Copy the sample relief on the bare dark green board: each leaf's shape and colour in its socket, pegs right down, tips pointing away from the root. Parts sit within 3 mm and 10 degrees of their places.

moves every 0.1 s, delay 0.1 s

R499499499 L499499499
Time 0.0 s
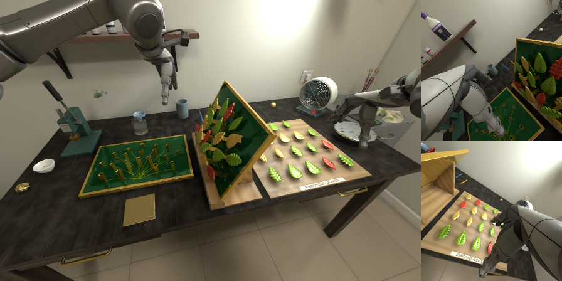C538 R601571352500600500495500600104t509490633i525612635m507613635r489613631e650569270 L470553380500600500505500400104t509510633i525388635m506387635r489387631e396522313 E497538

hold
Lr499511501
Lr499545493
Li501500500r500563468
Lr501552444
Lr502523451
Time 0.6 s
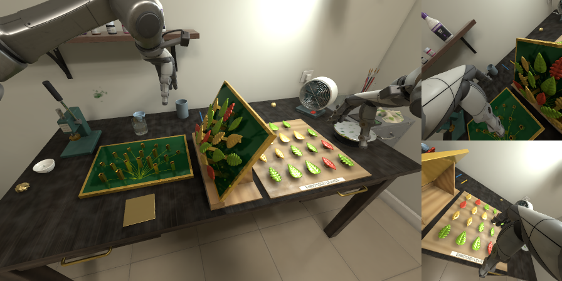C538 R601571352500600500495500600104t509490633i525612635m507613635r489613631e650569270 L470553380500600500505500400104t509510633i525388635m506387635r487434621e396522313 E497538

hold
Lr500500492
hold
hold
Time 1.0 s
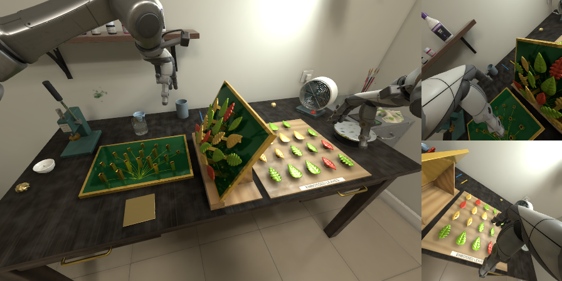C538 R601571352500600500495500600104t509490633i525612635m507613635r489613631e650569270 L470553380500600500505500400104t509510633i526388635m506387635r489457572e396522313 E497538

Rr500489501
Rr499455493
Ri501500500r499437468
Rr500448443
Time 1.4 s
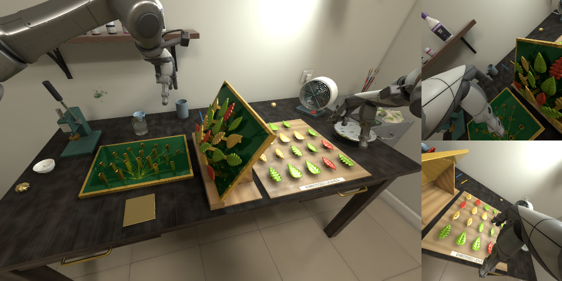C538 R601571352500600500495500600104t509490633i525612635m507613635r488580629e650569270 L470553380500600500505500400104t509510633i526388635m506387635r489457572e396522313 E497538

Rr500477451
Rr501496474
hold
Rt500502501i500499500 Lt500498501i500501500
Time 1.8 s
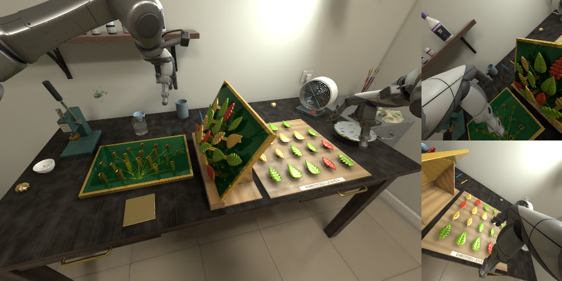C538 R601571352500600500495500600104t509490633i526612635m507613635r488543573e650569270 L470553380500600500505500400104t509510633i526388635m506387635r489457572e396522313 E497538

R495495498500498500500t501506501i500496501m500496500 L495501498500498499500t501494501i500504501m500504500
R490489498500495500500t501509501i500493500m500493500 L488503497500496497500t501491501i500507501m500507500
R478479499500489500500t502510500i500491500m500490500 L476507494499492494500t502490500i500510500m500510500
R465470499500482500500i500490500m500490500 L464511491498487491500i500510500m500510500
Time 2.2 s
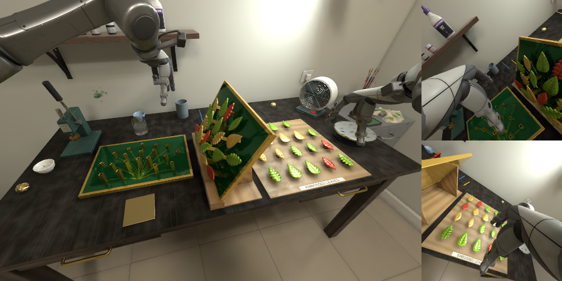C538 R598568352500600499490501599094t510496634i526605636m506607635r489543572e650568272 L467554379503600500509499400094t510503634i526394636m506393635r489457572e394523312 E497538

R453465498501476500500i500490500m500489500 L452516486497482488500i500509499m500511500
R444465498500472500500t500502499i500490500m500489500e479486545 L443520479495477484500t500498499i500509500m500511500
R438471498500468500500t501505500i500490500m500489500e472492551 L441523472494474482500t501495500i500510500m500511500
R434478499500466501500t501509500i500490500m500490500e466495552 L443524466493472480500t501491500i500511500m500511500
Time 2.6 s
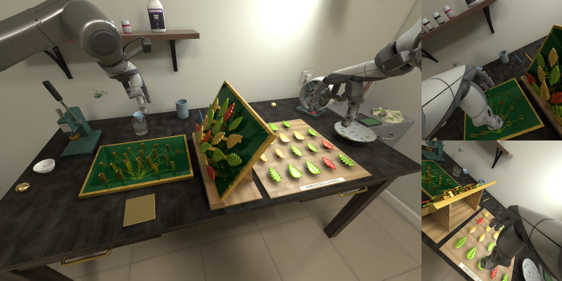C538 R578555352501600500455501589073t511503634i526592636m506593635r489543572e645561286 L447562372523597498536490407074t511497634i526407635m506407635r489457572e378529302 E497538

R433487499500465501500t502510500i500495500m500495500e461499551 L450522461491471478500t502490500i500505500m500505500
R433494498500464501500t502511500i500495500m500495500e457504549 L457518458491470477500t502489500i500504500m500505500
R438500498500467501500t500504500i500496500r501501499 L466515457491470477500t500496500i500504500
R446502498500471501500t501517498i499488499m500489498r501501497 L474511458490471477500t501483498i499512499m500511498r500499497
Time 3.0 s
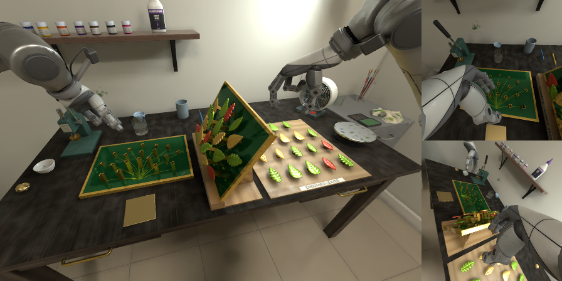C538 R551550351501600500417501556053t513515634i526584636m506585635r489543572e630559307 L429570357552585505564465432053t513484634i526415636m506416635r489457572e360534279 E497538

R459502498500478501500t500501500i500499500m500499500r500501500 L481506459490472476500t500499500i500501500m500501500r500499500
R473501499500485501500t500501500i500501500m501500500r500500501 L488502462490473475500t500499500i500499500m500499500
R486500499500492502500t499495501i500506500m500504501 L494497465490473475500t499505501i500495500m500495501
L498493469490474474500i500498500
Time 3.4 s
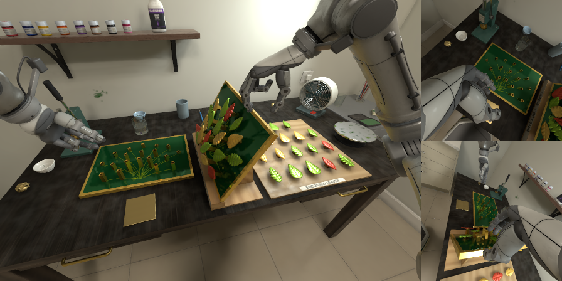C538 R535551351501600500405501530045t514520634i525581635m507581635r489544571e616560318 L423572341574564522567434467045t514480634i525419635m506419635r489456571e352532255 E497538

L501489473491474473500
Rm500501500 L503485478491474473500
L505482483491475472500
L506479487492476472500
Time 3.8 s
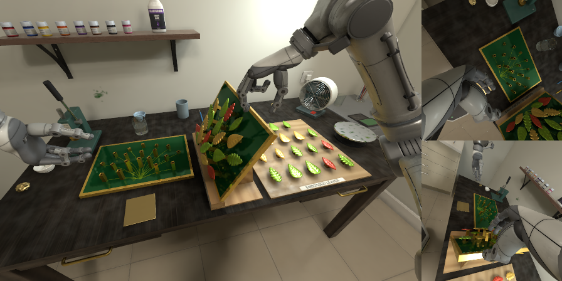C538 R534551351500600500404500529048t513518634i525583635m507583635r489544571e615561319 L423567332580538545543410500048t513481634i525417635m506417635r489456572e352522235 E497538

L505476492492476471500
L504474496492477471500e508487476
L502472500492477470500e506492480
L500470503492477469500e505495482
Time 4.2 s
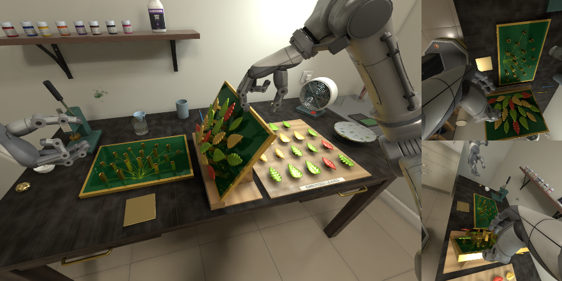C538 R534551352500600500404500529049t513518634i525583635m507583635r489544571e615561319 L424556330570514570500402520048t513481634i525417635m506417635r489456572e356514222 E497538

L497469507493478469500
L495469510493478469500
L492469513493478469500
L489469515493479469500
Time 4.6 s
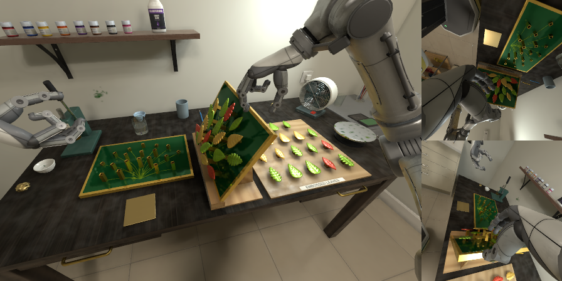C538 R534551352500600500404500529049t513518634i525583635m507583635r489544571e615561319 L422543334546497589451416523048t513481634i525417635m506417635r489456572e359512215 E497538

L486471517493480469500
L483473519492480468500
L481477521491480468500
L480480523490480468500
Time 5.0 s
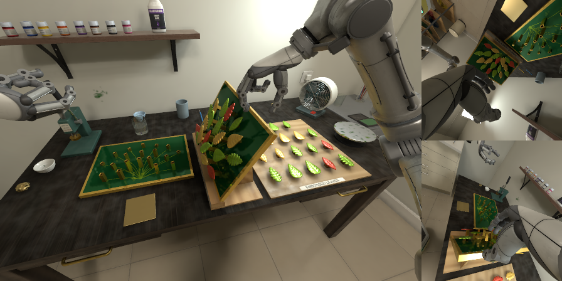C538 R534551352500600500404500529049t513518634i525583635m507583635r489544571e615561319 L414531343516495599414450511048t513481634i525417635m506417635r489456572e358514213 E497538

L480485524489480469500
L480490525488481470500
L483496526485482470500
L487501527483482471500
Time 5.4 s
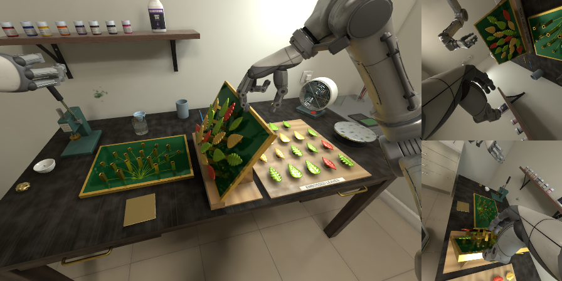C538 R534551352500600500404500529049t513518634i525583635m507583635r489544571e615561319 L404528353489513599401492490048t513481634i525417635m506417635r489456572e355519218 E497538

L494507528481483472500
L503512527478485473500
L515518524474488475500
L529523520471491478500e503494549
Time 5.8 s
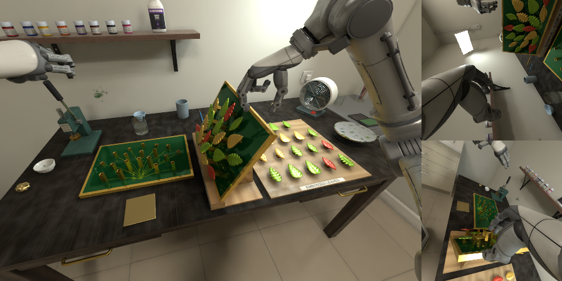C538 R534551352500600500404500529049t513518634i525583635m507583635r489544571e615561319 L402535364480549585410525465048t513481634i525417635m506417635r489456572e353520231 E497538

L543525512469495482500
L554522504468499487500
L561520494469503491500
L564514486471506494500
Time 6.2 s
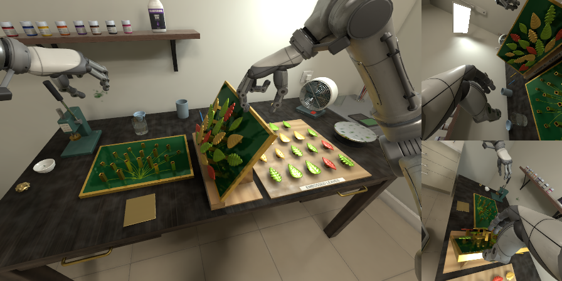C538 R534551351500600500404500529049t513518634i525583635m507583635r489544571e615561319 L420547367492584553419526448048t513481634i525417635m506417635r489456572e355517251 E497538

L563509479473509497500e522484547
L560506474475511499500e524484543
L554502472478511500500e524486538
L545499473482510501500
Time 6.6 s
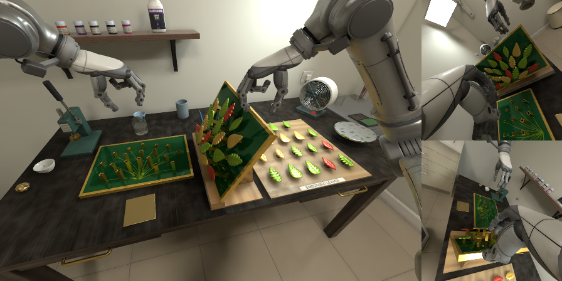C538 R534551351500600500404500529049t513518634i525583635m507583635r489544571e615561319 L446552357501598518413509452048t513481634i525417635m506417635r489456572e363511270 E497538

L529498480488507501500
L512498490
hold
L499499500500500499500
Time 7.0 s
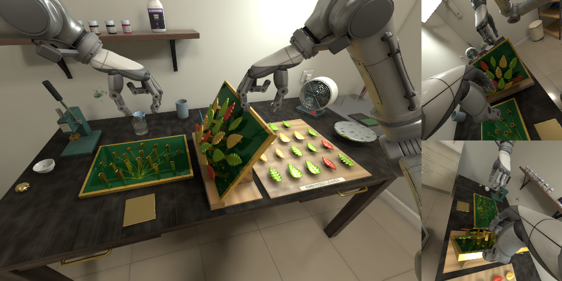C538 R534551351500600500404500529049t513518634i525583635m507583635r489544571e615561319 L456552350500600504409502458048t513481634i525417635m506417635r489456572e369508278 E497538

hold
hold
hold
hold
R500498498 L500498498
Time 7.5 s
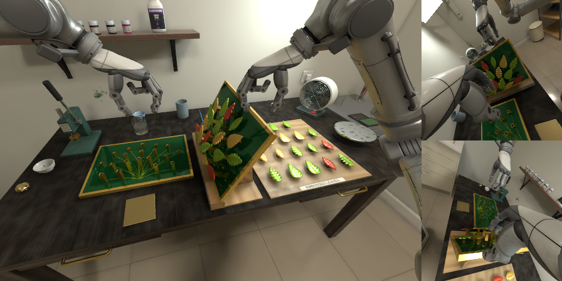C538 R534551351500600500404500529049t513518634i525583635m507583635r489544571e615561319 L456552350501600504409502458048t513481634i525417635m506417635r489456572e369508279 E497538

hold
R500499498
hold
hold
L506498494498502500500
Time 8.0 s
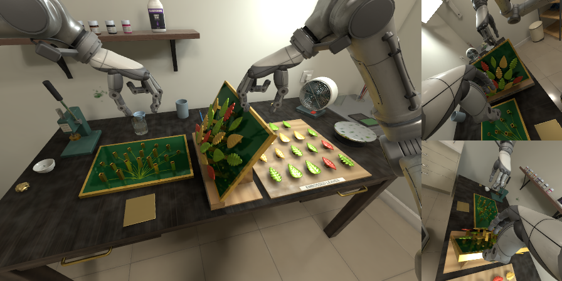C538 R534551351500600500404500529049t513518634i525583635m507583635r489544571e615561319 L456552350501600504409502458048t513481634i525417635m506417635r489456572e369508278 E497538

L511497490496503501500
L509497492
L504498497499501500500
hold
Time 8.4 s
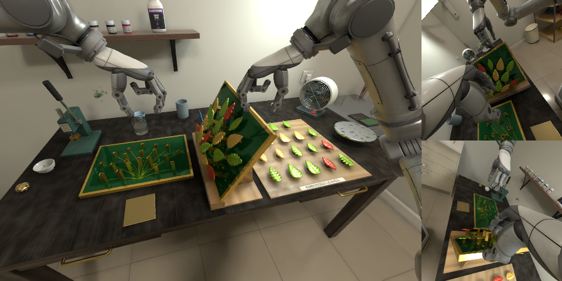C538 R534551351500600500404500529049t513518634i525583635m507583635r489544571e615561319 L459551347500600500408500461048t513481634i525417635m506417635r489456572e371507280 E497538

hold
hold
hold
Re507492496
Re519475488
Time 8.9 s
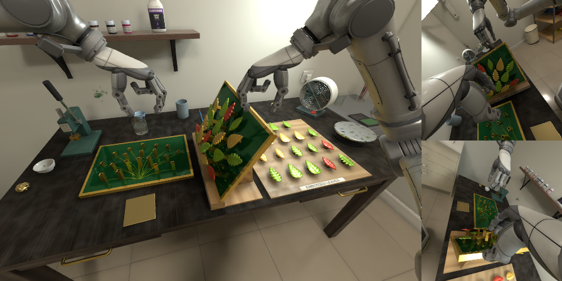C538 R534551351500600500404500529049t513518634i525583635m507583635r489544571e615561319 L459551347501600500408500461048t513481634i525417635m506417635r489456572e371507280 E497538

Re525461482 Le501500502
Re526457478
Re520457479
Re516458479
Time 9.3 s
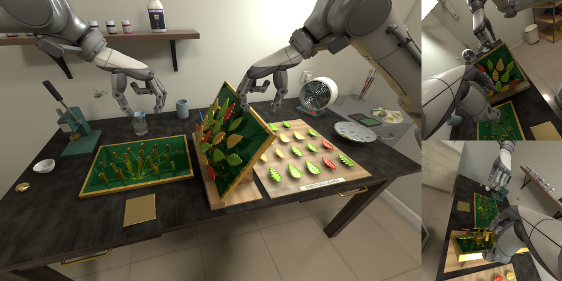C538 R534551351500600500404501529049t513518634i525583635m507583635r489544571e624547312 L459551347500600500408500461048t513481634i525417635m506417635r489456572e371507280 E497538

Re512460480
Re508461481
Re504461482
Re502464483
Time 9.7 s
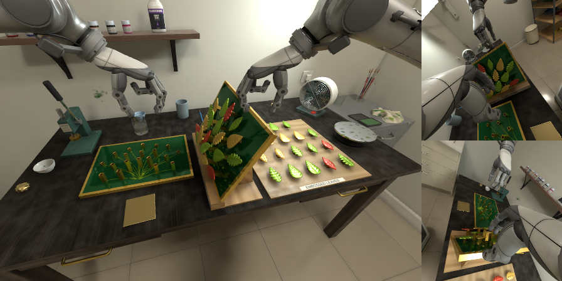C538 R534551351500600499404500529049t513518634i525583635m507583635r489544571e629529304 L459551347500600500408500461048t513481634i525417635m506417635r489456572e371507280 E497538

Re499465484
Re496467486
Re495469487
Re493471488
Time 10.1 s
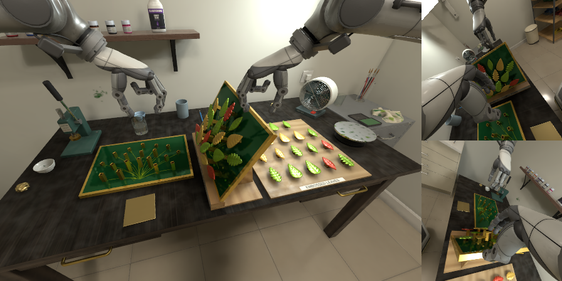C538 R534551351500600499404500529049t513518634i525583635m507583635r489544571e630514296 L459551347500600500408500461048t513481634i525417635m506417635r489456572e371507280 E497538

Re494479492
hold
R501499499
hold
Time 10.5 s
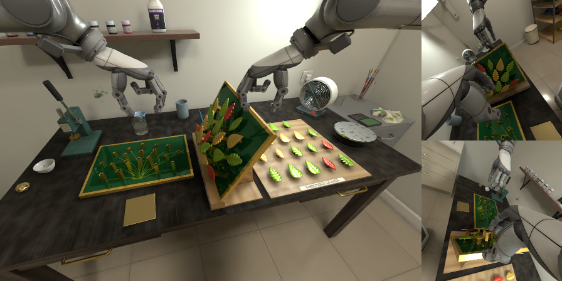C538 R534551351500600500404500529049t513518634i525583635m507583635r489544571e628505292 L459551348501600500408501461048t513481634i525417635m506417635r489456572e371507281 E497538

hold
E500502
E503517
E508539
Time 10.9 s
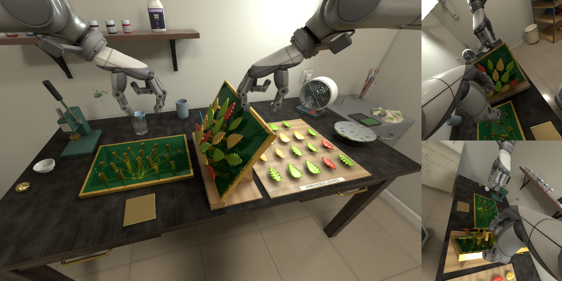C538 R534551351500600500404500529049t513518634i525583635m507583635r489544571e628505292 L459551348500600500408500461048t513481634i525417635m506417635r489456572e371507280 E497538

E511556
E510554
hold
hold
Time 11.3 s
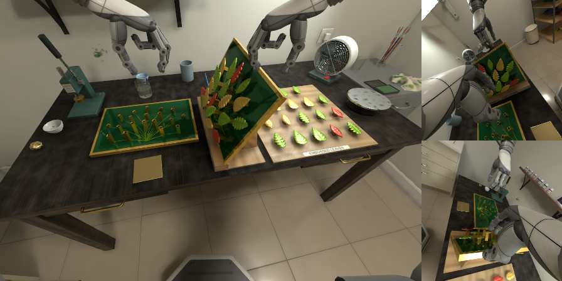C550 R539547352500600500406500533049t513518634i525583635m507583635r489544571e631501289 L464547352500600500406500465048t513481634i525417635m506417635r489456572e373503288 E500550

hold
hold
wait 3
B500499500
B500495501
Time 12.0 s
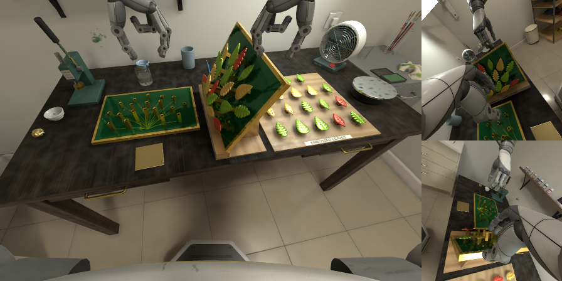C552 R540546353500600500406500534049t513518634i525583635m507583635r489544571e631500289 L465546352500600500406500466048t513481634i525417635m506417635r489456572e373502290 E500552

B500489503
B499483505
B499477506
B499472508
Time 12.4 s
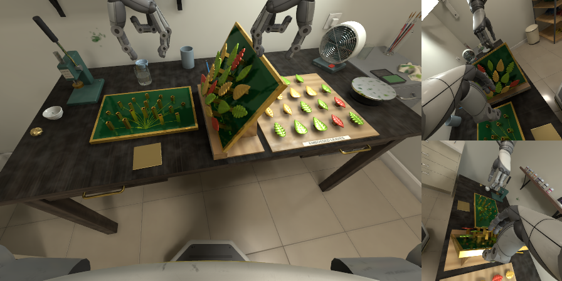C552 R540546352500600500406500534049t513518634i525583635m507583635r489544571e632500289 L465546352501600500406501466048t513481634i525417635m506417635r489456572e374502290 E500552

B499466510
B499460511
B499455512
B498451513
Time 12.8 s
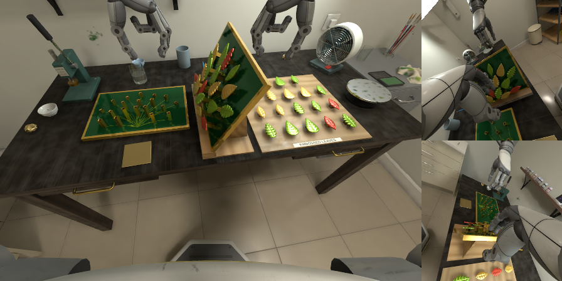C552 R540546353500600500406500534049t513518634i525583635m507583635r489544571e632500289 L465546352501600500406501466048t513481634i525417635m506417635r489456572e374502290 E500552

B498446515
B498441516
B499437517
B499435518
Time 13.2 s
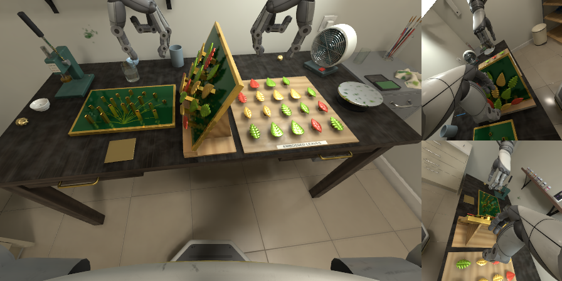C552 R540546353500600500406500534049t513518634i525583635m507583635r489544571e631500289 L465546352501600500406501466048t513481634i525417635m506417635r489456572e374502290 E500552

B498432519
B498429519
B498427520
B498425521
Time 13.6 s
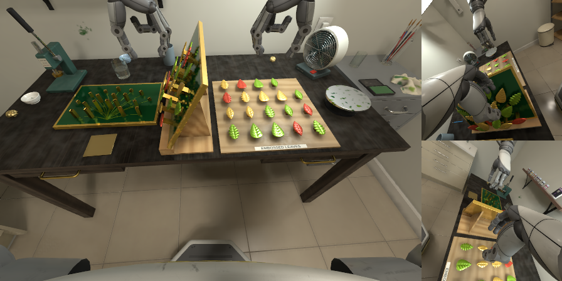C552 R540546353500600500406500534049t513518634i525583635m507583635r489544571e631500289 L465546352501600500406501466048t513481634i525417635m506417635r489456572e374502290 E500552

B498424521
B498424521
B498425520
B498425520
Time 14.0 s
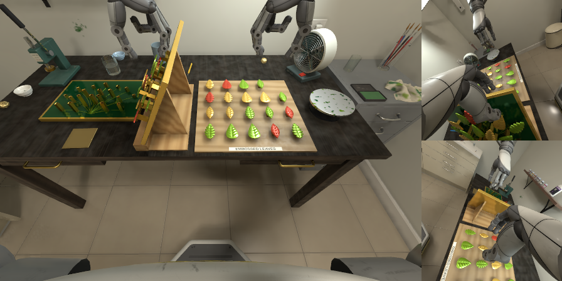C552 R540546353500600500406500534049t513518634i525583635m507583635r489544571e631500289 L465546353500600500406500466048t513481634i525417635m506417635r489456572e373502290 E500552

B499425520
B499427520
B498429520
B498432519
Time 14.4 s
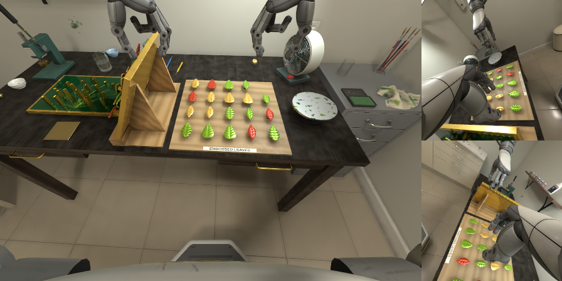C552 R540546353500600500406500534049t513518634i525583635m507583635r489544571e631500289 L465546353500600500406500466048t513481634i525417635m506417635r489456572e373502290 E500552

B499435518
B499438517
B498442516
B498446515
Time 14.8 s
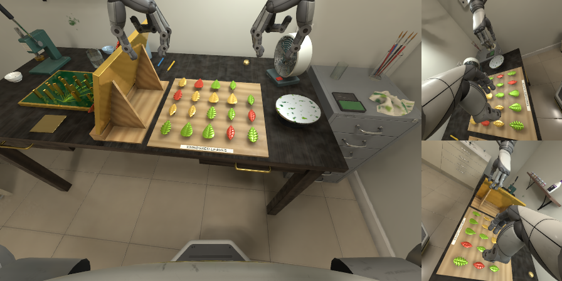C552 R540546353500600500406500534049t513518634i525583635m507583635r489544571e631500289 L465546353500600500406500466048t513481634i525417635m506417635r489456572e373502290 E500552

B498450513
B499455512
B499461511
B499466510
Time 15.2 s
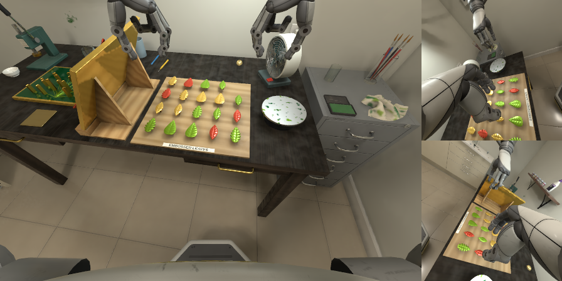C552 R540546353499600500406499534049t513518634i525583635m507583635r489544571e630500289 L465546352500600500406500466048t513481634i525417635m506417635r489456572e373502290 E500552

B499471508
B499477506
B499483504
B500489503
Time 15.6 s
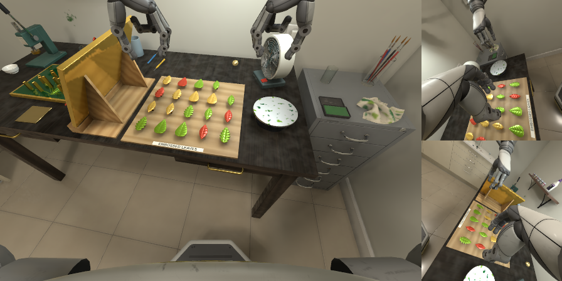C552 R540546353499600500406499534049t513518634i525583635m507583635r489544571e630500289 L465546352500600500406500466048t513481634i525417635m506417635r489456572e373502290 E500552

hold
hold
hold
hold
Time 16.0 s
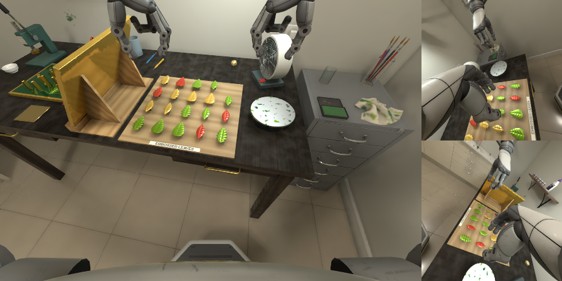C552 R540546353499600500406500534049t513518634i525583635m507583635r489544571e631500289 L465546352500600500406500466048t513481634i525417635m506417635r489456572e373502290 E500552

hold
hold
hold
hold
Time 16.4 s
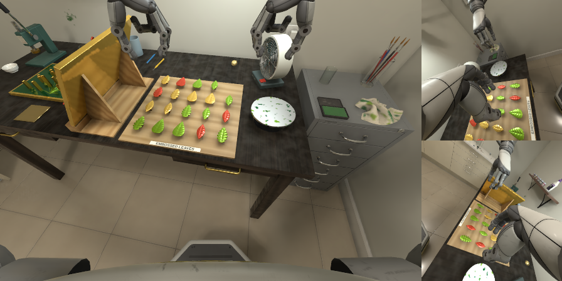C552 R540546353500600500406500534049t513518634i525583635m507583635r489544571e631500289 L465546352500600500406500466048t513481634i525417635m506417635r489456572e373502290 E500552

R498504504t500502500i500499500m500499500 L501506503500502500500t500501500i500499500m500499500
R496511511500499500500t500501500i501500500m500499500 L503514509500504500500t500502500i500498500m500498500
R493522523500498500500t501512498i500495500m500495499r500500499 L507526518500508500500
R491531532500497500500t500502500i500499500m500499500r500499500 L509537526500511500500
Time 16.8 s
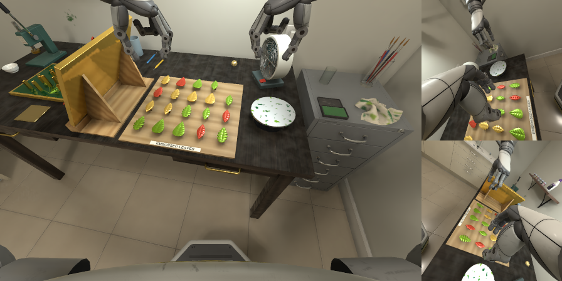C552 R539548355500600500406500533047t513520634i525583635m507582635r489544571e630501292 L465549355500600500405500468050t513482634i525417635m506416635r489456572e374504292 E500552

R489537539501497501500t500503500i500498500m500498500 L511546531500514499500e518526536
R487540543501496501500t499496500 L512550533501515499500e522530538
R486542544501496501500t500498500e473524538 L512551534501515499500e526534539
R487543543501496500500r500501500e471527537 L512552534501515500500e529538539
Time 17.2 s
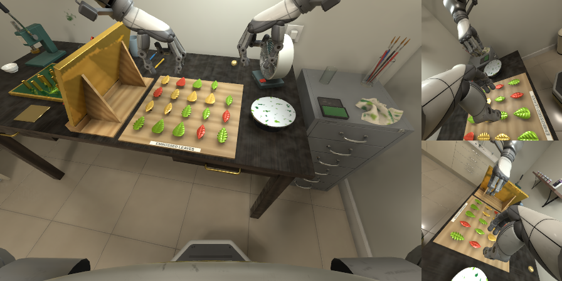C552 R535563371499600499404499529040t514524634i526580635m507580635r489543571e622509305 L470567367501600499401501487052t513483634i525416635m506415635r489456572e381514306 E500552

R487543544502497500500e469531536 L512553533501515500500e532541537
R486542544502497501500e467534534 L511554531501514499500e534542533
R487544543502497501500e464537532 L509555525501512499500e531541528
R488546540501497500500 L507556519501509500500e528539520
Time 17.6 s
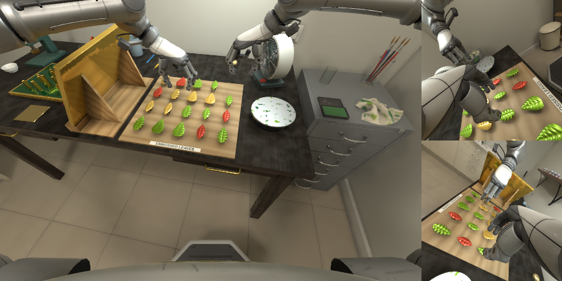C552 R529581390498600499403499523041t514522634i526580635m507579635r489544571e610520319 L475590381502600499400502509052t513483634i525416635m506415635r489456572e394530320 E500552

R490550533501497500500 L504551511501505501500e521533513
R492552525502498500500 L502543504501502500500
R495549514502499500500 L501530500
R497541506 L500518499
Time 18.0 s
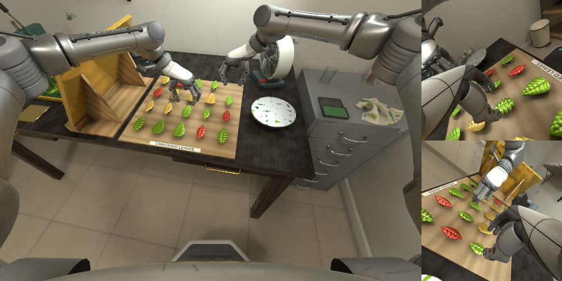C552 R525603404498600499402498519041t514522634i526580635m507579635r489544571e596537329 L477612387502600498402503518052t513483634i525416635m506415635r489456572e402544326 E500552

R499530502 L500508499
R500519500e492512503
R500508499501500500500
hold
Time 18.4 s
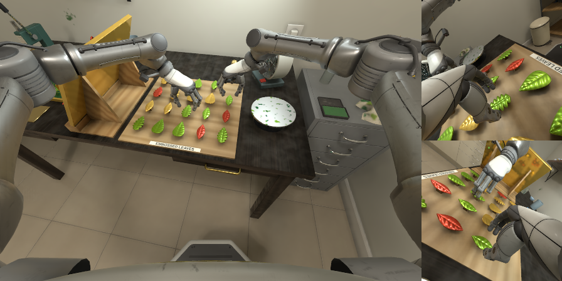C552 R524617406498600500402498519041t514522634i526580635m507579635r489544571e593546331 L477618387502600499402503518052t513483634i525416635m506415635r489456572e402548326 E500552

hold
R501499499
hold
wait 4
R499506498 L499506498
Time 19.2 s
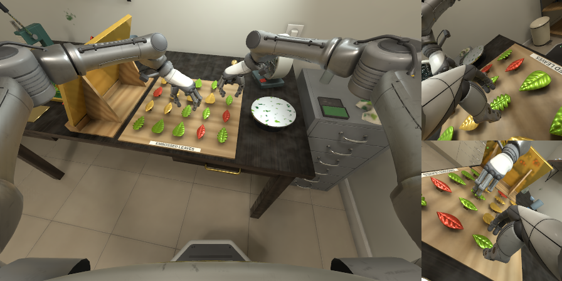C552 R524617407498600500402498519041t514522634i526580635m507579635r489544571e593546331 L477617387502600499402503518052t513483634i525416635m506415635r489456572e402547326 E500552

R497513497 L498512498
R497516497500501500500 L498515498
R499513498 L499512498501500501500
R500507498 L500507498
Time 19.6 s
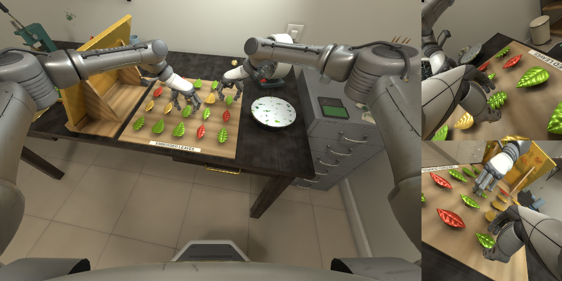C552 R523623406498600500402498520041t514522634i526580635m507579635r489544571e592548331 L476622387502600499402502518052t513483634i525416635m506415635r489456572e402550326 E500552

Le506500503
hold
Rt500501500i500499500m500499500 Lt500497500i500502500m500502500
Rt501505500i500496500m500496500 Lt501494500i500505500m500505500
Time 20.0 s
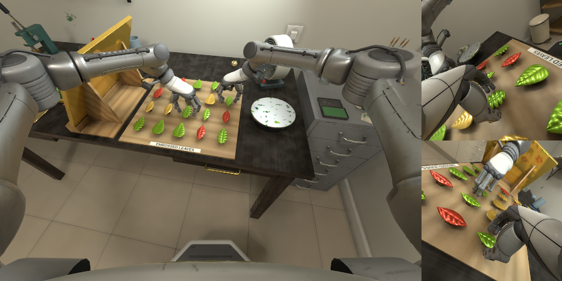C552 R523625406498600500402498520041t514522634i526580635m507579635r489544571e592550331 L476625387502600500402502518052t513483634i525416635m506415635r489456572e403551326 E500552

Ri500496500m500496500 L500499499
Rt501504500i500495500m500496500 Lt501495500i500505500m500505500
Rt501503500i500496500m500496500 Lt501495500i500505500m500505500
Rt501503500i500496500m500496500 Li500505500m500505500
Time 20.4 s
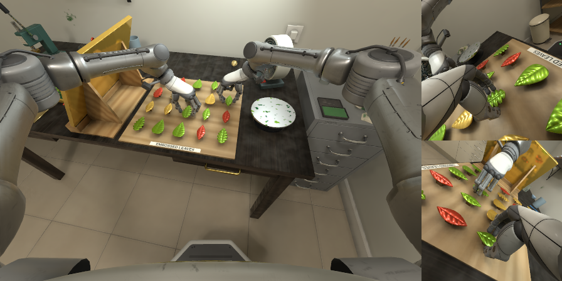C552 R523625406498600500402498520032t515526634i526575635m507574635r489544571e592550331 L476625387502600500402502518040t514477634i525421635m506421635r489456572e403551326 E500552

Rt500499500i500496500m500496500 Lt500501500i500499500m500505500
Ri500495500m500495500 Lt500497499i500501499m500501499
Rt500501500i499500500m501500500 Lt501495499r500500498
Rt501505500i500501500m500500499r500500498 Lt501494499i500502500r500500497
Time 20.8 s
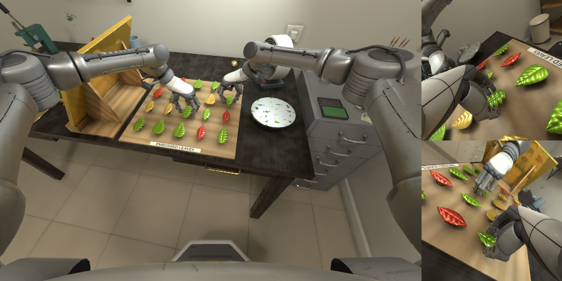C552 R523625406498600500402498520029t514525634i526570635m507570635r489544571e592550331 L476625387502600500402502518038t514477634i526422635m506424635r489456571e403551326 E500552

Rt501506499r500500497 Lr500500497
Ri500498499r500500497 Lt500496500i500503500m500502500r500500498
Rm500498500r500500498
hold
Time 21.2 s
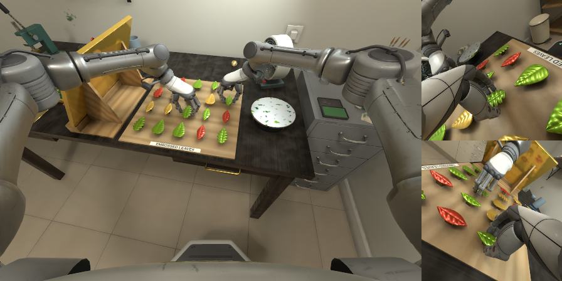C552 R523625406498600500402498520028t515528634i526572635m507572635r489544568e592550331 L476625387502600500402502518037t514476634i526422635m506423635r489456568e403551326 E500552

Ri500498500r500500499
R500498499
R500495499 L500496499
R500492499 L500492499
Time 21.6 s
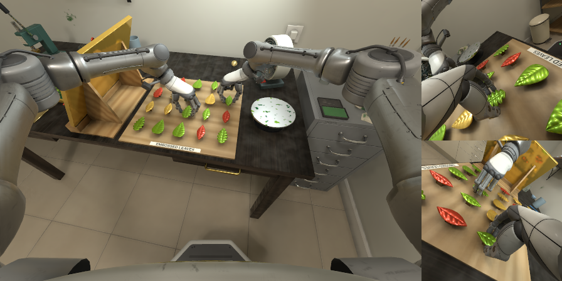C552 R523625406498600500402498520028t515527634i526571635m507572635r489544567e592550331 L476625387502600500402502518037t514476635i526422635m506423635r489456568e403551326 E500552

R500489499 L500489499
R500486498 L501486499
R500478498 L500477499
R501467498 L500466498
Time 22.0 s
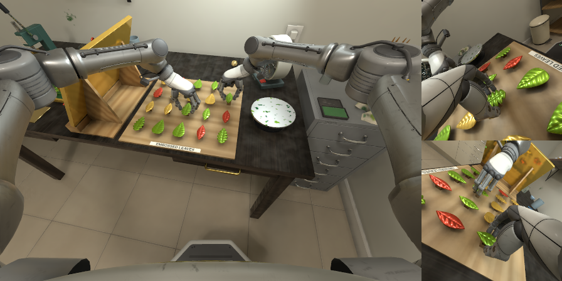C552 R523620406498600500402498520028t515527634i526571635m507572635r490544567e592548331 L476620387502600500402502518037t514476635i526423635m506423635r489456568e402549326 E500552

R502454494e505475498 L499453495500499500500e497476498
R503445488e510467494 L498444491500497500500e493468495
R506443479500501500500e518464489 L495440484500494500500e484464487
R509445470500502500500 L493441477500491500500
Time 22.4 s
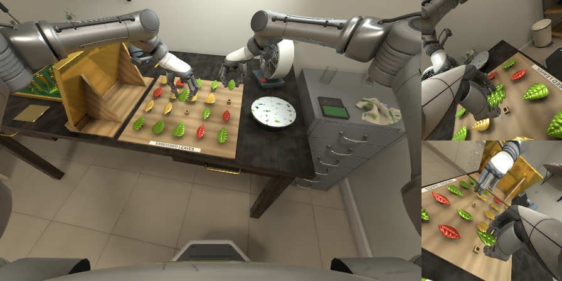C552 R524600403498600501402498520028t515527634i526571635m507572635r489544567e597536329 L476599385502600500401501515037t514476635i526423635m506423635r489456568e399537324 E500552

R511451462499503499500 L491445470499488500500
R513455457499504499500 L489448466499486500500
R513457454499504500500e530468471 L488449465499485500500e474464468
R514458454499503500500e527469470 L488449465499485501500e478464467
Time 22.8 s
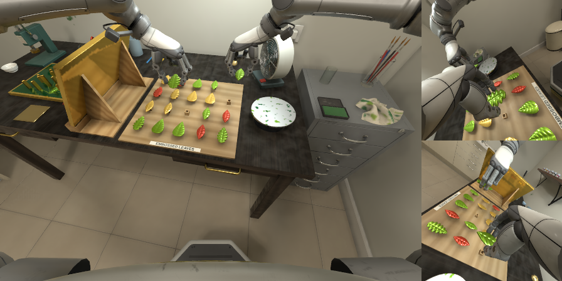C552 R529580387499600502403499525028t515527634i526571635m507572635r490544567e610521319 L472576372501600501400501497037t514476635i526423635m506423635r489456568e387522313 E500552

R514458454499503500500e524473469 L489449465499485501500e480468467
R514458455498503500500e523476468 L490451466499486500500e483473467
R513458456498503499500 L491458471499488500500
R512460458499503499500 L492466476499490501500
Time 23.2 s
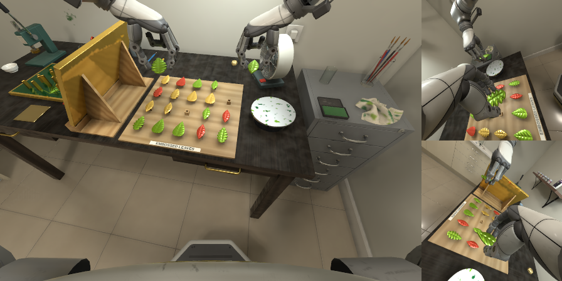C552 R535562369499600501404499529028t515527634i526571635m507572635r490544567e622508305 L467555359501600501403501475037t514476635i526423635m506423635r489456568e377507298 E500552

R511466463499503500500 L494476483499493501500
R510472469499503500500 L497484489500496500500
R507480478 L499492495500498500500
R504486486
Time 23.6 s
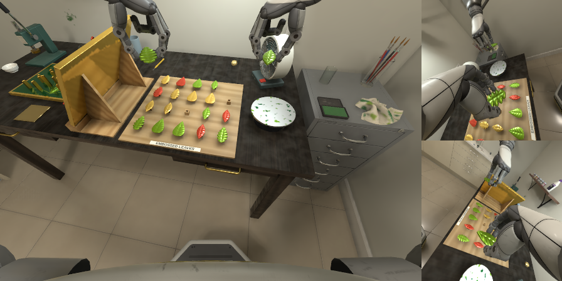C552 R539548355500600502406499534028t515527634i526571635m507572635r490544567e630502292 L465546352500600500406500466037t514476635i526423635m506423635r489456568e373503290 E500552

R501493493
hold
R500499499499500500500
hold
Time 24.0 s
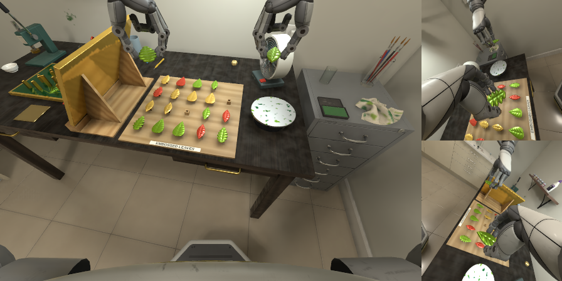C552 R540546352500600501406500534028t515527634i526571635m507572635r490544567e631500289 L465546352500600500406500466037t514476635i526423635m506423635r489456568e373502290 E500552

hold
B500502499
B500506498
B501511497
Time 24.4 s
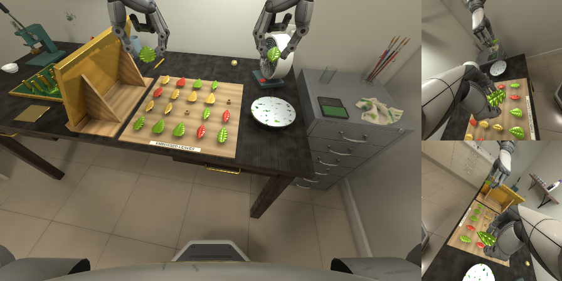C552 R540546352500600500406500534028t515527634i526571635m507572635r490544567e631500290 L465546352500600500406500466037t514476635i526423635m506423635r489456568e373502290 E500552

B501516496
B501521494
B501525493
B502530492
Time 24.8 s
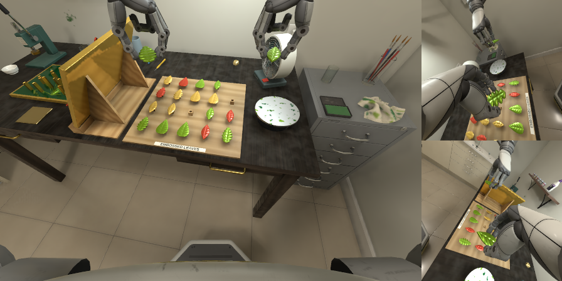C552 R540546352500600500406500534028t515527634i526571635m507572635r490544567e632501290 L465546352500600500406500466037t514476635i526423635m506423635r489456568e374502289 E500552

B502534490
B503538489
B503542488
B503546487
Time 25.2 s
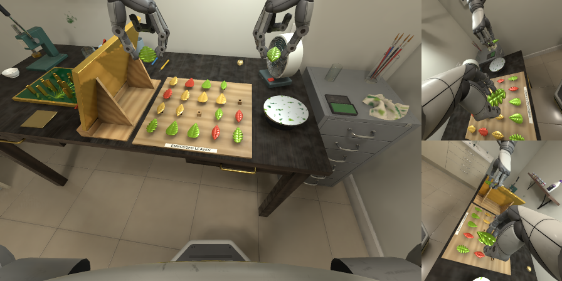C552 R540546352500600500406500534028t515528634i526571635m507572635r490544567e632501290 L465546352500600500406500466037t514476635i526423635m506423635r489456568e375502289 E500552

B503550485
B503554485
B504557484
B504560483
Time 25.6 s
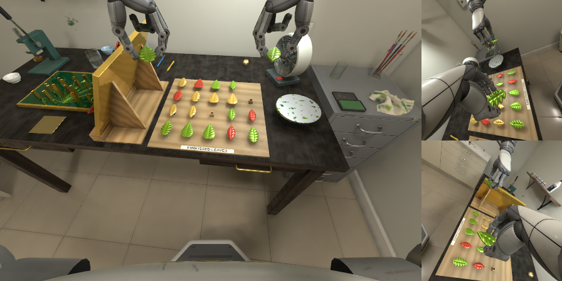C552 R540546352500600500406500534028t515528634i526571635m507572635r490544567e633501290 L465546352500600500406500466037t514476635i526423635m506423635r489456568e376502289 E500552

B504563482
B504566481
R499499498 B505568480
B505570480
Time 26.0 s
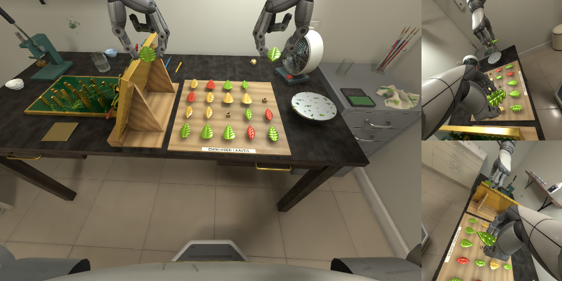C552 R540546352500600500406500534028t515527634i526571635m507572635r490544567e634501290 L465546352500600500406500466037t514476635i526423635m506423635r489456568e376502289 E500552

B505572480
B505573479
B506575478
B506576478
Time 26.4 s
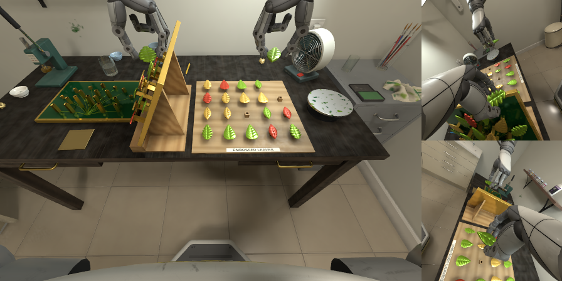C552 R540546352500600500406500534028t515527634i526571635m507572635r490544567e634501290 L465546352500600500406500466037t514476635i526423635m506423635r489456568e377502289 E500552

B505577478
B505577478
B506577478
B506577478
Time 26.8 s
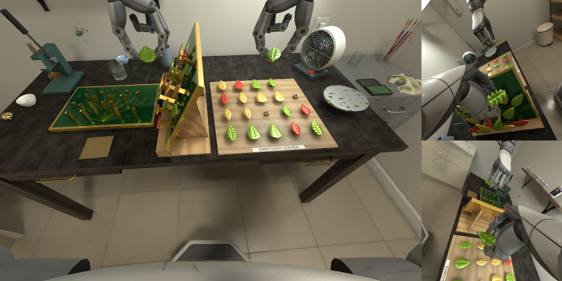C552 R540546352500600500406500534028t515527634i526571635m507572635r490544567e635501290 L465546352500600500406500466037t514476635i526423635m506423635r489456568e377502289 E500552

Lt502496499r500500499 B505577478
B505576478
B505575479
B505574479
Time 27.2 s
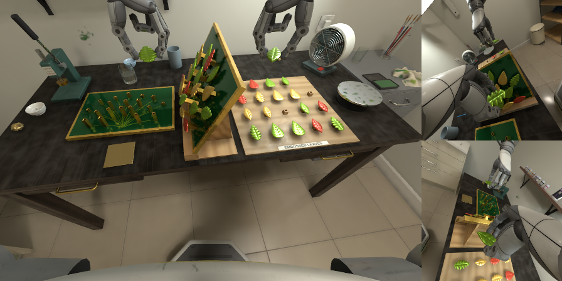C552 R540546352500600500406500534028t515527634i526571635m507572635r490544567e634501290 L465546352500600500406500466037t514476634i526423635m506423635r489456567e377502289 E500552

B505573479
B505570480
B505568481
B505566481
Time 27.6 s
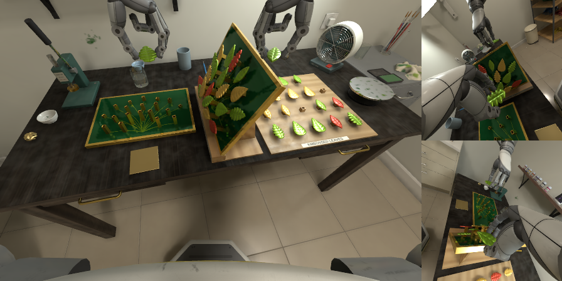C552 R540546352500600500406500534028t515528634i526571635m507572635r490544567e634501290 L465546352500600500406500466037t514476634i526423635m506423635r489456567e377502289 E500552

B504563482
B504561483
B504558483
B504554484
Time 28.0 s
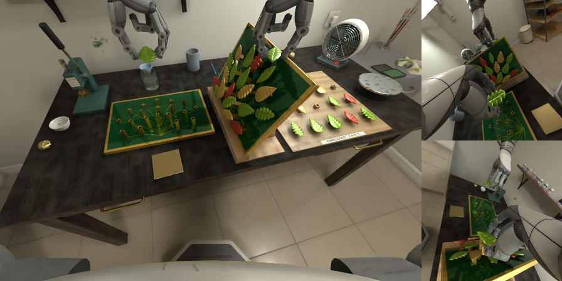C552 R540546352500600500406500534028t515528634i526571635m507572635r490544567e634501290 L465546352500600500406500466037t514476634i526423635m506423635r489456567e376502289 E500552

B503550486
B503547487
B503543487
B503539489
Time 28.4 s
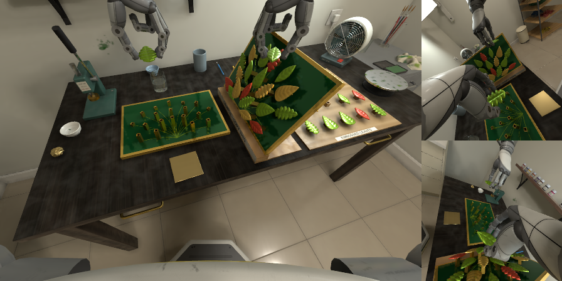C552 R540546352500600500406500534028t515528634i526571635m507572635r490544567e633501290 L465546352500600500406500466037t514476634i526423635m506423635r489456567e376502289 E500552

B502535490
B502531491
B501526492
B501521494
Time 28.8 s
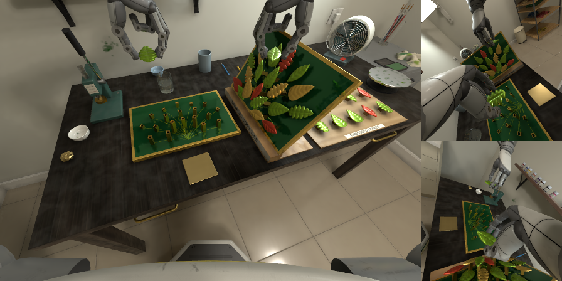C552 R540546352500600500406500534028t515528634i526571635m507572635r490544567e633501290 L465546352500600500406500466037t514476634i526423635m506423635r489456567e375502289 E500552

B501517496
B501512497
B500507498
hold
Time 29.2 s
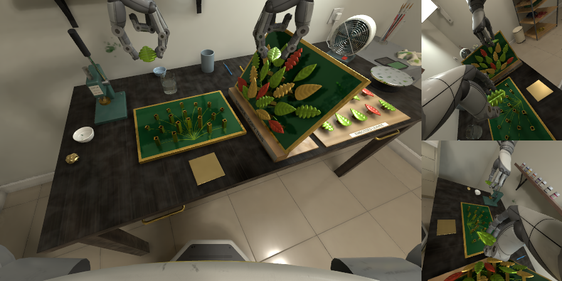C552 R540546352500600500406500534028t515528634i526571635m507572635r490544567e632500289 L465546352500600500406500466037t514476634i526423635m506423635r489456567e374502290 E500552

hold
hold
hold
hold
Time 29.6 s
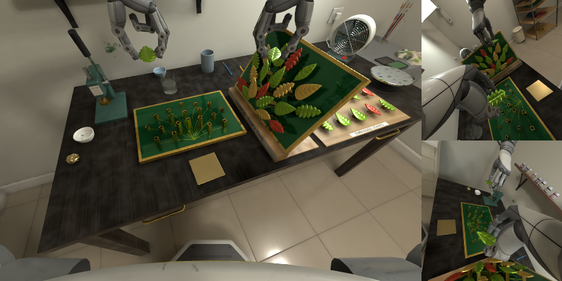C552 R540546352500600500406500534028t515527634i526571635m507572635r490544567e631501289 L465546352500600500406500466037t514476634i526423635m506423635r489456567e373502290 E500552

hold
hold
R500500499
R496503503500499500500
R490508508500498500500
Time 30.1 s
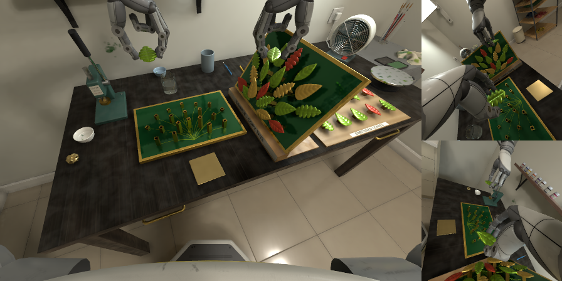C552 R540546352500600500406500534028t515528634i526571635m507572635r490544567e631501289 L465546352500600500406500466037t514476634i526423635m506423635r489456567e373502290 E500552

R481517515500496500500
R473525522500495500500
R467530528501494501500
R463533531501493501500e467515541
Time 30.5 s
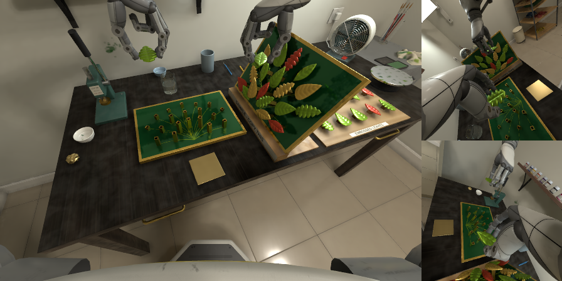C552 R532553359500600499404500529028t515527634i526571635m507572635r490544567e625503299 L465546352500600500406500466037t514476634i526423635m506423635r489456567e373502290 E500552

R462535532501492501500
R461535532501493500500
R461535532501493501500
R461534532501493501500
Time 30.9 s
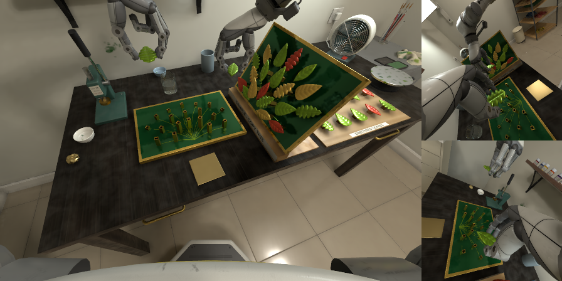C552 R517568372500600499402500518028t515528634i526571635m507572635r490544567e610511316 L465546352500600500406500466037t514476634i526423635m506423635r489456567e374502290 E500552

R462534532502493501500e454530531
R462535532502492501500e449533529
R463537532502492501500e446537526
R464538531501493501500e443539521
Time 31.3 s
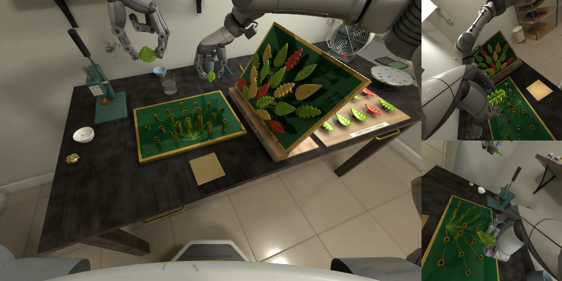C552 R500583386499600499400499507028t515528634i526571635m507572635r490544567e591524329 L465546352500600500406500466037t514476634i526423635m506423635r489456567e374502289 E500552

R469542526502495501500e448537515
R476547520502496500500
R485545513502497500500
R493539507
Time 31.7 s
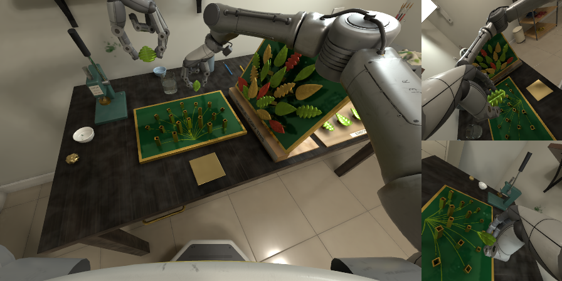C552 R487601398498600499400498498028t515528634i526571635m507572635r490544567e570539336 L465546352500600500406500466037t514476634i526423635m506423635r489456567e374502289 E500552

R498527502
R500517500
R500507499
R501502499
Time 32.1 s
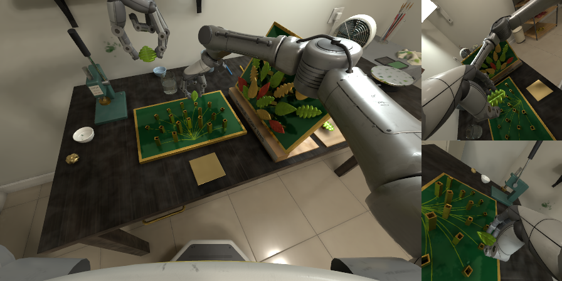C552 R485614400498600500400498497028t515528634i526571635m507572635r490544567e564548336 L465546352500600500406500466037t514476634i526423635m506423635r489456567e374502289 E500552

hold
hold
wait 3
R502498498
hold
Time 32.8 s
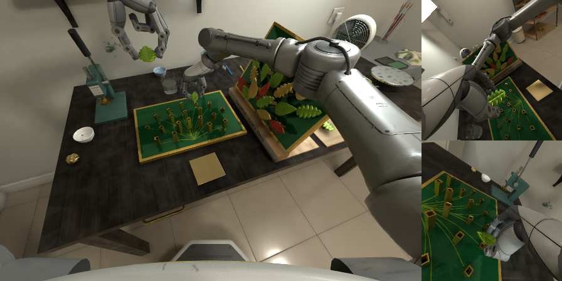C552 R485615400498600500400498497028t515528634i526571635m507572635r490544567e564549336 L465546352500600500406500466037t514476634i526423635m506423635r489456567e374502289 E500552

hold
hold
hold
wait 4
R501506499500499500500
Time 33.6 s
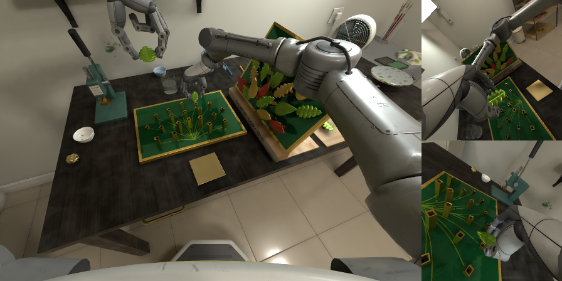C552 R485615400498600500400498497028t515528634i526571635m507572635r490544567e564549336 L465546352500600500406500466037t514476634i526423635m506423635r489456567e374502289 E500552

R502513499e491509500
R502516499e491509500
R502513499
R501510499
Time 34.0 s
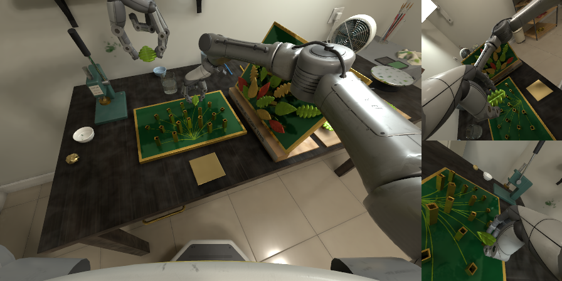C552 R485620400498600500400498496028t515528634i526571635m507572635r490544567e563551336 L465546352500600500406500466037t514476634i526423635m506423635r489456567e374502289 E500552

R501508499t501502500
R501504498t500501500i500499500m500499500
R501501498t500499500i500501500m500501500
hold
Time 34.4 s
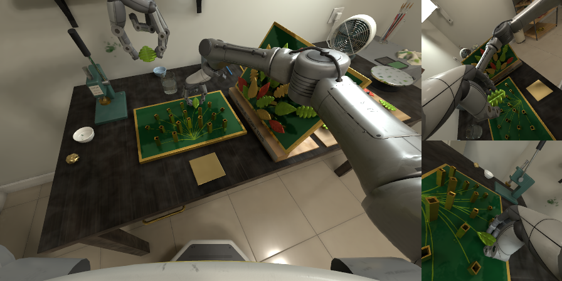C552 R485623400498600500400498496029t515527634i526571636m507572636r490544567e562553336 L465546352500600500406500466037t514476634i526423635m506423635r489456567e374502289 E500552

Rt500499500i500502500m500502500
Rt500499500
Rt500497500i500503500m500503500
Rt499495500i500506500m500506500r500500501
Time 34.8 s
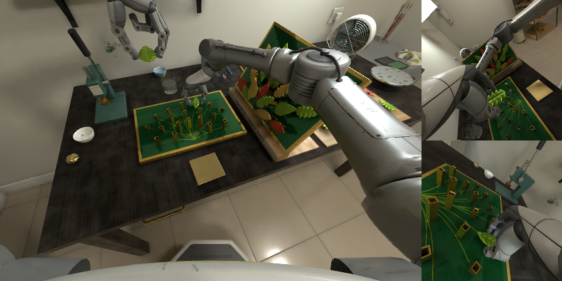C552 R485623400498600500400498496032t514525634i526573636m507574636r490544567e562553336 L465546352500600500406500466037t514476634i526423635m506423635r489456567e374502289 E500552

Rt499497500r500500503
hold
Rr500500502
Rr500500501
R502497499r500500501
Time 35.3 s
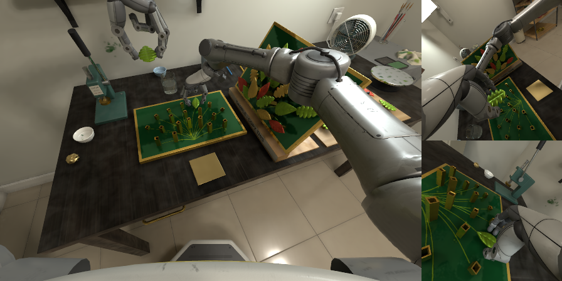C552 R485623400498600500400498496041t514522634i526579636m507579636r489544570e562553336 L465546352500600500406500466037t514476634i526423635m506423635r489456567e374502289 E500552

R503492499
R502484498
R501471498
R502459497
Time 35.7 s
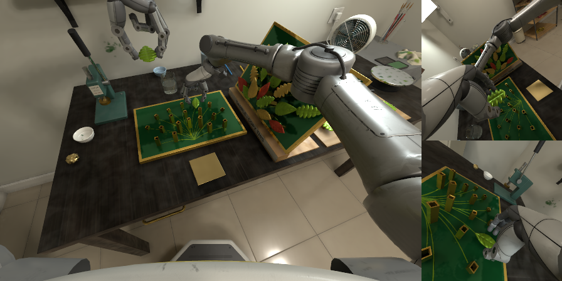C552 R486619400498600500400498496041t514522634i526579636m507579636r489544571e563551336 L465546352500600500406500466037t514476634i526423635m506423635r489456567e374502289 E500552

R507447493500501500500e513467500
R514440487499503500500e524460497 L502500499
R525442478499505500500e541460492 L506504502500502500500
R534449470499506500500e551461486 L512511506500506500500
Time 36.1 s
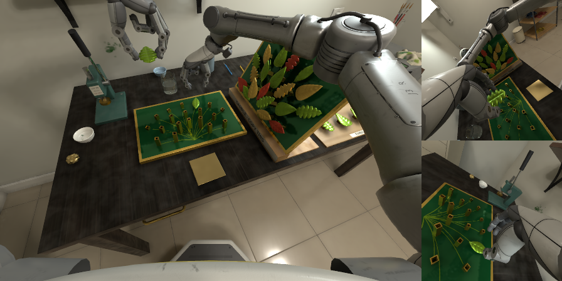C552 R490597397498600500400498499041t514522634i526579636m507579636r489544571e571538336 L465547352500600500406500466037t514476634i526423635m506423635r489456567e374502289 E500552

R540455466500508500500 L520520514500510500500
R542459463499508500500 L527530520500514500500
R542461462498508500500 L533537524500517500500
R542460462498508500500 L536542526501519499500
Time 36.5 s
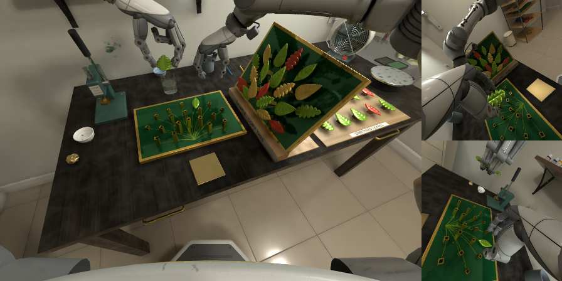C552 R505578383498600501401498510041t514522634i526579636m507579636r489544571e595521327 L474557359500600499402500482037t514476634i526423635m506423635r489456567e379506300 E500552

R543460461499508499500e544470463 L538543527501520499500e541531547
R543460461499508499500e541472460 L538543527501521499500e547533544
R542459461499508499500e538477458 L538542527501521499500e550537542
R541461463498508499500e535482458 L537543528501520499500e555540537
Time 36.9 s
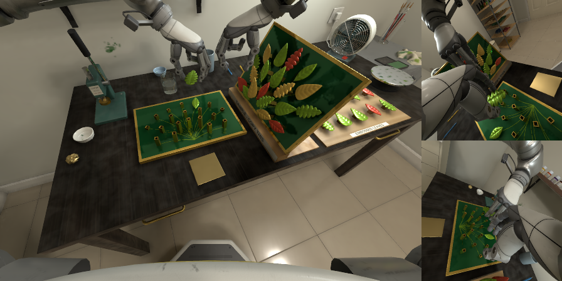C552 R523562367499600501403499522041t514522634i526579636m507579636r489544571e615508311 L489575371501600499401501513037t514476634i526423635m506423635r489456567e396519319 E500552

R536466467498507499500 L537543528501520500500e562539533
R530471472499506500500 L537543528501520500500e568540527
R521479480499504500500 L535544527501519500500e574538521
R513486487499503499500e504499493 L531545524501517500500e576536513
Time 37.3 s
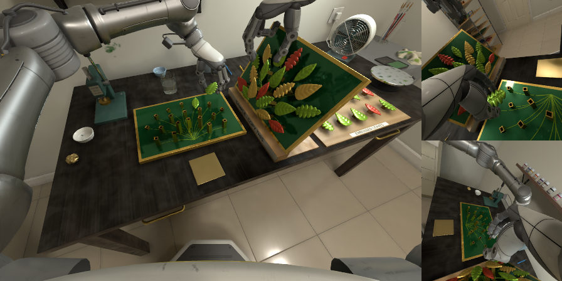C552 R537548354499600501405499532041t514522634i526579636m507579636r489544571e628501293 L505594384502600498409502541037t514476634i526423635m506423635r489456567e420535333 E500552

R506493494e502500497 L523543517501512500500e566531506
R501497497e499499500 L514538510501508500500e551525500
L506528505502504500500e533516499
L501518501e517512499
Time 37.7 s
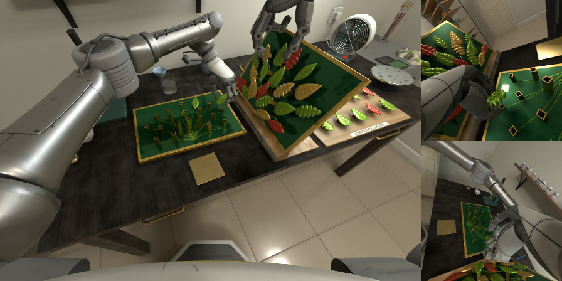C552 R539546352500600500406500534041t514522634i526579636m507579636r489544571e630500289 L514611390502600498417503556037t514476634i526423635m506423635r489456567e446548336 E500552

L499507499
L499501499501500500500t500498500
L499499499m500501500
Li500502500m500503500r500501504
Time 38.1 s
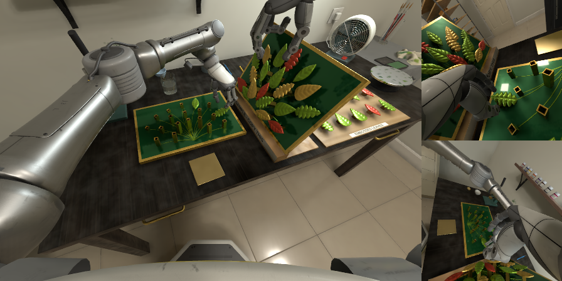C552 R539547352500600500406500534041t514522634i526579636m507579636r489544571e631500289 L514615391502600499417502556031t515472634i526425635m506425635r489456567e450552336 E500552

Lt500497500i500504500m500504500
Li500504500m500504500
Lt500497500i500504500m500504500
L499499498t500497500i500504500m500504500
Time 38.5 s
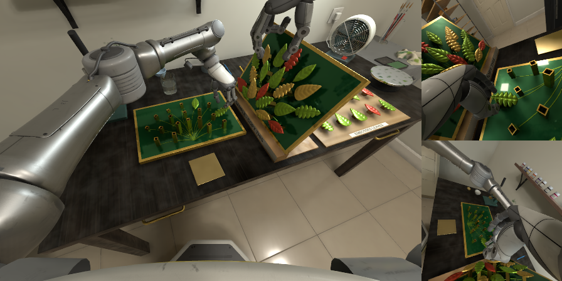C552 R539547352500600500406500534041t514522634i526579636m507579636r489544571e630500289 L514615391502600499417502556024t515470634i526429635m506429635r489457571e450552336 E500552

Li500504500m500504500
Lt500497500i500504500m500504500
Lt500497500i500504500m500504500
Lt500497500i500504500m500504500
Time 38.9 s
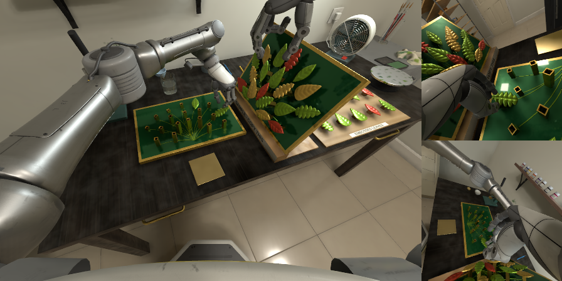C552 R539547352500600500406500534041t514522634i526579636m507579636r489544571e630500289 L514615391502600499417502556016t516466634i526434635m506434635r489457571e450552336 E500552

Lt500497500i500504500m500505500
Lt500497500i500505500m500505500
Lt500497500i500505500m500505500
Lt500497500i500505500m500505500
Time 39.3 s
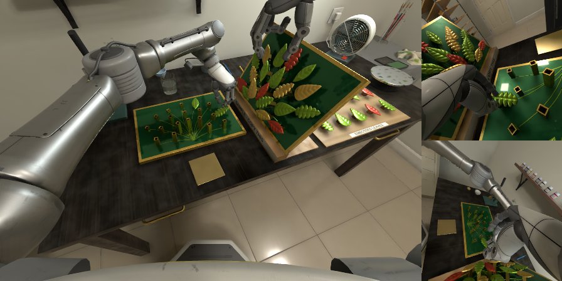C552 R539547352500600500406500534041t514522634i526579636m507579636r489544571e630500289 L514615391502600499417502556007t516463634i526439635m506440635r489457571e450552336 E500552

Lt500497500i500505500m500504500
Lt500501500i500495500m500494500
L498499497501504499500t499505500i500490500m500489500
L497500495502507497500t499509500i500486500m500487500
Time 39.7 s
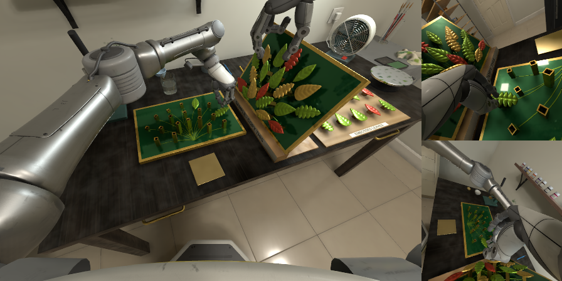C552 R539547352500600500406500534041t514522634i526579636m507579636r489544571e630500289 L514615391502600499418502557004t517461634i526441635m506440635r489457571e450552336 E500552

L496500494503511495500t498510500i500488500m500488500
L494501494504514494500t498511500i500489500m500489500
L494501493504516494500t498511500i500490500m500489500
L494501493504516494500t498509500i500491500m500491500
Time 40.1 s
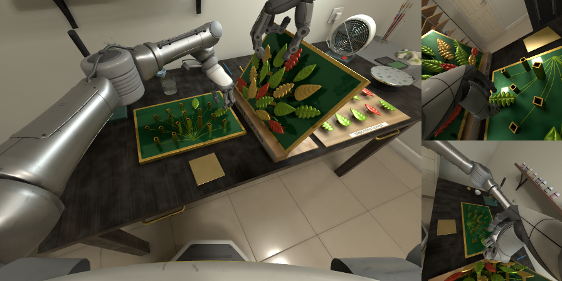C552 R539547352500600500406500534041t514522634i526579636m507579636r489544571e630500289 L513616389509600503429504570033t515474634i526425635m506425635r489457571e448553336 E500552

L494501493504516494500t499506500
L494501493504516494500
L494501493504516494500
L494501493504515495500e505501501
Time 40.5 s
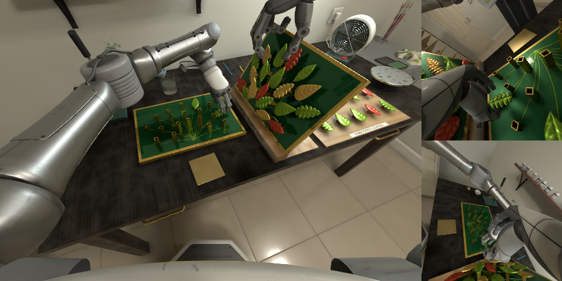C552 R539547352500600500406500534041t514522634i526579636m507579636r489544571e630500289 L511617387519598506448505585047t513481634i526418635m506417635r489457571e447555335 E500552

L495501494503512496500
L497500496502508497500
hold
L499499498500502500500
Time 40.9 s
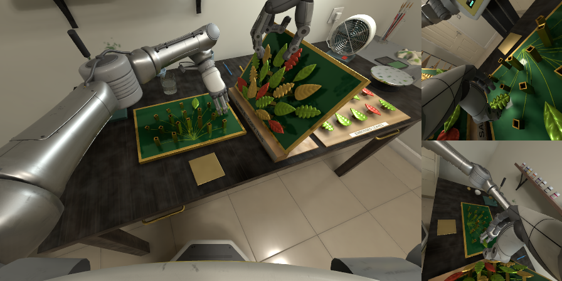C552 R539546352500600500406500534041t514522634i526579636m507579636r489544571e630500289 L510617386526596506462504593048t513481634i526417635m506417635r489457571e446556335 E500552

hold
hold
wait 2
L498498497
L497498497
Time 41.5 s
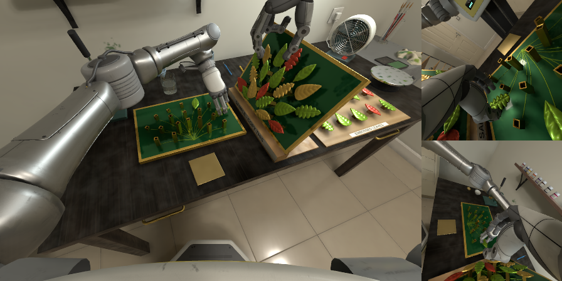C552 R539546352500600500406500534041t514522634i526579636m507579636r489544571e630500289 L510617386526596506463504593048t513481634i526417635m506417635r489457571e447556335 E500552

hold
hold
hold
hold
hold
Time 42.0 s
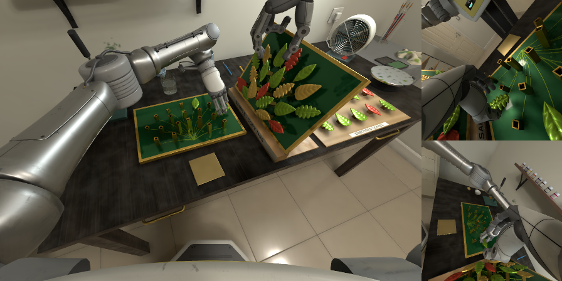C552 R539546352500600500406500534041t514522634i526579636m507579636r489544571e630500289 L510617385526597506463504593048t513481634i526417635m506417635r489457571e446556335 E500552

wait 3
L501504499501499499500
L503509499
L503512499501500499500
L503512499
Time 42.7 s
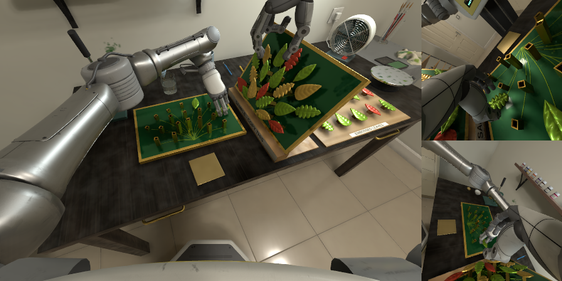C552 R539546352500600500406500534041t514522634i526579636m507579636r489544571e631500289 L511620386526596507463504593048t513481634i526417635m506417635r489457571e446557335 E500552

L502510499
L501507498501500500500
L500503498
hold
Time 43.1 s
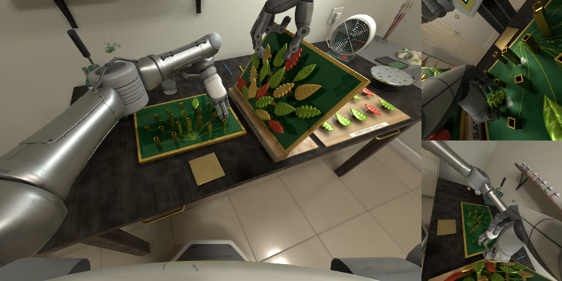C552 R539546352500600500406500534041t514522634i526579636m507579636r489544571e630500289 L512624386527596507463503593047t513481634i526418635m506417635r489457571e449560335 E500552

hold
Lt500498500i500501500m500502500
Lt501494500i500505500m500505500
hold
Li500505500m500505500
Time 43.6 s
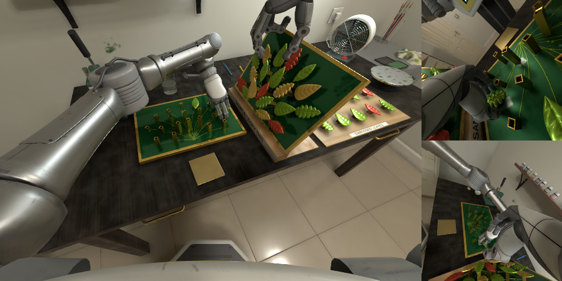C552 R539546352500600500406500534041t514522634i526579636m507579636r489544571e630500289 L512624386527596507463503593042t514478634i526419635m506421635r489457571e449560335 E500552

Lt501496500i500505500m500505500
Lt500501500i500505500m500502500
Li500506500m500499500
Lt500496499i500501499m500502499
Lr500499498
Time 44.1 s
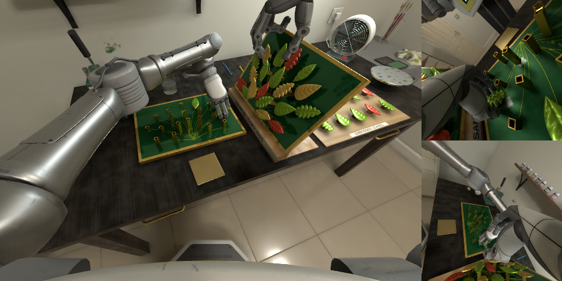C552 R539546352500600500406500534041t514522634i526579636m507579636r489544571e630500289 L512624386527596507463503593039t514478634i526423636m506423636r489457571e449560335 E500552

hold
Li500501500r500499497
hold
hold
L499496499
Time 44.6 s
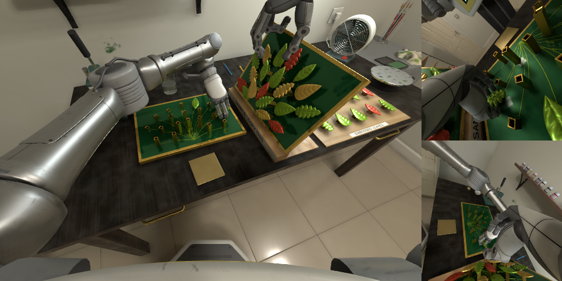C552 R539546352500600500406500534041t514522634i526579636m507579636r489544571e630500289 L512624386527596507463503593037t514476634i526422635m506424635r489456568e449560335 E500552

L499492499
L499489499
L499488498500499500500
L499485498499497501500
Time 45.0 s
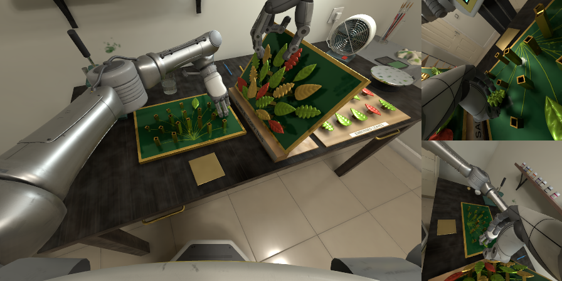C552 R539546352500600500406500534041t514522634i526579636m507579636r489544571e630500289 L512622386527596508463503593037t514476634i526422635m506424635r489456567e448558335 E500552

L500482500498494502500e502489500
L501487501497490503500e504490501
L502493502496486505500
L502497502495484506500
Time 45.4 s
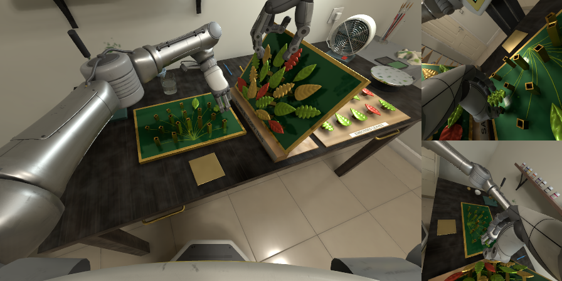C552 R539546352500600500406500534041t514522634i526579636m507579636r489544571e630500289 L513616387523597507455504589037t514476634i526422635m506424635r489456567e447555336 E500552

L502497503496484506500
L502498503496484506500
L502497503496484506500
L502497502496485506500
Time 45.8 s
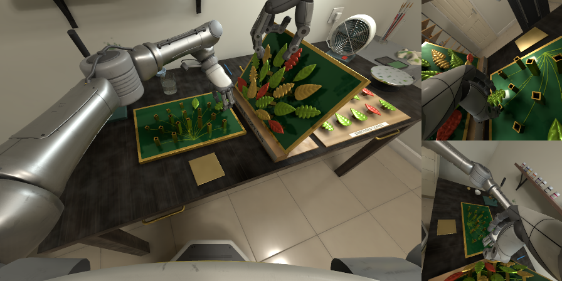C552 R539546352500600500406500534041t514522634i526579636m507579636r489544571e630500289 L513615389512599505435505576037t514476634i526422635m506424635r489456567e448553336 E500552

L502497502496485506500
L501498502497487504500
L500498501498491503500
L499499500499495502500
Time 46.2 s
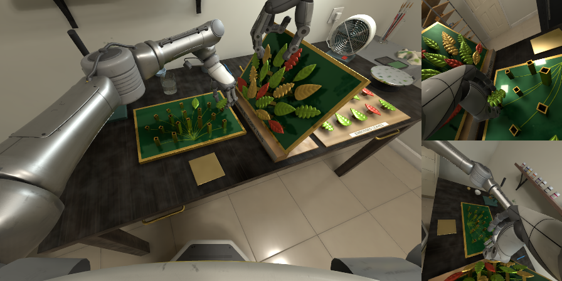C552 R539546352500600500406500534041t514522634i526579636m507579636r489544571e630500289 L514615390503600500420503560037t514476634i526422635m506424635r489456567e448552336 E500552

hold
hold
hold
hold
hold
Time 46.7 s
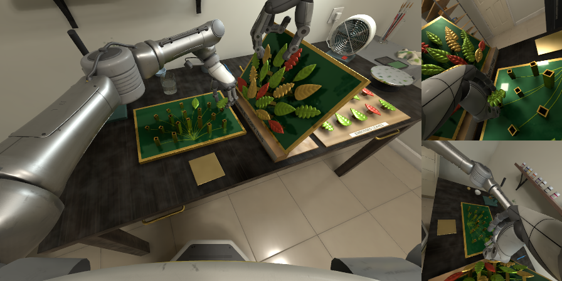C552 R539546352500600500406500534041t514522634i526579636m507579636r489544571e630500289 L514615390502600499417502556037t514476634i526422635m506424635r489456567e449552336 E500552

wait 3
L498506499500501500500e510502498
L497512500e515506499
L498514499e514507499
L499513498e510508498
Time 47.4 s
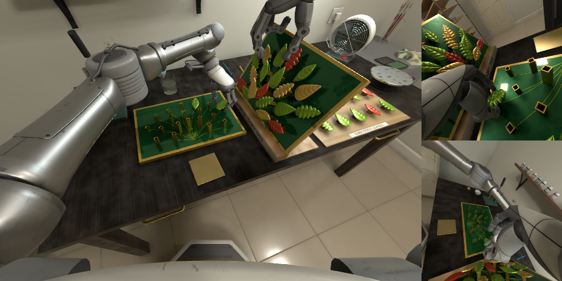C552 R539546352500600500406500534041t514522634i526579636m507579636r489544571e630500289 L514618391501600499418502557037t514476634i526422635m506424635r489456567e451553336 E500552

L499510498
L498508498t500497500
L498504498t500499500i500501500m500501500
Lt500501500i500499500m500499500
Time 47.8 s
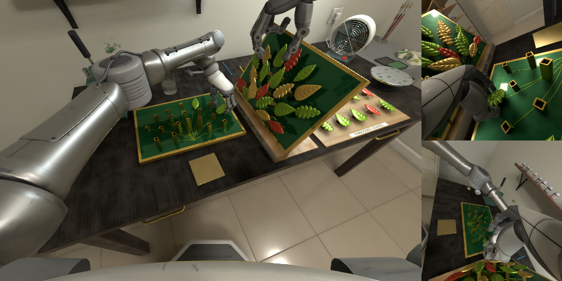C552 R539547352500600500406500534041t514522634i526579636m507579636r489544571e630500289 L514623391502600499418502557037t514476634i526422635m506423635r489456567e452556335 E500552

hold
Lt500501500i500499500m500499500
Lt500502500i500499500m500499500
Lt499504500i500497500m500497500
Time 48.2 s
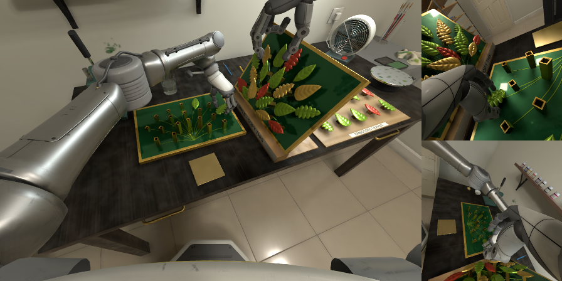C552 R539547352500600500406500534041t514522634i526579636m507579636r489544571e630500289 L514623391501600499418502557040t514477634i526420635m506422635r489456567e452556335 E500552

Li500497500m500496500
Lm500496500r500500502
Li500499500m500497500r500501503
Lt500501500
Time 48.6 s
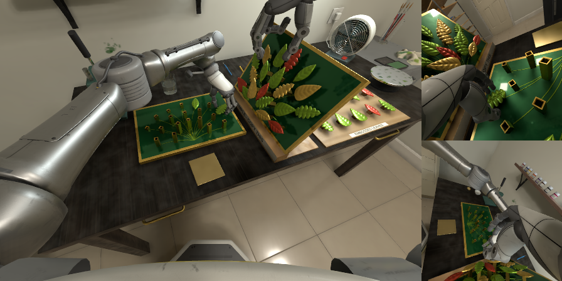C552 R539547352500600500406500534041t514522634i526579636m507579636r489544571e630500289 L514623391501600499418502557047t513481634i526417635m506418635r489456569e452556335 E500552

Lr500500502
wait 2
L499492498
L499485498
L499474498
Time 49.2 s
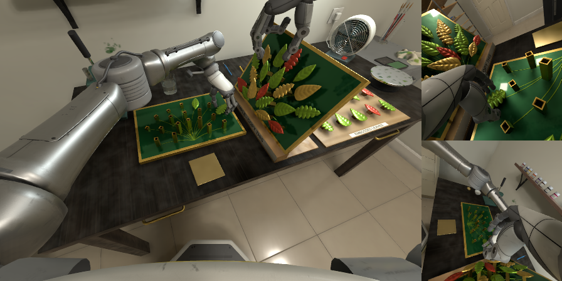C552 R539547352500600500406500534041t514522634i526579636m507579636r489544571e630500289 L514623391501600499418502557048t513481634i526417635m506417635r489456571e452556335 E500552

L497464497
L491454492500496499500e470476502
Re499501502 L482448485500490499500e449469500
L471448478500485500500e433465494
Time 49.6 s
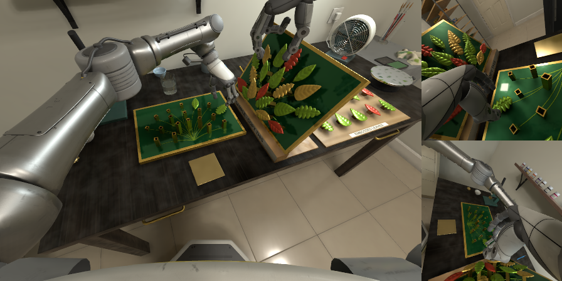C552 R539547352500600500406500534041t514522634i526579636m507579636r489544571e630500289 L513609390502600500417502555048t513481634i526417635m506417635r489456571e444548336 E500552

L465452472499482500500
L462455469499480500500
L462455469499479499500
L463456469499479499500e443466470
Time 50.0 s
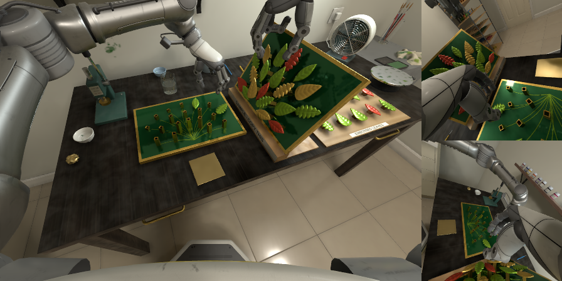C552 R539546352500600500406500534041t514522634i526579636m507579636r489544571e631500289 L500588380501600501406500533049t513481634i526417635m506417635r489456571e414532331 E500552

L462456470499480500500e450464466
L462456470499480500500e455465462
L462456470499479500500e458469459
L463457470499480500500e462472457
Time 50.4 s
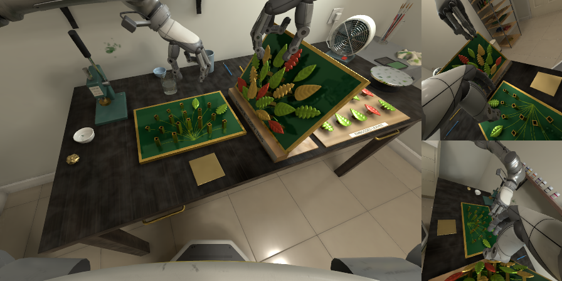C552 R540547352500600500406500534041t514522634i526579636m507579636r489544571e631500289 L484570368501600501400501504049t513481634i526417635m506417635r489456571e391517315 E500552

L464458471499481500500e468475457
L469463475499483500500e474481461
L475470479499486500500e481486468
L482479485499490501500
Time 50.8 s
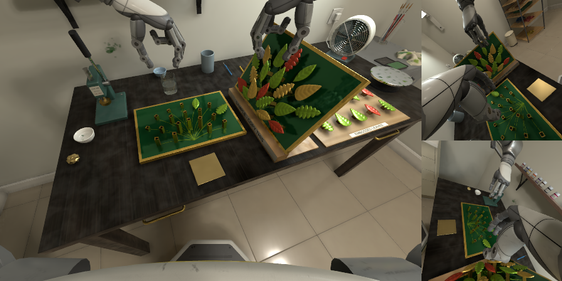C552 R540547352500600500406500534041t514522634i526579636m507579636r489544571e631500289 L470553356501600501403501476049t513481634i526417635m506417635r489456571e377506297 E500552

L488486491499494501500
L495493496499497500500
L499497498
hold
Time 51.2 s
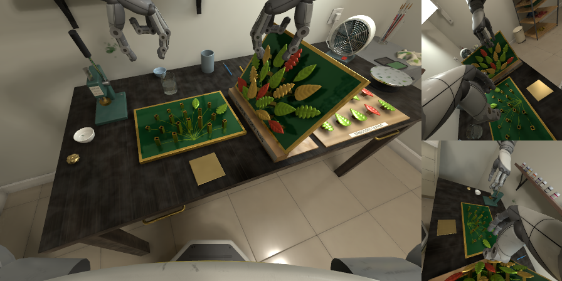C552 R539547352500600500406500534041t514522634i526579636m507579636r489544571e631500290 L464547352500600501406500466049t513481634i526417635m506417635r489456571e373503290 E500552

hold
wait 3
L501500499
hold
hold
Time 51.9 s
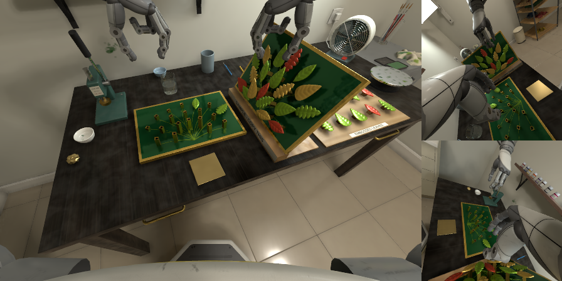C552 R539547352500600500406500534041t514522634i526579636m507579636r489544571e631500289 L465547352500600500406500466049t513481634i526417635m506417635r489456571e373503290 E500552

L500499499
hold
B502498496
B510491484
B520481467
B529471451
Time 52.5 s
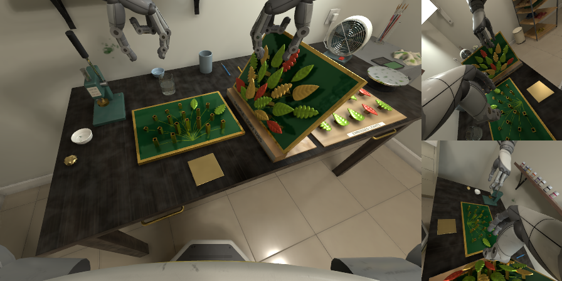C552 R540546352501600500406500534041t514522634i526579636m507579636r489544571e632500291 L465546352501600501406501466049t513481634i526417635m506417635r489456571e374503291 E500552

B535464440
B538461434
B538461433
B535464438
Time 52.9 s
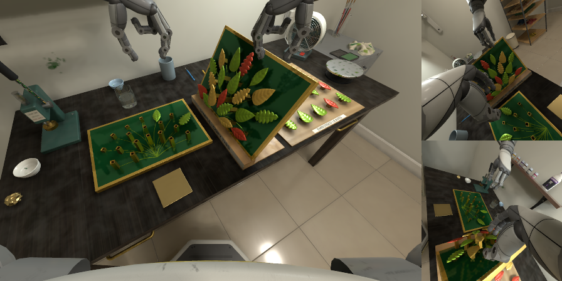C552 R540547352500600500406500534041t514522634i526579636m507579636r489544571e631500289 L465547352500600500406500466049t513481634i526417635m506417635r489456571e373503289 E500552

B529470449
B522479463
B512489480
hold
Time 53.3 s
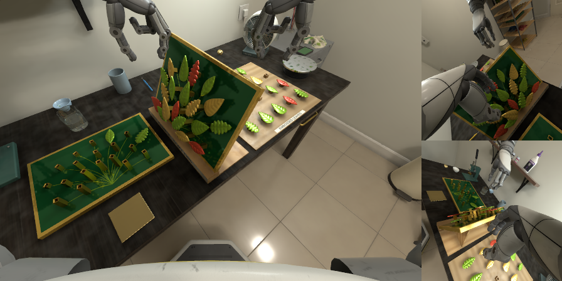C552 R539547352499600500406499534041t514522634i526579636m507579636r489544571e630500288 L464547351500600500406500466049t513481634i526417635m506417635r489456571e371503288 E500552

hold
hold
hold
hold
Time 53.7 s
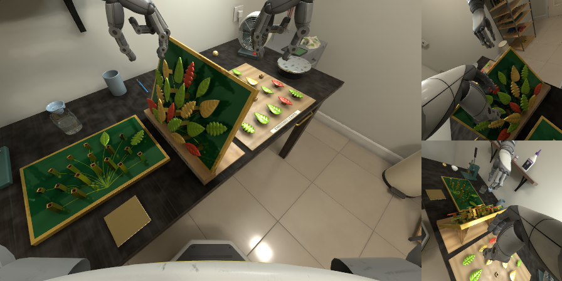C552 R539546352500600500406500534041t514522634i526579636m507579636r489544571e632500290 L465546352500600500406501466049t513482634i526417635m506417635r489456571e373503290 E500552

hold
hold
hold
hold
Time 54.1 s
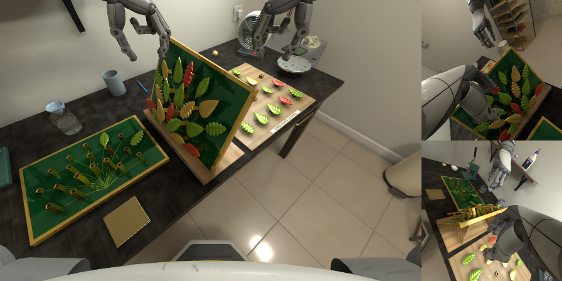C552 R539547352500600500406500534041t514522634i526579636m507579636r489544571e631500289 L465547352500600500406500466049t513481634i526417635m506417635r489456571e373503290 E500552

hold
R500508501500495500500t500498500i500502500m500502500
R500518503500489500500t500497500i500504500m500503500
R500534508500481501500
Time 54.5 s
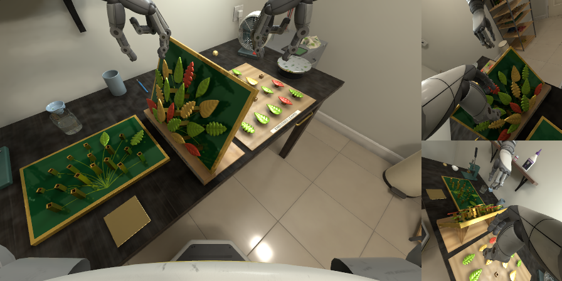C552 R539548352500600500405500531042t514522634i526580636m507580636r489544571e631501290 L465547352500600500406500466049t513481634i526417635m506417635r489456571e373503290 E500552

R500547511500473501500
R500557514500467501500e485535538
R500562514500463500500e479540542
R499564514500463500500e474544543
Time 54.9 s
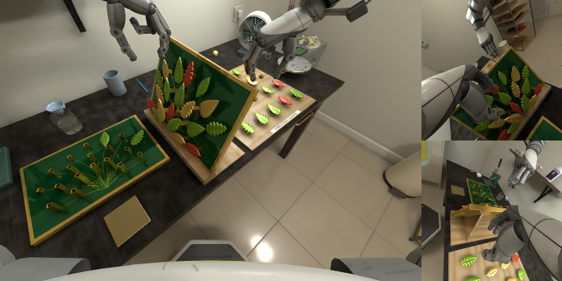C552 R539566357499600500400499495047t513519634i526583636m507582636r489544571e628512301 L465547352500600500406500466049t513481634i526417635m506417635r489456571e373503290 E500552

R499565514500464501500e471546540
R500565511500470501500e472543533
R500563508501478500500e476540525
R500557504501487499500e482534517
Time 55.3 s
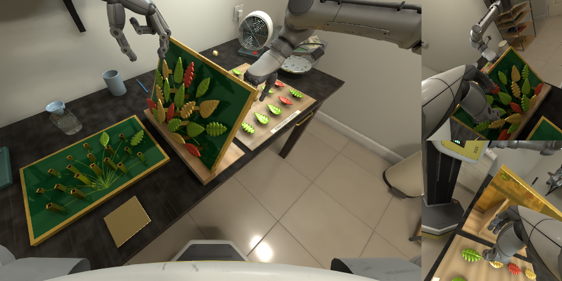C552 R539594363498600498415497447048t513519634i526583636m507582636r489544571e617531317 L465547352500600500406500466049t513481634i526417635m506417635r489456571e373503289 E500552

R500547501501493499500e488527510
R500533500
R500520499
R501509499
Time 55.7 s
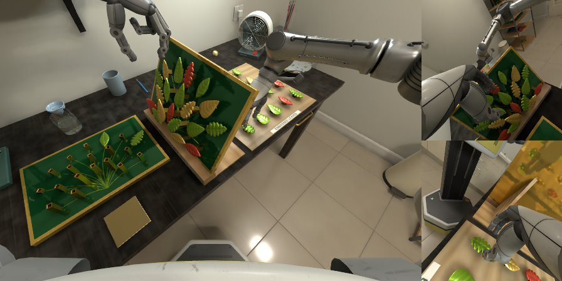C552 R539615364498600498423498436048t513519634i526583636m507582636r489544571e612543321 L465547352500600500406500466049t513481634i526417635m506417635r489456571e373503289 E500552

hold
R500499499
hold
hold
hold
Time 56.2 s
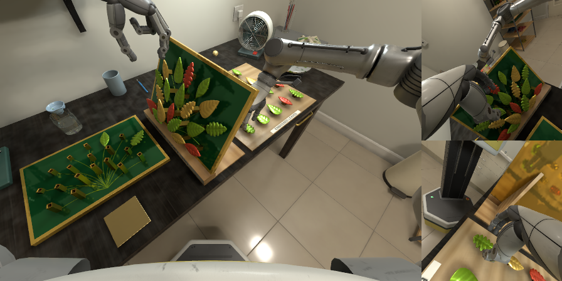C552 R539618364499600499423498436048t513519634i526583636m507582636r489544571e612544322 L465547352500600500406500466049t513481634i526417635m506417635r489456571e373503289 E500552

R500499500
hold
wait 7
R501507498
R501514498
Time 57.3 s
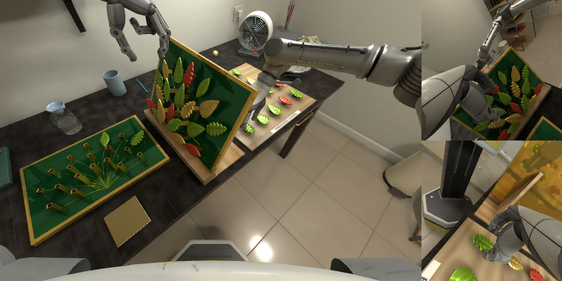C552 R539618365499600499423498436048t513519634i526583636m507582636r489544571e612544322 L465547352500600500406500466049t513481634i526417635m506417635r489456571e373503289 E500552

R501516498
R501513499
R500508498500500501500
hold
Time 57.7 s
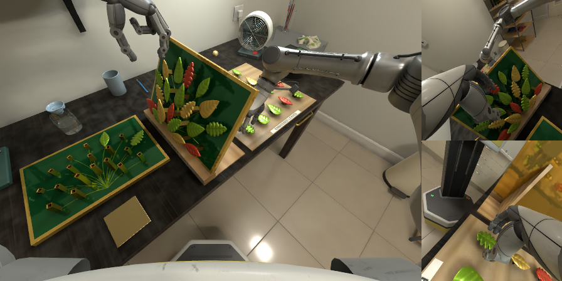C552 R540624364499600499423498436048t513519634i526583636m507582636r489544571e612548322 L465547352500600500406500466049t513481634i526417635m506417635r489456571e373503289 E500552

R500499499
Rt500503500i500498500m500498500
Rt501506500i500495500m500494500
Ri500494500
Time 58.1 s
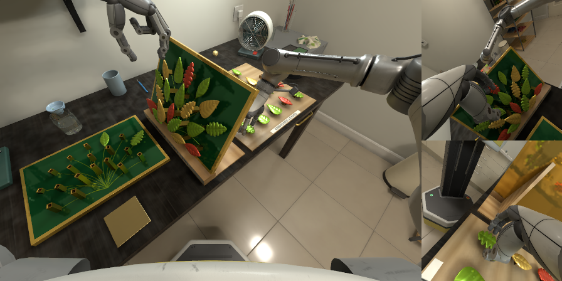C552 R539625364498600499423497436045t514521634i526582636m507581636r489544571e612549322 L465547352500600500406500466049t513481634i526417635m506417635r489456571e373503289 E500552

Rt500501500i500494500m500494500
Rt500499500i500494500m500494500
R500499499t500501500i500499500m500499500
Rt501505499i499500499m500500499r500500499
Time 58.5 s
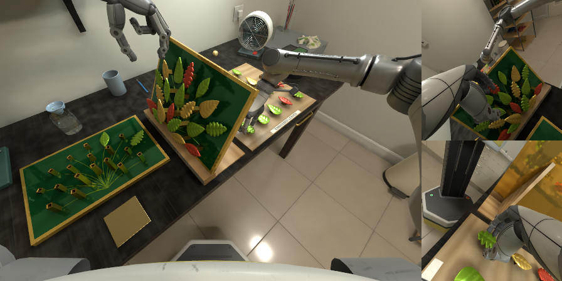C552 R539625364498600499423497436038t514521634i526575636m507574636r489544571e612549322 L465547352500600500406500466049t513481634i526417635m506417635r489456571e373503289 E500552

Rt501507499i499499499m500499499r500500498
Rr500500497
hold
hold
R500495499
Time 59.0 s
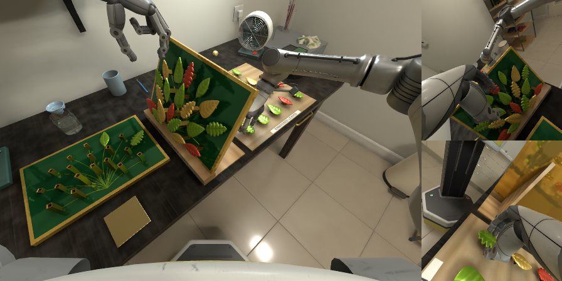C552 R539625364498600499423497436037t514523634i525577635m507576636r489544568e612549322 L465547352500600500406500466049t513481634i526417635m506417635r489456571e373503289 E500552

R500491499e497494502
R500488499
R500486499
R501476499
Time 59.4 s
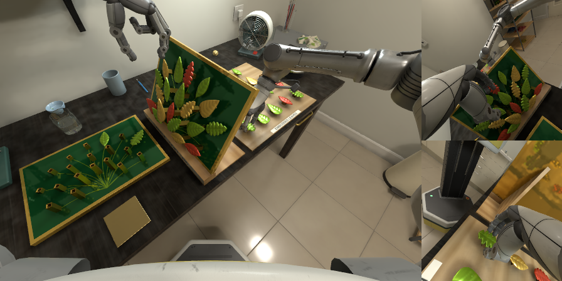C552 R539621364498600499423497436037t514523634i525577635m507576636r489544568e612546322 L465546352500600500406500466049t513481634i526417635m506417635r489456571e373503289 E500552

R501463499
R501449498500503500500e504473496
R500440496500508499500e507466492
R500436492500517499500e515463484
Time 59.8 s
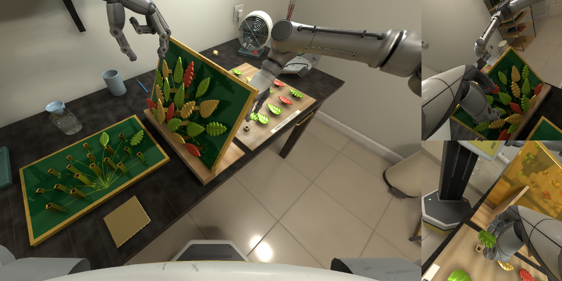C552 R540604364498600499421498439037t514523634i525577635m507576636r489544568e614539320 L465547352500600500406500466049t513481634i526417635m506417635r489456571e373503289 E500552

R501436488500525500500e521463477
R502437486500531500500e524461470
R502438485499535500500e523460465
R501438485499536500500e520461463
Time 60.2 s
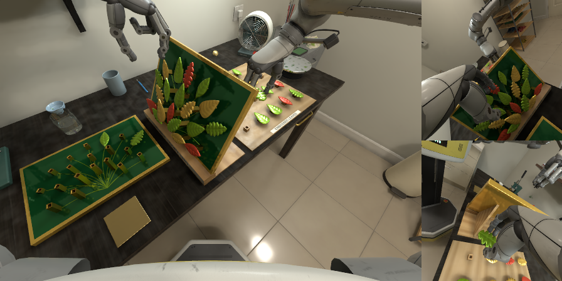C552 R540577359499600500404499473037t514523634i525577635m507576636r489544568e623522310 L465547352500600500406500466049t513481634i526417635m506417635r489456571e373503289 E500552

R501440485500535500500e515463464
R501448486500530500500e511469469
R500457489500525500500e506476476
R500469493500518500500
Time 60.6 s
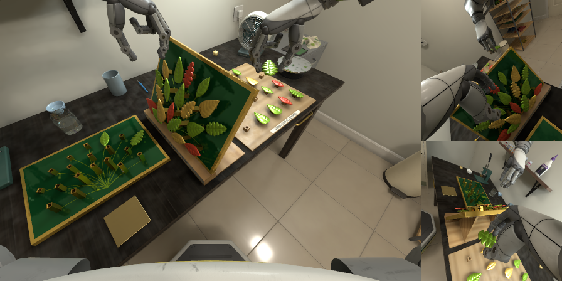C552 R540554354500600500402500520037t514523634i525577635m507576636r489544568e630506295 L465547352500600500406500466049t513481634i526417635m506417635r489456571e373503290 E500552

R500480495500511500500
R500490497500505500500t500504500i500498500m500497499r500500499
hold
hold
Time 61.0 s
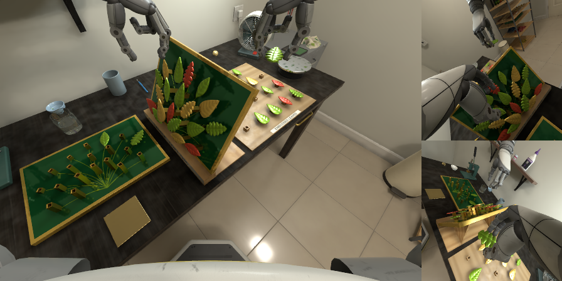C552 R540547353500600500406500534037t514523634i526577635m507576635r489544567e631501289 L465547352500600500406500466049t513481634i526417635m506417635r489456571e373503290 E500552

hold
hold
B500500505
B500500513
B501501523
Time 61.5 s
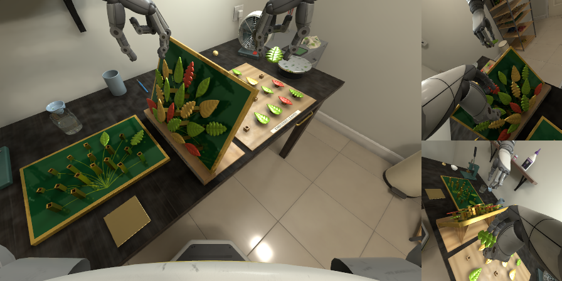C552 R540547353500600500406500534037t514523634i526576635m507575635r490544567e631501289 L465547352500600500406500466049t513481634i526417635m506417635r489456571e373503290 E500552

B501502532
B501502541
B501502549
R500499498 B502502557
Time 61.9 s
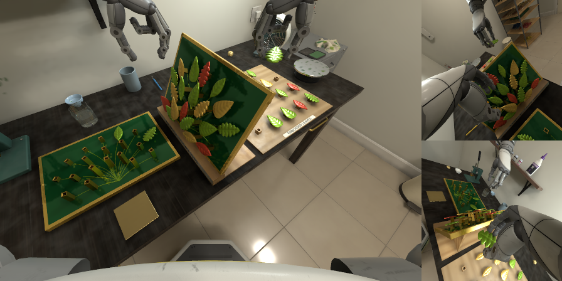C552 R540547353500600500406500534037t514523634i526576635m507575635r490544567e631501289 L465547352500600500406500466049t513481634i526417635m506417635r489456571e373503290 E500552

B502503564
B501503570
B501503575
B502503578
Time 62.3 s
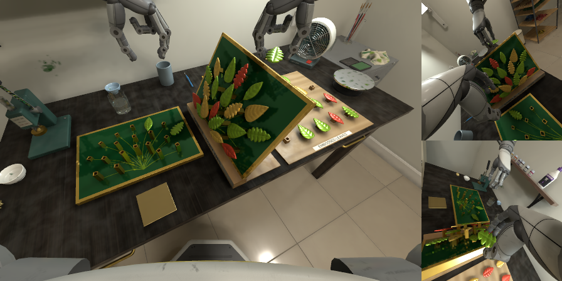C552 R540547353500600500406500534037t514523634i526576635m507575635r490544567e631501289 L464547352500600500406500466049t513481634i526417635m506417635r489456571e372503289 E500552

B502503581
Rt500505499 B502504583
Rt500505499 B502504584
Rt500505499 B502503583
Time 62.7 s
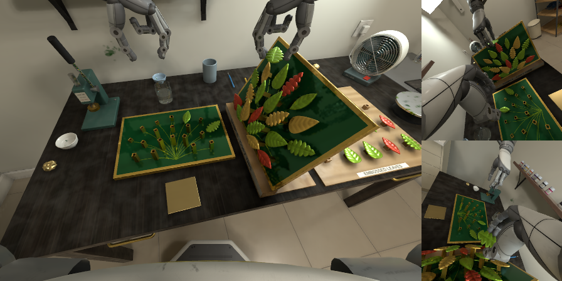C552 R540547353500600500406500534037t514523634i526576635m507575635r490544567e631501289 L465547352500600500406500466049t513481634i526417635m506417635r489456571e373503289 E500552

Rt499504500 B502503581
Rt499504500 B502503578
Rt499505499 B502503575
Rt500505499m500498500 B502503570
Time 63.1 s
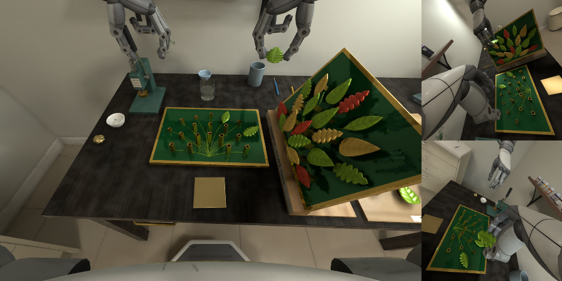C552 R540547353500600500406500534037t514522635i526576635m507575635r490544567e631501289 L465547352500600500406500466049t513481634i526417635m506417635r489456571e373503290 E500552

Rt500505499 B502503563
Rt499504499 B501503556
Rt499504499 B501502549
Rt499504499 B501502541
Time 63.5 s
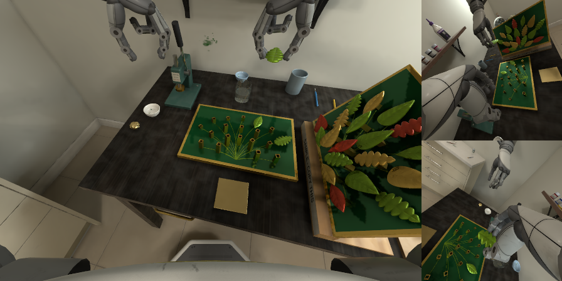C552 R540547353500600500406500534037t514523634i526577635m507576636r490544567e631501289 L465547352500600500406500466049t513481634i526417635m506417635r489456571e373503289 E500552

Rt499505499 B501501531
Rt499505499 B500501522
Rt499504500 B500500513
Rt499504500
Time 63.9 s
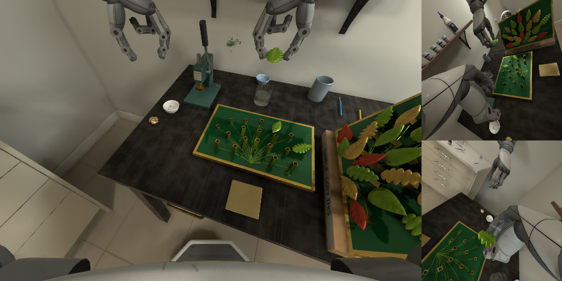C552 R540547353500600500406500534037t514523634i526577635m507576636r490544567e631501289 L465547352500600500406500466049t513481634i526417635m506417635r489456571e373503290 E500552

Rt499504500
Rt499505499
Rt499505499
Rt499505499
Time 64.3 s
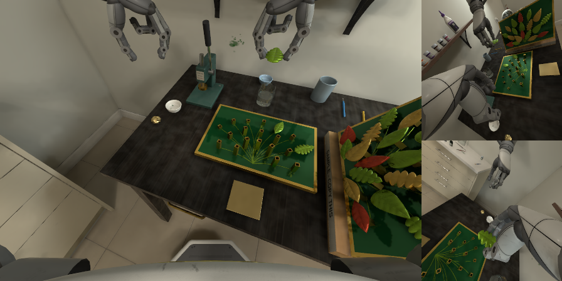C552 R540547353500600500406500534037t514523635i526577635m507576636r490544567e631501289 L465547352500600500406500466049t513481634i526417635m506417635r489456571e373503290 E500552

Rt499504499
Rt499504499
Rt499504499
Rt499505499
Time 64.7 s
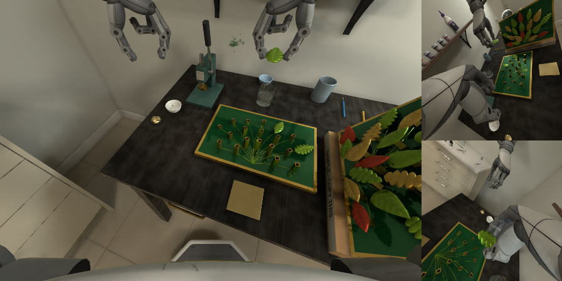C552 R540547353500600500406500534037t514523634i526577635m507576636r490544567e631501289 L465547352500600500406500466049t513481634i526417635m506417635r489456571e373503290 E500552

Rt499505500
R500500499t499504500
R497505500500497500500t499504499
R494512502500494500500t499505499
R488523505500489500500t499505499
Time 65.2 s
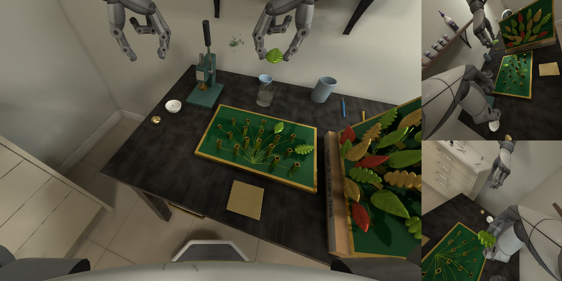C552 R540548353500600500405500532037t514523634i526577635m507576636r490544567e631501290 L465547352500600500406500466049t513481634i526417635m506417635r489456571e373503290 E500552

R483534507500484501500t499504499
R478544509500479501500t499504499e482523536
R475550511500477501500t499504499e477528540
R474553511500476501500t499505500e473533542
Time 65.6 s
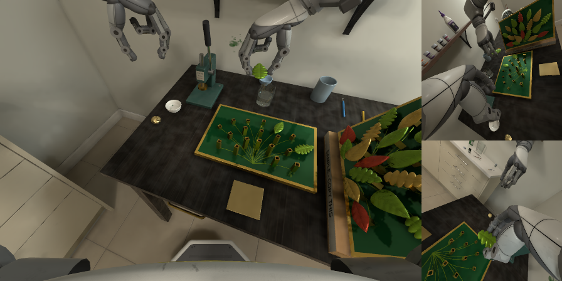C552 R533561356499600500401499510037t514523634i526577635m507576636r490544567e626508301 L465547352500600500406500466049t513481634i526417635m506417635r489456571e373503290 E500552

R474553511500475501500t499505500e470538541
R474552511501475500500t499505500e466539539
R474553510501475501500t499504499e464543536
R476553509500477501500t499504499e463542531
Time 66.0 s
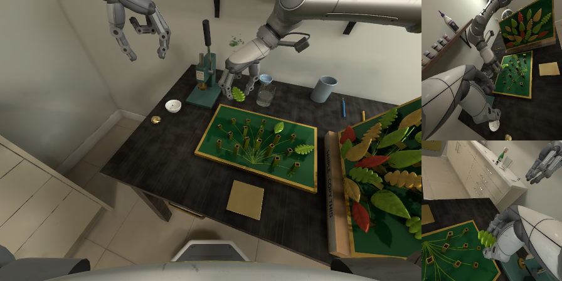C552 R522584361499600499403499474037t514523635i526577635m507576636r490544567e614522317 L465546352500600500406500466049t513481634i526417635m506417635r489456571e373503289 E500552

R480552508500480500500t499504499e463540526
R485546506501486500500t499505499e470532518
R491538504501492500500t499505499
R496527501501496500500t499504499
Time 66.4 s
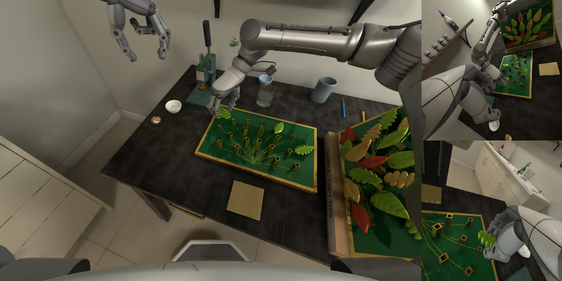C552 R513606365498600498415497448037t514523634i526577635m507576636r490544567e600539328 L465547352500600500406500466049t513481634i526417635m506417635r489456571e373503289 E500552

R499517499t499504499
R500508499t499504500
Rt499504500
Rt499505500
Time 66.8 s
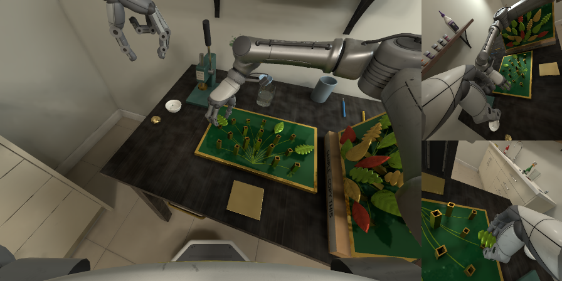C552 R512615365498600498417498444037t514523634i526577635m507576636r490544567e597544329 L465546352500600500406500466049t513481634i526417635m506417635r489456571e373503289 E500552

Rt499505499
Rt499505499
Rt499504499
Rt499504499
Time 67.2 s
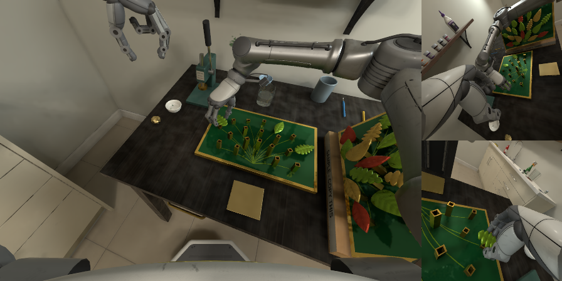C552 R512615365498600499417498445037t514523634i526577635m507576636r490544567e597544329 L465546352500600500406500466049t513481634i526417635m506417635r489456571e373503289 E500552

Rt499504499
Rt499505499
Rt499505500
R501505499500499500500t499504500
R501512499t499504499
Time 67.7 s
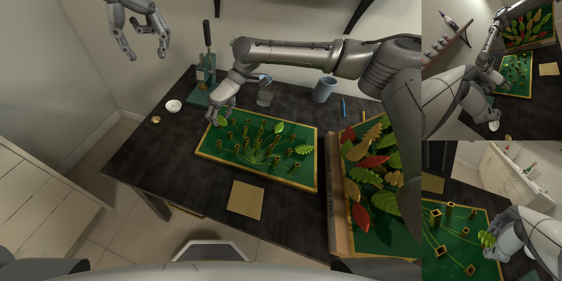C552 R512615365498600499417498445037t514523634i526577635m507576636r490544567e597544329 L465546352500600500406500466049t513481634i526417635m506417635r489456571e373503289 E500552

R501515499t499505499
R501513499501500500500t499505499
R501511499t499504499
R501509499t499504499e497506501
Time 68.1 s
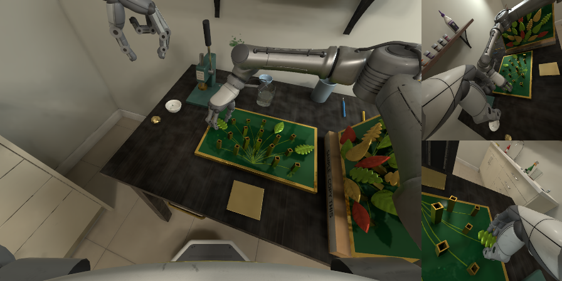C552 R512621365498600499417498444037t514523634i526577635m507576636r490544567e596548330 L465547352500600500406500466049t513481634i526417635m506417635r489456571e373503289 E500552

R501505499t500501500i500499500m500499500e497503501
Rt500499500i500501500m500501500e497501501
hold
Rt500499500i500501500m500501500
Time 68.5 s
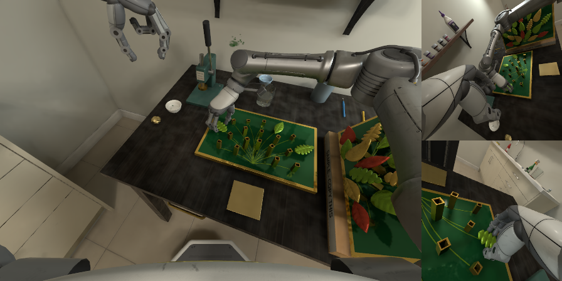C552 R512624365498600499417498444039t514522634i526577636m507576636r490544567e596549330 L465547352500600500406500466049t513481634i526417635m506417635r489456571e373503289 E500552

Rt500499500i500501500m500501500
R500499499t500497500i500502500m500502500
Rt499494500i500506500m500507500r500500501
Rt499496500m500507499r500500502
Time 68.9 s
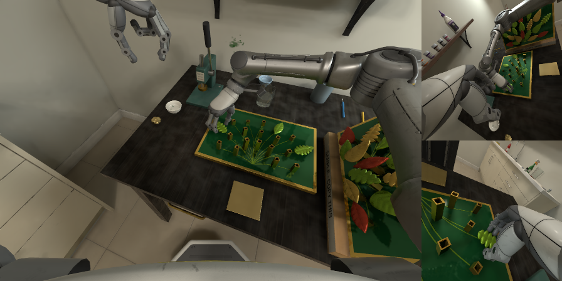C552 R512625365498600499417498444042t514521634i526579636m507578636r490544567e596550330 L465548352500600500406500466049t513481634i526417635m506417635r489456571e373504289 E500552

Rr500500503
Rr500500503
hold
hold
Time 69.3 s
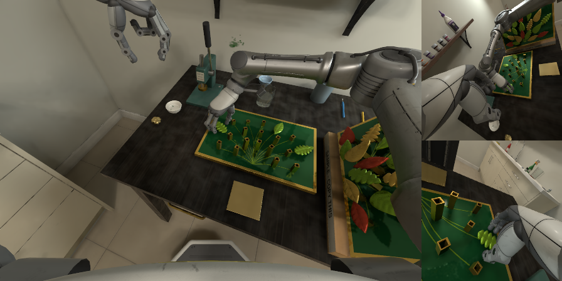C552 R512625365498600499417498444052t513517634i526584636m507585635r489544570e596550330 L465548352500600500406500466049t513481634i526417635m506417635r489456571e373504289 E500552

R501499499
R502499500
R502494500
R501486499
R501474499
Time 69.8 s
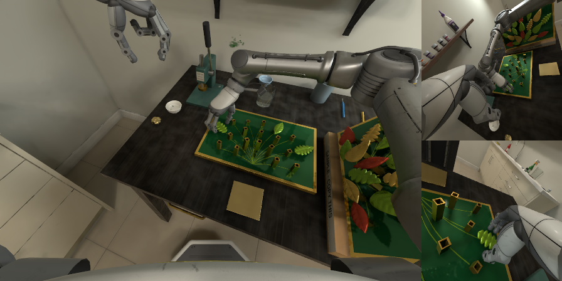C552 R513623366498600499417498444052t513517634i526584636m507585635r489544571e596549330 L465548352500600500406500466049t513481634i526417635m506417635r489456571e373504289 E500552

R501462498e502480499
R506449496500506500500e512470494
R513440493500513500500e523462487
R521436490500520500500e533456478
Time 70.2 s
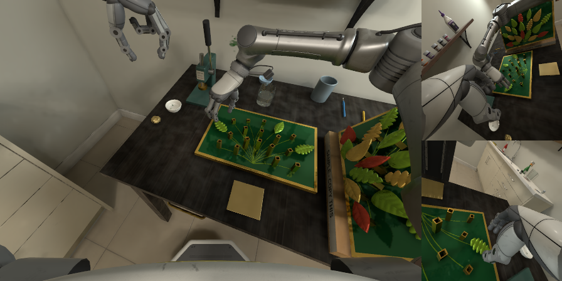C552 R514605365499600500414499449052t513517634i526584636m507585635r489544571e600540328 L465547352500600500406500466049t513481634i526417635m506417635r489456571e373503289 E500552

R526438487499525500500
R529438486499527500500
R529439486499528500500e535459461
R528440486500528499500e529459459
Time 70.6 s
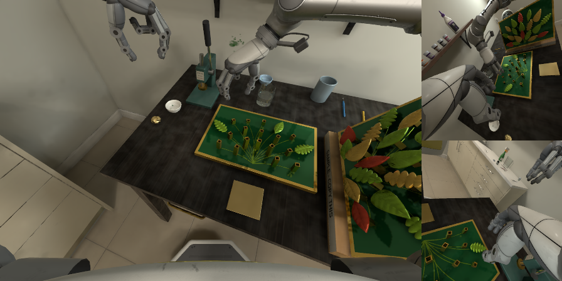C552 R525578360499600500402499483052t513517634i526584636m507585635r489544571e615521316 L465547352500600500406500466049t513481634i526417635m506417635r489456571e373503289 E500552

R527440486500527499500e526464458
R524446487499524500500e520471462
R521454489499521500500
R516467492500516499500
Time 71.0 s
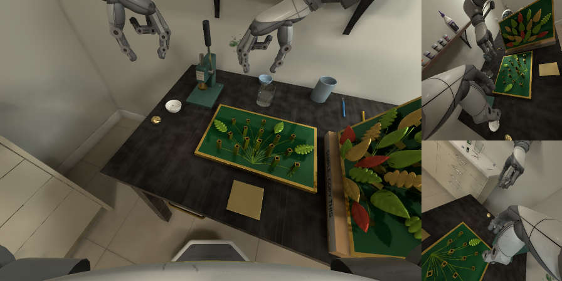C552 R536555355499600500402499521052t513517634i526584636m507585635r489544571e627505298 L465546352500600500406500466049t513481634i526417635m506417635r489456571e373503290 E500552

R510478494500510499500
R505488497500505500500
hold
hold
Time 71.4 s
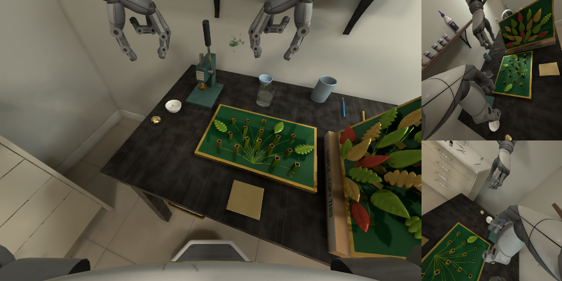C552 R540546353500600501406500534052t513517634i526584636m507585635r489544571e630500290 L465546352500600500406500466049t513481634i526417635m506417635r489456571e373503290 E500552

hold
hold
R500499498
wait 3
B499498500
B497495500
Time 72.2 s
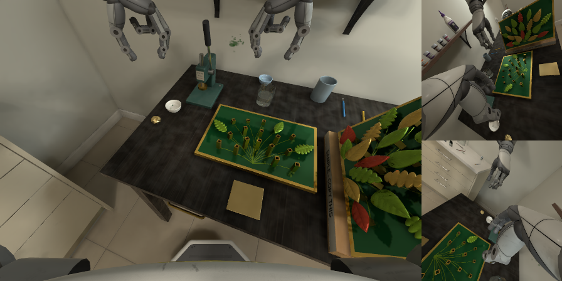C552 R540546353500600500406500534052t513517634i526584636m507585635r489544571e631500290 L465546352500600500406500466049t513481634i526417635m506417635r489456571e373503290 E500552

B495491500
R501499498500500500500 B492486500
B490481500
R502500498 B487477500
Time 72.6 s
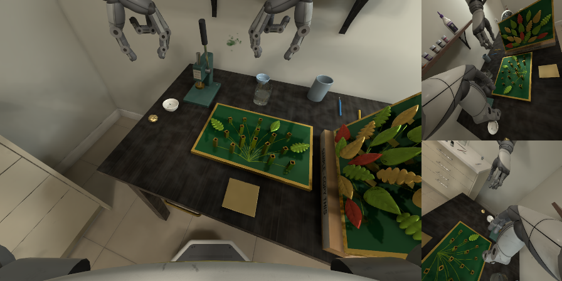C552 R539546353500600500406500534052t513517634i526584636m507585635r489544571e630500290 L465547352500600500406500466049t513481634i526417635m506417635r489456571e372503290 E500552

B485473500
B482469500
B480466500
B478462500
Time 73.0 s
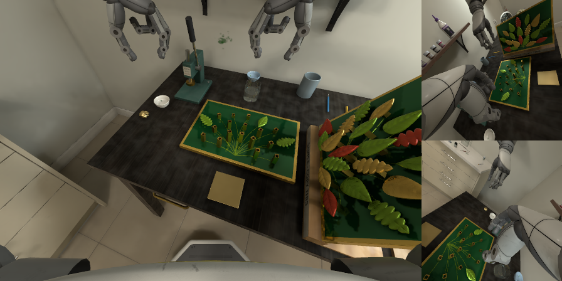C552 R539547353500600500406500534052t513517634i526584636m507585635r489544571e629500291 L465547352500600500406500466049t513481634i526417635m506417635r489456571e371503290 E500552

B477458500
B475455500
B473451500
B471448500
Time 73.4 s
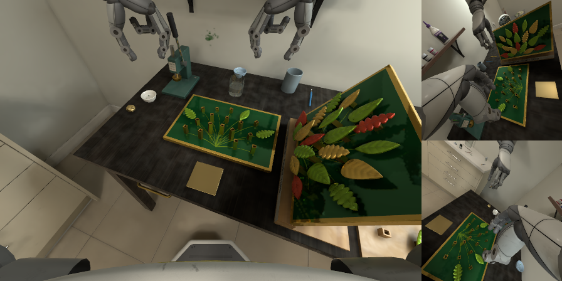C552 R539547353500600500406500534052t513517634i526584636m507585635r489544571e628500291 L465547352500600500406500466049t513481634i526417635m506417635r489456571e370503291 E500552

B469445500
B467443500
B466441500
B466439500
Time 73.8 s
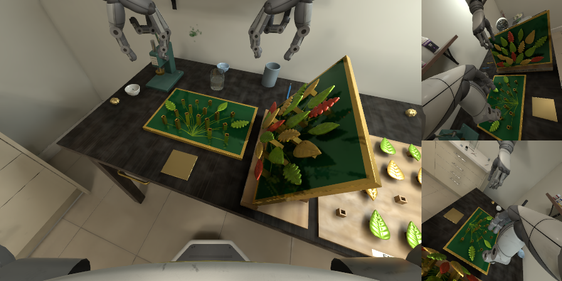C552 R539547353500600500406500533052t513517634i526584636m507585635r489544571e628500292 L465546352500600500406500466049t513481634i526417635m506417635r489456571e370503291 E500552

B465437500
B464435500
B463435500
B462434500
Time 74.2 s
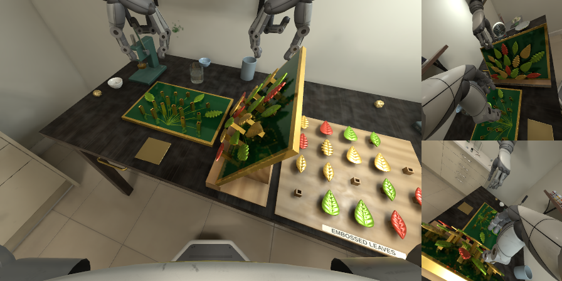C552 R539547353500600500406500534052t513517634i526584636m507585635r489544571e627500292 L465547352500600500406500466049t513481634i526417635m506417635r489456571e369503291 E500552

B462433500
B462432500
B462433500
B462433500
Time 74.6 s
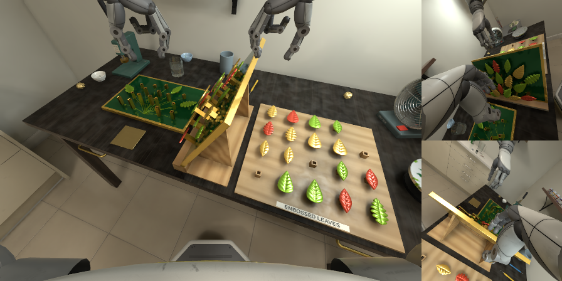C552 R539547353500600500406500534052t513517634i526584636m507585635r489544571e627500292 L465546352500600500406500466049t513481634i526417635m506417635r489456571e369503292 E500552

B463434500
B463435500
B464436499
R499499499 B465437499
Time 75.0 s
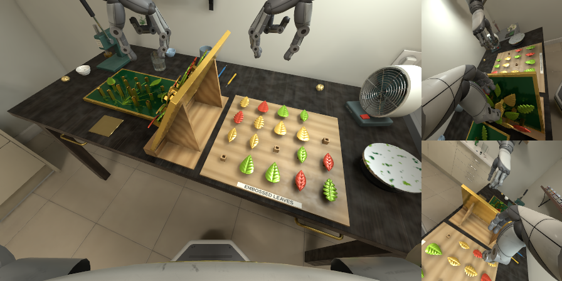C552 R539547353500600500406500533052t513517634i526584636m507585635r489544571e627500292 L465546352500600500406500466049t513481634i526417635m506417635r489456571e369503292 E500552

B466439500
B467441500
B468443500
B469446500
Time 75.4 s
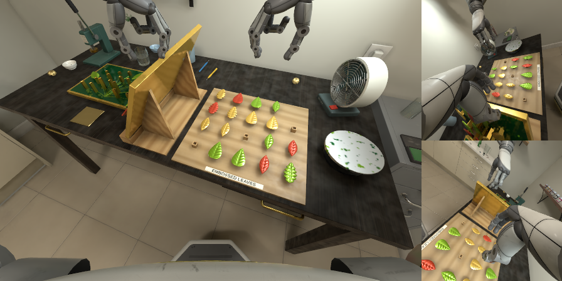C552 R539547353500600500406500533052t513517634i526584636m507585635r489544571e627500292 L465546352500600500406500466049t513481634i526417635m506417635r489456571e370503291 E500552

B471449500
B473452500
B475455500
B476458500
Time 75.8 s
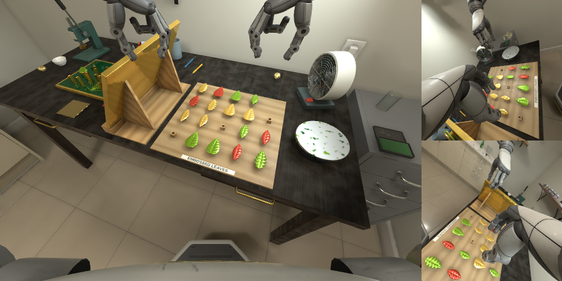C552 R539547353500600500406500533052t513517634i526584636m507585635r489544571e628501292 L464546352500600500406500466049t513481634i526417635m506417635r489456571e370503291 E500552

B478462500
B481466500
B483470500
B485474500
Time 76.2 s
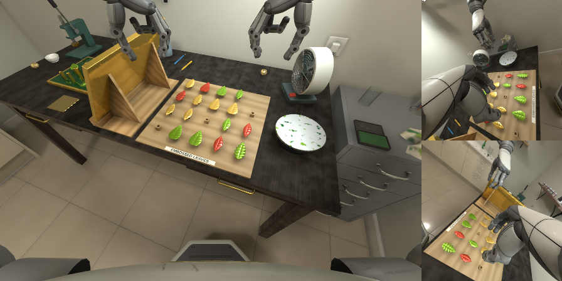C552 R539547353500600500406500533052t513517634i526584636m507585635r489544571e628501291 L464546352500600500406500466049t513481634i526417635m506417635r489456571e371503291 E500552

B488478500
B490482500
B492486500
B495491500
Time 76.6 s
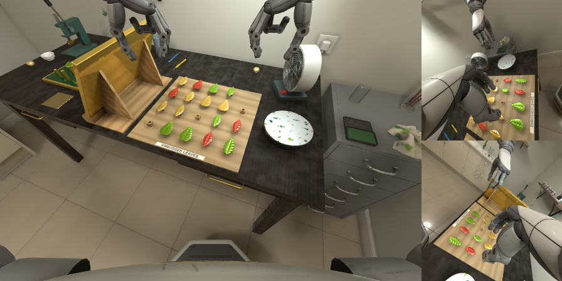C552 R539547353500600500406500533052t513517634i526584636m507585635r489544571e629501291 L464546352500600500406500466049t513481634i526417635m506417635r489456571e372503290 E500552

B498496500
hold
hold
hold
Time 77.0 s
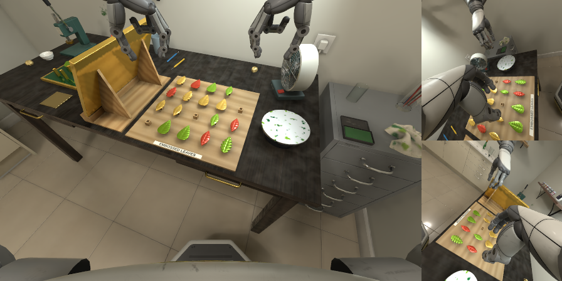C552 R539547353500600500406500533052t513517634i526584636m507585635r489544571e630501290 L465547352500600500406500466049t513481634i526417635m506417635r489456571e373503290 E500552

hold
hold
hold
hold
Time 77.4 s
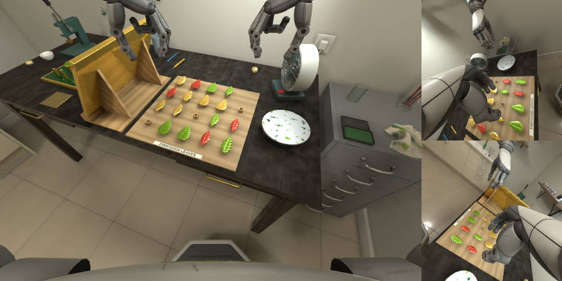C552 R539547353500600500406500533052t513517634i526584636m507585635r489544571e630500290 L465546352500600500406500466049t513481634i526417635m506417635r489456571e373503290 E500552

R496504503t500499500i500502500m500501500 L498508501500503500500t500502500i500498500m500498500
R491509509 L497518503500507500500t500503500i500497500
R484517518 L494534507500514499500m500498500
R477525525 L492547510500519499500
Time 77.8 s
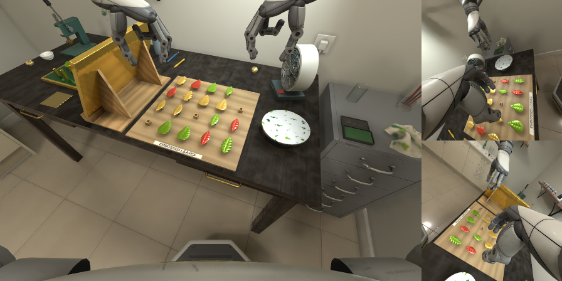C552 R537549356500600500406500534054t513516634i526586636m507586635r489544571e629501293 L464552353500600500404500472052t513483634i526415635m506415635r489456571e372505291 E500552

R471531531 L490558511500523499500e504531523
R468535534501501501500 L490563512500525500500e506535525
R468536535 L490564512500525500500e510538528
R468536535 L491565511500524499500e512539527
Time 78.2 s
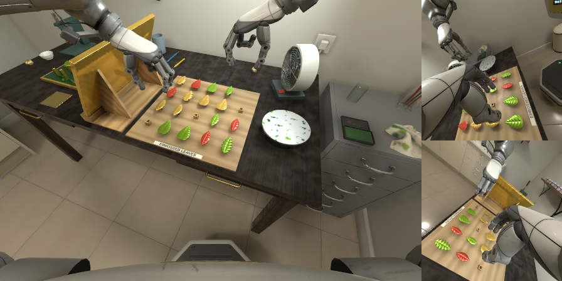C552 R525563369500600499406500534054t513516634i526586636m507586635r489544571e619505306 L460577358501600499400501506054t513484634i526414635m506414635r489456571e373518299 E500552

R467536536 L493565509500520499500e512538523
R467536536 L494564506501515500500
R467536536502501501500e460525530 L496556503501509500500
R468536535e458528528 L499546501501505500500
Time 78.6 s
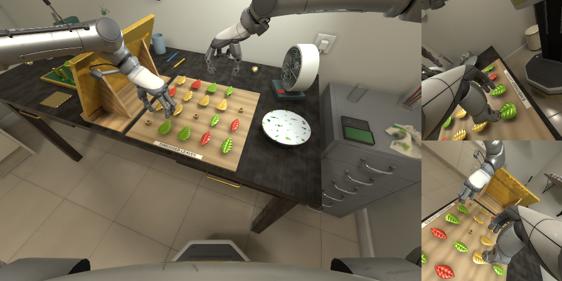C552 R511579385500600499406500534054t513516634i526586636m507586635r489544571e604514320 L457605362503600499405503532054t513484634i526414635m506414635r489456571e378534308 E500552

R469537534e457533526 L500532500
R471542532e457538523 L501520499
R476546527e461538518 L501509499
R482549520502500501500e469538512
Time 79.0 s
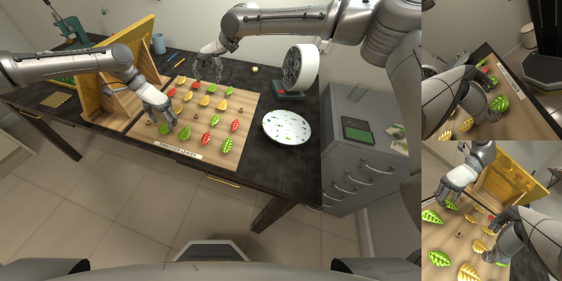C552 R498596399499600499406499535054t513516634i526586636m507586635r489544571e587526331 L457617362503600499406503535054t513484634i526414635m506414635r489456571e380542311 E500552

R490545512e479533507
R496539505
R499528501501501501500
R500518499
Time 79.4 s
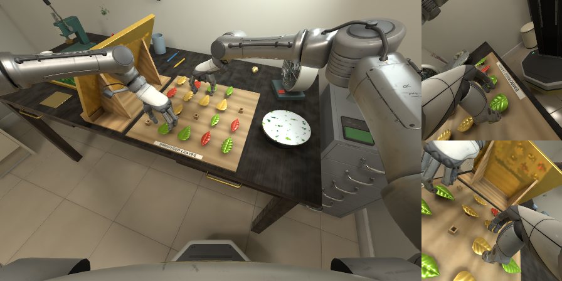C552 R494614404499600500406499535054t513516634i526586636m507586635r489544571e577540335 L457618362503600499406503535054t513484634i526414635m506414635r489456571e380543311 E500552

R501508499
R501502499501500500500
hold
hold
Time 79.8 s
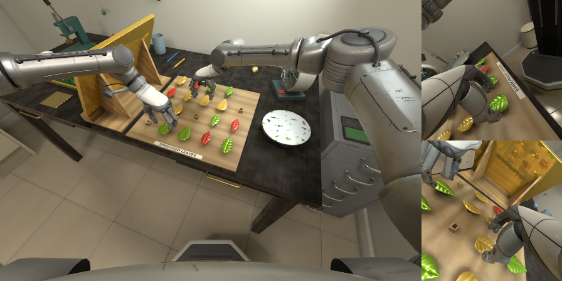C552 R494618404498600501406498535054t513516634i526586636m507586635r489544571e577543335 L457618362503600499406503535054t513484634i526414635m506414635r489456571e379543311 E500552

hold
hold
R502498499 L502499499
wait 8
R502507498 L501506499500500501500
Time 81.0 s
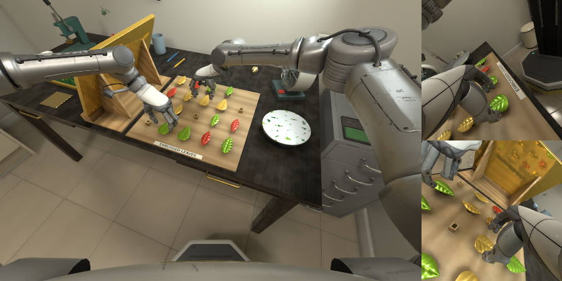C552 R494618404498600501406498535054t513516634i526586636m507586635r489544571e577543335 L457618362503600499406503535054t513484634i526414635m506414635r489456571e380543311 E500552

R502514498 L501514499
R501517498 L501517499
R501513498 L501513500
R501508498 L501507499
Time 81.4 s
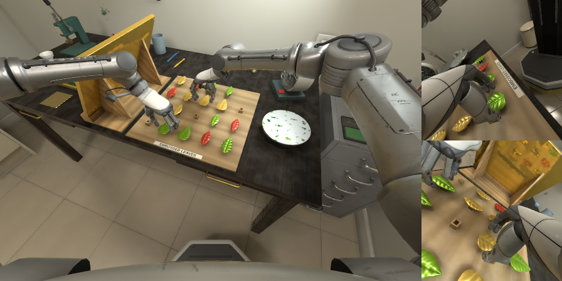C552 R494622404498600501406498535054t513516634i526586636m507586635r489544571e577546335 L457623362502600499406502535054t513484634i526414635m506414635r489456571e380546311 E500552

hold
hold
Rt500502500i500498500m500498500 Lt500498500i500502500m500502500
Rt501505500i500495500m500495500 Lt501494500i500505500m500505500
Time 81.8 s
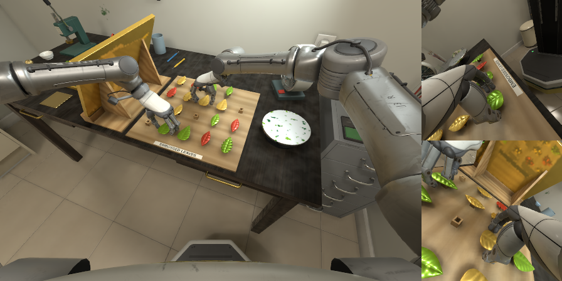C552 R495625404498600501406498535054t513516634i526586636m507586635r489544571e576548335 L457625362502600499406502535054t513484634i526414635m506414635r489456571e380547312 E500552

Rt501505500i500495500
Rt501505500i500494500m500495500 Li500505500m500505500
Rt501504500i500494500m500495500 Lt500501500i500505500m500505500
Rt500499500i500494500m500495500 Li500505500m500505500
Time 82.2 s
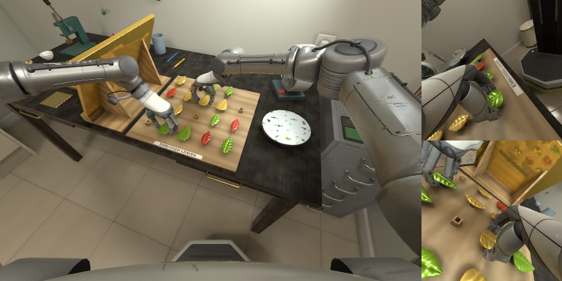C552 R495625404498600501406498535043t514521634i526580636m507580635r489544571e577548335 L457625362502600499406502535044t514480634i526420635m506420635r489456571e381547312 E500552

Ri500499500m500495500 Li499500500m500505500
Rt500502500i499498500m499500500 Lm500505500
Rt501506499i499498499m500500499r500500499 Lm500505500
Rr500500498 Lt500495500i500503500m500501500
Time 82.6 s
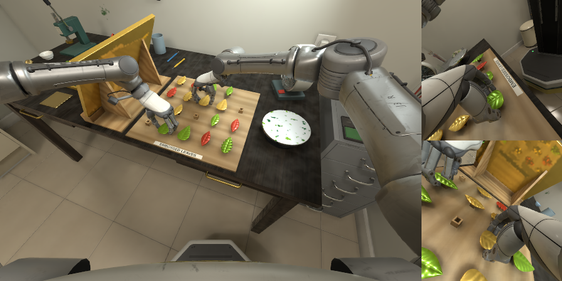C552 R495625404498600501406498535042t513519634i526578636m507577635r489544571e576548335 L457625362502600499406502535043t513482634i525421635m506425636r489456571e381547312 E500552

Rr500500497 L500499499m500500499r500500498
Ri500497500m500498500 Li500503500m500501499r500500497
Lm500503499
Lr500500498
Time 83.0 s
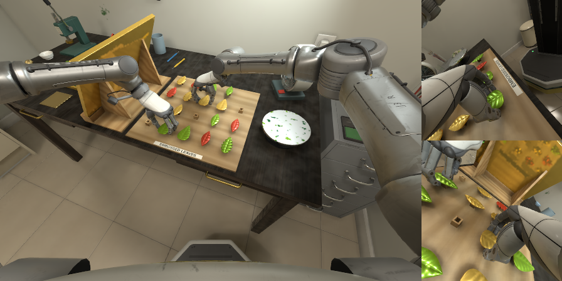C552 R495625404498600501406498535041t514521634i526579636m507577635r490544568e576548335 L457625362502600499406502535041t513481634i525422636m506425636r489456569e380547312 E500552

hold
hold
R501495498 L501496499
R501491498 L501492499
R501487499e497493501 L501488499
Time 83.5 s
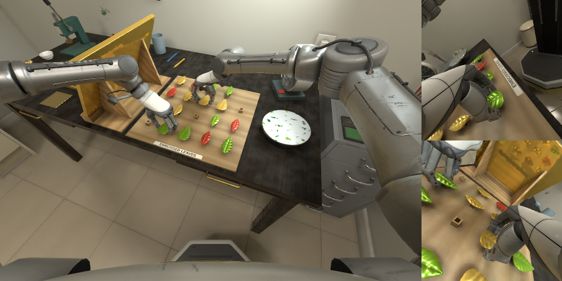C552 R495624404498600501406498535041t514520634i526578636m507577635r490544568e577547335 L457624362502600499406502535041t513481634i525423636m507425636r489456567e380547311 E500552

R501484499 L501485499
R501473499 L501475499e501486500
R502460497 L501462499500499500500e500478499
R506447492 L502449497500497500500e498473496
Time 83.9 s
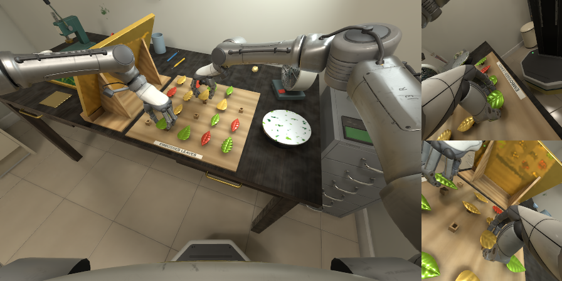C552 R495615404498600501406498535041t514520634i526578636m507577635r490544568e578542334 L457616362502600499406502535041t513481634i525423636m506425636r489456567e380543311 E500552

R512441485 L503441495500495501500e497471493
R521442476 L505435493500489501500e494467488
R528449468 L508435491499484501500e493467485
R533455462499499499500 L510436488499479500500e493465482
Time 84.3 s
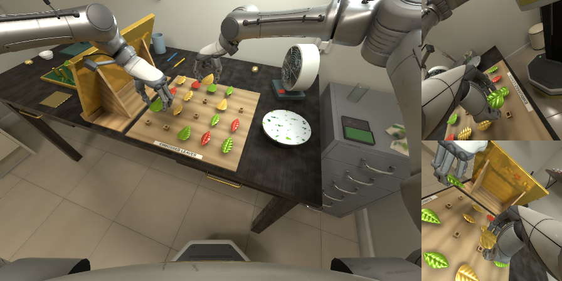C552 R501592397498600502406497535041t514520634i526578636m507577635r490544568e587526331 L458590360501600500403501523041t513481634i525423636m506425636r489456567e377529306 E500552

R536459459 L511437487500477500500
R537459458 L511437486500476500500
R536460459 L511440486500476501500
R536460459 L509448488500479501500e501471484
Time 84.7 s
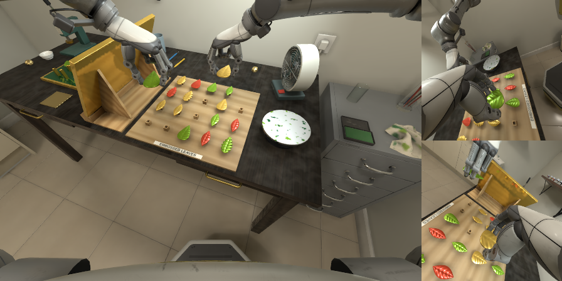C552 R515574381499600502406498535041t514520634i526578636m507577635r490544568e605513319 L462564356500600500401500490041t513481634i525423636m506425636r489456567e373514297 E500552

R536460459498499499500 L508457491499483500500e502476487
R536460459 L506468494500488500500
R534462461e529486463 L504480495500492500500
R530466465e524488466 L501490497
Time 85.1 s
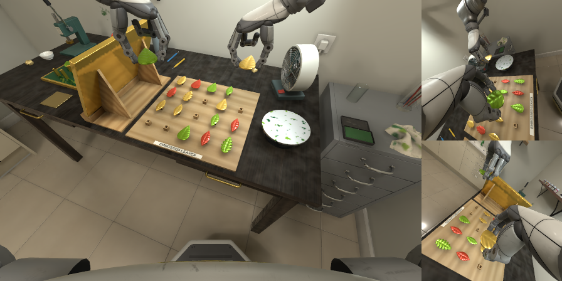C552 R530558364499600502406498534041t514520634i526578636m507577635r490544568e621505304 L465548353500600500405500467041t513481634i525423636m506425636r489456567e373504291 E500552

R525472471e518492472
R518480479
R512487487
R506493493
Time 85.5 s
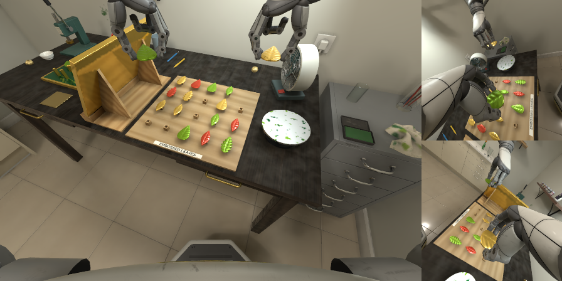C552 R539547353499600501406499534041t514520634i526578636m507577635r490544568e630501291 L465546352500600500406500466041t513481634i525423636m506425636r489456567e373503290 E500552

R502497497499500499500
hold
hold
hold
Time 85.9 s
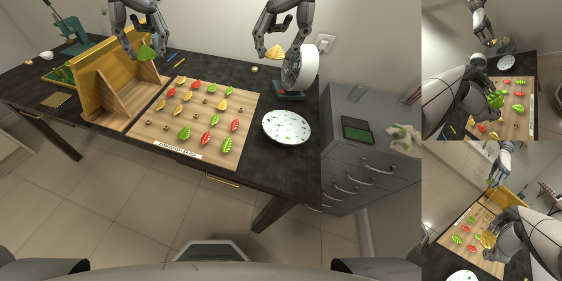C552 R540546352500600500406500534041t514520634i526578636m507577635r490544568e631500289 L465546352500600500406500466041t513481634i525423636m506425636r489456567e373503290 E500552

hold
R499500499
hold
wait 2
B500501500
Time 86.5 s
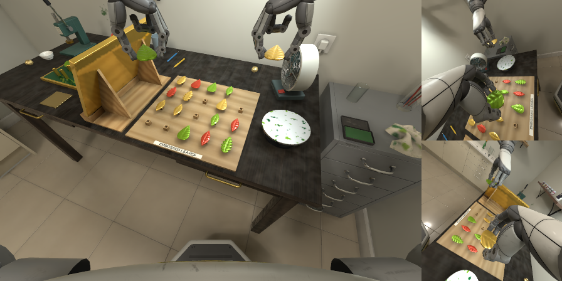C552 R540547352500600500406500534041t514520634i526578636m507577635r490544568e631500289 L465546352500600500406500466041t513481634i525423636m506425636r489456567e373503290 E500552

B500504499
B500508497
B500512495
B501517494
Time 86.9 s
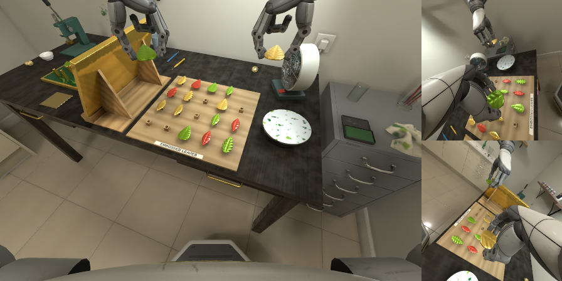C552 R540547352500600500406500534041t514520634i526578636m507577635r490544568e631500290 L465546352500600500406500466041t513481634i525423636m506425636r489456567e373503290 E500552

B501522493
L498500499 B501526491
B501530490
B501534489
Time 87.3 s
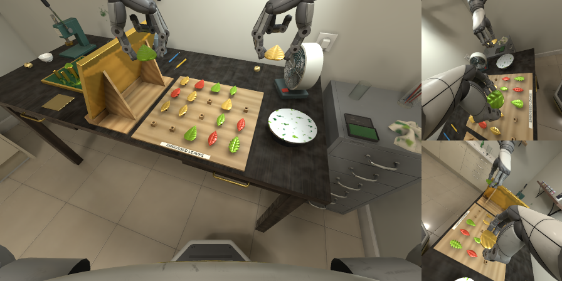C552 R540547352500600500406500534041t514520634i526578636m507577635r490544568e632500290 L465546352500600500406500466041t513481634i525423636m506425636r489456567e374503290 E500552

B501538487
B502541485
B502545484
B502549483
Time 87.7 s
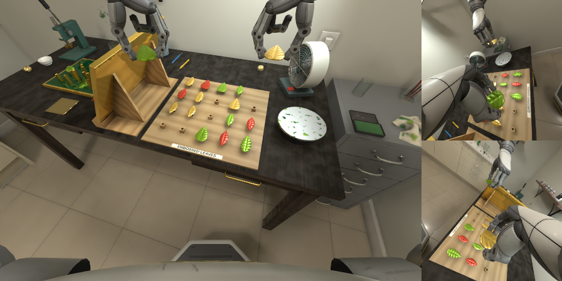C552 R540546353500600500406500534041t514520634i526578636m507577635r490544568e633500290 L465546352500600500406500466041t513481634i525423636m506425636r489456567e375503289 E500552

B502553482
B503555481
B503559480
B503561479
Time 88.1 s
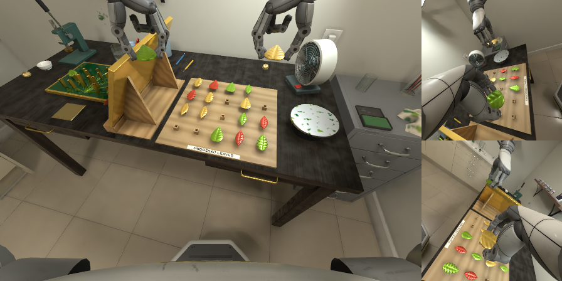C552 R540546353500600500406500534041t514520634i526578636m507577635r490544568e633500290 L465546352500600500406500466041t513481634i525423636m506425636r489456567e376503289 E500552

B503564478
B503566477
B503569477
B503571476
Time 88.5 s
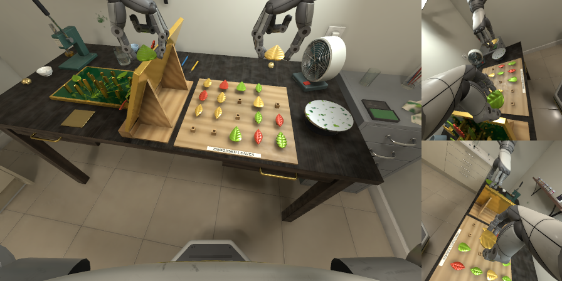C552 R540547353500600500406500534041t514520634i526578636m507577635r490544568e634500290 L465546352500600500406500466041t513481634i525423636m506425636r489456567e376503289 E500552

B503572475
B504574474
L500499499 B504575474
Lm500501499 B504576474
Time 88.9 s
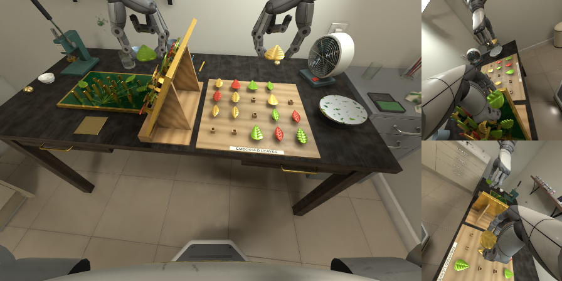C552 R540546353500600500406500534041t514520634i526578636m507577635r490544568e634501291 L465546352500600500406500466041t513481634i525423636m506425636r489456567e376503289 E500552

B504577474
B504578473
B504578473
B504578474
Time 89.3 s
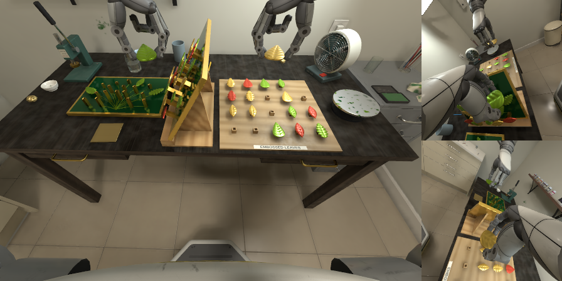C552 R540547353500600500406500534041t514520634i526578636m507577635r490544568e634500291 L465546352500600500406500466041t513481634i525423636m507425635r489456567e377503289 E500552

B504578474
B504577473
B504576473
B504575474
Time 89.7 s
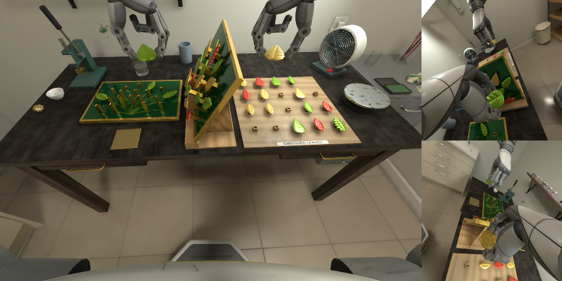C552 R540546353500600500406500534041t514520634i526578636m507577635r490544568e634500291 L465546352500600500406500466041t513481634i525423636m507425635r489456567e377503289 E500552

B503574475
B503573475
B504571476
B504569476
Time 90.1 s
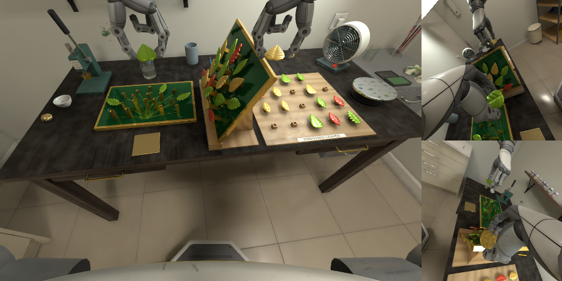C552 R540546353500600500406500534041t514520634i526578636m507577635r490544568e634500291 L465546352500600500406500466041t513481634i525423636m507425635r489456567e377503289 E500552

B503567477
B503565478
B503562479
B503559480
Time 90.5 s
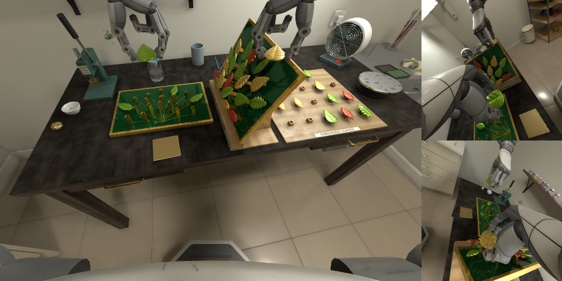C552 R540546353500600500406500534041t514520634i526578636m507577635r490544568e634500290 L465546352500600500406500466041t513481634i525423636m507425635r489456567e376503289 E500552

B502556480
B502553481
B502549483
B502546485
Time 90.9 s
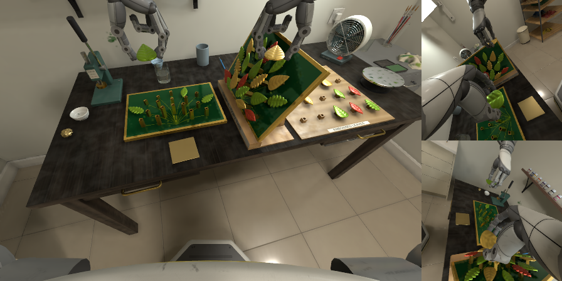C552 R540546353500600500406500534041t514520634i526578636m507577635r490544568e633500290 L465546352500600500406500466041t513481634i525423636m507425635r489456567e376503289 E500552

B502542486
B502538486
B501534488
B501531490
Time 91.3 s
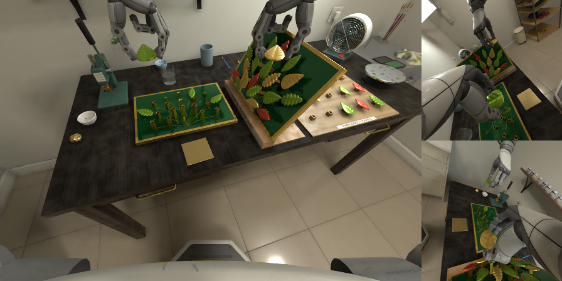C552 R540546352500600500406500534041t514520634i526578636m507577635r490544568e633500290 L465546352500600500406500466041t513481634i525423636m507425635r489456567e375503289 E500552

B501527491
B501522492
B500518494
B500514495
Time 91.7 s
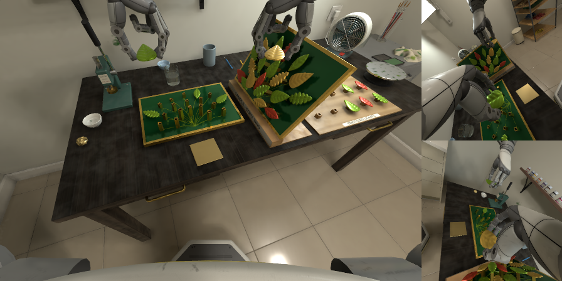C552 R540546352500600500406500534041t514520634i526578636m507577635r490544568e632500289 L465546352500600500406500466041t513481634i525423636m507425635r489456567e375503290 E500552

B500509497
hold
hold
hold
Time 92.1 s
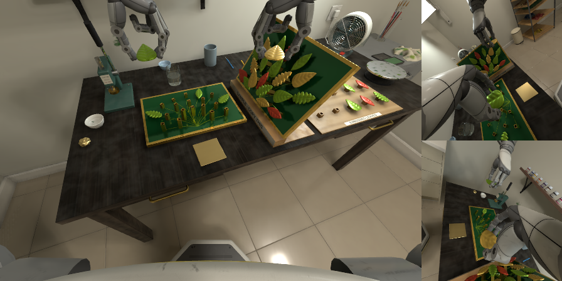C552 R540546352500600500406500534041t514520634i526578636m507577635r490544568e631500289 L465546352500600500406500466041t513481634i525423636m507425635r489456567e374503290 E500552

hold
hold
R499500500 L499500500
R496504505 L499504504500499500500
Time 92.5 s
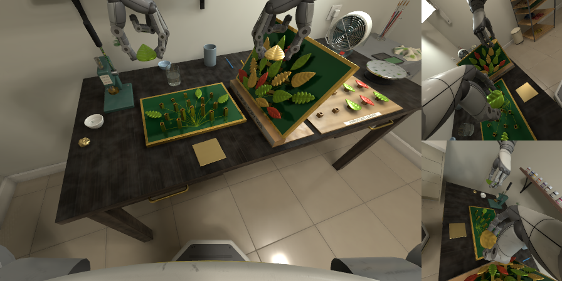C552 R540547352500600500406500534041t514520634i526578636m507577635r490544568e631500289 L465546352500600500406500466041t513481634i525423636m507425635r489456567e373503290 E500552

R492510512 L500510510500498500500
R485520523500499500500 L499520520500497500500
R478528533 L498529530500496499500
R473534540501499501500e472514539 L497536538501494499500
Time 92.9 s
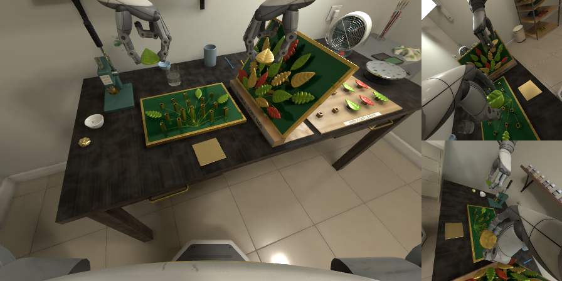C552 R535553360500600500406500533041t514520634i526578636m507577635r490544568e627502296 L464552359500600499407500463041t513481634i525423636m507425635r489456567e374505293 E500552

R471537544501499501500e468517541 L497540541501493499500
R471538544501499501500e464522542 L497541542501493500500
R471538544501499501500e462526540 L497542543501493500500
R471539545502499501500e460529538 L497543543502493499500e516521525
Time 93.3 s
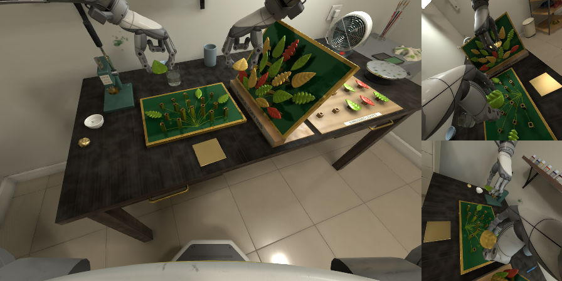C552 R523568378499600499405500532041t514520634i526578636m507577635r490544568e615509312 L463570376501600499411500454041t513481634i525423636m507425635r489456567e379512302 E500552

R471538546502498500500e456532536 L497542543502493499500
R471538545e453536533 L497542542502493500500
R471540544502499501500e451539529 L497545540501493500500
R474544541e450541525 L498548533502494500500
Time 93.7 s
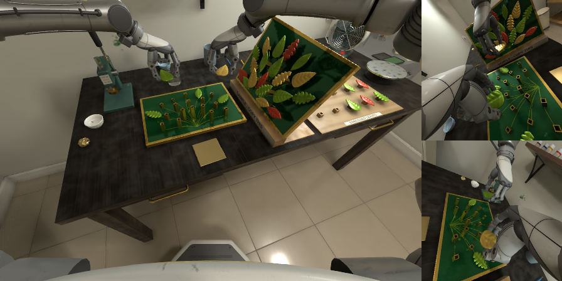C552 R511585398499600499404500529041t514520634i526578636m507577635r490544568e597522326 L462588395502600499416501445041t513481634i525423636m507425635r489456567e386521312 E500552

R478547535502499501500e450544521 L498550526502495500500
R484546524e459540514 L499546516
R490542514 L500538508
R496531506 L501526502502499500500
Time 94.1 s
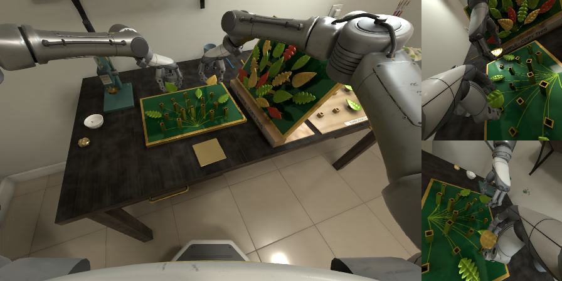C552 R503605411498600499404498528041t514520634i526578636m507577635r490544568e578538334 L461609404502600500419501441041t513481634i525423636m507425635r489456567e392533319 E500552

R500520501 L501517500
R501509499 L501508499
hold
hold
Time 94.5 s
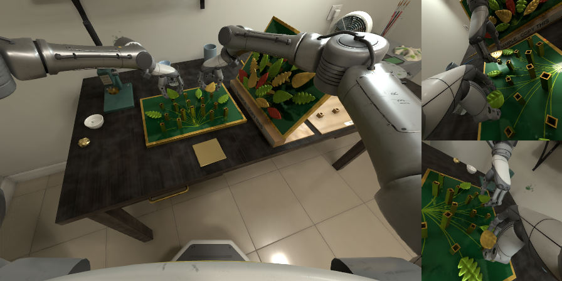C552 R502613412498600500404498528041t514520634i526578636m507577635r490544568e574545335 L461616405502600501420502440041t513481634i525423636m507425635r489456567e393538321 E500552

L501498499
hold
hold
L501498499
R501498498 L502498499
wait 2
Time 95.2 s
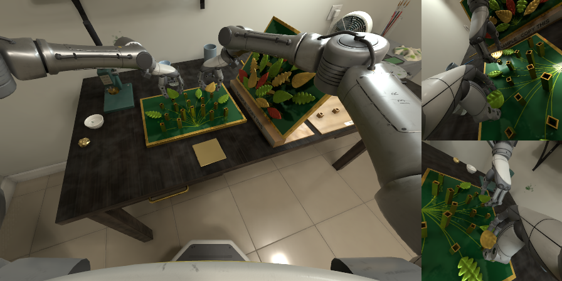C552 R502613412498600501404498528041t514520634i526578636m507577635r490544568e574545335 L461615405502600501420502440041t513481634i525423636m507425635r489456567e393538321 E500552

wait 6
R502506499 L500505498499500499500
R503513498 L499512498498499499500
R502515498 L500515499498499499500
R501513498 L500513499
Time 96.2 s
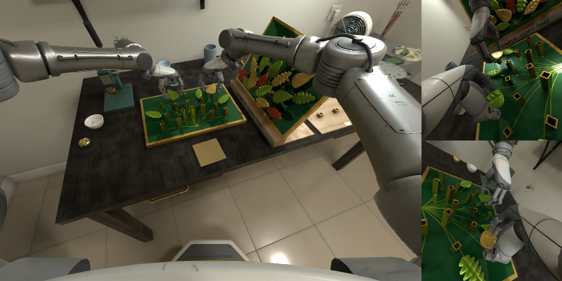C552 R503616412498600500404498528041t514520634i526578636m507577635r490544568e574547335 L461618405503600499420502440041t513481634i525423636m507425635r489456567e393540321 E500552

R500510498 L501510498
R500508498t500503500m500499500r500500499 L501508498m500501500
R501504498t500501500i500499500r500500499 L501505498t500499500i500501500
Rt500499500i500501500m500501500r500500501 Lt500501500i500499500m500499500
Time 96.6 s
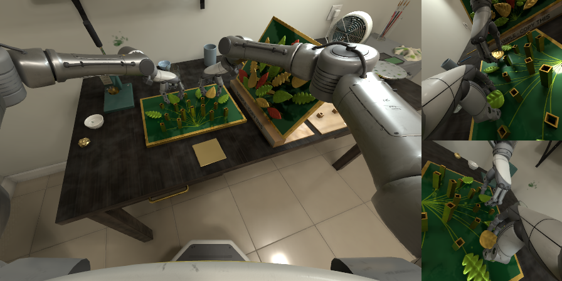C552 R502621412498600500404498528041t514520634i526578636m507577635r490544568e574551335 L461623405504600499420502440041t513481634i525423636m507425635r489456567e394543322 E500552

R501499499r500500501
Rt500499500i500501500m500502500 Lt500501500i500499500m500499500
Rt500499500i500501500m500502500 Lt500502500i500499500m500499500
Rt499497500i500503500m500504500 Lt499503500i500497500m500497500
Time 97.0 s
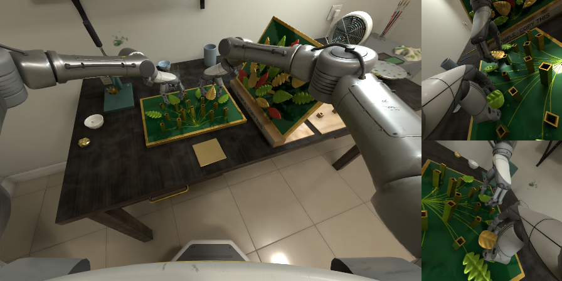C552 R502622412498600500404498528043t513519634i526580636m507578635r490544568e574551335 L461624405504600499420502439043t513482634i526421636m507424635r489456567e394544322 E500552

Rt499494500i500508500m500508500r500500501 Lt499505500i500492500m500492500r500500501
Rt499496500i500506499r500500502 Lt500502500i500494500m500492500r500500502
Rt500499500r500500502 Lr500500503
Rt500499500r500500502 Lt500498500
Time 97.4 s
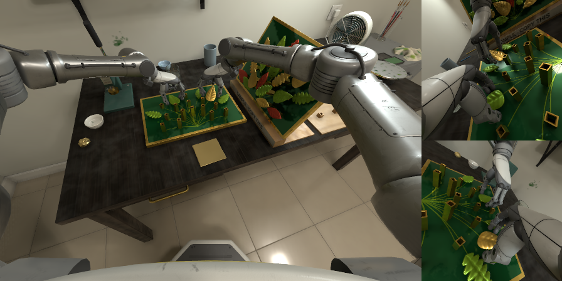C552 R502622412498600501404498528054t513516634i526586636m507585635r490544569e574551335 L461623405504600499420502439054t513486634i526415636m507417635r489456568e394544322 E500552

hold
Lm500498500r500500501
R502499498 L500499498
R503499498 L499499497
hold
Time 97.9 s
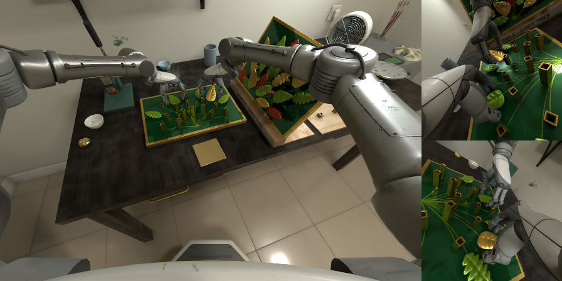C552 R503622412498600501404498528054t513516634i526587635m507586635r489544571e574551335 L461623405504600499420502439054t513484634i526414636m507414635r489456571e394544321 E500552

hold
Rt499497500 Lm500501500
hold
Rt499496500
hold
Rt499495500
hold
Rt499495501
R502498498
R502494498t499494500e496498501
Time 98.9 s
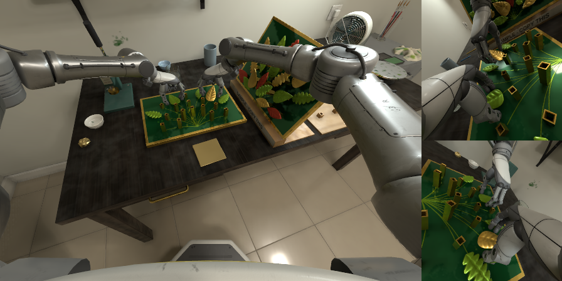C552 R503622412498600501404498528054t513517634i526587635m507586635r489544571e574551335 L461624405504600499420502439054t513484634i526414636m507414635r489456571e394544321 E500552

R502489498t499494500e497495501
R501484498t499494500e497492501 Le504501503
R500481498t500502500 L500498499
R500479498t501504500
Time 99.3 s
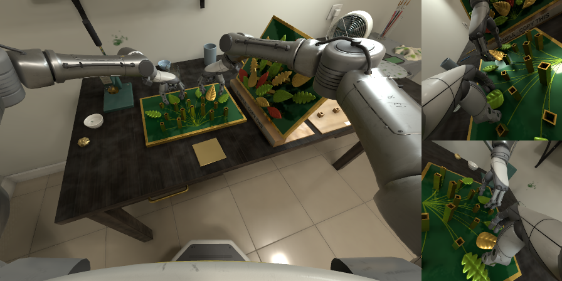C552 R503617412498600501404498528059t512511634i526587635m507586635r489544571e575547335 L461623405504600499420502440054t513484634i526414636m507414635r489456571e394543321 E500552

R500481496
R499486493500500499500
R499493490499501498500
R500497492
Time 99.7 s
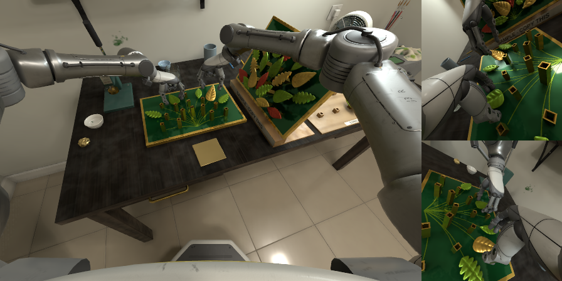C552 R503611411498600501404498528056t513515634i526587635m507586635r489544571e577543335 L460623405504600499420502439054t513484635i526414636m507414635r489456571e394543321 E500552

hold
hold
R500499498t500501500i500499500m500499500
Rt501504500i500495500m500495500
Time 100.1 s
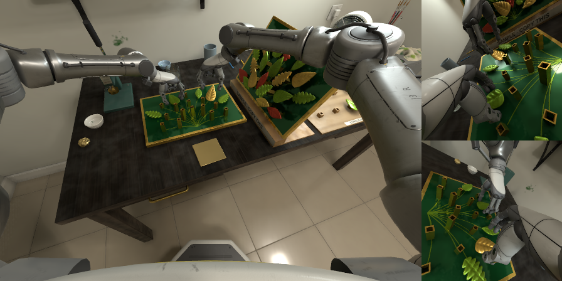C552 R503610409500600500404500529056t513515634i526587635m507586635r489544571e577541335 L460623405504600499420502439054t513484635i526414636m507414635r489456571e394543321 E500552

Rt501508500i500492500m500492500
Rt502510500i500490500m500490500
Rt502511500i499489500m500489500
Rt502510500i499489500m500489500
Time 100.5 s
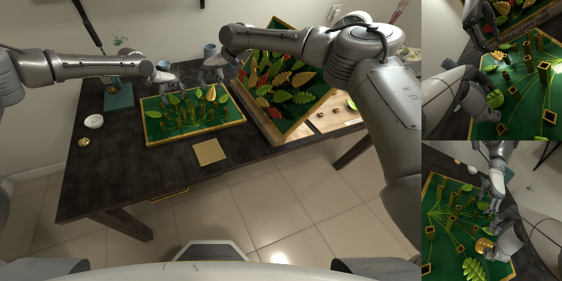C552 R503610409500600500404500529037t514524634i526577635m507577635r489544571e578541335 L460623405504600499420502439054t513484635i526414636m507414635r489456571e394543321 E500552

Rt502510500i500489500m500489500
Rt502510500i500496500m500495500
Rt501503500i500496500m500495500
Rt501503500i500497500
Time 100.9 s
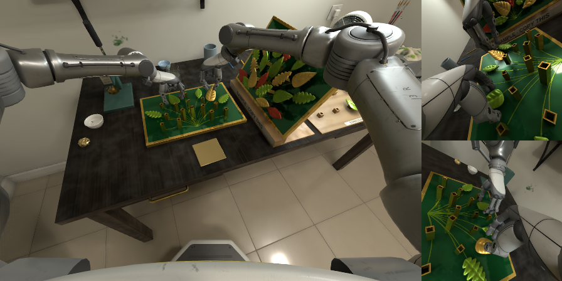C552 R502610409500600500404500529014t516536634i526566635m507566635r489544571e578541335 L460623405504600499420502439054t513484634i526414636m507414635r489456571e394543321 E500552

Rt500502499i500498500m500498499r500500499
Rt500501500m500499500r500500501
Rt500501500i500499500m500499500
R501501499t500502500m500498500r500500499
R501504499t500499500i500501500m499500500r499500500
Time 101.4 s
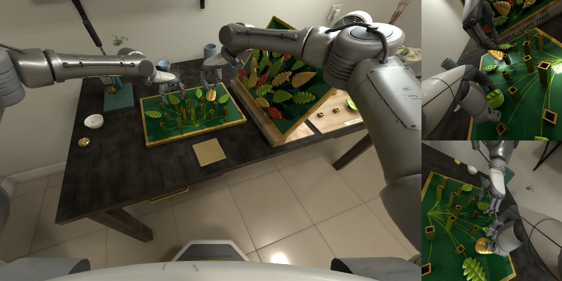C552 R502610409500600500404500529010t516538634i526564635m507563635r489544572e578541335 L460623405504600499420502439054t513484635i526414636m507414635r489456571e394543321 E500552

R501507499t500500501i500499500m500501500r500499500
R501507499t500499500r500500501
R501505500t500501500i500499500
R501504502
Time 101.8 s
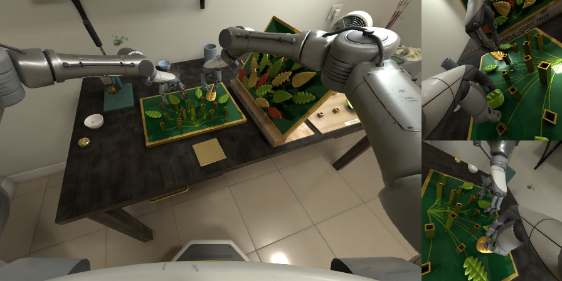C552 R503613409500600500404500529009t516538635i526563635m507563635r489543571e577543335 L460623405504600499420502439054t513484635i526414636m507414635r489456571e394543321 E500552

R502504504
R502504504
R501504504
R501503504
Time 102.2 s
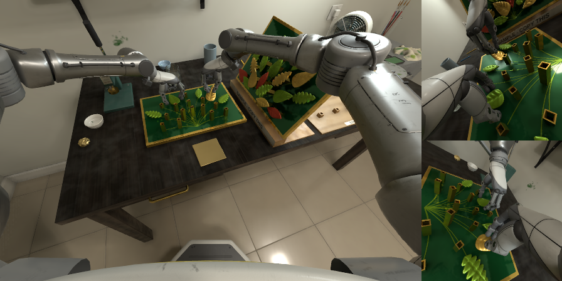C552 R503615411500600500404500529008t517539634i526563635m507563635r489544572e575546335 L460623405504600499420502439054t513484635i526414636m507414635r489456571e394543321 E500552

R502503504
R502503504
R502502505
R503501506
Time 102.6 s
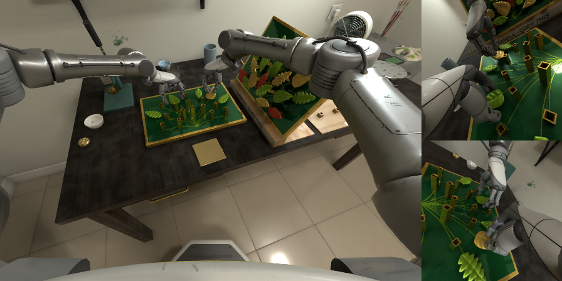C552 R503617414500600499404500529008t517539634i526563635m507563635r489544572e572548335 L460623405504600499420502439054t513484635i526414636m507414635r489456571e394543321 E500552

R502500506
R502500505
R502500505
R502499504t500498500i500501500m500501500
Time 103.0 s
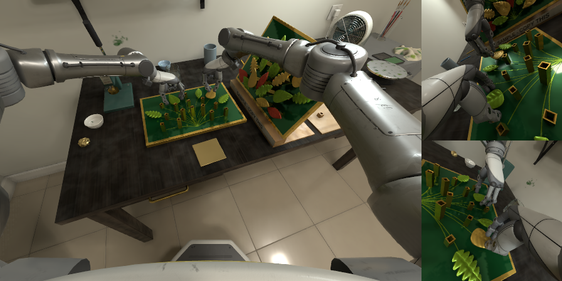C552 R504618417500600499404500529008t517539634i526563635m507563635r489544572e568550336 L460623405504600499420502439054t513484634i526414636m507414635r489456571e394543321 E500552

R502495501t499495500i500505500m500505500
R501491496t499492500i500508500m500508500
R498491490501500500500t499491500i500509500m500509500e508493500
R496494484501500501500e516493499
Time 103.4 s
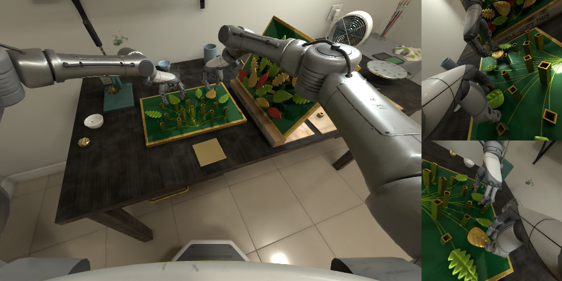C552 R504617418500600500404500529017t516534634i526567635m507568635r489544572e566550336 L460623405504600499420502439054t513484635i526414636m507414635r489456571e394543321 E500552

R496497484e516495500
R497499486500500502500e511498498
R499499491
hold
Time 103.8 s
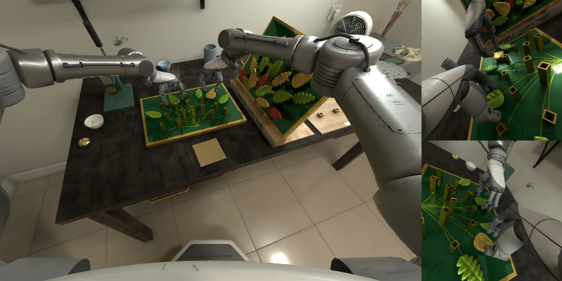C552 R502616413498600501404498529029t515528634i526573635m507573635r489544572e574546335 L460623405504600499420502439054t513484634i526414636m507414635r489456571e394543321 E500552

R501499499500500500500
hold
hold
hold
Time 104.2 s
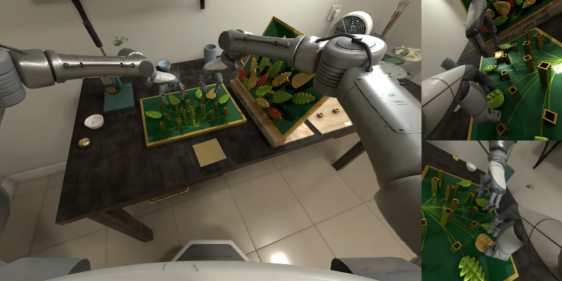C552 R502616412498600500404498529029t515528634i526573635m507573635r489544572e574546335 L460624405504600499420502439054t513484635i526414636m507414635r489456571e394543321 E500552

R500492498 L501492498
R500484498 L501483498
R501473498 L501470498
R503465496 L500459498
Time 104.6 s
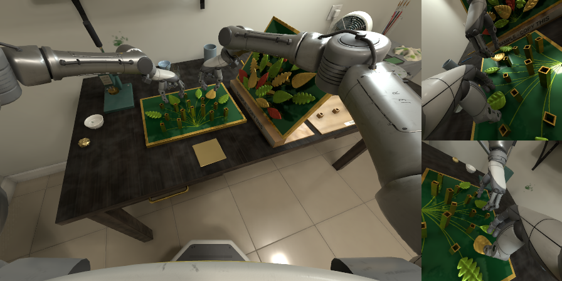C552 R502612412498600500404498529029t515528634i526573635m507573635r489544572e575545335 L461619404504600499420502439054t513484635i526414636m507414635r489456571e393542321 E500552

R507455487e515472496 L501447492500502500500e497475495
R515451476500501500500e529464491 L502439484500503500500e493469491
R522451465e540463485 L503438471500504501500e487468485
R526456458e544466480 L504442461500506501500e484470481
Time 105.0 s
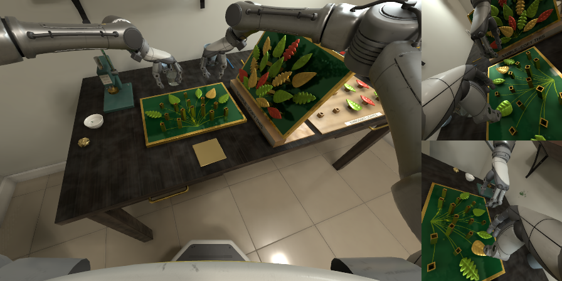C552 R506593406498600501405498530029t515528634i526573635m507573635r489544572e583532332 L461596400504600499419502442054t513484635i526414636m507414635r489456571e390530317 E500552

R528460455499501499500 L504448455500507501500e483472478
R528462455 L504451452499508501500e484475477
R528462455 L504452450499508501500e485477476
R528463455498501500500 L504452450499508501500e487479477
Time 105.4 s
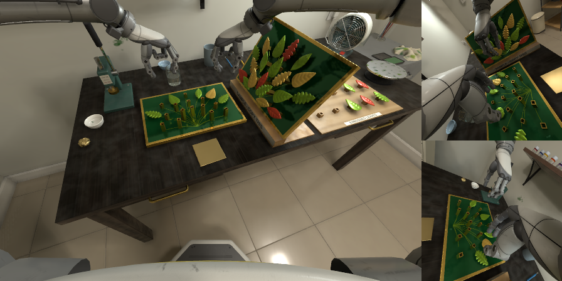C552 R517576388499600502405498531029t515528634i526573635m507573635r489544572e603516322 L462575382502600500413502450054t513484635i526414636m507414635r489456571e381517307 E500552

R528462455 L505452450499508501500e488480477
R528462455498501499500 L504453451499508501500e490481478
R527462455 L503459457499507501500e493484481
R526464457 L503466464499506501500e495488485
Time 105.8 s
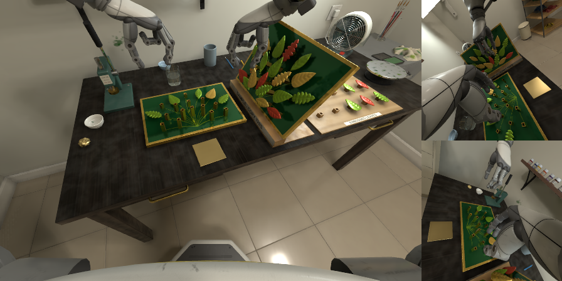C552 R529561370499600501405499533029t515528634i526573635m507573635r489544572e618506307 L463556362500600501408501460054t513484635i526414636m507414635r489456571e375508296 E500552

R523469462499501500500 L503476474499505500500e498492491
R519474469 L502484484499503500500
R513481478 L500492492
R508488486498500499500
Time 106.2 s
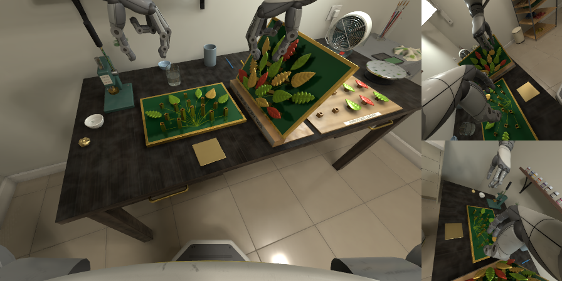C552 R538548356499600502406499534029t515528634i526573635m507573635r489544572e629501293 L464546353500600501406500465054t513484635i526414636m507414635r489456571e373503290 E500552

R504494493
hold
hold
hold
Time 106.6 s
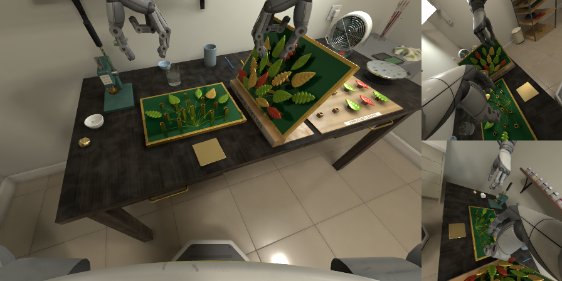C552 R539546353500600500406500534029t515528634i526573635m507573635r489544572e630500290 L464546353500600500406500465054t513484635i526414636m507414635r489456571e373503290 E500552

hold
hold
R499500499
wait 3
B500499500
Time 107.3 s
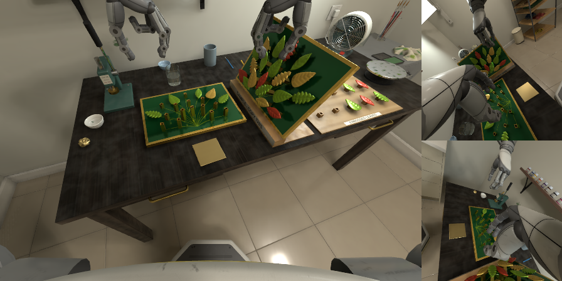C552 R539546353500600500406500534029t515528634i526573635m507573635r489544572e630500290 L464546352500600500406500465054t513484635i526414636m507414635r489456571e373503290 E500552

B500496502
B500492504
B499487506
B499482507
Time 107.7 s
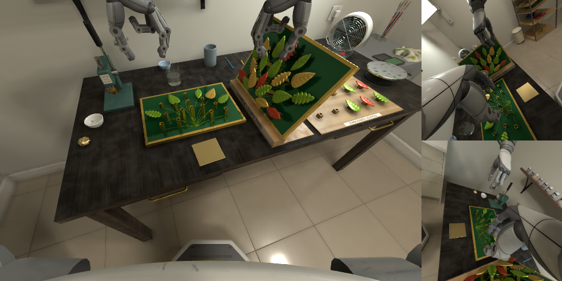C552 R539546353500600500406500534029t515528634i526573635m507573635r489544572e630500290 L464546352500600500406500465054t513484635i526414636m507414635r489456571e373503290 E500552

L501499498 B499478510
B499474512
B499469513
B499465515
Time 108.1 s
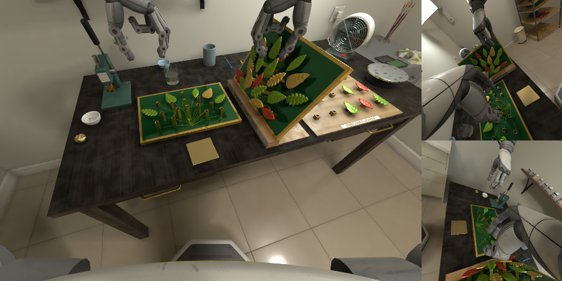C552 R539546353500600500406500534029t515528634i526573635m507573635r489544572e629500290 L464546352500600500406500465054t513484635i526414636m507414635r489456571e372503290 E500552

B498461517
L502499499 B498457519
B498453521
B499450522
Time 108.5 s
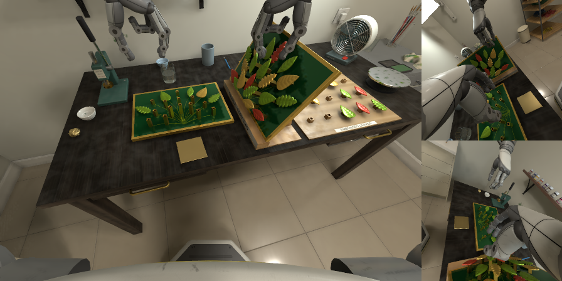C552 R539546353500600500406500534029t515528634i526573635m507573635r489544572e629500289 L464546352500600500406500465054t513484635i526414636m507414635r489456571e371503291 E500552

B499447524
B498443525
B498440526
B498437528
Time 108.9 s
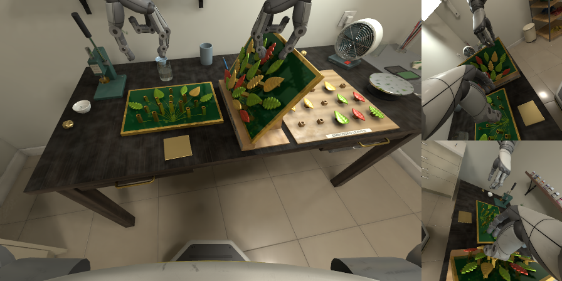C552 R539546353500600500406500534029t515528634i526573635m507573635r489544572e628500289 L464547352500600500406500465054t513484635i526414636m507414635r489456571e371503291 E500552

B498435529
B498432530
B499430531
B499428532
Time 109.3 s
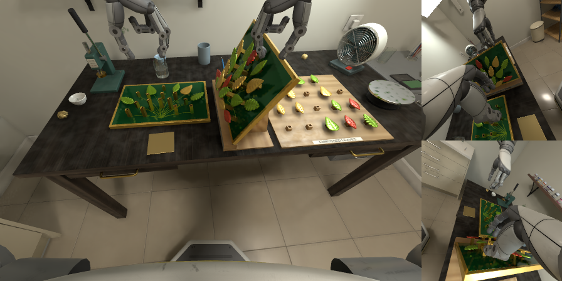C552 R539546353500600500406500534029t515528634i526573635m507573635r489544572e627500289 L464546353500600500406500465054t513484635i526414636m507414635r489456571e370503292 E500552

B498426532
B498425533
B498424534
B499423534
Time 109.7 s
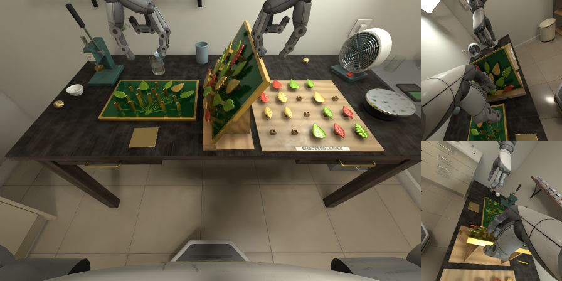C552 R539546353500600500406500534029t515528634i526573635m507573635r489544572e627500289 L464546353500600500406500465054t513484635i526414636m507414635r489456571e370503292 E500552

B499423534
B498423534
B498422534
B498422534
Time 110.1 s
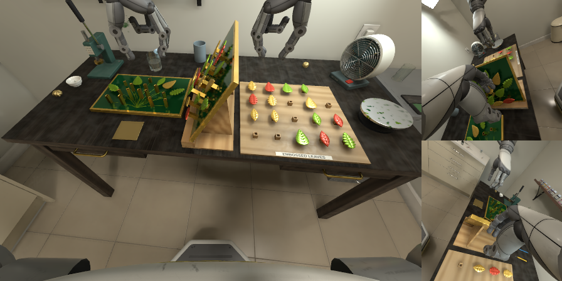C552 R539547353500600500406500534029t515528634i526573635m507573635r489544572e627500289 L464546353500600500406500465054t513484635i526414636m507414635r489456571e370503292 E500552

B498423534
B498424534
B499424533
B499426532
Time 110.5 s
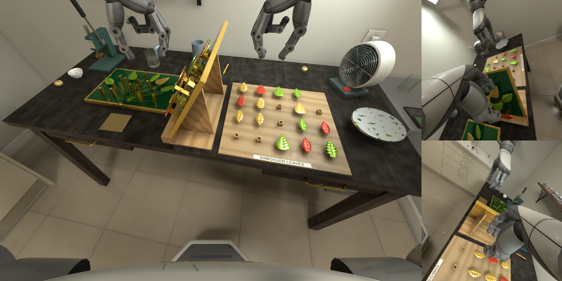C552 R539546353500600500406500534029t515528634i526573635m507573635r489544572e627500289 L464546353500600500406500465054t513484635i526414636m507414635r489456571e370503292 E500552

B498428532
B498429532
B498432530
B499434529
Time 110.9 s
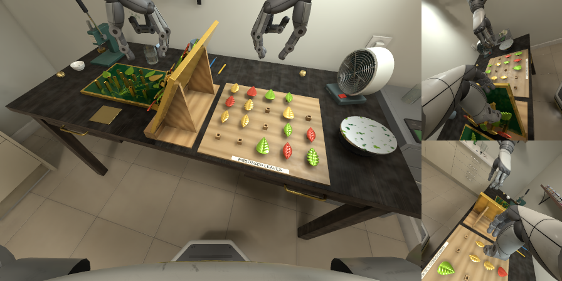C552 R539546353500600500406500534029t515528634i526573635m507573635r489544572e627500289 L464546353500600500406500465054t513484635i526414636m507414635r489456571e370503291 E500552

B499436528
B498439527
B498442525
B498445524
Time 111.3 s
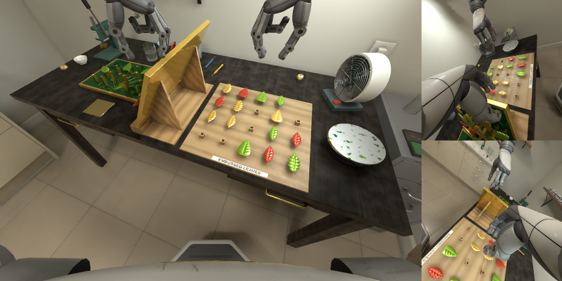C552 R539547353500600500406500534029t515528634i526573635m507573635r489544572e627500289 L464546353500600500406500465054t513484635i526414636m507414635r489456571e370503291 E500552

B499449523
B499453521
B499456519
B498460518
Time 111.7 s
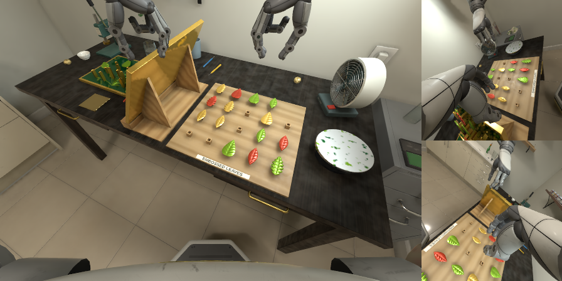C552 R539546353500600500406500534029t515528634i526573635m507573635r489544572e628500289 L464546353500600500406500465054t513484635i526414636m507414635r489456571e371503291 E500552

B498464516
B499468514
B499472512
B499477511
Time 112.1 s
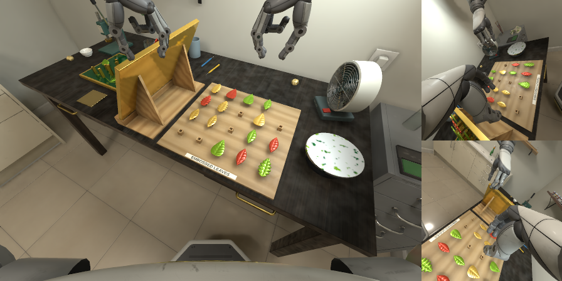C552 R539546353500600500406500534029t515528634i526573635m507573635r489544572e629500290 L464546352500600500406500465054t513484635i526414636m507414635r489456571e371503291 E500552

B499481509
B499486506
B499490504
hold
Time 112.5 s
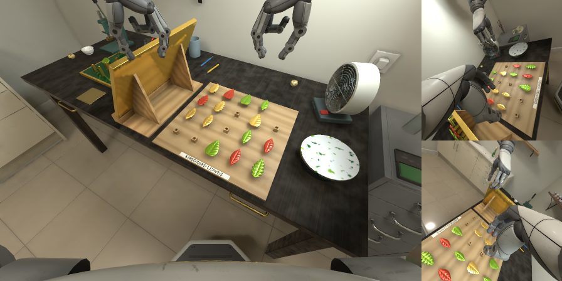C552 R539546353500600500406500534029t515528634i526573635m507573635r489544572e629500290 L464546352500600500406500465054t513484635i526414636m507414635r489456571e372503290 E500552

hold
hold
hold
hold
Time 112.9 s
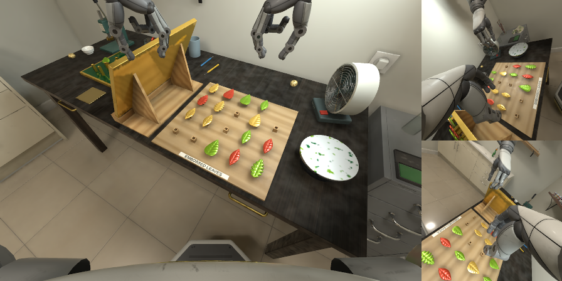C552 R539546353500600500406500534029t515528634i526573635m507573635r489544572e630500290 L464546352500600500406500465054t513484635i526414636m507414635r489456571e373503290 E500552

hold
L505504503500503500500t500498499i500502499m500501500
L511511509500506500500t500497499
L520522518500510500500t500496500i500502500m500501500r500500498
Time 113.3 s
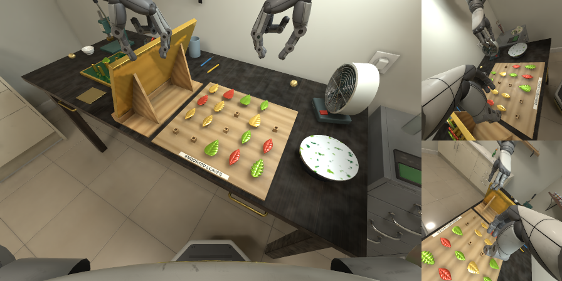C552 R539546353500600500406500534029t515528634i526573635m507573635r489544572e630500290 L465548354500600500405500468052t513483634i525416635m507415635r489456571e373504291 E500552

L529530525500515500500t500501500i500499500r500501500
L535536530500518499500t500498500i500501500m500502500r500500499
L538539532501520499500t500501500i500501500m500501500r500500501e540527549
L539541533501520499500t500497500e546529547
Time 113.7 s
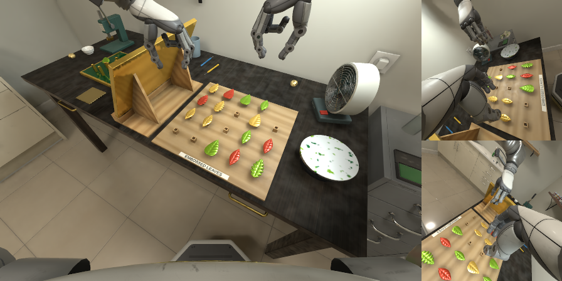C552 R539547353500600500406500534029t515528634i526573635m507573635r489544572e630500290 L478561365501600499401500490049t513481634i525417635m507416635r489456570e383511306 E500552

L539541533501520499500t500501500
L539541533501520499500t500501500
L539541534501520499500t500501500
L539541534502520500500
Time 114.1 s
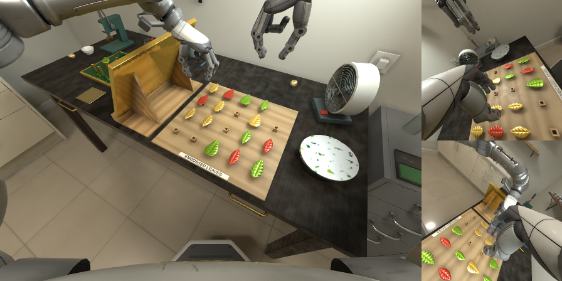C552 R539546353500600500406500534029t515528634i526573635m507573635r489544572e630500290 L494579379502600498402502520048t513481634i525417635m507417635r489456571e404525325 E500552

L537543532502520500500m500501500
L532548527501517500500e581534516
L525553521501513500500e576533508
L515550512502508500500e557530501
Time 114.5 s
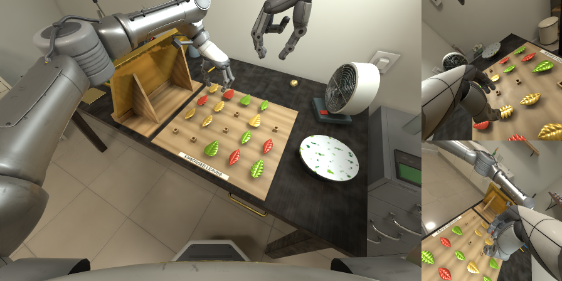C552 R539547353500600500406500534029t515528634i526573635m507573635r489544572e630500289 L509599392502600498411503545048t513482634i525417635m507417635r489456571e435541335 E500552

L506545505502504500500
L501531502
L499520500
L499509498
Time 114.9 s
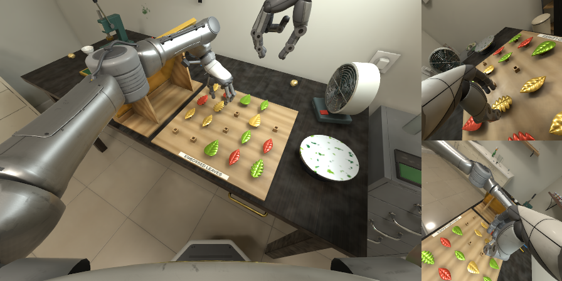C552 R539546353500600500406500534029t515528634i526573635m507573635r489544572e630500289 L512615395502600498413503550048t513481634i525417635m507418635r489456571e452551335 E500552

L499502498
hold
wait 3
L498498497
L497498497
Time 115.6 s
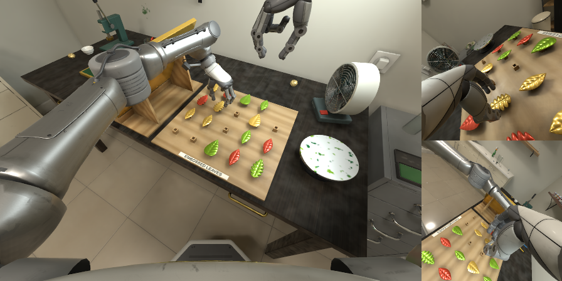C552 R539546353500600500406500534029t515528634i526573635m507573635r489544572e630500290 L512617396502600499413502550048t513481634i525417635m507418635r489456571e452553335 E500552

hold
hold
hold
hold
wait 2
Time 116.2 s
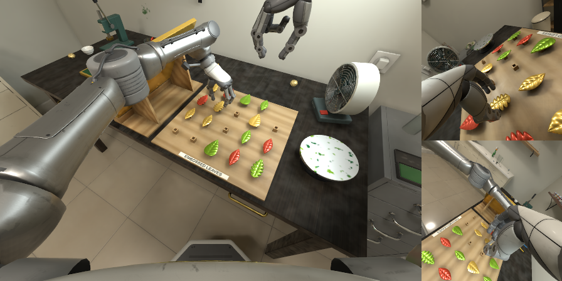C552 R539546353500600500406500534029t515528634i526573635m507573635r489544572e630500290 L511617395502600499413502550048t513481634i525417635m507418635r489456571e451553335 E500552

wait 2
L499506497
L498514497500501500500
L498516498
L499513498
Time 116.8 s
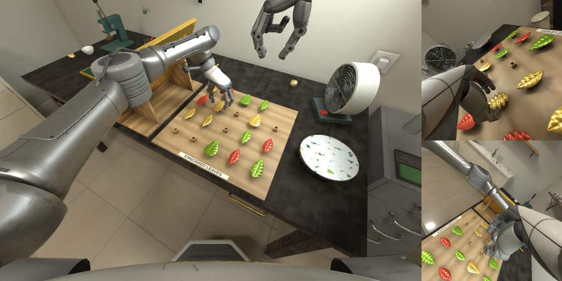C552 R539546353500600500406500534029t515528634i526573635m507573635r489544572e630500290 L511621395502600499414502551048t513482634i525417635m507418635r489456571e453555335 E500552

L499507497
L499502497
hold
Lt500498500i500501500m500501500
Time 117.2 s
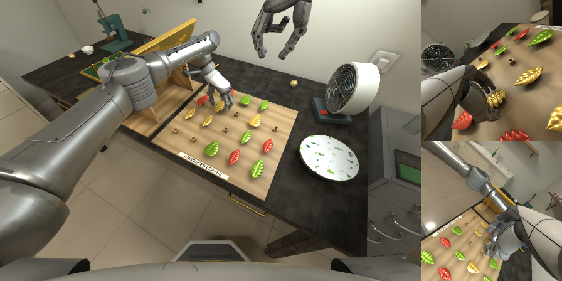C552 R539546353500600500406500534029t515528634i526573635m507573635r489544572e630500290 L511624395502600499414502551048t513481634i525417635m507418635r489456571e455557335 E500552

Lt501495500i500505500m500505500
hold
Lt501496500i500505500m500505500
Lt501496500i500504500m500505500
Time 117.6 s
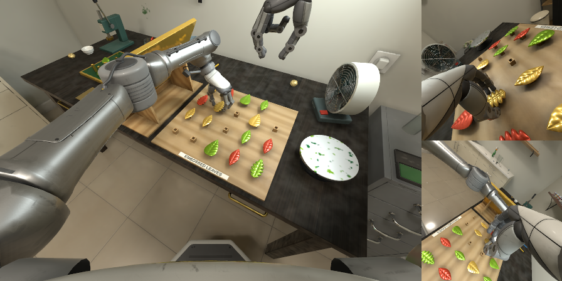C552 R539546353500600500406500534029t515528634i526573635m507573635r489544572e630500290 L511624395502600499414502551039t514478634i525422635m506422635r489456571e455557335 E500552

Lt500501500i500499500
Lt500499500i500501500m501500500
Lt500497500r500500499
Lt501495500i500502500m500500499r500500497
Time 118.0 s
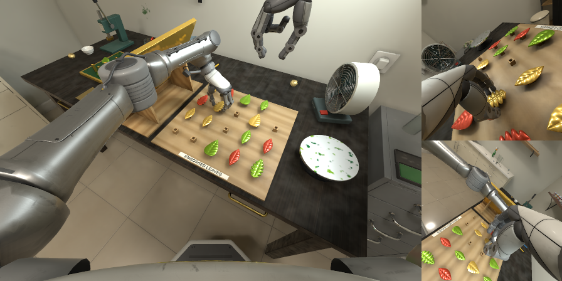C552 R539546353500600500406500534029t515528634i526573635m507573635r489544572e630500290 L511624395502600499414502551039t514478634i526423635m507424635r489456571e455557335 E500552

Lm499502499
Li500503499r500500498
Lr500500499
Lm500502500
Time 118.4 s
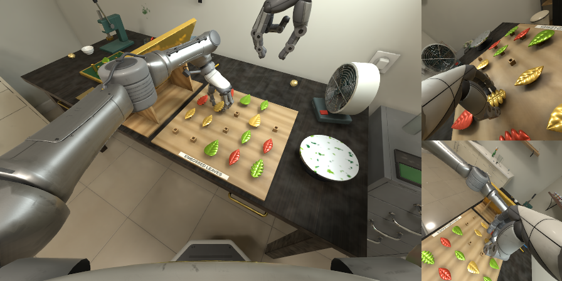C552 R539546353500600500406500534029t515528634i526573635m507573635r489544572e630500290 L511624395502600499414502551037t514477635i526423635m506424635r489456568e455557335 E500552

L499498497
L498495497
L498491497
L499488497500500500500
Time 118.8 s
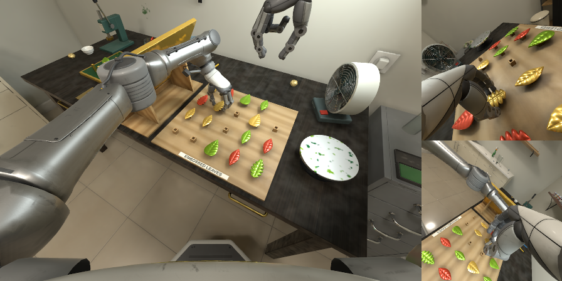C552 R539546353500600500406500534029t515528634i526573635m507573635r489544572e630500290 L511623395502600499414502551037t514477635i526423635m506424635r489456568e455557335 E500552

L499484497
L498474498e501485502
L498463497e495477502
L495451493500497500500
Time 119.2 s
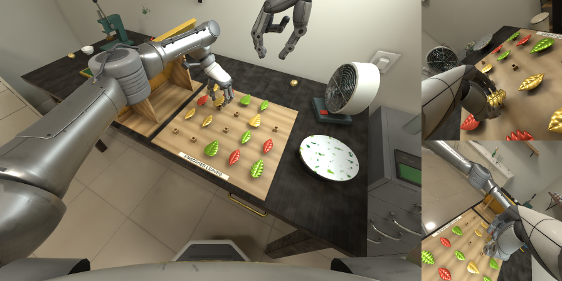C552 R539546353500600500406500534029t515528634i526573635m507573635r489544572e630500289 L511615395502600499414502551037t514477635i526423635m507424635r489456568e452553335 E500552

R498500499t500499500i500501500m500501500 L489443489500494500500
R494503503t499495500i500505500m500505500 L479442481500490500500
R490508509500501500500t499492500i500508500m500508500 L471448473499486500500e433466490
R482517517500502500500t499492500i500508500m500508500 L465453467499483499500
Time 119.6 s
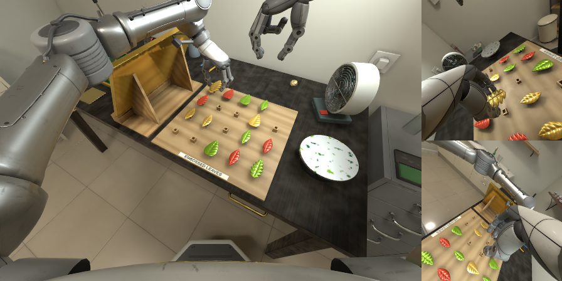C552 R538548354500600500406500534035t514525634i526576635m507577635r489544572e629500290 L506593390501600500409501541037t514477635i526423635m507424635r489456568e434540336 E500552

R476525525501503500500 L463457464499481499500
R471531532501503500500 L462458464499480500500
R468534535501503501500e469510537 L462459464499480500500e444466466
R467536537501504501500 L462459464499480500500e449465461
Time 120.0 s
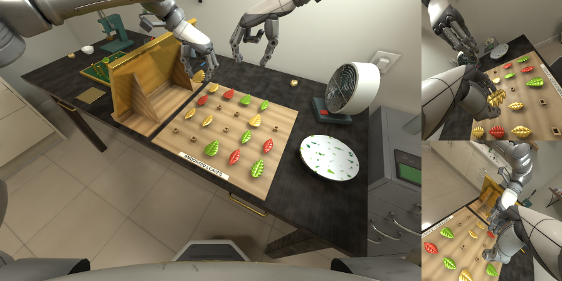C552 R528558366500600500407500537048t513519634i526583635m507583635r489544572e622503301 L491574376500600500401500514037t514477635i526423635m507424635r489456568e405524325 E500552

R467536537501504500500 L462459464499480500500e454468458
R467536537502504500500 L463459465499480500500e459472456
R467537537502504501500 L464460466499481500500e464476455
R467537537502504501500 L469465470499484500500e472481459
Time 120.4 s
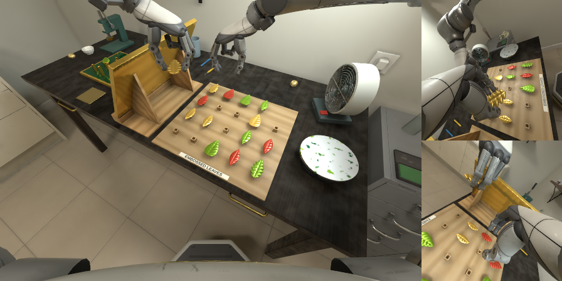C552 R514574382500600499409500542048t513519634i526583635m507583635r489544572e607508316 L475558361500600500401500485037t514477635i526423635m507424635r489456568e384510307 E500552

R467537538502504501500 L475471475499487500500
R469539537502504501500 L482479482499490500500
R471541534502504501500 L489486489499493501500
R476546528502504501500e463534518 L496493495
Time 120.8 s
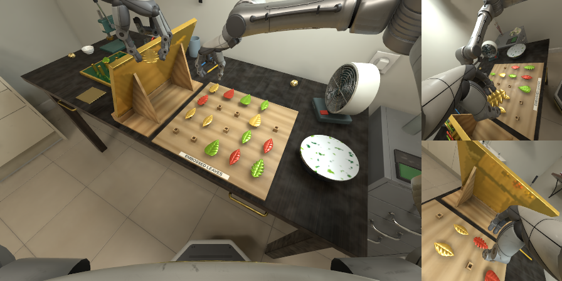C552 R501590398499600500412499547048t513519634i526583635m507583635r489544572e590519328 L466547352501600500405501467037t514477635i526423635m507424635r489456568e374503291 E500552

R482549522e467536515
R489546513e477534510 L501498498
R495540506e486527505
R499529501501501500500e492519502
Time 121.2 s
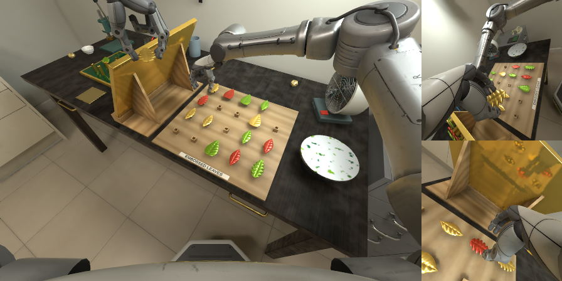C552 R493610406499600500413499549048t513519634i526583635m507583635r489544572e577533334 L465546351500600499406500466037t514477635i526423635m507424635r489456568e373502289 E500552

R501518499 L501499499
R501508499
hold
hold
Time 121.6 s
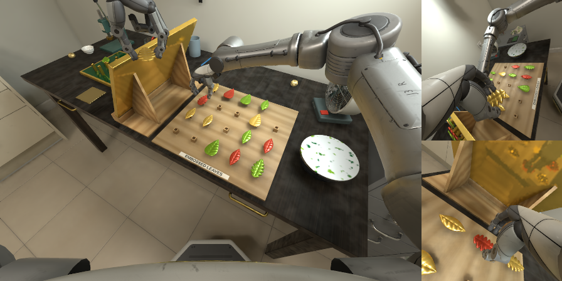C552 R493617406499600501413498550048t513519634i526583635m507583635r489544572e575538335 L465546351500600499406500466037t514477635i526423635m507424635r489456568e373503289 E500552

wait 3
R502499499 L502499499
L504499500
hold
hold
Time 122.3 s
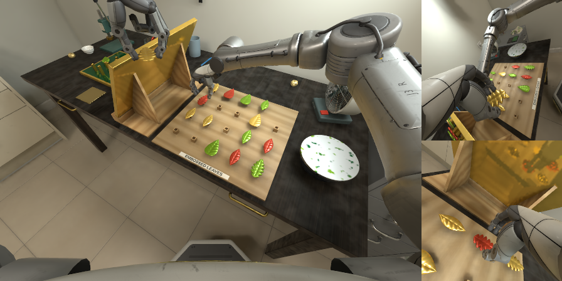C552 R493617406499600501413498550048t513519634i526583635m507583635r489544572e575538335 L465546351500600499406500466037t514477635i526423635m507424635r489456568e374502290 E500552

hold
hold
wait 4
R501507498
R501514498
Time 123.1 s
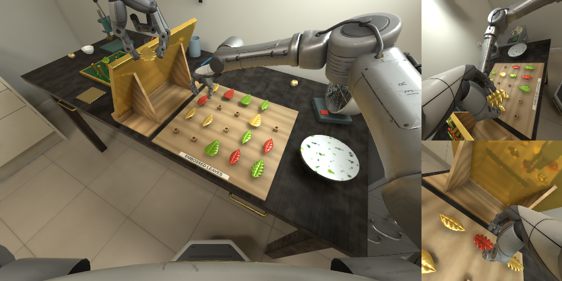C552 R493617406499600501413498550048t513519634i526583635m507583635r489544572e575538335 L465546351500600499406500466037t514477635i526423635m507424635r489456568e374502290 E500552

R501516498501500501500
R501513498
R501508498
hold
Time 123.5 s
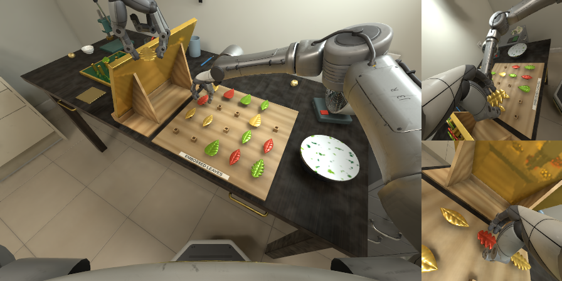C552 R493624406498600501413498550048t513519634i526583635m507583635r489544572e575542335 L465546351500600499406500466037t514477635i526423635m507424635r489456568e374502290 E500552

hold
Rt501504500i500498500m500498500
Rt501507500i500495500m500495500
hold
Rt501505500i500495500m500495500
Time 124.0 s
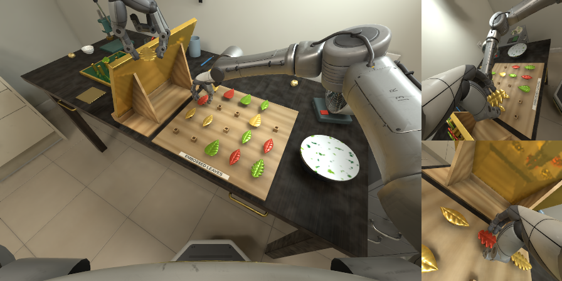C552 R493624406498600502413497550042t514522634i526581635m507581635r489544572e575543335 L465546351500600499406500466037t514477635i526423635m507424635r489456568e374502290 E500552

Rt500499500i500499500m500495500
Rt500501500m499500500
Rt500504499i500499500m500500499r500500498
Rt501506499r500500497
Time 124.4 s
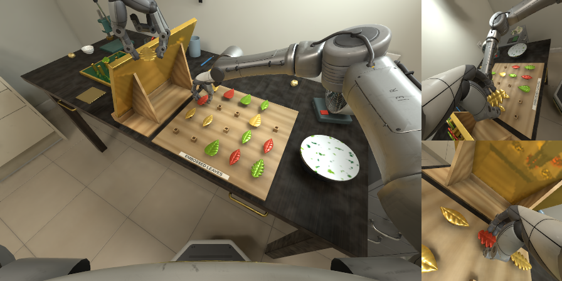C552 R493624406498600502413497550039t514523635i526578635m507577636r489544572e575543335 L465546351500600499406500466037t514477635i526423635m507424635r489456568e374502290 E500552

Ri500498500m500499500r500500497
Rt500503499m500498500r500500498
hold
Rr500500499
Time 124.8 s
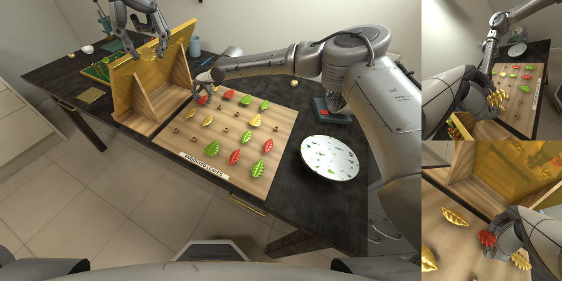C552 R493624406498600502413497550038t514525634i526579636m507578635r489544568e575543335 L465546351500600499406500466037t514477635i526423635m507424635r489456568e374502290 E500552

hold
hold
R501495498
R501491498
R501487499
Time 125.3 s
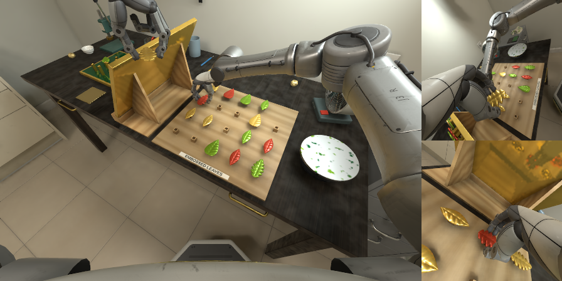C552 R493623406498600502413497550038t514524634i526578636m507578635r489544567e575542335 L465546351500600499406500466037t514477635i526423635m507424635r489456568e374502290 E500552

R501483499
R501472499e499485500
R502460497
R507447491
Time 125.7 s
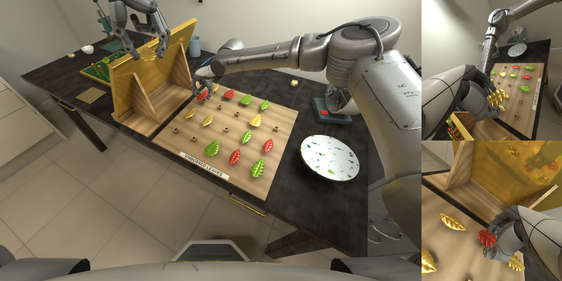C552 R493616406498600502413497550038t514524634i526578636m507578635r489544567e576538335 L465546351500600499406500466037t514477635i526423635m507424635r489456568e374502290 E500552

R513441483499499499500
R522443474499498499500e530463485 L502499498
R530450465499497500500e538465481
R535456460499496500500e543469476
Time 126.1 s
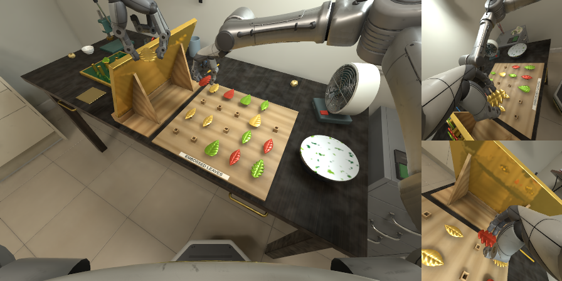C552 R498594400498600502413498549038t514524634i526578636m507578635r489544567e586523331 L466546351500600499406500466037t514477635i526423635m507424635r489456568e374503290 E500552

R537459458499496500500
R537461457499496499500
R537461457498496499500
R536460457498496499500
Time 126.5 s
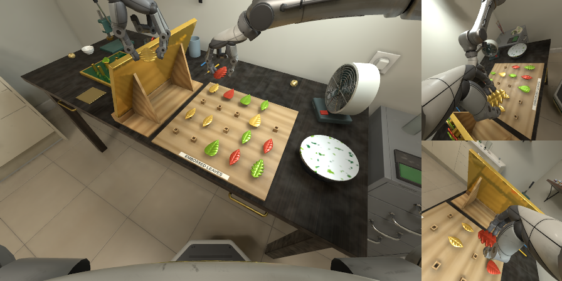C552 R513576383498600503410497544038t514524634i526578636m507578635r489544567e605510318 L465546351500600499406500466037t514477635i526423635m507424635r489456568e374503290 E500552

R536460458498495499500e535484465
R536461458498495499500e532485463
R535462458498496499500
R531466463498497499500
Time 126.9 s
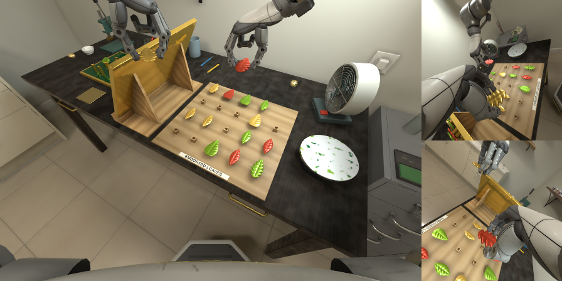C552 R528560366499600502408498539038t514524634i526578636m507578635r489544567e621503303 L465546352500600499406500466037t514477635i526423635m507424635r489456568e374503290 E500552

R526471469498497499500
R519480478
R512487486499498500500
R506493493
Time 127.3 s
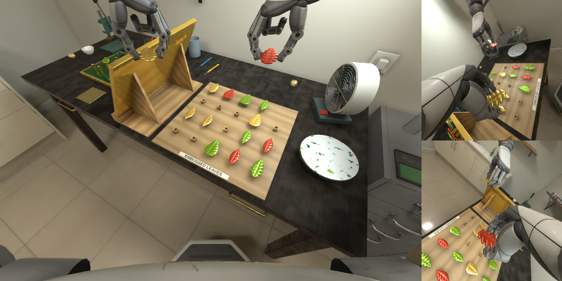C552 R539548353499600501406499535038t514524634i526578636m507578635r489544567e630501290 L465546352500600499406500466037t514477635i526423635m507424635r489456568e373503290 E500552

hold
hold
hold
hold
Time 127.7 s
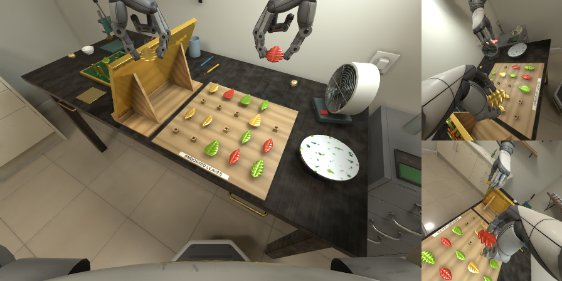C552 R540546352499600501406499534038t514524634i526578636m507578635r489544567e632501288 L465546352500600499406500466037t514477635i526423635m507424635r489456568e374503290 E500552

hold
R499500498
hold
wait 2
R500499499 B501501500
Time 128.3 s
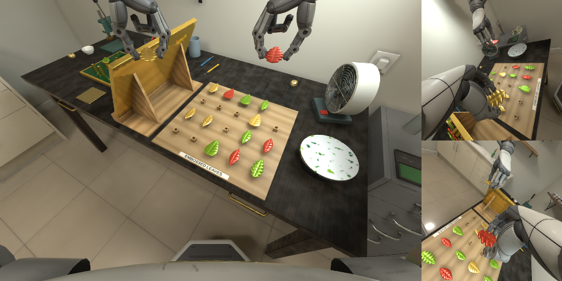C552 R540546352499600500406499534038t514524634i526578636m507578635r489544567e632501288 L465546352500600499406500466037t514477635i526423635m507424635r489456568e374503290 E500552

B503504500
B506508500
B509513500
B513518500
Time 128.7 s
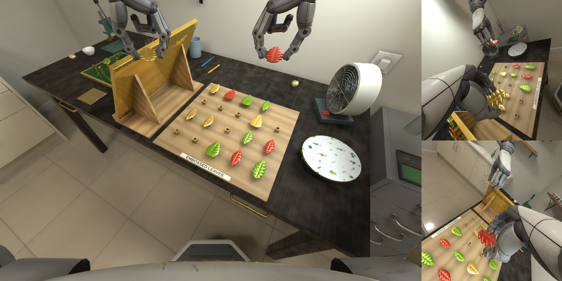C552 R540546352499600500406499534038t514524634i526578636m507578635r489544567e632501288 L465546352500600500406499466037t514477635i526423635m507424635r489456568e374503290 E500552

B517523500
B520527501
B522531501
B525534500
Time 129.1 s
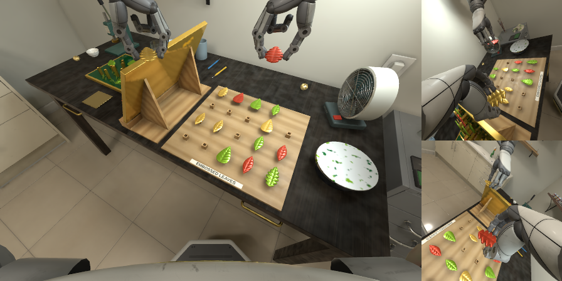C552 R540546352499600500406499534038t514524634i526578636m507578635r489544567e633501288 L465546352500600499406499466037t514477635i526423635m507424635r489456568e375503289 E500552

B528538500
B531542500
B533546501
B535549501
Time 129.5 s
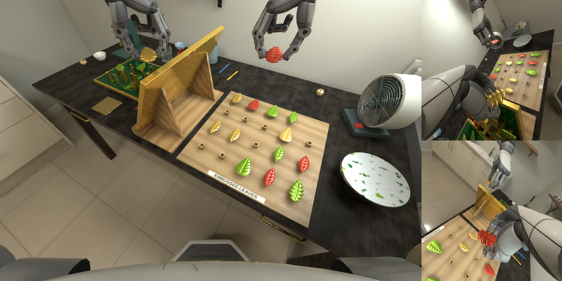C552 R540546352499600500406499534038t514524634i526578636m507578635r489544567e634501287 L465546352500600500406499466037t514477635i526423635m507424635r489456568e376503289 E500552

B537551501
B540553500
B541555500
B542558500
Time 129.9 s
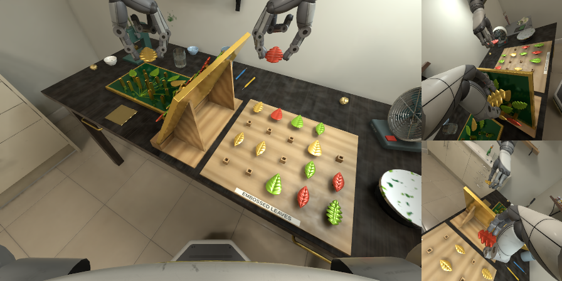C552 R540546352499600500406499534038t514524634i526578636m507578635r489544567e634501287 L465546352500600499406500466037t514477635i526423635m507424635r489456568e376503288 E500552

B543560501
B544561501
B545561501
B545562500
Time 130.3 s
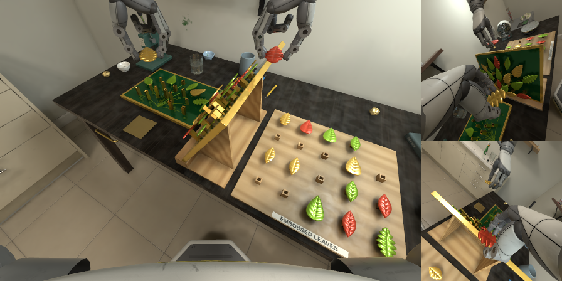C552 R540546352499600500406499534038t514524634i526578636m507578635r489544567e635501286 L465546352500600499406500466037t514477635i526423635m507424635r489456568e377503288 E500552

B545561500
B545561501
B544561501
B543560501
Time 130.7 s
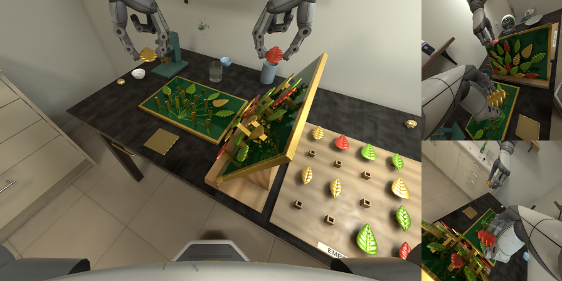C552 R540546352499600500406499534038t514524634i526578636m507578635r489544567e635501286 L465546352500600499406500466037t514477635i526423635m507424635r489456568e377503288 E500552

B543559501
B542557501
B540555500
B538552500
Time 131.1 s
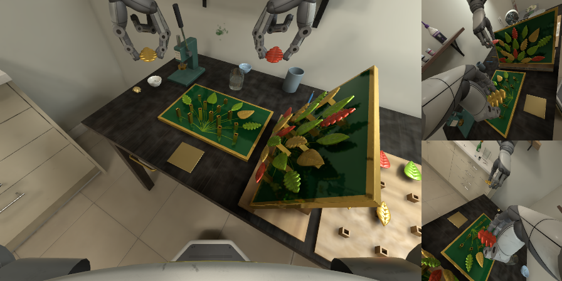C552 R540546352499600500406499534038t514524634i526578636m507578635r489544567e635500286 L466546352500600499406500466037t514477635i526423635m507424635r489456568e377503288 E500552

B537550500
B534547501
B532544501
B530541500
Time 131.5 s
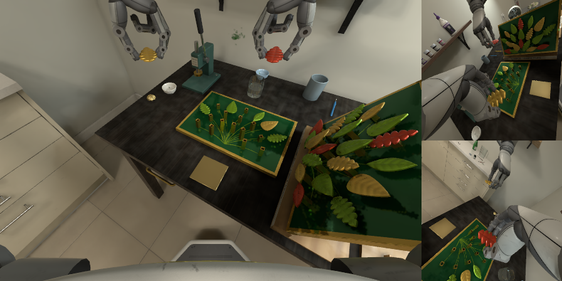C552 R540546351499600500406499534038t514524634i526578636m507578635r489544567e634500286 L466546352500600499406500466037t514477635i526423635m507424635r489456568e376503288 E500552

B527537500
B524533500
B521529501
B518525500
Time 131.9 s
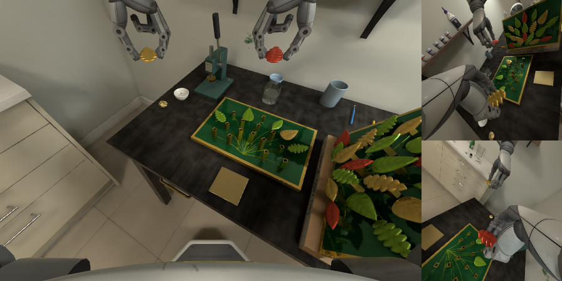C552 R540546351500600500406499534038t514524634i526578636m507578635r489544567e634500287 L466546352500600499406500466037t514477635i526423635m507424635r489456568e375503289 E500552

B515520500
B512516500
B508512500
B505507500
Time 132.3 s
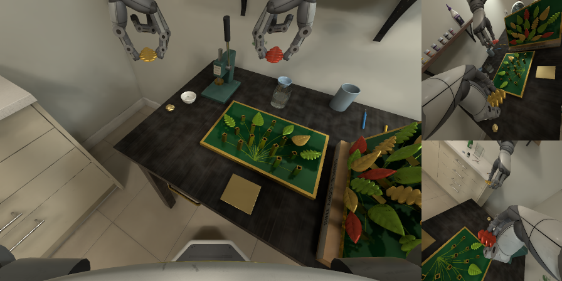C552 R540546351499600500406499534038t514524634i526578636m507578635r489544567e633500288 L466546351500600499406500466037t514477635i526423635m507424635r489456568e375503289 E500552

hold
hold
hold
hold
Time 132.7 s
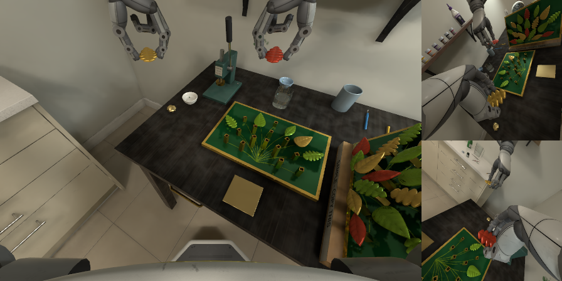C552 R540546352499600500406499534038t514524634i526578636m507578635r489544567e632501288 L465546352500600499406500466037t514477635i526423635m507424635r489456568e373503290 E500552

hold
R502505501 L505504500
R506513503500501500500 L514510500
R513525506500503500500 L526519500
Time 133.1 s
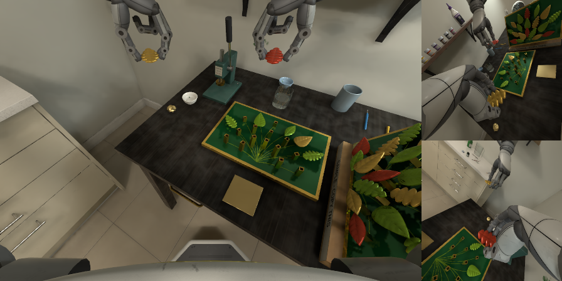C552 R541548352500600500406499534038t514524634i526578636m507578635r489544567e632501289 L467547352500600499406500466037t514477635i526423635m507424635r489456568e374503291 E500552

R518534509500504501500 L535527501501499500500
R522543512500504501500 L543534502501499499500e523504529
R523549513501504500500 L548537502e529505533
R524552513501505500500 L550539502501499499500
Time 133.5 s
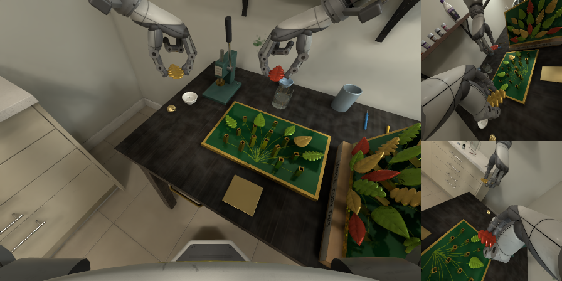C552 R548564357499600500408499539038t514524634i526578636m507578635r489544567e635507288 L482560353500600499406500465037t514477635i526423635m507424635r489456568e381504300 E500552

R524552513501505500500e507518501 L550539502
R525552514501505500500e505518503 L549539502501499498500
R524551514501505500500e504519505 L549539502501499498500
R522551512501505500500e503521507 L549540502
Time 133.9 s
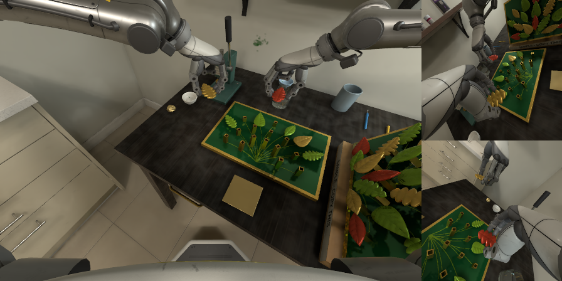C552 R559586363499600500411499546038t514524634i526578636m507578635r489544567e638514288 L503576355500600499407500464037t514477635i526423635m507424635r489456568e395508315 E500552

R520549511501504500500e502521508 L548540502501499499500
R515543508501503500500e500519509 L544543502
R509536506501502500500e499516509 L538545501502499498500
R504526502 L527543500
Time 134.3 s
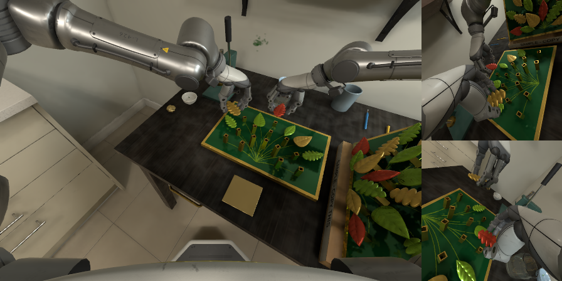C552 R566606367498600500414498550038t514524634i526578636m507578635r489544567e639523290 L523594356500600500407500463037t514477635i526423635m507424635r489456568e413519327 E500552

R501515501501501500500 L516538500
R499506499 L507528500
L502518499
L500509499
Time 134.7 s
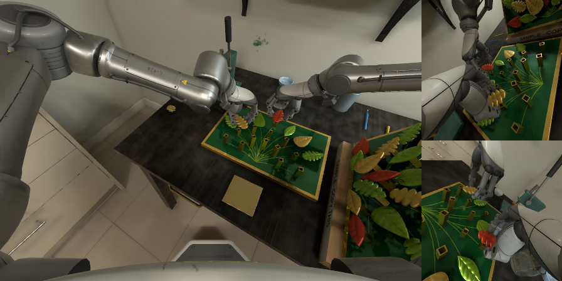C552 R567613368498600501414498551038t514524634i526578636m507578635r489544567e639527292 L529609356501600501407502463037t514477635i526423635m507424635r489456568e420534332 E500552

R499499499
hold
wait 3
L498499499
R498499499 L497499499
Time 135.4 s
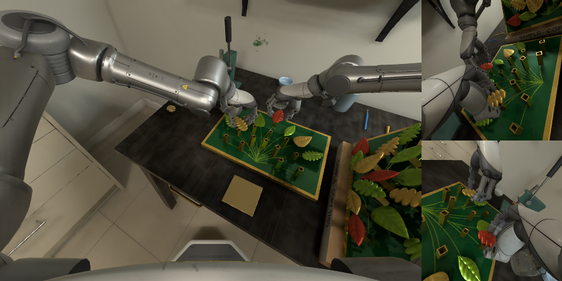C552 R567613368498600501414498551038t514524634i526578636m507578635r489544567e639527292 L530610356502600501407502462037t514477635i526423635m507424635r489456568e420537333 E500552

L497499499
hold
R499498499
hold
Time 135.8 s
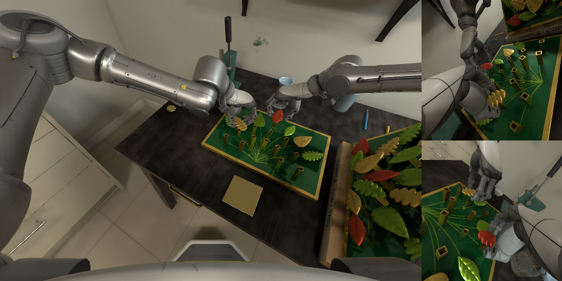C552 R567613368498600501414498551038t514524634i526578636m507578635r489544567e639527292 L529610356502600501407502462037t514477635i526423635m507424635r489456568e420536333 E500552

hold
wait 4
R499506499 L499506499500499500500
R499512498 L500513499
R500515498 L500516499
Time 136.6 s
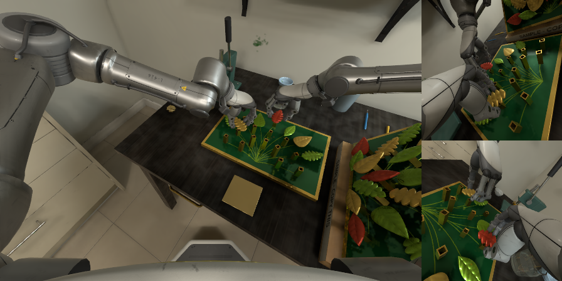C552 R567614368498600501414498551038t514524634i526578636m507578635r489544567e639527293 L529612357502600501408502462037t514477635i526423635m507424635r489456568e420537333 E500552

R500513499 L500513499
R499510499 L499510498
R499508499t500503500 L499508498t500497499i500501500
Rt500501500i500499500m500499500 L499504499t500499500m500501500
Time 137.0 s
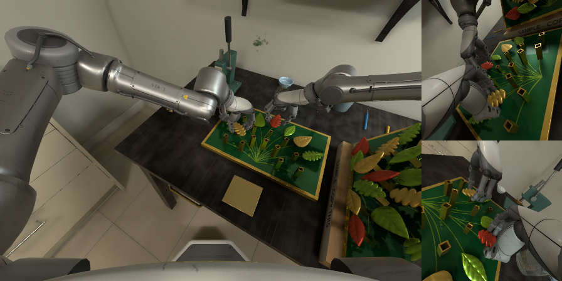C552 R567620368498600501414498551038t514524634i526578636m507578635r489544567e639530294 L529618356502600501408502462037t514477635i526423635m507424635r489456568e420543333 E500552

Rt500499500i500501500m500501500 Lt500501500i500499500m500499500
hold
Rt500499500i500501500m500501500 Lt500501500i500499500m500499500
Rt500499500i500502500m500502500 Lt500501500i500499500m500499500
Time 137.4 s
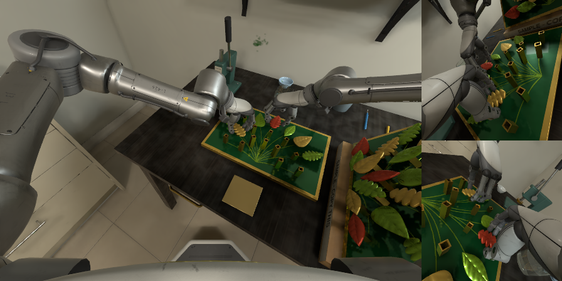C552 R567621368498600501414498551040t514523634i526579636m507579635r489544567e639531294 L529619356502600501408502462039t514478635i526422635m507423635r489456568e420544333 E500552

Rt499497500i500504500m500504500 Lt499503500i500497500m500497500
Rt499495500i500505500m500505500r500500502 Lt499505500i500494500m500494500r500500501
Rr500500503 Lt499504500i500496500r500500502
Rr500500503 Lt500502499r500500503
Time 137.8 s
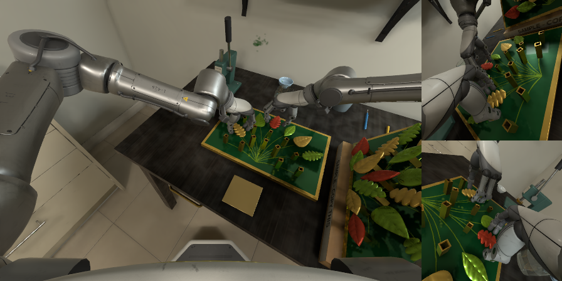C552 R567621368498600501414498551048t513519634i526584636m507583635r489544568e639531294 L529619356502600501408502462048t513482635i526418635m507419635r489456568e420544333 E500552

Lt500500499
Rr500500501 Lm500499500
hold
L498500499
R498498499 L498499499
R498493499 L498493499
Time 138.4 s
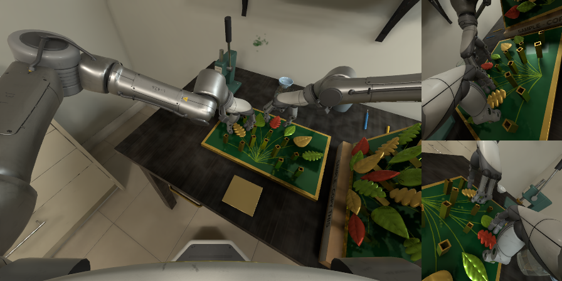C552 R567621368498600501414498551050t513518634i526585636m507584635r489544571e639531294 L529619356502600501408502462050t513483634i526417635m507416635r489456571e420544333 E500552

R499484498 L499485499r500500501
R499471498e499487496 L499475498e502476500
R497460498500499499500e499482495 L498465498
R490449494500498499500e499478493 L491454498
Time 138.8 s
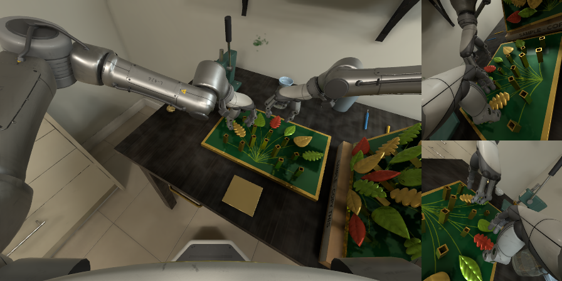C552 R567612368498600501414498551050t513518634i526585636m507584635r489544571e639527292 L529611356502600501408502462050t513483634i526417635m507416635r489456572e420539333 E500552

R482442490499497499500 L482447498
R475438486499495499500 L469448497
R472439484499494499500 L458453496499501501500
R471440483499494500500e492478500 L452457496
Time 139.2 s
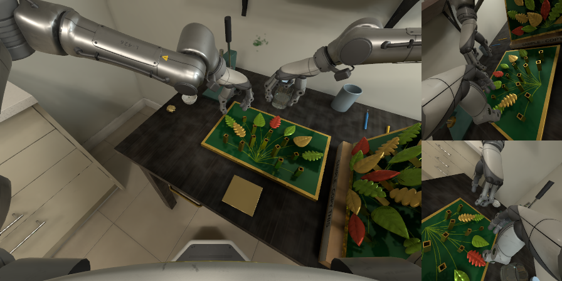C552 R559588364499600501411499546051t513518634i526585636m507584635r489544571e639518289 L519591356502600501408503462050t513483634i526417635m507416635r489456572e412521328 E500552

R471441483499495500500e490477501 L451459496499501501500
R471440484499495499500e488477503 L450460497499501501500
R472442484499495499500e486479506 L450460496499501501500
R474448486499495500500e486481506 L450460496499501501500
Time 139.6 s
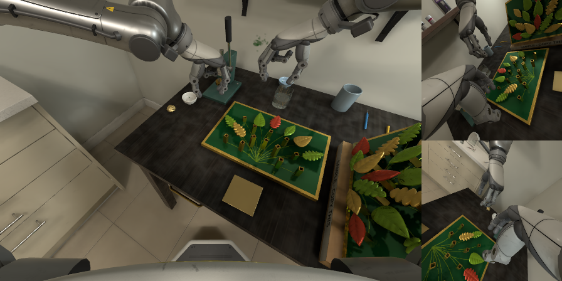C552 R548563357500600501408500539051t513518634i526585636m507584635r489544571e636508288 L499573355502600501407502463050t513483634i526417635m507416635r489456572e396508315 E500552

R478457488499496500500 L450461496499501502500
R485469492499497500500 L450461497
R491480494500498500500 L452462497499501501500
R496490497500499500500 L458467497499501501500
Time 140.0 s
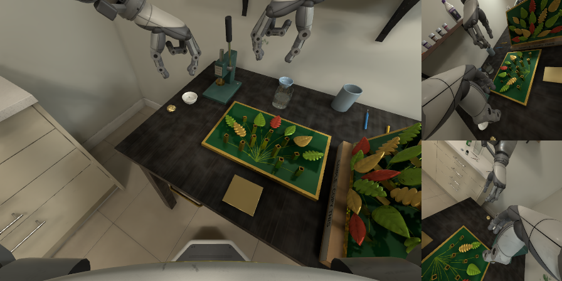C552 R540547353500600500406500535051t513518634i526585636m507584635r489544571e631501289 L479557353501600501407501464050t513483634i526417635m507416635r489456572e381503300 E500552

L467473497499501501500e487496481
L477480498
L485487499
R500500499 L492494499
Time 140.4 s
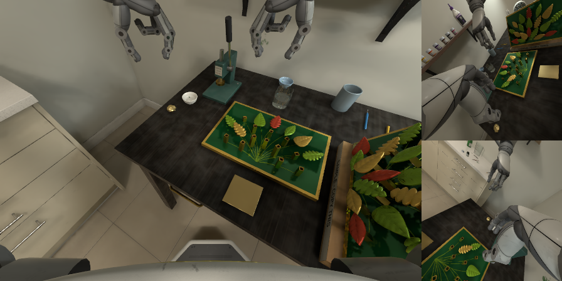C552 R540546353500600500406500534051t513518634i526585636m507584635r489544571e631500290 L466547353501600501406501465050t513483634i526417635m507416635r489456572e374502291 E500552

hold
hold
hold
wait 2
R501499499
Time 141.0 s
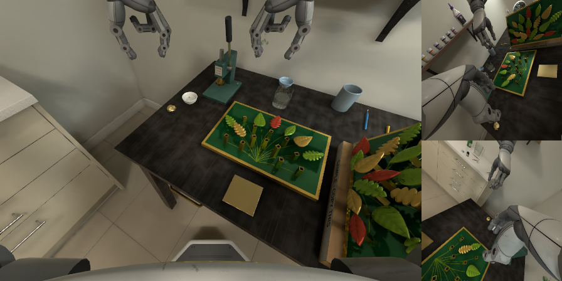C552 R540546353500600500406500534051t513518634i526585636m507584635r489544571e631500290 L465546353500600500406500465050t513483634i526417635m507416635r489456572e373502290 E500552

L501500499
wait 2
L500499499
hold
B499499500
B497496500
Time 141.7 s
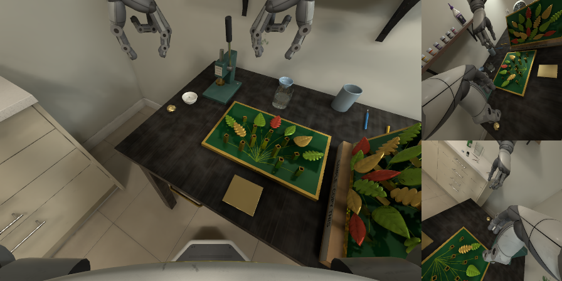C552 R540546353500600500406500534051t513518634i526585636m507584635r489544571e631500290 L465546353500600500406500465050t513483634i526417635m507416635r489456572e374502290 E500552

B495492500
B492488500
B488484500
B485479500
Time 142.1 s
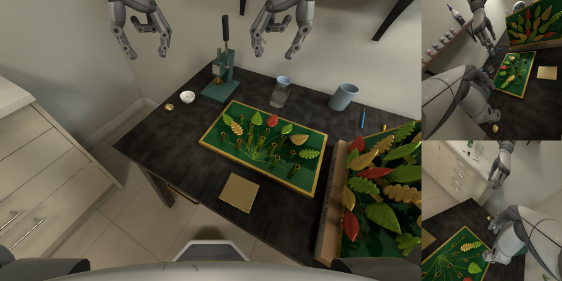C552 R540546353500600500406500534051t513518634i526585636m507584635r489544571e630500290 L465546352500600500406500465050t513483634i526417635m507416635r489456572e373502290 E500552

B482475500
B479471500
B477468500
B474464500
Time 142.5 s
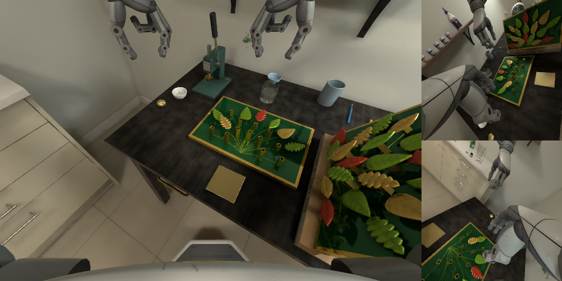C552 R540546353500600500406500534051t513518634i526585636m507584635r489544571e629500291 L465546352500600500406500465050t513483634i526417635m507416635r489456572e372502291 E500552

B471461500
B469457500
B467454499
B465451499
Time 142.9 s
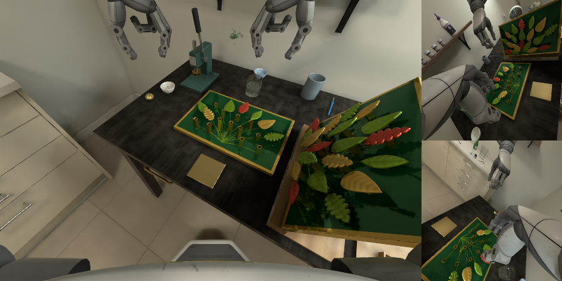C552 R540546353500600500406500534051t513518634i526585636m507584635r489544571e629500291 L465546352500600500406500465050t513483634i526417635m507416635r489456572e371502291 E500552

B463449500
B462446500
B460444500
B458443500
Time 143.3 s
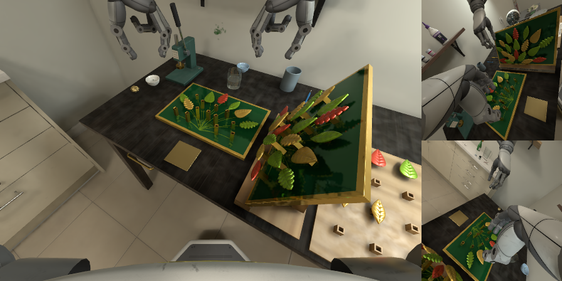C552 R540546353500600500406500534051t513518634i526585636m507584635r489544571e628500292 L465546353500600500406500465050t513483634i526417635m507416635r489456572e371502292 E500552

B457441500
B457440499
B456438499
B455438500
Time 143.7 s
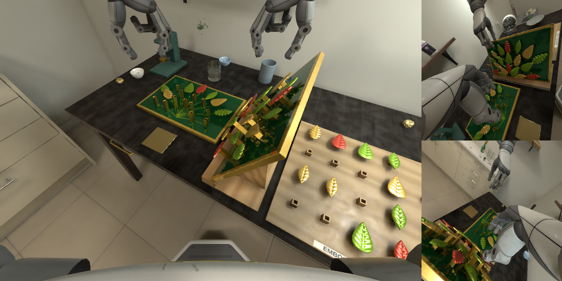C552 R540546353500600500406500534051t513518634i526585636m507584635r489544571e628500292 L465546353500600500406500465050t513483634i526417635m507416635r489456572e370502292 E500552

B455437500
B455438500
B455438500
B456439500
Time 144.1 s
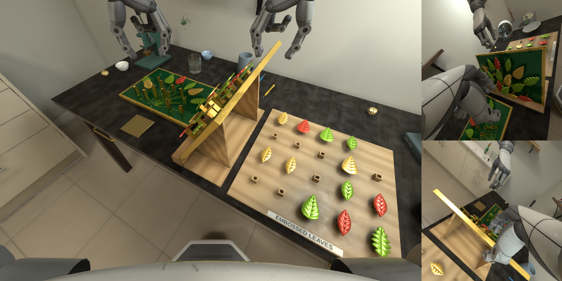C552 R540546353500600500406500534051t513518634i526585636m507584635r489544571e627500292 L465546353500600500406500465050t513483634i526417635m507416635r489456572e370502292 E500552

B456439499
B457440499
B458441500
B459443500
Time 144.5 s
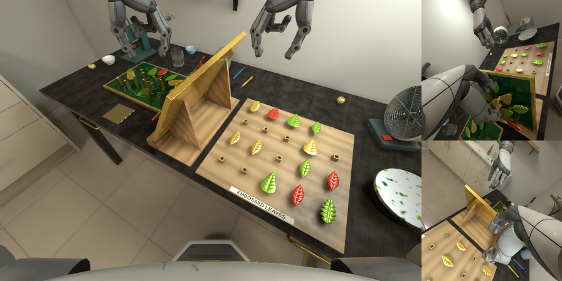C552 R540546353500600500406500534051t513518634i526585636m507584635r489544571e627501292 L465546353500600500406500465050t513483634i526417635m507416635r489456572e370502292 E500552

B460445500
B462448500
B464450500
B466453499
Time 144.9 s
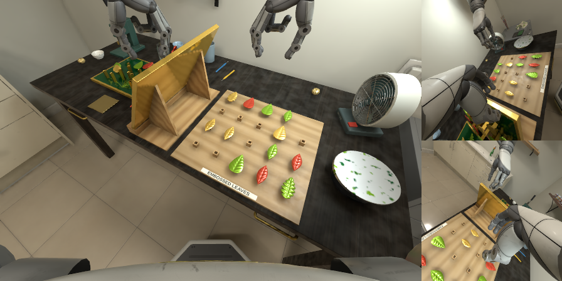C552 R540546353500600500406500534051t513518634i526585636m507584635r489544571e628501292 L465546353500600500406500465050t513483634i526417635m507416635r489456572e371502292 E500552

B468456499
B471459500
B473462500
B475466500
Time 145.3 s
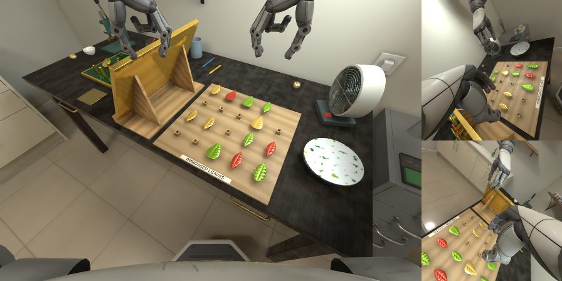C552 R540546353500600500406500534051t513518634i526585636m507584635r489544571e628501291 L465546353500600500406500465050t513483634i526417635m507416635r489456572e371502292 E500552

B478470500
B481473500
B484477500
B487481500
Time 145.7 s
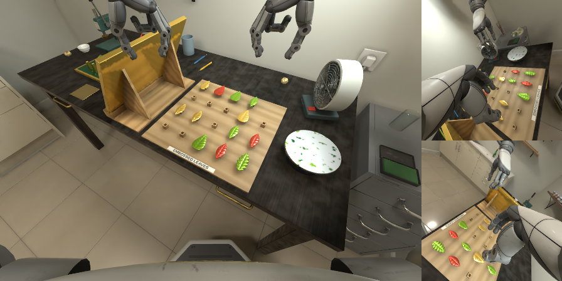C552 R540546353500600500406500534051t513518634i526585636m507584635r489544571e629501291 L465546353500600500406500465050t513483634i526417635m507416635r489456572e372502291 E500552

B489485500
B492490500
B496495500
hold
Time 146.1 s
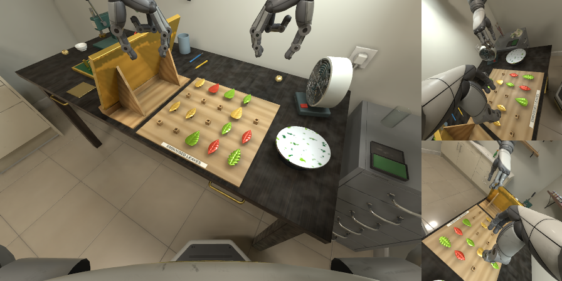C552 R540546353500600500406500534051t513518634i526585636m507584635r489544571e630501290 L465546353500600500406500465050t513483634i526417635m507416635r489456572e373502290 E500552

hold
hold
hold
hold
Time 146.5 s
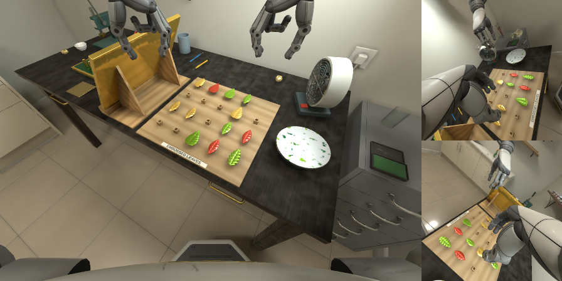C552 R540546353500600500406500534051t513518634i526585636m507584635r489544571e631501290 L465546353500600500406500465050t513483634i526417635m507416635r489456572e374502290 E500552

R499505504t500498500i500501500m500502500 L502505502500503500500t500498500i500502500m500503500
R496512513500501500500 L504514508500507500500t501496500i500505500m500505500
R493523525500502500500 L508527517500513500500m500505500
R491531535500503500500 L512537524500518499500t501496500
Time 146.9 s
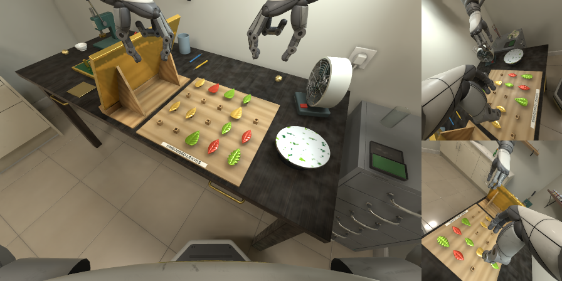C552 R539550357500600500406500535053t513516634i526585636m507586635r489544571e630502292 L466550355500600500404500472044t514480634i526420635m507420635r489456572e375504293 E500552

R490538542501504501500e482515531 L515545528500523499500t500499500i499500500e523529542
R489542545501504501500e479517533 L516549530500525500500t500498500i499501500m500502499r500500498e530534545
R488543546502504501500e476521534 L517551531501526500500i500501500m500501500r501500500e535539546
R488543547502504501500e474525535 L517552531501526499500t500498500m500501500r501500500e540542543
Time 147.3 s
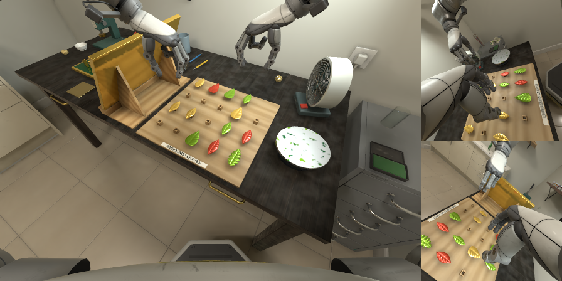C552 R534566375500600499408500540054t513516634i526585636m507586635r489544571e622507304 L472570367501600499400501505039t514478634i525422635m507422635r489456571e384515309 E500552

R488543547502504500500e472527534 L517552530501525499500t500498500m500501500r500500499e545543540
R488543547502504500500e469530533 L516553529501524500500t500501500m501500500r499500500e548542536
R488543547502505501500e467533532 L512555523501519500500t500500501m500499500r500500501e544541528
R488544546502505501500e465535530 L509556516501514500500e538538518
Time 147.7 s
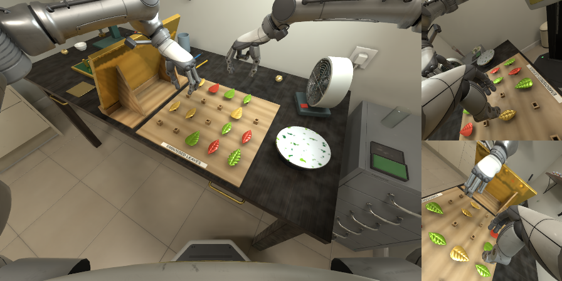C552 R529585395499600500411499545054t513516634i526585636m507586635r489544571e611518317 L479593380502600498409503541038t514477634i526423635m507423635r489456571e401533325 E500552

R488546543502504500500e463538526 L505550509501509500500t500499500e526532513
R490547538502503500500e463542524 L502541504
R493546527502503500500e470540518 L500529501502501501500
R495541517e477533511 L500518499
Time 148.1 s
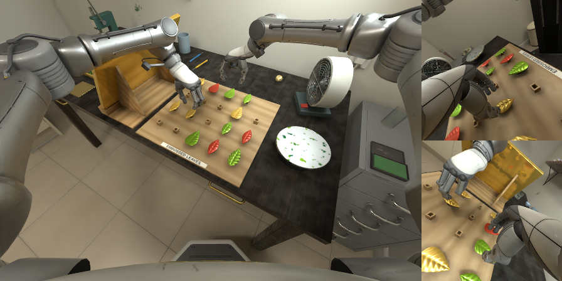C552 R525605412498600500413499549054t513516634i526585636m507586635r489544571e596533328 L481613384502600498414503550037t514476634i526423635m507422635r490456572e412546330 E500552

R498530508e484523507 L501508498
R499519502e491515503 L500502498500500500500
R500508499e495510503
R500502499
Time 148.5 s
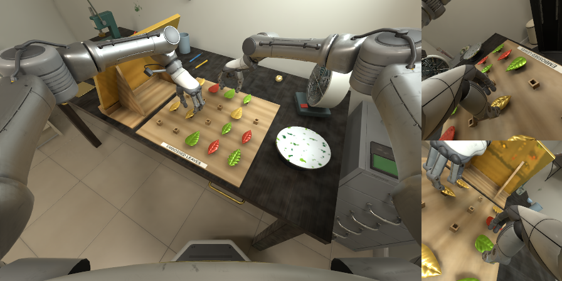C552 R524617416498600501414498550054t513516634i526585636m507586635r489544571e591542331 L481617384502600499414502551037t514476634i526423635m507422635r490456572e413549330 E500552

hold
hold
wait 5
R499507499500501500500 L500506500
R499514499 L500514501
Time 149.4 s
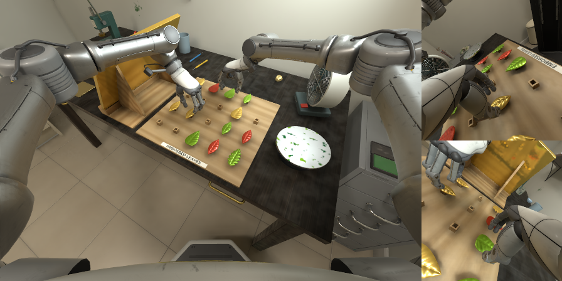C552 R524617416498600501414498550054t513516634i526585636m507586635r489544571e591543331 L481616384502600499414502551037t514476634i526423635m507422635r490456572e413549330 E500552

R499517499 L499517501
R500514499 L500514499
R500508498 L500508498
L500502498501500500500
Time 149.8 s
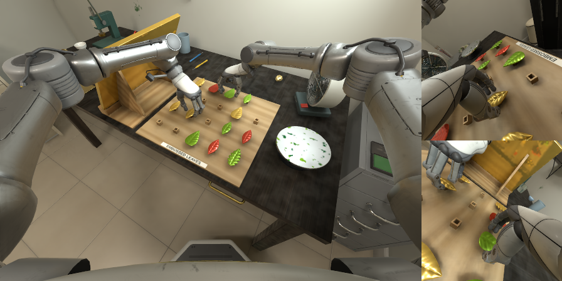C552 R524623416498600501414498551054t513516634i526585636m507586635r489544571e589547331 L481623385502600499414502551037t514476634i526423635m507422635r490456572e414553330 E500552

hold
Rt500502500i500498500m500498500 Lt500499500i500501500m500502500
Rt501505500i500494500m500495500 Lt501496500i500504500m500505500
Rt501505500m500495500
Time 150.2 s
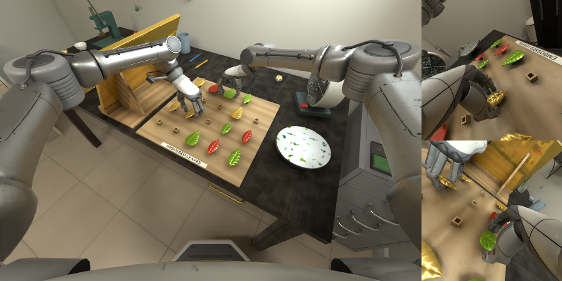C552 R524624416498600501414498551053t513516634i526585636m507586635r489544571e590547332 L481624385502600499414502551037t514476634i526423635m507422635r490456572e414553331 E500552

Rt501504500i500494500m500495500 Lt501496500i500504500m500505500
Rt500499500i500493500m500495500 Lt501497500i500504500m500505500
Ri500497500m500495500 Lt500501500i500504500m500505500
Ri499499499m500495500 Lt500498500i499500500m500501500r500500499
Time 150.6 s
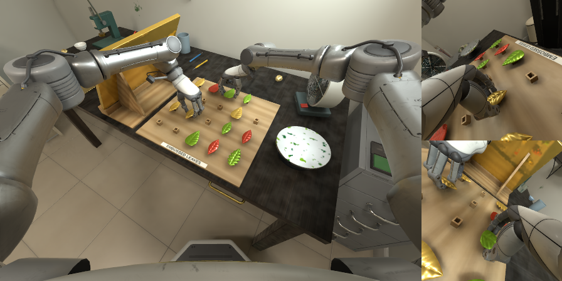C552 R524624416498600501414498551043t513519634i526578636m507579635r489544571e589547332 L481624385502600499414502551029t515472634i526427635m507428636r490456572e414553330 E500552

Rm500495500 Lt500496499m500500499r500500498
Rt500502500i500498500m500499500 Lr500500497
Rt500505500i500496500m500499499r500500499 Lt501495499i500502500m500502499r500500497
Rr500500498
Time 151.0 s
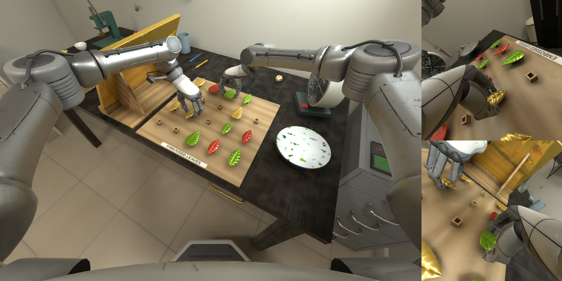C552 R524624416498600501414498551043t513517634i526577635m507575636r489544571e589547332 L481624385502600499414502551029t515472634i525427635m507428635r490456570e414553330 E500552

Rm500498499r500500497 Lt500497500
hold
hold
Rr500501499
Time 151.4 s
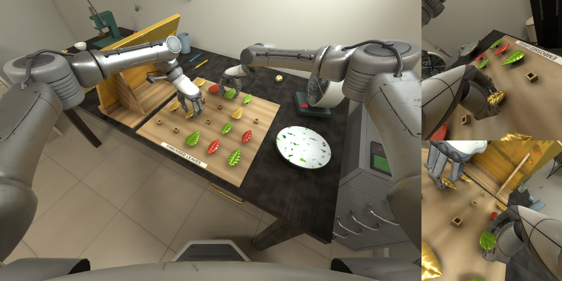C552 R524624416498600501414498551041t513518634i526576636m507575635r489544568e589547332 L481624385502600499414502551028t515472634i525428636m507428635r490456568e414553330 E500552

R500498499 L500498499
R500495499 L500495499
R500491498 L500492499
R500488498 L500489498
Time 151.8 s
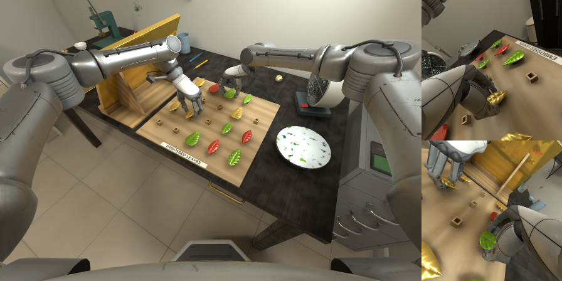C552 R524623416498600501414498551041t513518634i526576636m507575635r489545567e589547332 L481623385502600499414502551028t515472634i525428636m507428635r490456568e414553330 E500552

R500485498 L500486498
R500475499e497488500 L500477499
R500464497e500479499 L500467499
R502453487500499500500 L498453496500498500500e496475499
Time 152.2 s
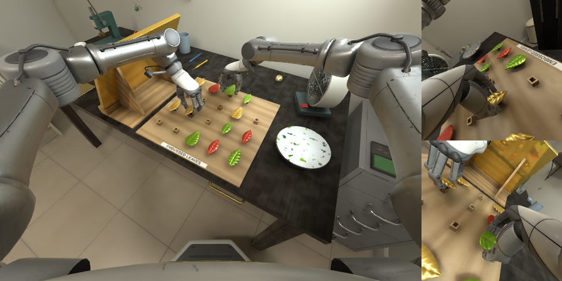C552 R524617416498600501414498551041t513518634i526576636m507575635r489545567e591543331 L481617385502600499414502551028t515472634i525428636m507428635r490456568e413550330 E500552

R505447475499498500500 L496444492500495500500e489467496
R508447464499497500500 L493440485500490500500
R510452456499496500500 L489442478500484500500
R511455453499496500500 L486445472499479500500e460465474
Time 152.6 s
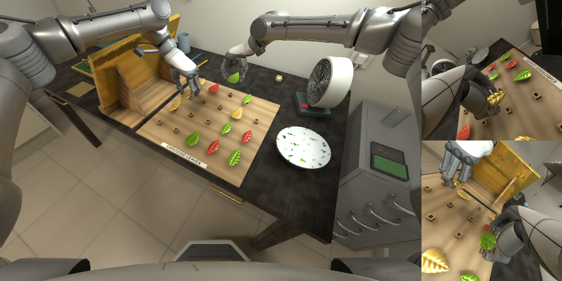C552 R526597407498600501413498549041t513518634i526576636m507575635r489545567e600528326 L480596382502600500410501544028t515472634i525428636m507428635r490456568e405536327 E500552

R511456452499496499500 L484447469499476500500e459461467
R511456452499496499500 L483448467499475500500e462461463
R511456452499495500500 L482449467500475500500e465464460
R511456453499495500500 L483450468500475500500e470466459
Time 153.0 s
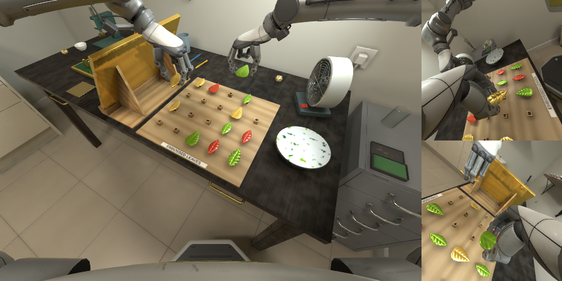C552 R530578388499600502410499544041t513518634i526576636m507575635r489545567e614514314 L473573370501600500401501512028t515472634i525428636m507428635r490456568e388519313 E500552

R511456453498496500500 L484451469499476500500e475469460
R511457453498496499500 L486458473499479500500e482475466
R511459454498496499500 L488466478499483500500
R509464460499496499500 L492476484499488500500
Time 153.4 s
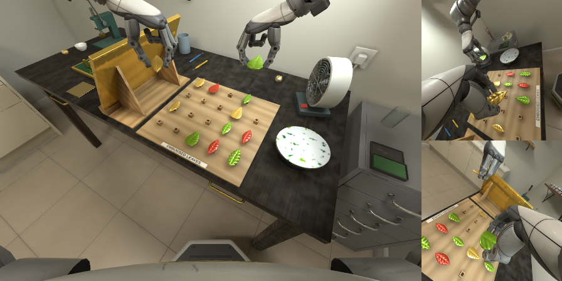C552 R535560369499600501408499539041t513518634i526576636m507575635r489545567e624506301 L466553358500600501403500477028t515472634i525428636m507428635r490456568e376506296 E500552

R508470468499496500500 L496484490500493501500
R506479477 L498492495500497501500
R504486485
R501493492
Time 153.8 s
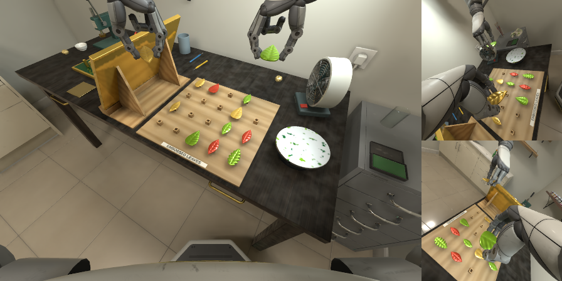C552 R538548355499600501406499534041t513518634i526576636m507575635r489545567e630502292 L464546353500600501406500465028t515472634i525428636m507428635r490456568e373502290 E500552

R500496497499499499500
R500499499
L500499499
hold
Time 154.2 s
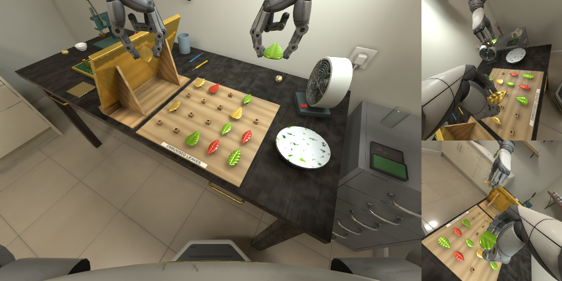C552 R539546353500600500406500534041t513518634i526576636m507575635r489545567e630501291 L464546353500600500406500465028t515472634i525428636m507428635r490456568e373502290 E500552

hold
hold
B500504499
B501508497
B501513495
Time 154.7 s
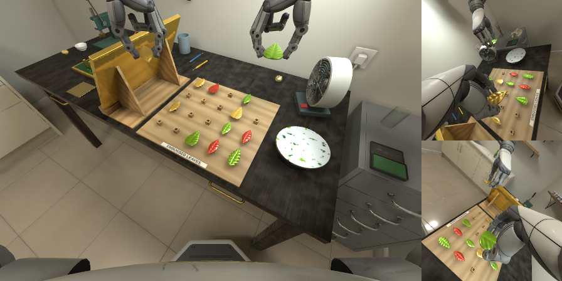C552 R539546353500600500406500534041t513518634i526576636m507575635r489545567e630501291 L464546353499600500406500465028t515472634i525428636m507428635r490456568e373502290 E500552

Lt500496499r500500499 B501517494
B502522492
B503526491
B503531489
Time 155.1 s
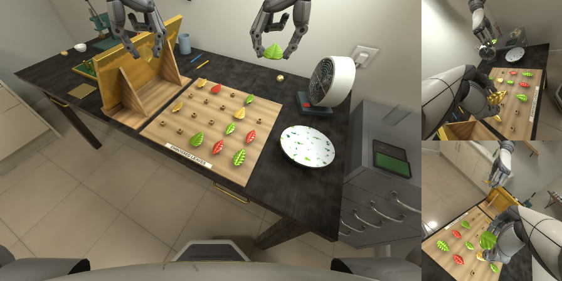C552 R539546353500600500406500534041t513518634i526576636m507575635r489545567e630501291 L464546353499600500406500465028t515472634i525428636m507428635r490456567e373502290 E500552

Lt499496499 B503534488
Lt499496499 B503538486
Lt499496499 B504542485
Lt499496499 B504546484
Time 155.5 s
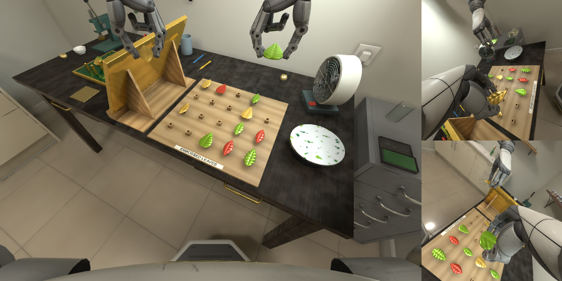C552 R539546353500600500406500534041t513518634i526576636m507575635r489545567e630501291 L464546353499600500406500465028t515472634i525428636m507428635r490456567e373502290 E500552

R498499499 Lt499496499 B505549483
Lt499496499 B505553481
Lt499496499 B505556480
Lt499496499 B505559479
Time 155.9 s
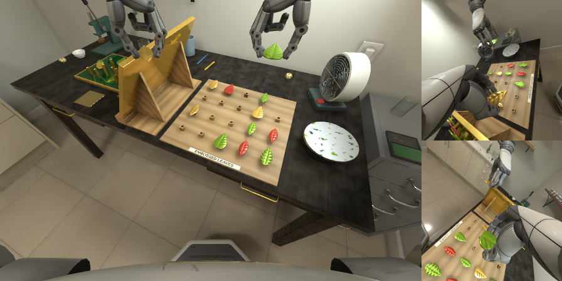C552 R539546353500600500406500534041t513518634i526576636m507575635r489545567e630501291 L464546353499600500406500465028t515472634i525428636m507428635r490456567e373502290 E500552

Lt499496499 B506562478
Lt499496499 B507565477
Lt499496500 B507567476
Lt499496500 B507569475
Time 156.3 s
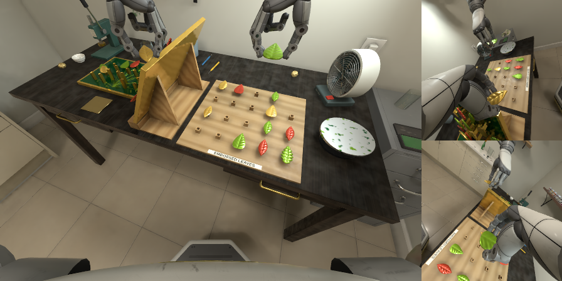C552 R539546353500600500406500534041t513518634i526576636m507575635r489545567e630501291 L464546353499600500406500465028t515472634i525428636m507428635r490456567e373502290 E500552

Lt499496499 B507570475
Lt499496499 B507572475
Lt499496499 B508574474
Lt499496499 B508576473
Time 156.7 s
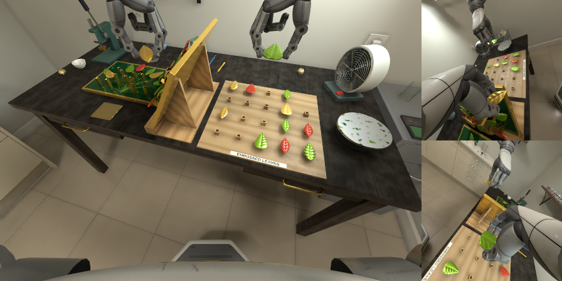C552 R539546353500600500406500534041t513518634i526576636m507575635r489545567e630501291 L464546353499600500406500465028t515472634i525428636m507428635r490456567e373502290 E500552

Lt499496499 B508576473
Lt499496499 B508577473
Lt499496499 B508577472
Lt499496499 B508577472
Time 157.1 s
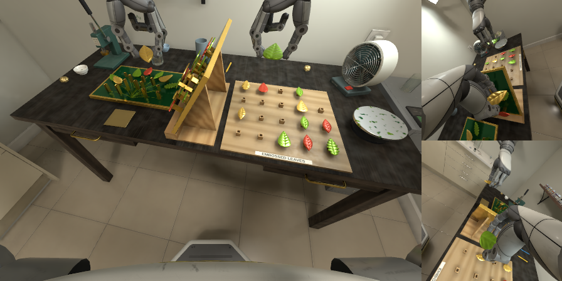C552 R539546353500600500406500534041t513518634i526576636m507575635r489545567e630501291 L464546353500600500406500465028t515472634i525428636m507428635r490456567e373502290 E500552

Lt499496499 B508577473
Lt499496499 B508577473
Lt499496499 B508576473
Lt499496500 B508576473
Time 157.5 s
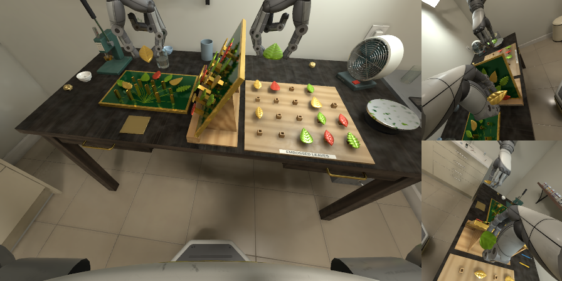C552 R539546353500600500406500534041t513518634i526576636m507575635r489545567e630501291 L464546353500600500406500465028t515472634i525428636m507428635r490456567e373502290 E500552

Lt499496500 B507574473
Lt499496499 B507573473
Lt499496499 B507571475
Lt499496499 B507569476
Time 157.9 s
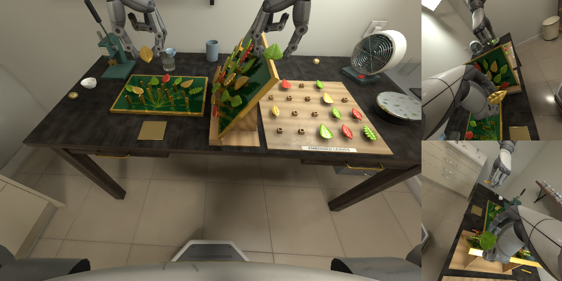C552 R539546353500600500406500534041t513518634i526576636m507575635r489545567e630501291 L464546353500600500406500465028t515472634i525428636m507428635r490456567e373502290 E500552

Lt499496499 B507568476
Lt499496499 B507566476
Lt499496499 B506562478
Lt499496499 B506559479
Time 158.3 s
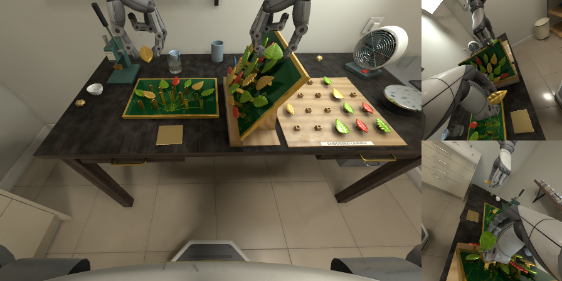C552 R539546353500600500406500534041t513518634i526576636m507575635r489545567e630501291 L464546353500600500406500465028t515472634i525428636m507428635r490456567e374502290 E500552

Lt499496499 B506556480
Lt499496499 B505553481
Lt499496499 B504550482
Lt499497499 B504547483
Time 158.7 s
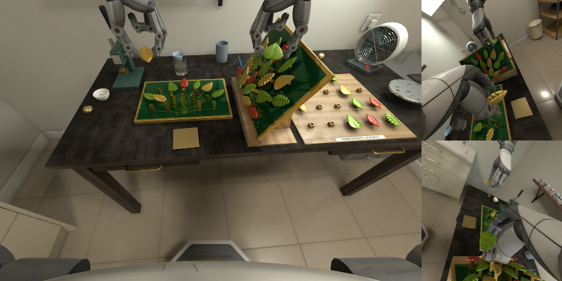C552 R539546353500600500406500534041t513518634i526576636m507575635r489545567e630501291 L464546353500600500406500465028t515472634i525428636m507428635r490456567e374502290 E500552

Lt499497500 B504543485
Lt499496500 B504539486
Lt499496499 B503535488
Lt499496499 B503531489
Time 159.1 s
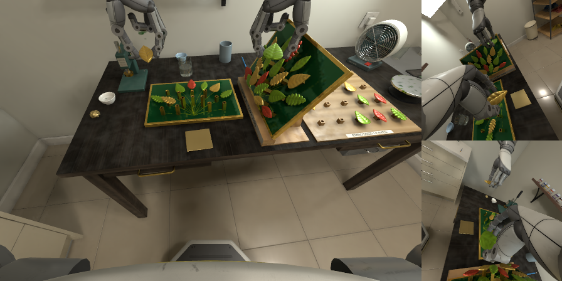C552 R539546353500600500406500534041t513518634i526576636m507575635r489545567e631501291 L464546353500600500406500465028t515472634i525428636m507429635r490456567e374502290 E500552

Lt499496499 B503527490
Lt499496499 B502522492
Lt499496499 B501518494
Lt499496499 B501514495
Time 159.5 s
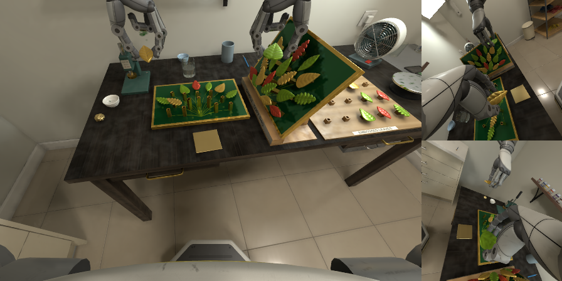C552 R539546353500600500406500534041t513518634i526576636m507575635r489545567e631501291 L464546353500600500406500465028t515472634i525428636m507428635r490456567e374502290 E500552

Lt499496499 B501509496
Lt499496499 B500504498
Lt499496500
Lt499496500
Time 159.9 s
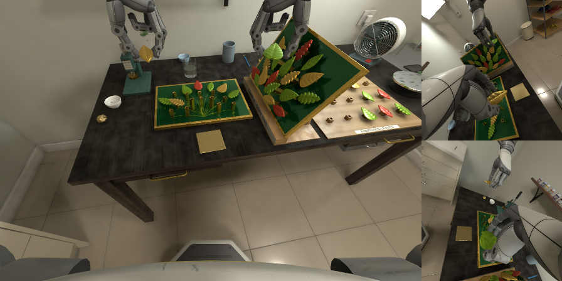C552 R539546353500600500406500534041t513518634i526576636m507575635r489545567e631501291 L464546353500600500406500465028t515472634i525428636m507428635r490456567e374502290 E500552

Lt499496499
Lt499496499
Lt499496499
Lt499496499
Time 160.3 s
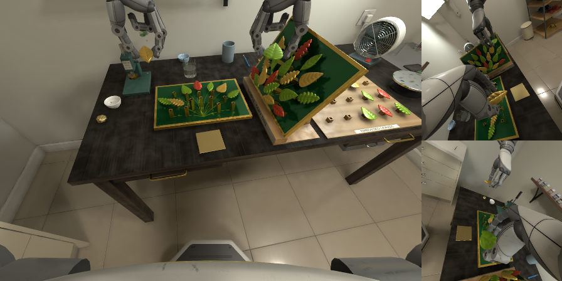C552 R539546353500600500406500534041t513518634i526576636m507575635r489545567e630501291 L464546353500600500406500465028t515472634i525428636m507428635r490456567e373502290 E500552

Lt499496499
Lt499496499
Lt499496499
Lt499496499
R499500500 L500500500t499496499
R497506505500502500500 L500505505500499500500t499496499
R494513513500503500500 L499511513500497500500t499496499
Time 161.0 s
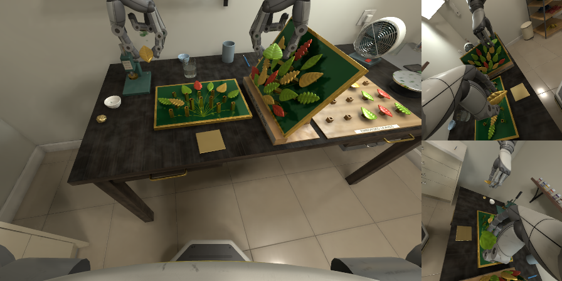C552 R538546354500600500406500534041t513518634i526576636m507575635r489545567e630501291 L464546354500600500406500465028t515472634i525428636m507428635r490456567e373502290 E500552

R489524524500506500500 L498520526500495500500t499496500
R484534534500508501500 L497529536501493499500t499496500
R481541540500510501500e478512532 L496536543501491499500t499496499e511514522
R479544543501511501500e474513533 L496539547501490499500t499496499e514515525
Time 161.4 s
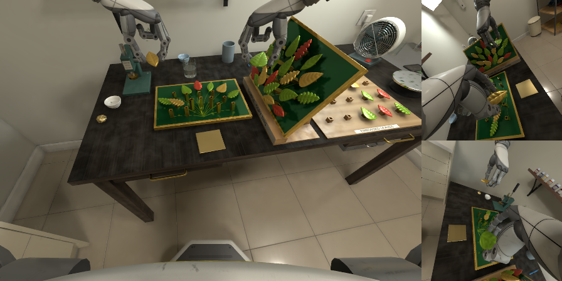C552 R533558365500600499409500542041t513518634i526576636m507575635r489545567e625504299 L463556366500600500409500458028t515472635i525428636m507428635r490456567e375506295 E500552

R479544544502511501500e472516534 L496539549501490500500t499496499e516517527
R479545544502511501500e470521535 L496539549501489500500t499496499e518520528
R479545544501511501500e468523534 L496539549502489500500t499496499e519522528
R479547544501511501500e466526532 L496540549502490500500t499496499e521524528
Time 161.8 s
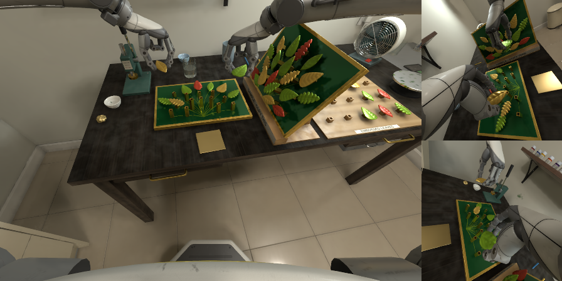C552 R524577384499600498417500556041t513518634i526576636m507575635r489545567e614510313 L461573386500600499417500445028t515472634i525428636m507428635r490456567e382513306 E500552

R481549541502511501500 L496540549502490499500t499496499e524526529
R483550536502510501500 L497542547502490499500t499496499e526528528
R488547526502507501500 L498545542502491500500t499496499
R493542516502504501500 L498547535502492500500t499496499
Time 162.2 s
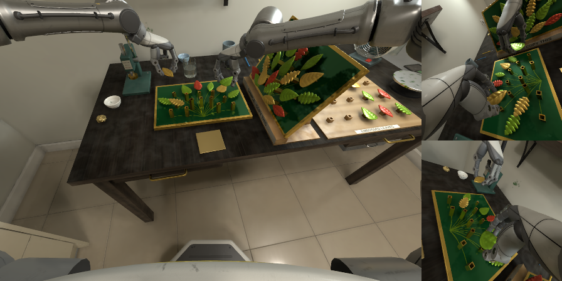C552 R516598400498600498426499567041t513518634i526576636m507575635r489545567e600521325 L460591407502600500425501434028t515472634i525428636m507428635r490456567e391523317 E500552

R498531507502503500500 L498545523502494500500t499496500
R499519501 L499539513t499496500
R500508499 L500527505502498500500t499496499e510517508
L500517501t499496499
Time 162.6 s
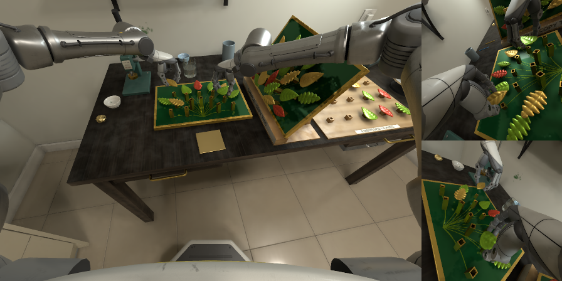C552 R515610404498600500428499570041t513518634i526576636m507575635r489545567e596531328 L459609416501600501430501429028t515472635i525428636m507428635r490456567e398535323 E500552

L501508499t499496499
Lt499496499
Lt499496499
Lt499496499
Lt499496499
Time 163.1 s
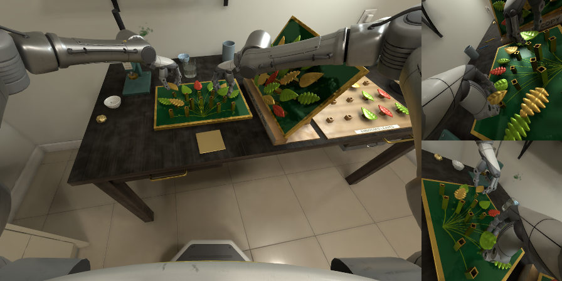C552 R515610404498600500428498570041t513518634i526576636m507575635r489545567e596531329 L459613417502600502430502428028t515472634i525428636m507428635r490456567e399537324 E500552

Lt499496499
L500498498t499496499
Lt499496499
L501498498t499496499
Lt499496500
Lt499497500
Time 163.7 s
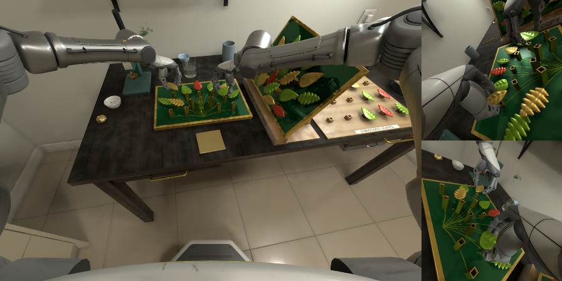C552 R515610404498600500428498570041t513518634i526576636m507575635r489545567e596531329 L459612416502600502430502428028t515472634i525428636m507428635r490456567e399537324 E500552

Lt499496499
Lt499496499
Lt499496499
Lt499496499
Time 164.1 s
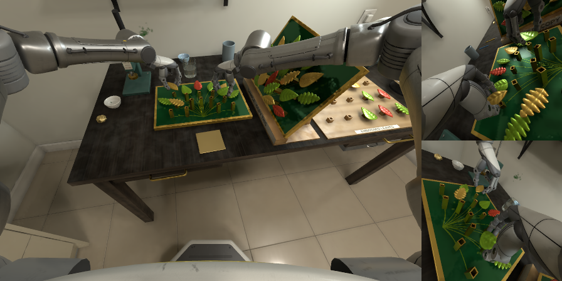C552 R515610404498600500428498570041t513518634i526576636m507575635r489545567e596531329 L459612416502600502430502428028t515472634i525428636m507428635r490456567e399537324 E500552

Lt499496499
Lt499496499
R500503498 L500503499t499496499
R501510498501499500500 L499510499499500499500t499496499
R501515498 L499514498t499496499
R501514498 L499513499t499497500
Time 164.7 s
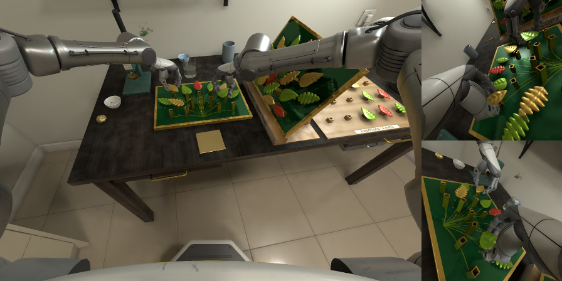C552 R515613404498600501428498569041t513518634i526576636m507575635r489545567e596533329 L459615416502600501430502428028t515472634i525428636m507428635r490456567e399539324 E500552

R500511498e495508503 L500511498t499497500
R500509498e494505503 L500509498t499496499
R500506499t501502500i500498500m500499500e495504502 L501506498t500498500i500501500m500501500
Rt500501500i500500501m500500501e496504502 L500503499t500501500i500501500m500501500
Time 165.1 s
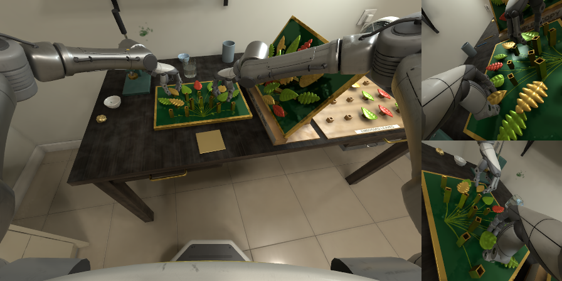C552 R515618404498600501428498569041t513518634i526576636m507575635r489545567e595535329 L459620416503600501430502428028t515472634i525427636m507428635r490456567e399542325 E500552

Rt500499500i500501500m500501500 Li500499500m500499500
Lt500501500
Rt500499500i500501499m500501499 Lt500501500i500499500m500499500
Rt500498500i500502500m500502500 Lt500502500i500498500m500499500
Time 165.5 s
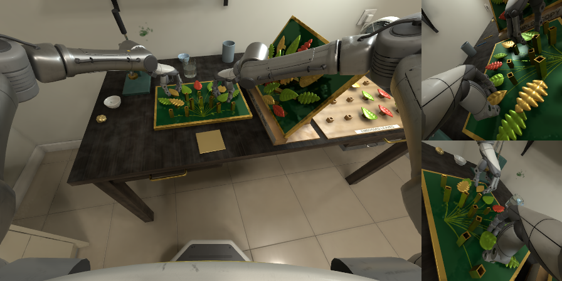C552 R515619404498600501428498569044t513517634i526577636m507576635r489545567e595536329 L458621416502600501430502428031t515473634i526426636m507427636r490456567e400542325 E500552

Rt499495500i500505500m500506500 Lt499505500i500495500m500495500
Ri500509500m500509500r500499502 L501499498i500495500m500494500r500500502
Rt500498500r500499503 Lt500502500r500500503
Rt500501500i500504500r500499503 Lr500500503
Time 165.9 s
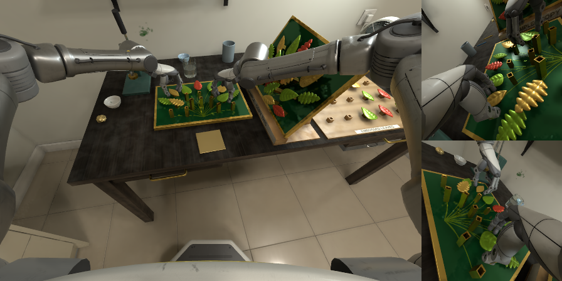C552 R515619404498600501428498569055t512513634i526584636m507583635r489544568e595536329 L459621416502600501430502428040t514478634i526421636m507422636r490456568e400542325 E500552

Rt500503500m500503501r500500502 Lr500500502
Rm500503501
R501500498 Lr500500501
R502500496m499503500 L500499498
R502500496m499503500
hold
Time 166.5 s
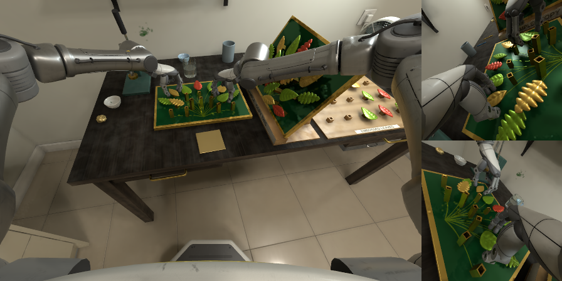C552 R515619403497600501428497569055t513515634i526587636m507586636r489544571e596536329 L459621416502600501430502428041t514478634i526421636m507421636r490456571e399542325 E500552

Rm500499500
R501498499
hold
hold
hold
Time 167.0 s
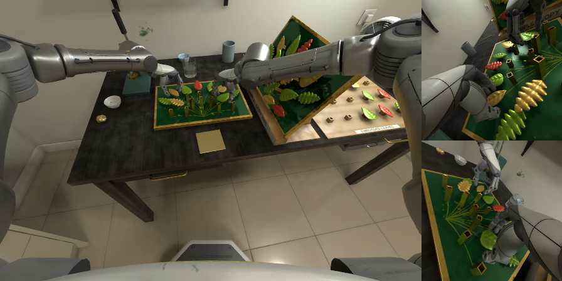C552 R516619403498600501428498569055t513515634i526587636m506587636r489544571e596536329 L458621416502600501430502428041t514478634i526421636m507421636r490456571e399542325 E500552

R500493498 L500492499
R500484498 L500485499
R500472498 L500474498e501488500
R501462496 L500464497500501500500e501481499
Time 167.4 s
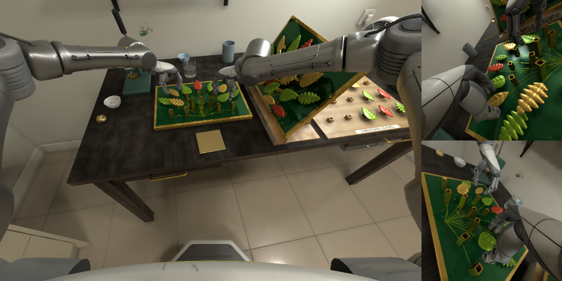C552 R516614403498600501428498569055t513515635i526587636m506587636r489544571e597534328 L458617416503600501430502428041t514478634i526421636m507421636r490456571e399541324 E500552

R504450490500498499500 L501451492500502500500
R509443481500495499500 L503444484500503500500
R514444469500492500500e523468480 L503445471500505501500
R518448460499491500500e528471476 L503450460500508501500
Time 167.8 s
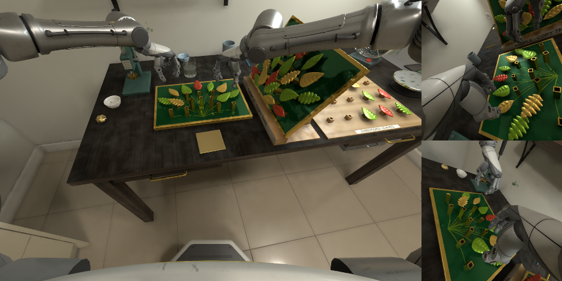C552 R518593398498600502425497566055t513515635i526587636m506586636r489544571e601522324 L459597412502600501428503431041t514478634i526421636m507421636r490456571e396530321 E500552

R520452456499490499500e529475474 L504455454499509501500
R520453455499489499500e528478472 L505458451499510500500
R521455455499489499500 L505460450499510500500
R521454455498489499500 L504459450499510501500
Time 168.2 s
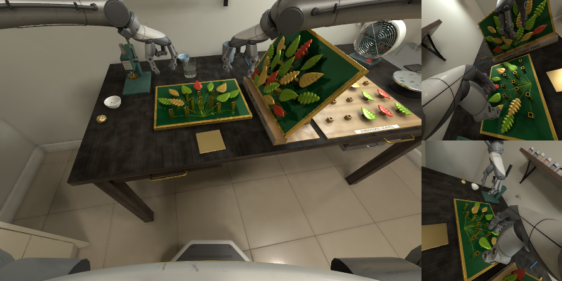C552 R526574380498600502416498554055t513515635i526587636m506586636r489544571e614510312 L461578393502600502419502441041t514478634i526421636m507421636r490456571e386518311 E500552

R521454455498489499500 L505458449498510501500e486481478
R520456456498489499500 L505459449498510500500e488481478
R517461462498490499500 L505460450498510500500e489483478
R514467468498492499500 L504462453499510501500e491485480
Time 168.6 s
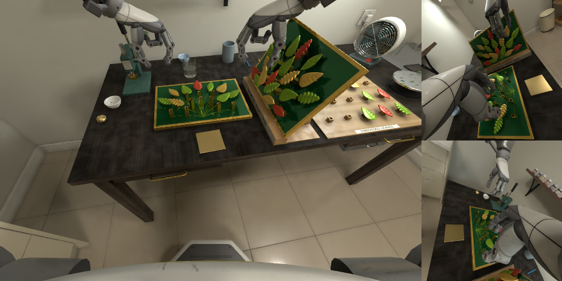C552 R535555362499600501409499540055t513515635i526587636m506586636r489544571e626504298 L462561372501600501412501453041t514478634i526421636m507421636r490456571e378509300 E500552

R510476478498495500500 L503466459499509501500e493488484
R507485485499496500500 L503472465498507500500e496490488
R503493493 L502481475498505500500
R501497497 L502487484499504500500
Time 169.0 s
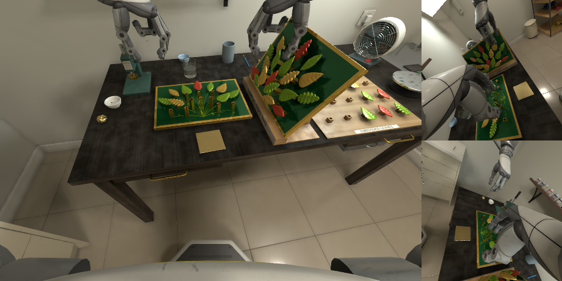C552 R539546354499600501406499533055t513515635i526587636m506586636r489544571e630502291 L464548356500600501407501463041t514478634i526421636m507421636r490456571e374504292 E500552

R500499499 L501493492
hold
hold
hold
hold
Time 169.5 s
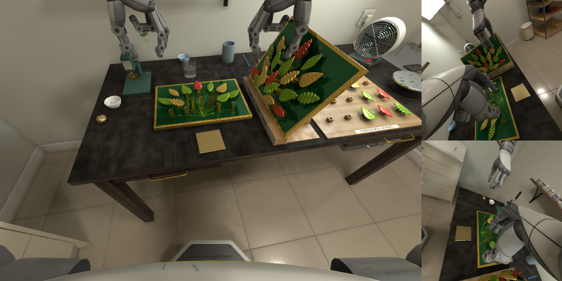C552 R539546354499600500406499533055t513515635i526587636m506586636r489544571e630501291 L464546354500600500406500466041t514478634i526421636m507421636r490456571e373503290 E500552

hold
L499500499
hold
L500500499
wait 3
B500497501
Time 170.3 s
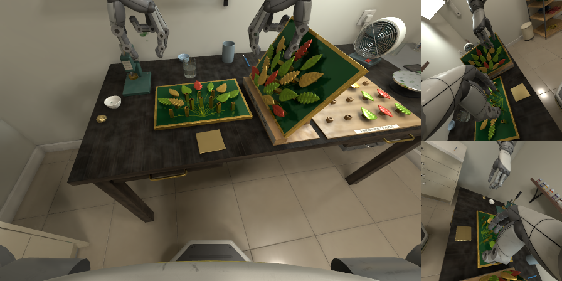C552 R539546354499600500406499533055t513515635i526587636m506586636r489544571e630501291 L464546354500600500406500466041t514478634i526421636m507421636r490456571e373503290 E500552

B499493502
B499488503
R502499499500500500500 B498483503
B498477505
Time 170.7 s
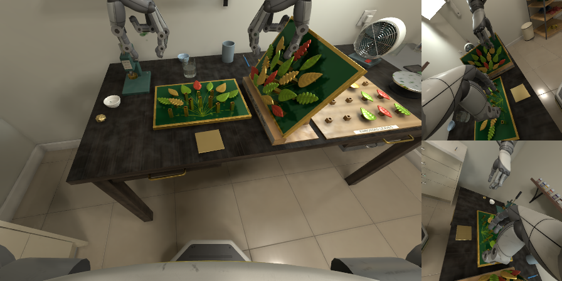C552 R539546354500600500406500533055t513515635i526587636m506586636r489544571e631501291 L464546354500600500406500466041t514478634i526421636m507421636r490456571e374503290 E500552

B497472506
B497467507
B497463508
B496458510
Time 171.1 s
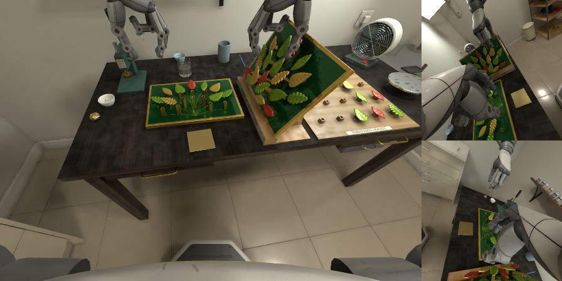C552 R539546354500600500406500533055t513515635i526587636m506586636r489544571e631501291 L464546354500600500406500466041t514478634i526421636m507421636r490456571e374503290 E500552

R501500499 B495453510
B495449511
B496446512
B495442513
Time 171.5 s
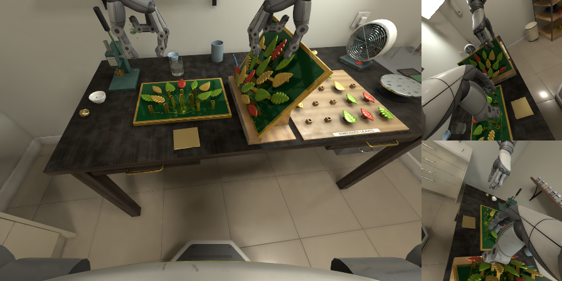C552 R539546354500600500406500533055t513515635i526587636m506586636r489544571e630501291 L464546354500600500406500466041t514478634i526421636m507421636r490456571e374503290 E500552

B495439513
B494436514
B494433515
B494430516
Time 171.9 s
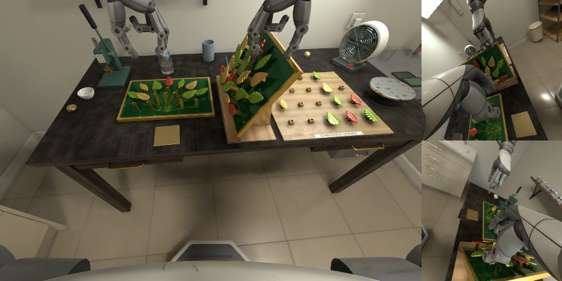C552 R539546354500600500406500533055t513515635i526587636m506586636r489544571e630501291 L464546354500600500406500466041t514478634i526421636m507421636r490456571e374503290 E500552

B494428516
B494427516
B494425516
B493425516
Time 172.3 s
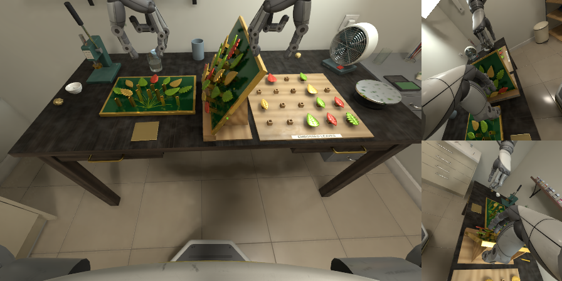C552 R539546354500600500406500533055t513515635i526587636m506586636r489544571e630501291 L464546354500600500406500466041t514478634i526421636m507421636r490456571e373503290 E500552

B493424517
B494423517
B494423517
B493424517
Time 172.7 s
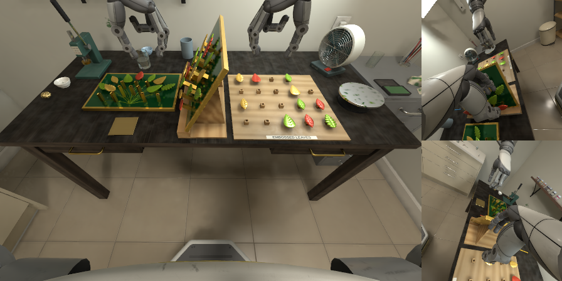C552 R539546354500600500406500533055t513515635i526587636m506586636r489544571e630501291 L464546354500600500406500466041t514478634i526421636m507421636r490456571e373503290 E500552

B493425517
B494426516
B494428516
B494429516
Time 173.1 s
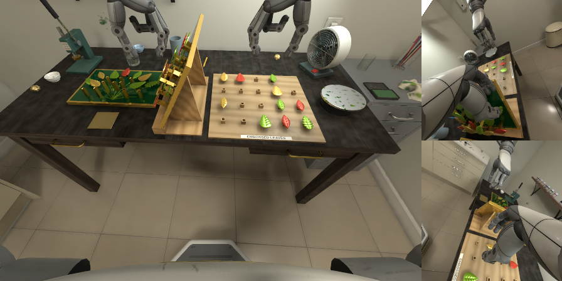C552 R539546354500600500406500533055t513515635i526587636m506586636r489544571e630501291 L464546354500600500406500466041t514478634i526421636m507421636r490456571e373503290 E500552

B494432515
B494434514
B494437514
B495440513
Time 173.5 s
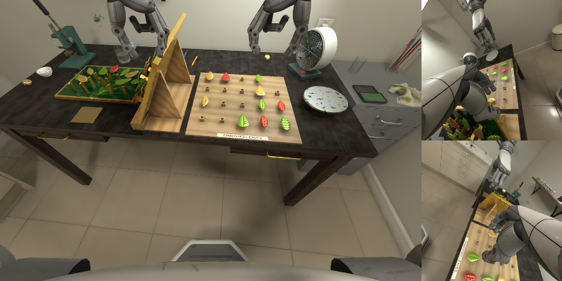C552 R539546354500600500406500533055t513515635i526587636m506586636r489544571e630501291 L464546354500600500406500466041t514478634i526421636m507421636r490456571e373503290 E500552

B495443512
B495447512
B496452511
B496456510
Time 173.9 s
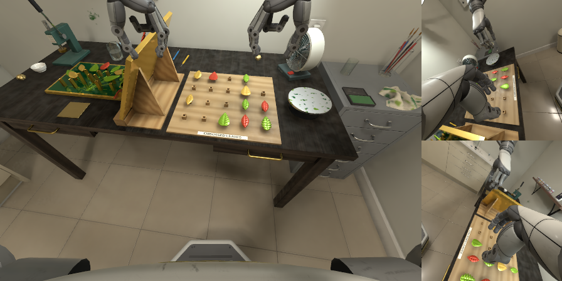C552 R539546354500600500406500533055t513515635i526587636m506586636r489544571e630501291 L464546354500600500406500466041t514478634i526421636m507421636r490456571e373503290 E500552

B496460509
B497464508
B497469506
B498474506
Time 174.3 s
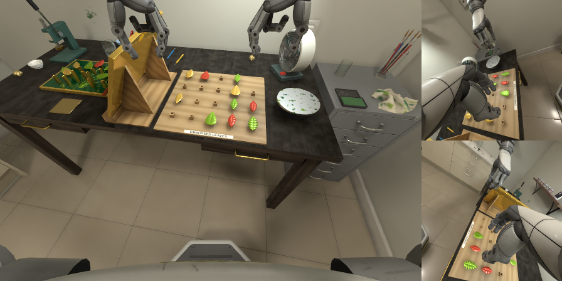C552 R539546354500600500406500533055t513515635i526587636m506586636r489544571e630501291 L464546354500600500406500466041t514478634i526421636m507421636r490456571e373503290 E500552

B498480505
B499485503
B499490502
B499495501
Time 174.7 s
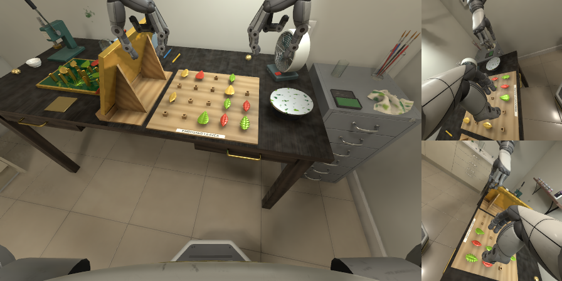C552 R539546354499600500406500533055t513515635i526587636m506586636r489544571e630501291 L464546354500600500406500466041t514478634i526421636m507421636r490456571e373503290 E500552

hold
hold
hold
hold
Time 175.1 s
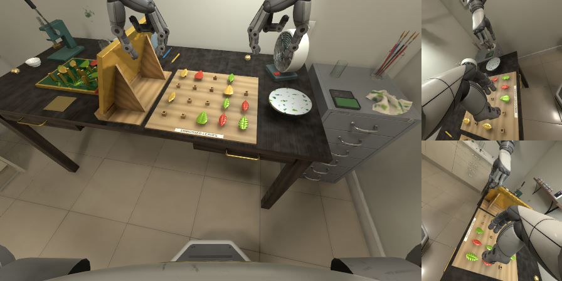C552 R539546354500600500406500533055t513515635i526587636m506586636r489544571e630501291 L464546354500600500406500466041t514478634i526421636m507421636r490456571e373503290 E500552

hold
R501506504t500503500i500497500m500497500 L504505501500502500500t500501500i500499500m500499500
R500514511500499500500t501505500i500494500m500495500 L508514505500504500500t499505500i500495500m500495500
R501526522500497500500m500495500 L516527511500508500500t499507500i500493500m500493500
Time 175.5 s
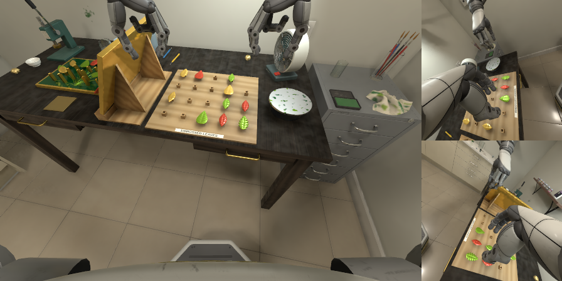C552 R539547355500600500406500533054t513516635i526586636m506586636r489544571e630502292 L464547354500600500406500467041t514478634i526421636m507421636r490456571e374503291 E500552

R502536531500497500500t501505500i500494500m501494500 L522537516500511499500
R502545537501496501500t500501499i499498499m500499499e489522527 L527545520500514499500e522522537
R502548540501496501500t500504499i499497499m500498499r500500499e486525529 L529549521500515499500e527526540
R503550541501496501500t500501500i500499500m500499500r500500501e484530531 L531551520501516499500e530531540
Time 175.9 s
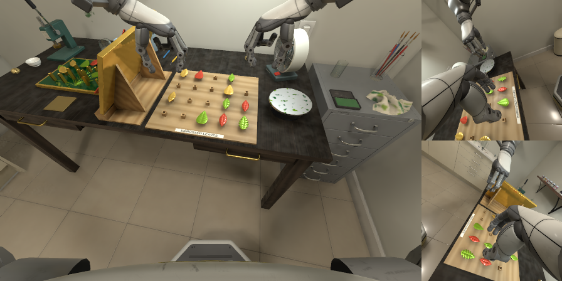C552 R539562367499600500404499529041t514522634i526579636m507579635r489544571e627509301 L473562360501600500402501481054t513484634i526414636m507414636r490456571e380510303 E500552

R502550541501496501500t500501500m500499500r500499500e482534531 L530551520501516499500e532536539
R502551540501496500500t500502500i500499500m500499500r500500499e479536531 L529552520501515499500e534538536
R502552538501496500500t500503500i500498500m500498500r500500497e477537529 L528554519501514499500e534541532
R501555532502497500500t500501500i500499500m500499500r500500501e479539525 L523555515501511499500e531541526
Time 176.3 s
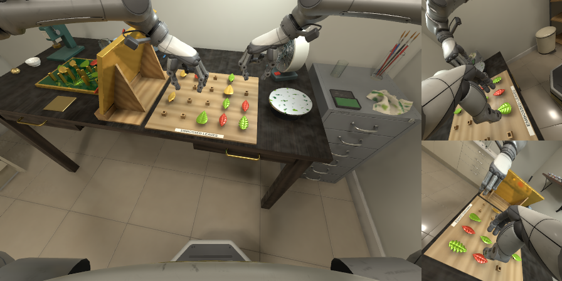C552 R540583384498600499403499523039t514523634i526578635m507578635r489543571e619522313 L486584369502600499400502505054t513484634i526414636m507414636r490456571e393524319 E500552

R501556525502498500500t500499500i500501500e481539520 L517556511501509500500e526539519
R501552515i500501500r500500502e485535515 L510551506501505500500e519534512
R500544507501499500500e488530510 L504542502501503500500e511528507
R500532502e492522505 L501530499e506522505
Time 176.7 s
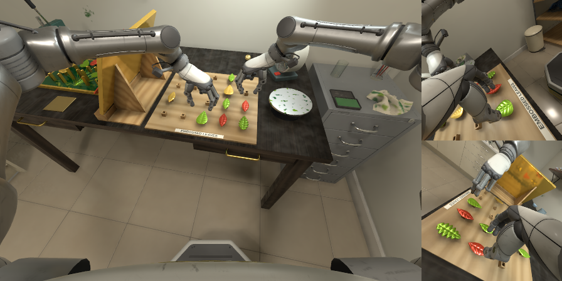C552 R541607395498600499402498519038t514524634i526578635m507577635r489543571e612537321 L493608375502600499402502518054t513484634i526414636m507414636r490456571e404539327 E500552

R500520500e494514505 L500518499e504515503
R500509499 L500509499e504507502
R499502498501500500500
hold
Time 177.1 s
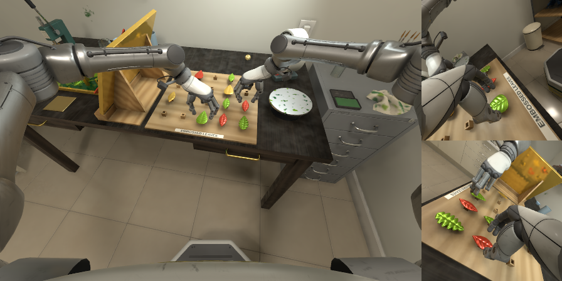C552 R541617397498600500402498519038t514523634i526578635m507577635r489543572e610543322 L494617375502600499402502519054t513484634i526414636m507414636r490456571e405545328 E500552

hold
hold
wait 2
R499498499
hold
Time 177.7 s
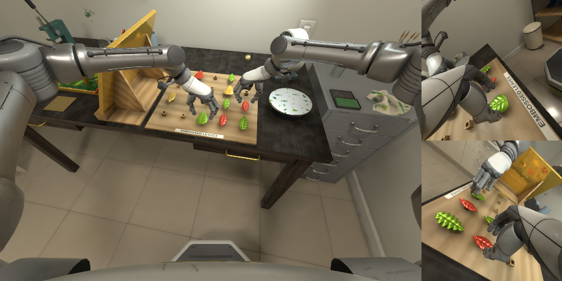C552 R541617396498600500402498518038t514523634i526578635m507577635r489543572e610543322 L494617375502600499402502519054t513484634i526414636m507414636r490456571e405545328 E500552

hold
R500499499
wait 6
R500506499 L499507499
R500514499500501500500 L499514499
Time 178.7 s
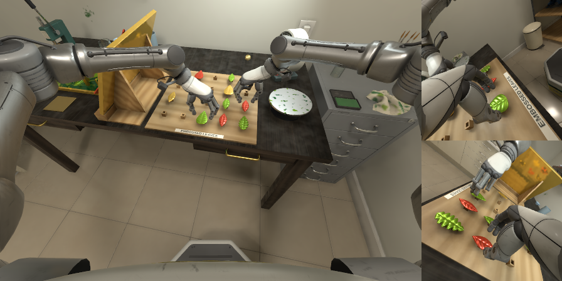C552 R541617397498600500402498518038t514523634i526578635m507577635r489543571e610543322 L494617375502600499402502519054t513484634i526414636m507414636r490456571e405545328 E500552

R500517499 L499517499
R500514498 L499514499
R500508498 L499508499501500500500
hold
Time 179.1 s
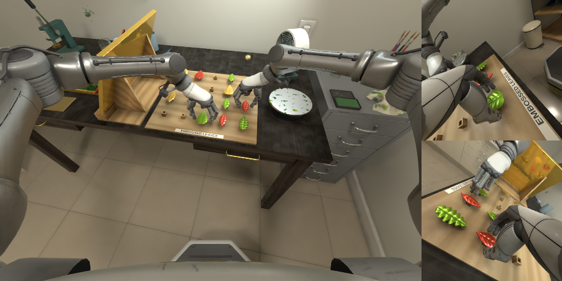C552 R541624396498600500402498519038t514523634i526578635m507577635r489543571e610547322 L494624375502600499402502519054t513484634i526414636m507414636r490456571e406549328 E500552

hold
Rt500501500i500498500m500499500 Lt501496500i500502500m500502500
Rt501504500i500495500m500496500 Lt501493500i500506500m500506500
hold
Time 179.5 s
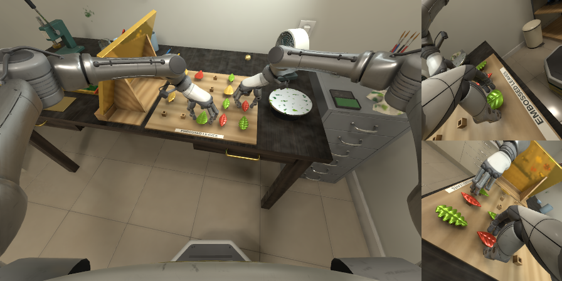C552 R541624396498600500402498519037t514524634i526576635m507577635r489543571e610547323 L493624375502600500402502519051t513482634i526415636m507415636r490456571e406549328 E500552

Rt501504500i500495500m500496500 Lt501495500i500506500m500506500
Rt501503500i500495500m500496500 Lt500501500i500507500m500506500
Rt500499500i500499500m500496500 Li500502500m500506500
Rt500499500i500499500m501500500 Li500501499m500506499
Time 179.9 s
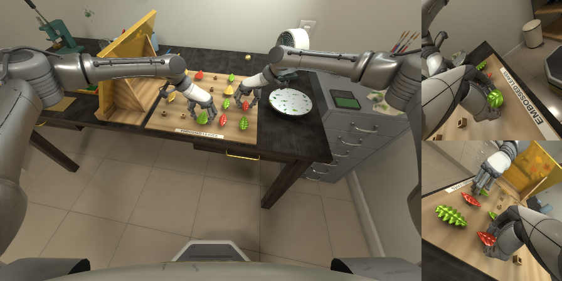C552 R541624397498600500402498519029t515527634i526571636m507572635r489543571e610547323 L493624375502600500402502519042t513480635i526422636m507423636r490456571e406549328 E500552

Rt500504499i500498499m500500499r500500499 Lm500503499
Rr500500497 Lt501494499i500506499m500501499r500500499
Rm500499500 Lr500500498
Rt500503500r500501497 Lr500500497
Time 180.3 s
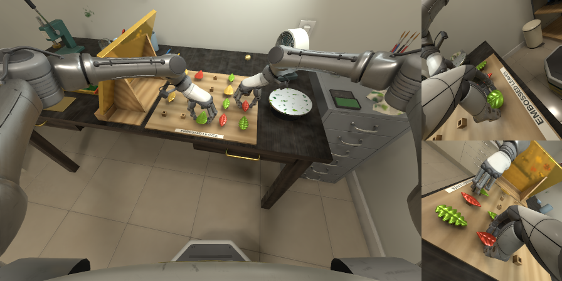C552 R541624396498600500402498519028t515527634i526571635m507572635r489543569e610547323 L494624375502600500402502519041t513481634i526423635m507425635r490456571e406549328 E500552

Lt500496500i499503500
Lr500500498
hold
hold
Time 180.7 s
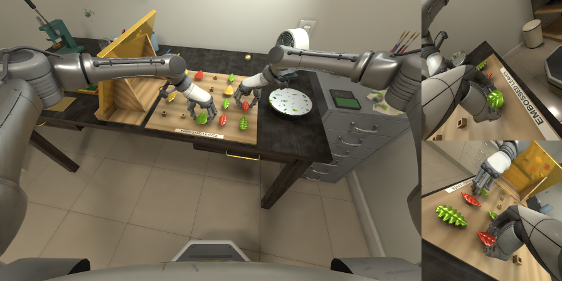C552 R541624397498600500402498519028t515527634i526571635m507572635r489544567e610547323 L494624375502600500402502519041t513481635i526423636m507425635r490456568e406549328 E500552

R500495499 L500496499
R500491499 L500492499
R500488499 L500489499
R499485498 L500486499
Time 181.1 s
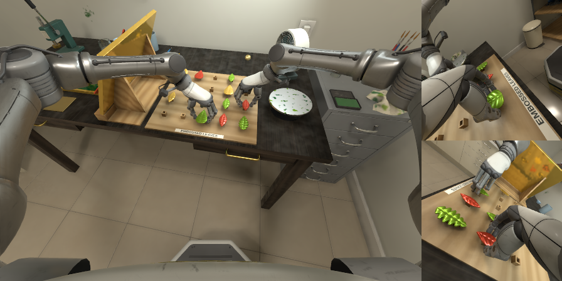C552 R541622397498600500402498519028t515527634i526571635m507572635r489544567e610547322 L494623375502600500402502519041t513481635i526423636m507425635r490456567e405549328 E500552

R499475498e499485499 L500476499e500489501
R500463498 L499465498
R499449494500501500500 L497452496500498500500e495474497
R499442487 L493444494500496500500e490468493
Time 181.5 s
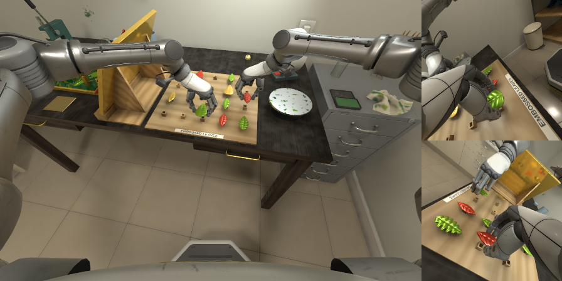C552 R541610396498600500402498520028t515527634i526571635m507572635r489544567e611540321 L493611375502600500402502519041t513481635i526423636m507425635r490456567e404543327 E500552

R499440477500502499500 L487440489500494500500e482466487
R498443469500503499500 L481442484500491500500e476464481
R497446462499503500500 L476445480499487500500e471465475
R498449458499504500500 L472447477499485500500e469465470
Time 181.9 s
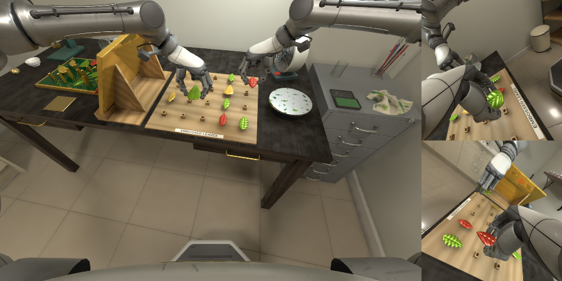C552 R541586386499600501403498523028t515527634i526571635m507572635r489544567e618525315 L487587370502600501400502508041t513481635i526423636m507425635r490456567e396528321 E500552

R498451457499504499500 L471449476499485501500e470467467
R498451456499504499500 L471449476499485501500e473469465
R498452457499504500500 L471450476499485501500e475473464
R498453459499504500500 L472452477499486501500e478476464
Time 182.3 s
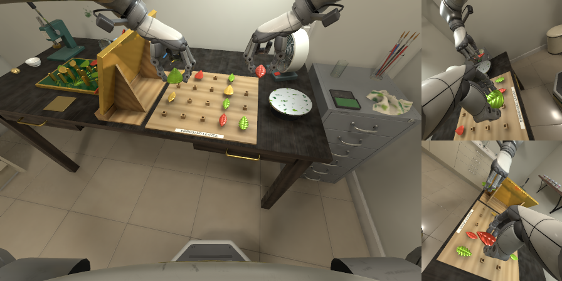C552 R540565369500600502404499529028t515527634i526571635m507572635r489544567e626511303 L475565361501600501401501485041t513481635i526423636m507425635r490456567e383513307 E500552

R498459463498503500500 L476458480500488501500
R498466469498502500500 L480465484500490501500
R499476479499502500500 L486475489499492500500
R499485487 L491485493499495500500
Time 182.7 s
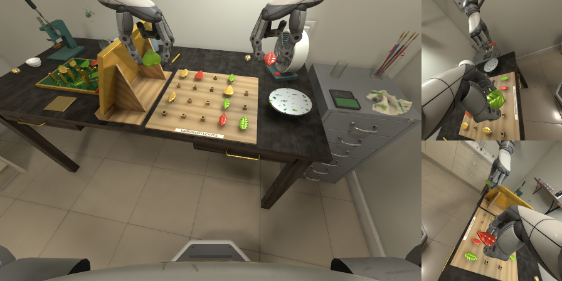C552 R539549355500600501406499533028t515527634i526571635m507572635r489544567e630503292 L466549353500600501405501468041t513481635i526423636m507425635r490456567e374504293 E500552

R500492493 L496493497
hold
R500499499
hold
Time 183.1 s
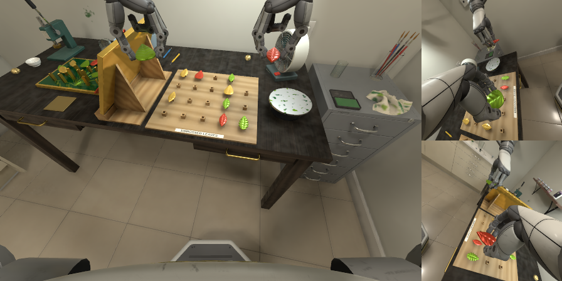C552 R539546352500600500406500534028t515527634i526571635m507572635r489544567e631501290 L464546352500600500406500466041t513481635i526423636m507425635r490456567e373503289 E500552

L500499498
hold
hold
R501500498 L500499498
hold
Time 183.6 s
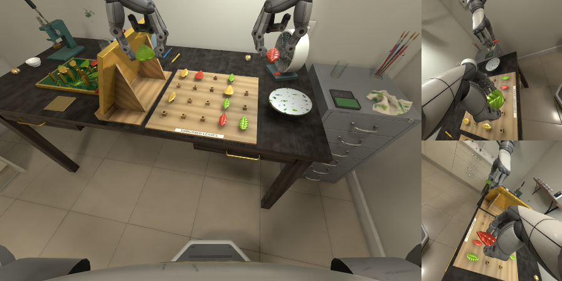C552 R539546352500600500406500534028t515527634i526571635m507572635r489544567e631501290 L464546352500600500406500466041t513481635i526423636m507425635r490456567e373503289 E500552

hold
hold
B500501500
B500504499
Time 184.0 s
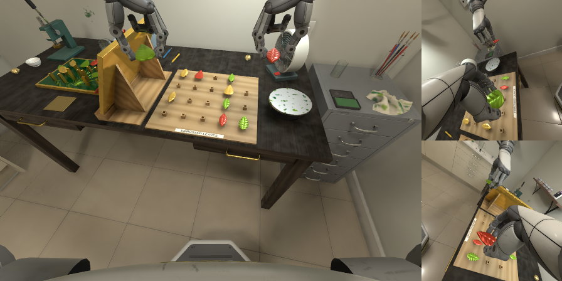C552 R539546352500600500406500534028t515527634i526571635m507572635r489544567e631502290 L464546352500600500406500466041t513481635i526423636m507425635r490456567e373503289 E500552

B501509498
B502515497
B502521495
B503526494
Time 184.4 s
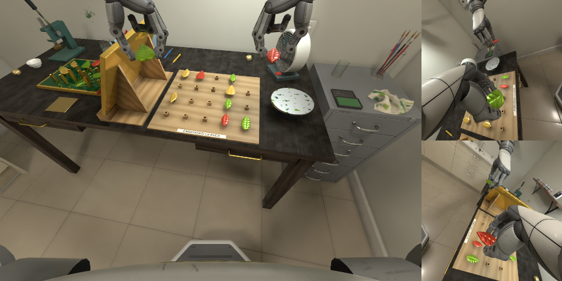C552 R539546352499600500406499534028t515527634i526571635m507572635r489544567e632502290 L464546352500600500406500466041t513481635i526423636m507425635r490456567e373503289 E500552

R498499499500500499500 B504530493
L499499499 B504535492
B504539491
B505544490
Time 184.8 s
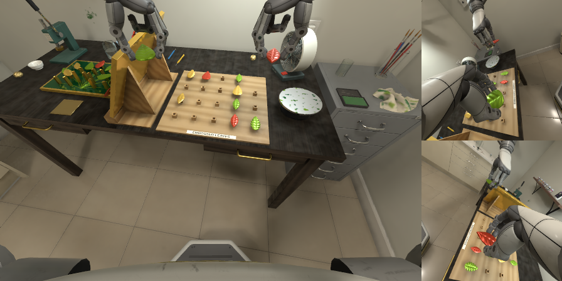C552 R539547352500600500406500534028t515527634i526571635m507572635r489544567e632501290 L464546352500600500406500466041t513481635i526423636m507425635r490456567e374503289 E500552

B505548490
B506553489
B507556488
B507560486
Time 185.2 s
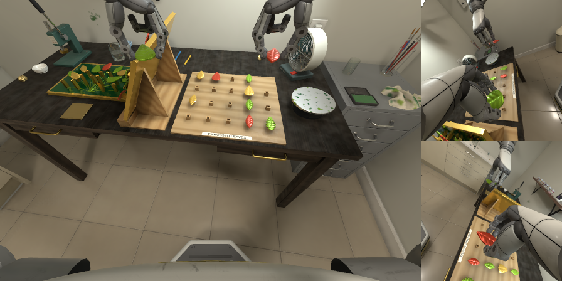C552 R539546352500600500406500534028t515527634i526571635m507572635r489544567e633501291 L464546352500600501406500466041t513481635i526423636m507425635r490456567e375503289 E500552

B507563486
B508565485
B508568485
B508570484
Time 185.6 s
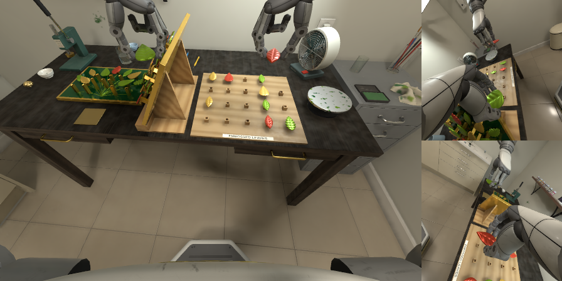C552 R539546352500600500406500534028t515527634i526571635m507572635r489544567e634501291 L464546352500600500406500466041t513481635i526423636m507425635r490456567e376503288 E500552

R499499499 B509572484
B509574484
B509575483
B509575483
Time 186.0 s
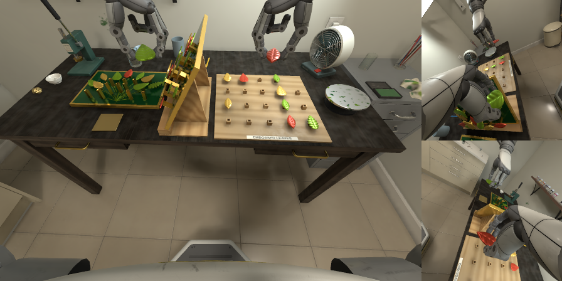C552 R539546352500600500406500534028t515527634i526571635m507572635r489544567e634501291 L464546352500600500406500466041t513481635i526423636m507425635r490456567e376503288 E500552

B509576483
B509577483
B509576483
B509576483
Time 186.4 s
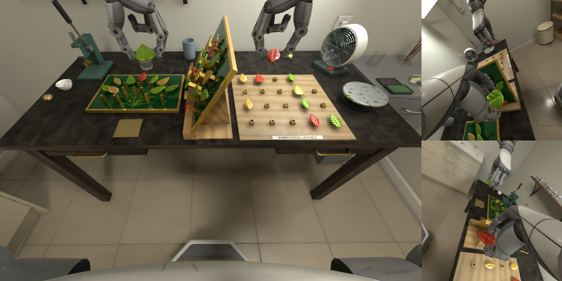C552 R539546352500600500406500534028t515527634i526571635m507572635r489544567e635501291 L464546352500600500406500466041t513481635i526423636m507425635r490456567e376503288 E500552

B509575483
B509573484
B508571484
B508570485
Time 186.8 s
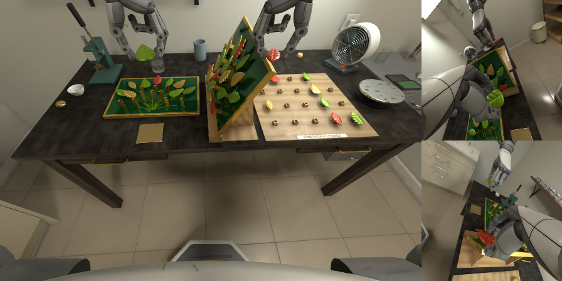C552 R539546352500600500406500534028t515527634i526571635m507572635r489544567e635501290 L464546352500600500406500466041t513481635i526423636m507425635r490456567e376503288 E500552

B508567485
B508564486
B507561486
B507558487
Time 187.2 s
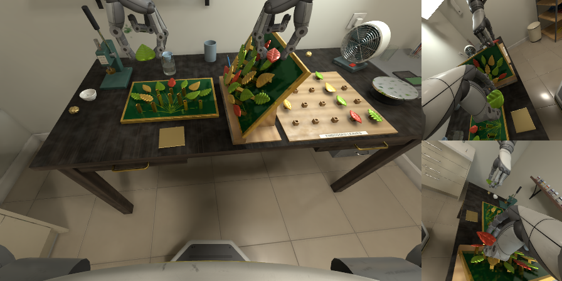C552 R539546352500600500406500534028t515527634i526571635m507572635r489544567e634501290 L464546352500600500406500466041t513481635i526423636m507425635r490456567e376503288 E500552

B506554488
B506551489
B505547489
B505542490
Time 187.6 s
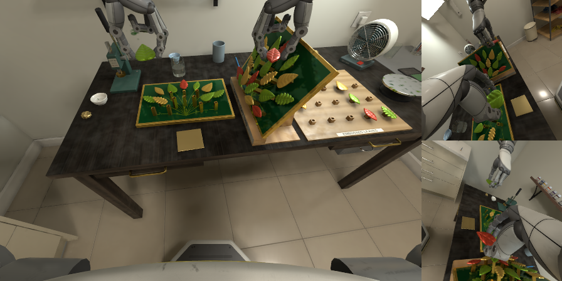C552 R539546352500600500406500534028t515527634i526571635m507572635r489544567e633501290 L464546352500600500406500466041t513481635i526423636m507425635r490456567e375503289 E500552

B504538492
B504533493
B503528494
B503523495
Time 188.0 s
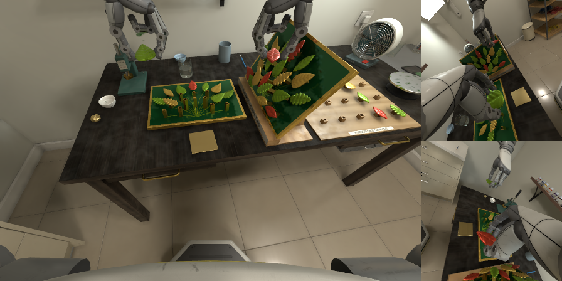C552 R539546352500600500406500534028t515527634i526571635m507572635r489544567e633501290 L464546352500600500406501466041t513481635i526423636m507425635r490456567e374503289 E500552

B502518496
B501513497
B501508498
hold
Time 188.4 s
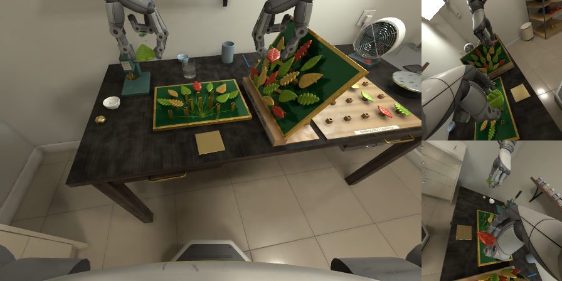C552 R539546352500600500406500534028t515527634i526571635m507572635r489544567e632501290 L464546352500600500406500466041t513481635i526423636m507425635r490456567e373503289 E500552

hold
hold
hold
hold
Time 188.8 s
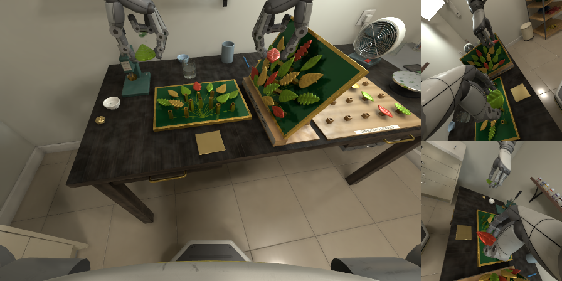C552 R539546352500600500406500534028t515527634i526571635m507572635r489544567e631501290 L464546352500600500406500466041t513481635i526423636m507425635r490456567e372503289 E500552

R498505503500503500500 L502504504
R497512509500506500500 L505510511500501500500
R494522517500511500500 L510520522500502500500
R492531524501516500500 L514528531500503500500
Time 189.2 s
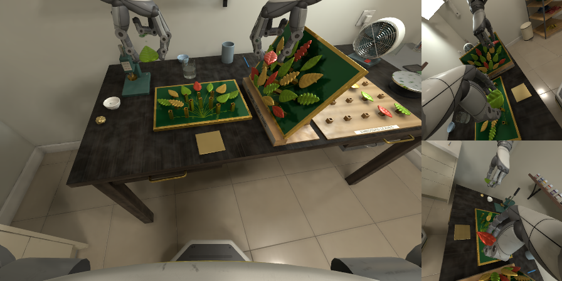C552 R539550355500600500408500540028t515527634i526571635m507572635r489544567e630502292 L466549356500600500406500467041t513481635i526423636m507425635r490456567e374504292 E500552

R489540530501520501500 L517534539500503500500
R488545534501523501500 L519537542500504499500e528519539
R488547535502524501500 L520538544500504499500
R487547535502524501500 L520539544501504500500
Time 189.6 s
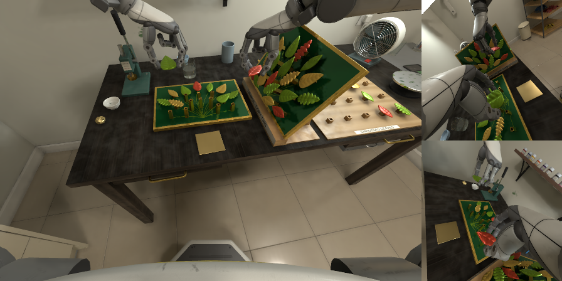C552 R534567369500600499424501565028t515527634i526571635m507572635r489544567e626505299 L473564372501600498404500472041t513481635i526423636m507425635r490456567e383510306 E500552

R487546535502524501500e477523533 L520539544501504500500
R487547535502523500500e475529534 L520539544501503499500
R488547532502522500500e477536532 L519539544501503499500
R490548528502520501500e478540529 L519540543501504500500
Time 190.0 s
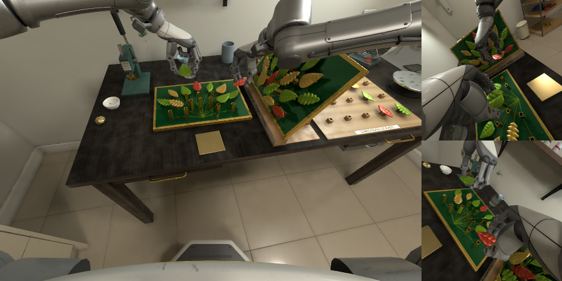C552 R529587384500600500450500587028t515527634i526571635m507572635r489544567e617514312 L481581391501600498403501477041t513481635i526423636m507425635r490456567e397522321 E500552

R493544520502514501500e482536522 L518542539501504500500
R496538512502508500500 L516545534
R498527505502504500500 L511543523502501500500
R499517501501502500500 L506538513502501500500
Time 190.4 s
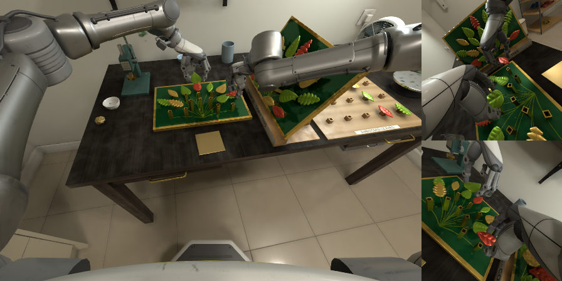C552 R526605391500600501466499594028t515527634i526571635m507572635r489544567e609528321 L488600407501600497402501482041t513481635i526423636m507425635r490456567e416537331 E500552

R499507498 L503527506e518518505
R499502498 L501518501
L500508499t500495499i500504499m500501500
hold
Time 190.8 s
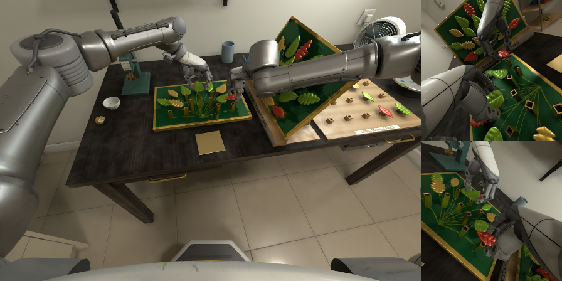C552 R526608391499600502467498594028t515527634i526571635m507572635r489544567e609532322 L490610410501600498402501482041t513481635i526423636m507425635r490456567e422545333 E500552

hold
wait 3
R499498500 L499498499
hold
hold
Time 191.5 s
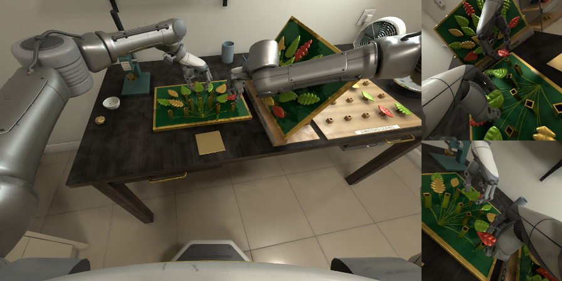C552 R526608392499600502467498594028t515527634i526571635m507572635r489544567e609532322 L489611410501600498402501482041t513481634i526424636m507425635r490456567e422546333 E500552

hold
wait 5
R501506498 L500506499500501500500
R501513498501501500500 L500513499
R501516498 L500515498
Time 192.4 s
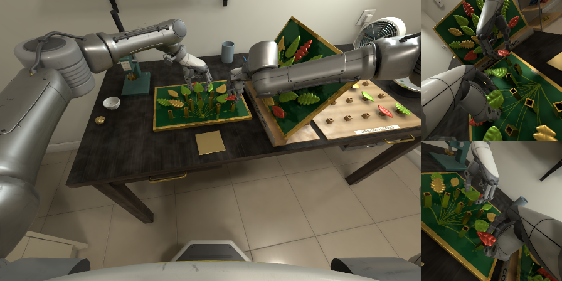C552 R526610392499600502467498594028t515527634i526571635m507572635r489544567e609533323 L489613410501600498401501483041t513481634i526424636m507425635r490456567e423546334 E500552

R500514499 L499512499
R500511498 L499510498
R500508498 L500508498t500496500i499503500
R499504499t500501500i500499500 L500504498t499500500i499500500
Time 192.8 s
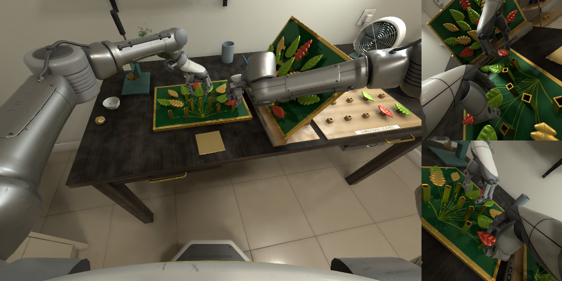C552 R526616391499600502468498595028t515527634i526572635m507572635r489544567e609538323 L489618410501600498401501483036t514478634i526426635m507425635r490456567e424550333 E500552

Rt500499500i499500500m500501500 Lt499504500i500494500m500496500r500500501
Rt500499500i500501500 Lt499506500i501491500m500492500r500500502
Rt500499500i500501500 Lt499508500i500490500m500490500r500500503
Rt500499500i500502500m500502500 Lt499505500i500493500m500492500r500500503
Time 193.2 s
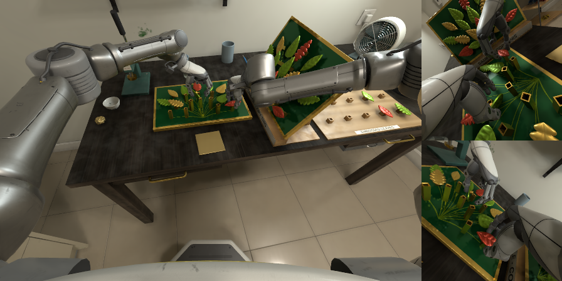C552 R526616392499600502468498595031t515526634i526572635m507573635r489544567e609539323 L489619410501600498401501483047t513482634i526419635m507420635r490456569e424551333 E500552

Rt499497500i500503500m500504500 Lt500502500
Rt499496500i500506500m500506500r500500501 Lt500499500
Rr500499503
Lm500498500
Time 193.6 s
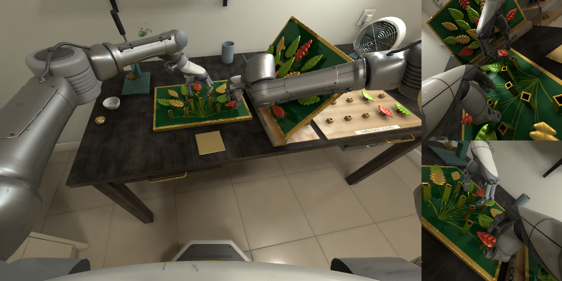C552 R526616392499600502468498595039t514523634i526577635m507578635r489544568e609539323 L489619410501600498401501483055t513485634i526414635m507415635r490456571e424551333 E500552

Rr500500502 Lm500497500
Rr500500501
Rr500500501
R501499498 L499499498
L498499498m501497501
L498499498m501497501
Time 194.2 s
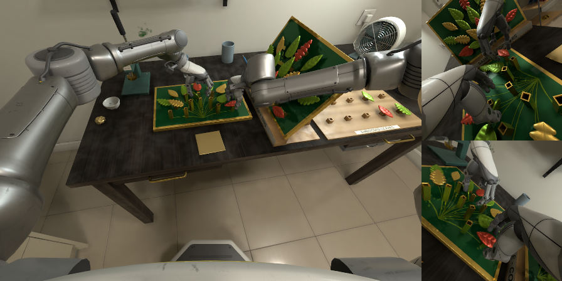C552 R526616391499600502468498595041t514522634i526579635m507580635r489543571e609539323 L489619410501600498401501483055t513485634i526414635m506414635r490456571e423551333 E500552

hold
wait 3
Lm499500500
hold
hold
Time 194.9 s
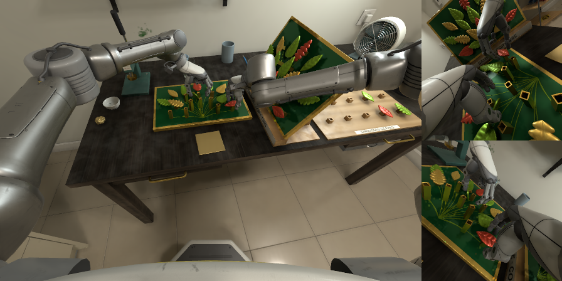C552 R526616391499600502468498595041t514522634i526579635m507580635r489543571e609539323 L489619410501600498401501483056t513485634i526414635m506412636r490456571e423551333 E500552

Lm500501500
R500496498 L499497498
R500490498e499491500 L499493497
R500479499 L498490496
R499466499 L498489496
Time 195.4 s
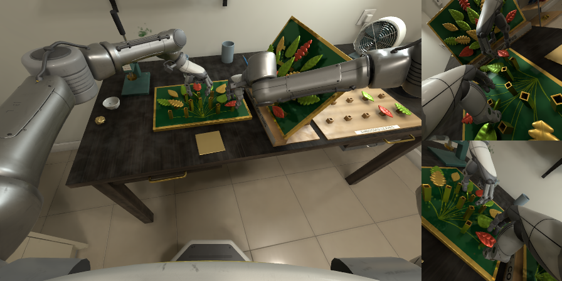C552 R526614391499600503468497595041t514522634i526579635m507580635r489543571e609537322 L488618409501600498401501483055t513485634i526414635m506413636r490456571e422551333 E500552

R501455494500497500500 L498484496
R504445484499490500500e510460485 L499476497
R508440474499483500500e517454476 L500472498e502485501
R511441465499478499500 L500475498
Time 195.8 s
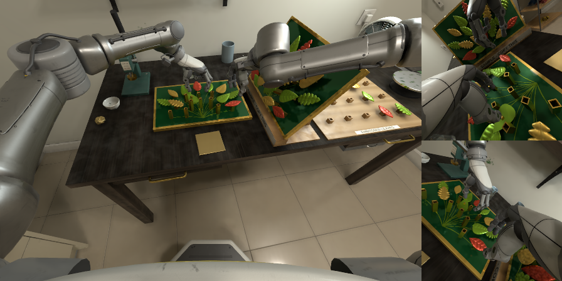C552 R527594387499600502459498591041t514522634i526579635m507580635r489543571e612525318 L488610409501600498401501483055t513485634i526414635m506413636r490456571e420547332 E500552

R513444460499475499500 L500482498
R513445459499473499500 L500492499
R513446459499472499500 L500497499
R512446459498472499500
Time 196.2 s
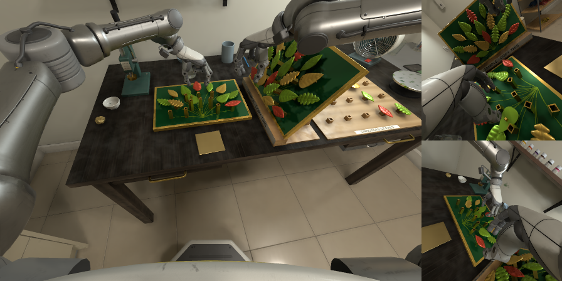C552 R533571371499600502429498571041t514522634i526579635m507580635r489543571e622508304 L488604409501600498401501483055t513485634i526414635m506413636r490456571e419542333 E500552

R511449461498474500500
R509455465498478500500
R508464473498482499500
R505475481498487499500e501495495
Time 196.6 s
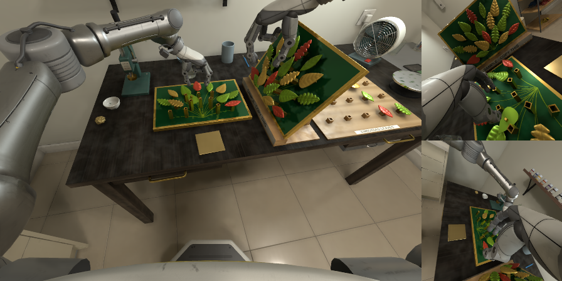C552 R537551356499600502409498542041t514522634i526579635m507580635r489543571e629502292 L488604409501600498401501483055t513485634i526414635m506413636r490456571e420542333 E500552

R502485489498493500500
R500493495499497500500
R500498498
hold
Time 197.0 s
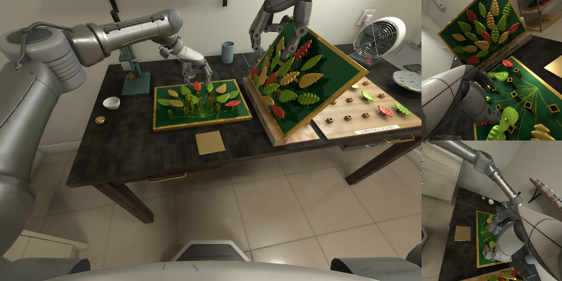C552 R539546352499600501406499533041t514522634i526579635m507580635r489543571e630500289 L488604409501600498401501483055t513485634i526414635m506413636r490456571e420542333 E500552

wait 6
Li500499500
Lt499504501i498494502m500510496
Lt498513501i495485501m499528481
Lt497520500i494482500m499536460
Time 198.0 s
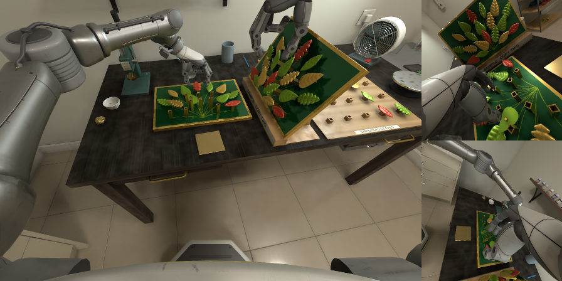C552 R539546352499600500406499533041t514522634i526579635m507580635r489543571e630500289 L488604409501600498401501483057t512488635i525409637m506420633r490456571e420542333 E500552

Lt497520498i493482497m500526455
Lm501510467
Lm501503488
Lm501500495
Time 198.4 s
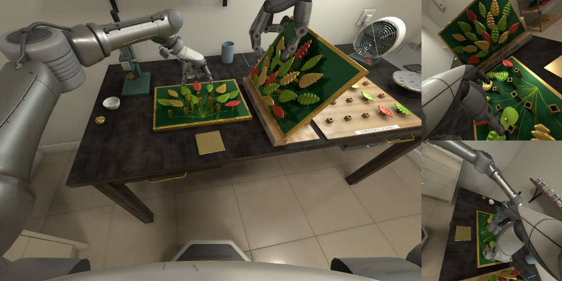C552 R539546352499600500406499533041t514522634i526579635m507580635r489543571e630500289 L488604409501600498401501483072t509509633i517389634m506453583r490456571e420542333 E500552

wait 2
Lm500500499
hold
L499499499501498500500t501495501i500508502
L498499498501493500500t501491501i499512501
L497499498501485500500t502489501i500513501
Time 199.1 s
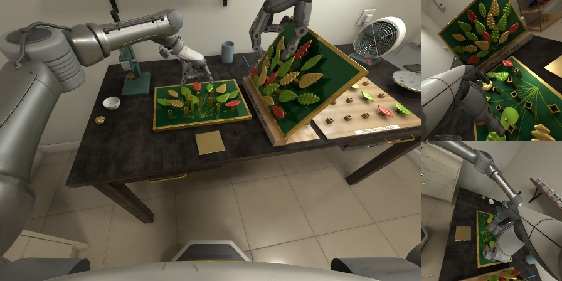C552 R539546352499600500406499533041t514522634i526579635m507580635r489543571e630500289 L488604409501600499402501482071t509509633i517390635m507453580r490456571e419542333 E500552

L496499498502477499500t502490500i500511498
L496499498503472498500t502491499i500510495e482474492
L495499497503471498500t502491496i500510492e489468493
L495499497503470498500t502491492i500509490e495469494
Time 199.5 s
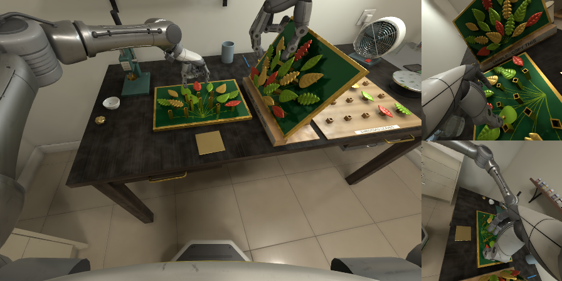C552 R539546352499600500406499533041t514522634i526579635m507580635r489543571e631500289 L487605409502600501411502454048t511495634i516408633m507453580r490456571e411535330 E500552

L496500497503471498500t502490490i500509493e494484495
L497501496502472498500t503490492i501509497e491503497
L497502496502471499500t502490496i501510500
L496501498503467499500t501492498i501511500
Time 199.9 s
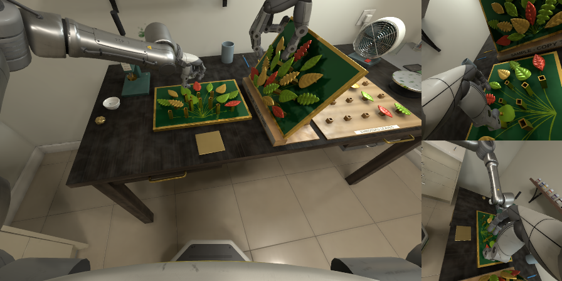C552 R539546353499600500406499533041t514522634i526579635m507580635r489543571e630500290 L485605408502600505438505421029t514482624i517420624m507453580r490456571e407527327 E500552

L495499499504464498500i501505500
L496499499505462498500t501496500i501505500
L496500498504462499500t501496500i501504500e517511508
L496501498503463499500t501493500e525506510
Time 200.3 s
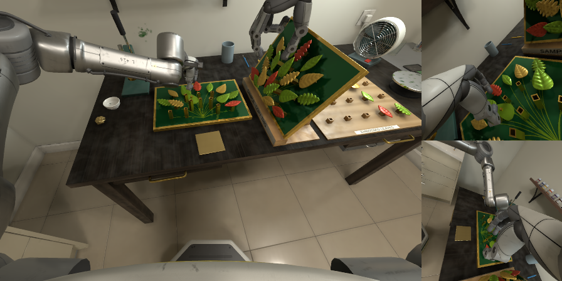C552 R539546353499600500406499533041t514522634i526579635m507580635r489543571e631500290 L483605408501599511485511402017t516474622i518430624m507453580r490456571e407534328 E500552

L495499499503463499500t501496500i500502500e530505511
L495500498503463500500t501496500e533507511
L496503498502466500500t500499500i500502499e536510511
L496511500502472500500t500499500m500500498r500500498e532514509
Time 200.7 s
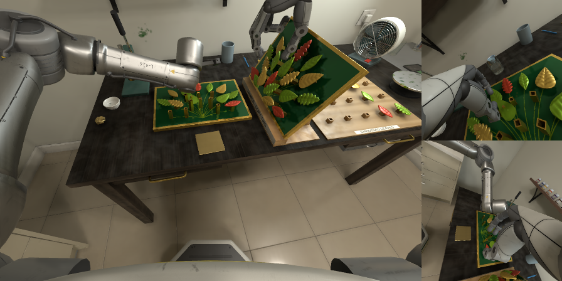C552 R539546353499600500406499533041t514522634i526579635m507580635r489543571e630500290 L481605408497599515537514408009t517468622i519433624m507453580r490456571e417536332 E500552

L496516501501480501500t500498500i499500500m499500500r499500500
L497517501500490501500m500500501r500500501
L498513500i500499500
L498506500
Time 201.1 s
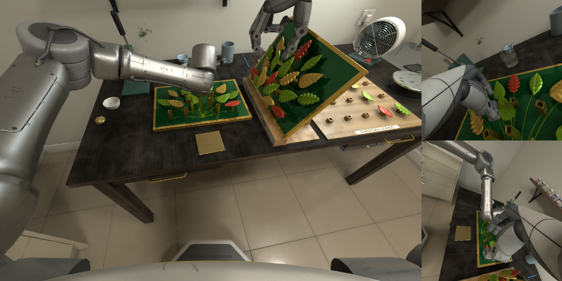C552 R539546352499600500406499533041t514522634i526579635m507580635r489543571e630500290 L480611409493599515562516423007t517466622i518434624m506453580r489456571e426541334 E500552

hold
hold
hold
hold
hold
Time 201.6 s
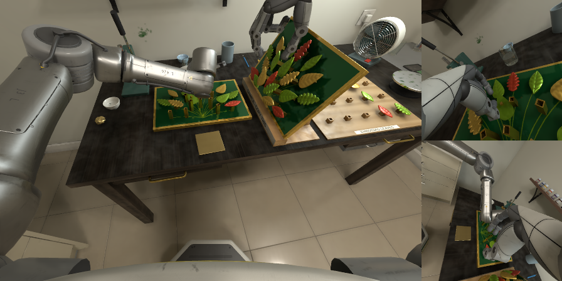C552 R539546352499600500406499533041t514522634i526579635m507580635r489543571e630500290 L480613409493599515562516423006t517465622i519433623m507453580r490456572e426543334 E500552

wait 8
L498507500500499500500
L498514501500498500500
L498520502500497499500
L497521502501497499500
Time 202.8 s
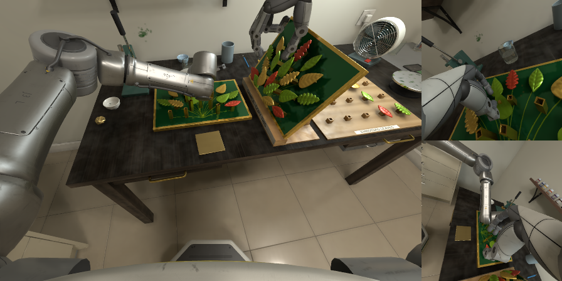C552 R539546353499600500406499533041t514522634i526579635m507580635r489543571e630500290 L480617410493599514564516425006t517465622i519433623m507453580r490456572e427545335 E500552

L498518501
L498512501
L499508500e504504500
L499506499
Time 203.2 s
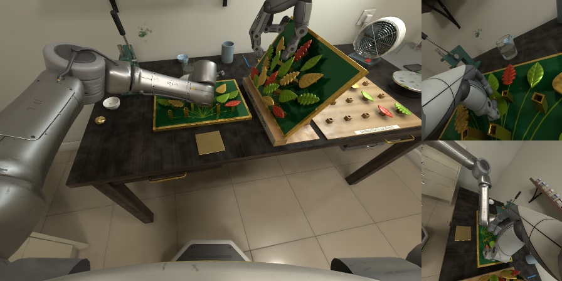C552 R539546352499600500406499533041t514522634i526579635m507580635r489543571e630500290 L479624410493599515566516426006t517465622i519433623m507453580r490456572e429550335 E500552

L499503499
hold
Li499499501
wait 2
Lt500497500i500502501
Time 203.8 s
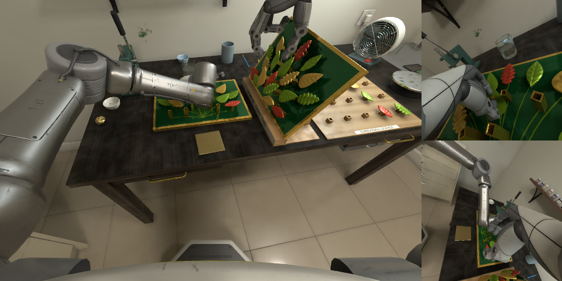C552 R539546353499600500406499533041t514522634i526579635m507580635r489543571e630500290 L479625411493599515565516426006t517465622i518434623m507453580r490456572e429550335 E500552

L499501499t501496501i501504501
Lt501496500
L499501498t501495500i500504500
L499500498t500500499i500504501
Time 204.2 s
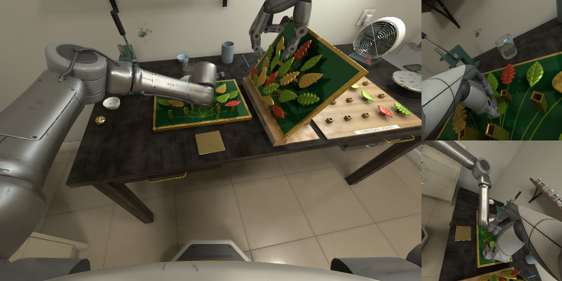C552 R539546353499600500406499533041t514522634i526579635m507580635r489543571e630500290 L479625411493599515566516426001t518462623i519438623m507453580r490456572e429550335 E500552

Lt500501500i500504501
Lt500499500i500499500
Lt501494499i500501499m500500499r500500499
Lt501491497i501504497m500500497r500500497
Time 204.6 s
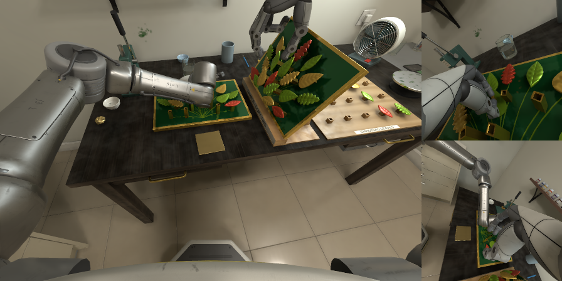C552 R539546353499600500406499533041t514522634i526579635m507580635r489543571e630500290 L479625411493599515566516426000t518462623i519440624m507453580r490456572e429550335 E500552

Lt501491497i501507497m500500496
L499499499t501492498i501507497r500500497
Lt501493498m500500497r500500497
Lt500493497m500500497r500500497
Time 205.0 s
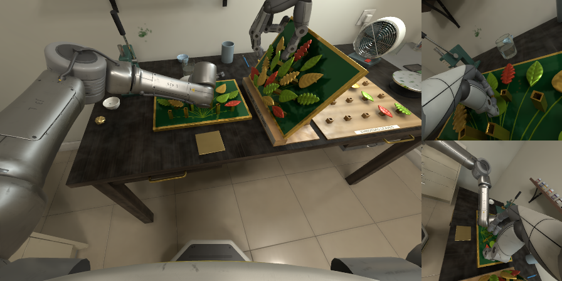C552 R539546353499600500406499533041t514522634i526579635m507580635r489543571e630500290 L479625411493599515566516426000t518460622i519440623m507453576r490456568e429550335 E500552

Lt501495498i501504498m500500497r500500497
Lt500497499i500502499m500500497r500500497
Lm500500497r500499498
Lt500497499
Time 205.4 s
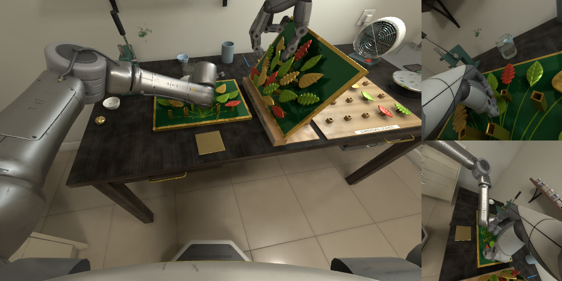C552 R539546352499600500406499533041t514522634i526579635m507580635r489543571e630500290 L479625411493599515566516426000t518460622i519440623m507453572r490456564e429550335 E500552

L499498499t500497499m499500500
L499494499
L499491498
L499489498
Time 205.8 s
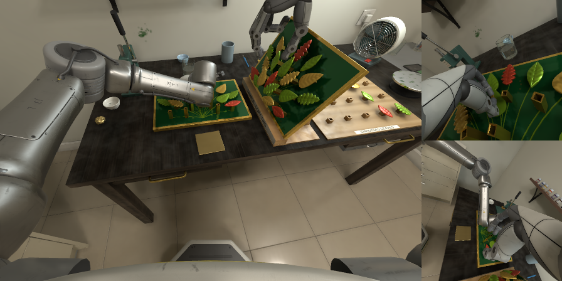C552 R539546352499600500406499533041t514522634i526579635m507580635r489543571e630500289 L479623411493599515566516426000t518460622i519439623m506453571r490455563e429550335 E500552

L499487498
L500483499
L500478499
L500473499
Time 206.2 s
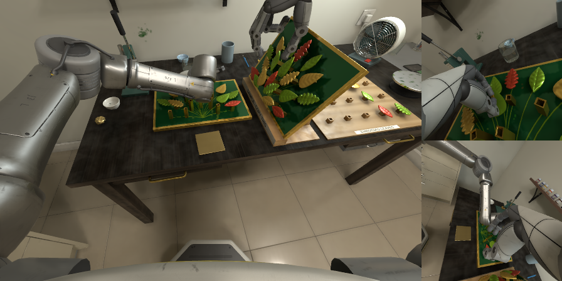C552 R539546352499600500406499533041t514522634i526579635m507580635r489543571e630500289 L479618410493599515565516426000t518460622i519439623m506453572r490455563e428547335 E500552

L499473498e501483500
Re498500503 L499478499
L499486499
hold
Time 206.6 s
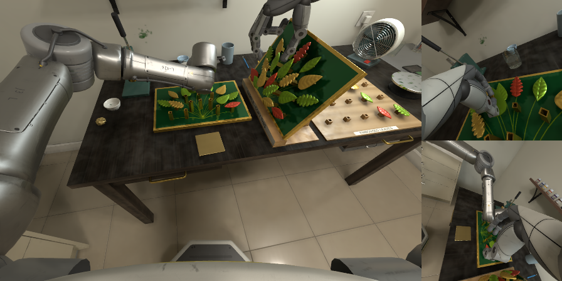C552 R539547353499600500406499533041t514522634i526579635m507580635r489543571e630500290 L479609410493599515565516426000t518460622i519439623m506453572r490455563e427541335 E500552

hold
hold
L499499499
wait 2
Rt500498500i500503500m500503500 L498496497499500495500
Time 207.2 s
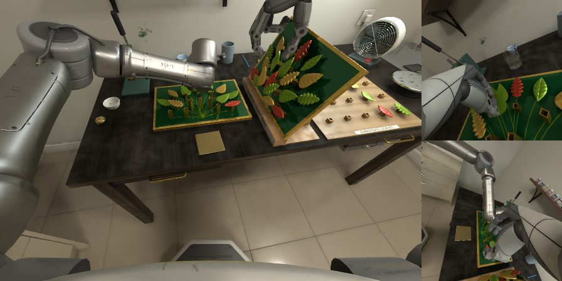C552 R539546352499600500406499533041t514522634i526579635m507580635r489543571e630500289 L479607410493599515566516426000t518460622i519439623m506453572r490455563e427540334 E500552

Rt499494500i500507500m500506500 L496493494498499490500
L493490491496499483500t500497499i501504499m501500501e472495493
L491488489495499478500t500497499
L490485488495499475500t500497499i501504498
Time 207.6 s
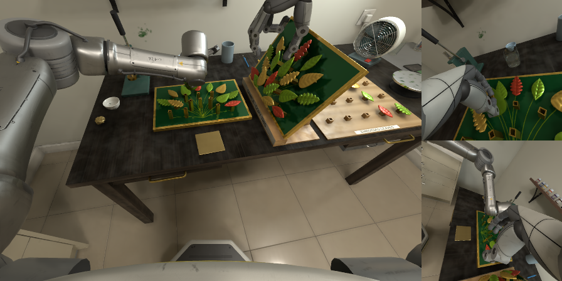C552 R539546352499600500406499533052t513517634i526585635m507585636r489543571e630500289 L478605408511599511568501426000t518460622i519439624m507453572r490455563e419539333 E500552

L491486487495499474500t500496499m500500499
L491486487494499474500t500495498i501505497m500499498r499499499
L491487487494499474500t500494498i501506497m500499497r499499498
L491487487494499474500t500493498e465507481
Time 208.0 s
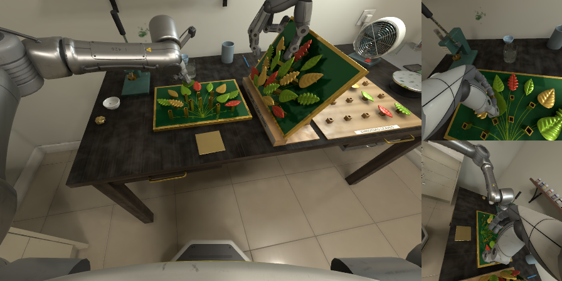C552 R539546353499600500406499533053t513516634i526586635m507586636r489543571e630500289 L477599402545589504564471429000t518460622i520440623m507452571r489455563e402540326 E500552

L492487487495499474500t500493498i501507497m500500498r500499498e467508480
L492487487495499474500t500493498e467510478
R499500499499500500500 L492488486494499474500t500493497
R495501503498502503500 L492488487494499474500t500493497
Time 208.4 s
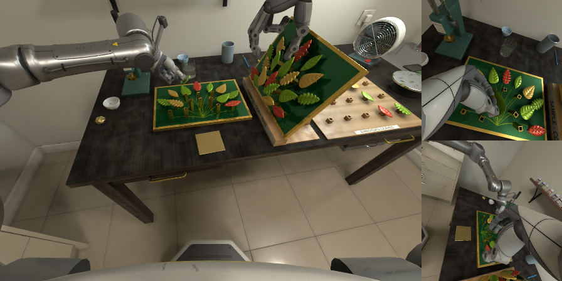C552 R539546353499600500406499533053t513516634i526586635m507586636r489543571e631500290 L475593397575567500549445433000t518460622i520440623m507452568r489454561e387543317 E500552

R490503507497505508500 L493489487494499473500
R483507513495508516500 L494489487495499473500
R475511518492511522500 L494489486495499474500
R470515522490514527500 L494490486495499474500
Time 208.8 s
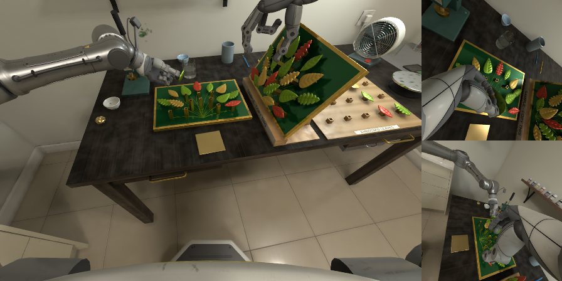C552 R533548357483598495410487542054t513516634i526586635m507586636r489543571e631503292 L473587392594534498526425439000t518459622i520440623m507452568r489453560e376549308 E500552

R466517524490516530500e498524518 L495490487494499474500
R465518524490517532500e495524520 L495490486494499474500
R464519524489517532500e491525523 L496489486495499474500
R463519523489517532500e486526527 L496490486496499475500
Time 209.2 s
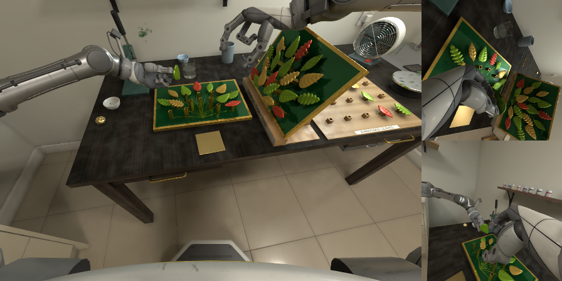C552 R517555367442581489434462564054t513516634i526586635m507586636r489543571e629512299 L472581386600498498497416446000t518459622i520440623m507452568r489453560e369557300 E500552

R462519523489517532500e480527531 L497491488496499476500
R461520521490516532500e475530534 L497493490496500481500
R461521521491516528500e470537536 L498495493497500487500
R462518513494511520500e468530532
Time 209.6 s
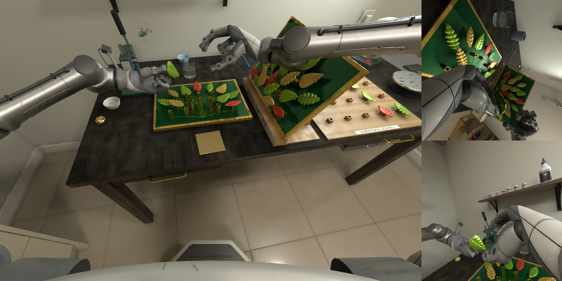C552 R499562377411546495470452582054t513516634i526586635m507586636r489543571e622522311 L470577382595468501473418450000t518459622i520440623m507452568r489453560e367569293 E500552

R464515506497506510500e469521526 Lt500494499i501506497m500499499
R467511500499502504500e472511520 L501499498501501499500t500497499i500504498
R472509499 Li500503498m500500502r500501501
R478506499 Lt500497499m500501503r500501502
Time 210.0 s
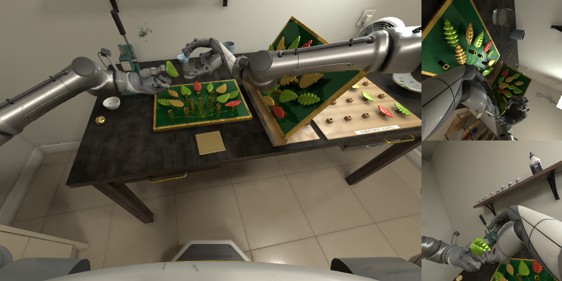C552 R484568380406533500483453587054t513516634i526586635m507586636r489543571e610531322 L470576381594465501470419451000t518460622i519440623m507451568r489453560e367572292 E500552

R484504499 Lt500497499m500501503r500501503
R492502498 Lm500501502
R498500498
hold
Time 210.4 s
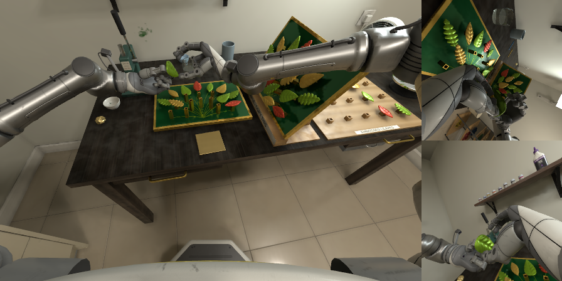C552 R479570380406533500484453587054t513516634i526586635m507586636r489543571e603532326 L470576381593465500469419451000t518460622i519440623m507453571r489455563e368573292 E500552

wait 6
L503499499
R502499498
hold
R501499499
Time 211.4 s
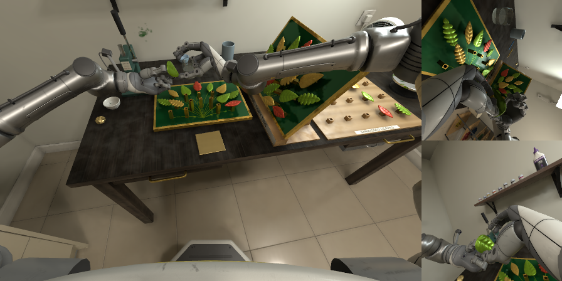C552 R479569380406533500484453586054t513516634i526586635m507586636r489543571e603532326 L471576381593465500469419450000t518460622i519440623m507453571r489455564e368573292 E500552

hold
hold
R498500498502502501500
R495502497505504502500
R491504497506506503500
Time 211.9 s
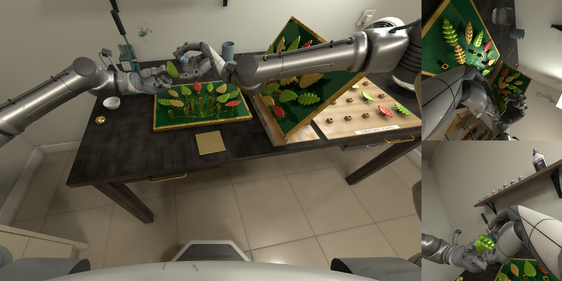C552 R478570380405533503486451586054t513516634i526586635m507586636r489543571e603532326 L471576381594465500469419450000t518460622i519440623m507453571r489455564e368573292 E500552

R488505498506506504500
R488504499504504503500
R490503499
R495501499
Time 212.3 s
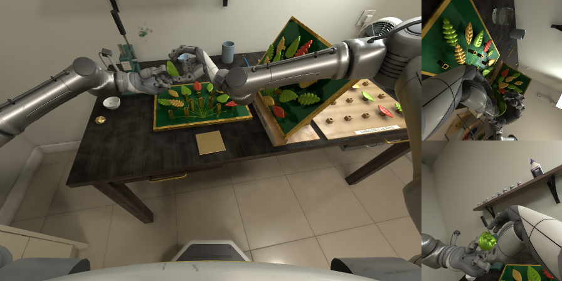C552 R473572380405528511493444583054t513516634i526586635m507586636r489543571e598536329 L471576381593465500469419451000t518460622i519440623m507453571r489455564e368573292 E500552

hold
hold
Rt501505500i500497500m500496500
Rt501507500i500495500m500495500
Rt501507500i500495500m500495500
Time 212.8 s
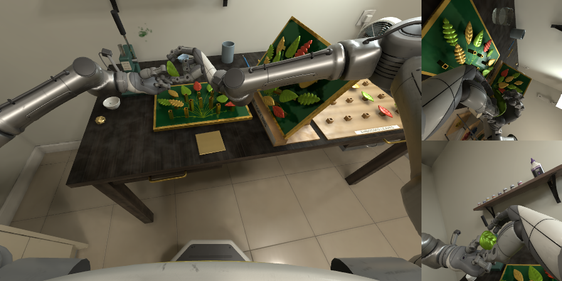C552 R472572380405528511493445583049t513518634i526584635m507583635r489543571e597537329 L471576381594465500469419450000t518460622i519440623m507453571r489455564e368573292 E500552

Rt500501500i500495500m500495500
Ri500495500m500495500
Ri500498500m500495500
Ri499501500m500494500
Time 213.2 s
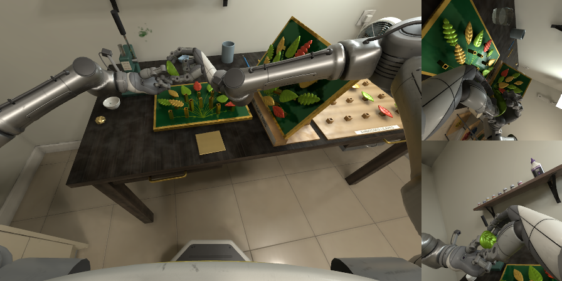C552 R472572380405528511493445583042t513520635i526579636m507577636r489543571e597537329 L471576381594465500469419451000t518460622i519440623m507453571r489455564e368573292 E500552

Rt500504499i499498499m500499499
Rt501506499r500500498
Ri500497500r500500497
Ri500498500m499498499
Rt500504500r500501498
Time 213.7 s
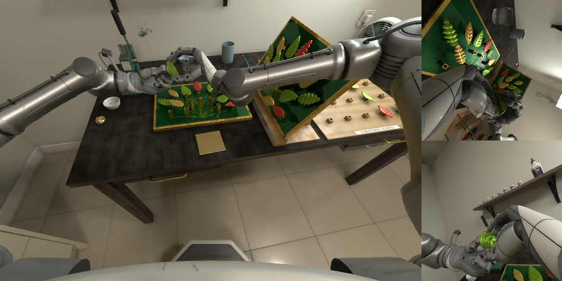C552 R472572380405528511493445583041t514521634i525579635m507577635r489544569e597537329 L471576381593465500469419450000t518460622i519440623m507453571r489455564e368573292 E500552

hold
hold
Rt500502500i500499500m500499500
Rt500501500i500500501m501500500
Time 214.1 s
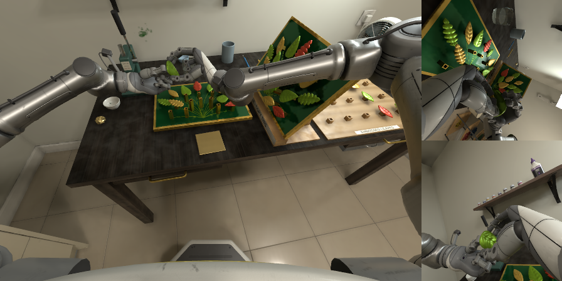C552 R472572380405528511493445583041t514520634i525578635m506576635r489544567e597537329 L471576381593465500469419451000t518460622i519440623m507453571r489455564e368573292 E500552

Rt500499500i500501500m500501500
Rm500501500
Rt500499500i500501500m500501500
Rt500499500i500502500m500502500
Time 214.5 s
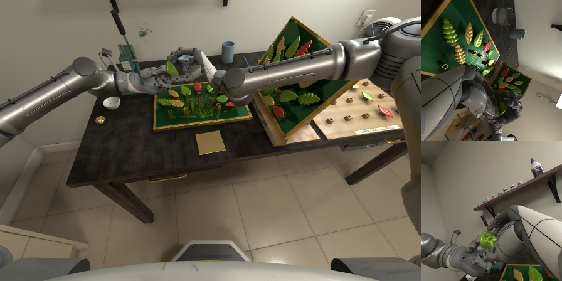C552 R472572380405528511493445583043t513519635i526579635m507578635r489544567e597537329 L471576381593465500469419451000t518460622i519440623m507453571r489455564e368573292 E500552

Rt499496500i500505500m500505500
Rt499495499i500505499m500507500r500499502
Rt500497500i500504500r500499503
Rm500503500
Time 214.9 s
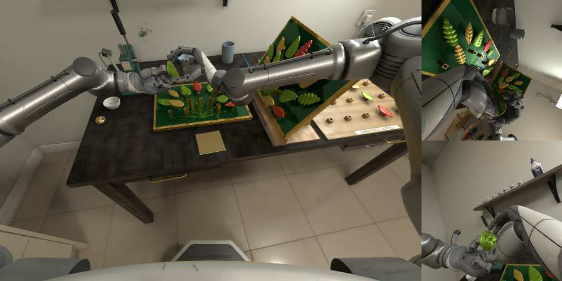C552 R472572380405528511493445583053t513515634i526584635m507584635r489544569e597537329 L471576381593465500469419451000t518460622i519440623m507453571r489455564e368573292 E500552

Rt500501500r500500502
Rm500501500
R501499499501500500500
R501499499501502501500
R501499498501503502500
hold
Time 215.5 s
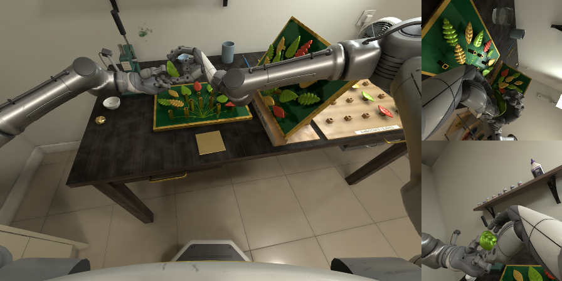C552 R472572381405528512494444583054t513516634i526586636m507586635r489544571e597537329 L471576381593465500469419450000t518460622i519440623m507453571r489455564e368573292 E500552

R501499499 Lt499497499m500500501r500500501
Lt499497499
Rt501503500i500497500m500497500 Lt499497499
Rt501505500i500495500m500495500 Lt499497499
Ri500495500 Lt499497499
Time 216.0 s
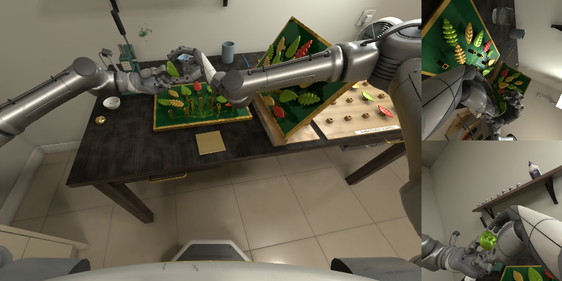C552 R472572380405527514496443582053t513516634i526585636m507585635r489544571e596538329 L471576381594465500469419451000t518460622i519440623m507453572r489455564e368573292 E500552

Rt501504500i500495500m500496500 Lt499497499
Rt500499500i500494500m500496500 Lt499497499i501504499
Ri500494500m500496500 Lt499497499
Ri500500499m500496501 Lt499497499
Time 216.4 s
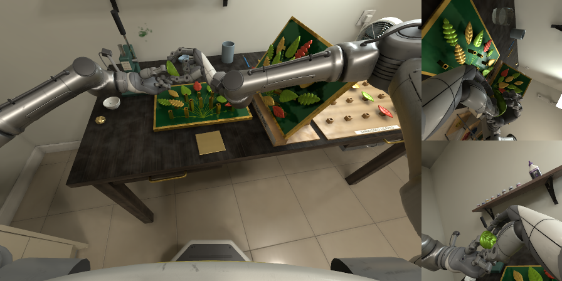C552 R472572380405527514496443582043t513520634i526579636m507579635r489544571e596538329 L471576382594465500469419450000t518460622i519440623m507453572r489455564e368573292 E500552

Ri500501500m500496501 Lt499497499
Rm500495500 Lt499497499
Rm500497499 Lt499497499
Rt500505500i500498500r500500499 Lt499497499
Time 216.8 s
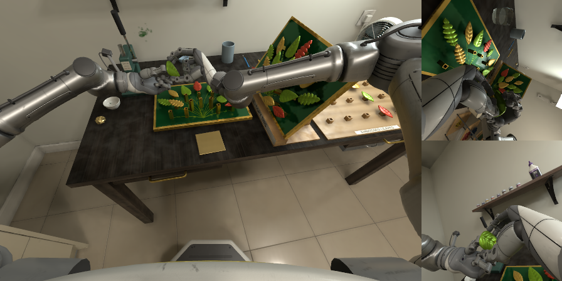C552 R472572380405527514496443582043t513518634i526579636m507575636r489544571e596538329 L471576381593465500469419451000t518460622i520440624m507453572r489455564e368573292 E500552

Rr500500498 Lt499497499
Rt501506499r500500497 Lt499497499
Ri500498499m500497499 Lt499496499
Rt500504499r500500498 Lt499496499
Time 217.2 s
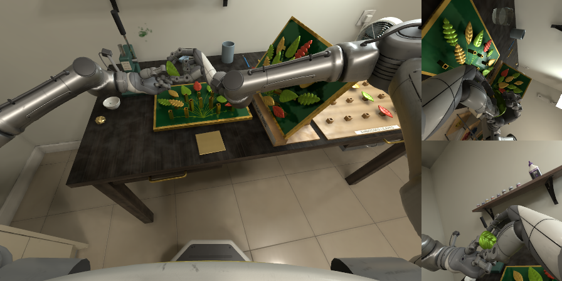C552 R472572380405527514496443582041t513519634i526578636m507575636r489544569e596538329 L471576381593465500469419451000t518460622i520440624m507453572r489455564e368573292 E500552

Lt499496499
Lt499496499
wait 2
Rt500502500i500499500m500498500
Rt500501500i500499500m500499500
Rt500499500i500501500m500501500
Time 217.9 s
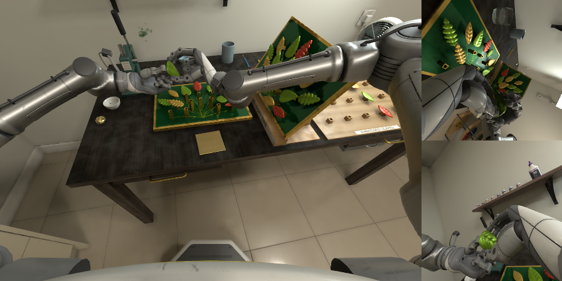C552 R472572380405527514496443582041t513519634i526577635m507575635r489544567e596538329 L471576381593465500469419450000t518460622i520440624m507453572r489455564e368573292 E500552

hold
Rt500499500i500502500m500501500
Rt500499500m500502500
Rt499496500i500505500m500505500
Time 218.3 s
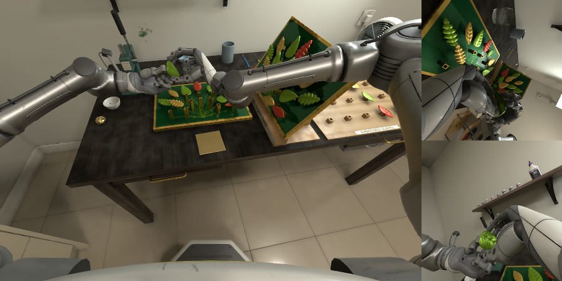C552 R472572380405527514496443582044t513518634i526579635m507576636r489544567e596538329 L471576381593465500469419450000t518460622i520440624m507453572r489455564e368573292 E500552

Rt499495500i500506500m500509500r500500502
Rt500497500i500505500r500500503
Rt500501500r500500503
Rr500500502
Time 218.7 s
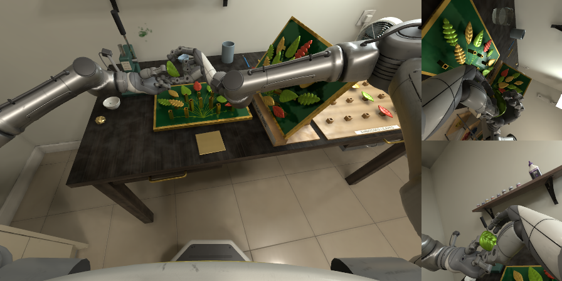C552 R472572380405527514496443582055t513514634i526585635m507585636r489544570e596538329 L471576381593465500469419450000t518460622i520440624m507453572r489455564e368573292 E500552

Ri499501500
hold
R500500499501502501500
R500500499501502502500
hold
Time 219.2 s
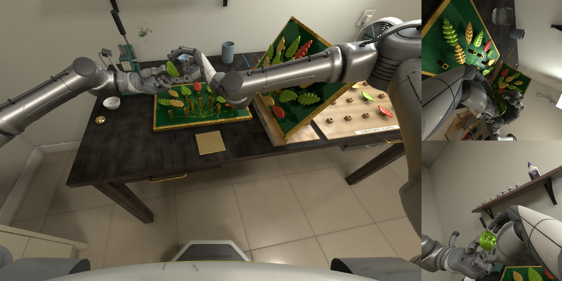C552 R472572381405526516498443582054t513516634i525586635m507586636r489544571e596538330 L471576381594465500469419450000t518460622i520440624m507453572r489455564e368573292 E500552

hold
R501499498t500502500i500499500m500498500
Rt501505500i500495500m500494499
Rm500494500
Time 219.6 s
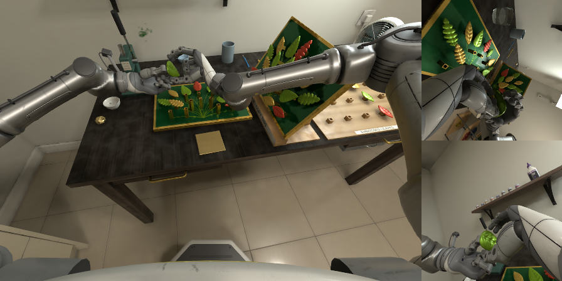C552 R472572380404525516499443582052t513516634i525585635m507585636r489544571e596539330 L471576381593465500469419450000t518460622i520440624m507453572r489455564e368573292 E500552

Rt501504500i500495500m500495500
Rt501504500i500496500m500495500
Rt500499500i500496500m500495500
Ri500499500m500495500
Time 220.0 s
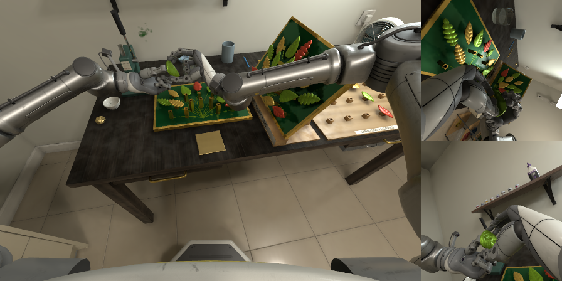C552 R472572380404525516499443582042t514520634i525579635m507577635r489544571e596539330 L471576382594465500469419450000t518460622i520440624m507453572r489455564e368573292 E500552

Rt500503500m500499500
Rt501506500r500500498
Ri500499500r500500497
Ri500498500m500498499
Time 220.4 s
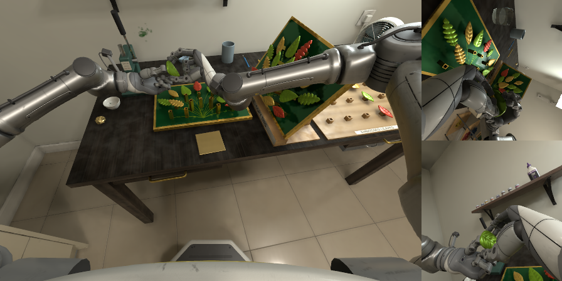C552 R472572380404525516499443582042t514520634i525579635m507577636r489544570e596539330 L471576382593465500469419450000t518460622i520440624m507453572r489455564e368573292 E500552

hold
Rr500501499
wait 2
Rt500502500i500499500m500499500
Rt500501500i500499500m500499500
Rt500499500i500501500m500501500
hold
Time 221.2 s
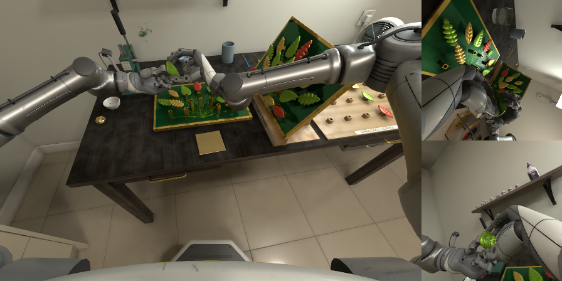C552 R472572380404525516499443582042t513520635i526579636m507577636r489544567e596539330 L471576382593465500469419451000t518460622i520440624m507453572r489455564e368573292 E500552

Rt500499500i500502500m500502500
Rt500499500i500502500m500502500
Rt499496500i500505500m500505500
Rt499495500i500505500m500508500r500499502
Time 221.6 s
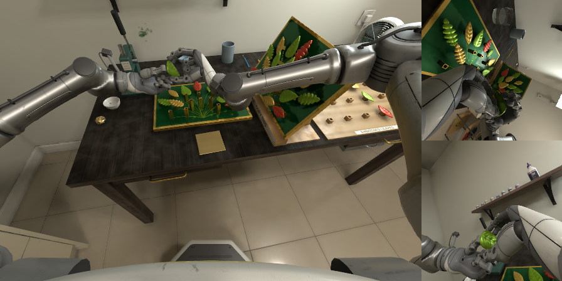C552 R472572380404525516499443582045t513518635i526581636m507579636r489544567e596539330 L471576381593465500469419451000t518460622i520440624m507453572r489455564e368573292 E500552

Rt500497500i500504500m500506500r500499503
Rr500499503
Rt500501500r500500502
hold
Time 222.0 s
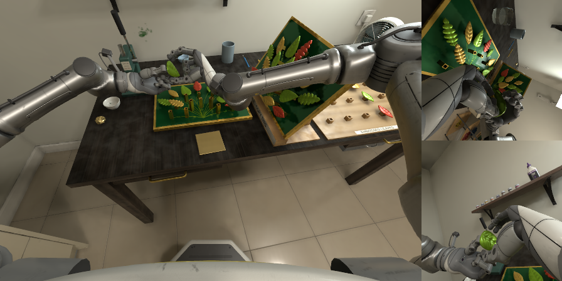C552 R472572380404525516499443582055t513515635i526586636m507586636r489543571e596539330 L471576381593465500469419450000t518460622i520440624m507453572r489455564e368573292 E500552

hold
R501498499500499499500
R501498500499498498500
hold
R501499499
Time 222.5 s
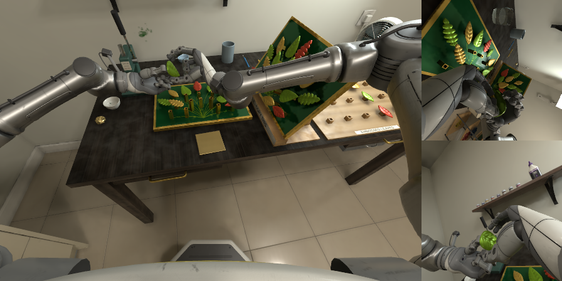C552 R472572381405527514496444582054t513515635i526586636m507586636r489544571e596538330 L471576381593465500469419450000t518460622i520440624m507453572r489455564e368573292 E500552

hold
Rt501504500i500497500m500496500
Rt501505500i500495500m500494500
Rt501505500i500495500m500494500
Rt501505500i500494500m500494500
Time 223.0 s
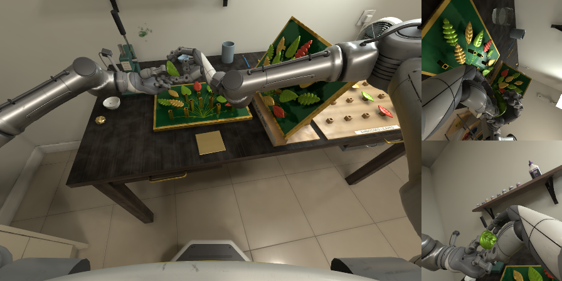C552 R472572381405527514496444583047t513519635i526582636m507581636r489544571e596538330 L471576382593465500469419450000t518460622i520440624m507453572r489455564e368573292 E500552

Rt500500499i500494500m500494500
Ri500494500m500494500
Rt500501500i500499500m500499500
Rt501506499i500499499m500499499r500500499
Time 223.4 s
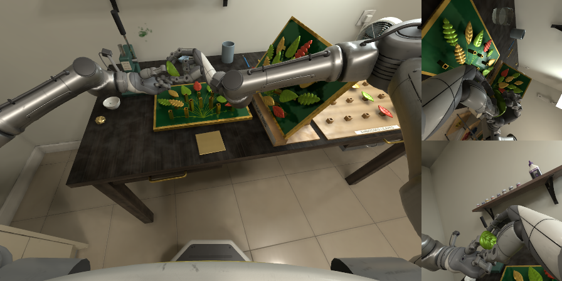C552 R472572381405527514496444582042t513518634i526577636m507575636r489544571e596538330 L471576381593465500469419451000t518460622i520440624m507453572r489455564e368573292 E500552

Rr500500498
Ri500498499r500500497
hold
Rt500504500
Ri499497500r500501499
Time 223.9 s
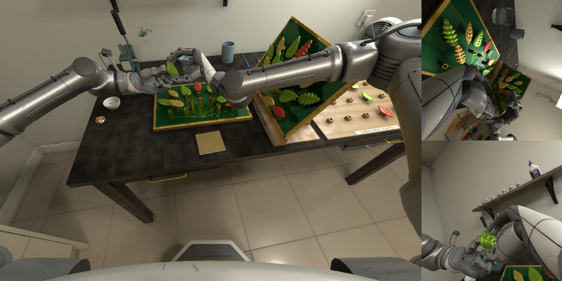C552 R472572381405527514496444583041t514520634i526578635m507576635r489544568e596538330 L471576381593465500469419450000t518460622i520440624m507453572r489455564e368573292 E500552

hold
hold
Lt500498500i500502499
Lt500499500i500501500
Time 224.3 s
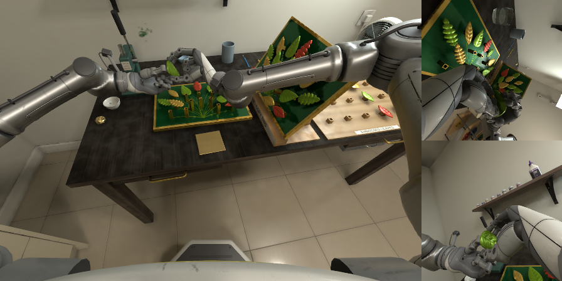C552 R472572381405527514496444583041t514520634i526578636m507576635r489545567e596538330 L471576381594465500469419450000t518460622i520440624m507453572r489455564e368573292 E500552

Lt500501500i500499500
hold
Lt500501500i500499500
Lt500501500i500499500
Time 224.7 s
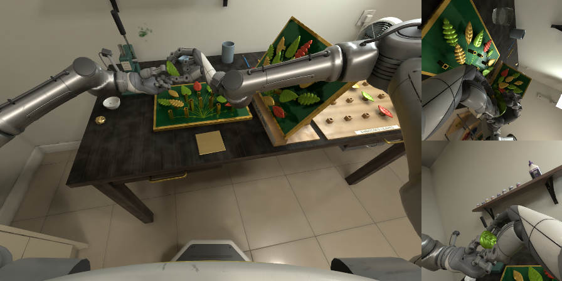C552 R472572381405527514496444583041t514520634i525578636m507576635r489545567e596538330 L471576381593465500469419451000t518462623i519438624m507453572r489455564e368573292 E500552

Lt499505500i499495500
Lm500500504r500501503
Lm500500506r500501505
Lt500501500m499500506r500501505
L499499498m499500502
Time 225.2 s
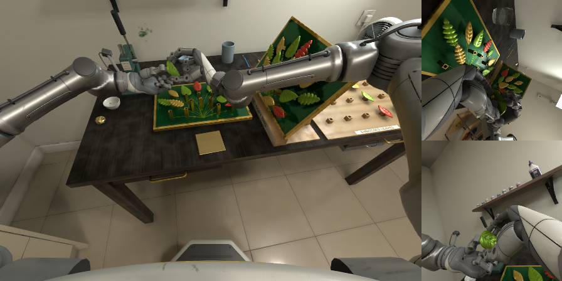C552 R472572381405527514496444583041t514520634i525578636m507576635r489545567e596538330 L471576381593465500469419450007t517466623i518433624m507453577r489456568e368573292 E500552

L495501498m500500502r500501502
L490503499
L486505499
L479508499
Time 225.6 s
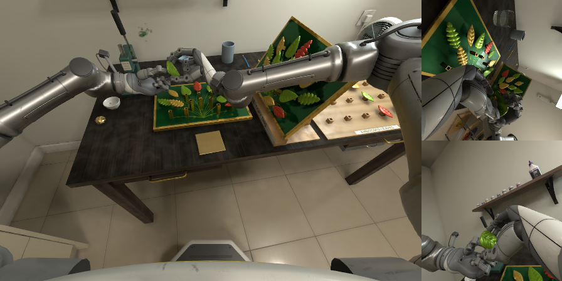C552 R472572381405527514496444583041t514520634i525578636m507576635r489545567e596538330 L467577381594465501469419451007t517466623i518433624m507453579r489457571e367574291 E500552

L467511498501501501500e495507488
R504498498 L465508496507505504500
R511496497 L476497493517512508500
R521494496 L492486491525517511500
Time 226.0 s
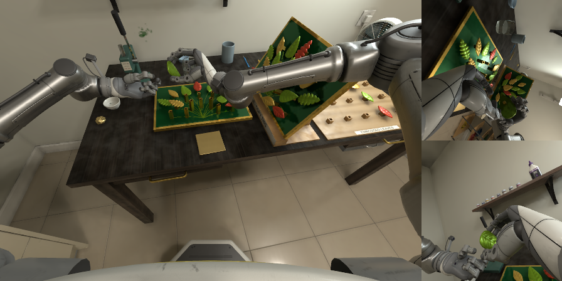C552 R473572380405527514496444583041t514520634i525578636m507576635r489545567e597538329 L455582380595468494470421446007t517466623i518433624m507453580r489457571e365576286 E500552

R530491495 L503480490528519513500
R536489494501499500500 L508478489528520514500
R540487492501498499500 L508477488528520513500
R542485490501497494500 L508477488528520513500
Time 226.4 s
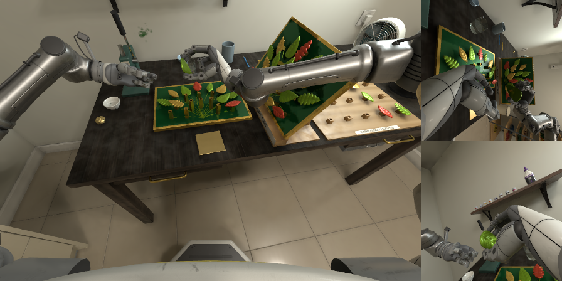C552 R485569378405527514496443582041t514520634i525578636m507576635r489545567e607536324 L455575375592496460466440427007t517466623i518433624m507453580r489457571e368575291 E500552

R543482487503494488500 L508477487528520513500
R540481485505491482500 L509477486528520513500e509480519
R535482484505488477500 L509477486528520513500
R530481484506487475500 L509477486528519513500
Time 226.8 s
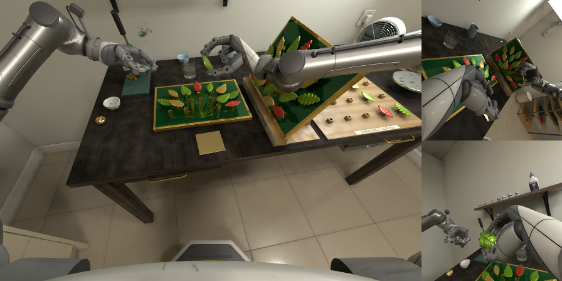C552 R503563373411545507477442578041t514520634i525578636m507576635r489545567e622524312 L457567369574533442452465420007t517466623i518433624m507453580r489457571e371568299 E500552

R528482484506487474500 L509477485528519513500
R527482483506487474500 L509477484528519513500
R526482483506487474500 L509478483528520513500
R526483483506487474500 L510478483527520513500
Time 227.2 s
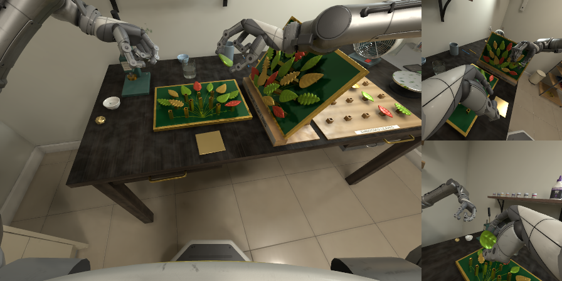C552 R515557366432574497444451566041t514520634i525578636m507576635r489545567e629510299 L459560363548569446435486425007t517466623i518433624m507453580r489457571e374560304 E500552

R526483483506487474500 L510479482527519513500
R526483483506487474500 L509479482528519513500
R525484482506487473500 L508480481528519513500
R523485482505488474500 L508482482525518512500
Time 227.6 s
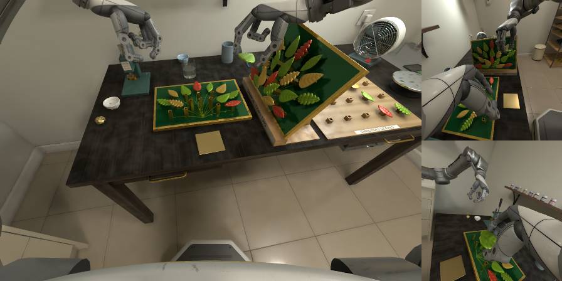C552 R527551359464593496418471550041t514520634i525578636m507576635r489545567e632505292 L462552357519593470417499444007t517466623i518433624m507453580r489457571e376552308 E500552

R522486484505489477500e492482496 L506485484521515510500
R518488487504490481500 L505488488516512508500
R513491491503493486500 L503492491511508505500
R507494494501496491500 L502495495507505503500
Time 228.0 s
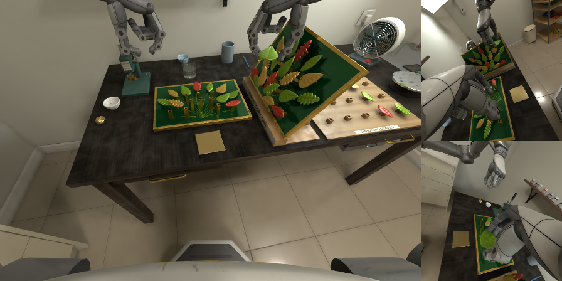C552 R537547354494600499407495536041t514520634i525578636m507576635r489545567e630499289 L464547353502600496408500462007t517466623i518433624m507453580r489457571e377546309 E500552

R503497497500498495500
hold
L500500498
hold
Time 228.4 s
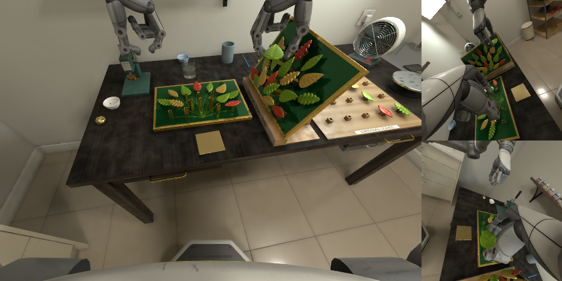C552 R539546353500600499406500533041t514520634i525578636m507576635r489545567e629497289 L464546352500600500406500465007t517466623i518433624m507453580r489457571e377545309 E500552

hold
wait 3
R499499499
R498500499 L499499499
hold
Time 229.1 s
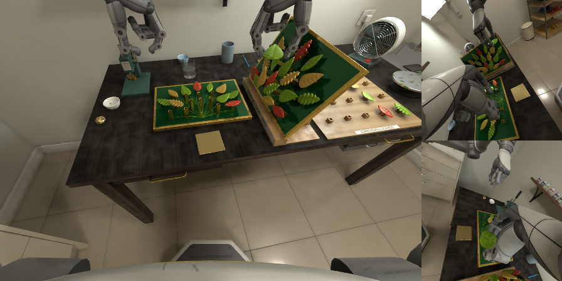C552 R539546353500600499406500533041t514520634i525578636m507576635r489545567e629497289 L464546352500600500406500465007t517466623i518433624m507453580r489457571e377545309 E500552

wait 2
Li500499501m499500501
Lt498506505i499490507m499498508
Lt495521512i499475512m498488534
Lt493536510i502464509m498458550
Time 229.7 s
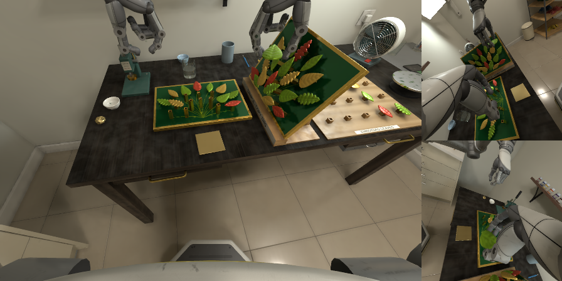C552 R538546353500600499406500533041t514520634i525578636m507576635r489545567e629497289 L464546352500600500406500465010t517467624i518430627m506453582r489457571e377545309 E500552

Lt494536504i505468503m498444542
Li506485500m501450520
Li506492499m503473503
Lt500503499m502489499
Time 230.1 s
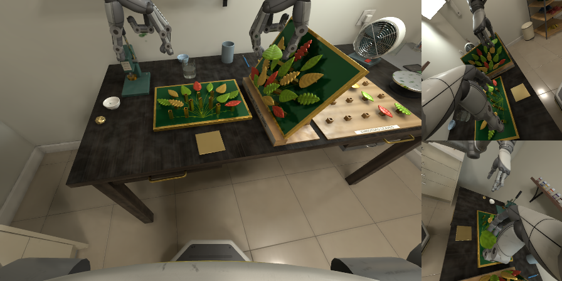C552 R538546353500600499406500533041t514520634i525578636m507576635r489545567e629497289 L464546352500600500406500465096t509507634i522390635m504399636r489457571e377545309 E500552

Lm501496499
Le497492497
Lt500501500e490474488
Le486463482
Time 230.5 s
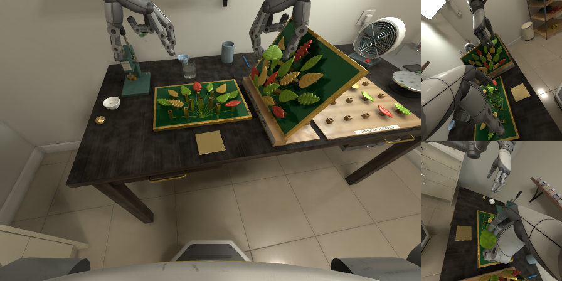C552 R538547353500600499406500533041t514520634i525578636m507576635r489545567e629497289 L464547352500600500406500465104t509510633i526389635m507388635r489457571e377544308 E500552

L500499498500500500500e488459480
Le491460481
Le495462482
Le497464483
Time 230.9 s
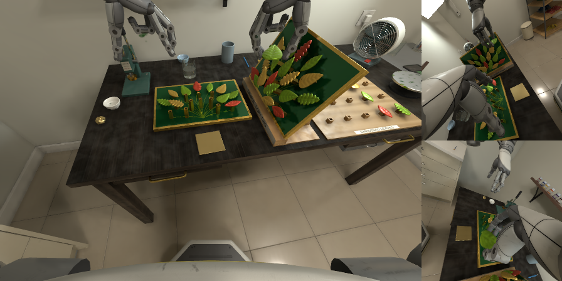C552 R539546353500600499406500533041t514520634i525578636m507576635r489545567e629497289 L464546352499600500406499465104t509510633i526389635m507388635r489457571e372527301 E500552

Le499466484
Le501468485
Le504469486
Le505471487
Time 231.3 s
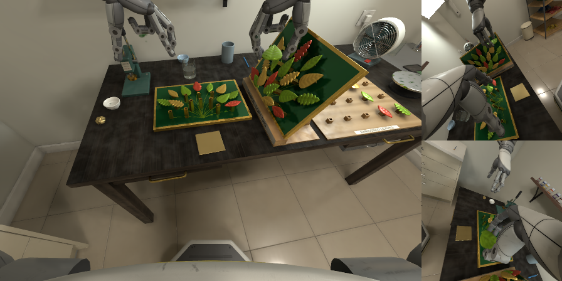C552 R539547353500600499406500533041t514520634i525578636m507576635r489545567e629497289 L464547352500600500406500465104t509510633i526389635m507388635r489457571e371513294 E500552

L500499499e507472489
Le507475490
hold
hold
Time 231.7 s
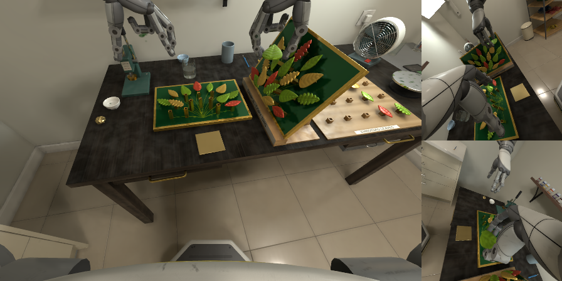C552 R538546353500600499406500533041t514520634i525578636m507576635r489545567e629497289 L464546352500600500406500465104t509510633i526389635m507388635r489457571e373500288 E500552

hold
B501501501
L500499499 B506507511
B515518528
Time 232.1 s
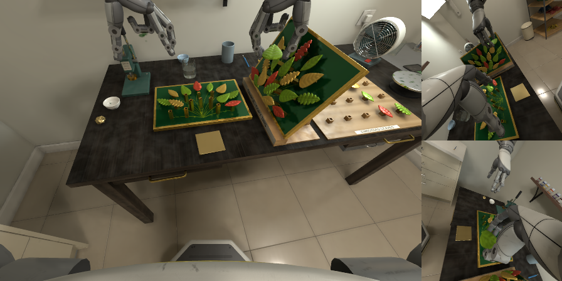C552 R538546353500600499406500533041t514520634i525578636m507576635r489545567e629497289 L464546352500600500406500465104t509510633i526389635m507388635r489457571e373499288 E500552

B524528544
R492500503500500499500 B528533552
B526531549
R501498496 B519523536
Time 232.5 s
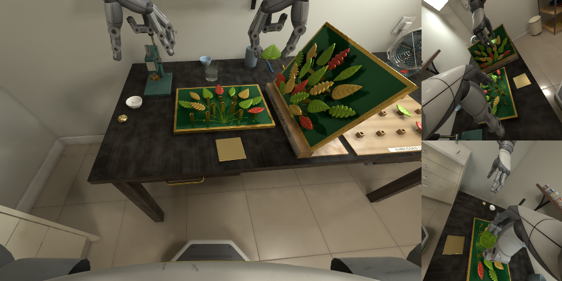C552 R538546353500600499406500533041t514520634i525578636m507576635r489545567e628497290 L463546353500600500406500465104t509510633i526389635m507388635r489457571e373500288 E500552

B509511517
hold
hold
hold
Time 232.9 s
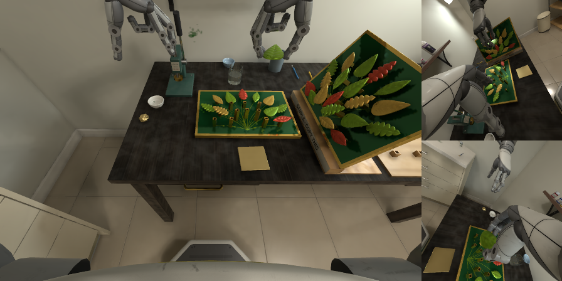C552 R539546352500600500406500533041t514520634i525578636m507576635r489545567e631497288 L464546351500600500406500465104t509510633i526389635m507388635r489457571e375499287 E500552

hold
hold
hold
hold
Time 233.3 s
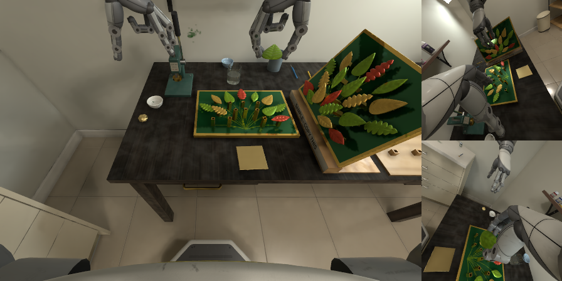C552 R539546353500600500406500534041t514520634i525578636m507576635r489545567e629497289 L464546352500600500406500465104t509510633i526389635m507388635r489457571e374499287 E500552

hold
hold
hold
R499505504500499500500
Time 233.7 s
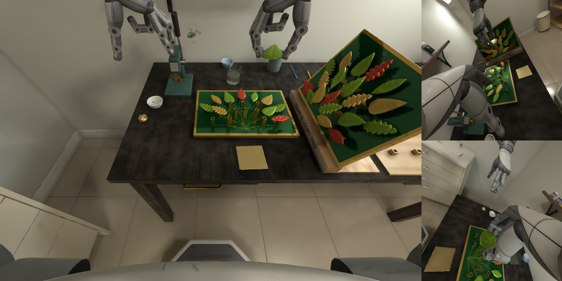C552 R538546353500600500406500534041t514520634i525578636m507576635r489545567e629497289 L464546352500600500406500465104t509510633i526389635m507388635r489457571e373499288 E500552

R500512509500498500500
R500523518500496500500
R500532526501494501500
R499541533501493501500e488522530
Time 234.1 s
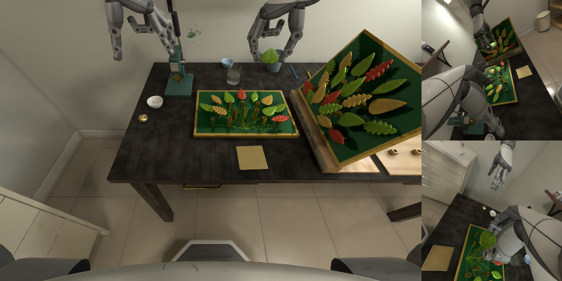C552 R538551357500600500405500530041t514520634i525578636m507576635r489545567e628500293 L464546352500600500406500465104t509510633i526389635m507388635r489457571e374499288 E500552

R499545536501492501500e485525532
R499547537501492501500e483530534
R499548538501492501500e482535534
R499548538501492501500e478535534
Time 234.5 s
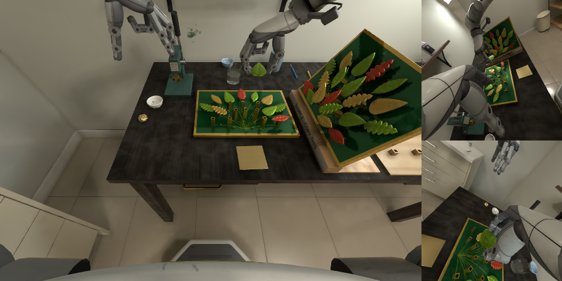C552 R538570372499600500402499519041t514520634i525578636m507576635r489545567e622510306 L464546352500600500406500465104t509510633i526389635m507388635r489457571e374499287 E500552

R499548537501492501500
R499549533502493501500
R500550528502494501500
R500546519502496500500e481534519
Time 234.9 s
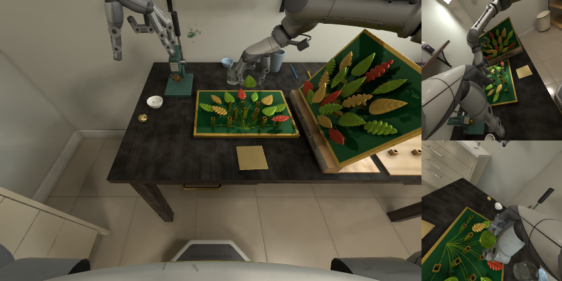C552 R537591388497600500400497508041t514520634i525578636m507576635r489545567e613526318 L464546352500600500406500465104t509510633i526389635m507388635r489457571e374499287 E500552

R500538511501498500500e486526512
R500527505501499500500e491519507
R500517501e494512505
R500508500
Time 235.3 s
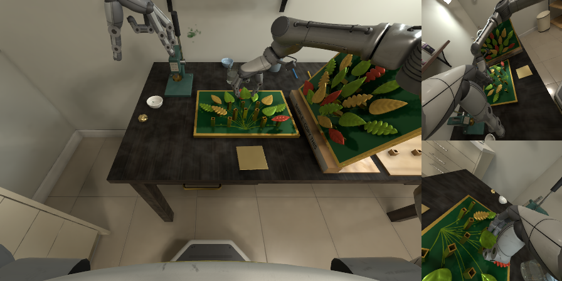C552 R537608394496600500400496503041t514520634i525578636m507576635r489545567e608537324 L464546352500600500406500465104t509510633i526389635m507388635r489457571e374499287 E500552

hold
hold
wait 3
R501498499
hold
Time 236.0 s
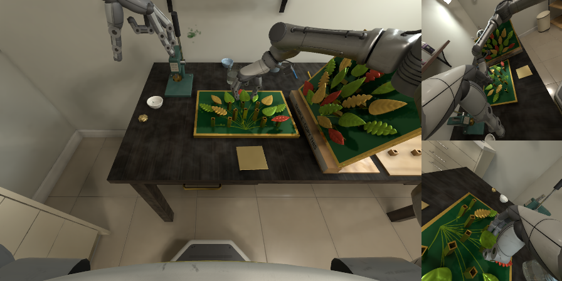C552 R537611394497600501400496503041t514520634i525578636m507576635r489545567e608539324 L464546352500600500406500465104t509510633i526389635m507388635r489457571e374499287 E500552

hold
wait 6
R501506498
R501513497501500500500
R500515498
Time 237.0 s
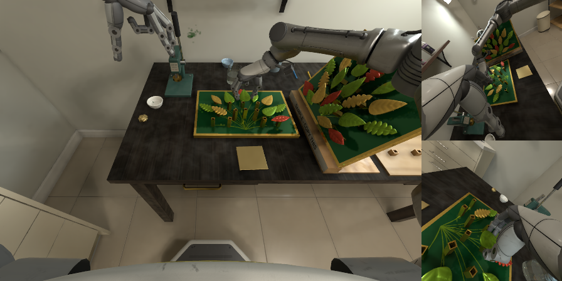C552 R538611394497600501400497503041t514520634i525578636m507576635r489545567e608539324 L464546352500600500406500465104t509510633i526389635m507388635r489457571e374499287 E500552

R500513498
R500511499
R500509499t500503500i500498500
Rt500501500i500499500m500499500
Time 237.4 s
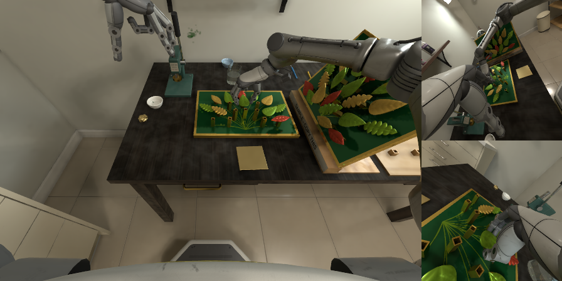C552 R538617394497600501400496503041t514520634i525578636m507576635r489545567e608543324 L464546352500600500406500465104t509510633i526389635m507388635r489457571e374499287 E500552

Rt500499500i500501500m500501500
hold
Rt500499500i500501500m500501500
Rt500499500i500501500m500501500
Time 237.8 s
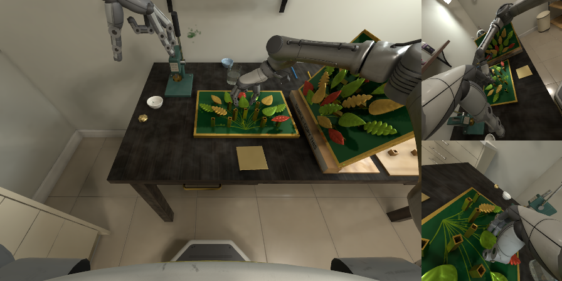C552 R537619394497600501400496503043t513519634i526579636m507577635r489545567e608544324 L464546352500600500406500465104t509510633i526389635m507388635r489457571e374499287 E500552

Rt500497500i500503500m500503500
Rt499495500i500507500m500508500r500500501
Rt500497500r500499503
Rt500499500i500503500r500499503
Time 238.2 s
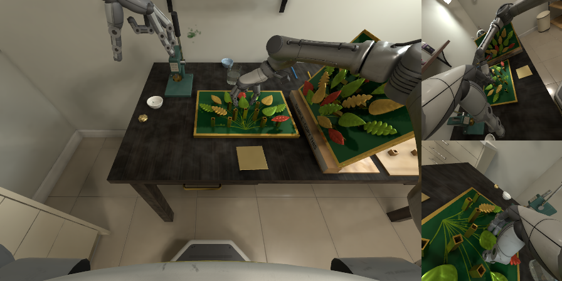C552 R538619394497600501400496503050t513516634i526582636m507581636r489545567e608544324 L464546352500600500406500465104t509510633i526389635m507388635r489457571e374499287 E500552

Rt500501500
R502500499r500500501
R503500499t500501500r500500501
hold
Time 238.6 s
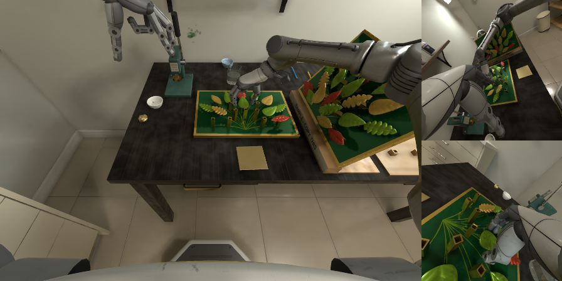C552 R538619394497600501400496503054t513515634i526585636m507586636r489544570e608544324 L464546352500600500406500465104t509510633i526389635m507388635r489457571e374499287 E500552

hold
hold
R500493499
R500485498e499493500
R500475498e500485498
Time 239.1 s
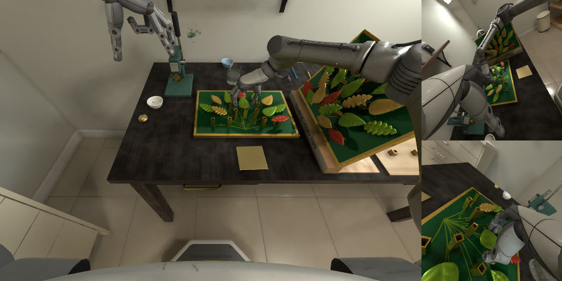C552 R538618394497600501400496503054t513516634i526585636m507586636r489544571e608544324 L464546352500600500406500465104t509510633i526389635m507388635r489457571e374499287 E500552

R500467498500501500500e501481497
R501455494500502500500e505476495
R501447487500502500500e509471491
R501444478500504500500e514465485
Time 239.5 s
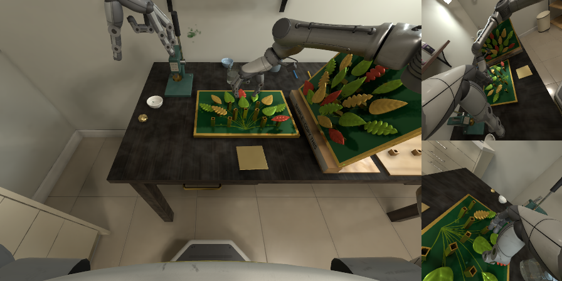C552 R538605393496600502400496505054t513516634i526585636m507586636r489544571e610535322 L464546352500600500406500465104t509510633i526389635m507388635r489457571e374499287 E500552

R500446470499506499500
R501448464499508499500
R501450462499508499500
R501452461499508499500e516467472
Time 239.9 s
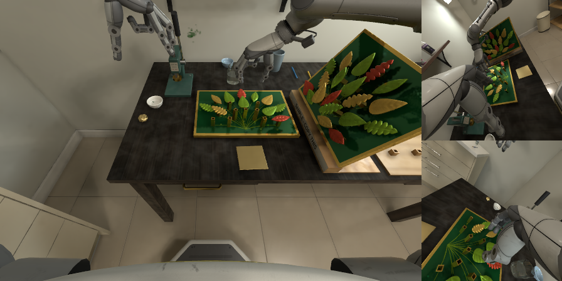C552 R538582382498600502401497513054t513516634i526585636m507586636r489544571e619519313 L464546352500600500406500465104t509510633i526389635m507388635r489457571e374499287 E500552

R500452461498508500500e513467471
R500452461498508500500
R501454462499508499500
R501460468499506499500
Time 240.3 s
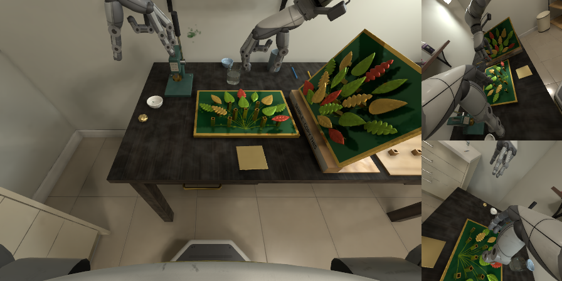C552 R539562366499600501403498525054t513516634i526585636m507586636r489544571e626505299 L464546352500600500406500465104t509510633i526389635m507388635r489457571e374499287 E500552

R500467474499505499500
R500477482499504499500
R500485488
R500492494499501500500
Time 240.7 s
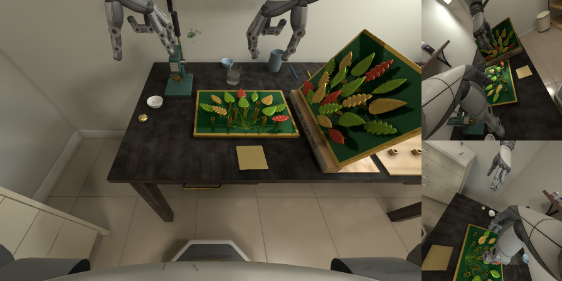C552 R539548355500600501406500533054t513516634i526585636m507586636r489544571e629498290 L464546352500600500406500465104t509510633i526389635m507388635r489457571e374499288 E500552

R500497497
hold
hold
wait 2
B501498499
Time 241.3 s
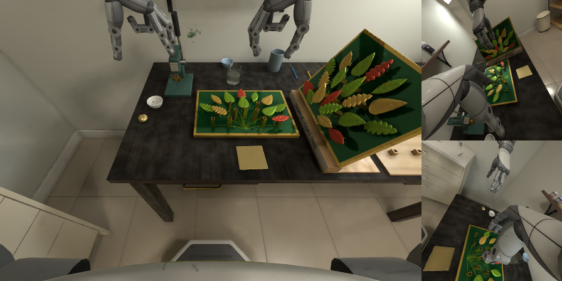C552 R539546353500600500406500534054t513516634i526585636m507586636r489544571e629498289 L464546352500600500406500465104t509510633i526389635m507388635r489457571e374499288 E500552

B502494498
B504488497
B505483495
B507479493
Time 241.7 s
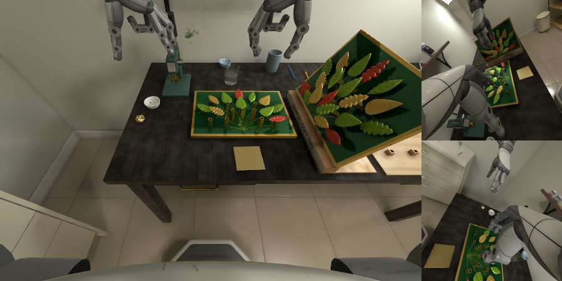C552 R539546354501600500406500534054t513516634i526585636m507586636r489544571e629498290 L464546352500600500406500465104t509510633i526389635m507388635r489457571e373499287 E500552

B508474492
B509469490
B511465489
B512461488
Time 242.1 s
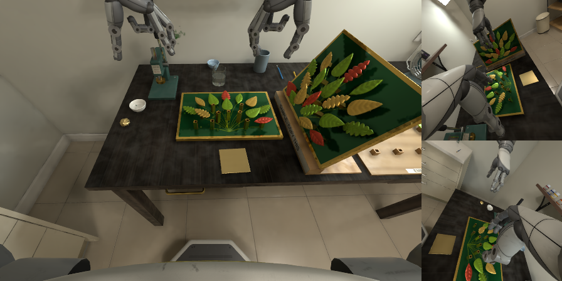C552 R539546354501600500406500534054t513516634i526585636m507586636r489544571e628498290 L464546352500600500406500465104t509510633i526389635m507388635r489457571e372499286 E500552

B513456486
B514452485
B516449484
B517445483
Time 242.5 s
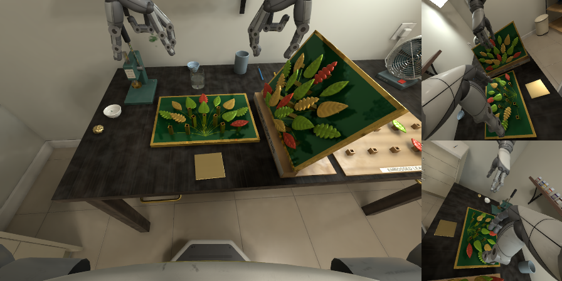C552 R539546354500600500406500534054t513516634i526585636m507586636r489544571e626498289 L464546352500600500406500465104t509510633i526389635m507388635r489457571e371499286 E500552

B517442481
B518439481
B519437480
B520434479
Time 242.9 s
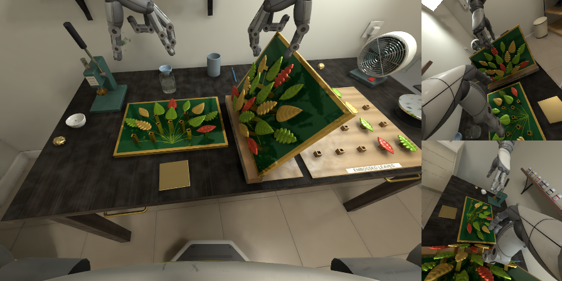C552 R539546353500600500406500534054t513516634i526585636m507586636r489544571e626498289 L464546352500600500406500465104t509510633i526389635m507388635r489457571e370499286 E500552

B520432478
B521429478
B521428478
B522428477
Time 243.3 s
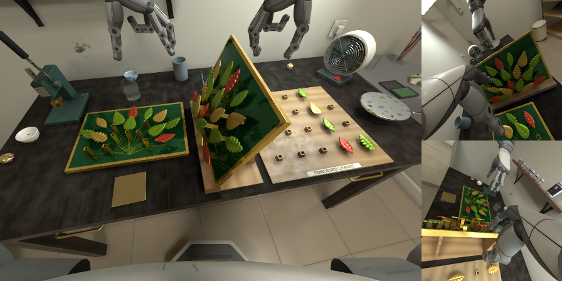C552 R539546353500600500406500534054t513516634i526585636m507586636r489544571e625498289 L464546352500600500406500465104t509510633i526389635m507388635r489457571e369499285 E500552

B522427477
B522426477
B522426477
B521426476
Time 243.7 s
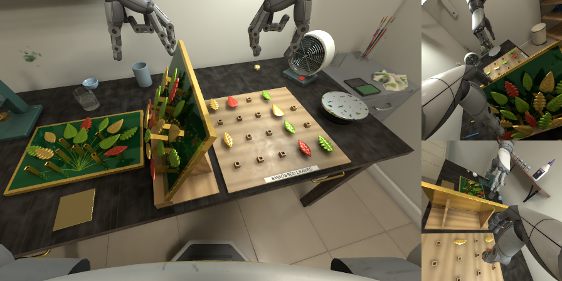C552 R539546353500600500406500534054t513516634i526585636m507586636r489544571e625498289 L464546352500600500406500465104t509510633i526389635m507388635r489457571e369499285 E500552

B521426476
B521428477
B522429478
B521430478
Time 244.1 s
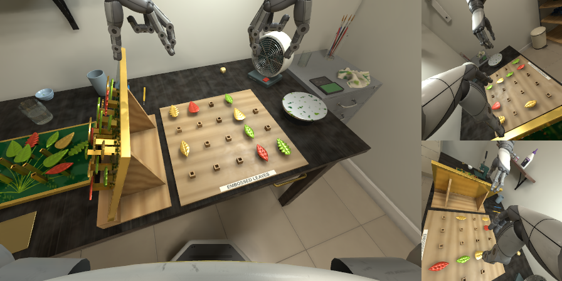C552 R539546353500600500406500534054t513516634i526585636m507586636r489544571e625498289 L464546352500600500406500465104t509510633i526389635m507388635r489457571e369499285 E500552

B520432479
B519435480
B519437480
B518440481
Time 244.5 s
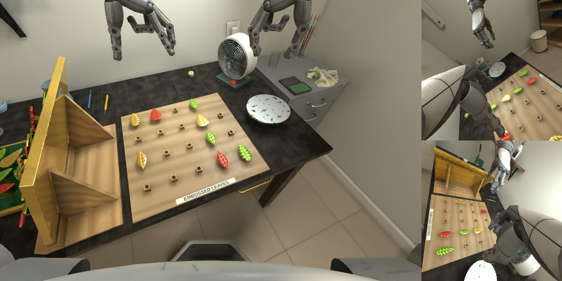C552 R539546353500600500406500534054t513516634i526585636m507586636r489544571e625498289 L464546352500600500406500465104t509510633i526389635m507388635r489457571e369499285 E500552

B517443482
B516446483
B516449484
B514454485
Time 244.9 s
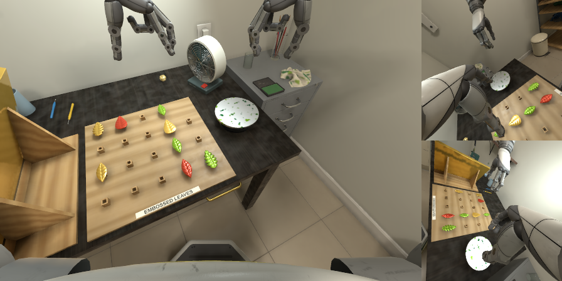C552 R539546353500600500406500534054t513516634i526585636m507586636r489544571e626498289 L464546352500600500406500465104t509510633i526389635m507388635r489457571e370499286 E500552

B513457486
B512461488
B511466490
B509471491
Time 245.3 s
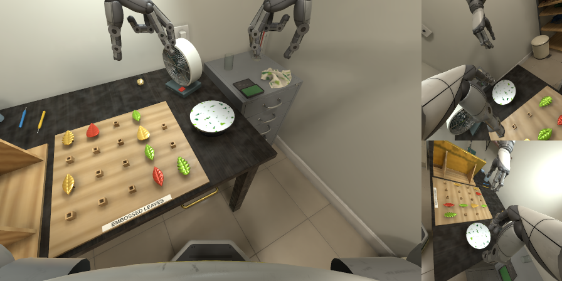C552 R539546353500600500406500534054t513516634i526585636m507586636r489544571e627498289 L464546352500600500406500465104t509510633i526389635m507388635r489457571e371499286 E500552

B507475492
B506480493
B505484495
B504489497
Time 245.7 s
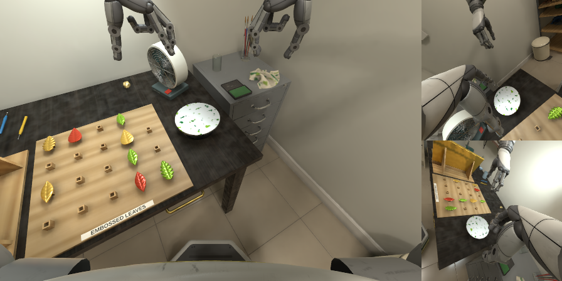C552 R539546353500600500406500534054t513516634i526585636m507586636r489544571e628498289 L464546352500600500406500465104t509510633i526389635m507388635r489457571e372499287 E500552

hold
hold
hold
hold
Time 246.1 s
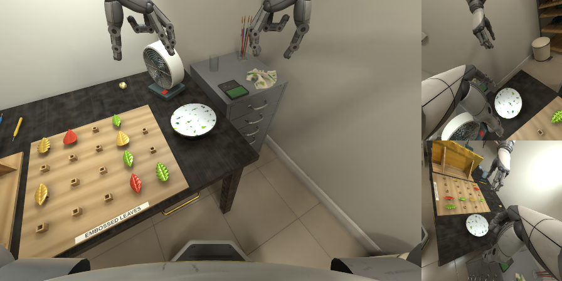C552 R539546353500600500406500534054t513516634i526585636m507586636r489544571e629498289 L464546352500600500406500465104t509510633i526389635m507388635r489457571e373499287 E500552

hold
hold
hold
hold
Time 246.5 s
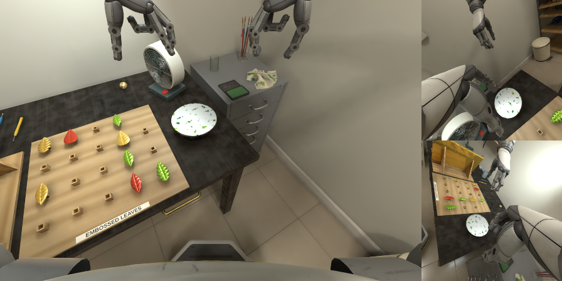C552 R539546353500600500406500534054t513516634i526585636m507586636r489544571e629498289 L464546352500600500406500465104t509510633i526389635m507388635r489457571e373499288 E500552

hold
R494503496500498500500t501504500i500496500m500496500 L493503499t501496501i500502500m500504500
R486507492500496500500t501505500i500495500m500495500 L485509499500499500500t501493501i500505500m500508500
R474513486500494500500t501505500i500494500m500495500 L473516498t502490500i500507499m500510500
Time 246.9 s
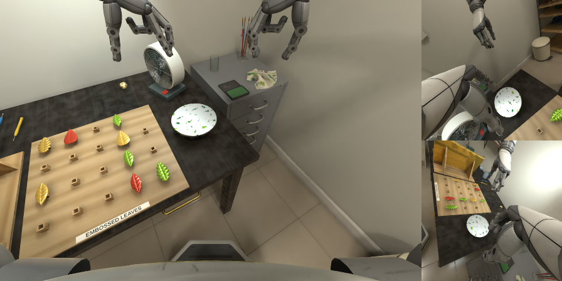C552 R537547353500600500405500532050t513518634i526583636m507583636r489544571e629498290 L462547352500600500406500465100t509508634i526393636m507390635r489457571e373500287 E500552

R463518481500491500500t501504500i500495500m500496500 L462522498500498500500t502490500i500505498m500511500
R455523477500489500500t500502500i500498500m500498500e479499524 L453528498500498499500t502490500m500511500
R450526474500487501500t500503499i500498499m500498499r500500498e474499527 L447532498500498499500t502490500i500504499m500511500
R449526473500487501500t500502500i500499500m500499500r500500501e470501530 L446533498500498500500t502490500i500507500m500510500
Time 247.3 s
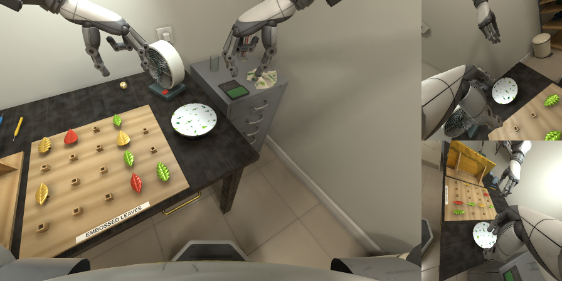C552 R521555345501600500402501519040t514522634i526578636m507579635r489544571e623498297 L445558352501600500407501462076t511495634i525400635m507404635r489457571e365506279 E500552

R449527473500487501500t500502500i500498500m500498500r500500499e466503532 L446532498500497501500t501496500i500510500m500505500
R449527473500487501500t500500501i500501500m499500500r500500501e462504533 L447532498500497501500t501496500i500506500m500505500
R449527473500487502500i500501500e458506532 L447532498501497500500t501496500i500506500
R449527473500487502500e455508531 L447533498t500499500i500501500m500501500
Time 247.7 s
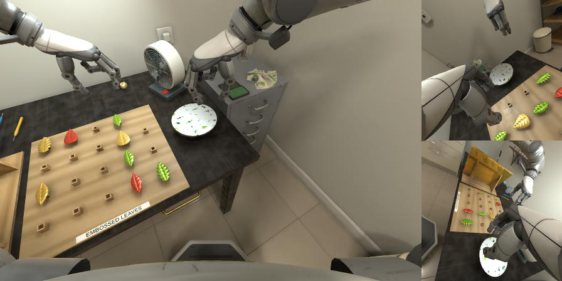C552 R500567334501600500400501499037t514524634i526577635m507577635r489544571e609498310 L422572351501600500409501459060t512487634i525410635m507413635r489457571e358513267 E500552

R449527473500487501500e451510530 L447532498500498500500t500494500i500504500m500503500r500500499
R449527474500486501500e448512528 L447532498500497501500t500499500m500501500r500500501
R450527474500487502500e446515525 L447532499500497501500t500497500i500502500m500502500r501500500
R450527473500487502500e445518522 L447532499500497501500t500501500m500499500r500500501
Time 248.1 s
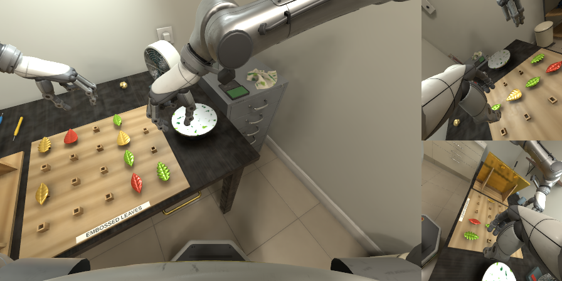C552 R478579323500600499402500480038t514524635i526578636m506578635r489544571e588500322 L399586351502600501411502455053t513483634i525414635m507415635r489457571e355517260 E500552

R450527474500487502500e443521519 L449532498
R450529474500487501500e441525516 L452536498500498500500
R452531475500488501500e442529513 L457540498500498500500
R459538478500489502500e450533510 L469540499500498501500
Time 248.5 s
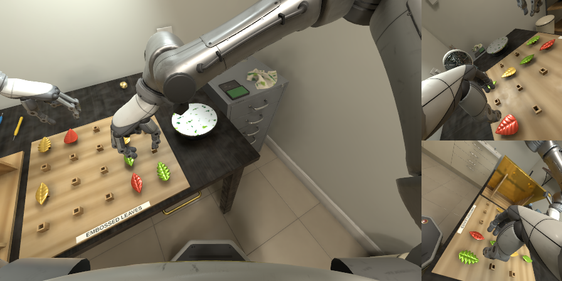C552 R457591312500600499408499461038t514524635i526578636m506578635r489544571e564508330 L378602351503600501412503453054t513484634i525414635m507414635r489457572e354520259 E500552

R468545483501491502500e457535507 L482535499
R481546489501495502500e468531504 L493526499
R490540494 L498517499
R497529498500499501500 L501507499
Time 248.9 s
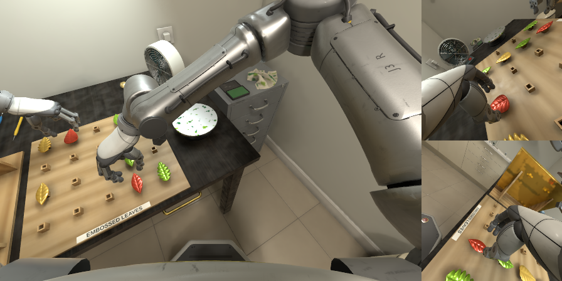C552 R445609305499600499412498452038t514524635i526578636m506578635r489544571e546521333 L371616350502600500413502452054t513484634i525414635m507414635r489457572e354525264 E500552

R500519500
R501510500
hold
R501499499
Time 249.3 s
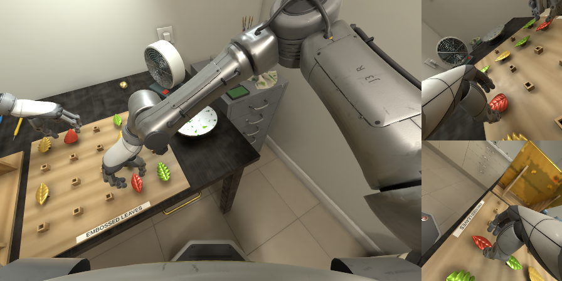C552 R444617306498600498413498451038t514524635i526578636m506578635r489544571e543527333 L371617350502600501413502451054t513484634i525414635m507414635r489457572e354526265 E500552

L501499499
hold
hold
R502500499 L502498499
hold
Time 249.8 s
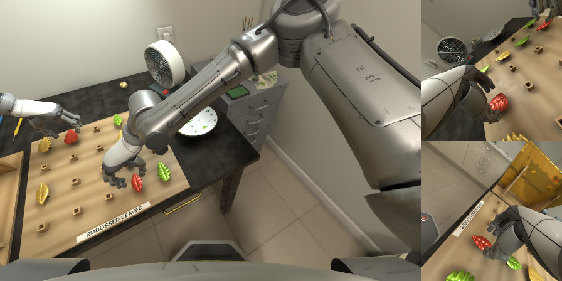C552 R444617306498600499413498451038t514524635i526578636m506578635r489544571e543527333 L371617350502600501413502451054t513484634i525414635m507414635r489457572e354526265 E500552

L502498499
hold
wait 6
R502507499 L500506500501500500500
R502514499501501500500 L500513500
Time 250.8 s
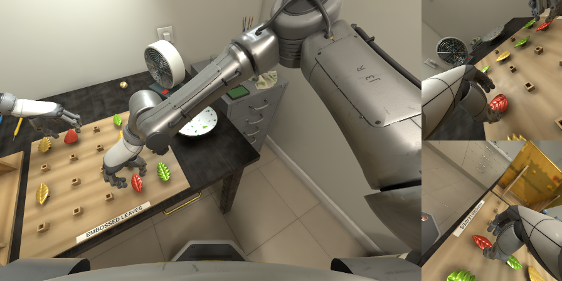C552 R444617306498600499413498451038t514524635i526578636m506578635r489544571e543527334 L371617351502600501413502451054t513484634i525414635m507414635r489457572e354526265 E500552

R502516499 L500516500
R501513499 L501514499
R501508499 L501508498
hold
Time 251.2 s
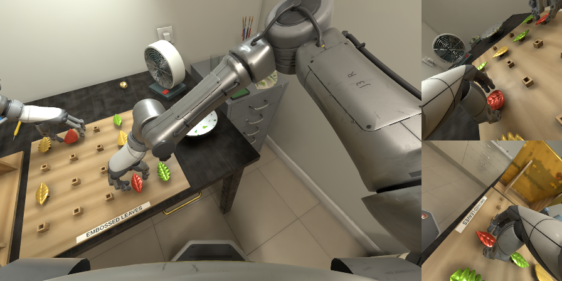C552 R444623306499600499412498452038t514524635i526578636m506578635r489544571e542531334 L371624351502600501413502452054t513484634i525414635m507414635r489457572e354528267 E500552

hold
Rt501504499i500498500m501499500 Lt500498500i500501500m500501500
Rt501507500i500495500m501496501 Lt501495500i500505500m500505500
Rt501506500i500495500m500496500
Rt501504500i500495500m500495500 Lt501496500i500505500m500505500
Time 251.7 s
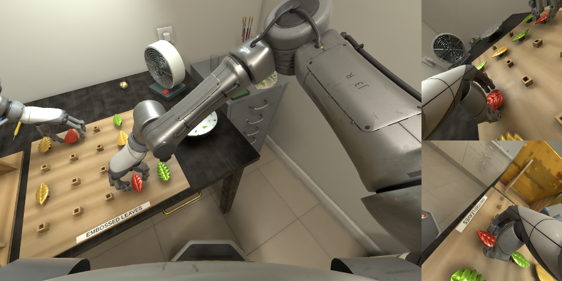C552 R444624306498600499412498452033t515527634i526576636m507577635r489544571e542531334 L371624351502600501413502451050t513482634i525415635m507416635r489457572e354529267 E500552

Rt500500499i500499500m500494500 Lt501496500i500504500m500504500
Lt500501500i500504500m500504500
Rt500505499i500497499m500500499r500500499 Li500499500m500504500
Rr500500498 Li500499500m500504500
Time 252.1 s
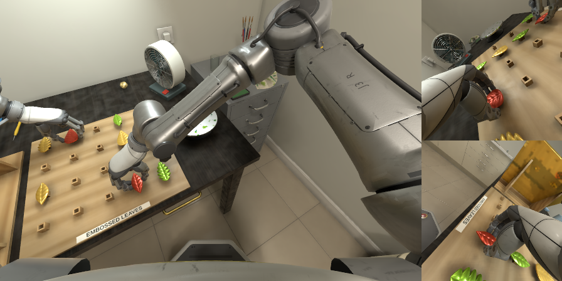C552 R444624306498600499412498452029t515528634i526573636m507572636r489544571e542531334 L371624351502600501413502451042t514480634i525420635m507422635r489457572e354529267 E500552

Rr500500497 Lm500505500
Rm500499500 Lt500496500i500502500m500501500r500500499
Lt500495500m500499500r500499498
Li500502500m500500499r500500497
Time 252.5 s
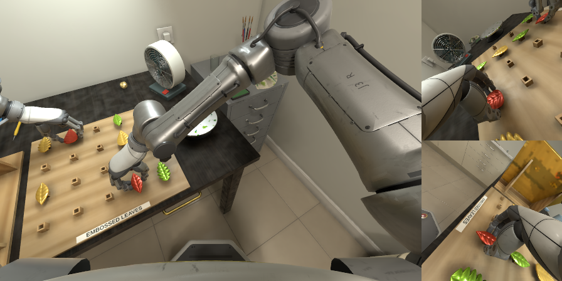C552 R444624306498600499412498452028t515529634i526573635m507573635r489544568e542531334 L371624351502600501413502451043t513481634i525420635m507425636r489457571e354529267 E500552

Li500502500m500502499r500500497
Lm500503499r500500498
hold
Rr500501499 L501498499
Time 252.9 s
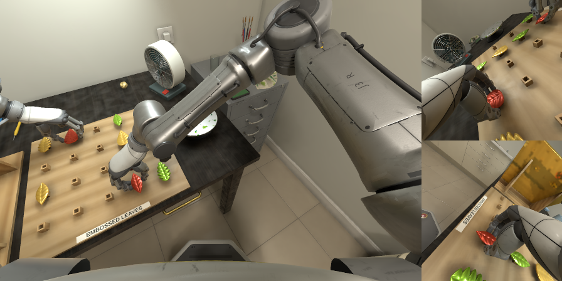C552 R444624306498600499412498452028t515529634i526573635m507573636r489544568e542531334 L371624351502600501413502451041t514480634i525421635m507424635r489456568e354529267 E500552

R501495498e498496499 L501495499
R501491499e499494499 L501491499
R501488499e501492499 L501486499
R502484498 L501482499
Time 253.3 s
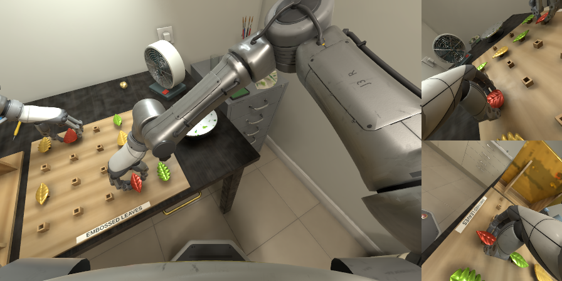C552 R444622306498600499412498452028t515529634i526573635m507573636r489545567e542529334 L371623351502600501413502451041t514480634i525421635m507424635r489456568e354528266 E500552

R502472498 L503471499
R503459500 L506459500e501486492
R511448504500502500500 L520451500500501500500
R521444508500505500500e531467495 L537449500
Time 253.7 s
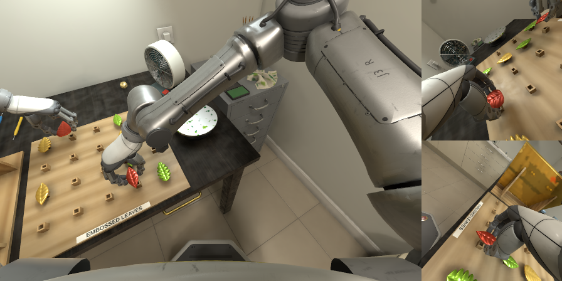C552 R445611306498600500412498452028t515529634i526573635m507573636r489545567e545523333 L372611351502600502413502452041t514480634i525421635m507424635r489456568e354524262 E500552

R536450515500509500500 L550454500499502500500
R547459521500512499500 L556460501499503500500
R553466526499513499500e559478489 L559463502500503500500
R555470527499514499500 L559464501500503500500
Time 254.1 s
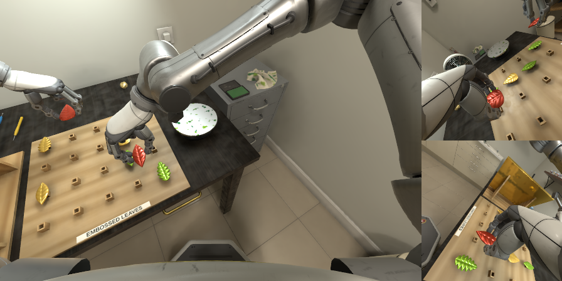C552 R458590313498600500407498463028t515529634i526573635m507573636r489545567e564508330 L390592351501600501411502454041t514480634i525421635m507424635r489456568e355519259 E500552

R555471526500514499500 L558463500500503500500
R556471526500514499500e558487478 L558463500500503500500e509488519
R555471526500514499500e555489475 L558464501500503500500e511486523
R556470527500514499500e552493472 L559464501500503499500e513487526
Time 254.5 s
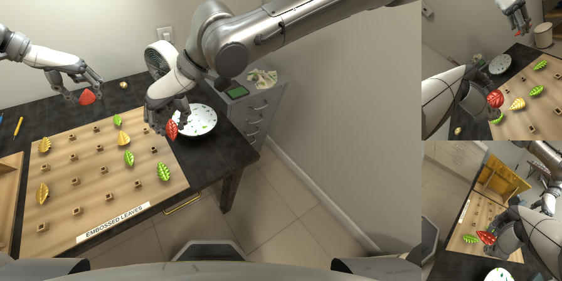C552 R481578324498600500402498482028t515529634i526573635m507573636r489545567e589501322 L414577352500600501409501458041t514480634i525421635m507424635r489456568e357515264 E500552

R556470527499514498500e548496470 L559464501500503499500e514487529
R556471527499514498500e544497469 L558463501500503500500e517485530
R555471527500514499500e540498469 L558464501500503500500e521483531
R556470527500515499500e536499469 L557465500e524482531
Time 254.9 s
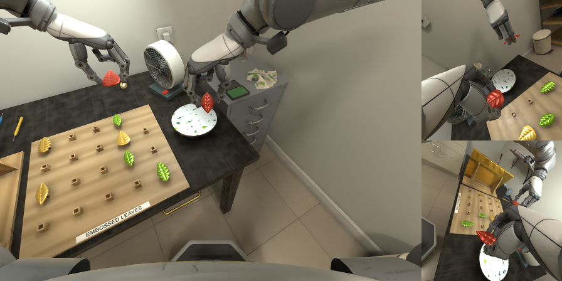C552 R503565336499600500400499502028t515529634i526573635m507573636r489545567e611498309 L438562353500600500408500462041t514480634i525421635m507424635r489456568e363508275 E500552

R556471526500514498500e531500471 L550469500500502500500e523484528
R554471525500514498500e525500473 L541474500e521486524
R547474523500512499500e519500478 L529481500500502499500e517490517
R539478520500510499500 L519487499
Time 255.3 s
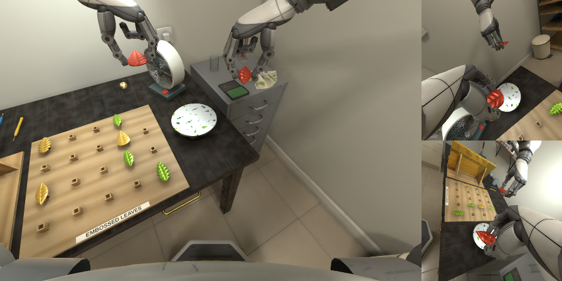C552 R526553347499600500403499523028t515529634i526573635m507573636r489545567e624498295 L459549354499600500407499464041t514480634i525421635m507424635r489456568e372501286 E500552

R528485514500507499500 L509494499
R518490509500505499500t501503500i499497500m500498499 L502498499
R508495504500503499500
hold
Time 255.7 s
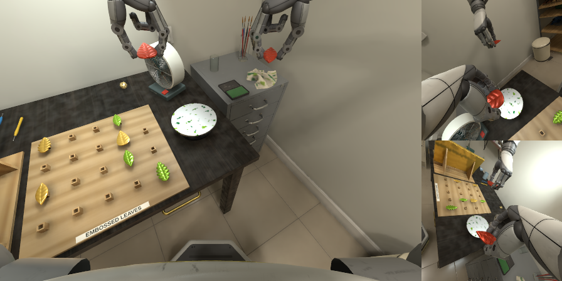C552 R539546353499600500406499533028t515529634i526573636m507573635r489545567e629498289 L465546354500600500406500465041t514480634i525421635m507424635r489456568e375499289 E500552

hold
hold
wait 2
L499499499
hold
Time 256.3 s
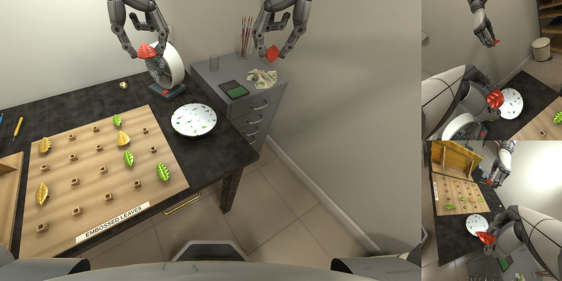C552 R539546354500600500406500534028t515529635i526572636m507573635r489545567e629498289 L464546354500600500406500465041t514480634i525421635m507424635r489456568e375499289 E500552

L499500498
hold
L500499499
hold
L500499499 B500501501
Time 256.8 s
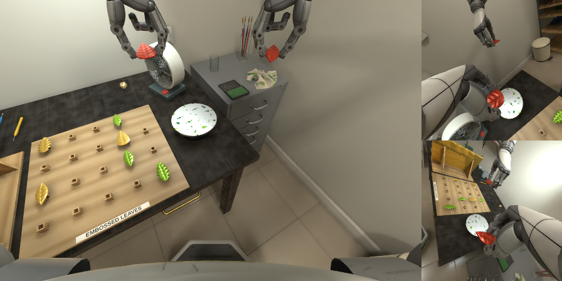C552 R539546354500600500406500534028t515529635i526572636m507573635r489545567e629498289 L464546354500600500406500465041t514480634i525421635m507424635r489456568e374499289 E500552

B500505504
B499512508
R497499499 B498519512
B498525516
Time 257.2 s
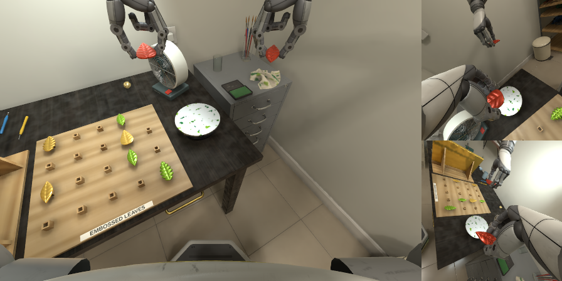C552 R539546354500600500406500534028t515529635i526572636m507573635r489545567e630498289 L464546354500600500406500465041t514480634i525421635m507424635r489456568e375499289 E500552

B498530521
B497536525
B496542528
B495548532
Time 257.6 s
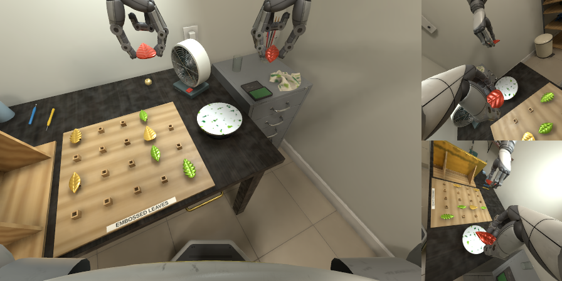C552 R539546354500600500406500534028t515529635i526572636m507573635r489545567e632498288 L464546353500600500406500465041t514480634i525421635m507424635r489456568e377499290 E500552

B494552535
B494556539
R499499498 B494561541
B493564543
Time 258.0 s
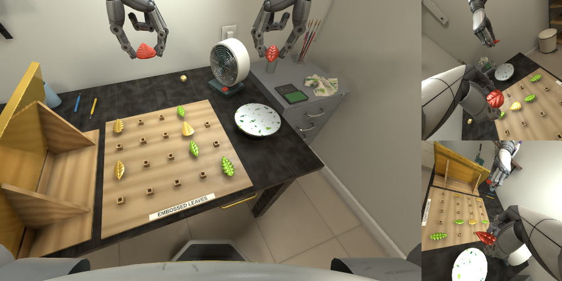C552 R539546354500600500406500534028t515529635i526572636m507573635r489545567e633498287 L464546353500600500406500465041t514480634i525421635m507424635r489456568e378499291 E500552

B493567546
B492570548
B492572549
B491573550
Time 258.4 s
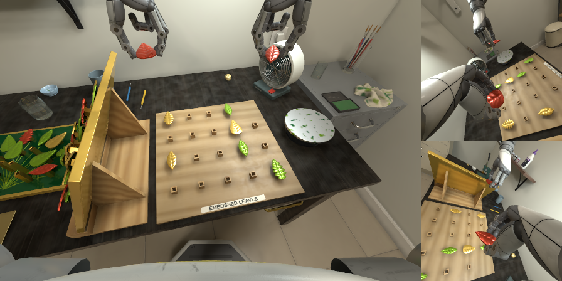C552 R539546354500600500406500534028t515529635i526572636m507573635r489545567e634498287 L464546353500600500406500465041t514480634i525421635m507424635r489456568e379499291 E500552

B491575551
B491576551
B492575551
B492574551
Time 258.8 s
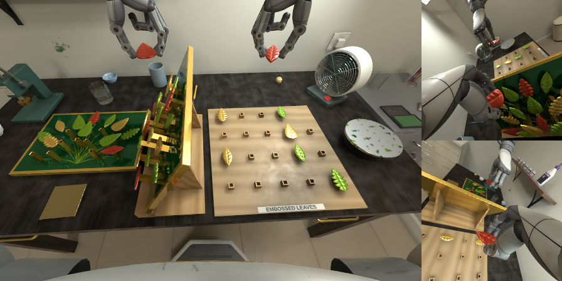C552 R539546353500600500406500534028t515529635i526572636m507573635r489545567e635498287 L464546353500600500406500465041t514480634i525421635m507424635r489456568e380499291 E500552

B492573550
B491572549
B492569547
B493566545
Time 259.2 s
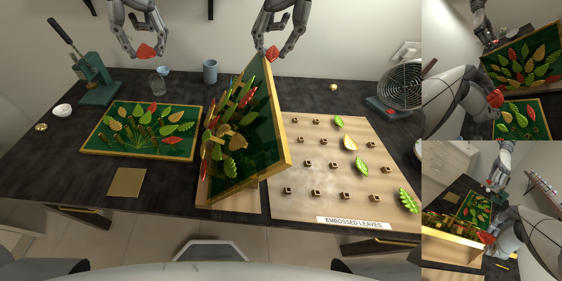C552 R539546353500600500406500534028t515529635i526572636m507573635r489545567e635498287 L464546353500600500406500465041t514480634i525421635m507424635r489456568e380499291 E500552

B493563543
B493560541
B494555538
B495550534
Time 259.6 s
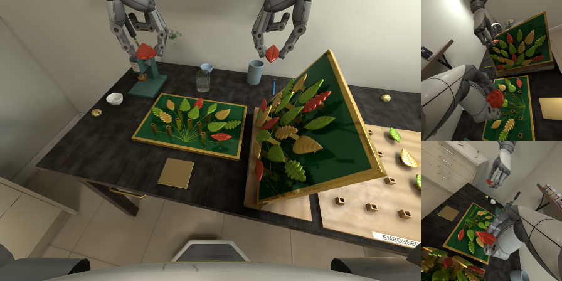C552 R539546354500600500406500534028t515529635i526572636m507573635r489545567e634498287 L464546353500600500406500465041t514480634i525421635m507424635r489456568e379499290 E500552

B496545531
B496541528
B497535524
B498529519
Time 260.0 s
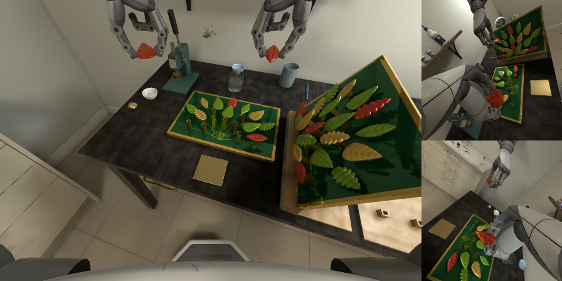C552 R539546354500600500406500534028t515529635i526572636m507573635r489545567e632498288 L464546354501600500406500465041t514480634i525421635m507424635r489456568e377499290 E500552

B498522515
B498516511
B499510507
hold
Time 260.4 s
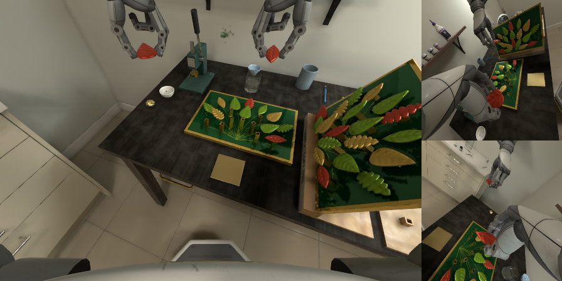C552 R540546354500600500406500534028t515529635i526572636m507573635r489545567e631498289 L464546354501600500406500465041t514480634i525421635m507424635r489456568e376499289 E500552

hold
hold
hold
hold
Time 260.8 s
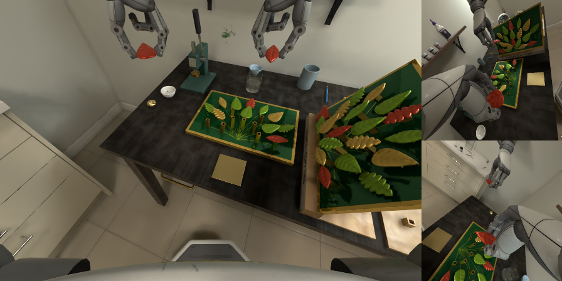C552 R539546354500600500406500534028t515529635i526572636m507573635r489545567e629498289 L464546354500600500406500465041t514480634i525421635m507424635r489456568e374499289 E500552

R499500499t502504499i500498499m499500500 L500500499
R499506501 L504505500500498500500
R499514503 L509511502500495500500
R498526506500501501500 L517522505500492500500
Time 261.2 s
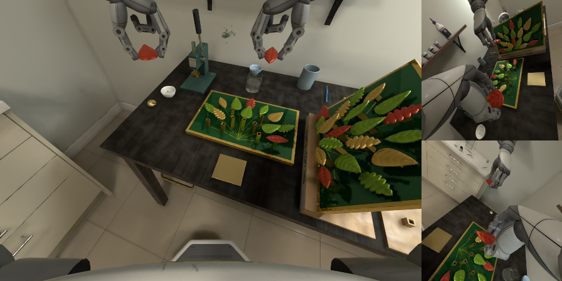C552 R539548354500600500406500534028t515529634i526573636m506573635r489545567e629498290 L465547354500600500407500463041t514480634i525421635m507424635r489456568e375499289 E500552

R497537509500502501500 L524532507501489500500
R497548512500503501500e497515516 L531540509501485500500
R496555513500503502500e495517518 L535544510501483499500
R495557513500502502500e494520520 L537547509501483499500
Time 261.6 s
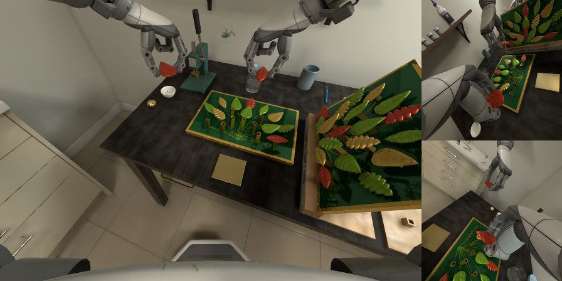C552 R538565359499600499407499537028t515529634i526573635m506573635r489545567e629503294 L476562358500600500415499447041t514480634i526421635m507424635r489456568e380500296 E500552

R495557513500502502500e492522522 L536548509502483499500
R495556512500503501500 L536547510502482499500
R496554511501503501500 L535548509502482498500
R497546508 L532549509502484498500
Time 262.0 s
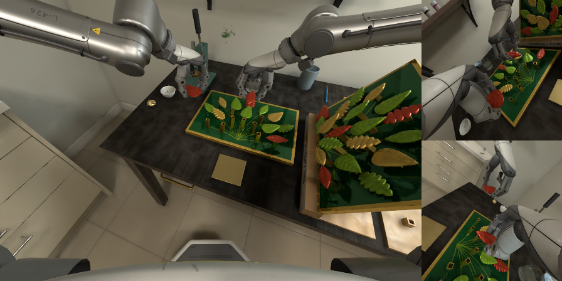C552 R535589364497600498408498540028t515529634i526573635m506573635r489545567e626512303 L491582363500600500431500427041t514480634i526421635m507424635r489456568e391506310 E500552

R498537505501501501500e494519514 L528548508501486499500
R499526502e495513510 L520543505501490499500
R499516500e497509506 L512537502502494499500
R499508498e498506504 L505527500501497499500
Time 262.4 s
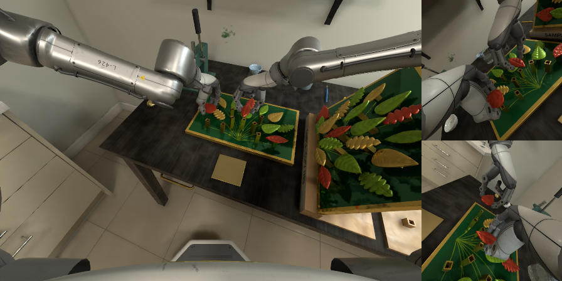C552 R535604366496600498409497541028t515529634i526573635m506573635r489545567e624519308 L501601366501600501445501416041t514480634i526421635m507424635r489456568e402523324 E500552

L502517500
L500508499
L499503499501500500500
hold
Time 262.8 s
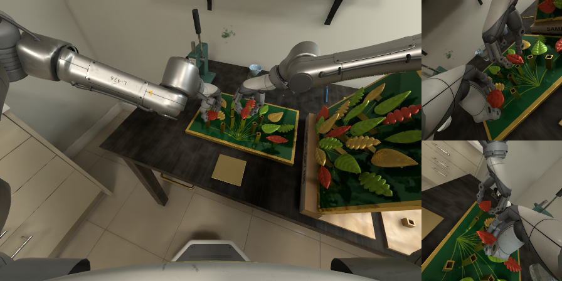C552 R535606366496600499409497541028t515529634i526573635m506573635r489545567e624520308 L502608366501600501447502415041t514480634i526421635m507424635r489456568e404531326 E500552

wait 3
R499499499
R498499500
L499499500
R499499499
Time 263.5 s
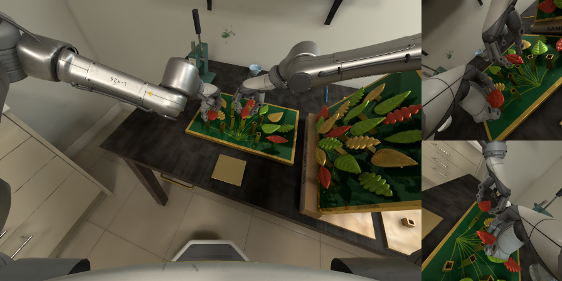C552 R534606367496600499409497541028t515529634i526573635m506573635r489545567e624520309 L502608366501600502447502416041t514480634i526421635m507424635r489456568e404531326 E500552

L499499499
hold
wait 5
R500506498 L499506499
R501513498501499500500 L499512499499499500500
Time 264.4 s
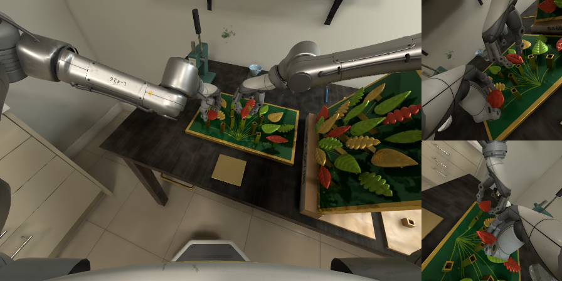C552 R534606367496600499409497541028t515529634i526573635m506573635r489545567e623520309 L502608366501600502447502415041t514480634i526421635m507424635r489456568e404531326 E500552

R501516498 L499515499
R500514498 L500513499
R499511498 L500510499e503508502
R499508499t500502500m501499500 L500508498m500501500r500500499e503506502
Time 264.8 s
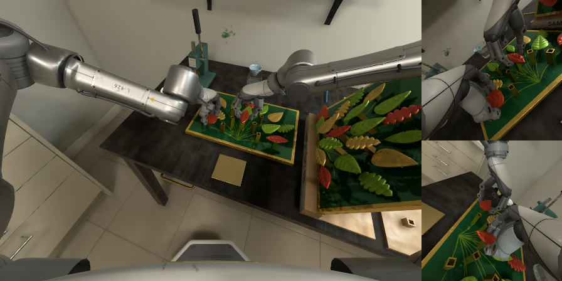C552 R535612366496600499409497540028t515529634i526573635m506573635r489545567e624524310 L502614366501600501447501415041t514480634i526421635m507424635r489456568e404536327 E500552

R500505499t500501500i500499500m500499500 L499504499t500499500i500501500r500500499e502503501
Rt500499500i500501500m500501500 L499501499t500501500i500499500m500499500r500500501
Lr500500501
R499498498t500499500i500501500m500501500 Lt500501500i500499500m500499500
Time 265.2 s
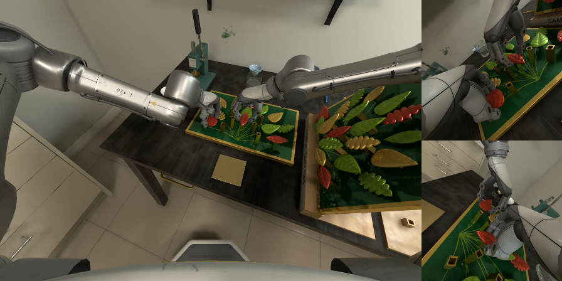C552 R535614367496600500409496540029t515529635i526573636m506574635r489545567e624526310 L502616366501600501447501415042t513480634i526421636m507424635r489456567e405537327 E500552

Rt500499500i500501500m500502500 Lt500501500i500498500m500499500
Rt500497500i500503500m500504500 Lt499503500i500497500m500497500
Rt499495500i500504500r500500501 Lt499505500i500494500m500492500r500500501
Rr500499502 Lt500503500i500496500r500500502
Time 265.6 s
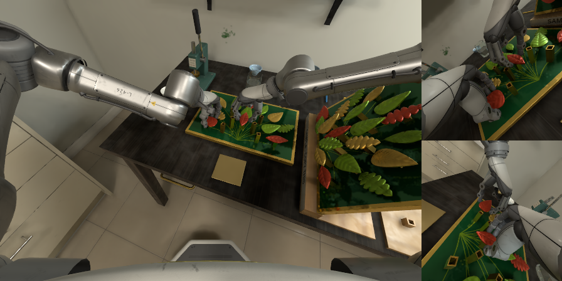C552 R535614366496600500409496540033t515527634i526575636m506576635r489545567e624526310 L502616366501600501447501415046t513482634i526419636m507422635r489456568e404537327 E500552

Rt500498500r500499503 Li500497500m500495500r500500503
Lt500499500i500497500
Rr500500501 Li500497500
Li500497500
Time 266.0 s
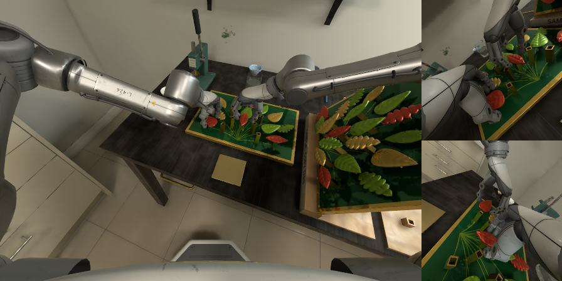C552 R535614366496600500409496540038t514523634i526577635m506578635r489544570e624526310 L502616366501600501447501415053t513485634i525416635m507414635r489456571e404537327 E500552

Ri500502500 L499500498i500497500
R500499499 L498500498
hold
hold
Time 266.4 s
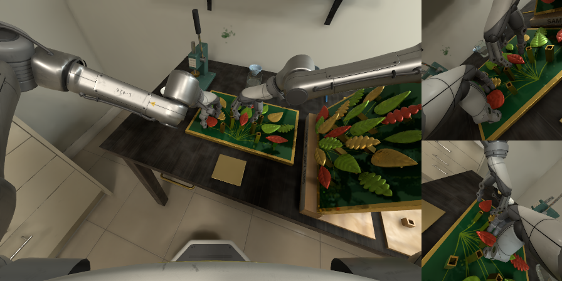C552 R535614366496600500409496540039t514523634i526578635m506578635r489544570e624526310 L502616366501600501447502415054t513484634i525414635m507414635r489456571e404537327 E500552

hold
hold
hold
R499493498 L500493499
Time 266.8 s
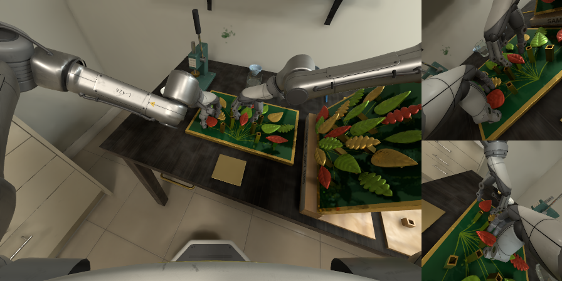C552 R535614367496600500409496540039t514523634i526578635m506578635r489544570e624525310 L502616366501600501447501415054t513484634i525413635m507414635r489456571e404537327 E500552

R499484498 L500484499
R500470498i500499500e499483495 L499471498i500501500
R500459498500500499500r500500501e500477492 L498460498500501500500
R502446493500499499500e503474487 L491449496500505500500
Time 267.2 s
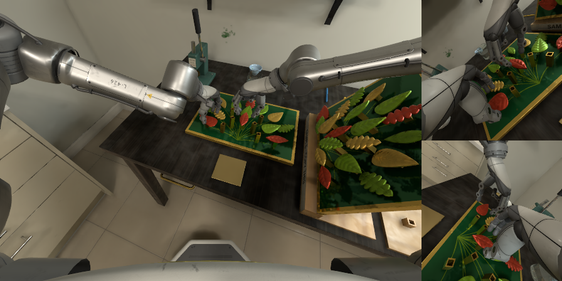C552 R535605366496600500409496541039t514523634i526578635m506578635r489544570e624521308 L501608365501600501447502415054t513484634i525413635m507414635r489456571e403532326 E500552

R504437488500498499500e507473481 L482442492500510500500
R505433484500498499500e508474478 L472441488500515500500
R506433482500498498500e507477478 L465442486500518501500
R507433481499497498500e506479479 L462444487499519501500
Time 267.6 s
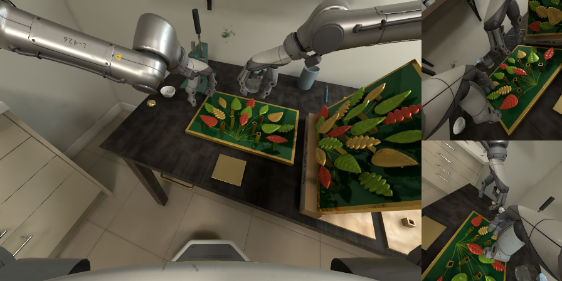C552 R537579362497600501408497539039t514523634i526578635m506578635r489544571e627510300 L493585362501600501434502425054t513484634i525414635m507414635r489456571e395513317 E500552

R507435482499497498500e504480481 L462445487499520501500
R506442484499497499500e502483485 L463445487499520501500
R505452487499498499500e500487489 L464446486499520501500
R504465491499499499500 L468452487499518501500
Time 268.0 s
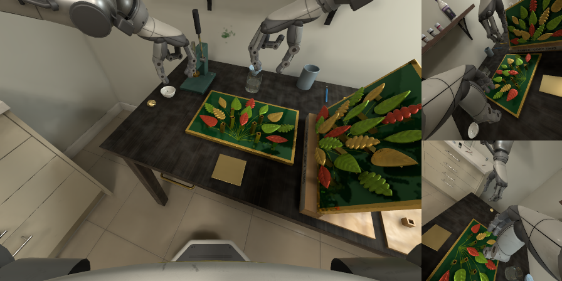C552 R540554355499600501406498535039t514523634i526578635m506578635r489544571e630501290 L477562357501600501415501447054t513484634i525414635m507414635r489456571e383498298 E500552

R503478494499499499500 L474460489499515501500
R501489497 L481472492498511501500
L488482495498507501500
L494491498
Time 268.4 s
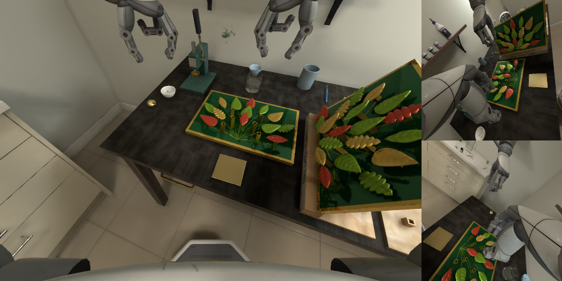C552 R541546353500600500406500534039t514523634i526578635m506578635r489544571e631498288 L468547353500600501407501464054t513484634i525414635m507414635r489456571e376497290 E500552

hold
hold
L500499498500500500500
hold
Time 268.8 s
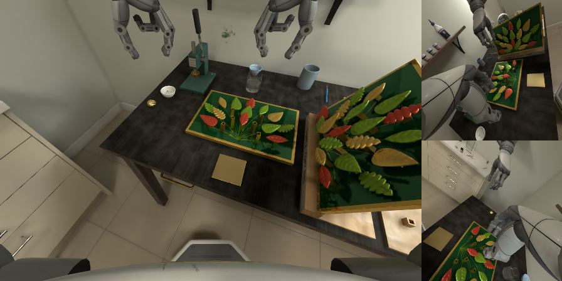C552 R541546353500600500406500534039t514523634i526578635m506578635r489544571e631498288 L467546353500600500406500465054t513484634i525414635m507414635r489456571e376497289 E500552

hold
L500500499
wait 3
B499499500
B497496500
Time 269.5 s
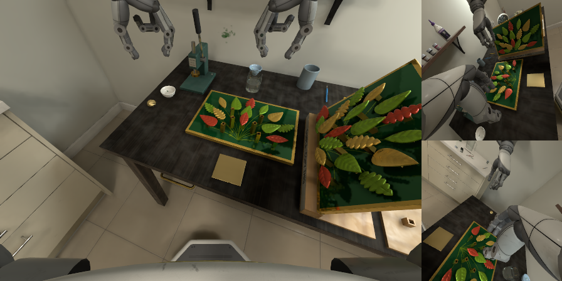C552 R541546353500600500406500534039t514523634i526578635m506578635r489544571e631498288 L467546353500600500406500465054t513484634i525414635m507414635r489456571e376497289 E500552

B495491500
B492485500
R503499498 B489480500
B485475500
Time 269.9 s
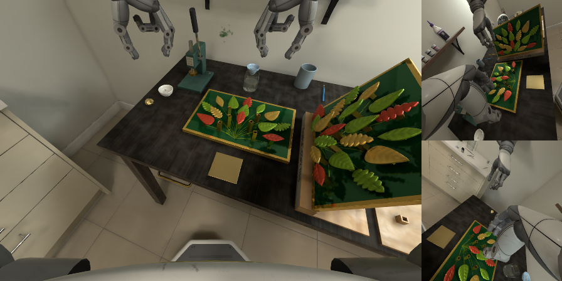C552 R541546353500600500406500534039t514523634i526578635m506578635r489544571e630498288 L467546353500600500406500465054t513484634i525414635m507414635r489456571e375497289 E500552

B483471500
B480466500
B478462499
B475458499
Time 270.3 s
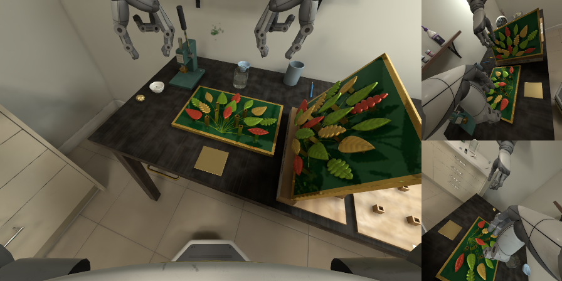C552 R542546353500600500406500534039t514523634i526578635m506578635r489544571e629498289 L467546353500600500406500465054t513484634i525414635m507414635r489456571e374497290 E500552

B473454500
B471450500
B469447500
B467444499
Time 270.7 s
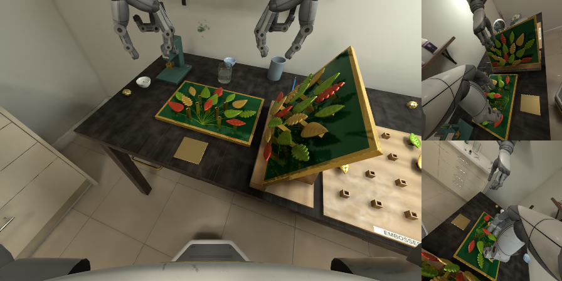C552 R542546353500600500406500534039t514523634i526578635m506578635r489544571e628498289 L467546353500600500406500465054t513484634i525414635m507414635r489456571e373497290 E500552

B466441499
B465439499
B463437500
B462436500
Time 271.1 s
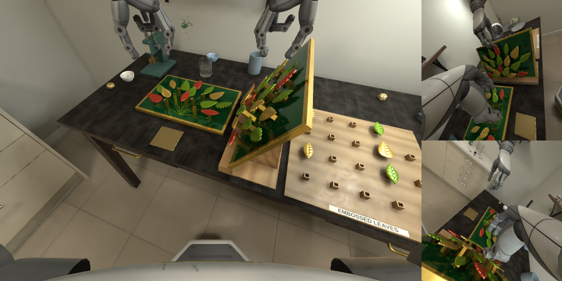C552 R542546353500600500406500534039t514523634i526578635m506578635r489544571e628498289 L467546353500600500406500465054t513484634i525414635m507414635r489456571e373497291 E500552

B462435500
B462434499
B462434499
B462434500
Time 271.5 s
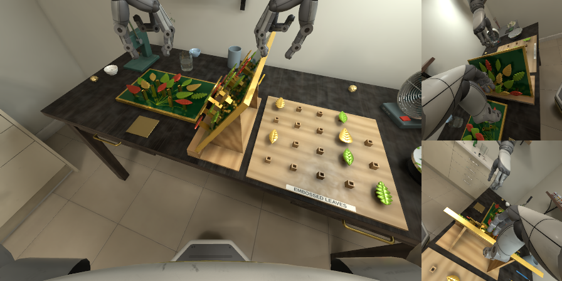C552 R542546353500600500406500534039t514523634i526578635m506578635r489544571e627498290 L467546353500600500406500465054t513484634i525414635m507414635r489456571e372497291 E500552

B462435500
L500499498 B463437499
B463438499
B464439500
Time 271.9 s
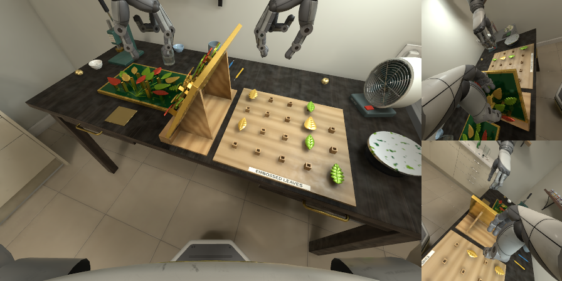C552 R541546353500600500406500534039t514523634i526578635m506578635r489544571e627498290 L467546353500600500406500465054t513484634i525414635m507414635r489456571e372497291 E500552

B466441500
B468444499
B469447499
B470450500
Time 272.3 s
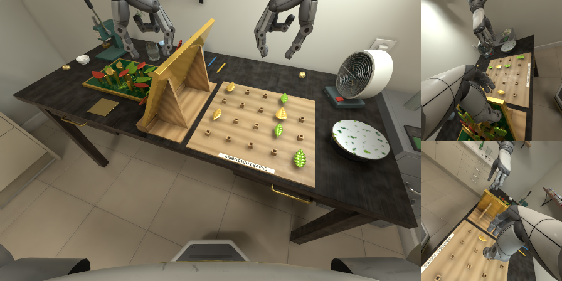C552 R541546353499600500406500534039t514523634i526578635m506578635r489544571e627498290 L467546353500600500406500465054t513484634i525414635m507414635r489456571e373497291 E500552

B473453500
B475457499
B477461499
B480466500
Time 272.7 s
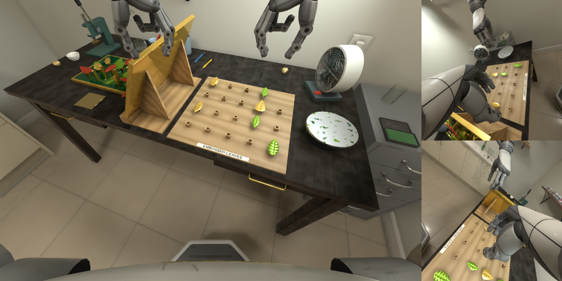C552 R541546353499600500406500534039t514523634i526578635m506578635r489544571e628498289 L467546353500600500406500465054t513484634i525414635m507414635r489456571e373497290 E500552

B483471500
B486475500
B488480500
B491485500
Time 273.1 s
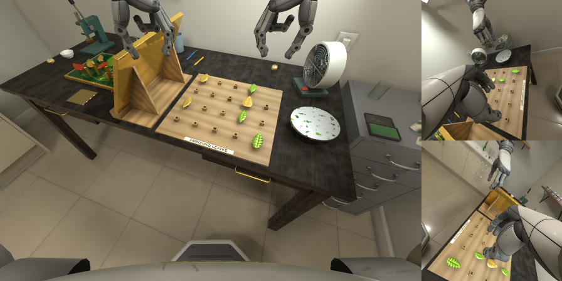C552 R541546353499600500406500534039t514523634i526578635m506578635r489544571e629498289 L467546353500600500406500465054t513484634i525414635m507414635r489456571e375497290 E500552

B494490500
B497495500
hold
hold
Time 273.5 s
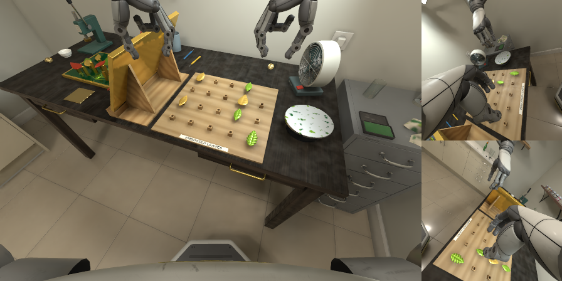C552 R541546353499600500406500534039t514523634i526578635m506578635r489544571e630498288 L466546353500600500406500465054t513484634i525414635m507414635r489456571e375497289 E500552

hold
hold
hold
L506503501500502500500t500497500i500502500m500502500
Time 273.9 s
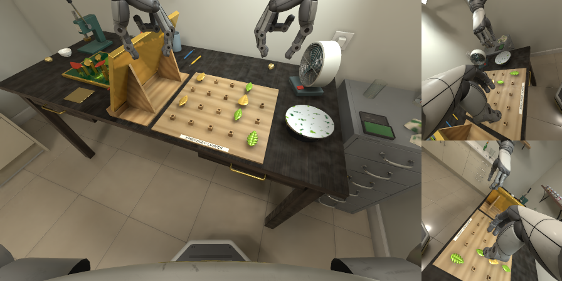C552 R541546353500600500406500534039t514523634i526578635m506578635r489544571e631498288 L467546353500600500406500465054t513484634i525414635m507414635r489456571e376497289 E500552

L512509505500504500500t501495500i500505500m500505500
L523518510500507500500m500505500
L532525514500510500500t501495500i500505500m500505500
L540531517500512499500t500499500i500501500m500501500e531513541
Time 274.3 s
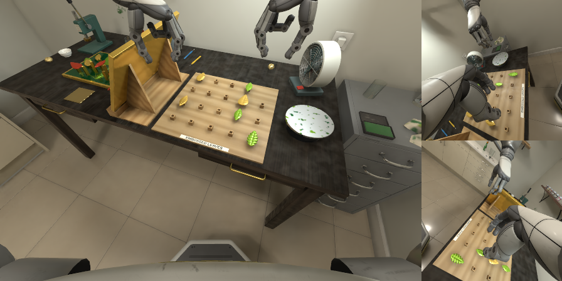C552 R542546353500600500406500534039t514523634i526578635m506578635r489544571e631498288 L474551356500600499404500473045t514480634i525418635m507419635r489456571e380498295 E500552

L544534519501514499500t500497499i500501500m500501500r500500499e536517543
L546535520501515499500t500499500i500501500m500501500r501500500e540522544
L546535520501514499500t500498500i500501500
L546536520501514499500t500497500i500501500m500501500r500500499
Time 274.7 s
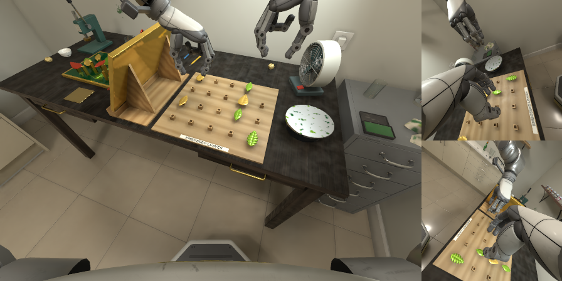C552 R541546353500600500406500534039t514523634i526578635m506578635r489544571e631498288 L492566364500600499400500493040t514477634i525420635m507421635r489456571e394505312 E500552

L546536520501514499500t500499500i500501500m500501500r500500501
L546536520501515499500i500502500e552536533
L546536520501515499500t500501500i500501500e555538528
L544538519501514499500e557540523
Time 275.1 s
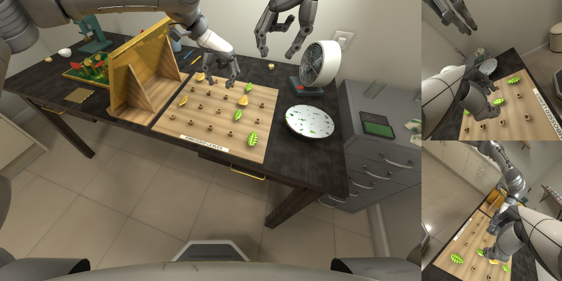C552 R541546353500600500406500534039t514523634i526578635m506578635r489544571e631498287 L512581373501600499401501515037t514476634i525422635m507422635r490456572e414519328 E500552

L542540518501513499500e560540518
L535545515501511499500e555540512
L526549511501508499500e545539506
L515547507502505499500
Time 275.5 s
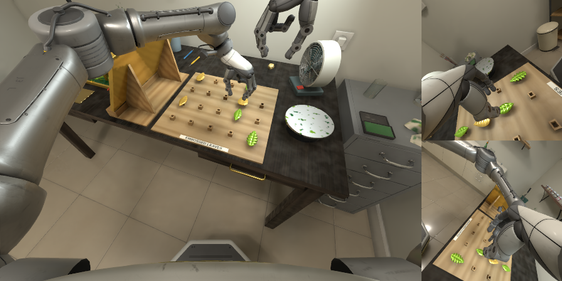C552 R541546353500600500406500534039t514523634i526578635m506578635r489544571e630498287 L528600381501600498405502532038t514476634i525422635m507422635r490456572e437535335 E500552

L506540503
L501528501
L499518500501500500500
L499508499
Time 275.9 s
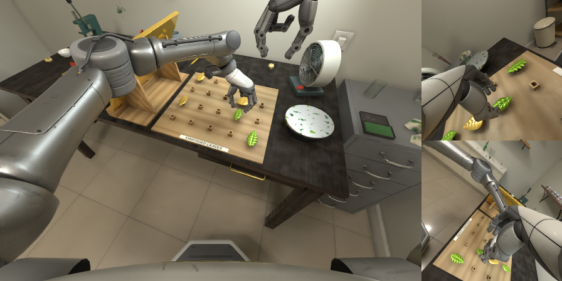C552 R541546353500600500406500534039t514523634i526578635m506578635r489544571e630498287 L531615382502600499406502535038t514476634i525422635m507422635r490456572e446547336 E500552

hold
hold
hold
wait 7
L498506499
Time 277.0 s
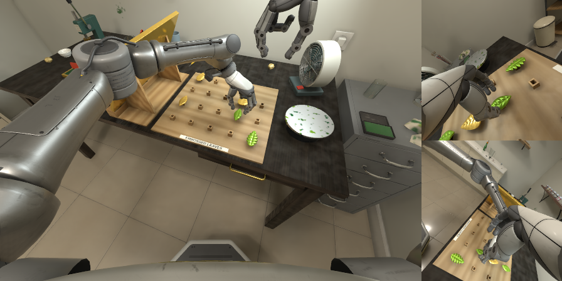C552 R541546353500600500406500534039t514523634i526578635m506578635r489544571e630498287 L531617382502600499406502535038t514476634i525422635m507422635r490456572e446549336 E500552

L498514500
L498517500
L498514499e505509499
L499507498e506503500
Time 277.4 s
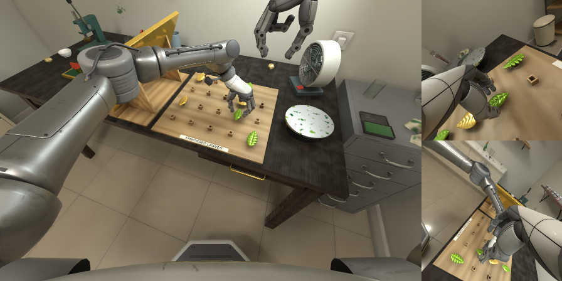C552 R541546353500600500406500534039t514523634i526578635m506578635r489544571e630498287 L531622383502600499406502535038t514476634i525422635m507422635r490456572e447552336 E500552

hold
hold
Lt500498500i500501500m500502500
Lt501495500i500504500m500505500
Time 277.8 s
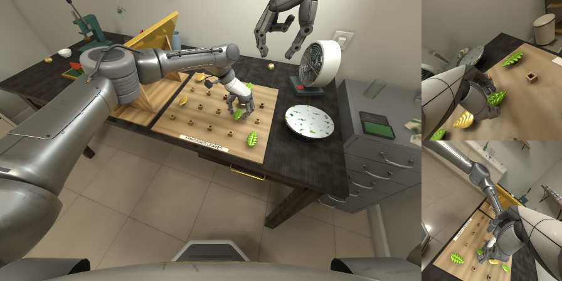C552 R541546353500600500406500534039t514523634i526578635m506578635r489544571e630498287 L531624383502600499406502535038t514476634i525422635m507422635r490456572e447552336 E500552

L499499499i500504500
Lt501495500i500505500m500505500
Lt500501500i500504500m500505500
Lt500501500i500505500m500501500
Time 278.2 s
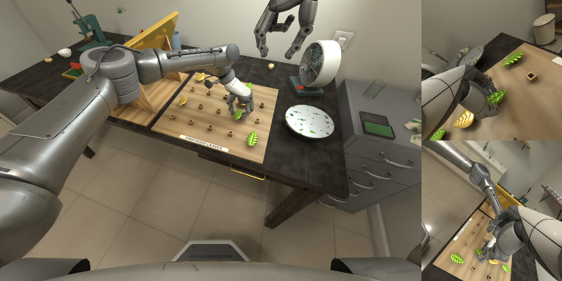C552 R541546353500600500406500534039t514523634i526578635m506578635r489544571e630498287 L531624383502600499406502535029t515472634i525426635m507427635r490456572e447552336 E500552

Lt500496499i500501500m500501499r500500499
Lt501494499i500499500r500500497
Lt501493499m500501499
Li500501500m500502500r500500497
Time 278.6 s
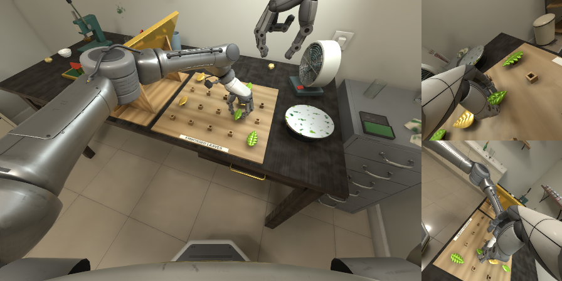C552 R541546353500600500406500534039t514523634i526578635m506578635r489544571e630498287 L531624383502600499406502535028t515472634i526428636m507428635r490456570e447552336 E500552

Lt500496499i500502499
hold
hold
L499495499
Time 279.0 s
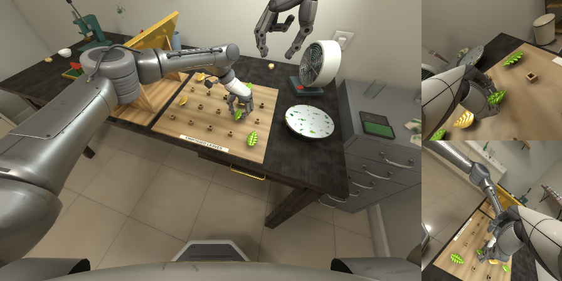C552 R541546353500600500406500534039t514523634i526578635m506578635r489544571e630498287 L531624383502600499406502535028t515471634i526427635m507428636r490456568e447552336 E500552

L499491499
L499487499
L499484499
L498472499
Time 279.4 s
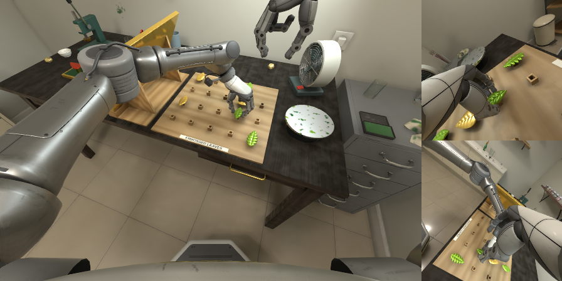C552 R541546353500600500406500534039t514523634i526578635m506578635r489544571e630498287 L531621383502600499407502535028t515471634i526427635m507428636r490456568e447551336 E500552

L497459498
L491446495500497500500e484467499
L481441491500494500500e472459498
L468443485499491500500e456459493
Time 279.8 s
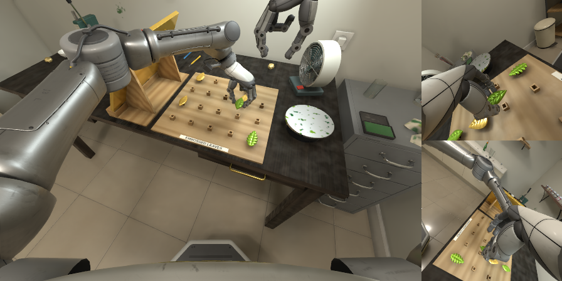C552 R541546353499600500406500534039t514523634i526578635m506578635r489544571e630498287 L530605382502600500406502534028t515471634i526427635m507428636r490456568e442541336 E500552

R497500499 L458451480499488500500e445461487
R493503503 L452457477499486500500e440464481
R488507508 L449459476499485500500e442463475
R479515515 L448460476499484500500
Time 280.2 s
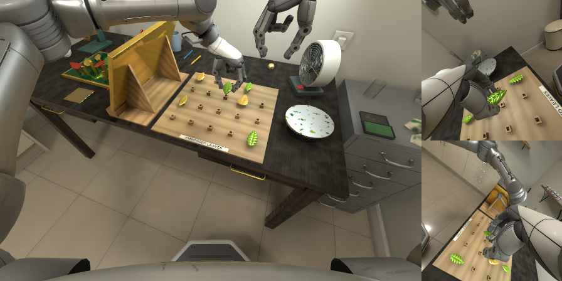C552 R540546353499600500406500534039t514523634i526578635m506578635r489544571e630498288 L514584375502600501402501518028t515471634i526427635m507428636r490456568e419523331 E500552

R470521521 L448461476499484501500
R462526527 L448461476499485501500
R457529530e464507540 L449461476499485501500e455472458
R456531531e461508540 L449461476499485500500e460475456
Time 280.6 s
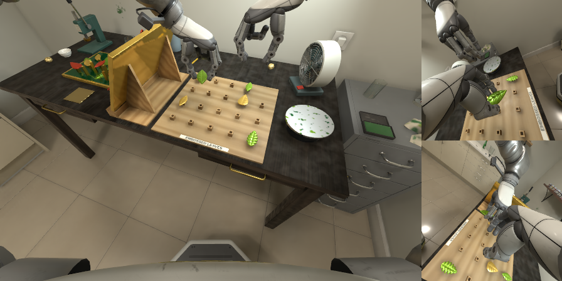C552 R529555362500600499406500534039t514523634i526578635m506578635r489544571e621500300 L493567365501600501400501495028t515471634i526427635m507428636r490456568e396508315 E500552

R456531531502501501500e459512538 L451461477499485500500e463480455
R456531532e458517536 L456466479499486501500
R457531532e455520535 L464471482499489501500
R457531532e454523532 L475480488499492501500
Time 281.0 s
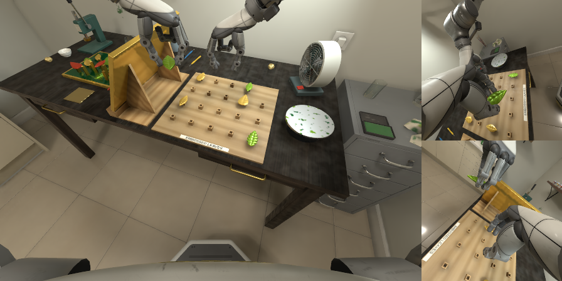C552 R511568376500600499406500534039t514523634i526578635m506578635r489544571e604504316 L473552356501600501404501473028t515471634i526427635m507428636r490456568e380499296 E500552

R457531532e453525529 L484487493499495501500
R457531533e451529526 L493493496
R458531532502501501500e450532523 L498497498
R459532531e448535519
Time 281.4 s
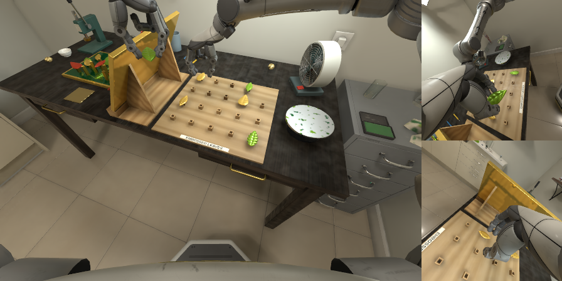C552 R493582390499600499406500534039t514523634i526578635m506578635r489544571e584515329 L465546353500600501406501466028t515471634i526427635m507428636r490456568e375498288 E500552

R460535529e447539515
R466542524502500501500e452543511
R475547519e459542506
R485545512
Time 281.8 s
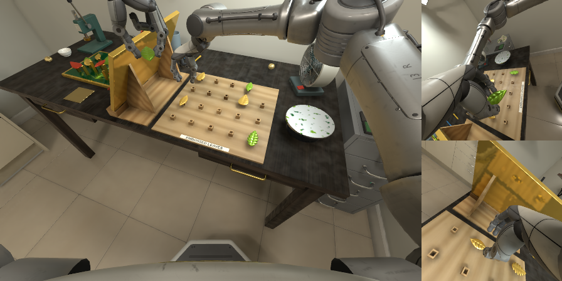C552 R476597402499600499406499535039t514523634i526578635m506578635r489544571e563530335 L465546352500600500406500466028t515471634i526427635m507428636r490456568e376497288 E500552

R493539506
R498528501
R500518499
R501508499
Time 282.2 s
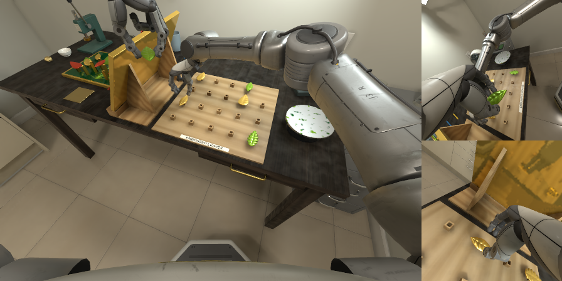C552 R471614405498600500406499535039t514523634i526578635m506578635r489544571e555543336 L465546352500600500406500466028t515471634i526427635m507428636r490456568e376497287 E500552

hold
hold
hold
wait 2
R503498498 L503499499
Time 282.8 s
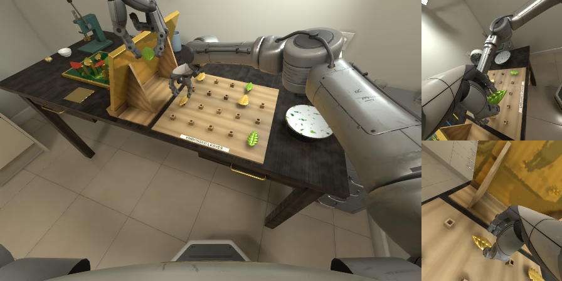C552 R471617406498600501406498535039t514523634i526578635m506578635r489544571e554544336 L465546352500600500406500466028t515471634i526427635m507428636r490456568e375497288 E500552

hold
hold
hold
hold
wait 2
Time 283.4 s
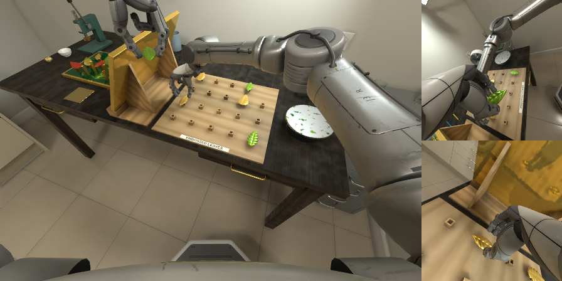C552 R472616406498600501406498535039t514523634i526578635m506578635r489544571e555544336 L466546353500600500406500466028t515471634i526427635m507428636r490456568e376497288 E500552

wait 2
R502507499500501500500
R502514499500502501500
R501516498
R501514498
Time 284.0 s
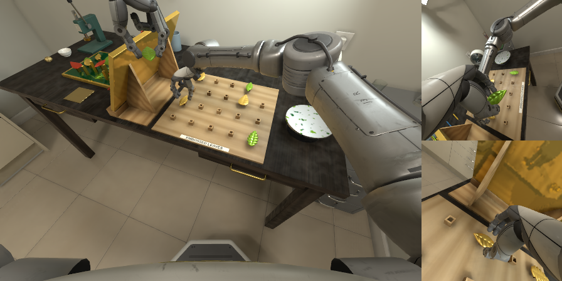C552 R472620406498600501407498536039t514523634i526578635m506578635r489544571e555546336 L466546353500600500406500466028t515471634i526427635m507428636r490456568e376497288 E500552

R501508498
Re494502500
hold
Rt500503500i500498500m500498500
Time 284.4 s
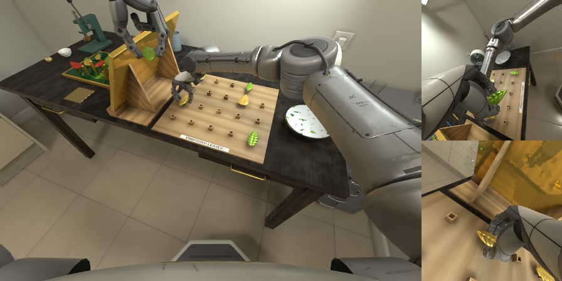C552 R472624406498600501407498537039t514523634i526578635m506578635r489544571e555548336 L466546352500600500406500466028t515471634i526427635m507428636r490456568e376497288 E500552

Rt501506500i500495500m500495500
Ri500495500
Rt501505500i500495500m500495500
Rt500502500i500498500m500495500
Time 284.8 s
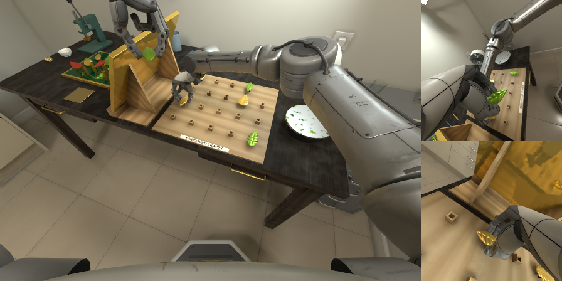C552 R472624406498600501407498537029t515528635i526574636m506574635r489544571e554548336 L466546353500600500406500466028t515471634i526427635m507428636r490456568e376497288 E500552

Rt500500499i499500500m500495500
Rt500504499i499497499m500499499
Rt501505499r500500498
Rr500500497
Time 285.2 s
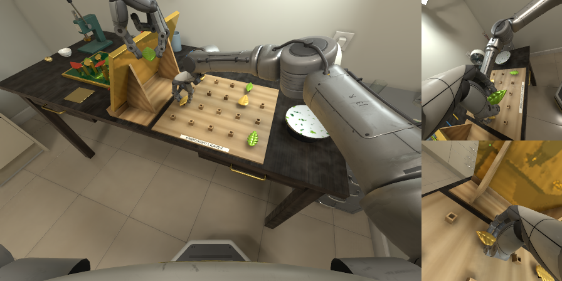C552 R472624406498600501407498536028t515528634i525573635m506572636r489544571e554548336 L466546353500600500406500466028t515471634i526427635m507428636r490456568e376497288 E500552

Ri500498500
hold
hold
R501495499
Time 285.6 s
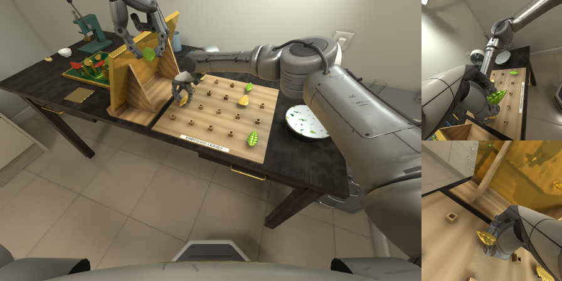C552 R472624406498600501407498536028t515529634i526573636m506573635r489544568e554548336 L466546353500600500406500466028t515471634i526427635m507428636r490456568e376497288 E500552

R501491499t500504499r500501499
R501487498
R501484498
R501473498
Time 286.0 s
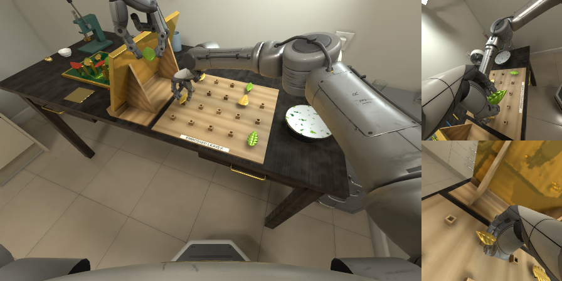C552 R472620406498600501407498536028t515529634i526573636m506573635r489545567e555546336 L466546353500600500406500466028t515471634i526427635m507428636r490456568e376497288 E500552

R503461497
R509448493e514466498
R516442487e522458496
R528445478 L502498498
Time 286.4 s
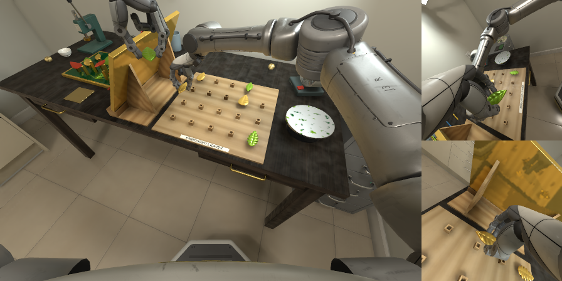C552 R474603404498600501407497537028t515529634i526573636m506573635r489545567e559536336 L466546352500600500406500466028t515471634i526427635m507428636r490456568e376497288 E500552

R537453470499499499500
R544461466
R546464465e551468480
R547466464
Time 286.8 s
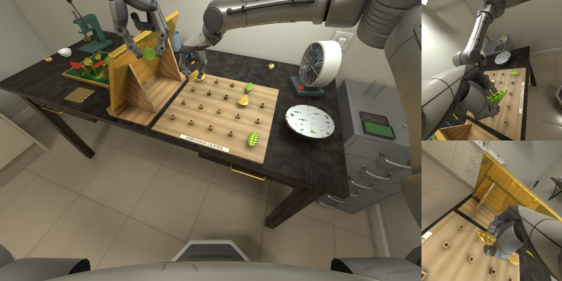C552 R489584392498600502407498536028t515529634i526573636m506573635r489545567e579518331 L466546352500600500406500466028t515471634i526427635m507428636r490456568e376497288 E500552

R546465464
R547466464499499499500
R547466464t500503499e544482469
R547466463498499499500e542483466
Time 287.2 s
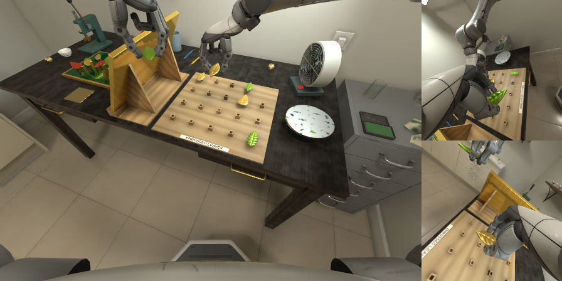C552 R508570378498600502407498535028t515529634i526573636m506573635r489545567e600506319 L466546353500600500406500466028t515471634i526427635m507428636r490456568e375497288 E500552

R546466464e540487464
R546466464
R544467465
R539470470498499499500
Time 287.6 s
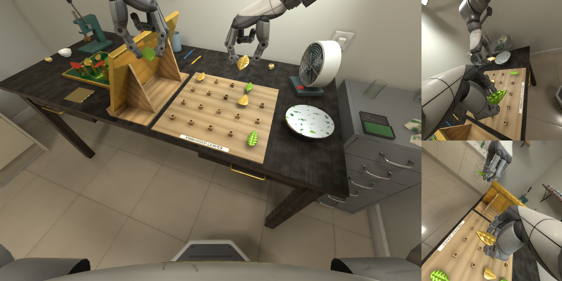C552 R527556363499600502406498535028t515529634i526573636m506573635r489545567e619499303 L466546353500600500406500466028t515471634i526427635m507428636r490456568e375497288 E500552

R533476475
R523483482
R515488488
R507494494e501496495
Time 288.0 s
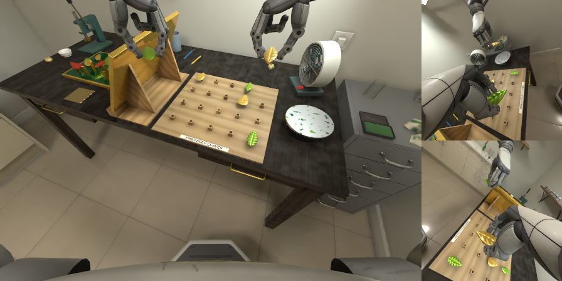C552 R539547354499600501406499534028t515529634i526573636m506573635r489545567e630499290 L465546353500600500406500466028t515471634i526427635m507428636r490456568e375497288 E500552

Re499497499
hold
R500499499500500499500
hold
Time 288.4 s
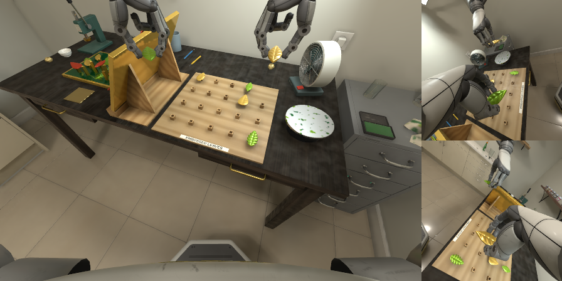C552 R541546353499600500406500534028t515529634i526573636m506573635r489545567e630498288 L466546353500600500406500466028t515471634i526427635m507428636r490456568e375497288 E500552

hold
B502503500
B505508500
B510514500
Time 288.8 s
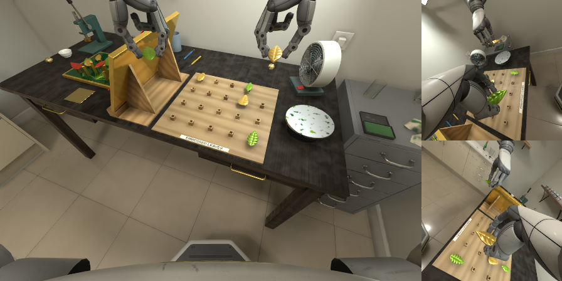C552 R541546353500600500406500534028t515529634i526573636m506573635r489545567e630498288 L465545353500600500406500466028t515471634i526427635m507428636r490456568e375497288 E500552

B514520500
B518526500
B521532500
B524537499
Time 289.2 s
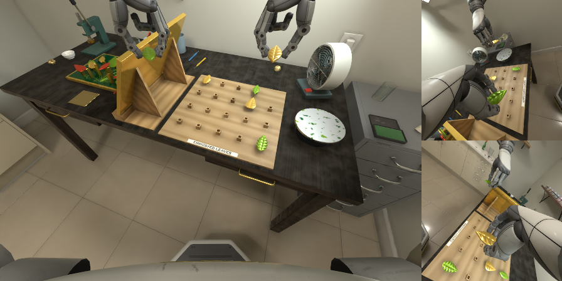C552 R541546353500600500406500534028t515529634i526573636m506573635r489545567e631498287 L465546353500600500406500466028t515471634i526427635m507428636r490456568e377498288 E500552

B527542499
B531546500
B534550500
B536553499
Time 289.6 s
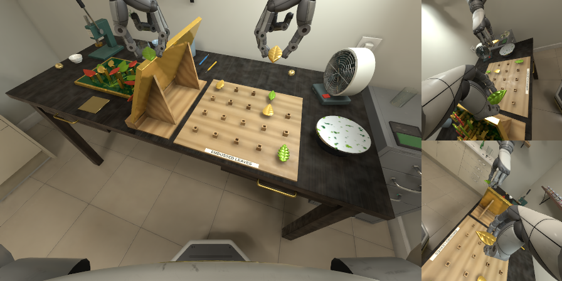C552 R541546353500600500406500534028t515529634i526573636m506573635r489545567e632498287 L465545353500600500406500466028t515471634i526427635m507428636r490456568e378497287 E500552

B537556499
B539558500
B540560500
B541562500
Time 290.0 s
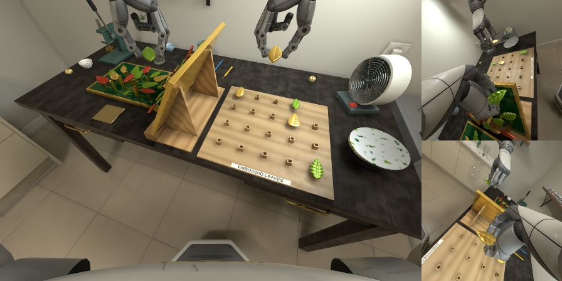C552 R541546353500600500406500534028t515529634i526573636m506573635r489545567e633498286 L465546353500600500406500466028t515471634i526427635m507428636r490456568e378497286 E500552

B541562499
B541561499
B541561499
B540560500
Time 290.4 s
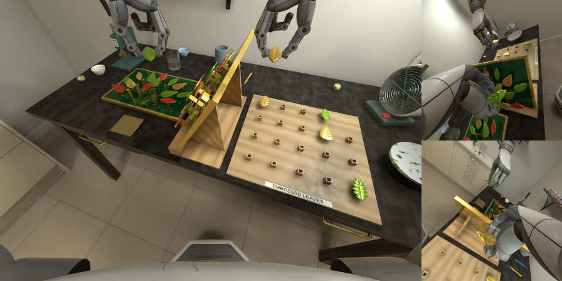C552 R541546353500600500406500534028t515529634i526573636m506573635r489545567e634498286 L466546353500600500406500466028t515471634i526427635m507428636r490456568e379497286 E500552

B539558500
B537556500
B535553499
B532548499
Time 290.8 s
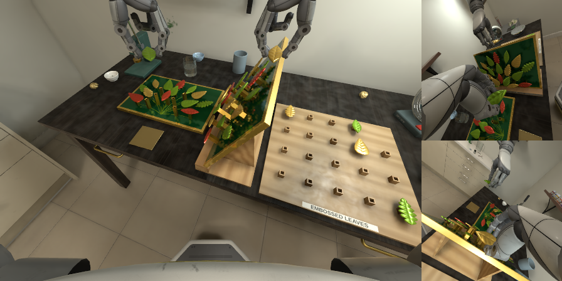C552 R541546353500600500406500534028t515529634i526573636m506573635r489545567e633498286 L466546353500600500406500466028t515471634i526427635m507428636r490456568e378497286 E500552

B530544500
B527540500
B524535500
B520530500
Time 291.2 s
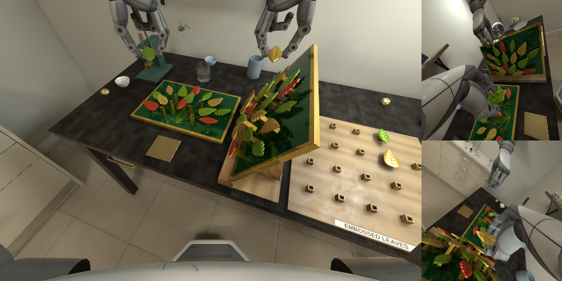C552 R541546353500600500406500534028t515529634i526573636m506573635r489545567e632498286 L466546353500600500406500466028t515471634i526427635m507428636r490456568e378497287 E500552

B516525500
B512519499
B508512500
B504506500
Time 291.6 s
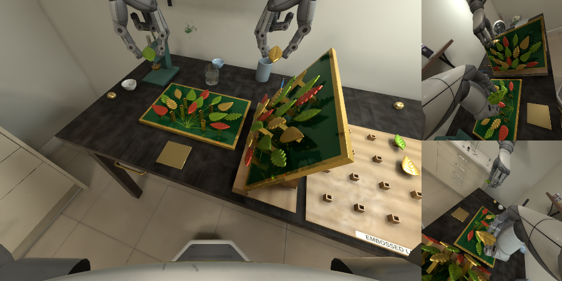C552 R541546353500600500406500534028t515529634i526573636m506573635r489545567e632498287 L466546352500600500406500466028t515471634i526427635m507428636r490456568e377497287 E500552

hold
hold
hold
hold
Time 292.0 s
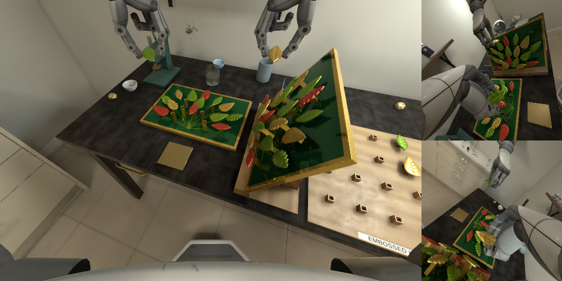C552 R541546353500600500406500534028t515529634i526573636m506573635r489545567e630498288 L466546353500600500406500466028t515471634i526427635m507428636r490456568e375497288 E500552

R498500500500501500500 L499501500
R495505500500504500500 L501505504500501500500
R490511501500508500500 L503511509500502500500
R483521504501516500500 L504522519500503500500
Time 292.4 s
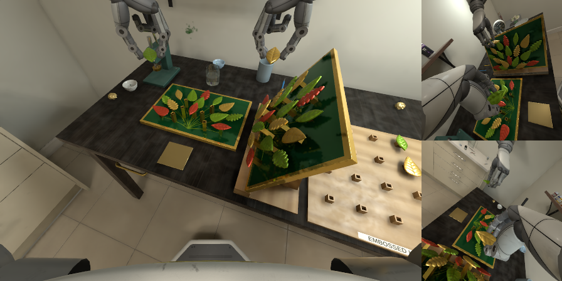C552 R539547353500600500408500538028t515529634i526573636m506573635r489545567e630498288 L466547354500600500406500467028t515471634i526427635m507428636r490456568e376498289 E500552

R474530506501524500500 L505531528501505499500
R466539506501529501500 L507540535501506499500e516520533
R462544506501532501500 L508544539501506499500e520523536
R460545506501534502500 L508546540501506499500e522528537
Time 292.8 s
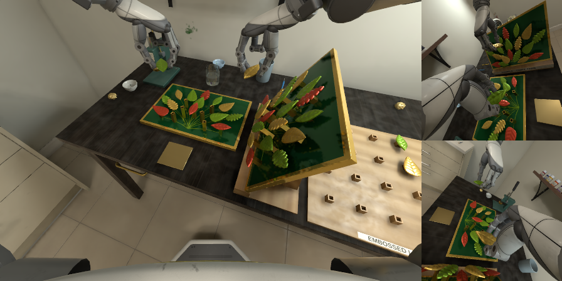C552 R528561356500600500427501568028t515529634i526573636m506573635r489545567e624495294 L469561367501600500403501474028t515471634i526427635m507428636r490456568e380504299 E500552

R459545507502535502500 L508546540501507499500e524533537
R459546507503534502500 L509546540501507500500e526537536
R460546507502534502500 L509546540501507500500e529538534
R462546507502533502500 L508547537501506499500e530539531
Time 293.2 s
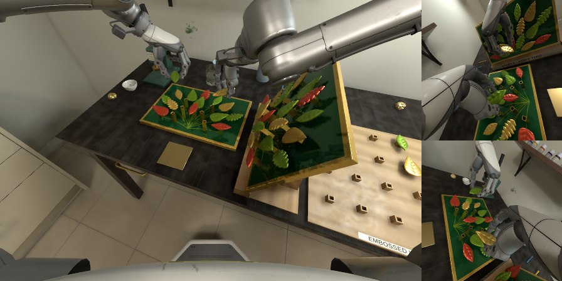C552 R511580359499600501468499595028t515529634i526573636m506573635r489545567e607501313 L472581384502600499401501484028t515471634i526427635m507428636r490456568e390517314 E500552

R465545506502530501500 L507548532502505499500e528540526
R474541504502523500500 L505544523502504500500e525535521
R483536502501515500500 L504537515
R492526500501508500500 L503526507501501500500
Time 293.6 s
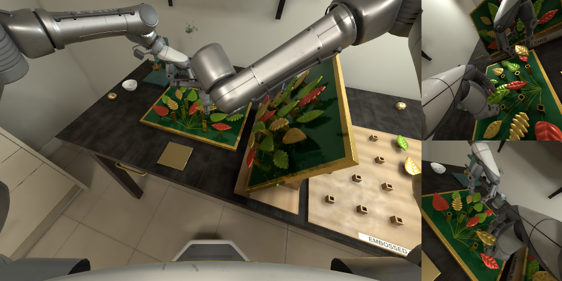C552 R499599362498600502506498600028t515529634i526573636m506573635r489545567e582512328 L475601396503600499400503491028t515471634i526427635m507428636r490456568e401532324 E500552

R497517499 L502517502
R500508499 L501507499
L501501499
hold
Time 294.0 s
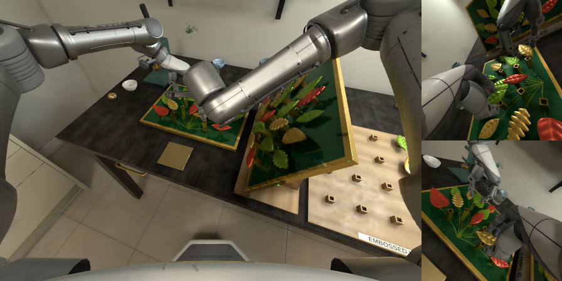C552 R497605362499600503511497599028t515529634i526573636m506573635r489545567e576518331 L475608398503600500400503492028t515471634i526427635m507428636r490456568e404538326 E500552

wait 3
R500500499 L500499499
R500500500
hold
hold
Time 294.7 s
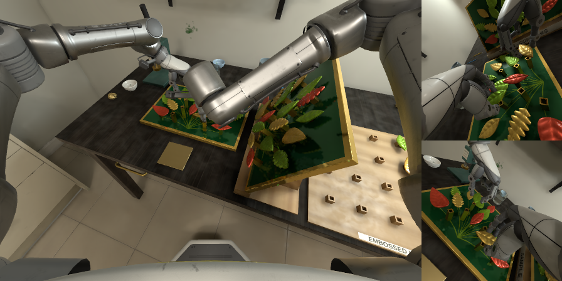C552 R497606363499600503511497599028t515529634i526573636m506573635r489545567e576519332 L475608398503600500400503492028t515471634i526427635m507428636r490456568e404538327 E500552

hold
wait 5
R501506498500501501500 L501505499
R502513497 L501512498501500500500
R502515497500500501500 L501514498
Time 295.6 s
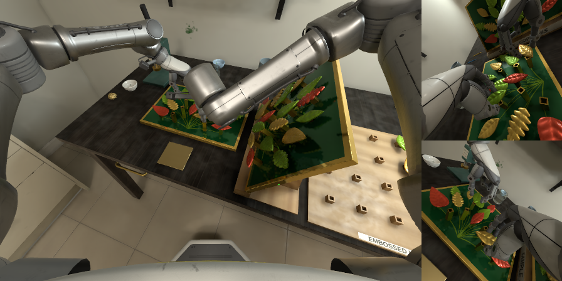C552 R497608363498600503511497599028t515529634i526573636m506573635r489545567e577520332 L475609398503600500400503492028t515471634i526427635m507428636r490456568e404539327 E500552

R501512498 L500512499
R501510499 L500510499e506506504
R501508499t500503500 L500508499t501498500i500501500m500502499
R500505498t500501500i500499500m500499500 L500504499t500499500m500501500
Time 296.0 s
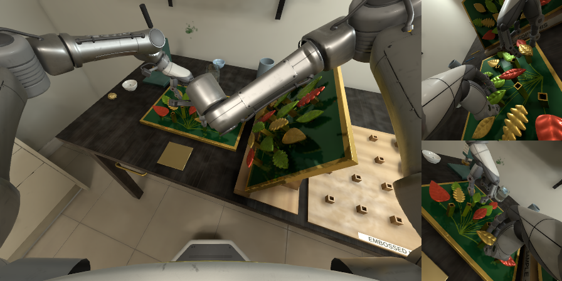C552 R497613362497600503511497599027t515529634i526573636m506573635r489545567e577525333 L475615398503600501400503492028t515471634i526427635m507428636r490456568e404542327 E500552

R500502498t500498500i500499500m500501500 Lt500501500i500499500m500499500
Ri500500499
Rt500497500i500501500 Lt500501500i500499500m500499500
Rt500498500m500501500 Lt500501500i500499500m500499500
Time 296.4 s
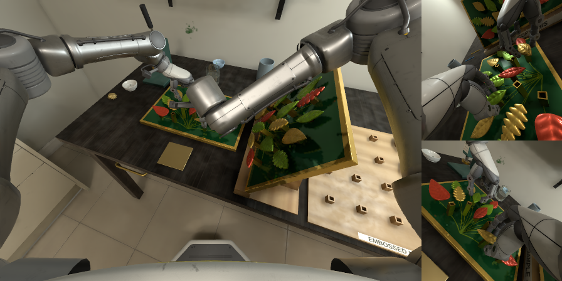C552 R497614362497600503511497599030t515528634i526575636m507574635r489545567e577526333 L475616398503600501400503492030t515473634i526426635m507427636r490456568e404542327 E500552

Rt499496500i500502500m500503500 Lt499503500i500497500m500497500
Ri499503499m500504499 Lt499505500i500495500m500493500r500500501
Rt500498500m500502499 L501499498r500500502
Rt500499500i500502500m500501500r500500501 Lm500497499r500500503
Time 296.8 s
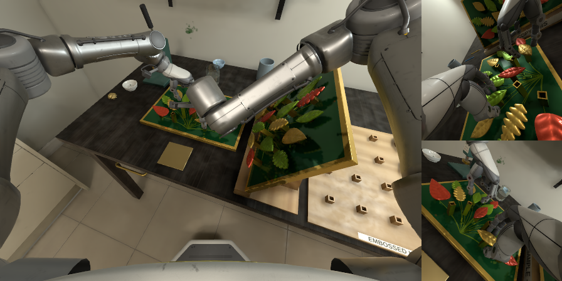C552 R497614362497600503511497599037t514525634i525578635m507578635r489545567e577526333 L475616398503600501400503492038t514476634i526422635m507421636r490456568e404542327 E500552

Rr500499502
Lt500501500
Rr500500501
Lr500500501
R500499498 L500498499
R500494498 L500493499
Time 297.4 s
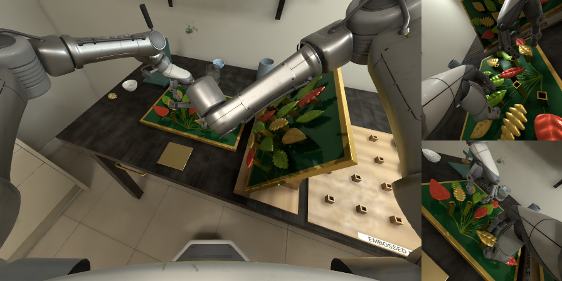C552 R497614362497600503511497599038t514524634i525578636m507578635r489544569e577526333 L475616398503600501400503492042t514478634i526421635m507420635r490456571e404542327 E500552

R500486498 L500485499
R501476499r500500501e502481495 L501475499
R503467499500499500500r500499501 L501466497
R509457497500493500500t500499500i500499500r500499502 L499455490500498500500e493474494
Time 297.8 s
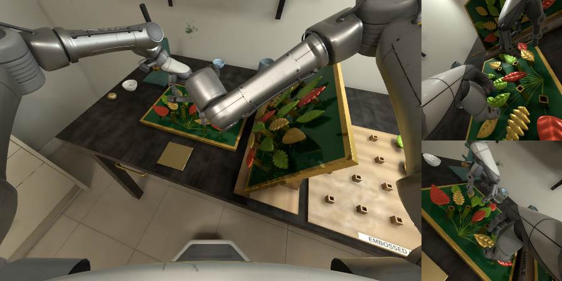C552 R497607362497600503511497599038t514524634i526579636m507578635r489544570e577521332 L475608398503600501400503492042t514478634i526421635m507420635r490456571e403539326 E500552

R517450495500485500500 L497447482500497501500e486466488
R528449493500476499500 L495446471500496501500e479464482
R535451491500470499500 L494449463499494501500e475464476
R539453490499467499500 L492452459499493500500e474464472
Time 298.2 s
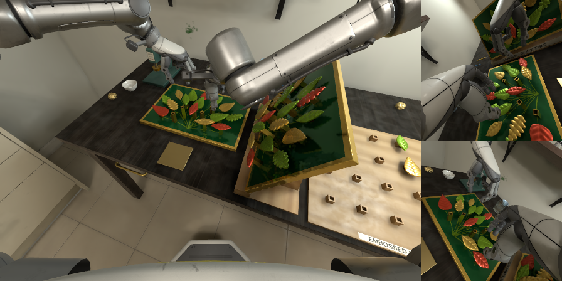C552 R505587360498600503485497599038t514524634i526578636m507578635r489543571e591508324 L473587389502600502401502487042t514478634i526421635m507420635r490456571e396525321 E500552

R540454491499466499500 L491453458499493500500
R539454491499465499500 L491453458499494501500
R538454492499466499500 L491454458498494501500
R538454493499467499500 L491455459498493501500e483474468
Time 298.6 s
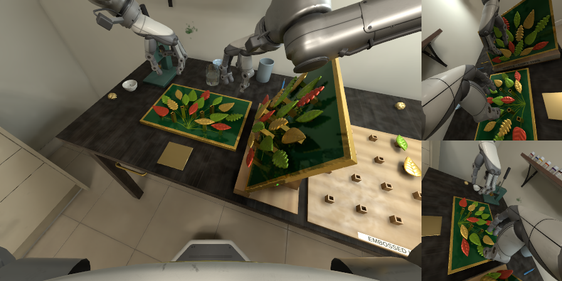C552 R521568356499600501439498580039t514523634i526578636m507578635r489543571e616498304 L469568372501600502403501477042t514478634i526421635m507420635r490456571e384510307 E500552

R536456492499468499500 L491457461499494501500e485476468
R530461492499472499500 L493461465499495500500e488481472
R524468493499477499500 L494468472499496500500
R517478496499483499500 L495478481499497500500
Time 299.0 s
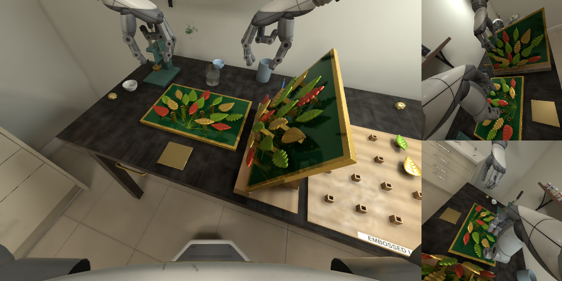C552 R535551354499600501412499547039t514523634i526578636m507578635r489543571e627494289 L466551357500600501405501468042t514478634i526421635m507420635r490456571e377500293 E500552

R511486497499489499500 L497486487499498500500
R506493498 L499493493
R502497499499498500500
hold
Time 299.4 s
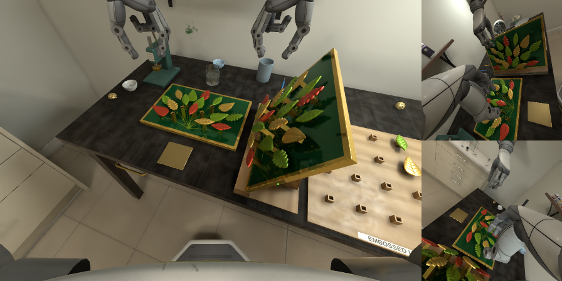C552 R540546353500600501406500535039t514523634i526578636m507578635r489543571e629496287 L465546353500600501406500466042t514478634i526421635m507420635r490456571e375498288 E500552

L500499499
hold
hold
R500500498
L499499498
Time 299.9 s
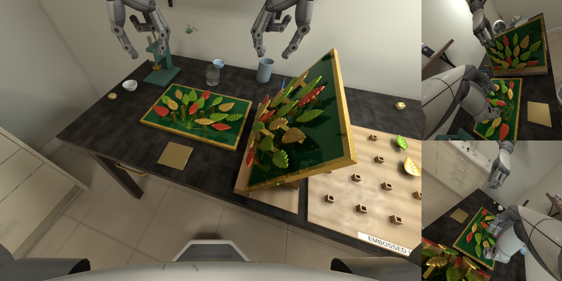C552 R540546353500600500406500534039t514523634i526578636m507578635r489543571e629496288 L465546353500600500406500466042t514478634i526421635m507420635r490456571e375498288 E500552

hold
hold
hold
B500499500
R500499498 B498494500
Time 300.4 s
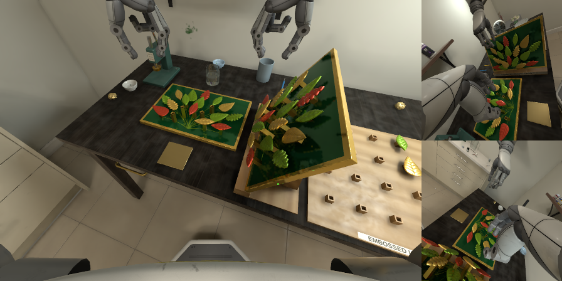C552 R540546353500600500406500534039t514523634i526578636m507578635r489543571e629496288 L464546352500600500406500466042t514478634i526421635m507420635r490456571e375498288 E500552

B496486500
R502499498500500500500 B494479500
L505498498500500501500 B493472500
L503499499 B491465500
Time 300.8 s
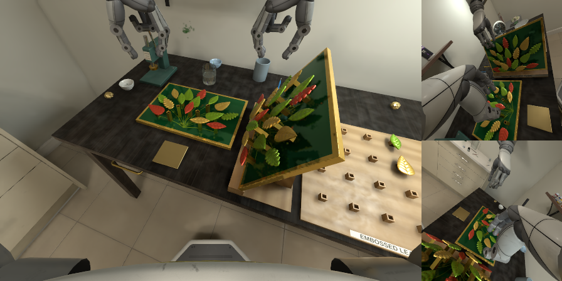C552 R540546352500600500406500534039t514523634i526578636m507578635r489543571e629496288 L465546352500600500406500466042t514478634i526421635m507420635r490456571e374498288 E500552

B489458501
B487452501
B486447501
B485443500
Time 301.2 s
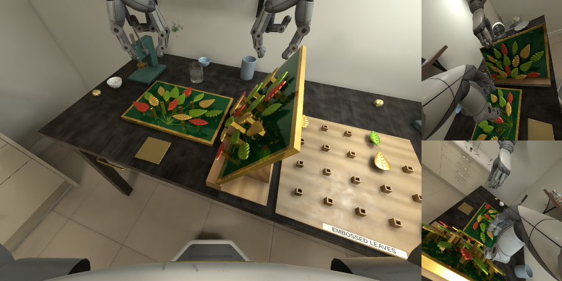C552 R540546352500600500406500534039t514523634i526578636m507578635r489543571e627496288 L465546352500600500406500466042t514478634i526421635m507420635r490456571e373498288 E500552

B483438500
B482435501
B482432501
B482430500
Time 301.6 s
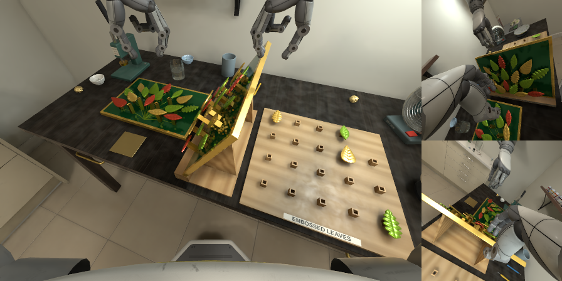C552 R539546352500600500406500534039t514523634i526578636m507578635r489543571e626496289 L464546352500600500406500466042t514478634i526421635m507420635r490456571e371498289 E500552

B481429500
B481429501
B481429501
B481430501
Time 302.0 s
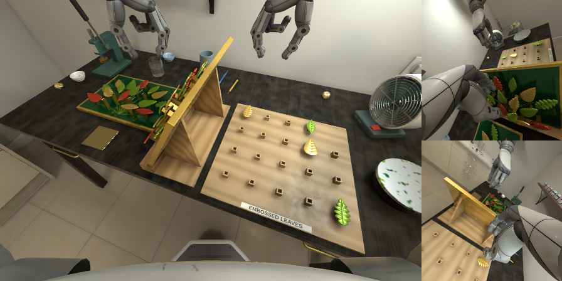C552 R539546353500600500406500534039t514523634i526578636m507578635r489543571e625496289 L464546352500600500406500466042t514478634i526421635m507420635r490456571e371498289 E500552

B481432500
B482434500
B484438501
B485443501
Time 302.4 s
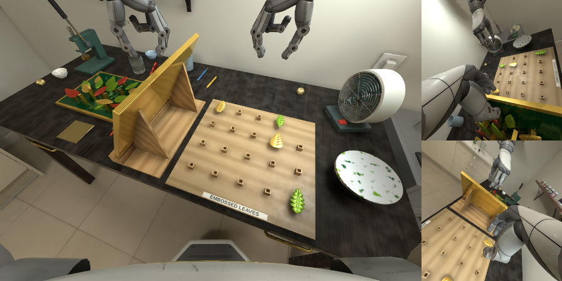C552 R539546353500600500406500534039t514523634i526578636m507578635r489543571e626496289 L464546353500600500406500466042t514478634i526421635m507420635r490456571e371498289 E500552

B486448500
B487452500
B489458501
B491465501
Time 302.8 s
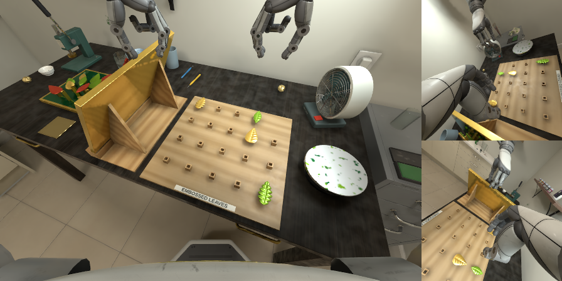C552 R539546353500600500406500534039t514523634i526578636m507578635r489543571e627496288 L464546353500600500406500466042t514478634i526421635m507420635r490456571e372498289 E500552

B492472500
B494479500
B496486500
hold
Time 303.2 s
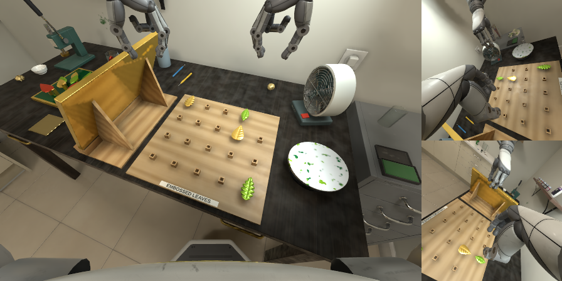C552 R539546353500600500406500534039t514523634i526578636m507578635r489543571e628496288 L464546353499600500406500466042t514478634i526421635m507420635r490456571e373498288 E500552

hold
hold
hold
hold
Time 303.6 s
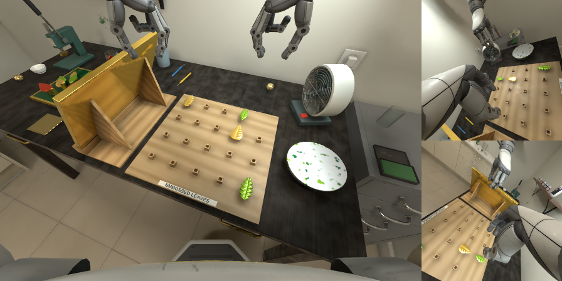C552 R539546353500600500406500534039t514523634i526578636m507578635r489543571e629496288 L464546353500600500406500466042t514478634i526421635m507420635r490456571e375498288 E500552

hold
hold
hold
R495504503t500498501i500502500m500502500
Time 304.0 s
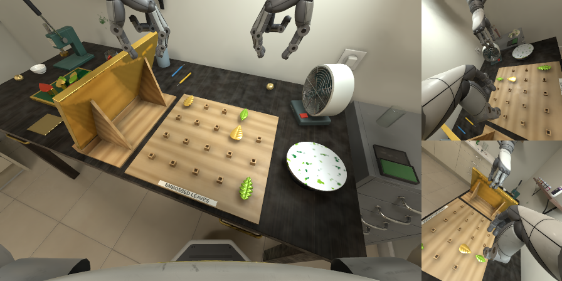C552 R539546353500600500406500534039t514523634i526578636m507578635r489543571e629496288 L464546352500600500406500466042t514478634i526421635m507420635r490456571e375498288 E500552

R489510508t499495500i500505500m500505500
R479519516t499496500
R470526523
R464532529e469506538
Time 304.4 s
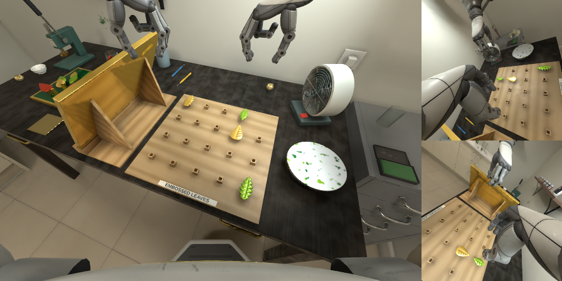C552 R533552358500600499406500534047t513519634i526582636m507583635r489543571e625497293 L464546353500600500406500466042t514478634i526421635m507420635r490456571e375498288 E500552

R460536532501500501500e464509540
R459537532
R459538532
R459538533502501501500
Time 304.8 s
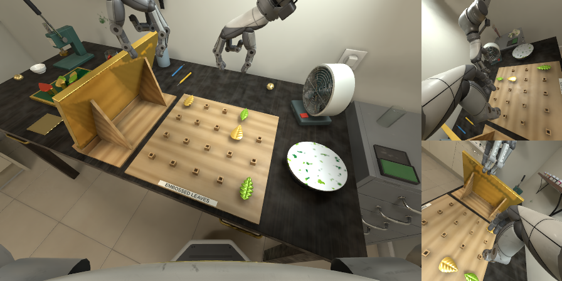C552 R517567371500600499406500534048t513519634i526583636m507583635r489543571e611500309 L464545352500600500406500466042t514478634i526421635m507420635r490456571e375498288 E500552

R460538533e456522535
R460537533e454525532
R459537533e452530530
R459538533e452537527
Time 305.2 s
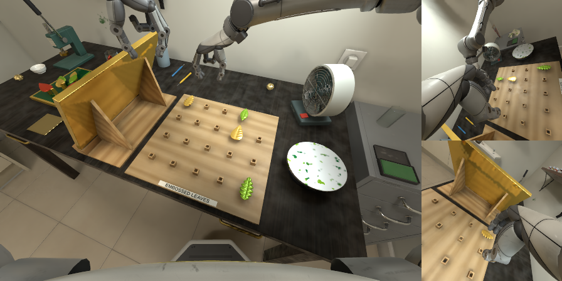C552 R500583386499600499406500535048t513519634i526583636m507583635r489543571e593509324 L464546352500600500406500466042t514478634i526421635m507420635r490456571e375497287 E500552

R460538533502501501500e451539523
R463540530e451542519
R467543527e454545513
R476543519e462542509
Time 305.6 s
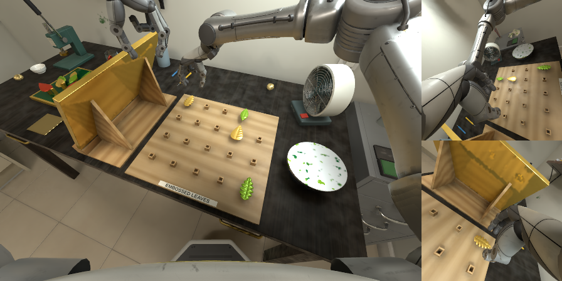C552 R483600399499600499406499535048t513519634i526583636m507583635r489543571e573525334 L464546352500600500406500466042t514478634i526421635m507420635r490456571e375498287 E500552

R485538512e474536504
R493529506e483526502
R498519502
R500509499
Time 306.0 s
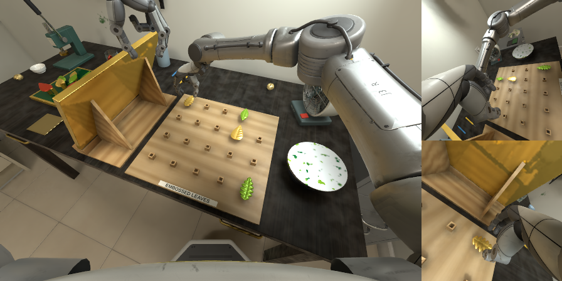C552 R477615404499600500406499535048t513519634i526583636m507583635r489543571e561539336 L465546352500600500406500466042t514478634i526421635m507420635r490456571e375497287 E500552

hold
hold
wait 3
R502498499
R503498499
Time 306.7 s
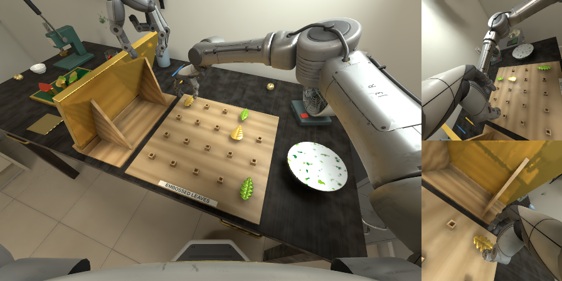C552 R477617404499600501406499535048t513519634i526583636m507583635r489543571e560540336 L465546352500600500406500466042t514478634i526421635m507420635r490456571e375498287 E500552

hold
hold
hold
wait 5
R501506498500499501500
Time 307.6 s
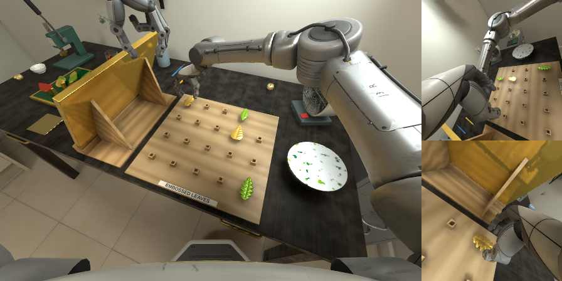C552 R477616404499600501406499535048t513519634i526583636m507583635r489543571e561540336 L465546352500600500406500466042t514478634i526421635m507420635r490456571e375498287 E500552

R501514498
R501517498
R501514499
R500508498
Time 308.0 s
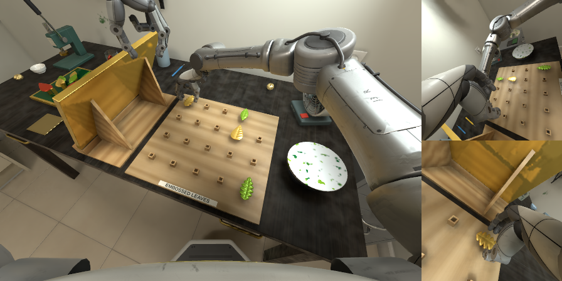C552 R477622404498600500406498534048t513519634i526583636m507583635r489543571e561544336 L465546352500600500406500466042t514478634i526421635m507420635r490456571e375498287 E500552

hold
hold
Rt500502500i500498500m500499500
Rt501506500i500494500m500495500
hold
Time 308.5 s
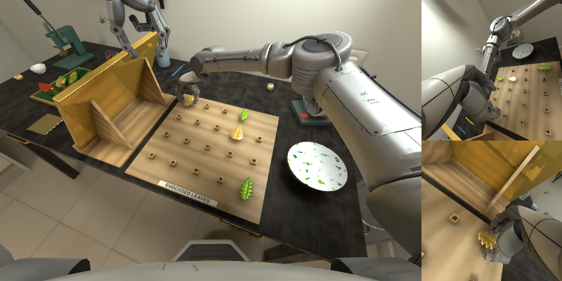C552 R477624404498600501406498534047t513519634i526582636m507583635r489543571e560546336 L465546352500600500406500466042t514478634i526421635m507420635r490456571e375498287 E500552

Ri500494500m500495500
Rt500498500i500494500m500495500
Ri500499500m500495500
Rm500495500
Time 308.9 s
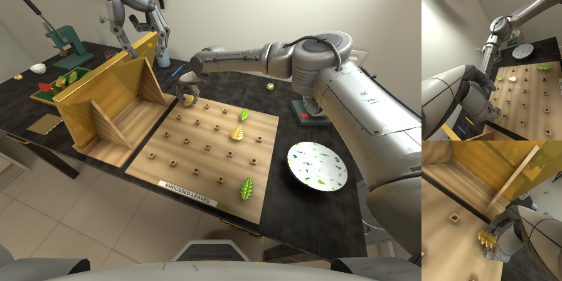C552 R477624404498600501406498534038t514522634i526576636m507577635r489543571e560546336 L465546352500600500406500466042t514478634i526421635m507420635r490456571e375498287 E500552

Rt500501500i500498499m501500500
Rt500505499i500495499m500500499r500500499
Rr500501497
Rt500504500i499497500m500499500r500500497
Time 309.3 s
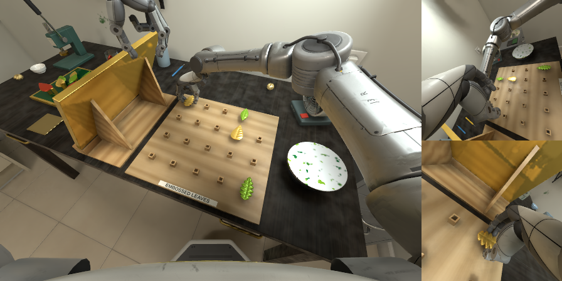C552 R477624404498600501406498534038t514521634i526575635m507575635r489543571e560546336 L465546352500600500406500466042t514478634i526421635m507420635r490456571e375498287 E500552

Rm500498500r500501497
hold
hold
R502495499
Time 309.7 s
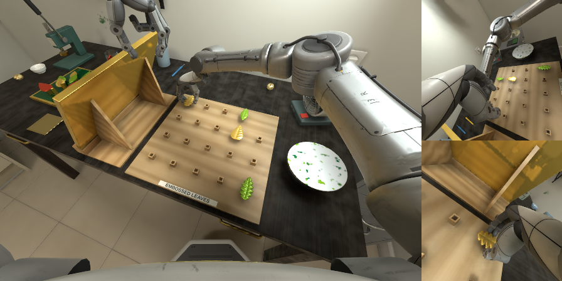C552 R477624404498600501406498534038t514521634i526575636m507575635r489544567e560546336 L465546352500600500406500466042t514478634i526421635m507420635r490456571e375498287 E500552

R502492498
R501488498
R501485498
R501476499t500503500i500496500m500498500e498487500
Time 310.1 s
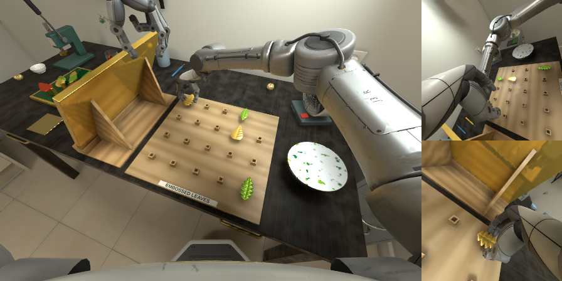C552 R477621404498600501406498534035t514523634i525574636m507574635r489544567e561544336 L465546352500600500406500466042t514478634i526421635m507420635r490456571e375498287 E500552

R503466498t500503500i500497500m500498500e503478498
R509456491t500501500i500499500m500499500r500499504
R510469490t501504500i500497500m500497500
Rt501505500i500495500m500496500
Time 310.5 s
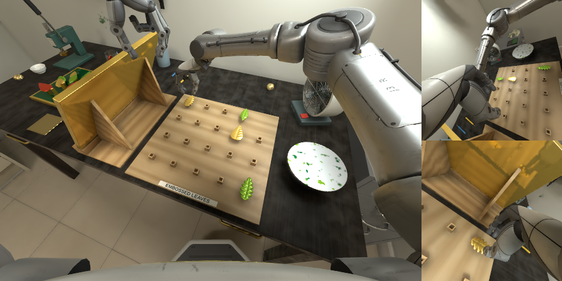C552 R479608403498600501406498535029t514526634i525570636m507572635r489544568e565535336 L465546352500600500406500466042t514478634i526421635m507420635r490456571e375498287 E500552

R501499498t501505500i500495500m500496500
R500500499t501505500i500494500m500496500
Rt501504500i500494500m500496500
Rt501504500i500494500m500496500
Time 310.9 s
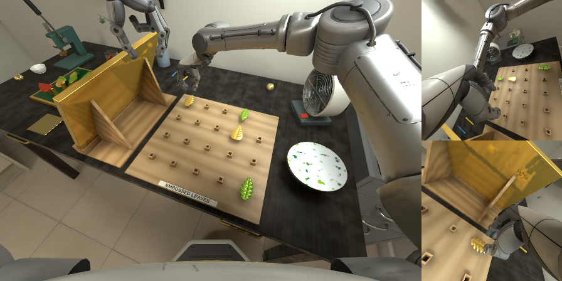C552 R480605402498600501406498535018t515531634i525564636m507567635r489543571e566532335 L464546352500600500406500466042t514478634i526421635m507420635r490456571e375498287 E500552

Rt501504500i500494499m500495500
Rt501504500i500494499m500495500
Rt501504500i500496500m500495500
Rt501504500m500495500
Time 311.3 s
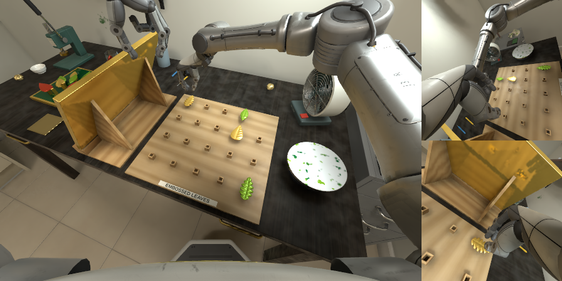C552 R480605402498600501406498534006t516537634i525556635m507561635r489544571e566532336 L465546352500600500406500466042t514478634i526421635m507420635r490456571e375498287 E500552

Rt500502500i500501500m500498500
R499503500t500497500i501513501m500507500
R497511502t499493500i500513500m500511500
R496516503500501500500t498490500i500515500m500513500
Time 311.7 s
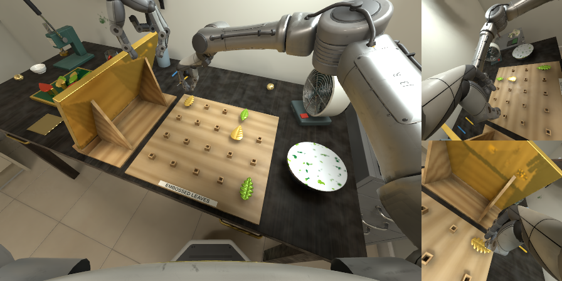C552 R480606402498600501406498534003t517539634i526558636m507559635r489543571e566533336 L465546352500600500406500466042t514478634i526421635m507420635r490456571e375498287 E500552

R496516504t498489500i500511499m500511500
R497511503t498489500i500511500m500511500
Rt498489500i500510500m500511500
Ri500508500
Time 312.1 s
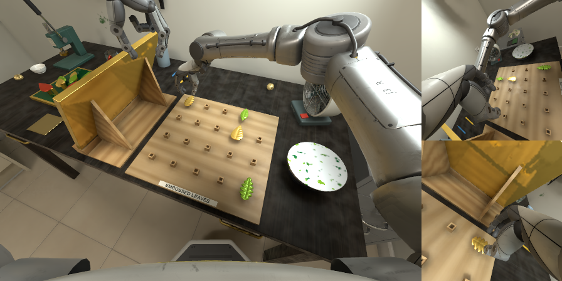C552 R478613404498600500406498535033t515526634i526575635m507575635r489544571e562539336 L465546352500600500406500466042t514478634i526421635m507420635r490456571e375498287 E500552

Ri500504500
hold
hold
hold
hold
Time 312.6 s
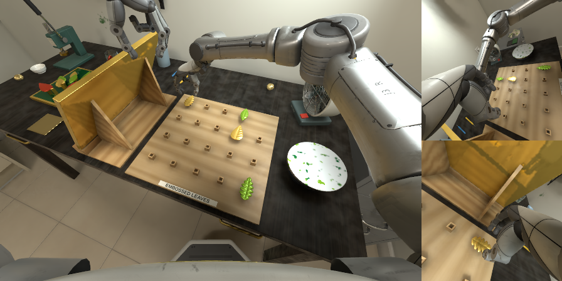C552 R478613404498600501406498535047t513519634i526583635m507582635r489544571e562539336 L465546352500600500406500466042t514478634i526421635m507420635r490456571e375498287 E500552

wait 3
R501505498
R501512498
R501519498
R501522499e493517501
R501519499501500500500e493513500
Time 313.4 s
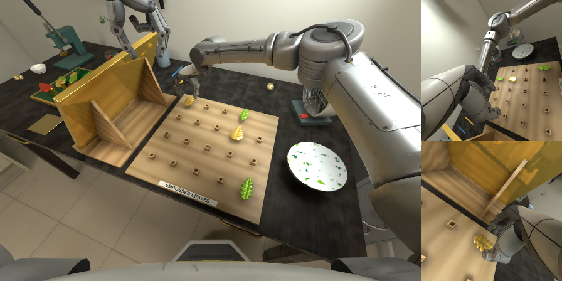C552 R478617404498600500406498535048t513519634i526583635m507582635r489544571e562542336 L465546352500600500406500466042t514478634i526421635m507420635r490456571e375498287 E500552

R501512499
R501506498
hold
hold
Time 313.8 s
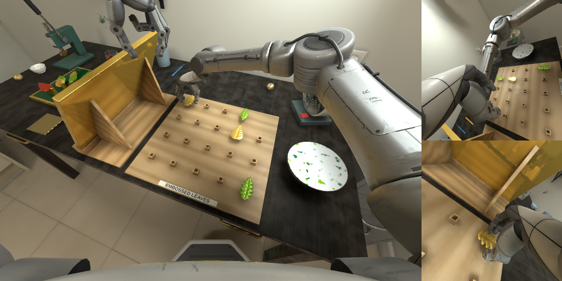C552 R478623404498600501406498535048t513519634i526583635m507582635r489544571e561545336 L465545352500600500406500466042t514478634i526421635m507420635r490456571e375497287 E500552

Rt501503500i500498500m500499500
Rt501506500i500495500m500495500
Rt501506500i500495500
Rt501505500i500495500m500495500
Rt500499500i500499500m500495500
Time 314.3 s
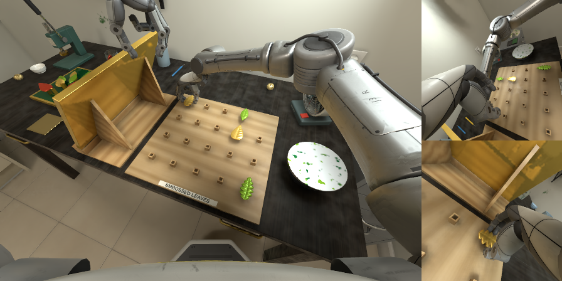C552 R478624404498600501406498535039t514523634i526579636m507579635r489544571e561545336 L465545352500600500406500466042t514478634i526421635m507420635r490456571e375498287 E500552

Rt500501500i500499500m500499500
Rt500504499i500498499r500500498
Rt501506499r500500497
hold
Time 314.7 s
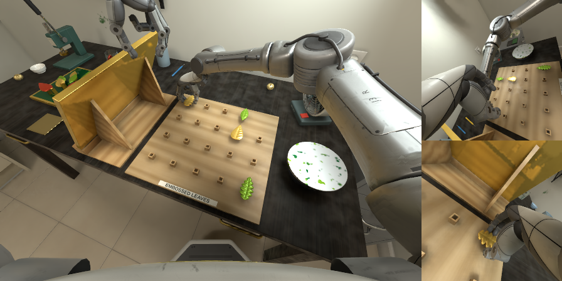C552 R478624404498600501406498535038t514523634i526578635m507577635r489544571e561545336 L465545352500600500406500466042t514478634i526421635m507420635r490456571e375498287 E500552

Rt500504499m500498499r500501498
Ri499497500
R501498498 Lt500498500i500502500m500501500
R501495498 Lt500497500i499501500
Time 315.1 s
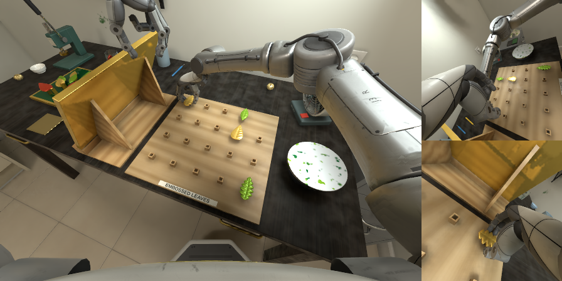C552 R478624404498600501406498535037t514524634i526578635m507577635r489544568e561545336 L465545352500600500406500466042t514478634i526421635m507420635r490456571e375498287 E500552

R501491499 Lt500497500i499501500r500500498
R501489499 Lt499500500m500499500r499500500
R501486498 Lt500501500m500501500
R501476498 Lr500500501
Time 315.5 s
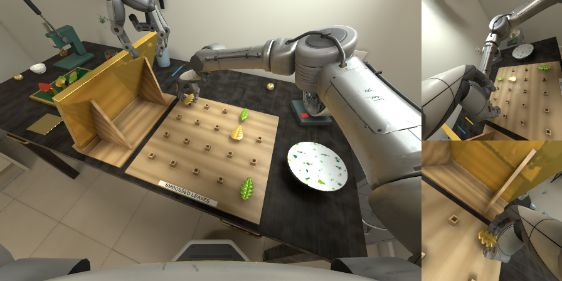C552 R478621404498600501406498535038t514524634i525578635m507577635r489545567e561543336 L465545352500600500406500466038t514476634i525422635m507421635r489456570e375498287 E500552

R502464497e504481499
R510455491e514471498
R520450483e527463495
R530451475e539461490
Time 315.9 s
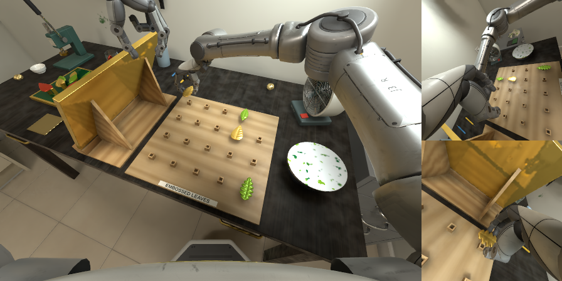C552 R479608403498600502406498535037t514524634i525578635m507577635r489545567e565534336 L465546352500600500406500466038t514477634i525422635m507422635r489456571e375498287 E500552

R537456469499499500500e544463486
R540461467e545467482
R541461466e545470479 L502500500
R540463466e543473476 L506504501500502500500
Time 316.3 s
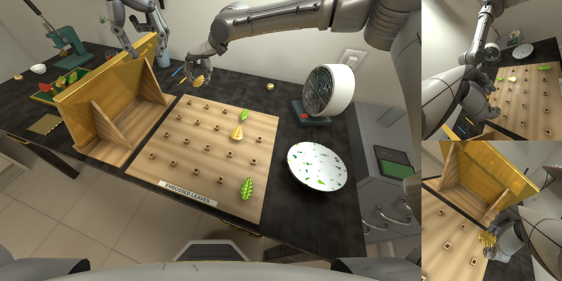C552 R493589391498600502406497535037t514524634i525577635m507577635r489545567e584516329 L465546352500600500406500466038t514477634i525422635m507422635r489456571e375498287 E500552

R541462466 L514509504500504500500
R541463466498500499500 L525518509500506500500
R541463466 L536526513500509500500
R541462467499499499500 L544533517500512500500e532512543
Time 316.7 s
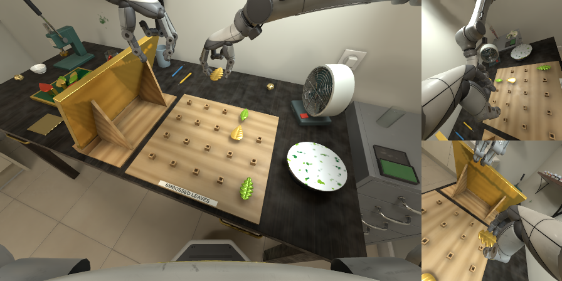C552 R510574378498600502406497535037t514524634i525577635m507577635r489545567e603505317 L470550355500600500404500471038t514477634i525422635m507422635r489456571e379499293 E500552

R541463467 L547536518501513500500e537516545
R540463466498499499500 L549537518501513499500e540521545
R538464467 L549538518501513499500i501500500e543526543
R533468472 L548538519501513499500e546530541
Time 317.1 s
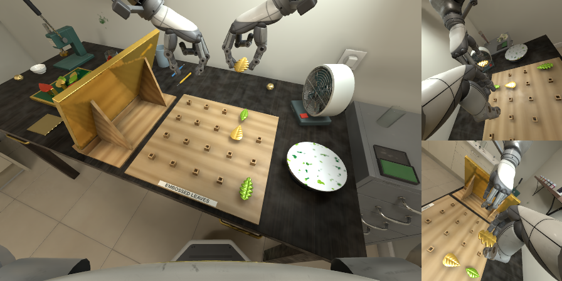C552 R526558364499600502406498534037t514524634i525577635m507577635r489545567e619499301 L489565362500600499401500489038t514477634i525422635m507422635r489456571e393505311 E500552

R527474476 L549538519501513499500e549534538
R519481483 L549538519501513499500e551537534
R512488489 L548538519501513499500e555539530
R505493494 L548538519501513499500e559540525
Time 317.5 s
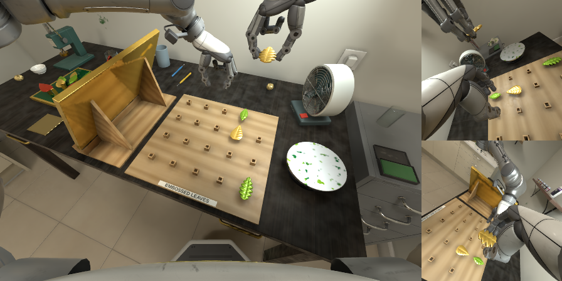C552 R538547354499600501406498534037t514524634i525577635m507577635r489545567e628497289 L509581371500600499400500509038t514477634i526422635m507422635r489456571e413518327 E500552

L548538519501513498500e561543519
L544540517501512499500e562544513
R499499499500500499500t500504500i500498500m500499500 L539543515501511499500e563541507
L528543511502508499500
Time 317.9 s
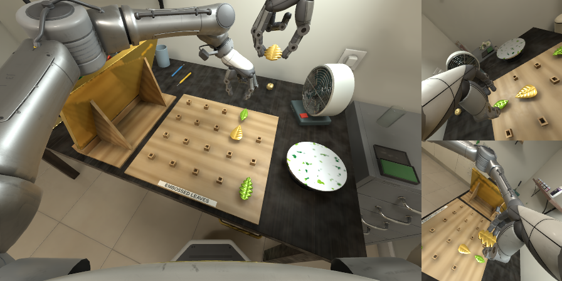C552 R539546353499600500406499534037t514524634i525577635m507577635r489545567e629497288 L530598379501600498404502527038t514477634i526422635m507422635r489456571e438535335 E500552

L517539506502505499500
L507529503
L502518501
L499508500501500500500
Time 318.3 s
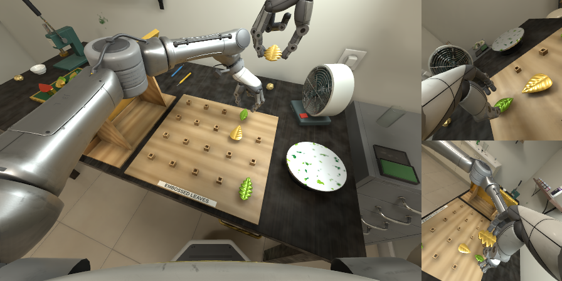C552 R539546353500600500406500534038t514524634i526578636m507578635r489545567e629497288 L538614382502600499407503535038t514477634i526422635m507422635r489456571e453548335 E500552

hold
R499499499
hold
hold
hold
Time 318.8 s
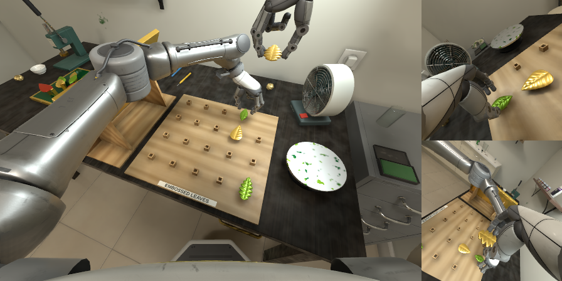C552 R539546353500600500406500534038t514524634i526578636m507578635r489545567e629497288 L538617383502600499407502536038t514477634i526422635m507422635r489456571e454550335 E500552

R498499499
R497500499t499503499
Rt499503499
R498499498t499503499
Rt499504500
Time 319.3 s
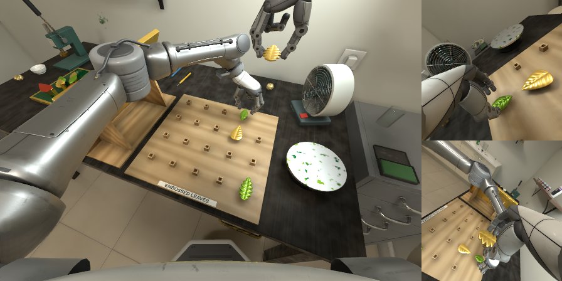C552 R539546353500600500406500534038t514524634i526578636m507577635r489545567e629497288 L538617383502600499407502536038t514477634i526422635m507422635r489456571e454550335 E500552

Rt499504500
hold
hold
Rt499504499
Rt499504499
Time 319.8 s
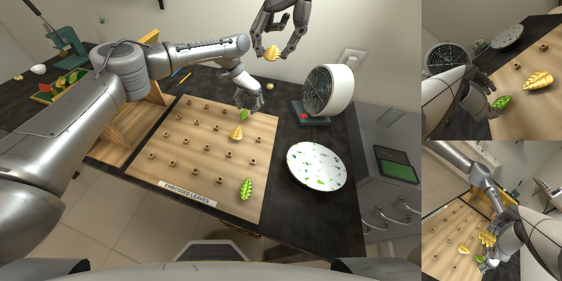C552 R539546353500600500406500534038t514524634i526578636m507577635r489545567e629497288 L538617383502600499407502536038t514477634i526422635m507422635r489456571e454550335 E500552

Rt499503499
Rt499503499 L498500499
Rt499504500 L497507499
Rt499504500 L496514500
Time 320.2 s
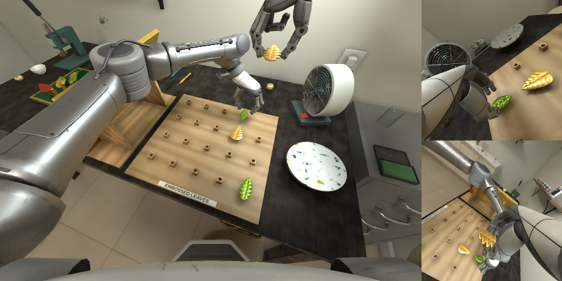C552 R539546353500600500406500534038t514524634i526578636m507577635r489545567e629497288 L538617383502600499407502536038t514477634i526422635m507422635r489456571e454550335 E500552

Rt499504500 L497516499
Rt499504499 L498514499
Rt499504499 L499507499
Rt499503499
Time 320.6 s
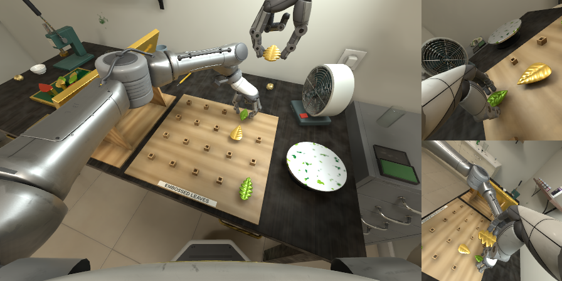C552 R539546353500600500406500534038t514524634i526578636m507577635r489545567e629497288 L538624383502600499407502536038t514477634i526422635m507422635r489456571e454554335 E500552

Rt499503499
Rt499504499 Lt500498500i500502500m500501500
Rt499504500 Lt501495500i500505500m500504500
Rt499504500
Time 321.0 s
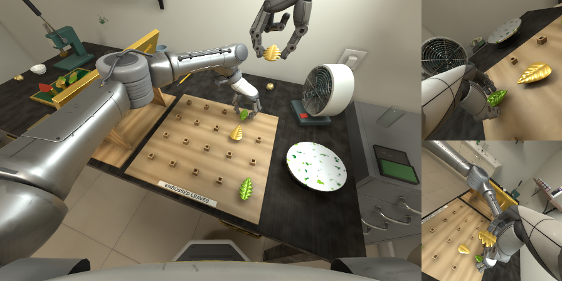C552 R539546353500600500406500534038t514524634i526578636m507577635r489545567e629497288 L538624383502600499407502536037t514476634i526423635m507423635r489456571e455554335 E500552

Rt499504500 Lt501496500i500505500m500504500
Rt499504499 Lt501496500i500505500m500504500
Rt499503499 Lt500501500i499500500m500504500
Rt499503499 Lm500504501
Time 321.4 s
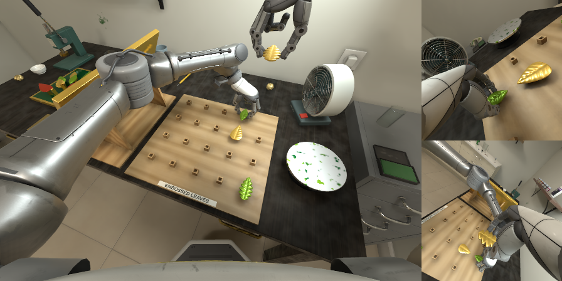C552 R539546353500600500406500534038t514524634i526578636m507577635r489545567e629497288 L538624383502600499407502536028t515472634i526428636m507428635r489456571e455554335 E500552

Rt499504499 Lt500497499i499503499m500499500
Rt499504500 Lt501494499m500499499r500500498
Rt499504500 Lr500500497
Rt499504499 Lm500501500r500500497
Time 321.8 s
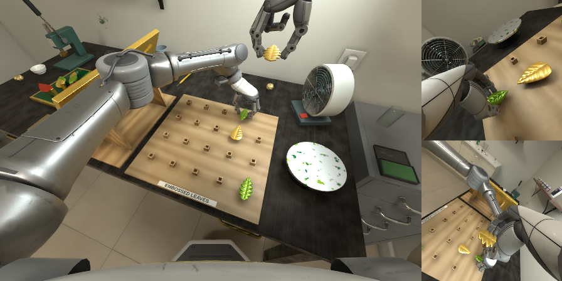C552 R539546353500600500406500534038t514524634i526578636m507577635r489545567e629497288 L538624383502600499407502536028t515472634i525428635m507428635r489456570e455554335 E500552

Rt499504499 Lt500497500r500500498
Rt499503499
Rt499503499 L499498498
Rt499504499 L499495498e504496500
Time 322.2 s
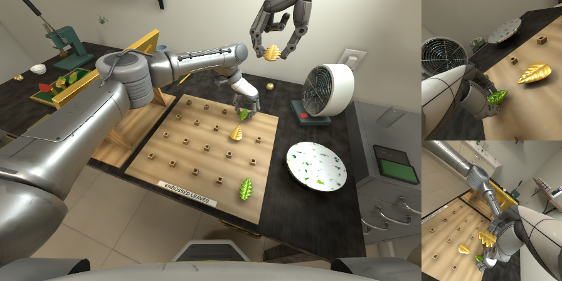C552 R539546353500600500406500534038t514524634i526578636m507577635r489545567e629497288 L538624383502600499407502536028t515472634i525428635m507428635r489456568e455554335 E500552

Rt499504500 L499492499
Rt499504500 L499488499
Rt499504500 L499485498
Rt499504499 L499475498
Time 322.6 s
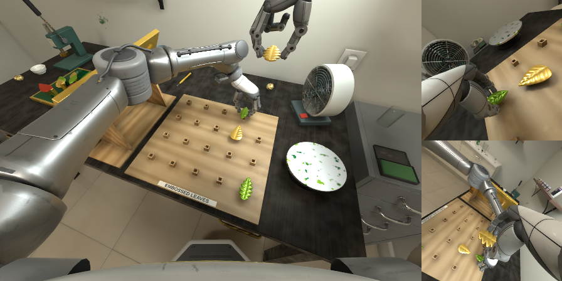C552 R539546353500600500406500534038t514524634i526578636m507577635r489545567e629497288 L538620383502600499407502536028t515472635i525428635m507428635r489456568e454552335 E500552

Rt499503499 L496465497500499500500
Rt499503499 L487454494500496500500e478469502
Rt499504499 L475450489500493500500
Rt499504500 L463452485500490500500
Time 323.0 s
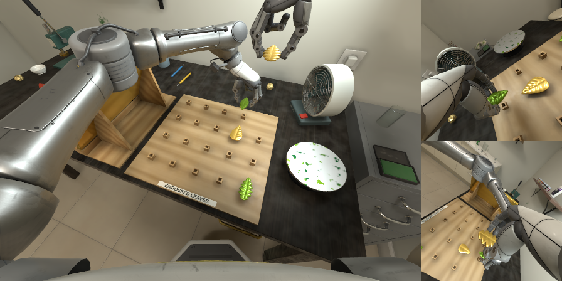C552 R539546353500600500406500534038t514524634i526578636m507577635r489545567e628497288 L534605382502600500405502532028t515472635i525428635m507428635r489456568e448543336 E500552

R498499499t499504500 L456457481499488500500e442463491
Rt499504500 L452460480499487500500e443461485
Rt499504499 L452462479499487500500
Rt499504499 L452462479499487501500
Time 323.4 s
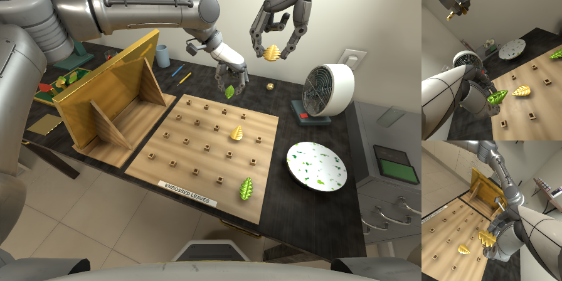C552 R539546353500600500406500534038t514524635i526578636m507577635r489545567e629496288 L517587374502600501401502515028t515472635i525428635m507428635r489456568e424525332 E500552

Rt499503499 L451462479499487501500
Rt499503499 L451462479499487501500e454470468
Rt499504499 L451462480499487500500e457471465
Rt499504500 L452462480499488501500e460475463
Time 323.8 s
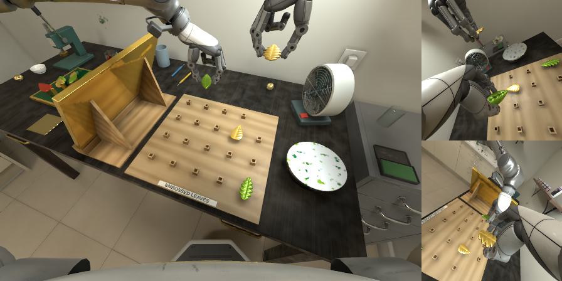C552 R539546353500600500406500534038t514524634i526578636m507577635r489545567e629497288 L497571366501600501400501496028t515472635i525428635m507428635r489456568e402511320 E500552

Rt499504500 L452462480499487501500e462479461
Rt499504500 L453463480499487501500e465483460
Rt499504499 L454464481499488501500e468486460
Rt499504499 L461469483499490501500e475490465
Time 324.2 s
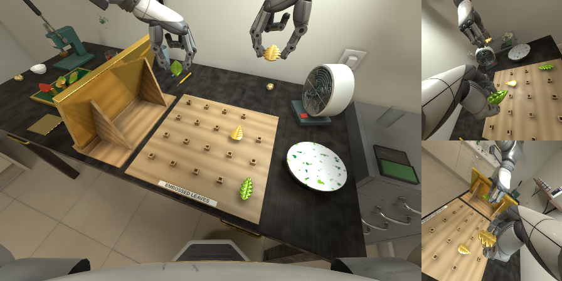C552 R539546353500600500406500534038t514524635i526578636m507577635r489545567e629497288 L477556358501600501403501477028t515472635i525428635m507428635r489456568e385501302 E500552

Rt499503499 L469475486499491501500
Rt499503499 L478482491499494501500
Rt499504499 L486488494499496501500
Rt499504500 L493494497
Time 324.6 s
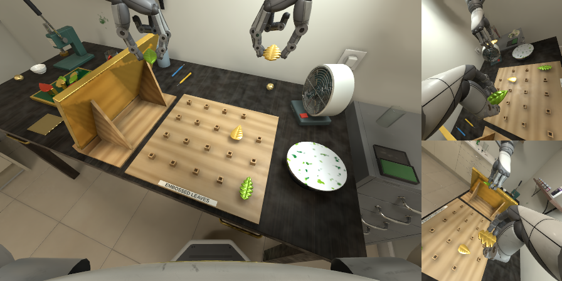C552 R539546353500600500406500534038t514524634i526578636m507577635r489545567e629497289 L465546353500600500406500466028t515472635i525428635m507428635r489456568e376498289 E500552

Rt499504500
Rt499504500
Rt499504499
Rt499504499
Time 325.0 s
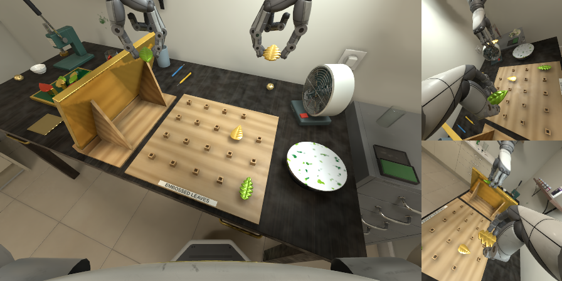C552 R539546353500600500406500534038t514524635i526578636m507577635r489545567e629497289 L464546353500600500406500465028t515472635i525428635m507428635r489456568e375498288 E500552

Rt499503499
Rt499503499 L501500499
Rt499504499
Rt499504500
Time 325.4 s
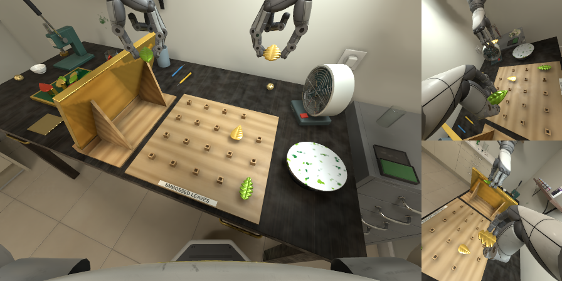C552 R539546353500600500406500534038t514524634i526578636m507577635r489545567e629497289 L464546353500600500406499465028t515472635i525428635m507428635r489456568e375498288 E500552

Rt499504500
Rt499504500
Rt499504499
Rt499504499 B500501500
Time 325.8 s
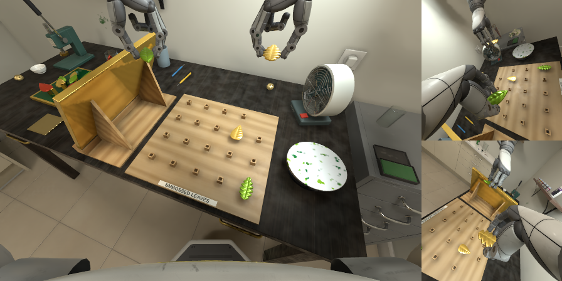C552 R539546353500600500406500534038t514524635i526578636m507577635r489545567e629497289 L464546353500600500406499465028t515472635i525428635m507428635r489456568e375498288 E500552

Rt499503499 B501505499
Rt499503499 L500499499 B502511499
Rt499504499 B502516498
Rt499504500 B503521498
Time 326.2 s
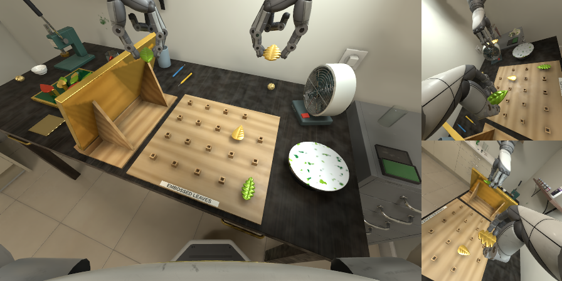C552 R539546353500600500406499534038t514524634i526578636m507577635r489545567e629497289 L464546353499600500406499465028t515472635i525428635m507428635r489456568e375498288 E500552

Rt499504500 B504527497
Rt499504500 B504532496
Rt499504499 B505536496
Rt499504499 B506541496
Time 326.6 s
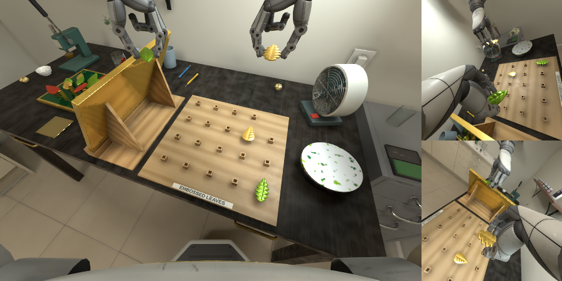C552 R539546353500600500406500534038t514524635i526578636m507577635r489545567e630497289 L464546353499600500406499465028t515472635i525428635m507428635r489456568e376498287 E500552

Rt499504499 B507546495
Rt499503499 B507550494
Rt499503499 B508554494
Rt499504500 B508557494
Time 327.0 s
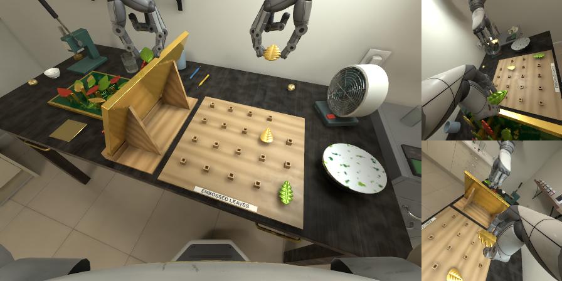C552 R539546353500600500406500534038t514524634i526578636m507577635r489545567e631497289 L464546353499600500406499465028t515472635i525428635m507428635r489456568e377498287 E500552

Rt499504500 B509561493
Rt499504500 B510564493
Rt499504499 B510567493
Rt499504499 B510569493
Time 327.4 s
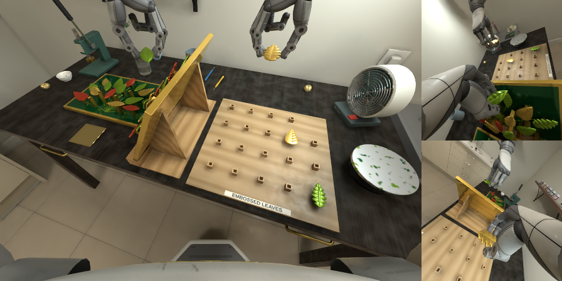C552 R539546353500600500406500534038t514524635i526578636m507577635r489545567e632497289 L464546353499600500406499465028t515472635i525428635m507428635r489456568e378498287 E500552

Rt499504499 B510571492
Rt499503499 B511573492
Rt499503499 B511574491
Rt499504500 B511575491
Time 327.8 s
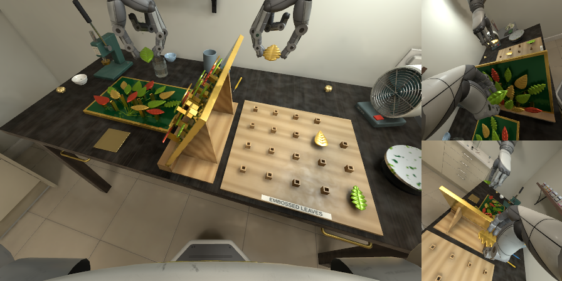C552 R539546353500600500406500534038t514524634i526578636m507577635r489545567e633497289 L464546353499600500406499465028t515472635i525428635m507428635r489456568e378498287 E500552

Rt499504500 B511576492
Rt499504500 B511577492
Rt499504499 B511576492
Rt499504499 B511575491
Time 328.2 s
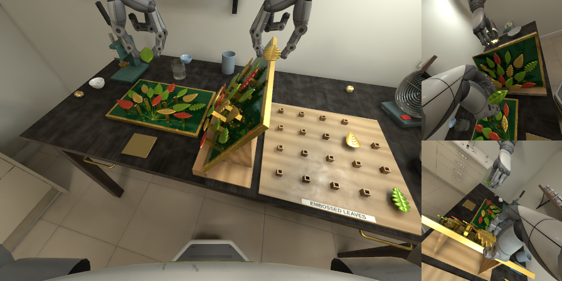C552 R539546353500600500406500534038t514524635i526578636m507577635r489545567e633497289 L464546353499600500406499465028t515472635i525428635m507428635r489456568e379498287 E500552

Rt499504499 B511573492
Rt499503499 B511573492
Rt499503499 B511571492
Rt499504500 B510568492
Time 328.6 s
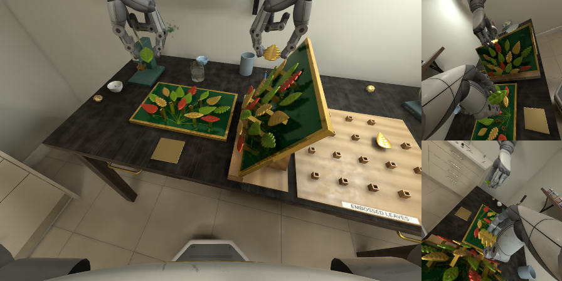C552 R539546353500600500406500534038t514524634i526578636m507577635r489545567e633497289 L464546353500600500406499465028t515472635i525428635m507428635r489456568e378498287 E500552

Rt499504500 Lt502496499m500501499r500500499 B510566493
Rt499504500 B509564493
Rt499504499 B509561493
Rt499504499 B508557494
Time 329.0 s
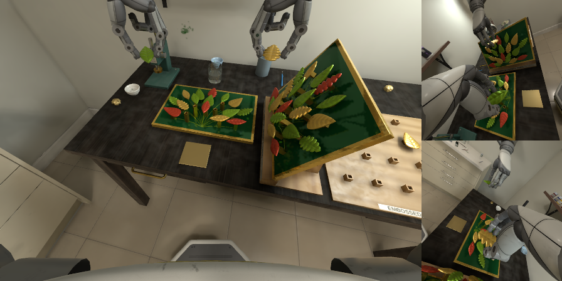C552 R539546353500600500406500534038t514524635i526578636m507577635r489545567e632497288 L464546353500600500406500465028t515472634i525428635m507428635r489456567e378498287 E500552

Rt499504499 B508553494
Rt499503499 B507549494
Rt499503499 B507544495
Rt499503500 B506540496
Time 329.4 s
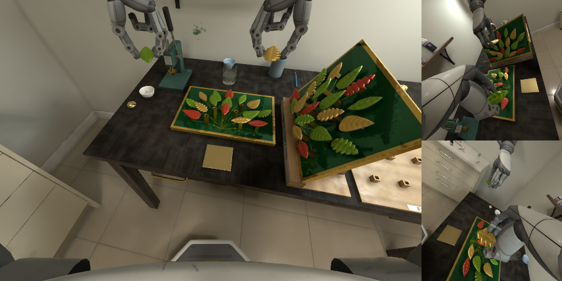C552 R539546353500600500406500534038t514524634i526578636m507577635r489545567e632497288 L464546353500600500406500465028t515472634i525428635m507428635r489456567e378498287 E500552

Rt499504500 B505535496
Rt499504500 B504531496
Rt499504499 B504526497
Rt499503499 B503520498
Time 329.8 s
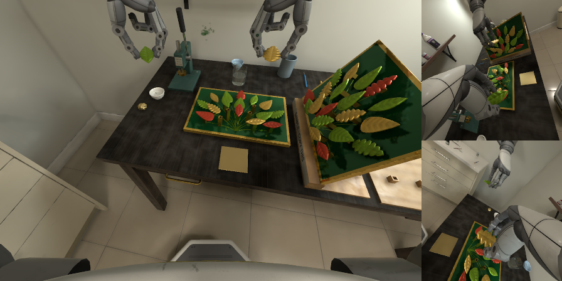C552 R539546353500600500406500534037t514524635i526578636m507577635r489545567e631497288 L464546353500600500406500465028t515472634i525428635m507428635r489456567e377498288 E500552

Rt499503499 B502514499
Rt499503499 B501509499
Rt499504500 B501505499
Rt499504500
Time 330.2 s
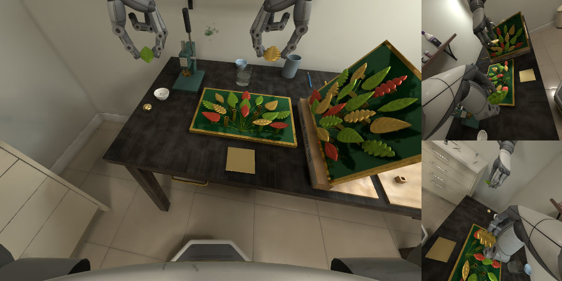C552 R539546353500600500406500534038t514524634i526578636m507577635r489545567e630497289 L464546353500600500406500465028t515472634i525428635m507428635r489456567e375498288 E500552

Rt499504500
Rt499504499
Rt499503499
Rt499503499
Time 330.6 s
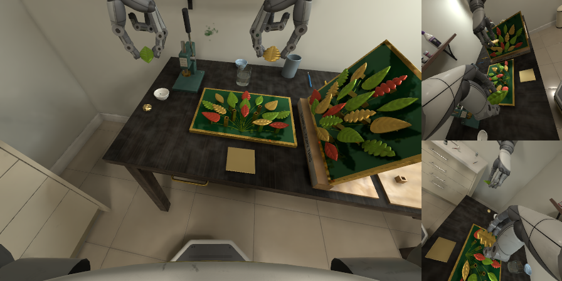C552 R539546353500600500406500534037t514524635i526578636m507577635r489545567e629497289 L464546353500600500406499465028t515472634i525428635m507428635r489456567e375498288 E500552

Rt499503499
Rt499504499
Rt499504500
Rt499503500
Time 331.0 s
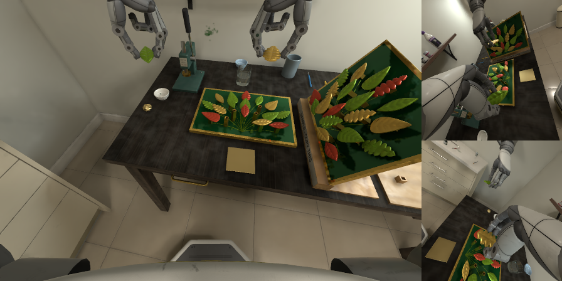C552 R539546353500600500406500534037t514524634i526578636m507577635r489545567e629497289 L464546353500600500406499465028t515472634i525428635m507428635r489456567e375498288 E500552

Rt499503500
R501502501t499504499 L503502499500499500500
R503509505500502500500t499504499 L508507501500497500500
R506520512500504500500t499504499 L516515504500493500500
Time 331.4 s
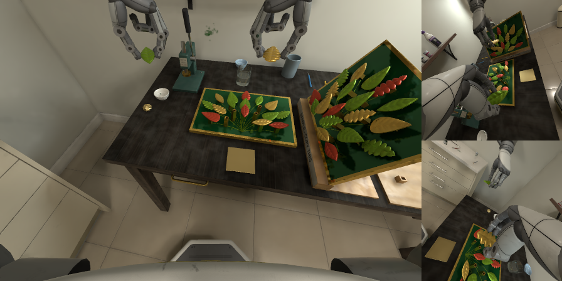C552 R539547354500600500406500534037t514524634i526578636m507577635r489545567e629497289 L465547353500600500407500464028t515472634i525428635m507428635r489456567e375498288 E500552

R509533521500506501500t499503499 L527525508501488500500
R513544528500508501500t499503499e499514513 L536534510501485500500
R515550533501509501500t499503500 L543540512501483499500
R516553535501510500500t499504500 L546542512501481499500
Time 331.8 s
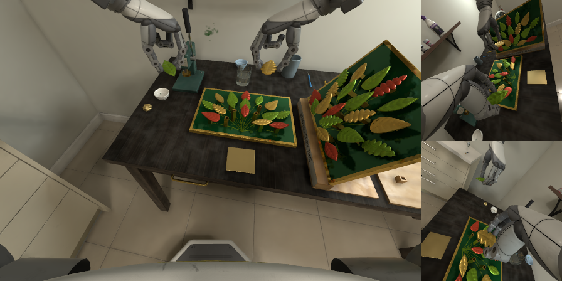C552 R543562364499600500410499543038t514524634i526578636m507577635r489545567e629501292 L477558357499600499414499448028t515472634i526428635m507428635r489456567e381497295 E500552

R516555535501510500500t499504500 L547543511502480499500
R516554534502510501500t499504499e494521520 L546544511502481499500
R515555532502510501500t499503499 L546545511502481498500
R512553527502508500500t499503499 L545544512502481498500
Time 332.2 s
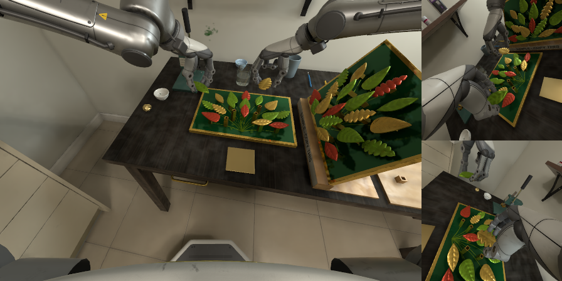C552 R550585379498600500417499555037t514524634i526578636m507577635r489545567e627510300 L496577362499600500432499427028t515472634i526428635m507428635r489456567e396500311 E500552

R508549520501506500500t499503499 L544545512502481499500
R505540512501504500500t499504500e493518515 L539543510502483499500e546538532
R503527505t499504500 L529540506502487499500e538536524
R500515501t499504500 L518534503502492499500e525531516
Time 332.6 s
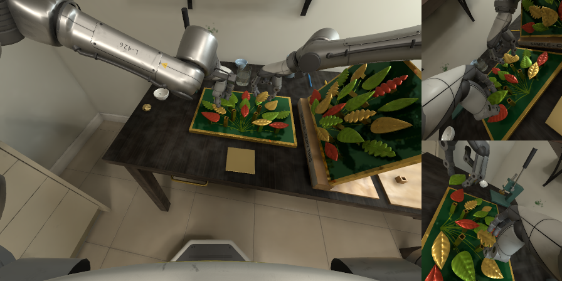C552 R553605386498600500421499561037t514524634i526578636m507577635r489545567e624519307 L513596367500600501453500412028t515472634i526428635m507428635r489456567e415514326 E500552

R499506499t499504499 L508525501e512523509
Rt499503499 L502515500501499499500
R499498499t499503499 L500506500
Rt499503499
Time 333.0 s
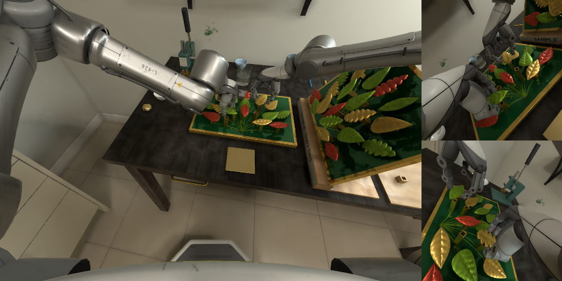C552 R553607386498600501421498562037t514524634i526578636m507577635r489545567e624521308 L517605368501600502457502410028t515472634i526428635m507428635r489456567e422523331 E500552

Rt499504499
Rt499504500
Rt499503500
Rt499503500
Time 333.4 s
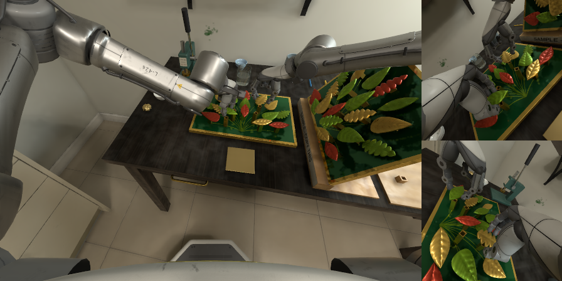C552 R553607387498600501421498562037t514524634i526578636m507577635r489545567e624521308 L517605368501600502457502410028t515472634i526428635m507428635r489456567e422524331 E500552

Rt499504499 L498499499
Rt499504499
Rt499504499
Rt499503499
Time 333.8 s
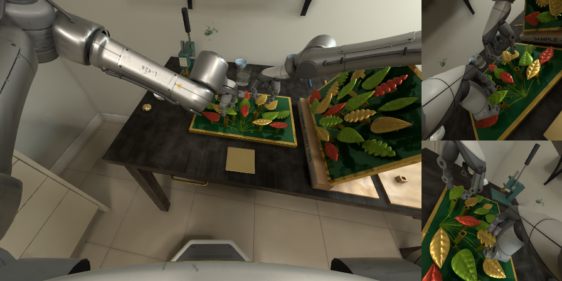C552 R553607387498600501421498562037t514524634i526578636m507577635r489545567e624521308 L517605369501600502457502410028t515472634i526428635m507428635r489456567e422524331 E500552

Rt499503499
Rt499503500
Rt499504500
Rt499504500
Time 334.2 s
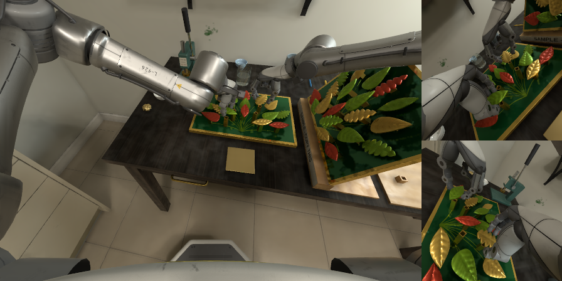C552 R553607387498600501421498562038t514524634i526578636m507577635r489545567e624521308 L517605369501600502457502410028t515472634i526428635m507428635r489456567e422524331 E500552

Rt499504499
Rt499503499
Rt499503499
R499504498t499503499 L498505499
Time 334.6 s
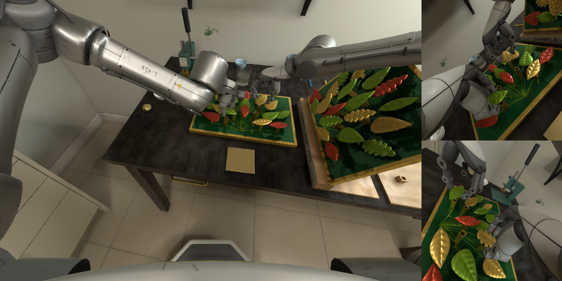C552 R553607387498600501421498562037t514524634i526578636m507577635r489545567e624521308 L517605369501600502457502410028t515472634i526428635m507428635r489456567e422524331 E500552

R499510498t499504500 L498512498
R499514499500501500500t499504500 L498515499
R499513499t499504500 L499513499500499500500
R499511498t499504499 L499511499
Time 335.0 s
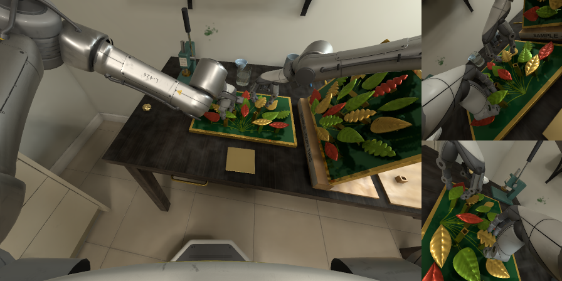C552 R553612387498600501422498562037t514524635i526578636m507577635r489545567e624522309 L516610368501600502458502409028t515472634i526428635m507428635r489456567e422528332 E500552

R499508498t499503499 L499509498t501497500
R499504499t500501500i500499500 L499505499t500499500i500501500
R499501499t500499500i500501500m500501500 L499501499t500501500i500500499m500499500
Li500499500
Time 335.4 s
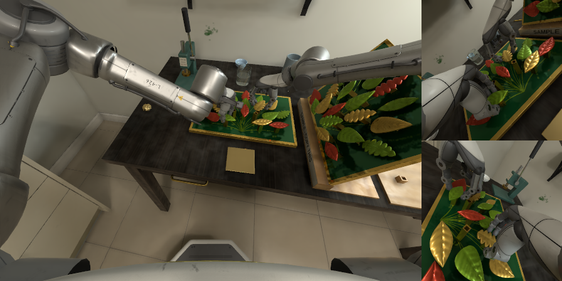C552 R553615387498600501422498562038t514523634i526578636m507577635r489545567e624525310 L517613368501600502458502409028t515472634i526427635m507428635r489456567e422531332 E500552

Rt500499500i500501500 Lt500501500m500499500
Rt500499500i500501500m500502500 Lt500501500i500499500m500499500
Rt500497500i500503500m500503500r500500501 Lt500503500i500498500m500497500
Rt499495500i500505500m500506500r500499502 Lt499504500i500496500m500496500
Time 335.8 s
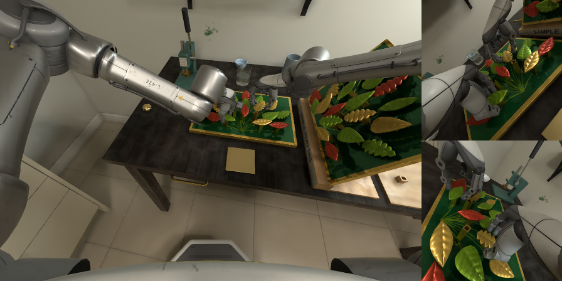C552 R553615387498600501422498562041t514522634i526579636m507579635r489545567e624525310 L517613368501600502458502409031t515474634i526426635m507427635r489456567e422531333 E500552

Rm500504500r500499503 Lr500500501
Lm500498500r500500503
Rr500500502
Li500498500
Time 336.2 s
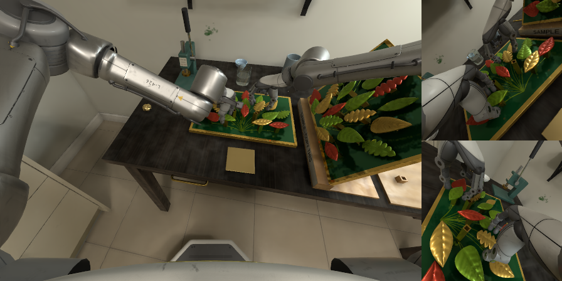C552 R553615387498600501422498562050t513518634i526584636m507584635r489544570e624525310 L516613368501600502458502409038t514477634i526423635m507423635r489456569e422531333 E500552

hold
L499499498
hold
L498500498
hold
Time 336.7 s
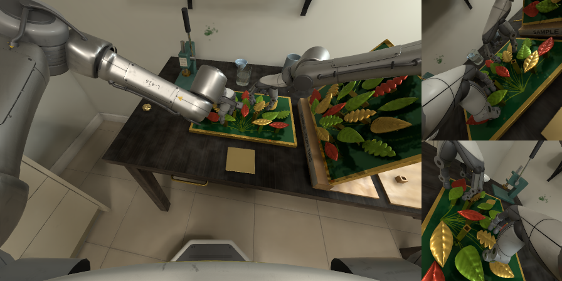C552 R553615387498600501422498562050t513518634i526584636m507584635r489544571e624525310 L516613368501600502458502409039t514477634i525422635m507423635r489456570e422531333 E500552

hold
Lm500499500r500500501
L500498499i500501500
R499494498 L500493499r500500501
R499486498 L499487499e501490499
R499474498 L499477499e499481497
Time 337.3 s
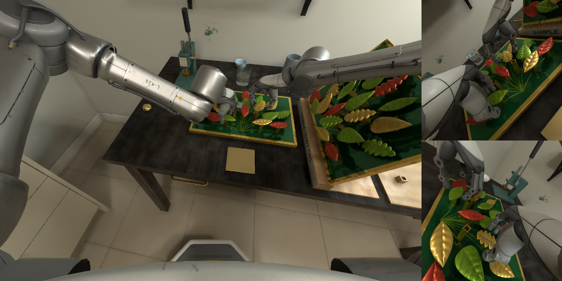C552 R553614386498600501422498562050t513518634i526584636m507584635r489544571e624524309 L516613368501600502458502409039t514477634i526422635m507422635r489456571e422531332 E500552

R498464498 L498467498r500500501e498476495
R495453491500498499500 L489457496500504500500e485467488
R492443483500495499500e504475485 L478450493500510500500e472461481
R488441473500493499500e505474483 L466448489500515500500e460460473
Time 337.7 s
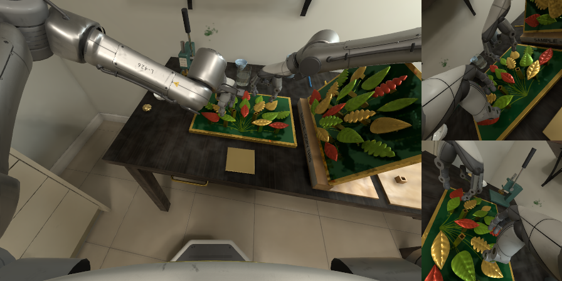C552 R553601385498600501421498562050t513518634i526584636m507584635r489544571e625518306 L515600367501600502456502410039t514477634i526422635m507422635r489456571e419520329 E500552

R485442467500491499500e505477482 L458451487499517500500e454463467
R485445464499490499500e505480482 L455454487499519500500e454465461
R485446464498490499500e503482484 L455456487499520501500
R485446464498490499500e502482485 L455455487499520501500
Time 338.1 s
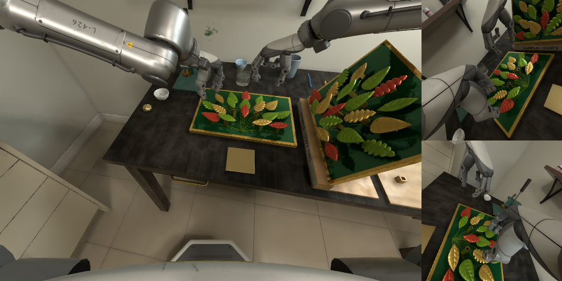C552 R548577373499600502415498552050t513518634i526584636m507584635r489544571e629507297 L499580363501600502436502423039t514477634i526422635m507422635r489456572e400504316 E500552

R485446464499490500500e500483487 L454455487499519501500
R486451467499491500500e499485489 L455455487499519501500
R488459472498493499500e497487493 L456456487499519501500
R491471481498495499500 L462461488499517501500
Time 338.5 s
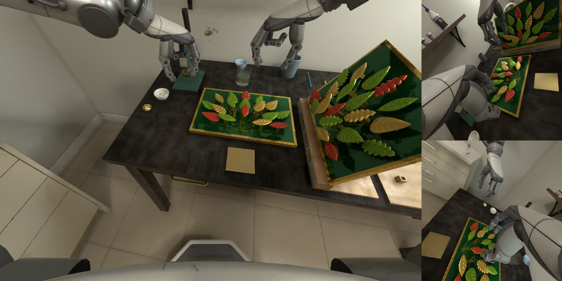C552 R542555359499600502408499540050t513518634i526584636m507584635r489544571e630499290 L480561358501600502417502444039t514477634i526422635m507422635r489456572e385494297 E500552

R494481488499496500500 L468467490498515501500
R497490493499498500500 L477476493498511501500
R500496497 L485484495499507501500
L492492496499504501500
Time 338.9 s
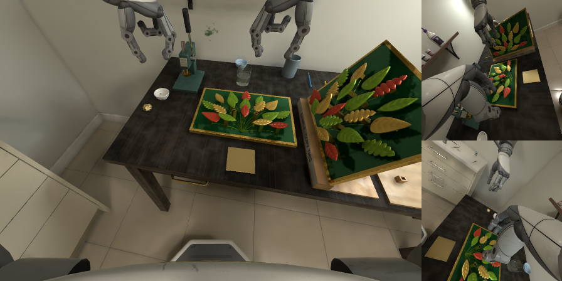C552 R540546353500600501406500535050t513518634i526584636m507584635r489544571e630497288 L467548354501600501407501463039t514477634i526422635m507422635r489456572e377496288 E500552

L497497498
hold
hold
hold
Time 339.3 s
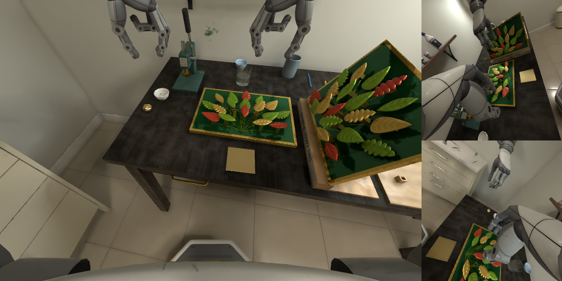C552 R540546353500600500406500535050t513518634i526584636m507584635r489544571e629497288 L465546353500600500406500466039t514477634i526422635m507422635r489456572e376496288 E500552

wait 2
R501499498
L501499499
R501499499
hold
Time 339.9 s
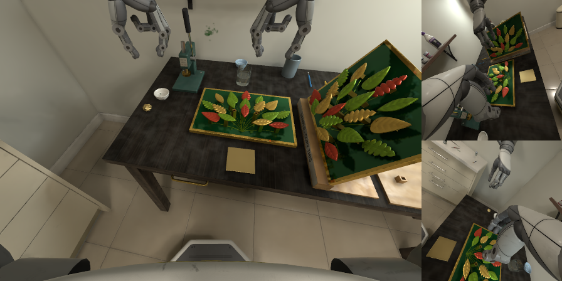C552 R540546353500600500406500535050t513518634i526584636m507584635r489544571e630497288 L465546353500600500406500466039t514477634i526422635m507422635r489456572e376496288 E500552

hold
hold
B499496500
B498491499
L502499498 B497485498
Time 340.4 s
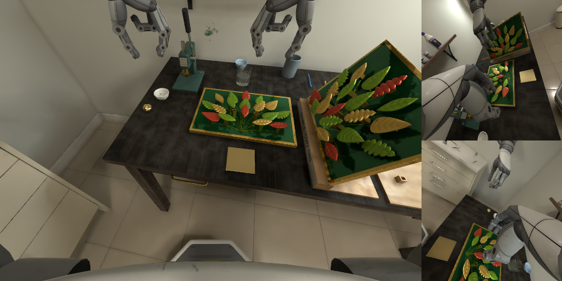C552 R540546353500600500406500535050t513518634i526584636m507584635r489544571e630497288 L465546353500600500406500466039t514477634i526422635m507422635r489456572e376496288 E500552

B496480498
B495474497
B494469496
B493464496
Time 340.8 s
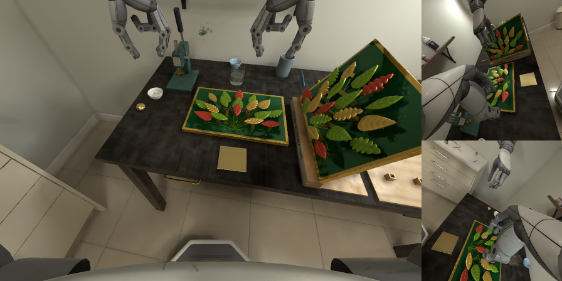C552 R540546353500600500406500535050t513518634i526584636m507584635r489544571e630497288 L465546353500600500406500466039t514477634i526422635m507422635r489456572e376496288 E500552

B492460496
B491455495
B491451495
B490447494
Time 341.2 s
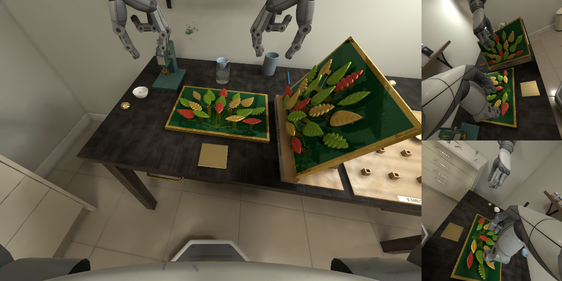C552 R540546353500600500406500535050t513518634i526584636m507584635r489544571e630497288 L465546353500600500406500466039t514477634i526422635m507422635r489456572e376496288 E500552

B489443494
B488439493
B487436493
B486434492
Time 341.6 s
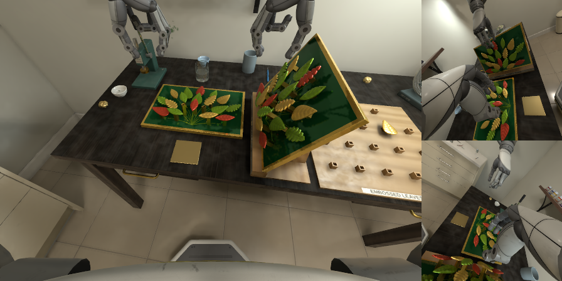C552 R540546353500600500406500535050t513518634i526584636m507584635r489544571e630497288 L465546353500600500406500466039t514477634i526422635m507422635r489456572e376496288 E500552

B486431492
B486429492
B486427492
B485426492
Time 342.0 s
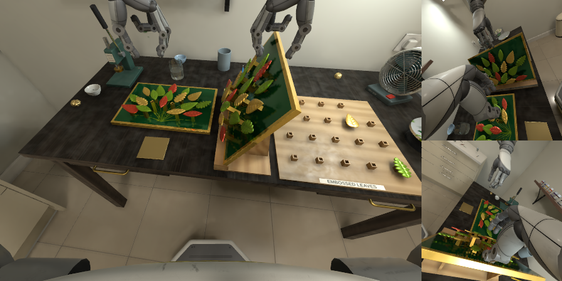C552 R540546353500600500406500535050t513518634i526584636m507584635r489544571e630497288 L465546353500600500406500466039t514477634i526422635m507422635r489456572e376496288 E500552

B485426492
B485425492
B485425492
B485425492
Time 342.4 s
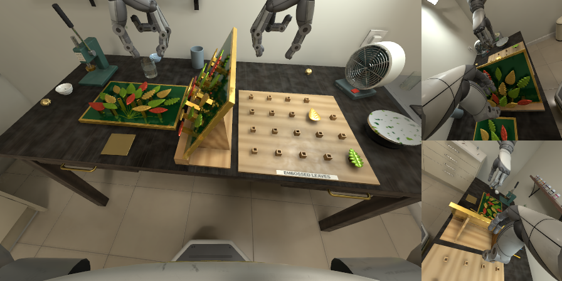C552 R540546353500600500406500535050t513518634i526584636m507584635r489544571e630497288 L465546353500600500406500466039t514477634i526422635m507422635r489456572e376496288 E500552

B485426492
B486428492
B486429492
B486431492
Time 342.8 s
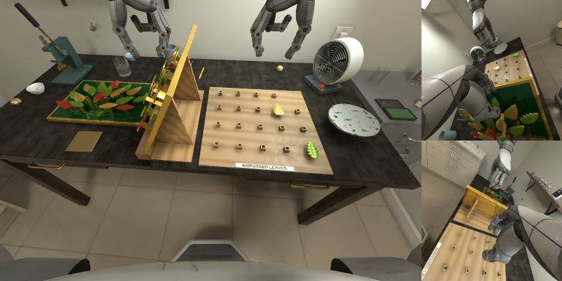C552 R540546353500600500406500535050t513518634i526584636m507584635r489544571e629497288 L465546353500600500406500466039t514477634i526422635m507422635r489456572e375496288 E500552

B487434493
B487436493
B488439493
B489443493
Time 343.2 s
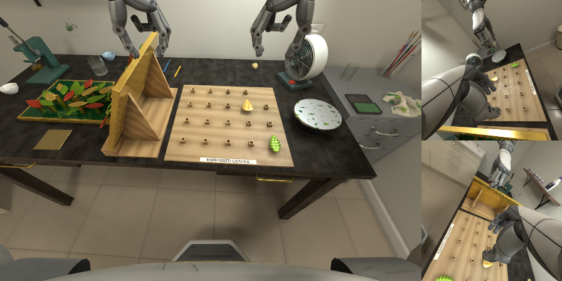C552 R540546353500600500406500535050t513518634i526584636m507584635r489544571e629497288 L465546353500600500406500466039t514477634i526422635m507422635r489456572e376496288 E500552

B490447494
B490451495
B491455495
B492459495
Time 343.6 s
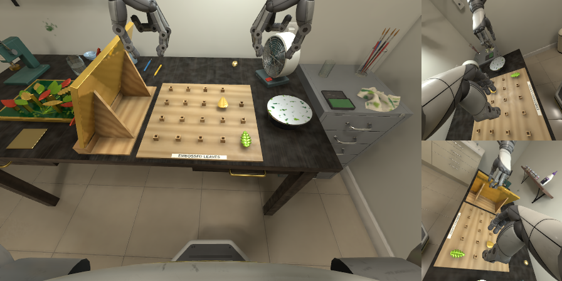C552 R540546353500600500406500535050t513518634i526584636m507584635r489544571e629497288 L465546353500600500406500466039t514477634i526422635m507422635r489456572e375496288 E500552

B493464496
B494469497
B495475497
B496480498
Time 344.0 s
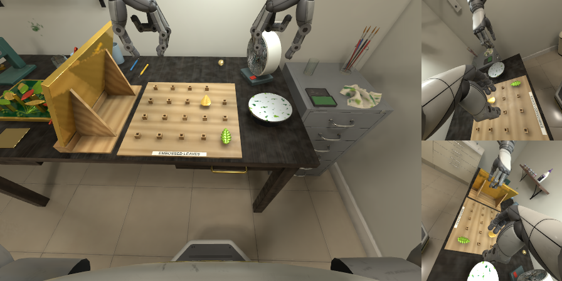C552 R540546353500600500406500535050t513518634i526584636m507584635r489544571e629497288 L465546353500600500406500466039t514477634i526422635m507422635r489456572e375496288 E500552

B497485499
B498491499
hold
hold
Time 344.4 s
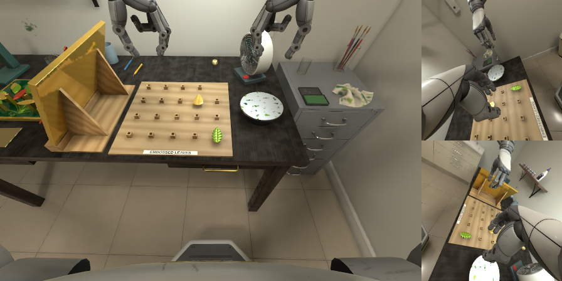C552 R540546353500600500406500535050t513518634i526584636m507584635r489544571e629497288 L465546353500600500406500466039t514477634i526422635m507422635r489456572e375496288 E500552

hold
R495506499500499500500t500501500i500499500m500499500 L502505504500501500500t500503499i500496500m500497500
R492514499500497500500 L506511510500502500500t499506499i500493500m500493500
R484526500500495500500 L510521521500504500500t499507500i500493500
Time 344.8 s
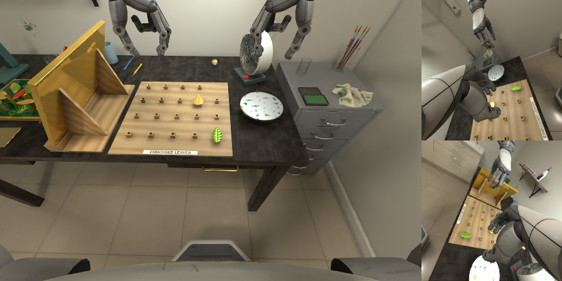C552 R540547353500600500406500534050t513518634i526584636m507584635r489544571e630497289 L465547354500600500406500466041t514478634i526421635m507421635r489456572e377496289 E500552

R476536500500493501500 L513529530500506499500
R470545500500492501500e485512528 L516537537500508499500e523519539
R468550500501491501500e481514531 L518541540501509499500e527523542
R466552499501490501500e478518534 L519542541501509500500e530529543
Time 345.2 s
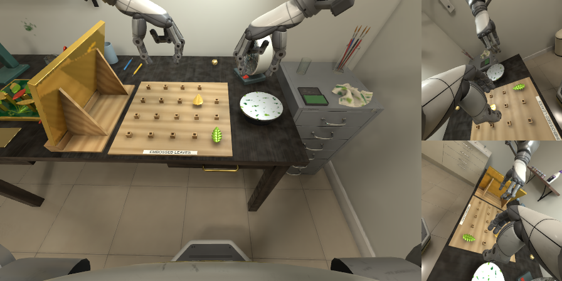C552 R530561353500600500403500525049t513518634i526583636m507583635r489544571e625501297 L471558366501600499403500474054t513485634i526414635m507415635r489456572e383502301 E500552

R466553499501490501500e476522535 L519542541501509500500e533534542
R467554499501490501500e474525535 L519542542501509499500e536537539
R470555499501491501500e474528533 L519543542502508499500
R476556499500493502500e477531529 L519544540502508499500
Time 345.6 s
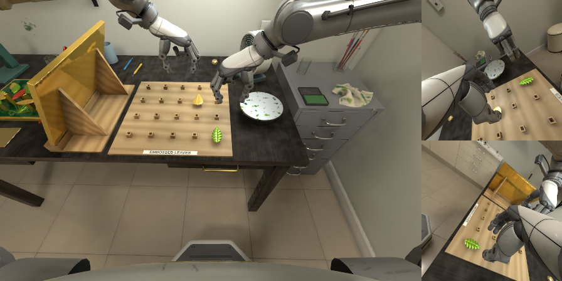C552 R516584354500600500401500511048t513518634i526583636m507583635r489544571e615509311 L479576384501600499401501488054t513485634i526414635m507415635r489456572e397515318 E500552

R482557499500495502500e481532524 L518546538501508499500
R490551499501497501500 L515550531501506500500
R495542499 L511552523501505500500
R498529498 L507548513502503500500
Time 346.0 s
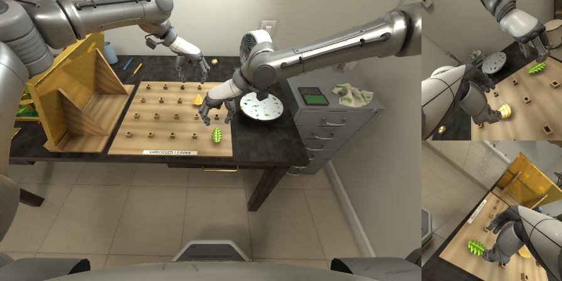C552 R508607353498600499400498502048t513518634i526583636m507583635r489544571e606520321 L486597400502600498400502499054t513485634i526414635m507415635r489456572e414533330 E500552

R499518498 L503541506502501500500e518528506
R499509498 L501529502
L500518500
L499508499
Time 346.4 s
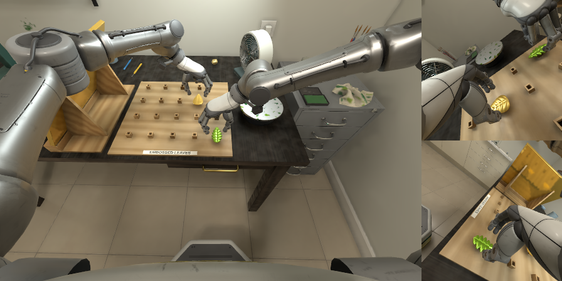C552 R507616353498600500400498502048t513518634i526583636m507583635r489544571e605526323 L488615404502600499400502502054t513485634i526414635m507415635r489456572e421545333 E500552

R500499499
hold
L500499498
hold
hold
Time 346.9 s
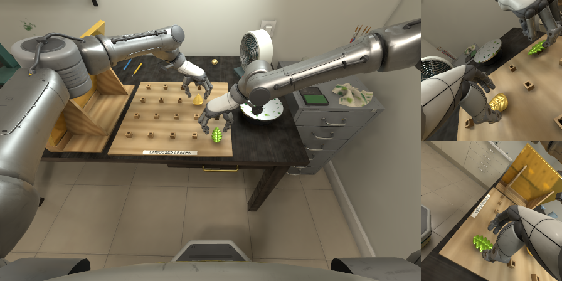C552 R507616353498600500400498502048t513518634i526583636m507583635r489544571e605526323 L488617404502600500400502502054t513485634i526414635m507415635r489456572e421546333 E500552

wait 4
R501507498 L501506499500501500500
R502514498 L502513499
R502517498500499500500e496510504 L502516499
R501514499 L500513499
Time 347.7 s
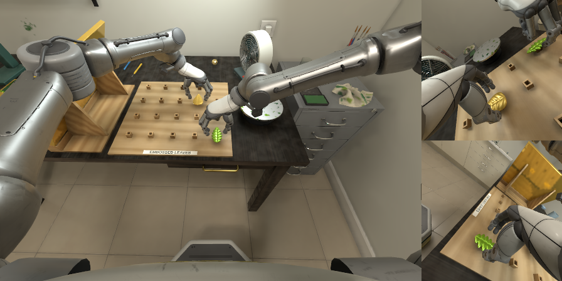C552 R508619353498600500400498502048t513518634i526583636m507583635r489544571e605528324 L488620404502600500400502503054t513485634i526414635m507415635r489456572e423549334 E500552

R500507499 L500507498
R500502498
hold
Rt500503500i500497500m500498500 Lt501497500i500502500m500501500
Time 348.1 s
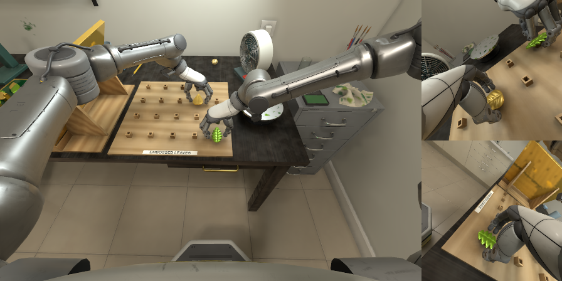C552 R508623353498600500400498501048t513518634i526583636m507583635r489544571e604529324 L488624404502600500400502503054t513485634i526414635m507415635r489456572e423551333 E500552

Rt501506500i500494500m500495500 Lt501494500i500505500m500504500
Ri500494500m500495500 Lt501494500
Rt501505500i500493500m500495500 Lt501495500i500505500m500504500
Rt500501500i500498500m500495500 Lt500501500i500505500m500504501
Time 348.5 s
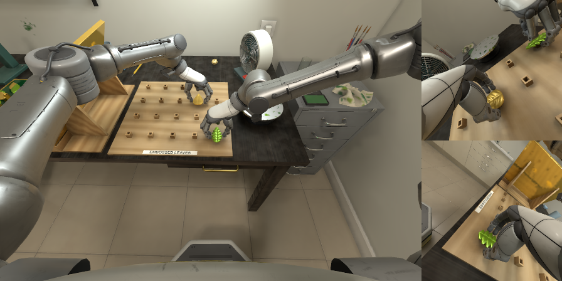C552 R508623353498600500400498502039t514523635i526578636m507579635r489544571e604529324 L488624404502600500400502503046t513480634i526418635m507418635r489456572e423551333 E500552

Rm500495500 Lt500501500i500505500m500504501
Rt501505499i499496499m500499500 Li500499500m500505500
Rm500500499r500500498 Li500498500m500506500
Rr500500497 Lm500506500
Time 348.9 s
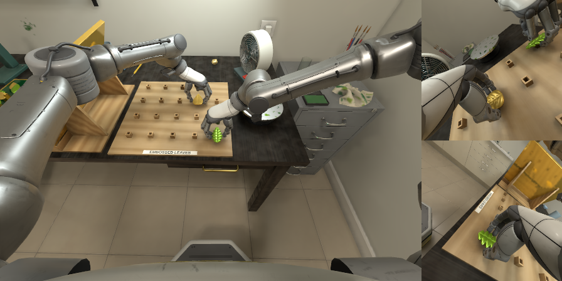C552 R508623353498600500400498502038t514522635i526576636m507576636r489544571e604529324 L488624404502600500400502503043t513482634i526422635m507423636r489456572e423551333 E500552

Rr500500497 Lt500497500i500501500m500501500
Rr500500498 Lt501495500i500503500m500500499r500500498
Lt501494500m500501499r500500497
Li500502500m500503499r500500497
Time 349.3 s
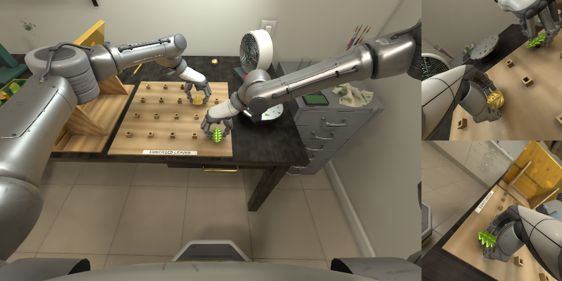C552 R508623353498600500400498502037t514523634i526576636m507577635r489544568e604529324 L488624404502600500400502503042t513481634i526421635m507425636r489456571e423551333 E500552

Lt500496499r500500498
Li500503499r500500498
hold
hold
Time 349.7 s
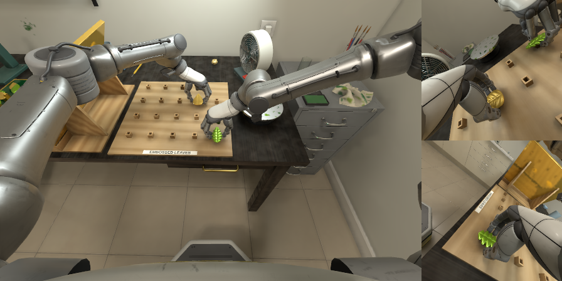C552 R508623353498600500400498502037t514523634i526576636m507577635r489544568e604529324 L488624404502600500400502503041t513480634i526422636m507425636r489456568e423551333 E500552

hold
hold
hold
R499495499 L500495498
R499491499 L500491498i499501500
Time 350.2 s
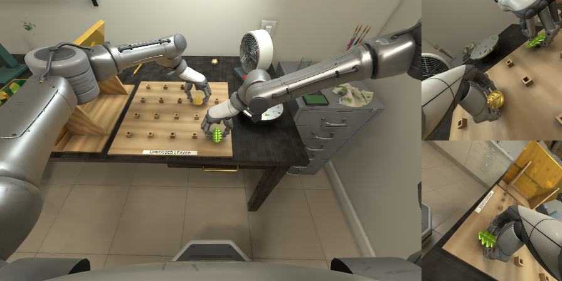C552 R508623353498600500400498502037t514523634i526576636m507577635r489544568e604529324 L488624404502600500400502503041t513481634i526423635m507425636r489456567e423551333 E500552

R500488498 L500488499
R500484498 L500486499e504494501
R500471499 L500477499e502487501
R501458499500501500500e502492496 L499466498e499481500
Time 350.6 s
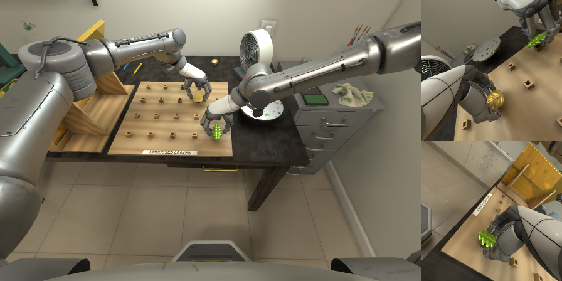C552 R508617353498600500400498502037t514523634i526576636m507577635r489544568e605527323 L489618404502600500400502503041t513481634i525422635m507425636r489456567e423548333 E500552

R505445498500502500500e510474487 L497453494e493474498
R511438497500504500500e513466481 L495445488500498500500e484469495
R519435497500506499500e518467476 L491442479500496500500e474464489
R526438497499508499500e523473472 L487446471500494500500e466462483
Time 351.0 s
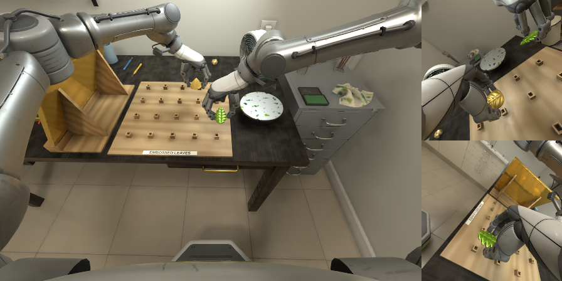C552 R511594353498600501400498506037t514523634i526576636m507577635r489544568e610515317 L487599401502600500400502501041t513481634i525422635m507425636r489456567e417536332 E500552

R531439498499509499500e524475469 L483452464499493500500e462462477
R533440498499510499500e523478467 L481456459499492500500
R534441498499511499500e522481467 L480458457499491500500
R534443498499511499500e518483469 L480457456499491501500
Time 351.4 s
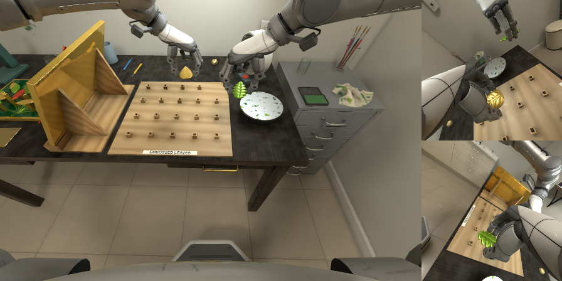C552 R525569353498600501402498519037t514523634i526576636m507577635r489544568e621503303 L480579386502600501401502490041t513481634i525422635m507425636r489456567e400519322 E500552

R530449499500509499500 L480457456499492501500
R525458499500507498500 L480458457499492500500
R518469500499506499500 L480459458499491500500
R511480500499504499500 L480461460499492501500
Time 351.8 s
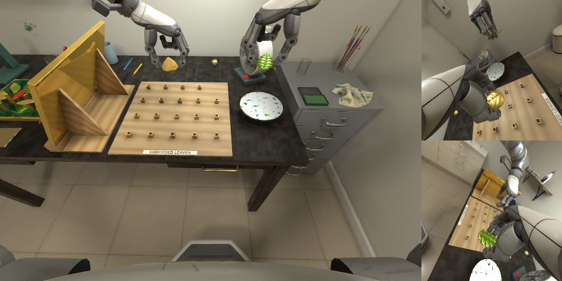C552 R537549352500600501405499531037t514523634i526576636m507577635r489544568e628498291 L472561368501600501403501477041t513481634i525422635m507425636r489456567e386505306 E500552

R505490500 L483465465499493501500e482483467
L487471471499494500500e487486473
R501500499 L491480479498496500500
Rt500504499i500496499r500501499 L494487487499498500500
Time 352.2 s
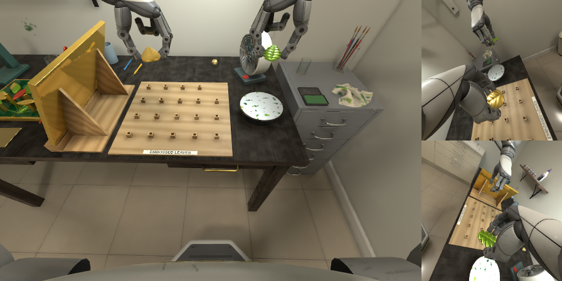C552 R539546353500600500406500534037t514523634i526576636m507577635r489544568e629497289 L465548355500600501405501467041t513481634i525422635m507425636r489456567e377497290 E500552

Rt499504499 L497493494499499500500
Rt499505499 L499497497
R500499499t500505500i500497500
Rt500505500
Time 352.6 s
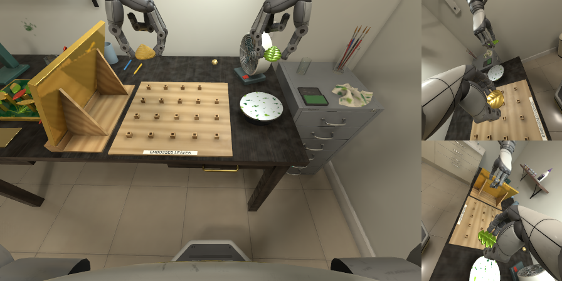C552 R539546353500600500406500534037t514523634i526576636m507577635r489545567e629497289 L464546352501600500406500466041t513481634i525422635m507425636r489456567e375497287 E500552

Rt500505499 Lt499495500i500501500
Rt500505499 Lt499495500 B500502500
Rt500505499 Lt499495500 B500507499
R499499499t499504499 Lt499496499i500502500 B500513498
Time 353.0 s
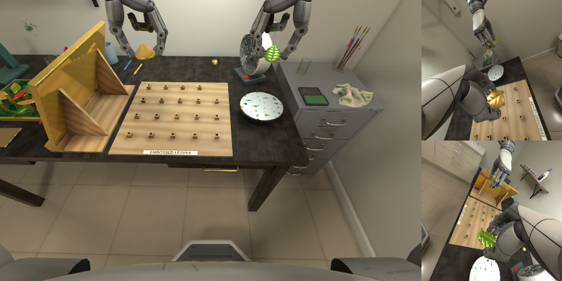C552 R539546353500600500406500534037t514523634i526576636m507577635r489545567e629497289 L464546352500600500406500466041t513480634i525422635m507425636r489456567e375497287 E500552

Rt500504499 Lt499496499 B500518498
Rt500504499 Lt499496499 B500523498
Lt499495500 B501528497
Lt499495500 B501534496
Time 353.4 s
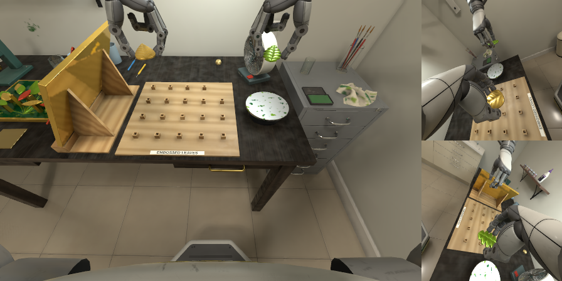C552 R539546353500600500406500534037t514523634i526576636m507577635r489545567e630497289 L464546352500600500406500466041t513481634i526422636m507425636r489456567e376497287 E500552

Lt499495500 B500538495
Lt499495499 B500543495
Lt499495499 B501547495
Lt499496499 B501552494
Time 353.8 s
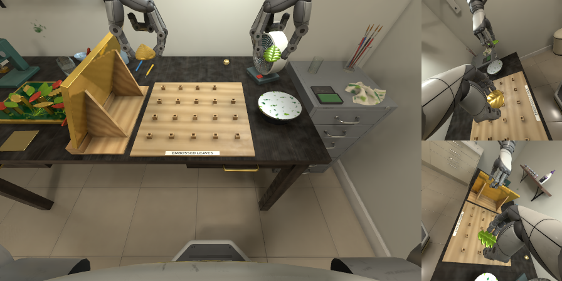C552 R539546353500600500406500534038t514523634i526576636m507577635r489545567e631497289 L464546352500600500406500466041t513480634i526422636m507425636r489456567e377497287 E500552

Lt499496499 B501555494
Lt499495499 B501559494
Lt499495499 B501562493
Lt499495500 B501566492
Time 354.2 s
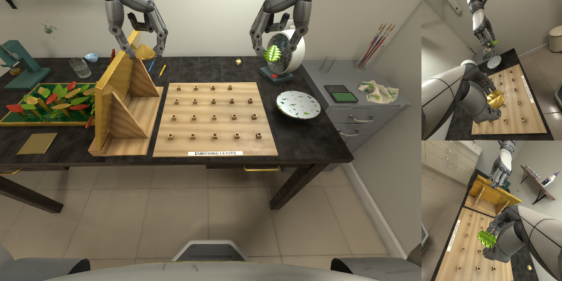C552 R539546353500600500406500534037t514523634i526576636m507577635r489545567e632497289 L464546352500600500406500466041t513480634i526422636m507425636r489456567e378497287 E500552

Lt499496500 B501568492
Lt499496500 B501571492
Lt499495499 B501572492
Lt499495499 B502574492
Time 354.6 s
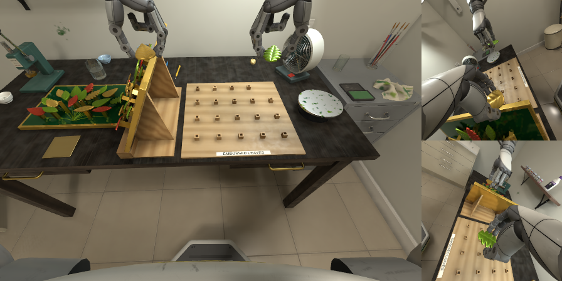C552 R539546353500600500406500534037t514523634i526576636m507577635r489545567e633497289 L464546352500600500406500466041t513481634i526422636m507425636r489456567e379497287 E500552

Lt499495499 B502575492
Lt499496499 B501576492
Lt499496500 B501577491
Lt499495500 B501577491
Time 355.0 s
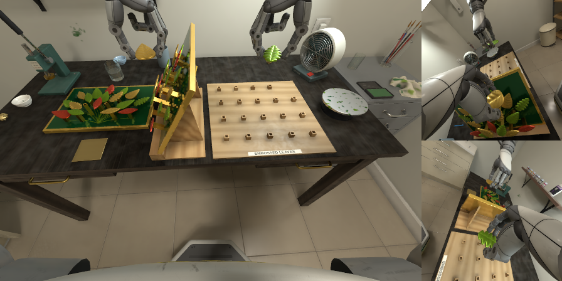C552 R539546353500600500406500534037t514523634i526576636m507577635r489545567e633497289 L464546352500600500406500466041t513481634i526422636m507425636r489456567e379497286 E500552

Lt499495500 B501577491
Lt499495499 B501575492
Lt499495499 B502574492
Lt499495499 B502573492
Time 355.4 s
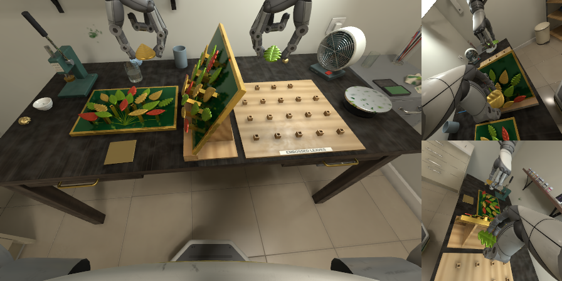C552 R539546353500600500406500534037t514523634i526576636m507577635r489545567e633497289 L464546353501600500406500466041t513480634i526422636m507425636r489456567e379497287 E500552

Lt499496499 B501572492
Lt499496499 B501569492
Lt499496499 B501567492
Lt499495500 B501564493
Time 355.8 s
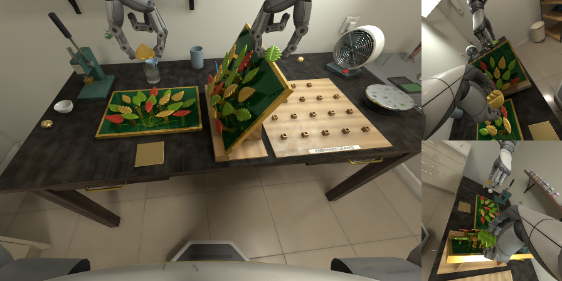C552 R539546353500600500406500534037t514523634i526576636m507577635r489545567e633497289 L464546352501600500406500466041t513481634i526422636m507425636r489456567e379497287 E500552

Lt499495500 B501561494
Lt499495500 B501558494
Lt499495499 B501554494
Lt499495499 B501550494
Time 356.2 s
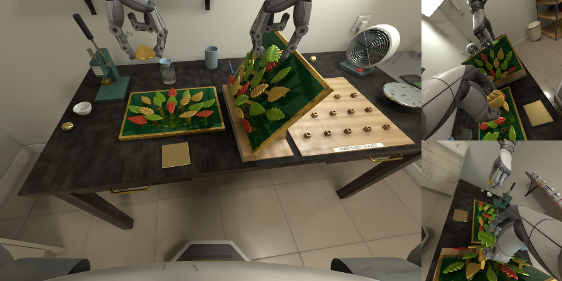C552 R539546353500600500406500534037t514523634i526576636m507577635r489545567e632497289 L464546352501600500406500466041t513480634i526422636m507425636r489456567e378497287 E500552

Lt499496499 B501545495
Lt499496499 B500541495
Lt499496500 B500536496
Lt499495500 B501532496
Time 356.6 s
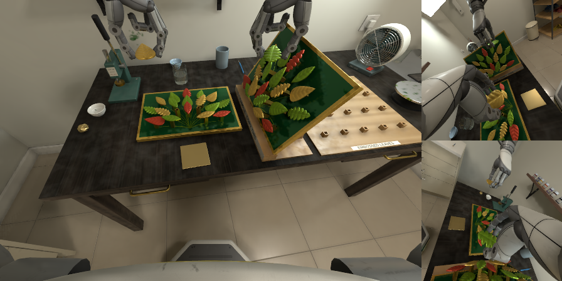C552 R539546353500600500406500534037t514523634i526576636m507577635r489545567e631497289 L464546352501600500406500466041t513481634i526422636m507425636r489456567e377497287 E500552

Lt499495500 B501527497
Lt499495499 B500521498
Lt499495499 B500515499
Lt499496499 B500511499
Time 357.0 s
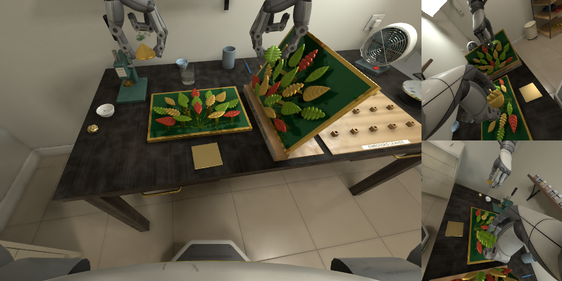C552 R539546353501600500406501534037t514523634i526576636m507577635r489545567e631497289 L464546352501600500406501466041t513480634i526422636m507425636r489456567e376497287 E500552

Lt499496499
Lt499495499
Lt499495500
Lt499495500
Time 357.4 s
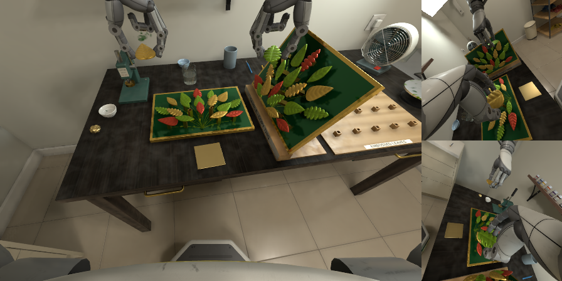C552 R539546353500600500406500534037t514523634i526576636m507577635r489545567e629497289 L464546352501600500406500466041t513480634i526422636m507425636r489456567e375497287 E500552

Lt499496500
Lt499495499
Lt499495499
Lt499495499
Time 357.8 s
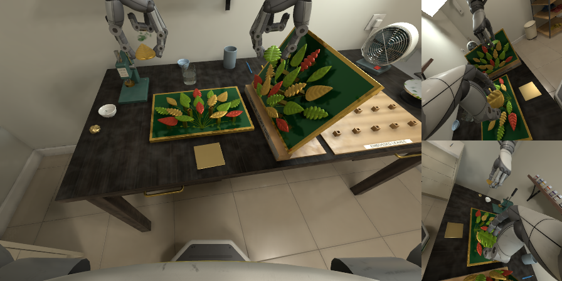C552 R539546353500600500406500534037t514523634i526576636m507577635r489545567e629497289 L464546352500600500406500466041t513480634i526422636m507425636r489456567e375497287 E500552

Lt499496499
Lt499496500
Lt499496500
L501501500t499495500
L503507502500498500500t499495499
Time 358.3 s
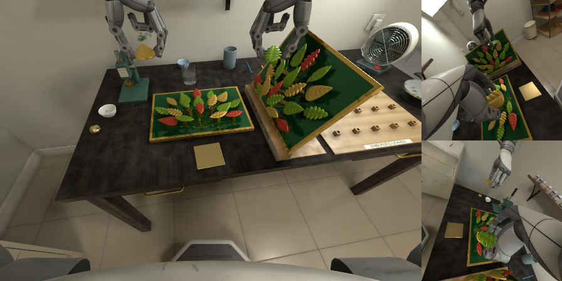C552 R539546353500600500406500534037t514523634i526576636m507577635r489545567e629497289 L464546352500600500406500466041t513481634i526422636m507425636r489456567e375497287 E500552

L506516506500496500500t499495499
L511528512500493500500t499495499
L516539517501490500500t499496499
L519547520501488499500t499496499e516505524
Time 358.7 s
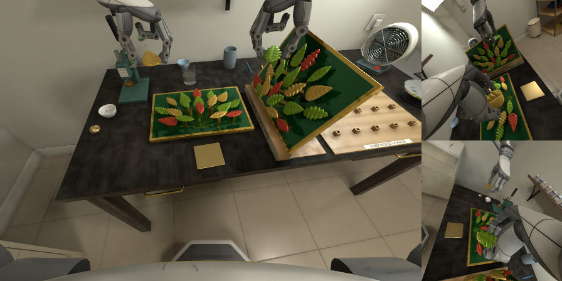C552 R539546353500600500406500534037t514523634i526576636m507577635r489545567e629497289 L467553356500600499408500461041t513480634i526422636m507425636r489456567e377498291 E500552

L521552521501487499500t499496500e520506527
L522553522502486499500t499495500e523510531
L522554522502486499500t499495500
L521553521501487499500t499495499
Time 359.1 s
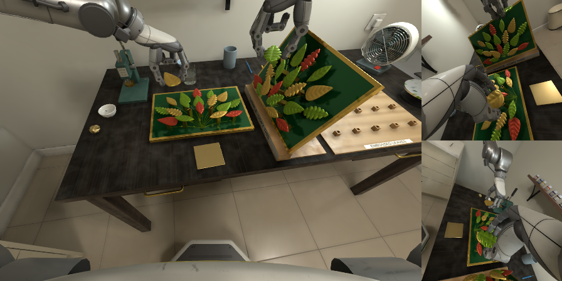C552 R539546353500600500406500534037t514523634i526576636m507577635r489545567e629497289 L475574365501600499417500444041t513481634i526422636m507425636r489456567e384500301 E500552

L518551519501489499500t499495499
L514546515502491499500t499496499
L510537510502493499500t499496499
L505526505t499496500
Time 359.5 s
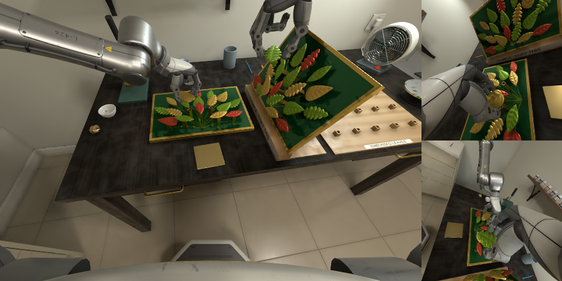C552 R539546352500600500406500534037t514523634i526576636m507577635r489545567e629497288 L483595373501600500427500432041t513480634i526422636m507425636r489456567e391513314 E500552

L502515501t499495500
L500506500t499495500
L500501500501499499500t499495499
Lt499495499
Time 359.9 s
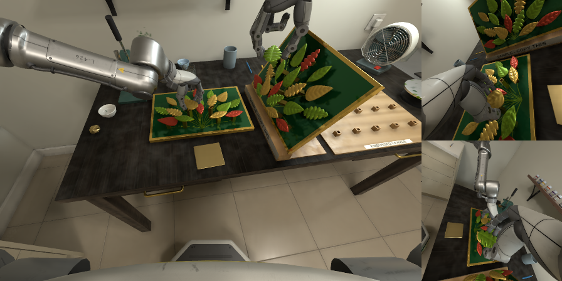C552 R539546352500600500406500534037t514523634i526576636m507577635r489545567e629497288 L484603375501600501429501429041t513481634i526422636m507425636r489456567e392521317 E500552

Lt499496499
Lt499496499
Lt499496499
Lt499495500
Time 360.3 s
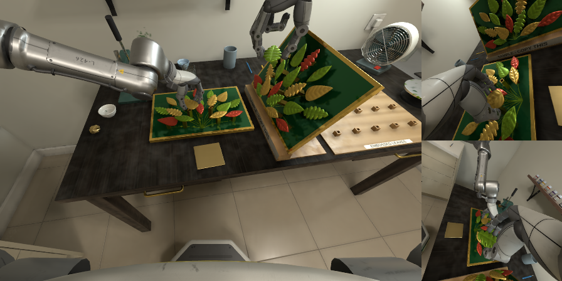C552 R539546352500600500406500534037t514523634i526576636m507577635r489545567e629497288 L484603375502600501430502429041t513481634i526422636m507425636r489456567e392522317 E500552

Lt499495500
Lt499495500
L499501499t499495499
L499507499t499495499
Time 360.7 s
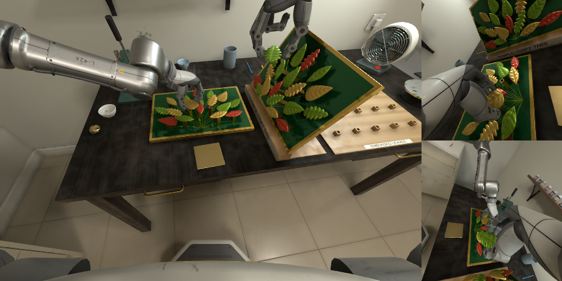C552 R539546352500600500406500534037t514523634i526576636m507577635r489545567e629497289 L484603375502600501430502429041t513480634i526422636m507425636r489456567e392522317 E500552

L499513499500501500500t499496499
L499514499t499496499
L499513499t499496500
L499510499t499495500e502507503
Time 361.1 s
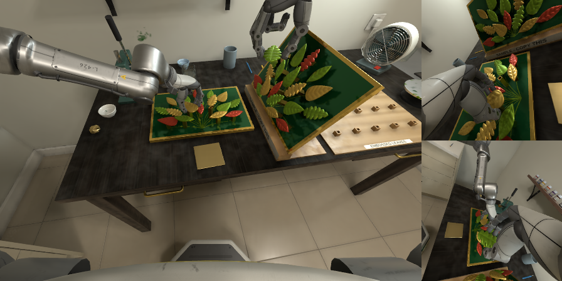C552 R539546352500600500406500534037t514523634i526576636m507577635r489545567e629497288 L484608375502600501429502429041t513481634i526422636m507425636r489456567e391526318 E500552

L500508499t499497500i500501500
Lt500499500m500501500
Lt500500499i500499500m500499500
L499503499t500501500
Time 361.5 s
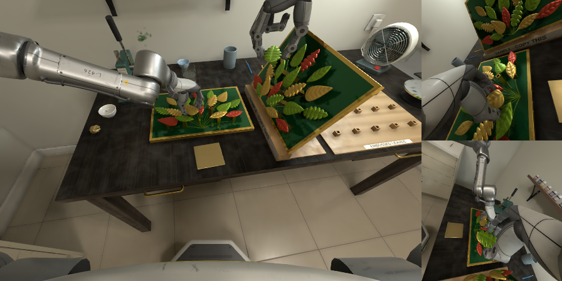C552 R539546352500600500406500534037t514523634i526576636m507577635r489545567e629497289 L484611376502600501429502429041t513481634i526422636m507425636r489456567e392527319 E500552

Lt500501500i500499500m500499500
Lt500502500i500498500m500499500
Lt499505500i500495500m500496500
Lt499508500i500490500m500492500r500500502
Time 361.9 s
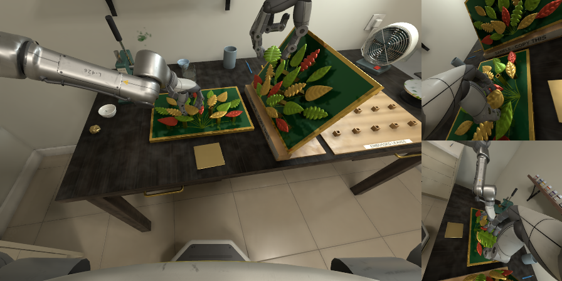C552 R539546353500600500406500534037t514523634i526576636m507577635r489545567e629497289 L484611376502600501429502430043t513481634i526421636m507423636r489456567e392527319 E500552

Lt499509500i500490500m500491500r500500503
Lt499509500i500490500r500500503
Li500497500r500500502
Lt499508501i500502500
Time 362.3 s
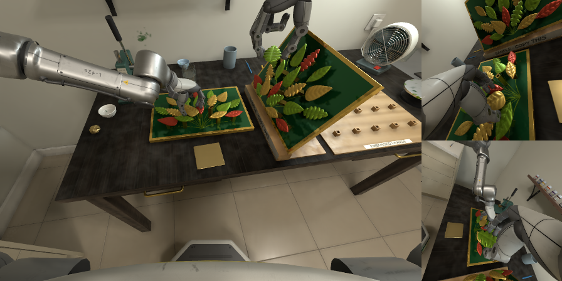C552 R539546353500600500406500534037t514523634i526576636m507577635r489545567e629497289 L484611376502600501429502429055t513485633i526411635m507415636r489456570e392527319 E500552

Lm500499500r500500501
L497503497t499507501i500503500
L496503496t499507500
hold
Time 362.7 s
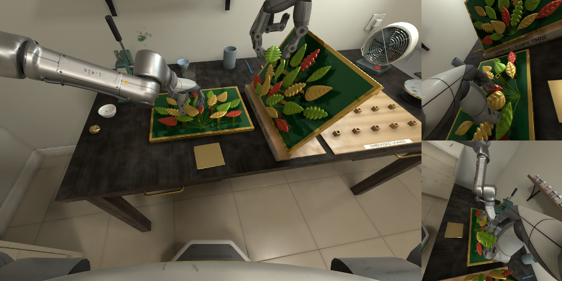C552 R539546352500600500406500534037t514523634i526576636m507577635r489545567e629497289 L484611375501600501429502430057t512486634i526413635m507414636r489456571e392527319 E500552

hold
L498502498
L498497498
L498490498
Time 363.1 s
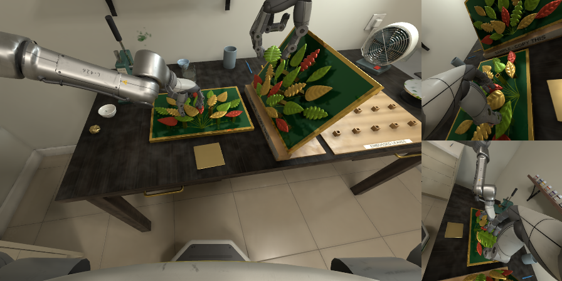C552 R539546352500600500406500534037t514523634i526576636m507577635r489545567e629497289 L483611375501600501429501429059t512489634i526414635m507414636r489456571e391527319 E500552

L499477499t500499500
R499499499 L499466498t501494500
R496504501 L495455492500504501500t501493500
R492511504500501500500 L489448485500508501500t501494500e496451478
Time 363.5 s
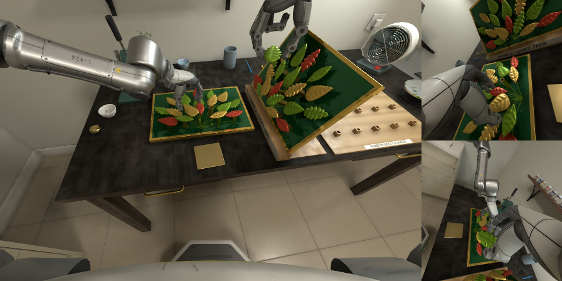C552 R539546353500600500406500534037t514523634i526576636m507577635r489545567e629497289 L483601374502600501429502430059t512489634i526414635m507414636r489456571e391521316 E500552

R484520509500502500500 L484445480500511501500
R477529515501503500500 L481445477499512500500
R472537519501504501500 L480445475499513501500
R469542522501504501500e475509532 L481445475499513501500
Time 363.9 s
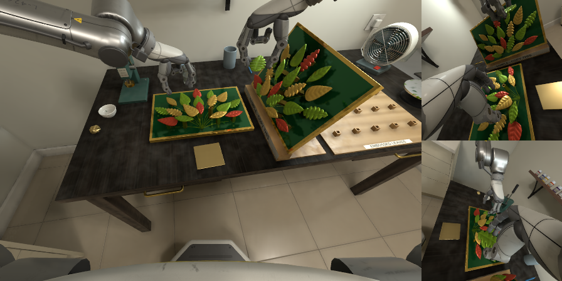C552 R531556358500600500407501537037t514523634i526576636m507577635r489545567e625498295 L476578366502600501419502442055t513485634i526414635m507414636r489456571e386502305 E500552

R467544523501504501500e471509534 L482446475499513501500
R466544522501504501500e469512534 L482449476499513501500
R467545522501504501500e468515533 L484455479498512501500
R468545522502505501500 L488463482498509501500
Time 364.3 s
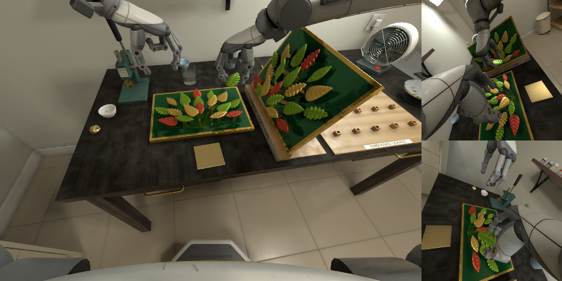C552 R518575368500600499409500542037t514523634i526576636m507577635r489545567e614502309 L468556357501600502409502458055t513485634i526414635m507414636r489456571e379496291 E500552

R469544522502504501500 L492473487499507501500
R471543520502504501500 L495482492499505501500
R478539516 L498491496
R484534511501502501500 L500496498
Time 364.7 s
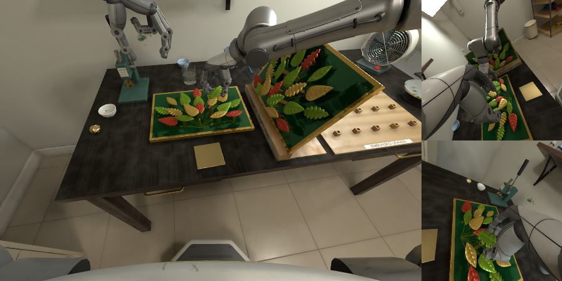C552 R505593377500600500412500547037t514523634i526576636m507577635r489545567e600510321 L465546352500600501406501466055t513485634i526414635m507414636r489456571e376495286 E500552

R491524505e489518511
R496515502e495512506
R500507500502501501500e499507503
hold
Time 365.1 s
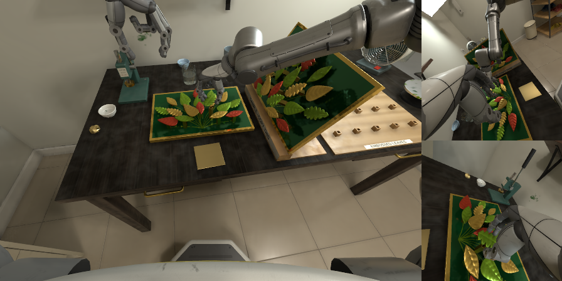C552 R502603379499600500412499548037t514523634i526576636m507577635r489545567e595517326 L465546352500600500406500466055t513485634i526414635m507414636r489456571e376495286 E500552

hold
hold
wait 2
L501500499
hold
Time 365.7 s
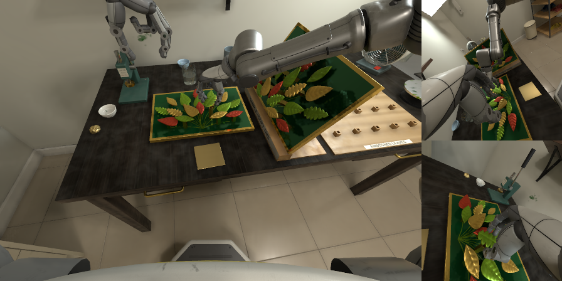C552 R502603379498600501413498549037t514523634i526576636m507577635r489545567e595518326 L465546352500600500406500466055t513485634i526414635m507414636r489456571e376495286 E500552

hold
L500499499
hold
hold
L501499499
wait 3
R501506498
R501513498
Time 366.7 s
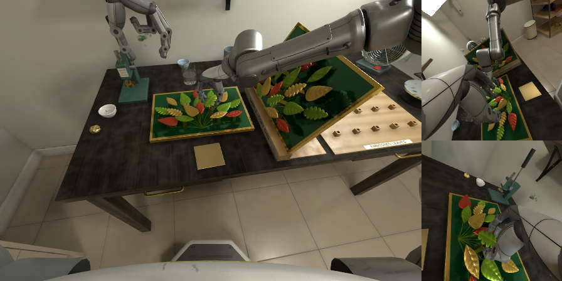C552 R502603379498600501413498549037t514523634i526576636m507577635r489545567e595518326 L465546352500600500406500466055t513485634i526414635m507414636r489456571e376495286 E500552

R501515498
R501513499
R501511499
R500508499t501503500i499497499
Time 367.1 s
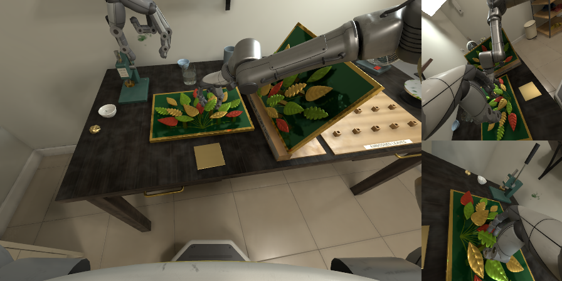C552 R502609379498600501413498549037t514523634i526576636m507577635r489545567e596523327 L465546352500600500406500466055t513485634i526414635m507414636r489456571e376495286 E500552

R500504499t500501500i500499500
Rt500499500i500501500m500501500
hold
Rt500499500i500502500m500502500
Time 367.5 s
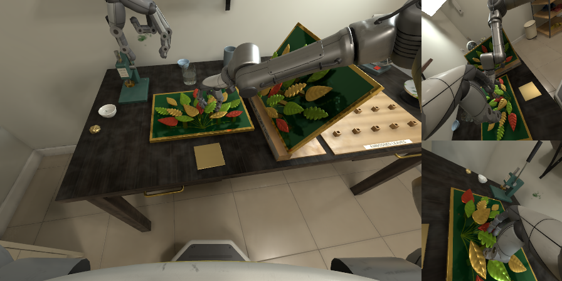C552 R502611379498600501413498549038t514522634i526576636m507577635r489545567e596525328 L465546352500600500406500466055t513485634i526414635m507414636r489456571e376495287 E500552

Rt500499500i500502500
R501501499499500500500t499496500i500504500m500503500
Rt499493500i500509500m500506500r500500501
R501500498500500500500t499492500i500511500r500499503
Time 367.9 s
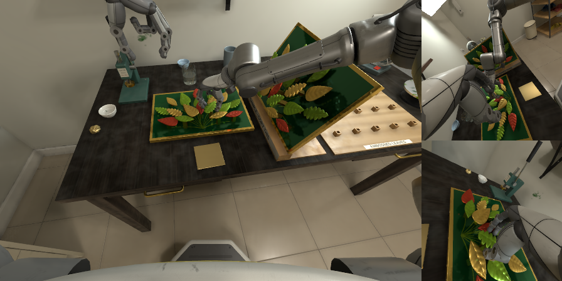C552 R502611379498600501413498549041t514522634i526577636m507579635r489545567e595525328 L465546352500600500406500466055t513485634i526414635m507414636r489456571e376495287 E500552

Rt499492500i499510499r500499504
Rt499494500i499506499
R501501499
Rt499495500i500497500
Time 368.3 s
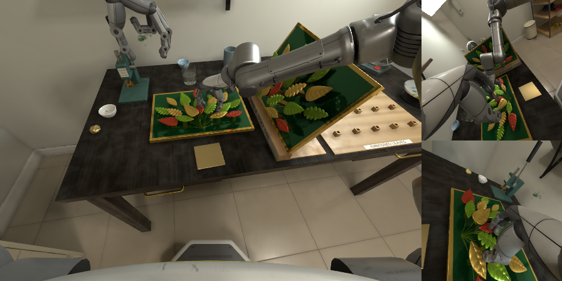C552 R502611379498600501413498548054t513516634i525589635m507584635r489544570e595525328 L465546352500600500406500466055t513485634i526414635m507414636r489456571e376495287 E500552

R502501498i500496500
R503500498i500496500
R503494498
R502486498
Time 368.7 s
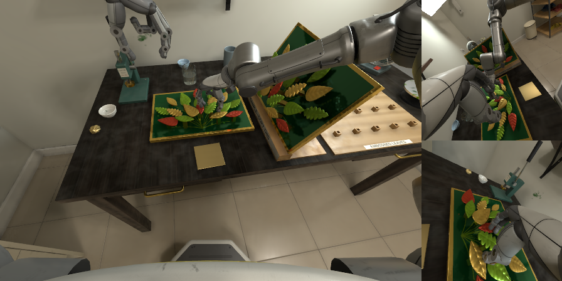C552 R502611379499600501413498548054t513515634i525585635m507584635r489544571e596524328 L465546352500600500406500466055t513485634i526414635m507414636r489456571e376495287 E500552

R502472498t500502500
R505461495t501505500e502470490
R515452488500498500500
R526447480500497500500
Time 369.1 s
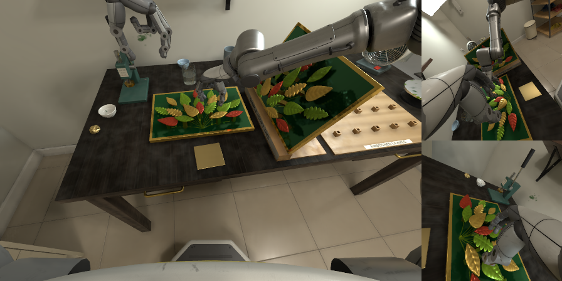C552 R503601378498600501413498549055t513514634i525585635m507584635r489544571e597516325 L465546352500600500406500466055t513485634i526414635m507414636r489456571e376495286 E500552

R533446475500496499500t500502500
R537449473499495499500
R538450472498495499500e534481466
R538450472498495499500e532484465
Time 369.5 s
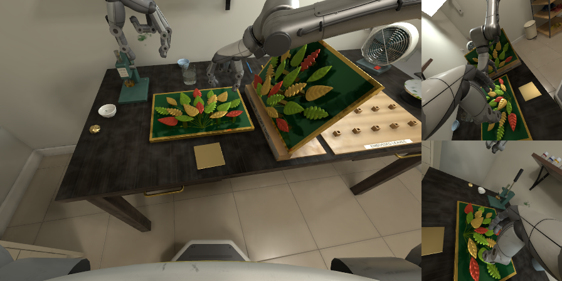C552 R515579370498600502410498544051t513517634i525585635m507584635r489544571e610504312 L465546352500600500406500466055t513485634i526414635m507414636r489456571e376495287 E500552

R537449472499495499500
R536450473499495499500
R532456476498496498500
R526464480498497498500
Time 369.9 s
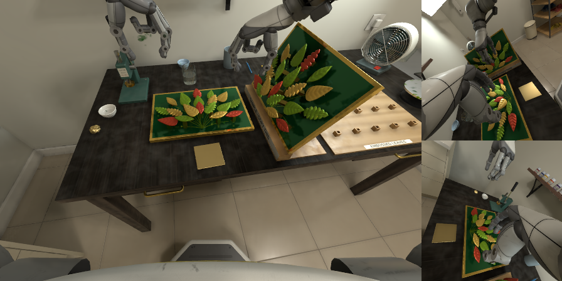C552 R531558359498600502407498538051t513517634i525585635m507584635r489544571e625499296 L465546352500600500406500466055t513485634i526414635m507414636r489456571e376495287 E500552

R519474486498497499500
R512483491e504496490
R506491495
hold
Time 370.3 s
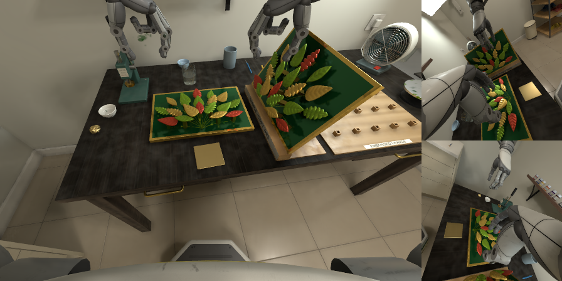C552 R539547352499600500406499534051t513517634i525585635m507584635r489544571e630497288 L465546352500600500406500466055t513485634i526414635m507414636r489456571e376495287 E500552

hold
hold
hold
hold
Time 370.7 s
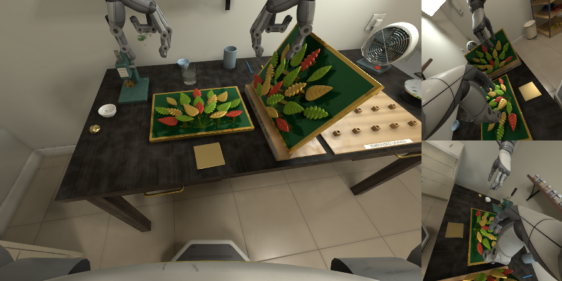C552 R540546352500600499406500534051t513517634i525585635m507584635r489544571e630496287 L465546352500600500406500466055t513485634i526414635m507414636r489456571e376495287 E500552

hold
hold
hold
hold
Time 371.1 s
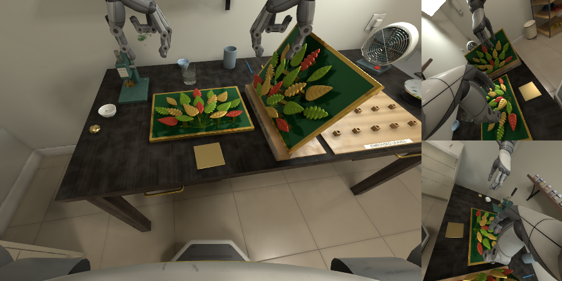C552 R540546352500600499406500534051t513517634i525585635m507584635r489544571e630496288 L465546352500600500406500466055t513485634i526414635m507414636r489456571e376495287 E500552

hold
hold
hold
hold
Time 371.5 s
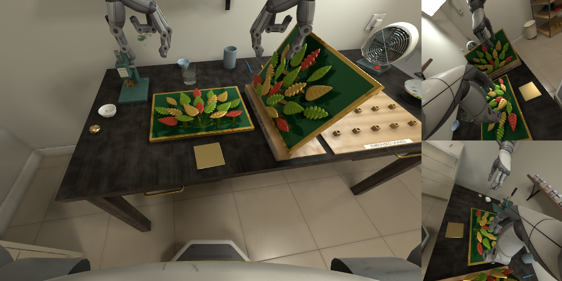C552 R540546352500600499406500534051t513517634i525585635m507584635r489544571e630496288 L465546352500600500406500466055t513485634i526414635m507414636r489456571e376495287 E500552

done
